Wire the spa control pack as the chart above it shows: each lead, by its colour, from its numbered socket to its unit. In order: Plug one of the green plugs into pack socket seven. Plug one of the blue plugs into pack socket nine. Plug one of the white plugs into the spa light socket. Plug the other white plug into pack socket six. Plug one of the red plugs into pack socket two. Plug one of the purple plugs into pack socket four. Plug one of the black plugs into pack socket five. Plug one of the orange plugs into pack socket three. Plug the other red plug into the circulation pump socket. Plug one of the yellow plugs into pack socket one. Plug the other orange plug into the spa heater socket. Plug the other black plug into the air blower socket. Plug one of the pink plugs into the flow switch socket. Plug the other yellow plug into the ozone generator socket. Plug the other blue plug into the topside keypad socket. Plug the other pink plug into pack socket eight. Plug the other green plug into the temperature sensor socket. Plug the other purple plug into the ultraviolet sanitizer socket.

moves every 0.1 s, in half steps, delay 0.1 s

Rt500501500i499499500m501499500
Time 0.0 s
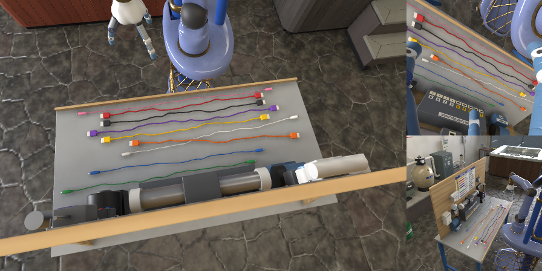C572 R452641378500600500599500517142t500418647i571541647m429541647e496587446

Ri496497501m504497501
Rt500520506i482490506m518490506
Rt500526507i482490505m518490505
Rt500526506i482490504m518490504
Rt500530501i482490502m518490502
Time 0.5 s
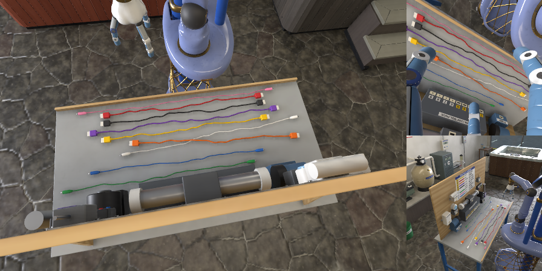C572 R452641378500600500599500517109t500439653i555532652m445532652e496587446

Rt500533497i482490501m518490501
Rt500533493i482490499m518490499
Rt500531489i484491498m516491498
Rt500529485i488493497m512493497
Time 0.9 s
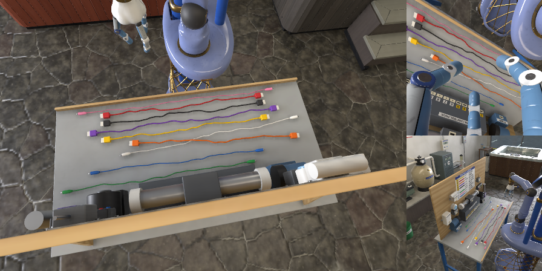C572 R452641378500600500599500517045t500482647i532519652m468519652e496587446

Rt500527482i490494497m510494497
Rt500524480i493496497m507496497
Rt500520480i494496496m506496496
Rt500516482
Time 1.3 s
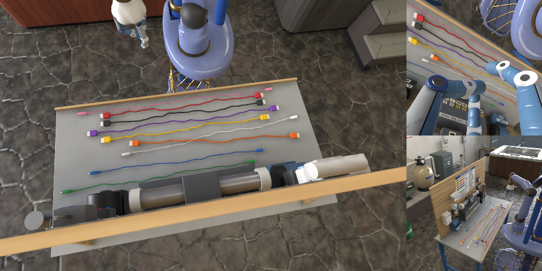C572 R452641378500600500599500517027t500512627i523513649m477513649e496587446

R514502490499496502500t500513480
R534506476498488506500t500508488
R556512460497480509500t500503492
R575520448496476511500t500500496
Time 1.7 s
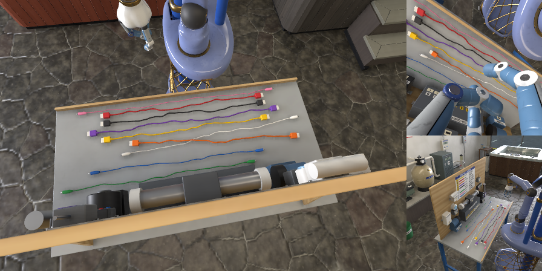C572 R457642375497600499597503522032t500528607i520511646m480511646e497587447

R584524440494472513500t500500496
R587528439494470513500t500500496
R586530441492468512500t500500495
R584536440490468511500t500500497
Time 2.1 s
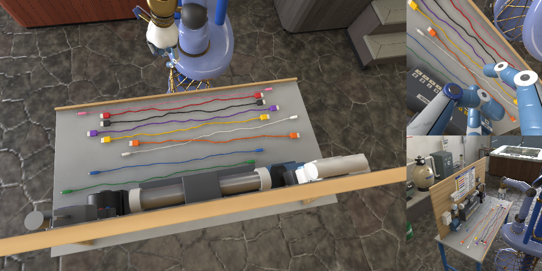C572 R475648362487599494590514542032t500527601i520511646m480511646e497587446

R582540441489468513500
R582544441489466513500
R581548443488466511500
R578550445486466510500t500500501
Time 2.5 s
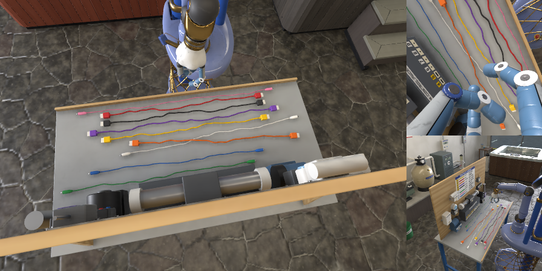C572 R492657349480597483575526561032t500528599i520511646m480511646e498586440

R576552446486466510500t500500502
R576556446486466510500t500501502
R573560447484466509500t500501502
R571564448483466507500
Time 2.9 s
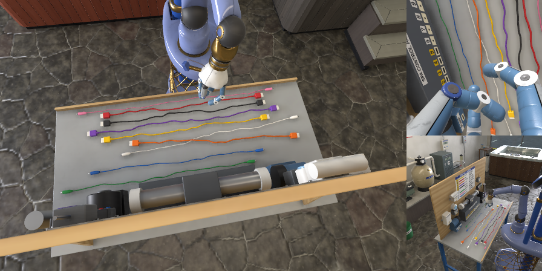C572 R509669336478593469555538575033t500528601i520511646m480511646e500586431

R568566449483466507500
R566570451484466505500
R565572453482466504500
R562574456482466504500
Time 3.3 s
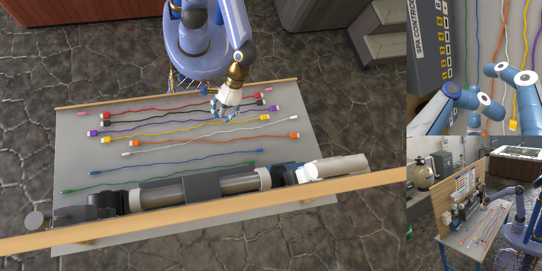C572 R524683325483587454533549581033t500529602i520511646m480511646e503588419

R562574456482466502500
R562576454480466502500
R561576453480466502500
R559576453482466502500
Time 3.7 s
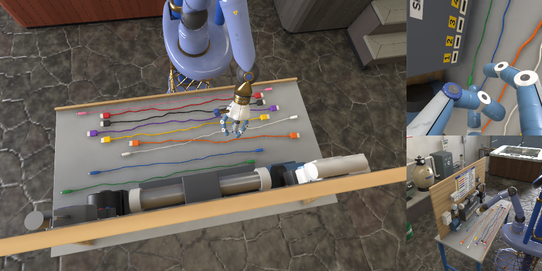C572 R538699315494580441511560579033t500529602i520511646m480511646e511593406

R550576454484468503500e544546435
R537576455484470503500e512552422
R523566457485474499500e487550421
R514552465489480496500e475544432
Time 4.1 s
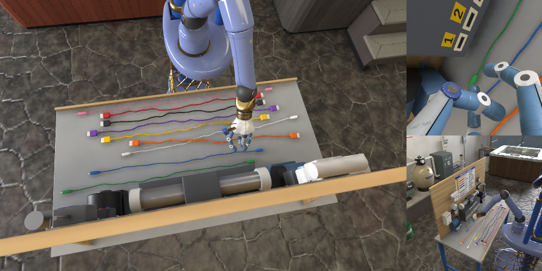C572 R549717304508573432491568572033t500529602i520511646m480511646e519606387

R506532477492488497500e475530455
R499512489
hold
hold
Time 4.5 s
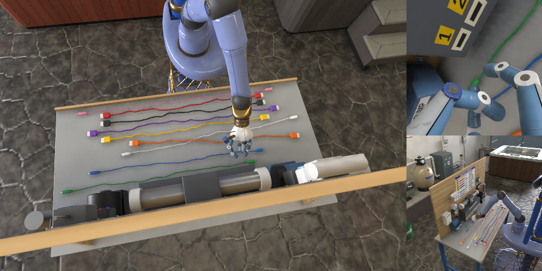C572 R550722301512571430488571570033t500529602i520511646m480511646e516610382

hold
R500500500
R502504494
R504514476
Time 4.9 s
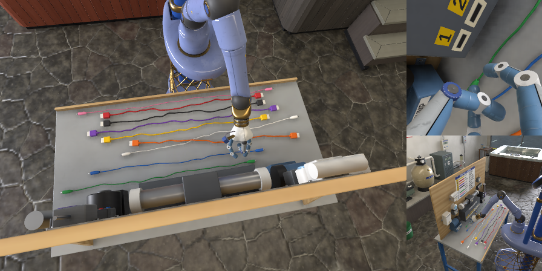C572 R550722301512571430488571570033t500529602i520511646m480511646e516610382

R506524458
R507534456
R505540466
R503540480
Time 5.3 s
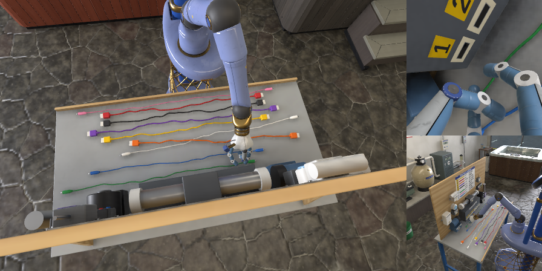C572 R551728293512571430488571570033t500529602i520511646m480511646e518616376

R501534496
R496518518
R493506533m499501501
R493500540m499502501
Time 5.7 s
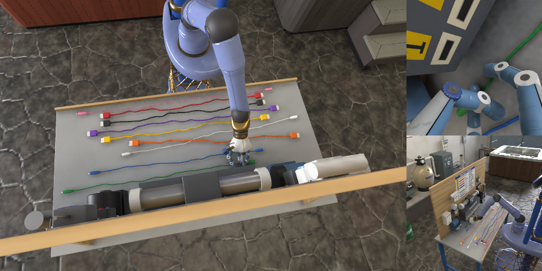C572 R551733294512571430488571570032t500529602i520511646m481510646e517621372

R494500542i500501501m500501501
R494500542
R492500542
R493500538
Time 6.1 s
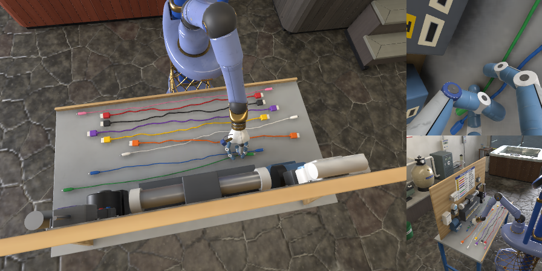C572 R549733303512570430488571569033t500529602i520511647m481511647e515618374

R493502532
R496502518
hold
Ri500501500
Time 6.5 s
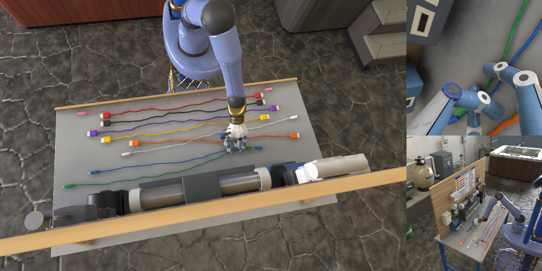C572 R548733308512570430488571569033t500529602i520511647m481511647e514616375

hold
Rm499502500
R500494500m499503499
R500476500m499504499
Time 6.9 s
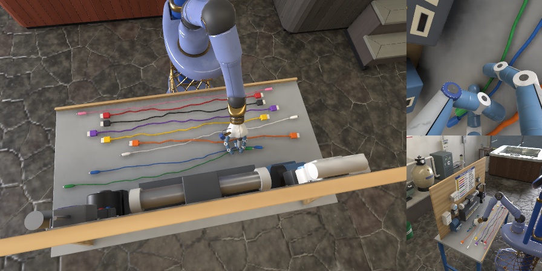C572 R548733308512571430488571570033t500529602i520511647m481511647e514616375

R499452504m499502500
R498428512m500499500
R499412516m500498501
R496408524
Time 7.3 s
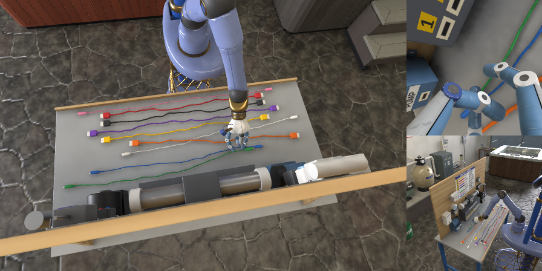C572 R548721310512570430488571569034t500529602i519511647m480513646e513609382

R495416528
R496434524
R497454516
R497478508
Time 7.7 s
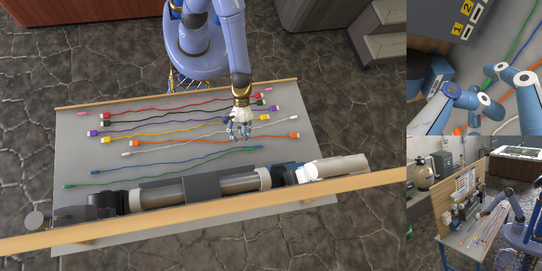C572 R547705315512570430488571569034t500529602i519511647m480512647e512597398

R499494502
hold
hold
hold
R499504497502496501500
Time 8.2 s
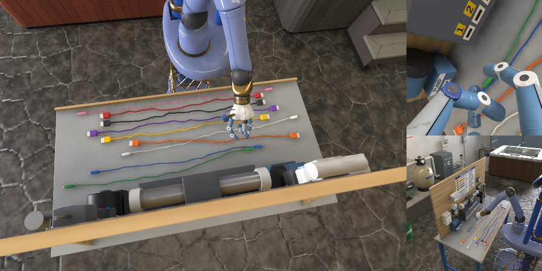C572 R547704316512571430488571570034t500529602i519511647m480512647e512596401

R500518494509490503500
R501532490516482508500
R503546486522472510500
R503554484524462510500
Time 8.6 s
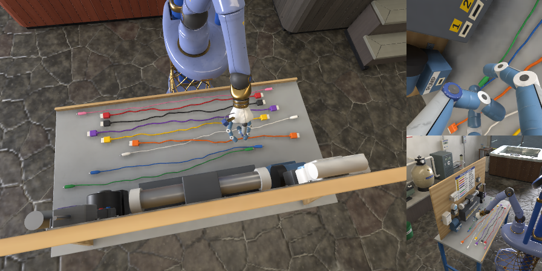C572 R547708315515575436481566573033t500529602i519511647m480512647e512597399

R504556482525452508500e511534451
R504552482524442504500e510540446
R505544480520432498500e509546442
R504534482513426492500e509550442
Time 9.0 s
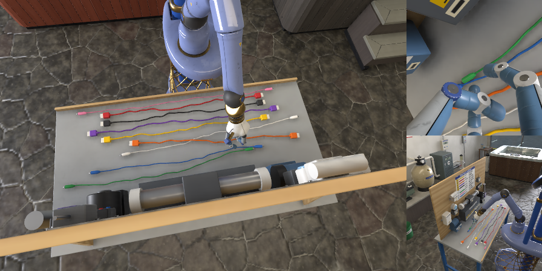C572 R549720312528587458451550571034t500529602i519511647m480512647e515604389

R501522484506426487500e509554444
R500510487498426482500e507554448
R499502491493428478500e507554454
R496496494489434477500e505552460
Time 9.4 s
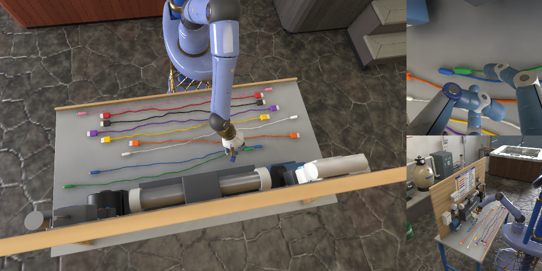C572 R550725309550585485423551538034t500529602i520511647m480512647e518615377

R496492499488444479500e505544468
R496488501489456482500e502536475
R497490501490468486500e502526482
R497494501494482492500e499516489
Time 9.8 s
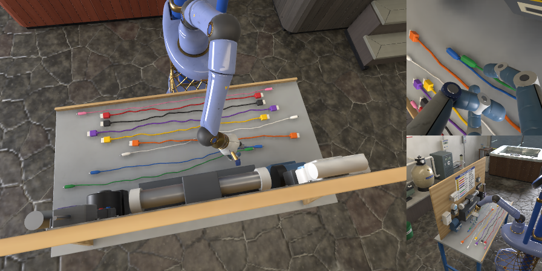C572 R550723309564577503423564500034t500529602i520511647m480512647e519625370

hold
R499500502501498498500
hold
hold
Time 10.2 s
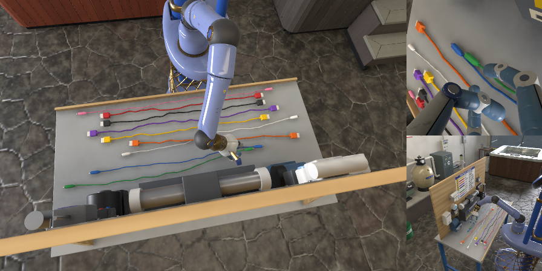C572 R549723310566574507426567492034t500529602i520511647m480512647e519627369

Ri497498500m504498500
hold
hold
hold
hold
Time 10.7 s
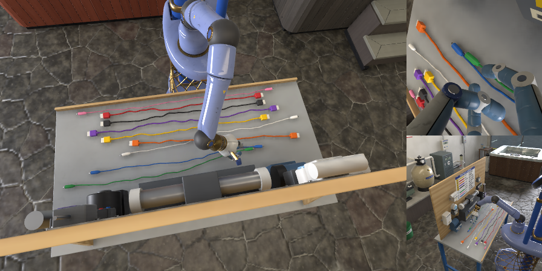C572 R549723310566574507426567492029t500529602i517510647m484510647e519627369

hold
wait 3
R508506503498498506500
R516514503497496514500
R523520506497492520500
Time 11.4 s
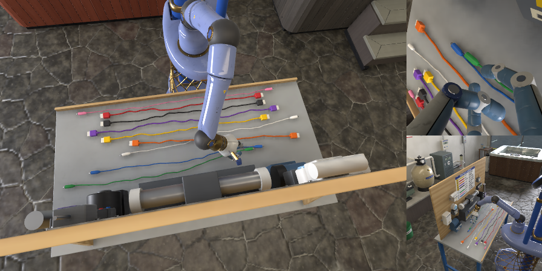C572 R550723310565575507425566492028t500529602i517510647m484510647e520627369

R527526507496492524500
R523532506497494520500
R517534506497494514500
R508534503497496508500
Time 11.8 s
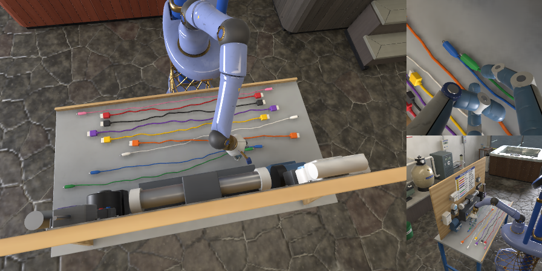C572 R555730311552585509416553486028t500529602i517510647m484510647e529629371

R502532501499500504500
R502518501
Rm499503501
R504510499i500504501
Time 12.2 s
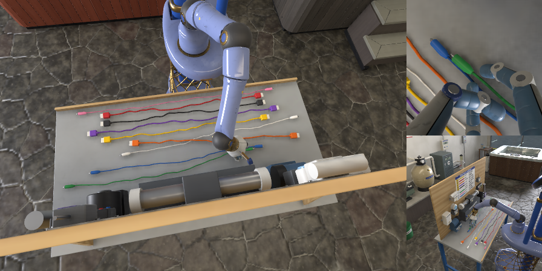C572 R555734311549586509415550484026t500529602i517508646m485506645e530631370

Ri500506502
Ri499504501m509498500
Ri499502501m516494491
Ri492497500m516494491
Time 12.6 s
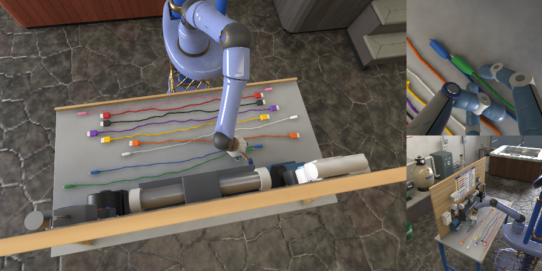C572 R555734311549587509415550484025t500529602i516507646m485505645e530631370

Ri484493491m515493490
Ri484494490m513493488
Ri483495490m513494488
Rt500499498i485493489m513497488
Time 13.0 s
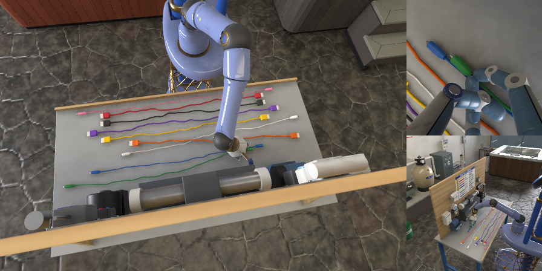C572 R556736311549587509415550484011t500529602i507504642m500495636e530632370

Ri488491489m508499491
Ri489491488m505500492
Ri489492489m504501493
Ri490493489m504501493
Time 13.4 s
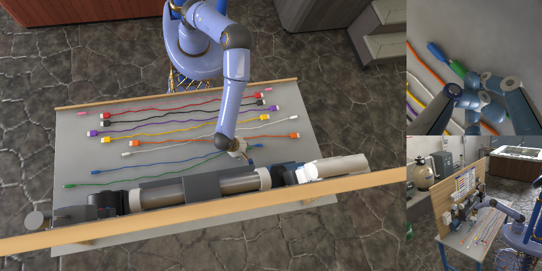C572 R556736311549586509415550485014t500528600i497499636m511490622e530632370

Rm504501494
Rt500500503
R500496500i491495490
R501480503t500500504i491495490
R502464505
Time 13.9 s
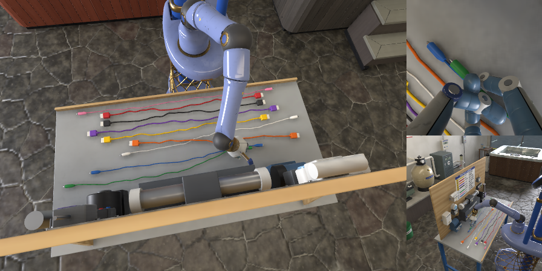C572 R556735311549586509415550485017t500529599i495497634m512490618e530631370

R508460513t500499501
R514468520
R517490523
R515514524
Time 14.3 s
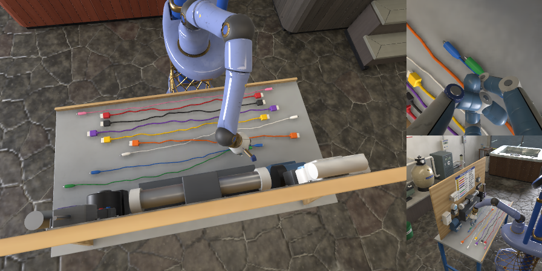C572 R558728314550586508415550485016t500529598i495498634m511491618e530626374

R509528516t500499503
R504530506
R500520500t500499504i491495490
hold
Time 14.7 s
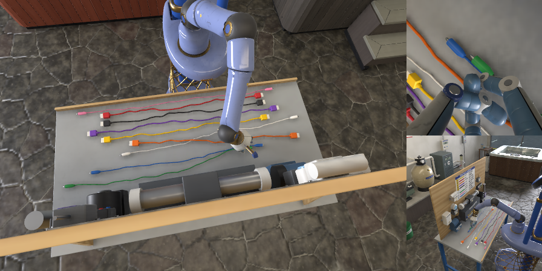C572 R560733317550586509415550485017t500529598i495497634m512491617e532626374

Rt500500504
hold
Rt500499502i505503506m499503507
Rt500498501i514508510m492507511
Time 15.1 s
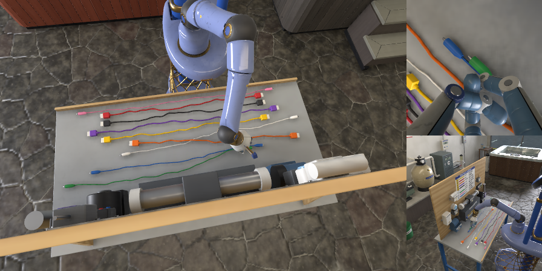C572 R560734317550586509415550485017t500530599i495498634m511491618e532627374

Ri514507509m490508512
Ri513507506m489508512
Ri512507504m488508511
R500502500t500500501i513507504m487508510
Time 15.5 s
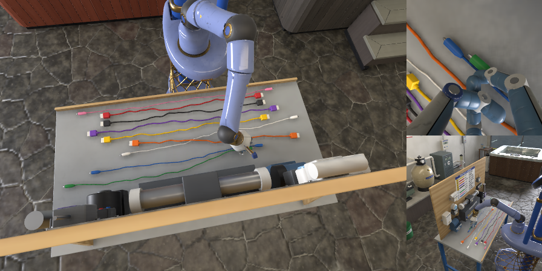C572 R560733317550586509415550485011t500528600i507504643m503497630e532627374

Ri513507503m486509509
Rt500501502m487508508
Ri503501501m490506506
Ri499500500m493504505
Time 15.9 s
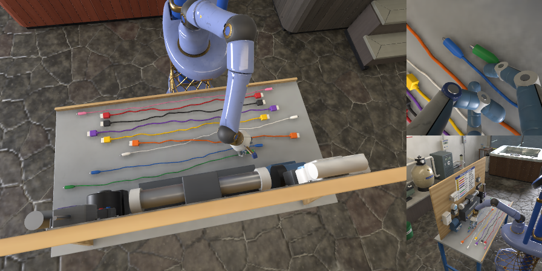C572 R560734317550586509415550484030t500528602i522512647m486508643e532627374

Rt500499498i497500500
Ri496500500
Ri496499500
hold
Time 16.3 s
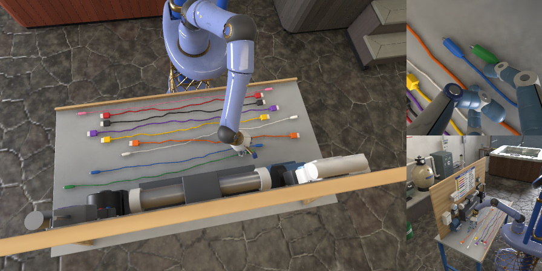C572 R560734317550586509415550485032t500528600i519512647m481511647e532627374

Ri499500500
R500488500t500500501i502500500m499500500
R498468499501500498500t500501501
R492456499501500490500t500501502
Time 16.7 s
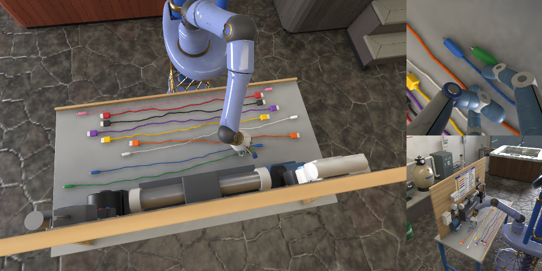C572 R560733317550586509415550485031t500528600i517511647m481511647e532626374

R484458497505500479500
R481470493507498473500t500500501
R484480492504500476500
R489488496501500484500
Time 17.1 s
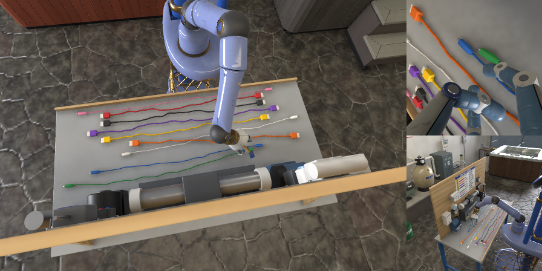C572 R557724316560579511422561486033t500529602i519511647m480511647e525624373

hold
hold
hold
hold
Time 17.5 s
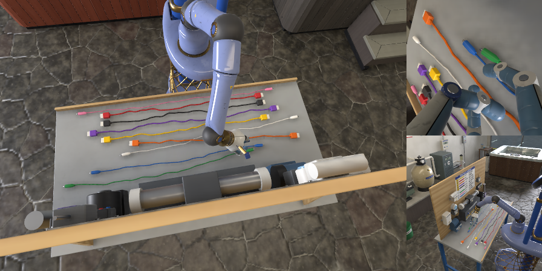C572 R556723316566575512427567486033t500528602i519511647m480511647e522624371

R479510499501494498500e498516487
R461524497501486498500
R461534495500486500500
R472538497500490500500
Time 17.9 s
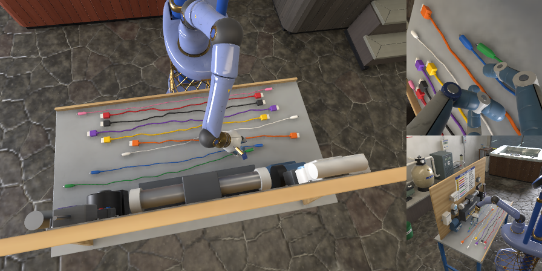C572 R552725316566574515428567483033t500528602i519511647m480511647e521627369

R484536499
R495532502500498500500
R508520513
R522506522
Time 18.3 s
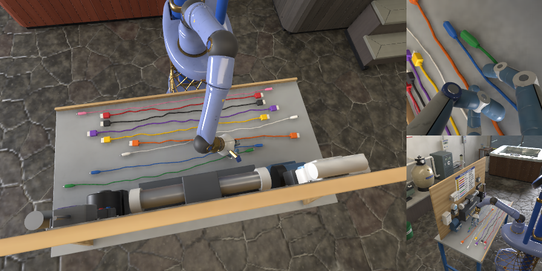C572 R548733316565574519429567480033t500528602i519511647m480511647e519633365

R530500529i501501500m500501500
R533500533i501502500
R531500534i501501500
R529500531
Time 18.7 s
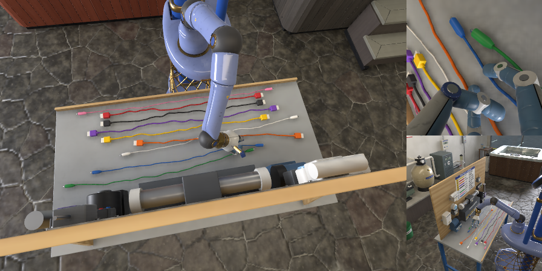C572 R553734321565574518429567479032t500528602i519511646m481511646e522630367

R528502529i501501501
R524498523
R509482510i501502501m499501501
R496466492i500501500
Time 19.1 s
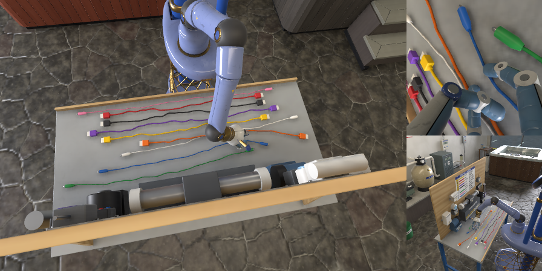C572 R559733327565574518429567479033t500528602i520511647m481511646e525627370

R484460471500502500500
R480464453500504500500i499499500
R477474437502506501500
R479482433500508500500
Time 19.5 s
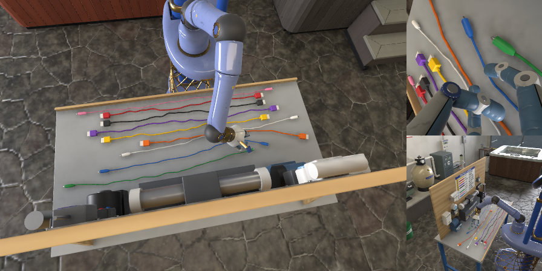C572 R557726322565574517428567480034t500528602i520512647m480512647e523625371

R482488441500508500500
R487490457
R491496476
R498498489499504497500
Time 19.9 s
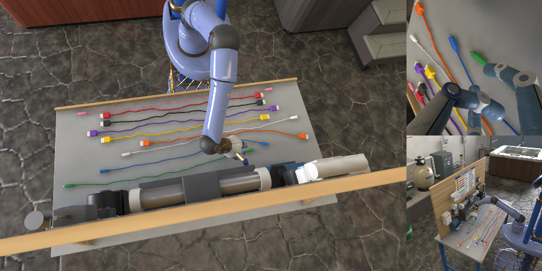C572 R553723310565575515427567484033t500528602i520511647m480512647e520630367

R498496493501502498500
hold
R501500496504500499500
R521510501506504500500
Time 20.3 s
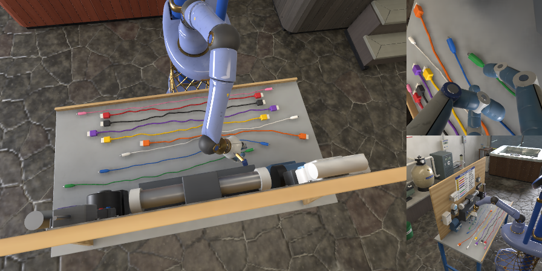C572 R553723309565575512427567483033t500528602i519511647m480512647e520630367

R539522503506508500500
R547534506506506500500
R539540503506504500500
R525540502506502500500
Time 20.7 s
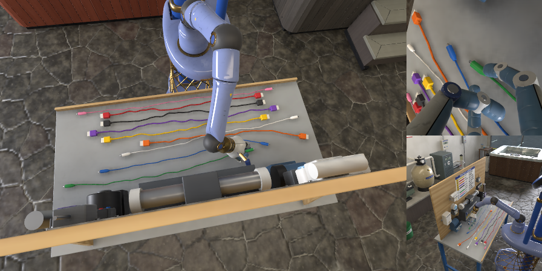C572 R559727310567574510427567487033t500528602i519511647m480512647e523631367

R513538498
R505524498
hold
Ri501501500
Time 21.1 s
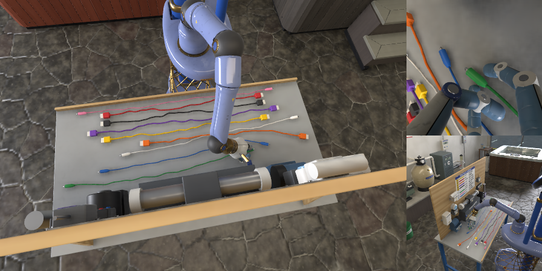C572 R562734310567574509427568489032t500528602i519511647m480511647e524634366

R501504498506498502500i502501499
Ri492496499m509497500
Ri485491492m512494497
Ri485491492
R500502500i494497498
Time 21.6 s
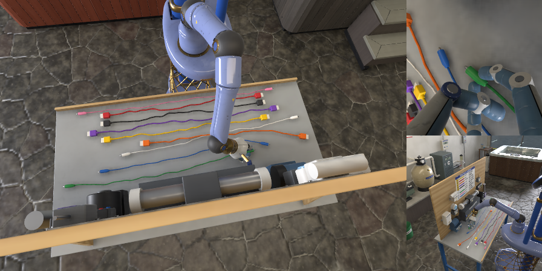C572 R562734310567574508427567489021t500528602i512506644m487507646e524634366

Ri487495493
Ri485494490
hold
Rt500500498i488498492m509499497
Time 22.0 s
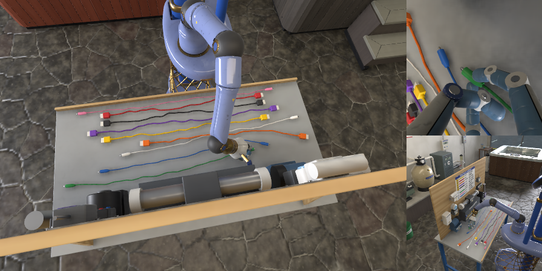C572 R562734310567574509427567489019t500528602i508500641m484506647e524634366

Ri491502496m511498496
Ri494505499m511495495
Ri496507501m511494495
hold
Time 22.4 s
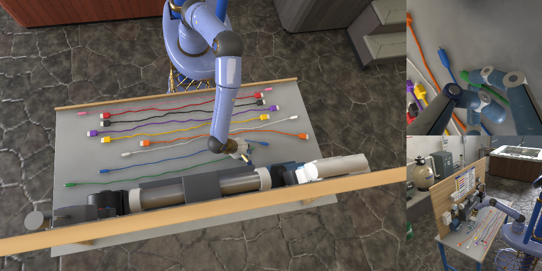C572 R562734310567574509427567489019t500528600i506497639m483508647e524634366

hold
hold
hold
hold
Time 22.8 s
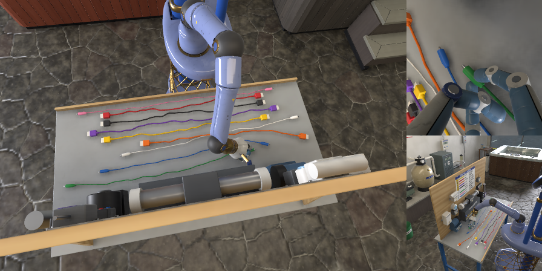C572 R562734310567574509427567489019t500528600i509504642m485504646e524634366

hold
R501500498i507504499m492505500
Rt500499499m493504499
Ri507504499m493504499
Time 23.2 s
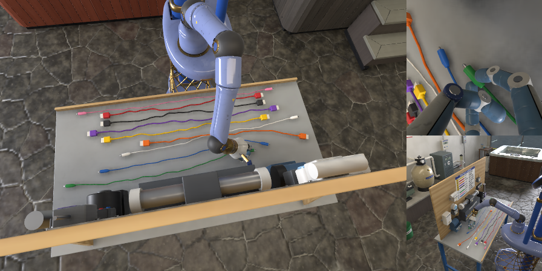C572 R562734310567574509427567489022t500528600i511505641m483506646e524634366

Ri510505501m495504500
Rt500500501i507504504m499503501
Rt500501501i503503504m502503501
Rt500501501i500501503
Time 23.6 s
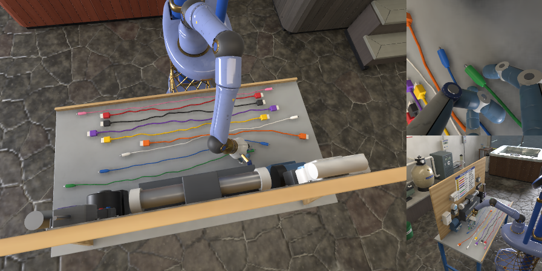C572 R562734310567574509427567489034t500527600i521511643m478510646e524634366

Rt500501502i499500502m505503502
Rm505504502
Ri500501502m505505502
Ri500501502m502507501
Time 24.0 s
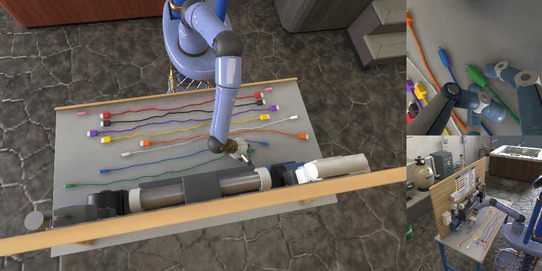C572 R562734310567574509427568490031t500529602i520511646m482509647e524635366

Ri500502502m499509500
Ri492497501m508500500
Ri484492492m515493493
hold
Rm511495494
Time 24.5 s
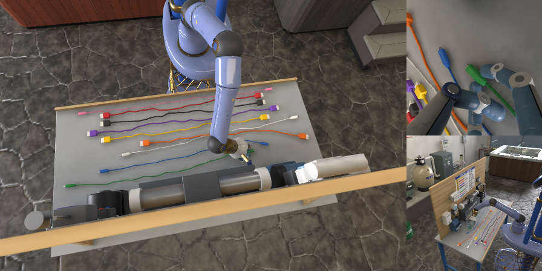C572 R562734310567574509427567489021t500528602i513506645m489507646e524634366

Ri492499496m508499497
Ri492501497m508501498
hold
Rt500499498i492499496
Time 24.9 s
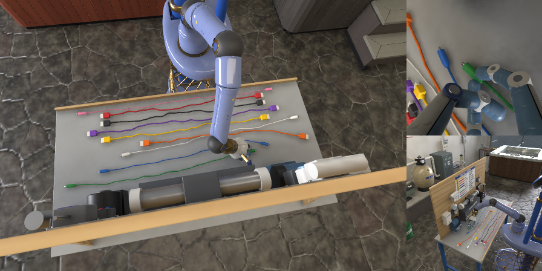C572 R562734310567574509427567489018t500528602i512504644m491505644e524634366

Rm507499497
hold
hold
hold
Ri507504499m493504499
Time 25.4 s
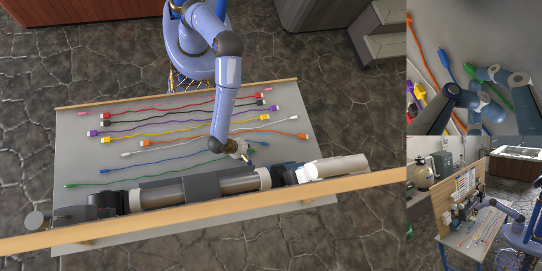C572 R562734310567574509427567489018t500528600i512505644m491506645e524634366

Rt500501501
Rt500501502i507504499m493504499
Ri508505501m491505501
Ri504503503m494503502
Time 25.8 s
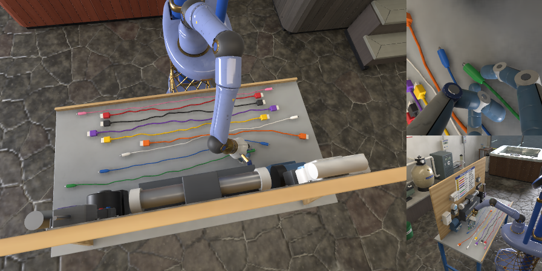C572 R562734310567574509427567489028t500528602i518509643m485510644e524634366

Rt500499498i501502503
Rm499500502
Ri498500502m499500503
Ri497501502m500500503
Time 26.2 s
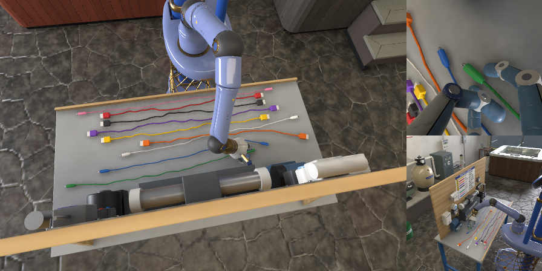C572 R562734310567574509427567489032t500528600i521511645m481511645e524634366

Ri497502502m500501503
Ri498504503m498504503
Rt500501501i499506502m497506502
Rt500501502i502508501m495509501
R505502498504492501500
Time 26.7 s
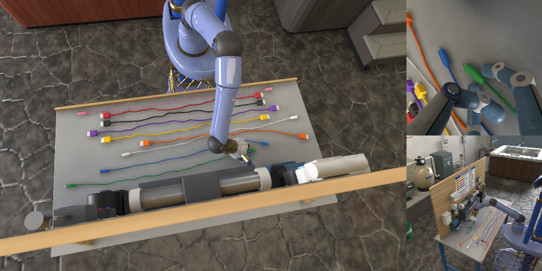C572 R562734310567574509427568489029t500528601i517509648m482509647e524634366

R511504498503486503500
R514504496505484504500
R516506495507484504500
R512508496506488506500i503498499m500499499
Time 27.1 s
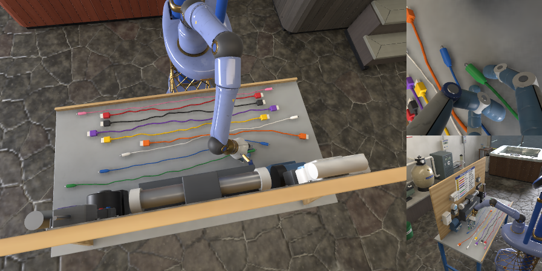C572 R563733310567573512428568485033t500529602i518513647m480513647e524636365

Ri506496499m502498499
Ri509496499m503498499
Ri509497500
Ri493495501m502500501
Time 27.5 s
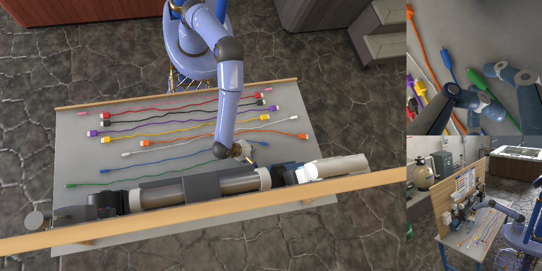C572 R565734310564575517427566483033t500528602i522509645m481510645e526639364

Ri484496494m501501501
Ri482496492m503500501
Ri483495491m513494495
Ri485494490m515492491
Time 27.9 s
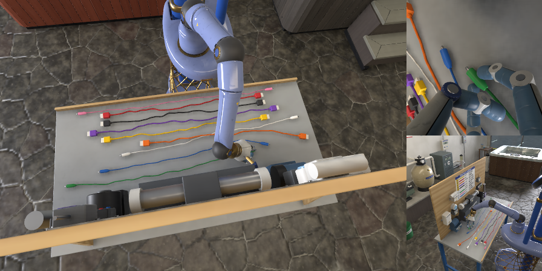C572 R565734310564575517427566483024t500529602i511504641m483509646e526639364

Ri485495489
Ri484498490m513495493
Ri485501491m512497494
Ri486501492
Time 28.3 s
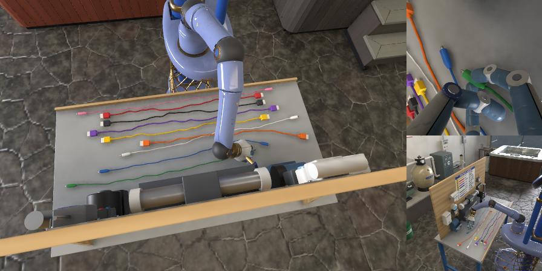C572 R565734310564575517427566483019t500528602i508499638m485505644e526639364

Rt500499498i487502493
hold
hold
hold
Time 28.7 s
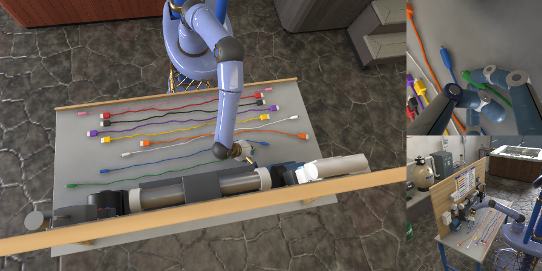C572 R565734310564575517427566483019t500528601i508499638m485506644e526639364

Ri508504503m495503499
Ri507504500m493504499
Rt500501501i507504499m493504498
Rt500501502i509507502m493504501
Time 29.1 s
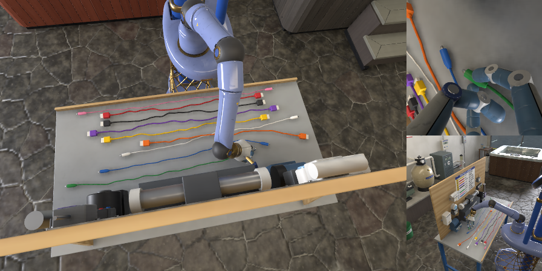C572 R565734310564575517427566483023t500527600i512501639m483508643e526639364

Ri509508506m499502503
Ri503506505m502501503
Rt500499498i500503503m504500502
Ri500502503m506501502
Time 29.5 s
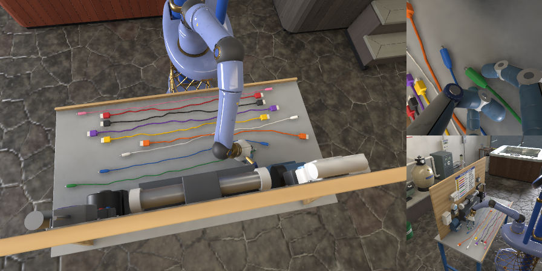C572 R565734310564575517427566483034t500528602i521509643m478510645e526639364

Rm507502502
R500500500m506504502
Ri501501502m502506502
Rt500501501i501502503m497508502
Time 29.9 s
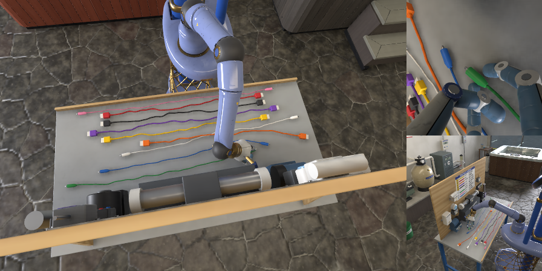C572 R565734310564575517427566483029t500527600i520510645m485509647e526639364

Rm493509500
Rt500501502i502503503m494506499
Ri502504502m493505499
Ri503505501m491504499
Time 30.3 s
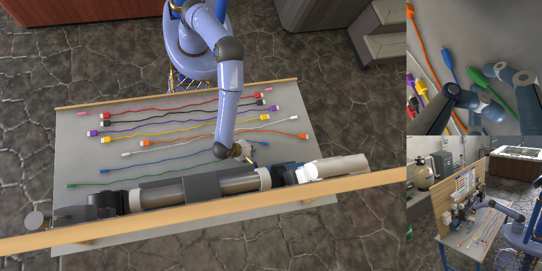C572 R565734310564575517427566483031t500528601i519510647m483512646e525639364

Ri505507499m491502500
Ri505508498m492500502
R500502500500496500500
R501500498500490500500
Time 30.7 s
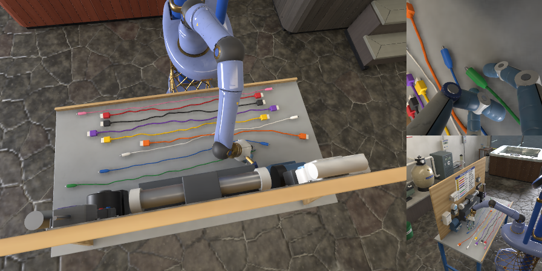C572 R565734310564575517427566483037t500529602i521511645m475512645e526639364

R501500496500488500500
R501500496501490498500
R501500498501494498500i498495502m510499500
Ri496491501m512500500
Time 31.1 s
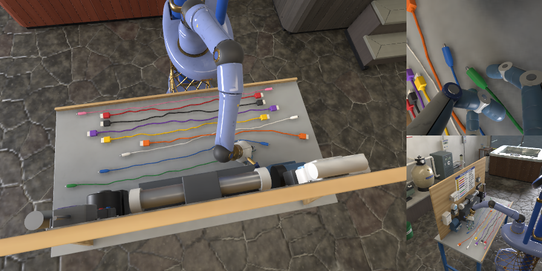C572 R565734309563575522429567478041t500529602i522515644m472512646e525641363

Ri497489501m513502500
Ri498496501m513500499
Ri500502501m508500499
Ri501505500m501499499
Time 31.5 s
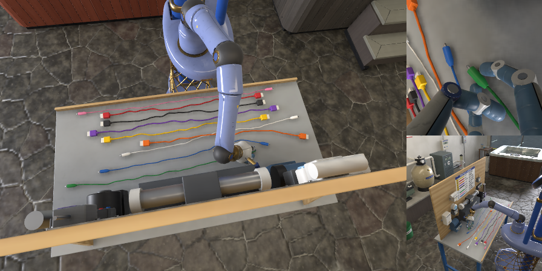C572 R565734310563574523429567477029t500529602i519505646m486512646e525642363

Ri501504500m493499500
Rm491500501
hold
Ri500501501
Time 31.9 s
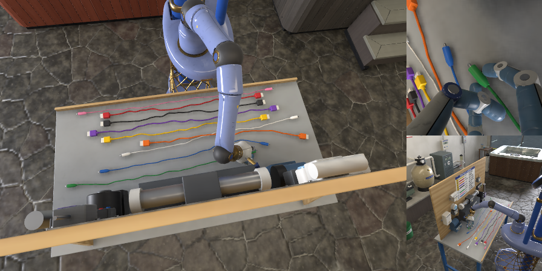C572 R565734309563574523429567477031t500529602i520510646m484511646e525642363

hold
hold
Ri500501500
Ri500502500
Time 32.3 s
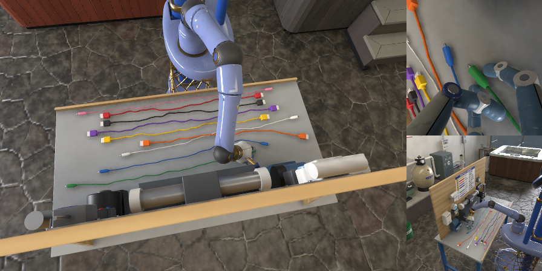C572 R565734309563574523429567477033t500529602i520511647m481511646e525642363

Rm507496501
Ri492497501
Rm507496501
Rm508495499
hold
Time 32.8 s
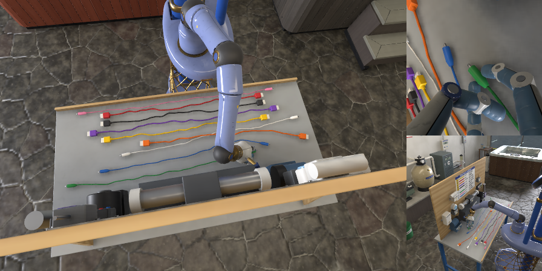C572 R565734309563574523429567477025t500529602i515509648m487508648e525642363

Rm510494497
Ri497499499m511495497
Rm512496496
Rm514497495
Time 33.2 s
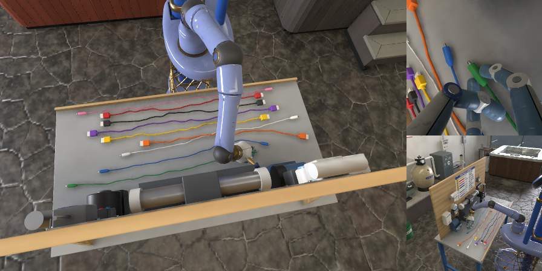C572 R565734310563574523429567477021t500529602i516508649m491503648e525642363

Rm513499493
Rm511503494
hold
hold
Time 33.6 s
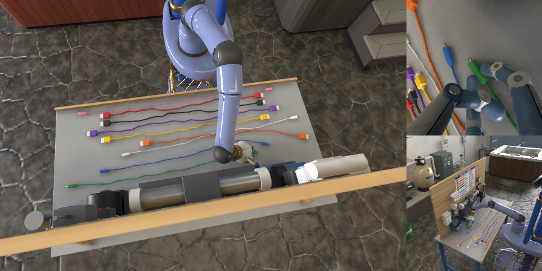C572 R565733310563574523429567477019t500529602i519508649m496500645e525642363

hold
hold
Ri486495496m498502501
Rm497503501
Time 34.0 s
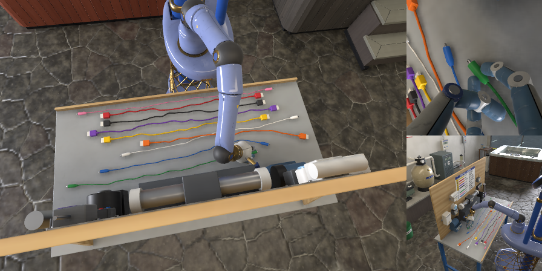C572 R565733310563574523429567477020t500529602i519508649m496502645e525642363

Rm497503501
Ri489497496m502503499
Rt500499498i490497496m509502496
Ri490498497m514500494
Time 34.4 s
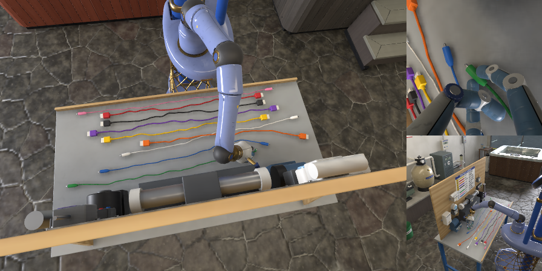C572 R565734309563574523429567477020t500529602i511505648m488505648e525642363

hold
hold
hold
hold
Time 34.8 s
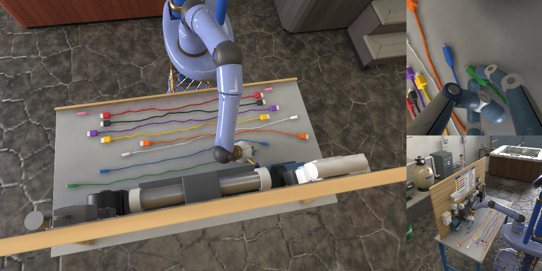C572 R565734310563574523429567477018t500528600i512504649m490505647e525642363

R499476508500508500500
R494450517500518500500
R480432527499528502500e503412547
R469430528499532502500e498410554
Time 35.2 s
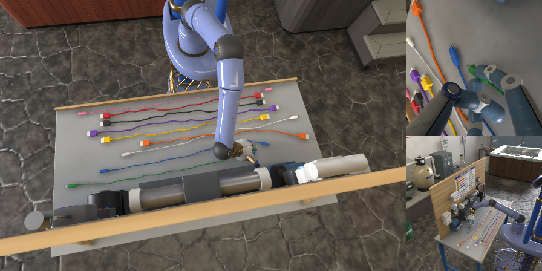C572 R565728311565574518428567482017t500528600i512503649m492507647e525635366

R469448521500526500500
R474472514502518501500
R485490506502510501500t500500499
hold
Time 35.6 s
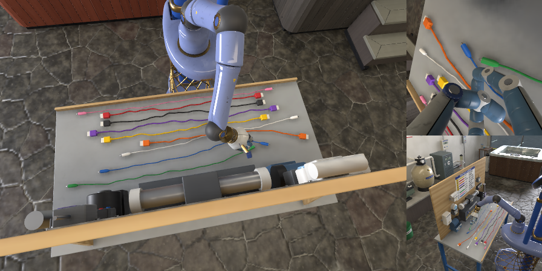C572 R558718315567574505426567496013t500528600i507502647m496508645e524620375

Rt500500501
hold
Ri506506500m489501502
Rt500501502m490501501
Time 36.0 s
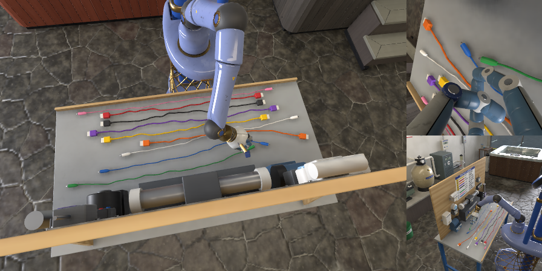C572 R558717315567574504426567497013t500528601i507502647m496508645e523619376

Ri506506500m490501501
Ri507505500m490504501
Rt500500498i508505500
hold
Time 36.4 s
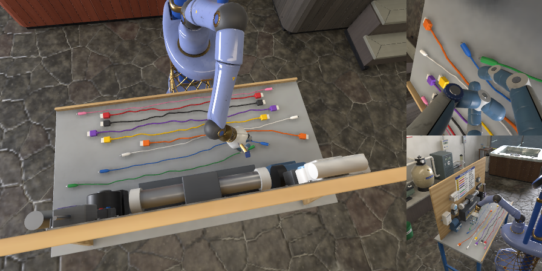C572 R558717315567574504426567497024t500529603i513508647m486509646e523619376

Rt500499498i504502500
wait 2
Rt500500501
hold
Rt500501502
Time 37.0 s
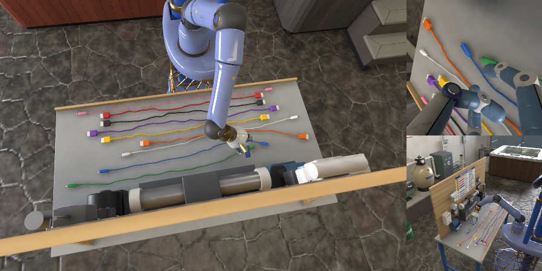C572 R558717315567574504426567497033t500528601i519511647m480512647e523619376

hold
R500500500500498500500
R503502499500492500500
R510506497500484500500
R515510494500476500500
R517514493498470499500
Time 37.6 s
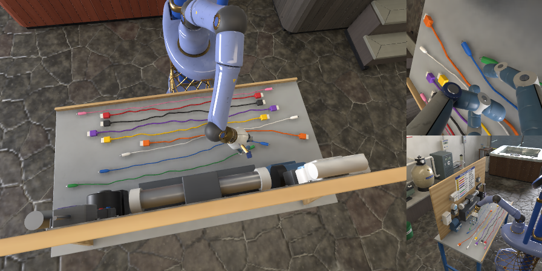C572 R559718315566575508426567493033t500529602i519511647m480512647e524621374

R519514494498468499500
R519516494498468499500
R518526496499470497500
R516538497501476498500
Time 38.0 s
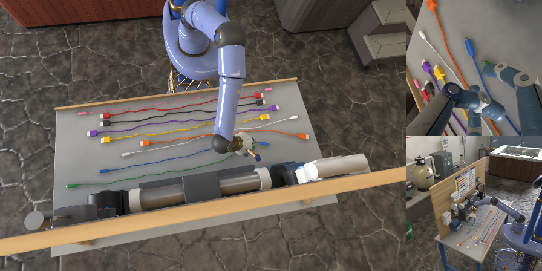C572 R563721314562575523429566475033t500529602i519511647m480512647e525630368

R510544497500486500500
R503544499
R500538500
R500532500
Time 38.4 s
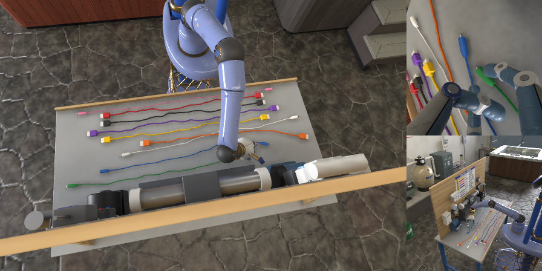C572 R565730314559575530433567467033t500529602i519511647m480512647e526640364

R500520500
hold
Ri501504501m499504501
Ri502506502m499506502
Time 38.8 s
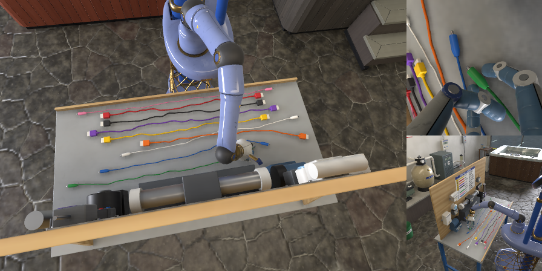C572 R565734314560574530433567467031t500529602i519509646m481509646e526643363

Ri491499501m509499501
Ri488496497m513496497
Rm511496497
Ri496500499m504500499
Ri496502500m504503500
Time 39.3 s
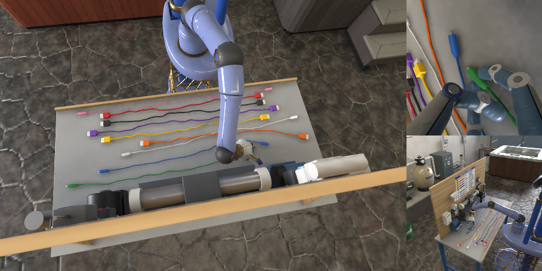C572 R565735314560575530433567467022t500529602i513506646m487506646e526643363

hold
Rm503502499
hold
hold
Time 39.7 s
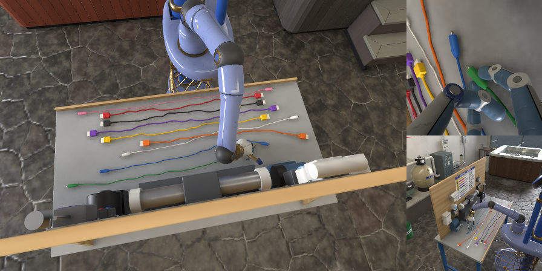C572 R565734314560575530433567467023t500529602i513507646m487507646e526643363

hold
hold
Ri485492491m515492491
hold
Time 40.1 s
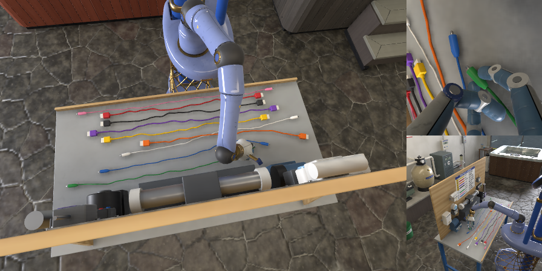C572 R565734314560575530433567467023t500529602i513507646m487507646e526643363

hold
Ri487498493m514498493
Ri487500494m513500494
hold
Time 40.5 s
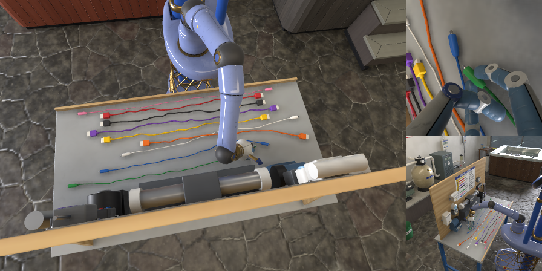C572 R565735314560575530433567467019t500529602i512502644m488502644e526643363

Rt500499498
hold
hold
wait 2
R499474504500510500500
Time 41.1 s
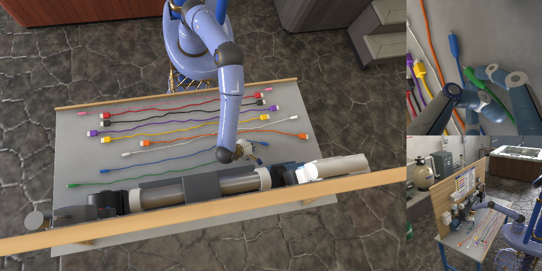C572 R565735314560575530433567467019t500528600i512502644m488503644e526643363

R495448509500520500500
R483432513500528500500
R475430512499532502500
R471448509499528502500
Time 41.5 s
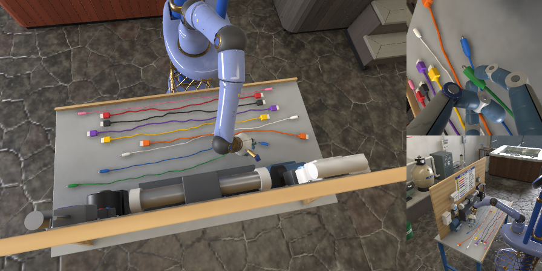C572 R562724315564575519429567478019t500528600i512502644m488503644e525631368

R475472506502520501500
R487490502
R496496501
hold
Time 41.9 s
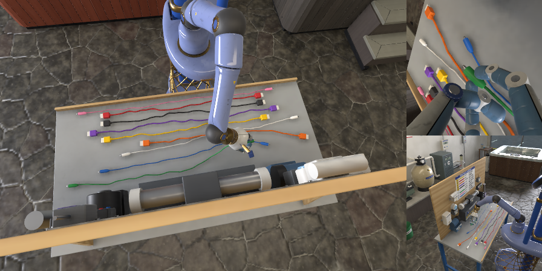C572 R558718316565575512426566487019t500528600i512502644m488503644e523622373

hold
R485490501499510502500
R467478503499520502500
R444474508500530500500
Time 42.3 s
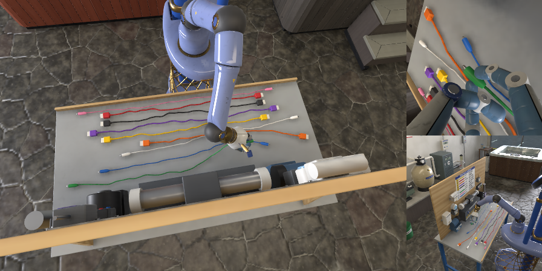C572 R556716316565575508425566491019t500528600i512502644m488503644e523620374

R426478506500536500500
R418480505501536503500e477460530
R418480505501538503500e479464529
R419484502501538503500
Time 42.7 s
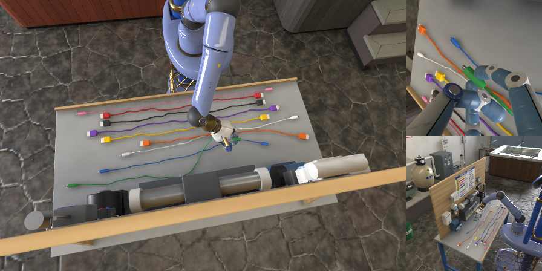C572 R540712317565576491425565511019t500528600i512502644m488503644e517611381

R418486497501538503500
R420488492501538503500
R422490488501538503500
R424492482501538503500
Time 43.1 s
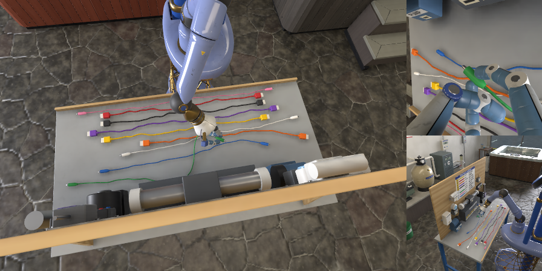C572 R523709316559576473431565532019t500528600i512502644m488503644e512605386

R425496478501538503500
R428498471499538502500
R427500466499538502500
R428502463502538501500
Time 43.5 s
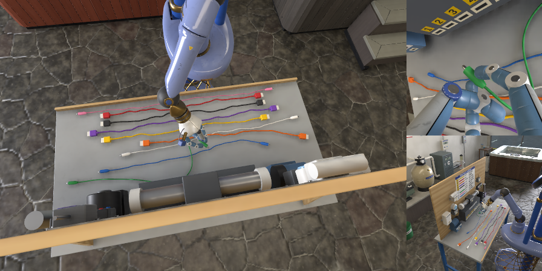C572 R506708310548577458442564551019t500528600i512502644m488503644e508604387

R430504459502538501500e499514485
R430504457501540503500e502516482
R433506456499540502500e500516481
R437512455499540502500
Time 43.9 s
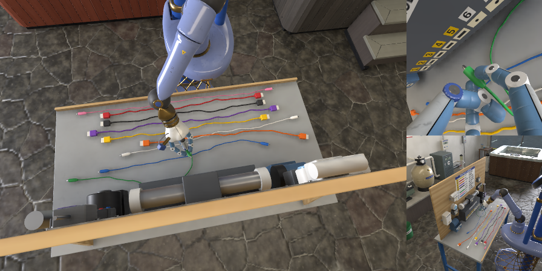C572 R490709301534578447459563566019t500528600i512502644m488503644e507606383

R446520454499538502500
R463532455501536503500
R479542457501534503500
R494544462499528502500
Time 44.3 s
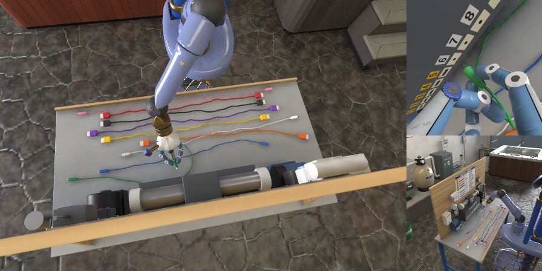C572 R479716289516579440481562576019t500528600i512502644m488503644e508614376

R503538472499520502500
R505522485499512502500
R504508495
hold
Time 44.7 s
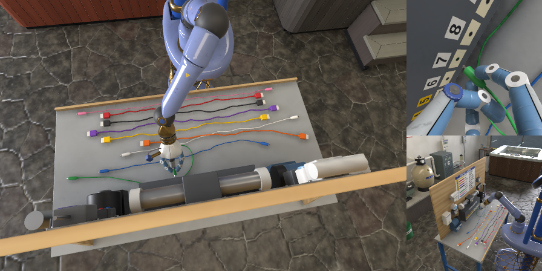C572 R479721285510579439488562578019t500528600i512502644m488503644e510618373

hold
hold
hold
hold
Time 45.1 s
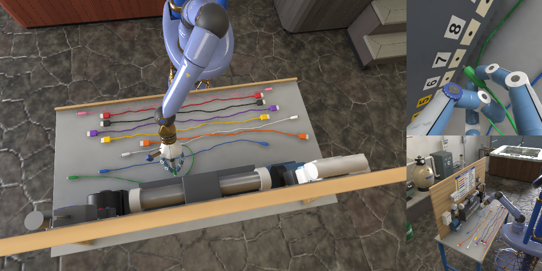C572 R479721285509579439488562578019t500528600i512502644m488503644e510618373

hold
hold
hold
hold
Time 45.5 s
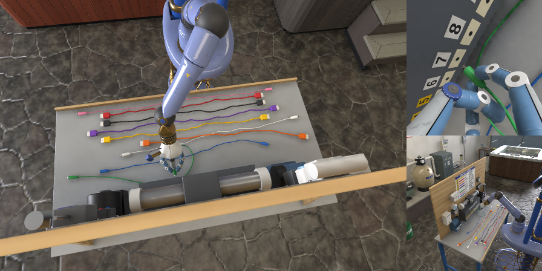C572 R479721285509579439488562578019t500528600i512502644m488503644e510618373

hold
hold
R500502487
R501504477
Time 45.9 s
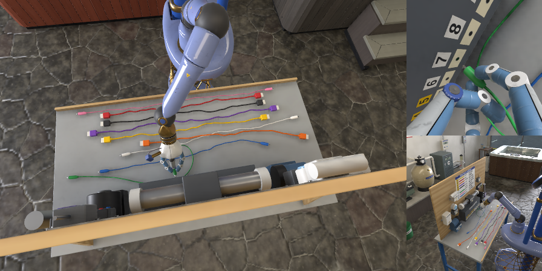C572 R479721285509579439488562578019t500528600i512502644m488503644e510618373

R503502478
R503498484
R503496486
R501496485
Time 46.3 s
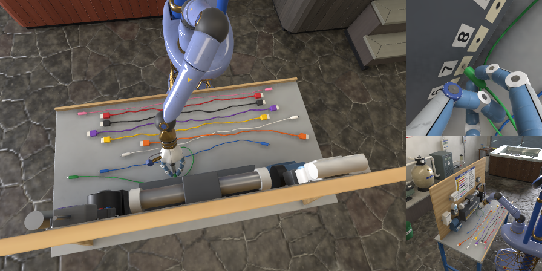C572 R480721281509579439488562578019t500528600i512503645m488504645e510620371

R503498486
R503496484
hold
hold
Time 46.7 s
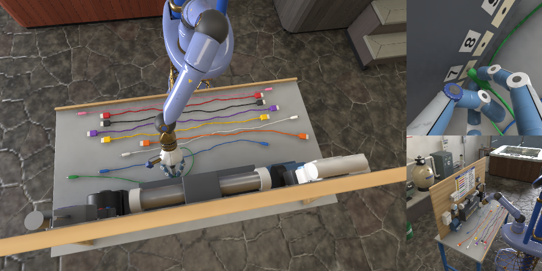C572 R480720279509579439488562578020t500528600i511505645m488507645e510621370

hold
hold
hold
R501502496
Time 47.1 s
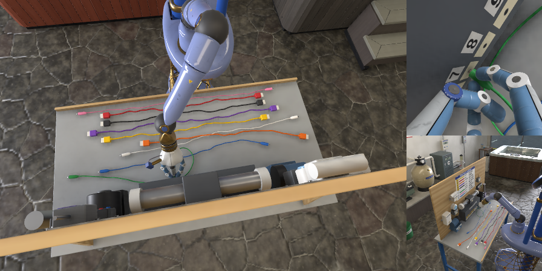C572 R480720279509579439488562578019t500528600i511505644m489506644e510621370

hold
hold
Rt500501502i499501498m501500498
Ri507504499m493504499
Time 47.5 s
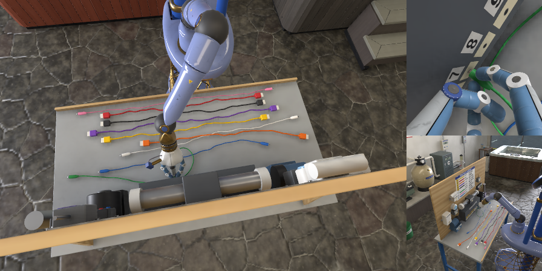C572 R480721279509579439488562578019t500528600i511505644m489506644e510621370

Rt500500499
Ri507504499m493504499
Ri508505500m494504501
Ri503503502m498501502
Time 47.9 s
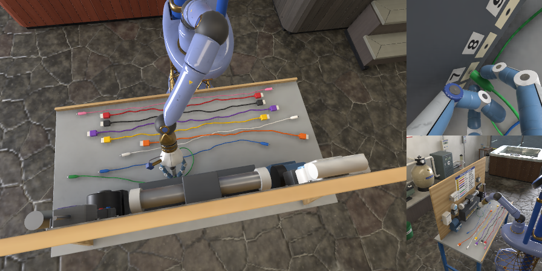C572 R480721278509579439488562578031t500528600i519509643m482511643e510621370

Ri500501503m500500503
Rt500500501
Ri498499502m501499502
Rt500500502
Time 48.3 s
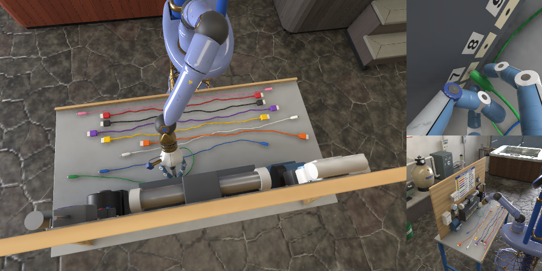C572 R480721278509579439488562578032t500528601i519511646m481511646e510621370

hold
Ri499500500m501500500
R499500502
R498502512
R495504521
R494504523
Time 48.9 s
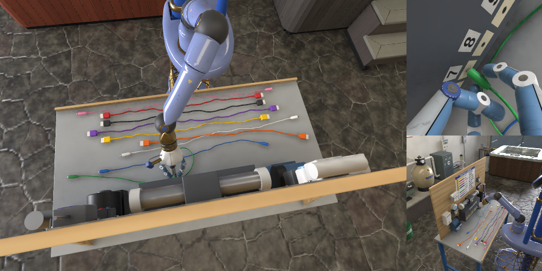C572 R480721280509579439488562578031t500528602i518511647m482511647e510621370

R495504521
R498502512
hold
R500500500
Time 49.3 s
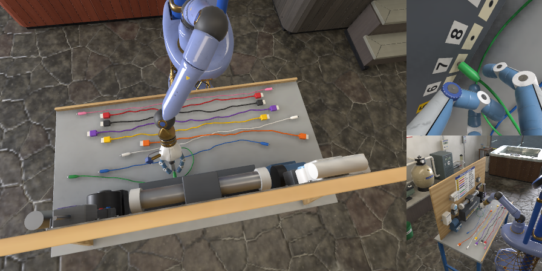C572 R479722283509579439488562578031t500528602i518511647m482511647e510619371

hold
Ri492495500m508495500
Ri485491492m515491492
Ri485491492m515491492
Ri485492491m515491491
Ri485494490m515493490
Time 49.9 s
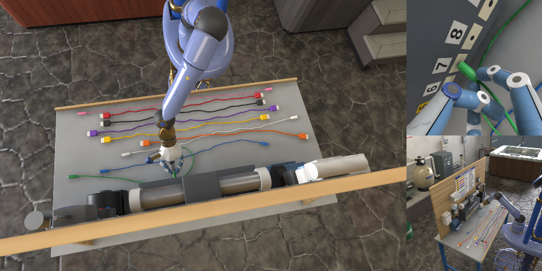C572 R479722283509579439488562578017t500528602i510504643m490505644e510619371

Ri484496490m516495490
Rt500500498
hold
hold
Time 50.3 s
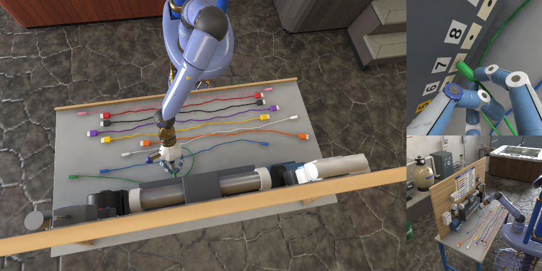C572 R479722284509579439488562578016t500528602i510502642m490502642e509619371

hold
R503500492
R504500489
R505500485
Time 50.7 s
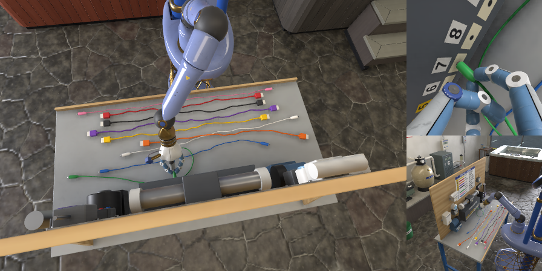C572 R479722283509579439488562578016t500528600i510502642m490503642e510619371

R506502483
R506502483
R507500481
hold
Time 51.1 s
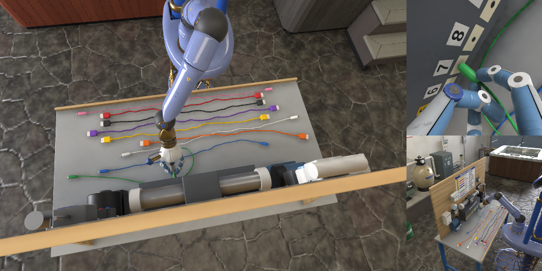C572 R479722282509579439488561578018t500528600i510506643m491506643e510620371

R504500489
hold
hold
Rt500500501i507504499m493504499
hold
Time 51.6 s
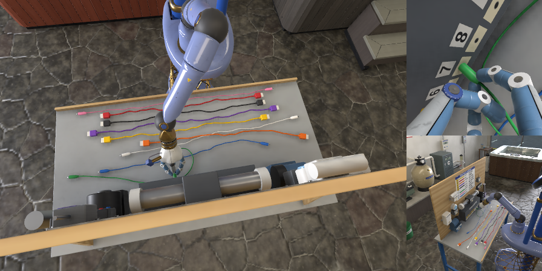C572 R480722281509579439488561578018t500528600i510506642m490506643e510621370

Rt500500502i507503499m493504499
Ri508503498m492503498
Ri508504502m493504502
Rt500500498i504502504m496502504
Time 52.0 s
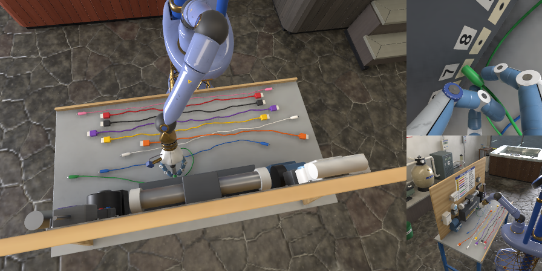C572 R480722280509579439488562578029t500528602i517510641m483510641e510621370

Ri498499503m501499503
Ri497499503m502498503
Ri498499502m501499502
Ri500500502m500500502
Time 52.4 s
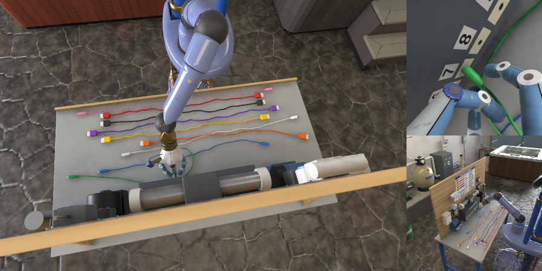C572 R480722280509579439488562578033t500528600i520511644m480512644e510621370

Rt500500501
hold
R499496502500498500500t500500502
R499476508500494500500
R499452516500488500500
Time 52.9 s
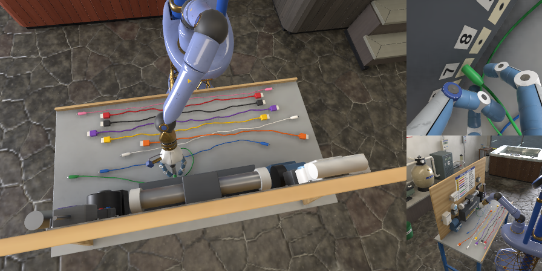C572 R480721280510579439487562577033t500528602i520511646m480512646e510621370

R510432531498480499500
R524426546498472499500
R547446561501468498500
R566472567501468498500e507458547
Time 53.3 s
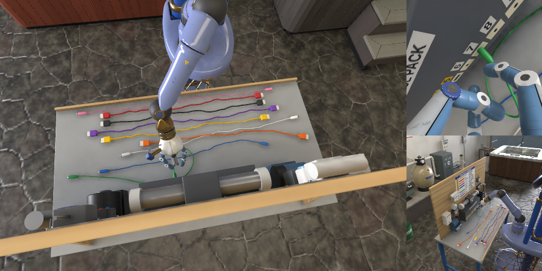C572 R484707288520578440475563573033t500528602i520511646m480511646e508611378

R576490567499468497500e511466542
R580500568499468497500
R582504569501468498500
R583506567501470498500
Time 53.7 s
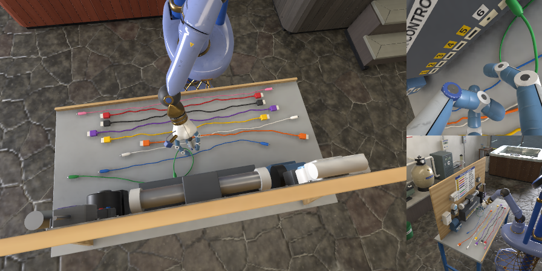C572 R500705303534577445459564565033t500528602i520511646m480511646e510603388

R587506562501470498500
R589506556500468500500
R591508548500468500500
R595510543501468498500
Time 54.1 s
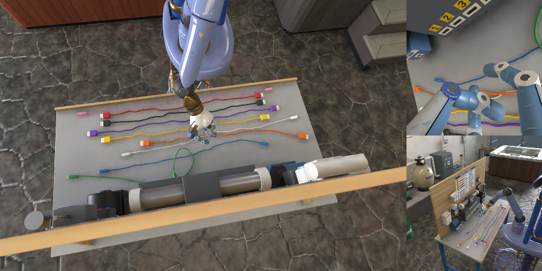C572 R520707316545576454446564554033t500528602i520511646m480511646e511599395

R598512534501468496500
R601512526499470497500
R603512521499470497500e534514495
R603512514501470498500e537518490
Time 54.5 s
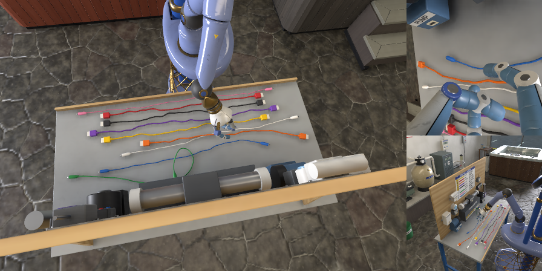C572 R541709323555576465436565540033t500528602i520511646m480511646e515599396

R602512512501470498500e537520485
R599516509499470497500e536524481
R586532496499470497500
R567546483499472497500
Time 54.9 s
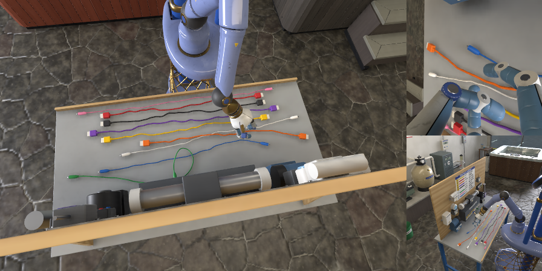C572 R564713326562575479429566524033t500528602i520511646m480511646e524603394

R538550475499480497500
R515542475499488497500
R501524484499494497500
hold
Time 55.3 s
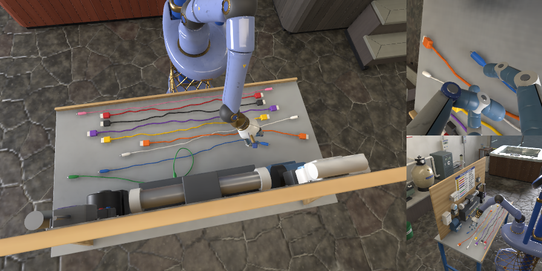C572 R571723321565575487427567514033t500528602i520511646m480511646e529614384

hold
hold
R523510495
R545524492
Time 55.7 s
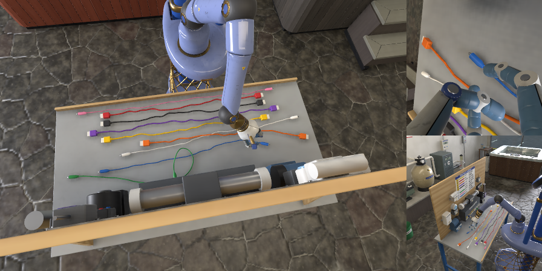C572 R571723321566574487427567514033t500528602i520511646m480511646e529615382

R548534491
R536538493500502500500
R520538496
R509534499
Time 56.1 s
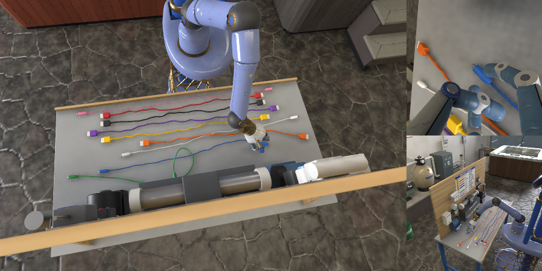C572 R581731319566574488427567514033t500528602i520511646m480511646e534621380

R502522501
hold
Ri500503501m500503501
Ri500505502m499505502
Ri491499501m509499501
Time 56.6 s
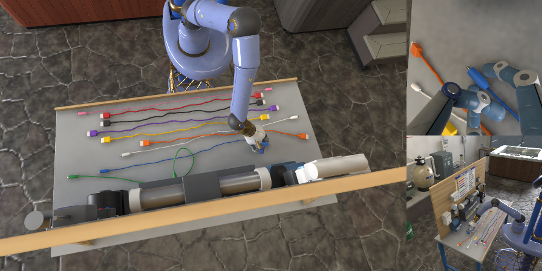C572 R581734319566574487427567514031t500528602i520509646m481509646e535624378

Ri484493492m512496497
Rm510496497
Ri490495493m507498498
Ri493499497m507500498
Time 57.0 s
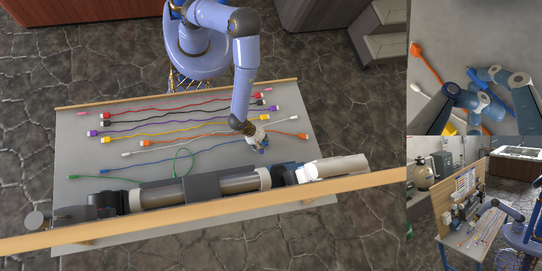C572 R581735319566574487427567514021t500528602i511505643m486506646e535624378

Ri495501499
Ri495502499m508499497
Rt500500498
hold
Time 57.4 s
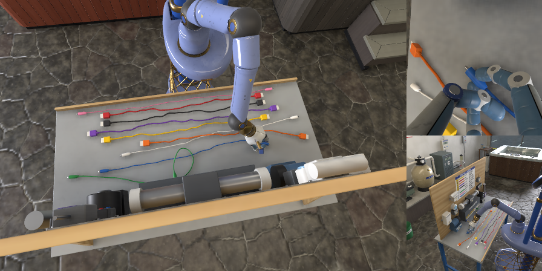C572 R581734319566574487427567514021t500528602i511505643m486506646e535624378

hold
Ri485493490m516493491
hold
Rt500500501
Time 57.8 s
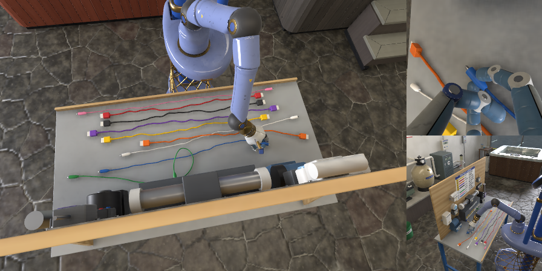C572 R581734319566574487427567514020t500528600i511505643m486506646e535624378

Ri487498493m515497492
Rt500500502i488500494m515498493
hold
Ri488501495
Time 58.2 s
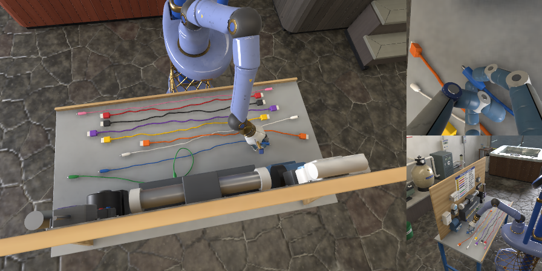C572 R581734319566574487427567514019t500528602i510500641m486503645e535624378

hold
hold
R499478502500510500500
R498454506501518503500
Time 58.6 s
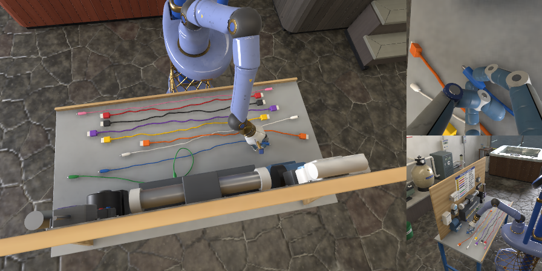C572 R581734319566574487427567514019t500528602i510501641m486503645e535624378

R494432511501526503500
R489426509501532503500
R485440507501528503500
R484462505501518503500
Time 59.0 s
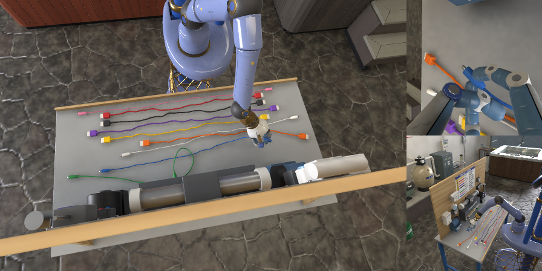C572 R580722320561575476430566528019t500528602i510501641m487503645e533612387

R489484502502508501500
R496496501500504500500
hold
hold
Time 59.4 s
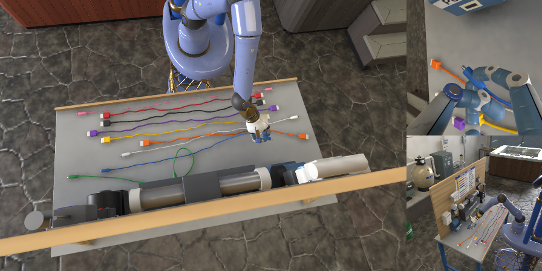C572 R577717321559575470433566534019t500528603i510501641m487503645e531608392

R489482502502508501500e500486519
R473464504501518503500
R449456508501528503500
R423458507501534503500
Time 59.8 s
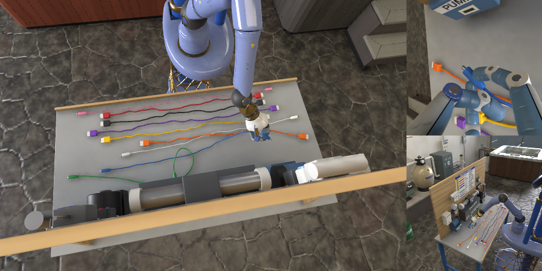C572 R575713321556576467435565539019t500528602i510501641m487503645e530605396

R405466505501532503500
R397478505501528503500
R395486504503528503500
R393486503504528501500
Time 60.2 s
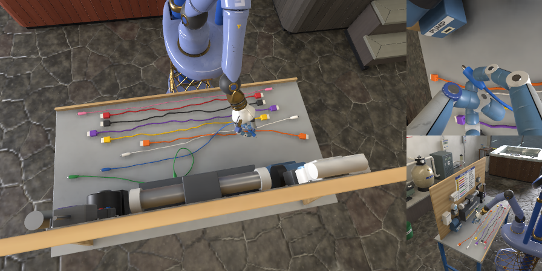C572 R555706322546577455445564553019t500528602i510501641m486503645e521597404

R393486503502528501500
R392488499501526503500
R394492493503524503500
R396494488503524503500
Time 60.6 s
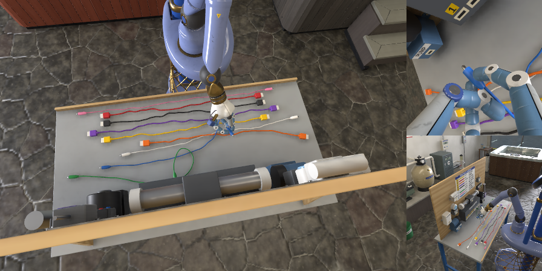C572 R532703323536578448457563564019t500528602i510501641m486503645e513593408

R397498479501520503500
R398502471501516503500
R399506463502514501500e497518459
R403508456500512500500e501524449
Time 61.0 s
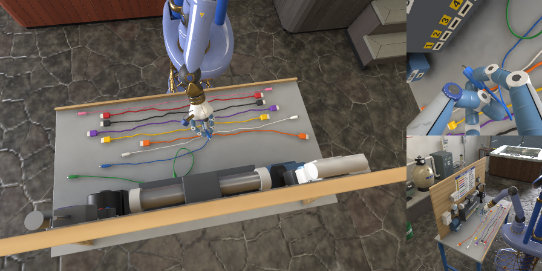C572 R509702318527579445466562571019t500528602i510501641m486503645e508593406

R407512451499510502500
R408514449499508502500
R408514449500508500500
R408514447500508500500
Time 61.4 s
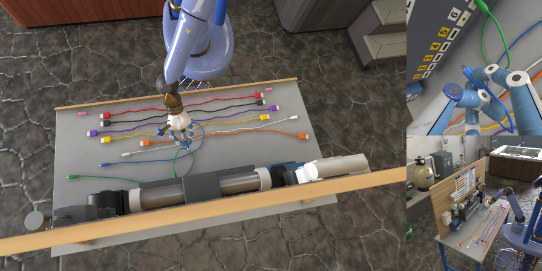C572 R488705308522579443471561574019t500528603i510501641m486503645e507599393

R406514447499508502500
R408514447497508501500
R417520446497510501500
R430528446499510502500
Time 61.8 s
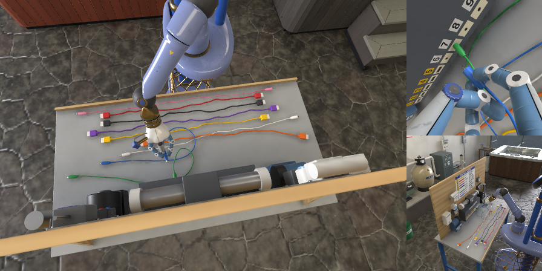C572 R468708297519580443475560576019t500528602i510501641m486503645e501609380

R454538450499510502500
R477542456498512499500
R493542464498510499500
R501538473499508502500
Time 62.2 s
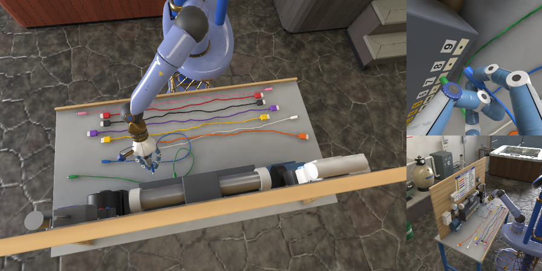C572 R457717285515580442482560578019t500528603i510501641m486503645e495622368

R503522484499506502500
R504506495
hold
hold
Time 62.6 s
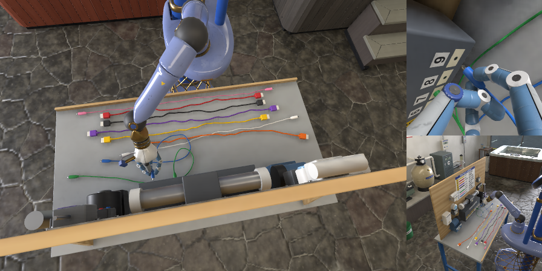C572 R457721282512580442484560579019t500528602i510501641m486503645e496624367

hold
hold
hold
R502502488
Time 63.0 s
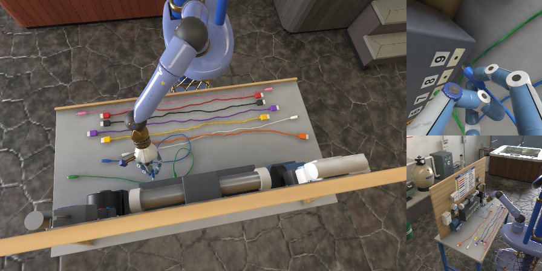C572 R457721282512580441484560578019t500528602i510501641m486503645e496624367

R504504476
R505502474
R502500482
R503498486
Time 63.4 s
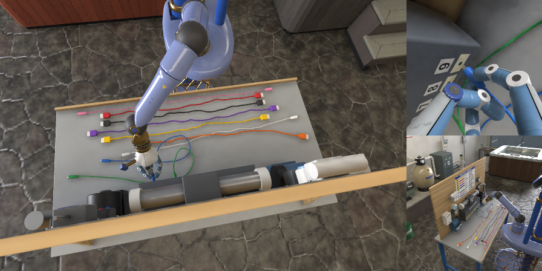C572 R458722278512580442484560579019t500528603i510501641m486503645e496627365

R503496486
R503496484
R503496484
hold
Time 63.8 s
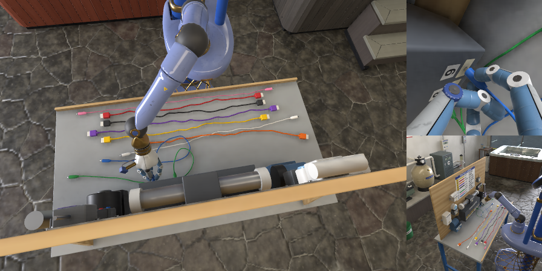C572 R458721276512580442484560579019t500528602i510503642m486506645e496628364

R503500491
hold
hold
Ri504503499m497502500
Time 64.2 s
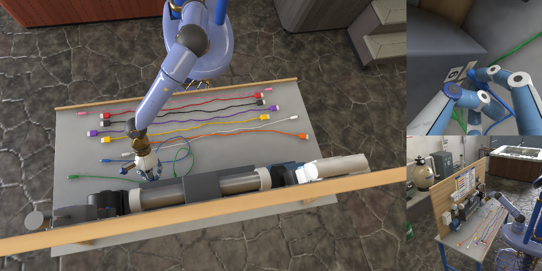C572 R458721275512580442484560579020t500528603i510504642m487508646e496628364

Rt500500498i507504499m493504499
Rt500500497i507504499m493504499
Ri507504498m492504499
Rt500500499i506504502m498501501
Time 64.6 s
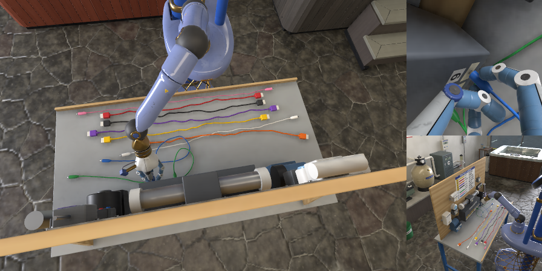C572 R458721274512580441484560578029t500528600i516508641m481512645e496629364

Ri502502504m501499502
Rt500500501i497500503
Rt500500502i497499503
Rt500500502i499500503m502499500
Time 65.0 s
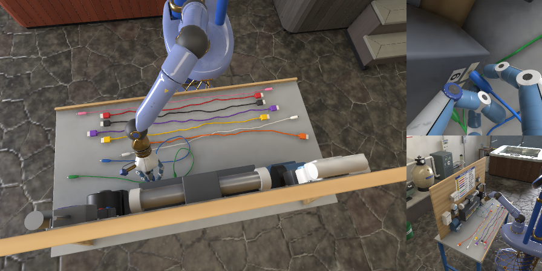C572 R458721274512580441484560578031t500528601i518510644m481511647e496629364

Rt500500502m501499500
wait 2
R498500512
R497502522
R495502526
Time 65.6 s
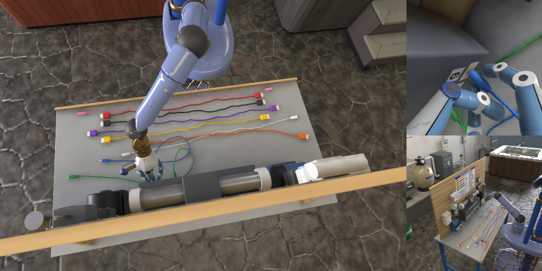C572 R458721275512580441484560578031t500528602i518511646m482511647e496628364

R494500523
R495500513
hold
hold
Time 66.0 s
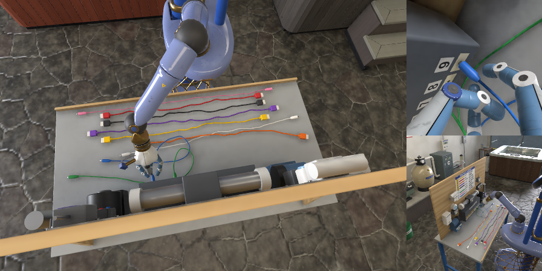C572 R457721280512580441484560578031t500528603i518511647m482511647e496626366

hold
Ri492496500m508495500
Ri485491492m515491492
Ri485491492m515491492
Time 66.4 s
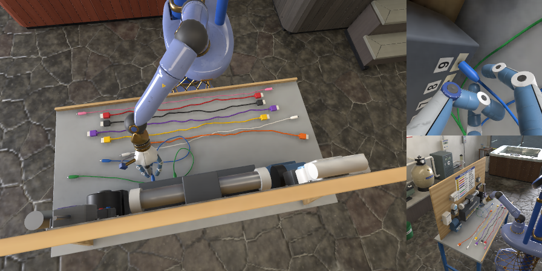C572 R457721280512580441484560578026t500528603i515509647m485509647e496626366

Ri485491491m515492491
Ri485493490m515494490
Ri484495490m516495490
Rt500500498
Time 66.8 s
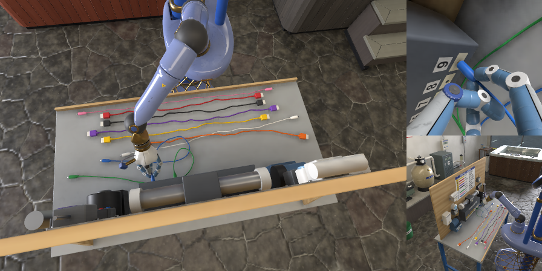C572 R457721280512580441484560578016t500528603i510502643m490503643e496626366

Ri485497491
hold
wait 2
R504500495
R506504489
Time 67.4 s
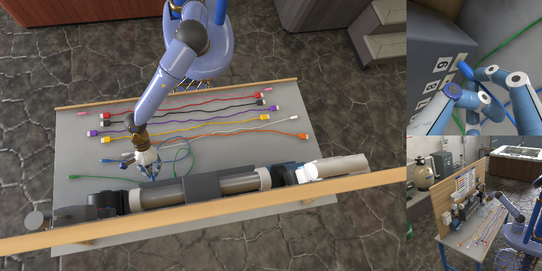C572 R457722280512580442484560579016t500528601i510502642m490502642e496626366

R507504486
R506502483
R507502481
R507500481
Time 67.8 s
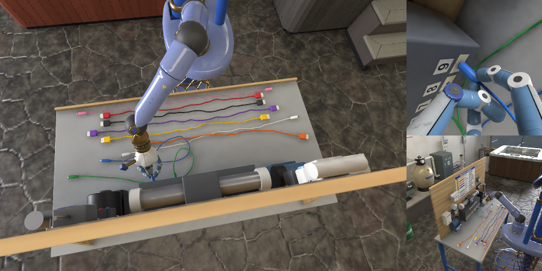C572 R457722279512580442484560579018t500528601i510506643m491505643e496627365

hold
hold
hold
Ri501501498m500501498
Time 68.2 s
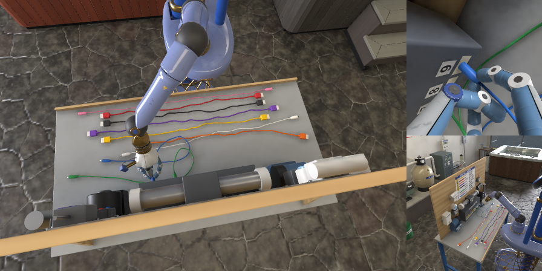C572 R458722278512580442484560579018t500528601i510506642m490506643e496627365

Rt500500501i507504499m493504499
Ri507504499m493504499
Ri508503498m492503498
R500500500t500500501i508504499m491504500
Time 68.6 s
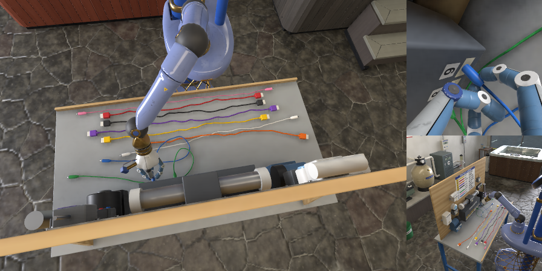C572 R459722276512580441484560578028t500528602i517510641m484510641e496628364

Rt500500499i506503503m494503503
Rt500499498i500500504m499500504
Ri497498503m503499503
Ri497498503m502499503
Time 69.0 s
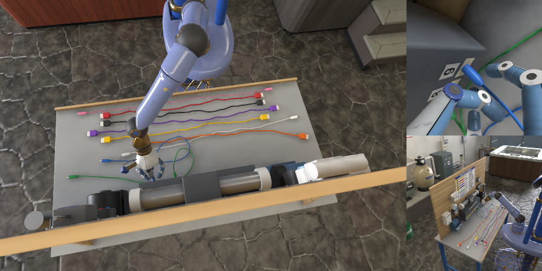C572 R458722276512580441484560578035t500528600i521512644m479512644e496628365

Ri499500502
Rt500501501
Ri500500501
R499496502500498500500t500501502
R499474508500494500500
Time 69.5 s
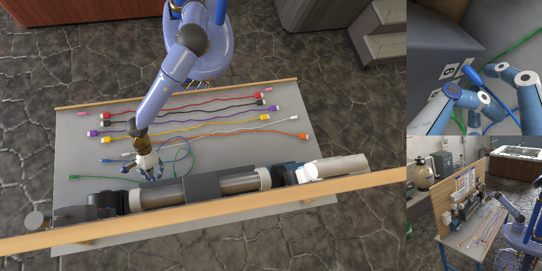C572 R458722276512580441484560578033t500528601i520512646m480511646e496628365

R500448517498490499500
R517430531498480499500e509454530
R537426545498474499500
R562446553501472498500
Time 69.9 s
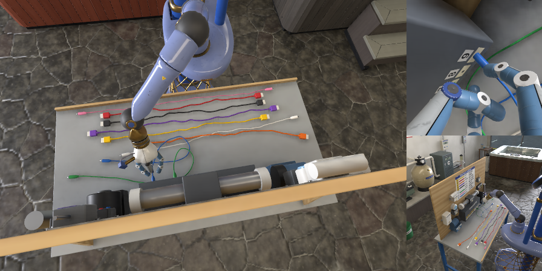C572 R461710282518579442475561575033t500529602i520512647m480511646e496621369

R580472557501470498500
R592492557501470498500
R596500559501472498500
R596504559501472498500
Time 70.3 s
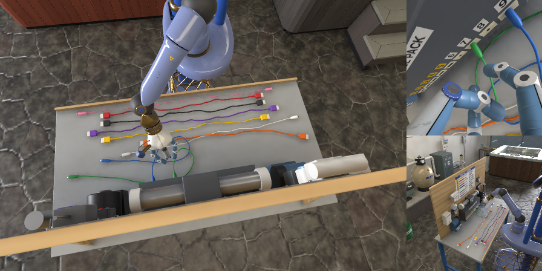C572 R478705294531579446461562568033t500528602i519511647m480511646e501610378

R595504556501472498500
R597504557501472498500
R597502557501472498500
R597502557501472498500
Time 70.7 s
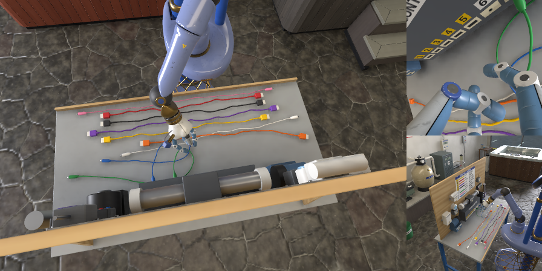C572 R499706306541578453449563559033t500529602i519511647m480511646e505603387

R595504556500472500500e523482531
R595504556501472498500e524486529
R597504555501472498500
R596504552501472498500
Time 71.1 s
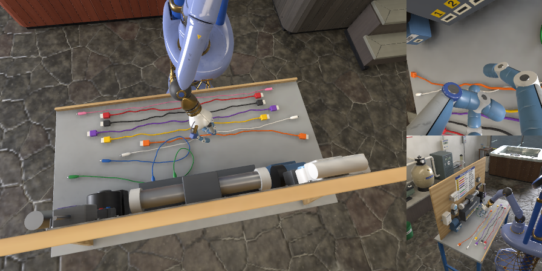C572 R520706319550578462438563547033t500528602i519511647m480511646e509599394

R597504550501474498500
R598504547499474497500
R598506547499472497500
R599506543501472498500
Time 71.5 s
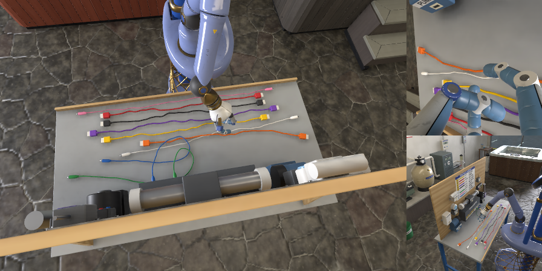C572 R542707330558577472431564533033t500528602i519511647m480511646e513597399

R602506542501474498500
R602508542501474498500
R600508541501474498500
R601508539501474498500e540512499
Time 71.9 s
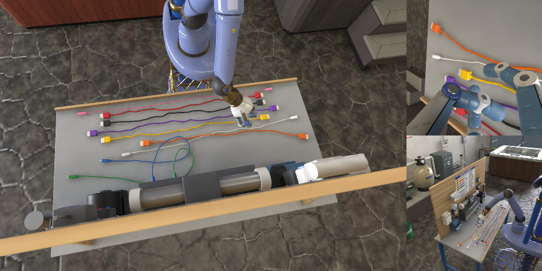C572 R564709339562576484426564519033t500529602i519511647m480511646e519598400

R601506539499474497500
R602506542499474497500
R601506539501474496500
R601508539501474496500
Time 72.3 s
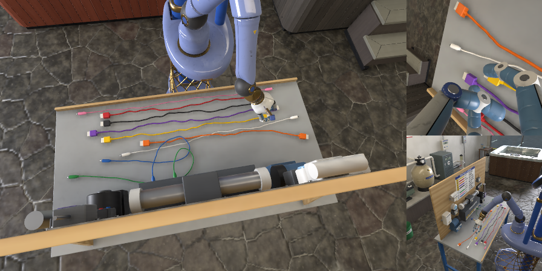C572 R586711348565576496424565504033t500528602i519511647m480511646e527601400

R600510536499474497500
R591524523499472497500
R576540505499474497500
R547548487501480498500
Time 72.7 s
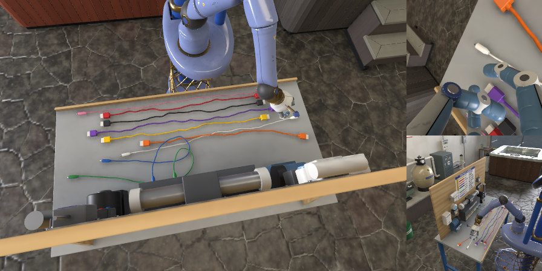C572 R607715355565575510426566489033t500529602i519511647m480511646e537607398

R518544479501488498500
R501526484499494497500
hold
R498500499
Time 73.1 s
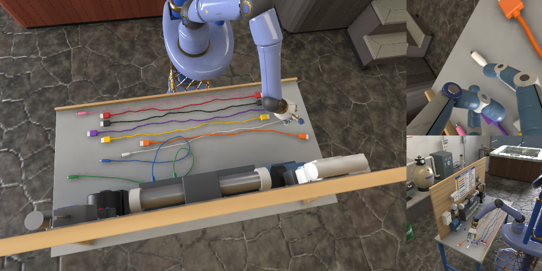C572 R611723352565575516428567482033t500528602i519511647m480511646e543617391

hold
R503502499
R523512501e518514502
R541524504
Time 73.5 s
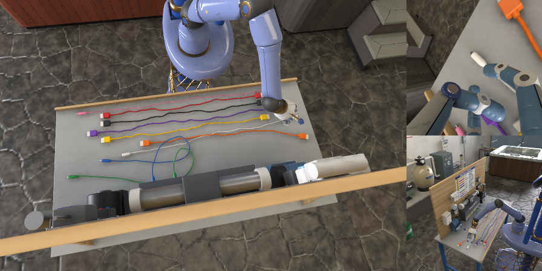C572 R612723352565574515428567482033t500529602i519511647m480511646e543617390

R543534504
R535538504500500500500
R520540503
R508536501
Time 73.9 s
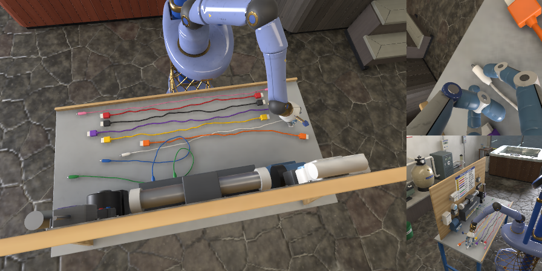C572 R621731353565575516428567482033t500528602i519511647m480511646e549624389

R500520500
R498506499
Ri502503501m500503501
Ri502506502m500506502
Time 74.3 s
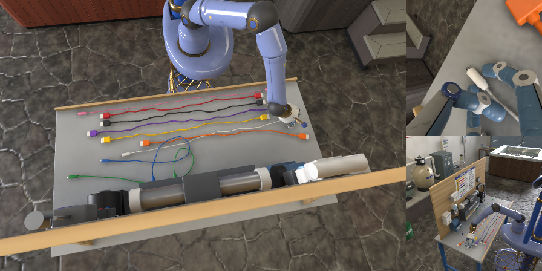C572 R621734353565574516428567482031t500528602i519509646m480509646e550627388

Ri491499501m509499501
Ri488496497m516494492
Rm515493492
Ri492498497m511495493
Rm508498496
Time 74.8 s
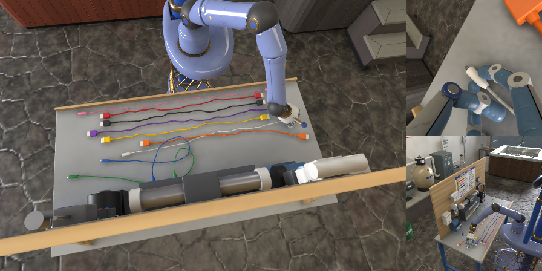C572 R621735353565575516428567482021t500529602i514506646m489505643e550627388

Rm507501497
Rm506502498
hold
hold
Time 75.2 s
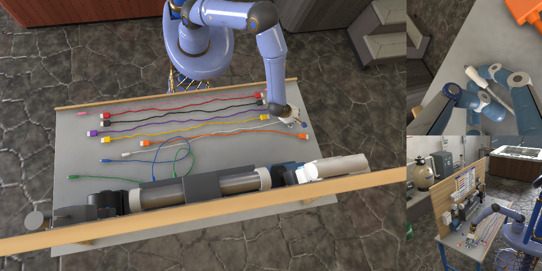C572 R621735353565574516428567482021t500528602i514506646m489504642e550627388

hold
hold
hold
Rt500499498i484493491m515493490
hold
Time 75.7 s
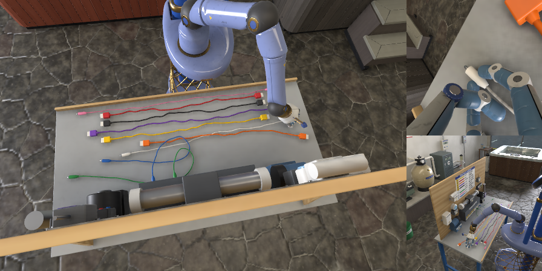C572 R621734353565574516428567482021t500528602i514506646m489504642e550627388

Rt500500499
Ri484496492m513500494
Rt500500501m512502494
Rt500500502i484496492m512503495
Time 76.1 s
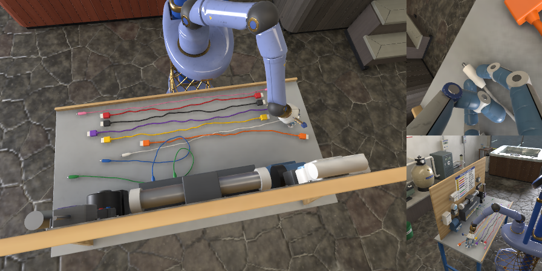C572 R621735353565575516428567482019t500528601i514504646m491499640e550627388

Ri484495492
hold
hold
hold
R499476504500508500500
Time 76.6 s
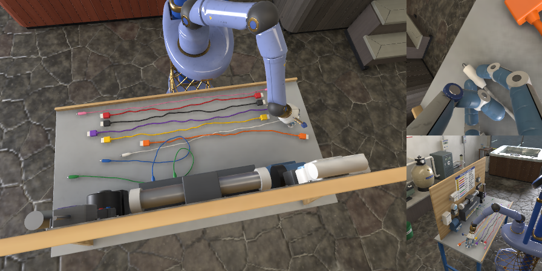C572 R621735353565575516428567482018t500528603i514504646m490500640e550627388

R497450508500518500500
R492428506500526500500
R488422498501530503500
R489438494501526503500
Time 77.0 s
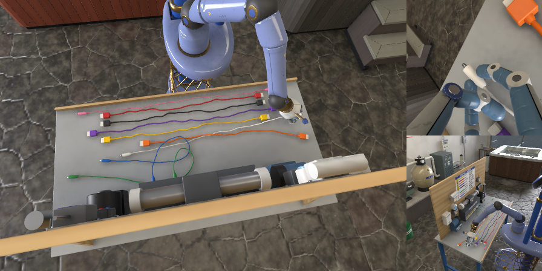C572 R620725353566574508426567491019t500528602i514504646m490500640e547618393

R490462492499518502500
R496484494
R499494497500502500500
R500500500
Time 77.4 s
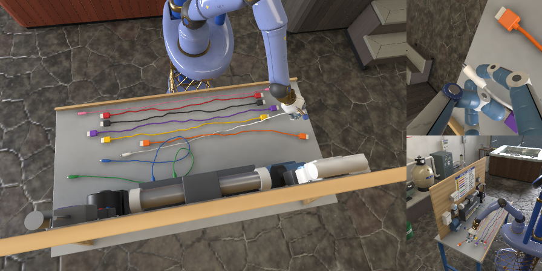C572 R618716352566575498425566501018t500528603i514504646m490500640e543611399

hold
R498498499500502500500
R494482494500510500500
R486464487501518503500
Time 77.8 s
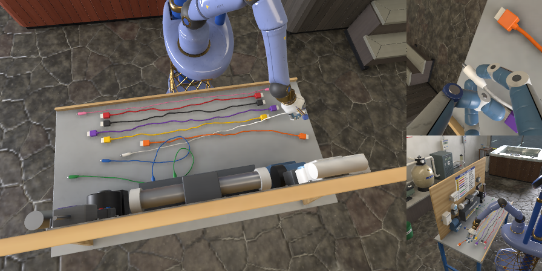C572 R618715351566575497425566503019t500528602i514504646m490500640e543611399

R475450474501526503500
R468446464499532502500
R466444457499536502500
R463446453501536503500
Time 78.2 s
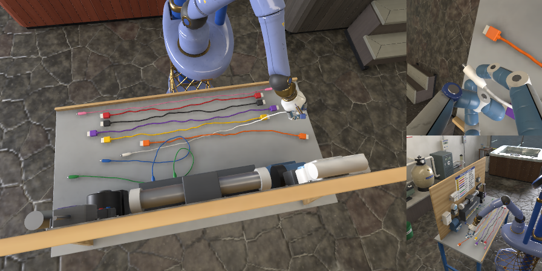C572 R612705345563576484427565519019t500528602i514504646m490500640e538604404

R461446453501536503500
R463448453501536503500
R464450452501538503500
R463452449501536503500
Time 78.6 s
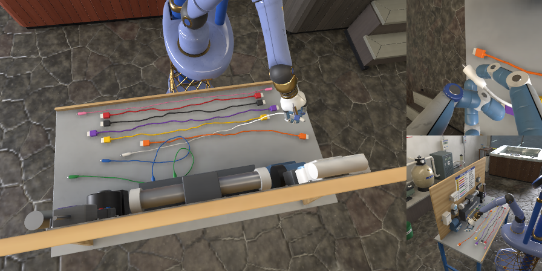C572 R604693334556577469434564539018t500528603i514504646m490500640e534600410

R461456448499536502500
R459458448499536502500
R459460446501538503500
R458462443501538503500
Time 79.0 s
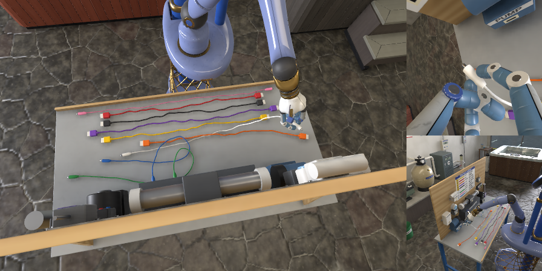C572 R595683322545578456446563556019t500528602i514504645m490500640e535598415

R458464443501536503500
R458466443501536503500
R464472439501536503500
R471478437501536503500
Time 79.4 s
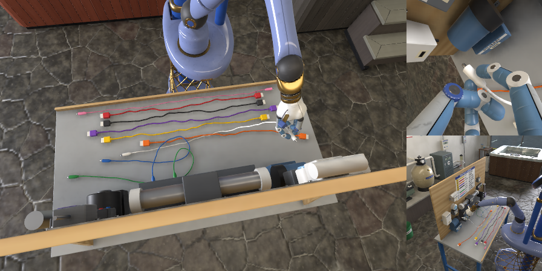C572 R585676309531579447462561569018t500528603i514504645m490500640e542601417

R484488435501532503500
R494496437499528502500
R501504443500524500500
R505506455500518500500
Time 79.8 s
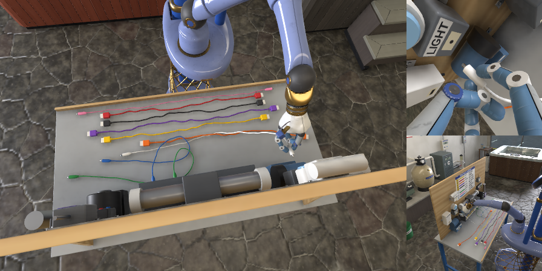C572 R582674296516580442478560577019t500528602i514504645m490500640e552611411

R504504476
R501502492498504499500
hold
hold
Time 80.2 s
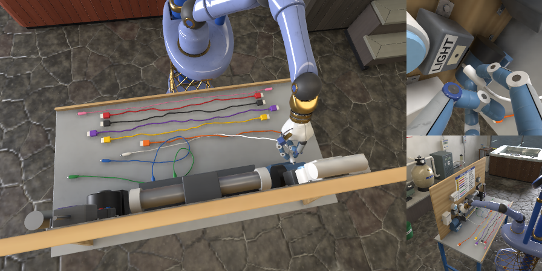C572 R582674291513580441484560578019t500528602i514503645m490500640e555617407

hold
hold
R499502489502502501500
R501504477504502501500
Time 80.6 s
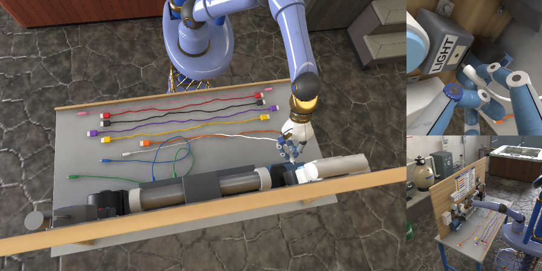C572 R582674291513580441484560578018t500528603i514503645m490500640e555617407

R503502473504502501500
R503500480
R503498486
R502496488
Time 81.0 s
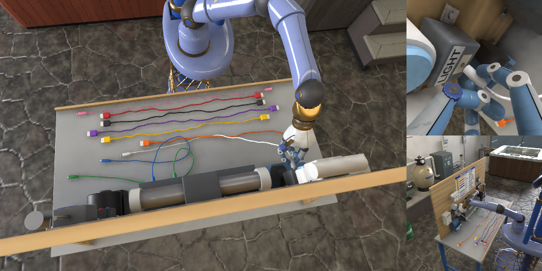C572 R583675286511581443484558580019t500528602i514504646m491501641e556622400

R501496485
R501498484
R503498486
hold
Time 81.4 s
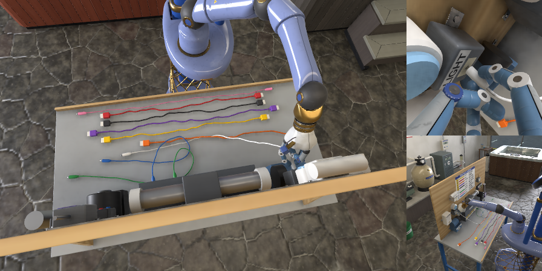C572 R583674284511581443484558580020t500528603i514507646m490504641e555623399

hold
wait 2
Rt500500498i508505500m493504499
Rt500500499i507504499
Ri507504499m493504499
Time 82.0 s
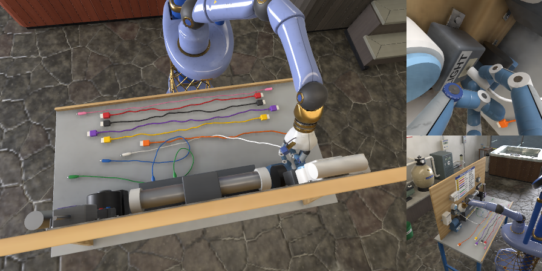C572 R583674284511581443484558580021t500528602i514508646m490505641e555623398

Rt500500501i505503500m491505501
Rt500500501i500500501m495503504
Ri498499501m500501503
Rm503499503
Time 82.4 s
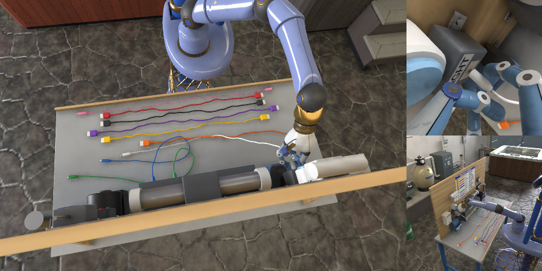C572 R583674283511581443484558580034t500528602i521512646m480511641e555623398

Rm502499502
Rm500500503
hold
hold
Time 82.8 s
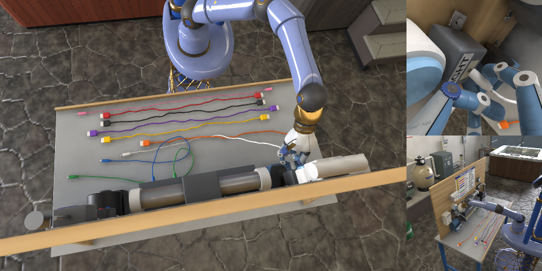C572 R583674283511581443484558580031t500528602i519511646m482510645e555623398

hold
R496500511
R493502521
R492500523
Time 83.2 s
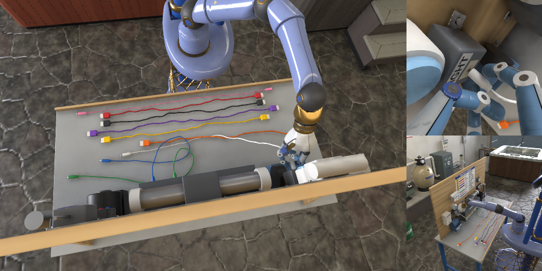C572 R583675284511581443484558580031t500528602i519511646m481511647e555623399

R493502521
R495500513
hold
hold
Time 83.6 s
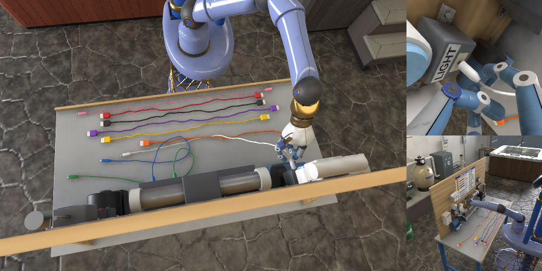C572 R582675288512581442484559579031t500528602i519511646m481511647e556619403

hold
Ri490495499m511494498
Ri485491492m515491492
Ri485491492m515491492
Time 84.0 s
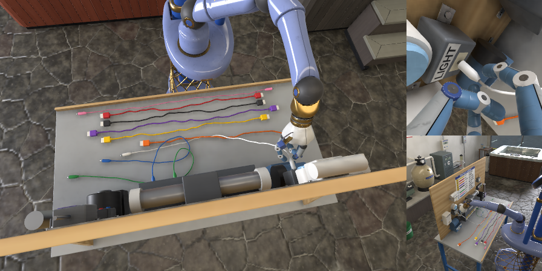C572 R582675288511581443484559580025t500528602i515508646m486508646e556620403

Ri485492490m515492490
Ri485493490m515493490
Ri485495490m515495490
hold
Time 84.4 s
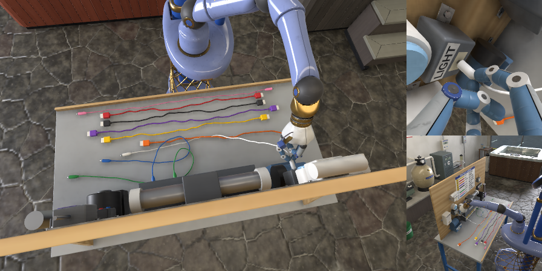C572 R582675289511581443484558580015t500528602i509502642m492502642e556619403

hold
Rt500500498
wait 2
R501500492
R505502487
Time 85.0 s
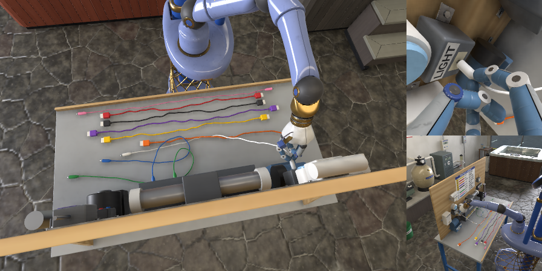C572 R582675289511581443484558580015t500528600i509502641m492502641e556620403

R505502485
R504500482
R502498482
R502500482
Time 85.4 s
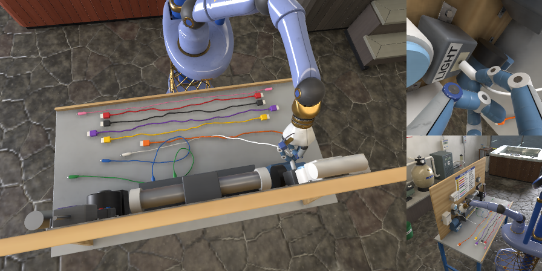C572 R583675288511581443484558580017t500528600i509506642m491505642e556621402

R502502482
hold
Rt500499499
hold
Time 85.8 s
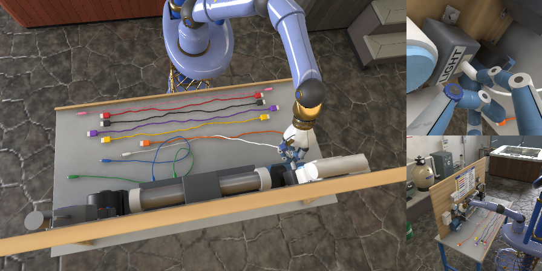C572 R583674286511582443484558580017t500528600i509507642m491506642e556622400

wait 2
Rt500501501i501501498m499501498
Rt500501502i507504499m493504499
Ri507504499m493504499
Rt500500502i508503498m492503498
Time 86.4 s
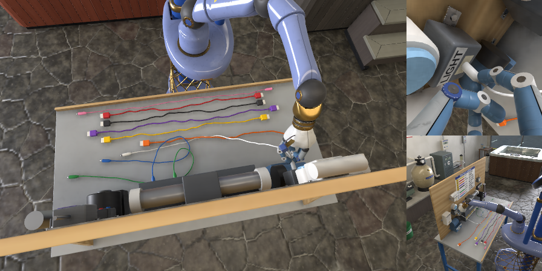C572 R583674285511581443484558580020t500528600i511508641m489507641e556622400

Rt500500501i507503498m493503498
Rt500500499i506503503m493504503
Rt500500498i501500504m498501504
Ri497498503m503499503
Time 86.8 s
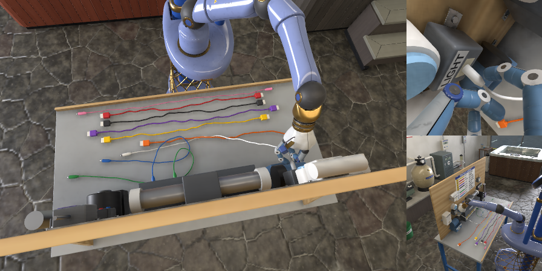C572 R583675285511581443484558580033t500528602i520512639m481511639e556622400

Ri497498503m503498503
Ri499499503m501499503
Ri501500503m498501503
Rt500500501i501500502m499501502
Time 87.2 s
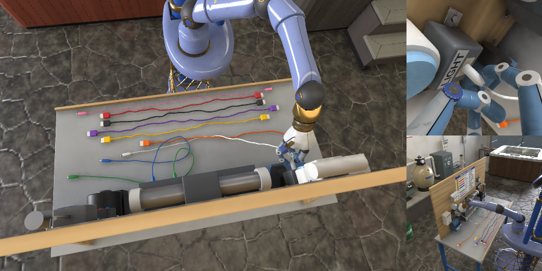C572 R583675285511581443484559580031t500528600i519511645m481511645e556622400

R499496504t500500502
R497478514500504500500
R492456529500510500500
R476440545500520500500
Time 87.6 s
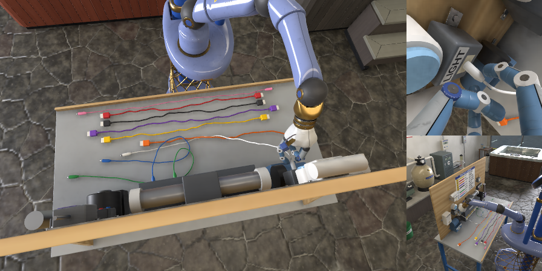C572 R582672287510581442486559580033t500528602i519511646m480512647e556621401

R460436556498526499500
R436456558497528501500
R415482551499530502500
R403506541499528502500
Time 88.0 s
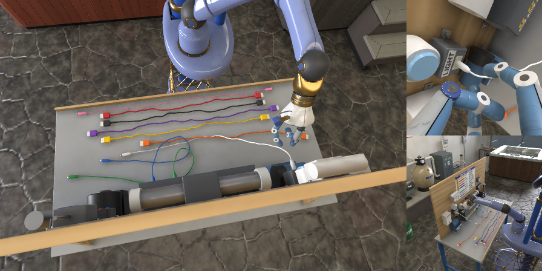C572 R571661298500580440501560580033t500528602i519511646m480512647e556614414

R401520536499528502500e510498544
R399524535499528504500e519510536
R400524533499526504500e513508530
R398526532499526502500
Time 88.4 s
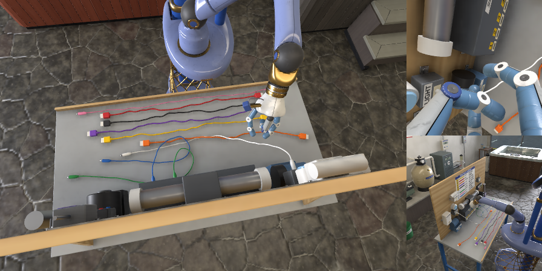C572 R550665306488579440516561577033t500528602i519511646m480512647e557612424

R398526532499526502500
R400524531499526502500
R400526531499528502500
R398528531499528502500
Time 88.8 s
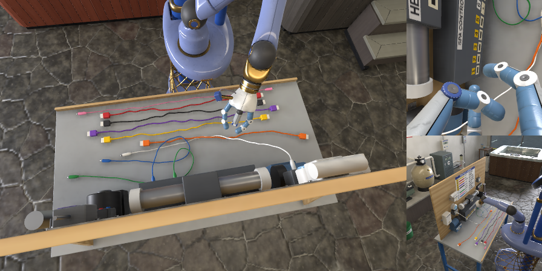C572 R528670313477579443530562572033t500528602i519511646m480512647e557611429

R400528527499526502500
R398532520499526502500e501504477
R397536515499528504500e500504464
R399540510499528504500e499508455
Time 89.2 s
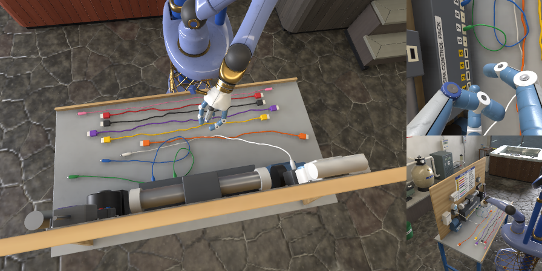C572 R506677319466578447543563565033t500528602i519511646m480512647e557611426

R401540504499526502500
R402544496499526502500
R403546492499526502500
R406548491499526502500
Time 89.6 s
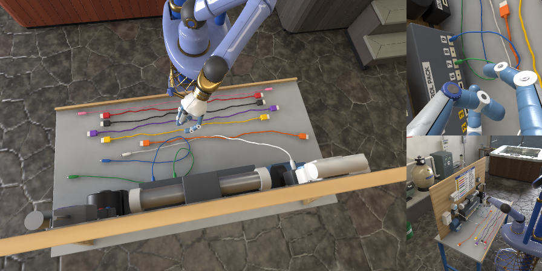C572 R484687319455577455554564555033t500528602i519511646m480512647e555613414

R405548488499524502500
R405548488499524502500
R405548488497526503500
R405548488497526503500
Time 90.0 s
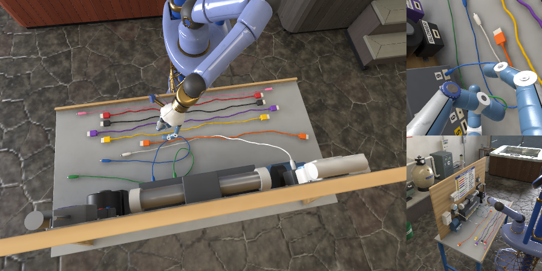C572 R463697317447576464563564543033t500528602i519511646m480512647e550619396

R405546486499524502500e455540421
R405548486499524502500
R410550484497524501500
R428560475497524501500
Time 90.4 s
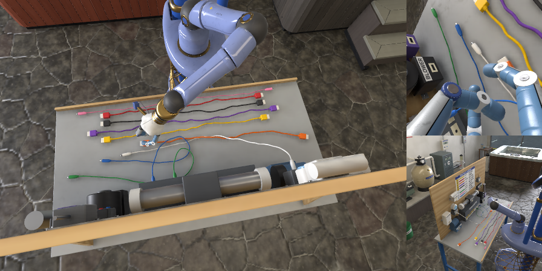C572 R442708314439575474569566530033t500528602i519511646m480512647e542629379

R450566468497522501500
R475560468499516502500
R495546473499510502500
R503526484
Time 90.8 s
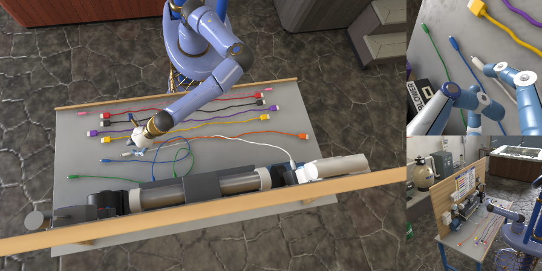C572 R433721309436575484572567520033t500528602i519511646m480512647e536647366

hold
R501500498498500499500
hold
R500500500
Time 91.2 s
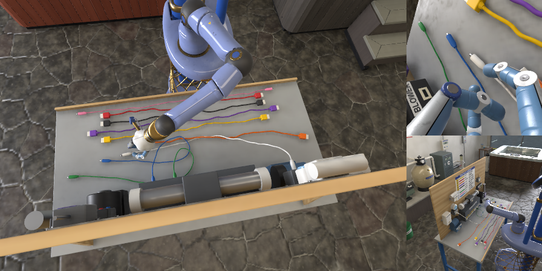C572 R433723307435574484572567518033t500528602i519511646m480512647e536651365

R497502501
R480512495
R462522489
R460532488
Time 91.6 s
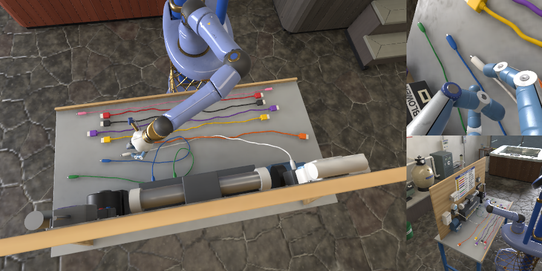C572 R429725306435574484572567518033t500528602i519511646m480512647e532653362

R469538491
R482538496
R492534499500498500500
R500520500
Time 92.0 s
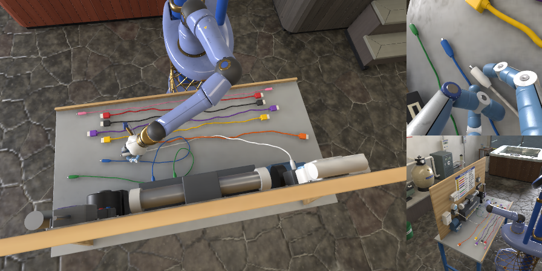C572 R425732305435574484572567518033t500528602i519511646m480512647e527657360

hold
R500504500i501504501m499504501
Ri502507502m498506502
Ri491499501m509499501
Ri487496497m512496497
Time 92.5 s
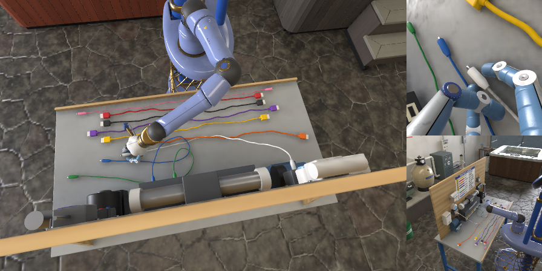C572 R425734305435574483572567519031t500528602i519509646m481509646e527658359

Ri488496497
Ri496500499m504500499
Ri496503500m504503500
hold
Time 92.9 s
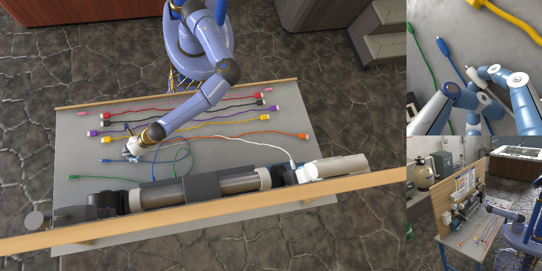C572 R425734305435574483572567519022t500528602i513506646m487506646e527658359

Ri497502500m503502500
hold
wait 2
Ri485492491m515492491
hold
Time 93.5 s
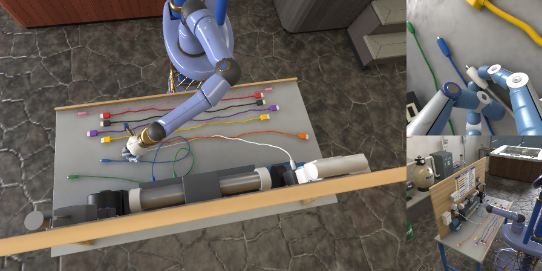C572 R425734305435574483572567519022t500528602i513507646m487507646e527658359

hold
Rt500500499i486498493m514498493
Ri487500494m513500494
Rt500500501
hold
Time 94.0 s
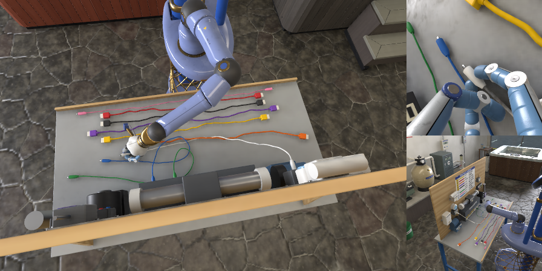C572 R425734305435574483572567519019t500528602i512502645m488502645e527658359

hold
hold
hold
R499476504500492500500
R500454506500482500500
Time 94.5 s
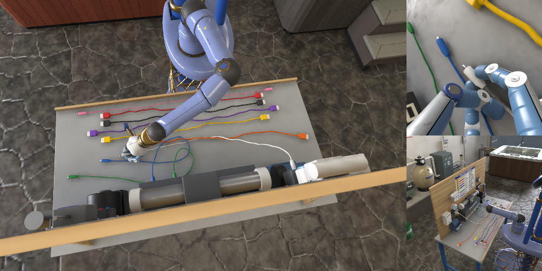C572 R425734305435574483572567520019t500528603i512502645m488503645e527658359

R507438509501474498500
R516432508501470498500e471374536
R520448505500474500500
R516470501500482500500
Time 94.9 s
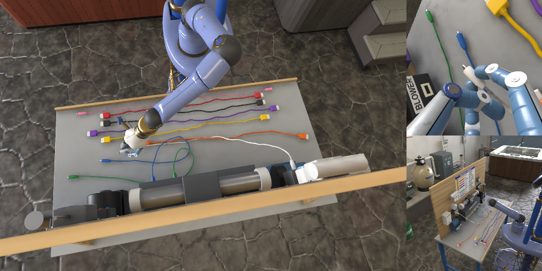C572 R427721306440575471567566533019t500528603i512502645m488503645e523637364

R511488499
R504496499501498498500
hold
hold
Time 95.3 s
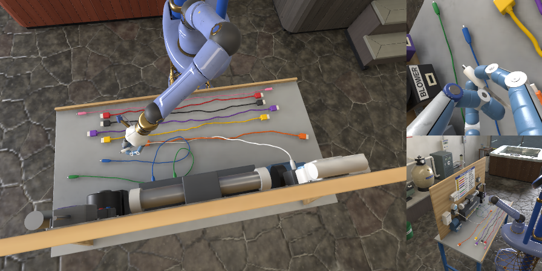C572 R429718306442575467565566537019t500528603i512502645m488503645e521628368

R511488499500490500500
R526474498500480500500
R543470498501472498500
R558472492501468498500
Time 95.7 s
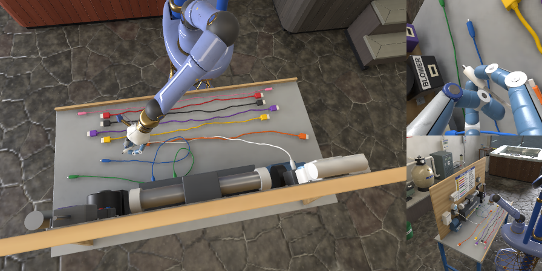C572 R433715306446575462561566543019t500528603i512502645m488503645e518622371

R565474489501466498500
R570478488501464498500
R572482487501462498500
R572484487501462498500
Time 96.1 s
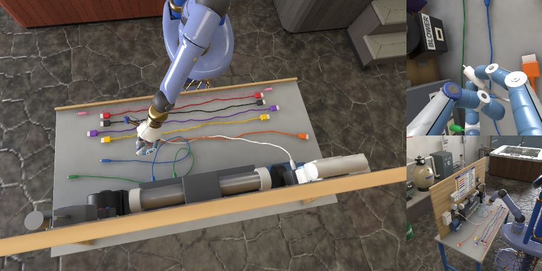C572 R448710303458576450548565558019t500528603i512502645m488503645e510608381

R572488487501464498500
R572492487501464498500
R574498487503464499500
R572502487501464498500
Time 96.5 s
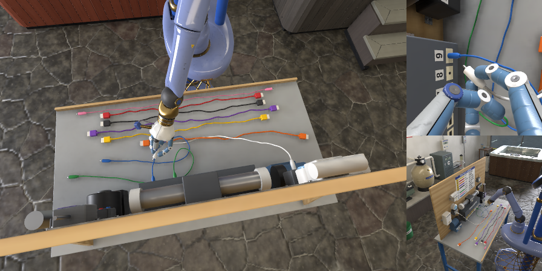C572 R464708300473576441531565570019t500528603i512502645m488503645e500601389

R573504485501462498500
R571506484501462498500
R566516480501464496500e441512492
R557526477501464496500e430524482
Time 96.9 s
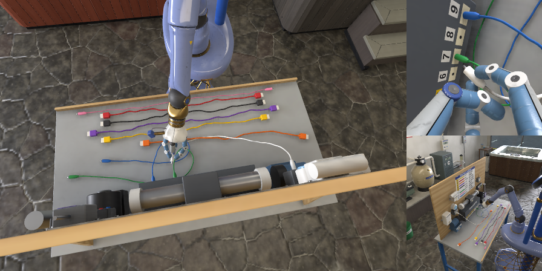C572 R480709296490577437511564576019t500528603i512502645m488503645e492600391

R541534472501466498500e425536472
R528542469501468498500e425546466
R515544469501474496500e433548466
R507538475501482498500e447542471
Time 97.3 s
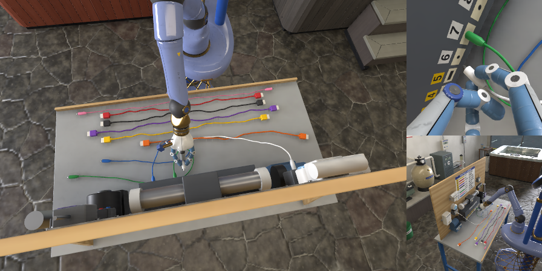C572 R489717290505577437492563577019t500528603i512502645m488503645e479607385

R503522486501490498500e465526484
Re482512496
hold
hold
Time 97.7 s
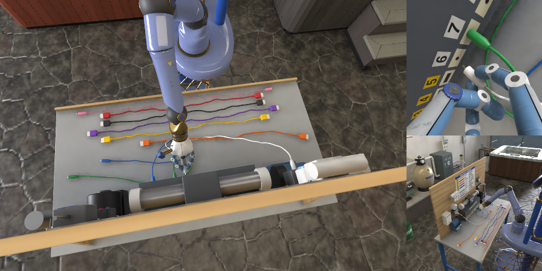C572 R490721288510578438488563577019t500528603i512502645m488503645e473613381

R502504488500502500500
R504506476
R507504475500502500500
R504500482
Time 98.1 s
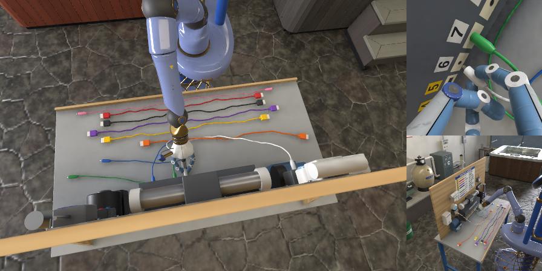C572 R490722285510578438488563577019t500528603i512502645m488503645e474614379

R503496486
R503496486
R503496484
R503498484
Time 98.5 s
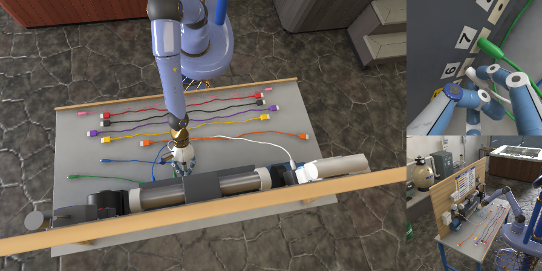C572 R491721282509578438489563577020t500528603i512505645m488505645e478614377

R502498488
hold
hold
Ri507504499m493504499
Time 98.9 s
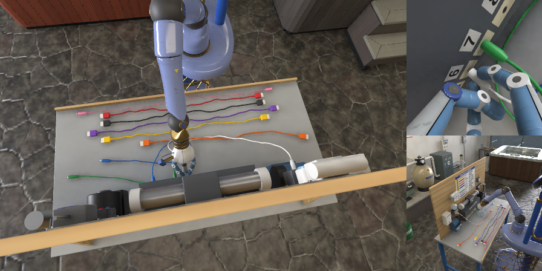C572 R491721281509578438489563577020t500528603i512506645m488506645e480614377

hold
Ri507504499m493504499
Rt500500497i507504500m493504500
Ri502502502m498501502
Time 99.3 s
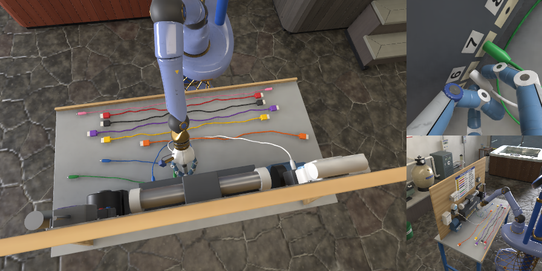C572 R491721280509578438489563577030t500528603i518510644m482510644e480615376

Ri500500503
Ri495498502m502499502
Ri495498502
Rt500500501i498499501
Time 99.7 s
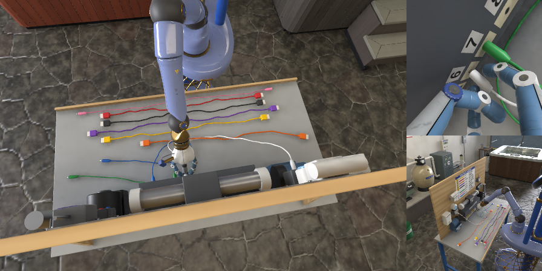C572 R491721280509578438489563577031t500528600i518510647m481511646e480615377

Rt500500502i501500500
Ri502501499
hold
R499500502t500500501
R497502509
R495502520
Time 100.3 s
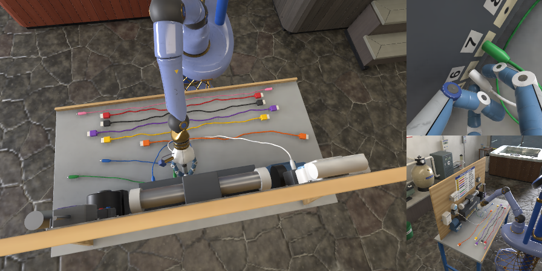C572 R491721281509578438489563577031t500528602i518510646m482511646e479615377

R494502523m500500501
R494502523
R497502514
hold
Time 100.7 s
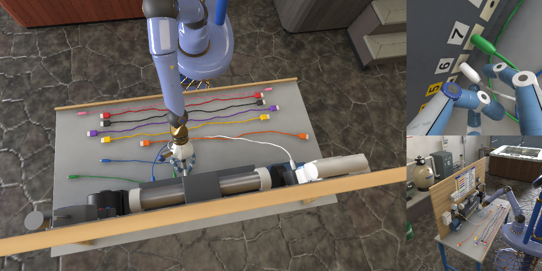C572 R490722285509578438489563577031t500528603i518510646m481511647e475614379

hold
hold
Ri493496501m508495500
Ri485491492m515491492
Ri485491492m515491492
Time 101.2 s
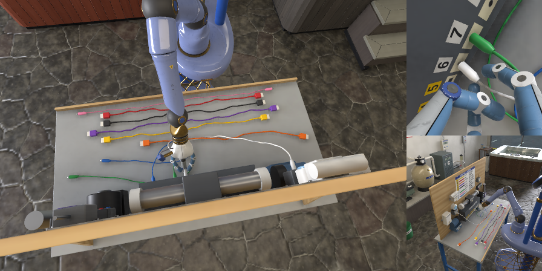C572 R490722285509578438489563577026t500528603i516509647m485509647e474614379

Ri485491491m515492491
Ri485494490m515494490
Ri484496490m516495490
Rm516496490
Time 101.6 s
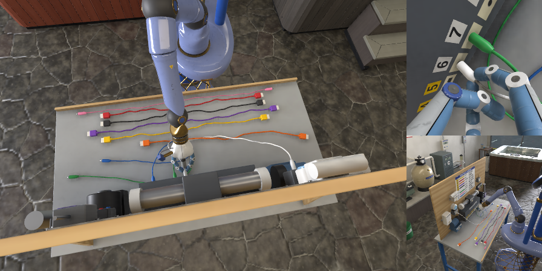C572 R490722286509578438489563577016t500528603i510502643m490502643e474614379

Rt500500498
Rt500500497
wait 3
R502502494
R504504489
R505504485
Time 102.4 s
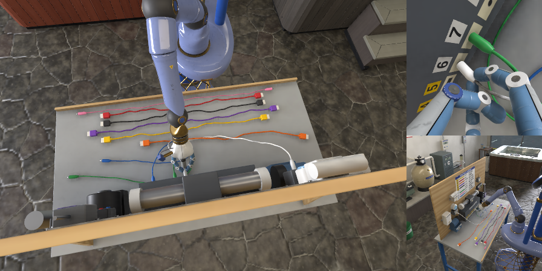C572 R490722285509578438489563577016t500528600i510502642m491502642e474614379

R504502482
R504500482
R504500482
R503502484
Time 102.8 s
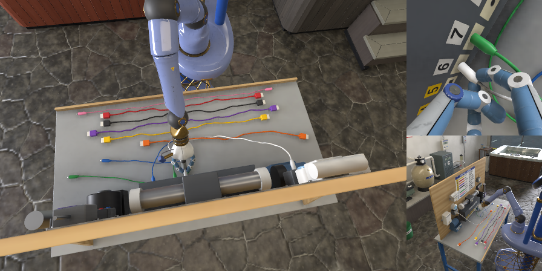C572 R490722284509578438489563577017t500528600i510505642m491505642e476615378

hold
hold
Rt500500501i507504499m493504499
hold
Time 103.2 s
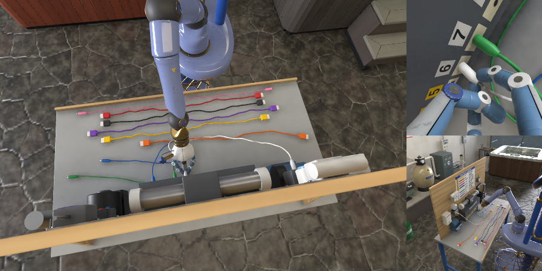C572 R491723283509578438489563577018t500528600i510506642m491506642e476615377

Rt500500502i507503499m493503499
Ri508503498m492503498
Rt500500502i511506502m489506502
Rt500500501i510506504m489506504
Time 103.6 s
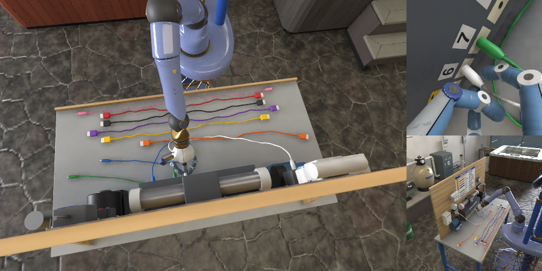C572 R491723282509578438489563577030t500528602i518510640m482510640e477615377

Rt500500498i505504504m494504504
Ri503502503m497502503
Ri502501503m499501502
Rm500500502
hold
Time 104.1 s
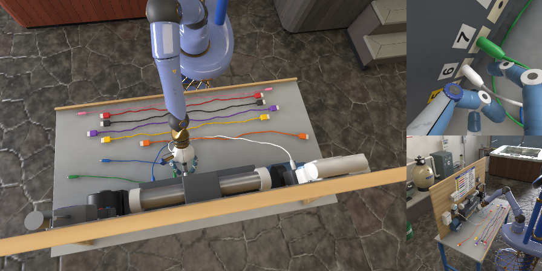C572 R491723282509578438489563577043t500528600i525514646m473515646e477615377

Rt500500501i501501501
R499496504500502500500
R495482520500508500500t500500502
R491466539498516499500i501501500
R476456557498526499500e523448550
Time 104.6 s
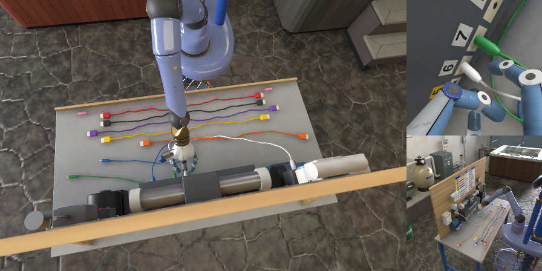C572 R490720285507577437492563577043t500528602i526515647m474515647e477613379

R462456567497534501500e534444556
R448464565499538502500e527452552
R433476559499538502500e517466542
R426486555499538502500
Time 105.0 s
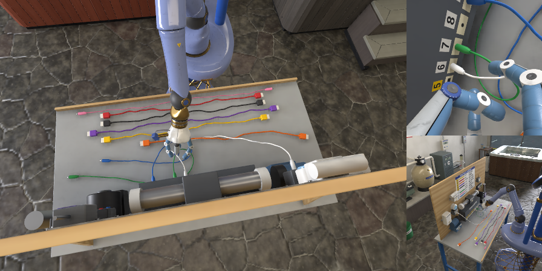C572 R481711298491576436511565575043t500528602i526515647m474515647e481603390

R425490552499538502500
R425490552499538502500
R423492552497540501500
R421494551497540501500
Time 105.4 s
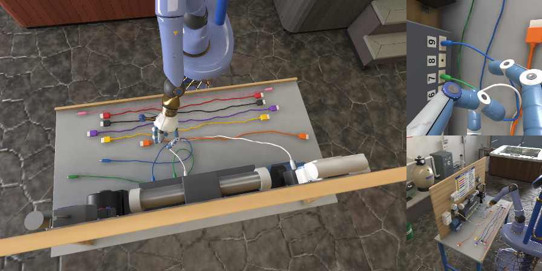C572 R464709310473575440531566568043t500528602i526515647m474515647e483598397

R421498551499538502500
R422500549499538502500
R424502550499540502500
R424502550499540502500
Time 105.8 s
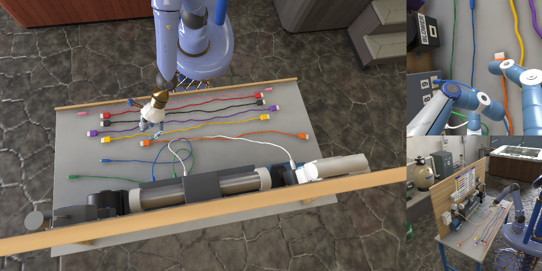C572 R447708321456574448548567556043t500528602i526515647m474515647e482596400

R424504550499538504500
R422508549499538504500
R422510549501538503500
R424508550501538503500
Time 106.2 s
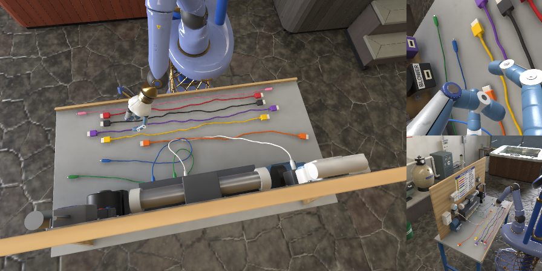C572 R430709332442573462561569539043t500528602i526515647m474515647e480597400

R427512547499538504500
R436526537499538504500
R452540522499536502500
R475548506499528502500
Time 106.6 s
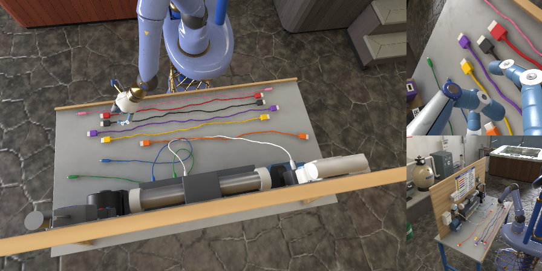C572 R413715342432571481569570518043t500528602i526515647m474515647e474602394

R493546496499520502500
R500528494
hold
R502500501500500500500
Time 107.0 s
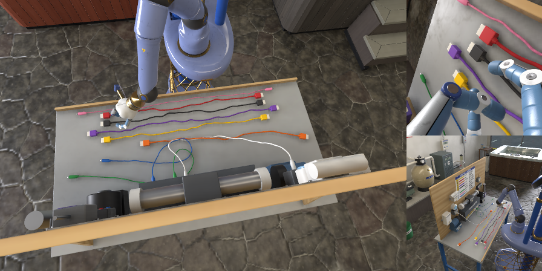C572 R412721341430571487570571512043t500528602i526515647m474515647e472607388

hold
R500500500
R496502499
R479512495500502500500
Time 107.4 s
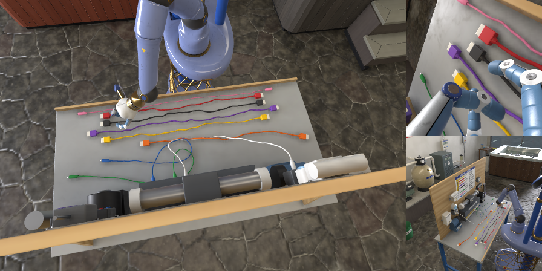C572 R412721341430571488570571512043t500528602i526515647m474515647e473607388

R461526491
R459536490500502500500
R467540493500502500500
R480538495e475532481
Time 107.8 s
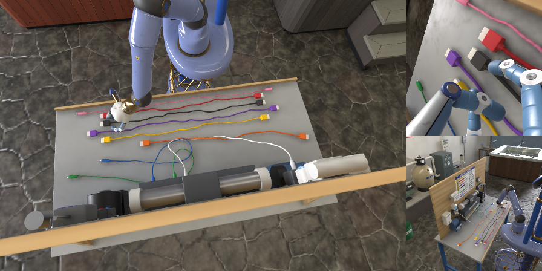C572 R405727340430571489570571511043t500528602i526515647m474515647e469612384

R493534496
R502520482
R505508466
R505504460
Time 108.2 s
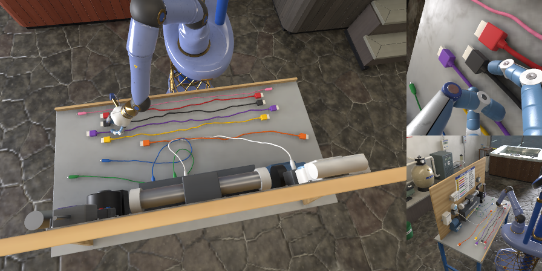C572 R404733337430571489570571511040t500528602i527514646m477511645e465617380

R507504462i499503501
R504504476i499504501
Ri498506501
R502502494500500500500i498508501
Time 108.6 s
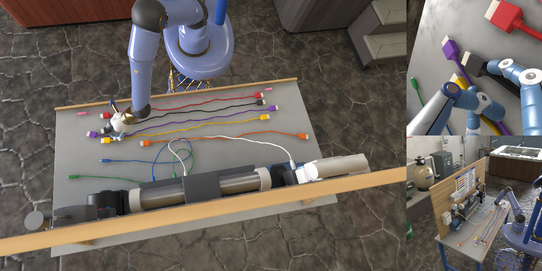C572 R404733331430571489570571511038t500528602i526513647m479510645e466620377

Ri498509501
Ri499510501
Ri500510500
R503502499i500511500
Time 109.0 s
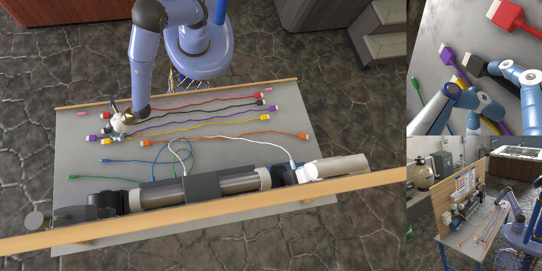C572 R404733331430571490570571511039t500528602i525515647m478511645e466620377

R502484501i501511500
R502464507499498497500i503509501
R504452531499498496500i504501501
R507454560502498494500i501493500
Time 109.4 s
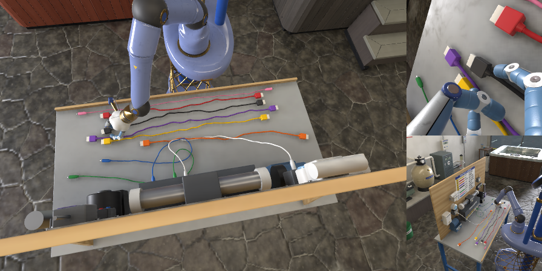C572 R405727333431572488571570511046t500528602i527524647m474515647e467614382

R509470577502498494500i499492500
R510486582
R509498567501500496500i499496500
R505504546501500496500
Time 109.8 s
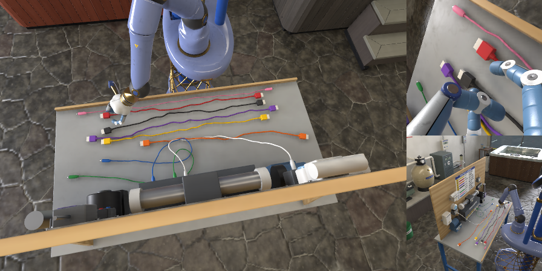C572 R407722348433574488572568513043t500528602i527517647m474515647e469607390

R500504523
hold
R500500500
hold
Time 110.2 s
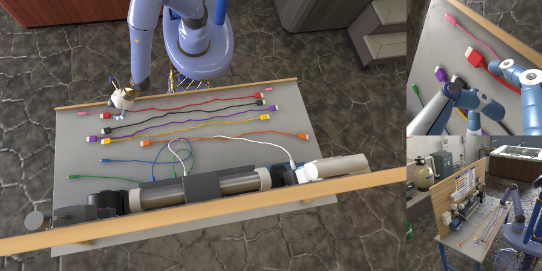C572 R407723352434575488573567513043t500528602i527515647m474515647e469605393

R496500499
R479508495e482510498
R460518493
R458528492
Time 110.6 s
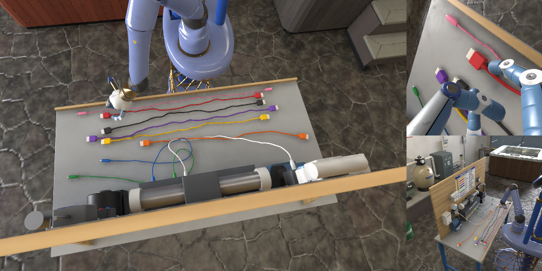C572 R404724352434575489573567513043t500528602i527515647m474515647e468606392

R467534493
R480536495
R490534499
R498520499
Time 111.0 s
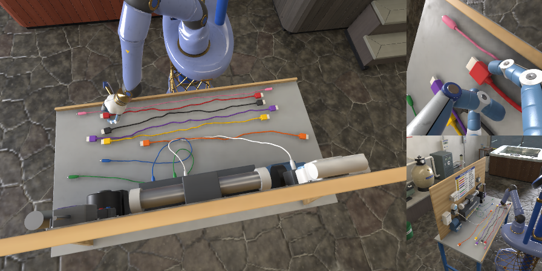C572 R398732350434575489574566513043t500528602i527515647m474515647e462612388

hold
Ri500504500m499503500
Ri500506500m498506501
Ri490500500m509499501
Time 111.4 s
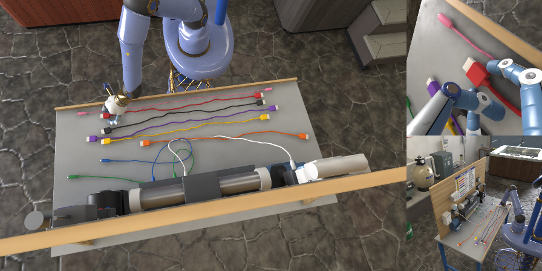C572 R398733350434575489573567513041t500528602i526513646m474513646e460614387

Ri491499502m508498502
Ri493498502
Ri500500502m500501501
Ri503504502m497504502
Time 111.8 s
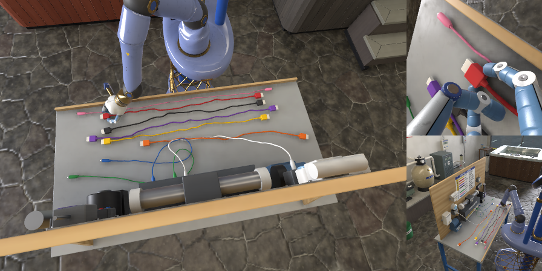C572 R398733350434575488573567513033t500528602i520511648m480511648e460614387

Ri504505502m496505502
Ri505505502m495505502
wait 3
Ri488494497m512494497
Ri487493496m513493496
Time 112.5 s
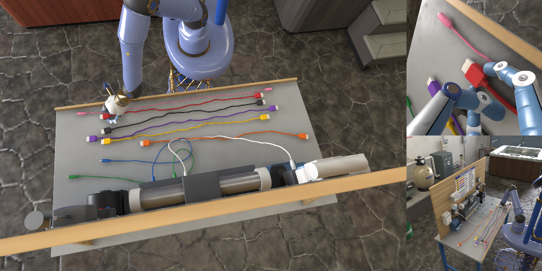C572 R398733350434575488573567513033t500528602i520511648m480511648e460614387

Ri488494496
Ri489498497m511498497
Ri490500497m510500497
hold
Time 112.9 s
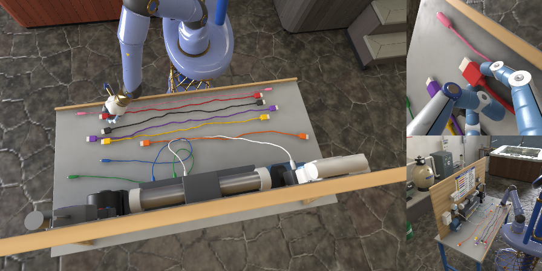C572 R398734350434575488573567513029t500528602i519507648m481507648e460614387

hold
hold
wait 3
R501472504500496500500
R504444508500488500500
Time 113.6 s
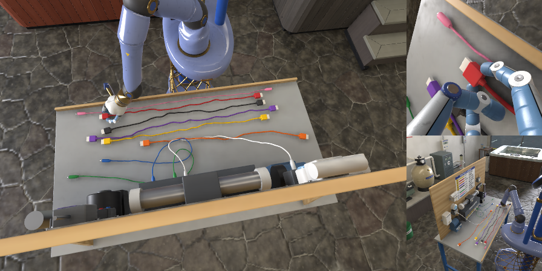C572 R398733350434575488573567513030t500528602i519508648m481507648e460614387

R524424504500478500500
R544420496500472500500
R550444490500474500500
R542476489500482500500
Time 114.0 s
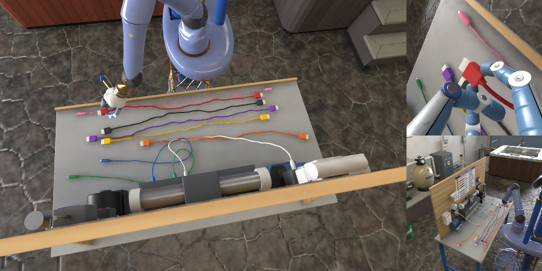C572 R403719350437574479571567523030t500528602i519508648m481508648e468602397

R522494491
hold
R502500501
hold
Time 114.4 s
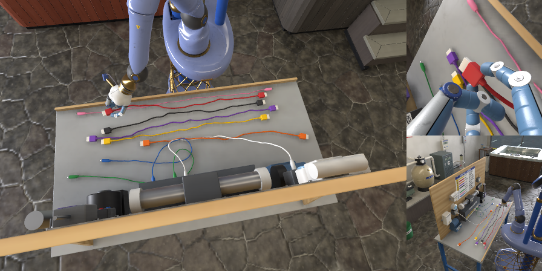C572 R409716349438574474568567529030t500528602i519508648m481508648e471600400

R500500500
R503498499500498500500
R524494491500492500500
R553488482500484500500
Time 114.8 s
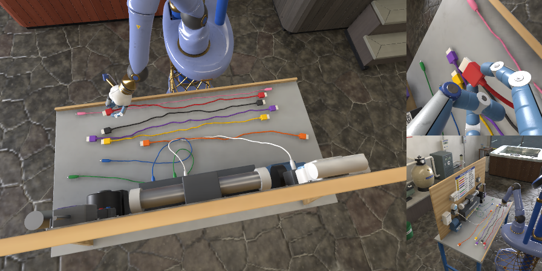C572 R409715348439574473568567530030t500528602i519508648m481508648e471599400

R579484474500476500500
R596484467501472498500
R603484464501470498500
R603484464500470500500
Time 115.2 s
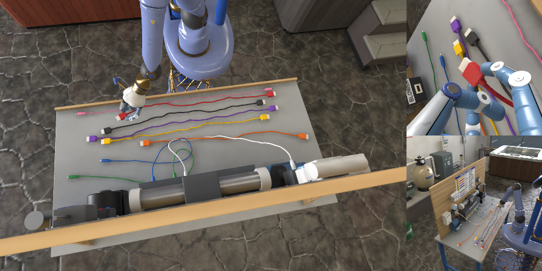C572 R428712342445575463562567542030t500528602i519508648m481508648e477596404

R603486464500470500500
R602486463501470498500
R602488463501470498500
R603488464501470498500
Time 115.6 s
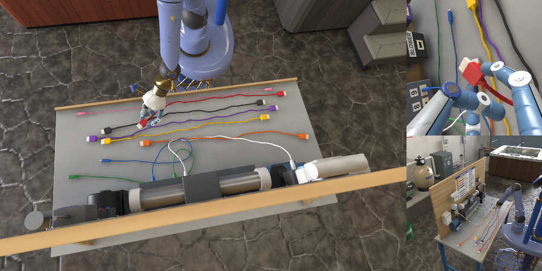C572 R453709333456575450549567556030t500528602i519508648m481508648e486593406

R603490464501468498500
R602492463500468500500
R602496461500470500500
R604498462501470498500
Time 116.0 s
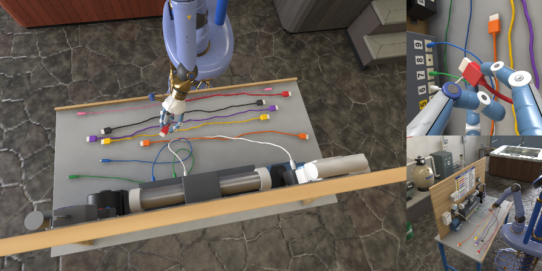C572 R473707325466575443537566565030t500528602i519508648m481508648e490592406

R603500464501470498500
R603502464499468497500
R604502462499468497500
R604500462500470500500
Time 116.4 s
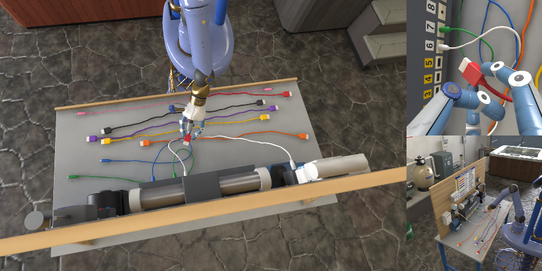C572 R496708317481575437521566572030t500528602i519508648m481508648e494594402

R604500462500470500500e510516470
R602504461499470497500e508518465
R595508459499470497500
R588516459500470500500
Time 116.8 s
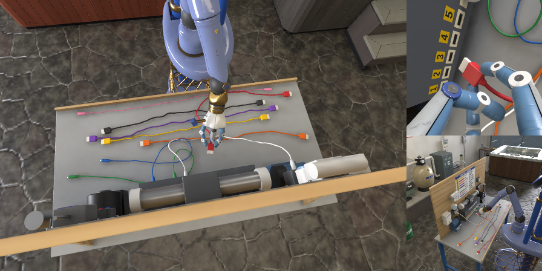C572 R519708308495575434505566575030t500528602i519508648m481508648e497597395

R565528459500472500500
R539538461499478497500
R519542464499484497500
R508538471499486497500
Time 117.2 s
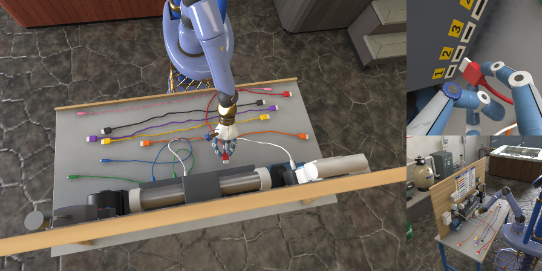C572 R532715300507575435491566575030t500528602i519508648m481508649e499604385

R501522484
hold
R498500499500500500500
hold
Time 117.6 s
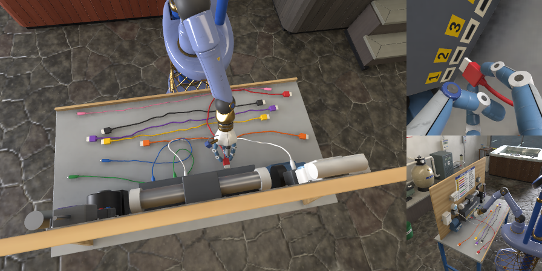C572 R533720297511575435488566574030t500528602i519508648m481508648e496609379

hold
R499502489504502501500
R503502478508502501500
R506500477506502500500
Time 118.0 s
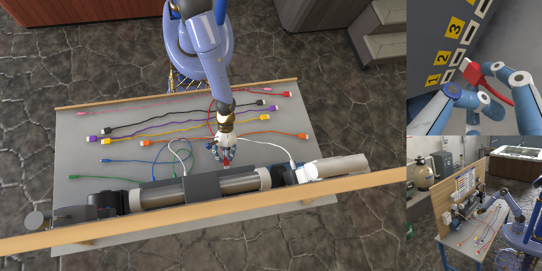C572 R533720295510577436488564576030t500528602i519508648m481508648e498609379

R504498482
R503498486
R503498486
R503498486
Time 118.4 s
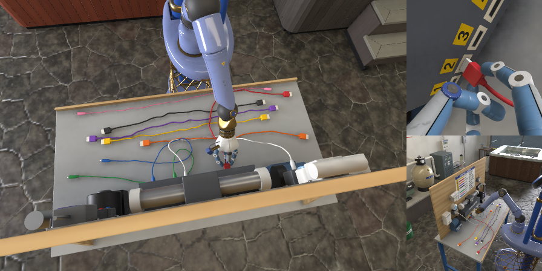C572 R534720291510578438489563577030t500528602i519508649m481508649e503610379

R503498486
R503498484
R501500485
R501500492
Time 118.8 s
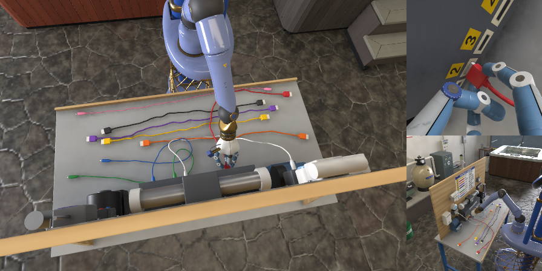C572 R534720289510578438489563577031t500528602i519510649m482510649e506611378

hold
hold
hold
Ri504503500m496503500
Ri507504500m493504500
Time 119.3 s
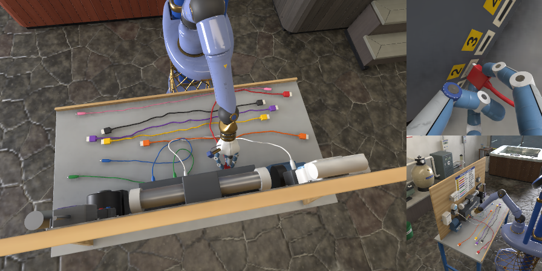C572 R534720288510578438489563577031t500528602i519510649m482510649e506611378

Ri509505500m491505500
Ri506503500m494503500
Ri500500499m500500499
Ri497499498
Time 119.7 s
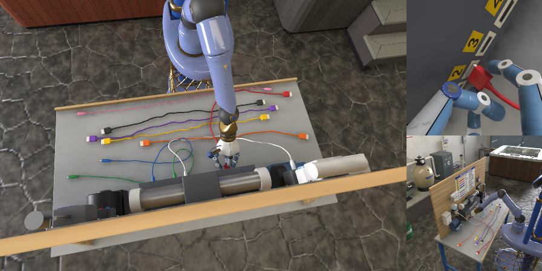C572 R534720288509578438489563577043t500528602i527515649m474515649e506611378

Rm503499498
Ri498499499
hold
hold
R498504512
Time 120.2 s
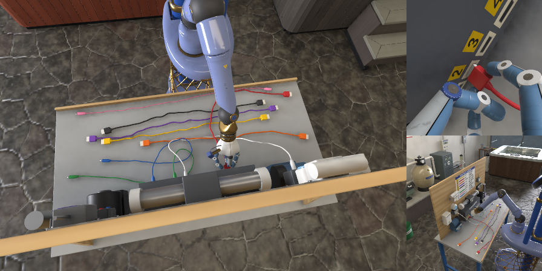C572 R534720288509578438489563577038t500528602i524513647m477513646e506611378

R493506525
R494504530
R495504526
R499504516
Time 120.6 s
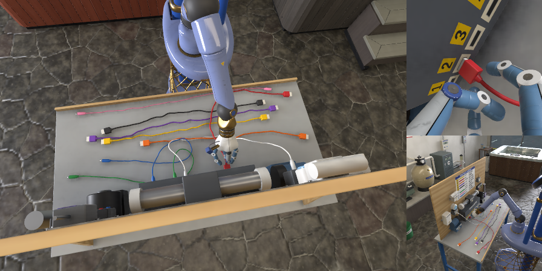C572 R533720293509578438489563577038t500528602i523513647m477513646e502610378

hold
hold
hold
Ri492496500m508495500
Ri493496501m507496501
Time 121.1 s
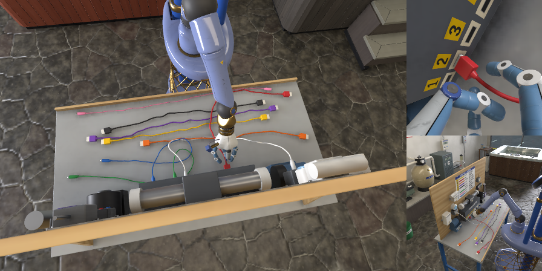C572 R533721294509578438489563577038t500528602i523513647m477513646e501610379

Ri492496501m507496501
Ri491495499m508495499
Rm507496499
hold
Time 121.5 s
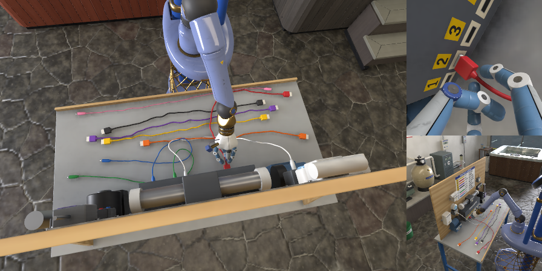C572 R533721294509578438489563577023t500528602i513508647m486508647e501610379

hold
hold
hold
hold
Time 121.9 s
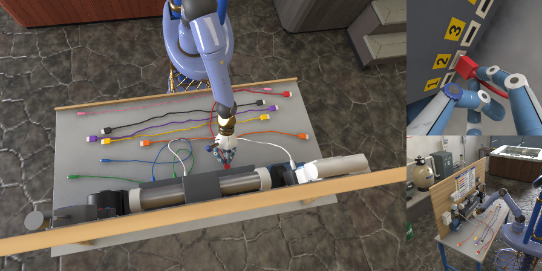C572 R533721294509578438489563577019t500528601i510506646m489506647e501610379

Rt500500499
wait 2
R499500496
R501498490t500500501
R504498489
R504498489
R502498488t500500498m500495500
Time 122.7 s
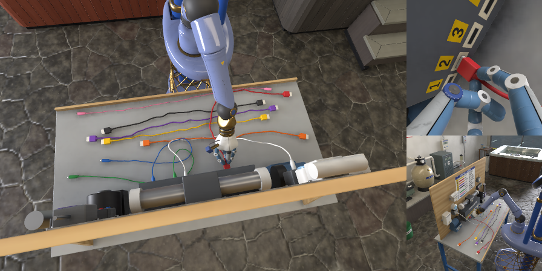C572 R533721293509578438489563577020t500528602i511507647m490508647e502610378

R503498486500500500500i498495499m499492499
R503500484i497492499m499487499
R502500482i496488498m500485498
Ri496485496m501484497
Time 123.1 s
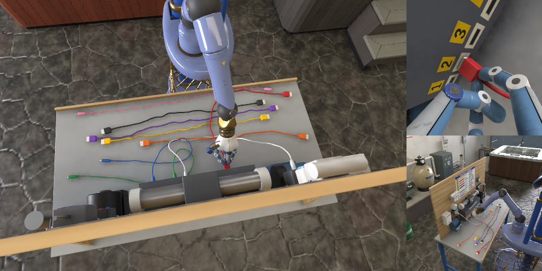C572 R534720293509579439489562578022t500528600i511510647m490511647e504610379

hold
hold
hold
hold
R505494480
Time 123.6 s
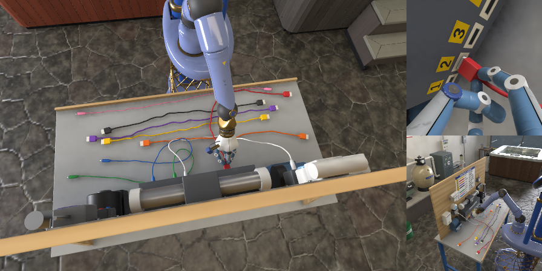C572 R534721293509579439489561578021t500528600i510509648m490510648e505610379

R505492479
R505492479
hold
R503496484
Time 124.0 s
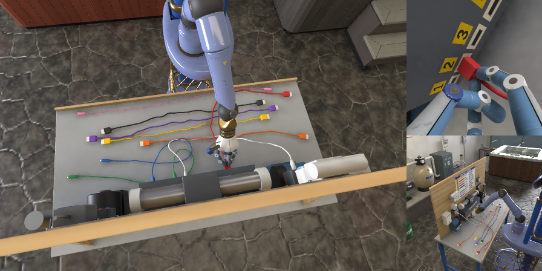C572 R534720292509579439489561578019t500528600i510506647m490507648e506610379

hold
Rt500500501i508505500m492505500
Ri507504499m493504499
Rt500500502i508503499m492503499
Ri510500499m490500499
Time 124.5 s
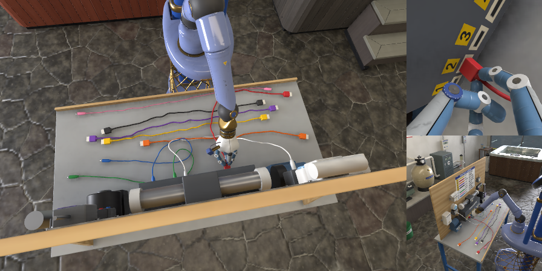C572 R534719291509579439489562578025t500528601i512511646m488511646e506610379

Ri513497499m489505501
Ri514501501m492505502
Ri509505502m495504501
Ri503505502m498501500
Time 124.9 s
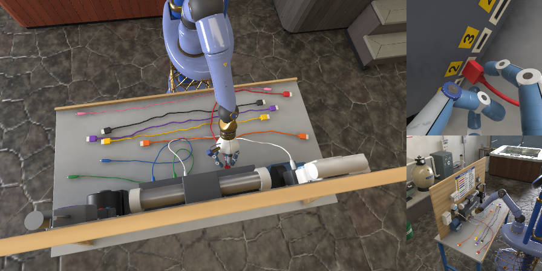C572 R534719290509578438489562577039t500528602i525510645m476514647e505610379

Ri498503500
hold
hold
R498484518500492500500
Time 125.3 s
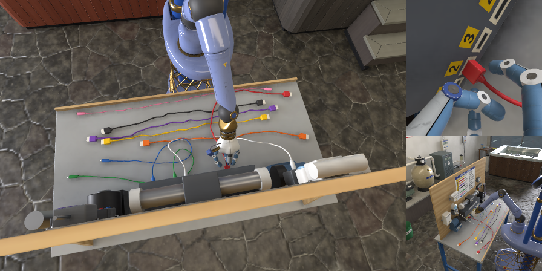C572 R534719290509578438489563577043t500528602i527515647m474515647e505610379

R495466539500482500500
R498456556500474500500
R509460567503468503500
R521470569505464504500
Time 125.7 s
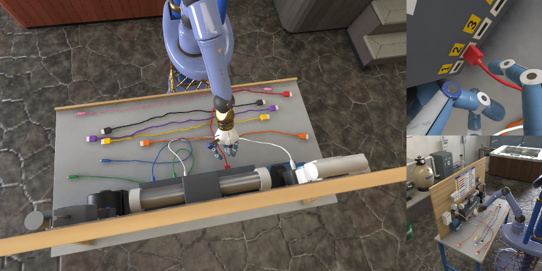C572 R534712299518578440478563575043t500528602i527515646m474515647e500605385

R532478568507464504500
R539488564509464505500
R548492563509464505500
R548496563509464505500
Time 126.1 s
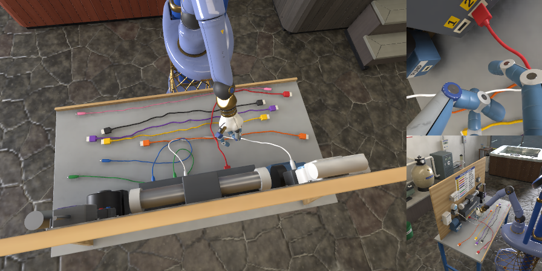C572 R542708314529582450456558569043t500528602i527515646m474515647e501598395

R548496563509464505500
R550496564508464503500
R550498564506464502500
R548500563504464499500
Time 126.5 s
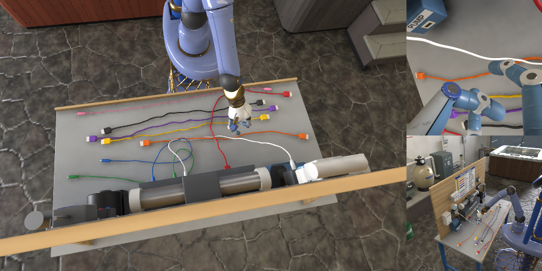C572 R553707328538585463438553557043t500528602i527515646m474515647e505595400

R548502563503462497500
R549502561501464496500
R549504561500464494500
R549506561499464491500
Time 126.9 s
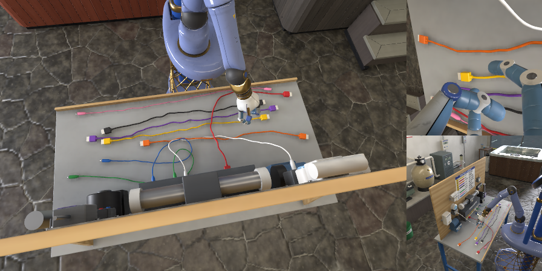C572 R564708342548585476425553539043t500528602i526515646m474515647e504594402

R547506561499464489500
R545508560498466489500
R546508558498466487500
R544510555498466487500
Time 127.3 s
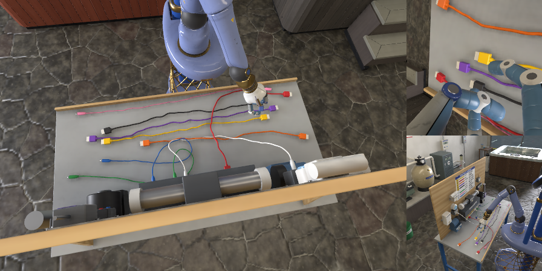C572 R575710356558581488421559518043t500528602i526515646m474515647e500596398

R544516549498466487500
R538528532498466489500
R530542512499466491500
R518546496499472496500
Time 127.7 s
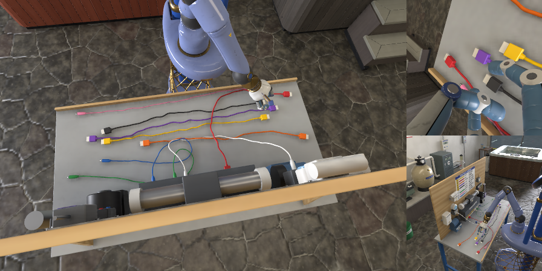C572 R584714365566575503425566497043t500528602i526515646m474515647e497602387

R507540486501482498500
R502522488500492500500
R499508496500498500500
hold
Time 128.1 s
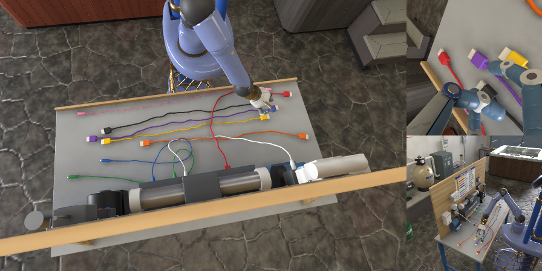C572 R586721363566574511427567488043t500528602i526515646m474515647e500610378

hold
R503502499500510500500
R506504502499520497500
R505510504499528497500
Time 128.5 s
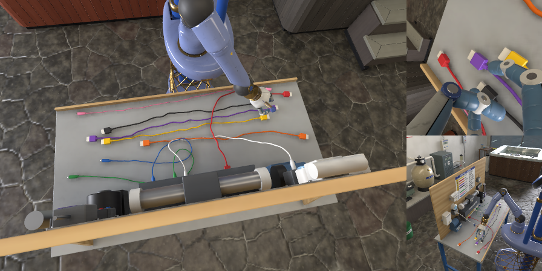C572 R586722363567574508426567491043t500528602i526515646m474515647e499611378

R504512506500532500500e374628423
R505506504501536498500e383656428
R509502499499538496500
R511504498498540495500
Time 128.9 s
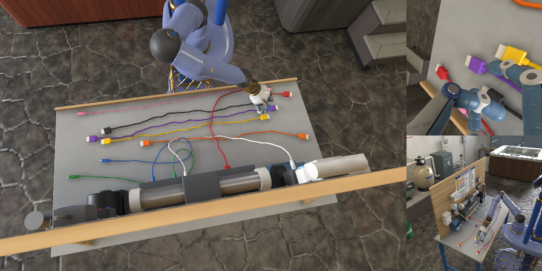C572 R588724364567573489428568512043t500528602i526515646m474515647e475640362

R511510499497540497500e500594468
R510510501499538497500e517578474
R511512504499536497500e533560478
R509518503499534497500
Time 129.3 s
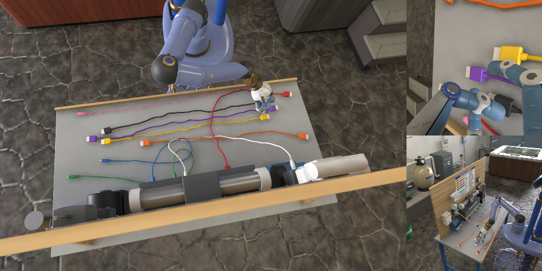C572 R590725363564572472434570529043t500528602i526515646m474515647e475654358

R507528504499526497500
R505536504498516499500
R502536505
R497522520
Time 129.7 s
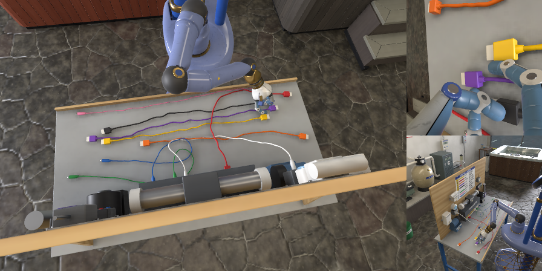C572 R591731363560571461441571539043t500528602i526515646m474515647e482663354

R492508535e513516498
R492502542i500501500e511518498
R493502538i499502501m498503500
R496500524i499503501m497504500
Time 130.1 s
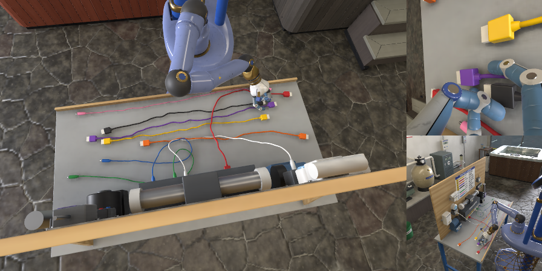C572 R590733370560570461441571538041t500528602i527514646m475513646e485667354

Ri499504501m496506500
Ri499505501m496505500
hold
hold
R500496500502492501500
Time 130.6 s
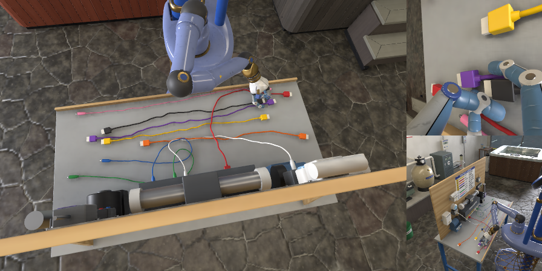C572 R589733372559570461441571538044t500528602i526515647m473516646e486668354

R500488500501480503500
R499480497501470503500i501499499m502497501
R499474497502464501500
R499472497502462501500i501497499
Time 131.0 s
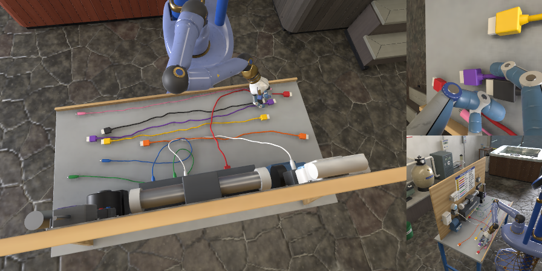C572 R589731372563571469435570531047t500528602i525518647m471519646e481661355

R498472495501460503500e471422524
R496476494501460503500m501500500
R493480491502460501500
R489486490501458503500
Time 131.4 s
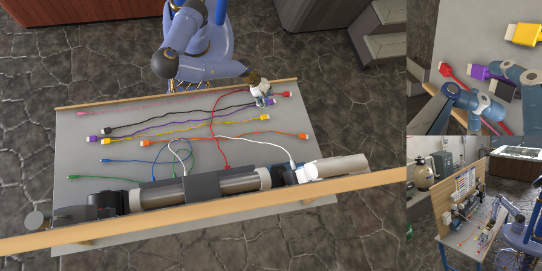C572 R589725372567573488428568511043t500528602i526515647m474515647e475645360

R487490489501460503500
R488486481500462500500e636342591
R489482477501464498500
R486488485499470502500
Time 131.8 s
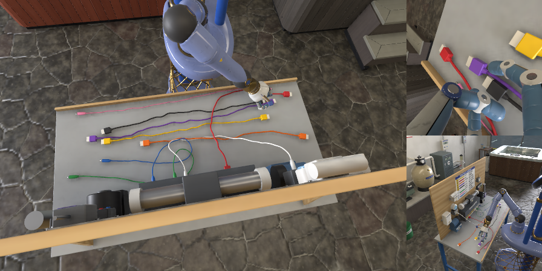C572 R586722370567573511428568488043t500528602i526515647m474515647e497611377

R487498489499480502500
R493502496499488502500
hold
hold
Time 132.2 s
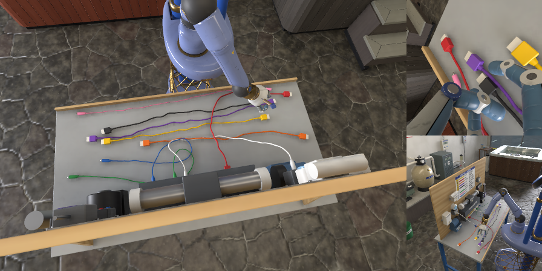C572 R584722368564574519429567478043t500528602i526515647m474515647e501610379

hold
R520510509500510500500
R540524518500518500500
R542534521500518500500
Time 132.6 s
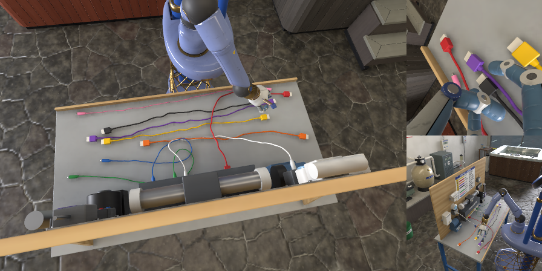C572 R585723369565574518429567480043t500528602i526515647m474515647e501611378

R532538517500516500500
R518538510
R507534504500504500500
R504520501
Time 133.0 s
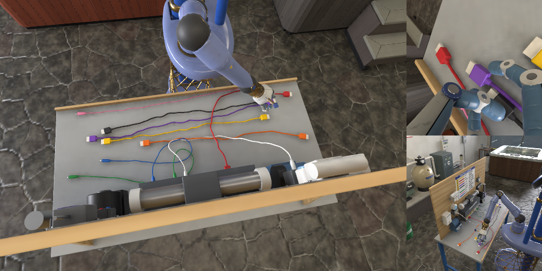C572 R592731372566574511427567488043t500528602i526515647m474515647e496624367

hold
Ri500502501m499502500
Ri501503501m499504500
R500502500i491498501m509498500
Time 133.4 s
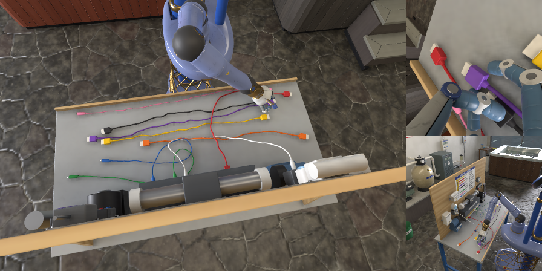C572 R593733372566574511427567488042t500528602i526514646m474514646e494629364

Ri489495499m508497502
Ri486493495
hold
Ri492497496m503501500
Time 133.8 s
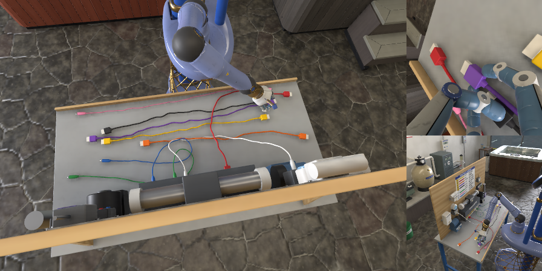C572 R593734372566574511427567488031t500528602i518509645m479510648e494630363

Ri494500498
Ri495501499m505502499
hold
Ri495501499
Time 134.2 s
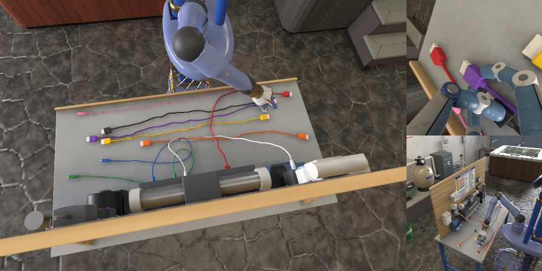C572 R593734372566574511427567488031t500528602i517508645m479510648e494630364

Rm505501499
hold
hold
Ri489495497m513495497
Ri488494496m514494496
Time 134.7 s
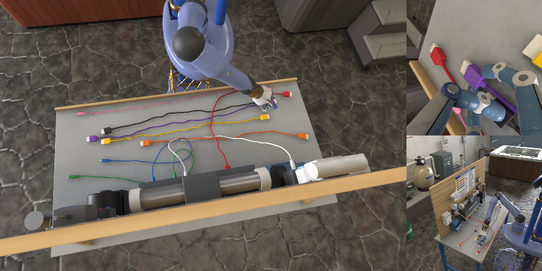C572 R593734372566574511427567488031t500528602i517509645m479510648e494630364

hold
Ri488498496m512497496
Ri488500496
hold
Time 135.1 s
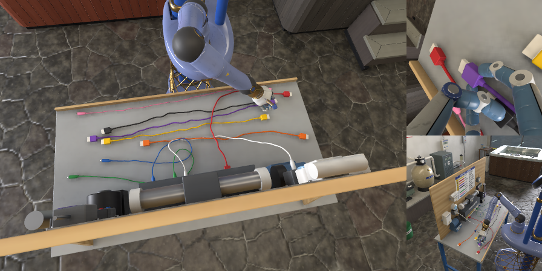C572 R593734372566574511427567488029t500528602i517505646m480507649e494630363

hold
hold
hold
hold
R499474504500508500500
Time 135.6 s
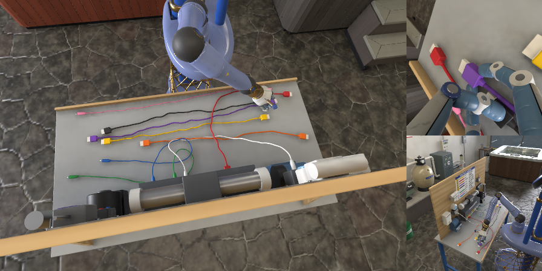C572 R593734372566574511427567488029t500528602i517506646m480507649e494630363

R494446506502516501500
R480426497502526501500
R470424488502532501500
R467446480503528499500
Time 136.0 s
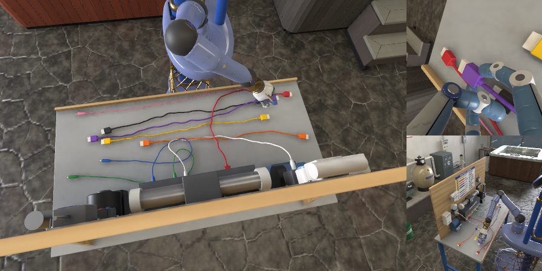C572 R590722372567575502425567500029t500528602i517506646m480507649e483623369

R474472478503518499500
R486490485503510499500
R495498496
R498500499500500500500
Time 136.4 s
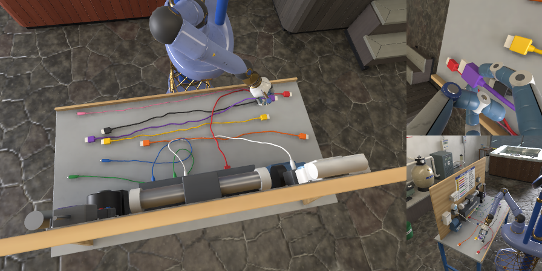C572 R585716368567574495426567510029t500528602i517506646m480507649e478621371

hold
hold
R482492485500510500500
R462482468502520501500
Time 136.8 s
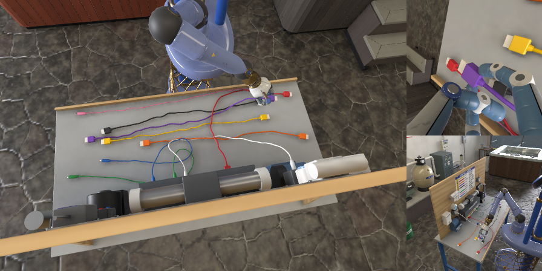C572 R585716368567574495426567510029t500528602i517506646m480507649e478621371

R440478452502528501500
R429480437503534499500
R420482430504538499500
R418482430504538499500
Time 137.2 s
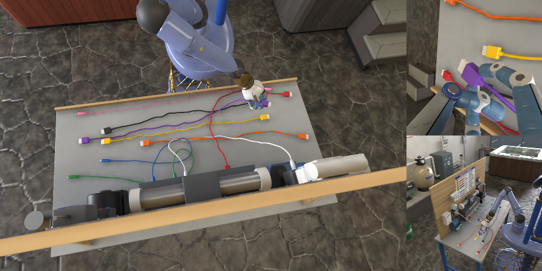C572 R574712358565574483430567525029t500528602i517506646m480507649e468618378

R420484430502538501500e456488542
R421486428502538501500e460494535
R421490428503538499500
R421492428503538499500
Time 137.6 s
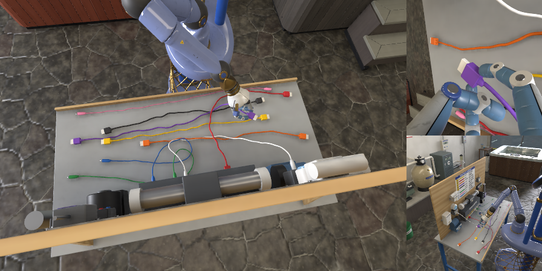C572 R554708340557575465442566548029t500528602i517507646m479507649e456614389

R421494428503538499500
R421496428503538499500
R419500428503538499500e473514510
R419502428503540499500
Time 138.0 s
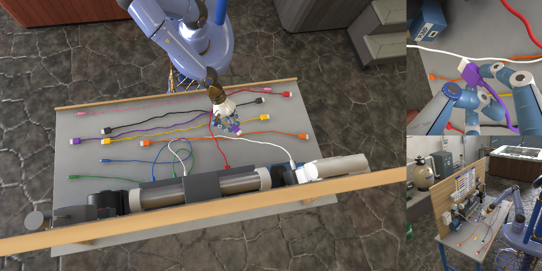C572 R538708326548575454457565562029t500528602i516507646m479506649e453614393

R419504428503540499500
R421504428500538500500
R429510431500538500500e486526485
R439518432503536499500e488536475
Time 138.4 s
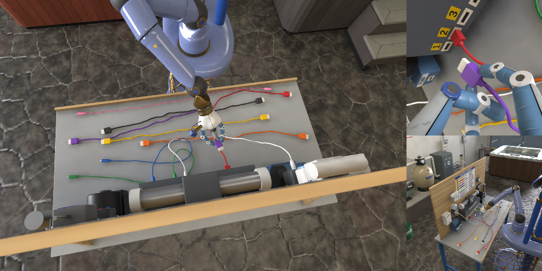C572 R520709310534575444477565573029t500528602i516507646m479506649e449618393

R460530440503532499500
R479540450500526500500
R495542460498520499500
R503538472498516499500
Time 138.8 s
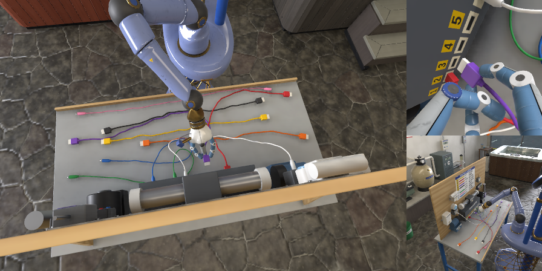C572 R510716296520576438497563577029t500528602i516507646m479506649e448629383

R505522485500510500500
hold
R502500501
hold
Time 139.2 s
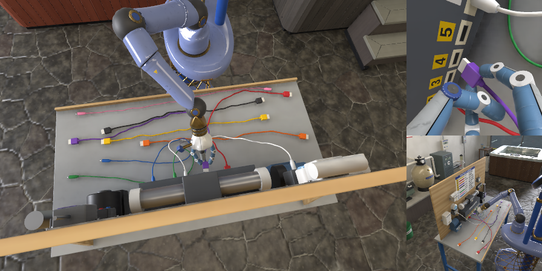C572 R510720293516576437503563577029t500528602i516507646m479506649e449632380

R500500500499498502500
R501502496502494505500
R501502490504490506500
R502502488504488508500
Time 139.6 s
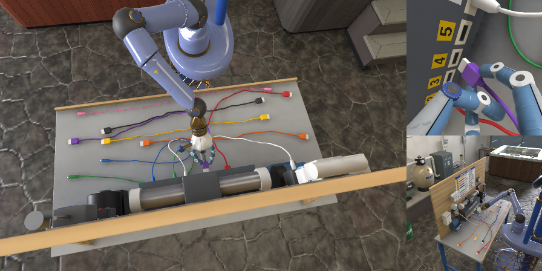C572 R510720293516577438500563578029t500528602i516507646m479506649e449631380

R501500492504490508500
R501500496503494503500
hold
hold
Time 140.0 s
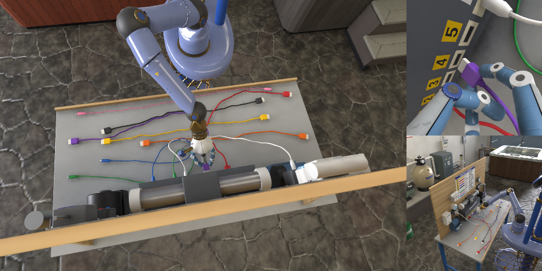C572 R511721291517579441492561579029t500528602i516507646m479506649e452630379

hold
hold
R501500492
R503498484501498503500
R504498482
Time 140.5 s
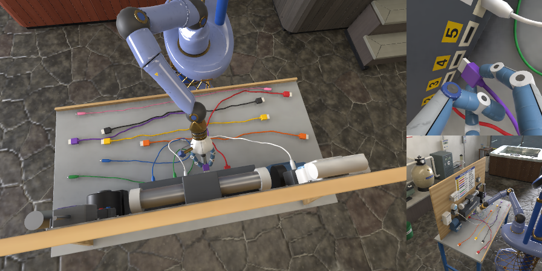C572 R511721290517579441492561579029t500528602i516507646m479506649e453630379

R503498484
R501498485
R501498485
R503500484e498512493
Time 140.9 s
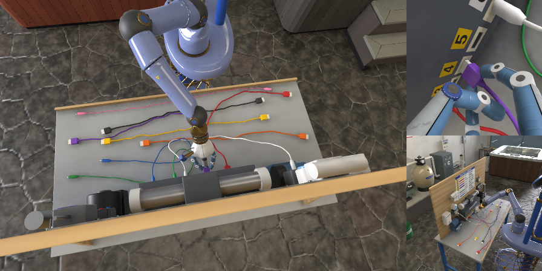C572 R511720287517580442490560579030t500528602i516508646m479507649e455630377

R501500484
R499500489498500499500
hold
R501498498
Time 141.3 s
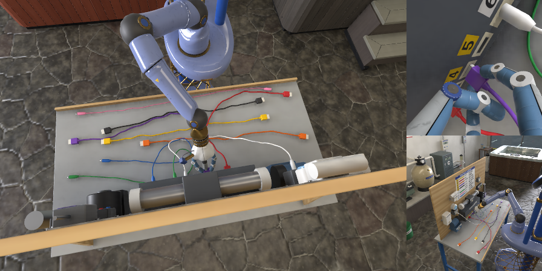C572 R512720285517580442490560579030t500528602i516508646m479509649e455632376

hold
Ri507504500m498501500
Ri507504498m496502500
Ri507504498m495503500
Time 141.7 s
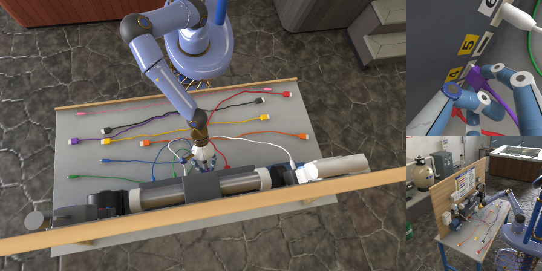C572 R512720285517579442491560579031t500528602i517509646m479509649e455632376

Ri508504500
Ri504502501m501500500
Ri501501502m502500499
Ri498500501m503501498
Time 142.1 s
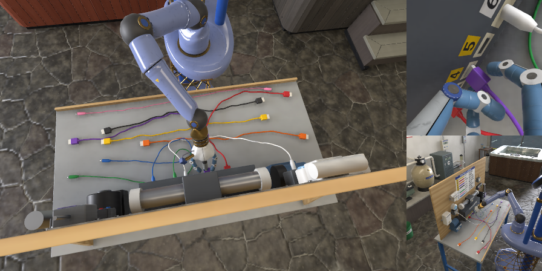C572 R512720284517579441491561579040t500528602i525513645m475512649e455632376

Ri498500501
Rm502502497
Rm502502497
Rm503502497
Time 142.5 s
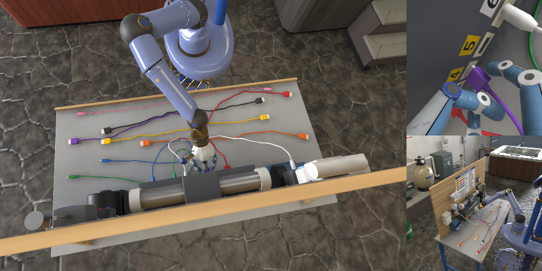C572 R512720284517579441491561579039t500528602i524513646m477513647e455632375

Rm503501498
Rm503499500
Rm502497502
R499500502m504494502
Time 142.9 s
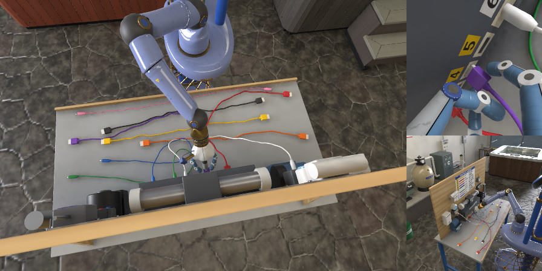C572 R512720284517579441491561579038t500528602i524513646m478514646e455632376

R498502512499500504500m504493501
R498504525499500510500m502495501
R498504531498502512500m501499501
R499504527499502510500m499505500
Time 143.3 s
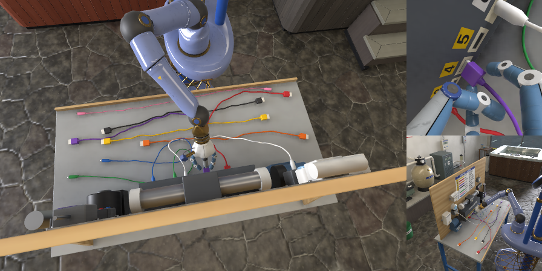C572 R512721288513579441488561578036t500528602i524513646m479507648e455630376

R499502516m498506499
hold
hold
Rm499501499
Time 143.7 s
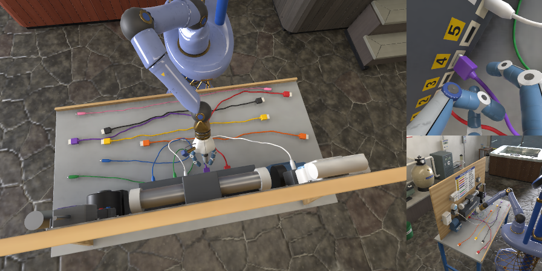C572 R511721291510579440487561578038t500528602i524513646m477513647e456628377

Ri491495500m508495499
Ri493496501m508495500
Ri493496501m508495501
Ri492495500m508496500
Rm506497499
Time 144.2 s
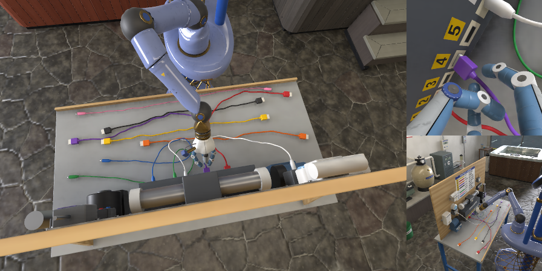C572 R511721291510579440487561578028t500528602i517510647m484509647e456628377

hold
hold
hold
Ri499500500
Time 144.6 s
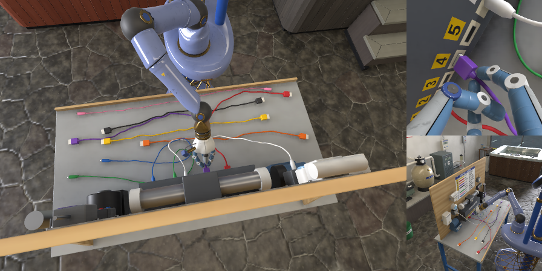C572 R511721291510579440487561578020t500528602i511506647m488507647e456628377

hold
hold
R501498496
R503498491
R504498489
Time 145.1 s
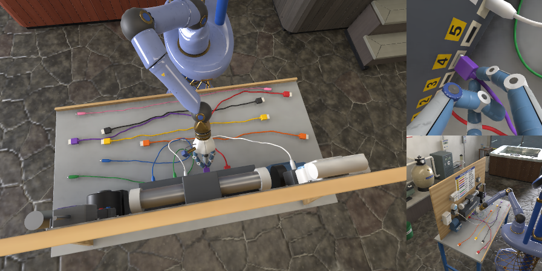C572 R512721290510579440487561578019t500528602i510506647m489507647e456628377

R502498488m502498499
R502496488t500500498i500497499m503496499
R503498486i500494499m504493498
R501500485i500489498m504489497
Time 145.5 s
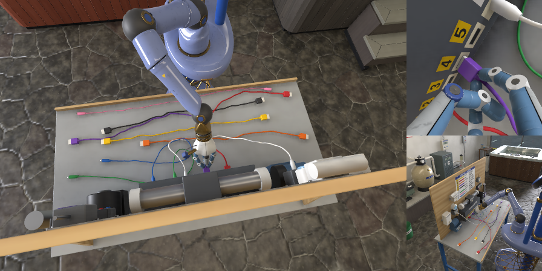C572 R512721289510580441487560579023t500528601i511511647m489510648e457628376

R501500484i499485496m505485495
R501498484497500501500i497483495m505482494
hold
hold
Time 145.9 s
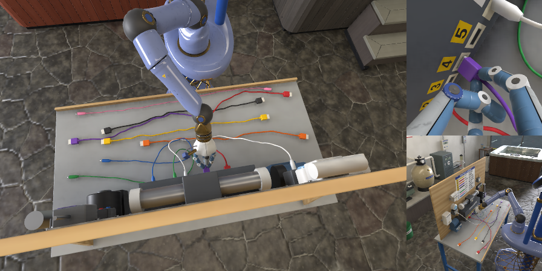C572 R512720288510580441486560579019t500528600i511506647m490506647e458628376

hold
Rt500500502i508505500m492504500
Ri507504499m493504499
Rt500500499i508504499m492504499
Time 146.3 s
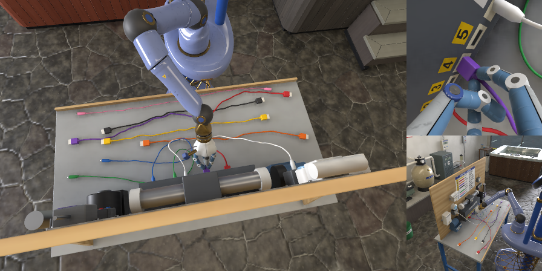C572 R512720288510580441486560579021t500528601i512508646m489508646e458628376

Ri508502499m491500499
Ri511505501m488497499
Ri508505502m488503501
Rm492505502
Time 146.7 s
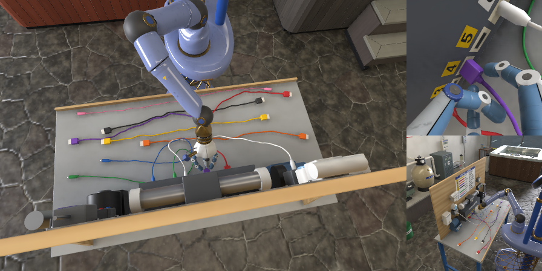C572 R512721287510579440486561578035t500528600i523512646m479509644e458629375

Rt500500501m497506502
Rt500500502
Rt500500502
hold
Rt500500501
R499496502500498500500
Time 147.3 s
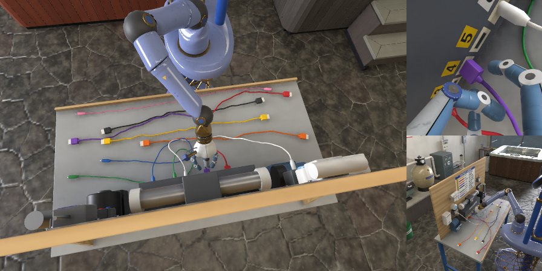C572 R512720287510579440486561578043t500528602i526514647m474515646e458629375

R497478514500492500500
R496458530498482499500e478468539
R499442546497474497500i500501500e470458555
R505438559497466497500e467456565
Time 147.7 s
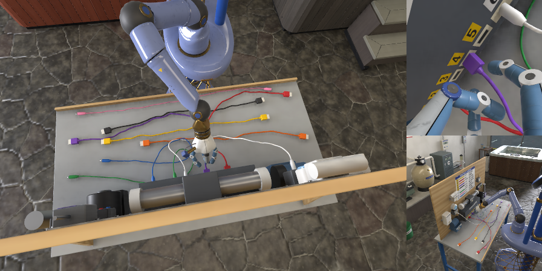C572 R512714291516579440479562576043t500528603i526514647m474515646e456625379

R517448567495462496500e470464564
R527466569494462494500e468480555
R537482570493464491500e469494542
R545494571493464491500e470504532
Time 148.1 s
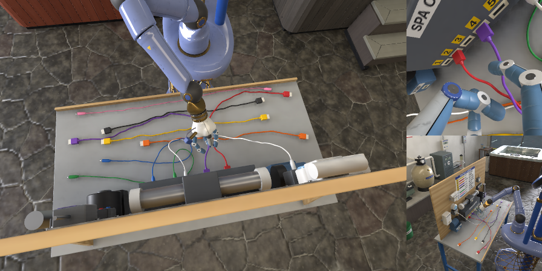C572 R517705305533575443462566565043t500528602i526515647m474515646e450617393

R549502572493462491500e471510522
R551508573491462490500e471516516
R555508574491464490500e478516509
R557508575494462492500e490508505
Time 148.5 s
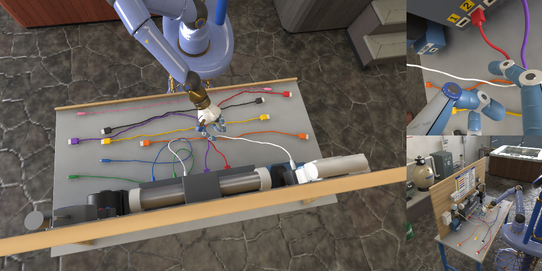C572 R528705321552569450451572549043t500528603i526515647m474515646e444618398

R557510575496462494500e525476500
R557510575495462496500e553452495
R560512578496462499500e561454489
R558512577499462502500e564458486
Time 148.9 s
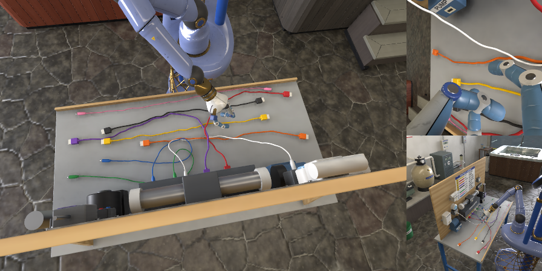C572 R540706337566566463442575531043t500528602i526515647m474515646e447615399

R559512575501462504500e572458487
R559512575502460505500e577460486
R557510573502462507500
R556510572503464510500
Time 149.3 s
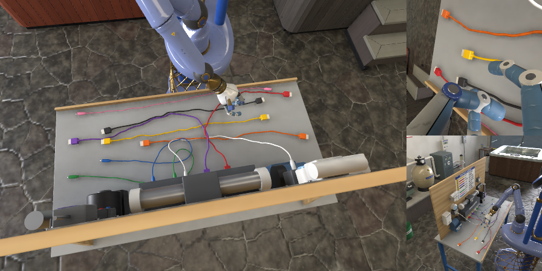C572 R553709354571568483433573513043t500528603i526515647m474515646e461607396

R556510572503464510500
R555512568503462510500
R547526554501462509500
R538540536502466507500
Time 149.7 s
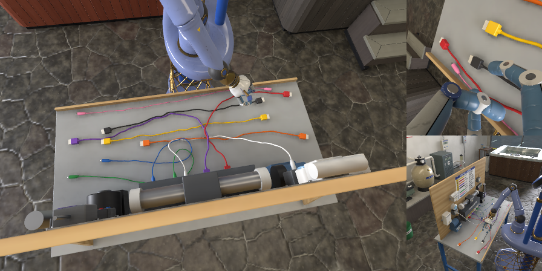C572 R566713371568574506427568492043t500528602i526515647m474515646e480602391

R525546515501472503500
R511544499500480500500
R501528496500490500500
hold
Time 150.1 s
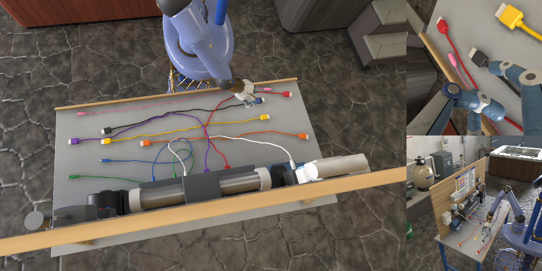C572 R569721373565574517428567482043t500528602i526515647m474515646e484608382

R500500500
hold
R504502499
R522512503
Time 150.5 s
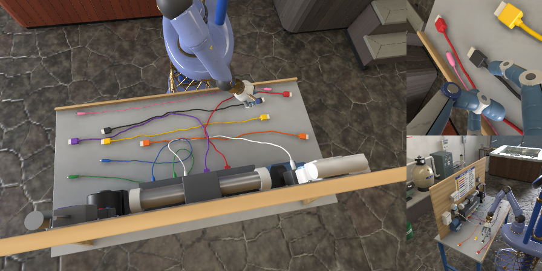C572 R569722373565574517428567481043t500528603i526515647m474515646e484609381

R540524507
R542536508
R533542507
R520540505
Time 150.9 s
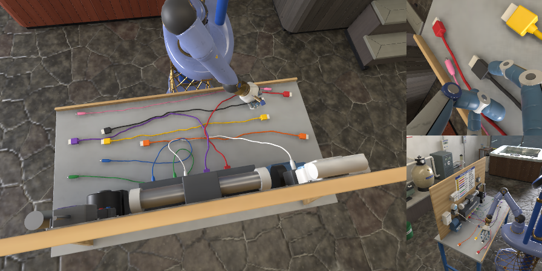C572 R576728374565574517428567481043t500528602i526515647m474515646e487615375

R508534503
R502520501
hold
Ri501504500m499503501
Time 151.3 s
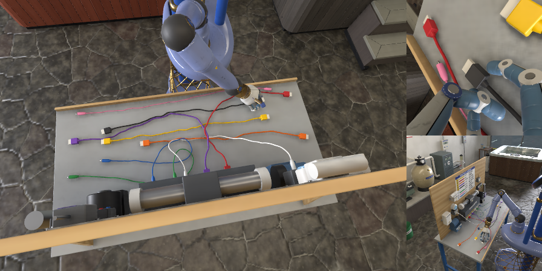C572 R578734375565574517428567481041t500528603i526513646m474513646e487624368

Ri502506501m499505502
Ri491499501m509499502
Ri491498502m508498502
Ri492498501
Ri500501502m500501502
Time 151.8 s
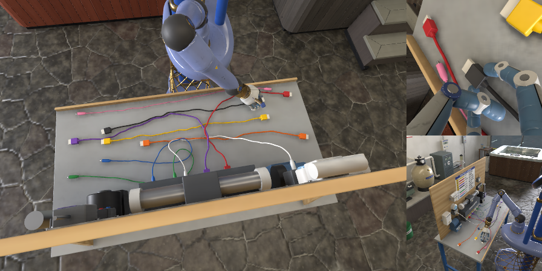C572 R578734375565574517428567481033t500528602i520511647m480510648e487624368

Ri504504502m498504502
Ri505505502m497505502
Ri506505502m495505502
hold
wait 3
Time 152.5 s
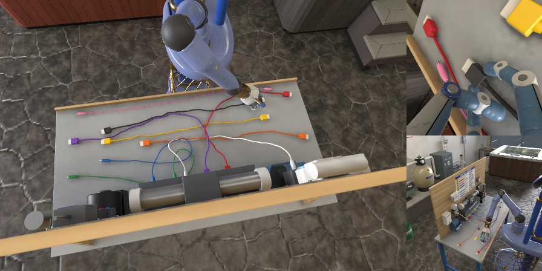C572 R578733375565574517428567481034t500528602i521511648m480510648e486624368

Ri492497498m509496498
Ri486494496m514493496
Ri487494496
Ri489497497m511497496
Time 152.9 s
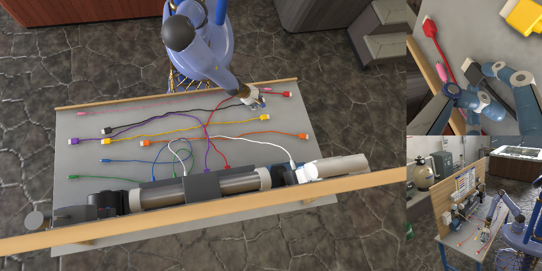C572 R578734374565574517428567481030t500528602i519508648m482507648e486624368

Ri489499497m511500496
hold
hold
hold
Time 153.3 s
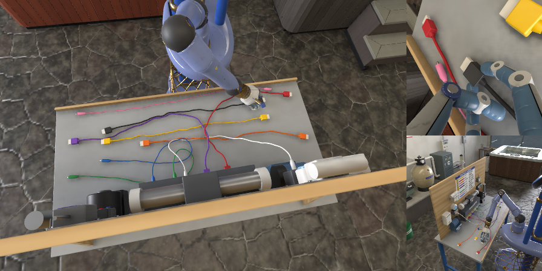C572 R578734374565574517428567481029t500528603i519508649m482507648e486624368

hold
R500500500i484494494m517494493
Ri483494493m517493492
Rm517494492
Ri483497493m516497493
Rm516499493
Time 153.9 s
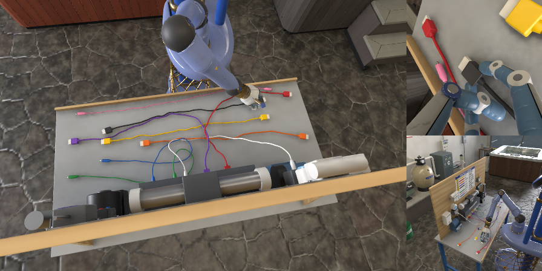C572 R578734374565574517428567481028t500528602i519505648m482504648e486624368

hold
hold
hold
hold
R499474504499508502500
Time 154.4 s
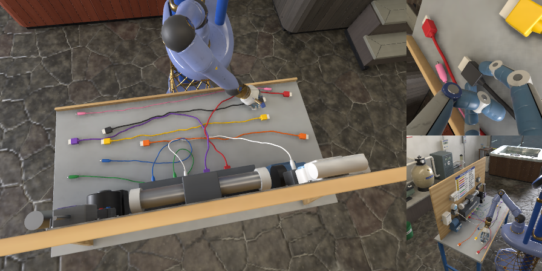C572 R578734374565574517428567481028t500528602i519505648m482504647e486624368

R494444504499516502500
R482426498500526500500
R472424488500532500500
R469446481500528500500
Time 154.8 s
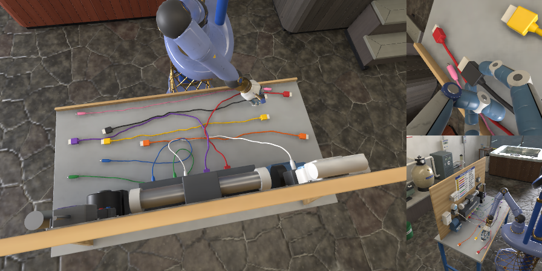C572 R577724374566575509426566490028t500528603i519505648m482504647e482616375

R474474478500518500500
R484492484
R496496494500502500500
hold
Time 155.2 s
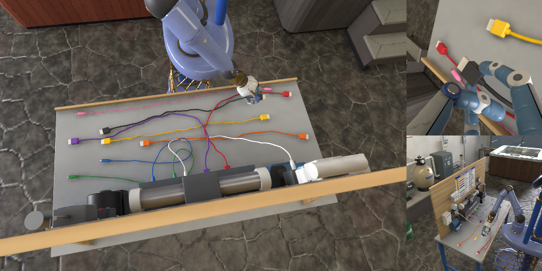C572 R571716370566575499425566500028t500528602i519505648m482504647e476610383

hold
R482492485500510500500
R463482466500520500500
R444478449498530499500
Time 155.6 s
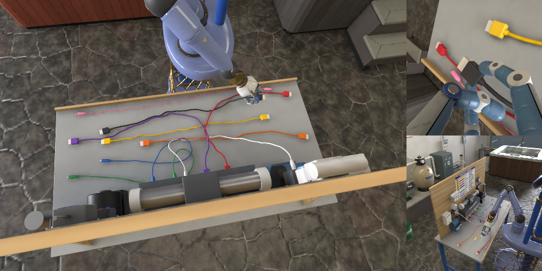C572 R570716369566575497425566503028t500528603i519505648m482504647e475609384

R432480434497534501500
R424482427499538502500
R426482426499538502500
R424484425499538502500
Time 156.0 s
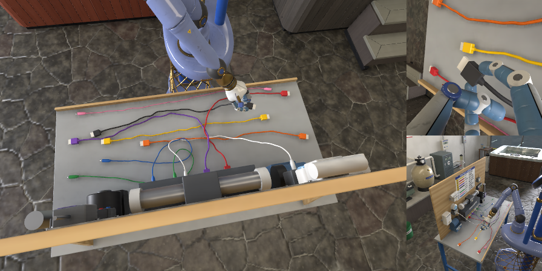C572 R556711355563575480427566521028t500528602i519505648m482504647e467605394

R424486425499538502500
R426488426499538502500
R424492425499538502500
R424494425499538502500
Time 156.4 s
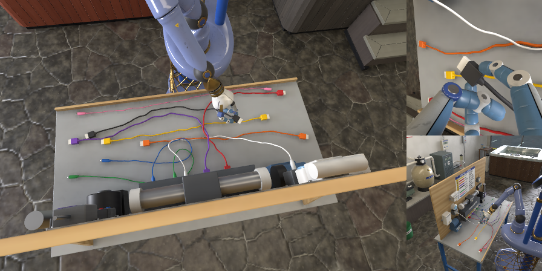C572 R539708339554576464436565540028t500528602i519505648m482504647e465602401

R424496425499540504500
R425500423499540504500
R425502423499538502500
R425502423499538502500
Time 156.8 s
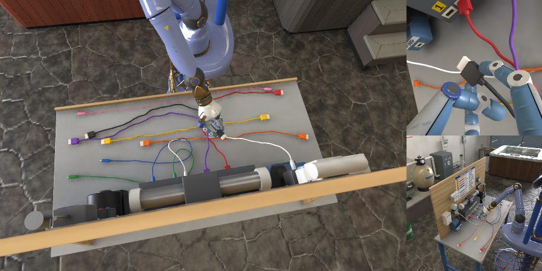C572 R522708322540576450449564557028t500528602i519505648m482504647e462603400

R427504424499538504500e476528477
R432510426499538504500
R443518427499536502500
R465530437499532502500
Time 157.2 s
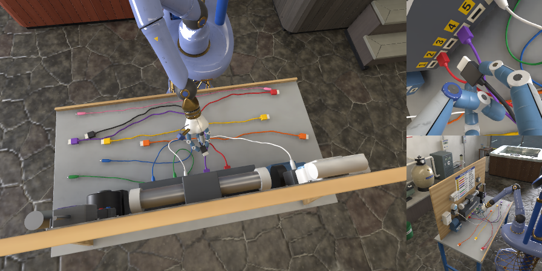C572 R504710303522577440468564570028t500528602i519505648m482504647e457611393

R482540449499526502500
R495540460499522502500
R504538470499516502500
R506524483499508502500
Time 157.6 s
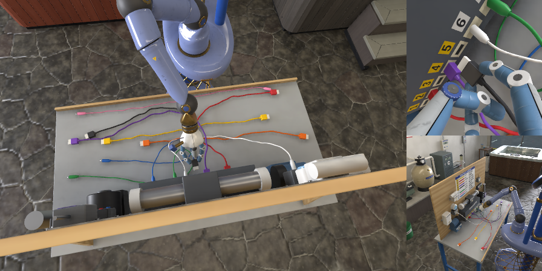C572 R500717294511577437480563575028t500528603i519505648m482504647e455619385

hold
hold
hold
hold
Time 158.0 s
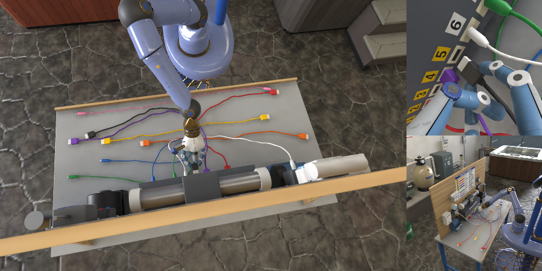C572 R500720291508577437482563575028t500528602i519505648m482504647e456622382

hold
hold
hold
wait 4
R501502490504500501500
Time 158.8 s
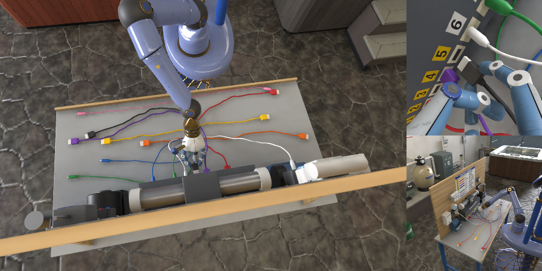C572 R501720291508577437482563575028t500528602i519505648m482504647e456623382

R503504478507500504500
R506502477
R504498482
R503498486
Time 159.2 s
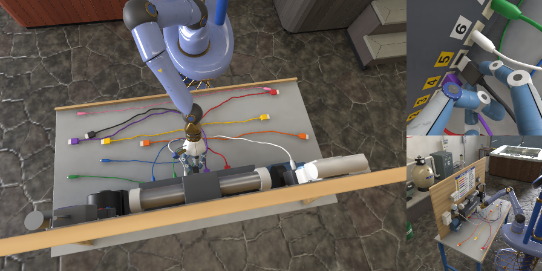C572 R501721288507579439481561577028t500528602i519505648m482504647e459622379

R503498486
R502498488
R500498487
R501500484
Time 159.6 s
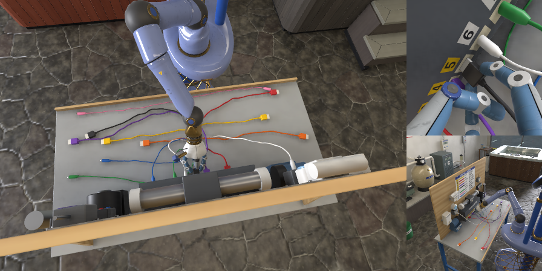C572 R502720285507579439481561577028t500528602i519507648m482505648e461623378

R503500484
hold
R500498494
hold
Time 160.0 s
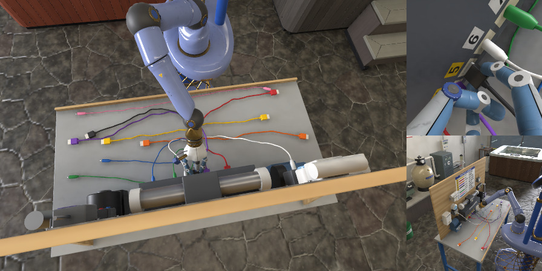C572 R502721283506579440481560577029t500528602i519508649m482507648e461624377

hold
R501498496500500500500
hold
hold
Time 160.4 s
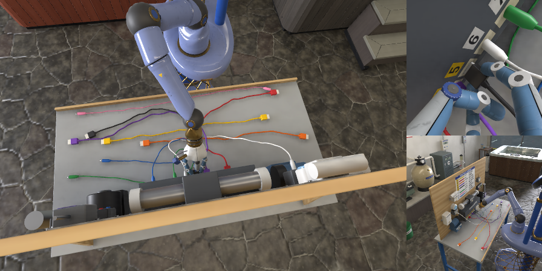C572 R502720283506580440481560578029t500528603i519508649m482507648e461624377

hold
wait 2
Ri505503500m492504500
Ri508505500m492505499
Ri509505500
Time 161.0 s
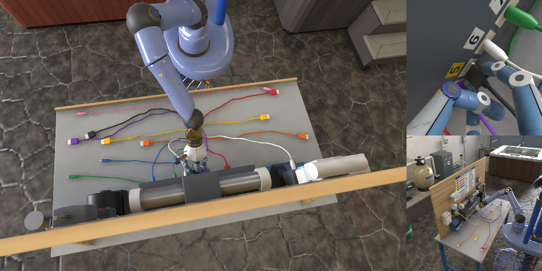C572 R502720283506580440481560578032t500528603i520509649m481509647e461624377

R501500498i506503500m489504500
Ri499499500m488502502
Ri496497501m488500503
Ri494494501m492495503
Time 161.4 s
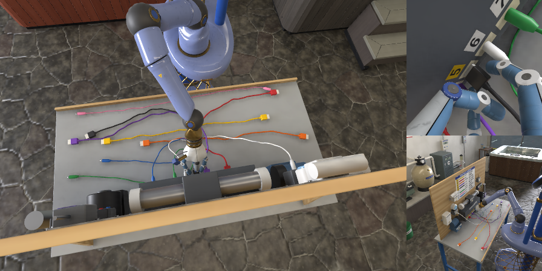C572 R501720283506579440481560577038t500528602i524512648m477512646e461624377

Ri494494501m496492502
Ri498499500m500489501
Ri501502500m501489501
Rm500489501
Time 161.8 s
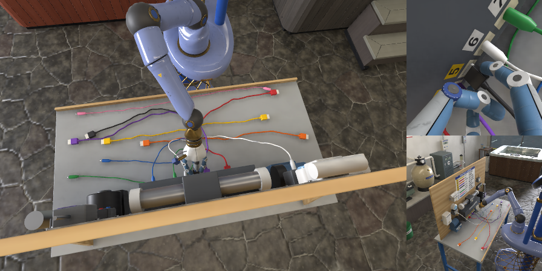C572 R501720283507580440481560578032t500528603i519507649m478509648e461624377

Ri502502500m498491500
R503500499m495494498
R500502506499502496500m491497498
R498504518501504492500m490500498e482500511
R497504527501504492500m492503498
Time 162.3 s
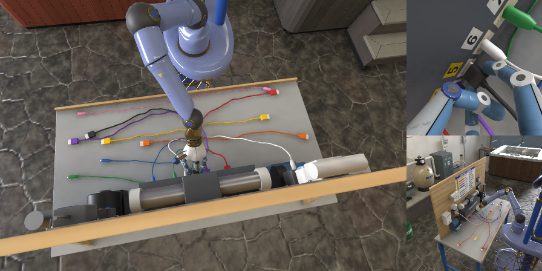C572 R501721284507580440482560578033t500528602i521510649m479505648e461624377

R495504526501502492500m494509499
Ri501501499m500508501
R498502506i501502498m503506501
Ri501503498m504503501
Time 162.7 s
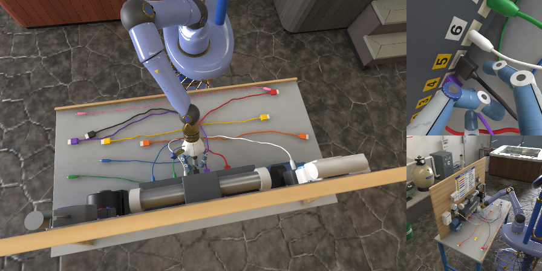C572 R501721288511579440486561578038t500528602i521510649m473510646e457623380

hold
Ri501502499
hold
hold
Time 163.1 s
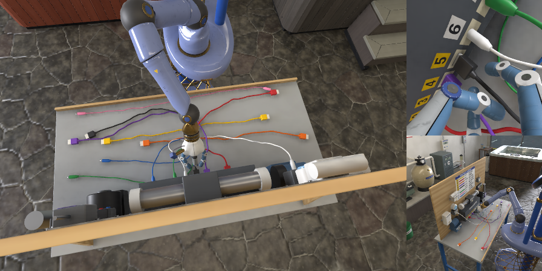C572 R501722289511579440486561578038t500528603i522513647m477513647e457623380

Ri493496501m508497501
hold
Ri492496501m508496501
Ri491495499m509495499
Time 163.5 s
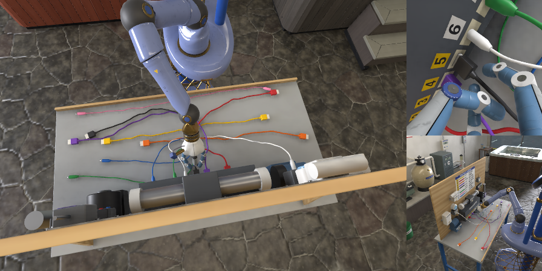C572 R501722289511579440486561578030t500528602i518510648m483510648e457623380

hold
hold
hold
hold
hold
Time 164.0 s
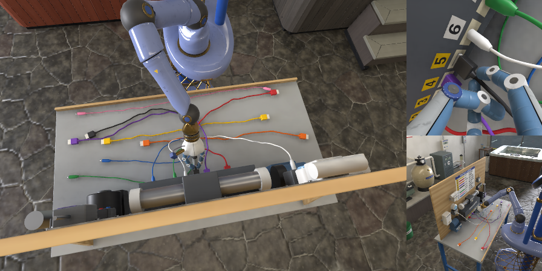C572 R501722289511579440486561578019t500528603i511506647m489507647e457623380

R501496496
R503494491t500500498
R502494488t500499497
R502496488i499499499m501498499
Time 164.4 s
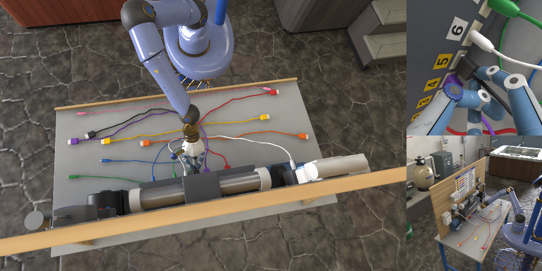C572 R501721288511579440486561578020t500528602i511507647m489507647e458623380

R502496488i499496498m502496497
R502498488i499492497m503493496
R503498486t500500501i498487496m504489495
R503498484t500501502i497483496m505485495
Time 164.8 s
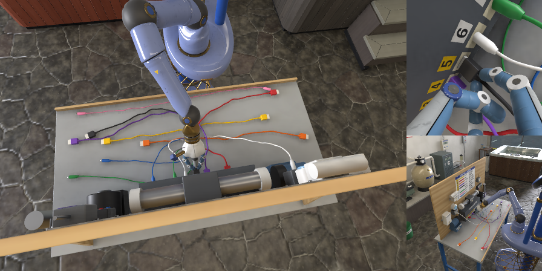C572 R501721287510580441486560579022t500527600i511511647m489510647e459623379

Rt500501502i495482495m505482494
hold
hold
hold
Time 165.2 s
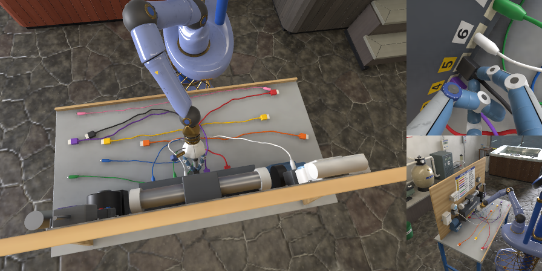C572 R501721287510580441486560579019t500528602i511506647m490505646e459624379

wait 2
Rt500499498i507504499m493504499
Rt500499499
R502498488i508503499m492503499
Ri509500499m491501499
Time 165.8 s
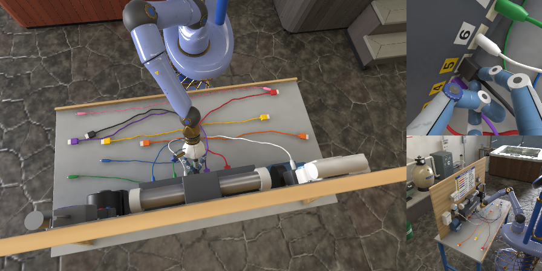C572 R502720285510580441486560579025t500528600i513511645m486508645e459624378

Rt500501501i513497499m490505500
Rt500501502i513501501m491506502
Ri509505502
Ri503506502m497503502
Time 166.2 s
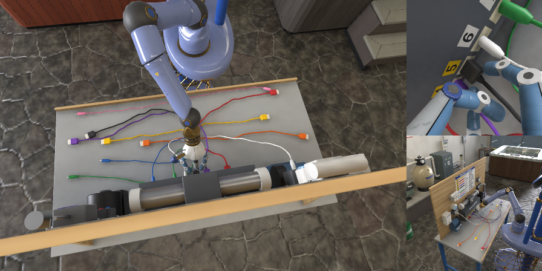C572 R502720285510579440486561578038t500528602i525509645m477512645e459624378

Ri499504501
hold
hold
R498484518500496500500
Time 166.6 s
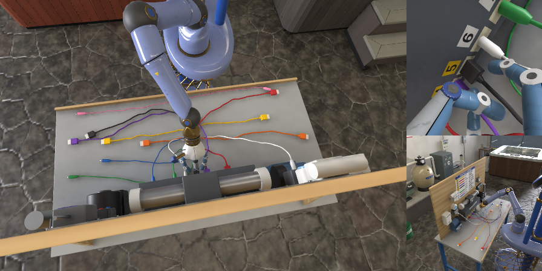C572 R502720285510579440486561578042t500529603i527514646m475513646e459624378

R499466540500490500500
R509454560496484499500e488454553
R528454571494478498500e488452559
R554466571493474496500e491468545
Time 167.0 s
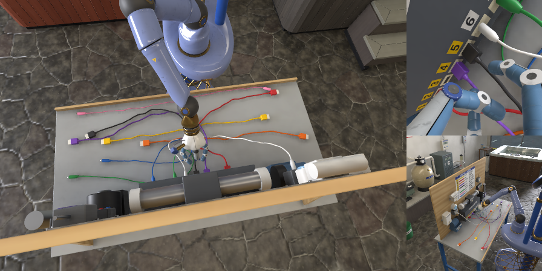C572 R503713294516578440480562575043t500529603i527515646m474515646e457617385

R575482564492472493500e483492524
R585494559492472493500e472516507
R589496556492472493500e468530495
R587494553492474493500e470534490
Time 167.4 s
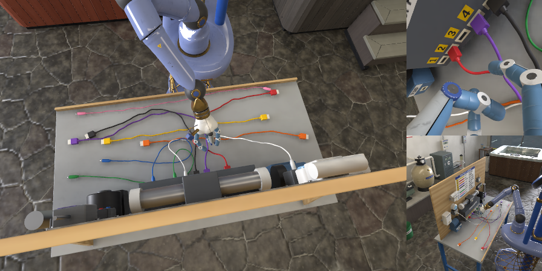C572 R520709308531574440468568566043t500529603i526515646m474515646e454615392

R587494553490474492500
R587494553489474494500
R588494551491474495500
R592498546493472496500
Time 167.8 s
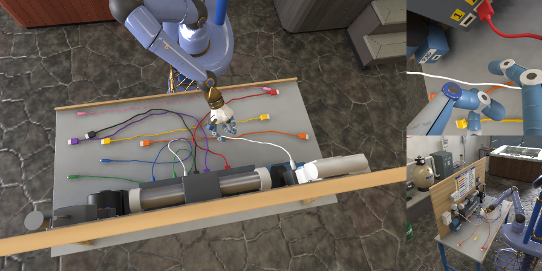C572 R539708320545568442459573554043t500529603i526515646m474515646e449622388

R593500543495472496500
R595500537497472497500
R599500532498474499500e550512454
R602502524499474502500e568502456
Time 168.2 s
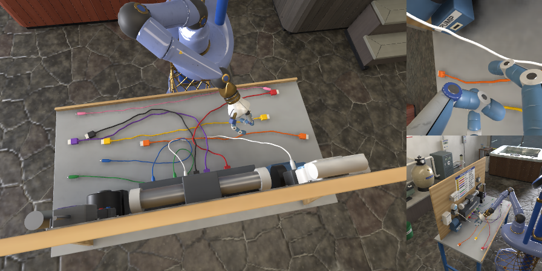C572 R560708329557565450450576542043t500529603i526515646m474515646e454626380

R601504520501474504500e583488463
R600506516504474506500e596476472
R602508512506474506500
R602508510504474508500
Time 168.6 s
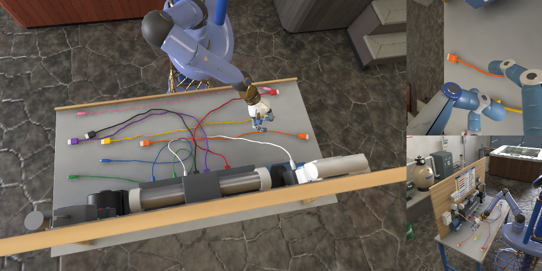C572 R583709333563568463440573533043t500529603i526515646m474515646e472624371

R600508511504474508500
R580508508504480506500
R560502504502486505500
R548496502501488503500
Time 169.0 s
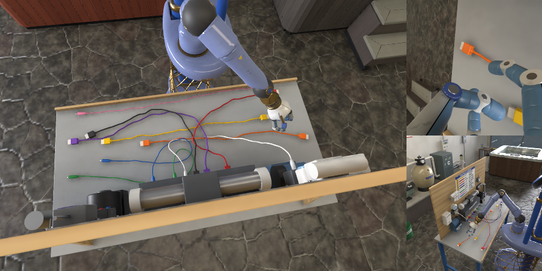C572 R602712335565572476432569525043t500529603i526515646m474515646e501615374

R552492501499488502500
R551520492501484504500
R557542482501480504500
R544548477501482503500
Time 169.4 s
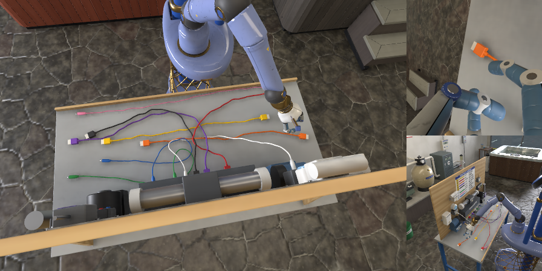C572 R613714335566574485428567517043t500529602i526515646m474515646e524611383

R519544475499486502500
R502528482
hold
hold
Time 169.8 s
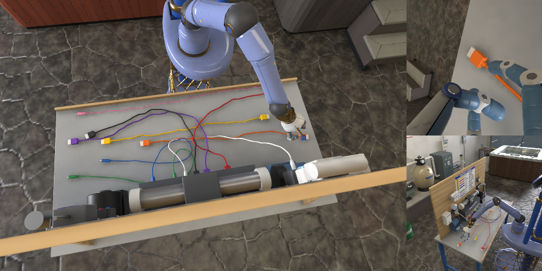C572 R618722331566575491426566510043t500529603i526515646m474515646e532621378

hold
R523512495
R543526492
R545538492
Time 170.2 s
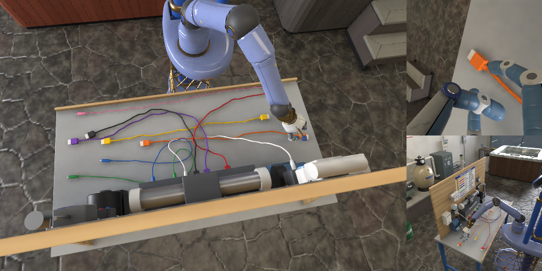C572 R621723330566575490426567510043t500529603i526515646m474515646e533622378

R534540493
R521538495
R510534497
R502520501501500498500
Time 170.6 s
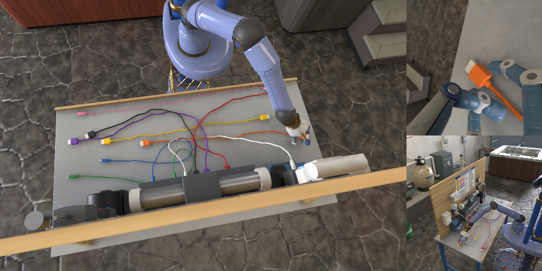C572 R627733329566575491426566510043t500529603i526515646m474515646e540632375

hold
Ri500503501m499503501
R500502500i499505501m499505501
Ri490499501m509498501
Ri489496499m508497502
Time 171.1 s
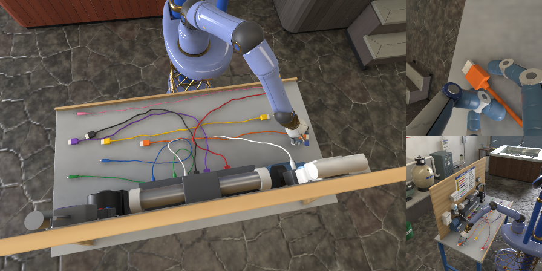C572 R627733329566574491426567511042t500529603i526513646m474514646e539633374

Ri484492493
Ri485491492
Ri485492492m503501500
Ri484494491
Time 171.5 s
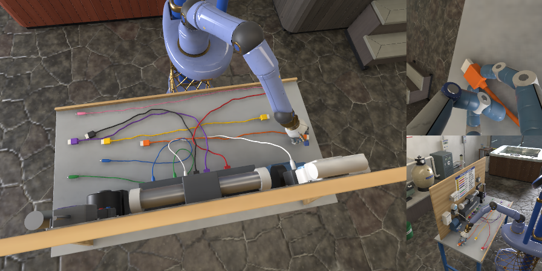C572 R627734329566574491426567511030t500529603i516507644m479509649e539633374

Ri483497491
Ri484499492m507502499
Ri487501494
Ri489501495m510501498
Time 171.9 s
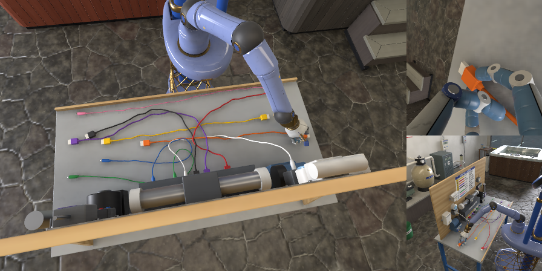C572 R627733329566574491426567511029t500529603i512503641m475509649e539633374

hold
hold
hold
R500502500i490497499m510500498
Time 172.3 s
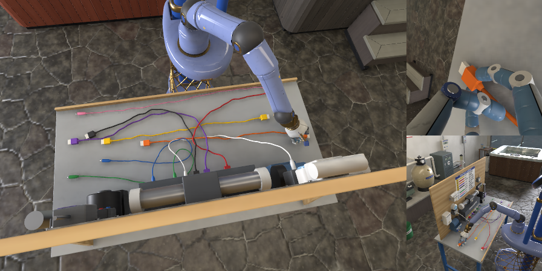C572 R627733329566574491426567511029t500529603i512504641m475509649e539633374

Ri485494490m514497498
hold
Ri485497490
Ri487502493m514499497
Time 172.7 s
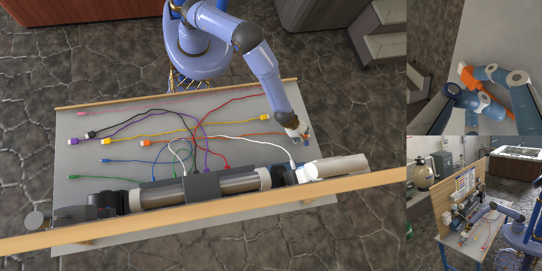C572 R627733329566574491426567511028t500529603i510498640m475508650e539633374

Ri488504495m515498496
Ri489504496
hold
hold
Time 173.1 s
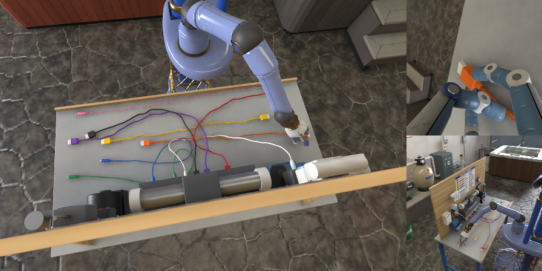C572 R627733329566574491426567511028t500529603i511499640m475508650e539633374

hold
R498478512500506500500
R493452525503512499500
R474428538504520499500
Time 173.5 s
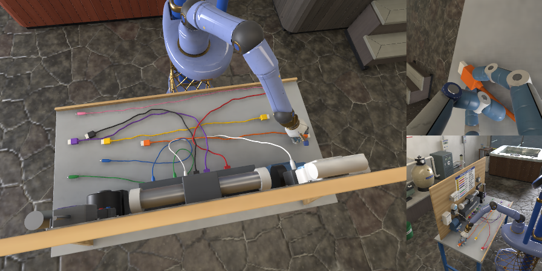C572 R627730330566574489427567513028t500529603i511500640m475510651e538628376

R457424540504524499500
R452444530504522499500
R459472515504514499500m514497496
R477492507503506499500m514497497
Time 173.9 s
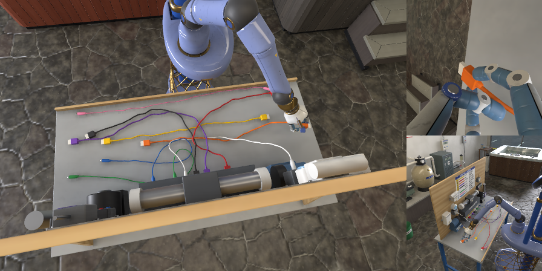C572 R619718337565574481431567525028t500529603i511500640m475510651e530616381

hold
Rm514496497
hold
Rm514496497
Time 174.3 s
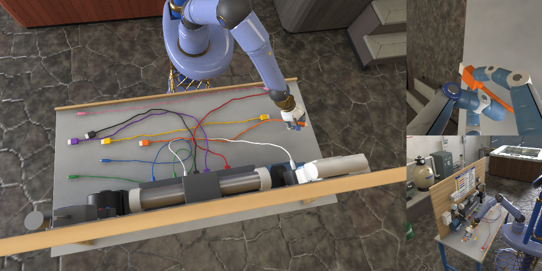C572 R617717337565574480432567528028t500529603i510501640m475511652e525615381

R496496501
R475490506502508501500
R447486511504516499500
R422482511505520498500
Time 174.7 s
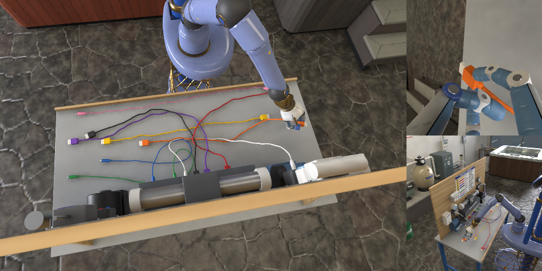C572 R613715338564574478433567531028t500529603i510501640m475512653e517613378

R408480509505522498500
R402478508506524496500
R398482514506526496500
R392484507506528496500
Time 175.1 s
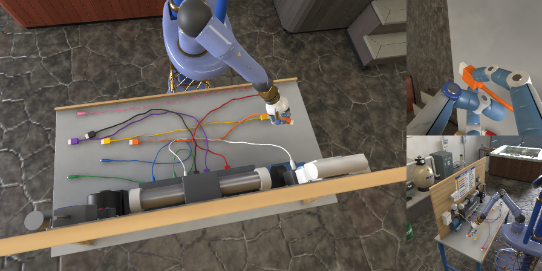C572 R593711340561573470441567545028t500529603i510501640m474512653e489615374

R390486500508528496500
R391490490508528496500
R393494480506528496500
R394498470506528496500
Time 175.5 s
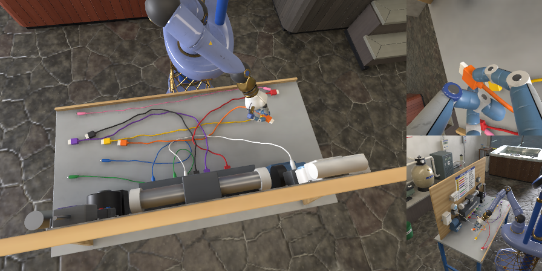C572 R572708340556573462452567557028t500529603i510501640m474512653e474613380

R397500462506530496500
R400502453504528495500
R404504448504528495500e446512528
R405506444504528495500
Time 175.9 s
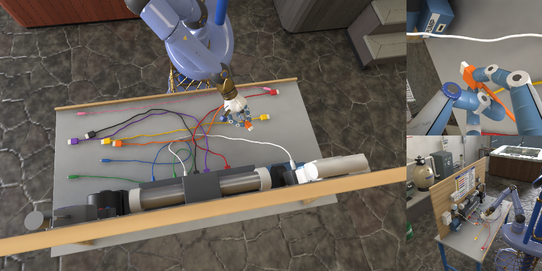C572 R550708331550572453469566568028t500529603i509501640m474512653e460613389

R405506444504528495500
R411510440504528495500
R421514435504530495500
R440522435504528495500
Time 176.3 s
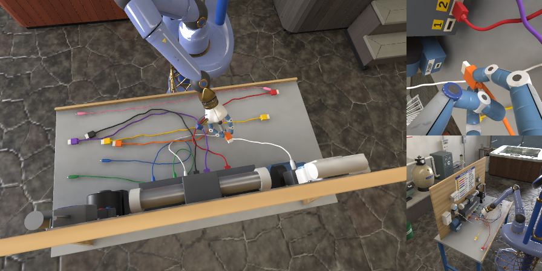C572 R527710317542572445489564576028t500529602i509501640m474512653e450616393

R462526438501524496500
R480528440501520498500
R493530440501518498500
R503532448501516498500
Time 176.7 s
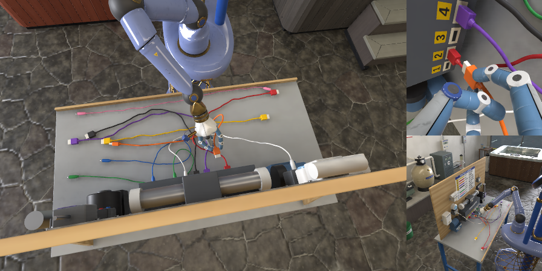C572 R519715305535572440503563578028t500529603i509501640m474512653e449623388

R509528456501512498500
R508518471501508498500
hold
hold
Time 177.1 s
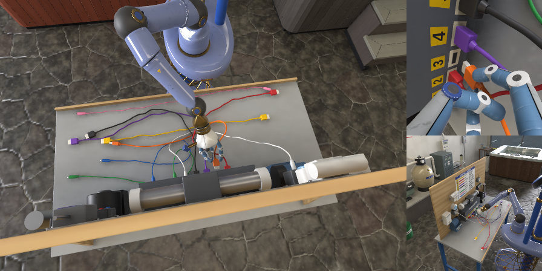C572 R520721295531572438511562578028t500529603i509501640m474512653e450630380

hold
hold
R500500500
hold
hold
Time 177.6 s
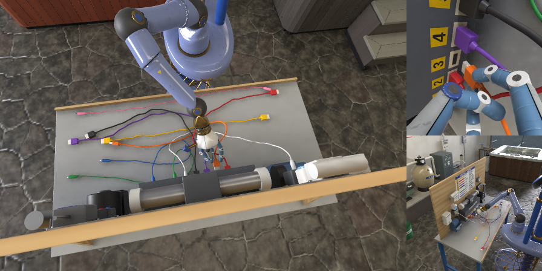C572 R520721295530572438511562577028t500529603i509500640m474512653e450631379

hold
hold
hold
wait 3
R499500496494500494500
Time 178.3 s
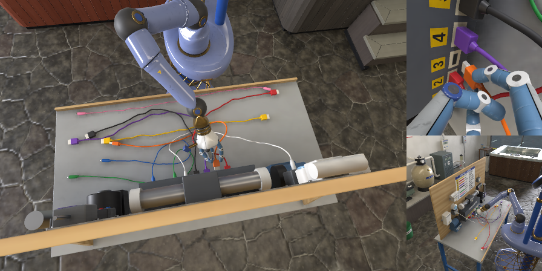C572 R520721295530572438511562577027t500529603i508500639m474512653e450631379

R499500491489498488500
R495500490487498487500
R496500492489498488500
R498500495
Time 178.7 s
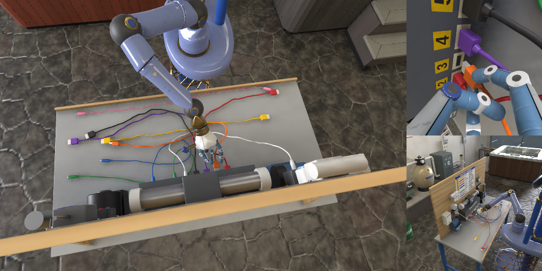C572 R520721293535566434515566574027t500529603i508500639m474512653e444639380

hold
R501500498498500499500
hold
hold
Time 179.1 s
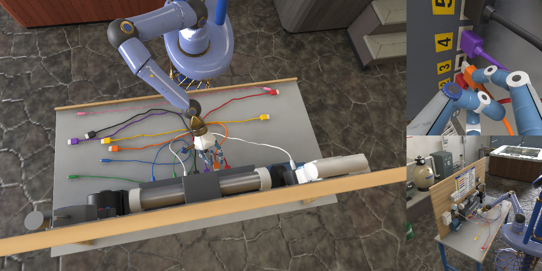C572 R520721293538563432517567572027t500529603i508501639m474512653e441643381

hold
hold
hold
hold
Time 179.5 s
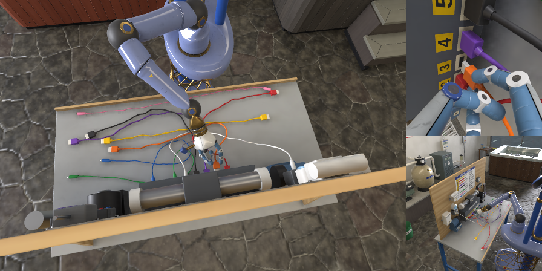C572 R520721293538563432517567572027t500529603i507501639m474512653e441643381

hold
hold
hold
hold
hold
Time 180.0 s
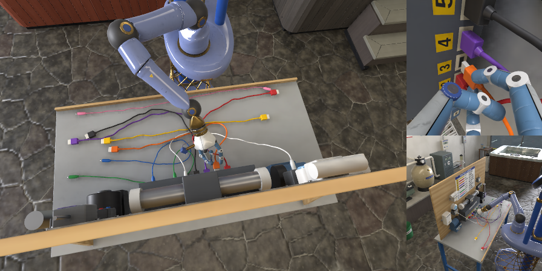C572 R520721293538563432517567572027t500529603i507500639m474512653e441643381

R498502495503496499500
R497500490505494498500
R498500487505494498500
R501498485
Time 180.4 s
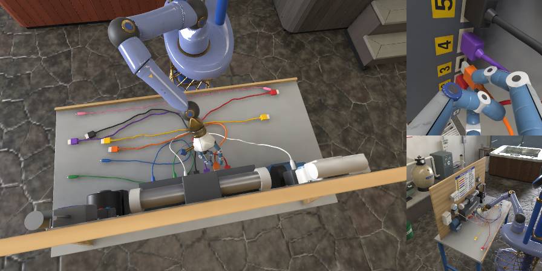C572 R519721292540564435516566574027t500529603i507501639m474512653e442641381

R503500486
R503500486
R503500486
R501500484
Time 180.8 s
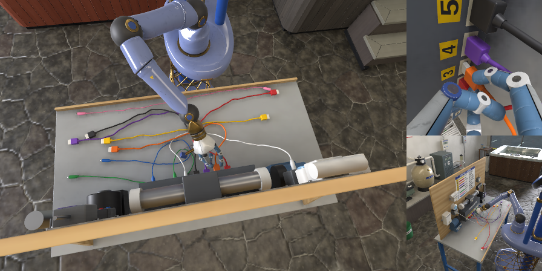C572 R520721289541565436515565575027t500529603i506502638m474514653e445639379

R502500482
R504500482
hold
hold
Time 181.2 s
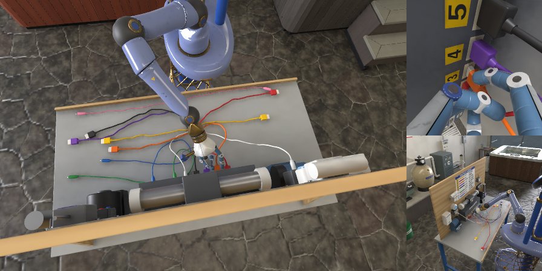C572 R520720287541565436515565575028t500529603i506502639m473515653e447637378

hold
R500502494
Ri491496498m498502498
Ri486494489m515492495
hold
Ri490495490m519491495
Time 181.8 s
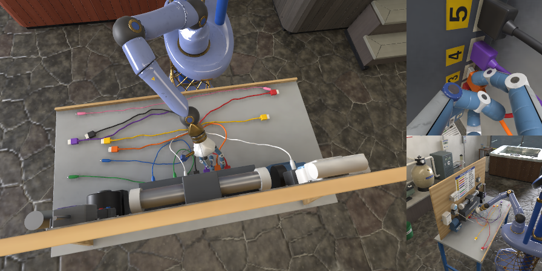C572 R520720287541565436515565575028t500529603i503501638m469515653e447637378

Ri491496493m518494496
Ri491498494
Rm517494496
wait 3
R498500493
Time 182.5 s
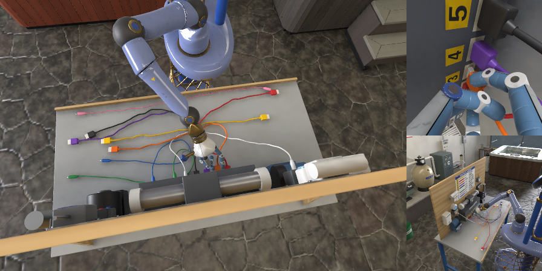C572 R520720287541565436515565575028t500529603i504500636m469514653e447638378

R495500490
hold
hold
hold
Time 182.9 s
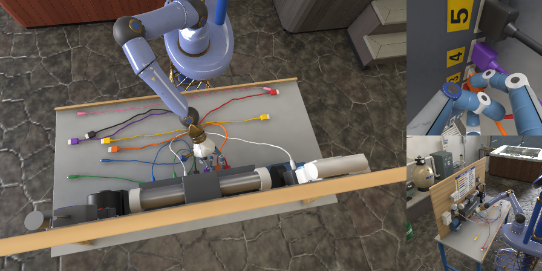C572 R520720287541565436515565575028t500529603i502501636m468515653e448637378

hold
R497502503
R497502514
R497504520
R496502524i497499497
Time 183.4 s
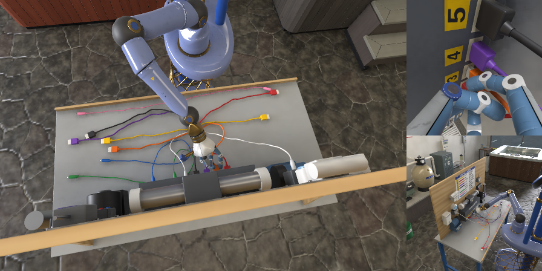C572 R520721288541565436515565575022t500529603i496498631m478513651e446638379

R498502525i498499498m506497497
R499502523m506497497
R499500515t500500499m506497497
Rm506497497
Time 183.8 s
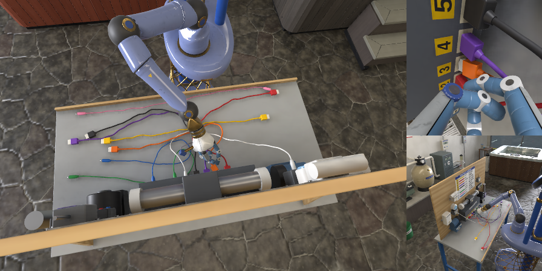C572 R519721293541564435515565574018t500529603i494497629m486508648e442639381

Rt500499500m505497497
Rt500500501m504498498
hold
Rt500500498
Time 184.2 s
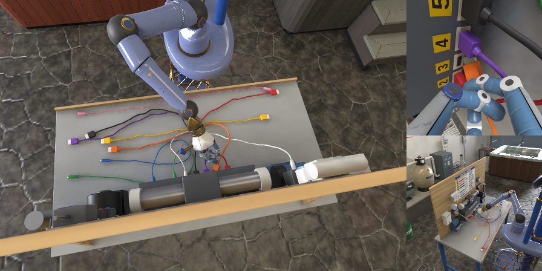C572 R519721293541564435515565574013t500528602i493497629m493505645e442640382

hold
hold
hold
hold
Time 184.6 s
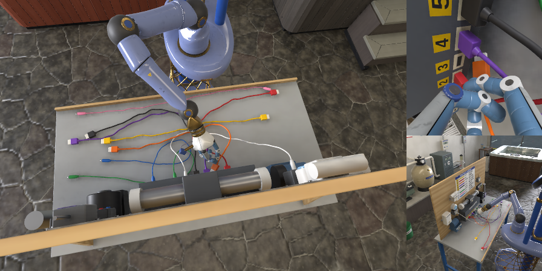C572 R519721293541564435515565575013t500528600i493497629m493504645e442639382

Rt500500501
hold
Rt500500502
hold
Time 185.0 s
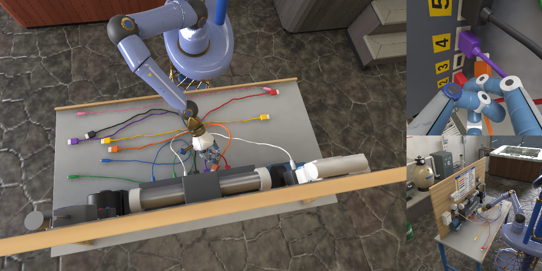C572 R519721293541564435515565575013t500528601i493497629m493504645e442639382

hold
Rt500500498
hold
R500498500
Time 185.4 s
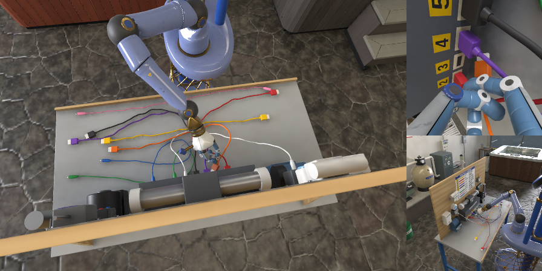C572 R519721293541564435515565575013t500528602i493497629m493504645e442639382

R501484504
R501466511
R502456518503504503500t500500501
R506456519509510505500e537430517
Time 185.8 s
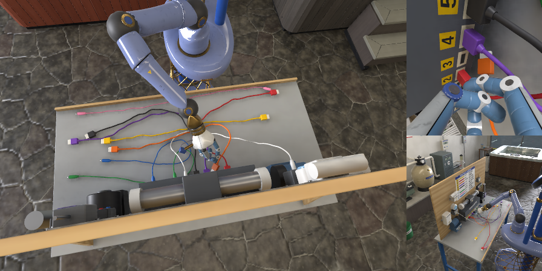C572 R519716295540565435515565575013t500528600i493497629m493504645e444632384

R515470518514516509500t500500502e559424506
R521486518519520513500e584424495
R528494518523524514500e592432490
R525496519524526517500t500500498e587450488
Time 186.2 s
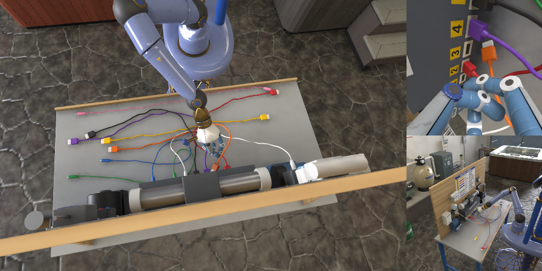C572 R521711299530572438520559578013t500528602i493497629m493504645e454621385

R525496519524528517500e573470485
R528498518524528517500
R526498517524526517500
R526500517526526517500
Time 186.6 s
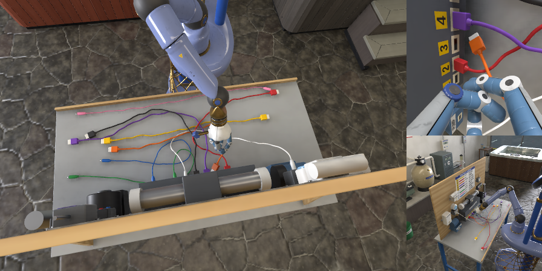C572 R527711303507586449532547582013t500528600i493497629m493504645e473613380

R526500517525526515500t500500501
R526500517525526515500
R521498513519522513500t500500502
R516500510513516511500
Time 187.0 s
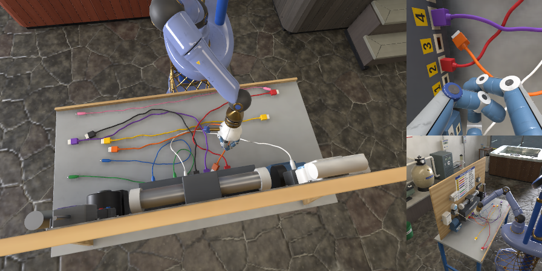C572 R531711307491592463542537583013t500528601i493497629m493504645e481616376

R509500505508508507500
Rt500500498
hold
hold
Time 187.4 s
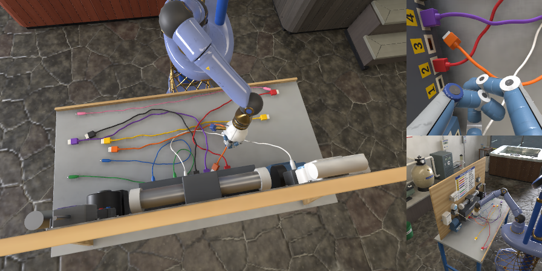C572 R533711308483594470546534582013t500528602i493497629m493504645e485618373

Ri501500504m495503502
Ri513507511m491505501
Rt500500501i514507511m491505501
Ri514508510m491505501
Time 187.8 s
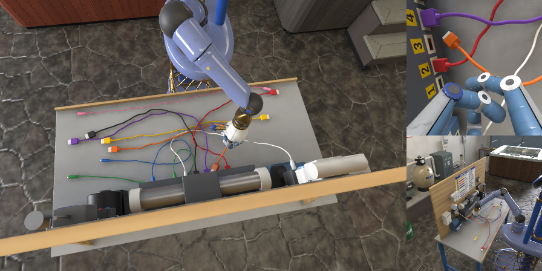C572 R533711308483594470546534582013t500528600i499500635m488507646e485618373

Rt500500502i515509509
Ri514508507m496502501
Rm498501500
Rt500500498
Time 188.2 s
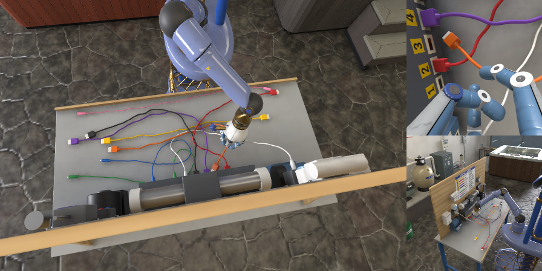C572 R533711308483594470546534582030t500528602i516509646m481511647e485618373

hold
hold
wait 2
R500512500t500500501
R498526499
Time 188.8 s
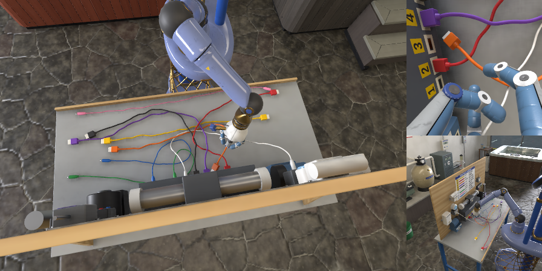C572 R533711308483594470546534582033t500528600i519511647m481512647e485618373

R498532499t500500502
R499530497
R499528497
R498526499e498516489
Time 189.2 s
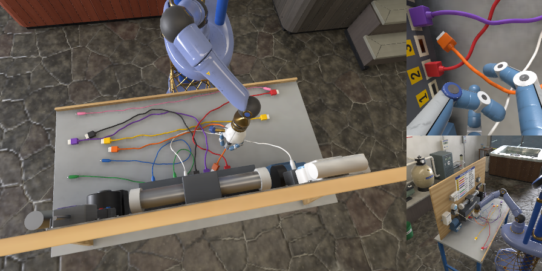C572 R533717308483594470546534582033t500528602i519511647m481512647e486620371

R500516500
R500504500
hold
hold
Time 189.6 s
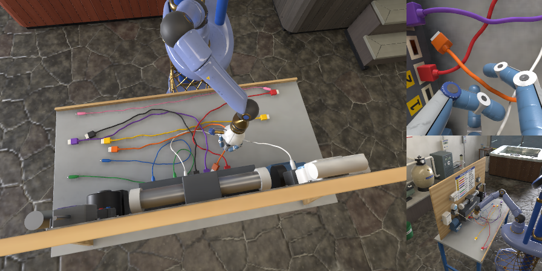C572 R533721308483594470546534582033t500528602i519511647m481512647e486622369

Ri492495500m507495500
Ri486492494m514492494
Ri485492493m514492493
Ri485492491m514492492
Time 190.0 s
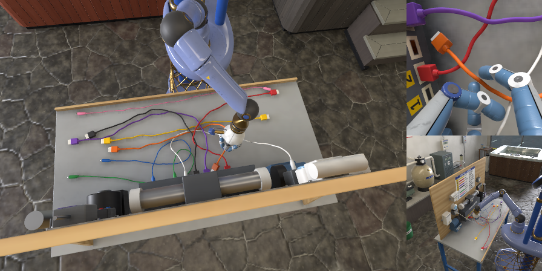C572 R533720308483594470546534582019t500528602i510506644m489506644e486622369

Ri487493493m512493493
Ri487494493m512494494
Rm513496493
Rt500500499
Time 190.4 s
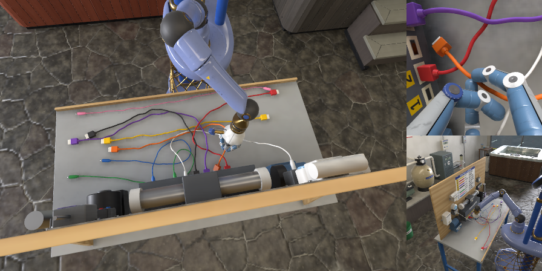C572 R533720308483594470546534582013t500528602i507500642m491500642e486622369

Rt500500497
hold
Rt500499499
hold
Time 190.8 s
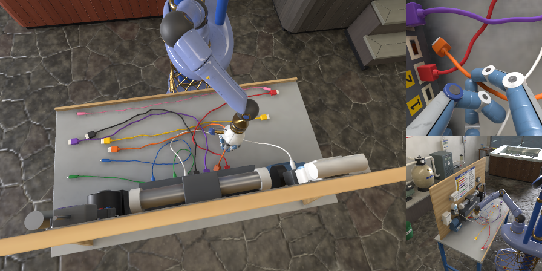C572 R533720308483594470546534582013t500528600i507499642m492500642e486622369

Rt500500501
R499496502t500500501
R502480507500498500500t500501502
R504462512500494500500
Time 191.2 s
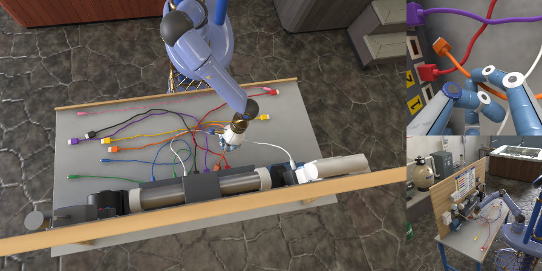C572 R533720308483594470546534582013t500528601i507499642m492500642e486622369

R507452517500492500500
R508454520500492500500t500500498
R506470513t500499498
R501490504502498501500
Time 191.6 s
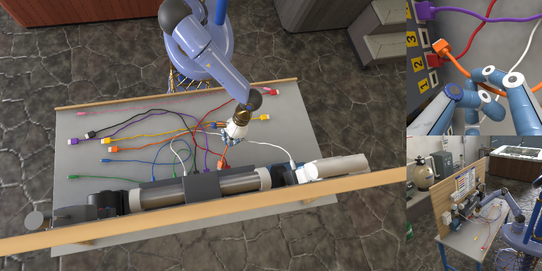C572 R534710312485594469541535584013t500528601i507499642m492500642e485616374

hold
hold
Rt500500501
hold
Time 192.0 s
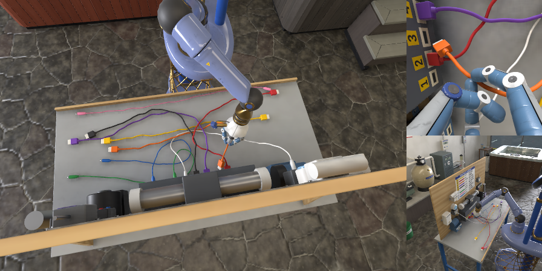C572 R534710312485594470541534585013t500528601i507499642m492500642e485616375

R500498500t500501502
R504486508
R505466521
R508458537500498500500t500500498e495472528
R511458548500496500500e493468533
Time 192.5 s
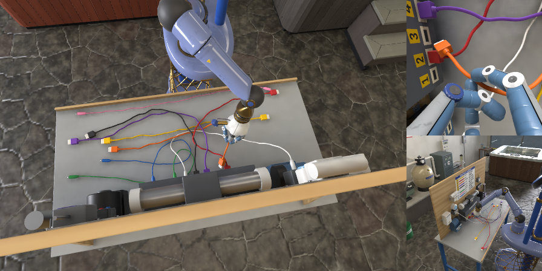C572 R535707314485594469541534585013t500528602i507499642m492500642e485613377

R515468562500492500500t500499498e495464540
R518480576500486500500e498462544
R520490583502482501500e498466544
R522496584502478501500t500500501e498470542
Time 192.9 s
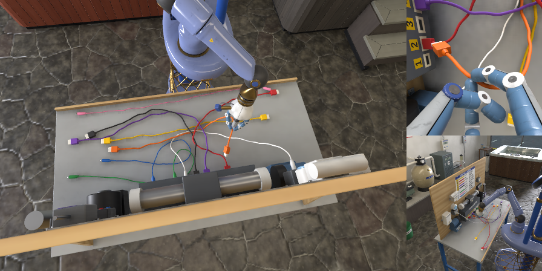C572 R538700327488594468535535587013t500528600i507499642m492500642e483605385

R529500576502472501500
R534502562502466501500t500501502
R536504544503464499500
R536506531503462499500
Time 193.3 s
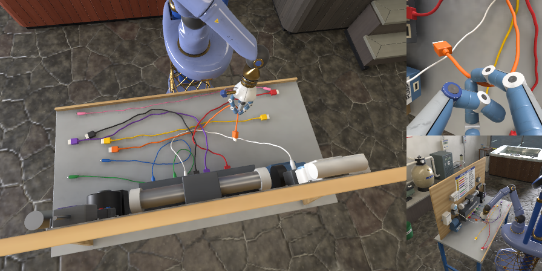C572 R544700343494594466516535592013t500528601i507499642m492500642e484600393

R536508525500462500500t500499498
R536508523500464500500
R536506523501464498500
R537506521501462498500
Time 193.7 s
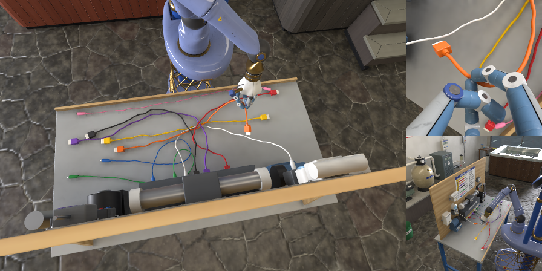C572 R553701349503594466490534593013t500528600i507499642m492500642e484601392

R534508518501462498500e492520474
R534512512500464500500t500500501
R532514505500464500500t500501501
R530516498501464498500t500501502
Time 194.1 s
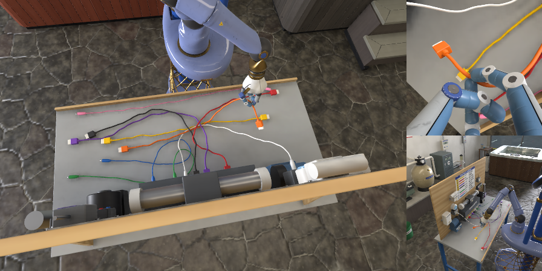C572 R561703353513594468465534587012t500527600i507499642m492499642e483605387

R530516491501462498500
R530518487500462500500
R530518487500464500500t500499498
R529518489501464498500
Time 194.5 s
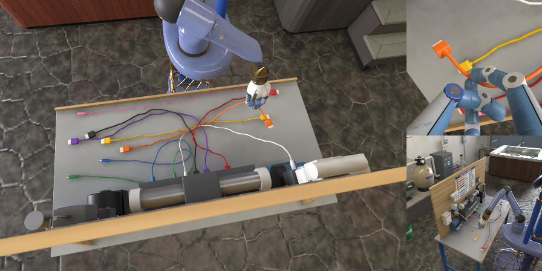C572 R568707352521594473442534574013t500528602i507499642m492499642e483611379

R529518489499464497500
R530518487499464497500
R531522485500464500500e503552461
R531528483500464500500t500500501
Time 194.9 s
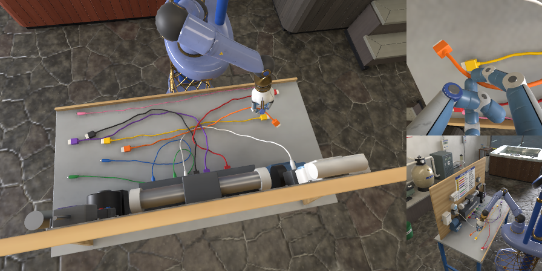C572 R574711349528594480424534555012t500527600i507499642m492499642e483620371

R532538479501468498500t500501501
R529546476499474497500t500501502
R524550479498482499500
R519548483498488499500
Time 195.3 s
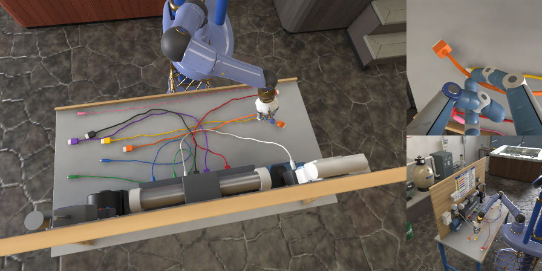C572 R581720345532594488413534536013t500528601i507499642m492499642e486632363

R515542486t500500498
R510534491500496500500t500499498m513498494
R508530494500498500500
R508530496
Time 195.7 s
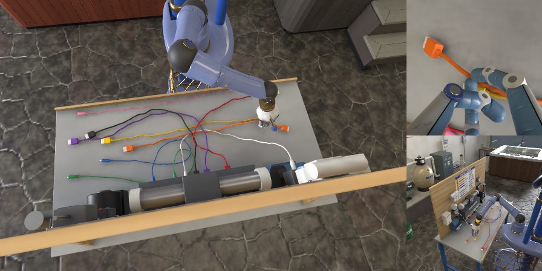C572 R585729342532594490411534530013t500528600i507499642m492499642e490639359

R503522497e504516493
Rt500500501
Rt500501501
Rt500501502
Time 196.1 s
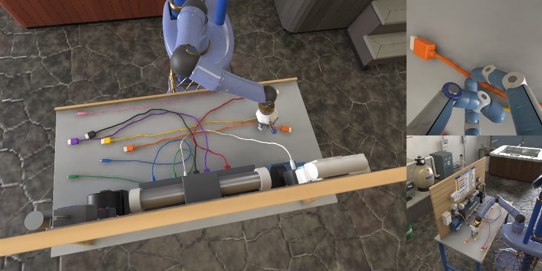C572 R586734341532594490411534530012t500527600i508499642m493499642e491642358

hold
Ri495502500m505503500
Rt500499498i508510502m492510502
Ri507509502
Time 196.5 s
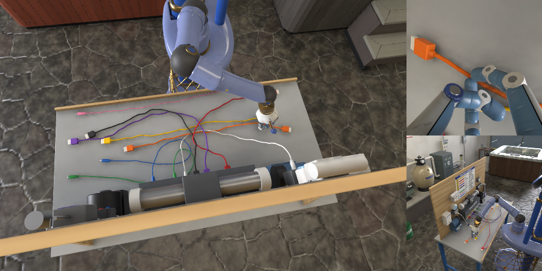C572 R586734341532594490411534530013t500528602i508500643m492499643e491642358

Ri508508501m492508501
Ri511507502m489507502
Ri511507502m488508503
Ri509505501m487509503
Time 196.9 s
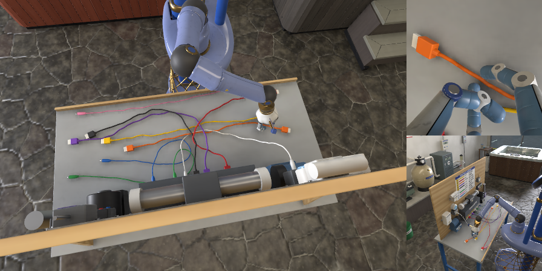C572 R586733341532594490411534530030t500527600i519511646m482509645e491642358

Rt500501501i505503501m486510503
Rt500501502m486511503
Rt500501502m485512502
Rm489511502
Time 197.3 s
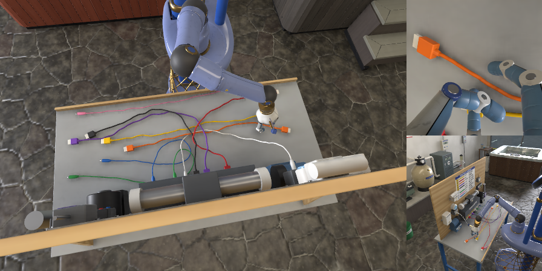C572 R586733341532594490411534530043t500528601i526515647m472515647e491642358

Rm495508501
Rm503503500
R500502500498500499500m504502500
R500490500496498494500
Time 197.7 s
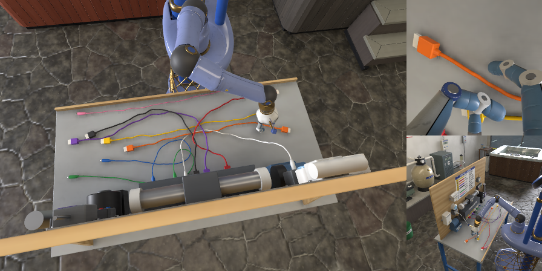C572 R586733342532594490411534530050t500529602i526515647m465521648e491642358

R501472498494496487500m502503501
R507460498493494478500
R516458495491490470500m500501500
R530466493492490468500
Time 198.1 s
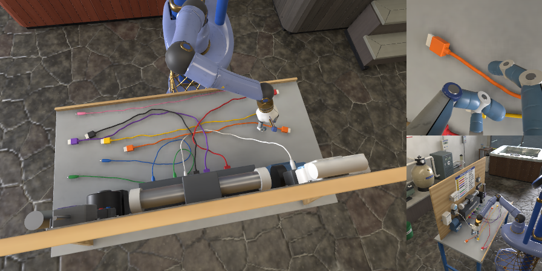C572 R587728341541590487414543526049t500529602i526515647m468524649e487640359

R539478490492490468500e475532493
R537488490493492472500
R528496493495494479500
R516500497496496486500
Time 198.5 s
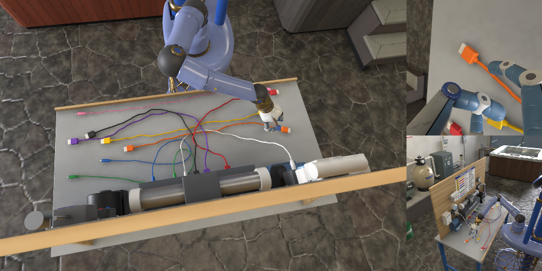C572 R595722339561578486424562517049t500529602i526515647m469524648e481645359

hold
hold
R521510495
R542524489
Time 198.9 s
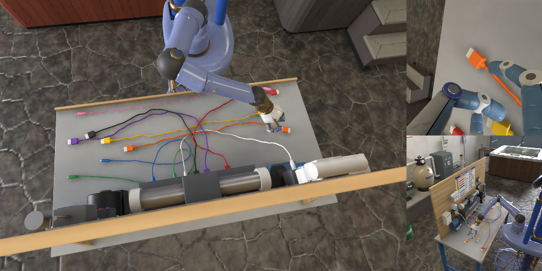C572 R597722339566574486427567515049t500529602i526515647m469524648e482647357

R546536490
R534540493e536534487
R520538496500502500500e522530491
R509534499e513526494
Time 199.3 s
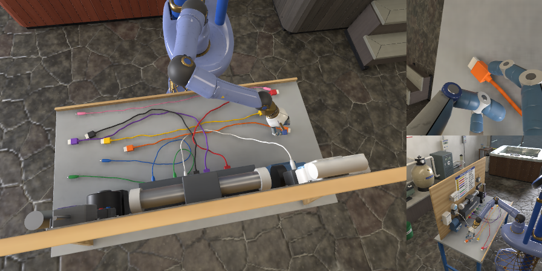C572 R605729337566574486427567514049t500529602i526515647m469524648e489652355

R503520499
hold
hold
R501508498
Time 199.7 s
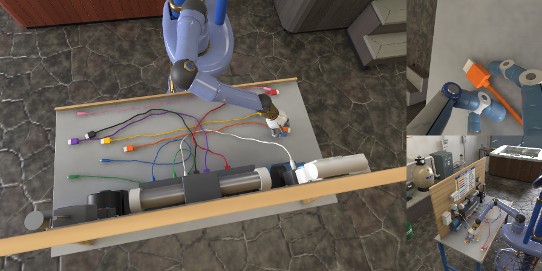C572 R606733337566574487427567515045t500529602i526515647m471516646e491655354

hold
Ri491495500m501503501
Ri493496502m508497502
Rm508498502
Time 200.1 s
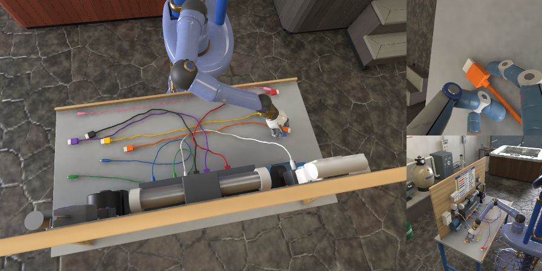C572 R606733337566574487427567515042t500529602i523513647m471515646e491656354

Rm507499502
Ri500501501m502502502
Ri502502501m499503502
Ri504503501m498503502
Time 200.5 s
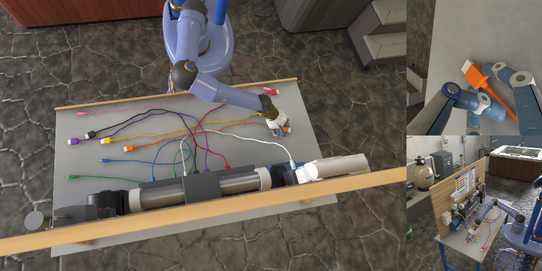C572 R606734337566574486427567515033t500529602i519510648m478510648e491656354

Rm498503502
Ri505503501m498502503
Ri505502502m497502503
hold
hold
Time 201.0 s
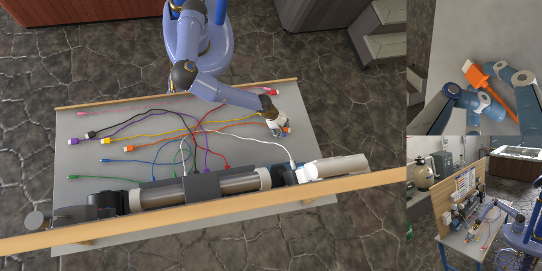C572 R606734337566574486427567515035t500529602i522510649m478509650e491656354

Ri491498498m509499497
Ri485495496m517494494
Ri486495496m516495494
Ri490499497m512497496
Ri489500497m512499497
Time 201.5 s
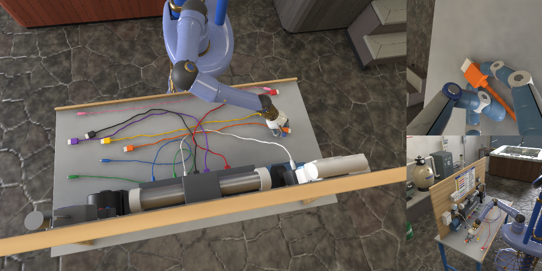C572 R606734337566574486427567515029t500529602i519507649m482506649e491656354

hold
hold
hold
hold
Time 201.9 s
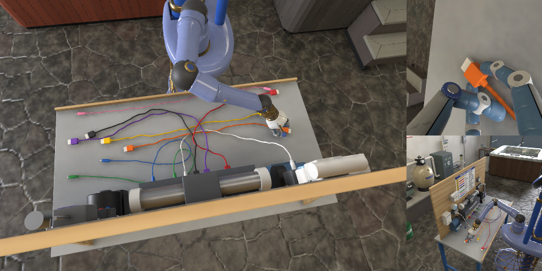C572 R606734337566574486427567515029t500529602i519507649m482506649e491656354

R499476502500510500500
R501450504500520500500
R500428506500528500500e497458509
R499418508500532500500e502456511
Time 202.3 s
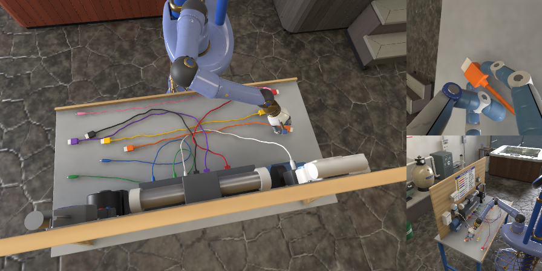C572 R606727337564574480429567522029t500529602i519507649m482506649e491652355

R498432506500528500500e502460511
R497456503500520500500e504474508
R497480501
R498494499
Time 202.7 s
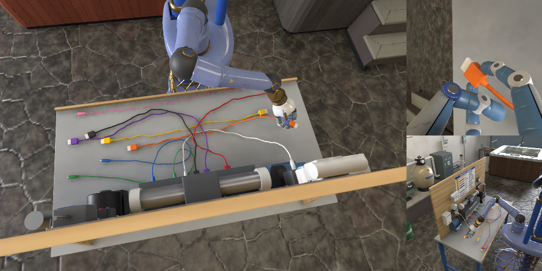C572 R606714338559574468435567535029t500529602i519507649m482506649e491644357

hold
hold
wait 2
R497478501500510500500
R491454501500522500500
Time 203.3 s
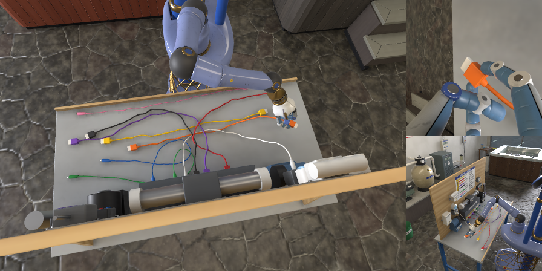C572 R605712338559574467436567536029t500529602i520507649m482507649e491643358

R480440502499530502500e500458517
R469436498501536503500e493452521
R455438491502538501500e487450525
R441446488500538500500e478452526
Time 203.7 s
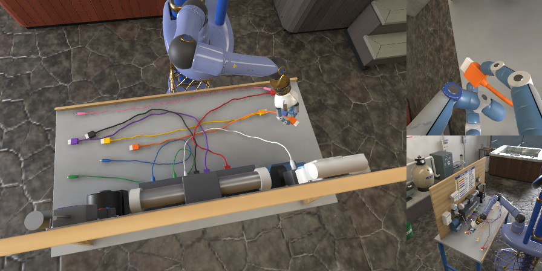C572 R600701337550574455445567550029t500529602i520507649m482507649e490635361

R424458480499540502500e467456529
R411468476499540502500e458462530
R402478471499536502500e447470530
R397486467502534501500e443478529
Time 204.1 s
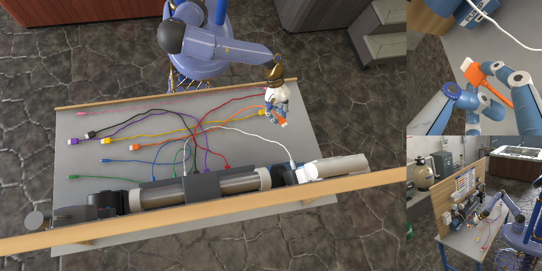C572 R580692332534574442463567564029t500529602i519508649m482506649e480625369

R397496462502530501500e440488528
R396506458501526503500e438496525
R399516455499520502500e438504525
R404524452499514502500e437512523
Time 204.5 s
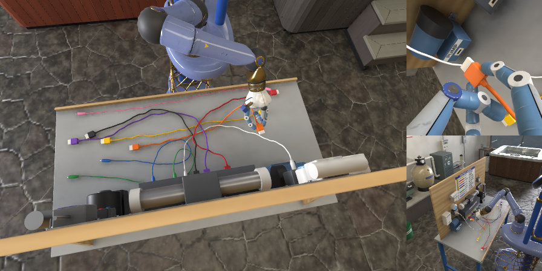C572 R560692324523574437475567570030t500529602i519508649m482506649e469623373

R407532451500508500500e436522520
R409540450500506500500e437528518
R410542448e443532518
R413544447e447534518
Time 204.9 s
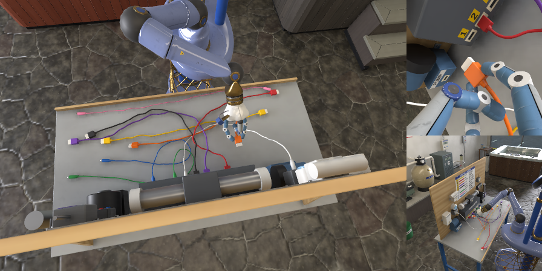C572 R540700313519575436479567571029t500529602i519508649m482506649e456628378

R421548447500504500500e456536510
R435550450500506500500e470540500
R457552453500508500500e487540487
R476552460499510502500e502540475
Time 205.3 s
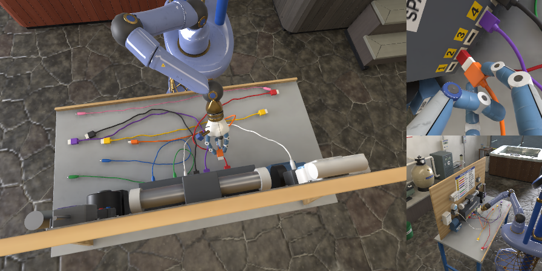C572 R524710302517575436481566572030t500529602i519509649m482506649e446636380

R493548466499510502500
R503540473498510499500
R505522485498506499500
hold
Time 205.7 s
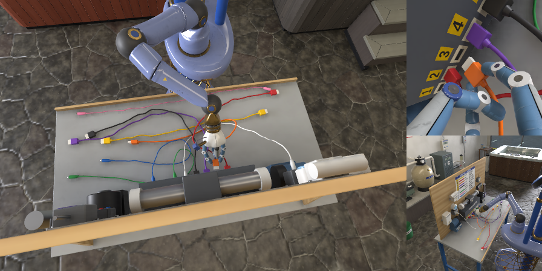C572 R522720295513575435486567573029t500529602i519509649m482506649e448644374

hold
hold
hold
hold
hold
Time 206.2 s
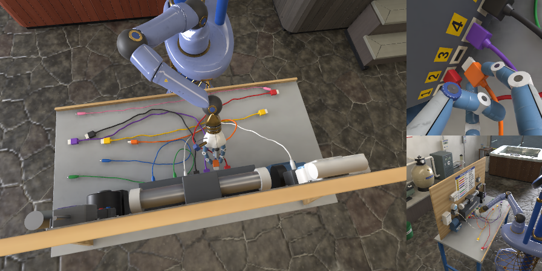C572 R522720295513574434486567573030t500529602i519509649m482506649e449644373

R500498500
hold
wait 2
R501500496499496504500
R501500492497492508500
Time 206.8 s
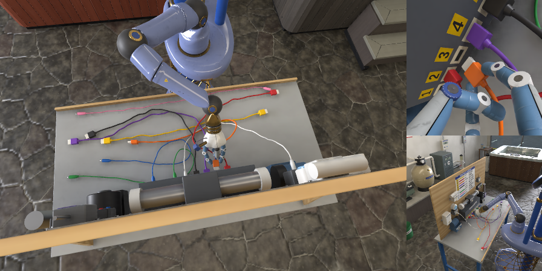C572 R522720294513574434486567573030t500529602i519509649m482506649e449644373

R501500490495490509500
R501500490496492507500
R502500494499494504500
hold
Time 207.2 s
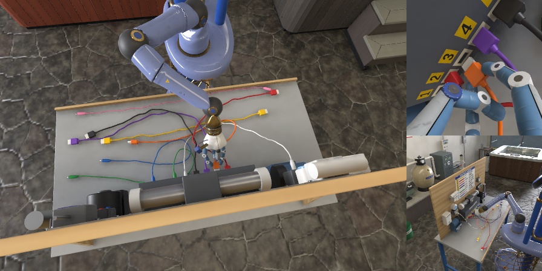C572 R523720292513573433477568570030t500529602i519509649m482506649e450644373

hold
hold
hold
hold
hold
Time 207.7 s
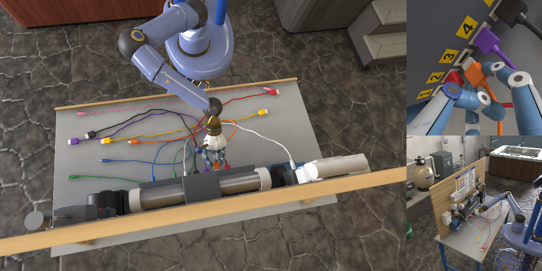C572 R523720292513573433477568570029t500529602i519509649m482506649e450643373

hold
R501500492
R501500484497498501500
R503500484e502512494
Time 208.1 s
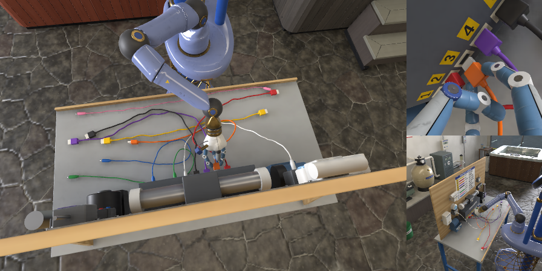C572 R523720291513573433477568570030t500529602i519509649m482506649e450643372

R503498486
R500498487
R503498486
R501498484
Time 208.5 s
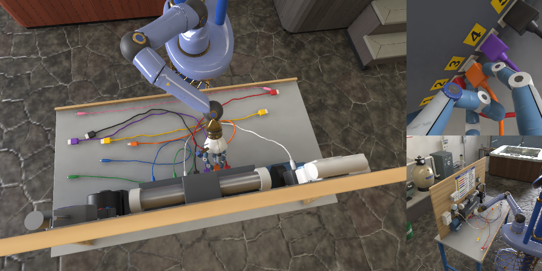C572 R524720289513573433476568569030t500529602i519511650m482507650e451645371

R501498484
hold
Ri491493496
hold
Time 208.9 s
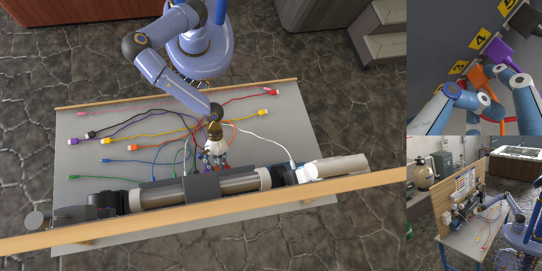C572 R524720287513573433476568569031t500529602i518513650m482508650e452645371

hold
hold
hold
hold
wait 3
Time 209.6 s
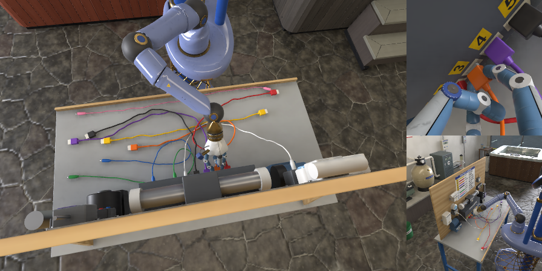C572 R524720287513573433476568569029t500529602i517513649m483507650e452645371

Ri506504500m491505500
Ri509505500m492505499
Ri509505500
R499502496i513504501m489505500
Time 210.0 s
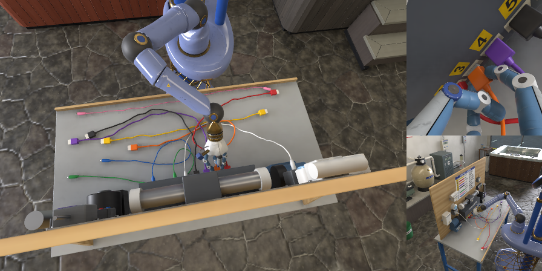C572 R524719286513573433476568569033t500529602i517516648m480510648e452645371

Ri514501502m487504502
Ri514498503m488500503
Ri512493503m492495503
Ri509489503m496489502
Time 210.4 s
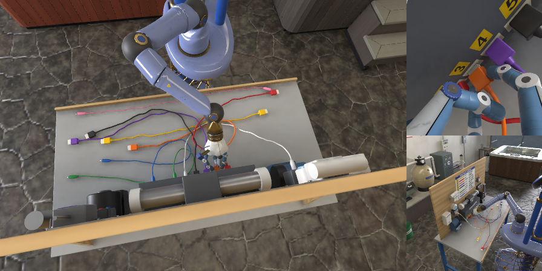C572 R524720287513573433476568569036t500529602i519517648m479513648e453645371

Ri507488502m497486501
Ri507488502m496486501
Rm494488500
Ri508492501m492491500
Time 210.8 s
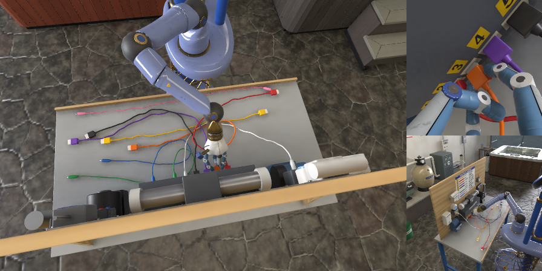C572 R524720287513573433476568570033t500529602i519512650m480507650e452645371

Ri509494500m491494500
R501498492498500499500i510497498m489498499
R499502504499506496500i511498498m490500498
R495504520501512492500i510499498m491501498
R494506530501512492500i511504501m490504500
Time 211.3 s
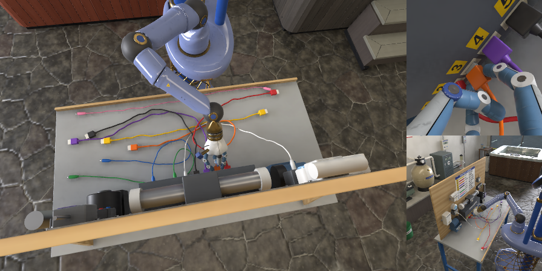C572 R524720287513573433478568570033t500529602i519511648m479507649e452645371

R496506530501510492500i505509502m493508502e482512509
R495506520502508494500i498506501m501507501
Ri495502500m504504500
Ri496499498m505502498
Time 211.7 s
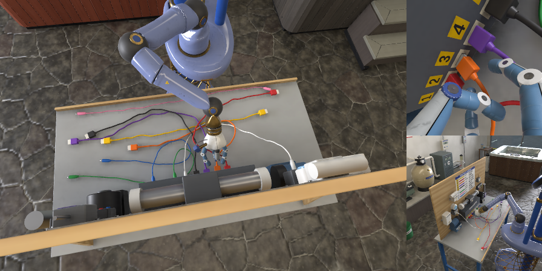C572 R523721293512573432487569572044t500529602i527515649m472511649e449647372

hold
Rm502502499
Ri492496500m509497500
Ri492496501m508497501
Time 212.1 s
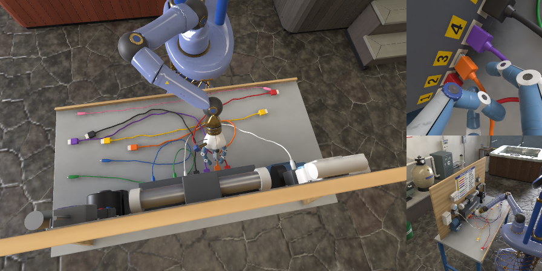C572 R522721293512573433488568572038t500529602i523513647m477511647e449647372

Ri492496501m509497501
Ri492495499m509496499
hold
hold
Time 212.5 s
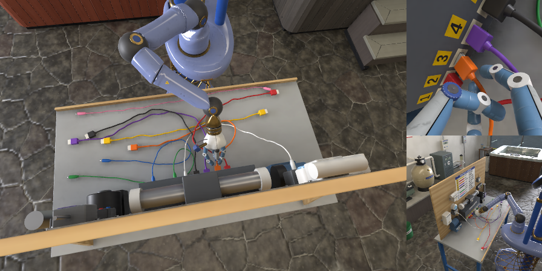C572 R523721293512573433488568572024t500529602i513507647m485508648e449647372

hold
Ri499500500
hold
hold
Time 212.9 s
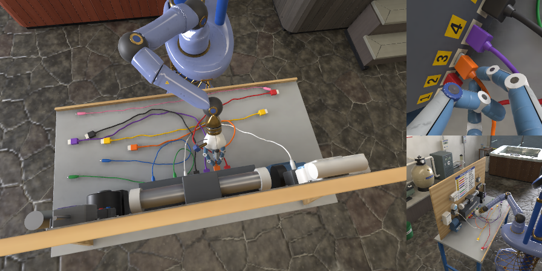C572 R523721293512573433488568572020t500529602i511506647m488507647e449647372

Rt500500499
Rt500499498
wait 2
R502498494t500500501
R501498490
R502498488t500501502
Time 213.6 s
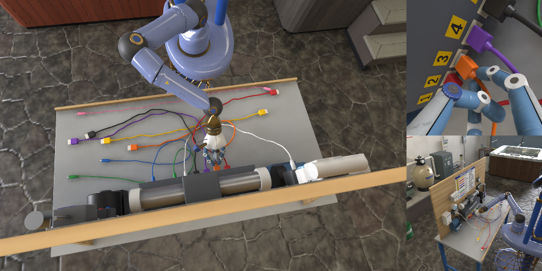C572 R523721293512573433488568572019t500528601i510506647m489507647e449647372

R502496488m502497499
R503496486i499496500m503495498
R503498486t500499498i499492499m504492497
R501500485i499487498m505488495
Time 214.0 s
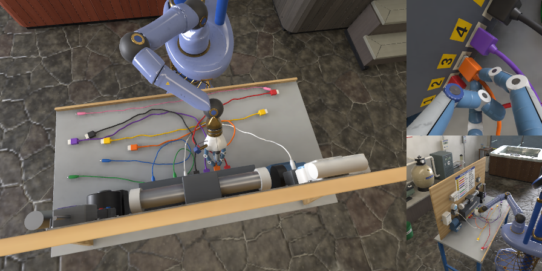C572 R523721291511573433488568572023t500529603i510510647m489510648e450646372

R501500484i498484496m506485493
R501500484i497483495m507482492
R501500485
Ri499499499m500501502
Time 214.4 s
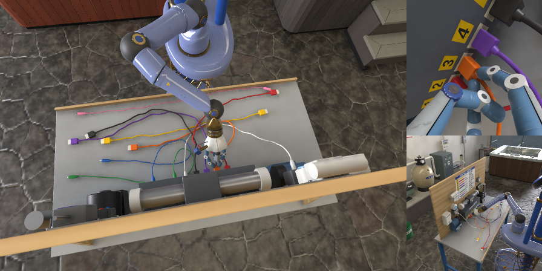C572 R523721290511574434488567573018t500528600i511506647m490505646e451646371

Rt500501501i498499499m499502503
Rt500501502i497498498m499502503
Ri496494497m497498502
Ri508503499m489505501
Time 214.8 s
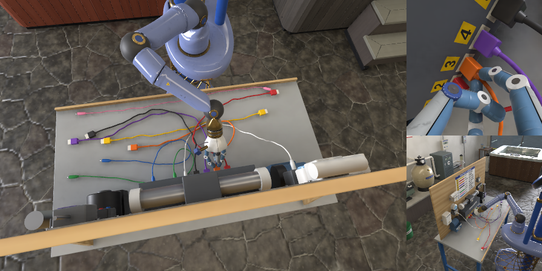C572 R523720290512574433488568573021t500528601i511510648m491510647e451646371

Rt500499498m492503499
Ri508502499m492502499
Ri510503500m492503499
Ri509505501m492503498
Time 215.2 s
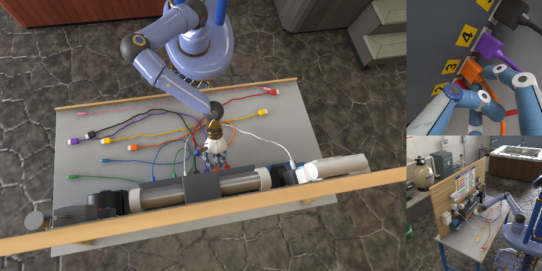C572 R523721289512573433488568572030t500528601i517512646m484513647e451646371

Ri506504501m490505500
Ri504502501m494503501
Rt500501501m495501501
Rt500501502
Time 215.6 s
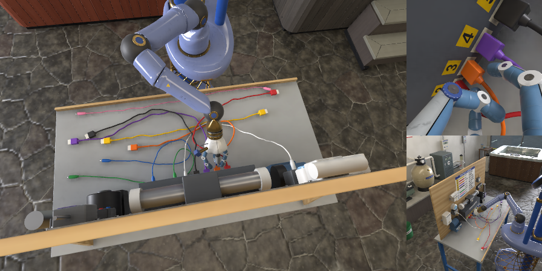C572 R523721288511573433488568572039t500528602i523514646m477514646e451646371

Ri503501500
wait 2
R497484520
R494466542e479476524
R488454566m498501501e470464538
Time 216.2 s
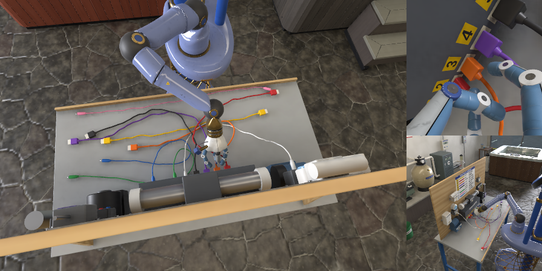C572 R523718291512573433488568572041t500529602i525515646m475515646e451645372

R485452580e469452548
R484458590e468452555
R483468592e471460553
R487480576e476472545
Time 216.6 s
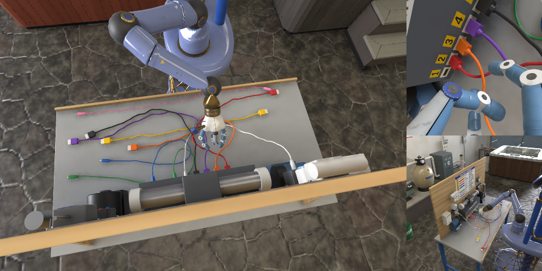C572 R520709309512573432488569572043t500529602i526515646m474515647e444636382

R490488554e485482531
R495494528
hold
hold
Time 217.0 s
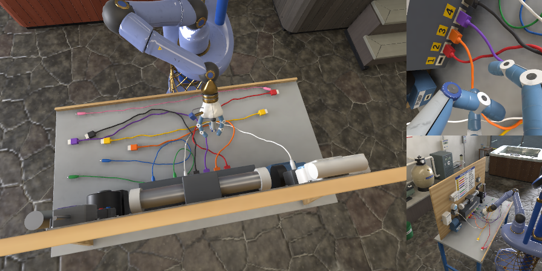C572 R518707319512573432488569572043t500528602i526515646m474515647e440632389

hold
B500499500
B499493500
B496482500
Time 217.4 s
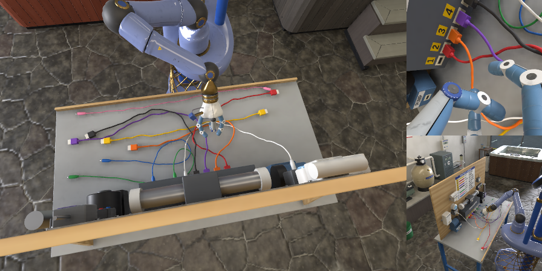C572 R518707319512573433488568572043t500529602i526515646m474515647e440632389

B494472500
B494468501
B495470501
B496478500
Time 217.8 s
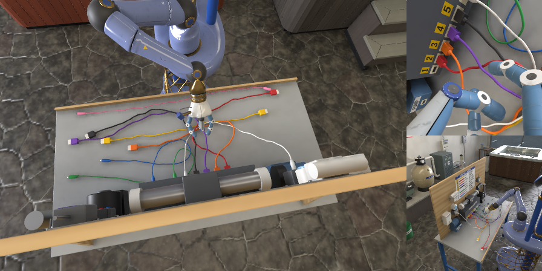C572 R504707319512573433488568572043t500528602i526515646m474515647e426632389

B498489500
hold
hold
hold
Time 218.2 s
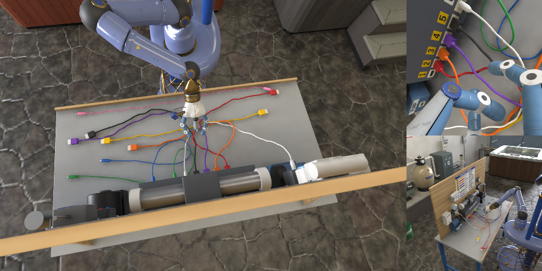C572 R502707319512573433488568572043t500529602i526515646m474515647e423632389

hold
hold
hold
hold
R518500517500490500500
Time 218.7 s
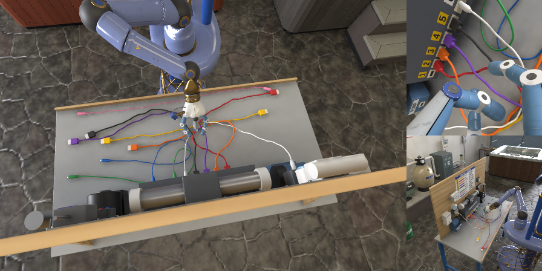C572 R502707319512573433488568572043t500529602i526515646m474515647e423632389

R538500536500480500500
R556500553500472500500
R565500563502466501500e504500495
R569500564504462501500
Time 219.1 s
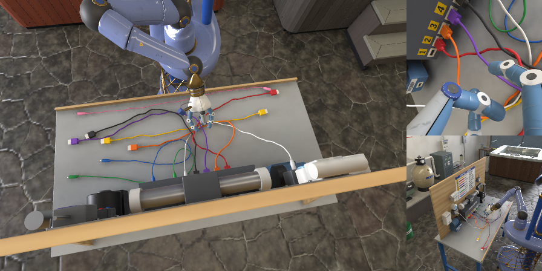C572 R511707328522573435476568569043t500528602i526515646m474515647e424631389

R568500561503460503500
R568500560505460504500
R566498559509462505500e528482486
R565498556508462507500e534482482
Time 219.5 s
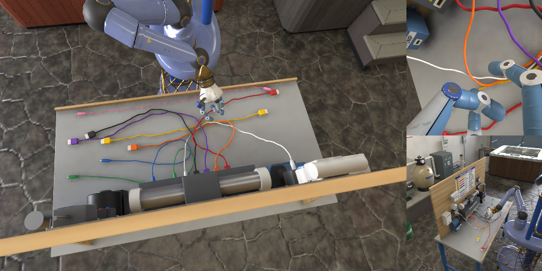C572 R526707341537576446455565561043t500529602i526515646m474515647e428629387

R564498554508462507500e538480481
R565498552509462505500e539486480
R564500554509462505500e538494475
R564502554506462502500
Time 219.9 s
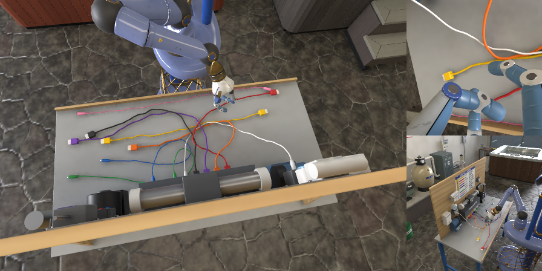C572 R540707354545581462436559550043t500528602i526515646m474515647e436625382

R566504554504462499500
R564506554502462494500
R564506554501460492500e529526466
R560506552499462489500e528534463
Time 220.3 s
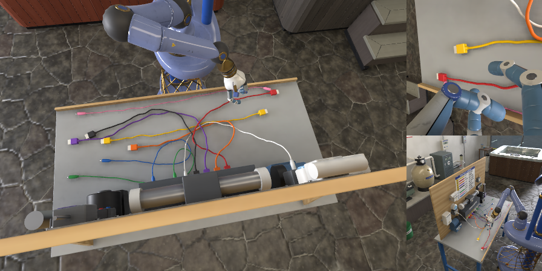C572 R555708366555581478425559531043t500529602i526515646m474515647e444626376

R561508551498464487500e528538463
R561510551496464486500e532538462
R558514547496464486500
R551526537498464487500
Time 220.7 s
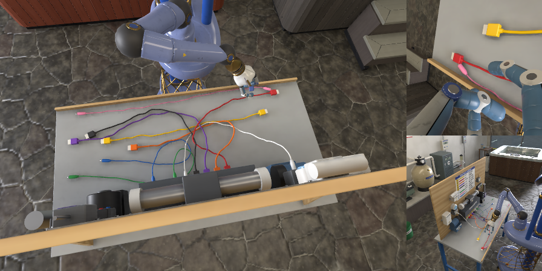C572 R569710378566575493425566509043t500528602i526515646m474515647e452633368

R540540524499464489500
R523548508501472492500
R509546493499480496500
R503526492
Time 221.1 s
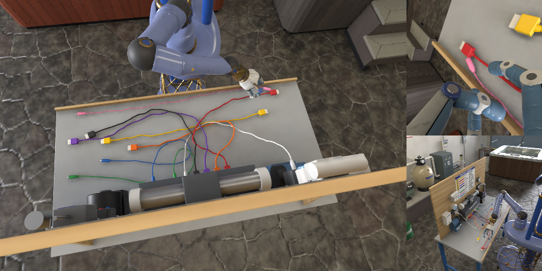C572 R576719382570571509430571491043t500529602i526515646m474515647e459640362

R499508496
R498500499500500500500
hold
R500500500
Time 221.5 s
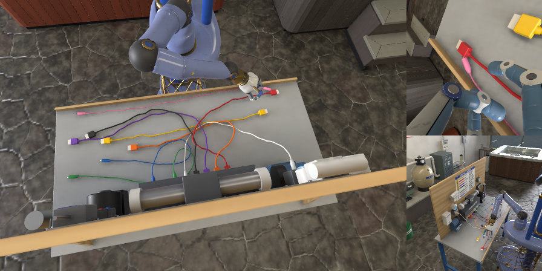C572 R576721381570570511430571489043t500529602i526515646m474515647e460641361

hold
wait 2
R499502502
hold
hold
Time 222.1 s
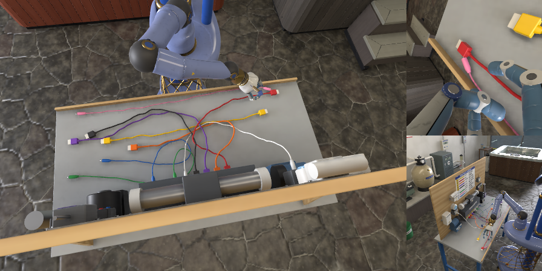C572 R576721382570570511430571489043t500528602i526515646m474515647e460642361

hold
R521512501e519522488
R541526504500498500500e540544476
R545538505e545552475
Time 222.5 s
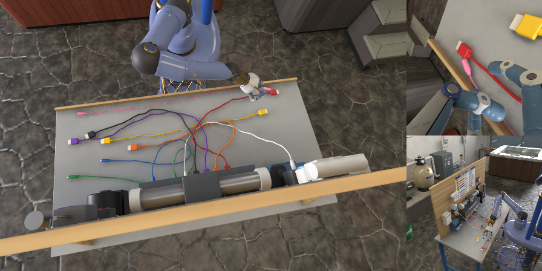C572 R579723382570570511430571489043t500529602i526515646m474515647e462644360

R535542504e539556480
R521540501e520552486
R510536497e510540491
R506520483e510508497
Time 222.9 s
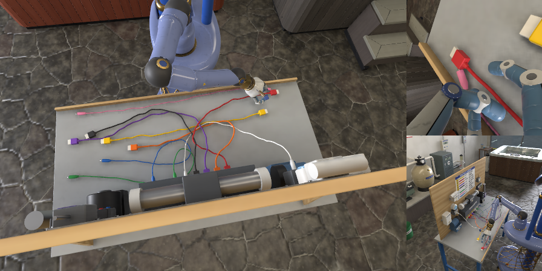C572 R586732382570571512430571489043t500529602i526515646m474515647e469654355

R506506464e515462505
R506504453i501501501e531432513
R508502452499500502500i503503501m500504500e552412522
R507504454i505505503m500506501e579394536
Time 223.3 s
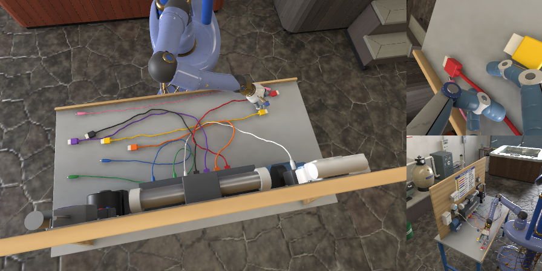C572 R587734375570570512430571489041t500528602i524513646m474513646e474649356

R506504458i507508503m501509501e607382558
R504498470i508510503m501511502e579422546
Ri509514503m500515502e531472519
hold
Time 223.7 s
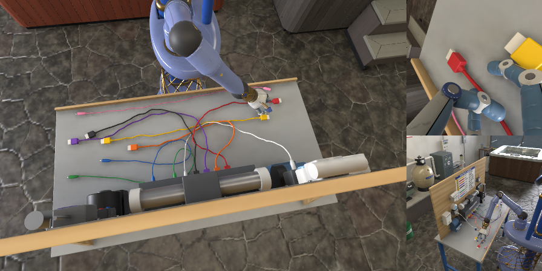C572 R588733369570571512430571488044t500529602i527515647m474516647e492627366

hold
hold
R499482496499504502500
R499454496499506504500
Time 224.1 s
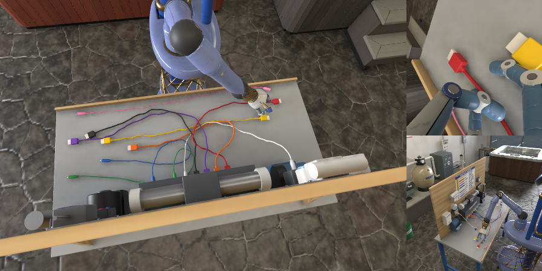C572 R588731368570571511430570489049t500528602i530521648m475522647e492625367

R503424503497506508500i496494498m499493499
R503408510497508514500i494491498
R507418517499508523500
R509438522497508527500
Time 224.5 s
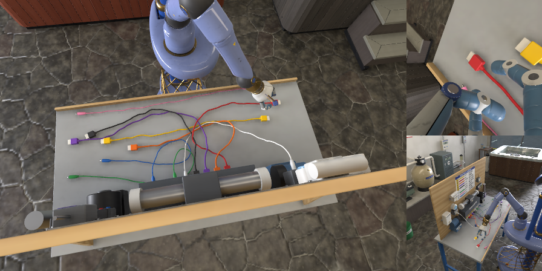C572 R588716369565576507424565492045t500529602i528517647m473517647e499609383

R508476520497508514500
R504512512499506496500
R502532507501504485500
R504534508501504485500e444548411
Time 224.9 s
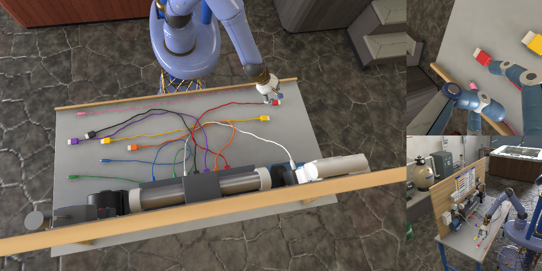C572 R590714372561579503421561495044t500528602i526515647m473515647e505601395

R498534512501504490500e470540439
R497542509502504494500
R499534502499502496500
hold
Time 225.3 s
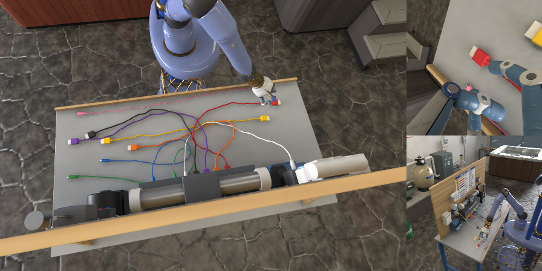C572 R590723374566575502425566498044t500529602i526515647m473515647e503609384

hold
hold
R504502499
R520510496500498500500e519512494
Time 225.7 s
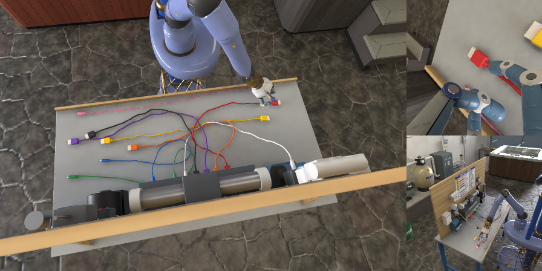C572 R590723374567574502426567497044t500529602i526515647m473515647e504609385

R536520493500494500500e530526487
R538532494500494500500e534534482
R528536493500496500500e536532487
R516534495e540522499
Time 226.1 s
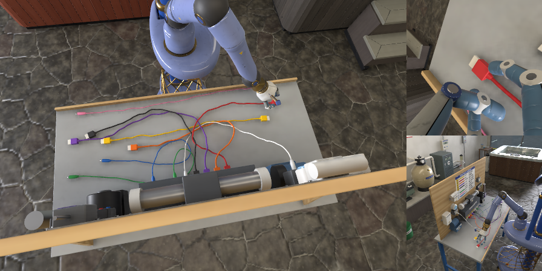C572 R597729372567575505426567495043t500528602i526515647m473515647e511616381

R507532498e533516503
R503520499e518510502
R500506500500500500500e506502502
R500502500i501503501m500503501
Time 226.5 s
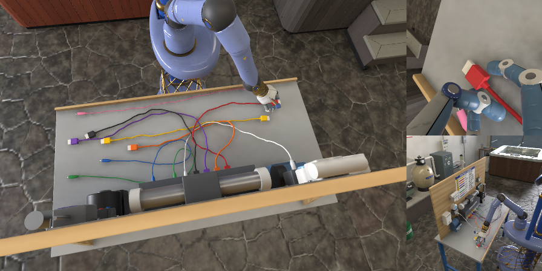C572 R598733372567574505426567494042t500529602i526513646m474513646e515618381

Ri501506501m500505502
Ri502508501m500507502
Ri492500501m509499501
Ri492498502m511495499
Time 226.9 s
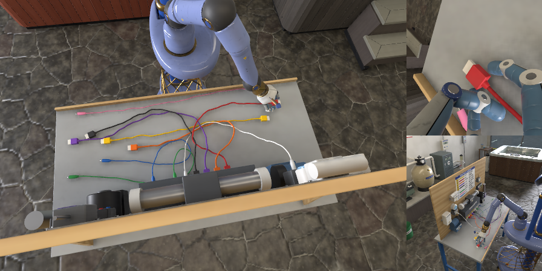C572 R599733372567574505426567494042t500528602i526514646m475514647e515618381

Rm515492493
Ri496500501m512493493
Rm510496494
Rm508500498
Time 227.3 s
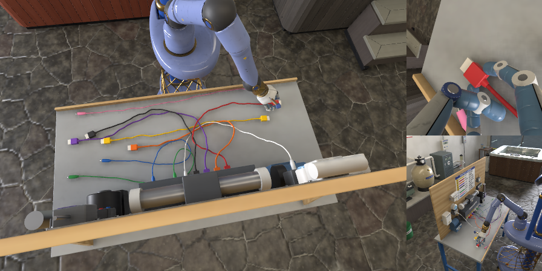C572 R599733372567574505426567494031t500529602i521510648m484507643e515618382

Ri495502499m507501498
hold
Ri494502499m506501498
hold
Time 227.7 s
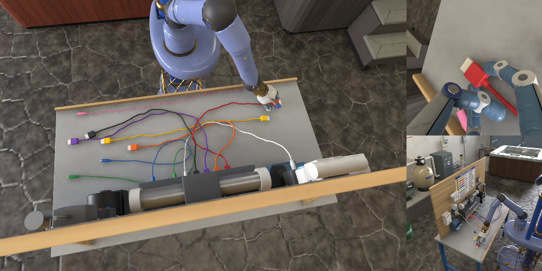C572 R599733372567574505426567494031t500529602i521510648m484508644e515618382

hold
Ri487496497m511495497
Ri486495496m512494496
hold
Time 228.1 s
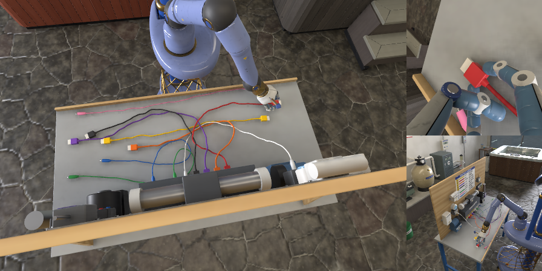C572 R599734372567574505426567494030t500529602i521509649m484507645e515618382

Ri487497496m512498495
hold
Rm512500496
hold
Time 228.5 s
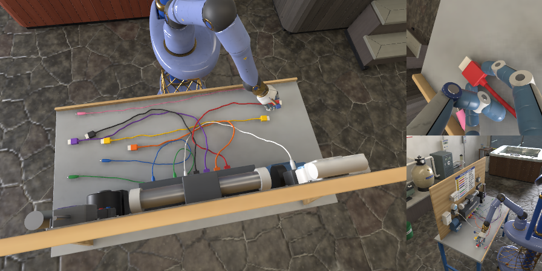C572 R599734372567574505426567494029t500529602i521508649m484505645e515618381

hold
hold
hold
R499480504500508500500e509476530
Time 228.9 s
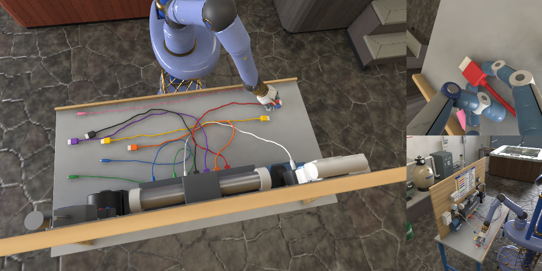C572 R599734372567574505426567494029t500528602i521508649m484505645e515618381

R497458508497518501500e516452563
R497442503496526501500e518440582
R494442492496530501500e516446588
R497458484497526501500e511464567
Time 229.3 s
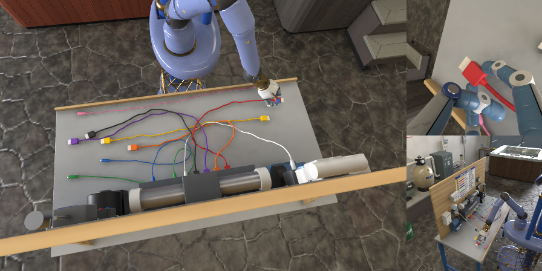C572 R597723372566575492426567506029t500529602i521508649m484505645e519607397

R499476485499520502500e508482539
R499490489
hold
hold
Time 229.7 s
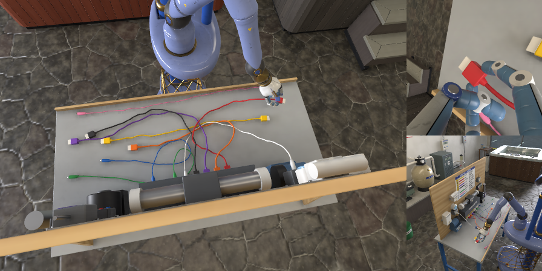C572 R597720369565575486426566512029t500528602i521508649m484505645e519605402

hold
R498492489497510501500
R496484473497520503500e514492534
R493484458497528503500e519494536
R492488442497532503500e524500534
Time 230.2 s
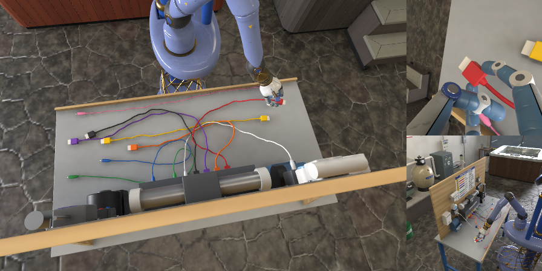C572 R597719367563575481426566517029t500529602i521508649m484505645e521604405

R491492433497536503500
R492492432497538503500
R490492431496538505500
R490492431494536504500
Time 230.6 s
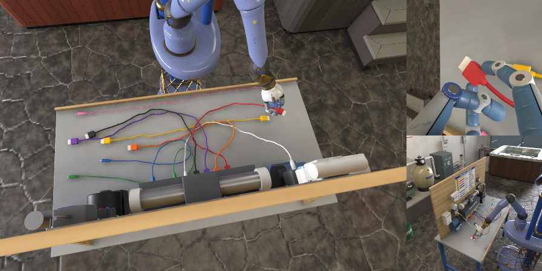C572 R595717353554576464432565534029t500529602i521508649m484505645e525604410

R490492431494536504500
R492492432496538505500
R492494432497538503500
R492494432495536502500
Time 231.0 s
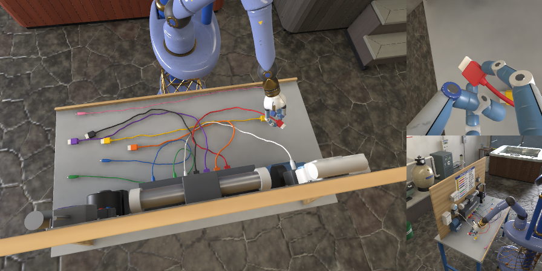C572 R592715337540577450441563550029t500529602i521508649m484505645e532608413

R492494430494536504500
R492496430496538505500
R495506435496538505500
R496516437496536505500
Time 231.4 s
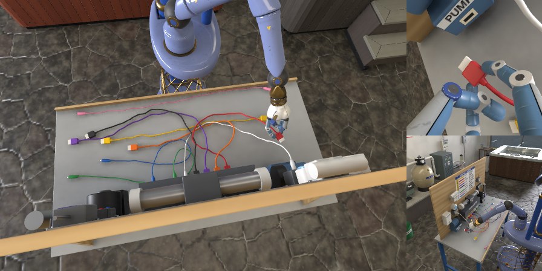C572 R590714322523576440455563563029t500529602i521508649m484505645e540615413

R501530443496534505500
R502540450497532503500
R504540463497526503500e535570485
R504532476499518502500e525556488
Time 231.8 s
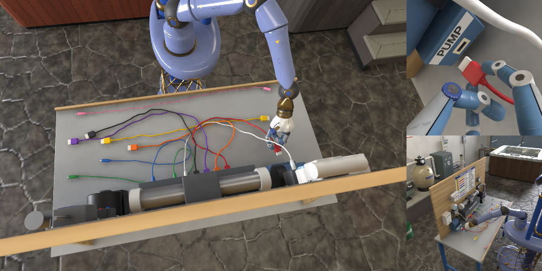C572 R590719310505576435470563571029t500528602i521508649m484505645e549629409

R502518488
R499506496
hold
hold
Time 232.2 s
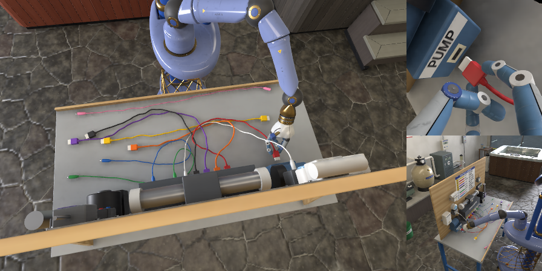C572 R590724306499576434475563573029t500529602i521508649m484505645e552637407

hold
hold
R500498500500502500500
R501498498
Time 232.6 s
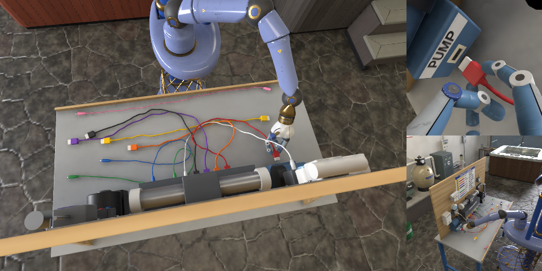C572 R590724306499575434475563573029t500528602i521508649m484505645e552637407

hold
hold
hold
hold
R502500488502502501500
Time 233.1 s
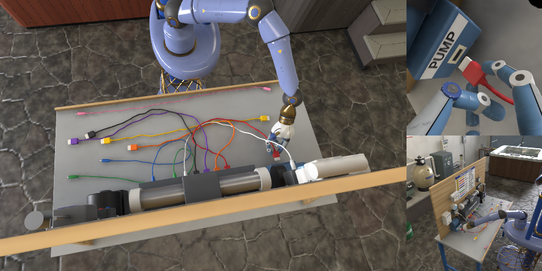C572 R590724306498575434476563573029t500529602i521508649m484505645e552637407

R503502478506502502500
R504502476506502502500
R502500482
R503498486
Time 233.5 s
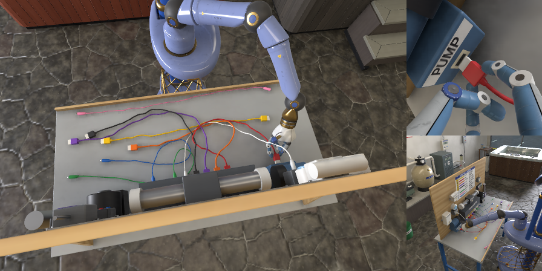C572 R591724302496577437476561576029t500529602i521508649m484505645e551640401

R501498485
R503498486
R503498486
R501498484
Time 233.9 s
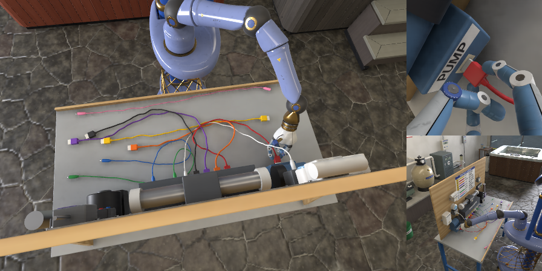C572 R591724300496577437476561576030t500528602i521509649m485507645e550641399

R501500485
R501500490
hold
hold
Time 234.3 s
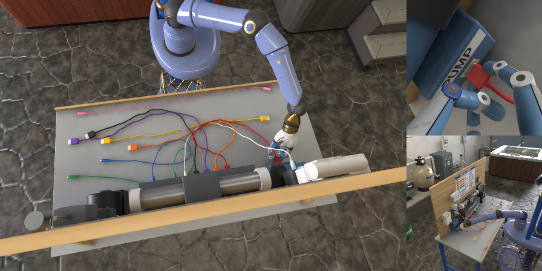C572 R592724298496577437476561576030t500529602i521510649m485507645e550643397

hold
Ri499500500m493504500
Ri499500500m493504498
Rm493504498
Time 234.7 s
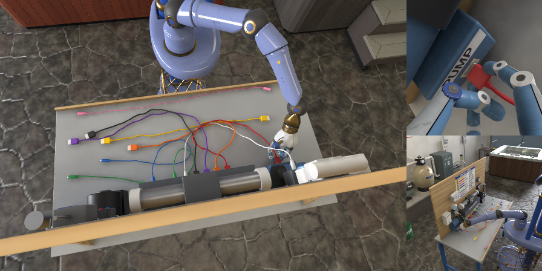C572 R592724298496577437476561576030t500528602i521510650m484507645e550643397

Rm491505499
Ri499498499m496502501
Ri498498499m499501502
Ri498498499m502499502
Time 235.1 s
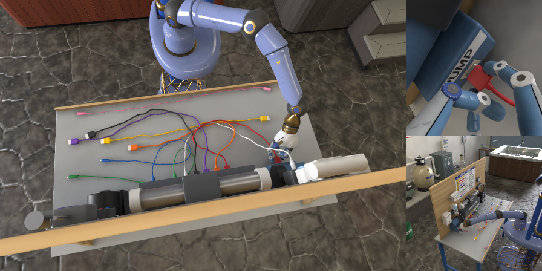C572 R592724297496577437476561576038t500529602i522511650m475513644e550643397

Ri497498499m502499501
hold
Ri496498499
Ri495498499
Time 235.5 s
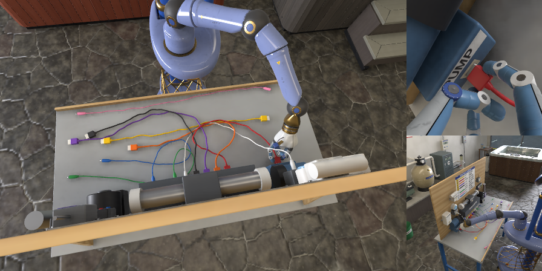C572 R592724297496577437476561576036t500529602i522510649m476512646e550643397

Ri495499499
hold
hold
R498500506500500494500i497499499
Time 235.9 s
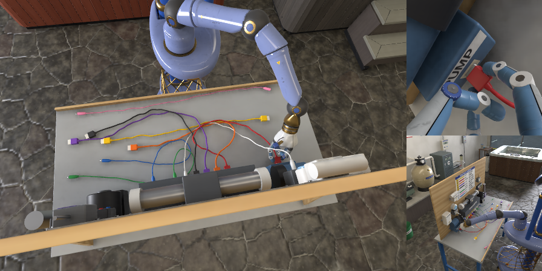C572 R592724297496577437476561576036t500528602i520510650m476512645e550643397

R495500515502500488500i498499499
R492500523504500482500
R489500526503500480500i500500499
R490500522501500484500i501501500
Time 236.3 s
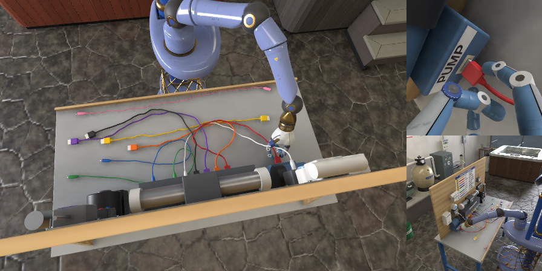C572 R590724301504578438482562576035t500529602i520509649m476512645e548638399

R492500516502498488500i502502500
Ri502502499m500501500
R497500501501500498500i502503499m500501501
Ri502502498
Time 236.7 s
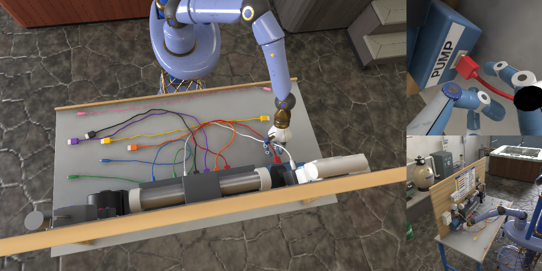C572 R589724304511578438486563577036t500528602i521511648m477512645e546632401

hold
Ri492496499m508496501
Ri492496501m508497501
Ri492496501m508497501
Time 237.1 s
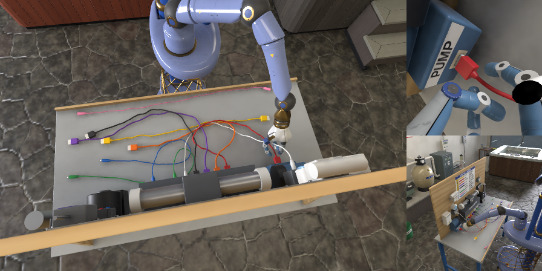C572 R589724304510578438486563577033t500529602i519511647m479511647e546632401

Ri493496499m509495499
Rm507496499
hold
Ri498499500
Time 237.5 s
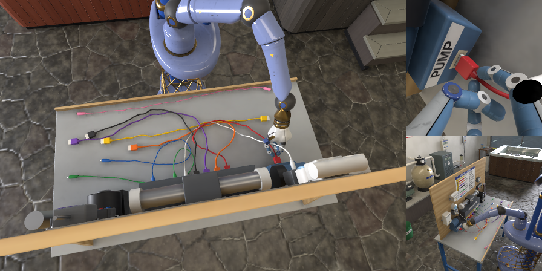C572 R589724304510578438486563577020t500528602i511507647m489507647e546632401

hold
hold
Rt500500499
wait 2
R501500496
R503500491t500500501
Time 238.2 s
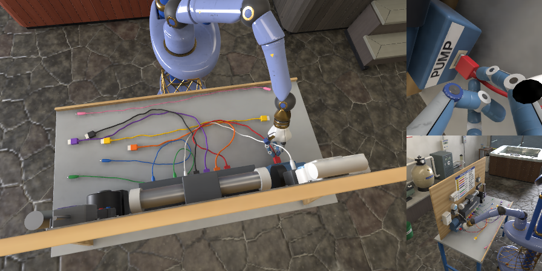C572 R589724304510578438486563577019t500528601i510506647m490506647e546632401

R504500489
R502498488
R503498486i499497498m499497500
R503500486t500499498i498494498m499495500
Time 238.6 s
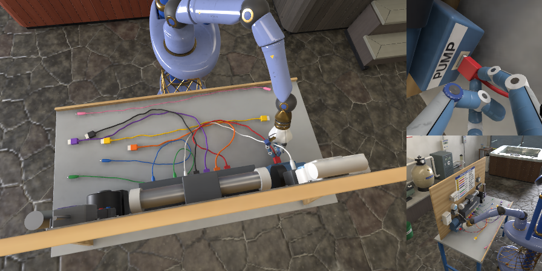C572 R590724302510578439486562577021t500528602i511509647m490508647e546633399

R503500484i497490497m498491500
R502500482i496486496m497487499
Ri495482495m497486499
hold
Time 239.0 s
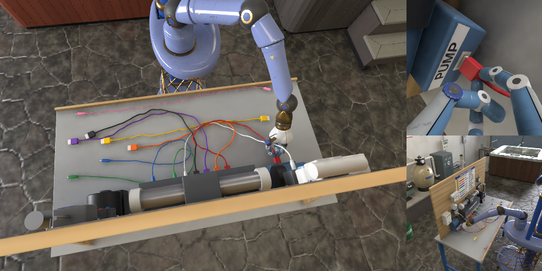C572 R590724302510579439486562578021t500528600i511510647m490509647e546633398

hold
hold
hold
Rt500501502i500501500m501501499
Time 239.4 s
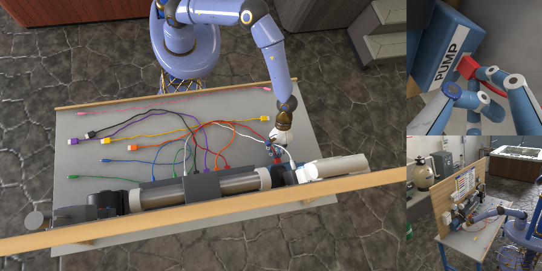C572 R590724302510579439486562578018t500527600i510505647m489505647e546633398

Ri507504499m493505499
Rt500500499
Ri510500499m490500499
Ri512496499m489501500
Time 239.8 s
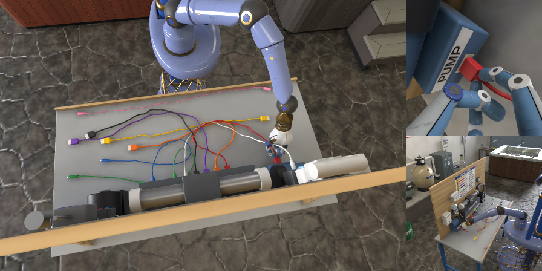C572 R591724300510578439486562577026t500528601i512511645m485510646e546634398

Ri514494499m490504502
Ri514499500
Rt500500501i509507502m497504501
Ri502508503
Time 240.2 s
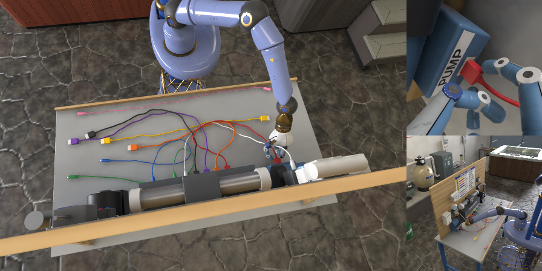C572 R590724300510578438486562577039t500528600i526506644m475512647e546634397

Rt500501502i498506502m500502499
Ri497503501
Ri497501500
hold
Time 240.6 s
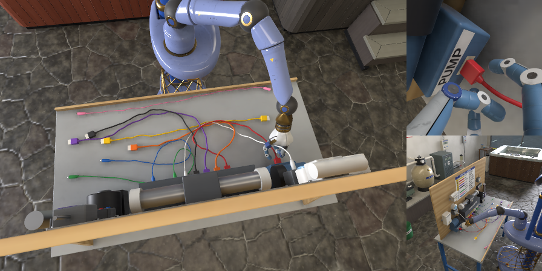C572 R590724300510578438486563577043t500529602i527515647m474515647e546634398

hold
R495480520500506500500
R491458539500510500500
R480440559500516500500
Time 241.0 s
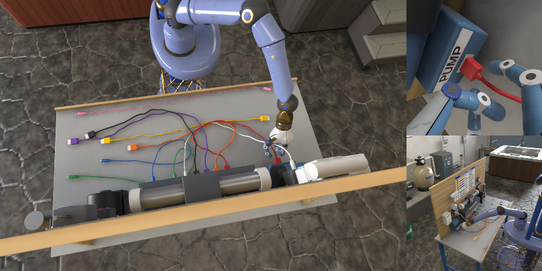C572 R590721302509578438489563577043t500529602i526515647m474515647e546633399

R465432566500522500500
R442434563499526502500e493444580
R423444552499526502500e488450572
R409460538499526502500
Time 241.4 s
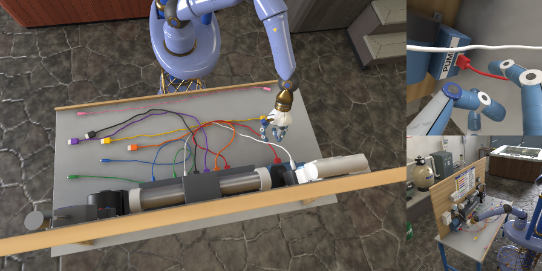C572 R580708315500577437501563577043t500529602i526515647m474515647e545621414

R397472528499526502500
R392480520499526502500
R390482517501526503500
R390482517501526503500
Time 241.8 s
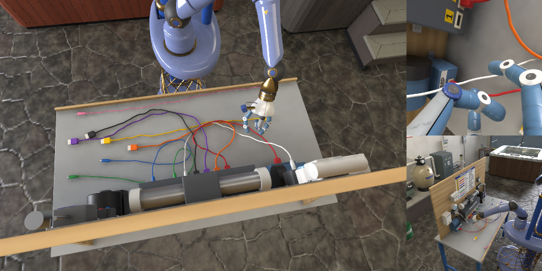C572 R558702321488577437515564576043t500529602i526515647m474515647e540611424

R389482517499526502500
R389484515499524502500e482482521
R391484515499524502500e483484518
R390484517499526502500
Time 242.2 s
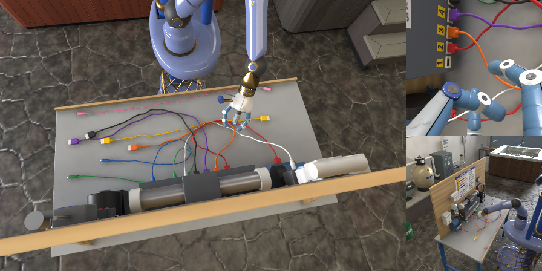C572 R534698325478577440528564572043t500529602i526515647m474515647e534606428

R389484517499526502500
R389486515499526502500
R390488513499524502500
R390492513499524502500
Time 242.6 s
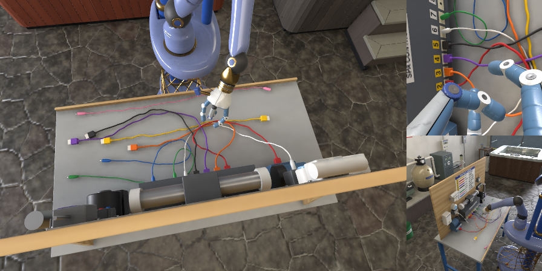C572 R510695328467577445540564565043t500529602i526515647m474515647e529601430

R388496512499524502500e493498489
R388502512499526502500
R389506510499526502500
R391510509499524502500
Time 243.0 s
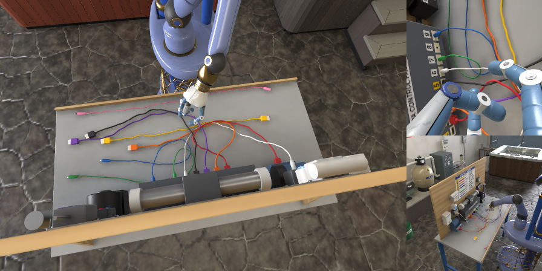C572 R486695331458576451551565557043t500529602i526515647m474515647e525600427

R392512507499524502500
R392514507499524502500
R390514506499524502500
R389514508499524502500
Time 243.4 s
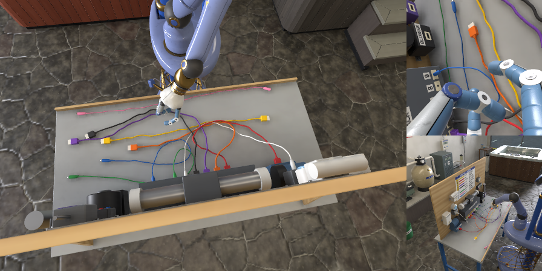C572 R462698333449576459560565547043t500529602i526515647m474515647e522600418

R392514507499522502500
R392514507499522502500
R392514507499524502500
R391516505499524502500
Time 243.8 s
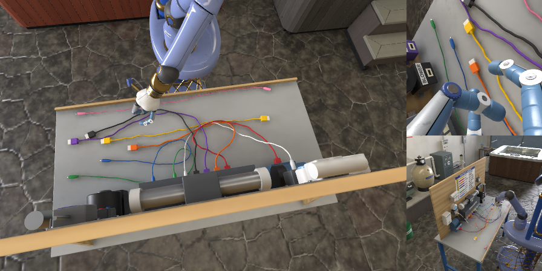C572 R438701335442575469566566536043t500529602i526515647m474515647e516602404

R394520500499524502500
R408532485499526502500
R424546468499526502500e467560410
R454558450500524500500e481574413
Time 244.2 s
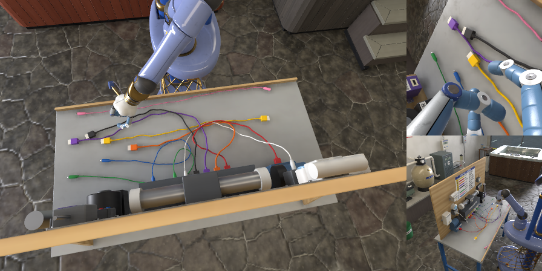C572 R416707334436575480571567522043t500529602i526515647m474515647e506607388

R480562442500522500500e492578425
R499556449499516502500
R505542460497510501500
R506522477498504499500
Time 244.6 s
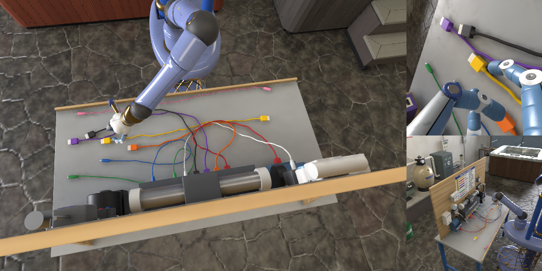C572 R412720323434574490573567512043t500529602i526515647m474515647e504623372

hold
hold
hold
hold
R477508494
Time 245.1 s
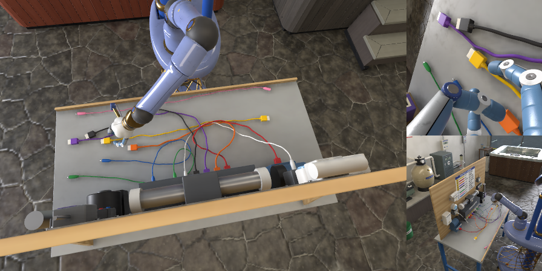C572 R412721321434574490574567511043t500529602i526515647m474515647e503626369

R455516491
R453524490
R468530493500498500500
R484532497
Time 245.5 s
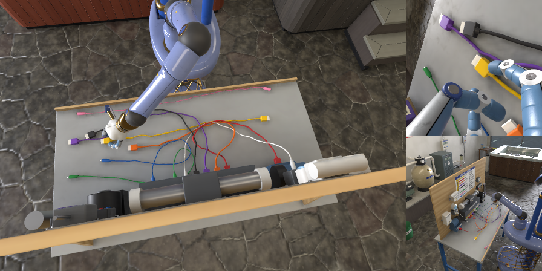C572 R404725319434574491574567511043t500529602i526515647m474515647e496630365

R494534498
R500524494
R501514490
R501510492
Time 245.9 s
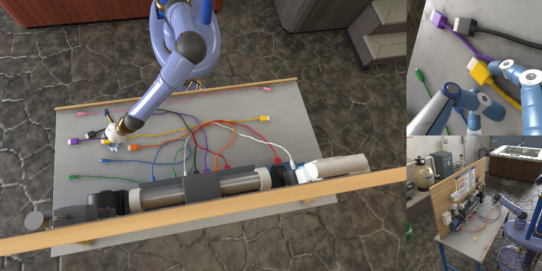C572 R403731318434574490573567511043t500529602i526515647m474515647e495634363

R501510496
R501506498
Ri500501500m499501500
Rm498502501
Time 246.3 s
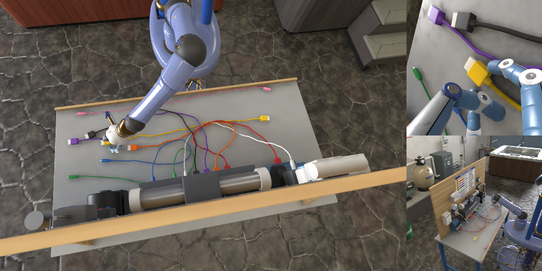C572 R403733317434574490573567511042t500529602i527514647m475514646e495636362

Ri499502500m498503501
Rm497505501
R499502502498496499500m496506502
R501502504498494499500
R501504504500496500500i500501500m495507502
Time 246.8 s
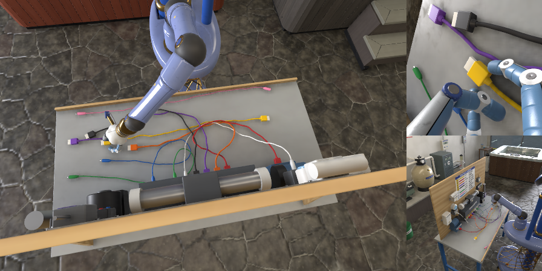C572 R403733318434574489573567512043t500529602i526514646m474515647e495635362

hold
R499504502m497508501
Rm498508501
Ri491496500m498506500
Ri489494499m499503500
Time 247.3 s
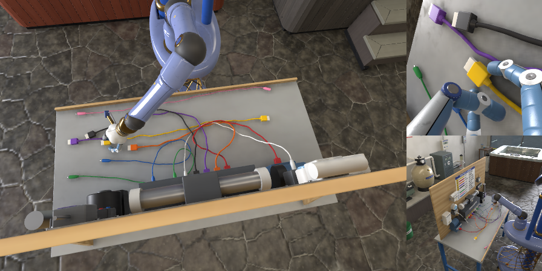C572 R403733318434574488573567513043t500529602i525514646m473515647e495634363

Ri484492493m499502500
Ri485491492m508497502
Ri485492491
Ri486492490
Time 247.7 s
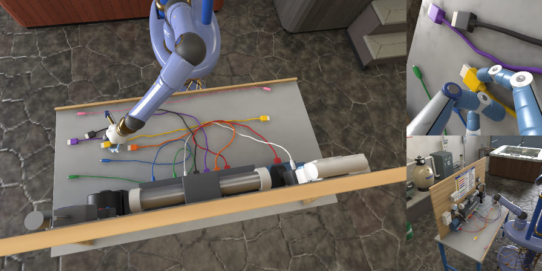C572 R403733318434574488573567513030t500529602i511505641m473513647e495635363

Ri485495490
Ri486498491
Ri489502495
Ri491505497m509499498
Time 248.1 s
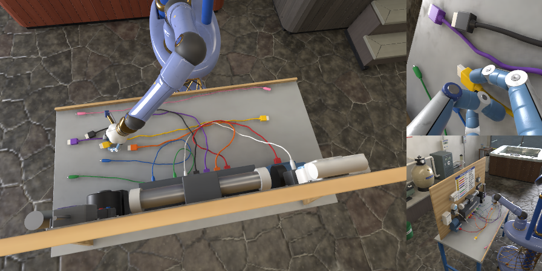C572 R403733318434574488573567513028t500529602i507498637m472512649e495634363

Ri492506498m510498498
Rm510497498
hold
hold
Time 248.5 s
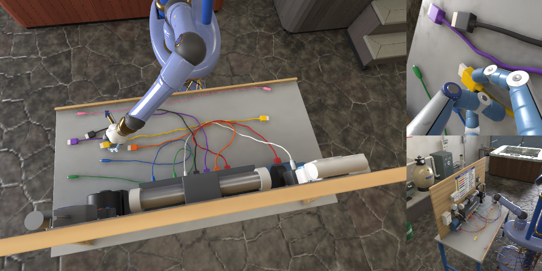C572 R403733318434574488573567513028t500529602i509501639m472511649e495634363

hold
Ri495502498m508500498
Ri507504499m498513498
Ri507504499m500516498
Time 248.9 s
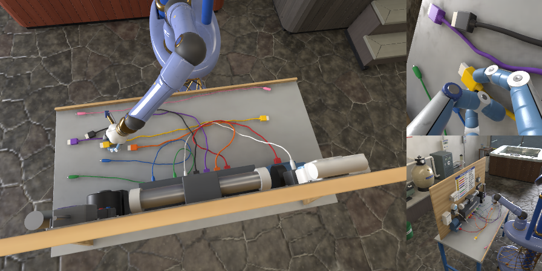C572 R403733318434574488573567513029t500529602i509502640m472510649e495634363

Ri507504498m500516497
Ri507504498m500515496
Ri509505501m500514498
Ri511506503m499511501
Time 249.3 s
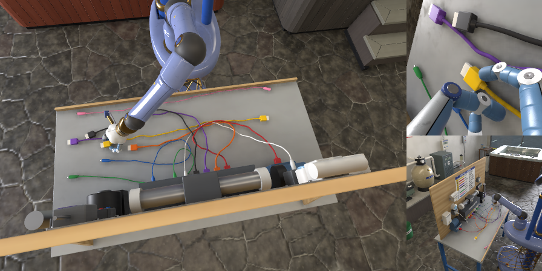C572 R403733318434574488573567513036t500529602i517507637m475519643e495634363

Ri511506503m501504503
Rm505496503
Rm505492502
Rm503489502
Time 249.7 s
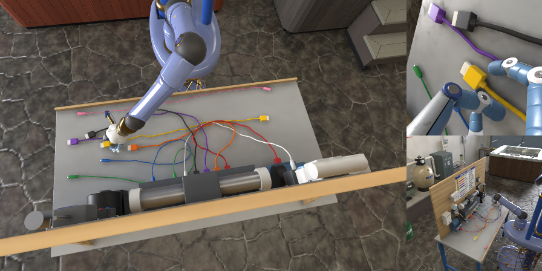C572 R403733318434574488573567513043t500529602i529513640m477517645e495634363

Rm499490502
Rm495497502
R500498500i500501502m496505501
R500492500i497500503m497508499
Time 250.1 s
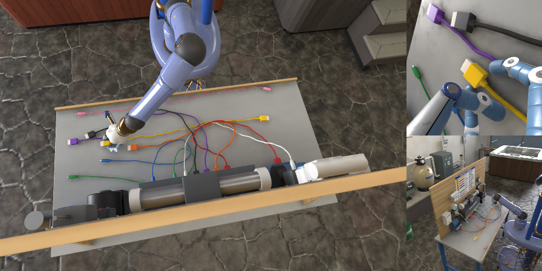C572 R403733318434574488573567513041t500529602i529513640m476507647e495635362

R500488500i495500503m498506499
R497492501500496500500i496500503
R496500499500494500500i498501503
R496506499i500501503
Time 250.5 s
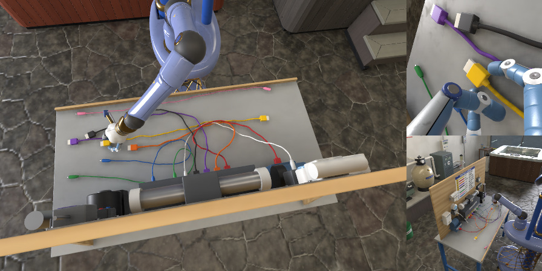C572 R403732318434574487573567515043t500529602i526514644m474514647e495633363

R498510499
hold
R500504500m500501500
Rm501502500
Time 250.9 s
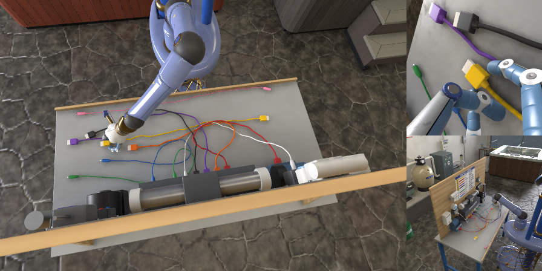C572 R403733318435574487573567515042t500529602i526513646m474514646e494634363

Rm501503501
Ri491496501
Ri489495499m500502500
Ri484492493m500501500
Ri484492493m508497502
Ri485492491
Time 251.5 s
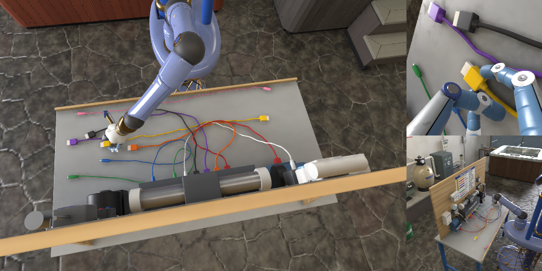C572 R403733318435574486573567515033t500529602i514507643m475513646e494634363

Ri485494490
Ri484497490
Ri485499492m508500499
Ri488502495m509500498
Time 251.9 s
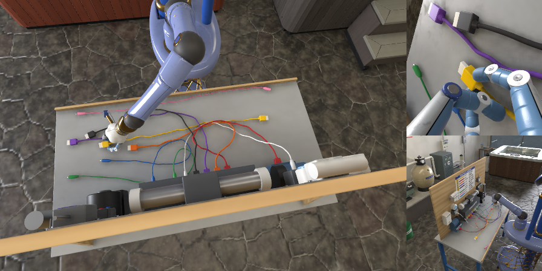C572 R403733318435574486573567515028t500529602i510500639m474510650e494634363

Ri489502496m510500498
Ri489503496
Rm511499498
hold
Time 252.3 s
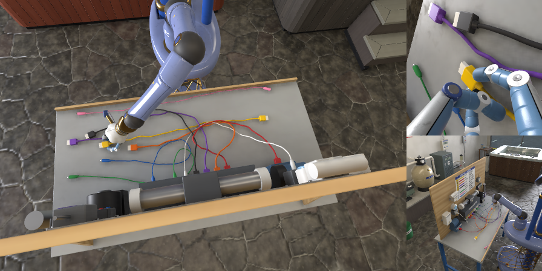C572 R403733318435574486573567515028t500529602i510501640m473510649e494634363

Ri506504500m498509498
Ri507504499m498513498
Ri507504499m500516498
Ri508503499m500516497
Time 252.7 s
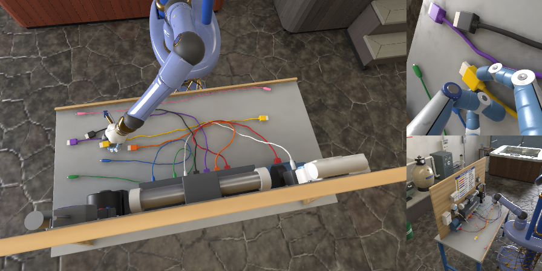C572 R402733318434574486573567515034t500529602i515505640m474514647e494634363

Ri508504499m500515497
Ri509505500m499514498
Ri510506501m496510502
Rm498503503
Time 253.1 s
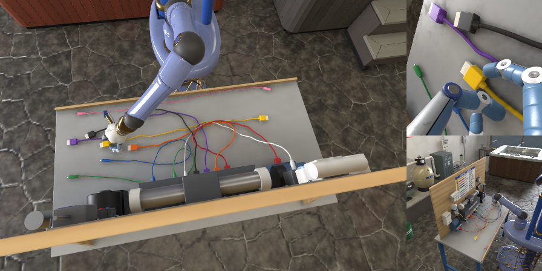C572 R402733318434574486573567515041t500529602i524509639m476520643e494634363

Rm501496503
Rm503490502
Rm502488502
Rm501489501
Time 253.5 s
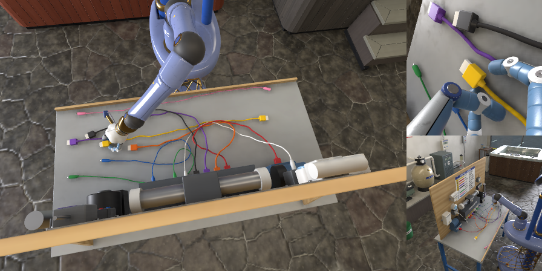C572 R403733318435574486573567515042t500529602i529512640m477513645e494634363

Rm498500501
R501500498m497506501
R500498494i500501502m497508501
R498496487500498500500i497501503m498506500
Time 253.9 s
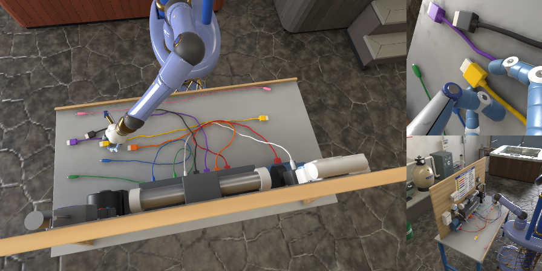C572 R403733317435574486573567515042t500529602i529513640m476511647e494634363

R499494485i496501503
R499496485i498501503m498504499
R498502495i499501503m499501500
R499508504
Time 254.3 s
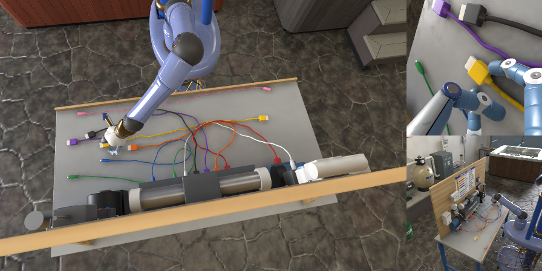C572 R402733315435574486573567516044t500529602i527514644m474515646e493635362

hold
R499504504
Rm501504502
Ri500502501m501506502
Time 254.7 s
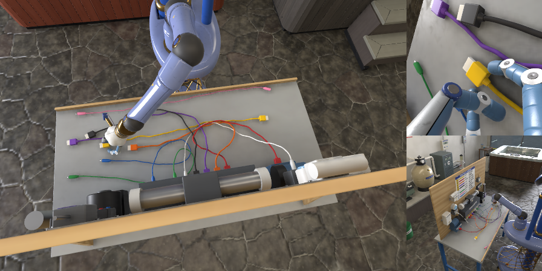C572 R402733315435574486573567516043t500529602i526514645m473513646e493635362

Ri492498502m510500502
Ri490496500m512496498
Ri484492493m516493493
Ri491495494m508495495
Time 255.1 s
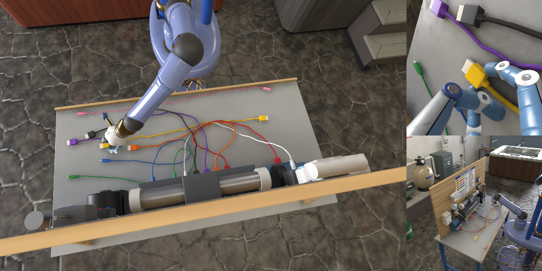C572 R402733315435574486573567516033t500529602i520511646m481511647e493635362

Ri491499495m510498495
Rm510500497
Ri492502498
hold
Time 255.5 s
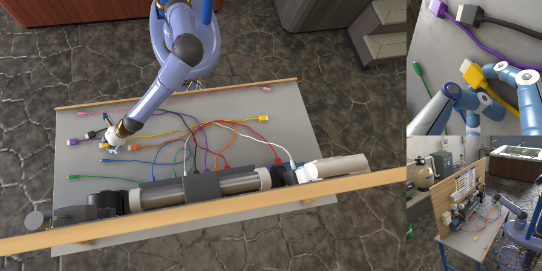C572 R402733315435574486573567516031t500529602i519510644m482508645e493635362

hold
hold
hold
Ri493496501m508497501
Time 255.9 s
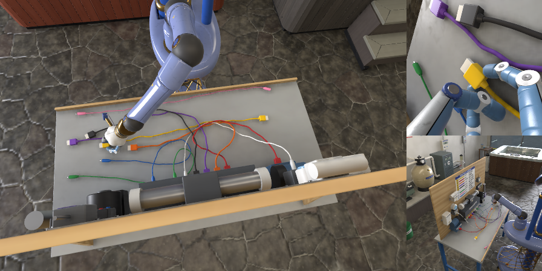C572 R402733315435574486573567516031t500529602i519511644m482508645e493635362

Ri491495500m513495496
Ri490495498
Ri490497497m512497495
Ri489498496m510499496
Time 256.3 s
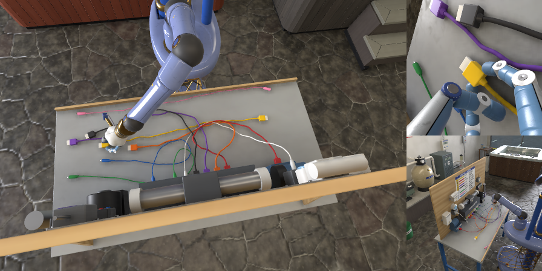C572 R402733315435574486573567516030t500529602i521509647m484505646e493635362

hold
hold
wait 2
R501472504500494500500
R504444508500486500500
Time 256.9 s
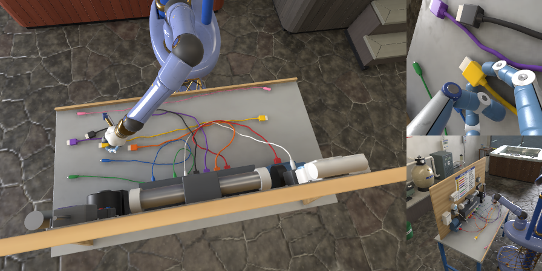C572 R402733315435574486573567516030t500529602i521509647m483505646e493635362

R524422510502478501500
R545420511502472501500
R552444507502476501500
R544476502502486501500
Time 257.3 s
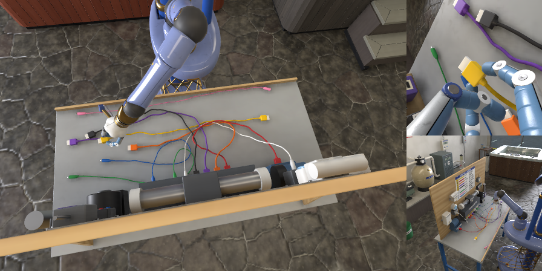C572 R409717317438574475568567529029t500529602i521509647m483505646e495620371

R526494498502494501500
hold
hold
hold
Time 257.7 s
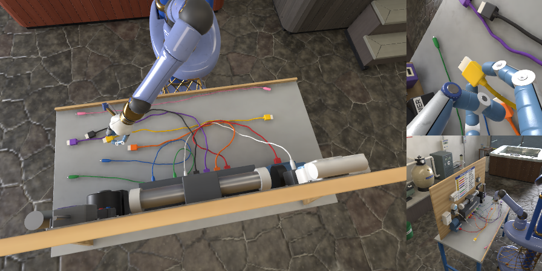C572 R413716317439574473567567532029t500529602i521509647m483505646e499617375

hold
hold
R527494501500492500500
R557486501502484501500
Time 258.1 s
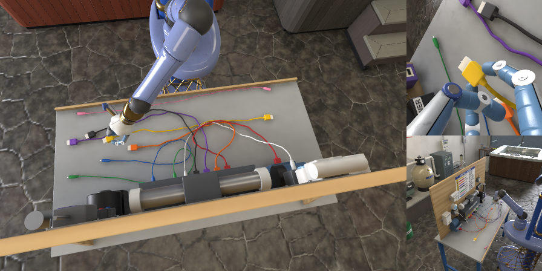C572 R414716317439574473567567533029t500529602i521509647m483505646e499617375

R585482500502476501500
R600484498502472501500
R608484499502472501500
R610484500502472501500
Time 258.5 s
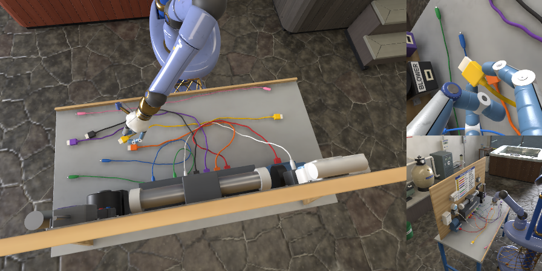C572 R433712317445574462559567545029t500529602i521509647m483505646e508612383

R609484497502470501500
R609486497504470501500
R609488497504472501500
R609490495502472501500
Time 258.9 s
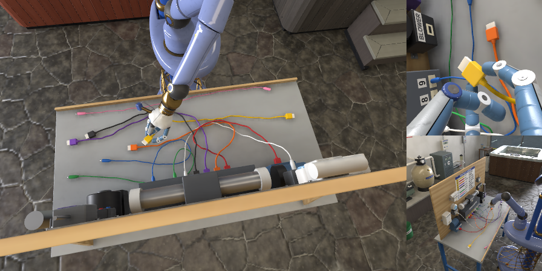C572 R458709316453575453547566558029t500529602i521509647m483505646e518608395

R609492491502470501500
R609496491502470501500
R610498489502470501500
R610500489502470501500
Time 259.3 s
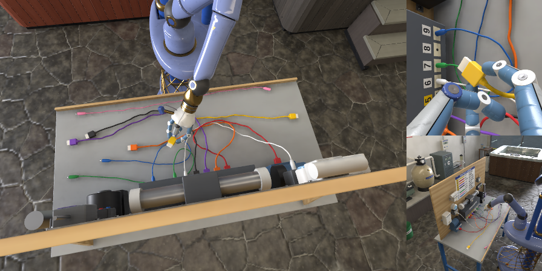C572 R482707314464575444532566568029t500529602i521508647m484505646e524606405

R608502487500472500500e524508523
R608502487499470502500e523510519
R609502485501470503500e517506512
R607502484502470501500
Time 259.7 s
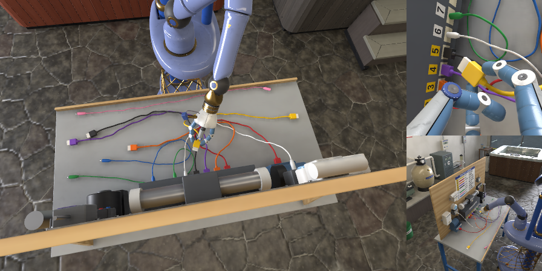C572 R506708311475574438515566574029t500529602i521508647m484505646e529607410

R607504484502470501500
R607504484500470500500
R603510483500470500500
R594518478502472501500
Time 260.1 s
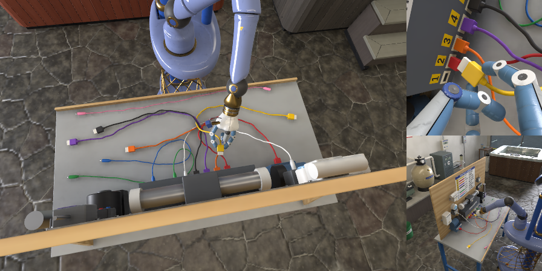C572 R530709307489575435497566576029t500529602i521508647m484505646e532609411

R569530471502474501500
R543540468500478500500
R521544469500482500500
R509540474501488498500
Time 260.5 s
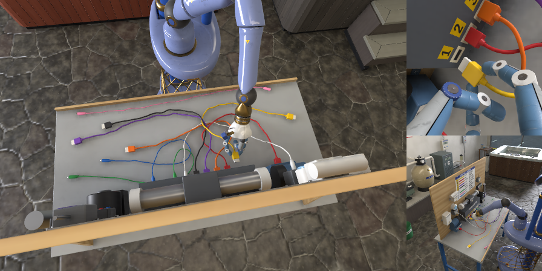C572 R544717300500576434482564574030t500529602i521508647m484506646e534616401

R501524484499492497500
hold
hold
hold
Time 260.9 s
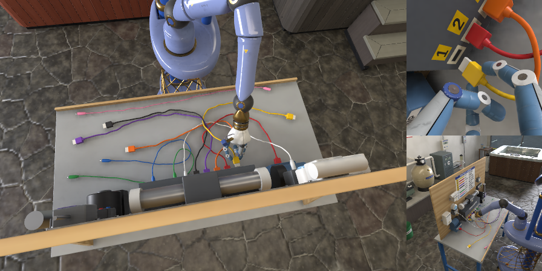C572 R545720298503575434480565573030t500529602i521508647m484506646e534618398

R502500488504504499500
R505500479510508497500
R503498478508508496500
R502496482
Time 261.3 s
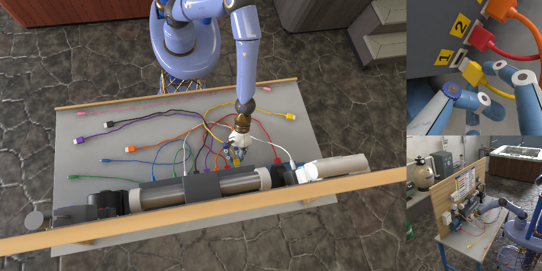C572 R545721295501578437484562577030t500529602i521508647m484506646e531618395

R503498486
R503500486
R501500485
R503498486
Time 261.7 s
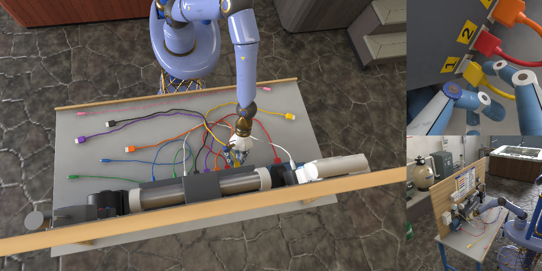C572 R545720293501578438484562577030t500529602i521509647m484507646e529618391

R503498484
R503498484
hold
R501498496500500500500
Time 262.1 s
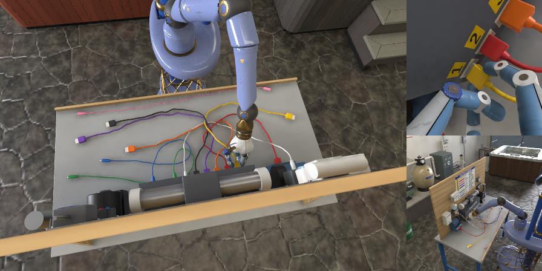C572 R546720290501578438484562577030t500529602i521510648m484507646e527619389

hold
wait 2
Ri495500498m502500499
Ri504506498m493504499
Ri505508498
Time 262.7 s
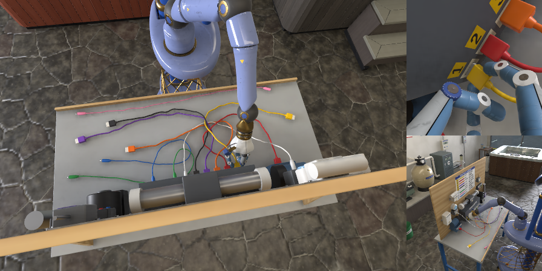C572 R546720290501578438484561577031t500529602i521511648m484508646e527619389

Ri505508497m493504498
Rm494503500
Ri501501500m497501501
Ri498496502m499500502
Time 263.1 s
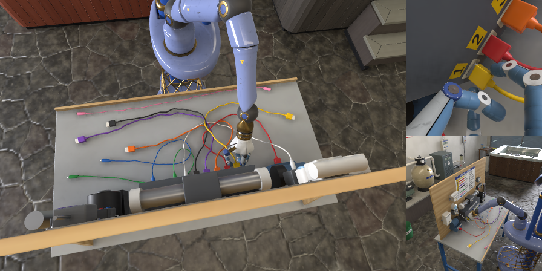C572 R546720290501578438484562577042t500529602i526519645m477512645e527619389

Ri495492502
Ri496490502m501500500
Ri497489502
Ri496488501m501500500
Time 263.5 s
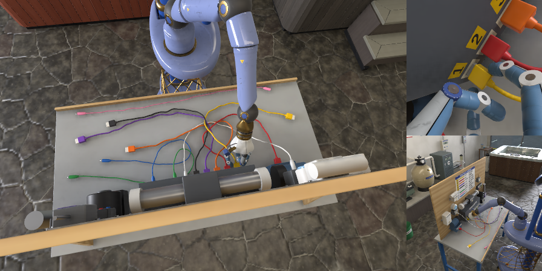C572 R546720290501578438484562577040t500529602i524515647m475512646e527619389

Ri496489498
Ri496492496
Ri501498497
R501500498i505505498
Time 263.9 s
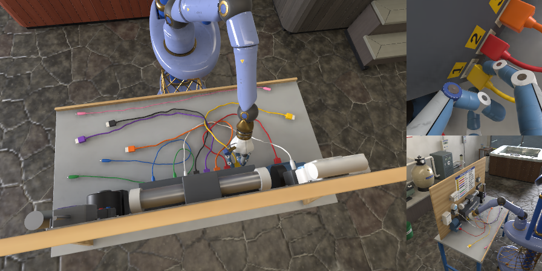C572 R546720290501578438485562577036t500529602i521508648m476512646e527619389

Ri505508498
Ri504510498
Ri503510499
R498500506501500498500i501506501
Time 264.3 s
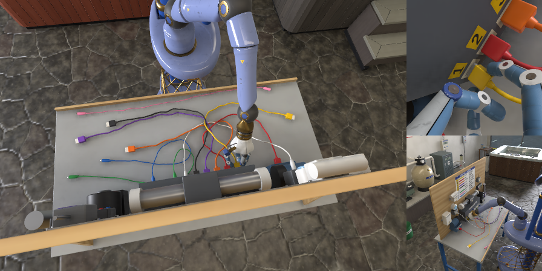C572 R546720290501578438484562577041t500529602i526517645m476512646e527619389

R494500517502496494500i498499502
R489500526501494490500i497494502
R488502528502494488500i497493501
R492502523501496490500i498495500m501501500
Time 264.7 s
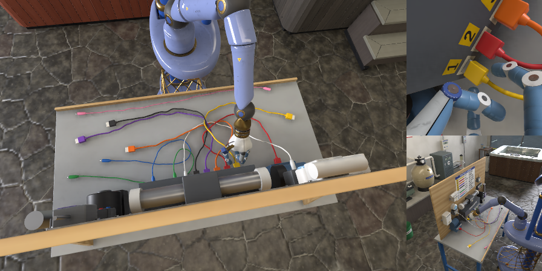C572 R545720293505578438485562577042t500529602i525518647m476512646e525617390

R495502513502498494500
hold
hold
hold
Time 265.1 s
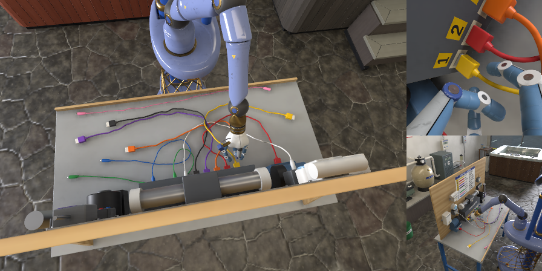C572 R544721296510579439487562578039t500529602i523514647m477513646e522614390

R496500499
R494502500
R496504501
hold
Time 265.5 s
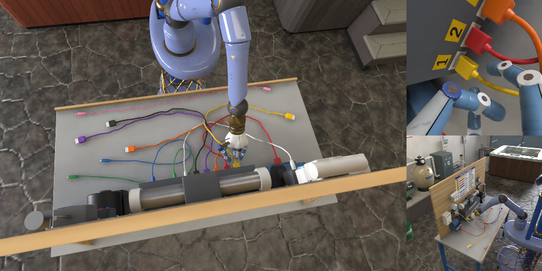C572 R543721296510579439487562578039t500529602i523514647m477513646e522614390

hold
hold
Ri493496501m507496501
hold
Ri492496501m507496501
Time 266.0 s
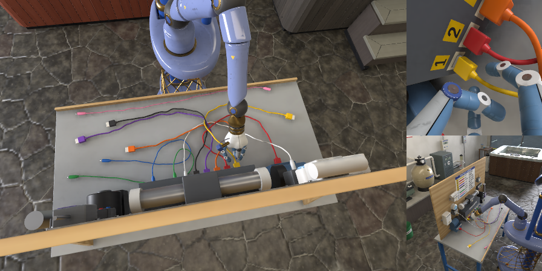C572 R543721296510579439487562578035t500529602i521512647m480512647e522614390

Ri491495499m509495499
Rm507496499
hold
hold
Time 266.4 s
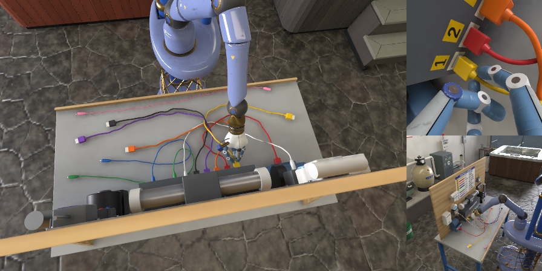C572 R543721296510579439487562578021t500529602i512507647m488507647e522614390

hold
hold
R502498494
R505496491t500499499
R506496489t500499498
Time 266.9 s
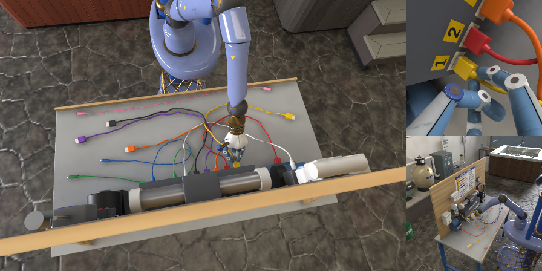C572 R543721296510579439487562578020t500529602i511507647m489506647e522614390

R506498487i498498499m500498500
R505498487i496497498m500494499
R505498487i495494497m499490499
R505498485t500500501i494490496m499486498
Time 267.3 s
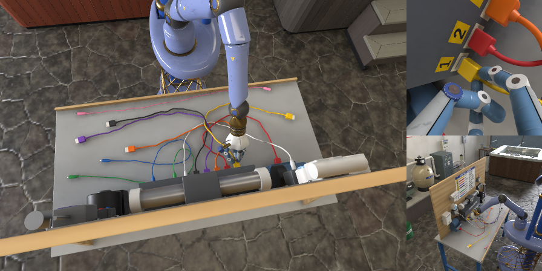C572 R544721294510579440486561578022t500528600i512509648m490510647e521615388

R507498481i493487495m500484498
Rt500501502i492484494m502484497
hold
hold
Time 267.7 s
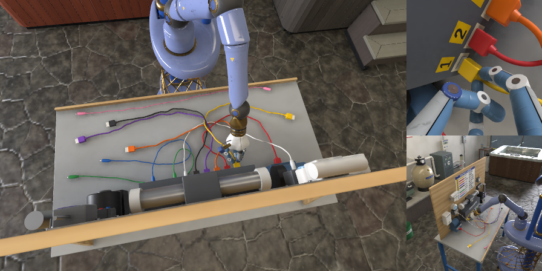C572 R544721294510580440486560579022t500528601i512510648m491511648e520615388

R507496481
R509494480
R509492480
R508494482i498496498m499495498
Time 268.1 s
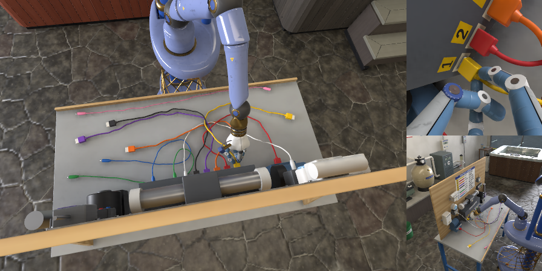C572 R545720294509580440487560579020t500529602i511507648m490507648e520615387

Ri499497498m499496498
Ri498495497m498494497
Ri498490495m498489496
R506498489i497486495m499485496
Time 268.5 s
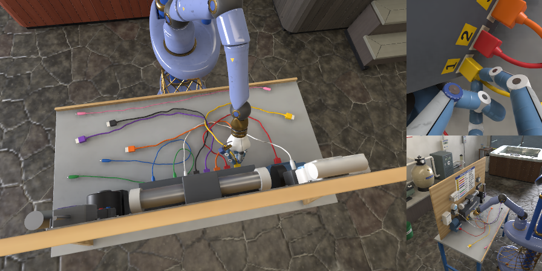C572 R545720293509580440487561578023t500529602i511510647m490510646e520615387

Ri506496498m492495498
Ri510499499m489498499
Ri509500499m490499499
Ri512501500m490508501
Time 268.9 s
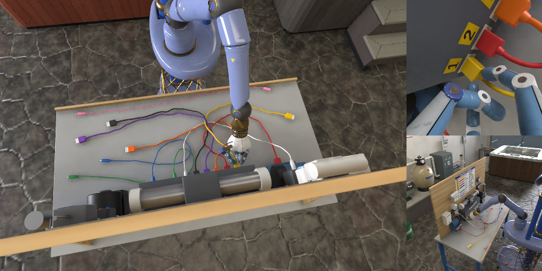C572 R546720292510579440487561578029t500529602i515513645m482506644e520615387

Rt500499499i513501503m499507502
Ri508503504m502505502
Ri498501502m504501501
Rt500500501i493499500m502499501
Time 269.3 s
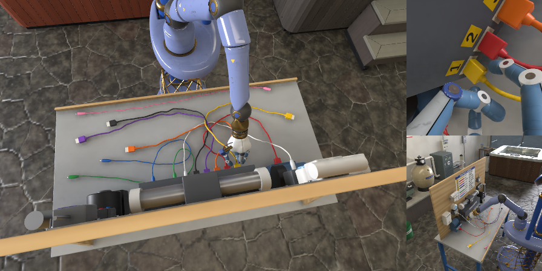C572 R546719292510579439487562578039t500528601i527514648m480514646e520616387

Ri493497498m500498500
hold
Ri498498499
Ri497498499
Ri496497499
Ri504501499m493503500
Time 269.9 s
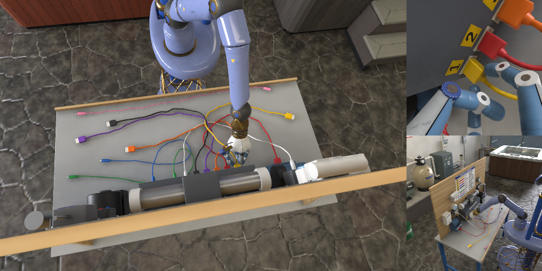C572 R546719292510579439487562578034t500528602i520512647m480512646e520616387

Ri509504499
Ri509505499
Ri506504500
Ri501501501
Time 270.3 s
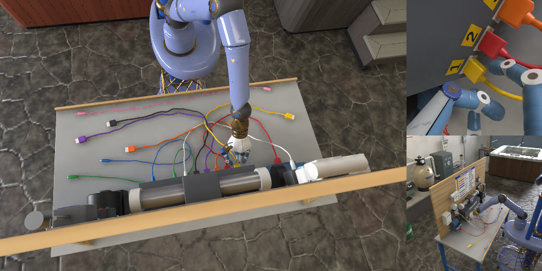C572 R546719292510579439487562578044t500528602i528516646m474514646e520615387

Ri498499501
hold
hold
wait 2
R495482520500506500500
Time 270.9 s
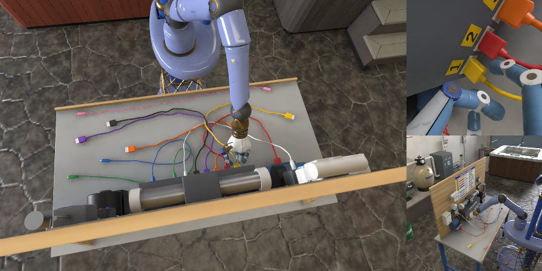C572 R546719292510579439487562578043t500528602i527515647m474515646e520615387

R488464542498516499500
R470454557498526499500
R448456558499534502500
R424468548499538502500e527478569
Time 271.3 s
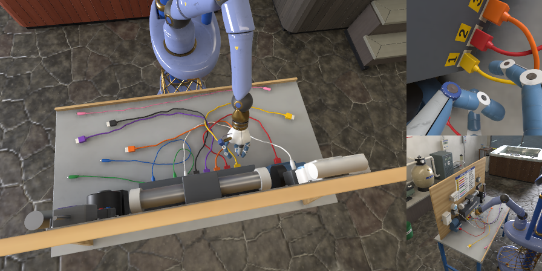C572 R542713299504578438495562578043t500528602i526515647m473515646e524610397

R409482538497540501500e525490551
R401490529497540501500e517496536
R396494526499540502500e513500524
R396494526499540502500e511502517
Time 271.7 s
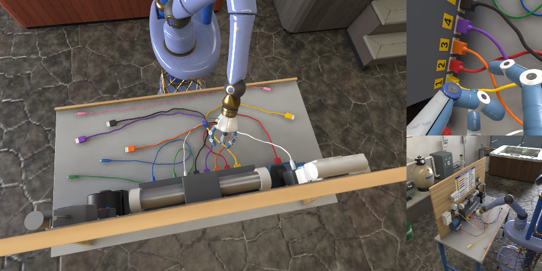C572 R524708308487577438517563576043t500528602i526515647m473515646e527606408

R396496526499542502500
R395496523499542504500
R394498520499540504500
R393502516499540502500
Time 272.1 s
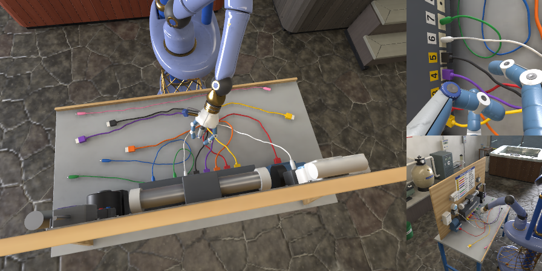C572 R498707314467577445540564566043t500528602i526515647m473515646e529607410

R392504513499540502500
R393504510499540502500
R396506508499538502500
R394508506499538504500
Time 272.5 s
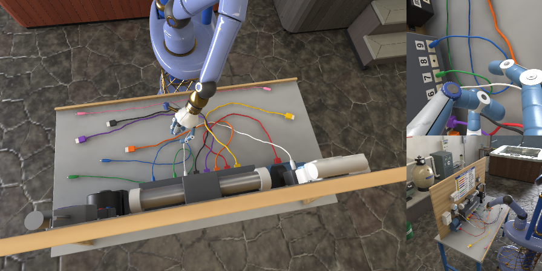C572 R477708317454576455555565553043t500528602i526515647m473515646e527609404

R395510504499538504500
R396510502499540502500e482530441
R398514501499538502500
R415528490499538502500
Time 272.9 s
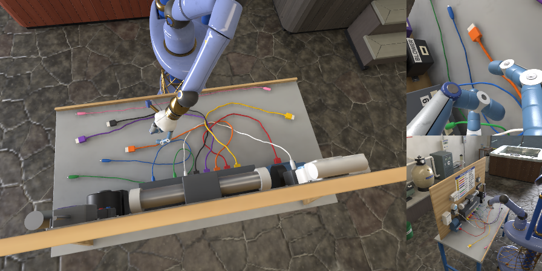C572 R454710318441575470567566535043t500528602i526515647m473515646e524614393

R438542477499536502500
R467548472499528502500
R491542476499518502500
R501524485498508499500
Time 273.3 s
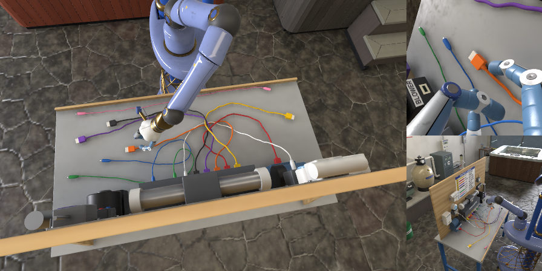C572 R440718315435574486572567517043t500528602i526515647m473515646e520625378

R502508494
R500500500500500500500
hold
hold
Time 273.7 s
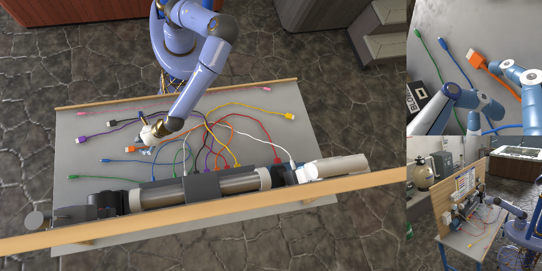C572 R440722313434574488573567513043t500528602i526515647m473515646e520629375

R479512495
R458524492
R456536491
R468538493
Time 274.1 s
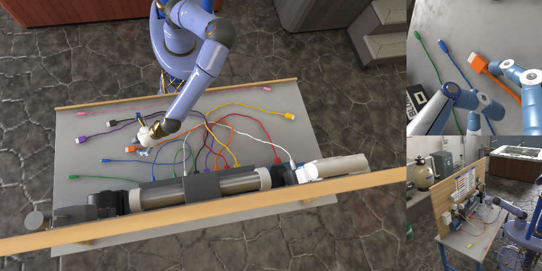C572 R435724312434574488573567513043t500528602i526515647m473515646e517631372

R482538496
R492534497
R498522499
hold
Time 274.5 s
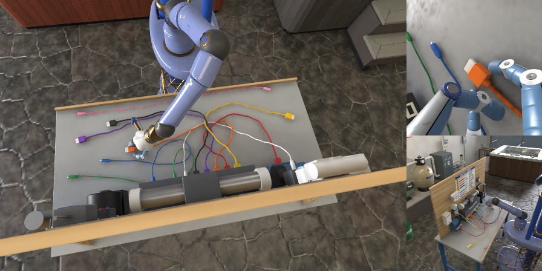C572 R431732311434574488573567514043t500528602i526515647m473515646e514637368

Ri500503501m500503501
Ri500505501m501505502
Ri490499501m509499502
Ri491498501m511496499
Ri493498501m516493493
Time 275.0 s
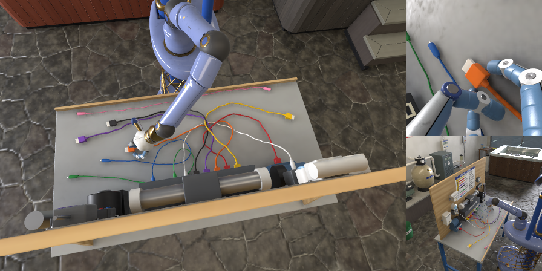C572 R431733311434574488573567513040t500528602i525513647m475513647e514637368

Ri500501502m509495494
Ri501506502m509497495
Ri499507502m506501499
Ri499507502m504502500
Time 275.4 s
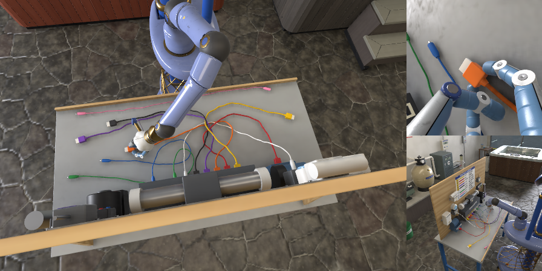C572 R431733311434574488573567514030t500528602i522509648m484507643e514637367

Ri500507502
Ri501507502m504500499
Ri502508502m506498498
Ri503508502m507498497
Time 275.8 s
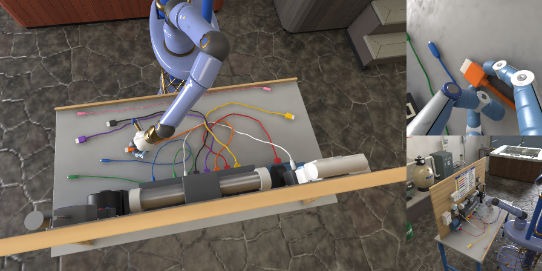C572 R431733311434574488573567514031t500528602i521510649m483509645e514637368

Ri504508502m507497497
hold
Ri504508502m506498498
Ri504508502m505499498
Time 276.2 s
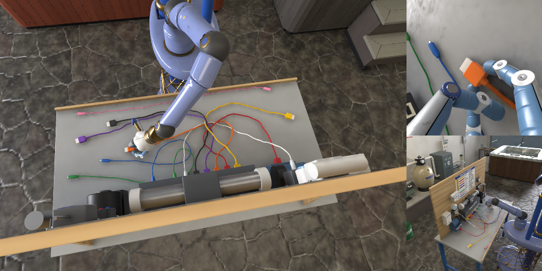C572 R431733311434574488573567514031t500528602i522510649m484507644e514637368

Ri497503498m509497498
Ri486495496m514494494
hold
Ri486496498m512497494
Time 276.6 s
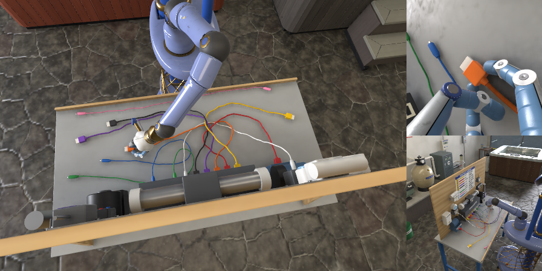C572 R431733311434574488573567514029t500528602i523509648m486505644e514637367

Ri486499497m512499495
Rm512500495
hold
hold
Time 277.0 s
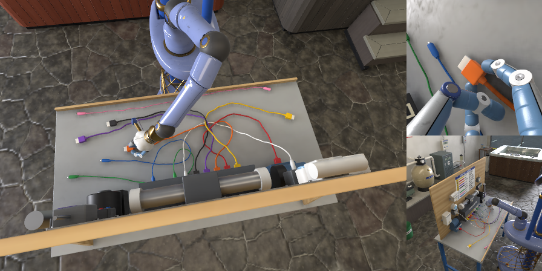C572 R431733311434574488573567514028t500528602i522507649m485503644e514637367

hold
hold
R499474504500492500500
R501444509502482501500
R511422510503472499500e501424545
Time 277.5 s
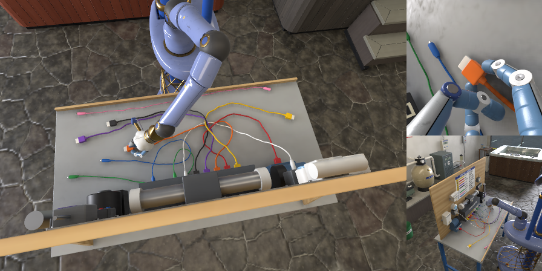C572 R431730311435574486572567517028t500528602i522508650m485504644e514631370

R521416507504466499500
R522436503504472501500
R519462500502482501500
R514482496502492501500
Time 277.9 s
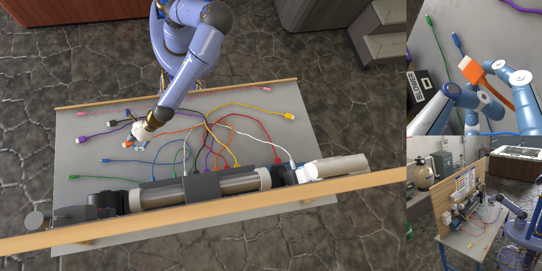C572 R434716312439575475567566532028t500528602i522508650m485503644e514619379

hold
hold
hold
hold
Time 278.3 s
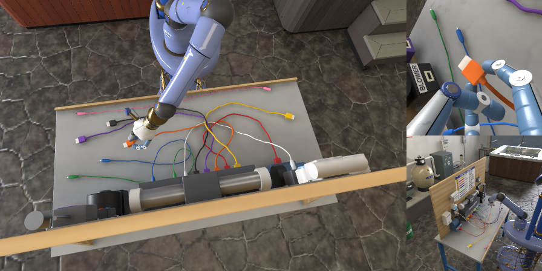C572 R436713312439575473566566535029t500528602i522508650m485503644e514618381

hold
Ri485495496m516496492
Ri484495495m517495491
hold
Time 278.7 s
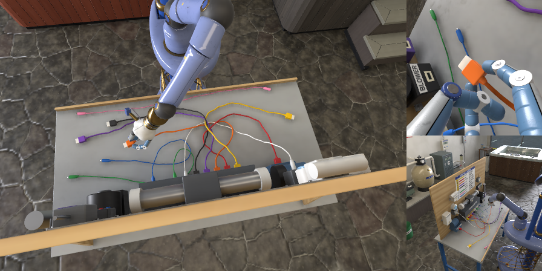C572 R436713312439575473566566535028t500528602i522508650m485503644e514618381

Ri483496494m516498492
hold
Rm515501493
hold
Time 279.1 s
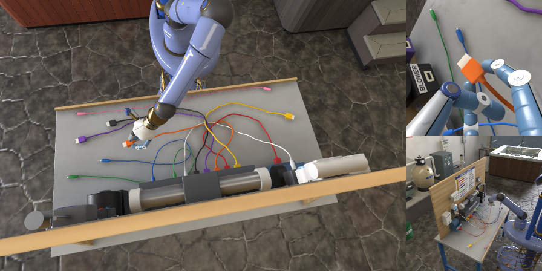C572 R436713312439575473566566535027t500528602i522507650m486500643e514618381

hold
hold
R513482500502490501500
R530464498502480501500
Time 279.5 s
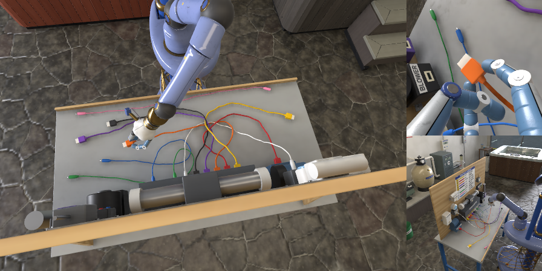C572 R436713312439575473566566536027t500528602i522507650m486500643e514618380

R549448494502470501500
R561444489504464501500
R567442489506462500500
R567442489506462502500
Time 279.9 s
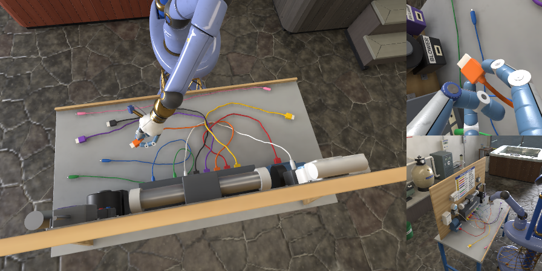C572 R448702310447575461555566552027t500528602i522507650m486500643e513608390

R568444487506462502500
R572448487504464501500
R572450487504464501500
R574452487504462501500
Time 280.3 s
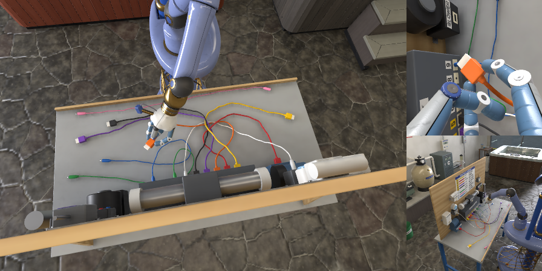C572 R463690307458576450537564567027t500528602i522507650m486500643e508598403

R575454486504462501500
R577456484503462503500e475484529
R579460485503462503500e480488523
R579462485503462503500
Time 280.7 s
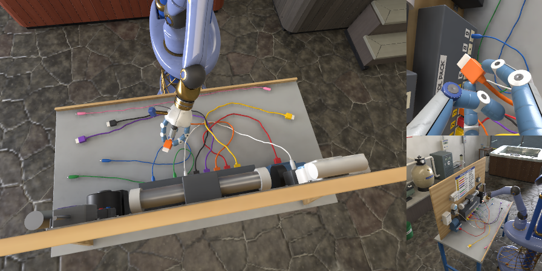C572 R483679303473577442512563577027t500528602i522507650m486500643e501593412

R575464479503462503500
R570470474503462503500
R558482461504464501500
R540494450502468501500
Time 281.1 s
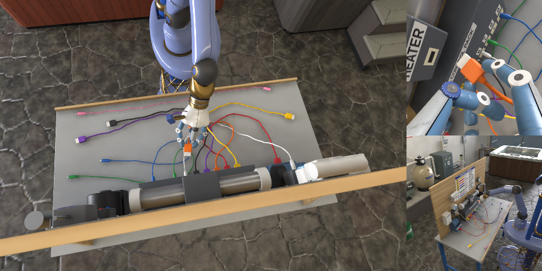C572 R497673298486578439491561579027t500528602i522507650m486500643e498592412

R523502446502474501500e480514453
R512506453500482500500e475514455
R502506471500490500500
R499502489
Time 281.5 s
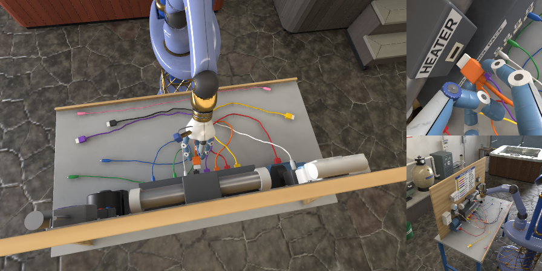C572 R502674288495579438477559577027t500528602i522507650m486500643e494595403

R500500500
hold
hold
hold
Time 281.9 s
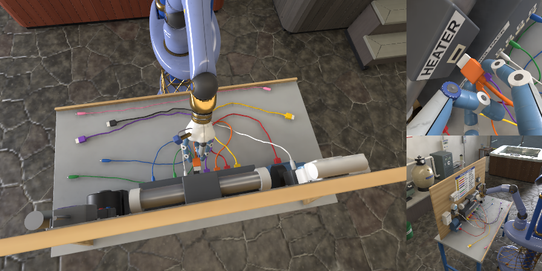C572 R502674288496578438476559577027t500528602i522507650m486500643e494595401

hold
R500502500
hold
hold
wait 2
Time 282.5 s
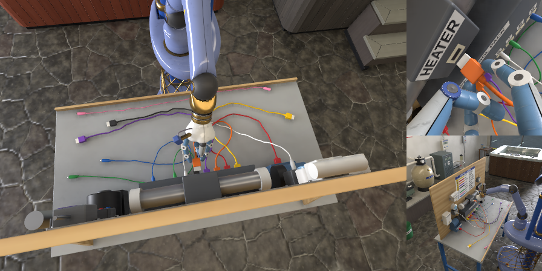C572 R502674288496578438476559577027t500528602i522507650m486500643e494595401

hold
R501502498502496505500
R504504495505494510500
R505504491504494512500
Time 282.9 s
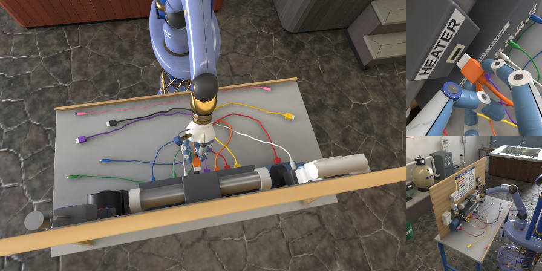C572 R502675287495579439473558577027t500528602i522507650m486500643e494596401

R503502492502496511500
R499502496502498507500
hold
hold
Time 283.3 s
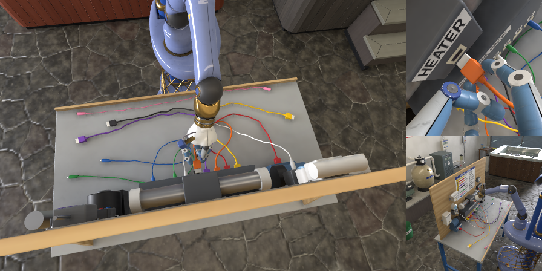C572 R502675286491580441468554578027t500528602i522507650m486500643e496597399

hold
hold
R503498492
R505498485
R504500482
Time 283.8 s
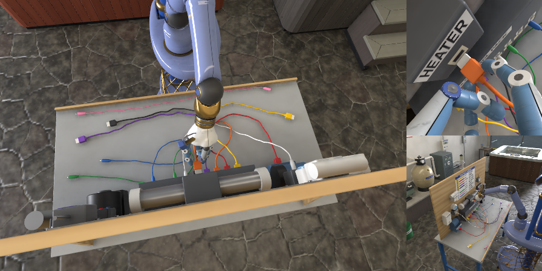C572 R503675285491580440468554578027t500528602i522507650m486500643e496597398

R501500485
R500498487
R503498486
R503498484
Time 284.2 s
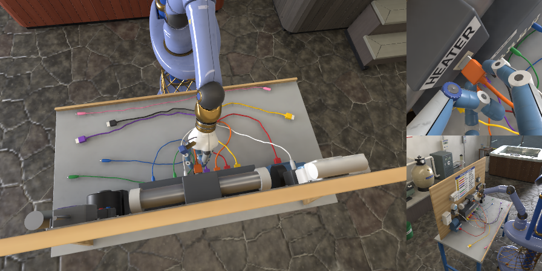C572 R503675282491580441468554578028t500528602i522509650m486502644e496599395

R503498484
R501500490
hold
hold
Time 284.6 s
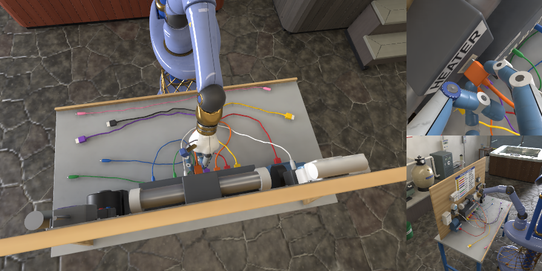C572 R504675280491580441468554578028t500528602i522511651m486503643e496600394

Ri485493495m516496491
Ri484493494
hold
Rm516496491
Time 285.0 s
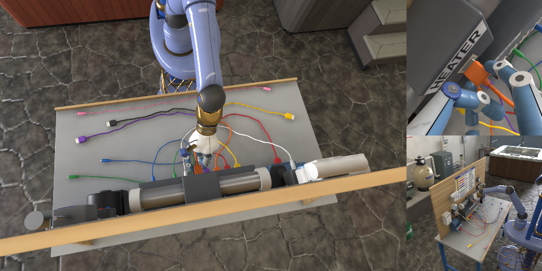C572 R504675280491580441468554578028t500528602i522511651m486502643e496600394

hold
Ri484492494
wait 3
R501496492
R501494490
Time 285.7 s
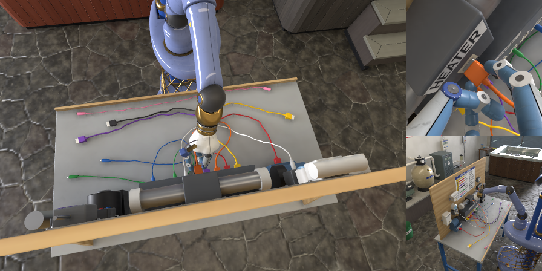C572 R504675280491580441468554578028t500528602i522511651m487502643e496600394

hold
hold
hold
Ri506506498m493504499
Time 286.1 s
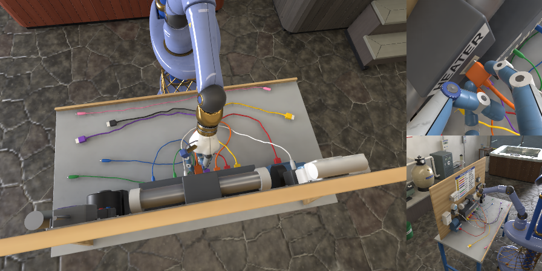C572 R504674280491580441468554578028t500528602i522512651m487501643e496600393

hold
Ri506507498m493504499
Ri504503498m493505499
Ri498498497m493507503
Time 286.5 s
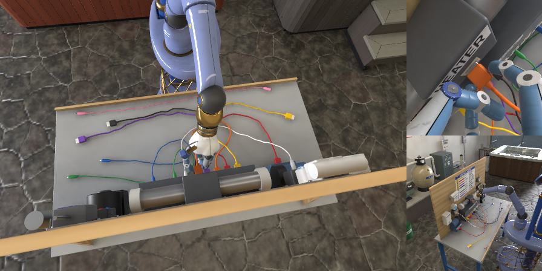C572 R504674279491580441468554578036t500528602i527517649m481505641e496600393

Ri496496498m496507504
Ri496496499m500504504
Rm501502503
hold
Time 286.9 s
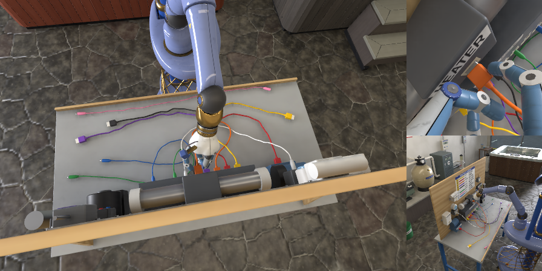C572 R504674279491580440468554578040t500528602i524515646m476512645e496600393

hold
Ri498499500
Ri498498500
Ri497497500
R496502505503502492500i497497500
R494502513503502484500i497498499
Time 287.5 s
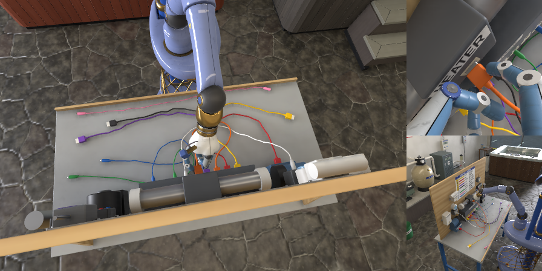C572 R504674279491580440468554578038t500528602i523513647m477513646e496600393

R487504521503504473500
R485502525502506469500i498502498
R488502521503504473500i500503499
R493500514503502480500i502502500
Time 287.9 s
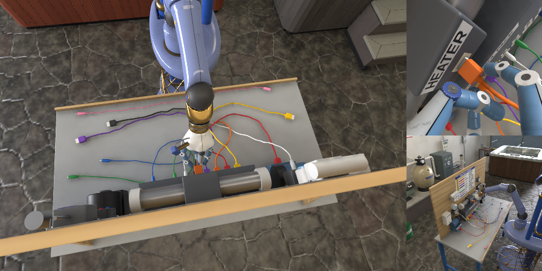C572 R502675283503581442480557580036t500528602i521511646m477513646e485598395

hold
Ri502500501
hold
R499500502
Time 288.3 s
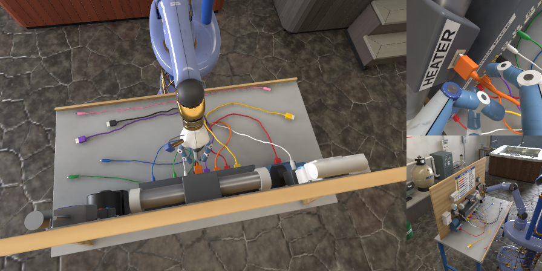C572 R501675285509582443486558580037t500528602i522513646m477513646e479597396

Rm500501500
Ri492495501m509496501
Ri493496501m507496501
Ri493496501m507496501
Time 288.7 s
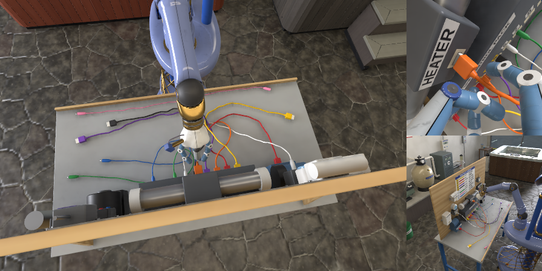C572 R501676285510582443486558580037t500528602i522513647m478513647e479597396

Ri492495499m508495499
hold
Ri495497499
hold
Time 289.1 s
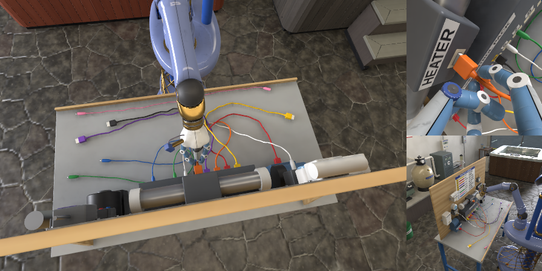C572 R501676285510582443486558580022t500528602i513507647m488507647e479597396

hold
hold
hold
Rt500500498
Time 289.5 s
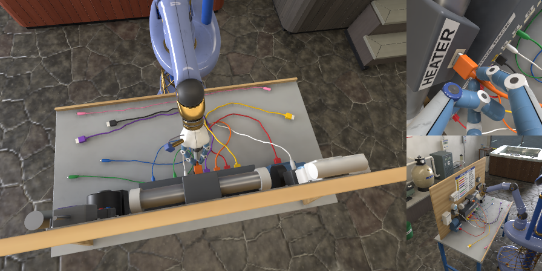C572 R501676285510582443486558580019t500528602i510506647m489506647e479597396

hold
Rt500500498
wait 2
R500498494t500500501e491504495
R501498490e489506490
R502498488t500500502e491506490
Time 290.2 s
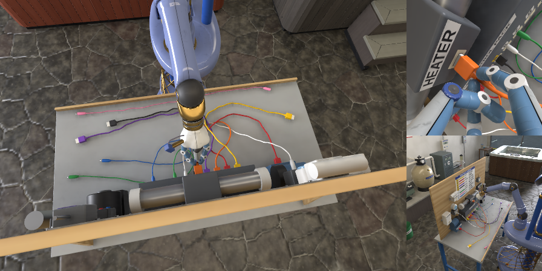C572 R501675284509582443486558580019t500528601i510506647m489506647e478597395

R501498490m502500500e493506491
R502498488i500497499m502498499e493506491
R503498486t500500498i500494499m503495499e493506491
R503500486i499490499m503491498e494508492
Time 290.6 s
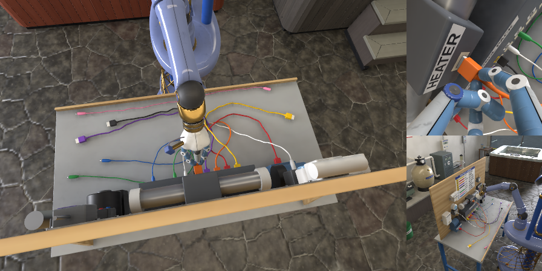C572 R502675283509582443486557581022t500528602i511510647m490510647e477599394

R503500486i499486497m503486496e494508492
R501500485i497483496m503483495e496504492
Ri495482494m504483494
R504500489
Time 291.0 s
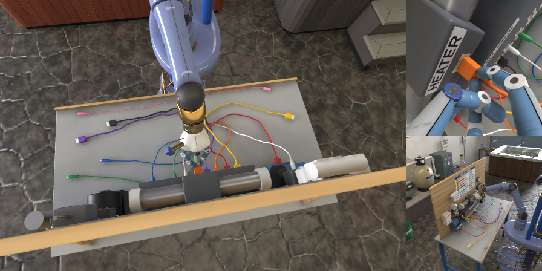C572 R502675283509582444486557581018t500528600i511506647m490506647e475600392

hold
hold
hold
Rt500500502i508504500m492504500
Rt500500499i507504499m493504499
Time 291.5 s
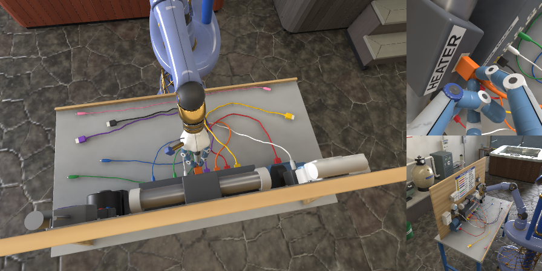C572 R502675283509582444486557581018t500528601i511506647m490505646e475599392

Ri508504499m492504499
Ri509500499m491500499
Ri510500499m491502499
Rt500500501i511500499m490503500
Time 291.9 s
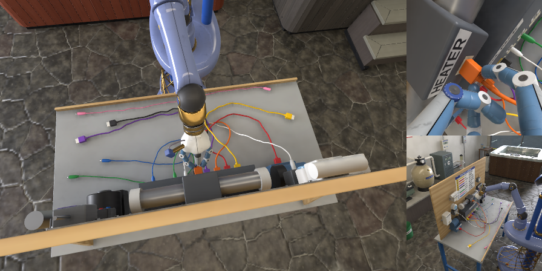C572 R502675281509582443486558581030t500528599i518509645m482509645e476600392

Rt500500502i512505501m491506502
Ri505506502m496505502
Rt500500502i500505502
hold
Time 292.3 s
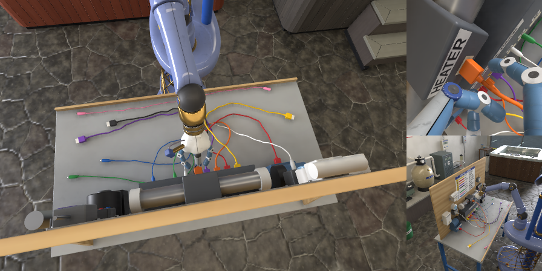C572 R502675281509582443486558580044t500528601i529514646m473514646e476600392

hold
R497478514500506500500m501500500e498490518
R491456531498514499500i499500500e502478539
R481440550498524499500
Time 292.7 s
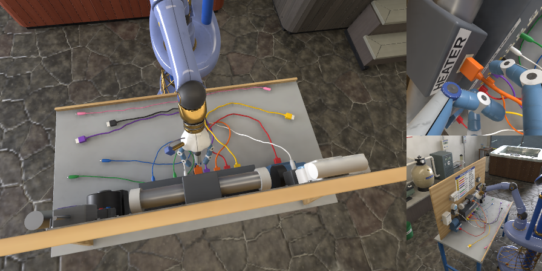C572 R502672283508581443488558581043t500528602i527515647m473515646e475599393

R468442563498530499500
R447464568497534501500
R430492567499536502500
R422516562500536500500
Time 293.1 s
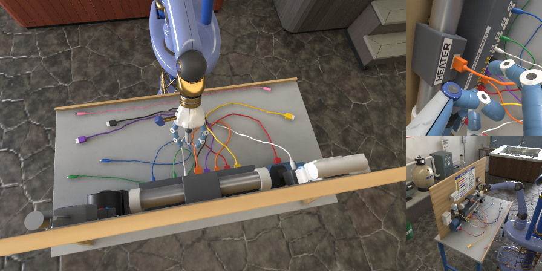C572 R492662296495580440507560579043t500528602i526515647m474515646e478591409

R417532558499534502500
R415538555499532502500
R416540554499532502500
R416542554499532502500
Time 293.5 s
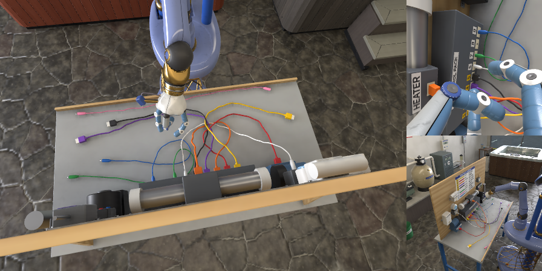C572 R474669309480579442526561574043t500528602i526515647m474515646e480588419

R418544554499532502500
R420548553499532502500
R423550552499534502500
R424552550499534502500
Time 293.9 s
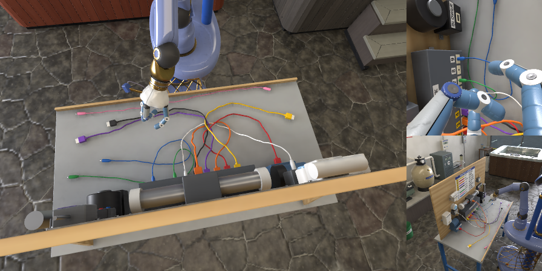C572 R454680322465578448544563564043t500528602i526515647m474515646e479588423

R424556548499532504500
R427560547499532504500
R427560547499532502500
R427560547499532502500
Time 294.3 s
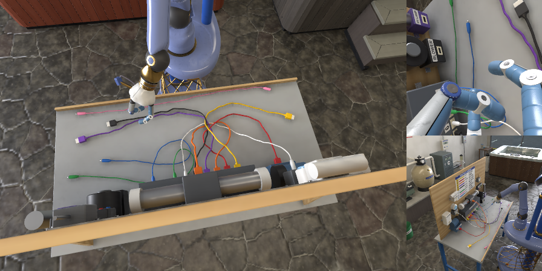C572 R437693333453577457557564551043t500528602i526515647m474515646e477589418

R427562547499532504500
R427562547499534504500
R429562545499534504500
R441570535499532502500
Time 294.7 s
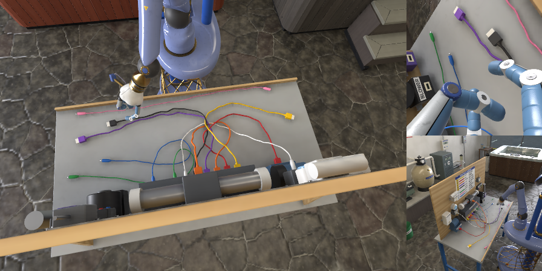C572 R423705342443576468566565538043t500528602i526515647m474515646e474591410

R457574521499528502500
R475566504499522502500
R493552496499514502500e481536445
R501530496499508502500
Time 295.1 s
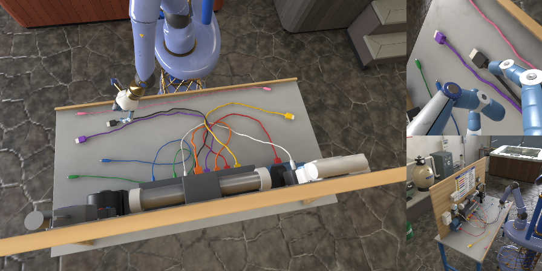C572 R415720345437575478571566525043t500528602i526515647m474515646e468599395

hold
hold
hold
hold
hold
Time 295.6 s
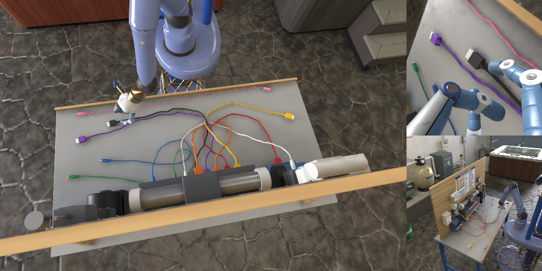C572 R415722345436574480571567523043t500528602i526515647m474515646e467602391

R477510494
R456520487
R455530489
R468532493
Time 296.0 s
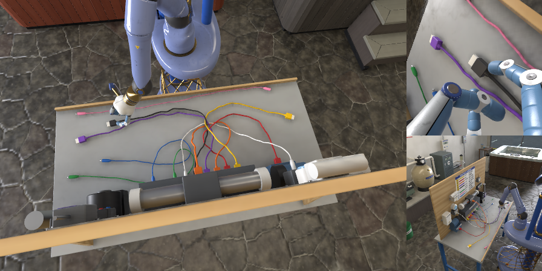C572 R409725343436574480571567523043t500528602i526515647m474515646e465604388

R482534496
R494536498
R500526500
R499516502
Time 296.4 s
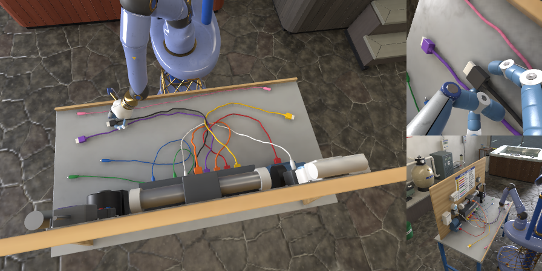C572 R406733343436575480571567523043t500528602i526515647m474515646e460610383

hold
Ri501504501m499503501
Ri502507501m499506502
Ri502509502m499509502
Ri490500502m510501502
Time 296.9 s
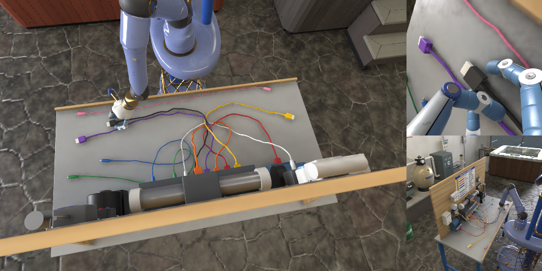C572 R406733343436574479571567523041t500528602i525513646m474513646e459611382

R499506502i491498502m511497500
Ri492499501m515493493
Ri501503501m508496494
Ri503508502m507498496
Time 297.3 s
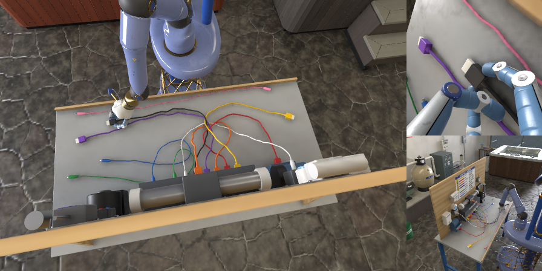C572 R406734343436574479571567523031t500528602i519509647m481510646e459611382

Rm507500498
Ri503508502m507499498
Ri504508502
Ri504508503m507498497
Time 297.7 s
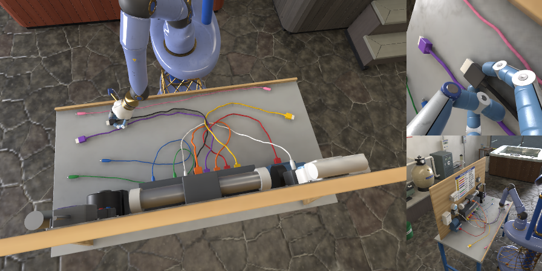C572 R406734343436574479571567523031t500528602i521509647m483509644e459611382

Ri504508503m507498497
Ri505508503m506498497
hold
Ri505508503m505498498
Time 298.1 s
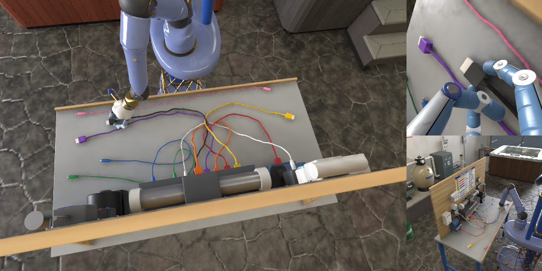C572 R406733343436574479571567523030t500528602i522509648m484508643e459611382

Ri506508502m505498498
Ri491500499m508497501
Ri485496497m512495496
Rm512496495
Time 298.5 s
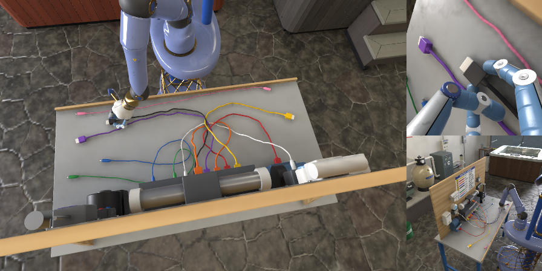C572 R406734343436574480571567523030t500528602i523509648m485506644e459611382

Ri487498497
Ri488501497m513499494
hold
hold
hold
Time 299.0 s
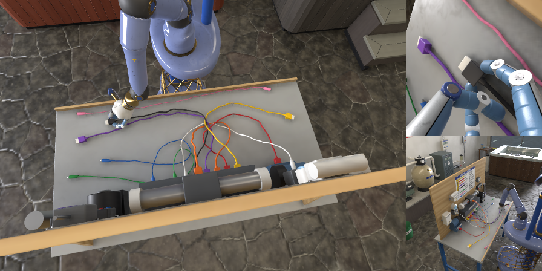C572 R406734343436574480571567523028t500528602i521506649m485504644e459611382

hold
hold
R499476504500492500500
R499452504502480501500
R501438498504470501500
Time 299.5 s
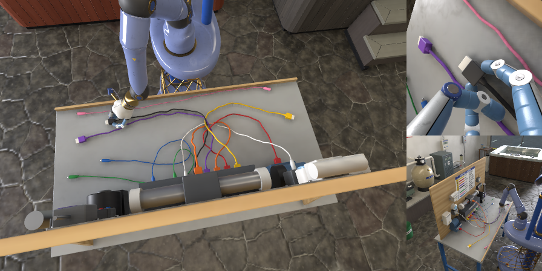C572 R406732343437574478570567525028t500528602i522508649m485504644e459610383

R503440486504466501500
R503460480502472501500
R501480477501482503500
R501492485
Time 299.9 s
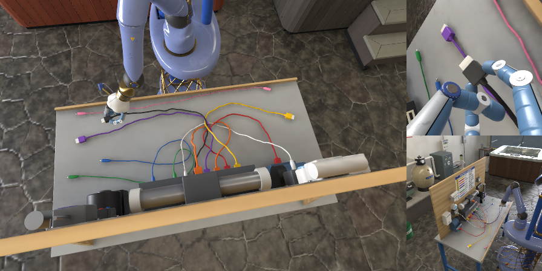C572 R406721341442574467562567541029t500528602i522509649m485504644e461601393

R500498494500498500500
R500498500
hold
R501498498500498500500
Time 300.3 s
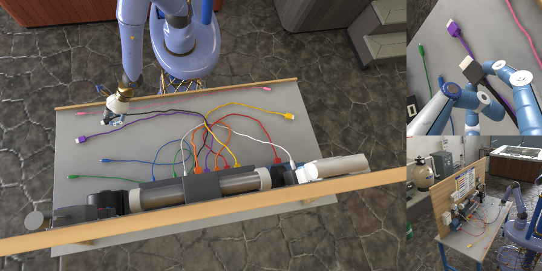C572 R407720339443574465560567543029t500528602i522509649m485504644e461601394

R503494486500490500500
R504490470502480501500
R507490448503470503500
R511492432503464503500
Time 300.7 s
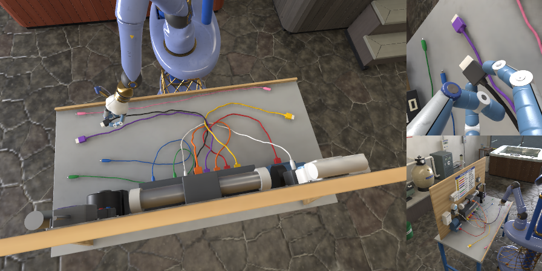C572 R407718336446574461557567548029t500528602i522509649m485504644e461601394

R513492426503462503500
R513492424501462503500
R513492424501462503500
R512492424503460503500e461518495
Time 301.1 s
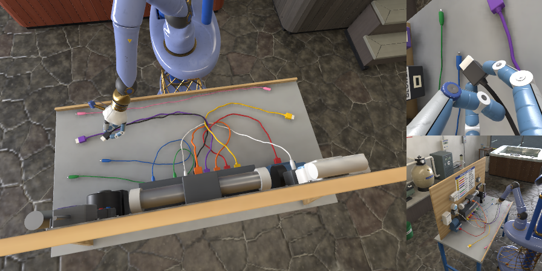C572 R410717320456574450540567563029t500528602i521509649m485504644e458603392

R512492424503460503500e455522495
R512492422501462503500e453524494
R512492422501462503500e457528489
R512494424501460503500
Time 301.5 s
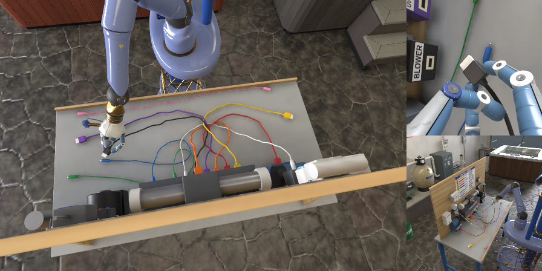C572 R413716303469575441518565574029t500528602i521510649m485504644e451607390

R511502425501460504500
R510512427501460504500
R508526435501464503500e464554471
R506536445499468502500e468556470
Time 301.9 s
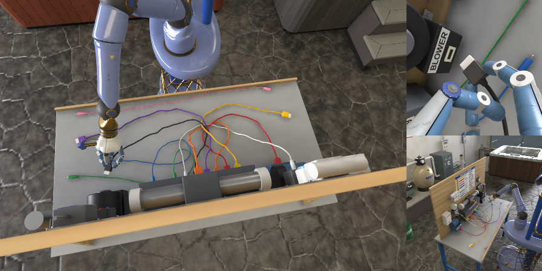C572 R416716287485576436494564577029t500528602i521510650m485504644e444615385

R508538458497472501500e473552474
R503536472499480502500e477544481
R501522485499488502500e484528490
hold
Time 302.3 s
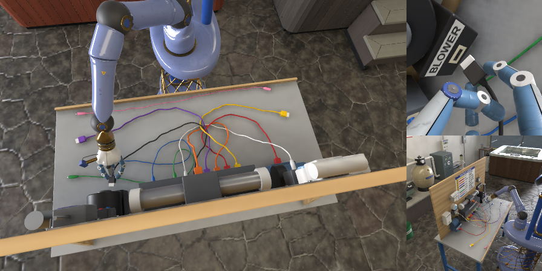C572 R417724277497576435478563575029t500528602i521510650m484504644e440626379

hold
hold
R501500496499496504500
R502502494497492508500
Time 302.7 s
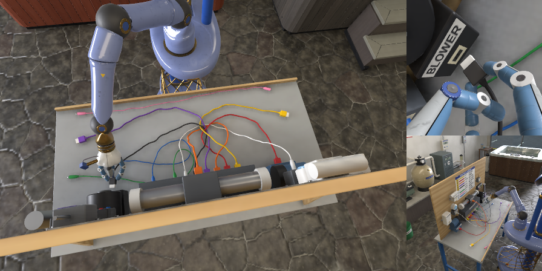C572 R418725277498576435476563574029t500528602i521511650m484503644e439627378

R502502494498488512500
R504502493499486515500
R504500495498486512500
R501500496499490510500
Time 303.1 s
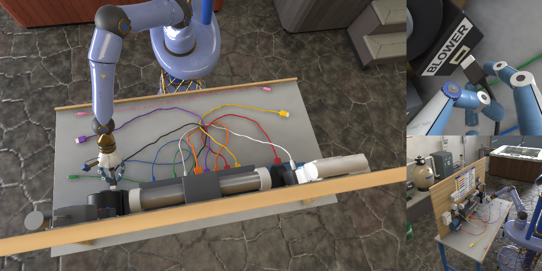C572 R419726275497575433463561570029t500528602i521511650m484503644e437629378

R499500497
R501500498499498502500
R500500500
hold
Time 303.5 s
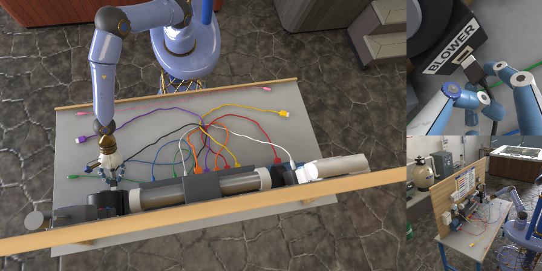C572 R418726275497574433459560569029t500528602i521511650m484503644e437629379

hold
R501500496497496501500
R501500492495492502500
R501500490497494503500
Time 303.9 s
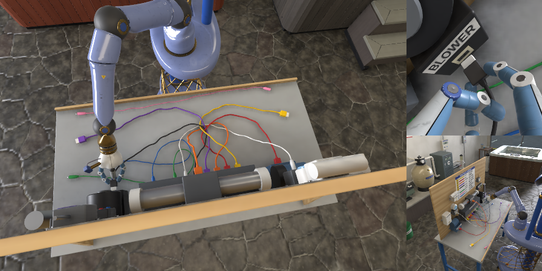C572 R419726274497574432458561568029t500528602i521511650m484503644e436629379

R502500488
R505498487
R500498487498500499500
R500498487
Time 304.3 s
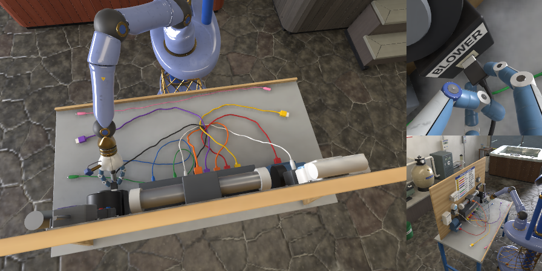C572 R419726272498573431455561566029t500528602i520512650m484503644e436631378

R503498486
R503498484
R503500486
R501500492
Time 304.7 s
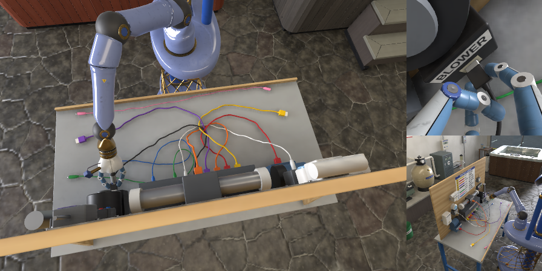C572 R419725269498572431456561565029t500528602i520514650m485503644e437632376

hold
hold
hold
hold
hold
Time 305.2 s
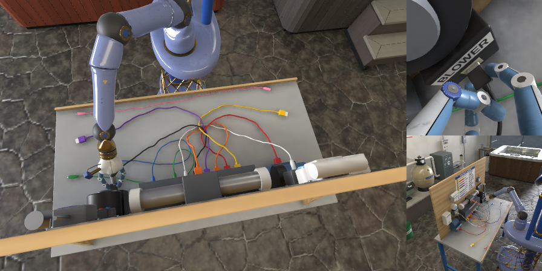C572 R420725269498572431456561565029t500528602i520514650m485503644e438632376

Ri496495497m510500501
Ri487490495m516497492
hold
R499500496
Rm515500493
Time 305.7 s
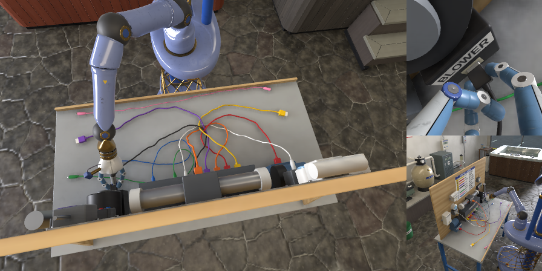C572 R420726269498572431456561565028t500528602i520513650m486501644e438632376

hold
hold
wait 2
R500500494
R501500492
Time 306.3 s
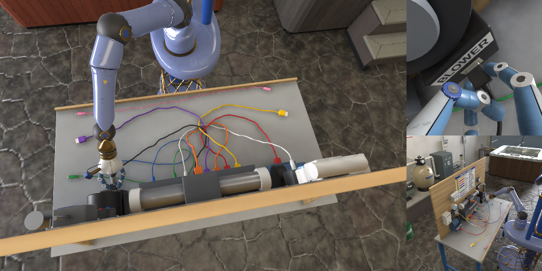C572 R419726269498572431456561565028t500528602i520513650m485501643e438632376

hold
hold
hold
hold
hold
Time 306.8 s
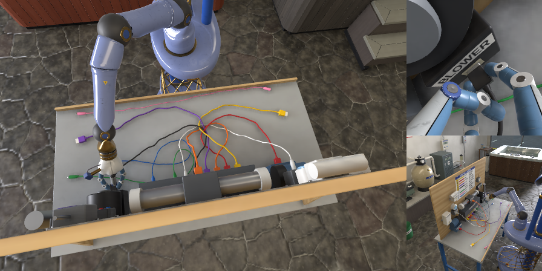C572 R420726268498572431456561565028t500528602i520513650m486501643e438633375

Ri503500498m497503498
Ri508502498m493504499
R499500496i509501498
Ri508502498m493504498
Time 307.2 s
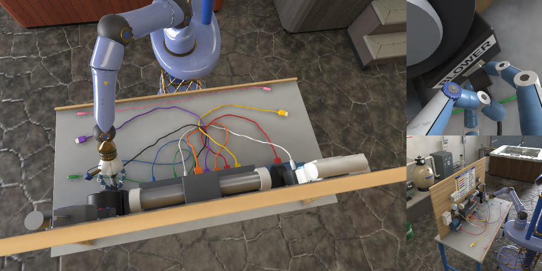C572 R420726268498572431456561565035t500528602i526514648m481503642e438633375

Ri499500498m493504498
Ri496499499m492506501
Ri495499500m497506504
Rm503504503
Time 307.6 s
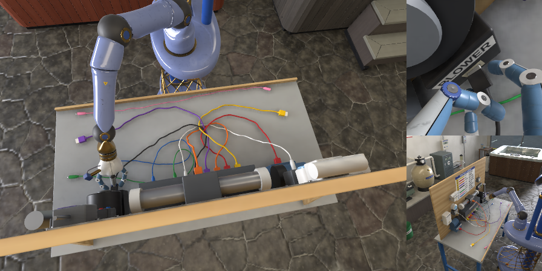C572 R420726268498572431456561565040t500528602i526514646m474508641e438633375

Ri498500500m504503503
Rm503502503
hold
Rm502502503
Rm503503502
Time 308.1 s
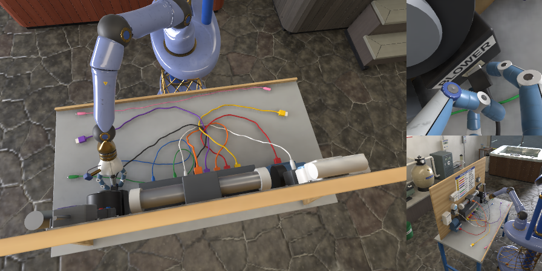C572 R420726268498572431456561565039t500528602i523513647m476513646e438633375

R498500506502504494500
R496500511503508486500m504502500
R492500516501510477500m504501498
R491502520503512473500m502500497
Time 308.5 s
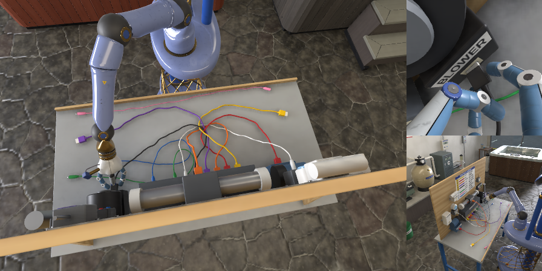C572 R419726269501573432463564567039t500528602i523513647m477515648e438633375

R492502523503512472500m498500497
R495500520503512472500m497499497
R495500515501508477500m498499500
R496502511501506485500
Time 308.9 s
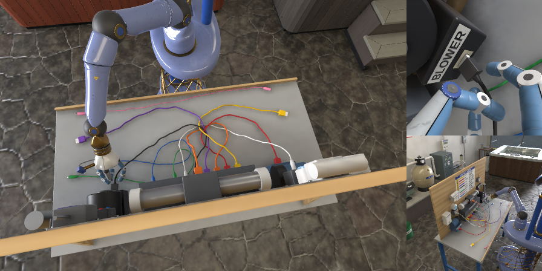C572 R418726274509573433483568571039t500528602i523513647m477514645e434633378

R498500506501504492500m500500502
hold
hold
hold
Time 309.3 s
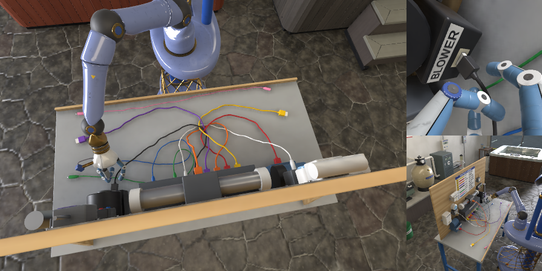C572 R417726275511573433488568572039t500528602i523513647m476514647e433633379

Ri493496501m507496501
hold
Ri493496501m507496501
Ri491495499m509495499
hold
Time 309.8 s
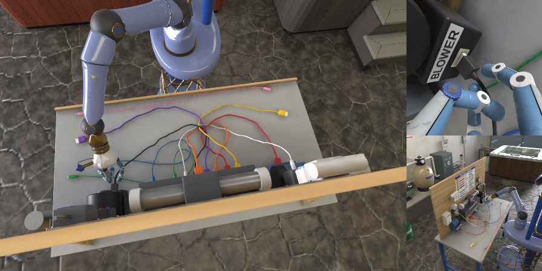C572 R418726275511573433488568572028t500528602i517510648m483510648e433633379

Rm506497499
hold
hold
R500500500
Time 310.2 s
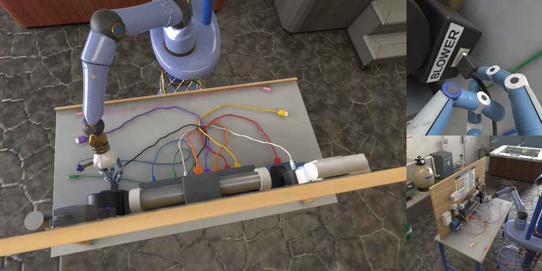C572 R418726275512573433488568572020t500528602i511506647m488508648e433633379

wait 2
Rt500500498
Rt500500499
R499498496
R499498491t500500501
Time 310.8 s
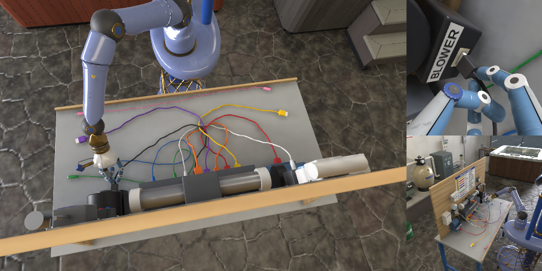C572 R418726275512573433488568572020t500528601i510506647m488507648e433633379

R498498489t500500501m502498499
R498498487t500500501i500498500m503496498
R501498485i501495500m505495497
R503500484t500500499i502492500m507492496
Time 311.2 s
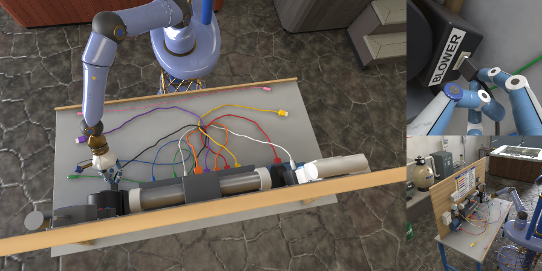C572 R417726274512573433488568572022t500528602i509510647m488509648e434634378

R504500482t500500498i503488499m509489494
R502498482i503486498m510485492
R504500482i501485497m509483492
hold
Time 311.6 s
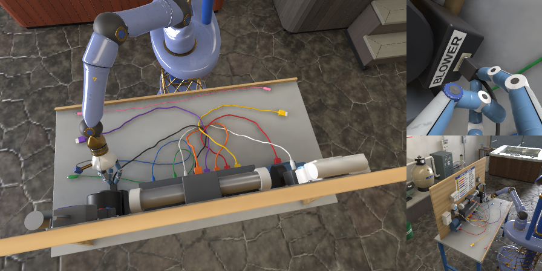C572 R417726273511574433488567573018t500528600i512505647m492506645e435634377

Rt500500501i497501499m497500502
R503500484i496503500m495502504
Rt500500502i495503499m494502504
Ri496499499m494498503
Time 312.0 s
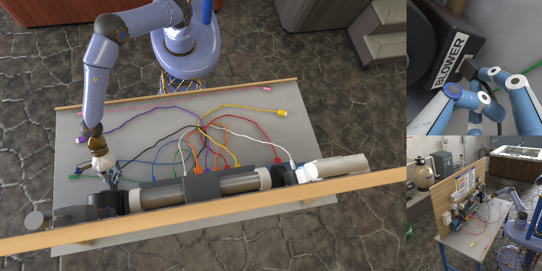C572 R417725272511574433488568572021t500528601i510509647m490510647e435634377

Ri497494498m495493502
Rt500500498i507503500m491500502
Ri508503499m487502501
Rm490501499
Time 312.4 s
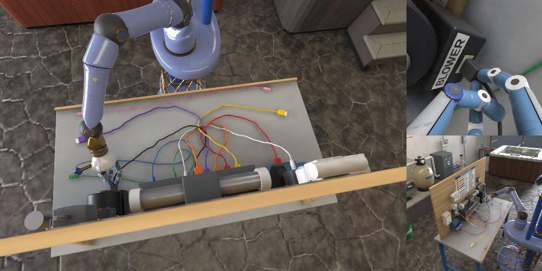C572 R417725272511573433487568572024t500528601i510510646m487511649e435634377

Ri509505500m492503499
Ri510506501m500502499
Rt500500501i510505502m504502500
Ri502499501m504499499
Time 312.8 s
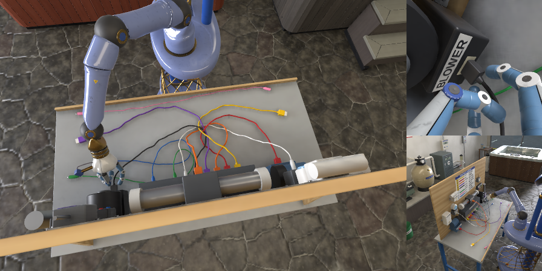C572 R418726271512573433487568572037t500528600i521516646m478513648e435635376

Rt500500502i498496500m502498499
Ri496495499
hold
Ri498498500
hold
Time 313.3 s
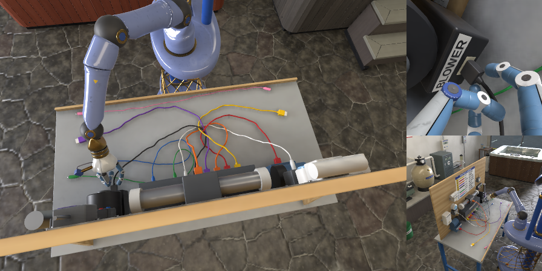C572 R418726271511573433488568572034t500528602i520513647m481512647e435635376

hold
R498500512
R497500520
R499500516
hold
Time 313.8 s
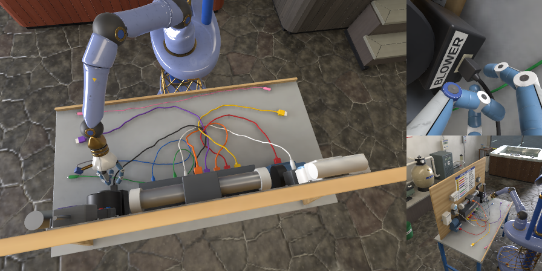C572 R417726273511573433488568572033t500528602i519512647m481512647e433633378

Rm499500500
hold
Ri492495500m508495500
Rm508495500
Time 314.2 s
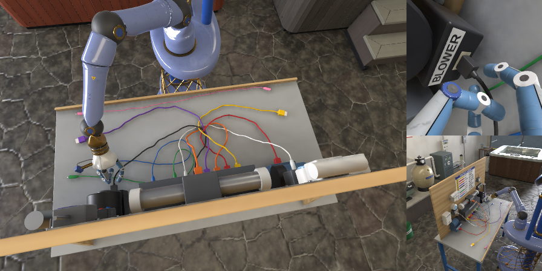C572 R417726274511573433488568572033t500528602i519512647m480512647e433633378

Ri492495499m508495499
hold
Ri498498500
Ri499499500
Rm501499500
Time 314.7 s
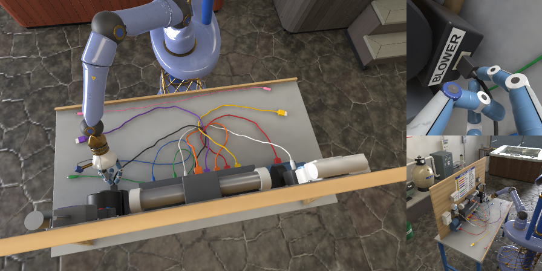C572 R417726274511573433488568572020t500528602i511507646m489507647e433633378

hold
Rt500500499
Rt500500498
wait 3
R499500496t500500501
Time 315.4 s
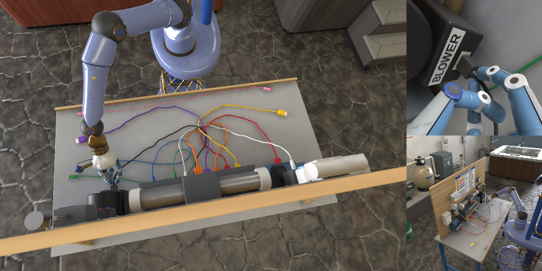C572 R417726274511573433488568572019t500528600i510506647m489506647e433633378

R501500490
R504498489t500500502
R502498488m502499500
R502498488i499497500m503497499
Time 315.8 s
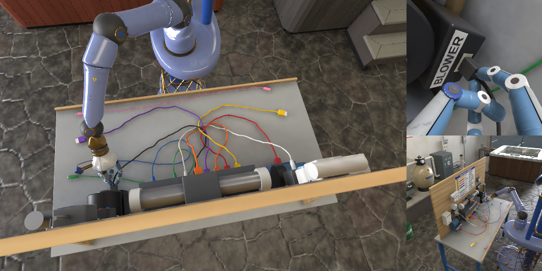C572 R417726272511573433488568572021t500528602i510508647m489508647e434634377

R503500486t500500498i499494499m503494498
Ri499490498m504490497
Ri500486497m505486496
Ri499484496m505483494
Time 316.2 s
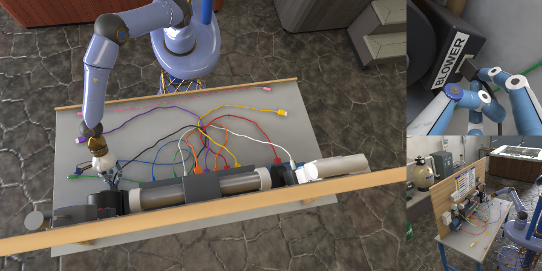C572 R417725272511574433488568573021t500528600i510509647m489509647e435634377

Ri498484495m506481493
hold
hold
Rt500500502i508505500m492505500
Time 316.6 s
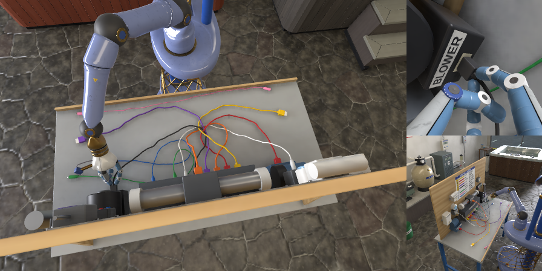C572 R417726273512574434488567573018t500528600i510505646m489505647e435634377

Ri507505499m493505499
hold
Rt500500499i510500499m489500500
Rt500499498i510502501m484498502
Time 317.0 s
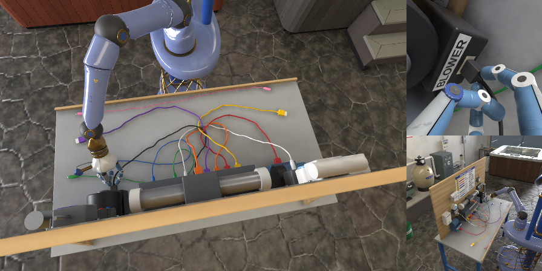C572 R417725271511574433487568572027t500528602i516510645m487513644e435634376

Ri504502501m484496503
Rt500500499i500501502m498500502
Rm505501501
Rt500500501m508502500
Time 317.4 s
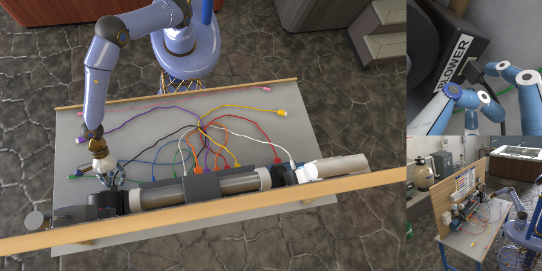C572 R418726270512573433487568572037t500528600i521512646m473510647e435635376

Rt500500501
Rt500500502
hold
R499496502
R499482510500496500500
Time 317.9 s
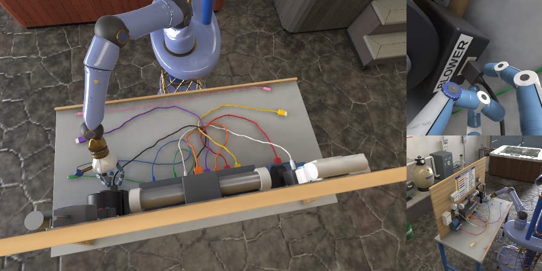C572 R418726270511573433488568572033t500528602i520511647m480511647e435635376

R497464522500490500500
R493450540500482500500
R489444557498474499500
R486450571499470497500
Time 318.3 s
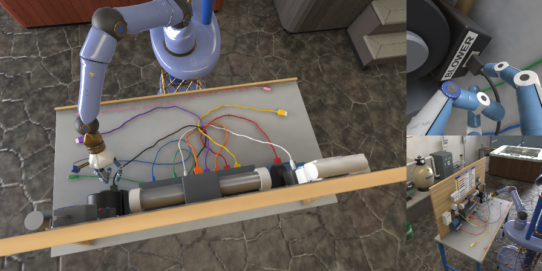C572 R417719275516573434482568571033t500528602i520511647m480511647e434630380

R484462577501468498500
R485470575501468498500
R485474573499468497500
R488478559499474497500
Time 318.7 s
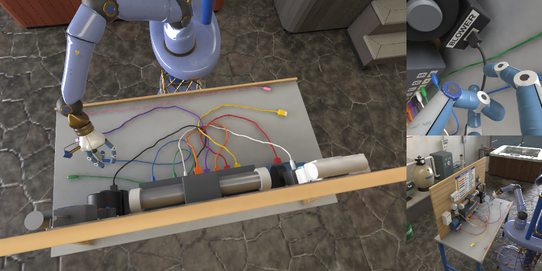C572 R414710291530572438468569565033t500528602i520511647m480511647e429623391

R493486540501482498500
R497494520
R500498506500496500500
hold
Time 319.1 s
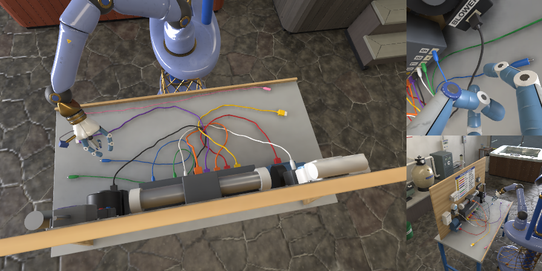C572 R412707301539572442460569560033t500528602i520511647m480511647e426621396

R500500500
hold
B497496500
B491491500
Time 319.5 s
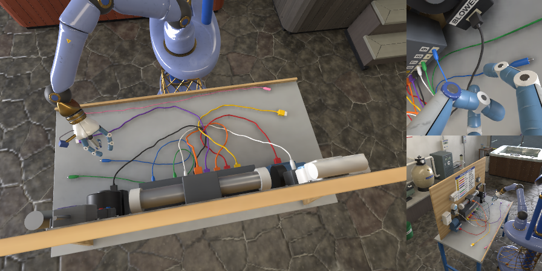C572 R412707301539572442459570559033t500528602i520511647m480511647e426621396

B484485500
B479480500
B475475500
B472472500
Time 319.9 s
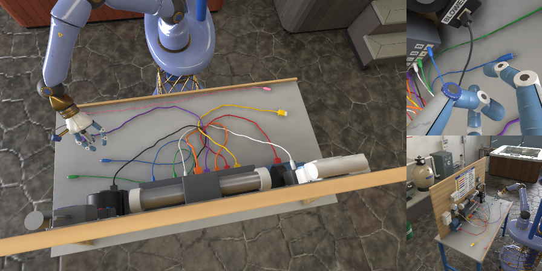C572 R402707308539572443459569559033t500528602i520511647m480511647e416621404

B470470500
B469470499
B470471499
B473474500
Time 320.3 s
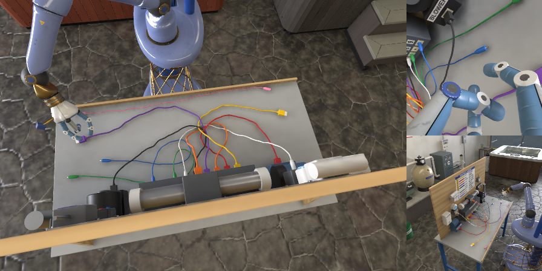C572 R389707318539572442459570559033t500528602i520511647m480511647e405621412

B477477500
B482482500
B488488500
B494494500
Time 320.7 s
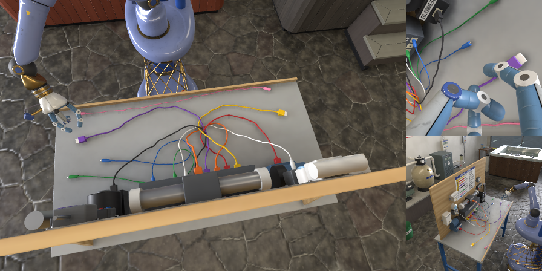C572 R378707325539572442460570559033t500528602i520511647m480511647e393621420

hold
hold
hold
R525500508500498500500
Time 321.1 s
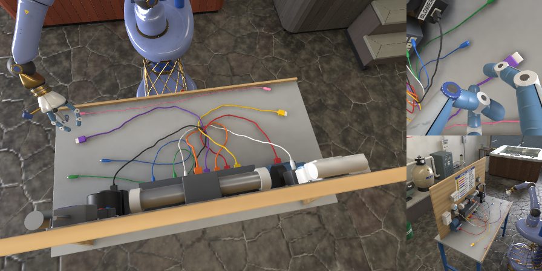C572 R377707326539572442459570559033t500528602i520511647m480511647e391621421

R554500516500494500500
R580500525500492500500
R595500531500490500500
R603500533500488500500
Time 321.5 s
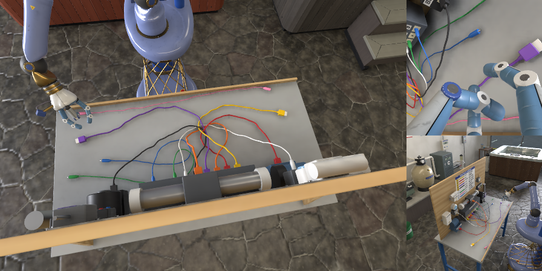C572 R391707330541572444457570557033t500528602i520511647m480511647e394616423

R605500534501488498500e524466521
R604500536503488499500e525470519
R603500538502488501500
R605500538503488503500
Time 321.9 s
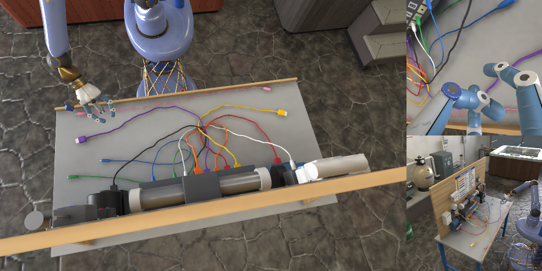C572 R413707337546572448452569554033t500528602i520511647m480511647e400608428

R603500538503488503500
R603500540505488504500
R600498541505488504500
R602498542505488504500
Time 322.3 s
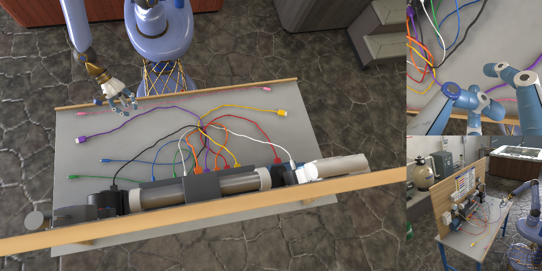C572 R436707346547575453446567551033t500528602i520511647m480511647e409602431

R601498543507488504500e542478508
R601498545506486506500
R601498545506486506500
R601500543506488506500
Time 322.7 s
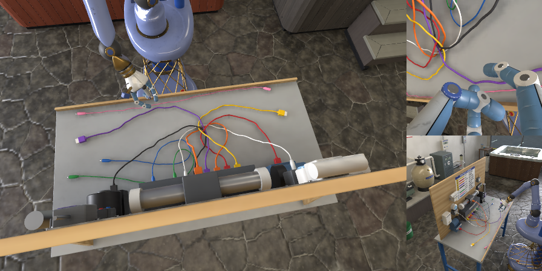C572 R458707356548578460438562548033t500528602i520511647m480511647e418597433

R601500543506488506500
R599500545505488504500
R599500545505488504500
R599502545504488501500
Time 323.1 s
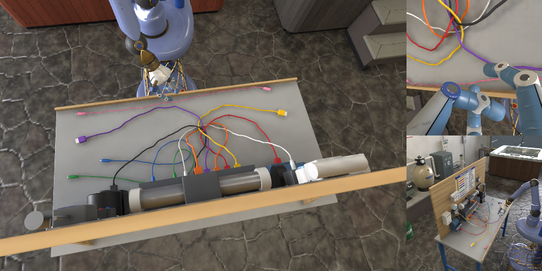C572 R480707365547582468432557545033t500528602i520511647m480511647e429593433

R601502543502488501500
R599504545501488498500
R599504545499488496500
R599506545498488493500
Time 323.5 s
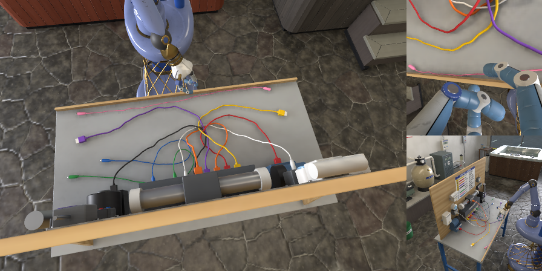C572 R502708375550582473428557539033t500528602i520511647m480511647e436593431

R599508545497488490500e450556411
R598506542497488490500e460568402
R600504541495488490500e487572402
R599506543495488490500
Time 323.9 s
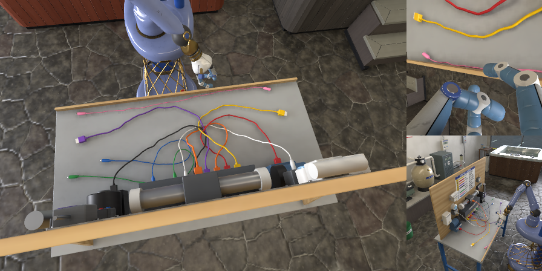C572 R524710385556579476428561532033t500528602i520511647m480511647e431603415

R599506543496488488500
R599508545498488489500
R598510542497488490500
R589524535496488492500
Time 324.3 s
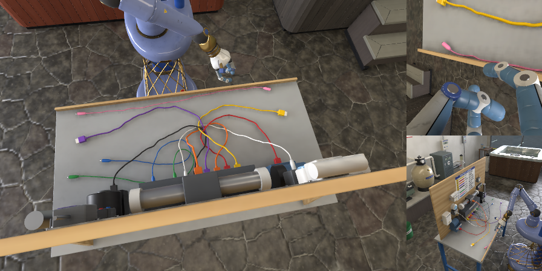C572 R545712395564574479430567524033t500528602i520511647m480511647e438616398

R576540524496488492500
R546550507498490493500
R518548496
R503528492
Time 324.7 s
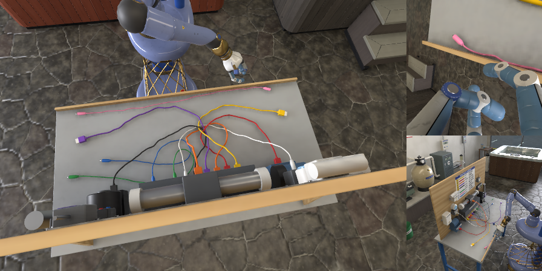C572 R559720399568571483431570517033t500528602i520511647m480511647e451630389

hold
hold
R498500499500498500500
hold
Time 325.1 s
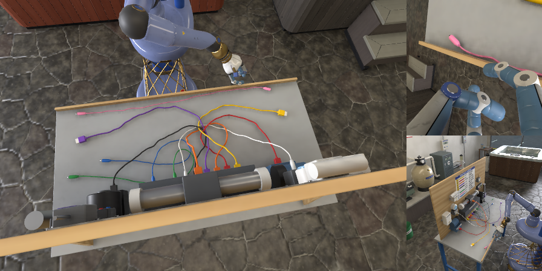C572 R559722398569571483431571517033t500528602i520511647m480511647e452634386

hold
R500500500
hold
R511506498
R532516492e529524491
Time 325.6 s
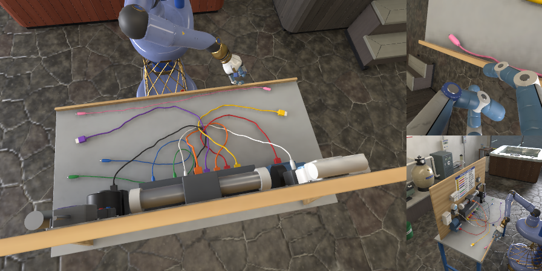C572 R559723398569571484431571516033t500528602i520511647m480511647e451634386

R543528492e540536488
R541536493e536542487
R527536495
R514536496
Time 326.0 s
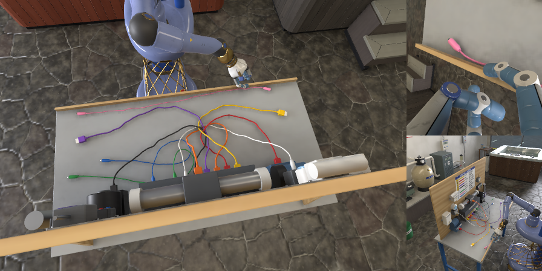C572 R567728397569571484431570516033t500528602i520511647m480511647e459641384

R501528490
R493512472
R488504456
R487502447m501500499
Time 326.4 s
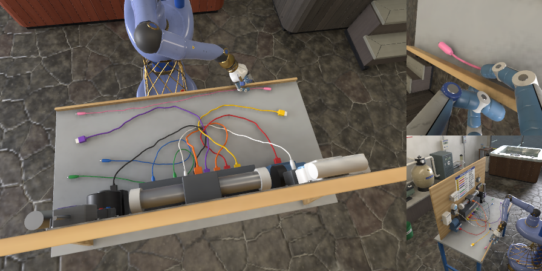C572 R568734393569571484431571516033t500528600i518509646m477512648e459645383

R487502440t500500505m510500497
R488504437t500500506m523500495
R487504434t500500507
R486504432t500501500
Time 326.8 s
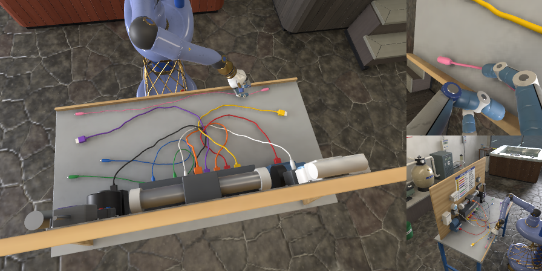C572 R566733386569571486431570516051t500528605i519510646m451513649e457643383

R487506439t500500497
R490504450t500500496
Rt500500497
hold
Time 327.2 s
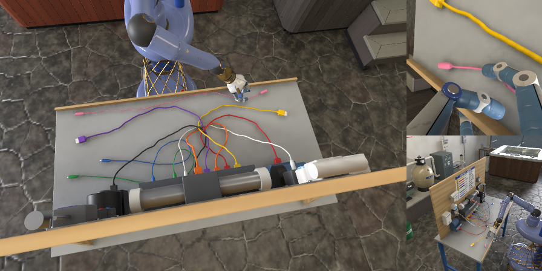C572 R565733381570571487431571517064t500529604i519510646m431519647e456641384

hold
hold
hold
R493498466492496504500
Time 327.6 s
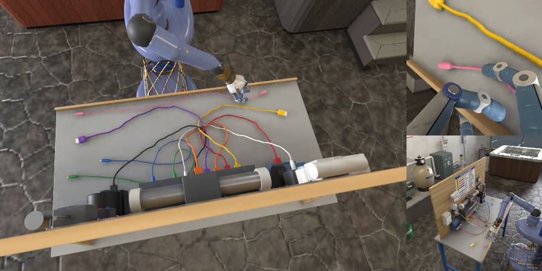C572 R565733380569571487431571518066t500529602i519510646m430520647e456641384

R493490466492486504500
R494480468490476503500m559492497
R493470466490470503500
R497466465492466504500
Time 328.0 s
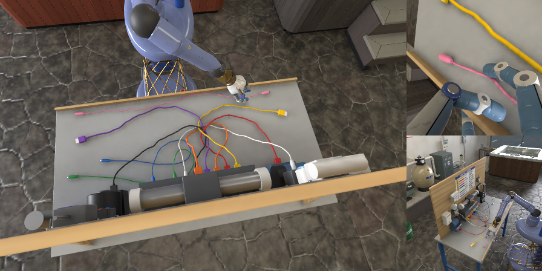C572 R565731380570572496429570507066t500529602i520511647m432524648e459634387

R502466465492464504500
R505468461492464504500
R507474460494464504500
R518488489497462503500
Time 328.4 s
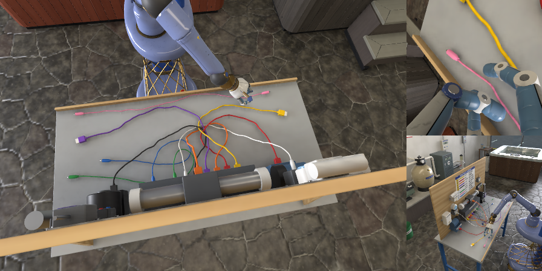C572 R565725375567573511428568486036t500529602i520511647m478516647e470623397

R523492495497462503500
R524496491497464503500e548532502
R525498489497466503500e549534504
R519498494499474502500e541532504
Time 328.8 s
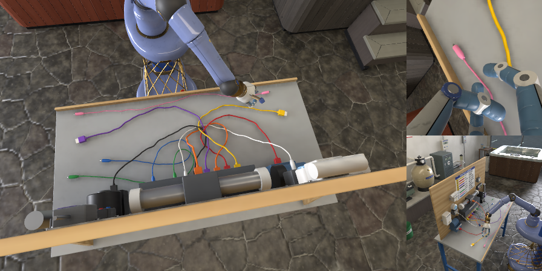C572 R570724374560575527433566466029t500529602i520511647m488512644e480628398

R513500494500482500500e529524502
hold
R502500501500498500500
hold
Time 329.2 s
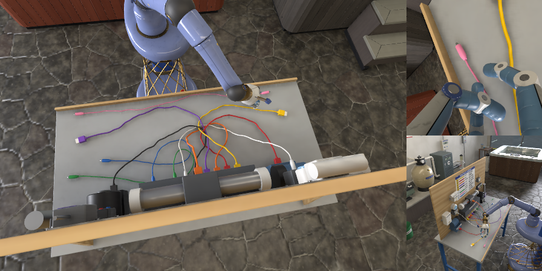C572 R573724373556576534437565458029t500529602i520511647m489512644e486633398

hold
Rm498499500
Rm494499502
R500500500m493499502
Rm494500502
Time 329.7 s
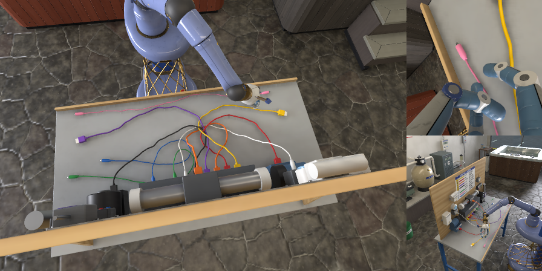C572 R573723373556576534437565458030t500529602i520511647m485511645e486633399

hold
hold
hold
hold
hold
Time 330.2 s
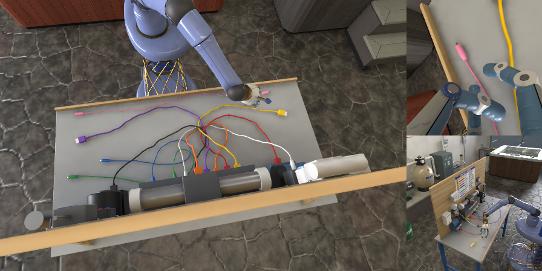C572 R573724373556576534437565458033t500529602i520511647m481511646e486633399

Rm499500500
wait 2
R516500514500504500500
R534502529503510499500
R551504541503514499500
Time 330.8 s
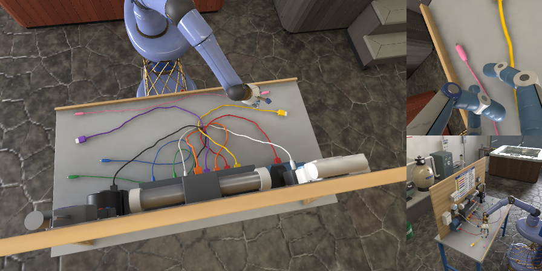C572 R574724374556576533436565459033t500529602i520511647m480511646e487633399

R558506547503516499500
R551512543503514499500
R538522532503512499500
R521530518500508500500
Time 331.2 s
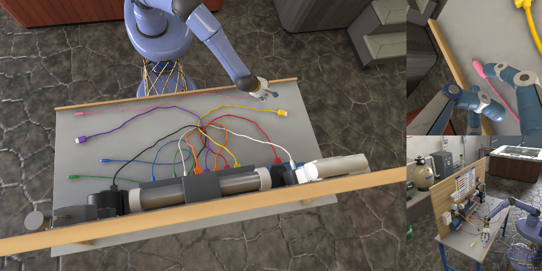C572 R585725383560575529433567467033t500529602i520511647m480511646e492632403

R510534508
R502534501
R500530500
R498518499
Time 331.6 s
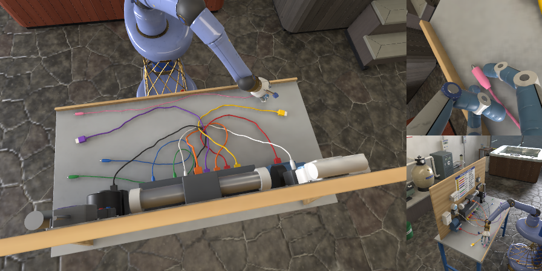C572 R589733386561575527432567469033t500529602i520511647m480511646e495637402

Ri500501500
Ri500504501m499504502
R500504500i501507502m499506503
Ri493503502m509501501
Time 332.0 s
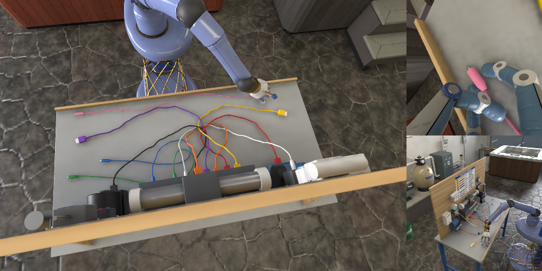C572 R588734386561574527432567469032t500529602i519509646m481509646e495638402

Ri489502501m511502501
Ri488503500m512503500
Ri488503500m511502500
Ri488504498
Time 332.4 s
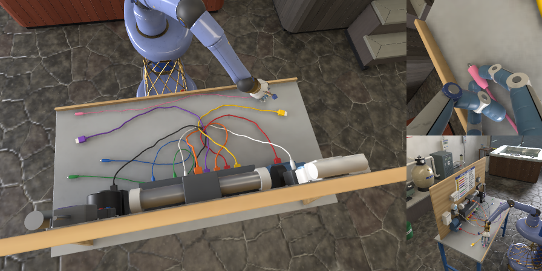C572 R588734385561574527432567469023t500529602i514507648m488508647e495638402

Rm508503498
hold
hold
hold
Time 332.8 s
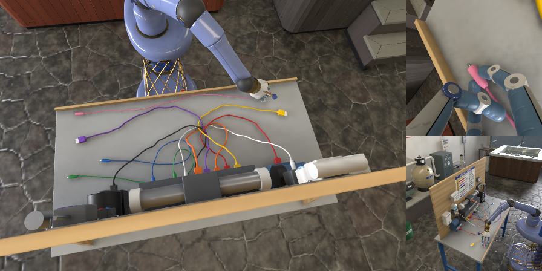C572 R588734385561574526432567469022t500529602i513507648m488507648e495637402

hold
hold
Ri493496497m507496497
Ri486492492m515491491
hold
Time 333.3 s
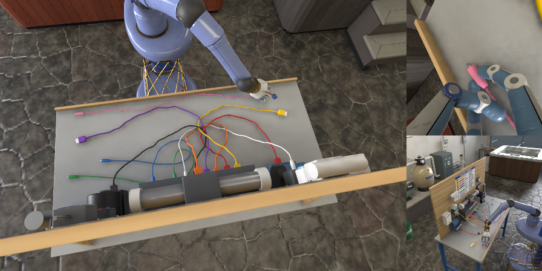C572 R588734385561575526432567469022t500529602i513506648m487506648e495637402

Ri486496493m514495493
Ri487499494m512498494
Ri487498494
Rt500499499m512497494
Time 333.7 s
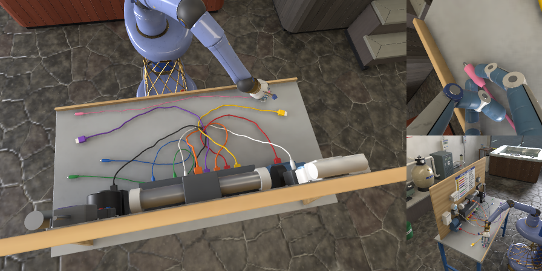C572 R589735386561575527432567469019t500529602i513502647m488502646e495638402

hold
hold
hold
hold
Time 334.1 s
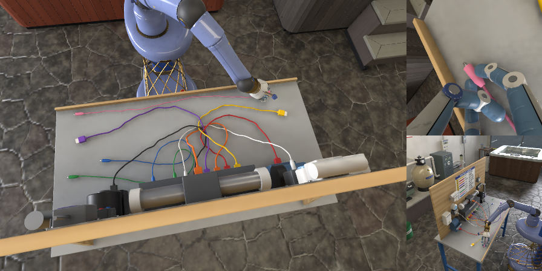C572 R589735386561575527432567469019t500528601i513502647m488501646e495638402

R499478504500506500500
R497454509500512500500
R497432516500520500500
R498418518500524500500
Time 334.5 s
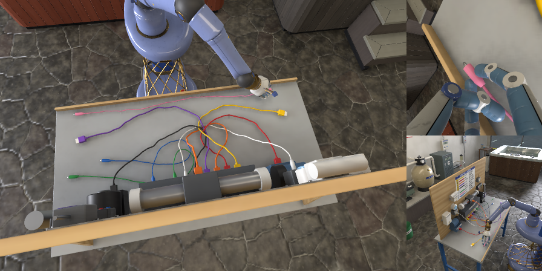C572 R588726387563574521430567476019t500528601i513502647m488501646e493629406

R497412522502528501500
R495418521501528503500
R496438518499522502500
R498458512499516502500
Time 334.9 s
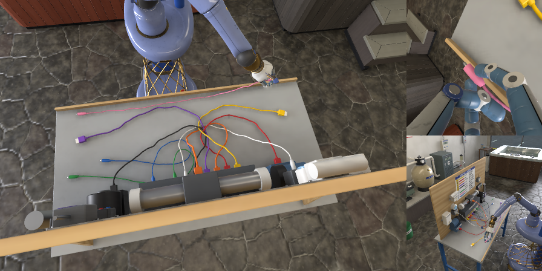C572 R587711391566575510426567489019t500528601i513502647m489501646e489616414

R500480506500508500500
R499494502
hold
hold
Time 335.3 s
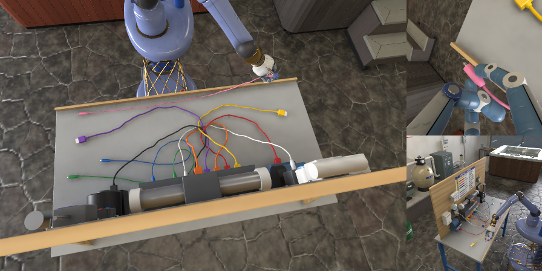C572 R587707392566575506426567493019t500528601i513502647m489501646e488612419

hold
hold
B501502500
B503508500
R502500501 B506517500
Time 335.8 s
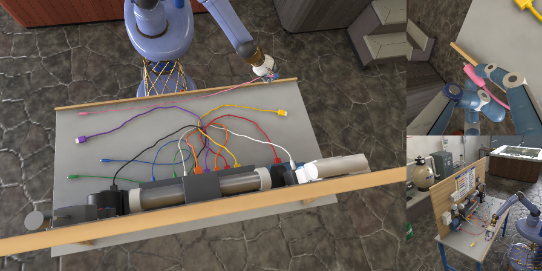C572 R587707392566575506426567492019t500528601i513502647m489501646e488612419

B509526500
B512534500
B514540501
B516547501
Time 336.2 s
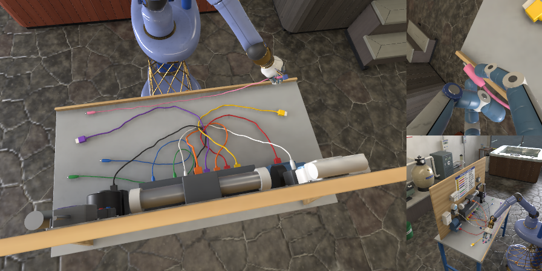C572 R599707390566575506426567492019t500528601i513502647m489501646e500612417

B518552500
B520556500
B521559501
B521561501
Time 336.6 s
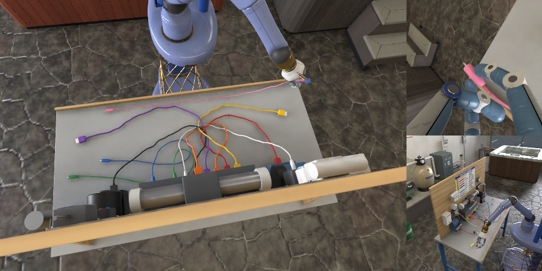C572 R622707386566575506426567492019t500528601i513502647m489501646e523612413

B521561500
B521559500
B520557500
B519554501
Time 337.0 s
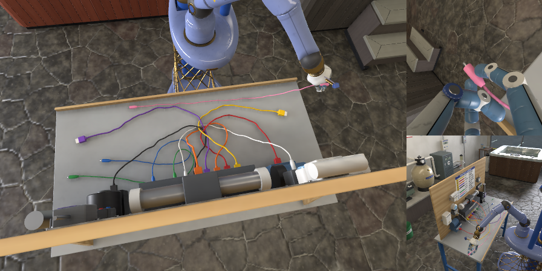C572 R649707382566575506426566492019t500528601i513502647m489501646e550612409

B517549501
B515542500
B512535500
B510528500
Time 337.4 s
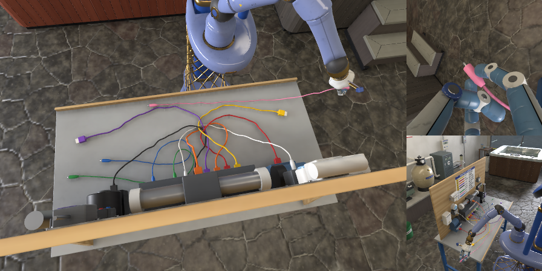C572 R672707379566575506426566492019t500528601i513502647m489501646e572612405

B507520500
B504511500
hold
hold
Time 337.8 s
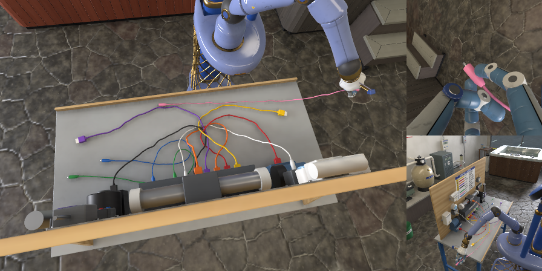C572 R681707377566575506426566492019t500528601i513502647m489501646e582612404

hold
hold
hold
hold
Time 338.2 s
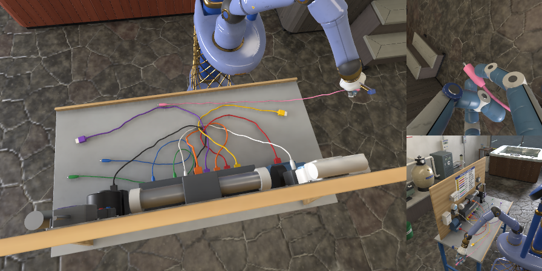C572 R681707377566575506426567492019t500528601i513502647m489501646e582612404

R479494487500506500500
R457490470500512500500
R435484456500518500500
R423480448501520503500
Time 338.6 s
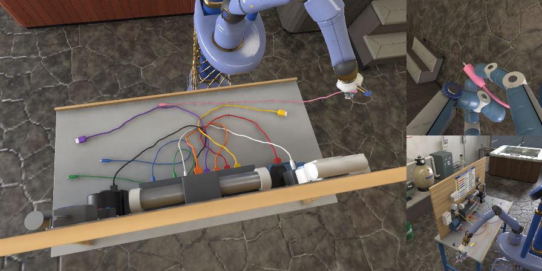C572 R675705373567575502426567496019t500528601i513502647m489501646e579610404

R417472446501522503500
R417464446501524504500
R420456449502526505500
R423448452502526507500
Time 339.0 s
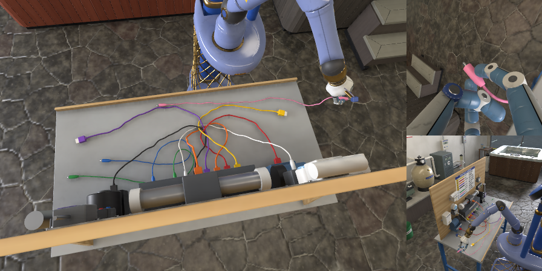C572 R657698361565576491425565510019t500528601i513502647m489501646e568602406

R426440456504526508500
R431434459503526510500
R435428461505526510500
R437424461505526510500
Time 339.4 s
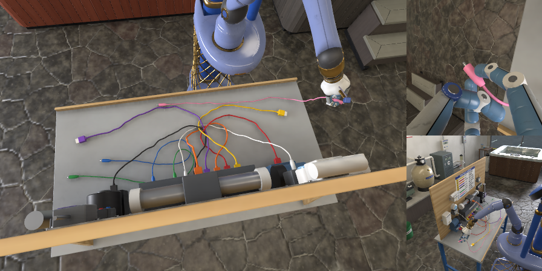C572 R641685351558579481425561526019t500528601i513502647m489501646e562595417

R437424461505526510500
R438424464504526512500
R439424462504526512500
R438424460503528510500
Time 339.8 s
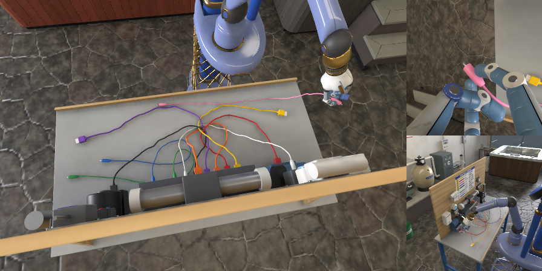C572 R627669343548584473428555543019t500528601i513502647m489501646e557591425

R437426457502528507500
R433430456502526507500
R432434453501526504500
R431438449497528501500
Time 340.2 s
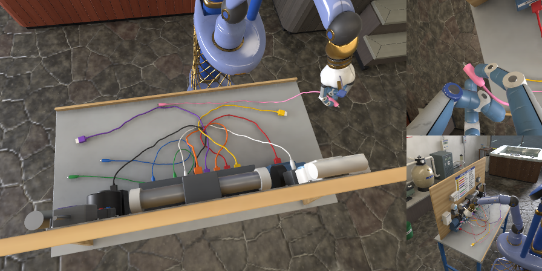C572 R613654334538586466436551557019t500528601i513502647m489501646e554590427

R430442446494528498500
R430446446492526497500
R428450444492526497500
R429450442491526495500
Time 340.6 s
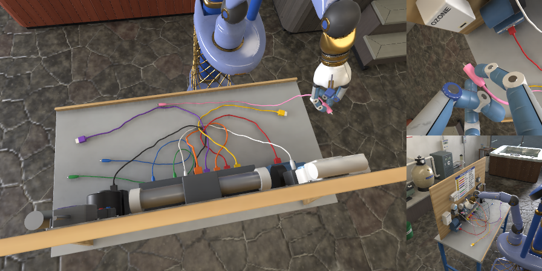C572 R597641322532584456449554567019t500528601i513502647m489501646e552589427

R427452441491526495500
R429452442491526495500
R435458437491526495500
R444466436491526495500e524516466
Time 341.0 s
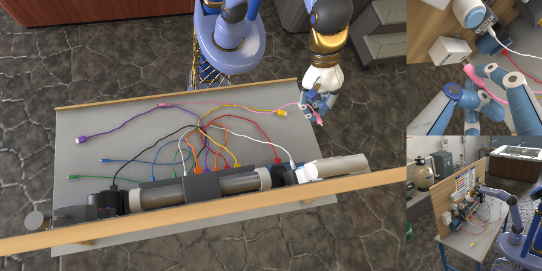C572 R582631309526580446465560572019t500528601i513502647m489501646e551590423

R463480434492522497500e542524459
R487492439496518499500e545530450
R499502442498514499500e540532450
R504506453497510501500e532530456
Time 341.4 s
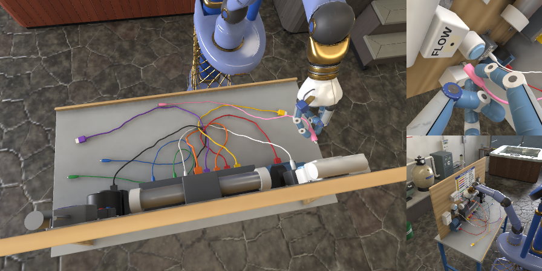C572 R575627295519578440478563575019t500528601i513502647m489501646e558595413

R505504474497506501500e519518477
hold
R500498500
hold
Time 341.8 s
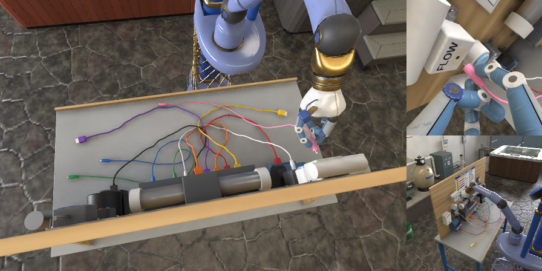C572 R575628290516577439480563575019t500528601i513502647m489501646e563600407

hold
hold
hold
hold
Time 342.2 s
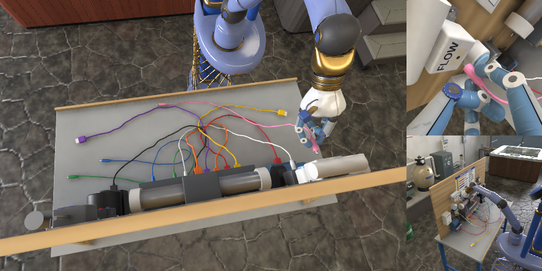C572 R576628290516577439480564575019t500528601i513502647m489501646e563600407

hold
hold
hold
hold
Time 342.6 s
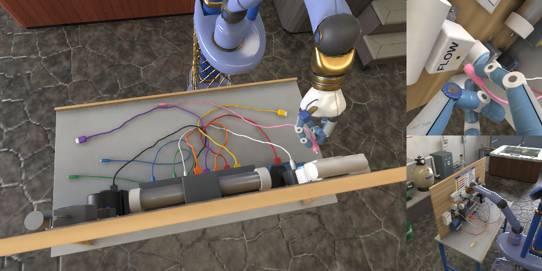C572 R576628290516577438480564575019t500528601i513502647m489501646e563600407

hold
R505502491504500499500
R508504482510498501500
R508506477
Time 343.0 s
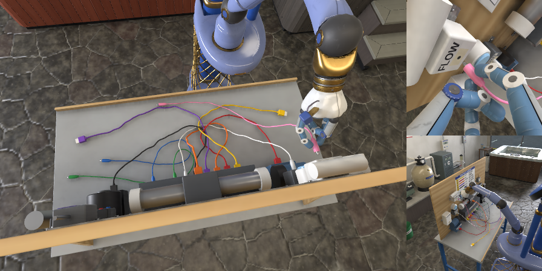C572 R577628288516579441479561577019t500528601i513502647m489501646e563603403

R504504482
R502498488
R502496488
R503498484
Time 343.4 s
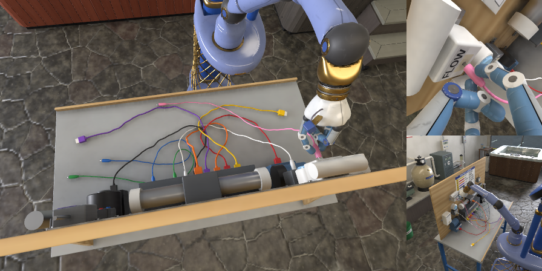C572 R577628286516580442479560577019t500528601i513502647m489501646e563606398

R501498484
hold
R500500494
hold
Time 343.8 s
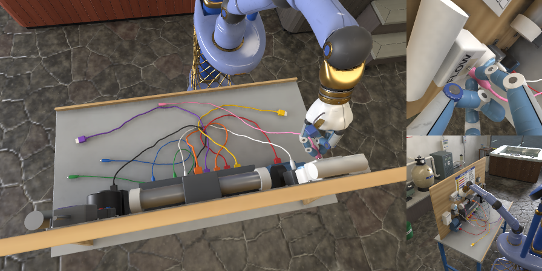C572 R578628284516580442479560577017t500528601i510504646m489502646e563608395

hold
hold
hold
hold
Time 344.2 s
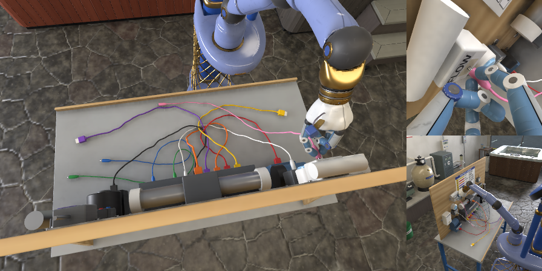C572 R578628284516580442479560577017t500528601i510504646m489502646e562608395

hold
hold
hold
hold
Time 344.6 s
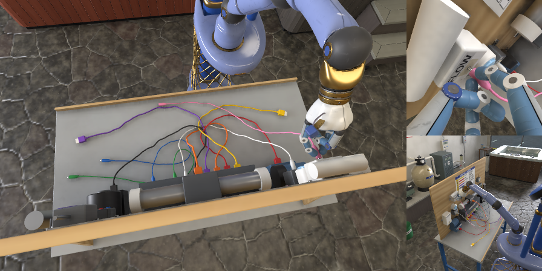C572 R578628284516580442479560577017t500528601i510504646m489502646e563608395

hold
Rt500500498i487494491m515496491
Ri486494491m516495491
Rt500500499
Rm516497492
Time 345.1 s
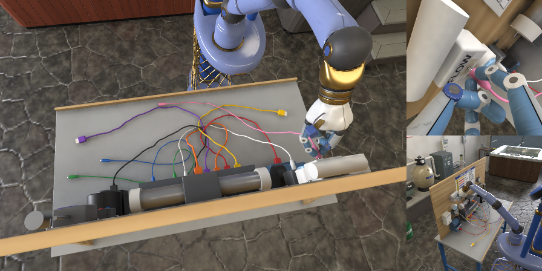C572 R578628284516580442479560577017t500528599i510504646m489500645e563608395

hold
Rt500500502
hold
hold
hold
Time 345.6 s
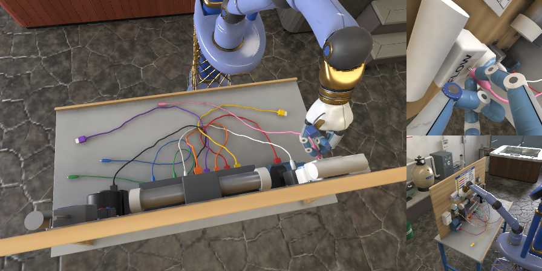C572 R578628284516580442479560577017t500528601i510504646m489500645e563608395

hold
hold
R499496497
R498492495
R498490493
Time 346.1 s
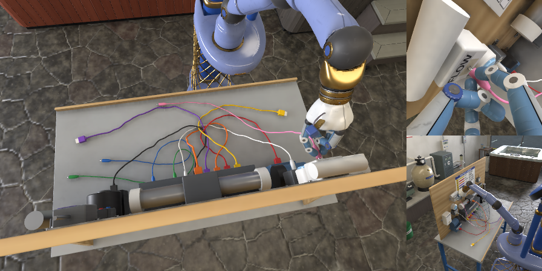C572 R578628284516580442479560577017t500528602i510504646m489500646e562608395

R498492495
hold
R499500497t500500501
hold
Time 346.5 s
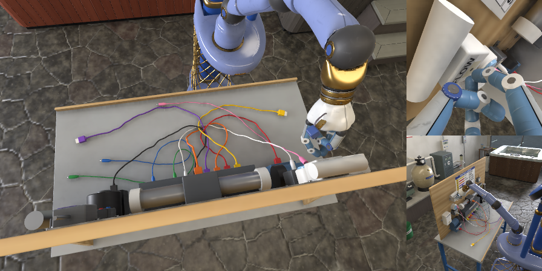C572 R577627283516580442479560577010t500528602i506501643m495498643e562609393

hold
Rt500500498
Rt500500497
R500498500
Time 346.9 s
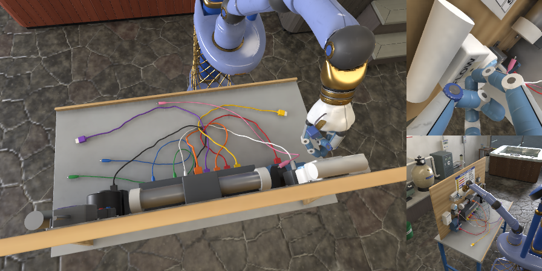C572 R577627282516580442479560577010t500528601i506501643m495498643e562609393

hold
R500498500
Rt500500501
Rt500500502
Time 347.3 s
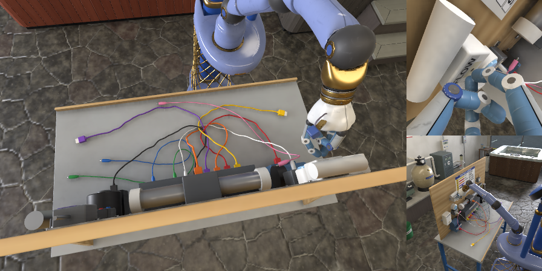C572 R577626282516580442479560577010t500528600i506501643m495498643e561610393

hold
Rt500500502
hold
Rt500500498
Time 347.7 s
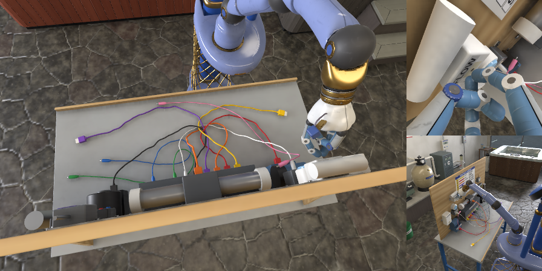C572 R577626282516580442479560577010t500528602i506501643m495498643e561610393

hold
hold
hold
R504498525
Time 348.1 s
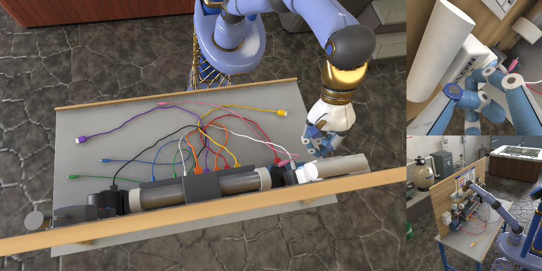C572 R577626282516580442479560577010t500528600i506501643m495498643e561610393

R508500549t500500501
R510502569499502502500t500500502e529450586
R513510572499506502500e536460591
R522530565497514501500t500500502e544470593
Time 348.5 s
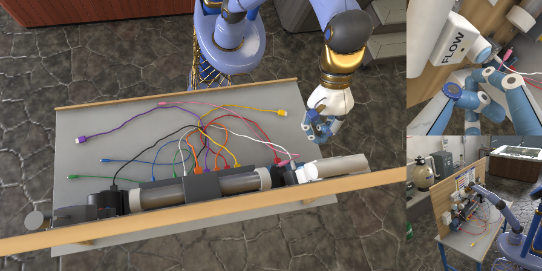C572 R579627293515579441480561577010t500528601i506501643m495498643e565602405

R532550555493522502500e557486587
R539568539491528501500t500500498e579512572
R541576527489534502500e603542557
R542576519487536502500e613560547
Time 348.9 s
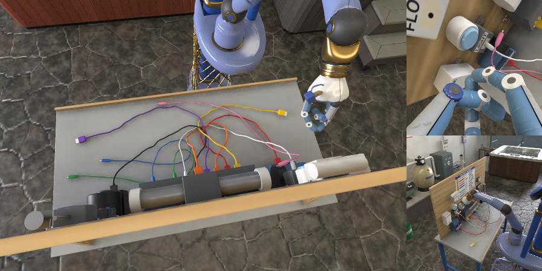C572 R586639303505576435493565575010t500528601i506501643m495498643e577599424

R544574519487534502500e606570541
R542576519487534502500e596578535
R539580516487534502500t500500501e588586528
R532578507489528502500
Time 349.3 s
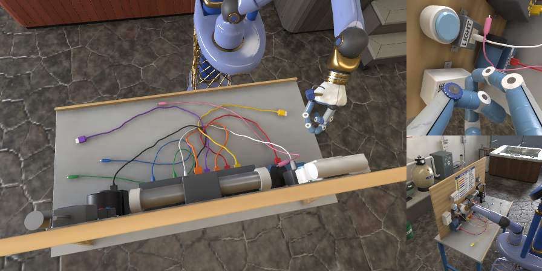C572 R594655307487569428511573568010t500528600i506501643m495498643e599612433

R518574496493522502500t500500502
R506568483496514501500
R496560475497508501500
R490548473t500500498
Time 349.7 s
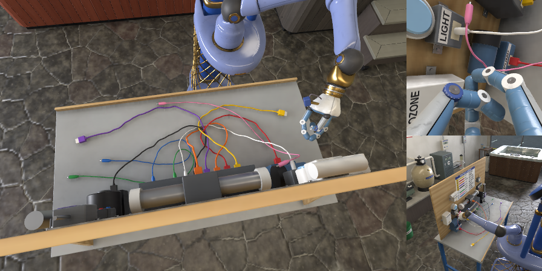C572 R597670306476565427520576562010t500528602i506501643m495498643e611628433

R489538477
R492522487
hold
hold
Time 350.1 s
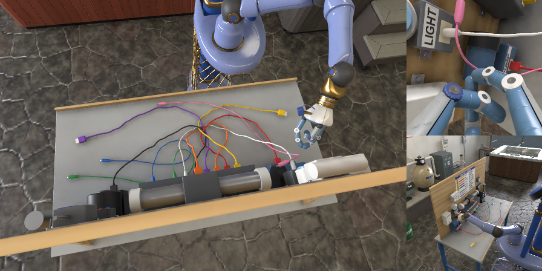C572 R596677301476564428520576561010t500528600i506501643m495498643e612632428

Rt500500501
Ri507507503m492509504
Rt500500502i509508502m493509502
Ri509507502m492508502
Ri510506502m491507502
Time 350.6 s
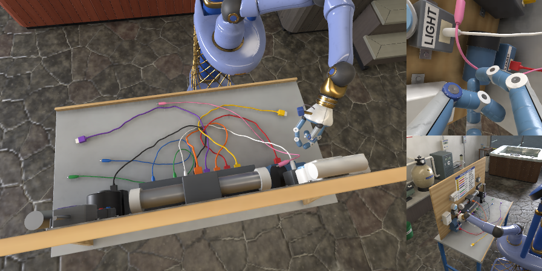C572 R596677301476564428520576561019t500528602i512507645m490505645e612632428

Rt500500498m491506502
hold
hold
hold
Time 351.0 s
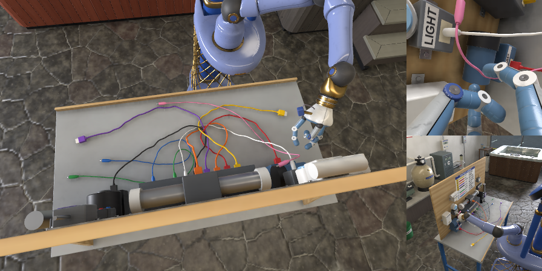C572 R596677301476564428520576561032t500528600i519511647m481511647e612632428

hold
Rt500500501
Rt500500502
hold
Rt500500502
R500502500
R497508490
R496516482
R493520477
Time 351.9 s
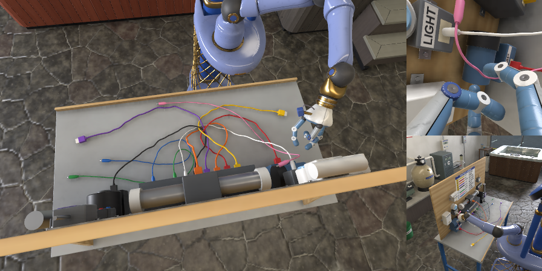C572 R595678301476564428520576561033t500528603i520511647m481512647e612633427

R493520477498500499500
R495518477
R496516480
R498510489
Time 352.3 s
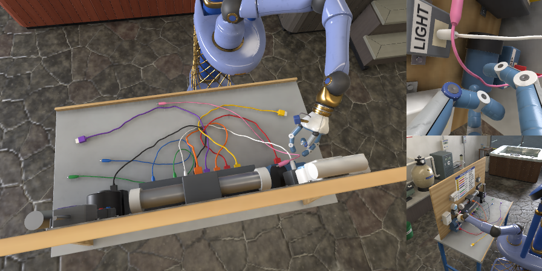C572 R594682296476564427520577561033t500528603i520511647m481512647e612635422

hold
hold
hold
Ri492496501m508495501
Ri486492494m514492494
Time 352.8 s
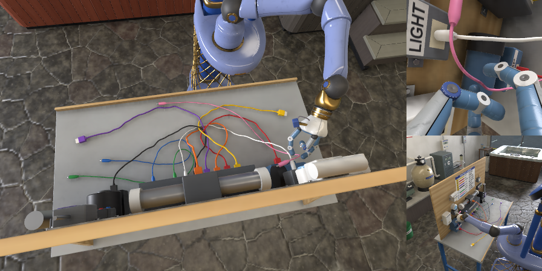C572 R594684294476564427520577561033t500528603i520511647m481512647e612636421

Ri485491493m515491493
Ri485491491m515491491
Ri487493493m513493493
Ri487495493m512494493
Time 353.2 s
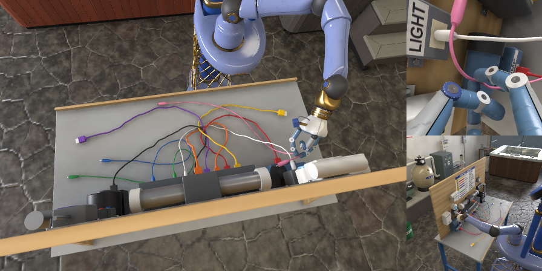C572 R594684294476564427520577561014t500528603i508503642m492503642e612636421

hold
Rt500500498
Rt500500497
hold
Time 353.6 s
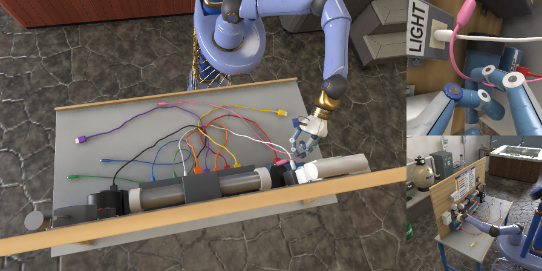C572 R594684294476564427520577561013t500528602i507499642m492500642e612636421

hold
hold
R512492508t500500501
R521484518t500500502
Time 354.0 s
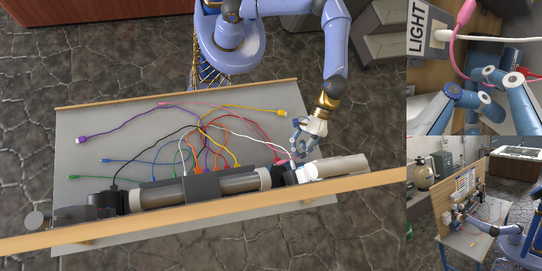C572 R594684294476564427520577561013t500528600i507499642m492500642e612636421

R526482524t500500502
R528482522
R528482522t500500501
R528482524500498500500t500500498
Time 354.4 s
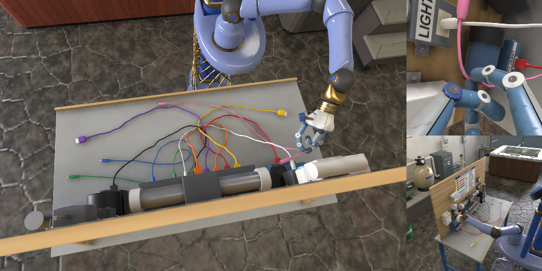C572 R599680299476564427520577561013t500528602i508499642m492499642e614636426

R526488530503496499500
R524490534503494499500
R525494543503490499500
R525498549504486499500
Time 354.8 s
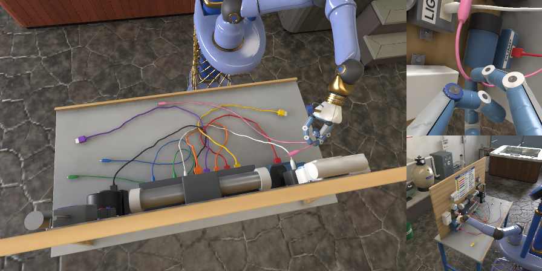C572 R605677305478565427519576562013t500528600i507499642m492499642e614634432

R522502548504486499500t500500501e487464544
R517504537504488501500
R509502522502492501500t500500502
R504500508
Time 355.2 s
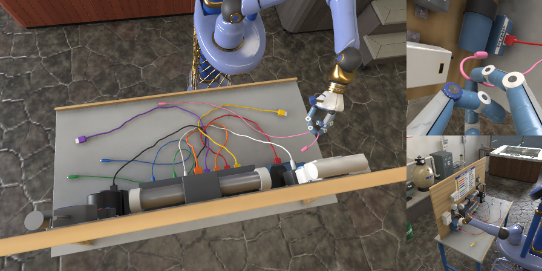C572 R610678315486567427512575566013t500528601i507499642m492499642e612627442

hold
Rt500500498
hold
hold
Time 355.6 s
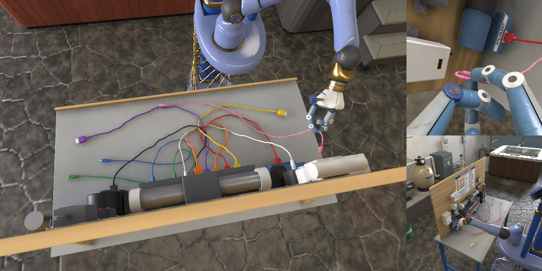C572 R611678315487567427511574566013t500528601i507499642m492499642e612627442

hold
hold
Rt500500501
Rt500500502
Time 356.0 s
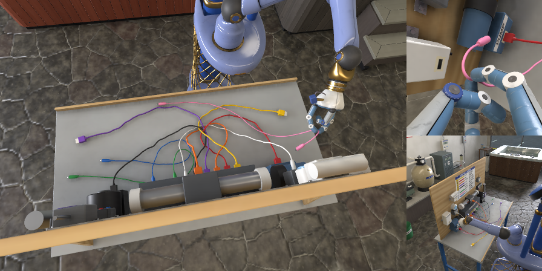C572 R611678315487567427511574566013t500528600i507499642m492499642e612627442

hold
Rt500500502
Rt500500501
Rt500500498
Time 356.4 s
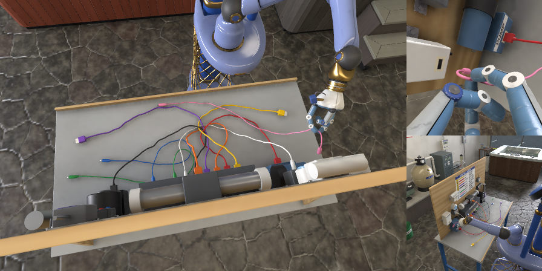C572 R611678315487567427511574566013t500528602i507499642m492499642e612627442

hold
hold
hold
hold
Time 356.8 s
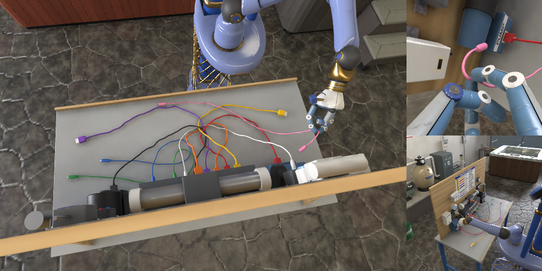C572 R611678315487567427511574566013t500528600i507499642m492499642e612627442

Rt500500501
hold
Rt500500502
hold
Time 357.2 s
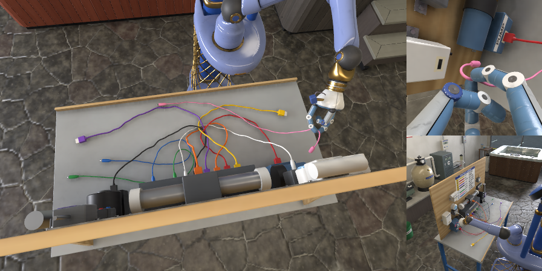C572 R611678315487567427511574566013t500528601i507499642m492499642e612627442

hold
Rt500500498
hold
hold
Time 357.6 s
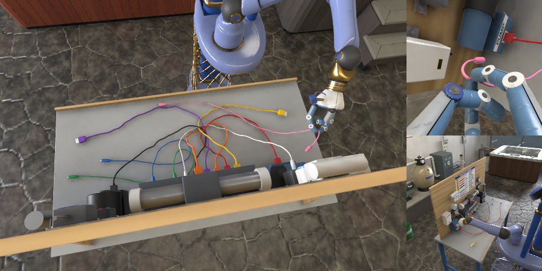C572 R611678315487567427511574566013t500528601i507499642m492499642e612627442

hold
hold
Rt500500501
hold
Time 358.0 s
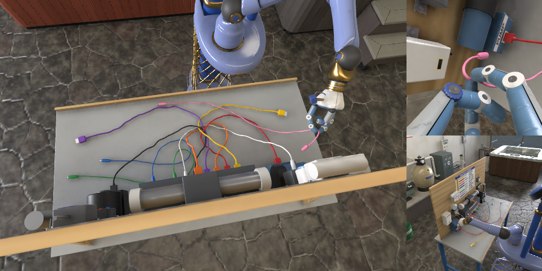C572 R611678315487567427511574566013t500528600i507499642m492499642e612627442

Rt500500502
hold
hold
Rt500500498
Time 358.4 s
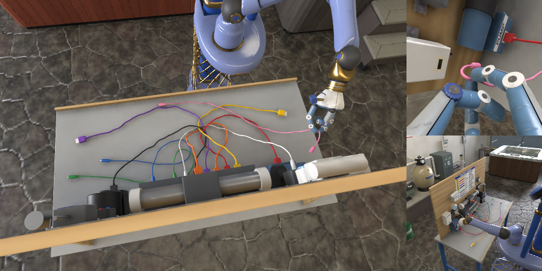C572 R611678315487567427511574566013t500528602i507499642m492499642e612627442

hold
hold
hold
hold
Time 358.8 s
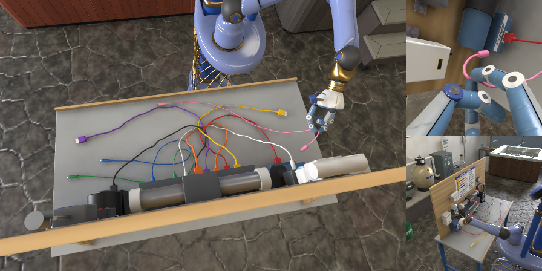C572 R611678315487567427511574566013t500528600i507499642m492499642e612627442

Rt500500501
hold
Rt500500502
hold
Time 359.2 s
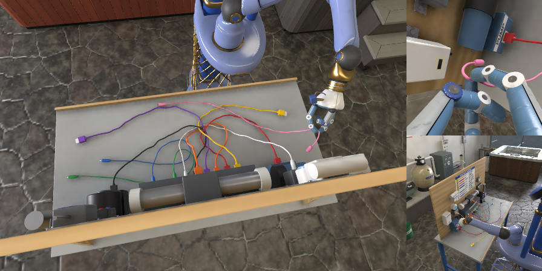C572 R611678315487567427511574566013t500528601i507499642m492499642e612627442

hold
Rt500500498
Rt500499498
hold
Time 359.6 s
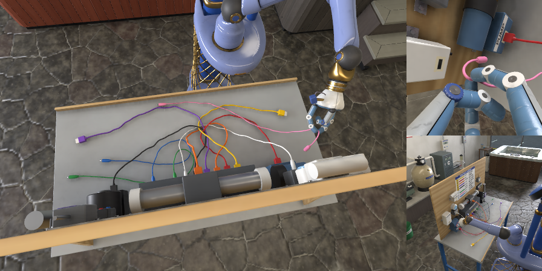C572 R611678315487567427511574566013t500528602i507499642m492499642e612627442

hold
hold
Rt500501501
hold
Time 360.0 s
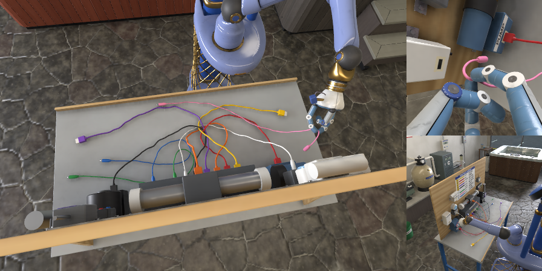C572 R611678315487567427511574566012t500527600i507499642m492499642e612627442

Rt500501502
hold
R499510508503494499500
R497524520504484499500t500499498
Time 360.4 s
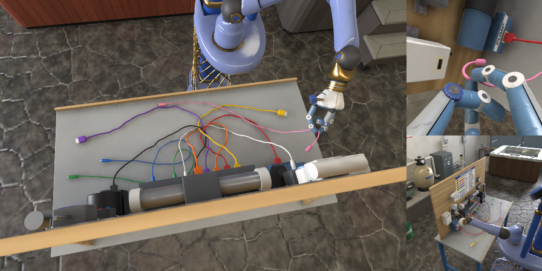C572 R611678315487567427511574566013t500528602i507499642m492499642e612627442

R494536530506476500500
R493548538511470499500
R493556540513466500500
R491558539513466500500
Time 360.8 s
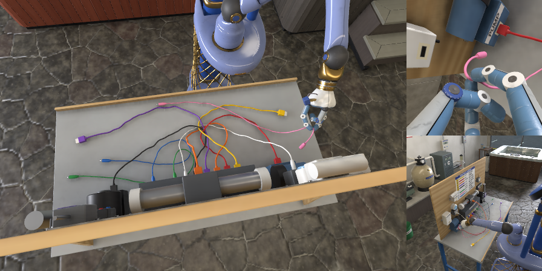C572 R610686321499571429500571571012t500528600i507499642m492499642e604616443

R490560537515468501500
R486562533518466504500t500501501
R485564531518466504500t500501502
R484564528518468504500
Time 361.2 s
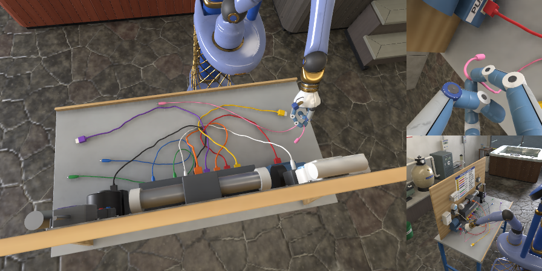C572 R608700330514578438481563575012t500528600i507499642m492499642e585601431

R483564526519470507500
R483562524517472506500t500499498
R485556520516478503500
R487544514512484502500
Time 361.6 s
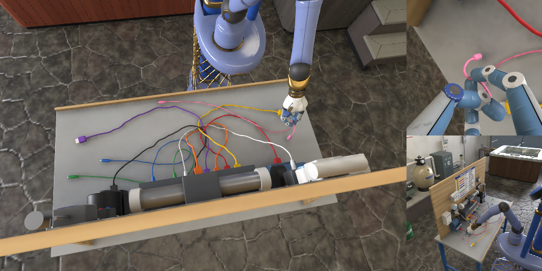C572 R605714336522585452461553575013t500528602i507499642m492499642e571599415

R491540514509486503500
R489540513509488503500
R489540513508490503500t500501501
R489538513508490503500
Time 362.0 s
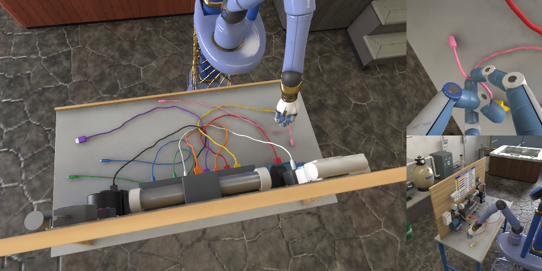C572 R603723339525589461451546574012t500527600i507499642m492499642e565601406

R489536513507490504500t500501502
R490534511505492504500
R494522506504494501500
R497508503t500499498
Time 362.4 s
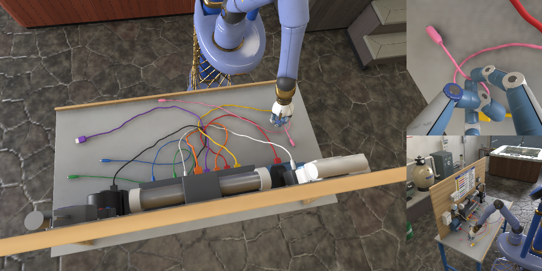C572 R601731342524591467445541573013t500528602i507499642m492499642e563605399

hold
hold
Ri500506504m500505504
Ri510511504m490511504
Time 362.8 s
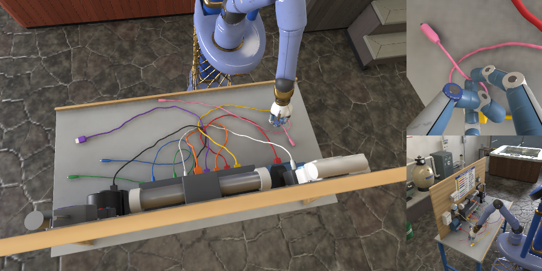C572 R601732343525591468444541572012t500528600i507499642m492499642e562605398

Ri509510503m491510503
Rt500501501i509507501m491507501
Rt500501502i506504501m494504501
hold
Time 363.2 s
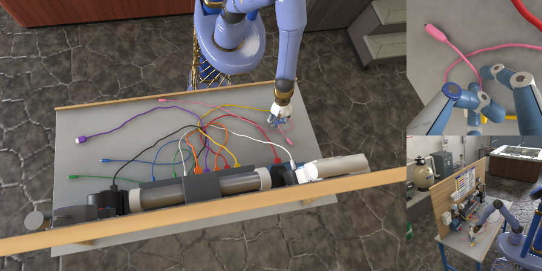C572 R601732343525591468444541572027t500528600i516509646m484509646e562605398

hold
hold
hold
hold
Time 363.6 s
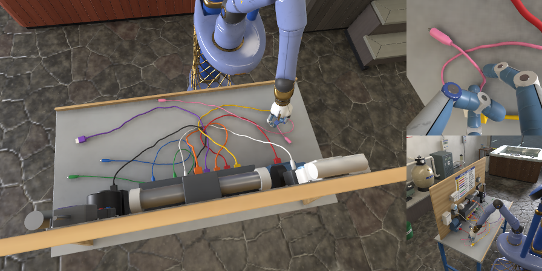C572 R601732343525591468444541572033t500529602i519511646m480511646e562605398

hold
hold
R500482500
R500464500
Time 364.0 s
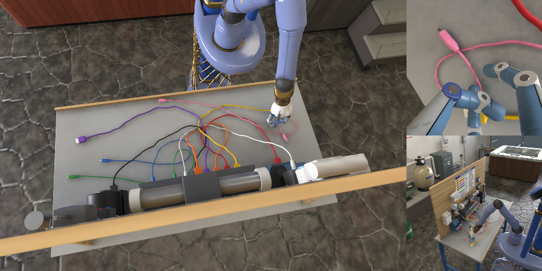C572 R601732343525591468444541572033t500528602i519511646m480511646e562605398

R500456500
R501458498498502499500
R503468492493506496500
R503482491486512493500
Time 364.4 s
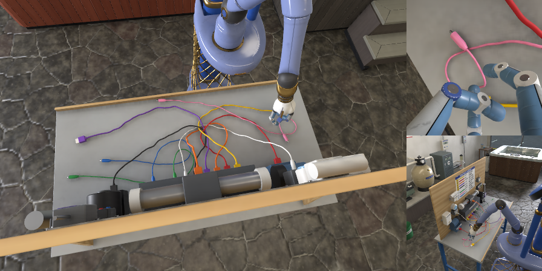C572 R601724342525591467445541572033t500529602i519511646m480511646e565601406

R503494486482516490500e428502463
R503498484479516488500e418514449
R505498480477516486500e431522449
R508498484477516486500
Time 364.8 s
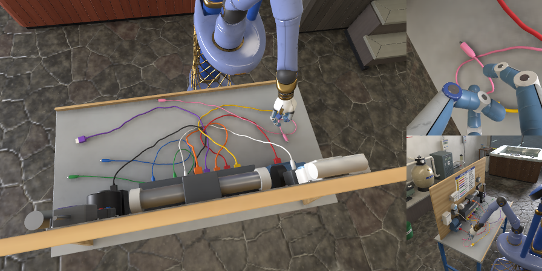C572 R601722339527584453455554572033t500529602i519511646m480511646e553601400

R506502487483512488500
R503508492488508492500
R501508496493504496500
hold
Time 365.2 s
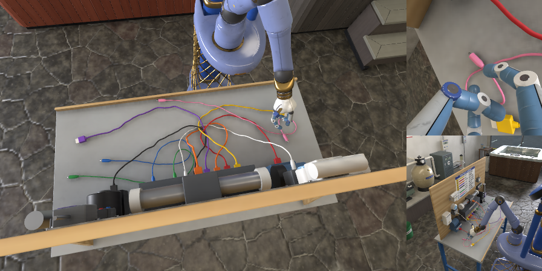C572 R603722336529575441467566568033t500529602i519511646m480511646e546606393

R500500500
hold
hold
hold
R508512482
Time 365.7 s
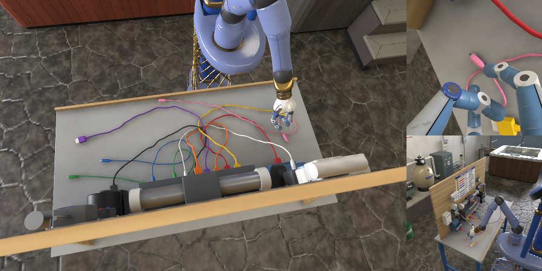C572 R603722336529574440468567567033t500529602i519511646m480511646e546607392

R519526462500502500500
R521536458
R517538470
R508538482
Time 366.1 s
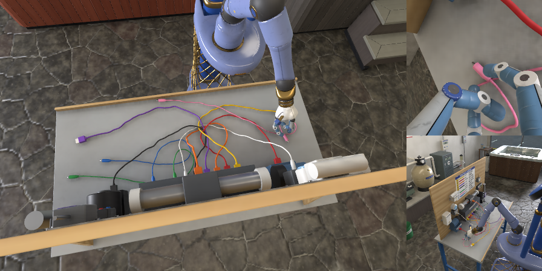C572 R606728329528575440468567567033t500529602i519511646m480511646e549612387

R504536493
R501522498
hold
Ri502503501m499503501
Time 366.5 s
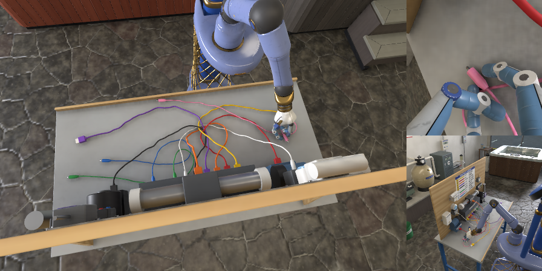C572 R607734327528574439468567567031t500529602i519509646m481509646e549618381

R500502500i503505502m499506502
Ri493500501m508501501
Ri490500501m510501501
Ri490501501m511502501
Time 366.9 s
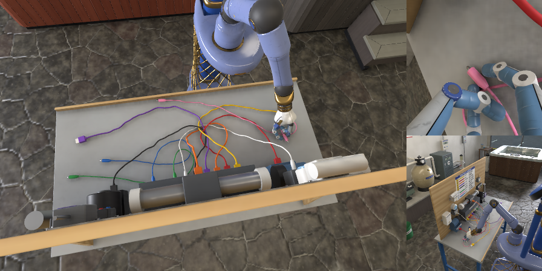C572 R607734327528574439468567567029t500529602i517509647m483509647e549618381

Ri490500500m511502500
Ri491500499m510501499
Ri492500498m510502497
Ri493500496m509502495
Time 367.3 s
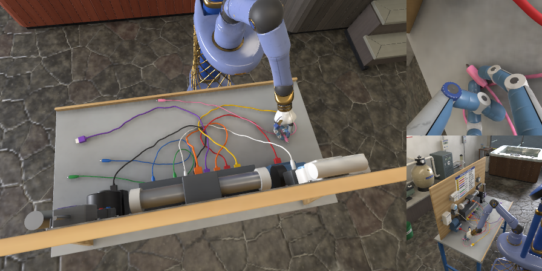C572 R607734327528574439468567567022t500529602i512507648m487507649e549618381

Ri497502497m505505497
Ri501504498m502506497
Ri502505498m502506497
Ri501504498
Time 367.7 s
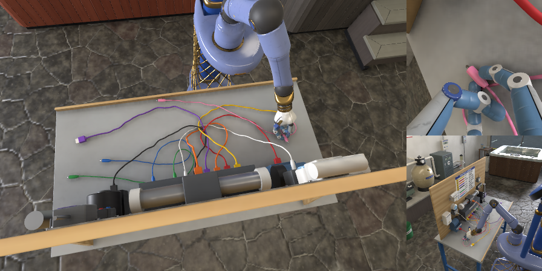C572 R607734327528574439468567567024t500529602i514508646m487509646e549618381

Ri500503499m502504499
Ri498501501m501501502
Ri496499501m502498502
Ri493496500m504495501
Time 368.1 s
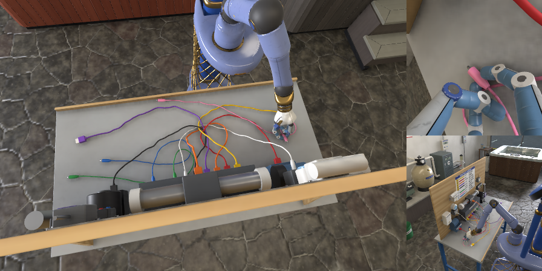C572 R607734327528574439468567567025t500528602i515509645m487509645e549619381

Ri493496500m503495501
Ri493496500m502496501
Rm503499500
Ri495500499m503502498
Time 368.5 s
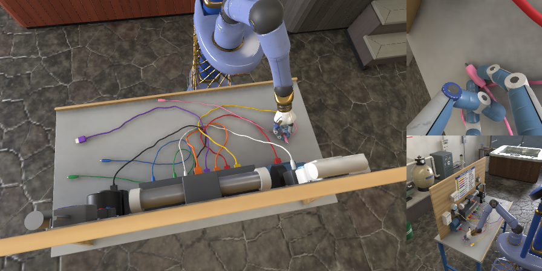C572 R607734327528574439468567567022t500529602i512505648m486504648e549619381

Ri497503498m503506498
Ri487496493m512499495
Ri485494492m517494491
Rm517494491
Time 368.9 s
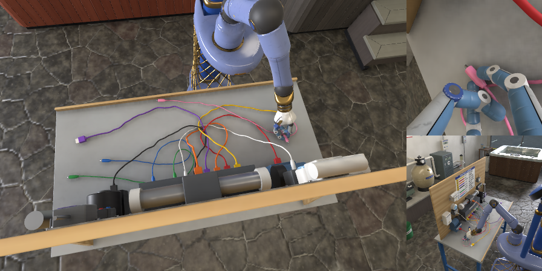C572 R607734327528574439468567567021t500529602i511505647m486506647e549619381

Ri486496493m517496491
R500500500i486499494m516498492
hold
Ri486500494
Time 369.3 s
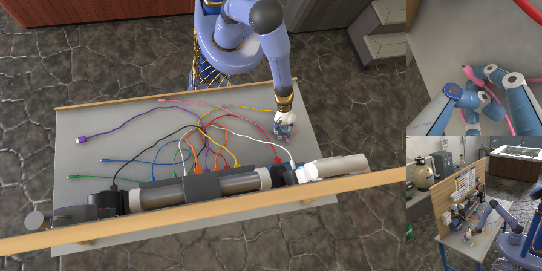C572 R607734327528574439468567567019t500529602i511502646m487503646e550619381

Rt500499498
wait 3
R500494500
R499472504500502500500
R497446508500504500500
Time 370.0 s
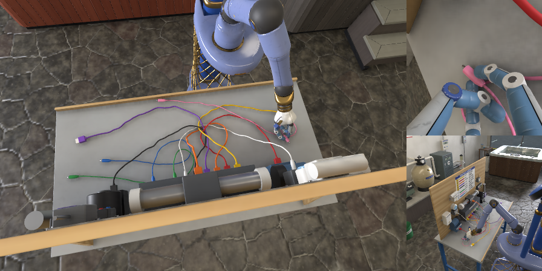C572 R607733327528574439468567567019t500528600i511502646m487504646e550618381

R496418507500506500500
R490404503502506501500
R489420501502506501500
R492446497
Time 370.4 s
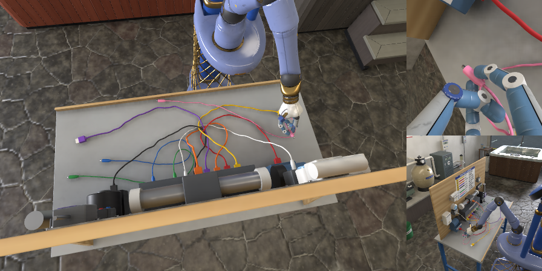C572 R606716328526574438471567569019t500527600i511502646m487504646e550606394

R496474494500502500500
R499490497
hold
hold
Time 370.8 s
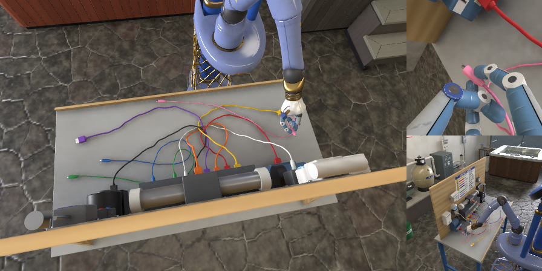C572 R605711328525575438472567569019t500528600i511502646m487504646e551601401

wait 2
R498502499
hold
R498502499
hold
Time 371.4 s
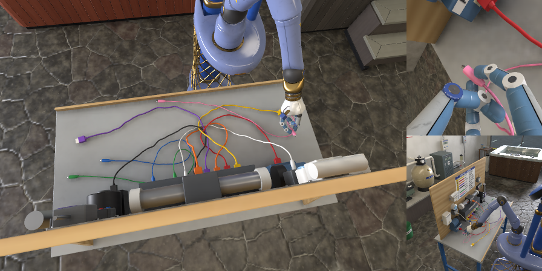C572 R605711328525575438472567569019t500527600i511502646m487504646e551601400

hold
hold
R494472498500502500500
R487444494500504500500
R481424489500506500500
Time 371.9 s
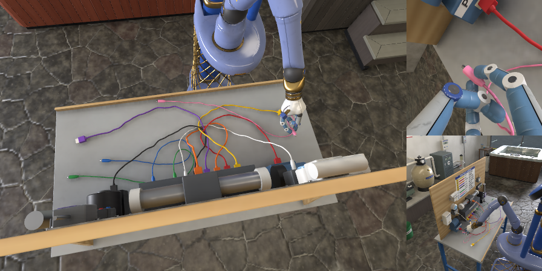C572 R604707327524575438473567569019t500528600i511502646m487504646e551600402

R477414481502508501500e497468563
R476402479500508500500e474474550
R471398479500510500500
R471398479502510501500
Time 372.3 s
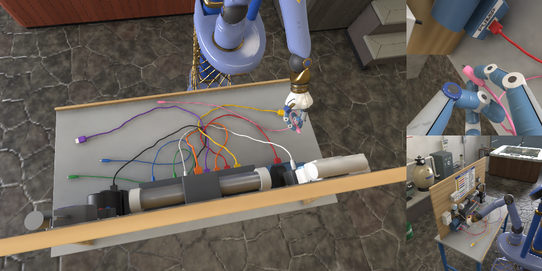C572 R598688323521574436477567571019t500527600i511502646m487504646e549593415

R474398478502508501500
R472398478502508501500
R469398474502508501500
R466400471500508500500
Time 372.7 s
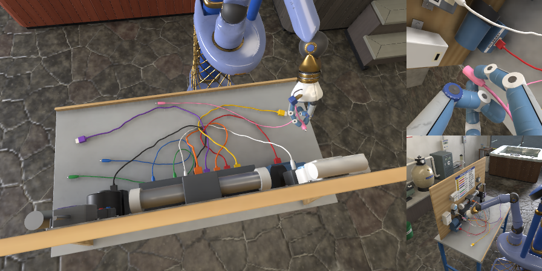C572 R592665319516575436482566573019t500528600i511502646m487504646e542590423

R461404465500508500500
R457406464500508500500
R456408462500508500500
R458410456500510500500
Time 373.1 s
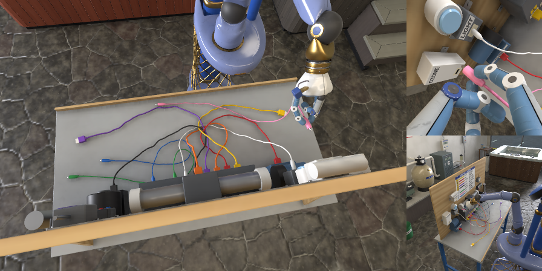C572 R583644311513575435486566574019t500528600i511502646m487504646e539589425

R460416450500510500500
R470438445500508500500
R483466439499508502500
R498488438499506502500
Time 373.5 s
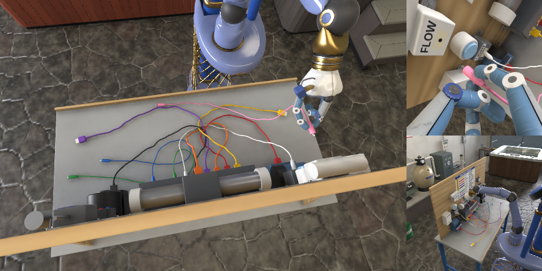C572 R575628299508576435492565575019t500527600i511502646m487504646e538593412

R506502445498504499500
R505506466498502499500
hold
R501498498
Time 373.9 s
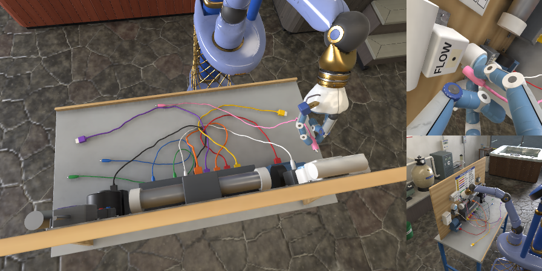C572 R576629291506576435493565576019t500528600i511502646m487504646e539598404

R500498500
hold
hold
hold
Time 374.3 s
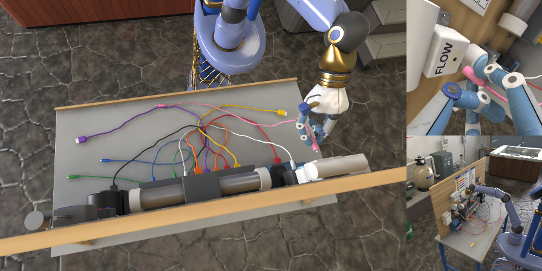C572 R576629291506576435493565575019t500527600i511502646m487504646e539598404

R500500500
hold
hold
R502500488502504501500
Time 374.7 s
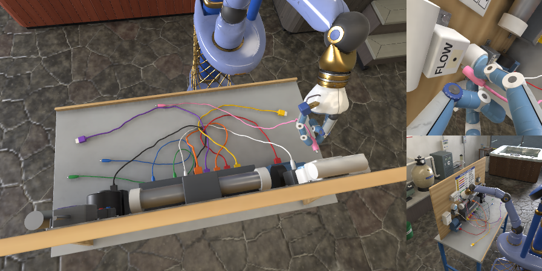C572 R576629291506576435493565575019t500528600i511502646m487504646e539598404

R506500477506506502500
R507502475
R505502480
R500498487
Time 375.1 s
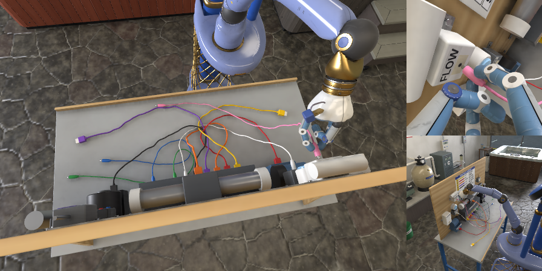C572 R577629287504578437494563577019t500528600i511502646m487504646e541601398

R502498488
R501500490
hold
hold
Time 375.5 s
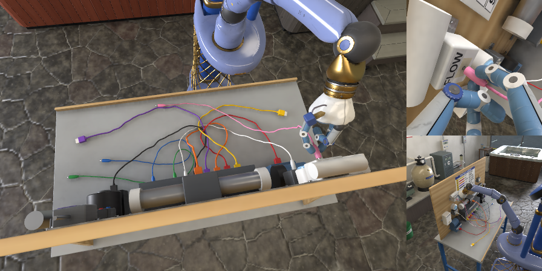C572 R577629285504577437494563577019t500527600i512503647m488506646e543603396

hold
hold
hold
hold
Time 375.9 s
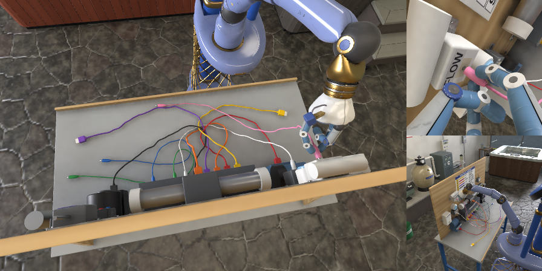C572 R577629285504577437494563577019t500528600i512503647m488506646e543603396

hold
R502500494
R503498492
R501498490
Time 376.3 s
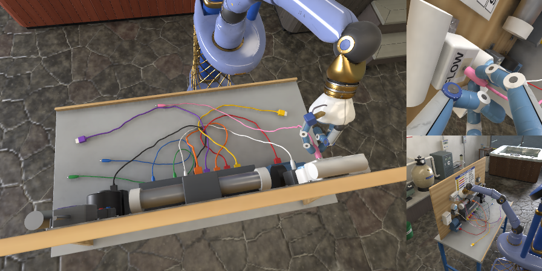C572 R577628285504577437494563577019t500527600i512504647m488506646e543604395

R502500488
hold
hold
hold
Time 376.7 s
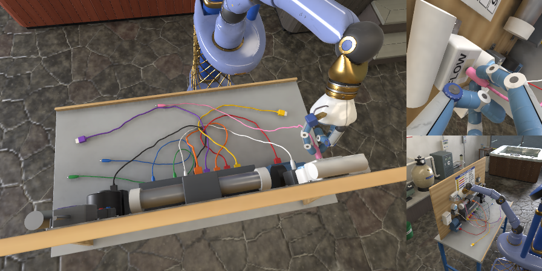C572 R577628284504577437494563577020t500528600i512504647m488508646e544605394

hold
Rt500500501i508504500m493504500
Ri507504499m493504499
Rt500501502i507504499m493504499
Ri507504500m494503500
Ri502503501m498500501
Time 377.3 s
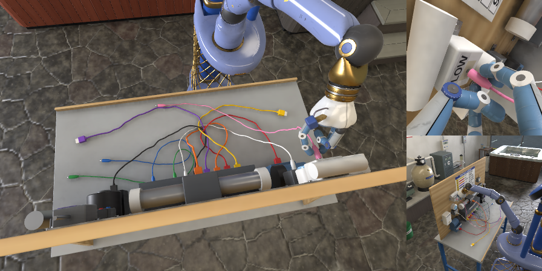C572 R577628283504577437494563577029t500528601i518508646m483512645e544605394

Ri499502501m500498501
hold
hold
hold
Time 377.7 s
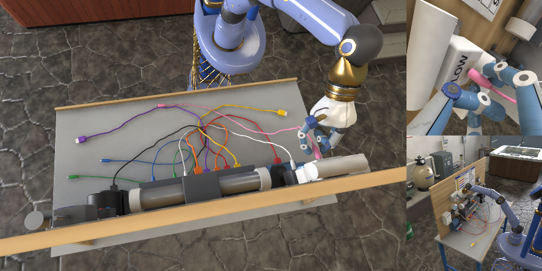C572 R578628283504577437494563577032t500529602i519511647m481511646e544605394

hold
hold
R502498501
hold
hold
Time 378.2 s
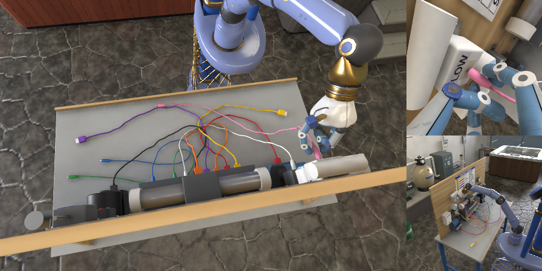C572 R578628283504577437494564577031t500529602i518511647m482511646e544605394

hold
hold
R497502509501494498500
R492506518501488498500
R489504519500488500500
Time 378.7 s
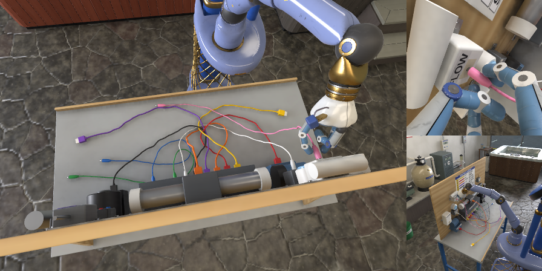C572 R578628284505577437493563577031t500529602i518511647m482510646e543604395

R494504517502488501500
hold
R499500504500498500500
hold
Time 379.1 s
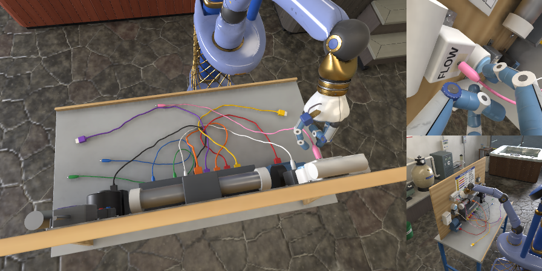C572 R576629287510578438487563577031t500529602i518511647m482510646e539601399

hold
Ri492495500m508496500
Ri485491492m515491492
Ri485491492m515491492
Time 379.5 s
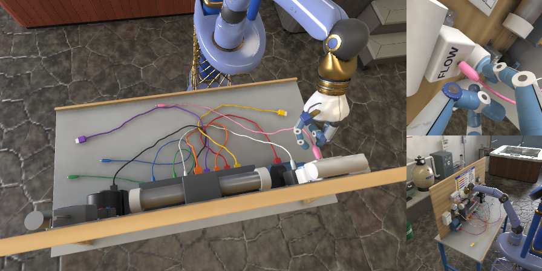C572 R576629287510578438487563576030t500529602i517510647m483510647e539601399

Ri485492491m515491491
Ri485494490m515493490
Ri484495490m516495490
Rt500500499i484496490
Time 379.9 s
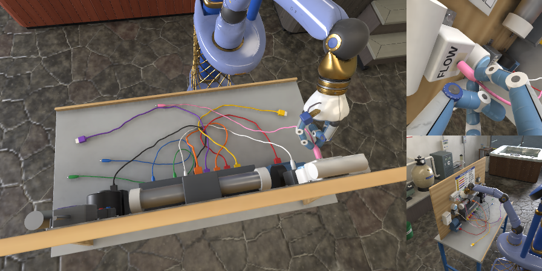C572 R576629288510578438487563577016t500529602i510503643m490503643e539601399

Rt500499498i485497491m515497491
hold
hold
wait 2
R503502492
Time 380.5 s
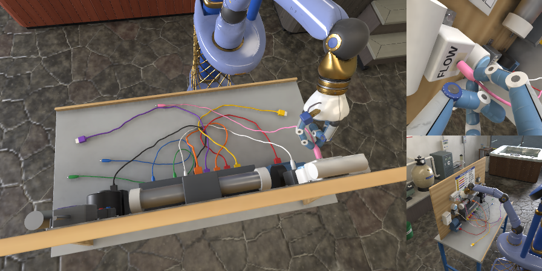C572 R576629288510578438487563577015t500528600i510502642m491502642e539601399

R505504487
R505504485
R504502482
R505502480
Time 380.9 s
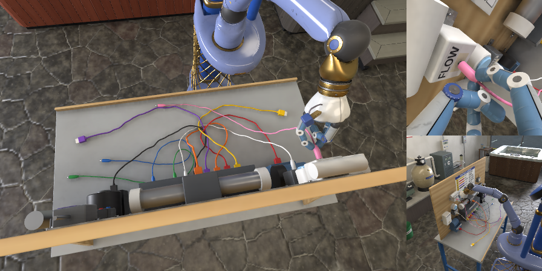C572 R577630287510578438487563577017t500527600i510505643m491505642e539602397

R505502480
R502504482
hold
hold
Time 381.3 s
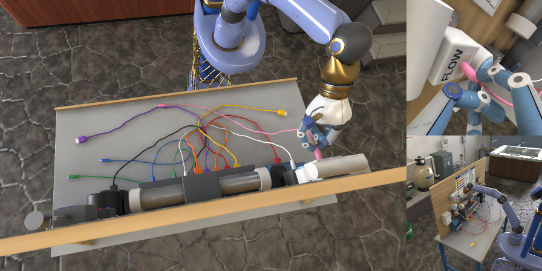C572 R577629286510578438487563577017t500528600i510506643m491506642e540603396

Rt500501501
Rt500501502
hold
hold
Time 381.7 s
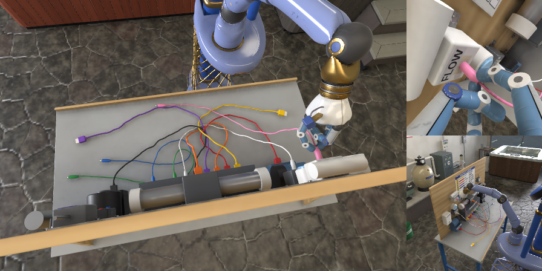C572 R577629286510578438487563577018t500528602i510506643m491506642e540603395

Rt500499498i500501498m499501498
Ri507504499m493504499
R501504490i507504499m493504499
Ri508503498m492503498
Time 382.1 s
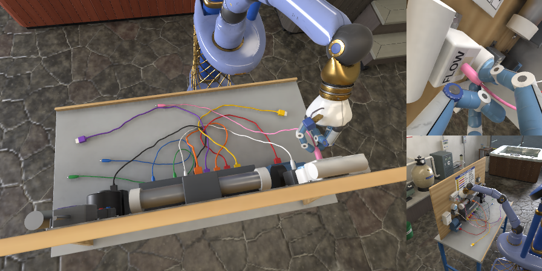C572 R578630284510578438487563577023t500528600i513509642m487508641e540604395

Ri509504499m492504499
Ri512506503m488506503
Rt500501501i507504504m493504504
Rt500501502i502502504m497502504
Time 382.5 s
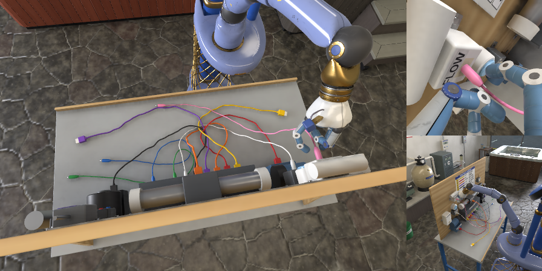C572 R578630284510578438487563577039t500528600i524514642m476514642e540604395

Ri501501503m499500503
Rm499500503
hold
Ri500500501
R499496502
R497476514
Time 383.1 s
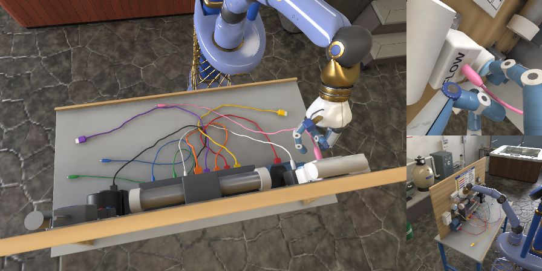C572 R578630284510578438487563577044t500529602i527516646m473515647e540604395

R495456532
R490450560
R485456586
R481468604
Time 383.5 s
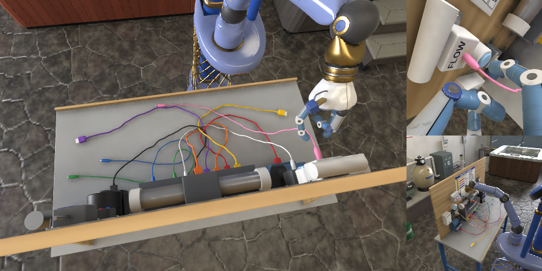C572 R576621293510577437487563576044t500529602i527515647m473515647e539599401

R482484608
R482492608
R484494602
R490496573
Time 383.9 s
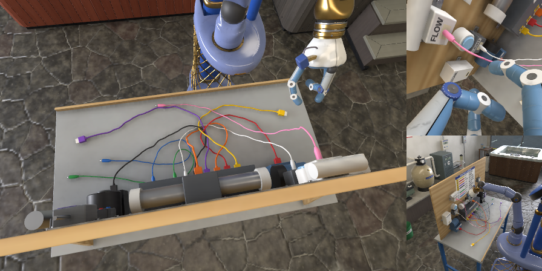C572 R572618316510577437487564576044t500529602i527515647m474515647e538588427

R495498539
R495500521
R495500521e498500518
R497496520e489500513
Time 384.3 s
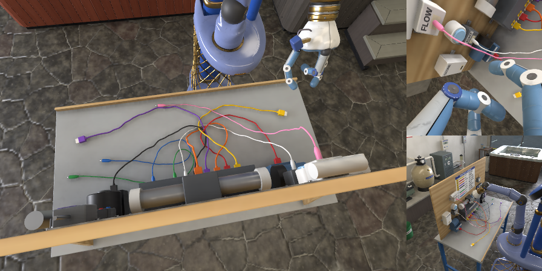C572 R571618325510577437487563576044t500529602i527515647m474515647e543586441

hold
R497500503
hold
R500500500
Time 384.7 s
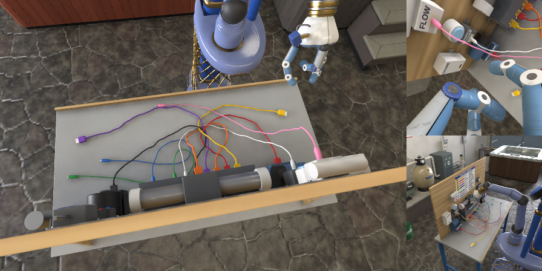C572 R570617327510578438487563576044t500528602i527515647m474515647e542586443

B498501500
B493505500
B484510500
B476515500
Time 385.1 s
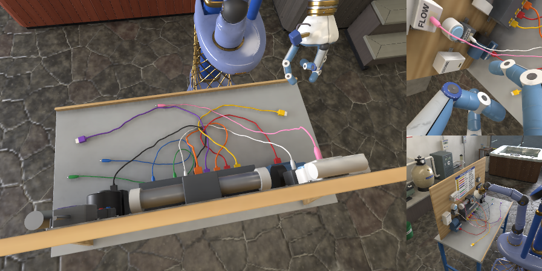C572 R571618329510578438487563577044t500529602i527515647m474515647e542586444

B470519499
B466522499
B463523500
B464523500
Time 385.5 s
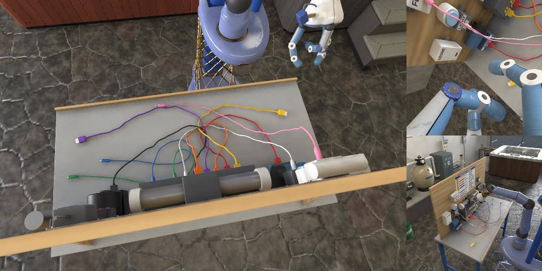C572 R577617344510578438487563577044t500529602i527515647m474515647e548586458

B467521499
B472517499
B479512500
B488507500
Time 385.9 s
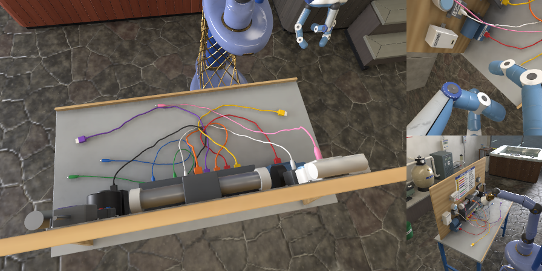C572 R583617359510578438487563576044t500529602i527515647m474515647e554586473

hold
hold
hold
hold
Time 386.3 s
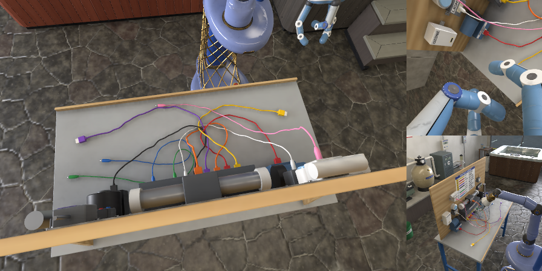C572 R583617361510578438487563577044t500529602i527515647m474515647e555586476

hold
hold
hold
hold
R498500499499500502500
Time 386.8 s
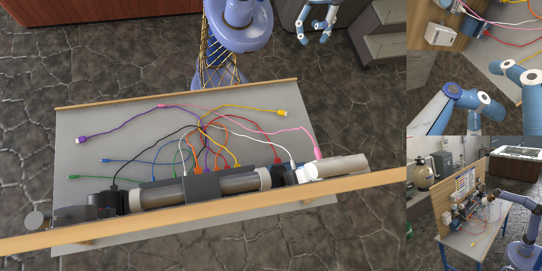C572 R583617361510578438487563577044t500528602i527515647m474515647e555586476

R492500493496502505500
R484500486490504509500
R477500481485506514500
R472498476479506518500
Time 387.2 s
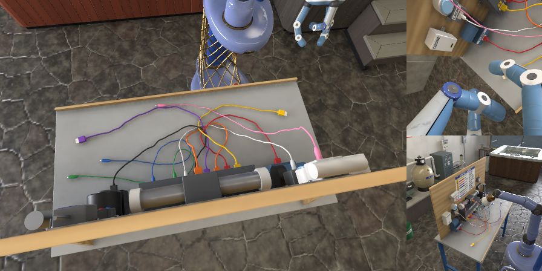C572 R581617359505575434486566574044t500529602i527515647m474515647e555586477

R470492471473504522500
R474488470469498528500e494500513
R485482469464492530500e490500516
R502480471462484531500e492500516
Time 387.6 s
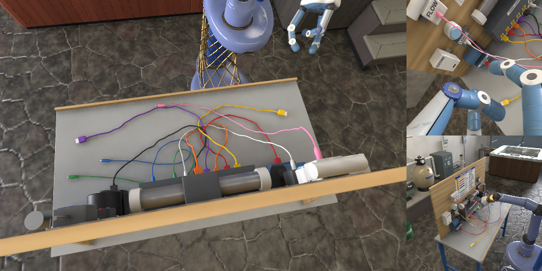C572 R575615352493560420473576559044t500529602i527515647m474515647e555586479

R520480477462476531500e492500518
R546486488462466531500e489500519
R571502503466454531500e485500518
R593522519475444529500e483500518
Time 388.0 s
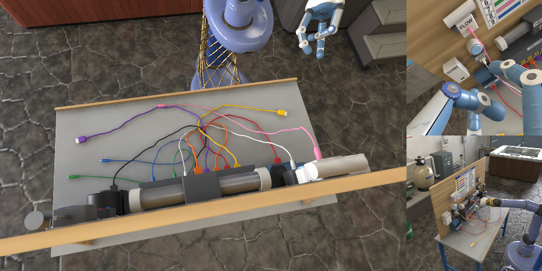C572 R582611348500535406446579529044t500529602i527515647m474515647e553586482

R608542537486436527500e485500512
R618554545495432520500e492500499
R620556539506434508500e503500480
R603582533523438506500e516500459
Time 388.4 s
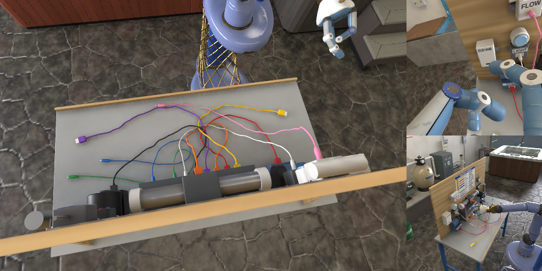C572 R607620356538529412428569492044t500529602i527515647m474515647e550586484

R547646523545448511500
R473700516561462515500
R427708521564474511500
R416684536559480506500e529516415
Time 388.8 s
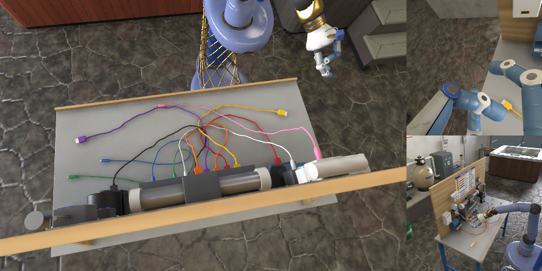C572 R612654362559558444426567491044t500529602i526515647m474515647e556587472

R422648549552484501500e527518422
R433614553547488499500e521518433
R443584550539492497500e513518445
R456558542529496495500e510516459
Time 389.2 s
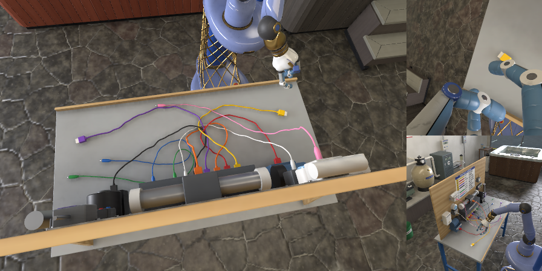C572 R597685373563573475426567508044t500529602i526515647m474515647e561590456

R471536528520498496500
R485518514511498499500
R494506504
R499502502502500501500
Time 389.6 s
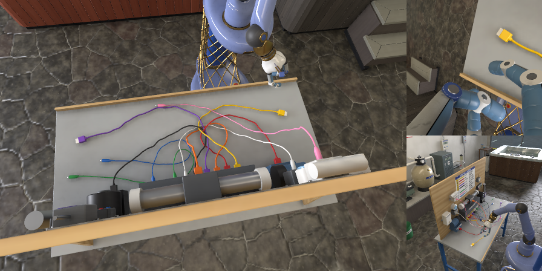C572 R592691379565574485427567515043t500528602i526515647m474515647e562593450

R500500500
hold
hold
R501504496
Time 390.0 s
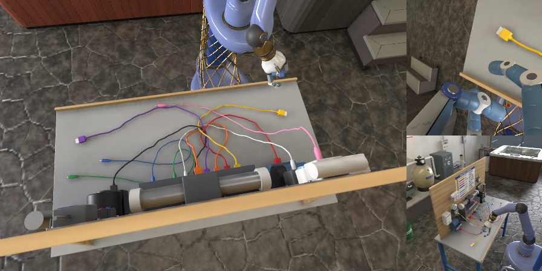C572 R591691379565574486427567516044t500529602i526515647m474515647e562593450

R503522484
R504546470
R507570456
R507586448
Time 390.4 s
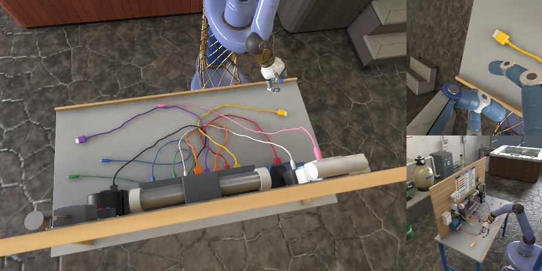C572 R592698375565574486427567516044t500529602i526515647m474515647e564595444

R508588446498500499500
R507582449
R505566460
R504548470
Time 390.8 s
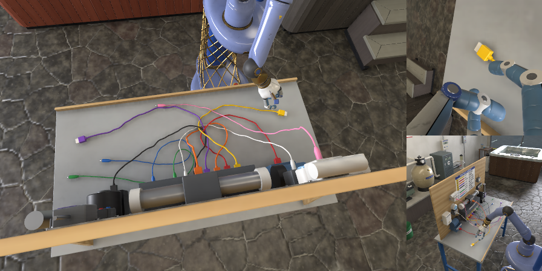C572 R594717364566574487427567515044t500529602i526515647m474515647e568608426

R501526484
hold
hold
hold
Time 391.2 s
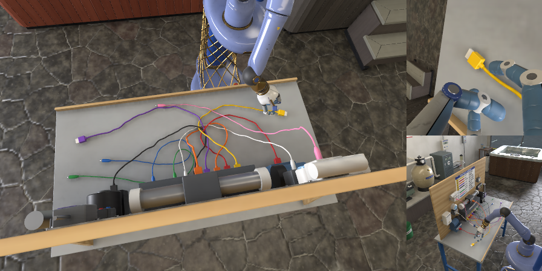C572 R595722361566574486427567515044t500529602i526515647m474515647e568613420

R522512497
R544526494
R549536492
R538540494500500500500
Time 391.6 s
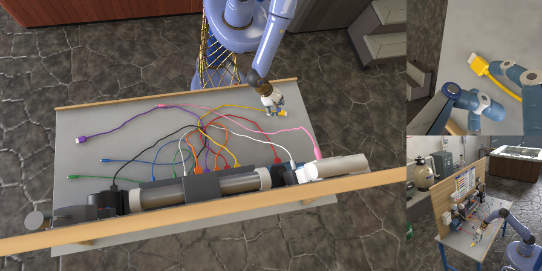C572 R601725360566574486427567515044t500529602i526515647m474515647e570615419

R522540497e519528481
R509536499
R503520499
R500506500
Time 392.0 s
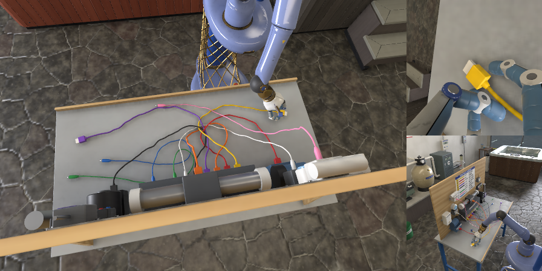C572 R605733359566574486427567515042t500529602i526514646m474514646e574621415

Ri500503501m500503501
Ri500504501m500505501
Ri492500501m509501501
Ri490501502m510502502
Ri490501501m511502501
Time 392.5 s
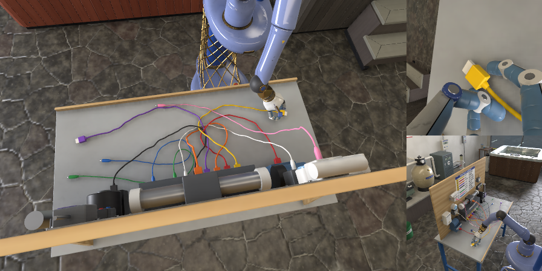C572 R605733359566574486427567515038t500529602i523513647m477513647e574621415

Ri489500500m511501500
Ri491500499m510501499
Ri491500497m509501497
hold
hold
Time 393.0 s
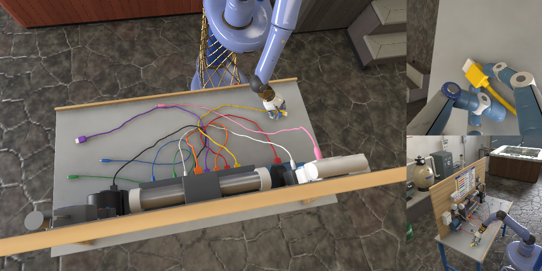C572 R605733359566574486427567515032t500529602i519511649m481511649e574621415

hold
hold
Ri488493496m512493496
Ri487492495m513492495
hold
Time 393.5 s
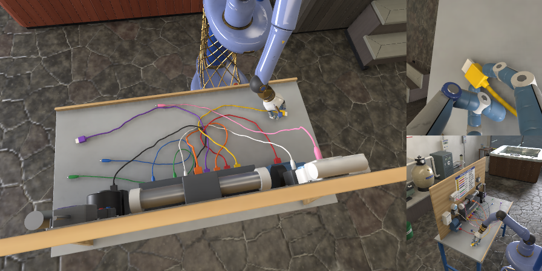C572 R605734359566574486427567515031t500529602i519509648m482509648e574621415

Ri487497496m512497496
Ri487500496m512499496
hold
hold
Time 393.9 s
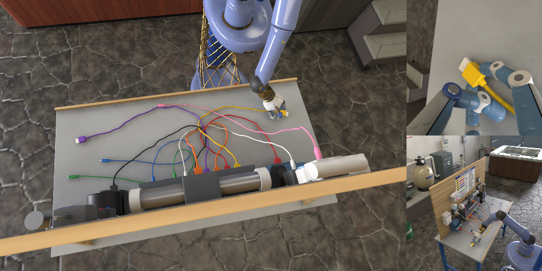C572 R605734359566574486427567515029t500529602i518507648m481506648e574622415

hold
hold
R499480504500504500500
R499456508500512500500
R499434515500518500500
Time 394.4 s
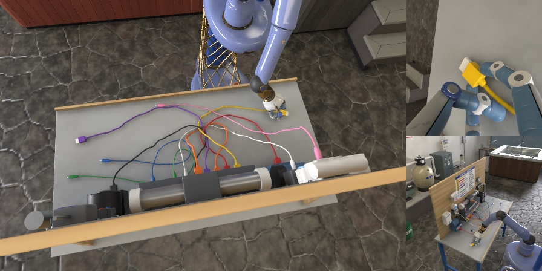C572 R605732359565574485428567516029t500529602i518507648m481506648e574620416

R498420518502524501500
R497416522502526501500
R499422523499526502500
R498440518499522502500
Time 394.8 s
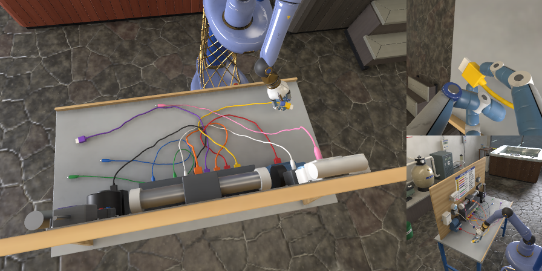C572 R604716363562574475431567528029t500529602i518507648m481507648e572606429

R500460513502516501500
R501480504
hold
R500500500500500500500
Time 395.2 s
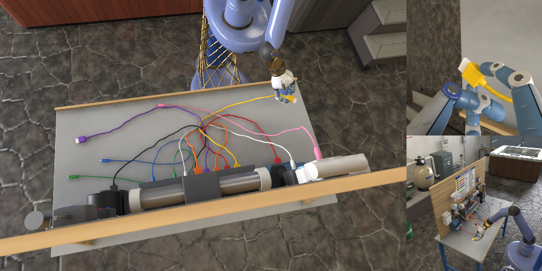C572 R604707365558575467435566536029t500529602i518507648m481507648e570599439

hold
hold
hold
hold
B502503500
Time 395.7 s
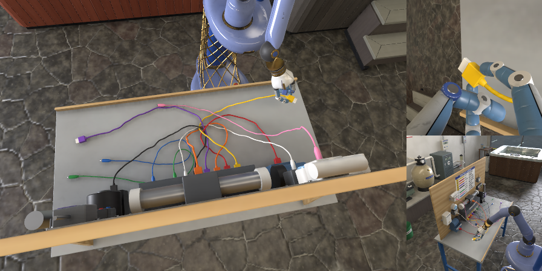C572 R604707365558575467435567536029t500529602i518507648m481507648e570599439

B509510500
B519519500
B528527500
B534532500
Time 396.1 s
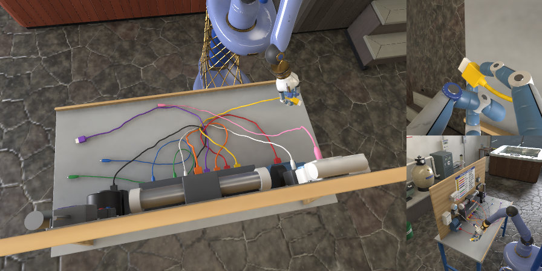C572 R610707361558575467435567536029t500529602i518507648m481507648e575599436

B536534500
B535534500
B531530499
B524523499
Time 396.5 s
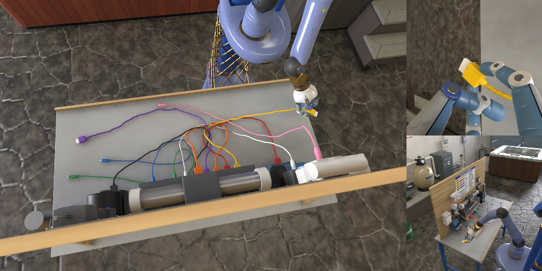C572 R627707348558575467435566536029t500529602i519507648m482508648e592599424

B514514500
hold
hold
hold
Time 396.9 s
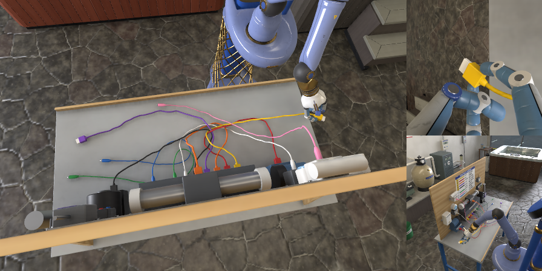C572 R633707344558575467435566536030t500529602i519507648m482508648e600599418

hold
hold
hold
hold
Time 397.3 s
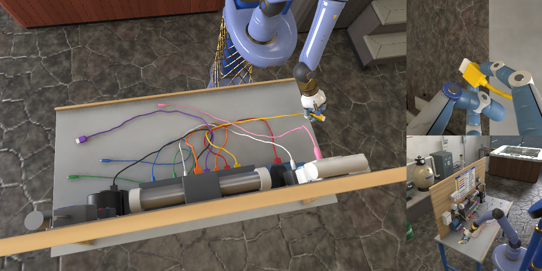C572 R633707344558575467435566536029t500528602i519507648m482508648e600599418

hold
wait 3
R489492482500508500500
R478484461500516500500
R469470449500524500500
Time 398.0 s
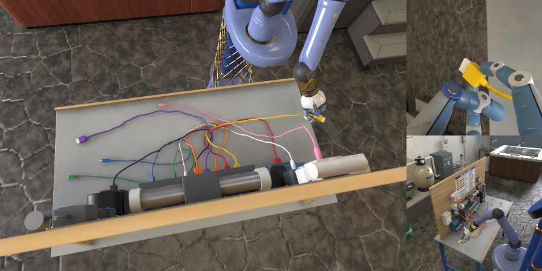C572 R631706341557575465436566539029t500528602i519507648m482508648e599599418

R468458445499530502500
R471448448501534503500
R474444453502536501500
R475444455500536500500
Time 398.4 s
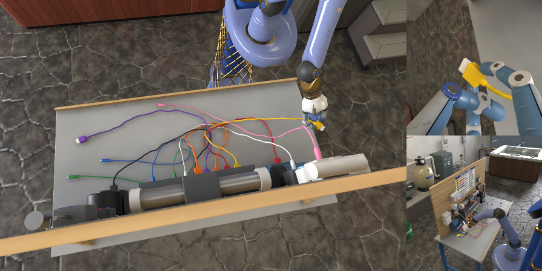C572 R624696330547576454446565553030t500529602i519507648m482508648e599598420

R477444456499536502500
R478444454499538502500
R478446454499538502500
R481452451499536502500
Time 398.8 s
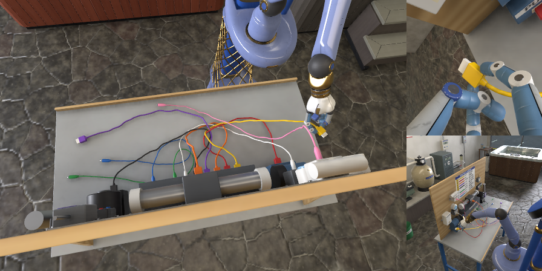C572 R618685320532576444462565566029t500529602i519507648m482508648e600596425

R487462447500534500500
R495476441500534500500
R502490439499530502500
R508500446499524502500
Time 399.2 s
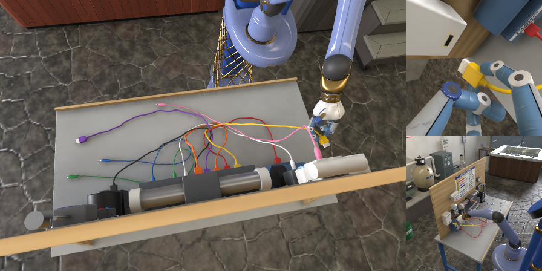C572 R615678306516576438480564574030t500529602i519507648m482508648e611601421

R508504458499518502500
R506504477500512500500
R503502492
hold
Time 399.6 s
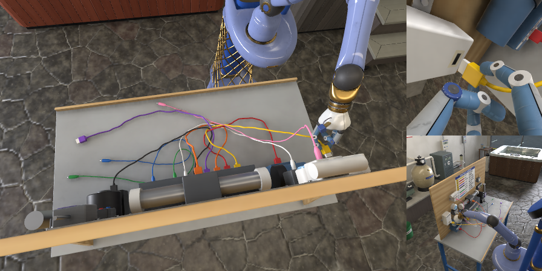C572 R616679300510577437487564576030t500529602i519506648m482509648e617606418

hold
hold
hold
hold
hold
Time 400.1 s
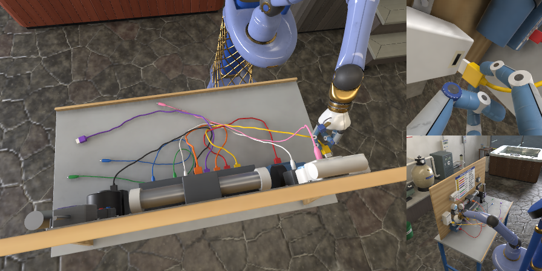C572 R616678300510577437487564576029t500528602i519506648m482509648e617606418

hold
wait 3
R501500496503504499500
R504500495507508498500
R508500494511510498500
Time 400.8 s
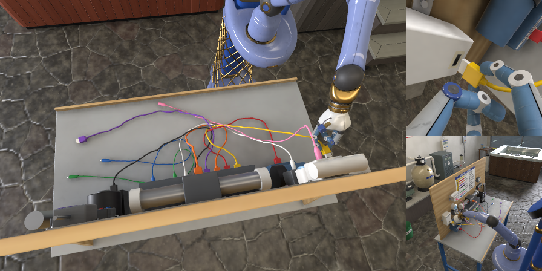C572 R616678300509577437489563577029t500528602i519506648m482509648e618607417

R509500493513512498500
R507500492513512498500
R504500495509508499500
R501500498504504499500
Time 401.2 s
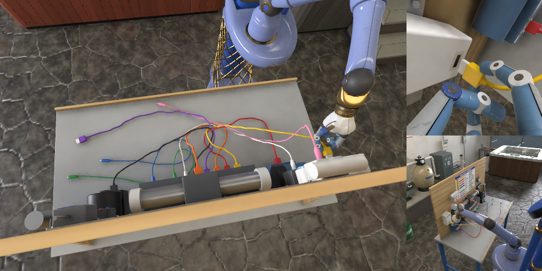C572 R618679299506583444496556583030t500529602i519506648m483509648e622612414

hold
hold
hold
hold
hold
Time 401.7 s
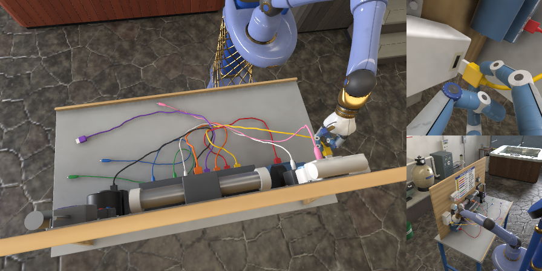C572 R618679299505583445496555583030t500529602i519506648m483509648e622613413

hold
hold
hold
hold
hold
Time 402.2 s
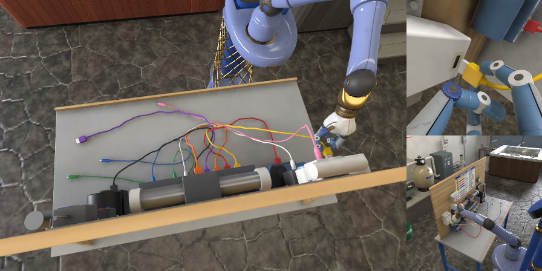C572 R618679299505583445496555583030t500529602i519506648m483509648e622613413

hold
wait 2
R502500494503504499500
R504500489503508497500
R503500486503506497500
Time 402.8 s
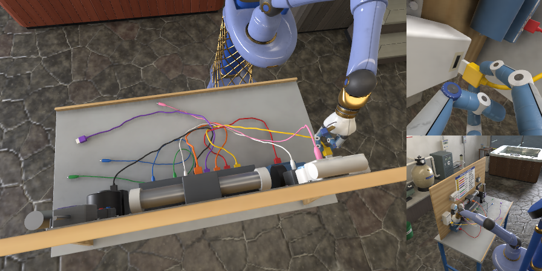C572 R618679299505584446498554584030t500529602i519506648m483509648e622613412

R503498486
R503498486
R502500488
R502498488
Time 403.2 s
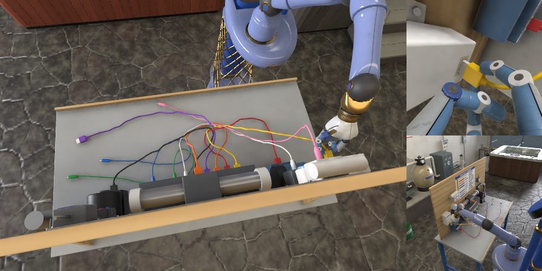C572 R619679296505585447500553585030t500529602i520506648m483510648e623616409

R502498488
R505498487
R505500485
hold
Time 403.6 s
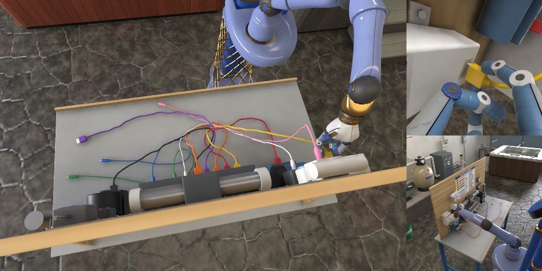C572 R619679294505585447500553585031t500529602i521508649m484512648e622618407

R502500494
hold
R502500494498500499500
hold
R503500497
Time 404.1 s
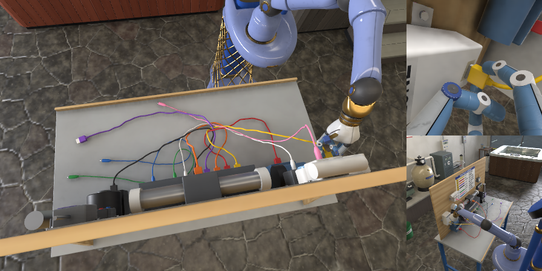C572 R619678293505585447500553585032t500529602i521509649m484512648e622618407

Ri502501500m494503500
Ri504502500m491505499
Ri504503500
Rm495503500
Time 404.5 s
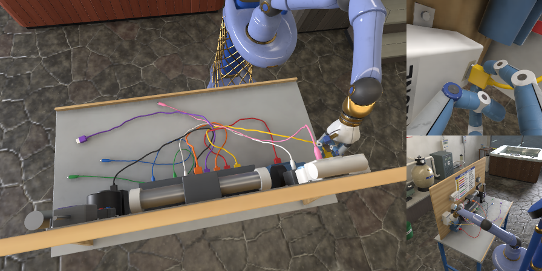C572 R619678292505584447500554584036t500529602i524510649m481514647e622618407

Ri499501500m500500501
Ri495499499m503499501
Ri492498499
Ri490497499m502499500
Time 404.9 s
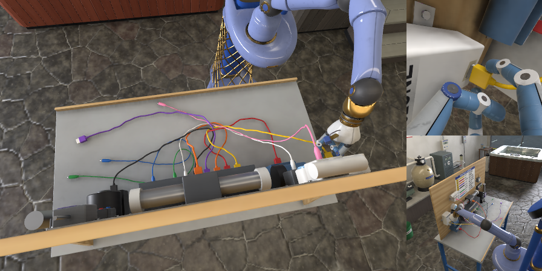C572 R619679292505584446500554584040t500529602i525511649m477516648e622618407

Ri490496499m501499500
Ri490495498
hold
Ri492496496
Ri495498496
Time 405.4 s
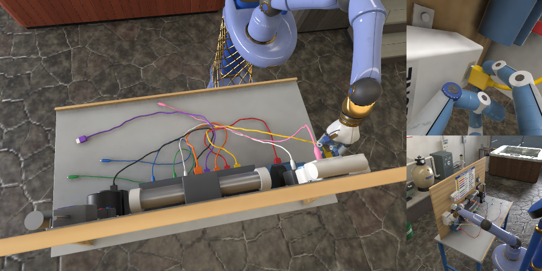C572 R619679292505584446501554584036t500529602i521509650m479515648e622618407

Ri498500497
R500500506497494501500i499501497
R497502516497490503500i499503498
R493502525497486503500i499504500
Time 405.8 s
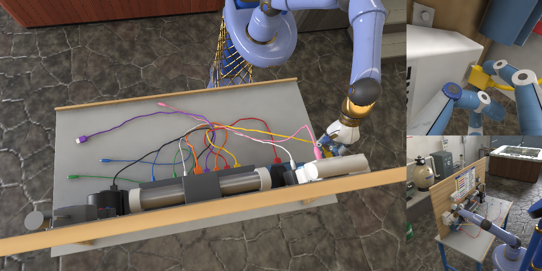C572 R619679293505584446499554584036t500528602i522509648m479515648e622617407

R493504527498484506500i500505502
R492504523498486506500i498502502
R495504515499490504500i501501501m499499500
R497502509i501500499m499499499
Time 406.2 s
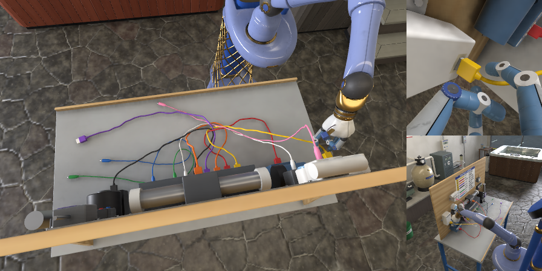C572 R618680298508583445488556582037t500529602i522513649m479515648e620612412

R499500504500498500500i501500498m499499499
Rm499499499
R500500500
Ri492495500m509494500
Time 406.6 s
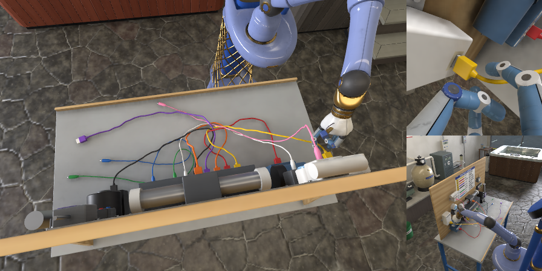C572 R617680299509583445486556582037t500529602i522513647m478514647e619611413

Ri493496501m507495501
Ri492495501m508495501
Ri492496499m507495499
hold
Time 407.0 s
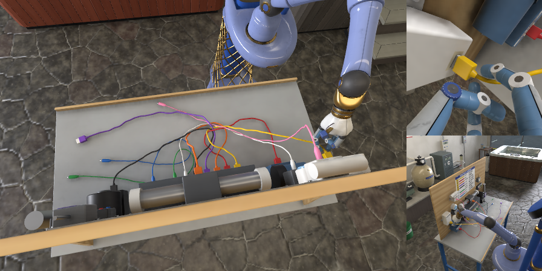C572 R617680299509583445486556582024t500529602i514508648m486508648e619611413

hold
hold
Rm501500500
hold
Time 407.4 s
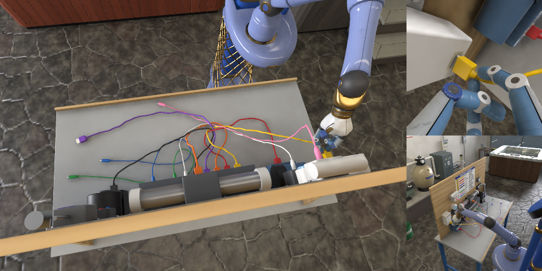C572 R617680299509583445486556582020t500529602i512507647m490506647e619611413

Rt500500499
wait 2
R504498495
R507496492t500500501
R508496490
R506496487i496495498
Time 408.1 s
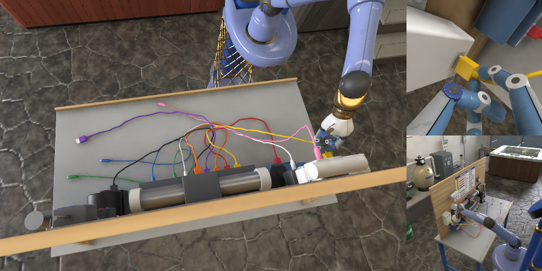C572 R618680298509583445486556582021t500529601i512509648m490507647e620612412

R506498487i493492496m498496499
R504500489t500499499i490490495m497491499
R505500485t500499498i488488493m496487498
R506500483i488486492m498486498
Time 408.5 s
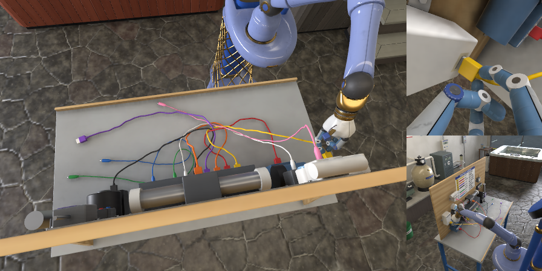C572 R618679297509583445486555582023t500528602i513509648m491511647e620613411

Ri489484491m500485497
R506500487
Ri503497500m503497499
Rt500501501i504497501m504497499
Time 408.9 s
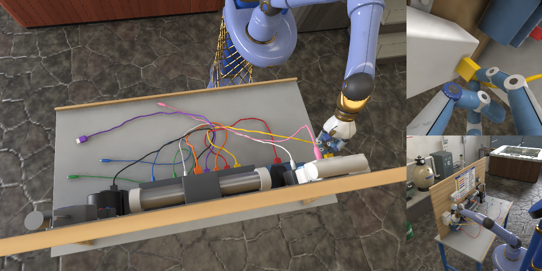C572 R618679296509584446485555582018t500528600i509506646m488507647e620614410

Rt500501502i505496501m505495498
Ri505493501m504492498
Ri510500500m494501499
Rt500499498i509501499m491502499
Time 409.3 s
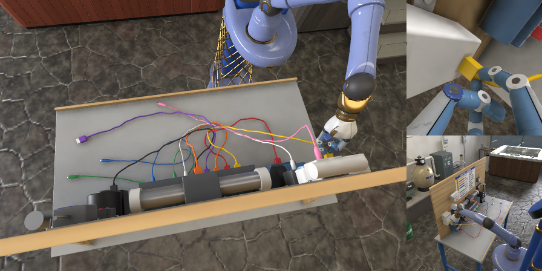C572 R619679296509583445485555582021t500528602i511509647m491509647e620614410

Ri509501499
Ri509503499m491502499
Ri507505500m490504500
Ri501504501m495504501
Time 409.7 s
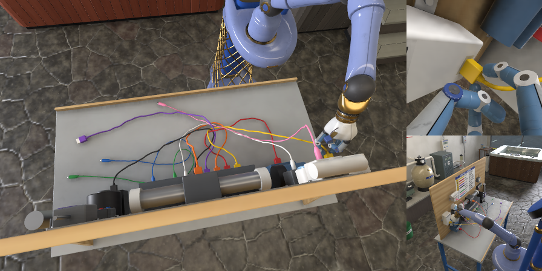C572 R619679295509583445486556582031t500528600i521511646m483511646e620614409

Rt500500501i497500501m499501501
Rm503499501
Rt500501502i497497500m503498500
Rm502498500
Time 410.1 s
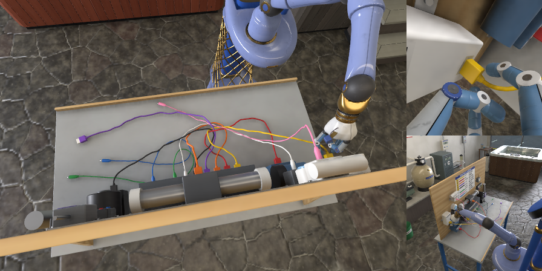C572 R619679295509583445486556582036t500528601i521513647m479513647e620614409

hold
Rm500499500
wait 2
Re519514500
Re534526499
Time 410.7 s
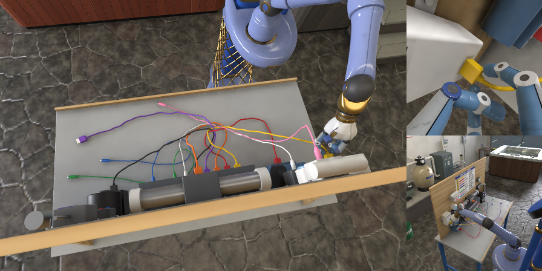C572 R619679295509583445486556582033t500529602i520511647m480511647e622615410

R500500500e539532498
Re539534497
R498494506e535528502
R496478524e521500520
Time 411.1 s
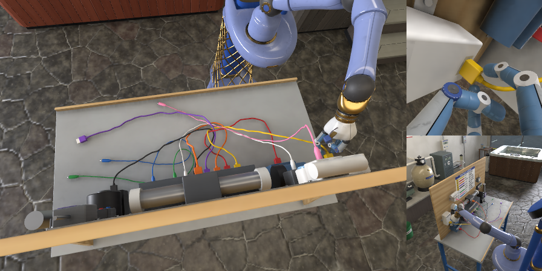C572 R619679295509583445486556582033t500529602i520511647m480511647e628620409

R493462546
R488450572
R486448590
R483456600
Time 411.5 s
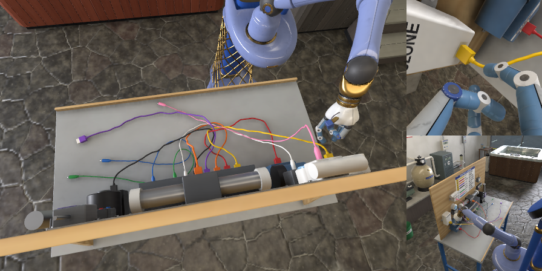C572 R617670307509582444486557581033t500528602i520511647m480511647e631615418

R481466604
R482472606e493456599
R482474608
R482476608e497478601
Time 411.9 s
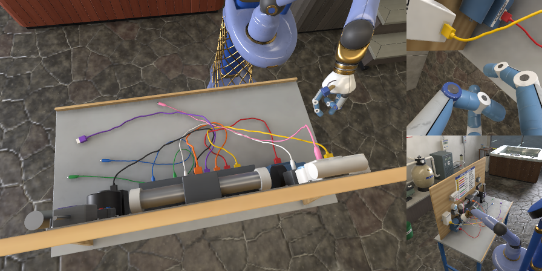C572 R614663329510582444486557581033t500529602i520511647m480511647e629603440

R482476606e508494598
R483476604e514506596
R483478598
R486482578
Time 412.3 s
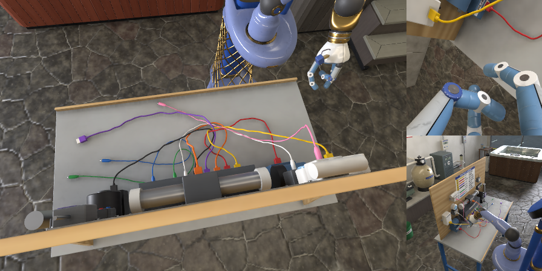C572 R610658352510582444486557581033t500529602i520511647m480511647e630601462

R493488552
R495496526
hold
hold
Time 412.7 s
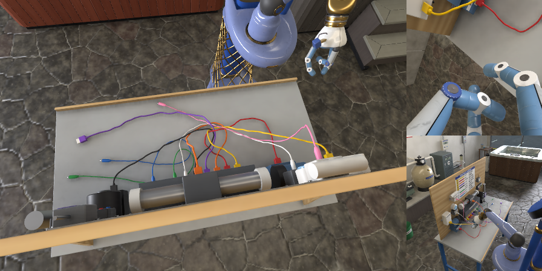C572 R608656362509583444486556581033t500529602i520511647m480511647e632604472

hold
hold
B500497500
B500492500
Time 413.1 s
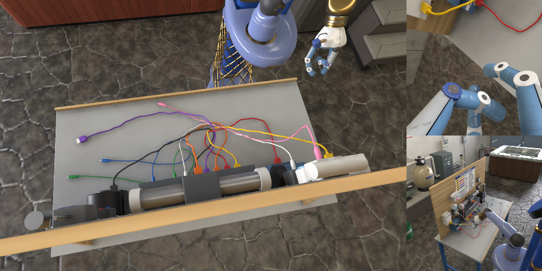C572 R608656362509583445486556582033t500529602i520511647m480511647e632604472

R498498499 B501486500
B501480500
B500475500
B500471500
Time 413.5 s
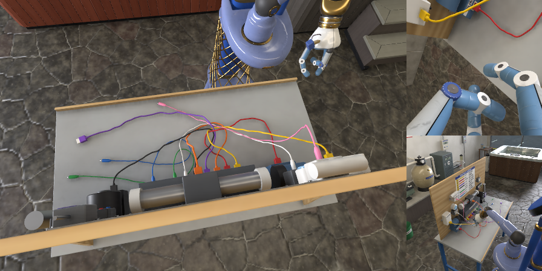C572 R600655360509583445486556582033t500529602i520511647m480511647e624604470

B501466500
B501461500
B501457500
B501453500
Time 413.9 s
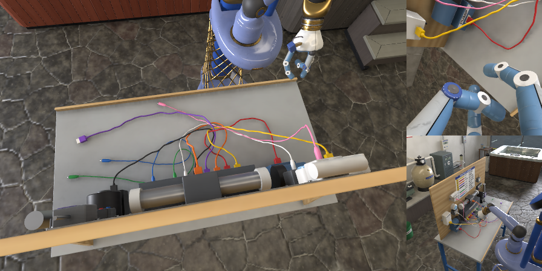C572 R586655357509583445486556582033t500529602i520511647m480511647e612604468

B501449500
B501446500
B501443500
B501441500
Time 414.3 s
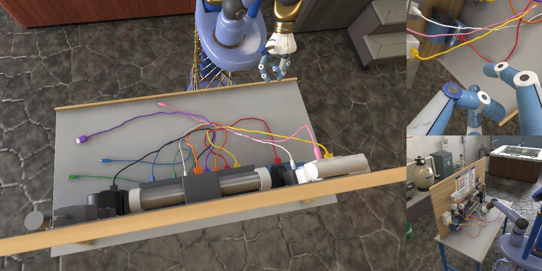C572 R564655353509583445486556582033t500528602i520511647m480511647e591604464

B501439499
B501437499
B501436500
B501435500
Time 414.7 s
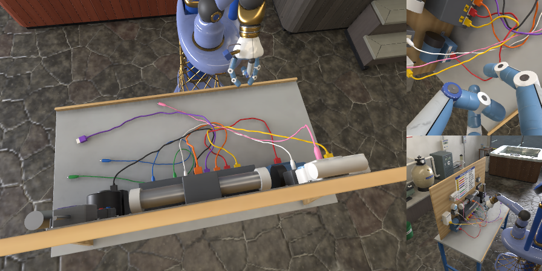C572 R538655348509583445486556582033t500529602i520511647m480511647e565604459

B501435500
B501435500
B501436500
B501437500
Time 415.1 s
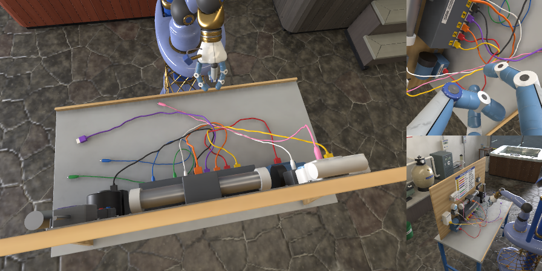C572 R510655343509583445486556582033t500529602i520511647m480511647e537604454

B501438500
B501440500
B501443500
B501446500
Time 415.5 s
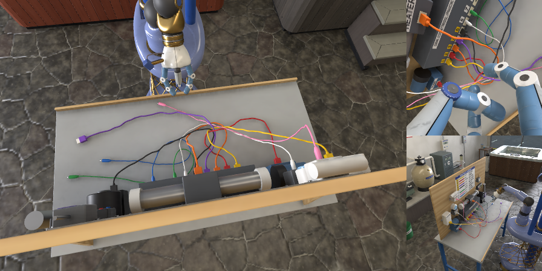C572 R484655338509583445486556582033t500529602i520511647m480511647e511604449

B501449500
B501453500
B501457500
B501461500
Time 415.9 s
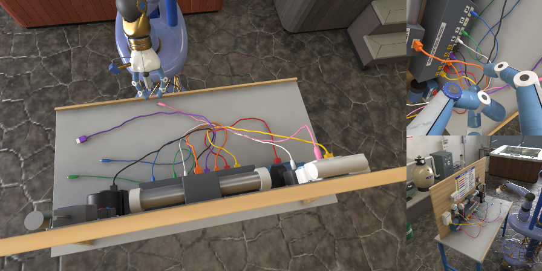C572 R462655334509583445486556582033t500529602i520511647m480511647e489604445

B501465500
B500470499
B500475499
B500480500
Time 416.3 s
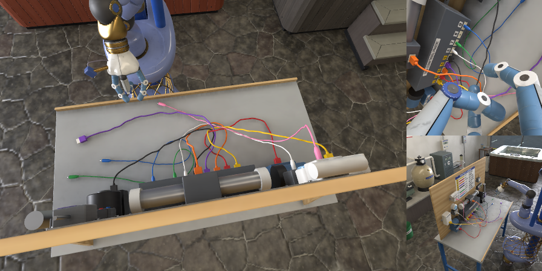C572 R448655331509583445486556582033t500529602i520511647m480511647e474604442

B500486500
B500492500
B500496500
hold
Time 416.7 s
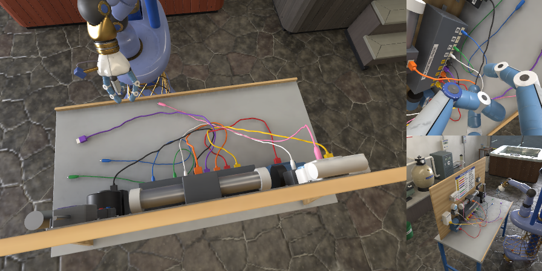C572 R443655330509583445486556582033t500529602i520511647m480511647e467604441

hold
hold
R485508488500510500500
R470520477498520499500
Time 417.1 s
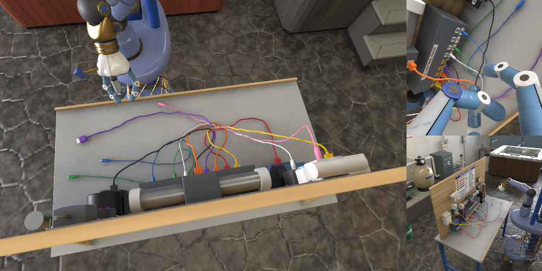C572 R442656329508583445488556582033t500529602i520511647m480511647e467604440

R462532468497528501500
R460538469497534501500
R465544473497538501500
R472548478497540503500
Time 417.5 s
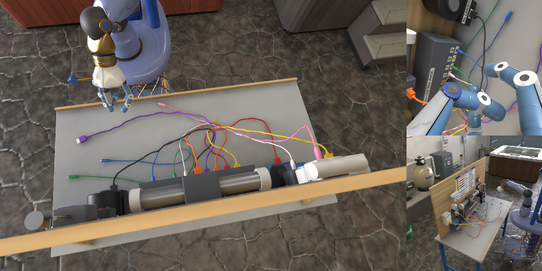C572 R434663324496582443505557582033t500529602i520511647m480511647e471606433

R477552481497540503500
R479552482497538503500
R479550482497538503500
R479550482495538502500
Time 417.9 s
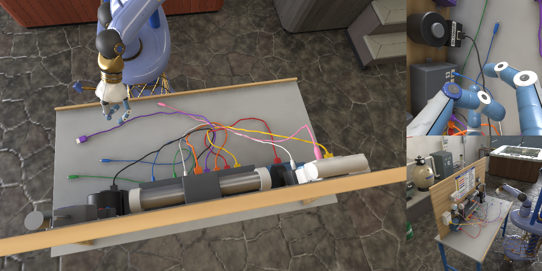C572 R429674319478581445527559576033t500529602i520511647m480511647e481616425

R481552483497538503500
R479552482497538501500
R479550480497538501500
R479550480497538501500
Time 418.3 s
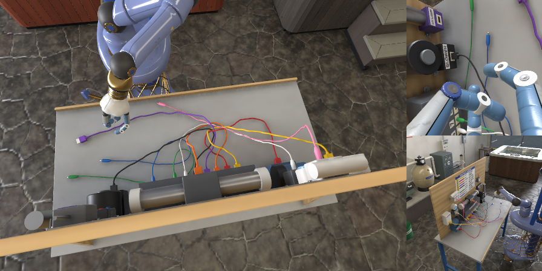C572 R424685315462579452547561564033t500529602i520511647m480511647e490630416

R479550482497538503500
R479552482497538503500
R479550482497538501500
R479550480497536501500
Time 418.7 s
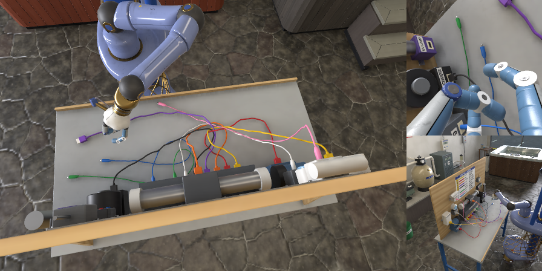C572 R419696312448577464562563547033t500529602i520511647m480511647e495647405

R477550480497536501500
R479552482497538501500
R482552479497538501500
R486554474497538501500
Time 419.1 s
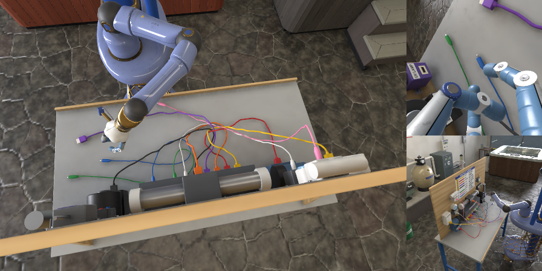C572 R414707308438576479571565526033t500529602i520511647m480511647e493661393

R491556470499536502500
R496556469499534502500
R499546472497528501500
R501534479498520499500
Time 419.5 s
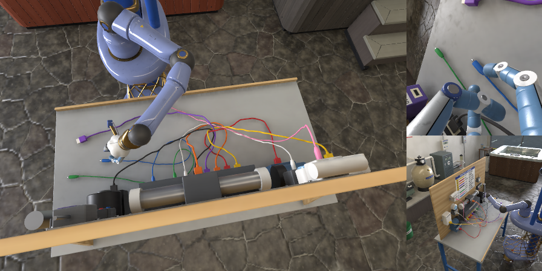C572 R412719302433574495574567506033t500529602i520511647m480511647e487673381

R501518490500510500500
hold
hold
hold
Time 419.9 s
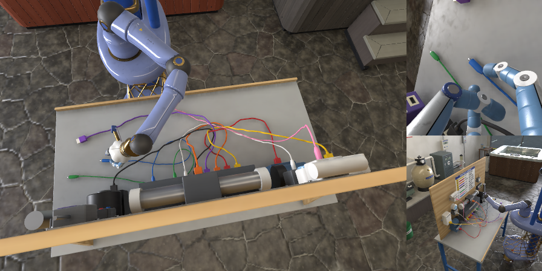C572 R412723300433574500574567500033t500528602i520511647m480511647e483677376

R481512493
R462524489
R460534488
R471538492498498499500
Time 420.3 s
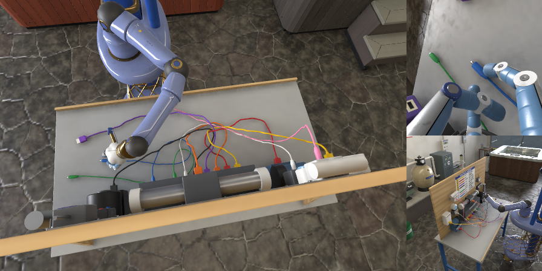C572 R407726298433574500574567501033t500529602i520511647m480511647e481678374

R482538496
R492532497
R498520499
hold
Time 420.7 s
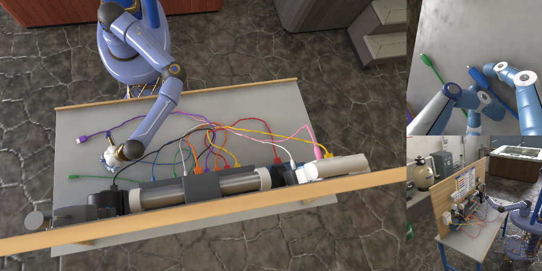C572 R404733297433574499574567501032t500529602i519510646m481510646e479681372

Ri501503501m500503501
Ri501506501m499505501
Ri494501501m507501501
Ri490501501m510501501
Ri489502501m511502501
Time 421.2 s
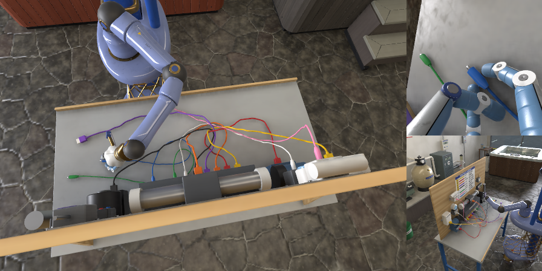C572 R404734297433574499574567501029t500529602i517509646m483509646e479682372

Ri489501500m511501500
Ri490501499m510501499
Ri491501498m509501498
hold
hold
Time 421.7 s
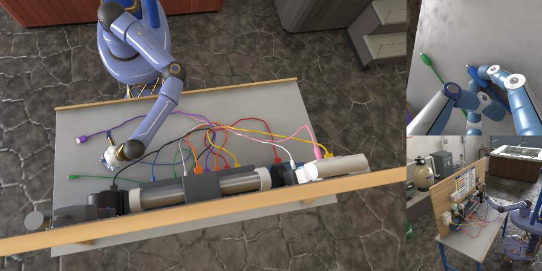C572 R404733297433574498574567501022t500529602i512507648m488507649e479682372

hold
hold
Ri493496497m507496497
Ri486492492m514492492
hold
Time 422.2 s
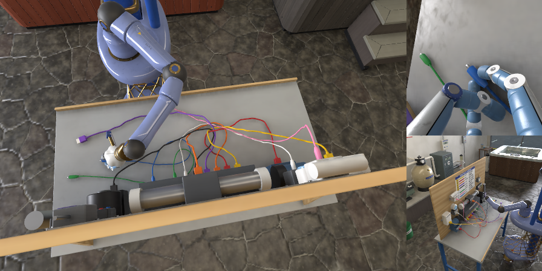C572 R404734297433574499574567501021t500529602i512506648m487506648e479682372

Ri487496493m513496493
hold
Ri488498494m512498494
Rt500500499
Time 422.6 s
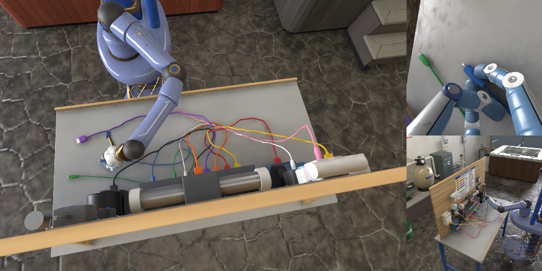C572 R404734297433574499574567501019t500529602i512502647m488502647e479682372

hold
hold
R499480504500492500500
R499456508501480498500
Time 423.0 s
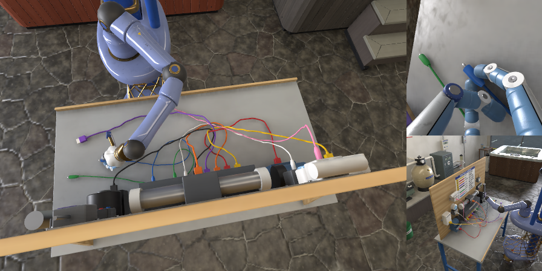C572 R404734297433574499574567501019t500529601i512501647m488502647e479682372

R501438509501472498500
R502434505500468500500e528454531
R502446501500472500500e522466522
R501464498499480502500e512478515
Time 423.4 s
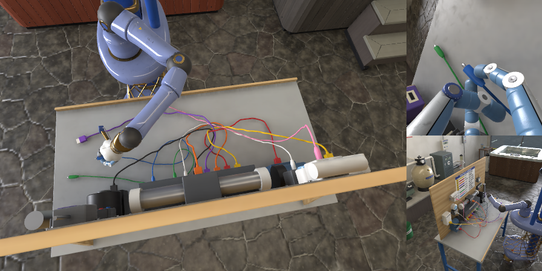C572 R404721298436575484573566517019t500529601i512501647m488502647e486671379

R499482497
hold
R501500498502500501500
hold
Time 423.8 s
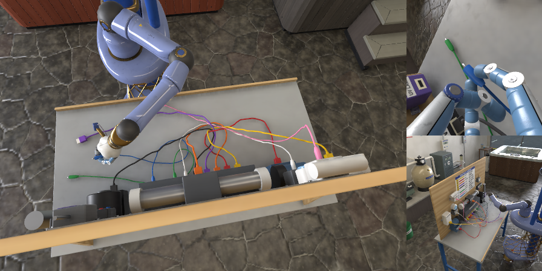C572 R404718298436575480572567521019t500529601i512501647m488502647e486670380

hold
R503484499500490500500
R504464493500480500500
R506450487501472498500
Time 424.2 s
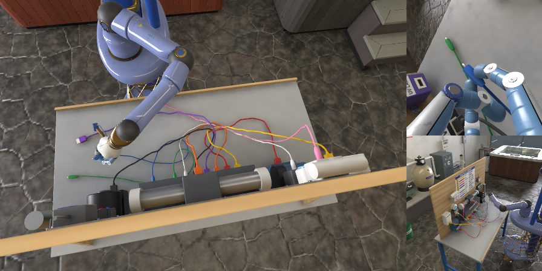C572 R405716297437575479571566524019t500529601i512501647m488502647e486669380

R509446480501466498500
R508444475500462500500
R511442474500462500500
R511442474500462500500
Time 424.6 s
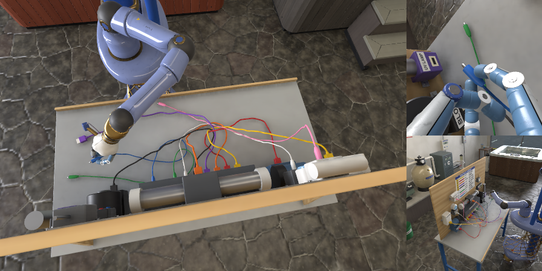C572 R407705293444575465563566541019t500528601i512501647m488502647e487656383

R511442474500462500500
R509442474501462498500
R509442474501462498500
R509442474498462499500
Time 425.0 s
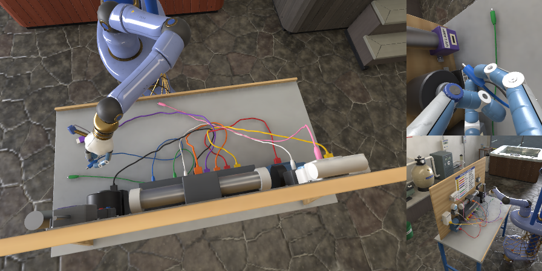C572 R409693287457576452549565558019t500529601i512501647m488502647e482640384

R509442474498462499500
R509442474501462498500
R510444472501462498500
R510444472500460500500
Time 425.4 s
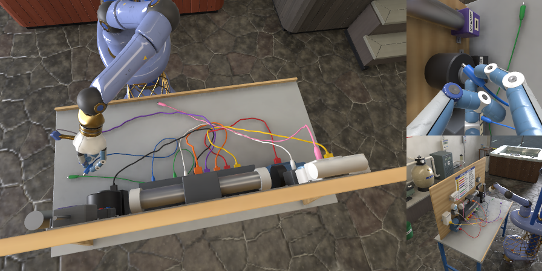C572 R412680281473577442532564570019t500529601i512501647m488502647e473624385

R510444472500460500500
R509450467501462498500e446468486
R509462461501462498500e445480475
R509476450501462498500e443492461
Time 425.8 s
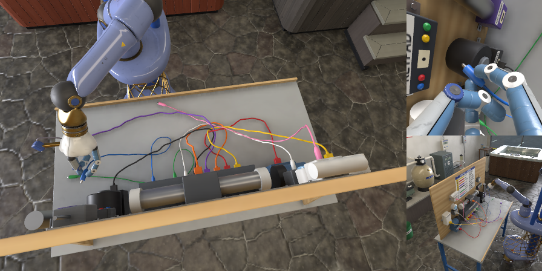C572 R415669274491577437510564576019t500529601i512501647m488502647e462615383

R509488444499464497500
R507500449499470497500
R505506461501478498500
R503504478
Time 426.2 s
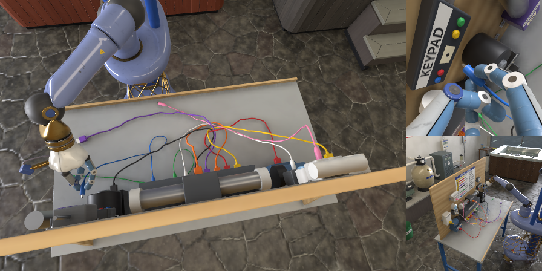C572 R417666263507578437491563577019t500529601i512501646m488502647e451615374

R501504492498496499500
hold
hold
hold
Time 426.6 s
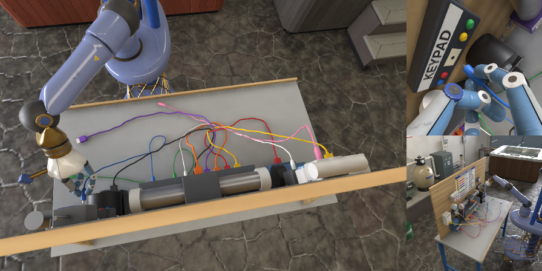C572 R417666260511577438487563576019t500528601i512501646m488502647e448616372

hold
R506500489504500501500
R511500481508498501500
R512502477508496501500
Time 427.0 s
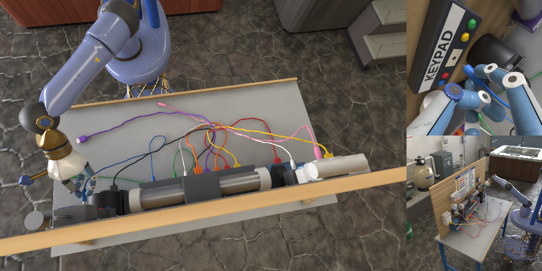C572 R419667258511579440486561578019t500529601i512501646m488502647e447618369

R508502477506496502500
R506502483504498501500
R505502487
R502498488
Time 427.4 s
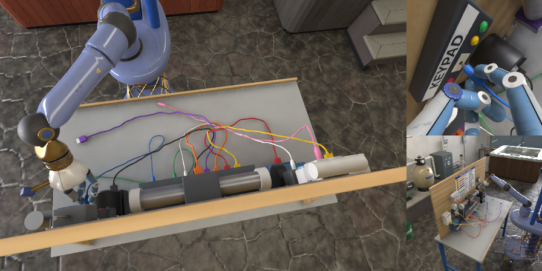C572 R420667255511581443484558580019t500529601i512501646m488502647e445622365

R502496488
hold
hold
hold
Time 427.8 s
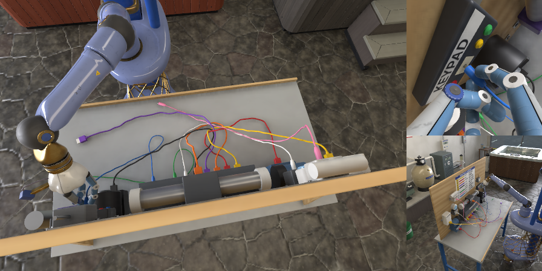C572 R420667253511581443484558580019t500529601i512503647m488503647e444623364

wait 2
R501502498
hold
R501502496
hold
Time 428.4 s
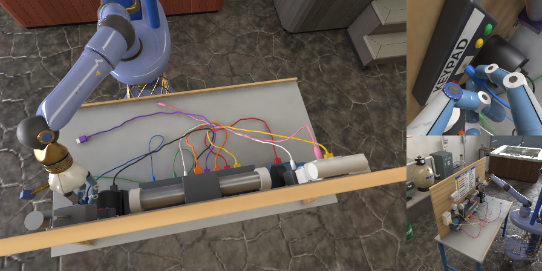C572 R421667253511581443484558580019t500529601i512503647m488503647e444623364

hold
hold
R501500492
R502500488
R501500490
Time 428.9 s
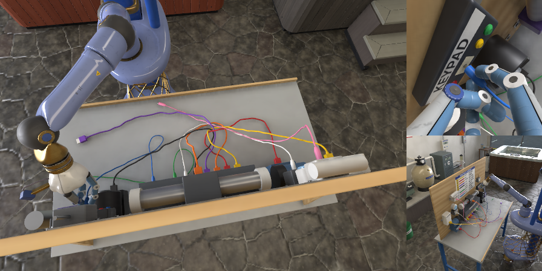C572 R421667253511581443484558580020t500529601i512504647m488504647e444624363

hold
hold
hold
Rt500500501i507504499m493504499
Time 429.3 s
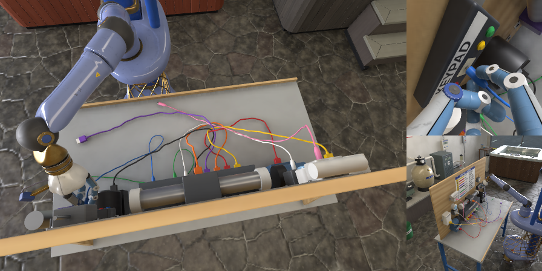C572 R421667252511581443484558580020t500529601i512504647m488504647e443624363

hold
Ri507504499m493504499
Rt500499498i507504500m493504500
Ri502503501m498502501
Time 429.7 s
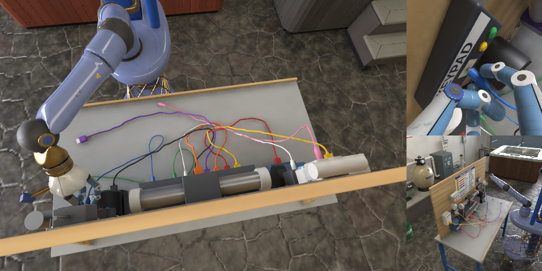C572 R421667251511581443484558580029t500529602i518508646m481508646e443624363

Ri500502501m501502501
Ri498501501
hold
Rt500500501
hold
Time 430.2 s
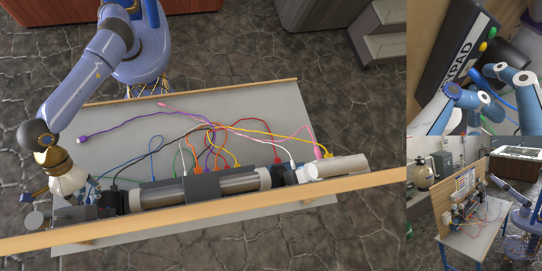C572 R421667252511581443484558580031t500528601i518511647m481511647e443624363

Rt500501502
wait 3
R499502508
R497504516
R497504520
R498506518
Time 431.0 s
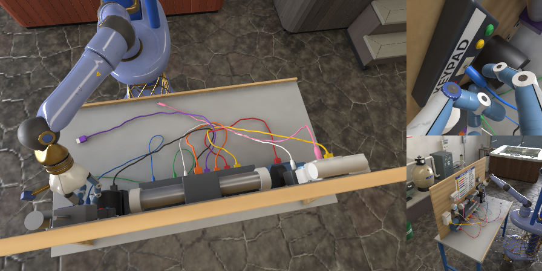C572 R420667254511581442484559579031t500529602i518511647m481511647e445622365

R499504510
R499500504
hold
hold
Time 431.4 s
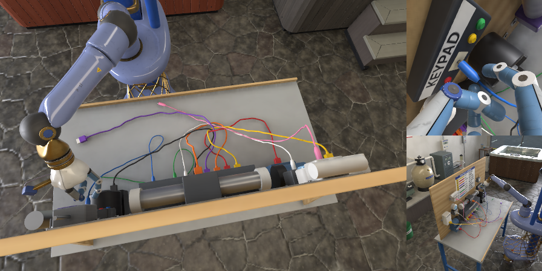C572 R420668256511581443484559579031t500529602i518511647m481511647e446621366

Ri492495500m508495500
Ri485491492m515491492
Ri485491492m515491492
Ri485492491m515492491
Ri485493490m515494490
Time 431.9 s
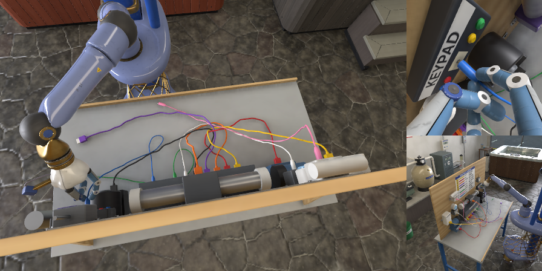C572 R420668256511581443484558580018t500529602i510504643m490504644e446621366

Ri484495490m516495490
Rt500499498
Ri485497491m515497491
hold
hold
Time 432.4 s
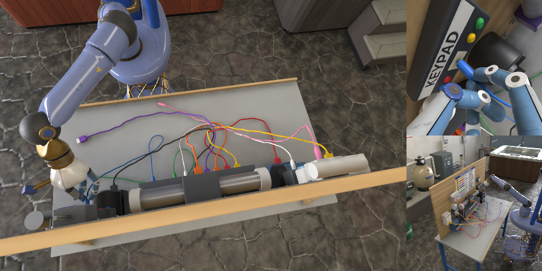C572 R420668256511581443484558580015t500528600i509502642m490503643e446621366

R501500492
R503500486
R503500484
R504500482
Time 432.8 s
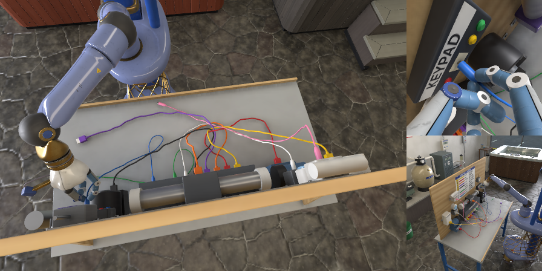C572 R420668255511581443484558580017t500528600i509505643m490505643e445622365

R504500482
R506502483
R505504485
hold
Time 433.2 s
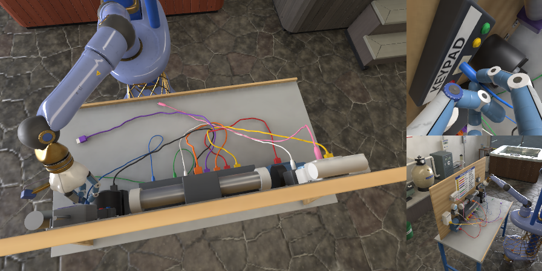C572 R420668254511582443484558580018t500528600i509506643m490507643e444623364

hold
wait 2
Rt500500501i507504499m493504499
Rt500501502
R503502491i507504499m493504499
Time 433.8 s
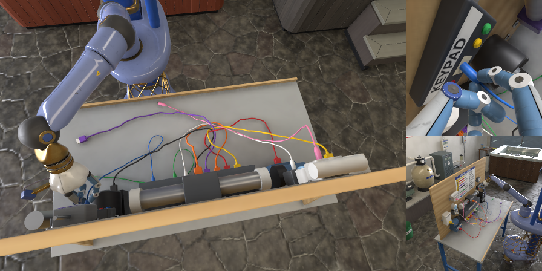C572 R421668253511581443484558580021t500528601i511508642m488508642e444623364

Ri507503498m493504498
Rt500500498i509504501m494503501
Rt500499498i505502504m496501504
Ri500499503m501498503
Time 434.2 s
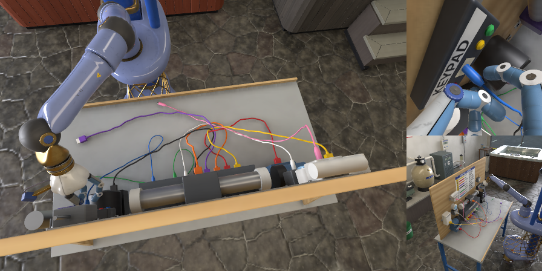C572 R421668252511581443484558580034t500528601i520512641m480513641e444624363

Ri497498503m502498503
Ri498499502m501499502
Ri500500502m500500502
Rt500501501
Rt500501502i500500501
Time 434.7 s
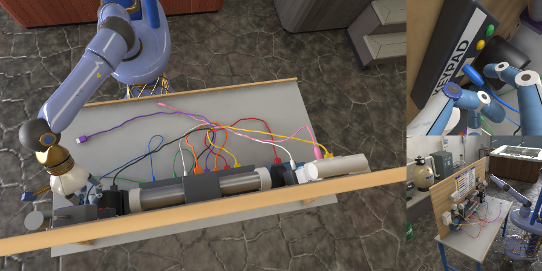C572 R421668252511581443484558580033t500528601i520512646m480511646e444624363

hold
hold
R498500499
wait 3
R497476516500508500500
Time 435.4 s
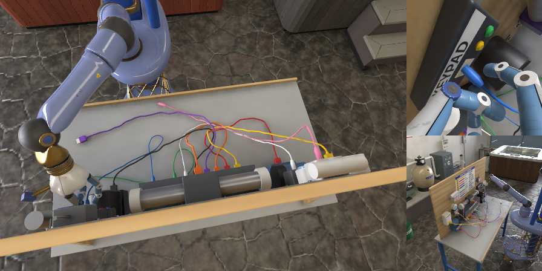C572 R421668252511581443484558580033t500529602i520512647m480511646e444624363

R497454533500518500500
R502444549498526499500
R506446561497534501500
R516462571499538502500
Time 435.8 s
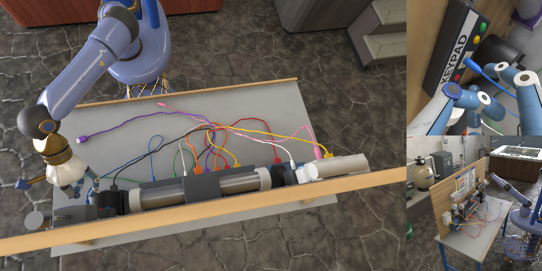C572 R420659260503580440496560580033t500529602i520512647m480511646e452617373

R525482576502538501500e576494567
R531502576500538500500e583510567
R537518578499538502500
R540528581501538503500
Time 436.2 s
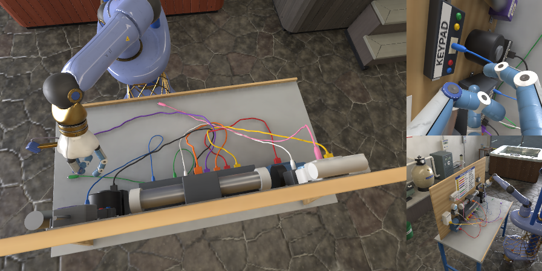C572 R424656274489580441516561578033t500529602i520512647m480511646e465616385

R542534582501538503500
R542536580501538503500
R544534581501538503500
R542536580501540503500
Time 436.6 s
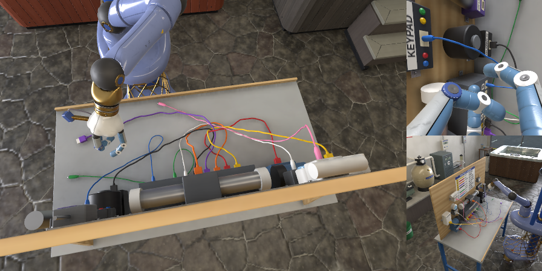C572 R432662292472579445536562570033t500529602i520512647m480511646e482624400

R540540579501540503500
R541542578501538503500
R541544578501538503500
R539546577501540503500
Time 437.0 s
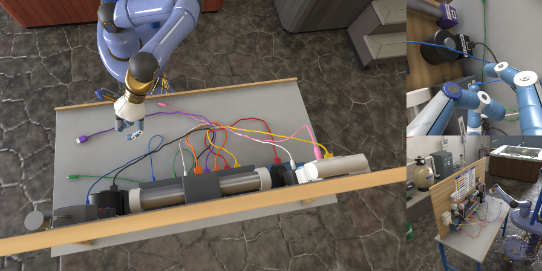C572 R441670309457578454553563557033t500529602i520512647m480511646e494639413

R538548574502540501500
R537550572502538501500
R537552572501538503500
R537556572501538503500
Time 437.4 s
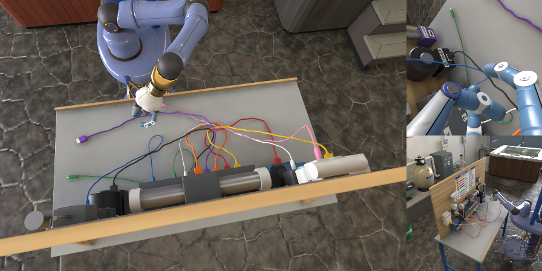C572 R449680326445577467566564539033t500529602i520512647m480511646e500654422

R535558569502540501500
R535558569502540501500
R535558569504538501500e504552520
R535556571504538501500
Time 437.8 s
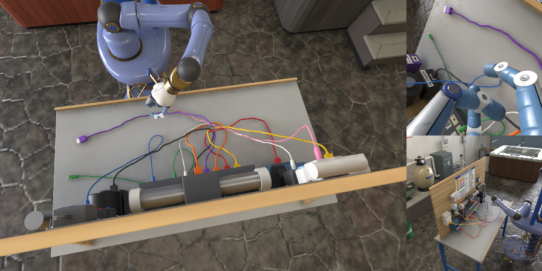C572 R457694343437576486574565516033t500529602i520512647m480511646e501670431

R535556569502540501500
R533558569502540501500
R534560567502538501500e498506525
R530566555502538501500e500482513
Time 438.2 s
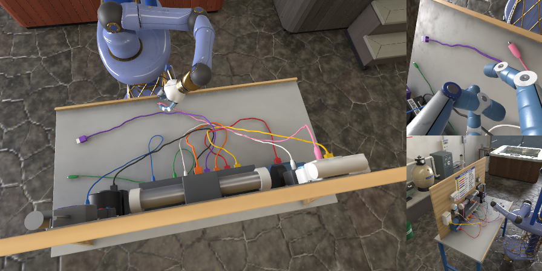C572 R464704357434575502575566498033t500529602i520512647m480511646e501676435

R523570538502536501500e501480496
R514566513502528501500e503482480
R507552498503520499500
R502528494501510498500
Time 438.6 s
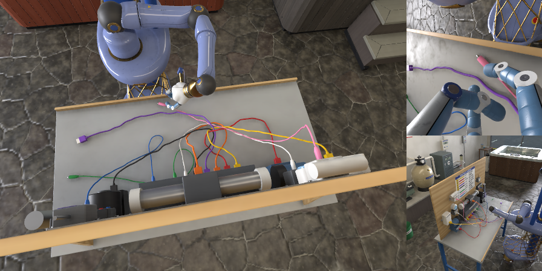C572 R469720365436574519571567479033t500529602i520512647m480511646e501674433

hold
hold
hold
R481510506
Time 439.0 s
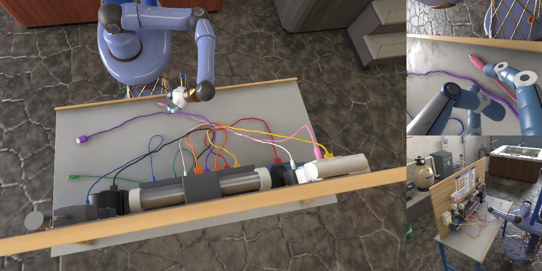C572 R469722365437574521571567477033t500529602i520512647m480511646e501674433

R463524510500498500500
R460534512
R470538509500498500500
R482538504
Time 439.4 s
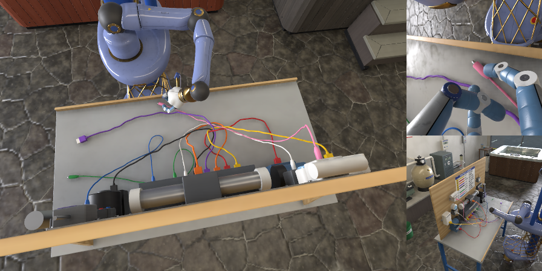C572 R463727367437574521571567477033t500529602i520512647m480511646e501676435

R493534502
R498520499
hold
Rm499502501
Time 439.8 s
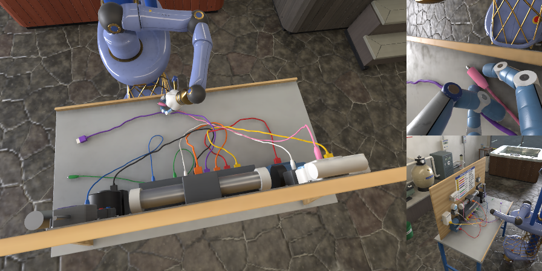C572 R461733367436574520571567478032t500529602i520510646m481510646e501680435

Ri501504501m499503502
Ri493500501m507498501
Ri491499501m509498501
Rm509499501
Ri495500500m509499500
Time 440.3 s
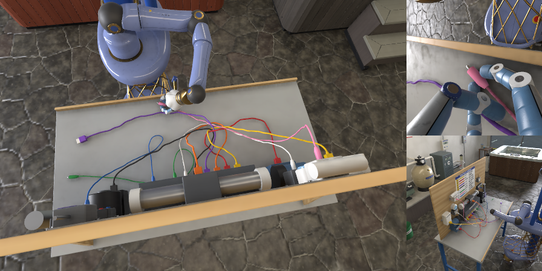C572 R461734367436574520571567478024t500529602i514508647m486508647e501680435

Rm508499499
Rm507500497
R499502502m504501496
Rm499504498
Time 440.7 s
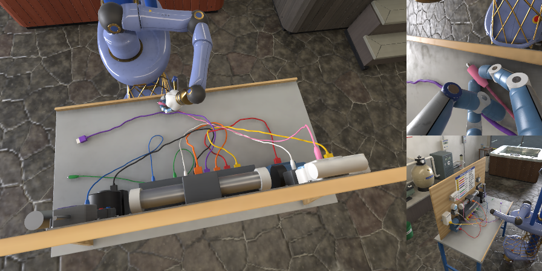C572 R461734367436574520571567478022t500529602i514507648m489507648e501680435

Rm497505498
hold
Rm498503499
Rm500501500
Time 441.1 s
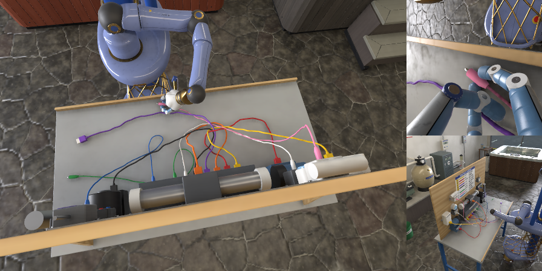C572 R461734367436574520571567478024t500529602i512507647m485510645e501680435

Rm502499502
Rm506496501
Ri489495497m507495500
Ri484492491m515491491
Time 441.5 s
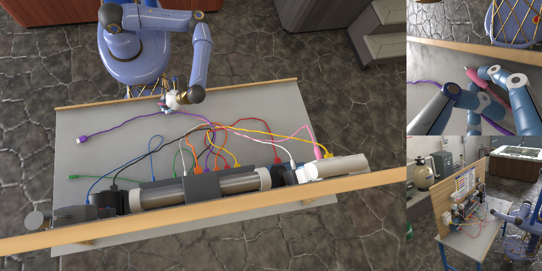C572 R461734367436574520571567478023t500529602i512507647m486507647e501680435

Rm515493491
Ri487496492m516496491
Ri488500494m514500493
hold
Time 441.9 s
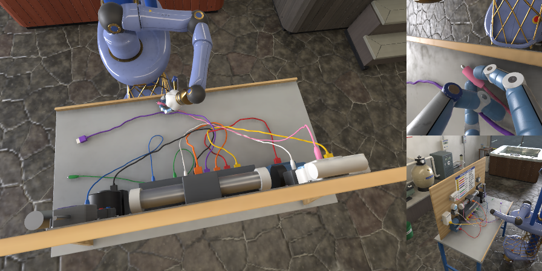C572 R461734367436574520571567478019t500529602i511502646m487502645e501680435

Rm513500494
hold
hold
hold
R499478504500492500500
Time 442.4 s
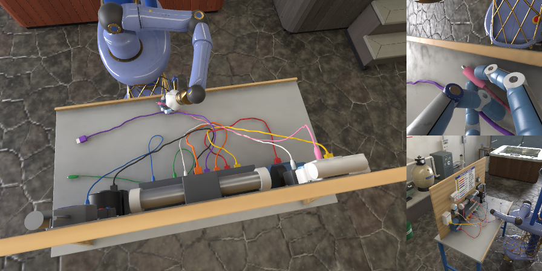C572 R461734367436574520571567478019t500529602i511503646m487503645e501680435

R498458506500480500500
R499446502500472500500e496476541
R502444494500468500500e495476539
R499458489500472500500e499484527
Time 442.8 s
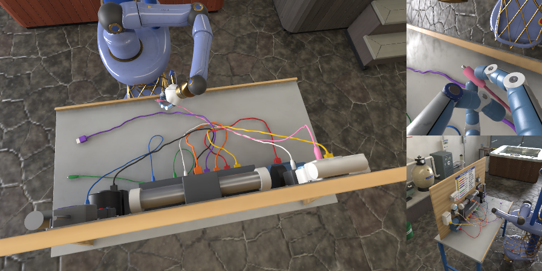C572 R461725367434575510574566489020t500529602i511503646m487503645e500676441

R500476487500482500500
R501490492500492500500
hold
R500500500499498502500
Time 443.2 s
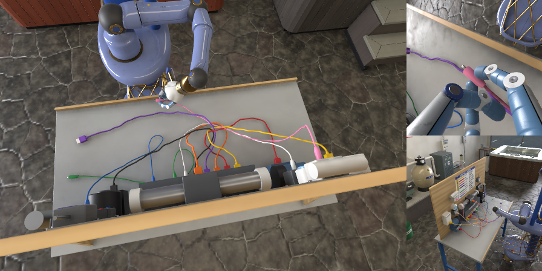C572 R461720365434575503575566498019t500529602i511503646m487503645e500673445

hold
R499500497
R499492489500492500500
R501484479501480498500
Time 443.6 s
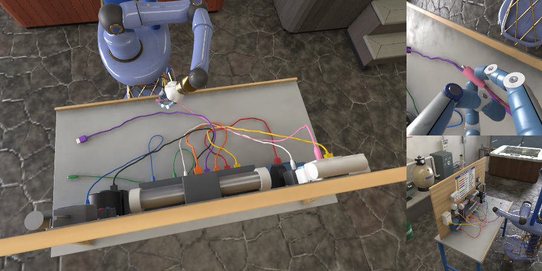C572 R461720364434575500575566500020t500529602i511503646m487503645e500673445

R502484463501472498500
R503488448500466500500
R504490440500462500500
R504490438499462497500
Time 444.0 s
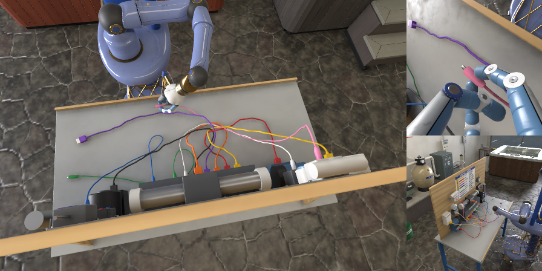C572 R461717355435575488574566516020t500529602i511503646m487503645e500671444

R505490436499462497500
R503492436500460500500
R503492437500460500500
R503490437499462497500e501482484
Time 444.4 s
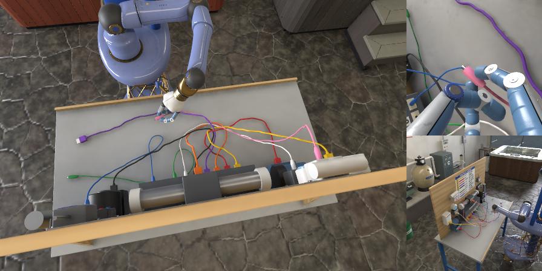C572 R462715341442576471567565537019t500529602i511503646m487503645e500667441

R503490437499462497500
R503492436498460499500
R503492436498460499500
R503492437499462497500
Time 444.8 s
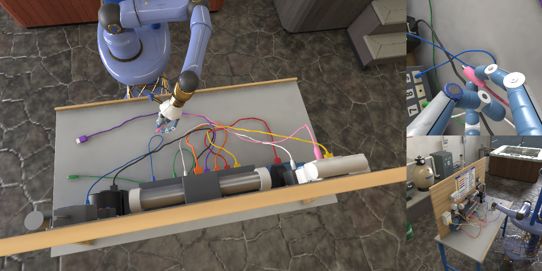C572 R463713326453577456554564554020t500529602i511503646m487503645e501662436

R501490437499462497500
R503490436499462497500
R503490436499460497500
R503492436501460498500
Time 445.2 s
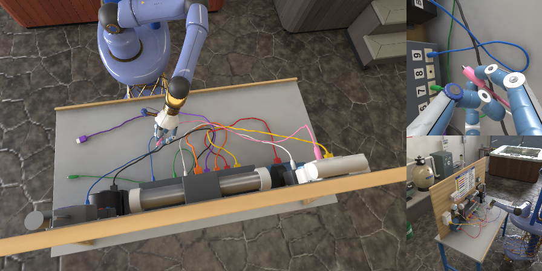C572 R464712312468577446538563567019t500529602i511503646m487503645e499651427

R503492437501462498500
R503494437499462497500
R503502437499460497500
R504514440501460498500
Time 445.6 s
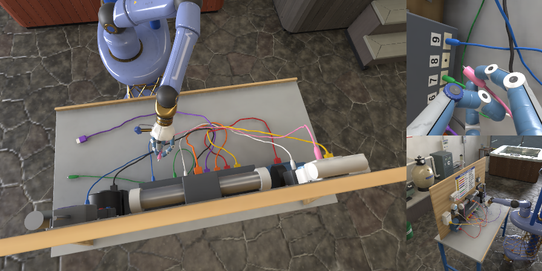C572 R465711298485578439518563576020t500529602i511503646m487503645e492636413

R504526446501462498500e447456420
R504534453499464497500
R504536465499470497500
R502530475499478497500
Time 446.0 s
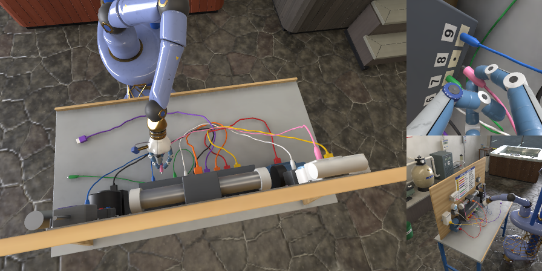C572 R466717287501578438497562578020t500529602i511503646m487503645e482628397

R502516488
R502504494
R502500501500498500500
hold
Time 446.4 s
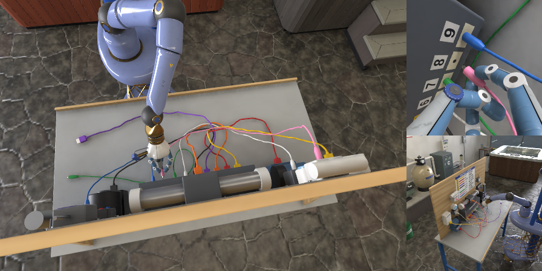C572 R467720285506578438492562578019t500529602i511503646m487503645e479628391

hold
hold
R504502489
R507504479
R507504479
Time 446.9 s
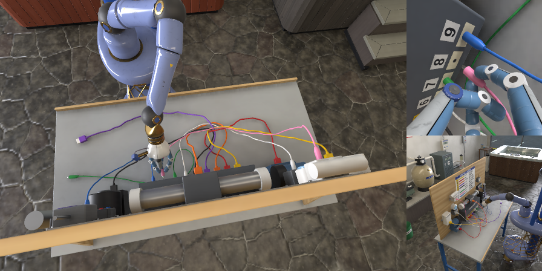C572 R467720284507578438492562578020t500529602i511503646m487503645e479629390

R506500483500498500500
R505498485
R503498486
R502498488
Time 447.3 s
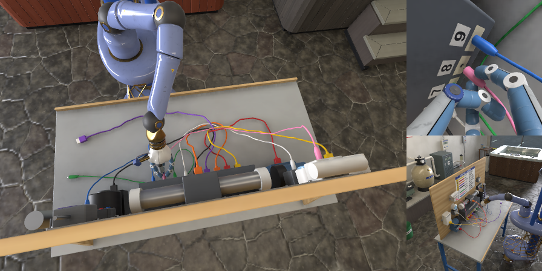C572 R469721280507578438491562578019t500529602i511503646m487504645e479631387

R500496487
R501496485
R503498486
R502500488
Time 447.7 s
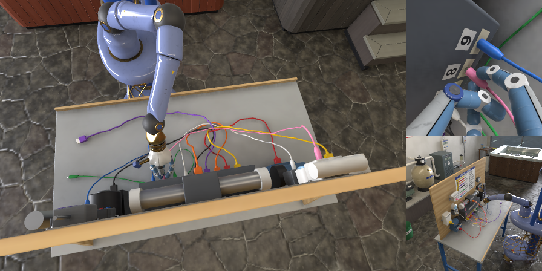C572 R469720278507578438491562578021t500529602i511506646m487507645e479632386

R501500492
hold
hold
Ri505503499m495503499
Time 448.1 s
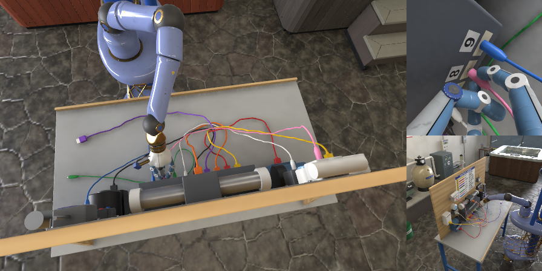C572 R469720277507578438491562578021t500529602i511506646m488508645e479632386

Rt500499498i507504499m493504499
Ri507504499m493504499
Ri508505500m492505500
Ri503502501m496502501
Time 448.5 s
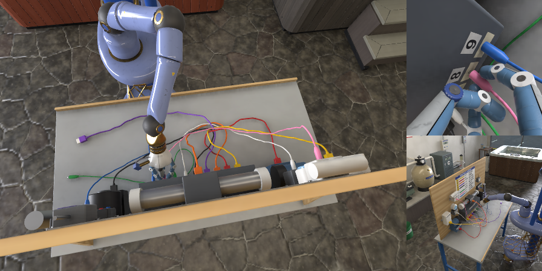C572 R469720276507578438491562578028t500528601i516509645m483511644e479633385

Ri500500501m497501503
Rt500500501i498499501m503497502
Rm506495501
Rt500501502m507494501
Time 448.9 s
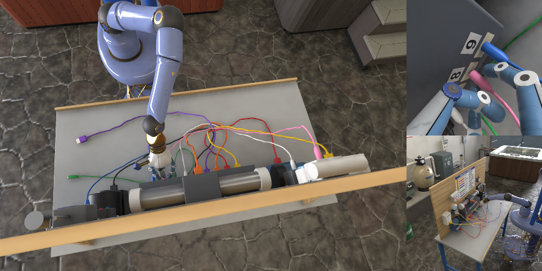C572 R469720276507578438491562578033t500528600i519511646m480512646e478633386

Rm502499500
Rm499501500
Rm497502499
R499500502m498502500
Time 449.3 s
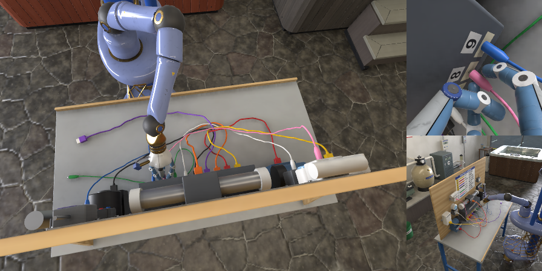C572 R469720276507578438491562578029t500529602i518510646m484509647e479633386

R498502512
R495504521
R494502523
R495502520
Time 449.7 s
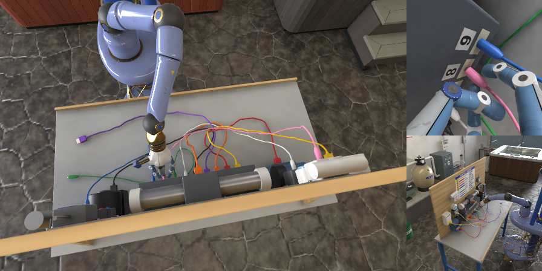C572 R469721279507578438491562578030t500529602i518510646m482510646e479631387

R498502512
hold
hold
hold
Ri493496501m507496501
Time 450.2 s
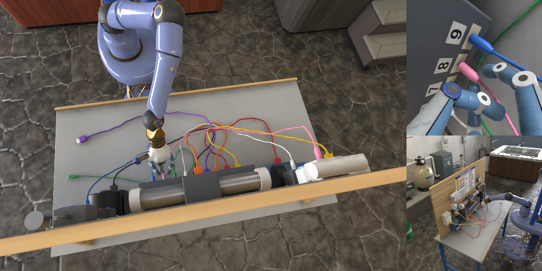C572 R468721282507578438491562578030t500529602i518510646m482510646e479630388

Ri485491492m515491492
Ri485491492m515491492
Ri485491491m515491491
Ri485494490m515493490
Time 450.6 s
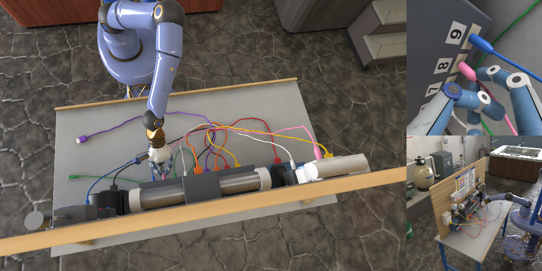C572 R468721282507578438491562578017t500529602i510503643m490504643e479630388

Ri484496490m516495490
Rt500500499
Rt500499498
hold
hold
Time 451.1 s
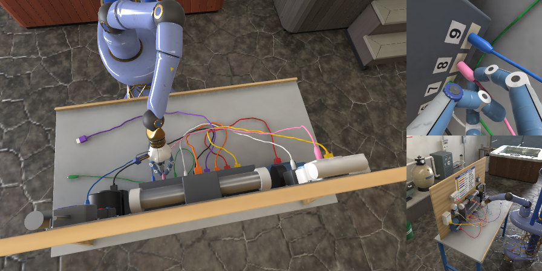C572 R468721282507578438491562578015t500528601i510502642m491503643e479630388

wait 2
R502502494
R504504489
R503504484
R504504482
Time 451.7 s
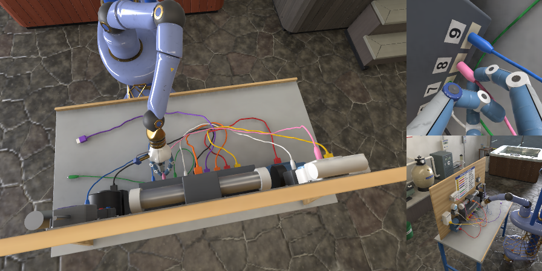C572 R469722281507578438491562578015t500527601i510503642m491503643e479631388

R504502482
R502500482
hold
hold
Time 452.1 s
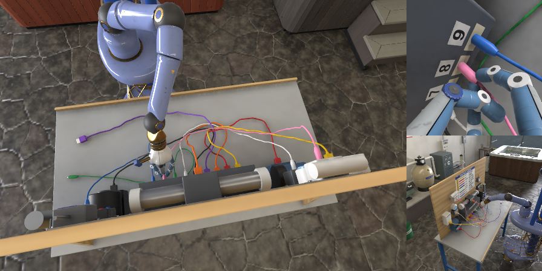C572 R469722280507579439491562578017t500528600i510505642m491506643e479632387

hold
R501500490t500500501i507504499m493504499
hold
Rt500501502i507503499m493503499
Ri508503498m492503498
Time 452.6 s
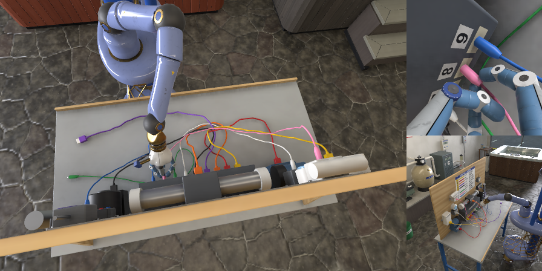C572 R469722278507578438491562578026t500528602i515509641m485509642e479632386

Rt500500498i507504502m492504502
Ri504502504m495503504
Ri498500503m500500503
Ri498499503m501500503
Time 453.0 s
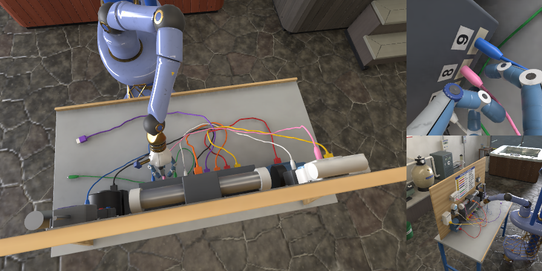C572 R469722278507578438491562578034t500528600i521512643m480511643e479632386

Ri499500503m500500503
Rt500500501
hold
Rt500500502
R499498502500502500500
R497484522500508500500
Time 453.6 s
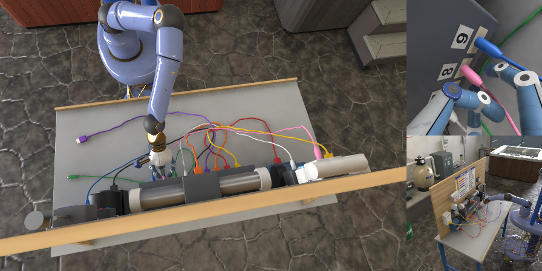C572 R469722278507578438491562578033t500528601i520512647m481511647e479632386

R491468544500518500500e517478550
R475456561500528500500e521476567
R458456566499536502500
R439464559499540502500
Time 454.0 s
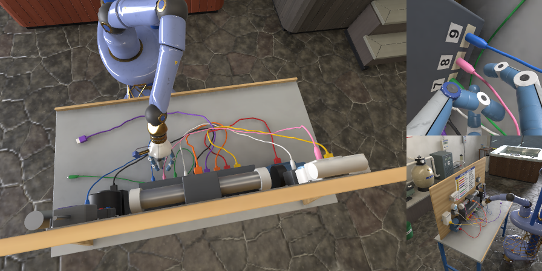C572 R467716287500578438501562578033t500528602i520512647m480511647e481628395

R424474548499540502500
R413482538499540502500
R407488531499540502500
R406490527499540502500
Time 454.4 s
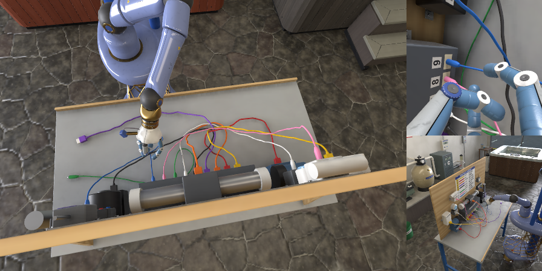C572 R451710298482578440523563574033t500528602i520512647m480511647e485627406

R405490524499540502500
R403492517499542504500
R403496511499542504500
R404500501499540502500
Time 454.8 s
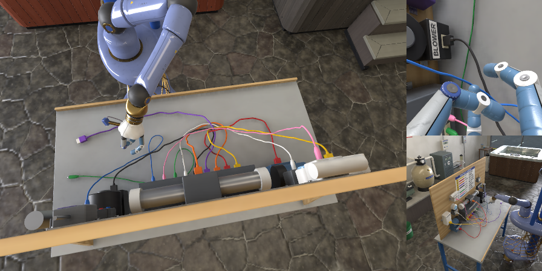C572 R430708303465577447543564564033t500528602i520512647m480511647e489634404

R405502495499540502500
R407506487499540502500
R407508481499540502500
R405510474499538502500
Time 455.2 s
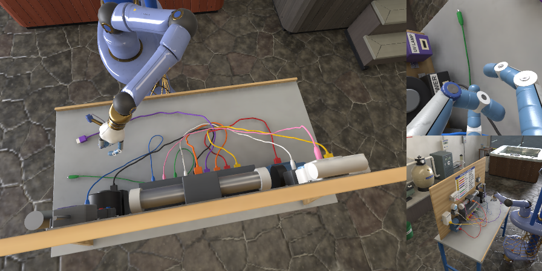C572 R410709302450576459559565548033t500528602i520512647m480511647e488644392

R407512470499538502500
R413516464499538502500
R423522459499538502500
R444534449497538501500
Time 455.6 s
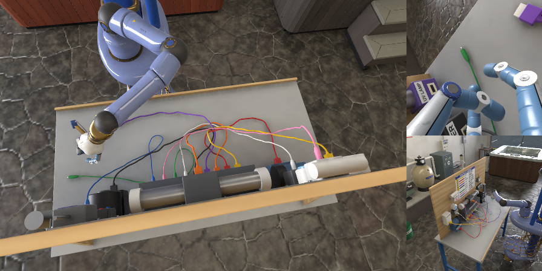C572 R389711296439576476570565529033t500528602i520512647m480511647e479656374

R463544441497536501500
R483544445499528502500
R498538457499518502500
R504520476498508499500
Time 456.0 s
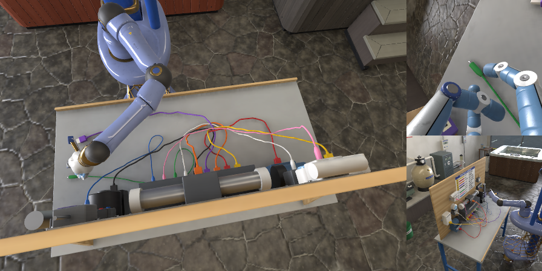C572 R380720285434574493574567510033t500528602i520512647m480511647e465670359

R503506492
hold
hold
R481510493
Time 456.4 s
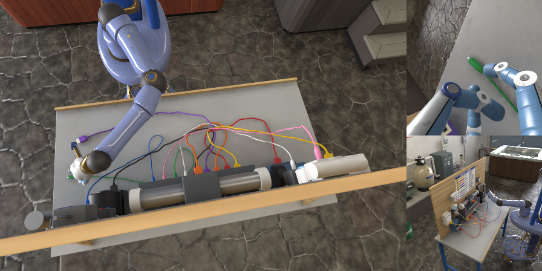C572 R381723282433574495574567506033t500528602i520512647m480511647e462673357

R462524489500498500500
R459534490
R469538491498498499500
R483538494
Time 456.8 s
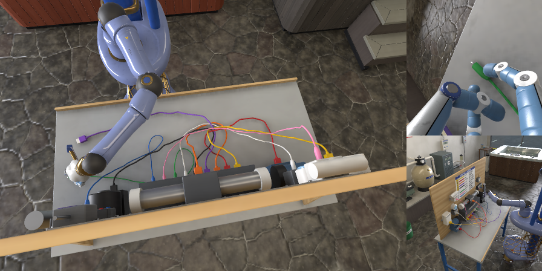C572 R375727281433574495574567507033t500528602i520512647m480511647e457675354

R492534497
R497520501
hold
Ri501504501m499504501
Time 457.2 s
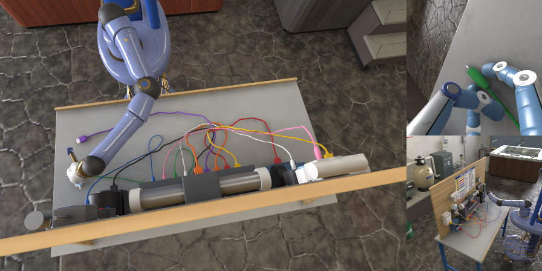C572 R372734280434575494574567507031t500528602i519509646m480509646e455678353

Ri502506502m499507502
Ri494502502m507502502
Ri490501501m511502501
Ri489502501m512503501
Ri489501500m512503499
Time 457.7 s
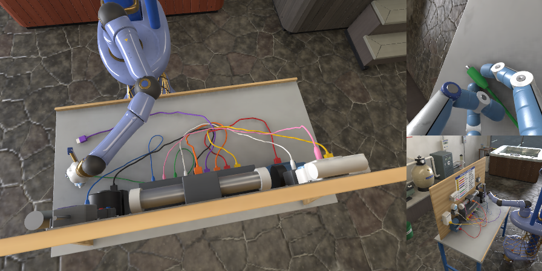C572 R372733280434575493574567507026t500528602i515508647m485508647e456678353

Ri490501499m510503498
hold
hold
hold
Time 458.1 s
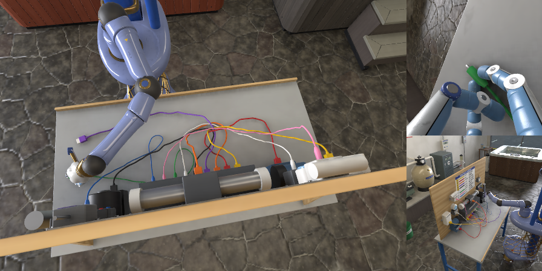C572 R373733280434575493574567507022t500528602i512507649m487507648e456678353

hold
hold
Ri493496497m507496497
Ri487492493m514492492
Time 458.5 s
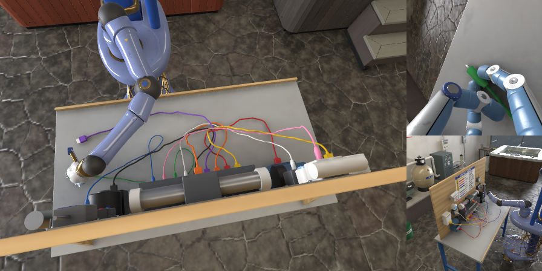C572 R373733280434575493574567507022t500528602i512507649m487507648e456678353

hold
Ri488497494m513496493
hold
Rm512497494
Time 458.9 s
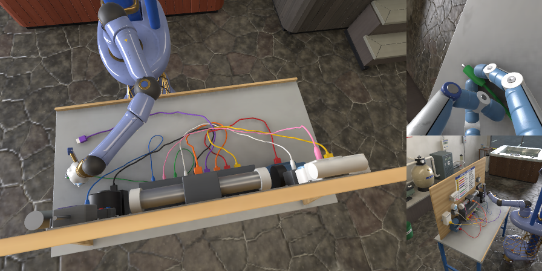C572 R372734280434575494574566507019t500528602i512502647m488502647e455678353

Rt500500499i489498494
hold
hold
hold
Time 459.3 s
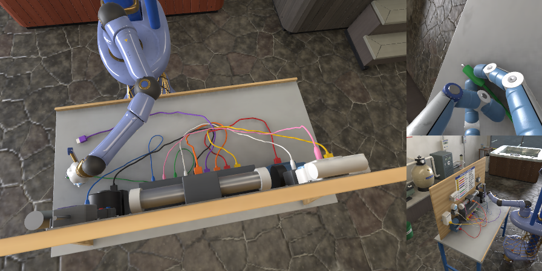C572 R372734280434575494574567507019t500528601i512501647m488502647e455678353

hold
R499474504500492500500
R499444508500484500500
R506418513500476500500
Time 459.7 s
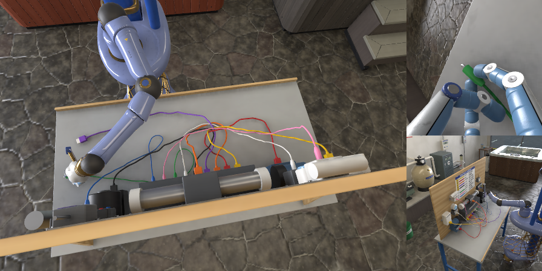C572 R372730280434575491574566510019t500528601i512501646m488502647e456677354

R512408515500470500500
R514424513500476500500
R511450510502484501500
R508476503502492501500
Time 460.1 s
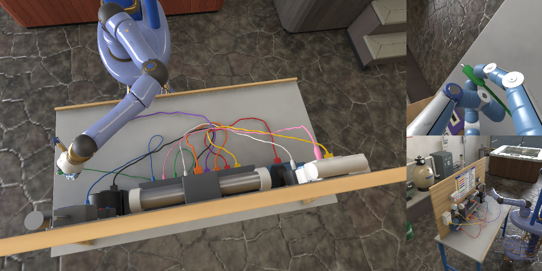C572 R375714283437575479571566523019t500528601i512501646m488502647e464662359

R502492501
R500498500
hold
R502496501500498500500
R508474503500490500500
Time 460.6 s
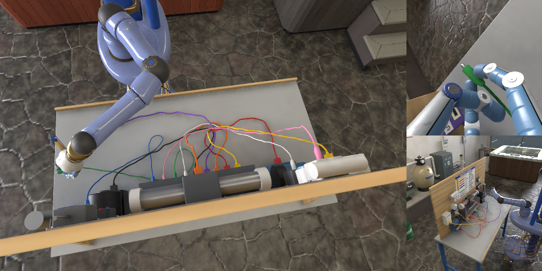C572 R375712283438575478571566525019t500528601i512501646m488502647e465659360

R516448508500482500500
R529424514501472498500
R537410515501466498500e520416547
R542404514503464499500
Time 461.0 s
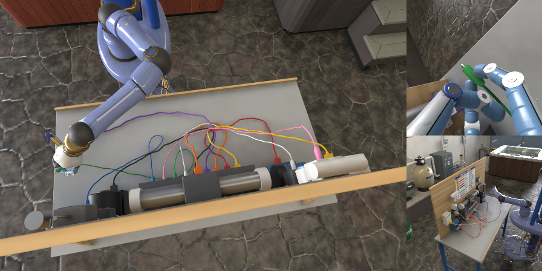C572 R379702284442575470567566535019t500528601i512501646m488502647e468649365

R542406514503464499500
R542406514501464498500
R542406512500462500500
R545408505502462501500
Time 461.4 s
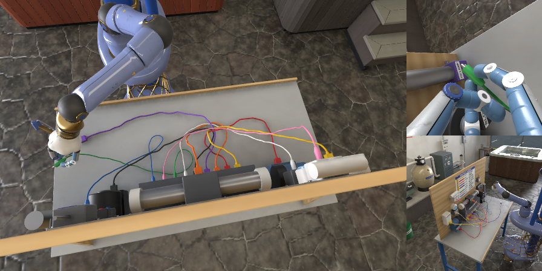C572 R388681287453576456556565552019t500528601i512501646m488502647e470630377

R546410501503464499500
R553414495501464498500
R555416489501462498500
R557420482503462499500
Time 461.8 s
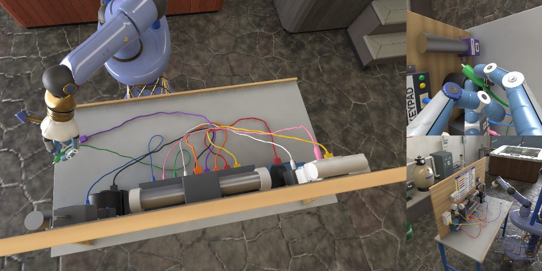C572 R399661287467577445539564566019t500528601i512501646m488502647e466615389

R559422476503464499500
R565426472501464498500
R566428468501462498500
R564434463501462498500
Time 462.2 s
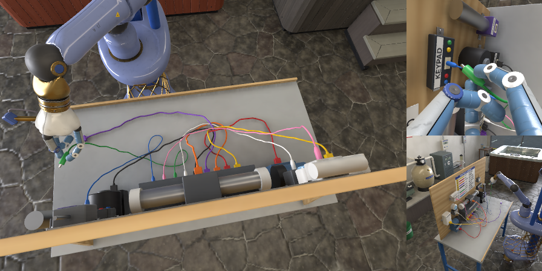C572 R413645283483578439519563575019t500528601i512501646m488502647e459608393

R557442456501462498500
R545462448501468498500
R530482443501472498500
R518500443501478498500
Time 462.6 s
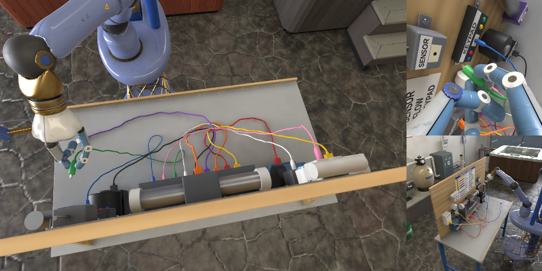C572 R425632273499579438499562579019t500528601i512501646m488502647e451607386

R509506450499484497500
R504506470
hold
hold
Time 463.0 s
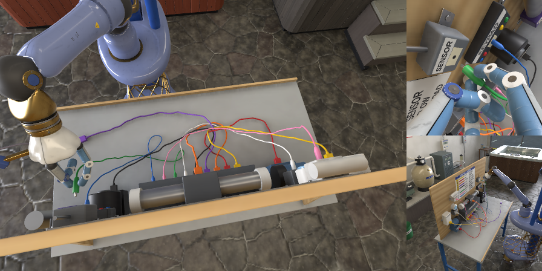C572 R428633264507579439490561578019t500528601i512501646m488502647e444611376

hold
hold
hold
R500500500500498500500
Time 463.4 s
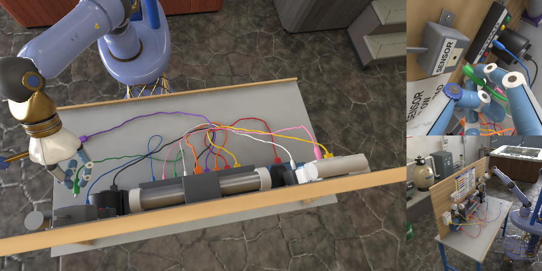C572 R429633264508579439490562578019t500528601i512501646m488502647e444611376

R503502492502498501500
R505502480508498501500
R507504475510500501500
R503504478508500501500
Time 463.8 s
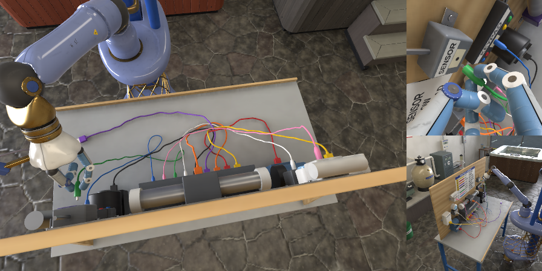C572 R429633261508581442489559580019t500528601i512501646m488502647e441613372

R504500482
R501498485
R501500490
R502498494
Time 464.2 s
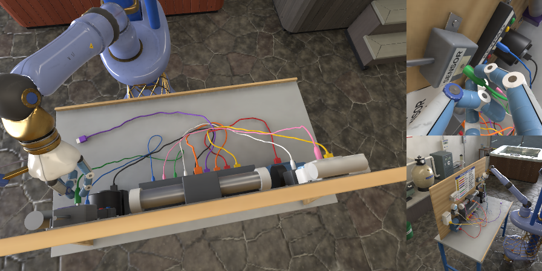C572 R430633258507582444489557582019t500528601i512502646m488502647e434619364

hold
hold
hold
hold
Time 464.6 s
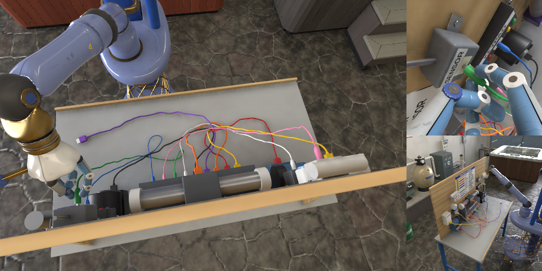C572 R430633258508582444489557582019t500528601i512502647m488503647e434619364

hold
hold
R503500492
R502500488
hold
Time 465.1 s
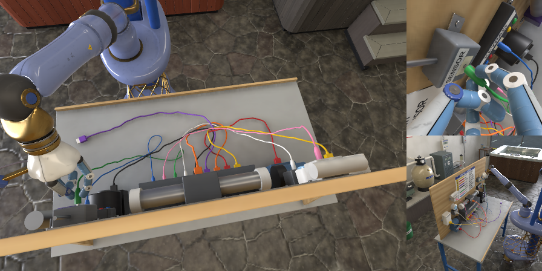C572 R430633257508582444489557582019t500528601i512503647m488504647e433620364

R503502492
hold
hold
hold
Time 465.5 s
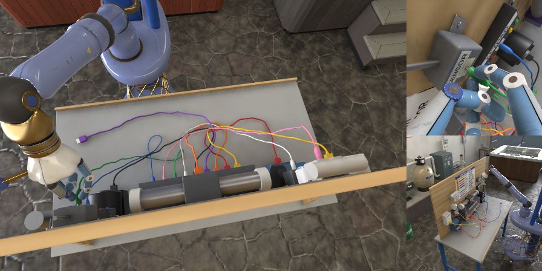C572 R430633256508582444489557582017t500528601i511502646m490503646e431621362

hold
hold
hold
hold
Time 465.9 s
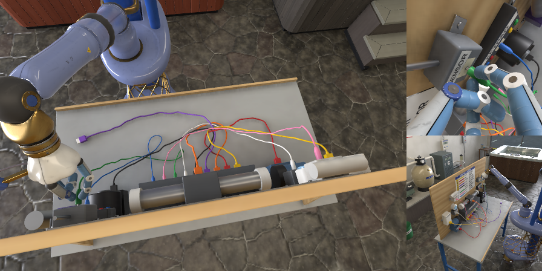C572 R430633256508582444489557582017t500528601i511502646m490503646e431621362

Rt500500499i494499497m506498497
Rt500500498i507504499m493504499
hold
Ri507504499m493504499
Rt500500501i508505501m491506501
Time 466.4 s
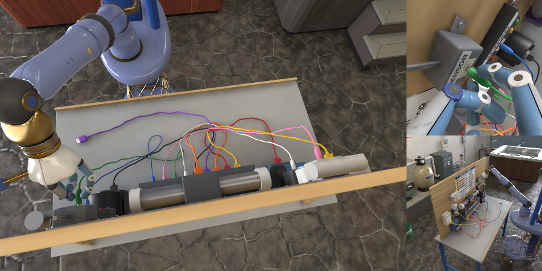C572 R431633256508582444489557582024t500528599i516505645m485506645e431621362

Ri503504501m496504501
Rt500500502i500503502m498503502
Rt500500502i498502501m501501501
hold
hold
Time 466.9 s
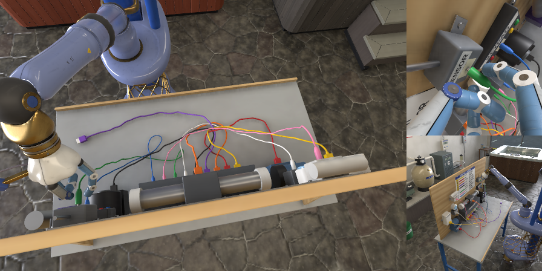C572 R430633256508582444489557582031t500528601i519510646m481510646e431621362

R497502508
R494506517
R495506520
R496506518
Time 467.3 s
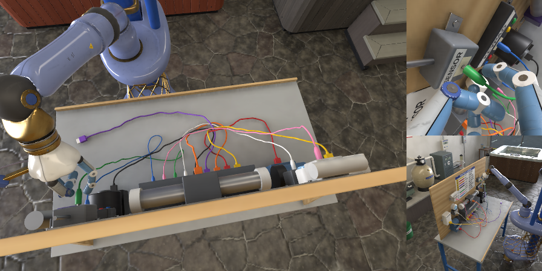C572 R430634259508582443489557581031t500528602i518510646m481510646e436618366

R497504509
hold
hold
Ri492496500m508496500
Ri485491492m515492492
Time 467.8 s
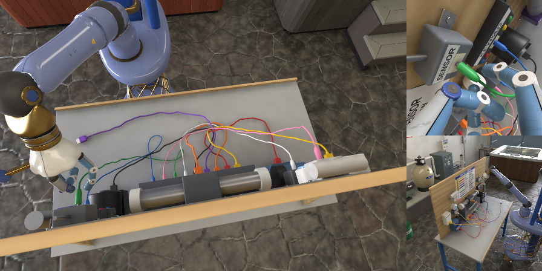C572 R429635260508582444489557581031t500528602i518510646m481510646e438616368

Ri485491492m515492492
Ri485492491m515492491
Ri485493490m515493490
Ri484495490
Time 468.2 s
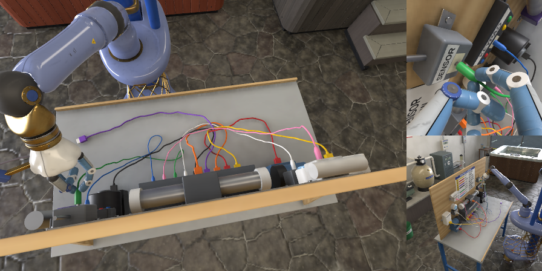C572 R429635260508582444489557582016t500528602i510503643m490504643e438616368

Rm515495490
R501500498t500500498i485497491
hold
Rm514496491
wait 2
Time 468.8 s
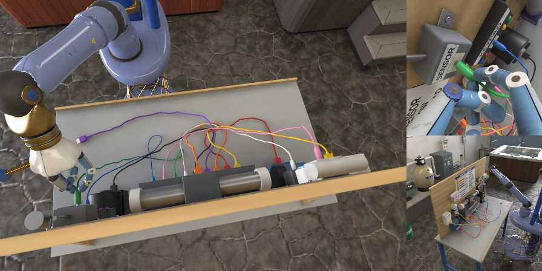C572 R429635260508582444489557582016t500528600i509502642m490503642e438616368

R503498492
R505498487
R503500484
R504502482
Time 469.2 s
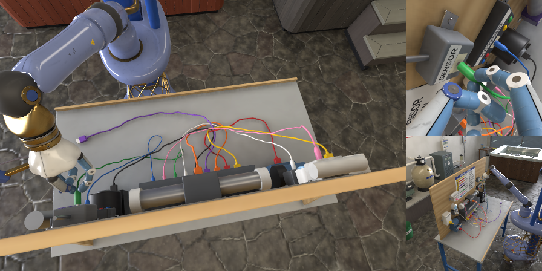C572 R429634259507583444489557582017t500528600i509505642m490505642e436618366

R506502483
R506504483
hold
hold
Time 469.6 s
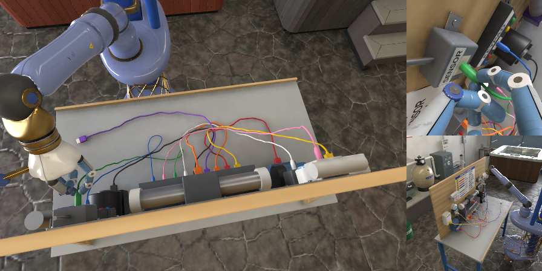C572 R430634258507583444489556582018t500528600i509506642m490507642e434619364

hold
hold
hold
Rt500500501i507504499m493504499
Rt500500502
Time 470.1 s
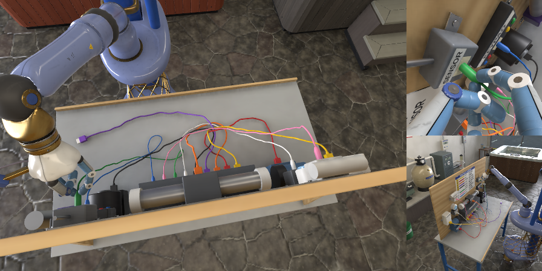C572 R430634258508582444489557582018t500528600i509506642m490507642e434619364

Ri507504499m493504499
Ri507504498m493504498
Rt500500498i510505500m490505501
Ri511505504m490505504
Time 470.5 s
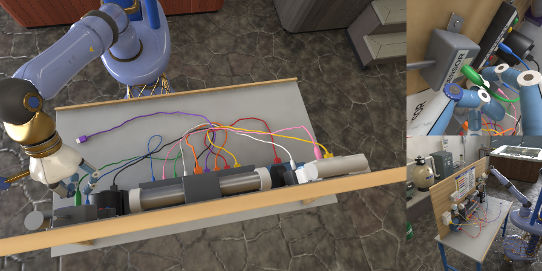C572 R430634256508582444489557582033t500528602i519512640m481512640e434620364

Ri506503504m495502504
Ri502501504m498501504
Ri501500503m499500503
Rt500500501
hold
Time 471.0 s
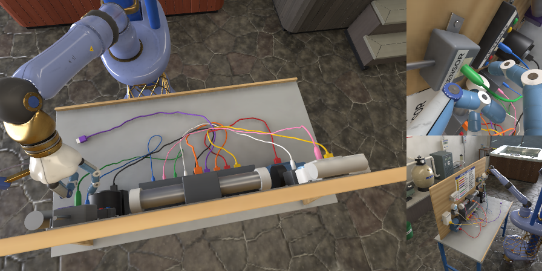C572 R430634256508582444489557582043t500528600i527515646m474515646e434620364

Rt500500502
R500494500
R498474506500504500500
R494454517500512500500t500500501
R485446537498522499500
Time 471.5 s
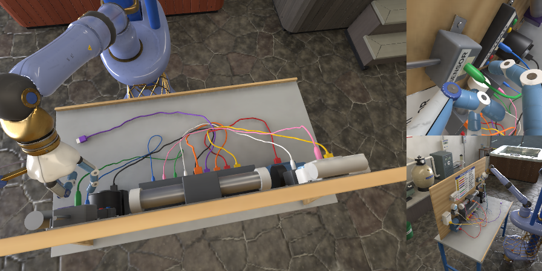C572 R430631257506582444491557582043t500528602i527515647m474515646e432620363

R477452555497528501500
R471486566497530501500
R462526567497530501500
R459552570497528501500
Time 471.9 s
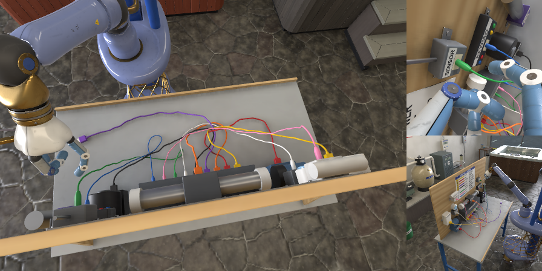C572 R424625269495581441507559581043t500528603i527515647m474515646e441612374

R456562574499528502500
R456568574501528503500
R454570571501528504500
R457572570499530504500
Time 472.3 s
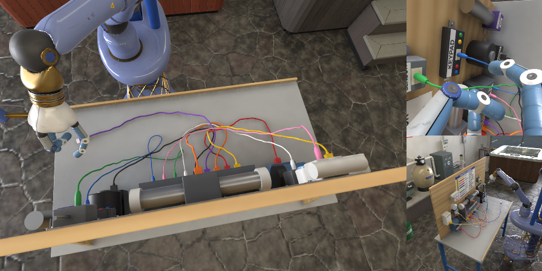C572 R414638284484580442523560576043t500528603i527515647m474515646e456606391

R458574568499530502500
R461576565501528503500
R462580561501528503500
R463584557499528502500
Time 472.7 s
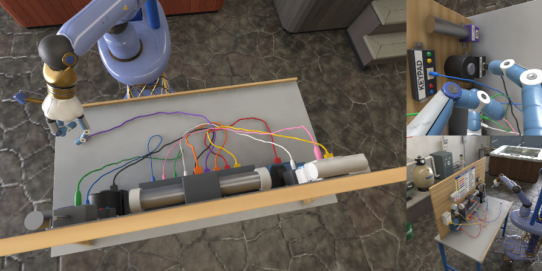C572 R405654298471579445537562569043t500528603i527515647m474515646e465608401

R464586555499528504500
R467586554501530504500
R467588552501528503500
R468588550499528502500
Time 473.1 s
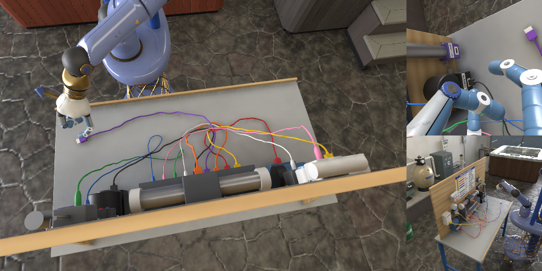C572 R398673310459577452550563559043t500528603i527515647m474515646e474615403

R467588552499528502500
R470588551499528502500
R468586550499528502500
R466586550499528502500
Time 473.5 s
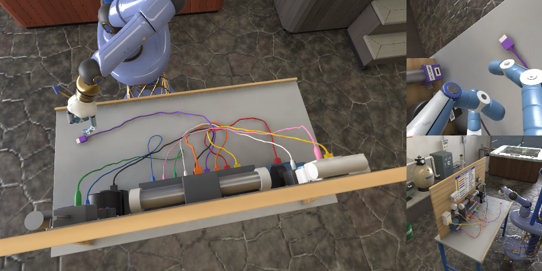C572 R389694323448576461561565545043t500528603i527515647m474515646e480624399

R469588548499526502500
R476588532499526502500
R484588509499526502500
R493576489499520502500
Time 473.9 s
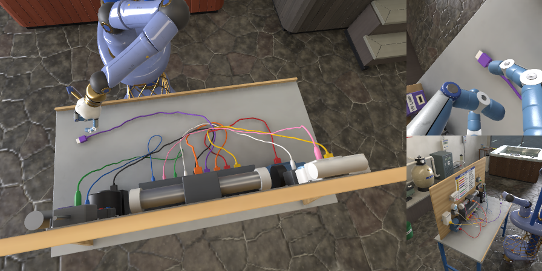C572 R384711330441575470567566533043t500528603i527515647m474515646e482631393

R500556481500514500500
R503530486
R503510492500502500500
hold
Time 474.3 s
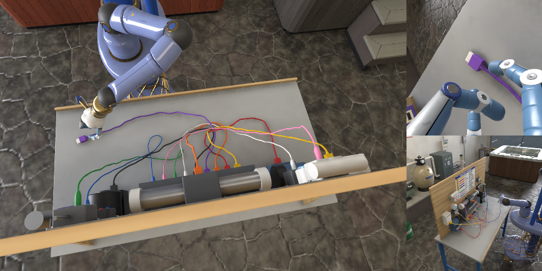C572 R384721327438574476569567527043t500528603i527515647m474515646e485645386

hold
R481512489500492500500
R464526481500486500500
R460534480500488500500e435452448
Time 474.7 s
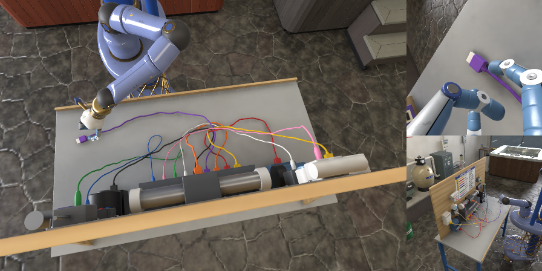C572 R381724325438574473568567530043t500528603i527515647m474515646e483644384

R472536484500490500500e444468455
R484538490
R492534497500496500500
R498520499
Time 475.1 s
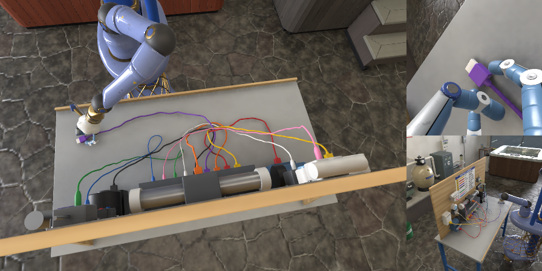C572 R376732322440574470566567534043t500528603i527515647m474515646e472638374

hold
Ri499503501m500503501
Ri499505501m500505502
Ri491501502m508501502
Ri490501502m510501502
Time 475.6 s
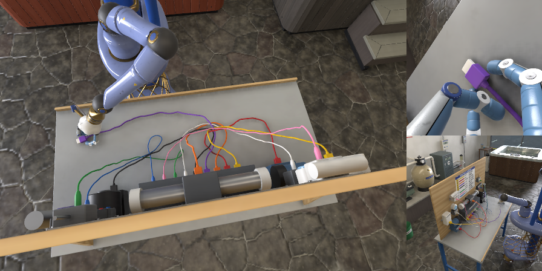C572 R376733322440574470566567534042t500528603i526513646m474513646e473641373

Ri489502501m511502501
Ri489501500m511500500
Ri490501498m510500498
Ri491501496m509501496
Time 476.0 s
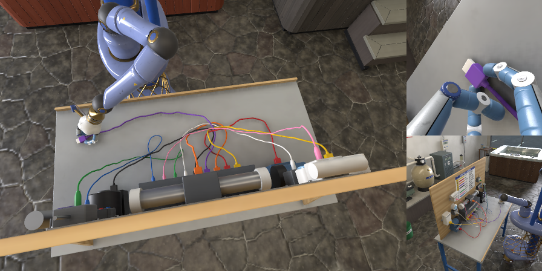C572 R376733322440574469566567534032t500528603i519511649m481511649e473641373

hold
hold
hold
hold
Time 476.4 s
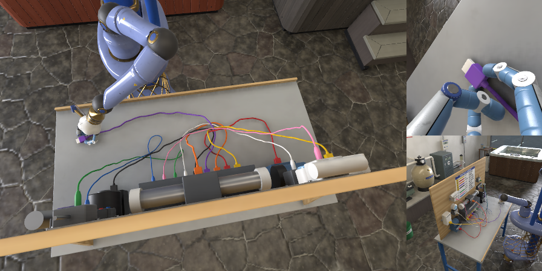C572 R376733322440574470566567534032t500528603i519511647m481511647e473642373

hold
hold
Ri492495500m508495500
Ri488493496m512493496
hold
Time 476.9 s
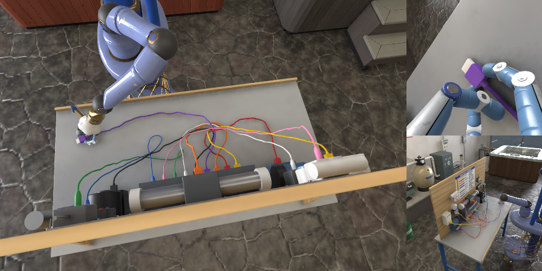C572 R376733322440574470566567534031t500528603i519510648m481510648e473642373

Ri488496496m512496496
Ri488498497m512499497
hold
hold
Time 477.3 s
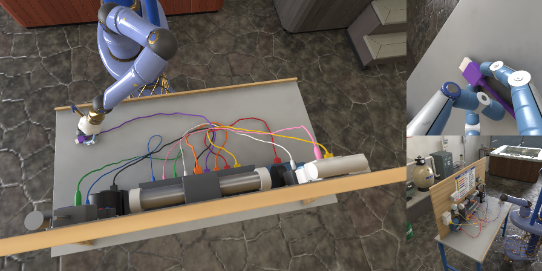C572 R376733322440574470566567534029t500528603i519507649m481507649e473642373

hold
hold
R499476504500492500500
R498452506500482500500
R499438497500472500500
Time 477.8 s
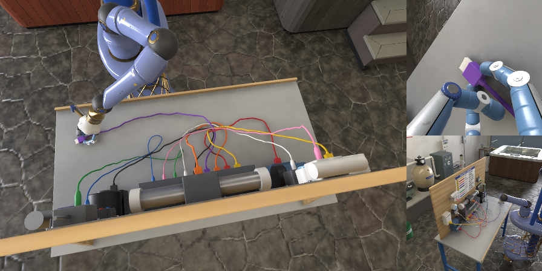C572 R376732322441574468565567536029t500528603i519507649m481507649e474642374

R499438485498468499500
R499456478498472499500
R499478478500480500500
R501492485
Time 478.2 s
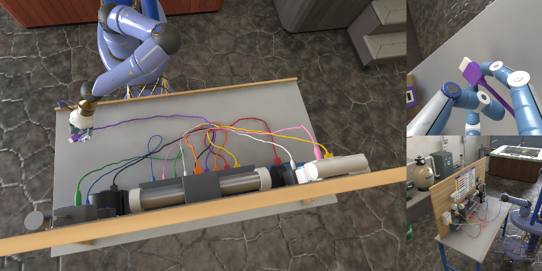C572 R376720320449574456557567548029t500528603i519507649m481507649e476640377

hold
R500498500
hold
R499498497500498500500
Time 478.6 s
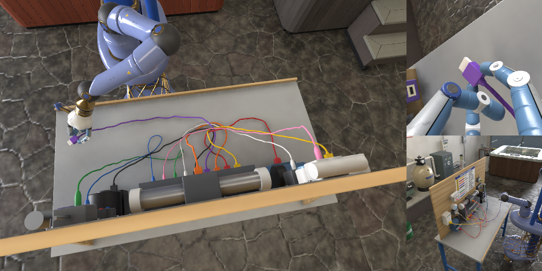C572 R376719318451574455555567551029t500528603i519507649m481507649e476640376

R501492485500490500500
R502486469501480498500
R502484450501472498500e481506476
R502484433500466500500
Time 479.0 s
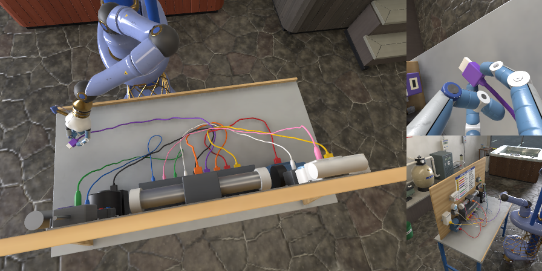C572 R376716311458575449548566558029t500528603i519507649m481507649e473641373

R503486425500462500500
R501486422498462499500
R503486423499462497500
R503486423499462497500e452508460
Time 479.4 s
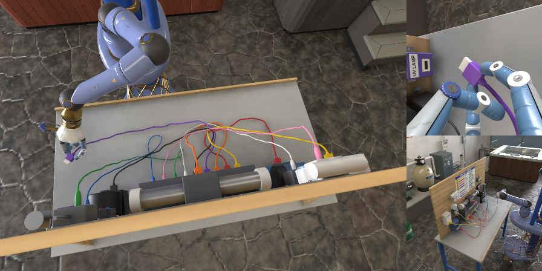C572 R378713294474575440531566569029t500528603i518507649m481507649e464641365

R501486422498462499500e448508461
R503488423498462499500e443506463
R502496427498462499500e439510462
R503508431498462499500e437518461
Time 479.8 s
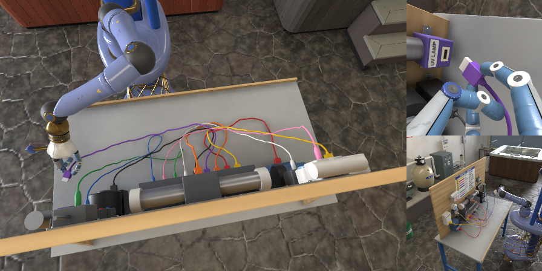C572 R379711280489575435513566574029t500528603i518507649m481507649e456642359

R504522438499464497500e438526464
R504534446501466498500
R504538459498472499500
R502536471498480499500
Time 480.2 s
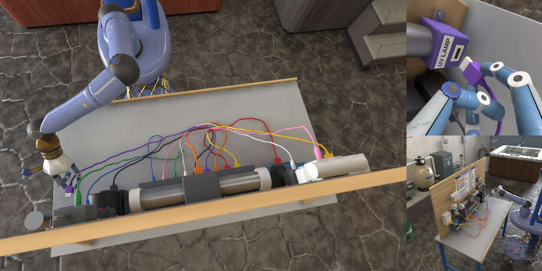C572 R380717267506576435494565576029t500528603i518508649m481507649e443648352

R503522486
hold
R500500500
hold
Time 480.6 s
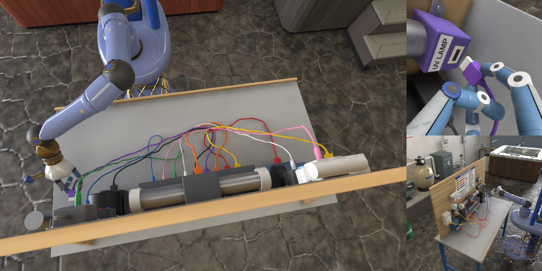C572 R381720264510576435490566575029t500528603i518508649m481507649e439651349

R498500499500498500500
R502500494501492503500
R502502488501488504500
R501502484501486504500
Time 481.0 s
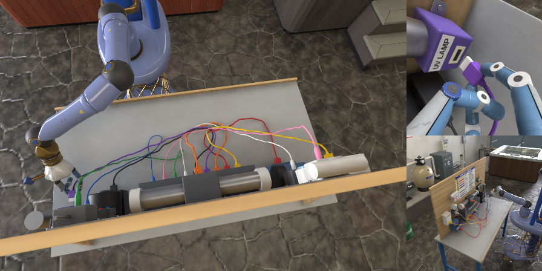C572 R381721263512576436485565575029t500528603i518508649m481506649e437652349

R503502486502488505500
R502500494501492503500
R501500498
hold
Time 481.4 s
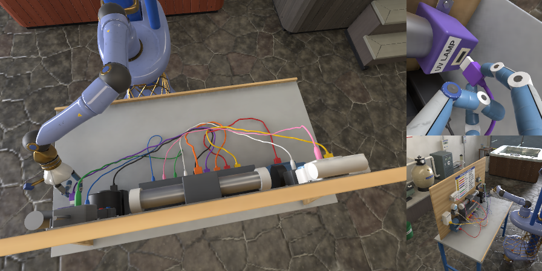C572 R381721261515577438479564574029t500528603i518508649m481506649e435653348

hold
hold
R500500494499498502500
R501500485499496504500
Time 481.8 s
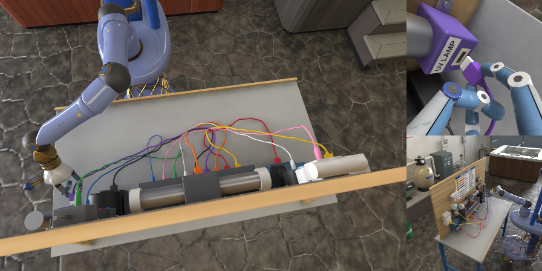C572 R381721261515577438479564574029t500528603i518509649m481506649e435653348

R501498484
R503498484
R503498486
R501498485
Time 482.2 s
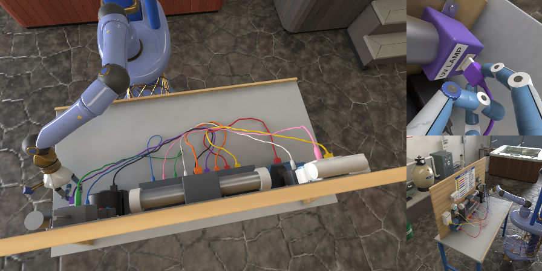C572 R382721258514577438477564574030t500528603i517510649m480507649e434654347

R501498484
R501498484
R499500489
hold
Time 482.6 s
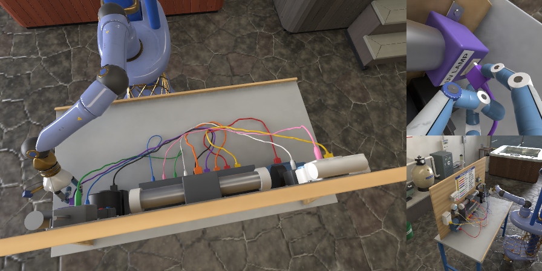C572 R382721255515577438477564574030t500528603i517510649m479508649e433655347

hold
hold
hold
hold
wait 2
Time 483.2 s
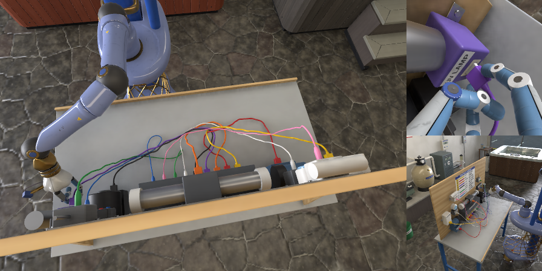C572 R382721255515577438477564573030t500528603i517510649m479508649e432655347

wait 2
Ri507504500m497501500
Ri508505500m496502500
Ri508504499m495503500
Ri505503500m499502500
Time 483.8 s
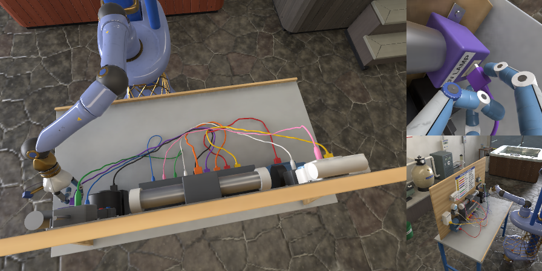C572 R382721255514577438477564573037t500528603i522513649m475509650e432655347

Ri500500501m502501500
Ri498499501m506500500
Rm509498499
Ri498499500m511497499
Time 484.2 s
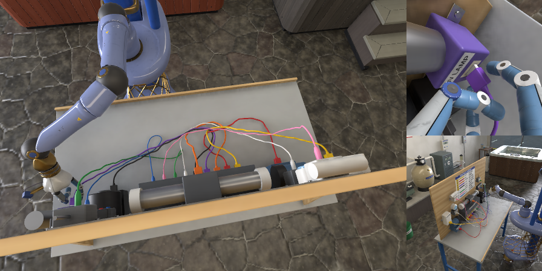C572 R382721255514577438477564573038t500528603i523513649m475510650e432655347

Rm512496498
Rm512496497
Rm511496495
Rm507497496
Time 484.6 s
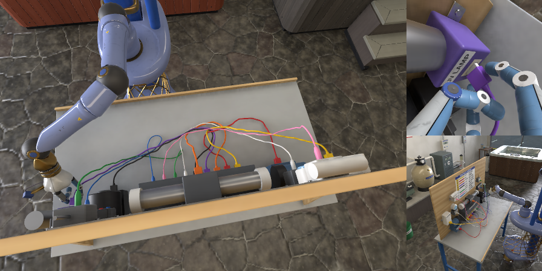C572 R383721255515577438477564573034t500528603i522513649m479509650e433655347

R496500501m504498497
R495502513501506498500m502499497
R495504526501512496500m502500498
R497504528501514496500m501502499
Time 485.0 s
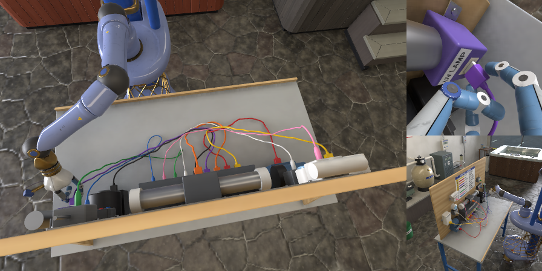C572 R382721257514577437480564574034t500528603i522513649m479507648e433655347

R497504527501512496500m500504501
R499504516501508498500m499504502
Ri500500499m498503501
Ri501500498m498502499
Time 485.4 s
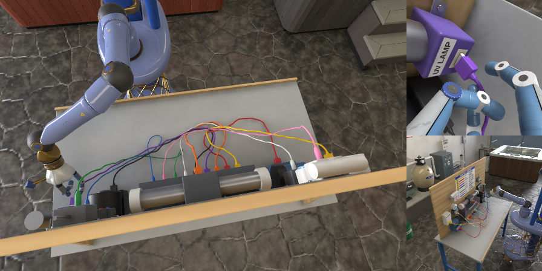C572 R382722261511577437487564575036t500528603i522513649m479511649e437653348

Rm499501498
Rm499501498
hold
hold
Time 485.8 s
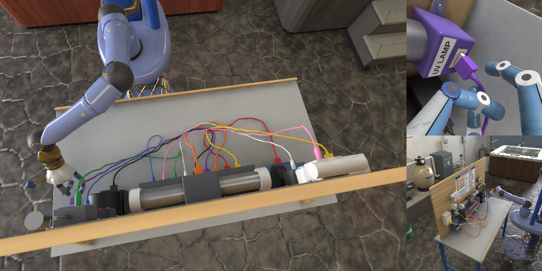C572 R382722261510577437487564576037t500528603i523513647m478512647e437653349

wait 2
Ri492496501m507496501
hold
Ri491495500m508496501
Ri492495498m509496499
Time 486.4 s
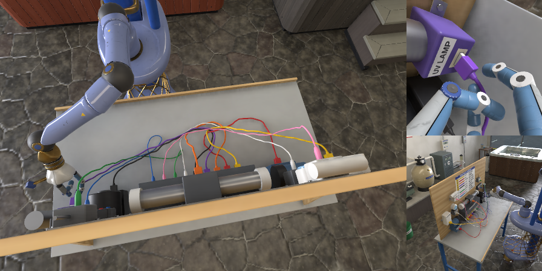C572 R382722261510577437487564576029t500528603i517510648m482510648e437653349

hold
hold
hold
hold
hold
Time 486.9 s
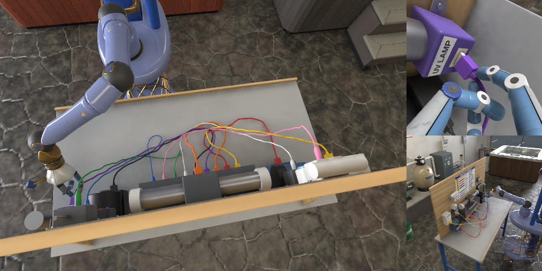C572 R382722261511577437487564576021t500528603i511506646m486508648e438653349

R499498496
R499498489
R498498487t500500499
R498498487m505495497
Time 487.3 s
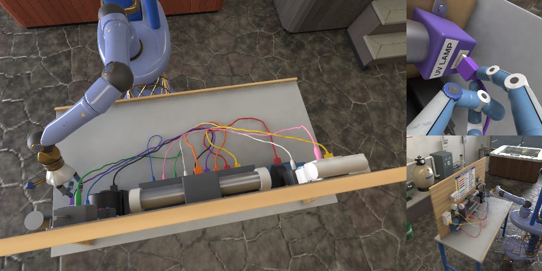C572 R382722260510577437487564576022t500528603i511506647m487509648e437653348

R500498487i499499500m508492495e497510497
R503498486t500500501i499497500m512489493
R503498484i499494500m513486492
R501498484i498491499m512484492
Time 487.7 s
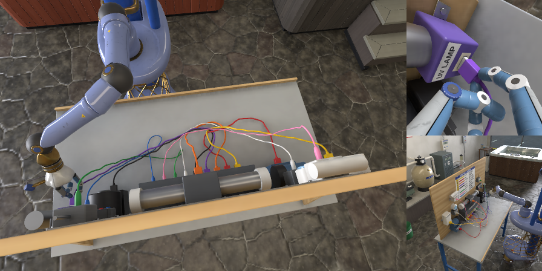C572 R382722259510577438487563576024t500528602i511509647m486511648e436654348

Ri498488497m510482491
Ri497486496m509480491
Ri499499498m504496498
Ri497502498m506495498
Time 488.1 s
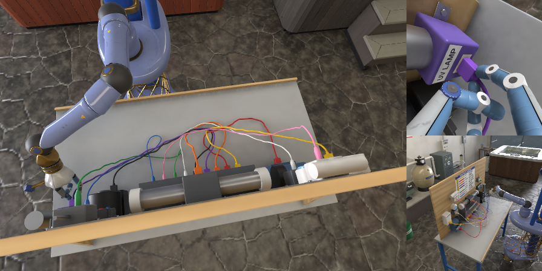C572 R381722258510578438486563576021t500528603i512504647m487507647e436655348

Ri496503497m509494497
Ri494501497m509490497
Ri493498497m508487496
Ri506505499m496497499
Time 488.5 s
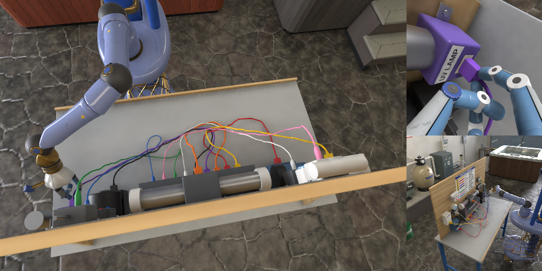C572 R382721258510577437486563576022t500528603i511509646m489511648e436654348

Ri507504499m491501499
hold
Ri510504501m491500499
Ri506502501m490503500
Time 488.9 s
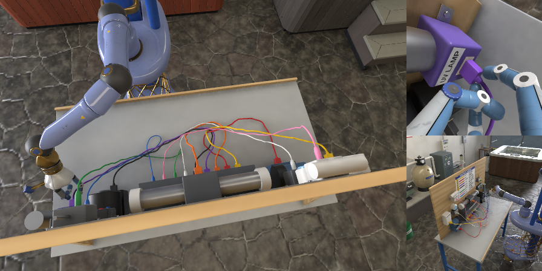C572 R382721257510577437486564576031t500528603i517512645m482512647e436655348

Ri503501501m491506500
Ri501500501m497503501
Rm501500500
Ri501499500m503498500
hold
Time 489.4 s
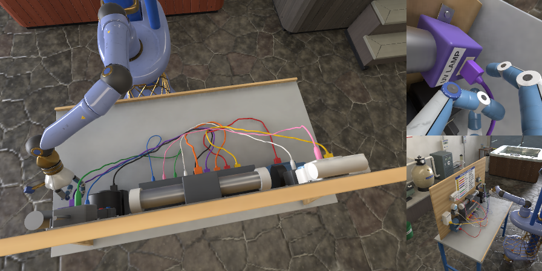C572 R382722257510577437487564576040t500528603i522514647m475515647e436655348

hold
hold
R497476509
R493450521
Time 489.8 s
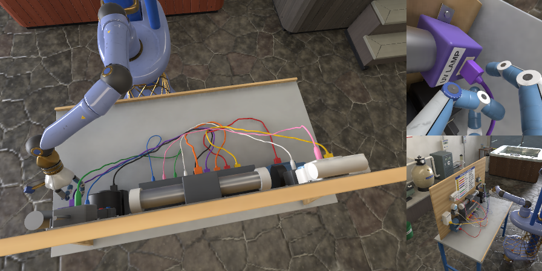C572 R382721257510577437487564576038t500528603i523513647m477514647e436655348

R488440540
R485444556
R484454571e517458519
R483462579e519462519
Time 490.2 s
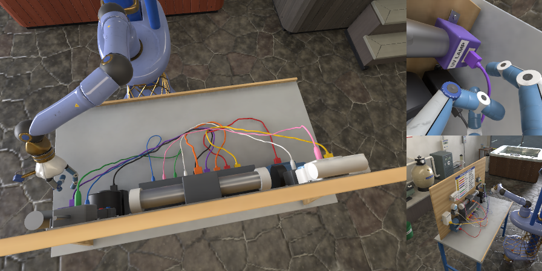C572 R379709267510576436487564575038t500528603i523513647m477514647e438646351

R485468581e514462520
R484468583e510462520
R482468583e506462519
R483468581e504464518
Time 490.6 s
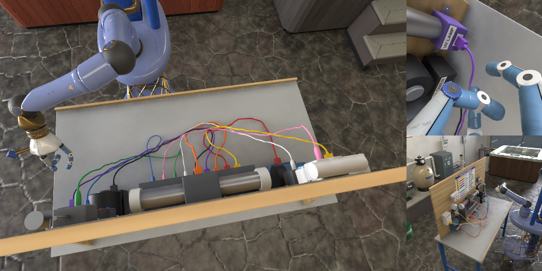C572 R376702285510576436487565575038t500528603i523513647m477514647e442637355

R487474569
R491480552
R495490528
hold
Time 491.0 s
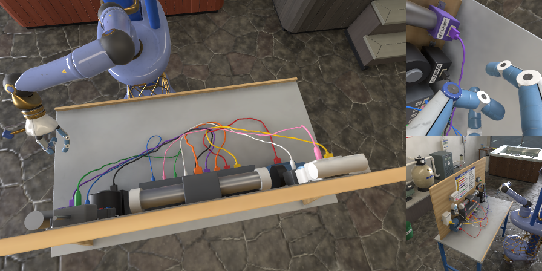C572 R373696298510576436487565575038t500528603i523513647m477514647e443631359

hold
hold
R500498500
hold
hold
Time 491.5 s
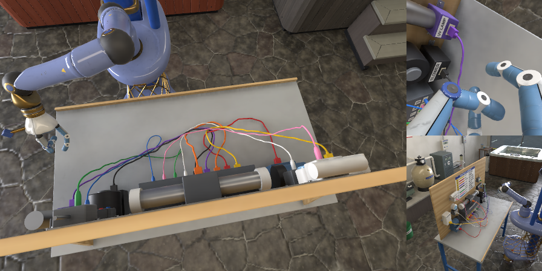C572 R373697298511577437487564576038t500528603i523513647m477514647e443630359

hold
hold
hold
hold
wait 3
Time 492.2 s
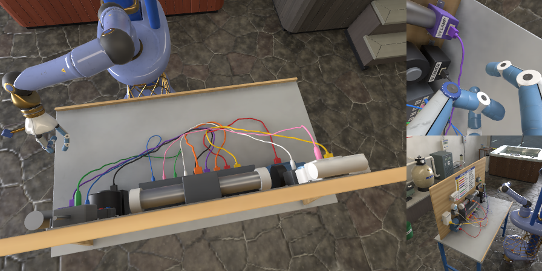C572 R373696298511577437487564576038t500528603i523513647m477514647e443630359

hold
hold
hold
hold
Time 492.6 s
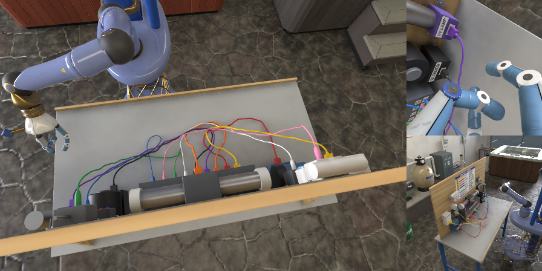C572 R373696298511577437487564576038t500528603i523513647m477514647e443630359

done
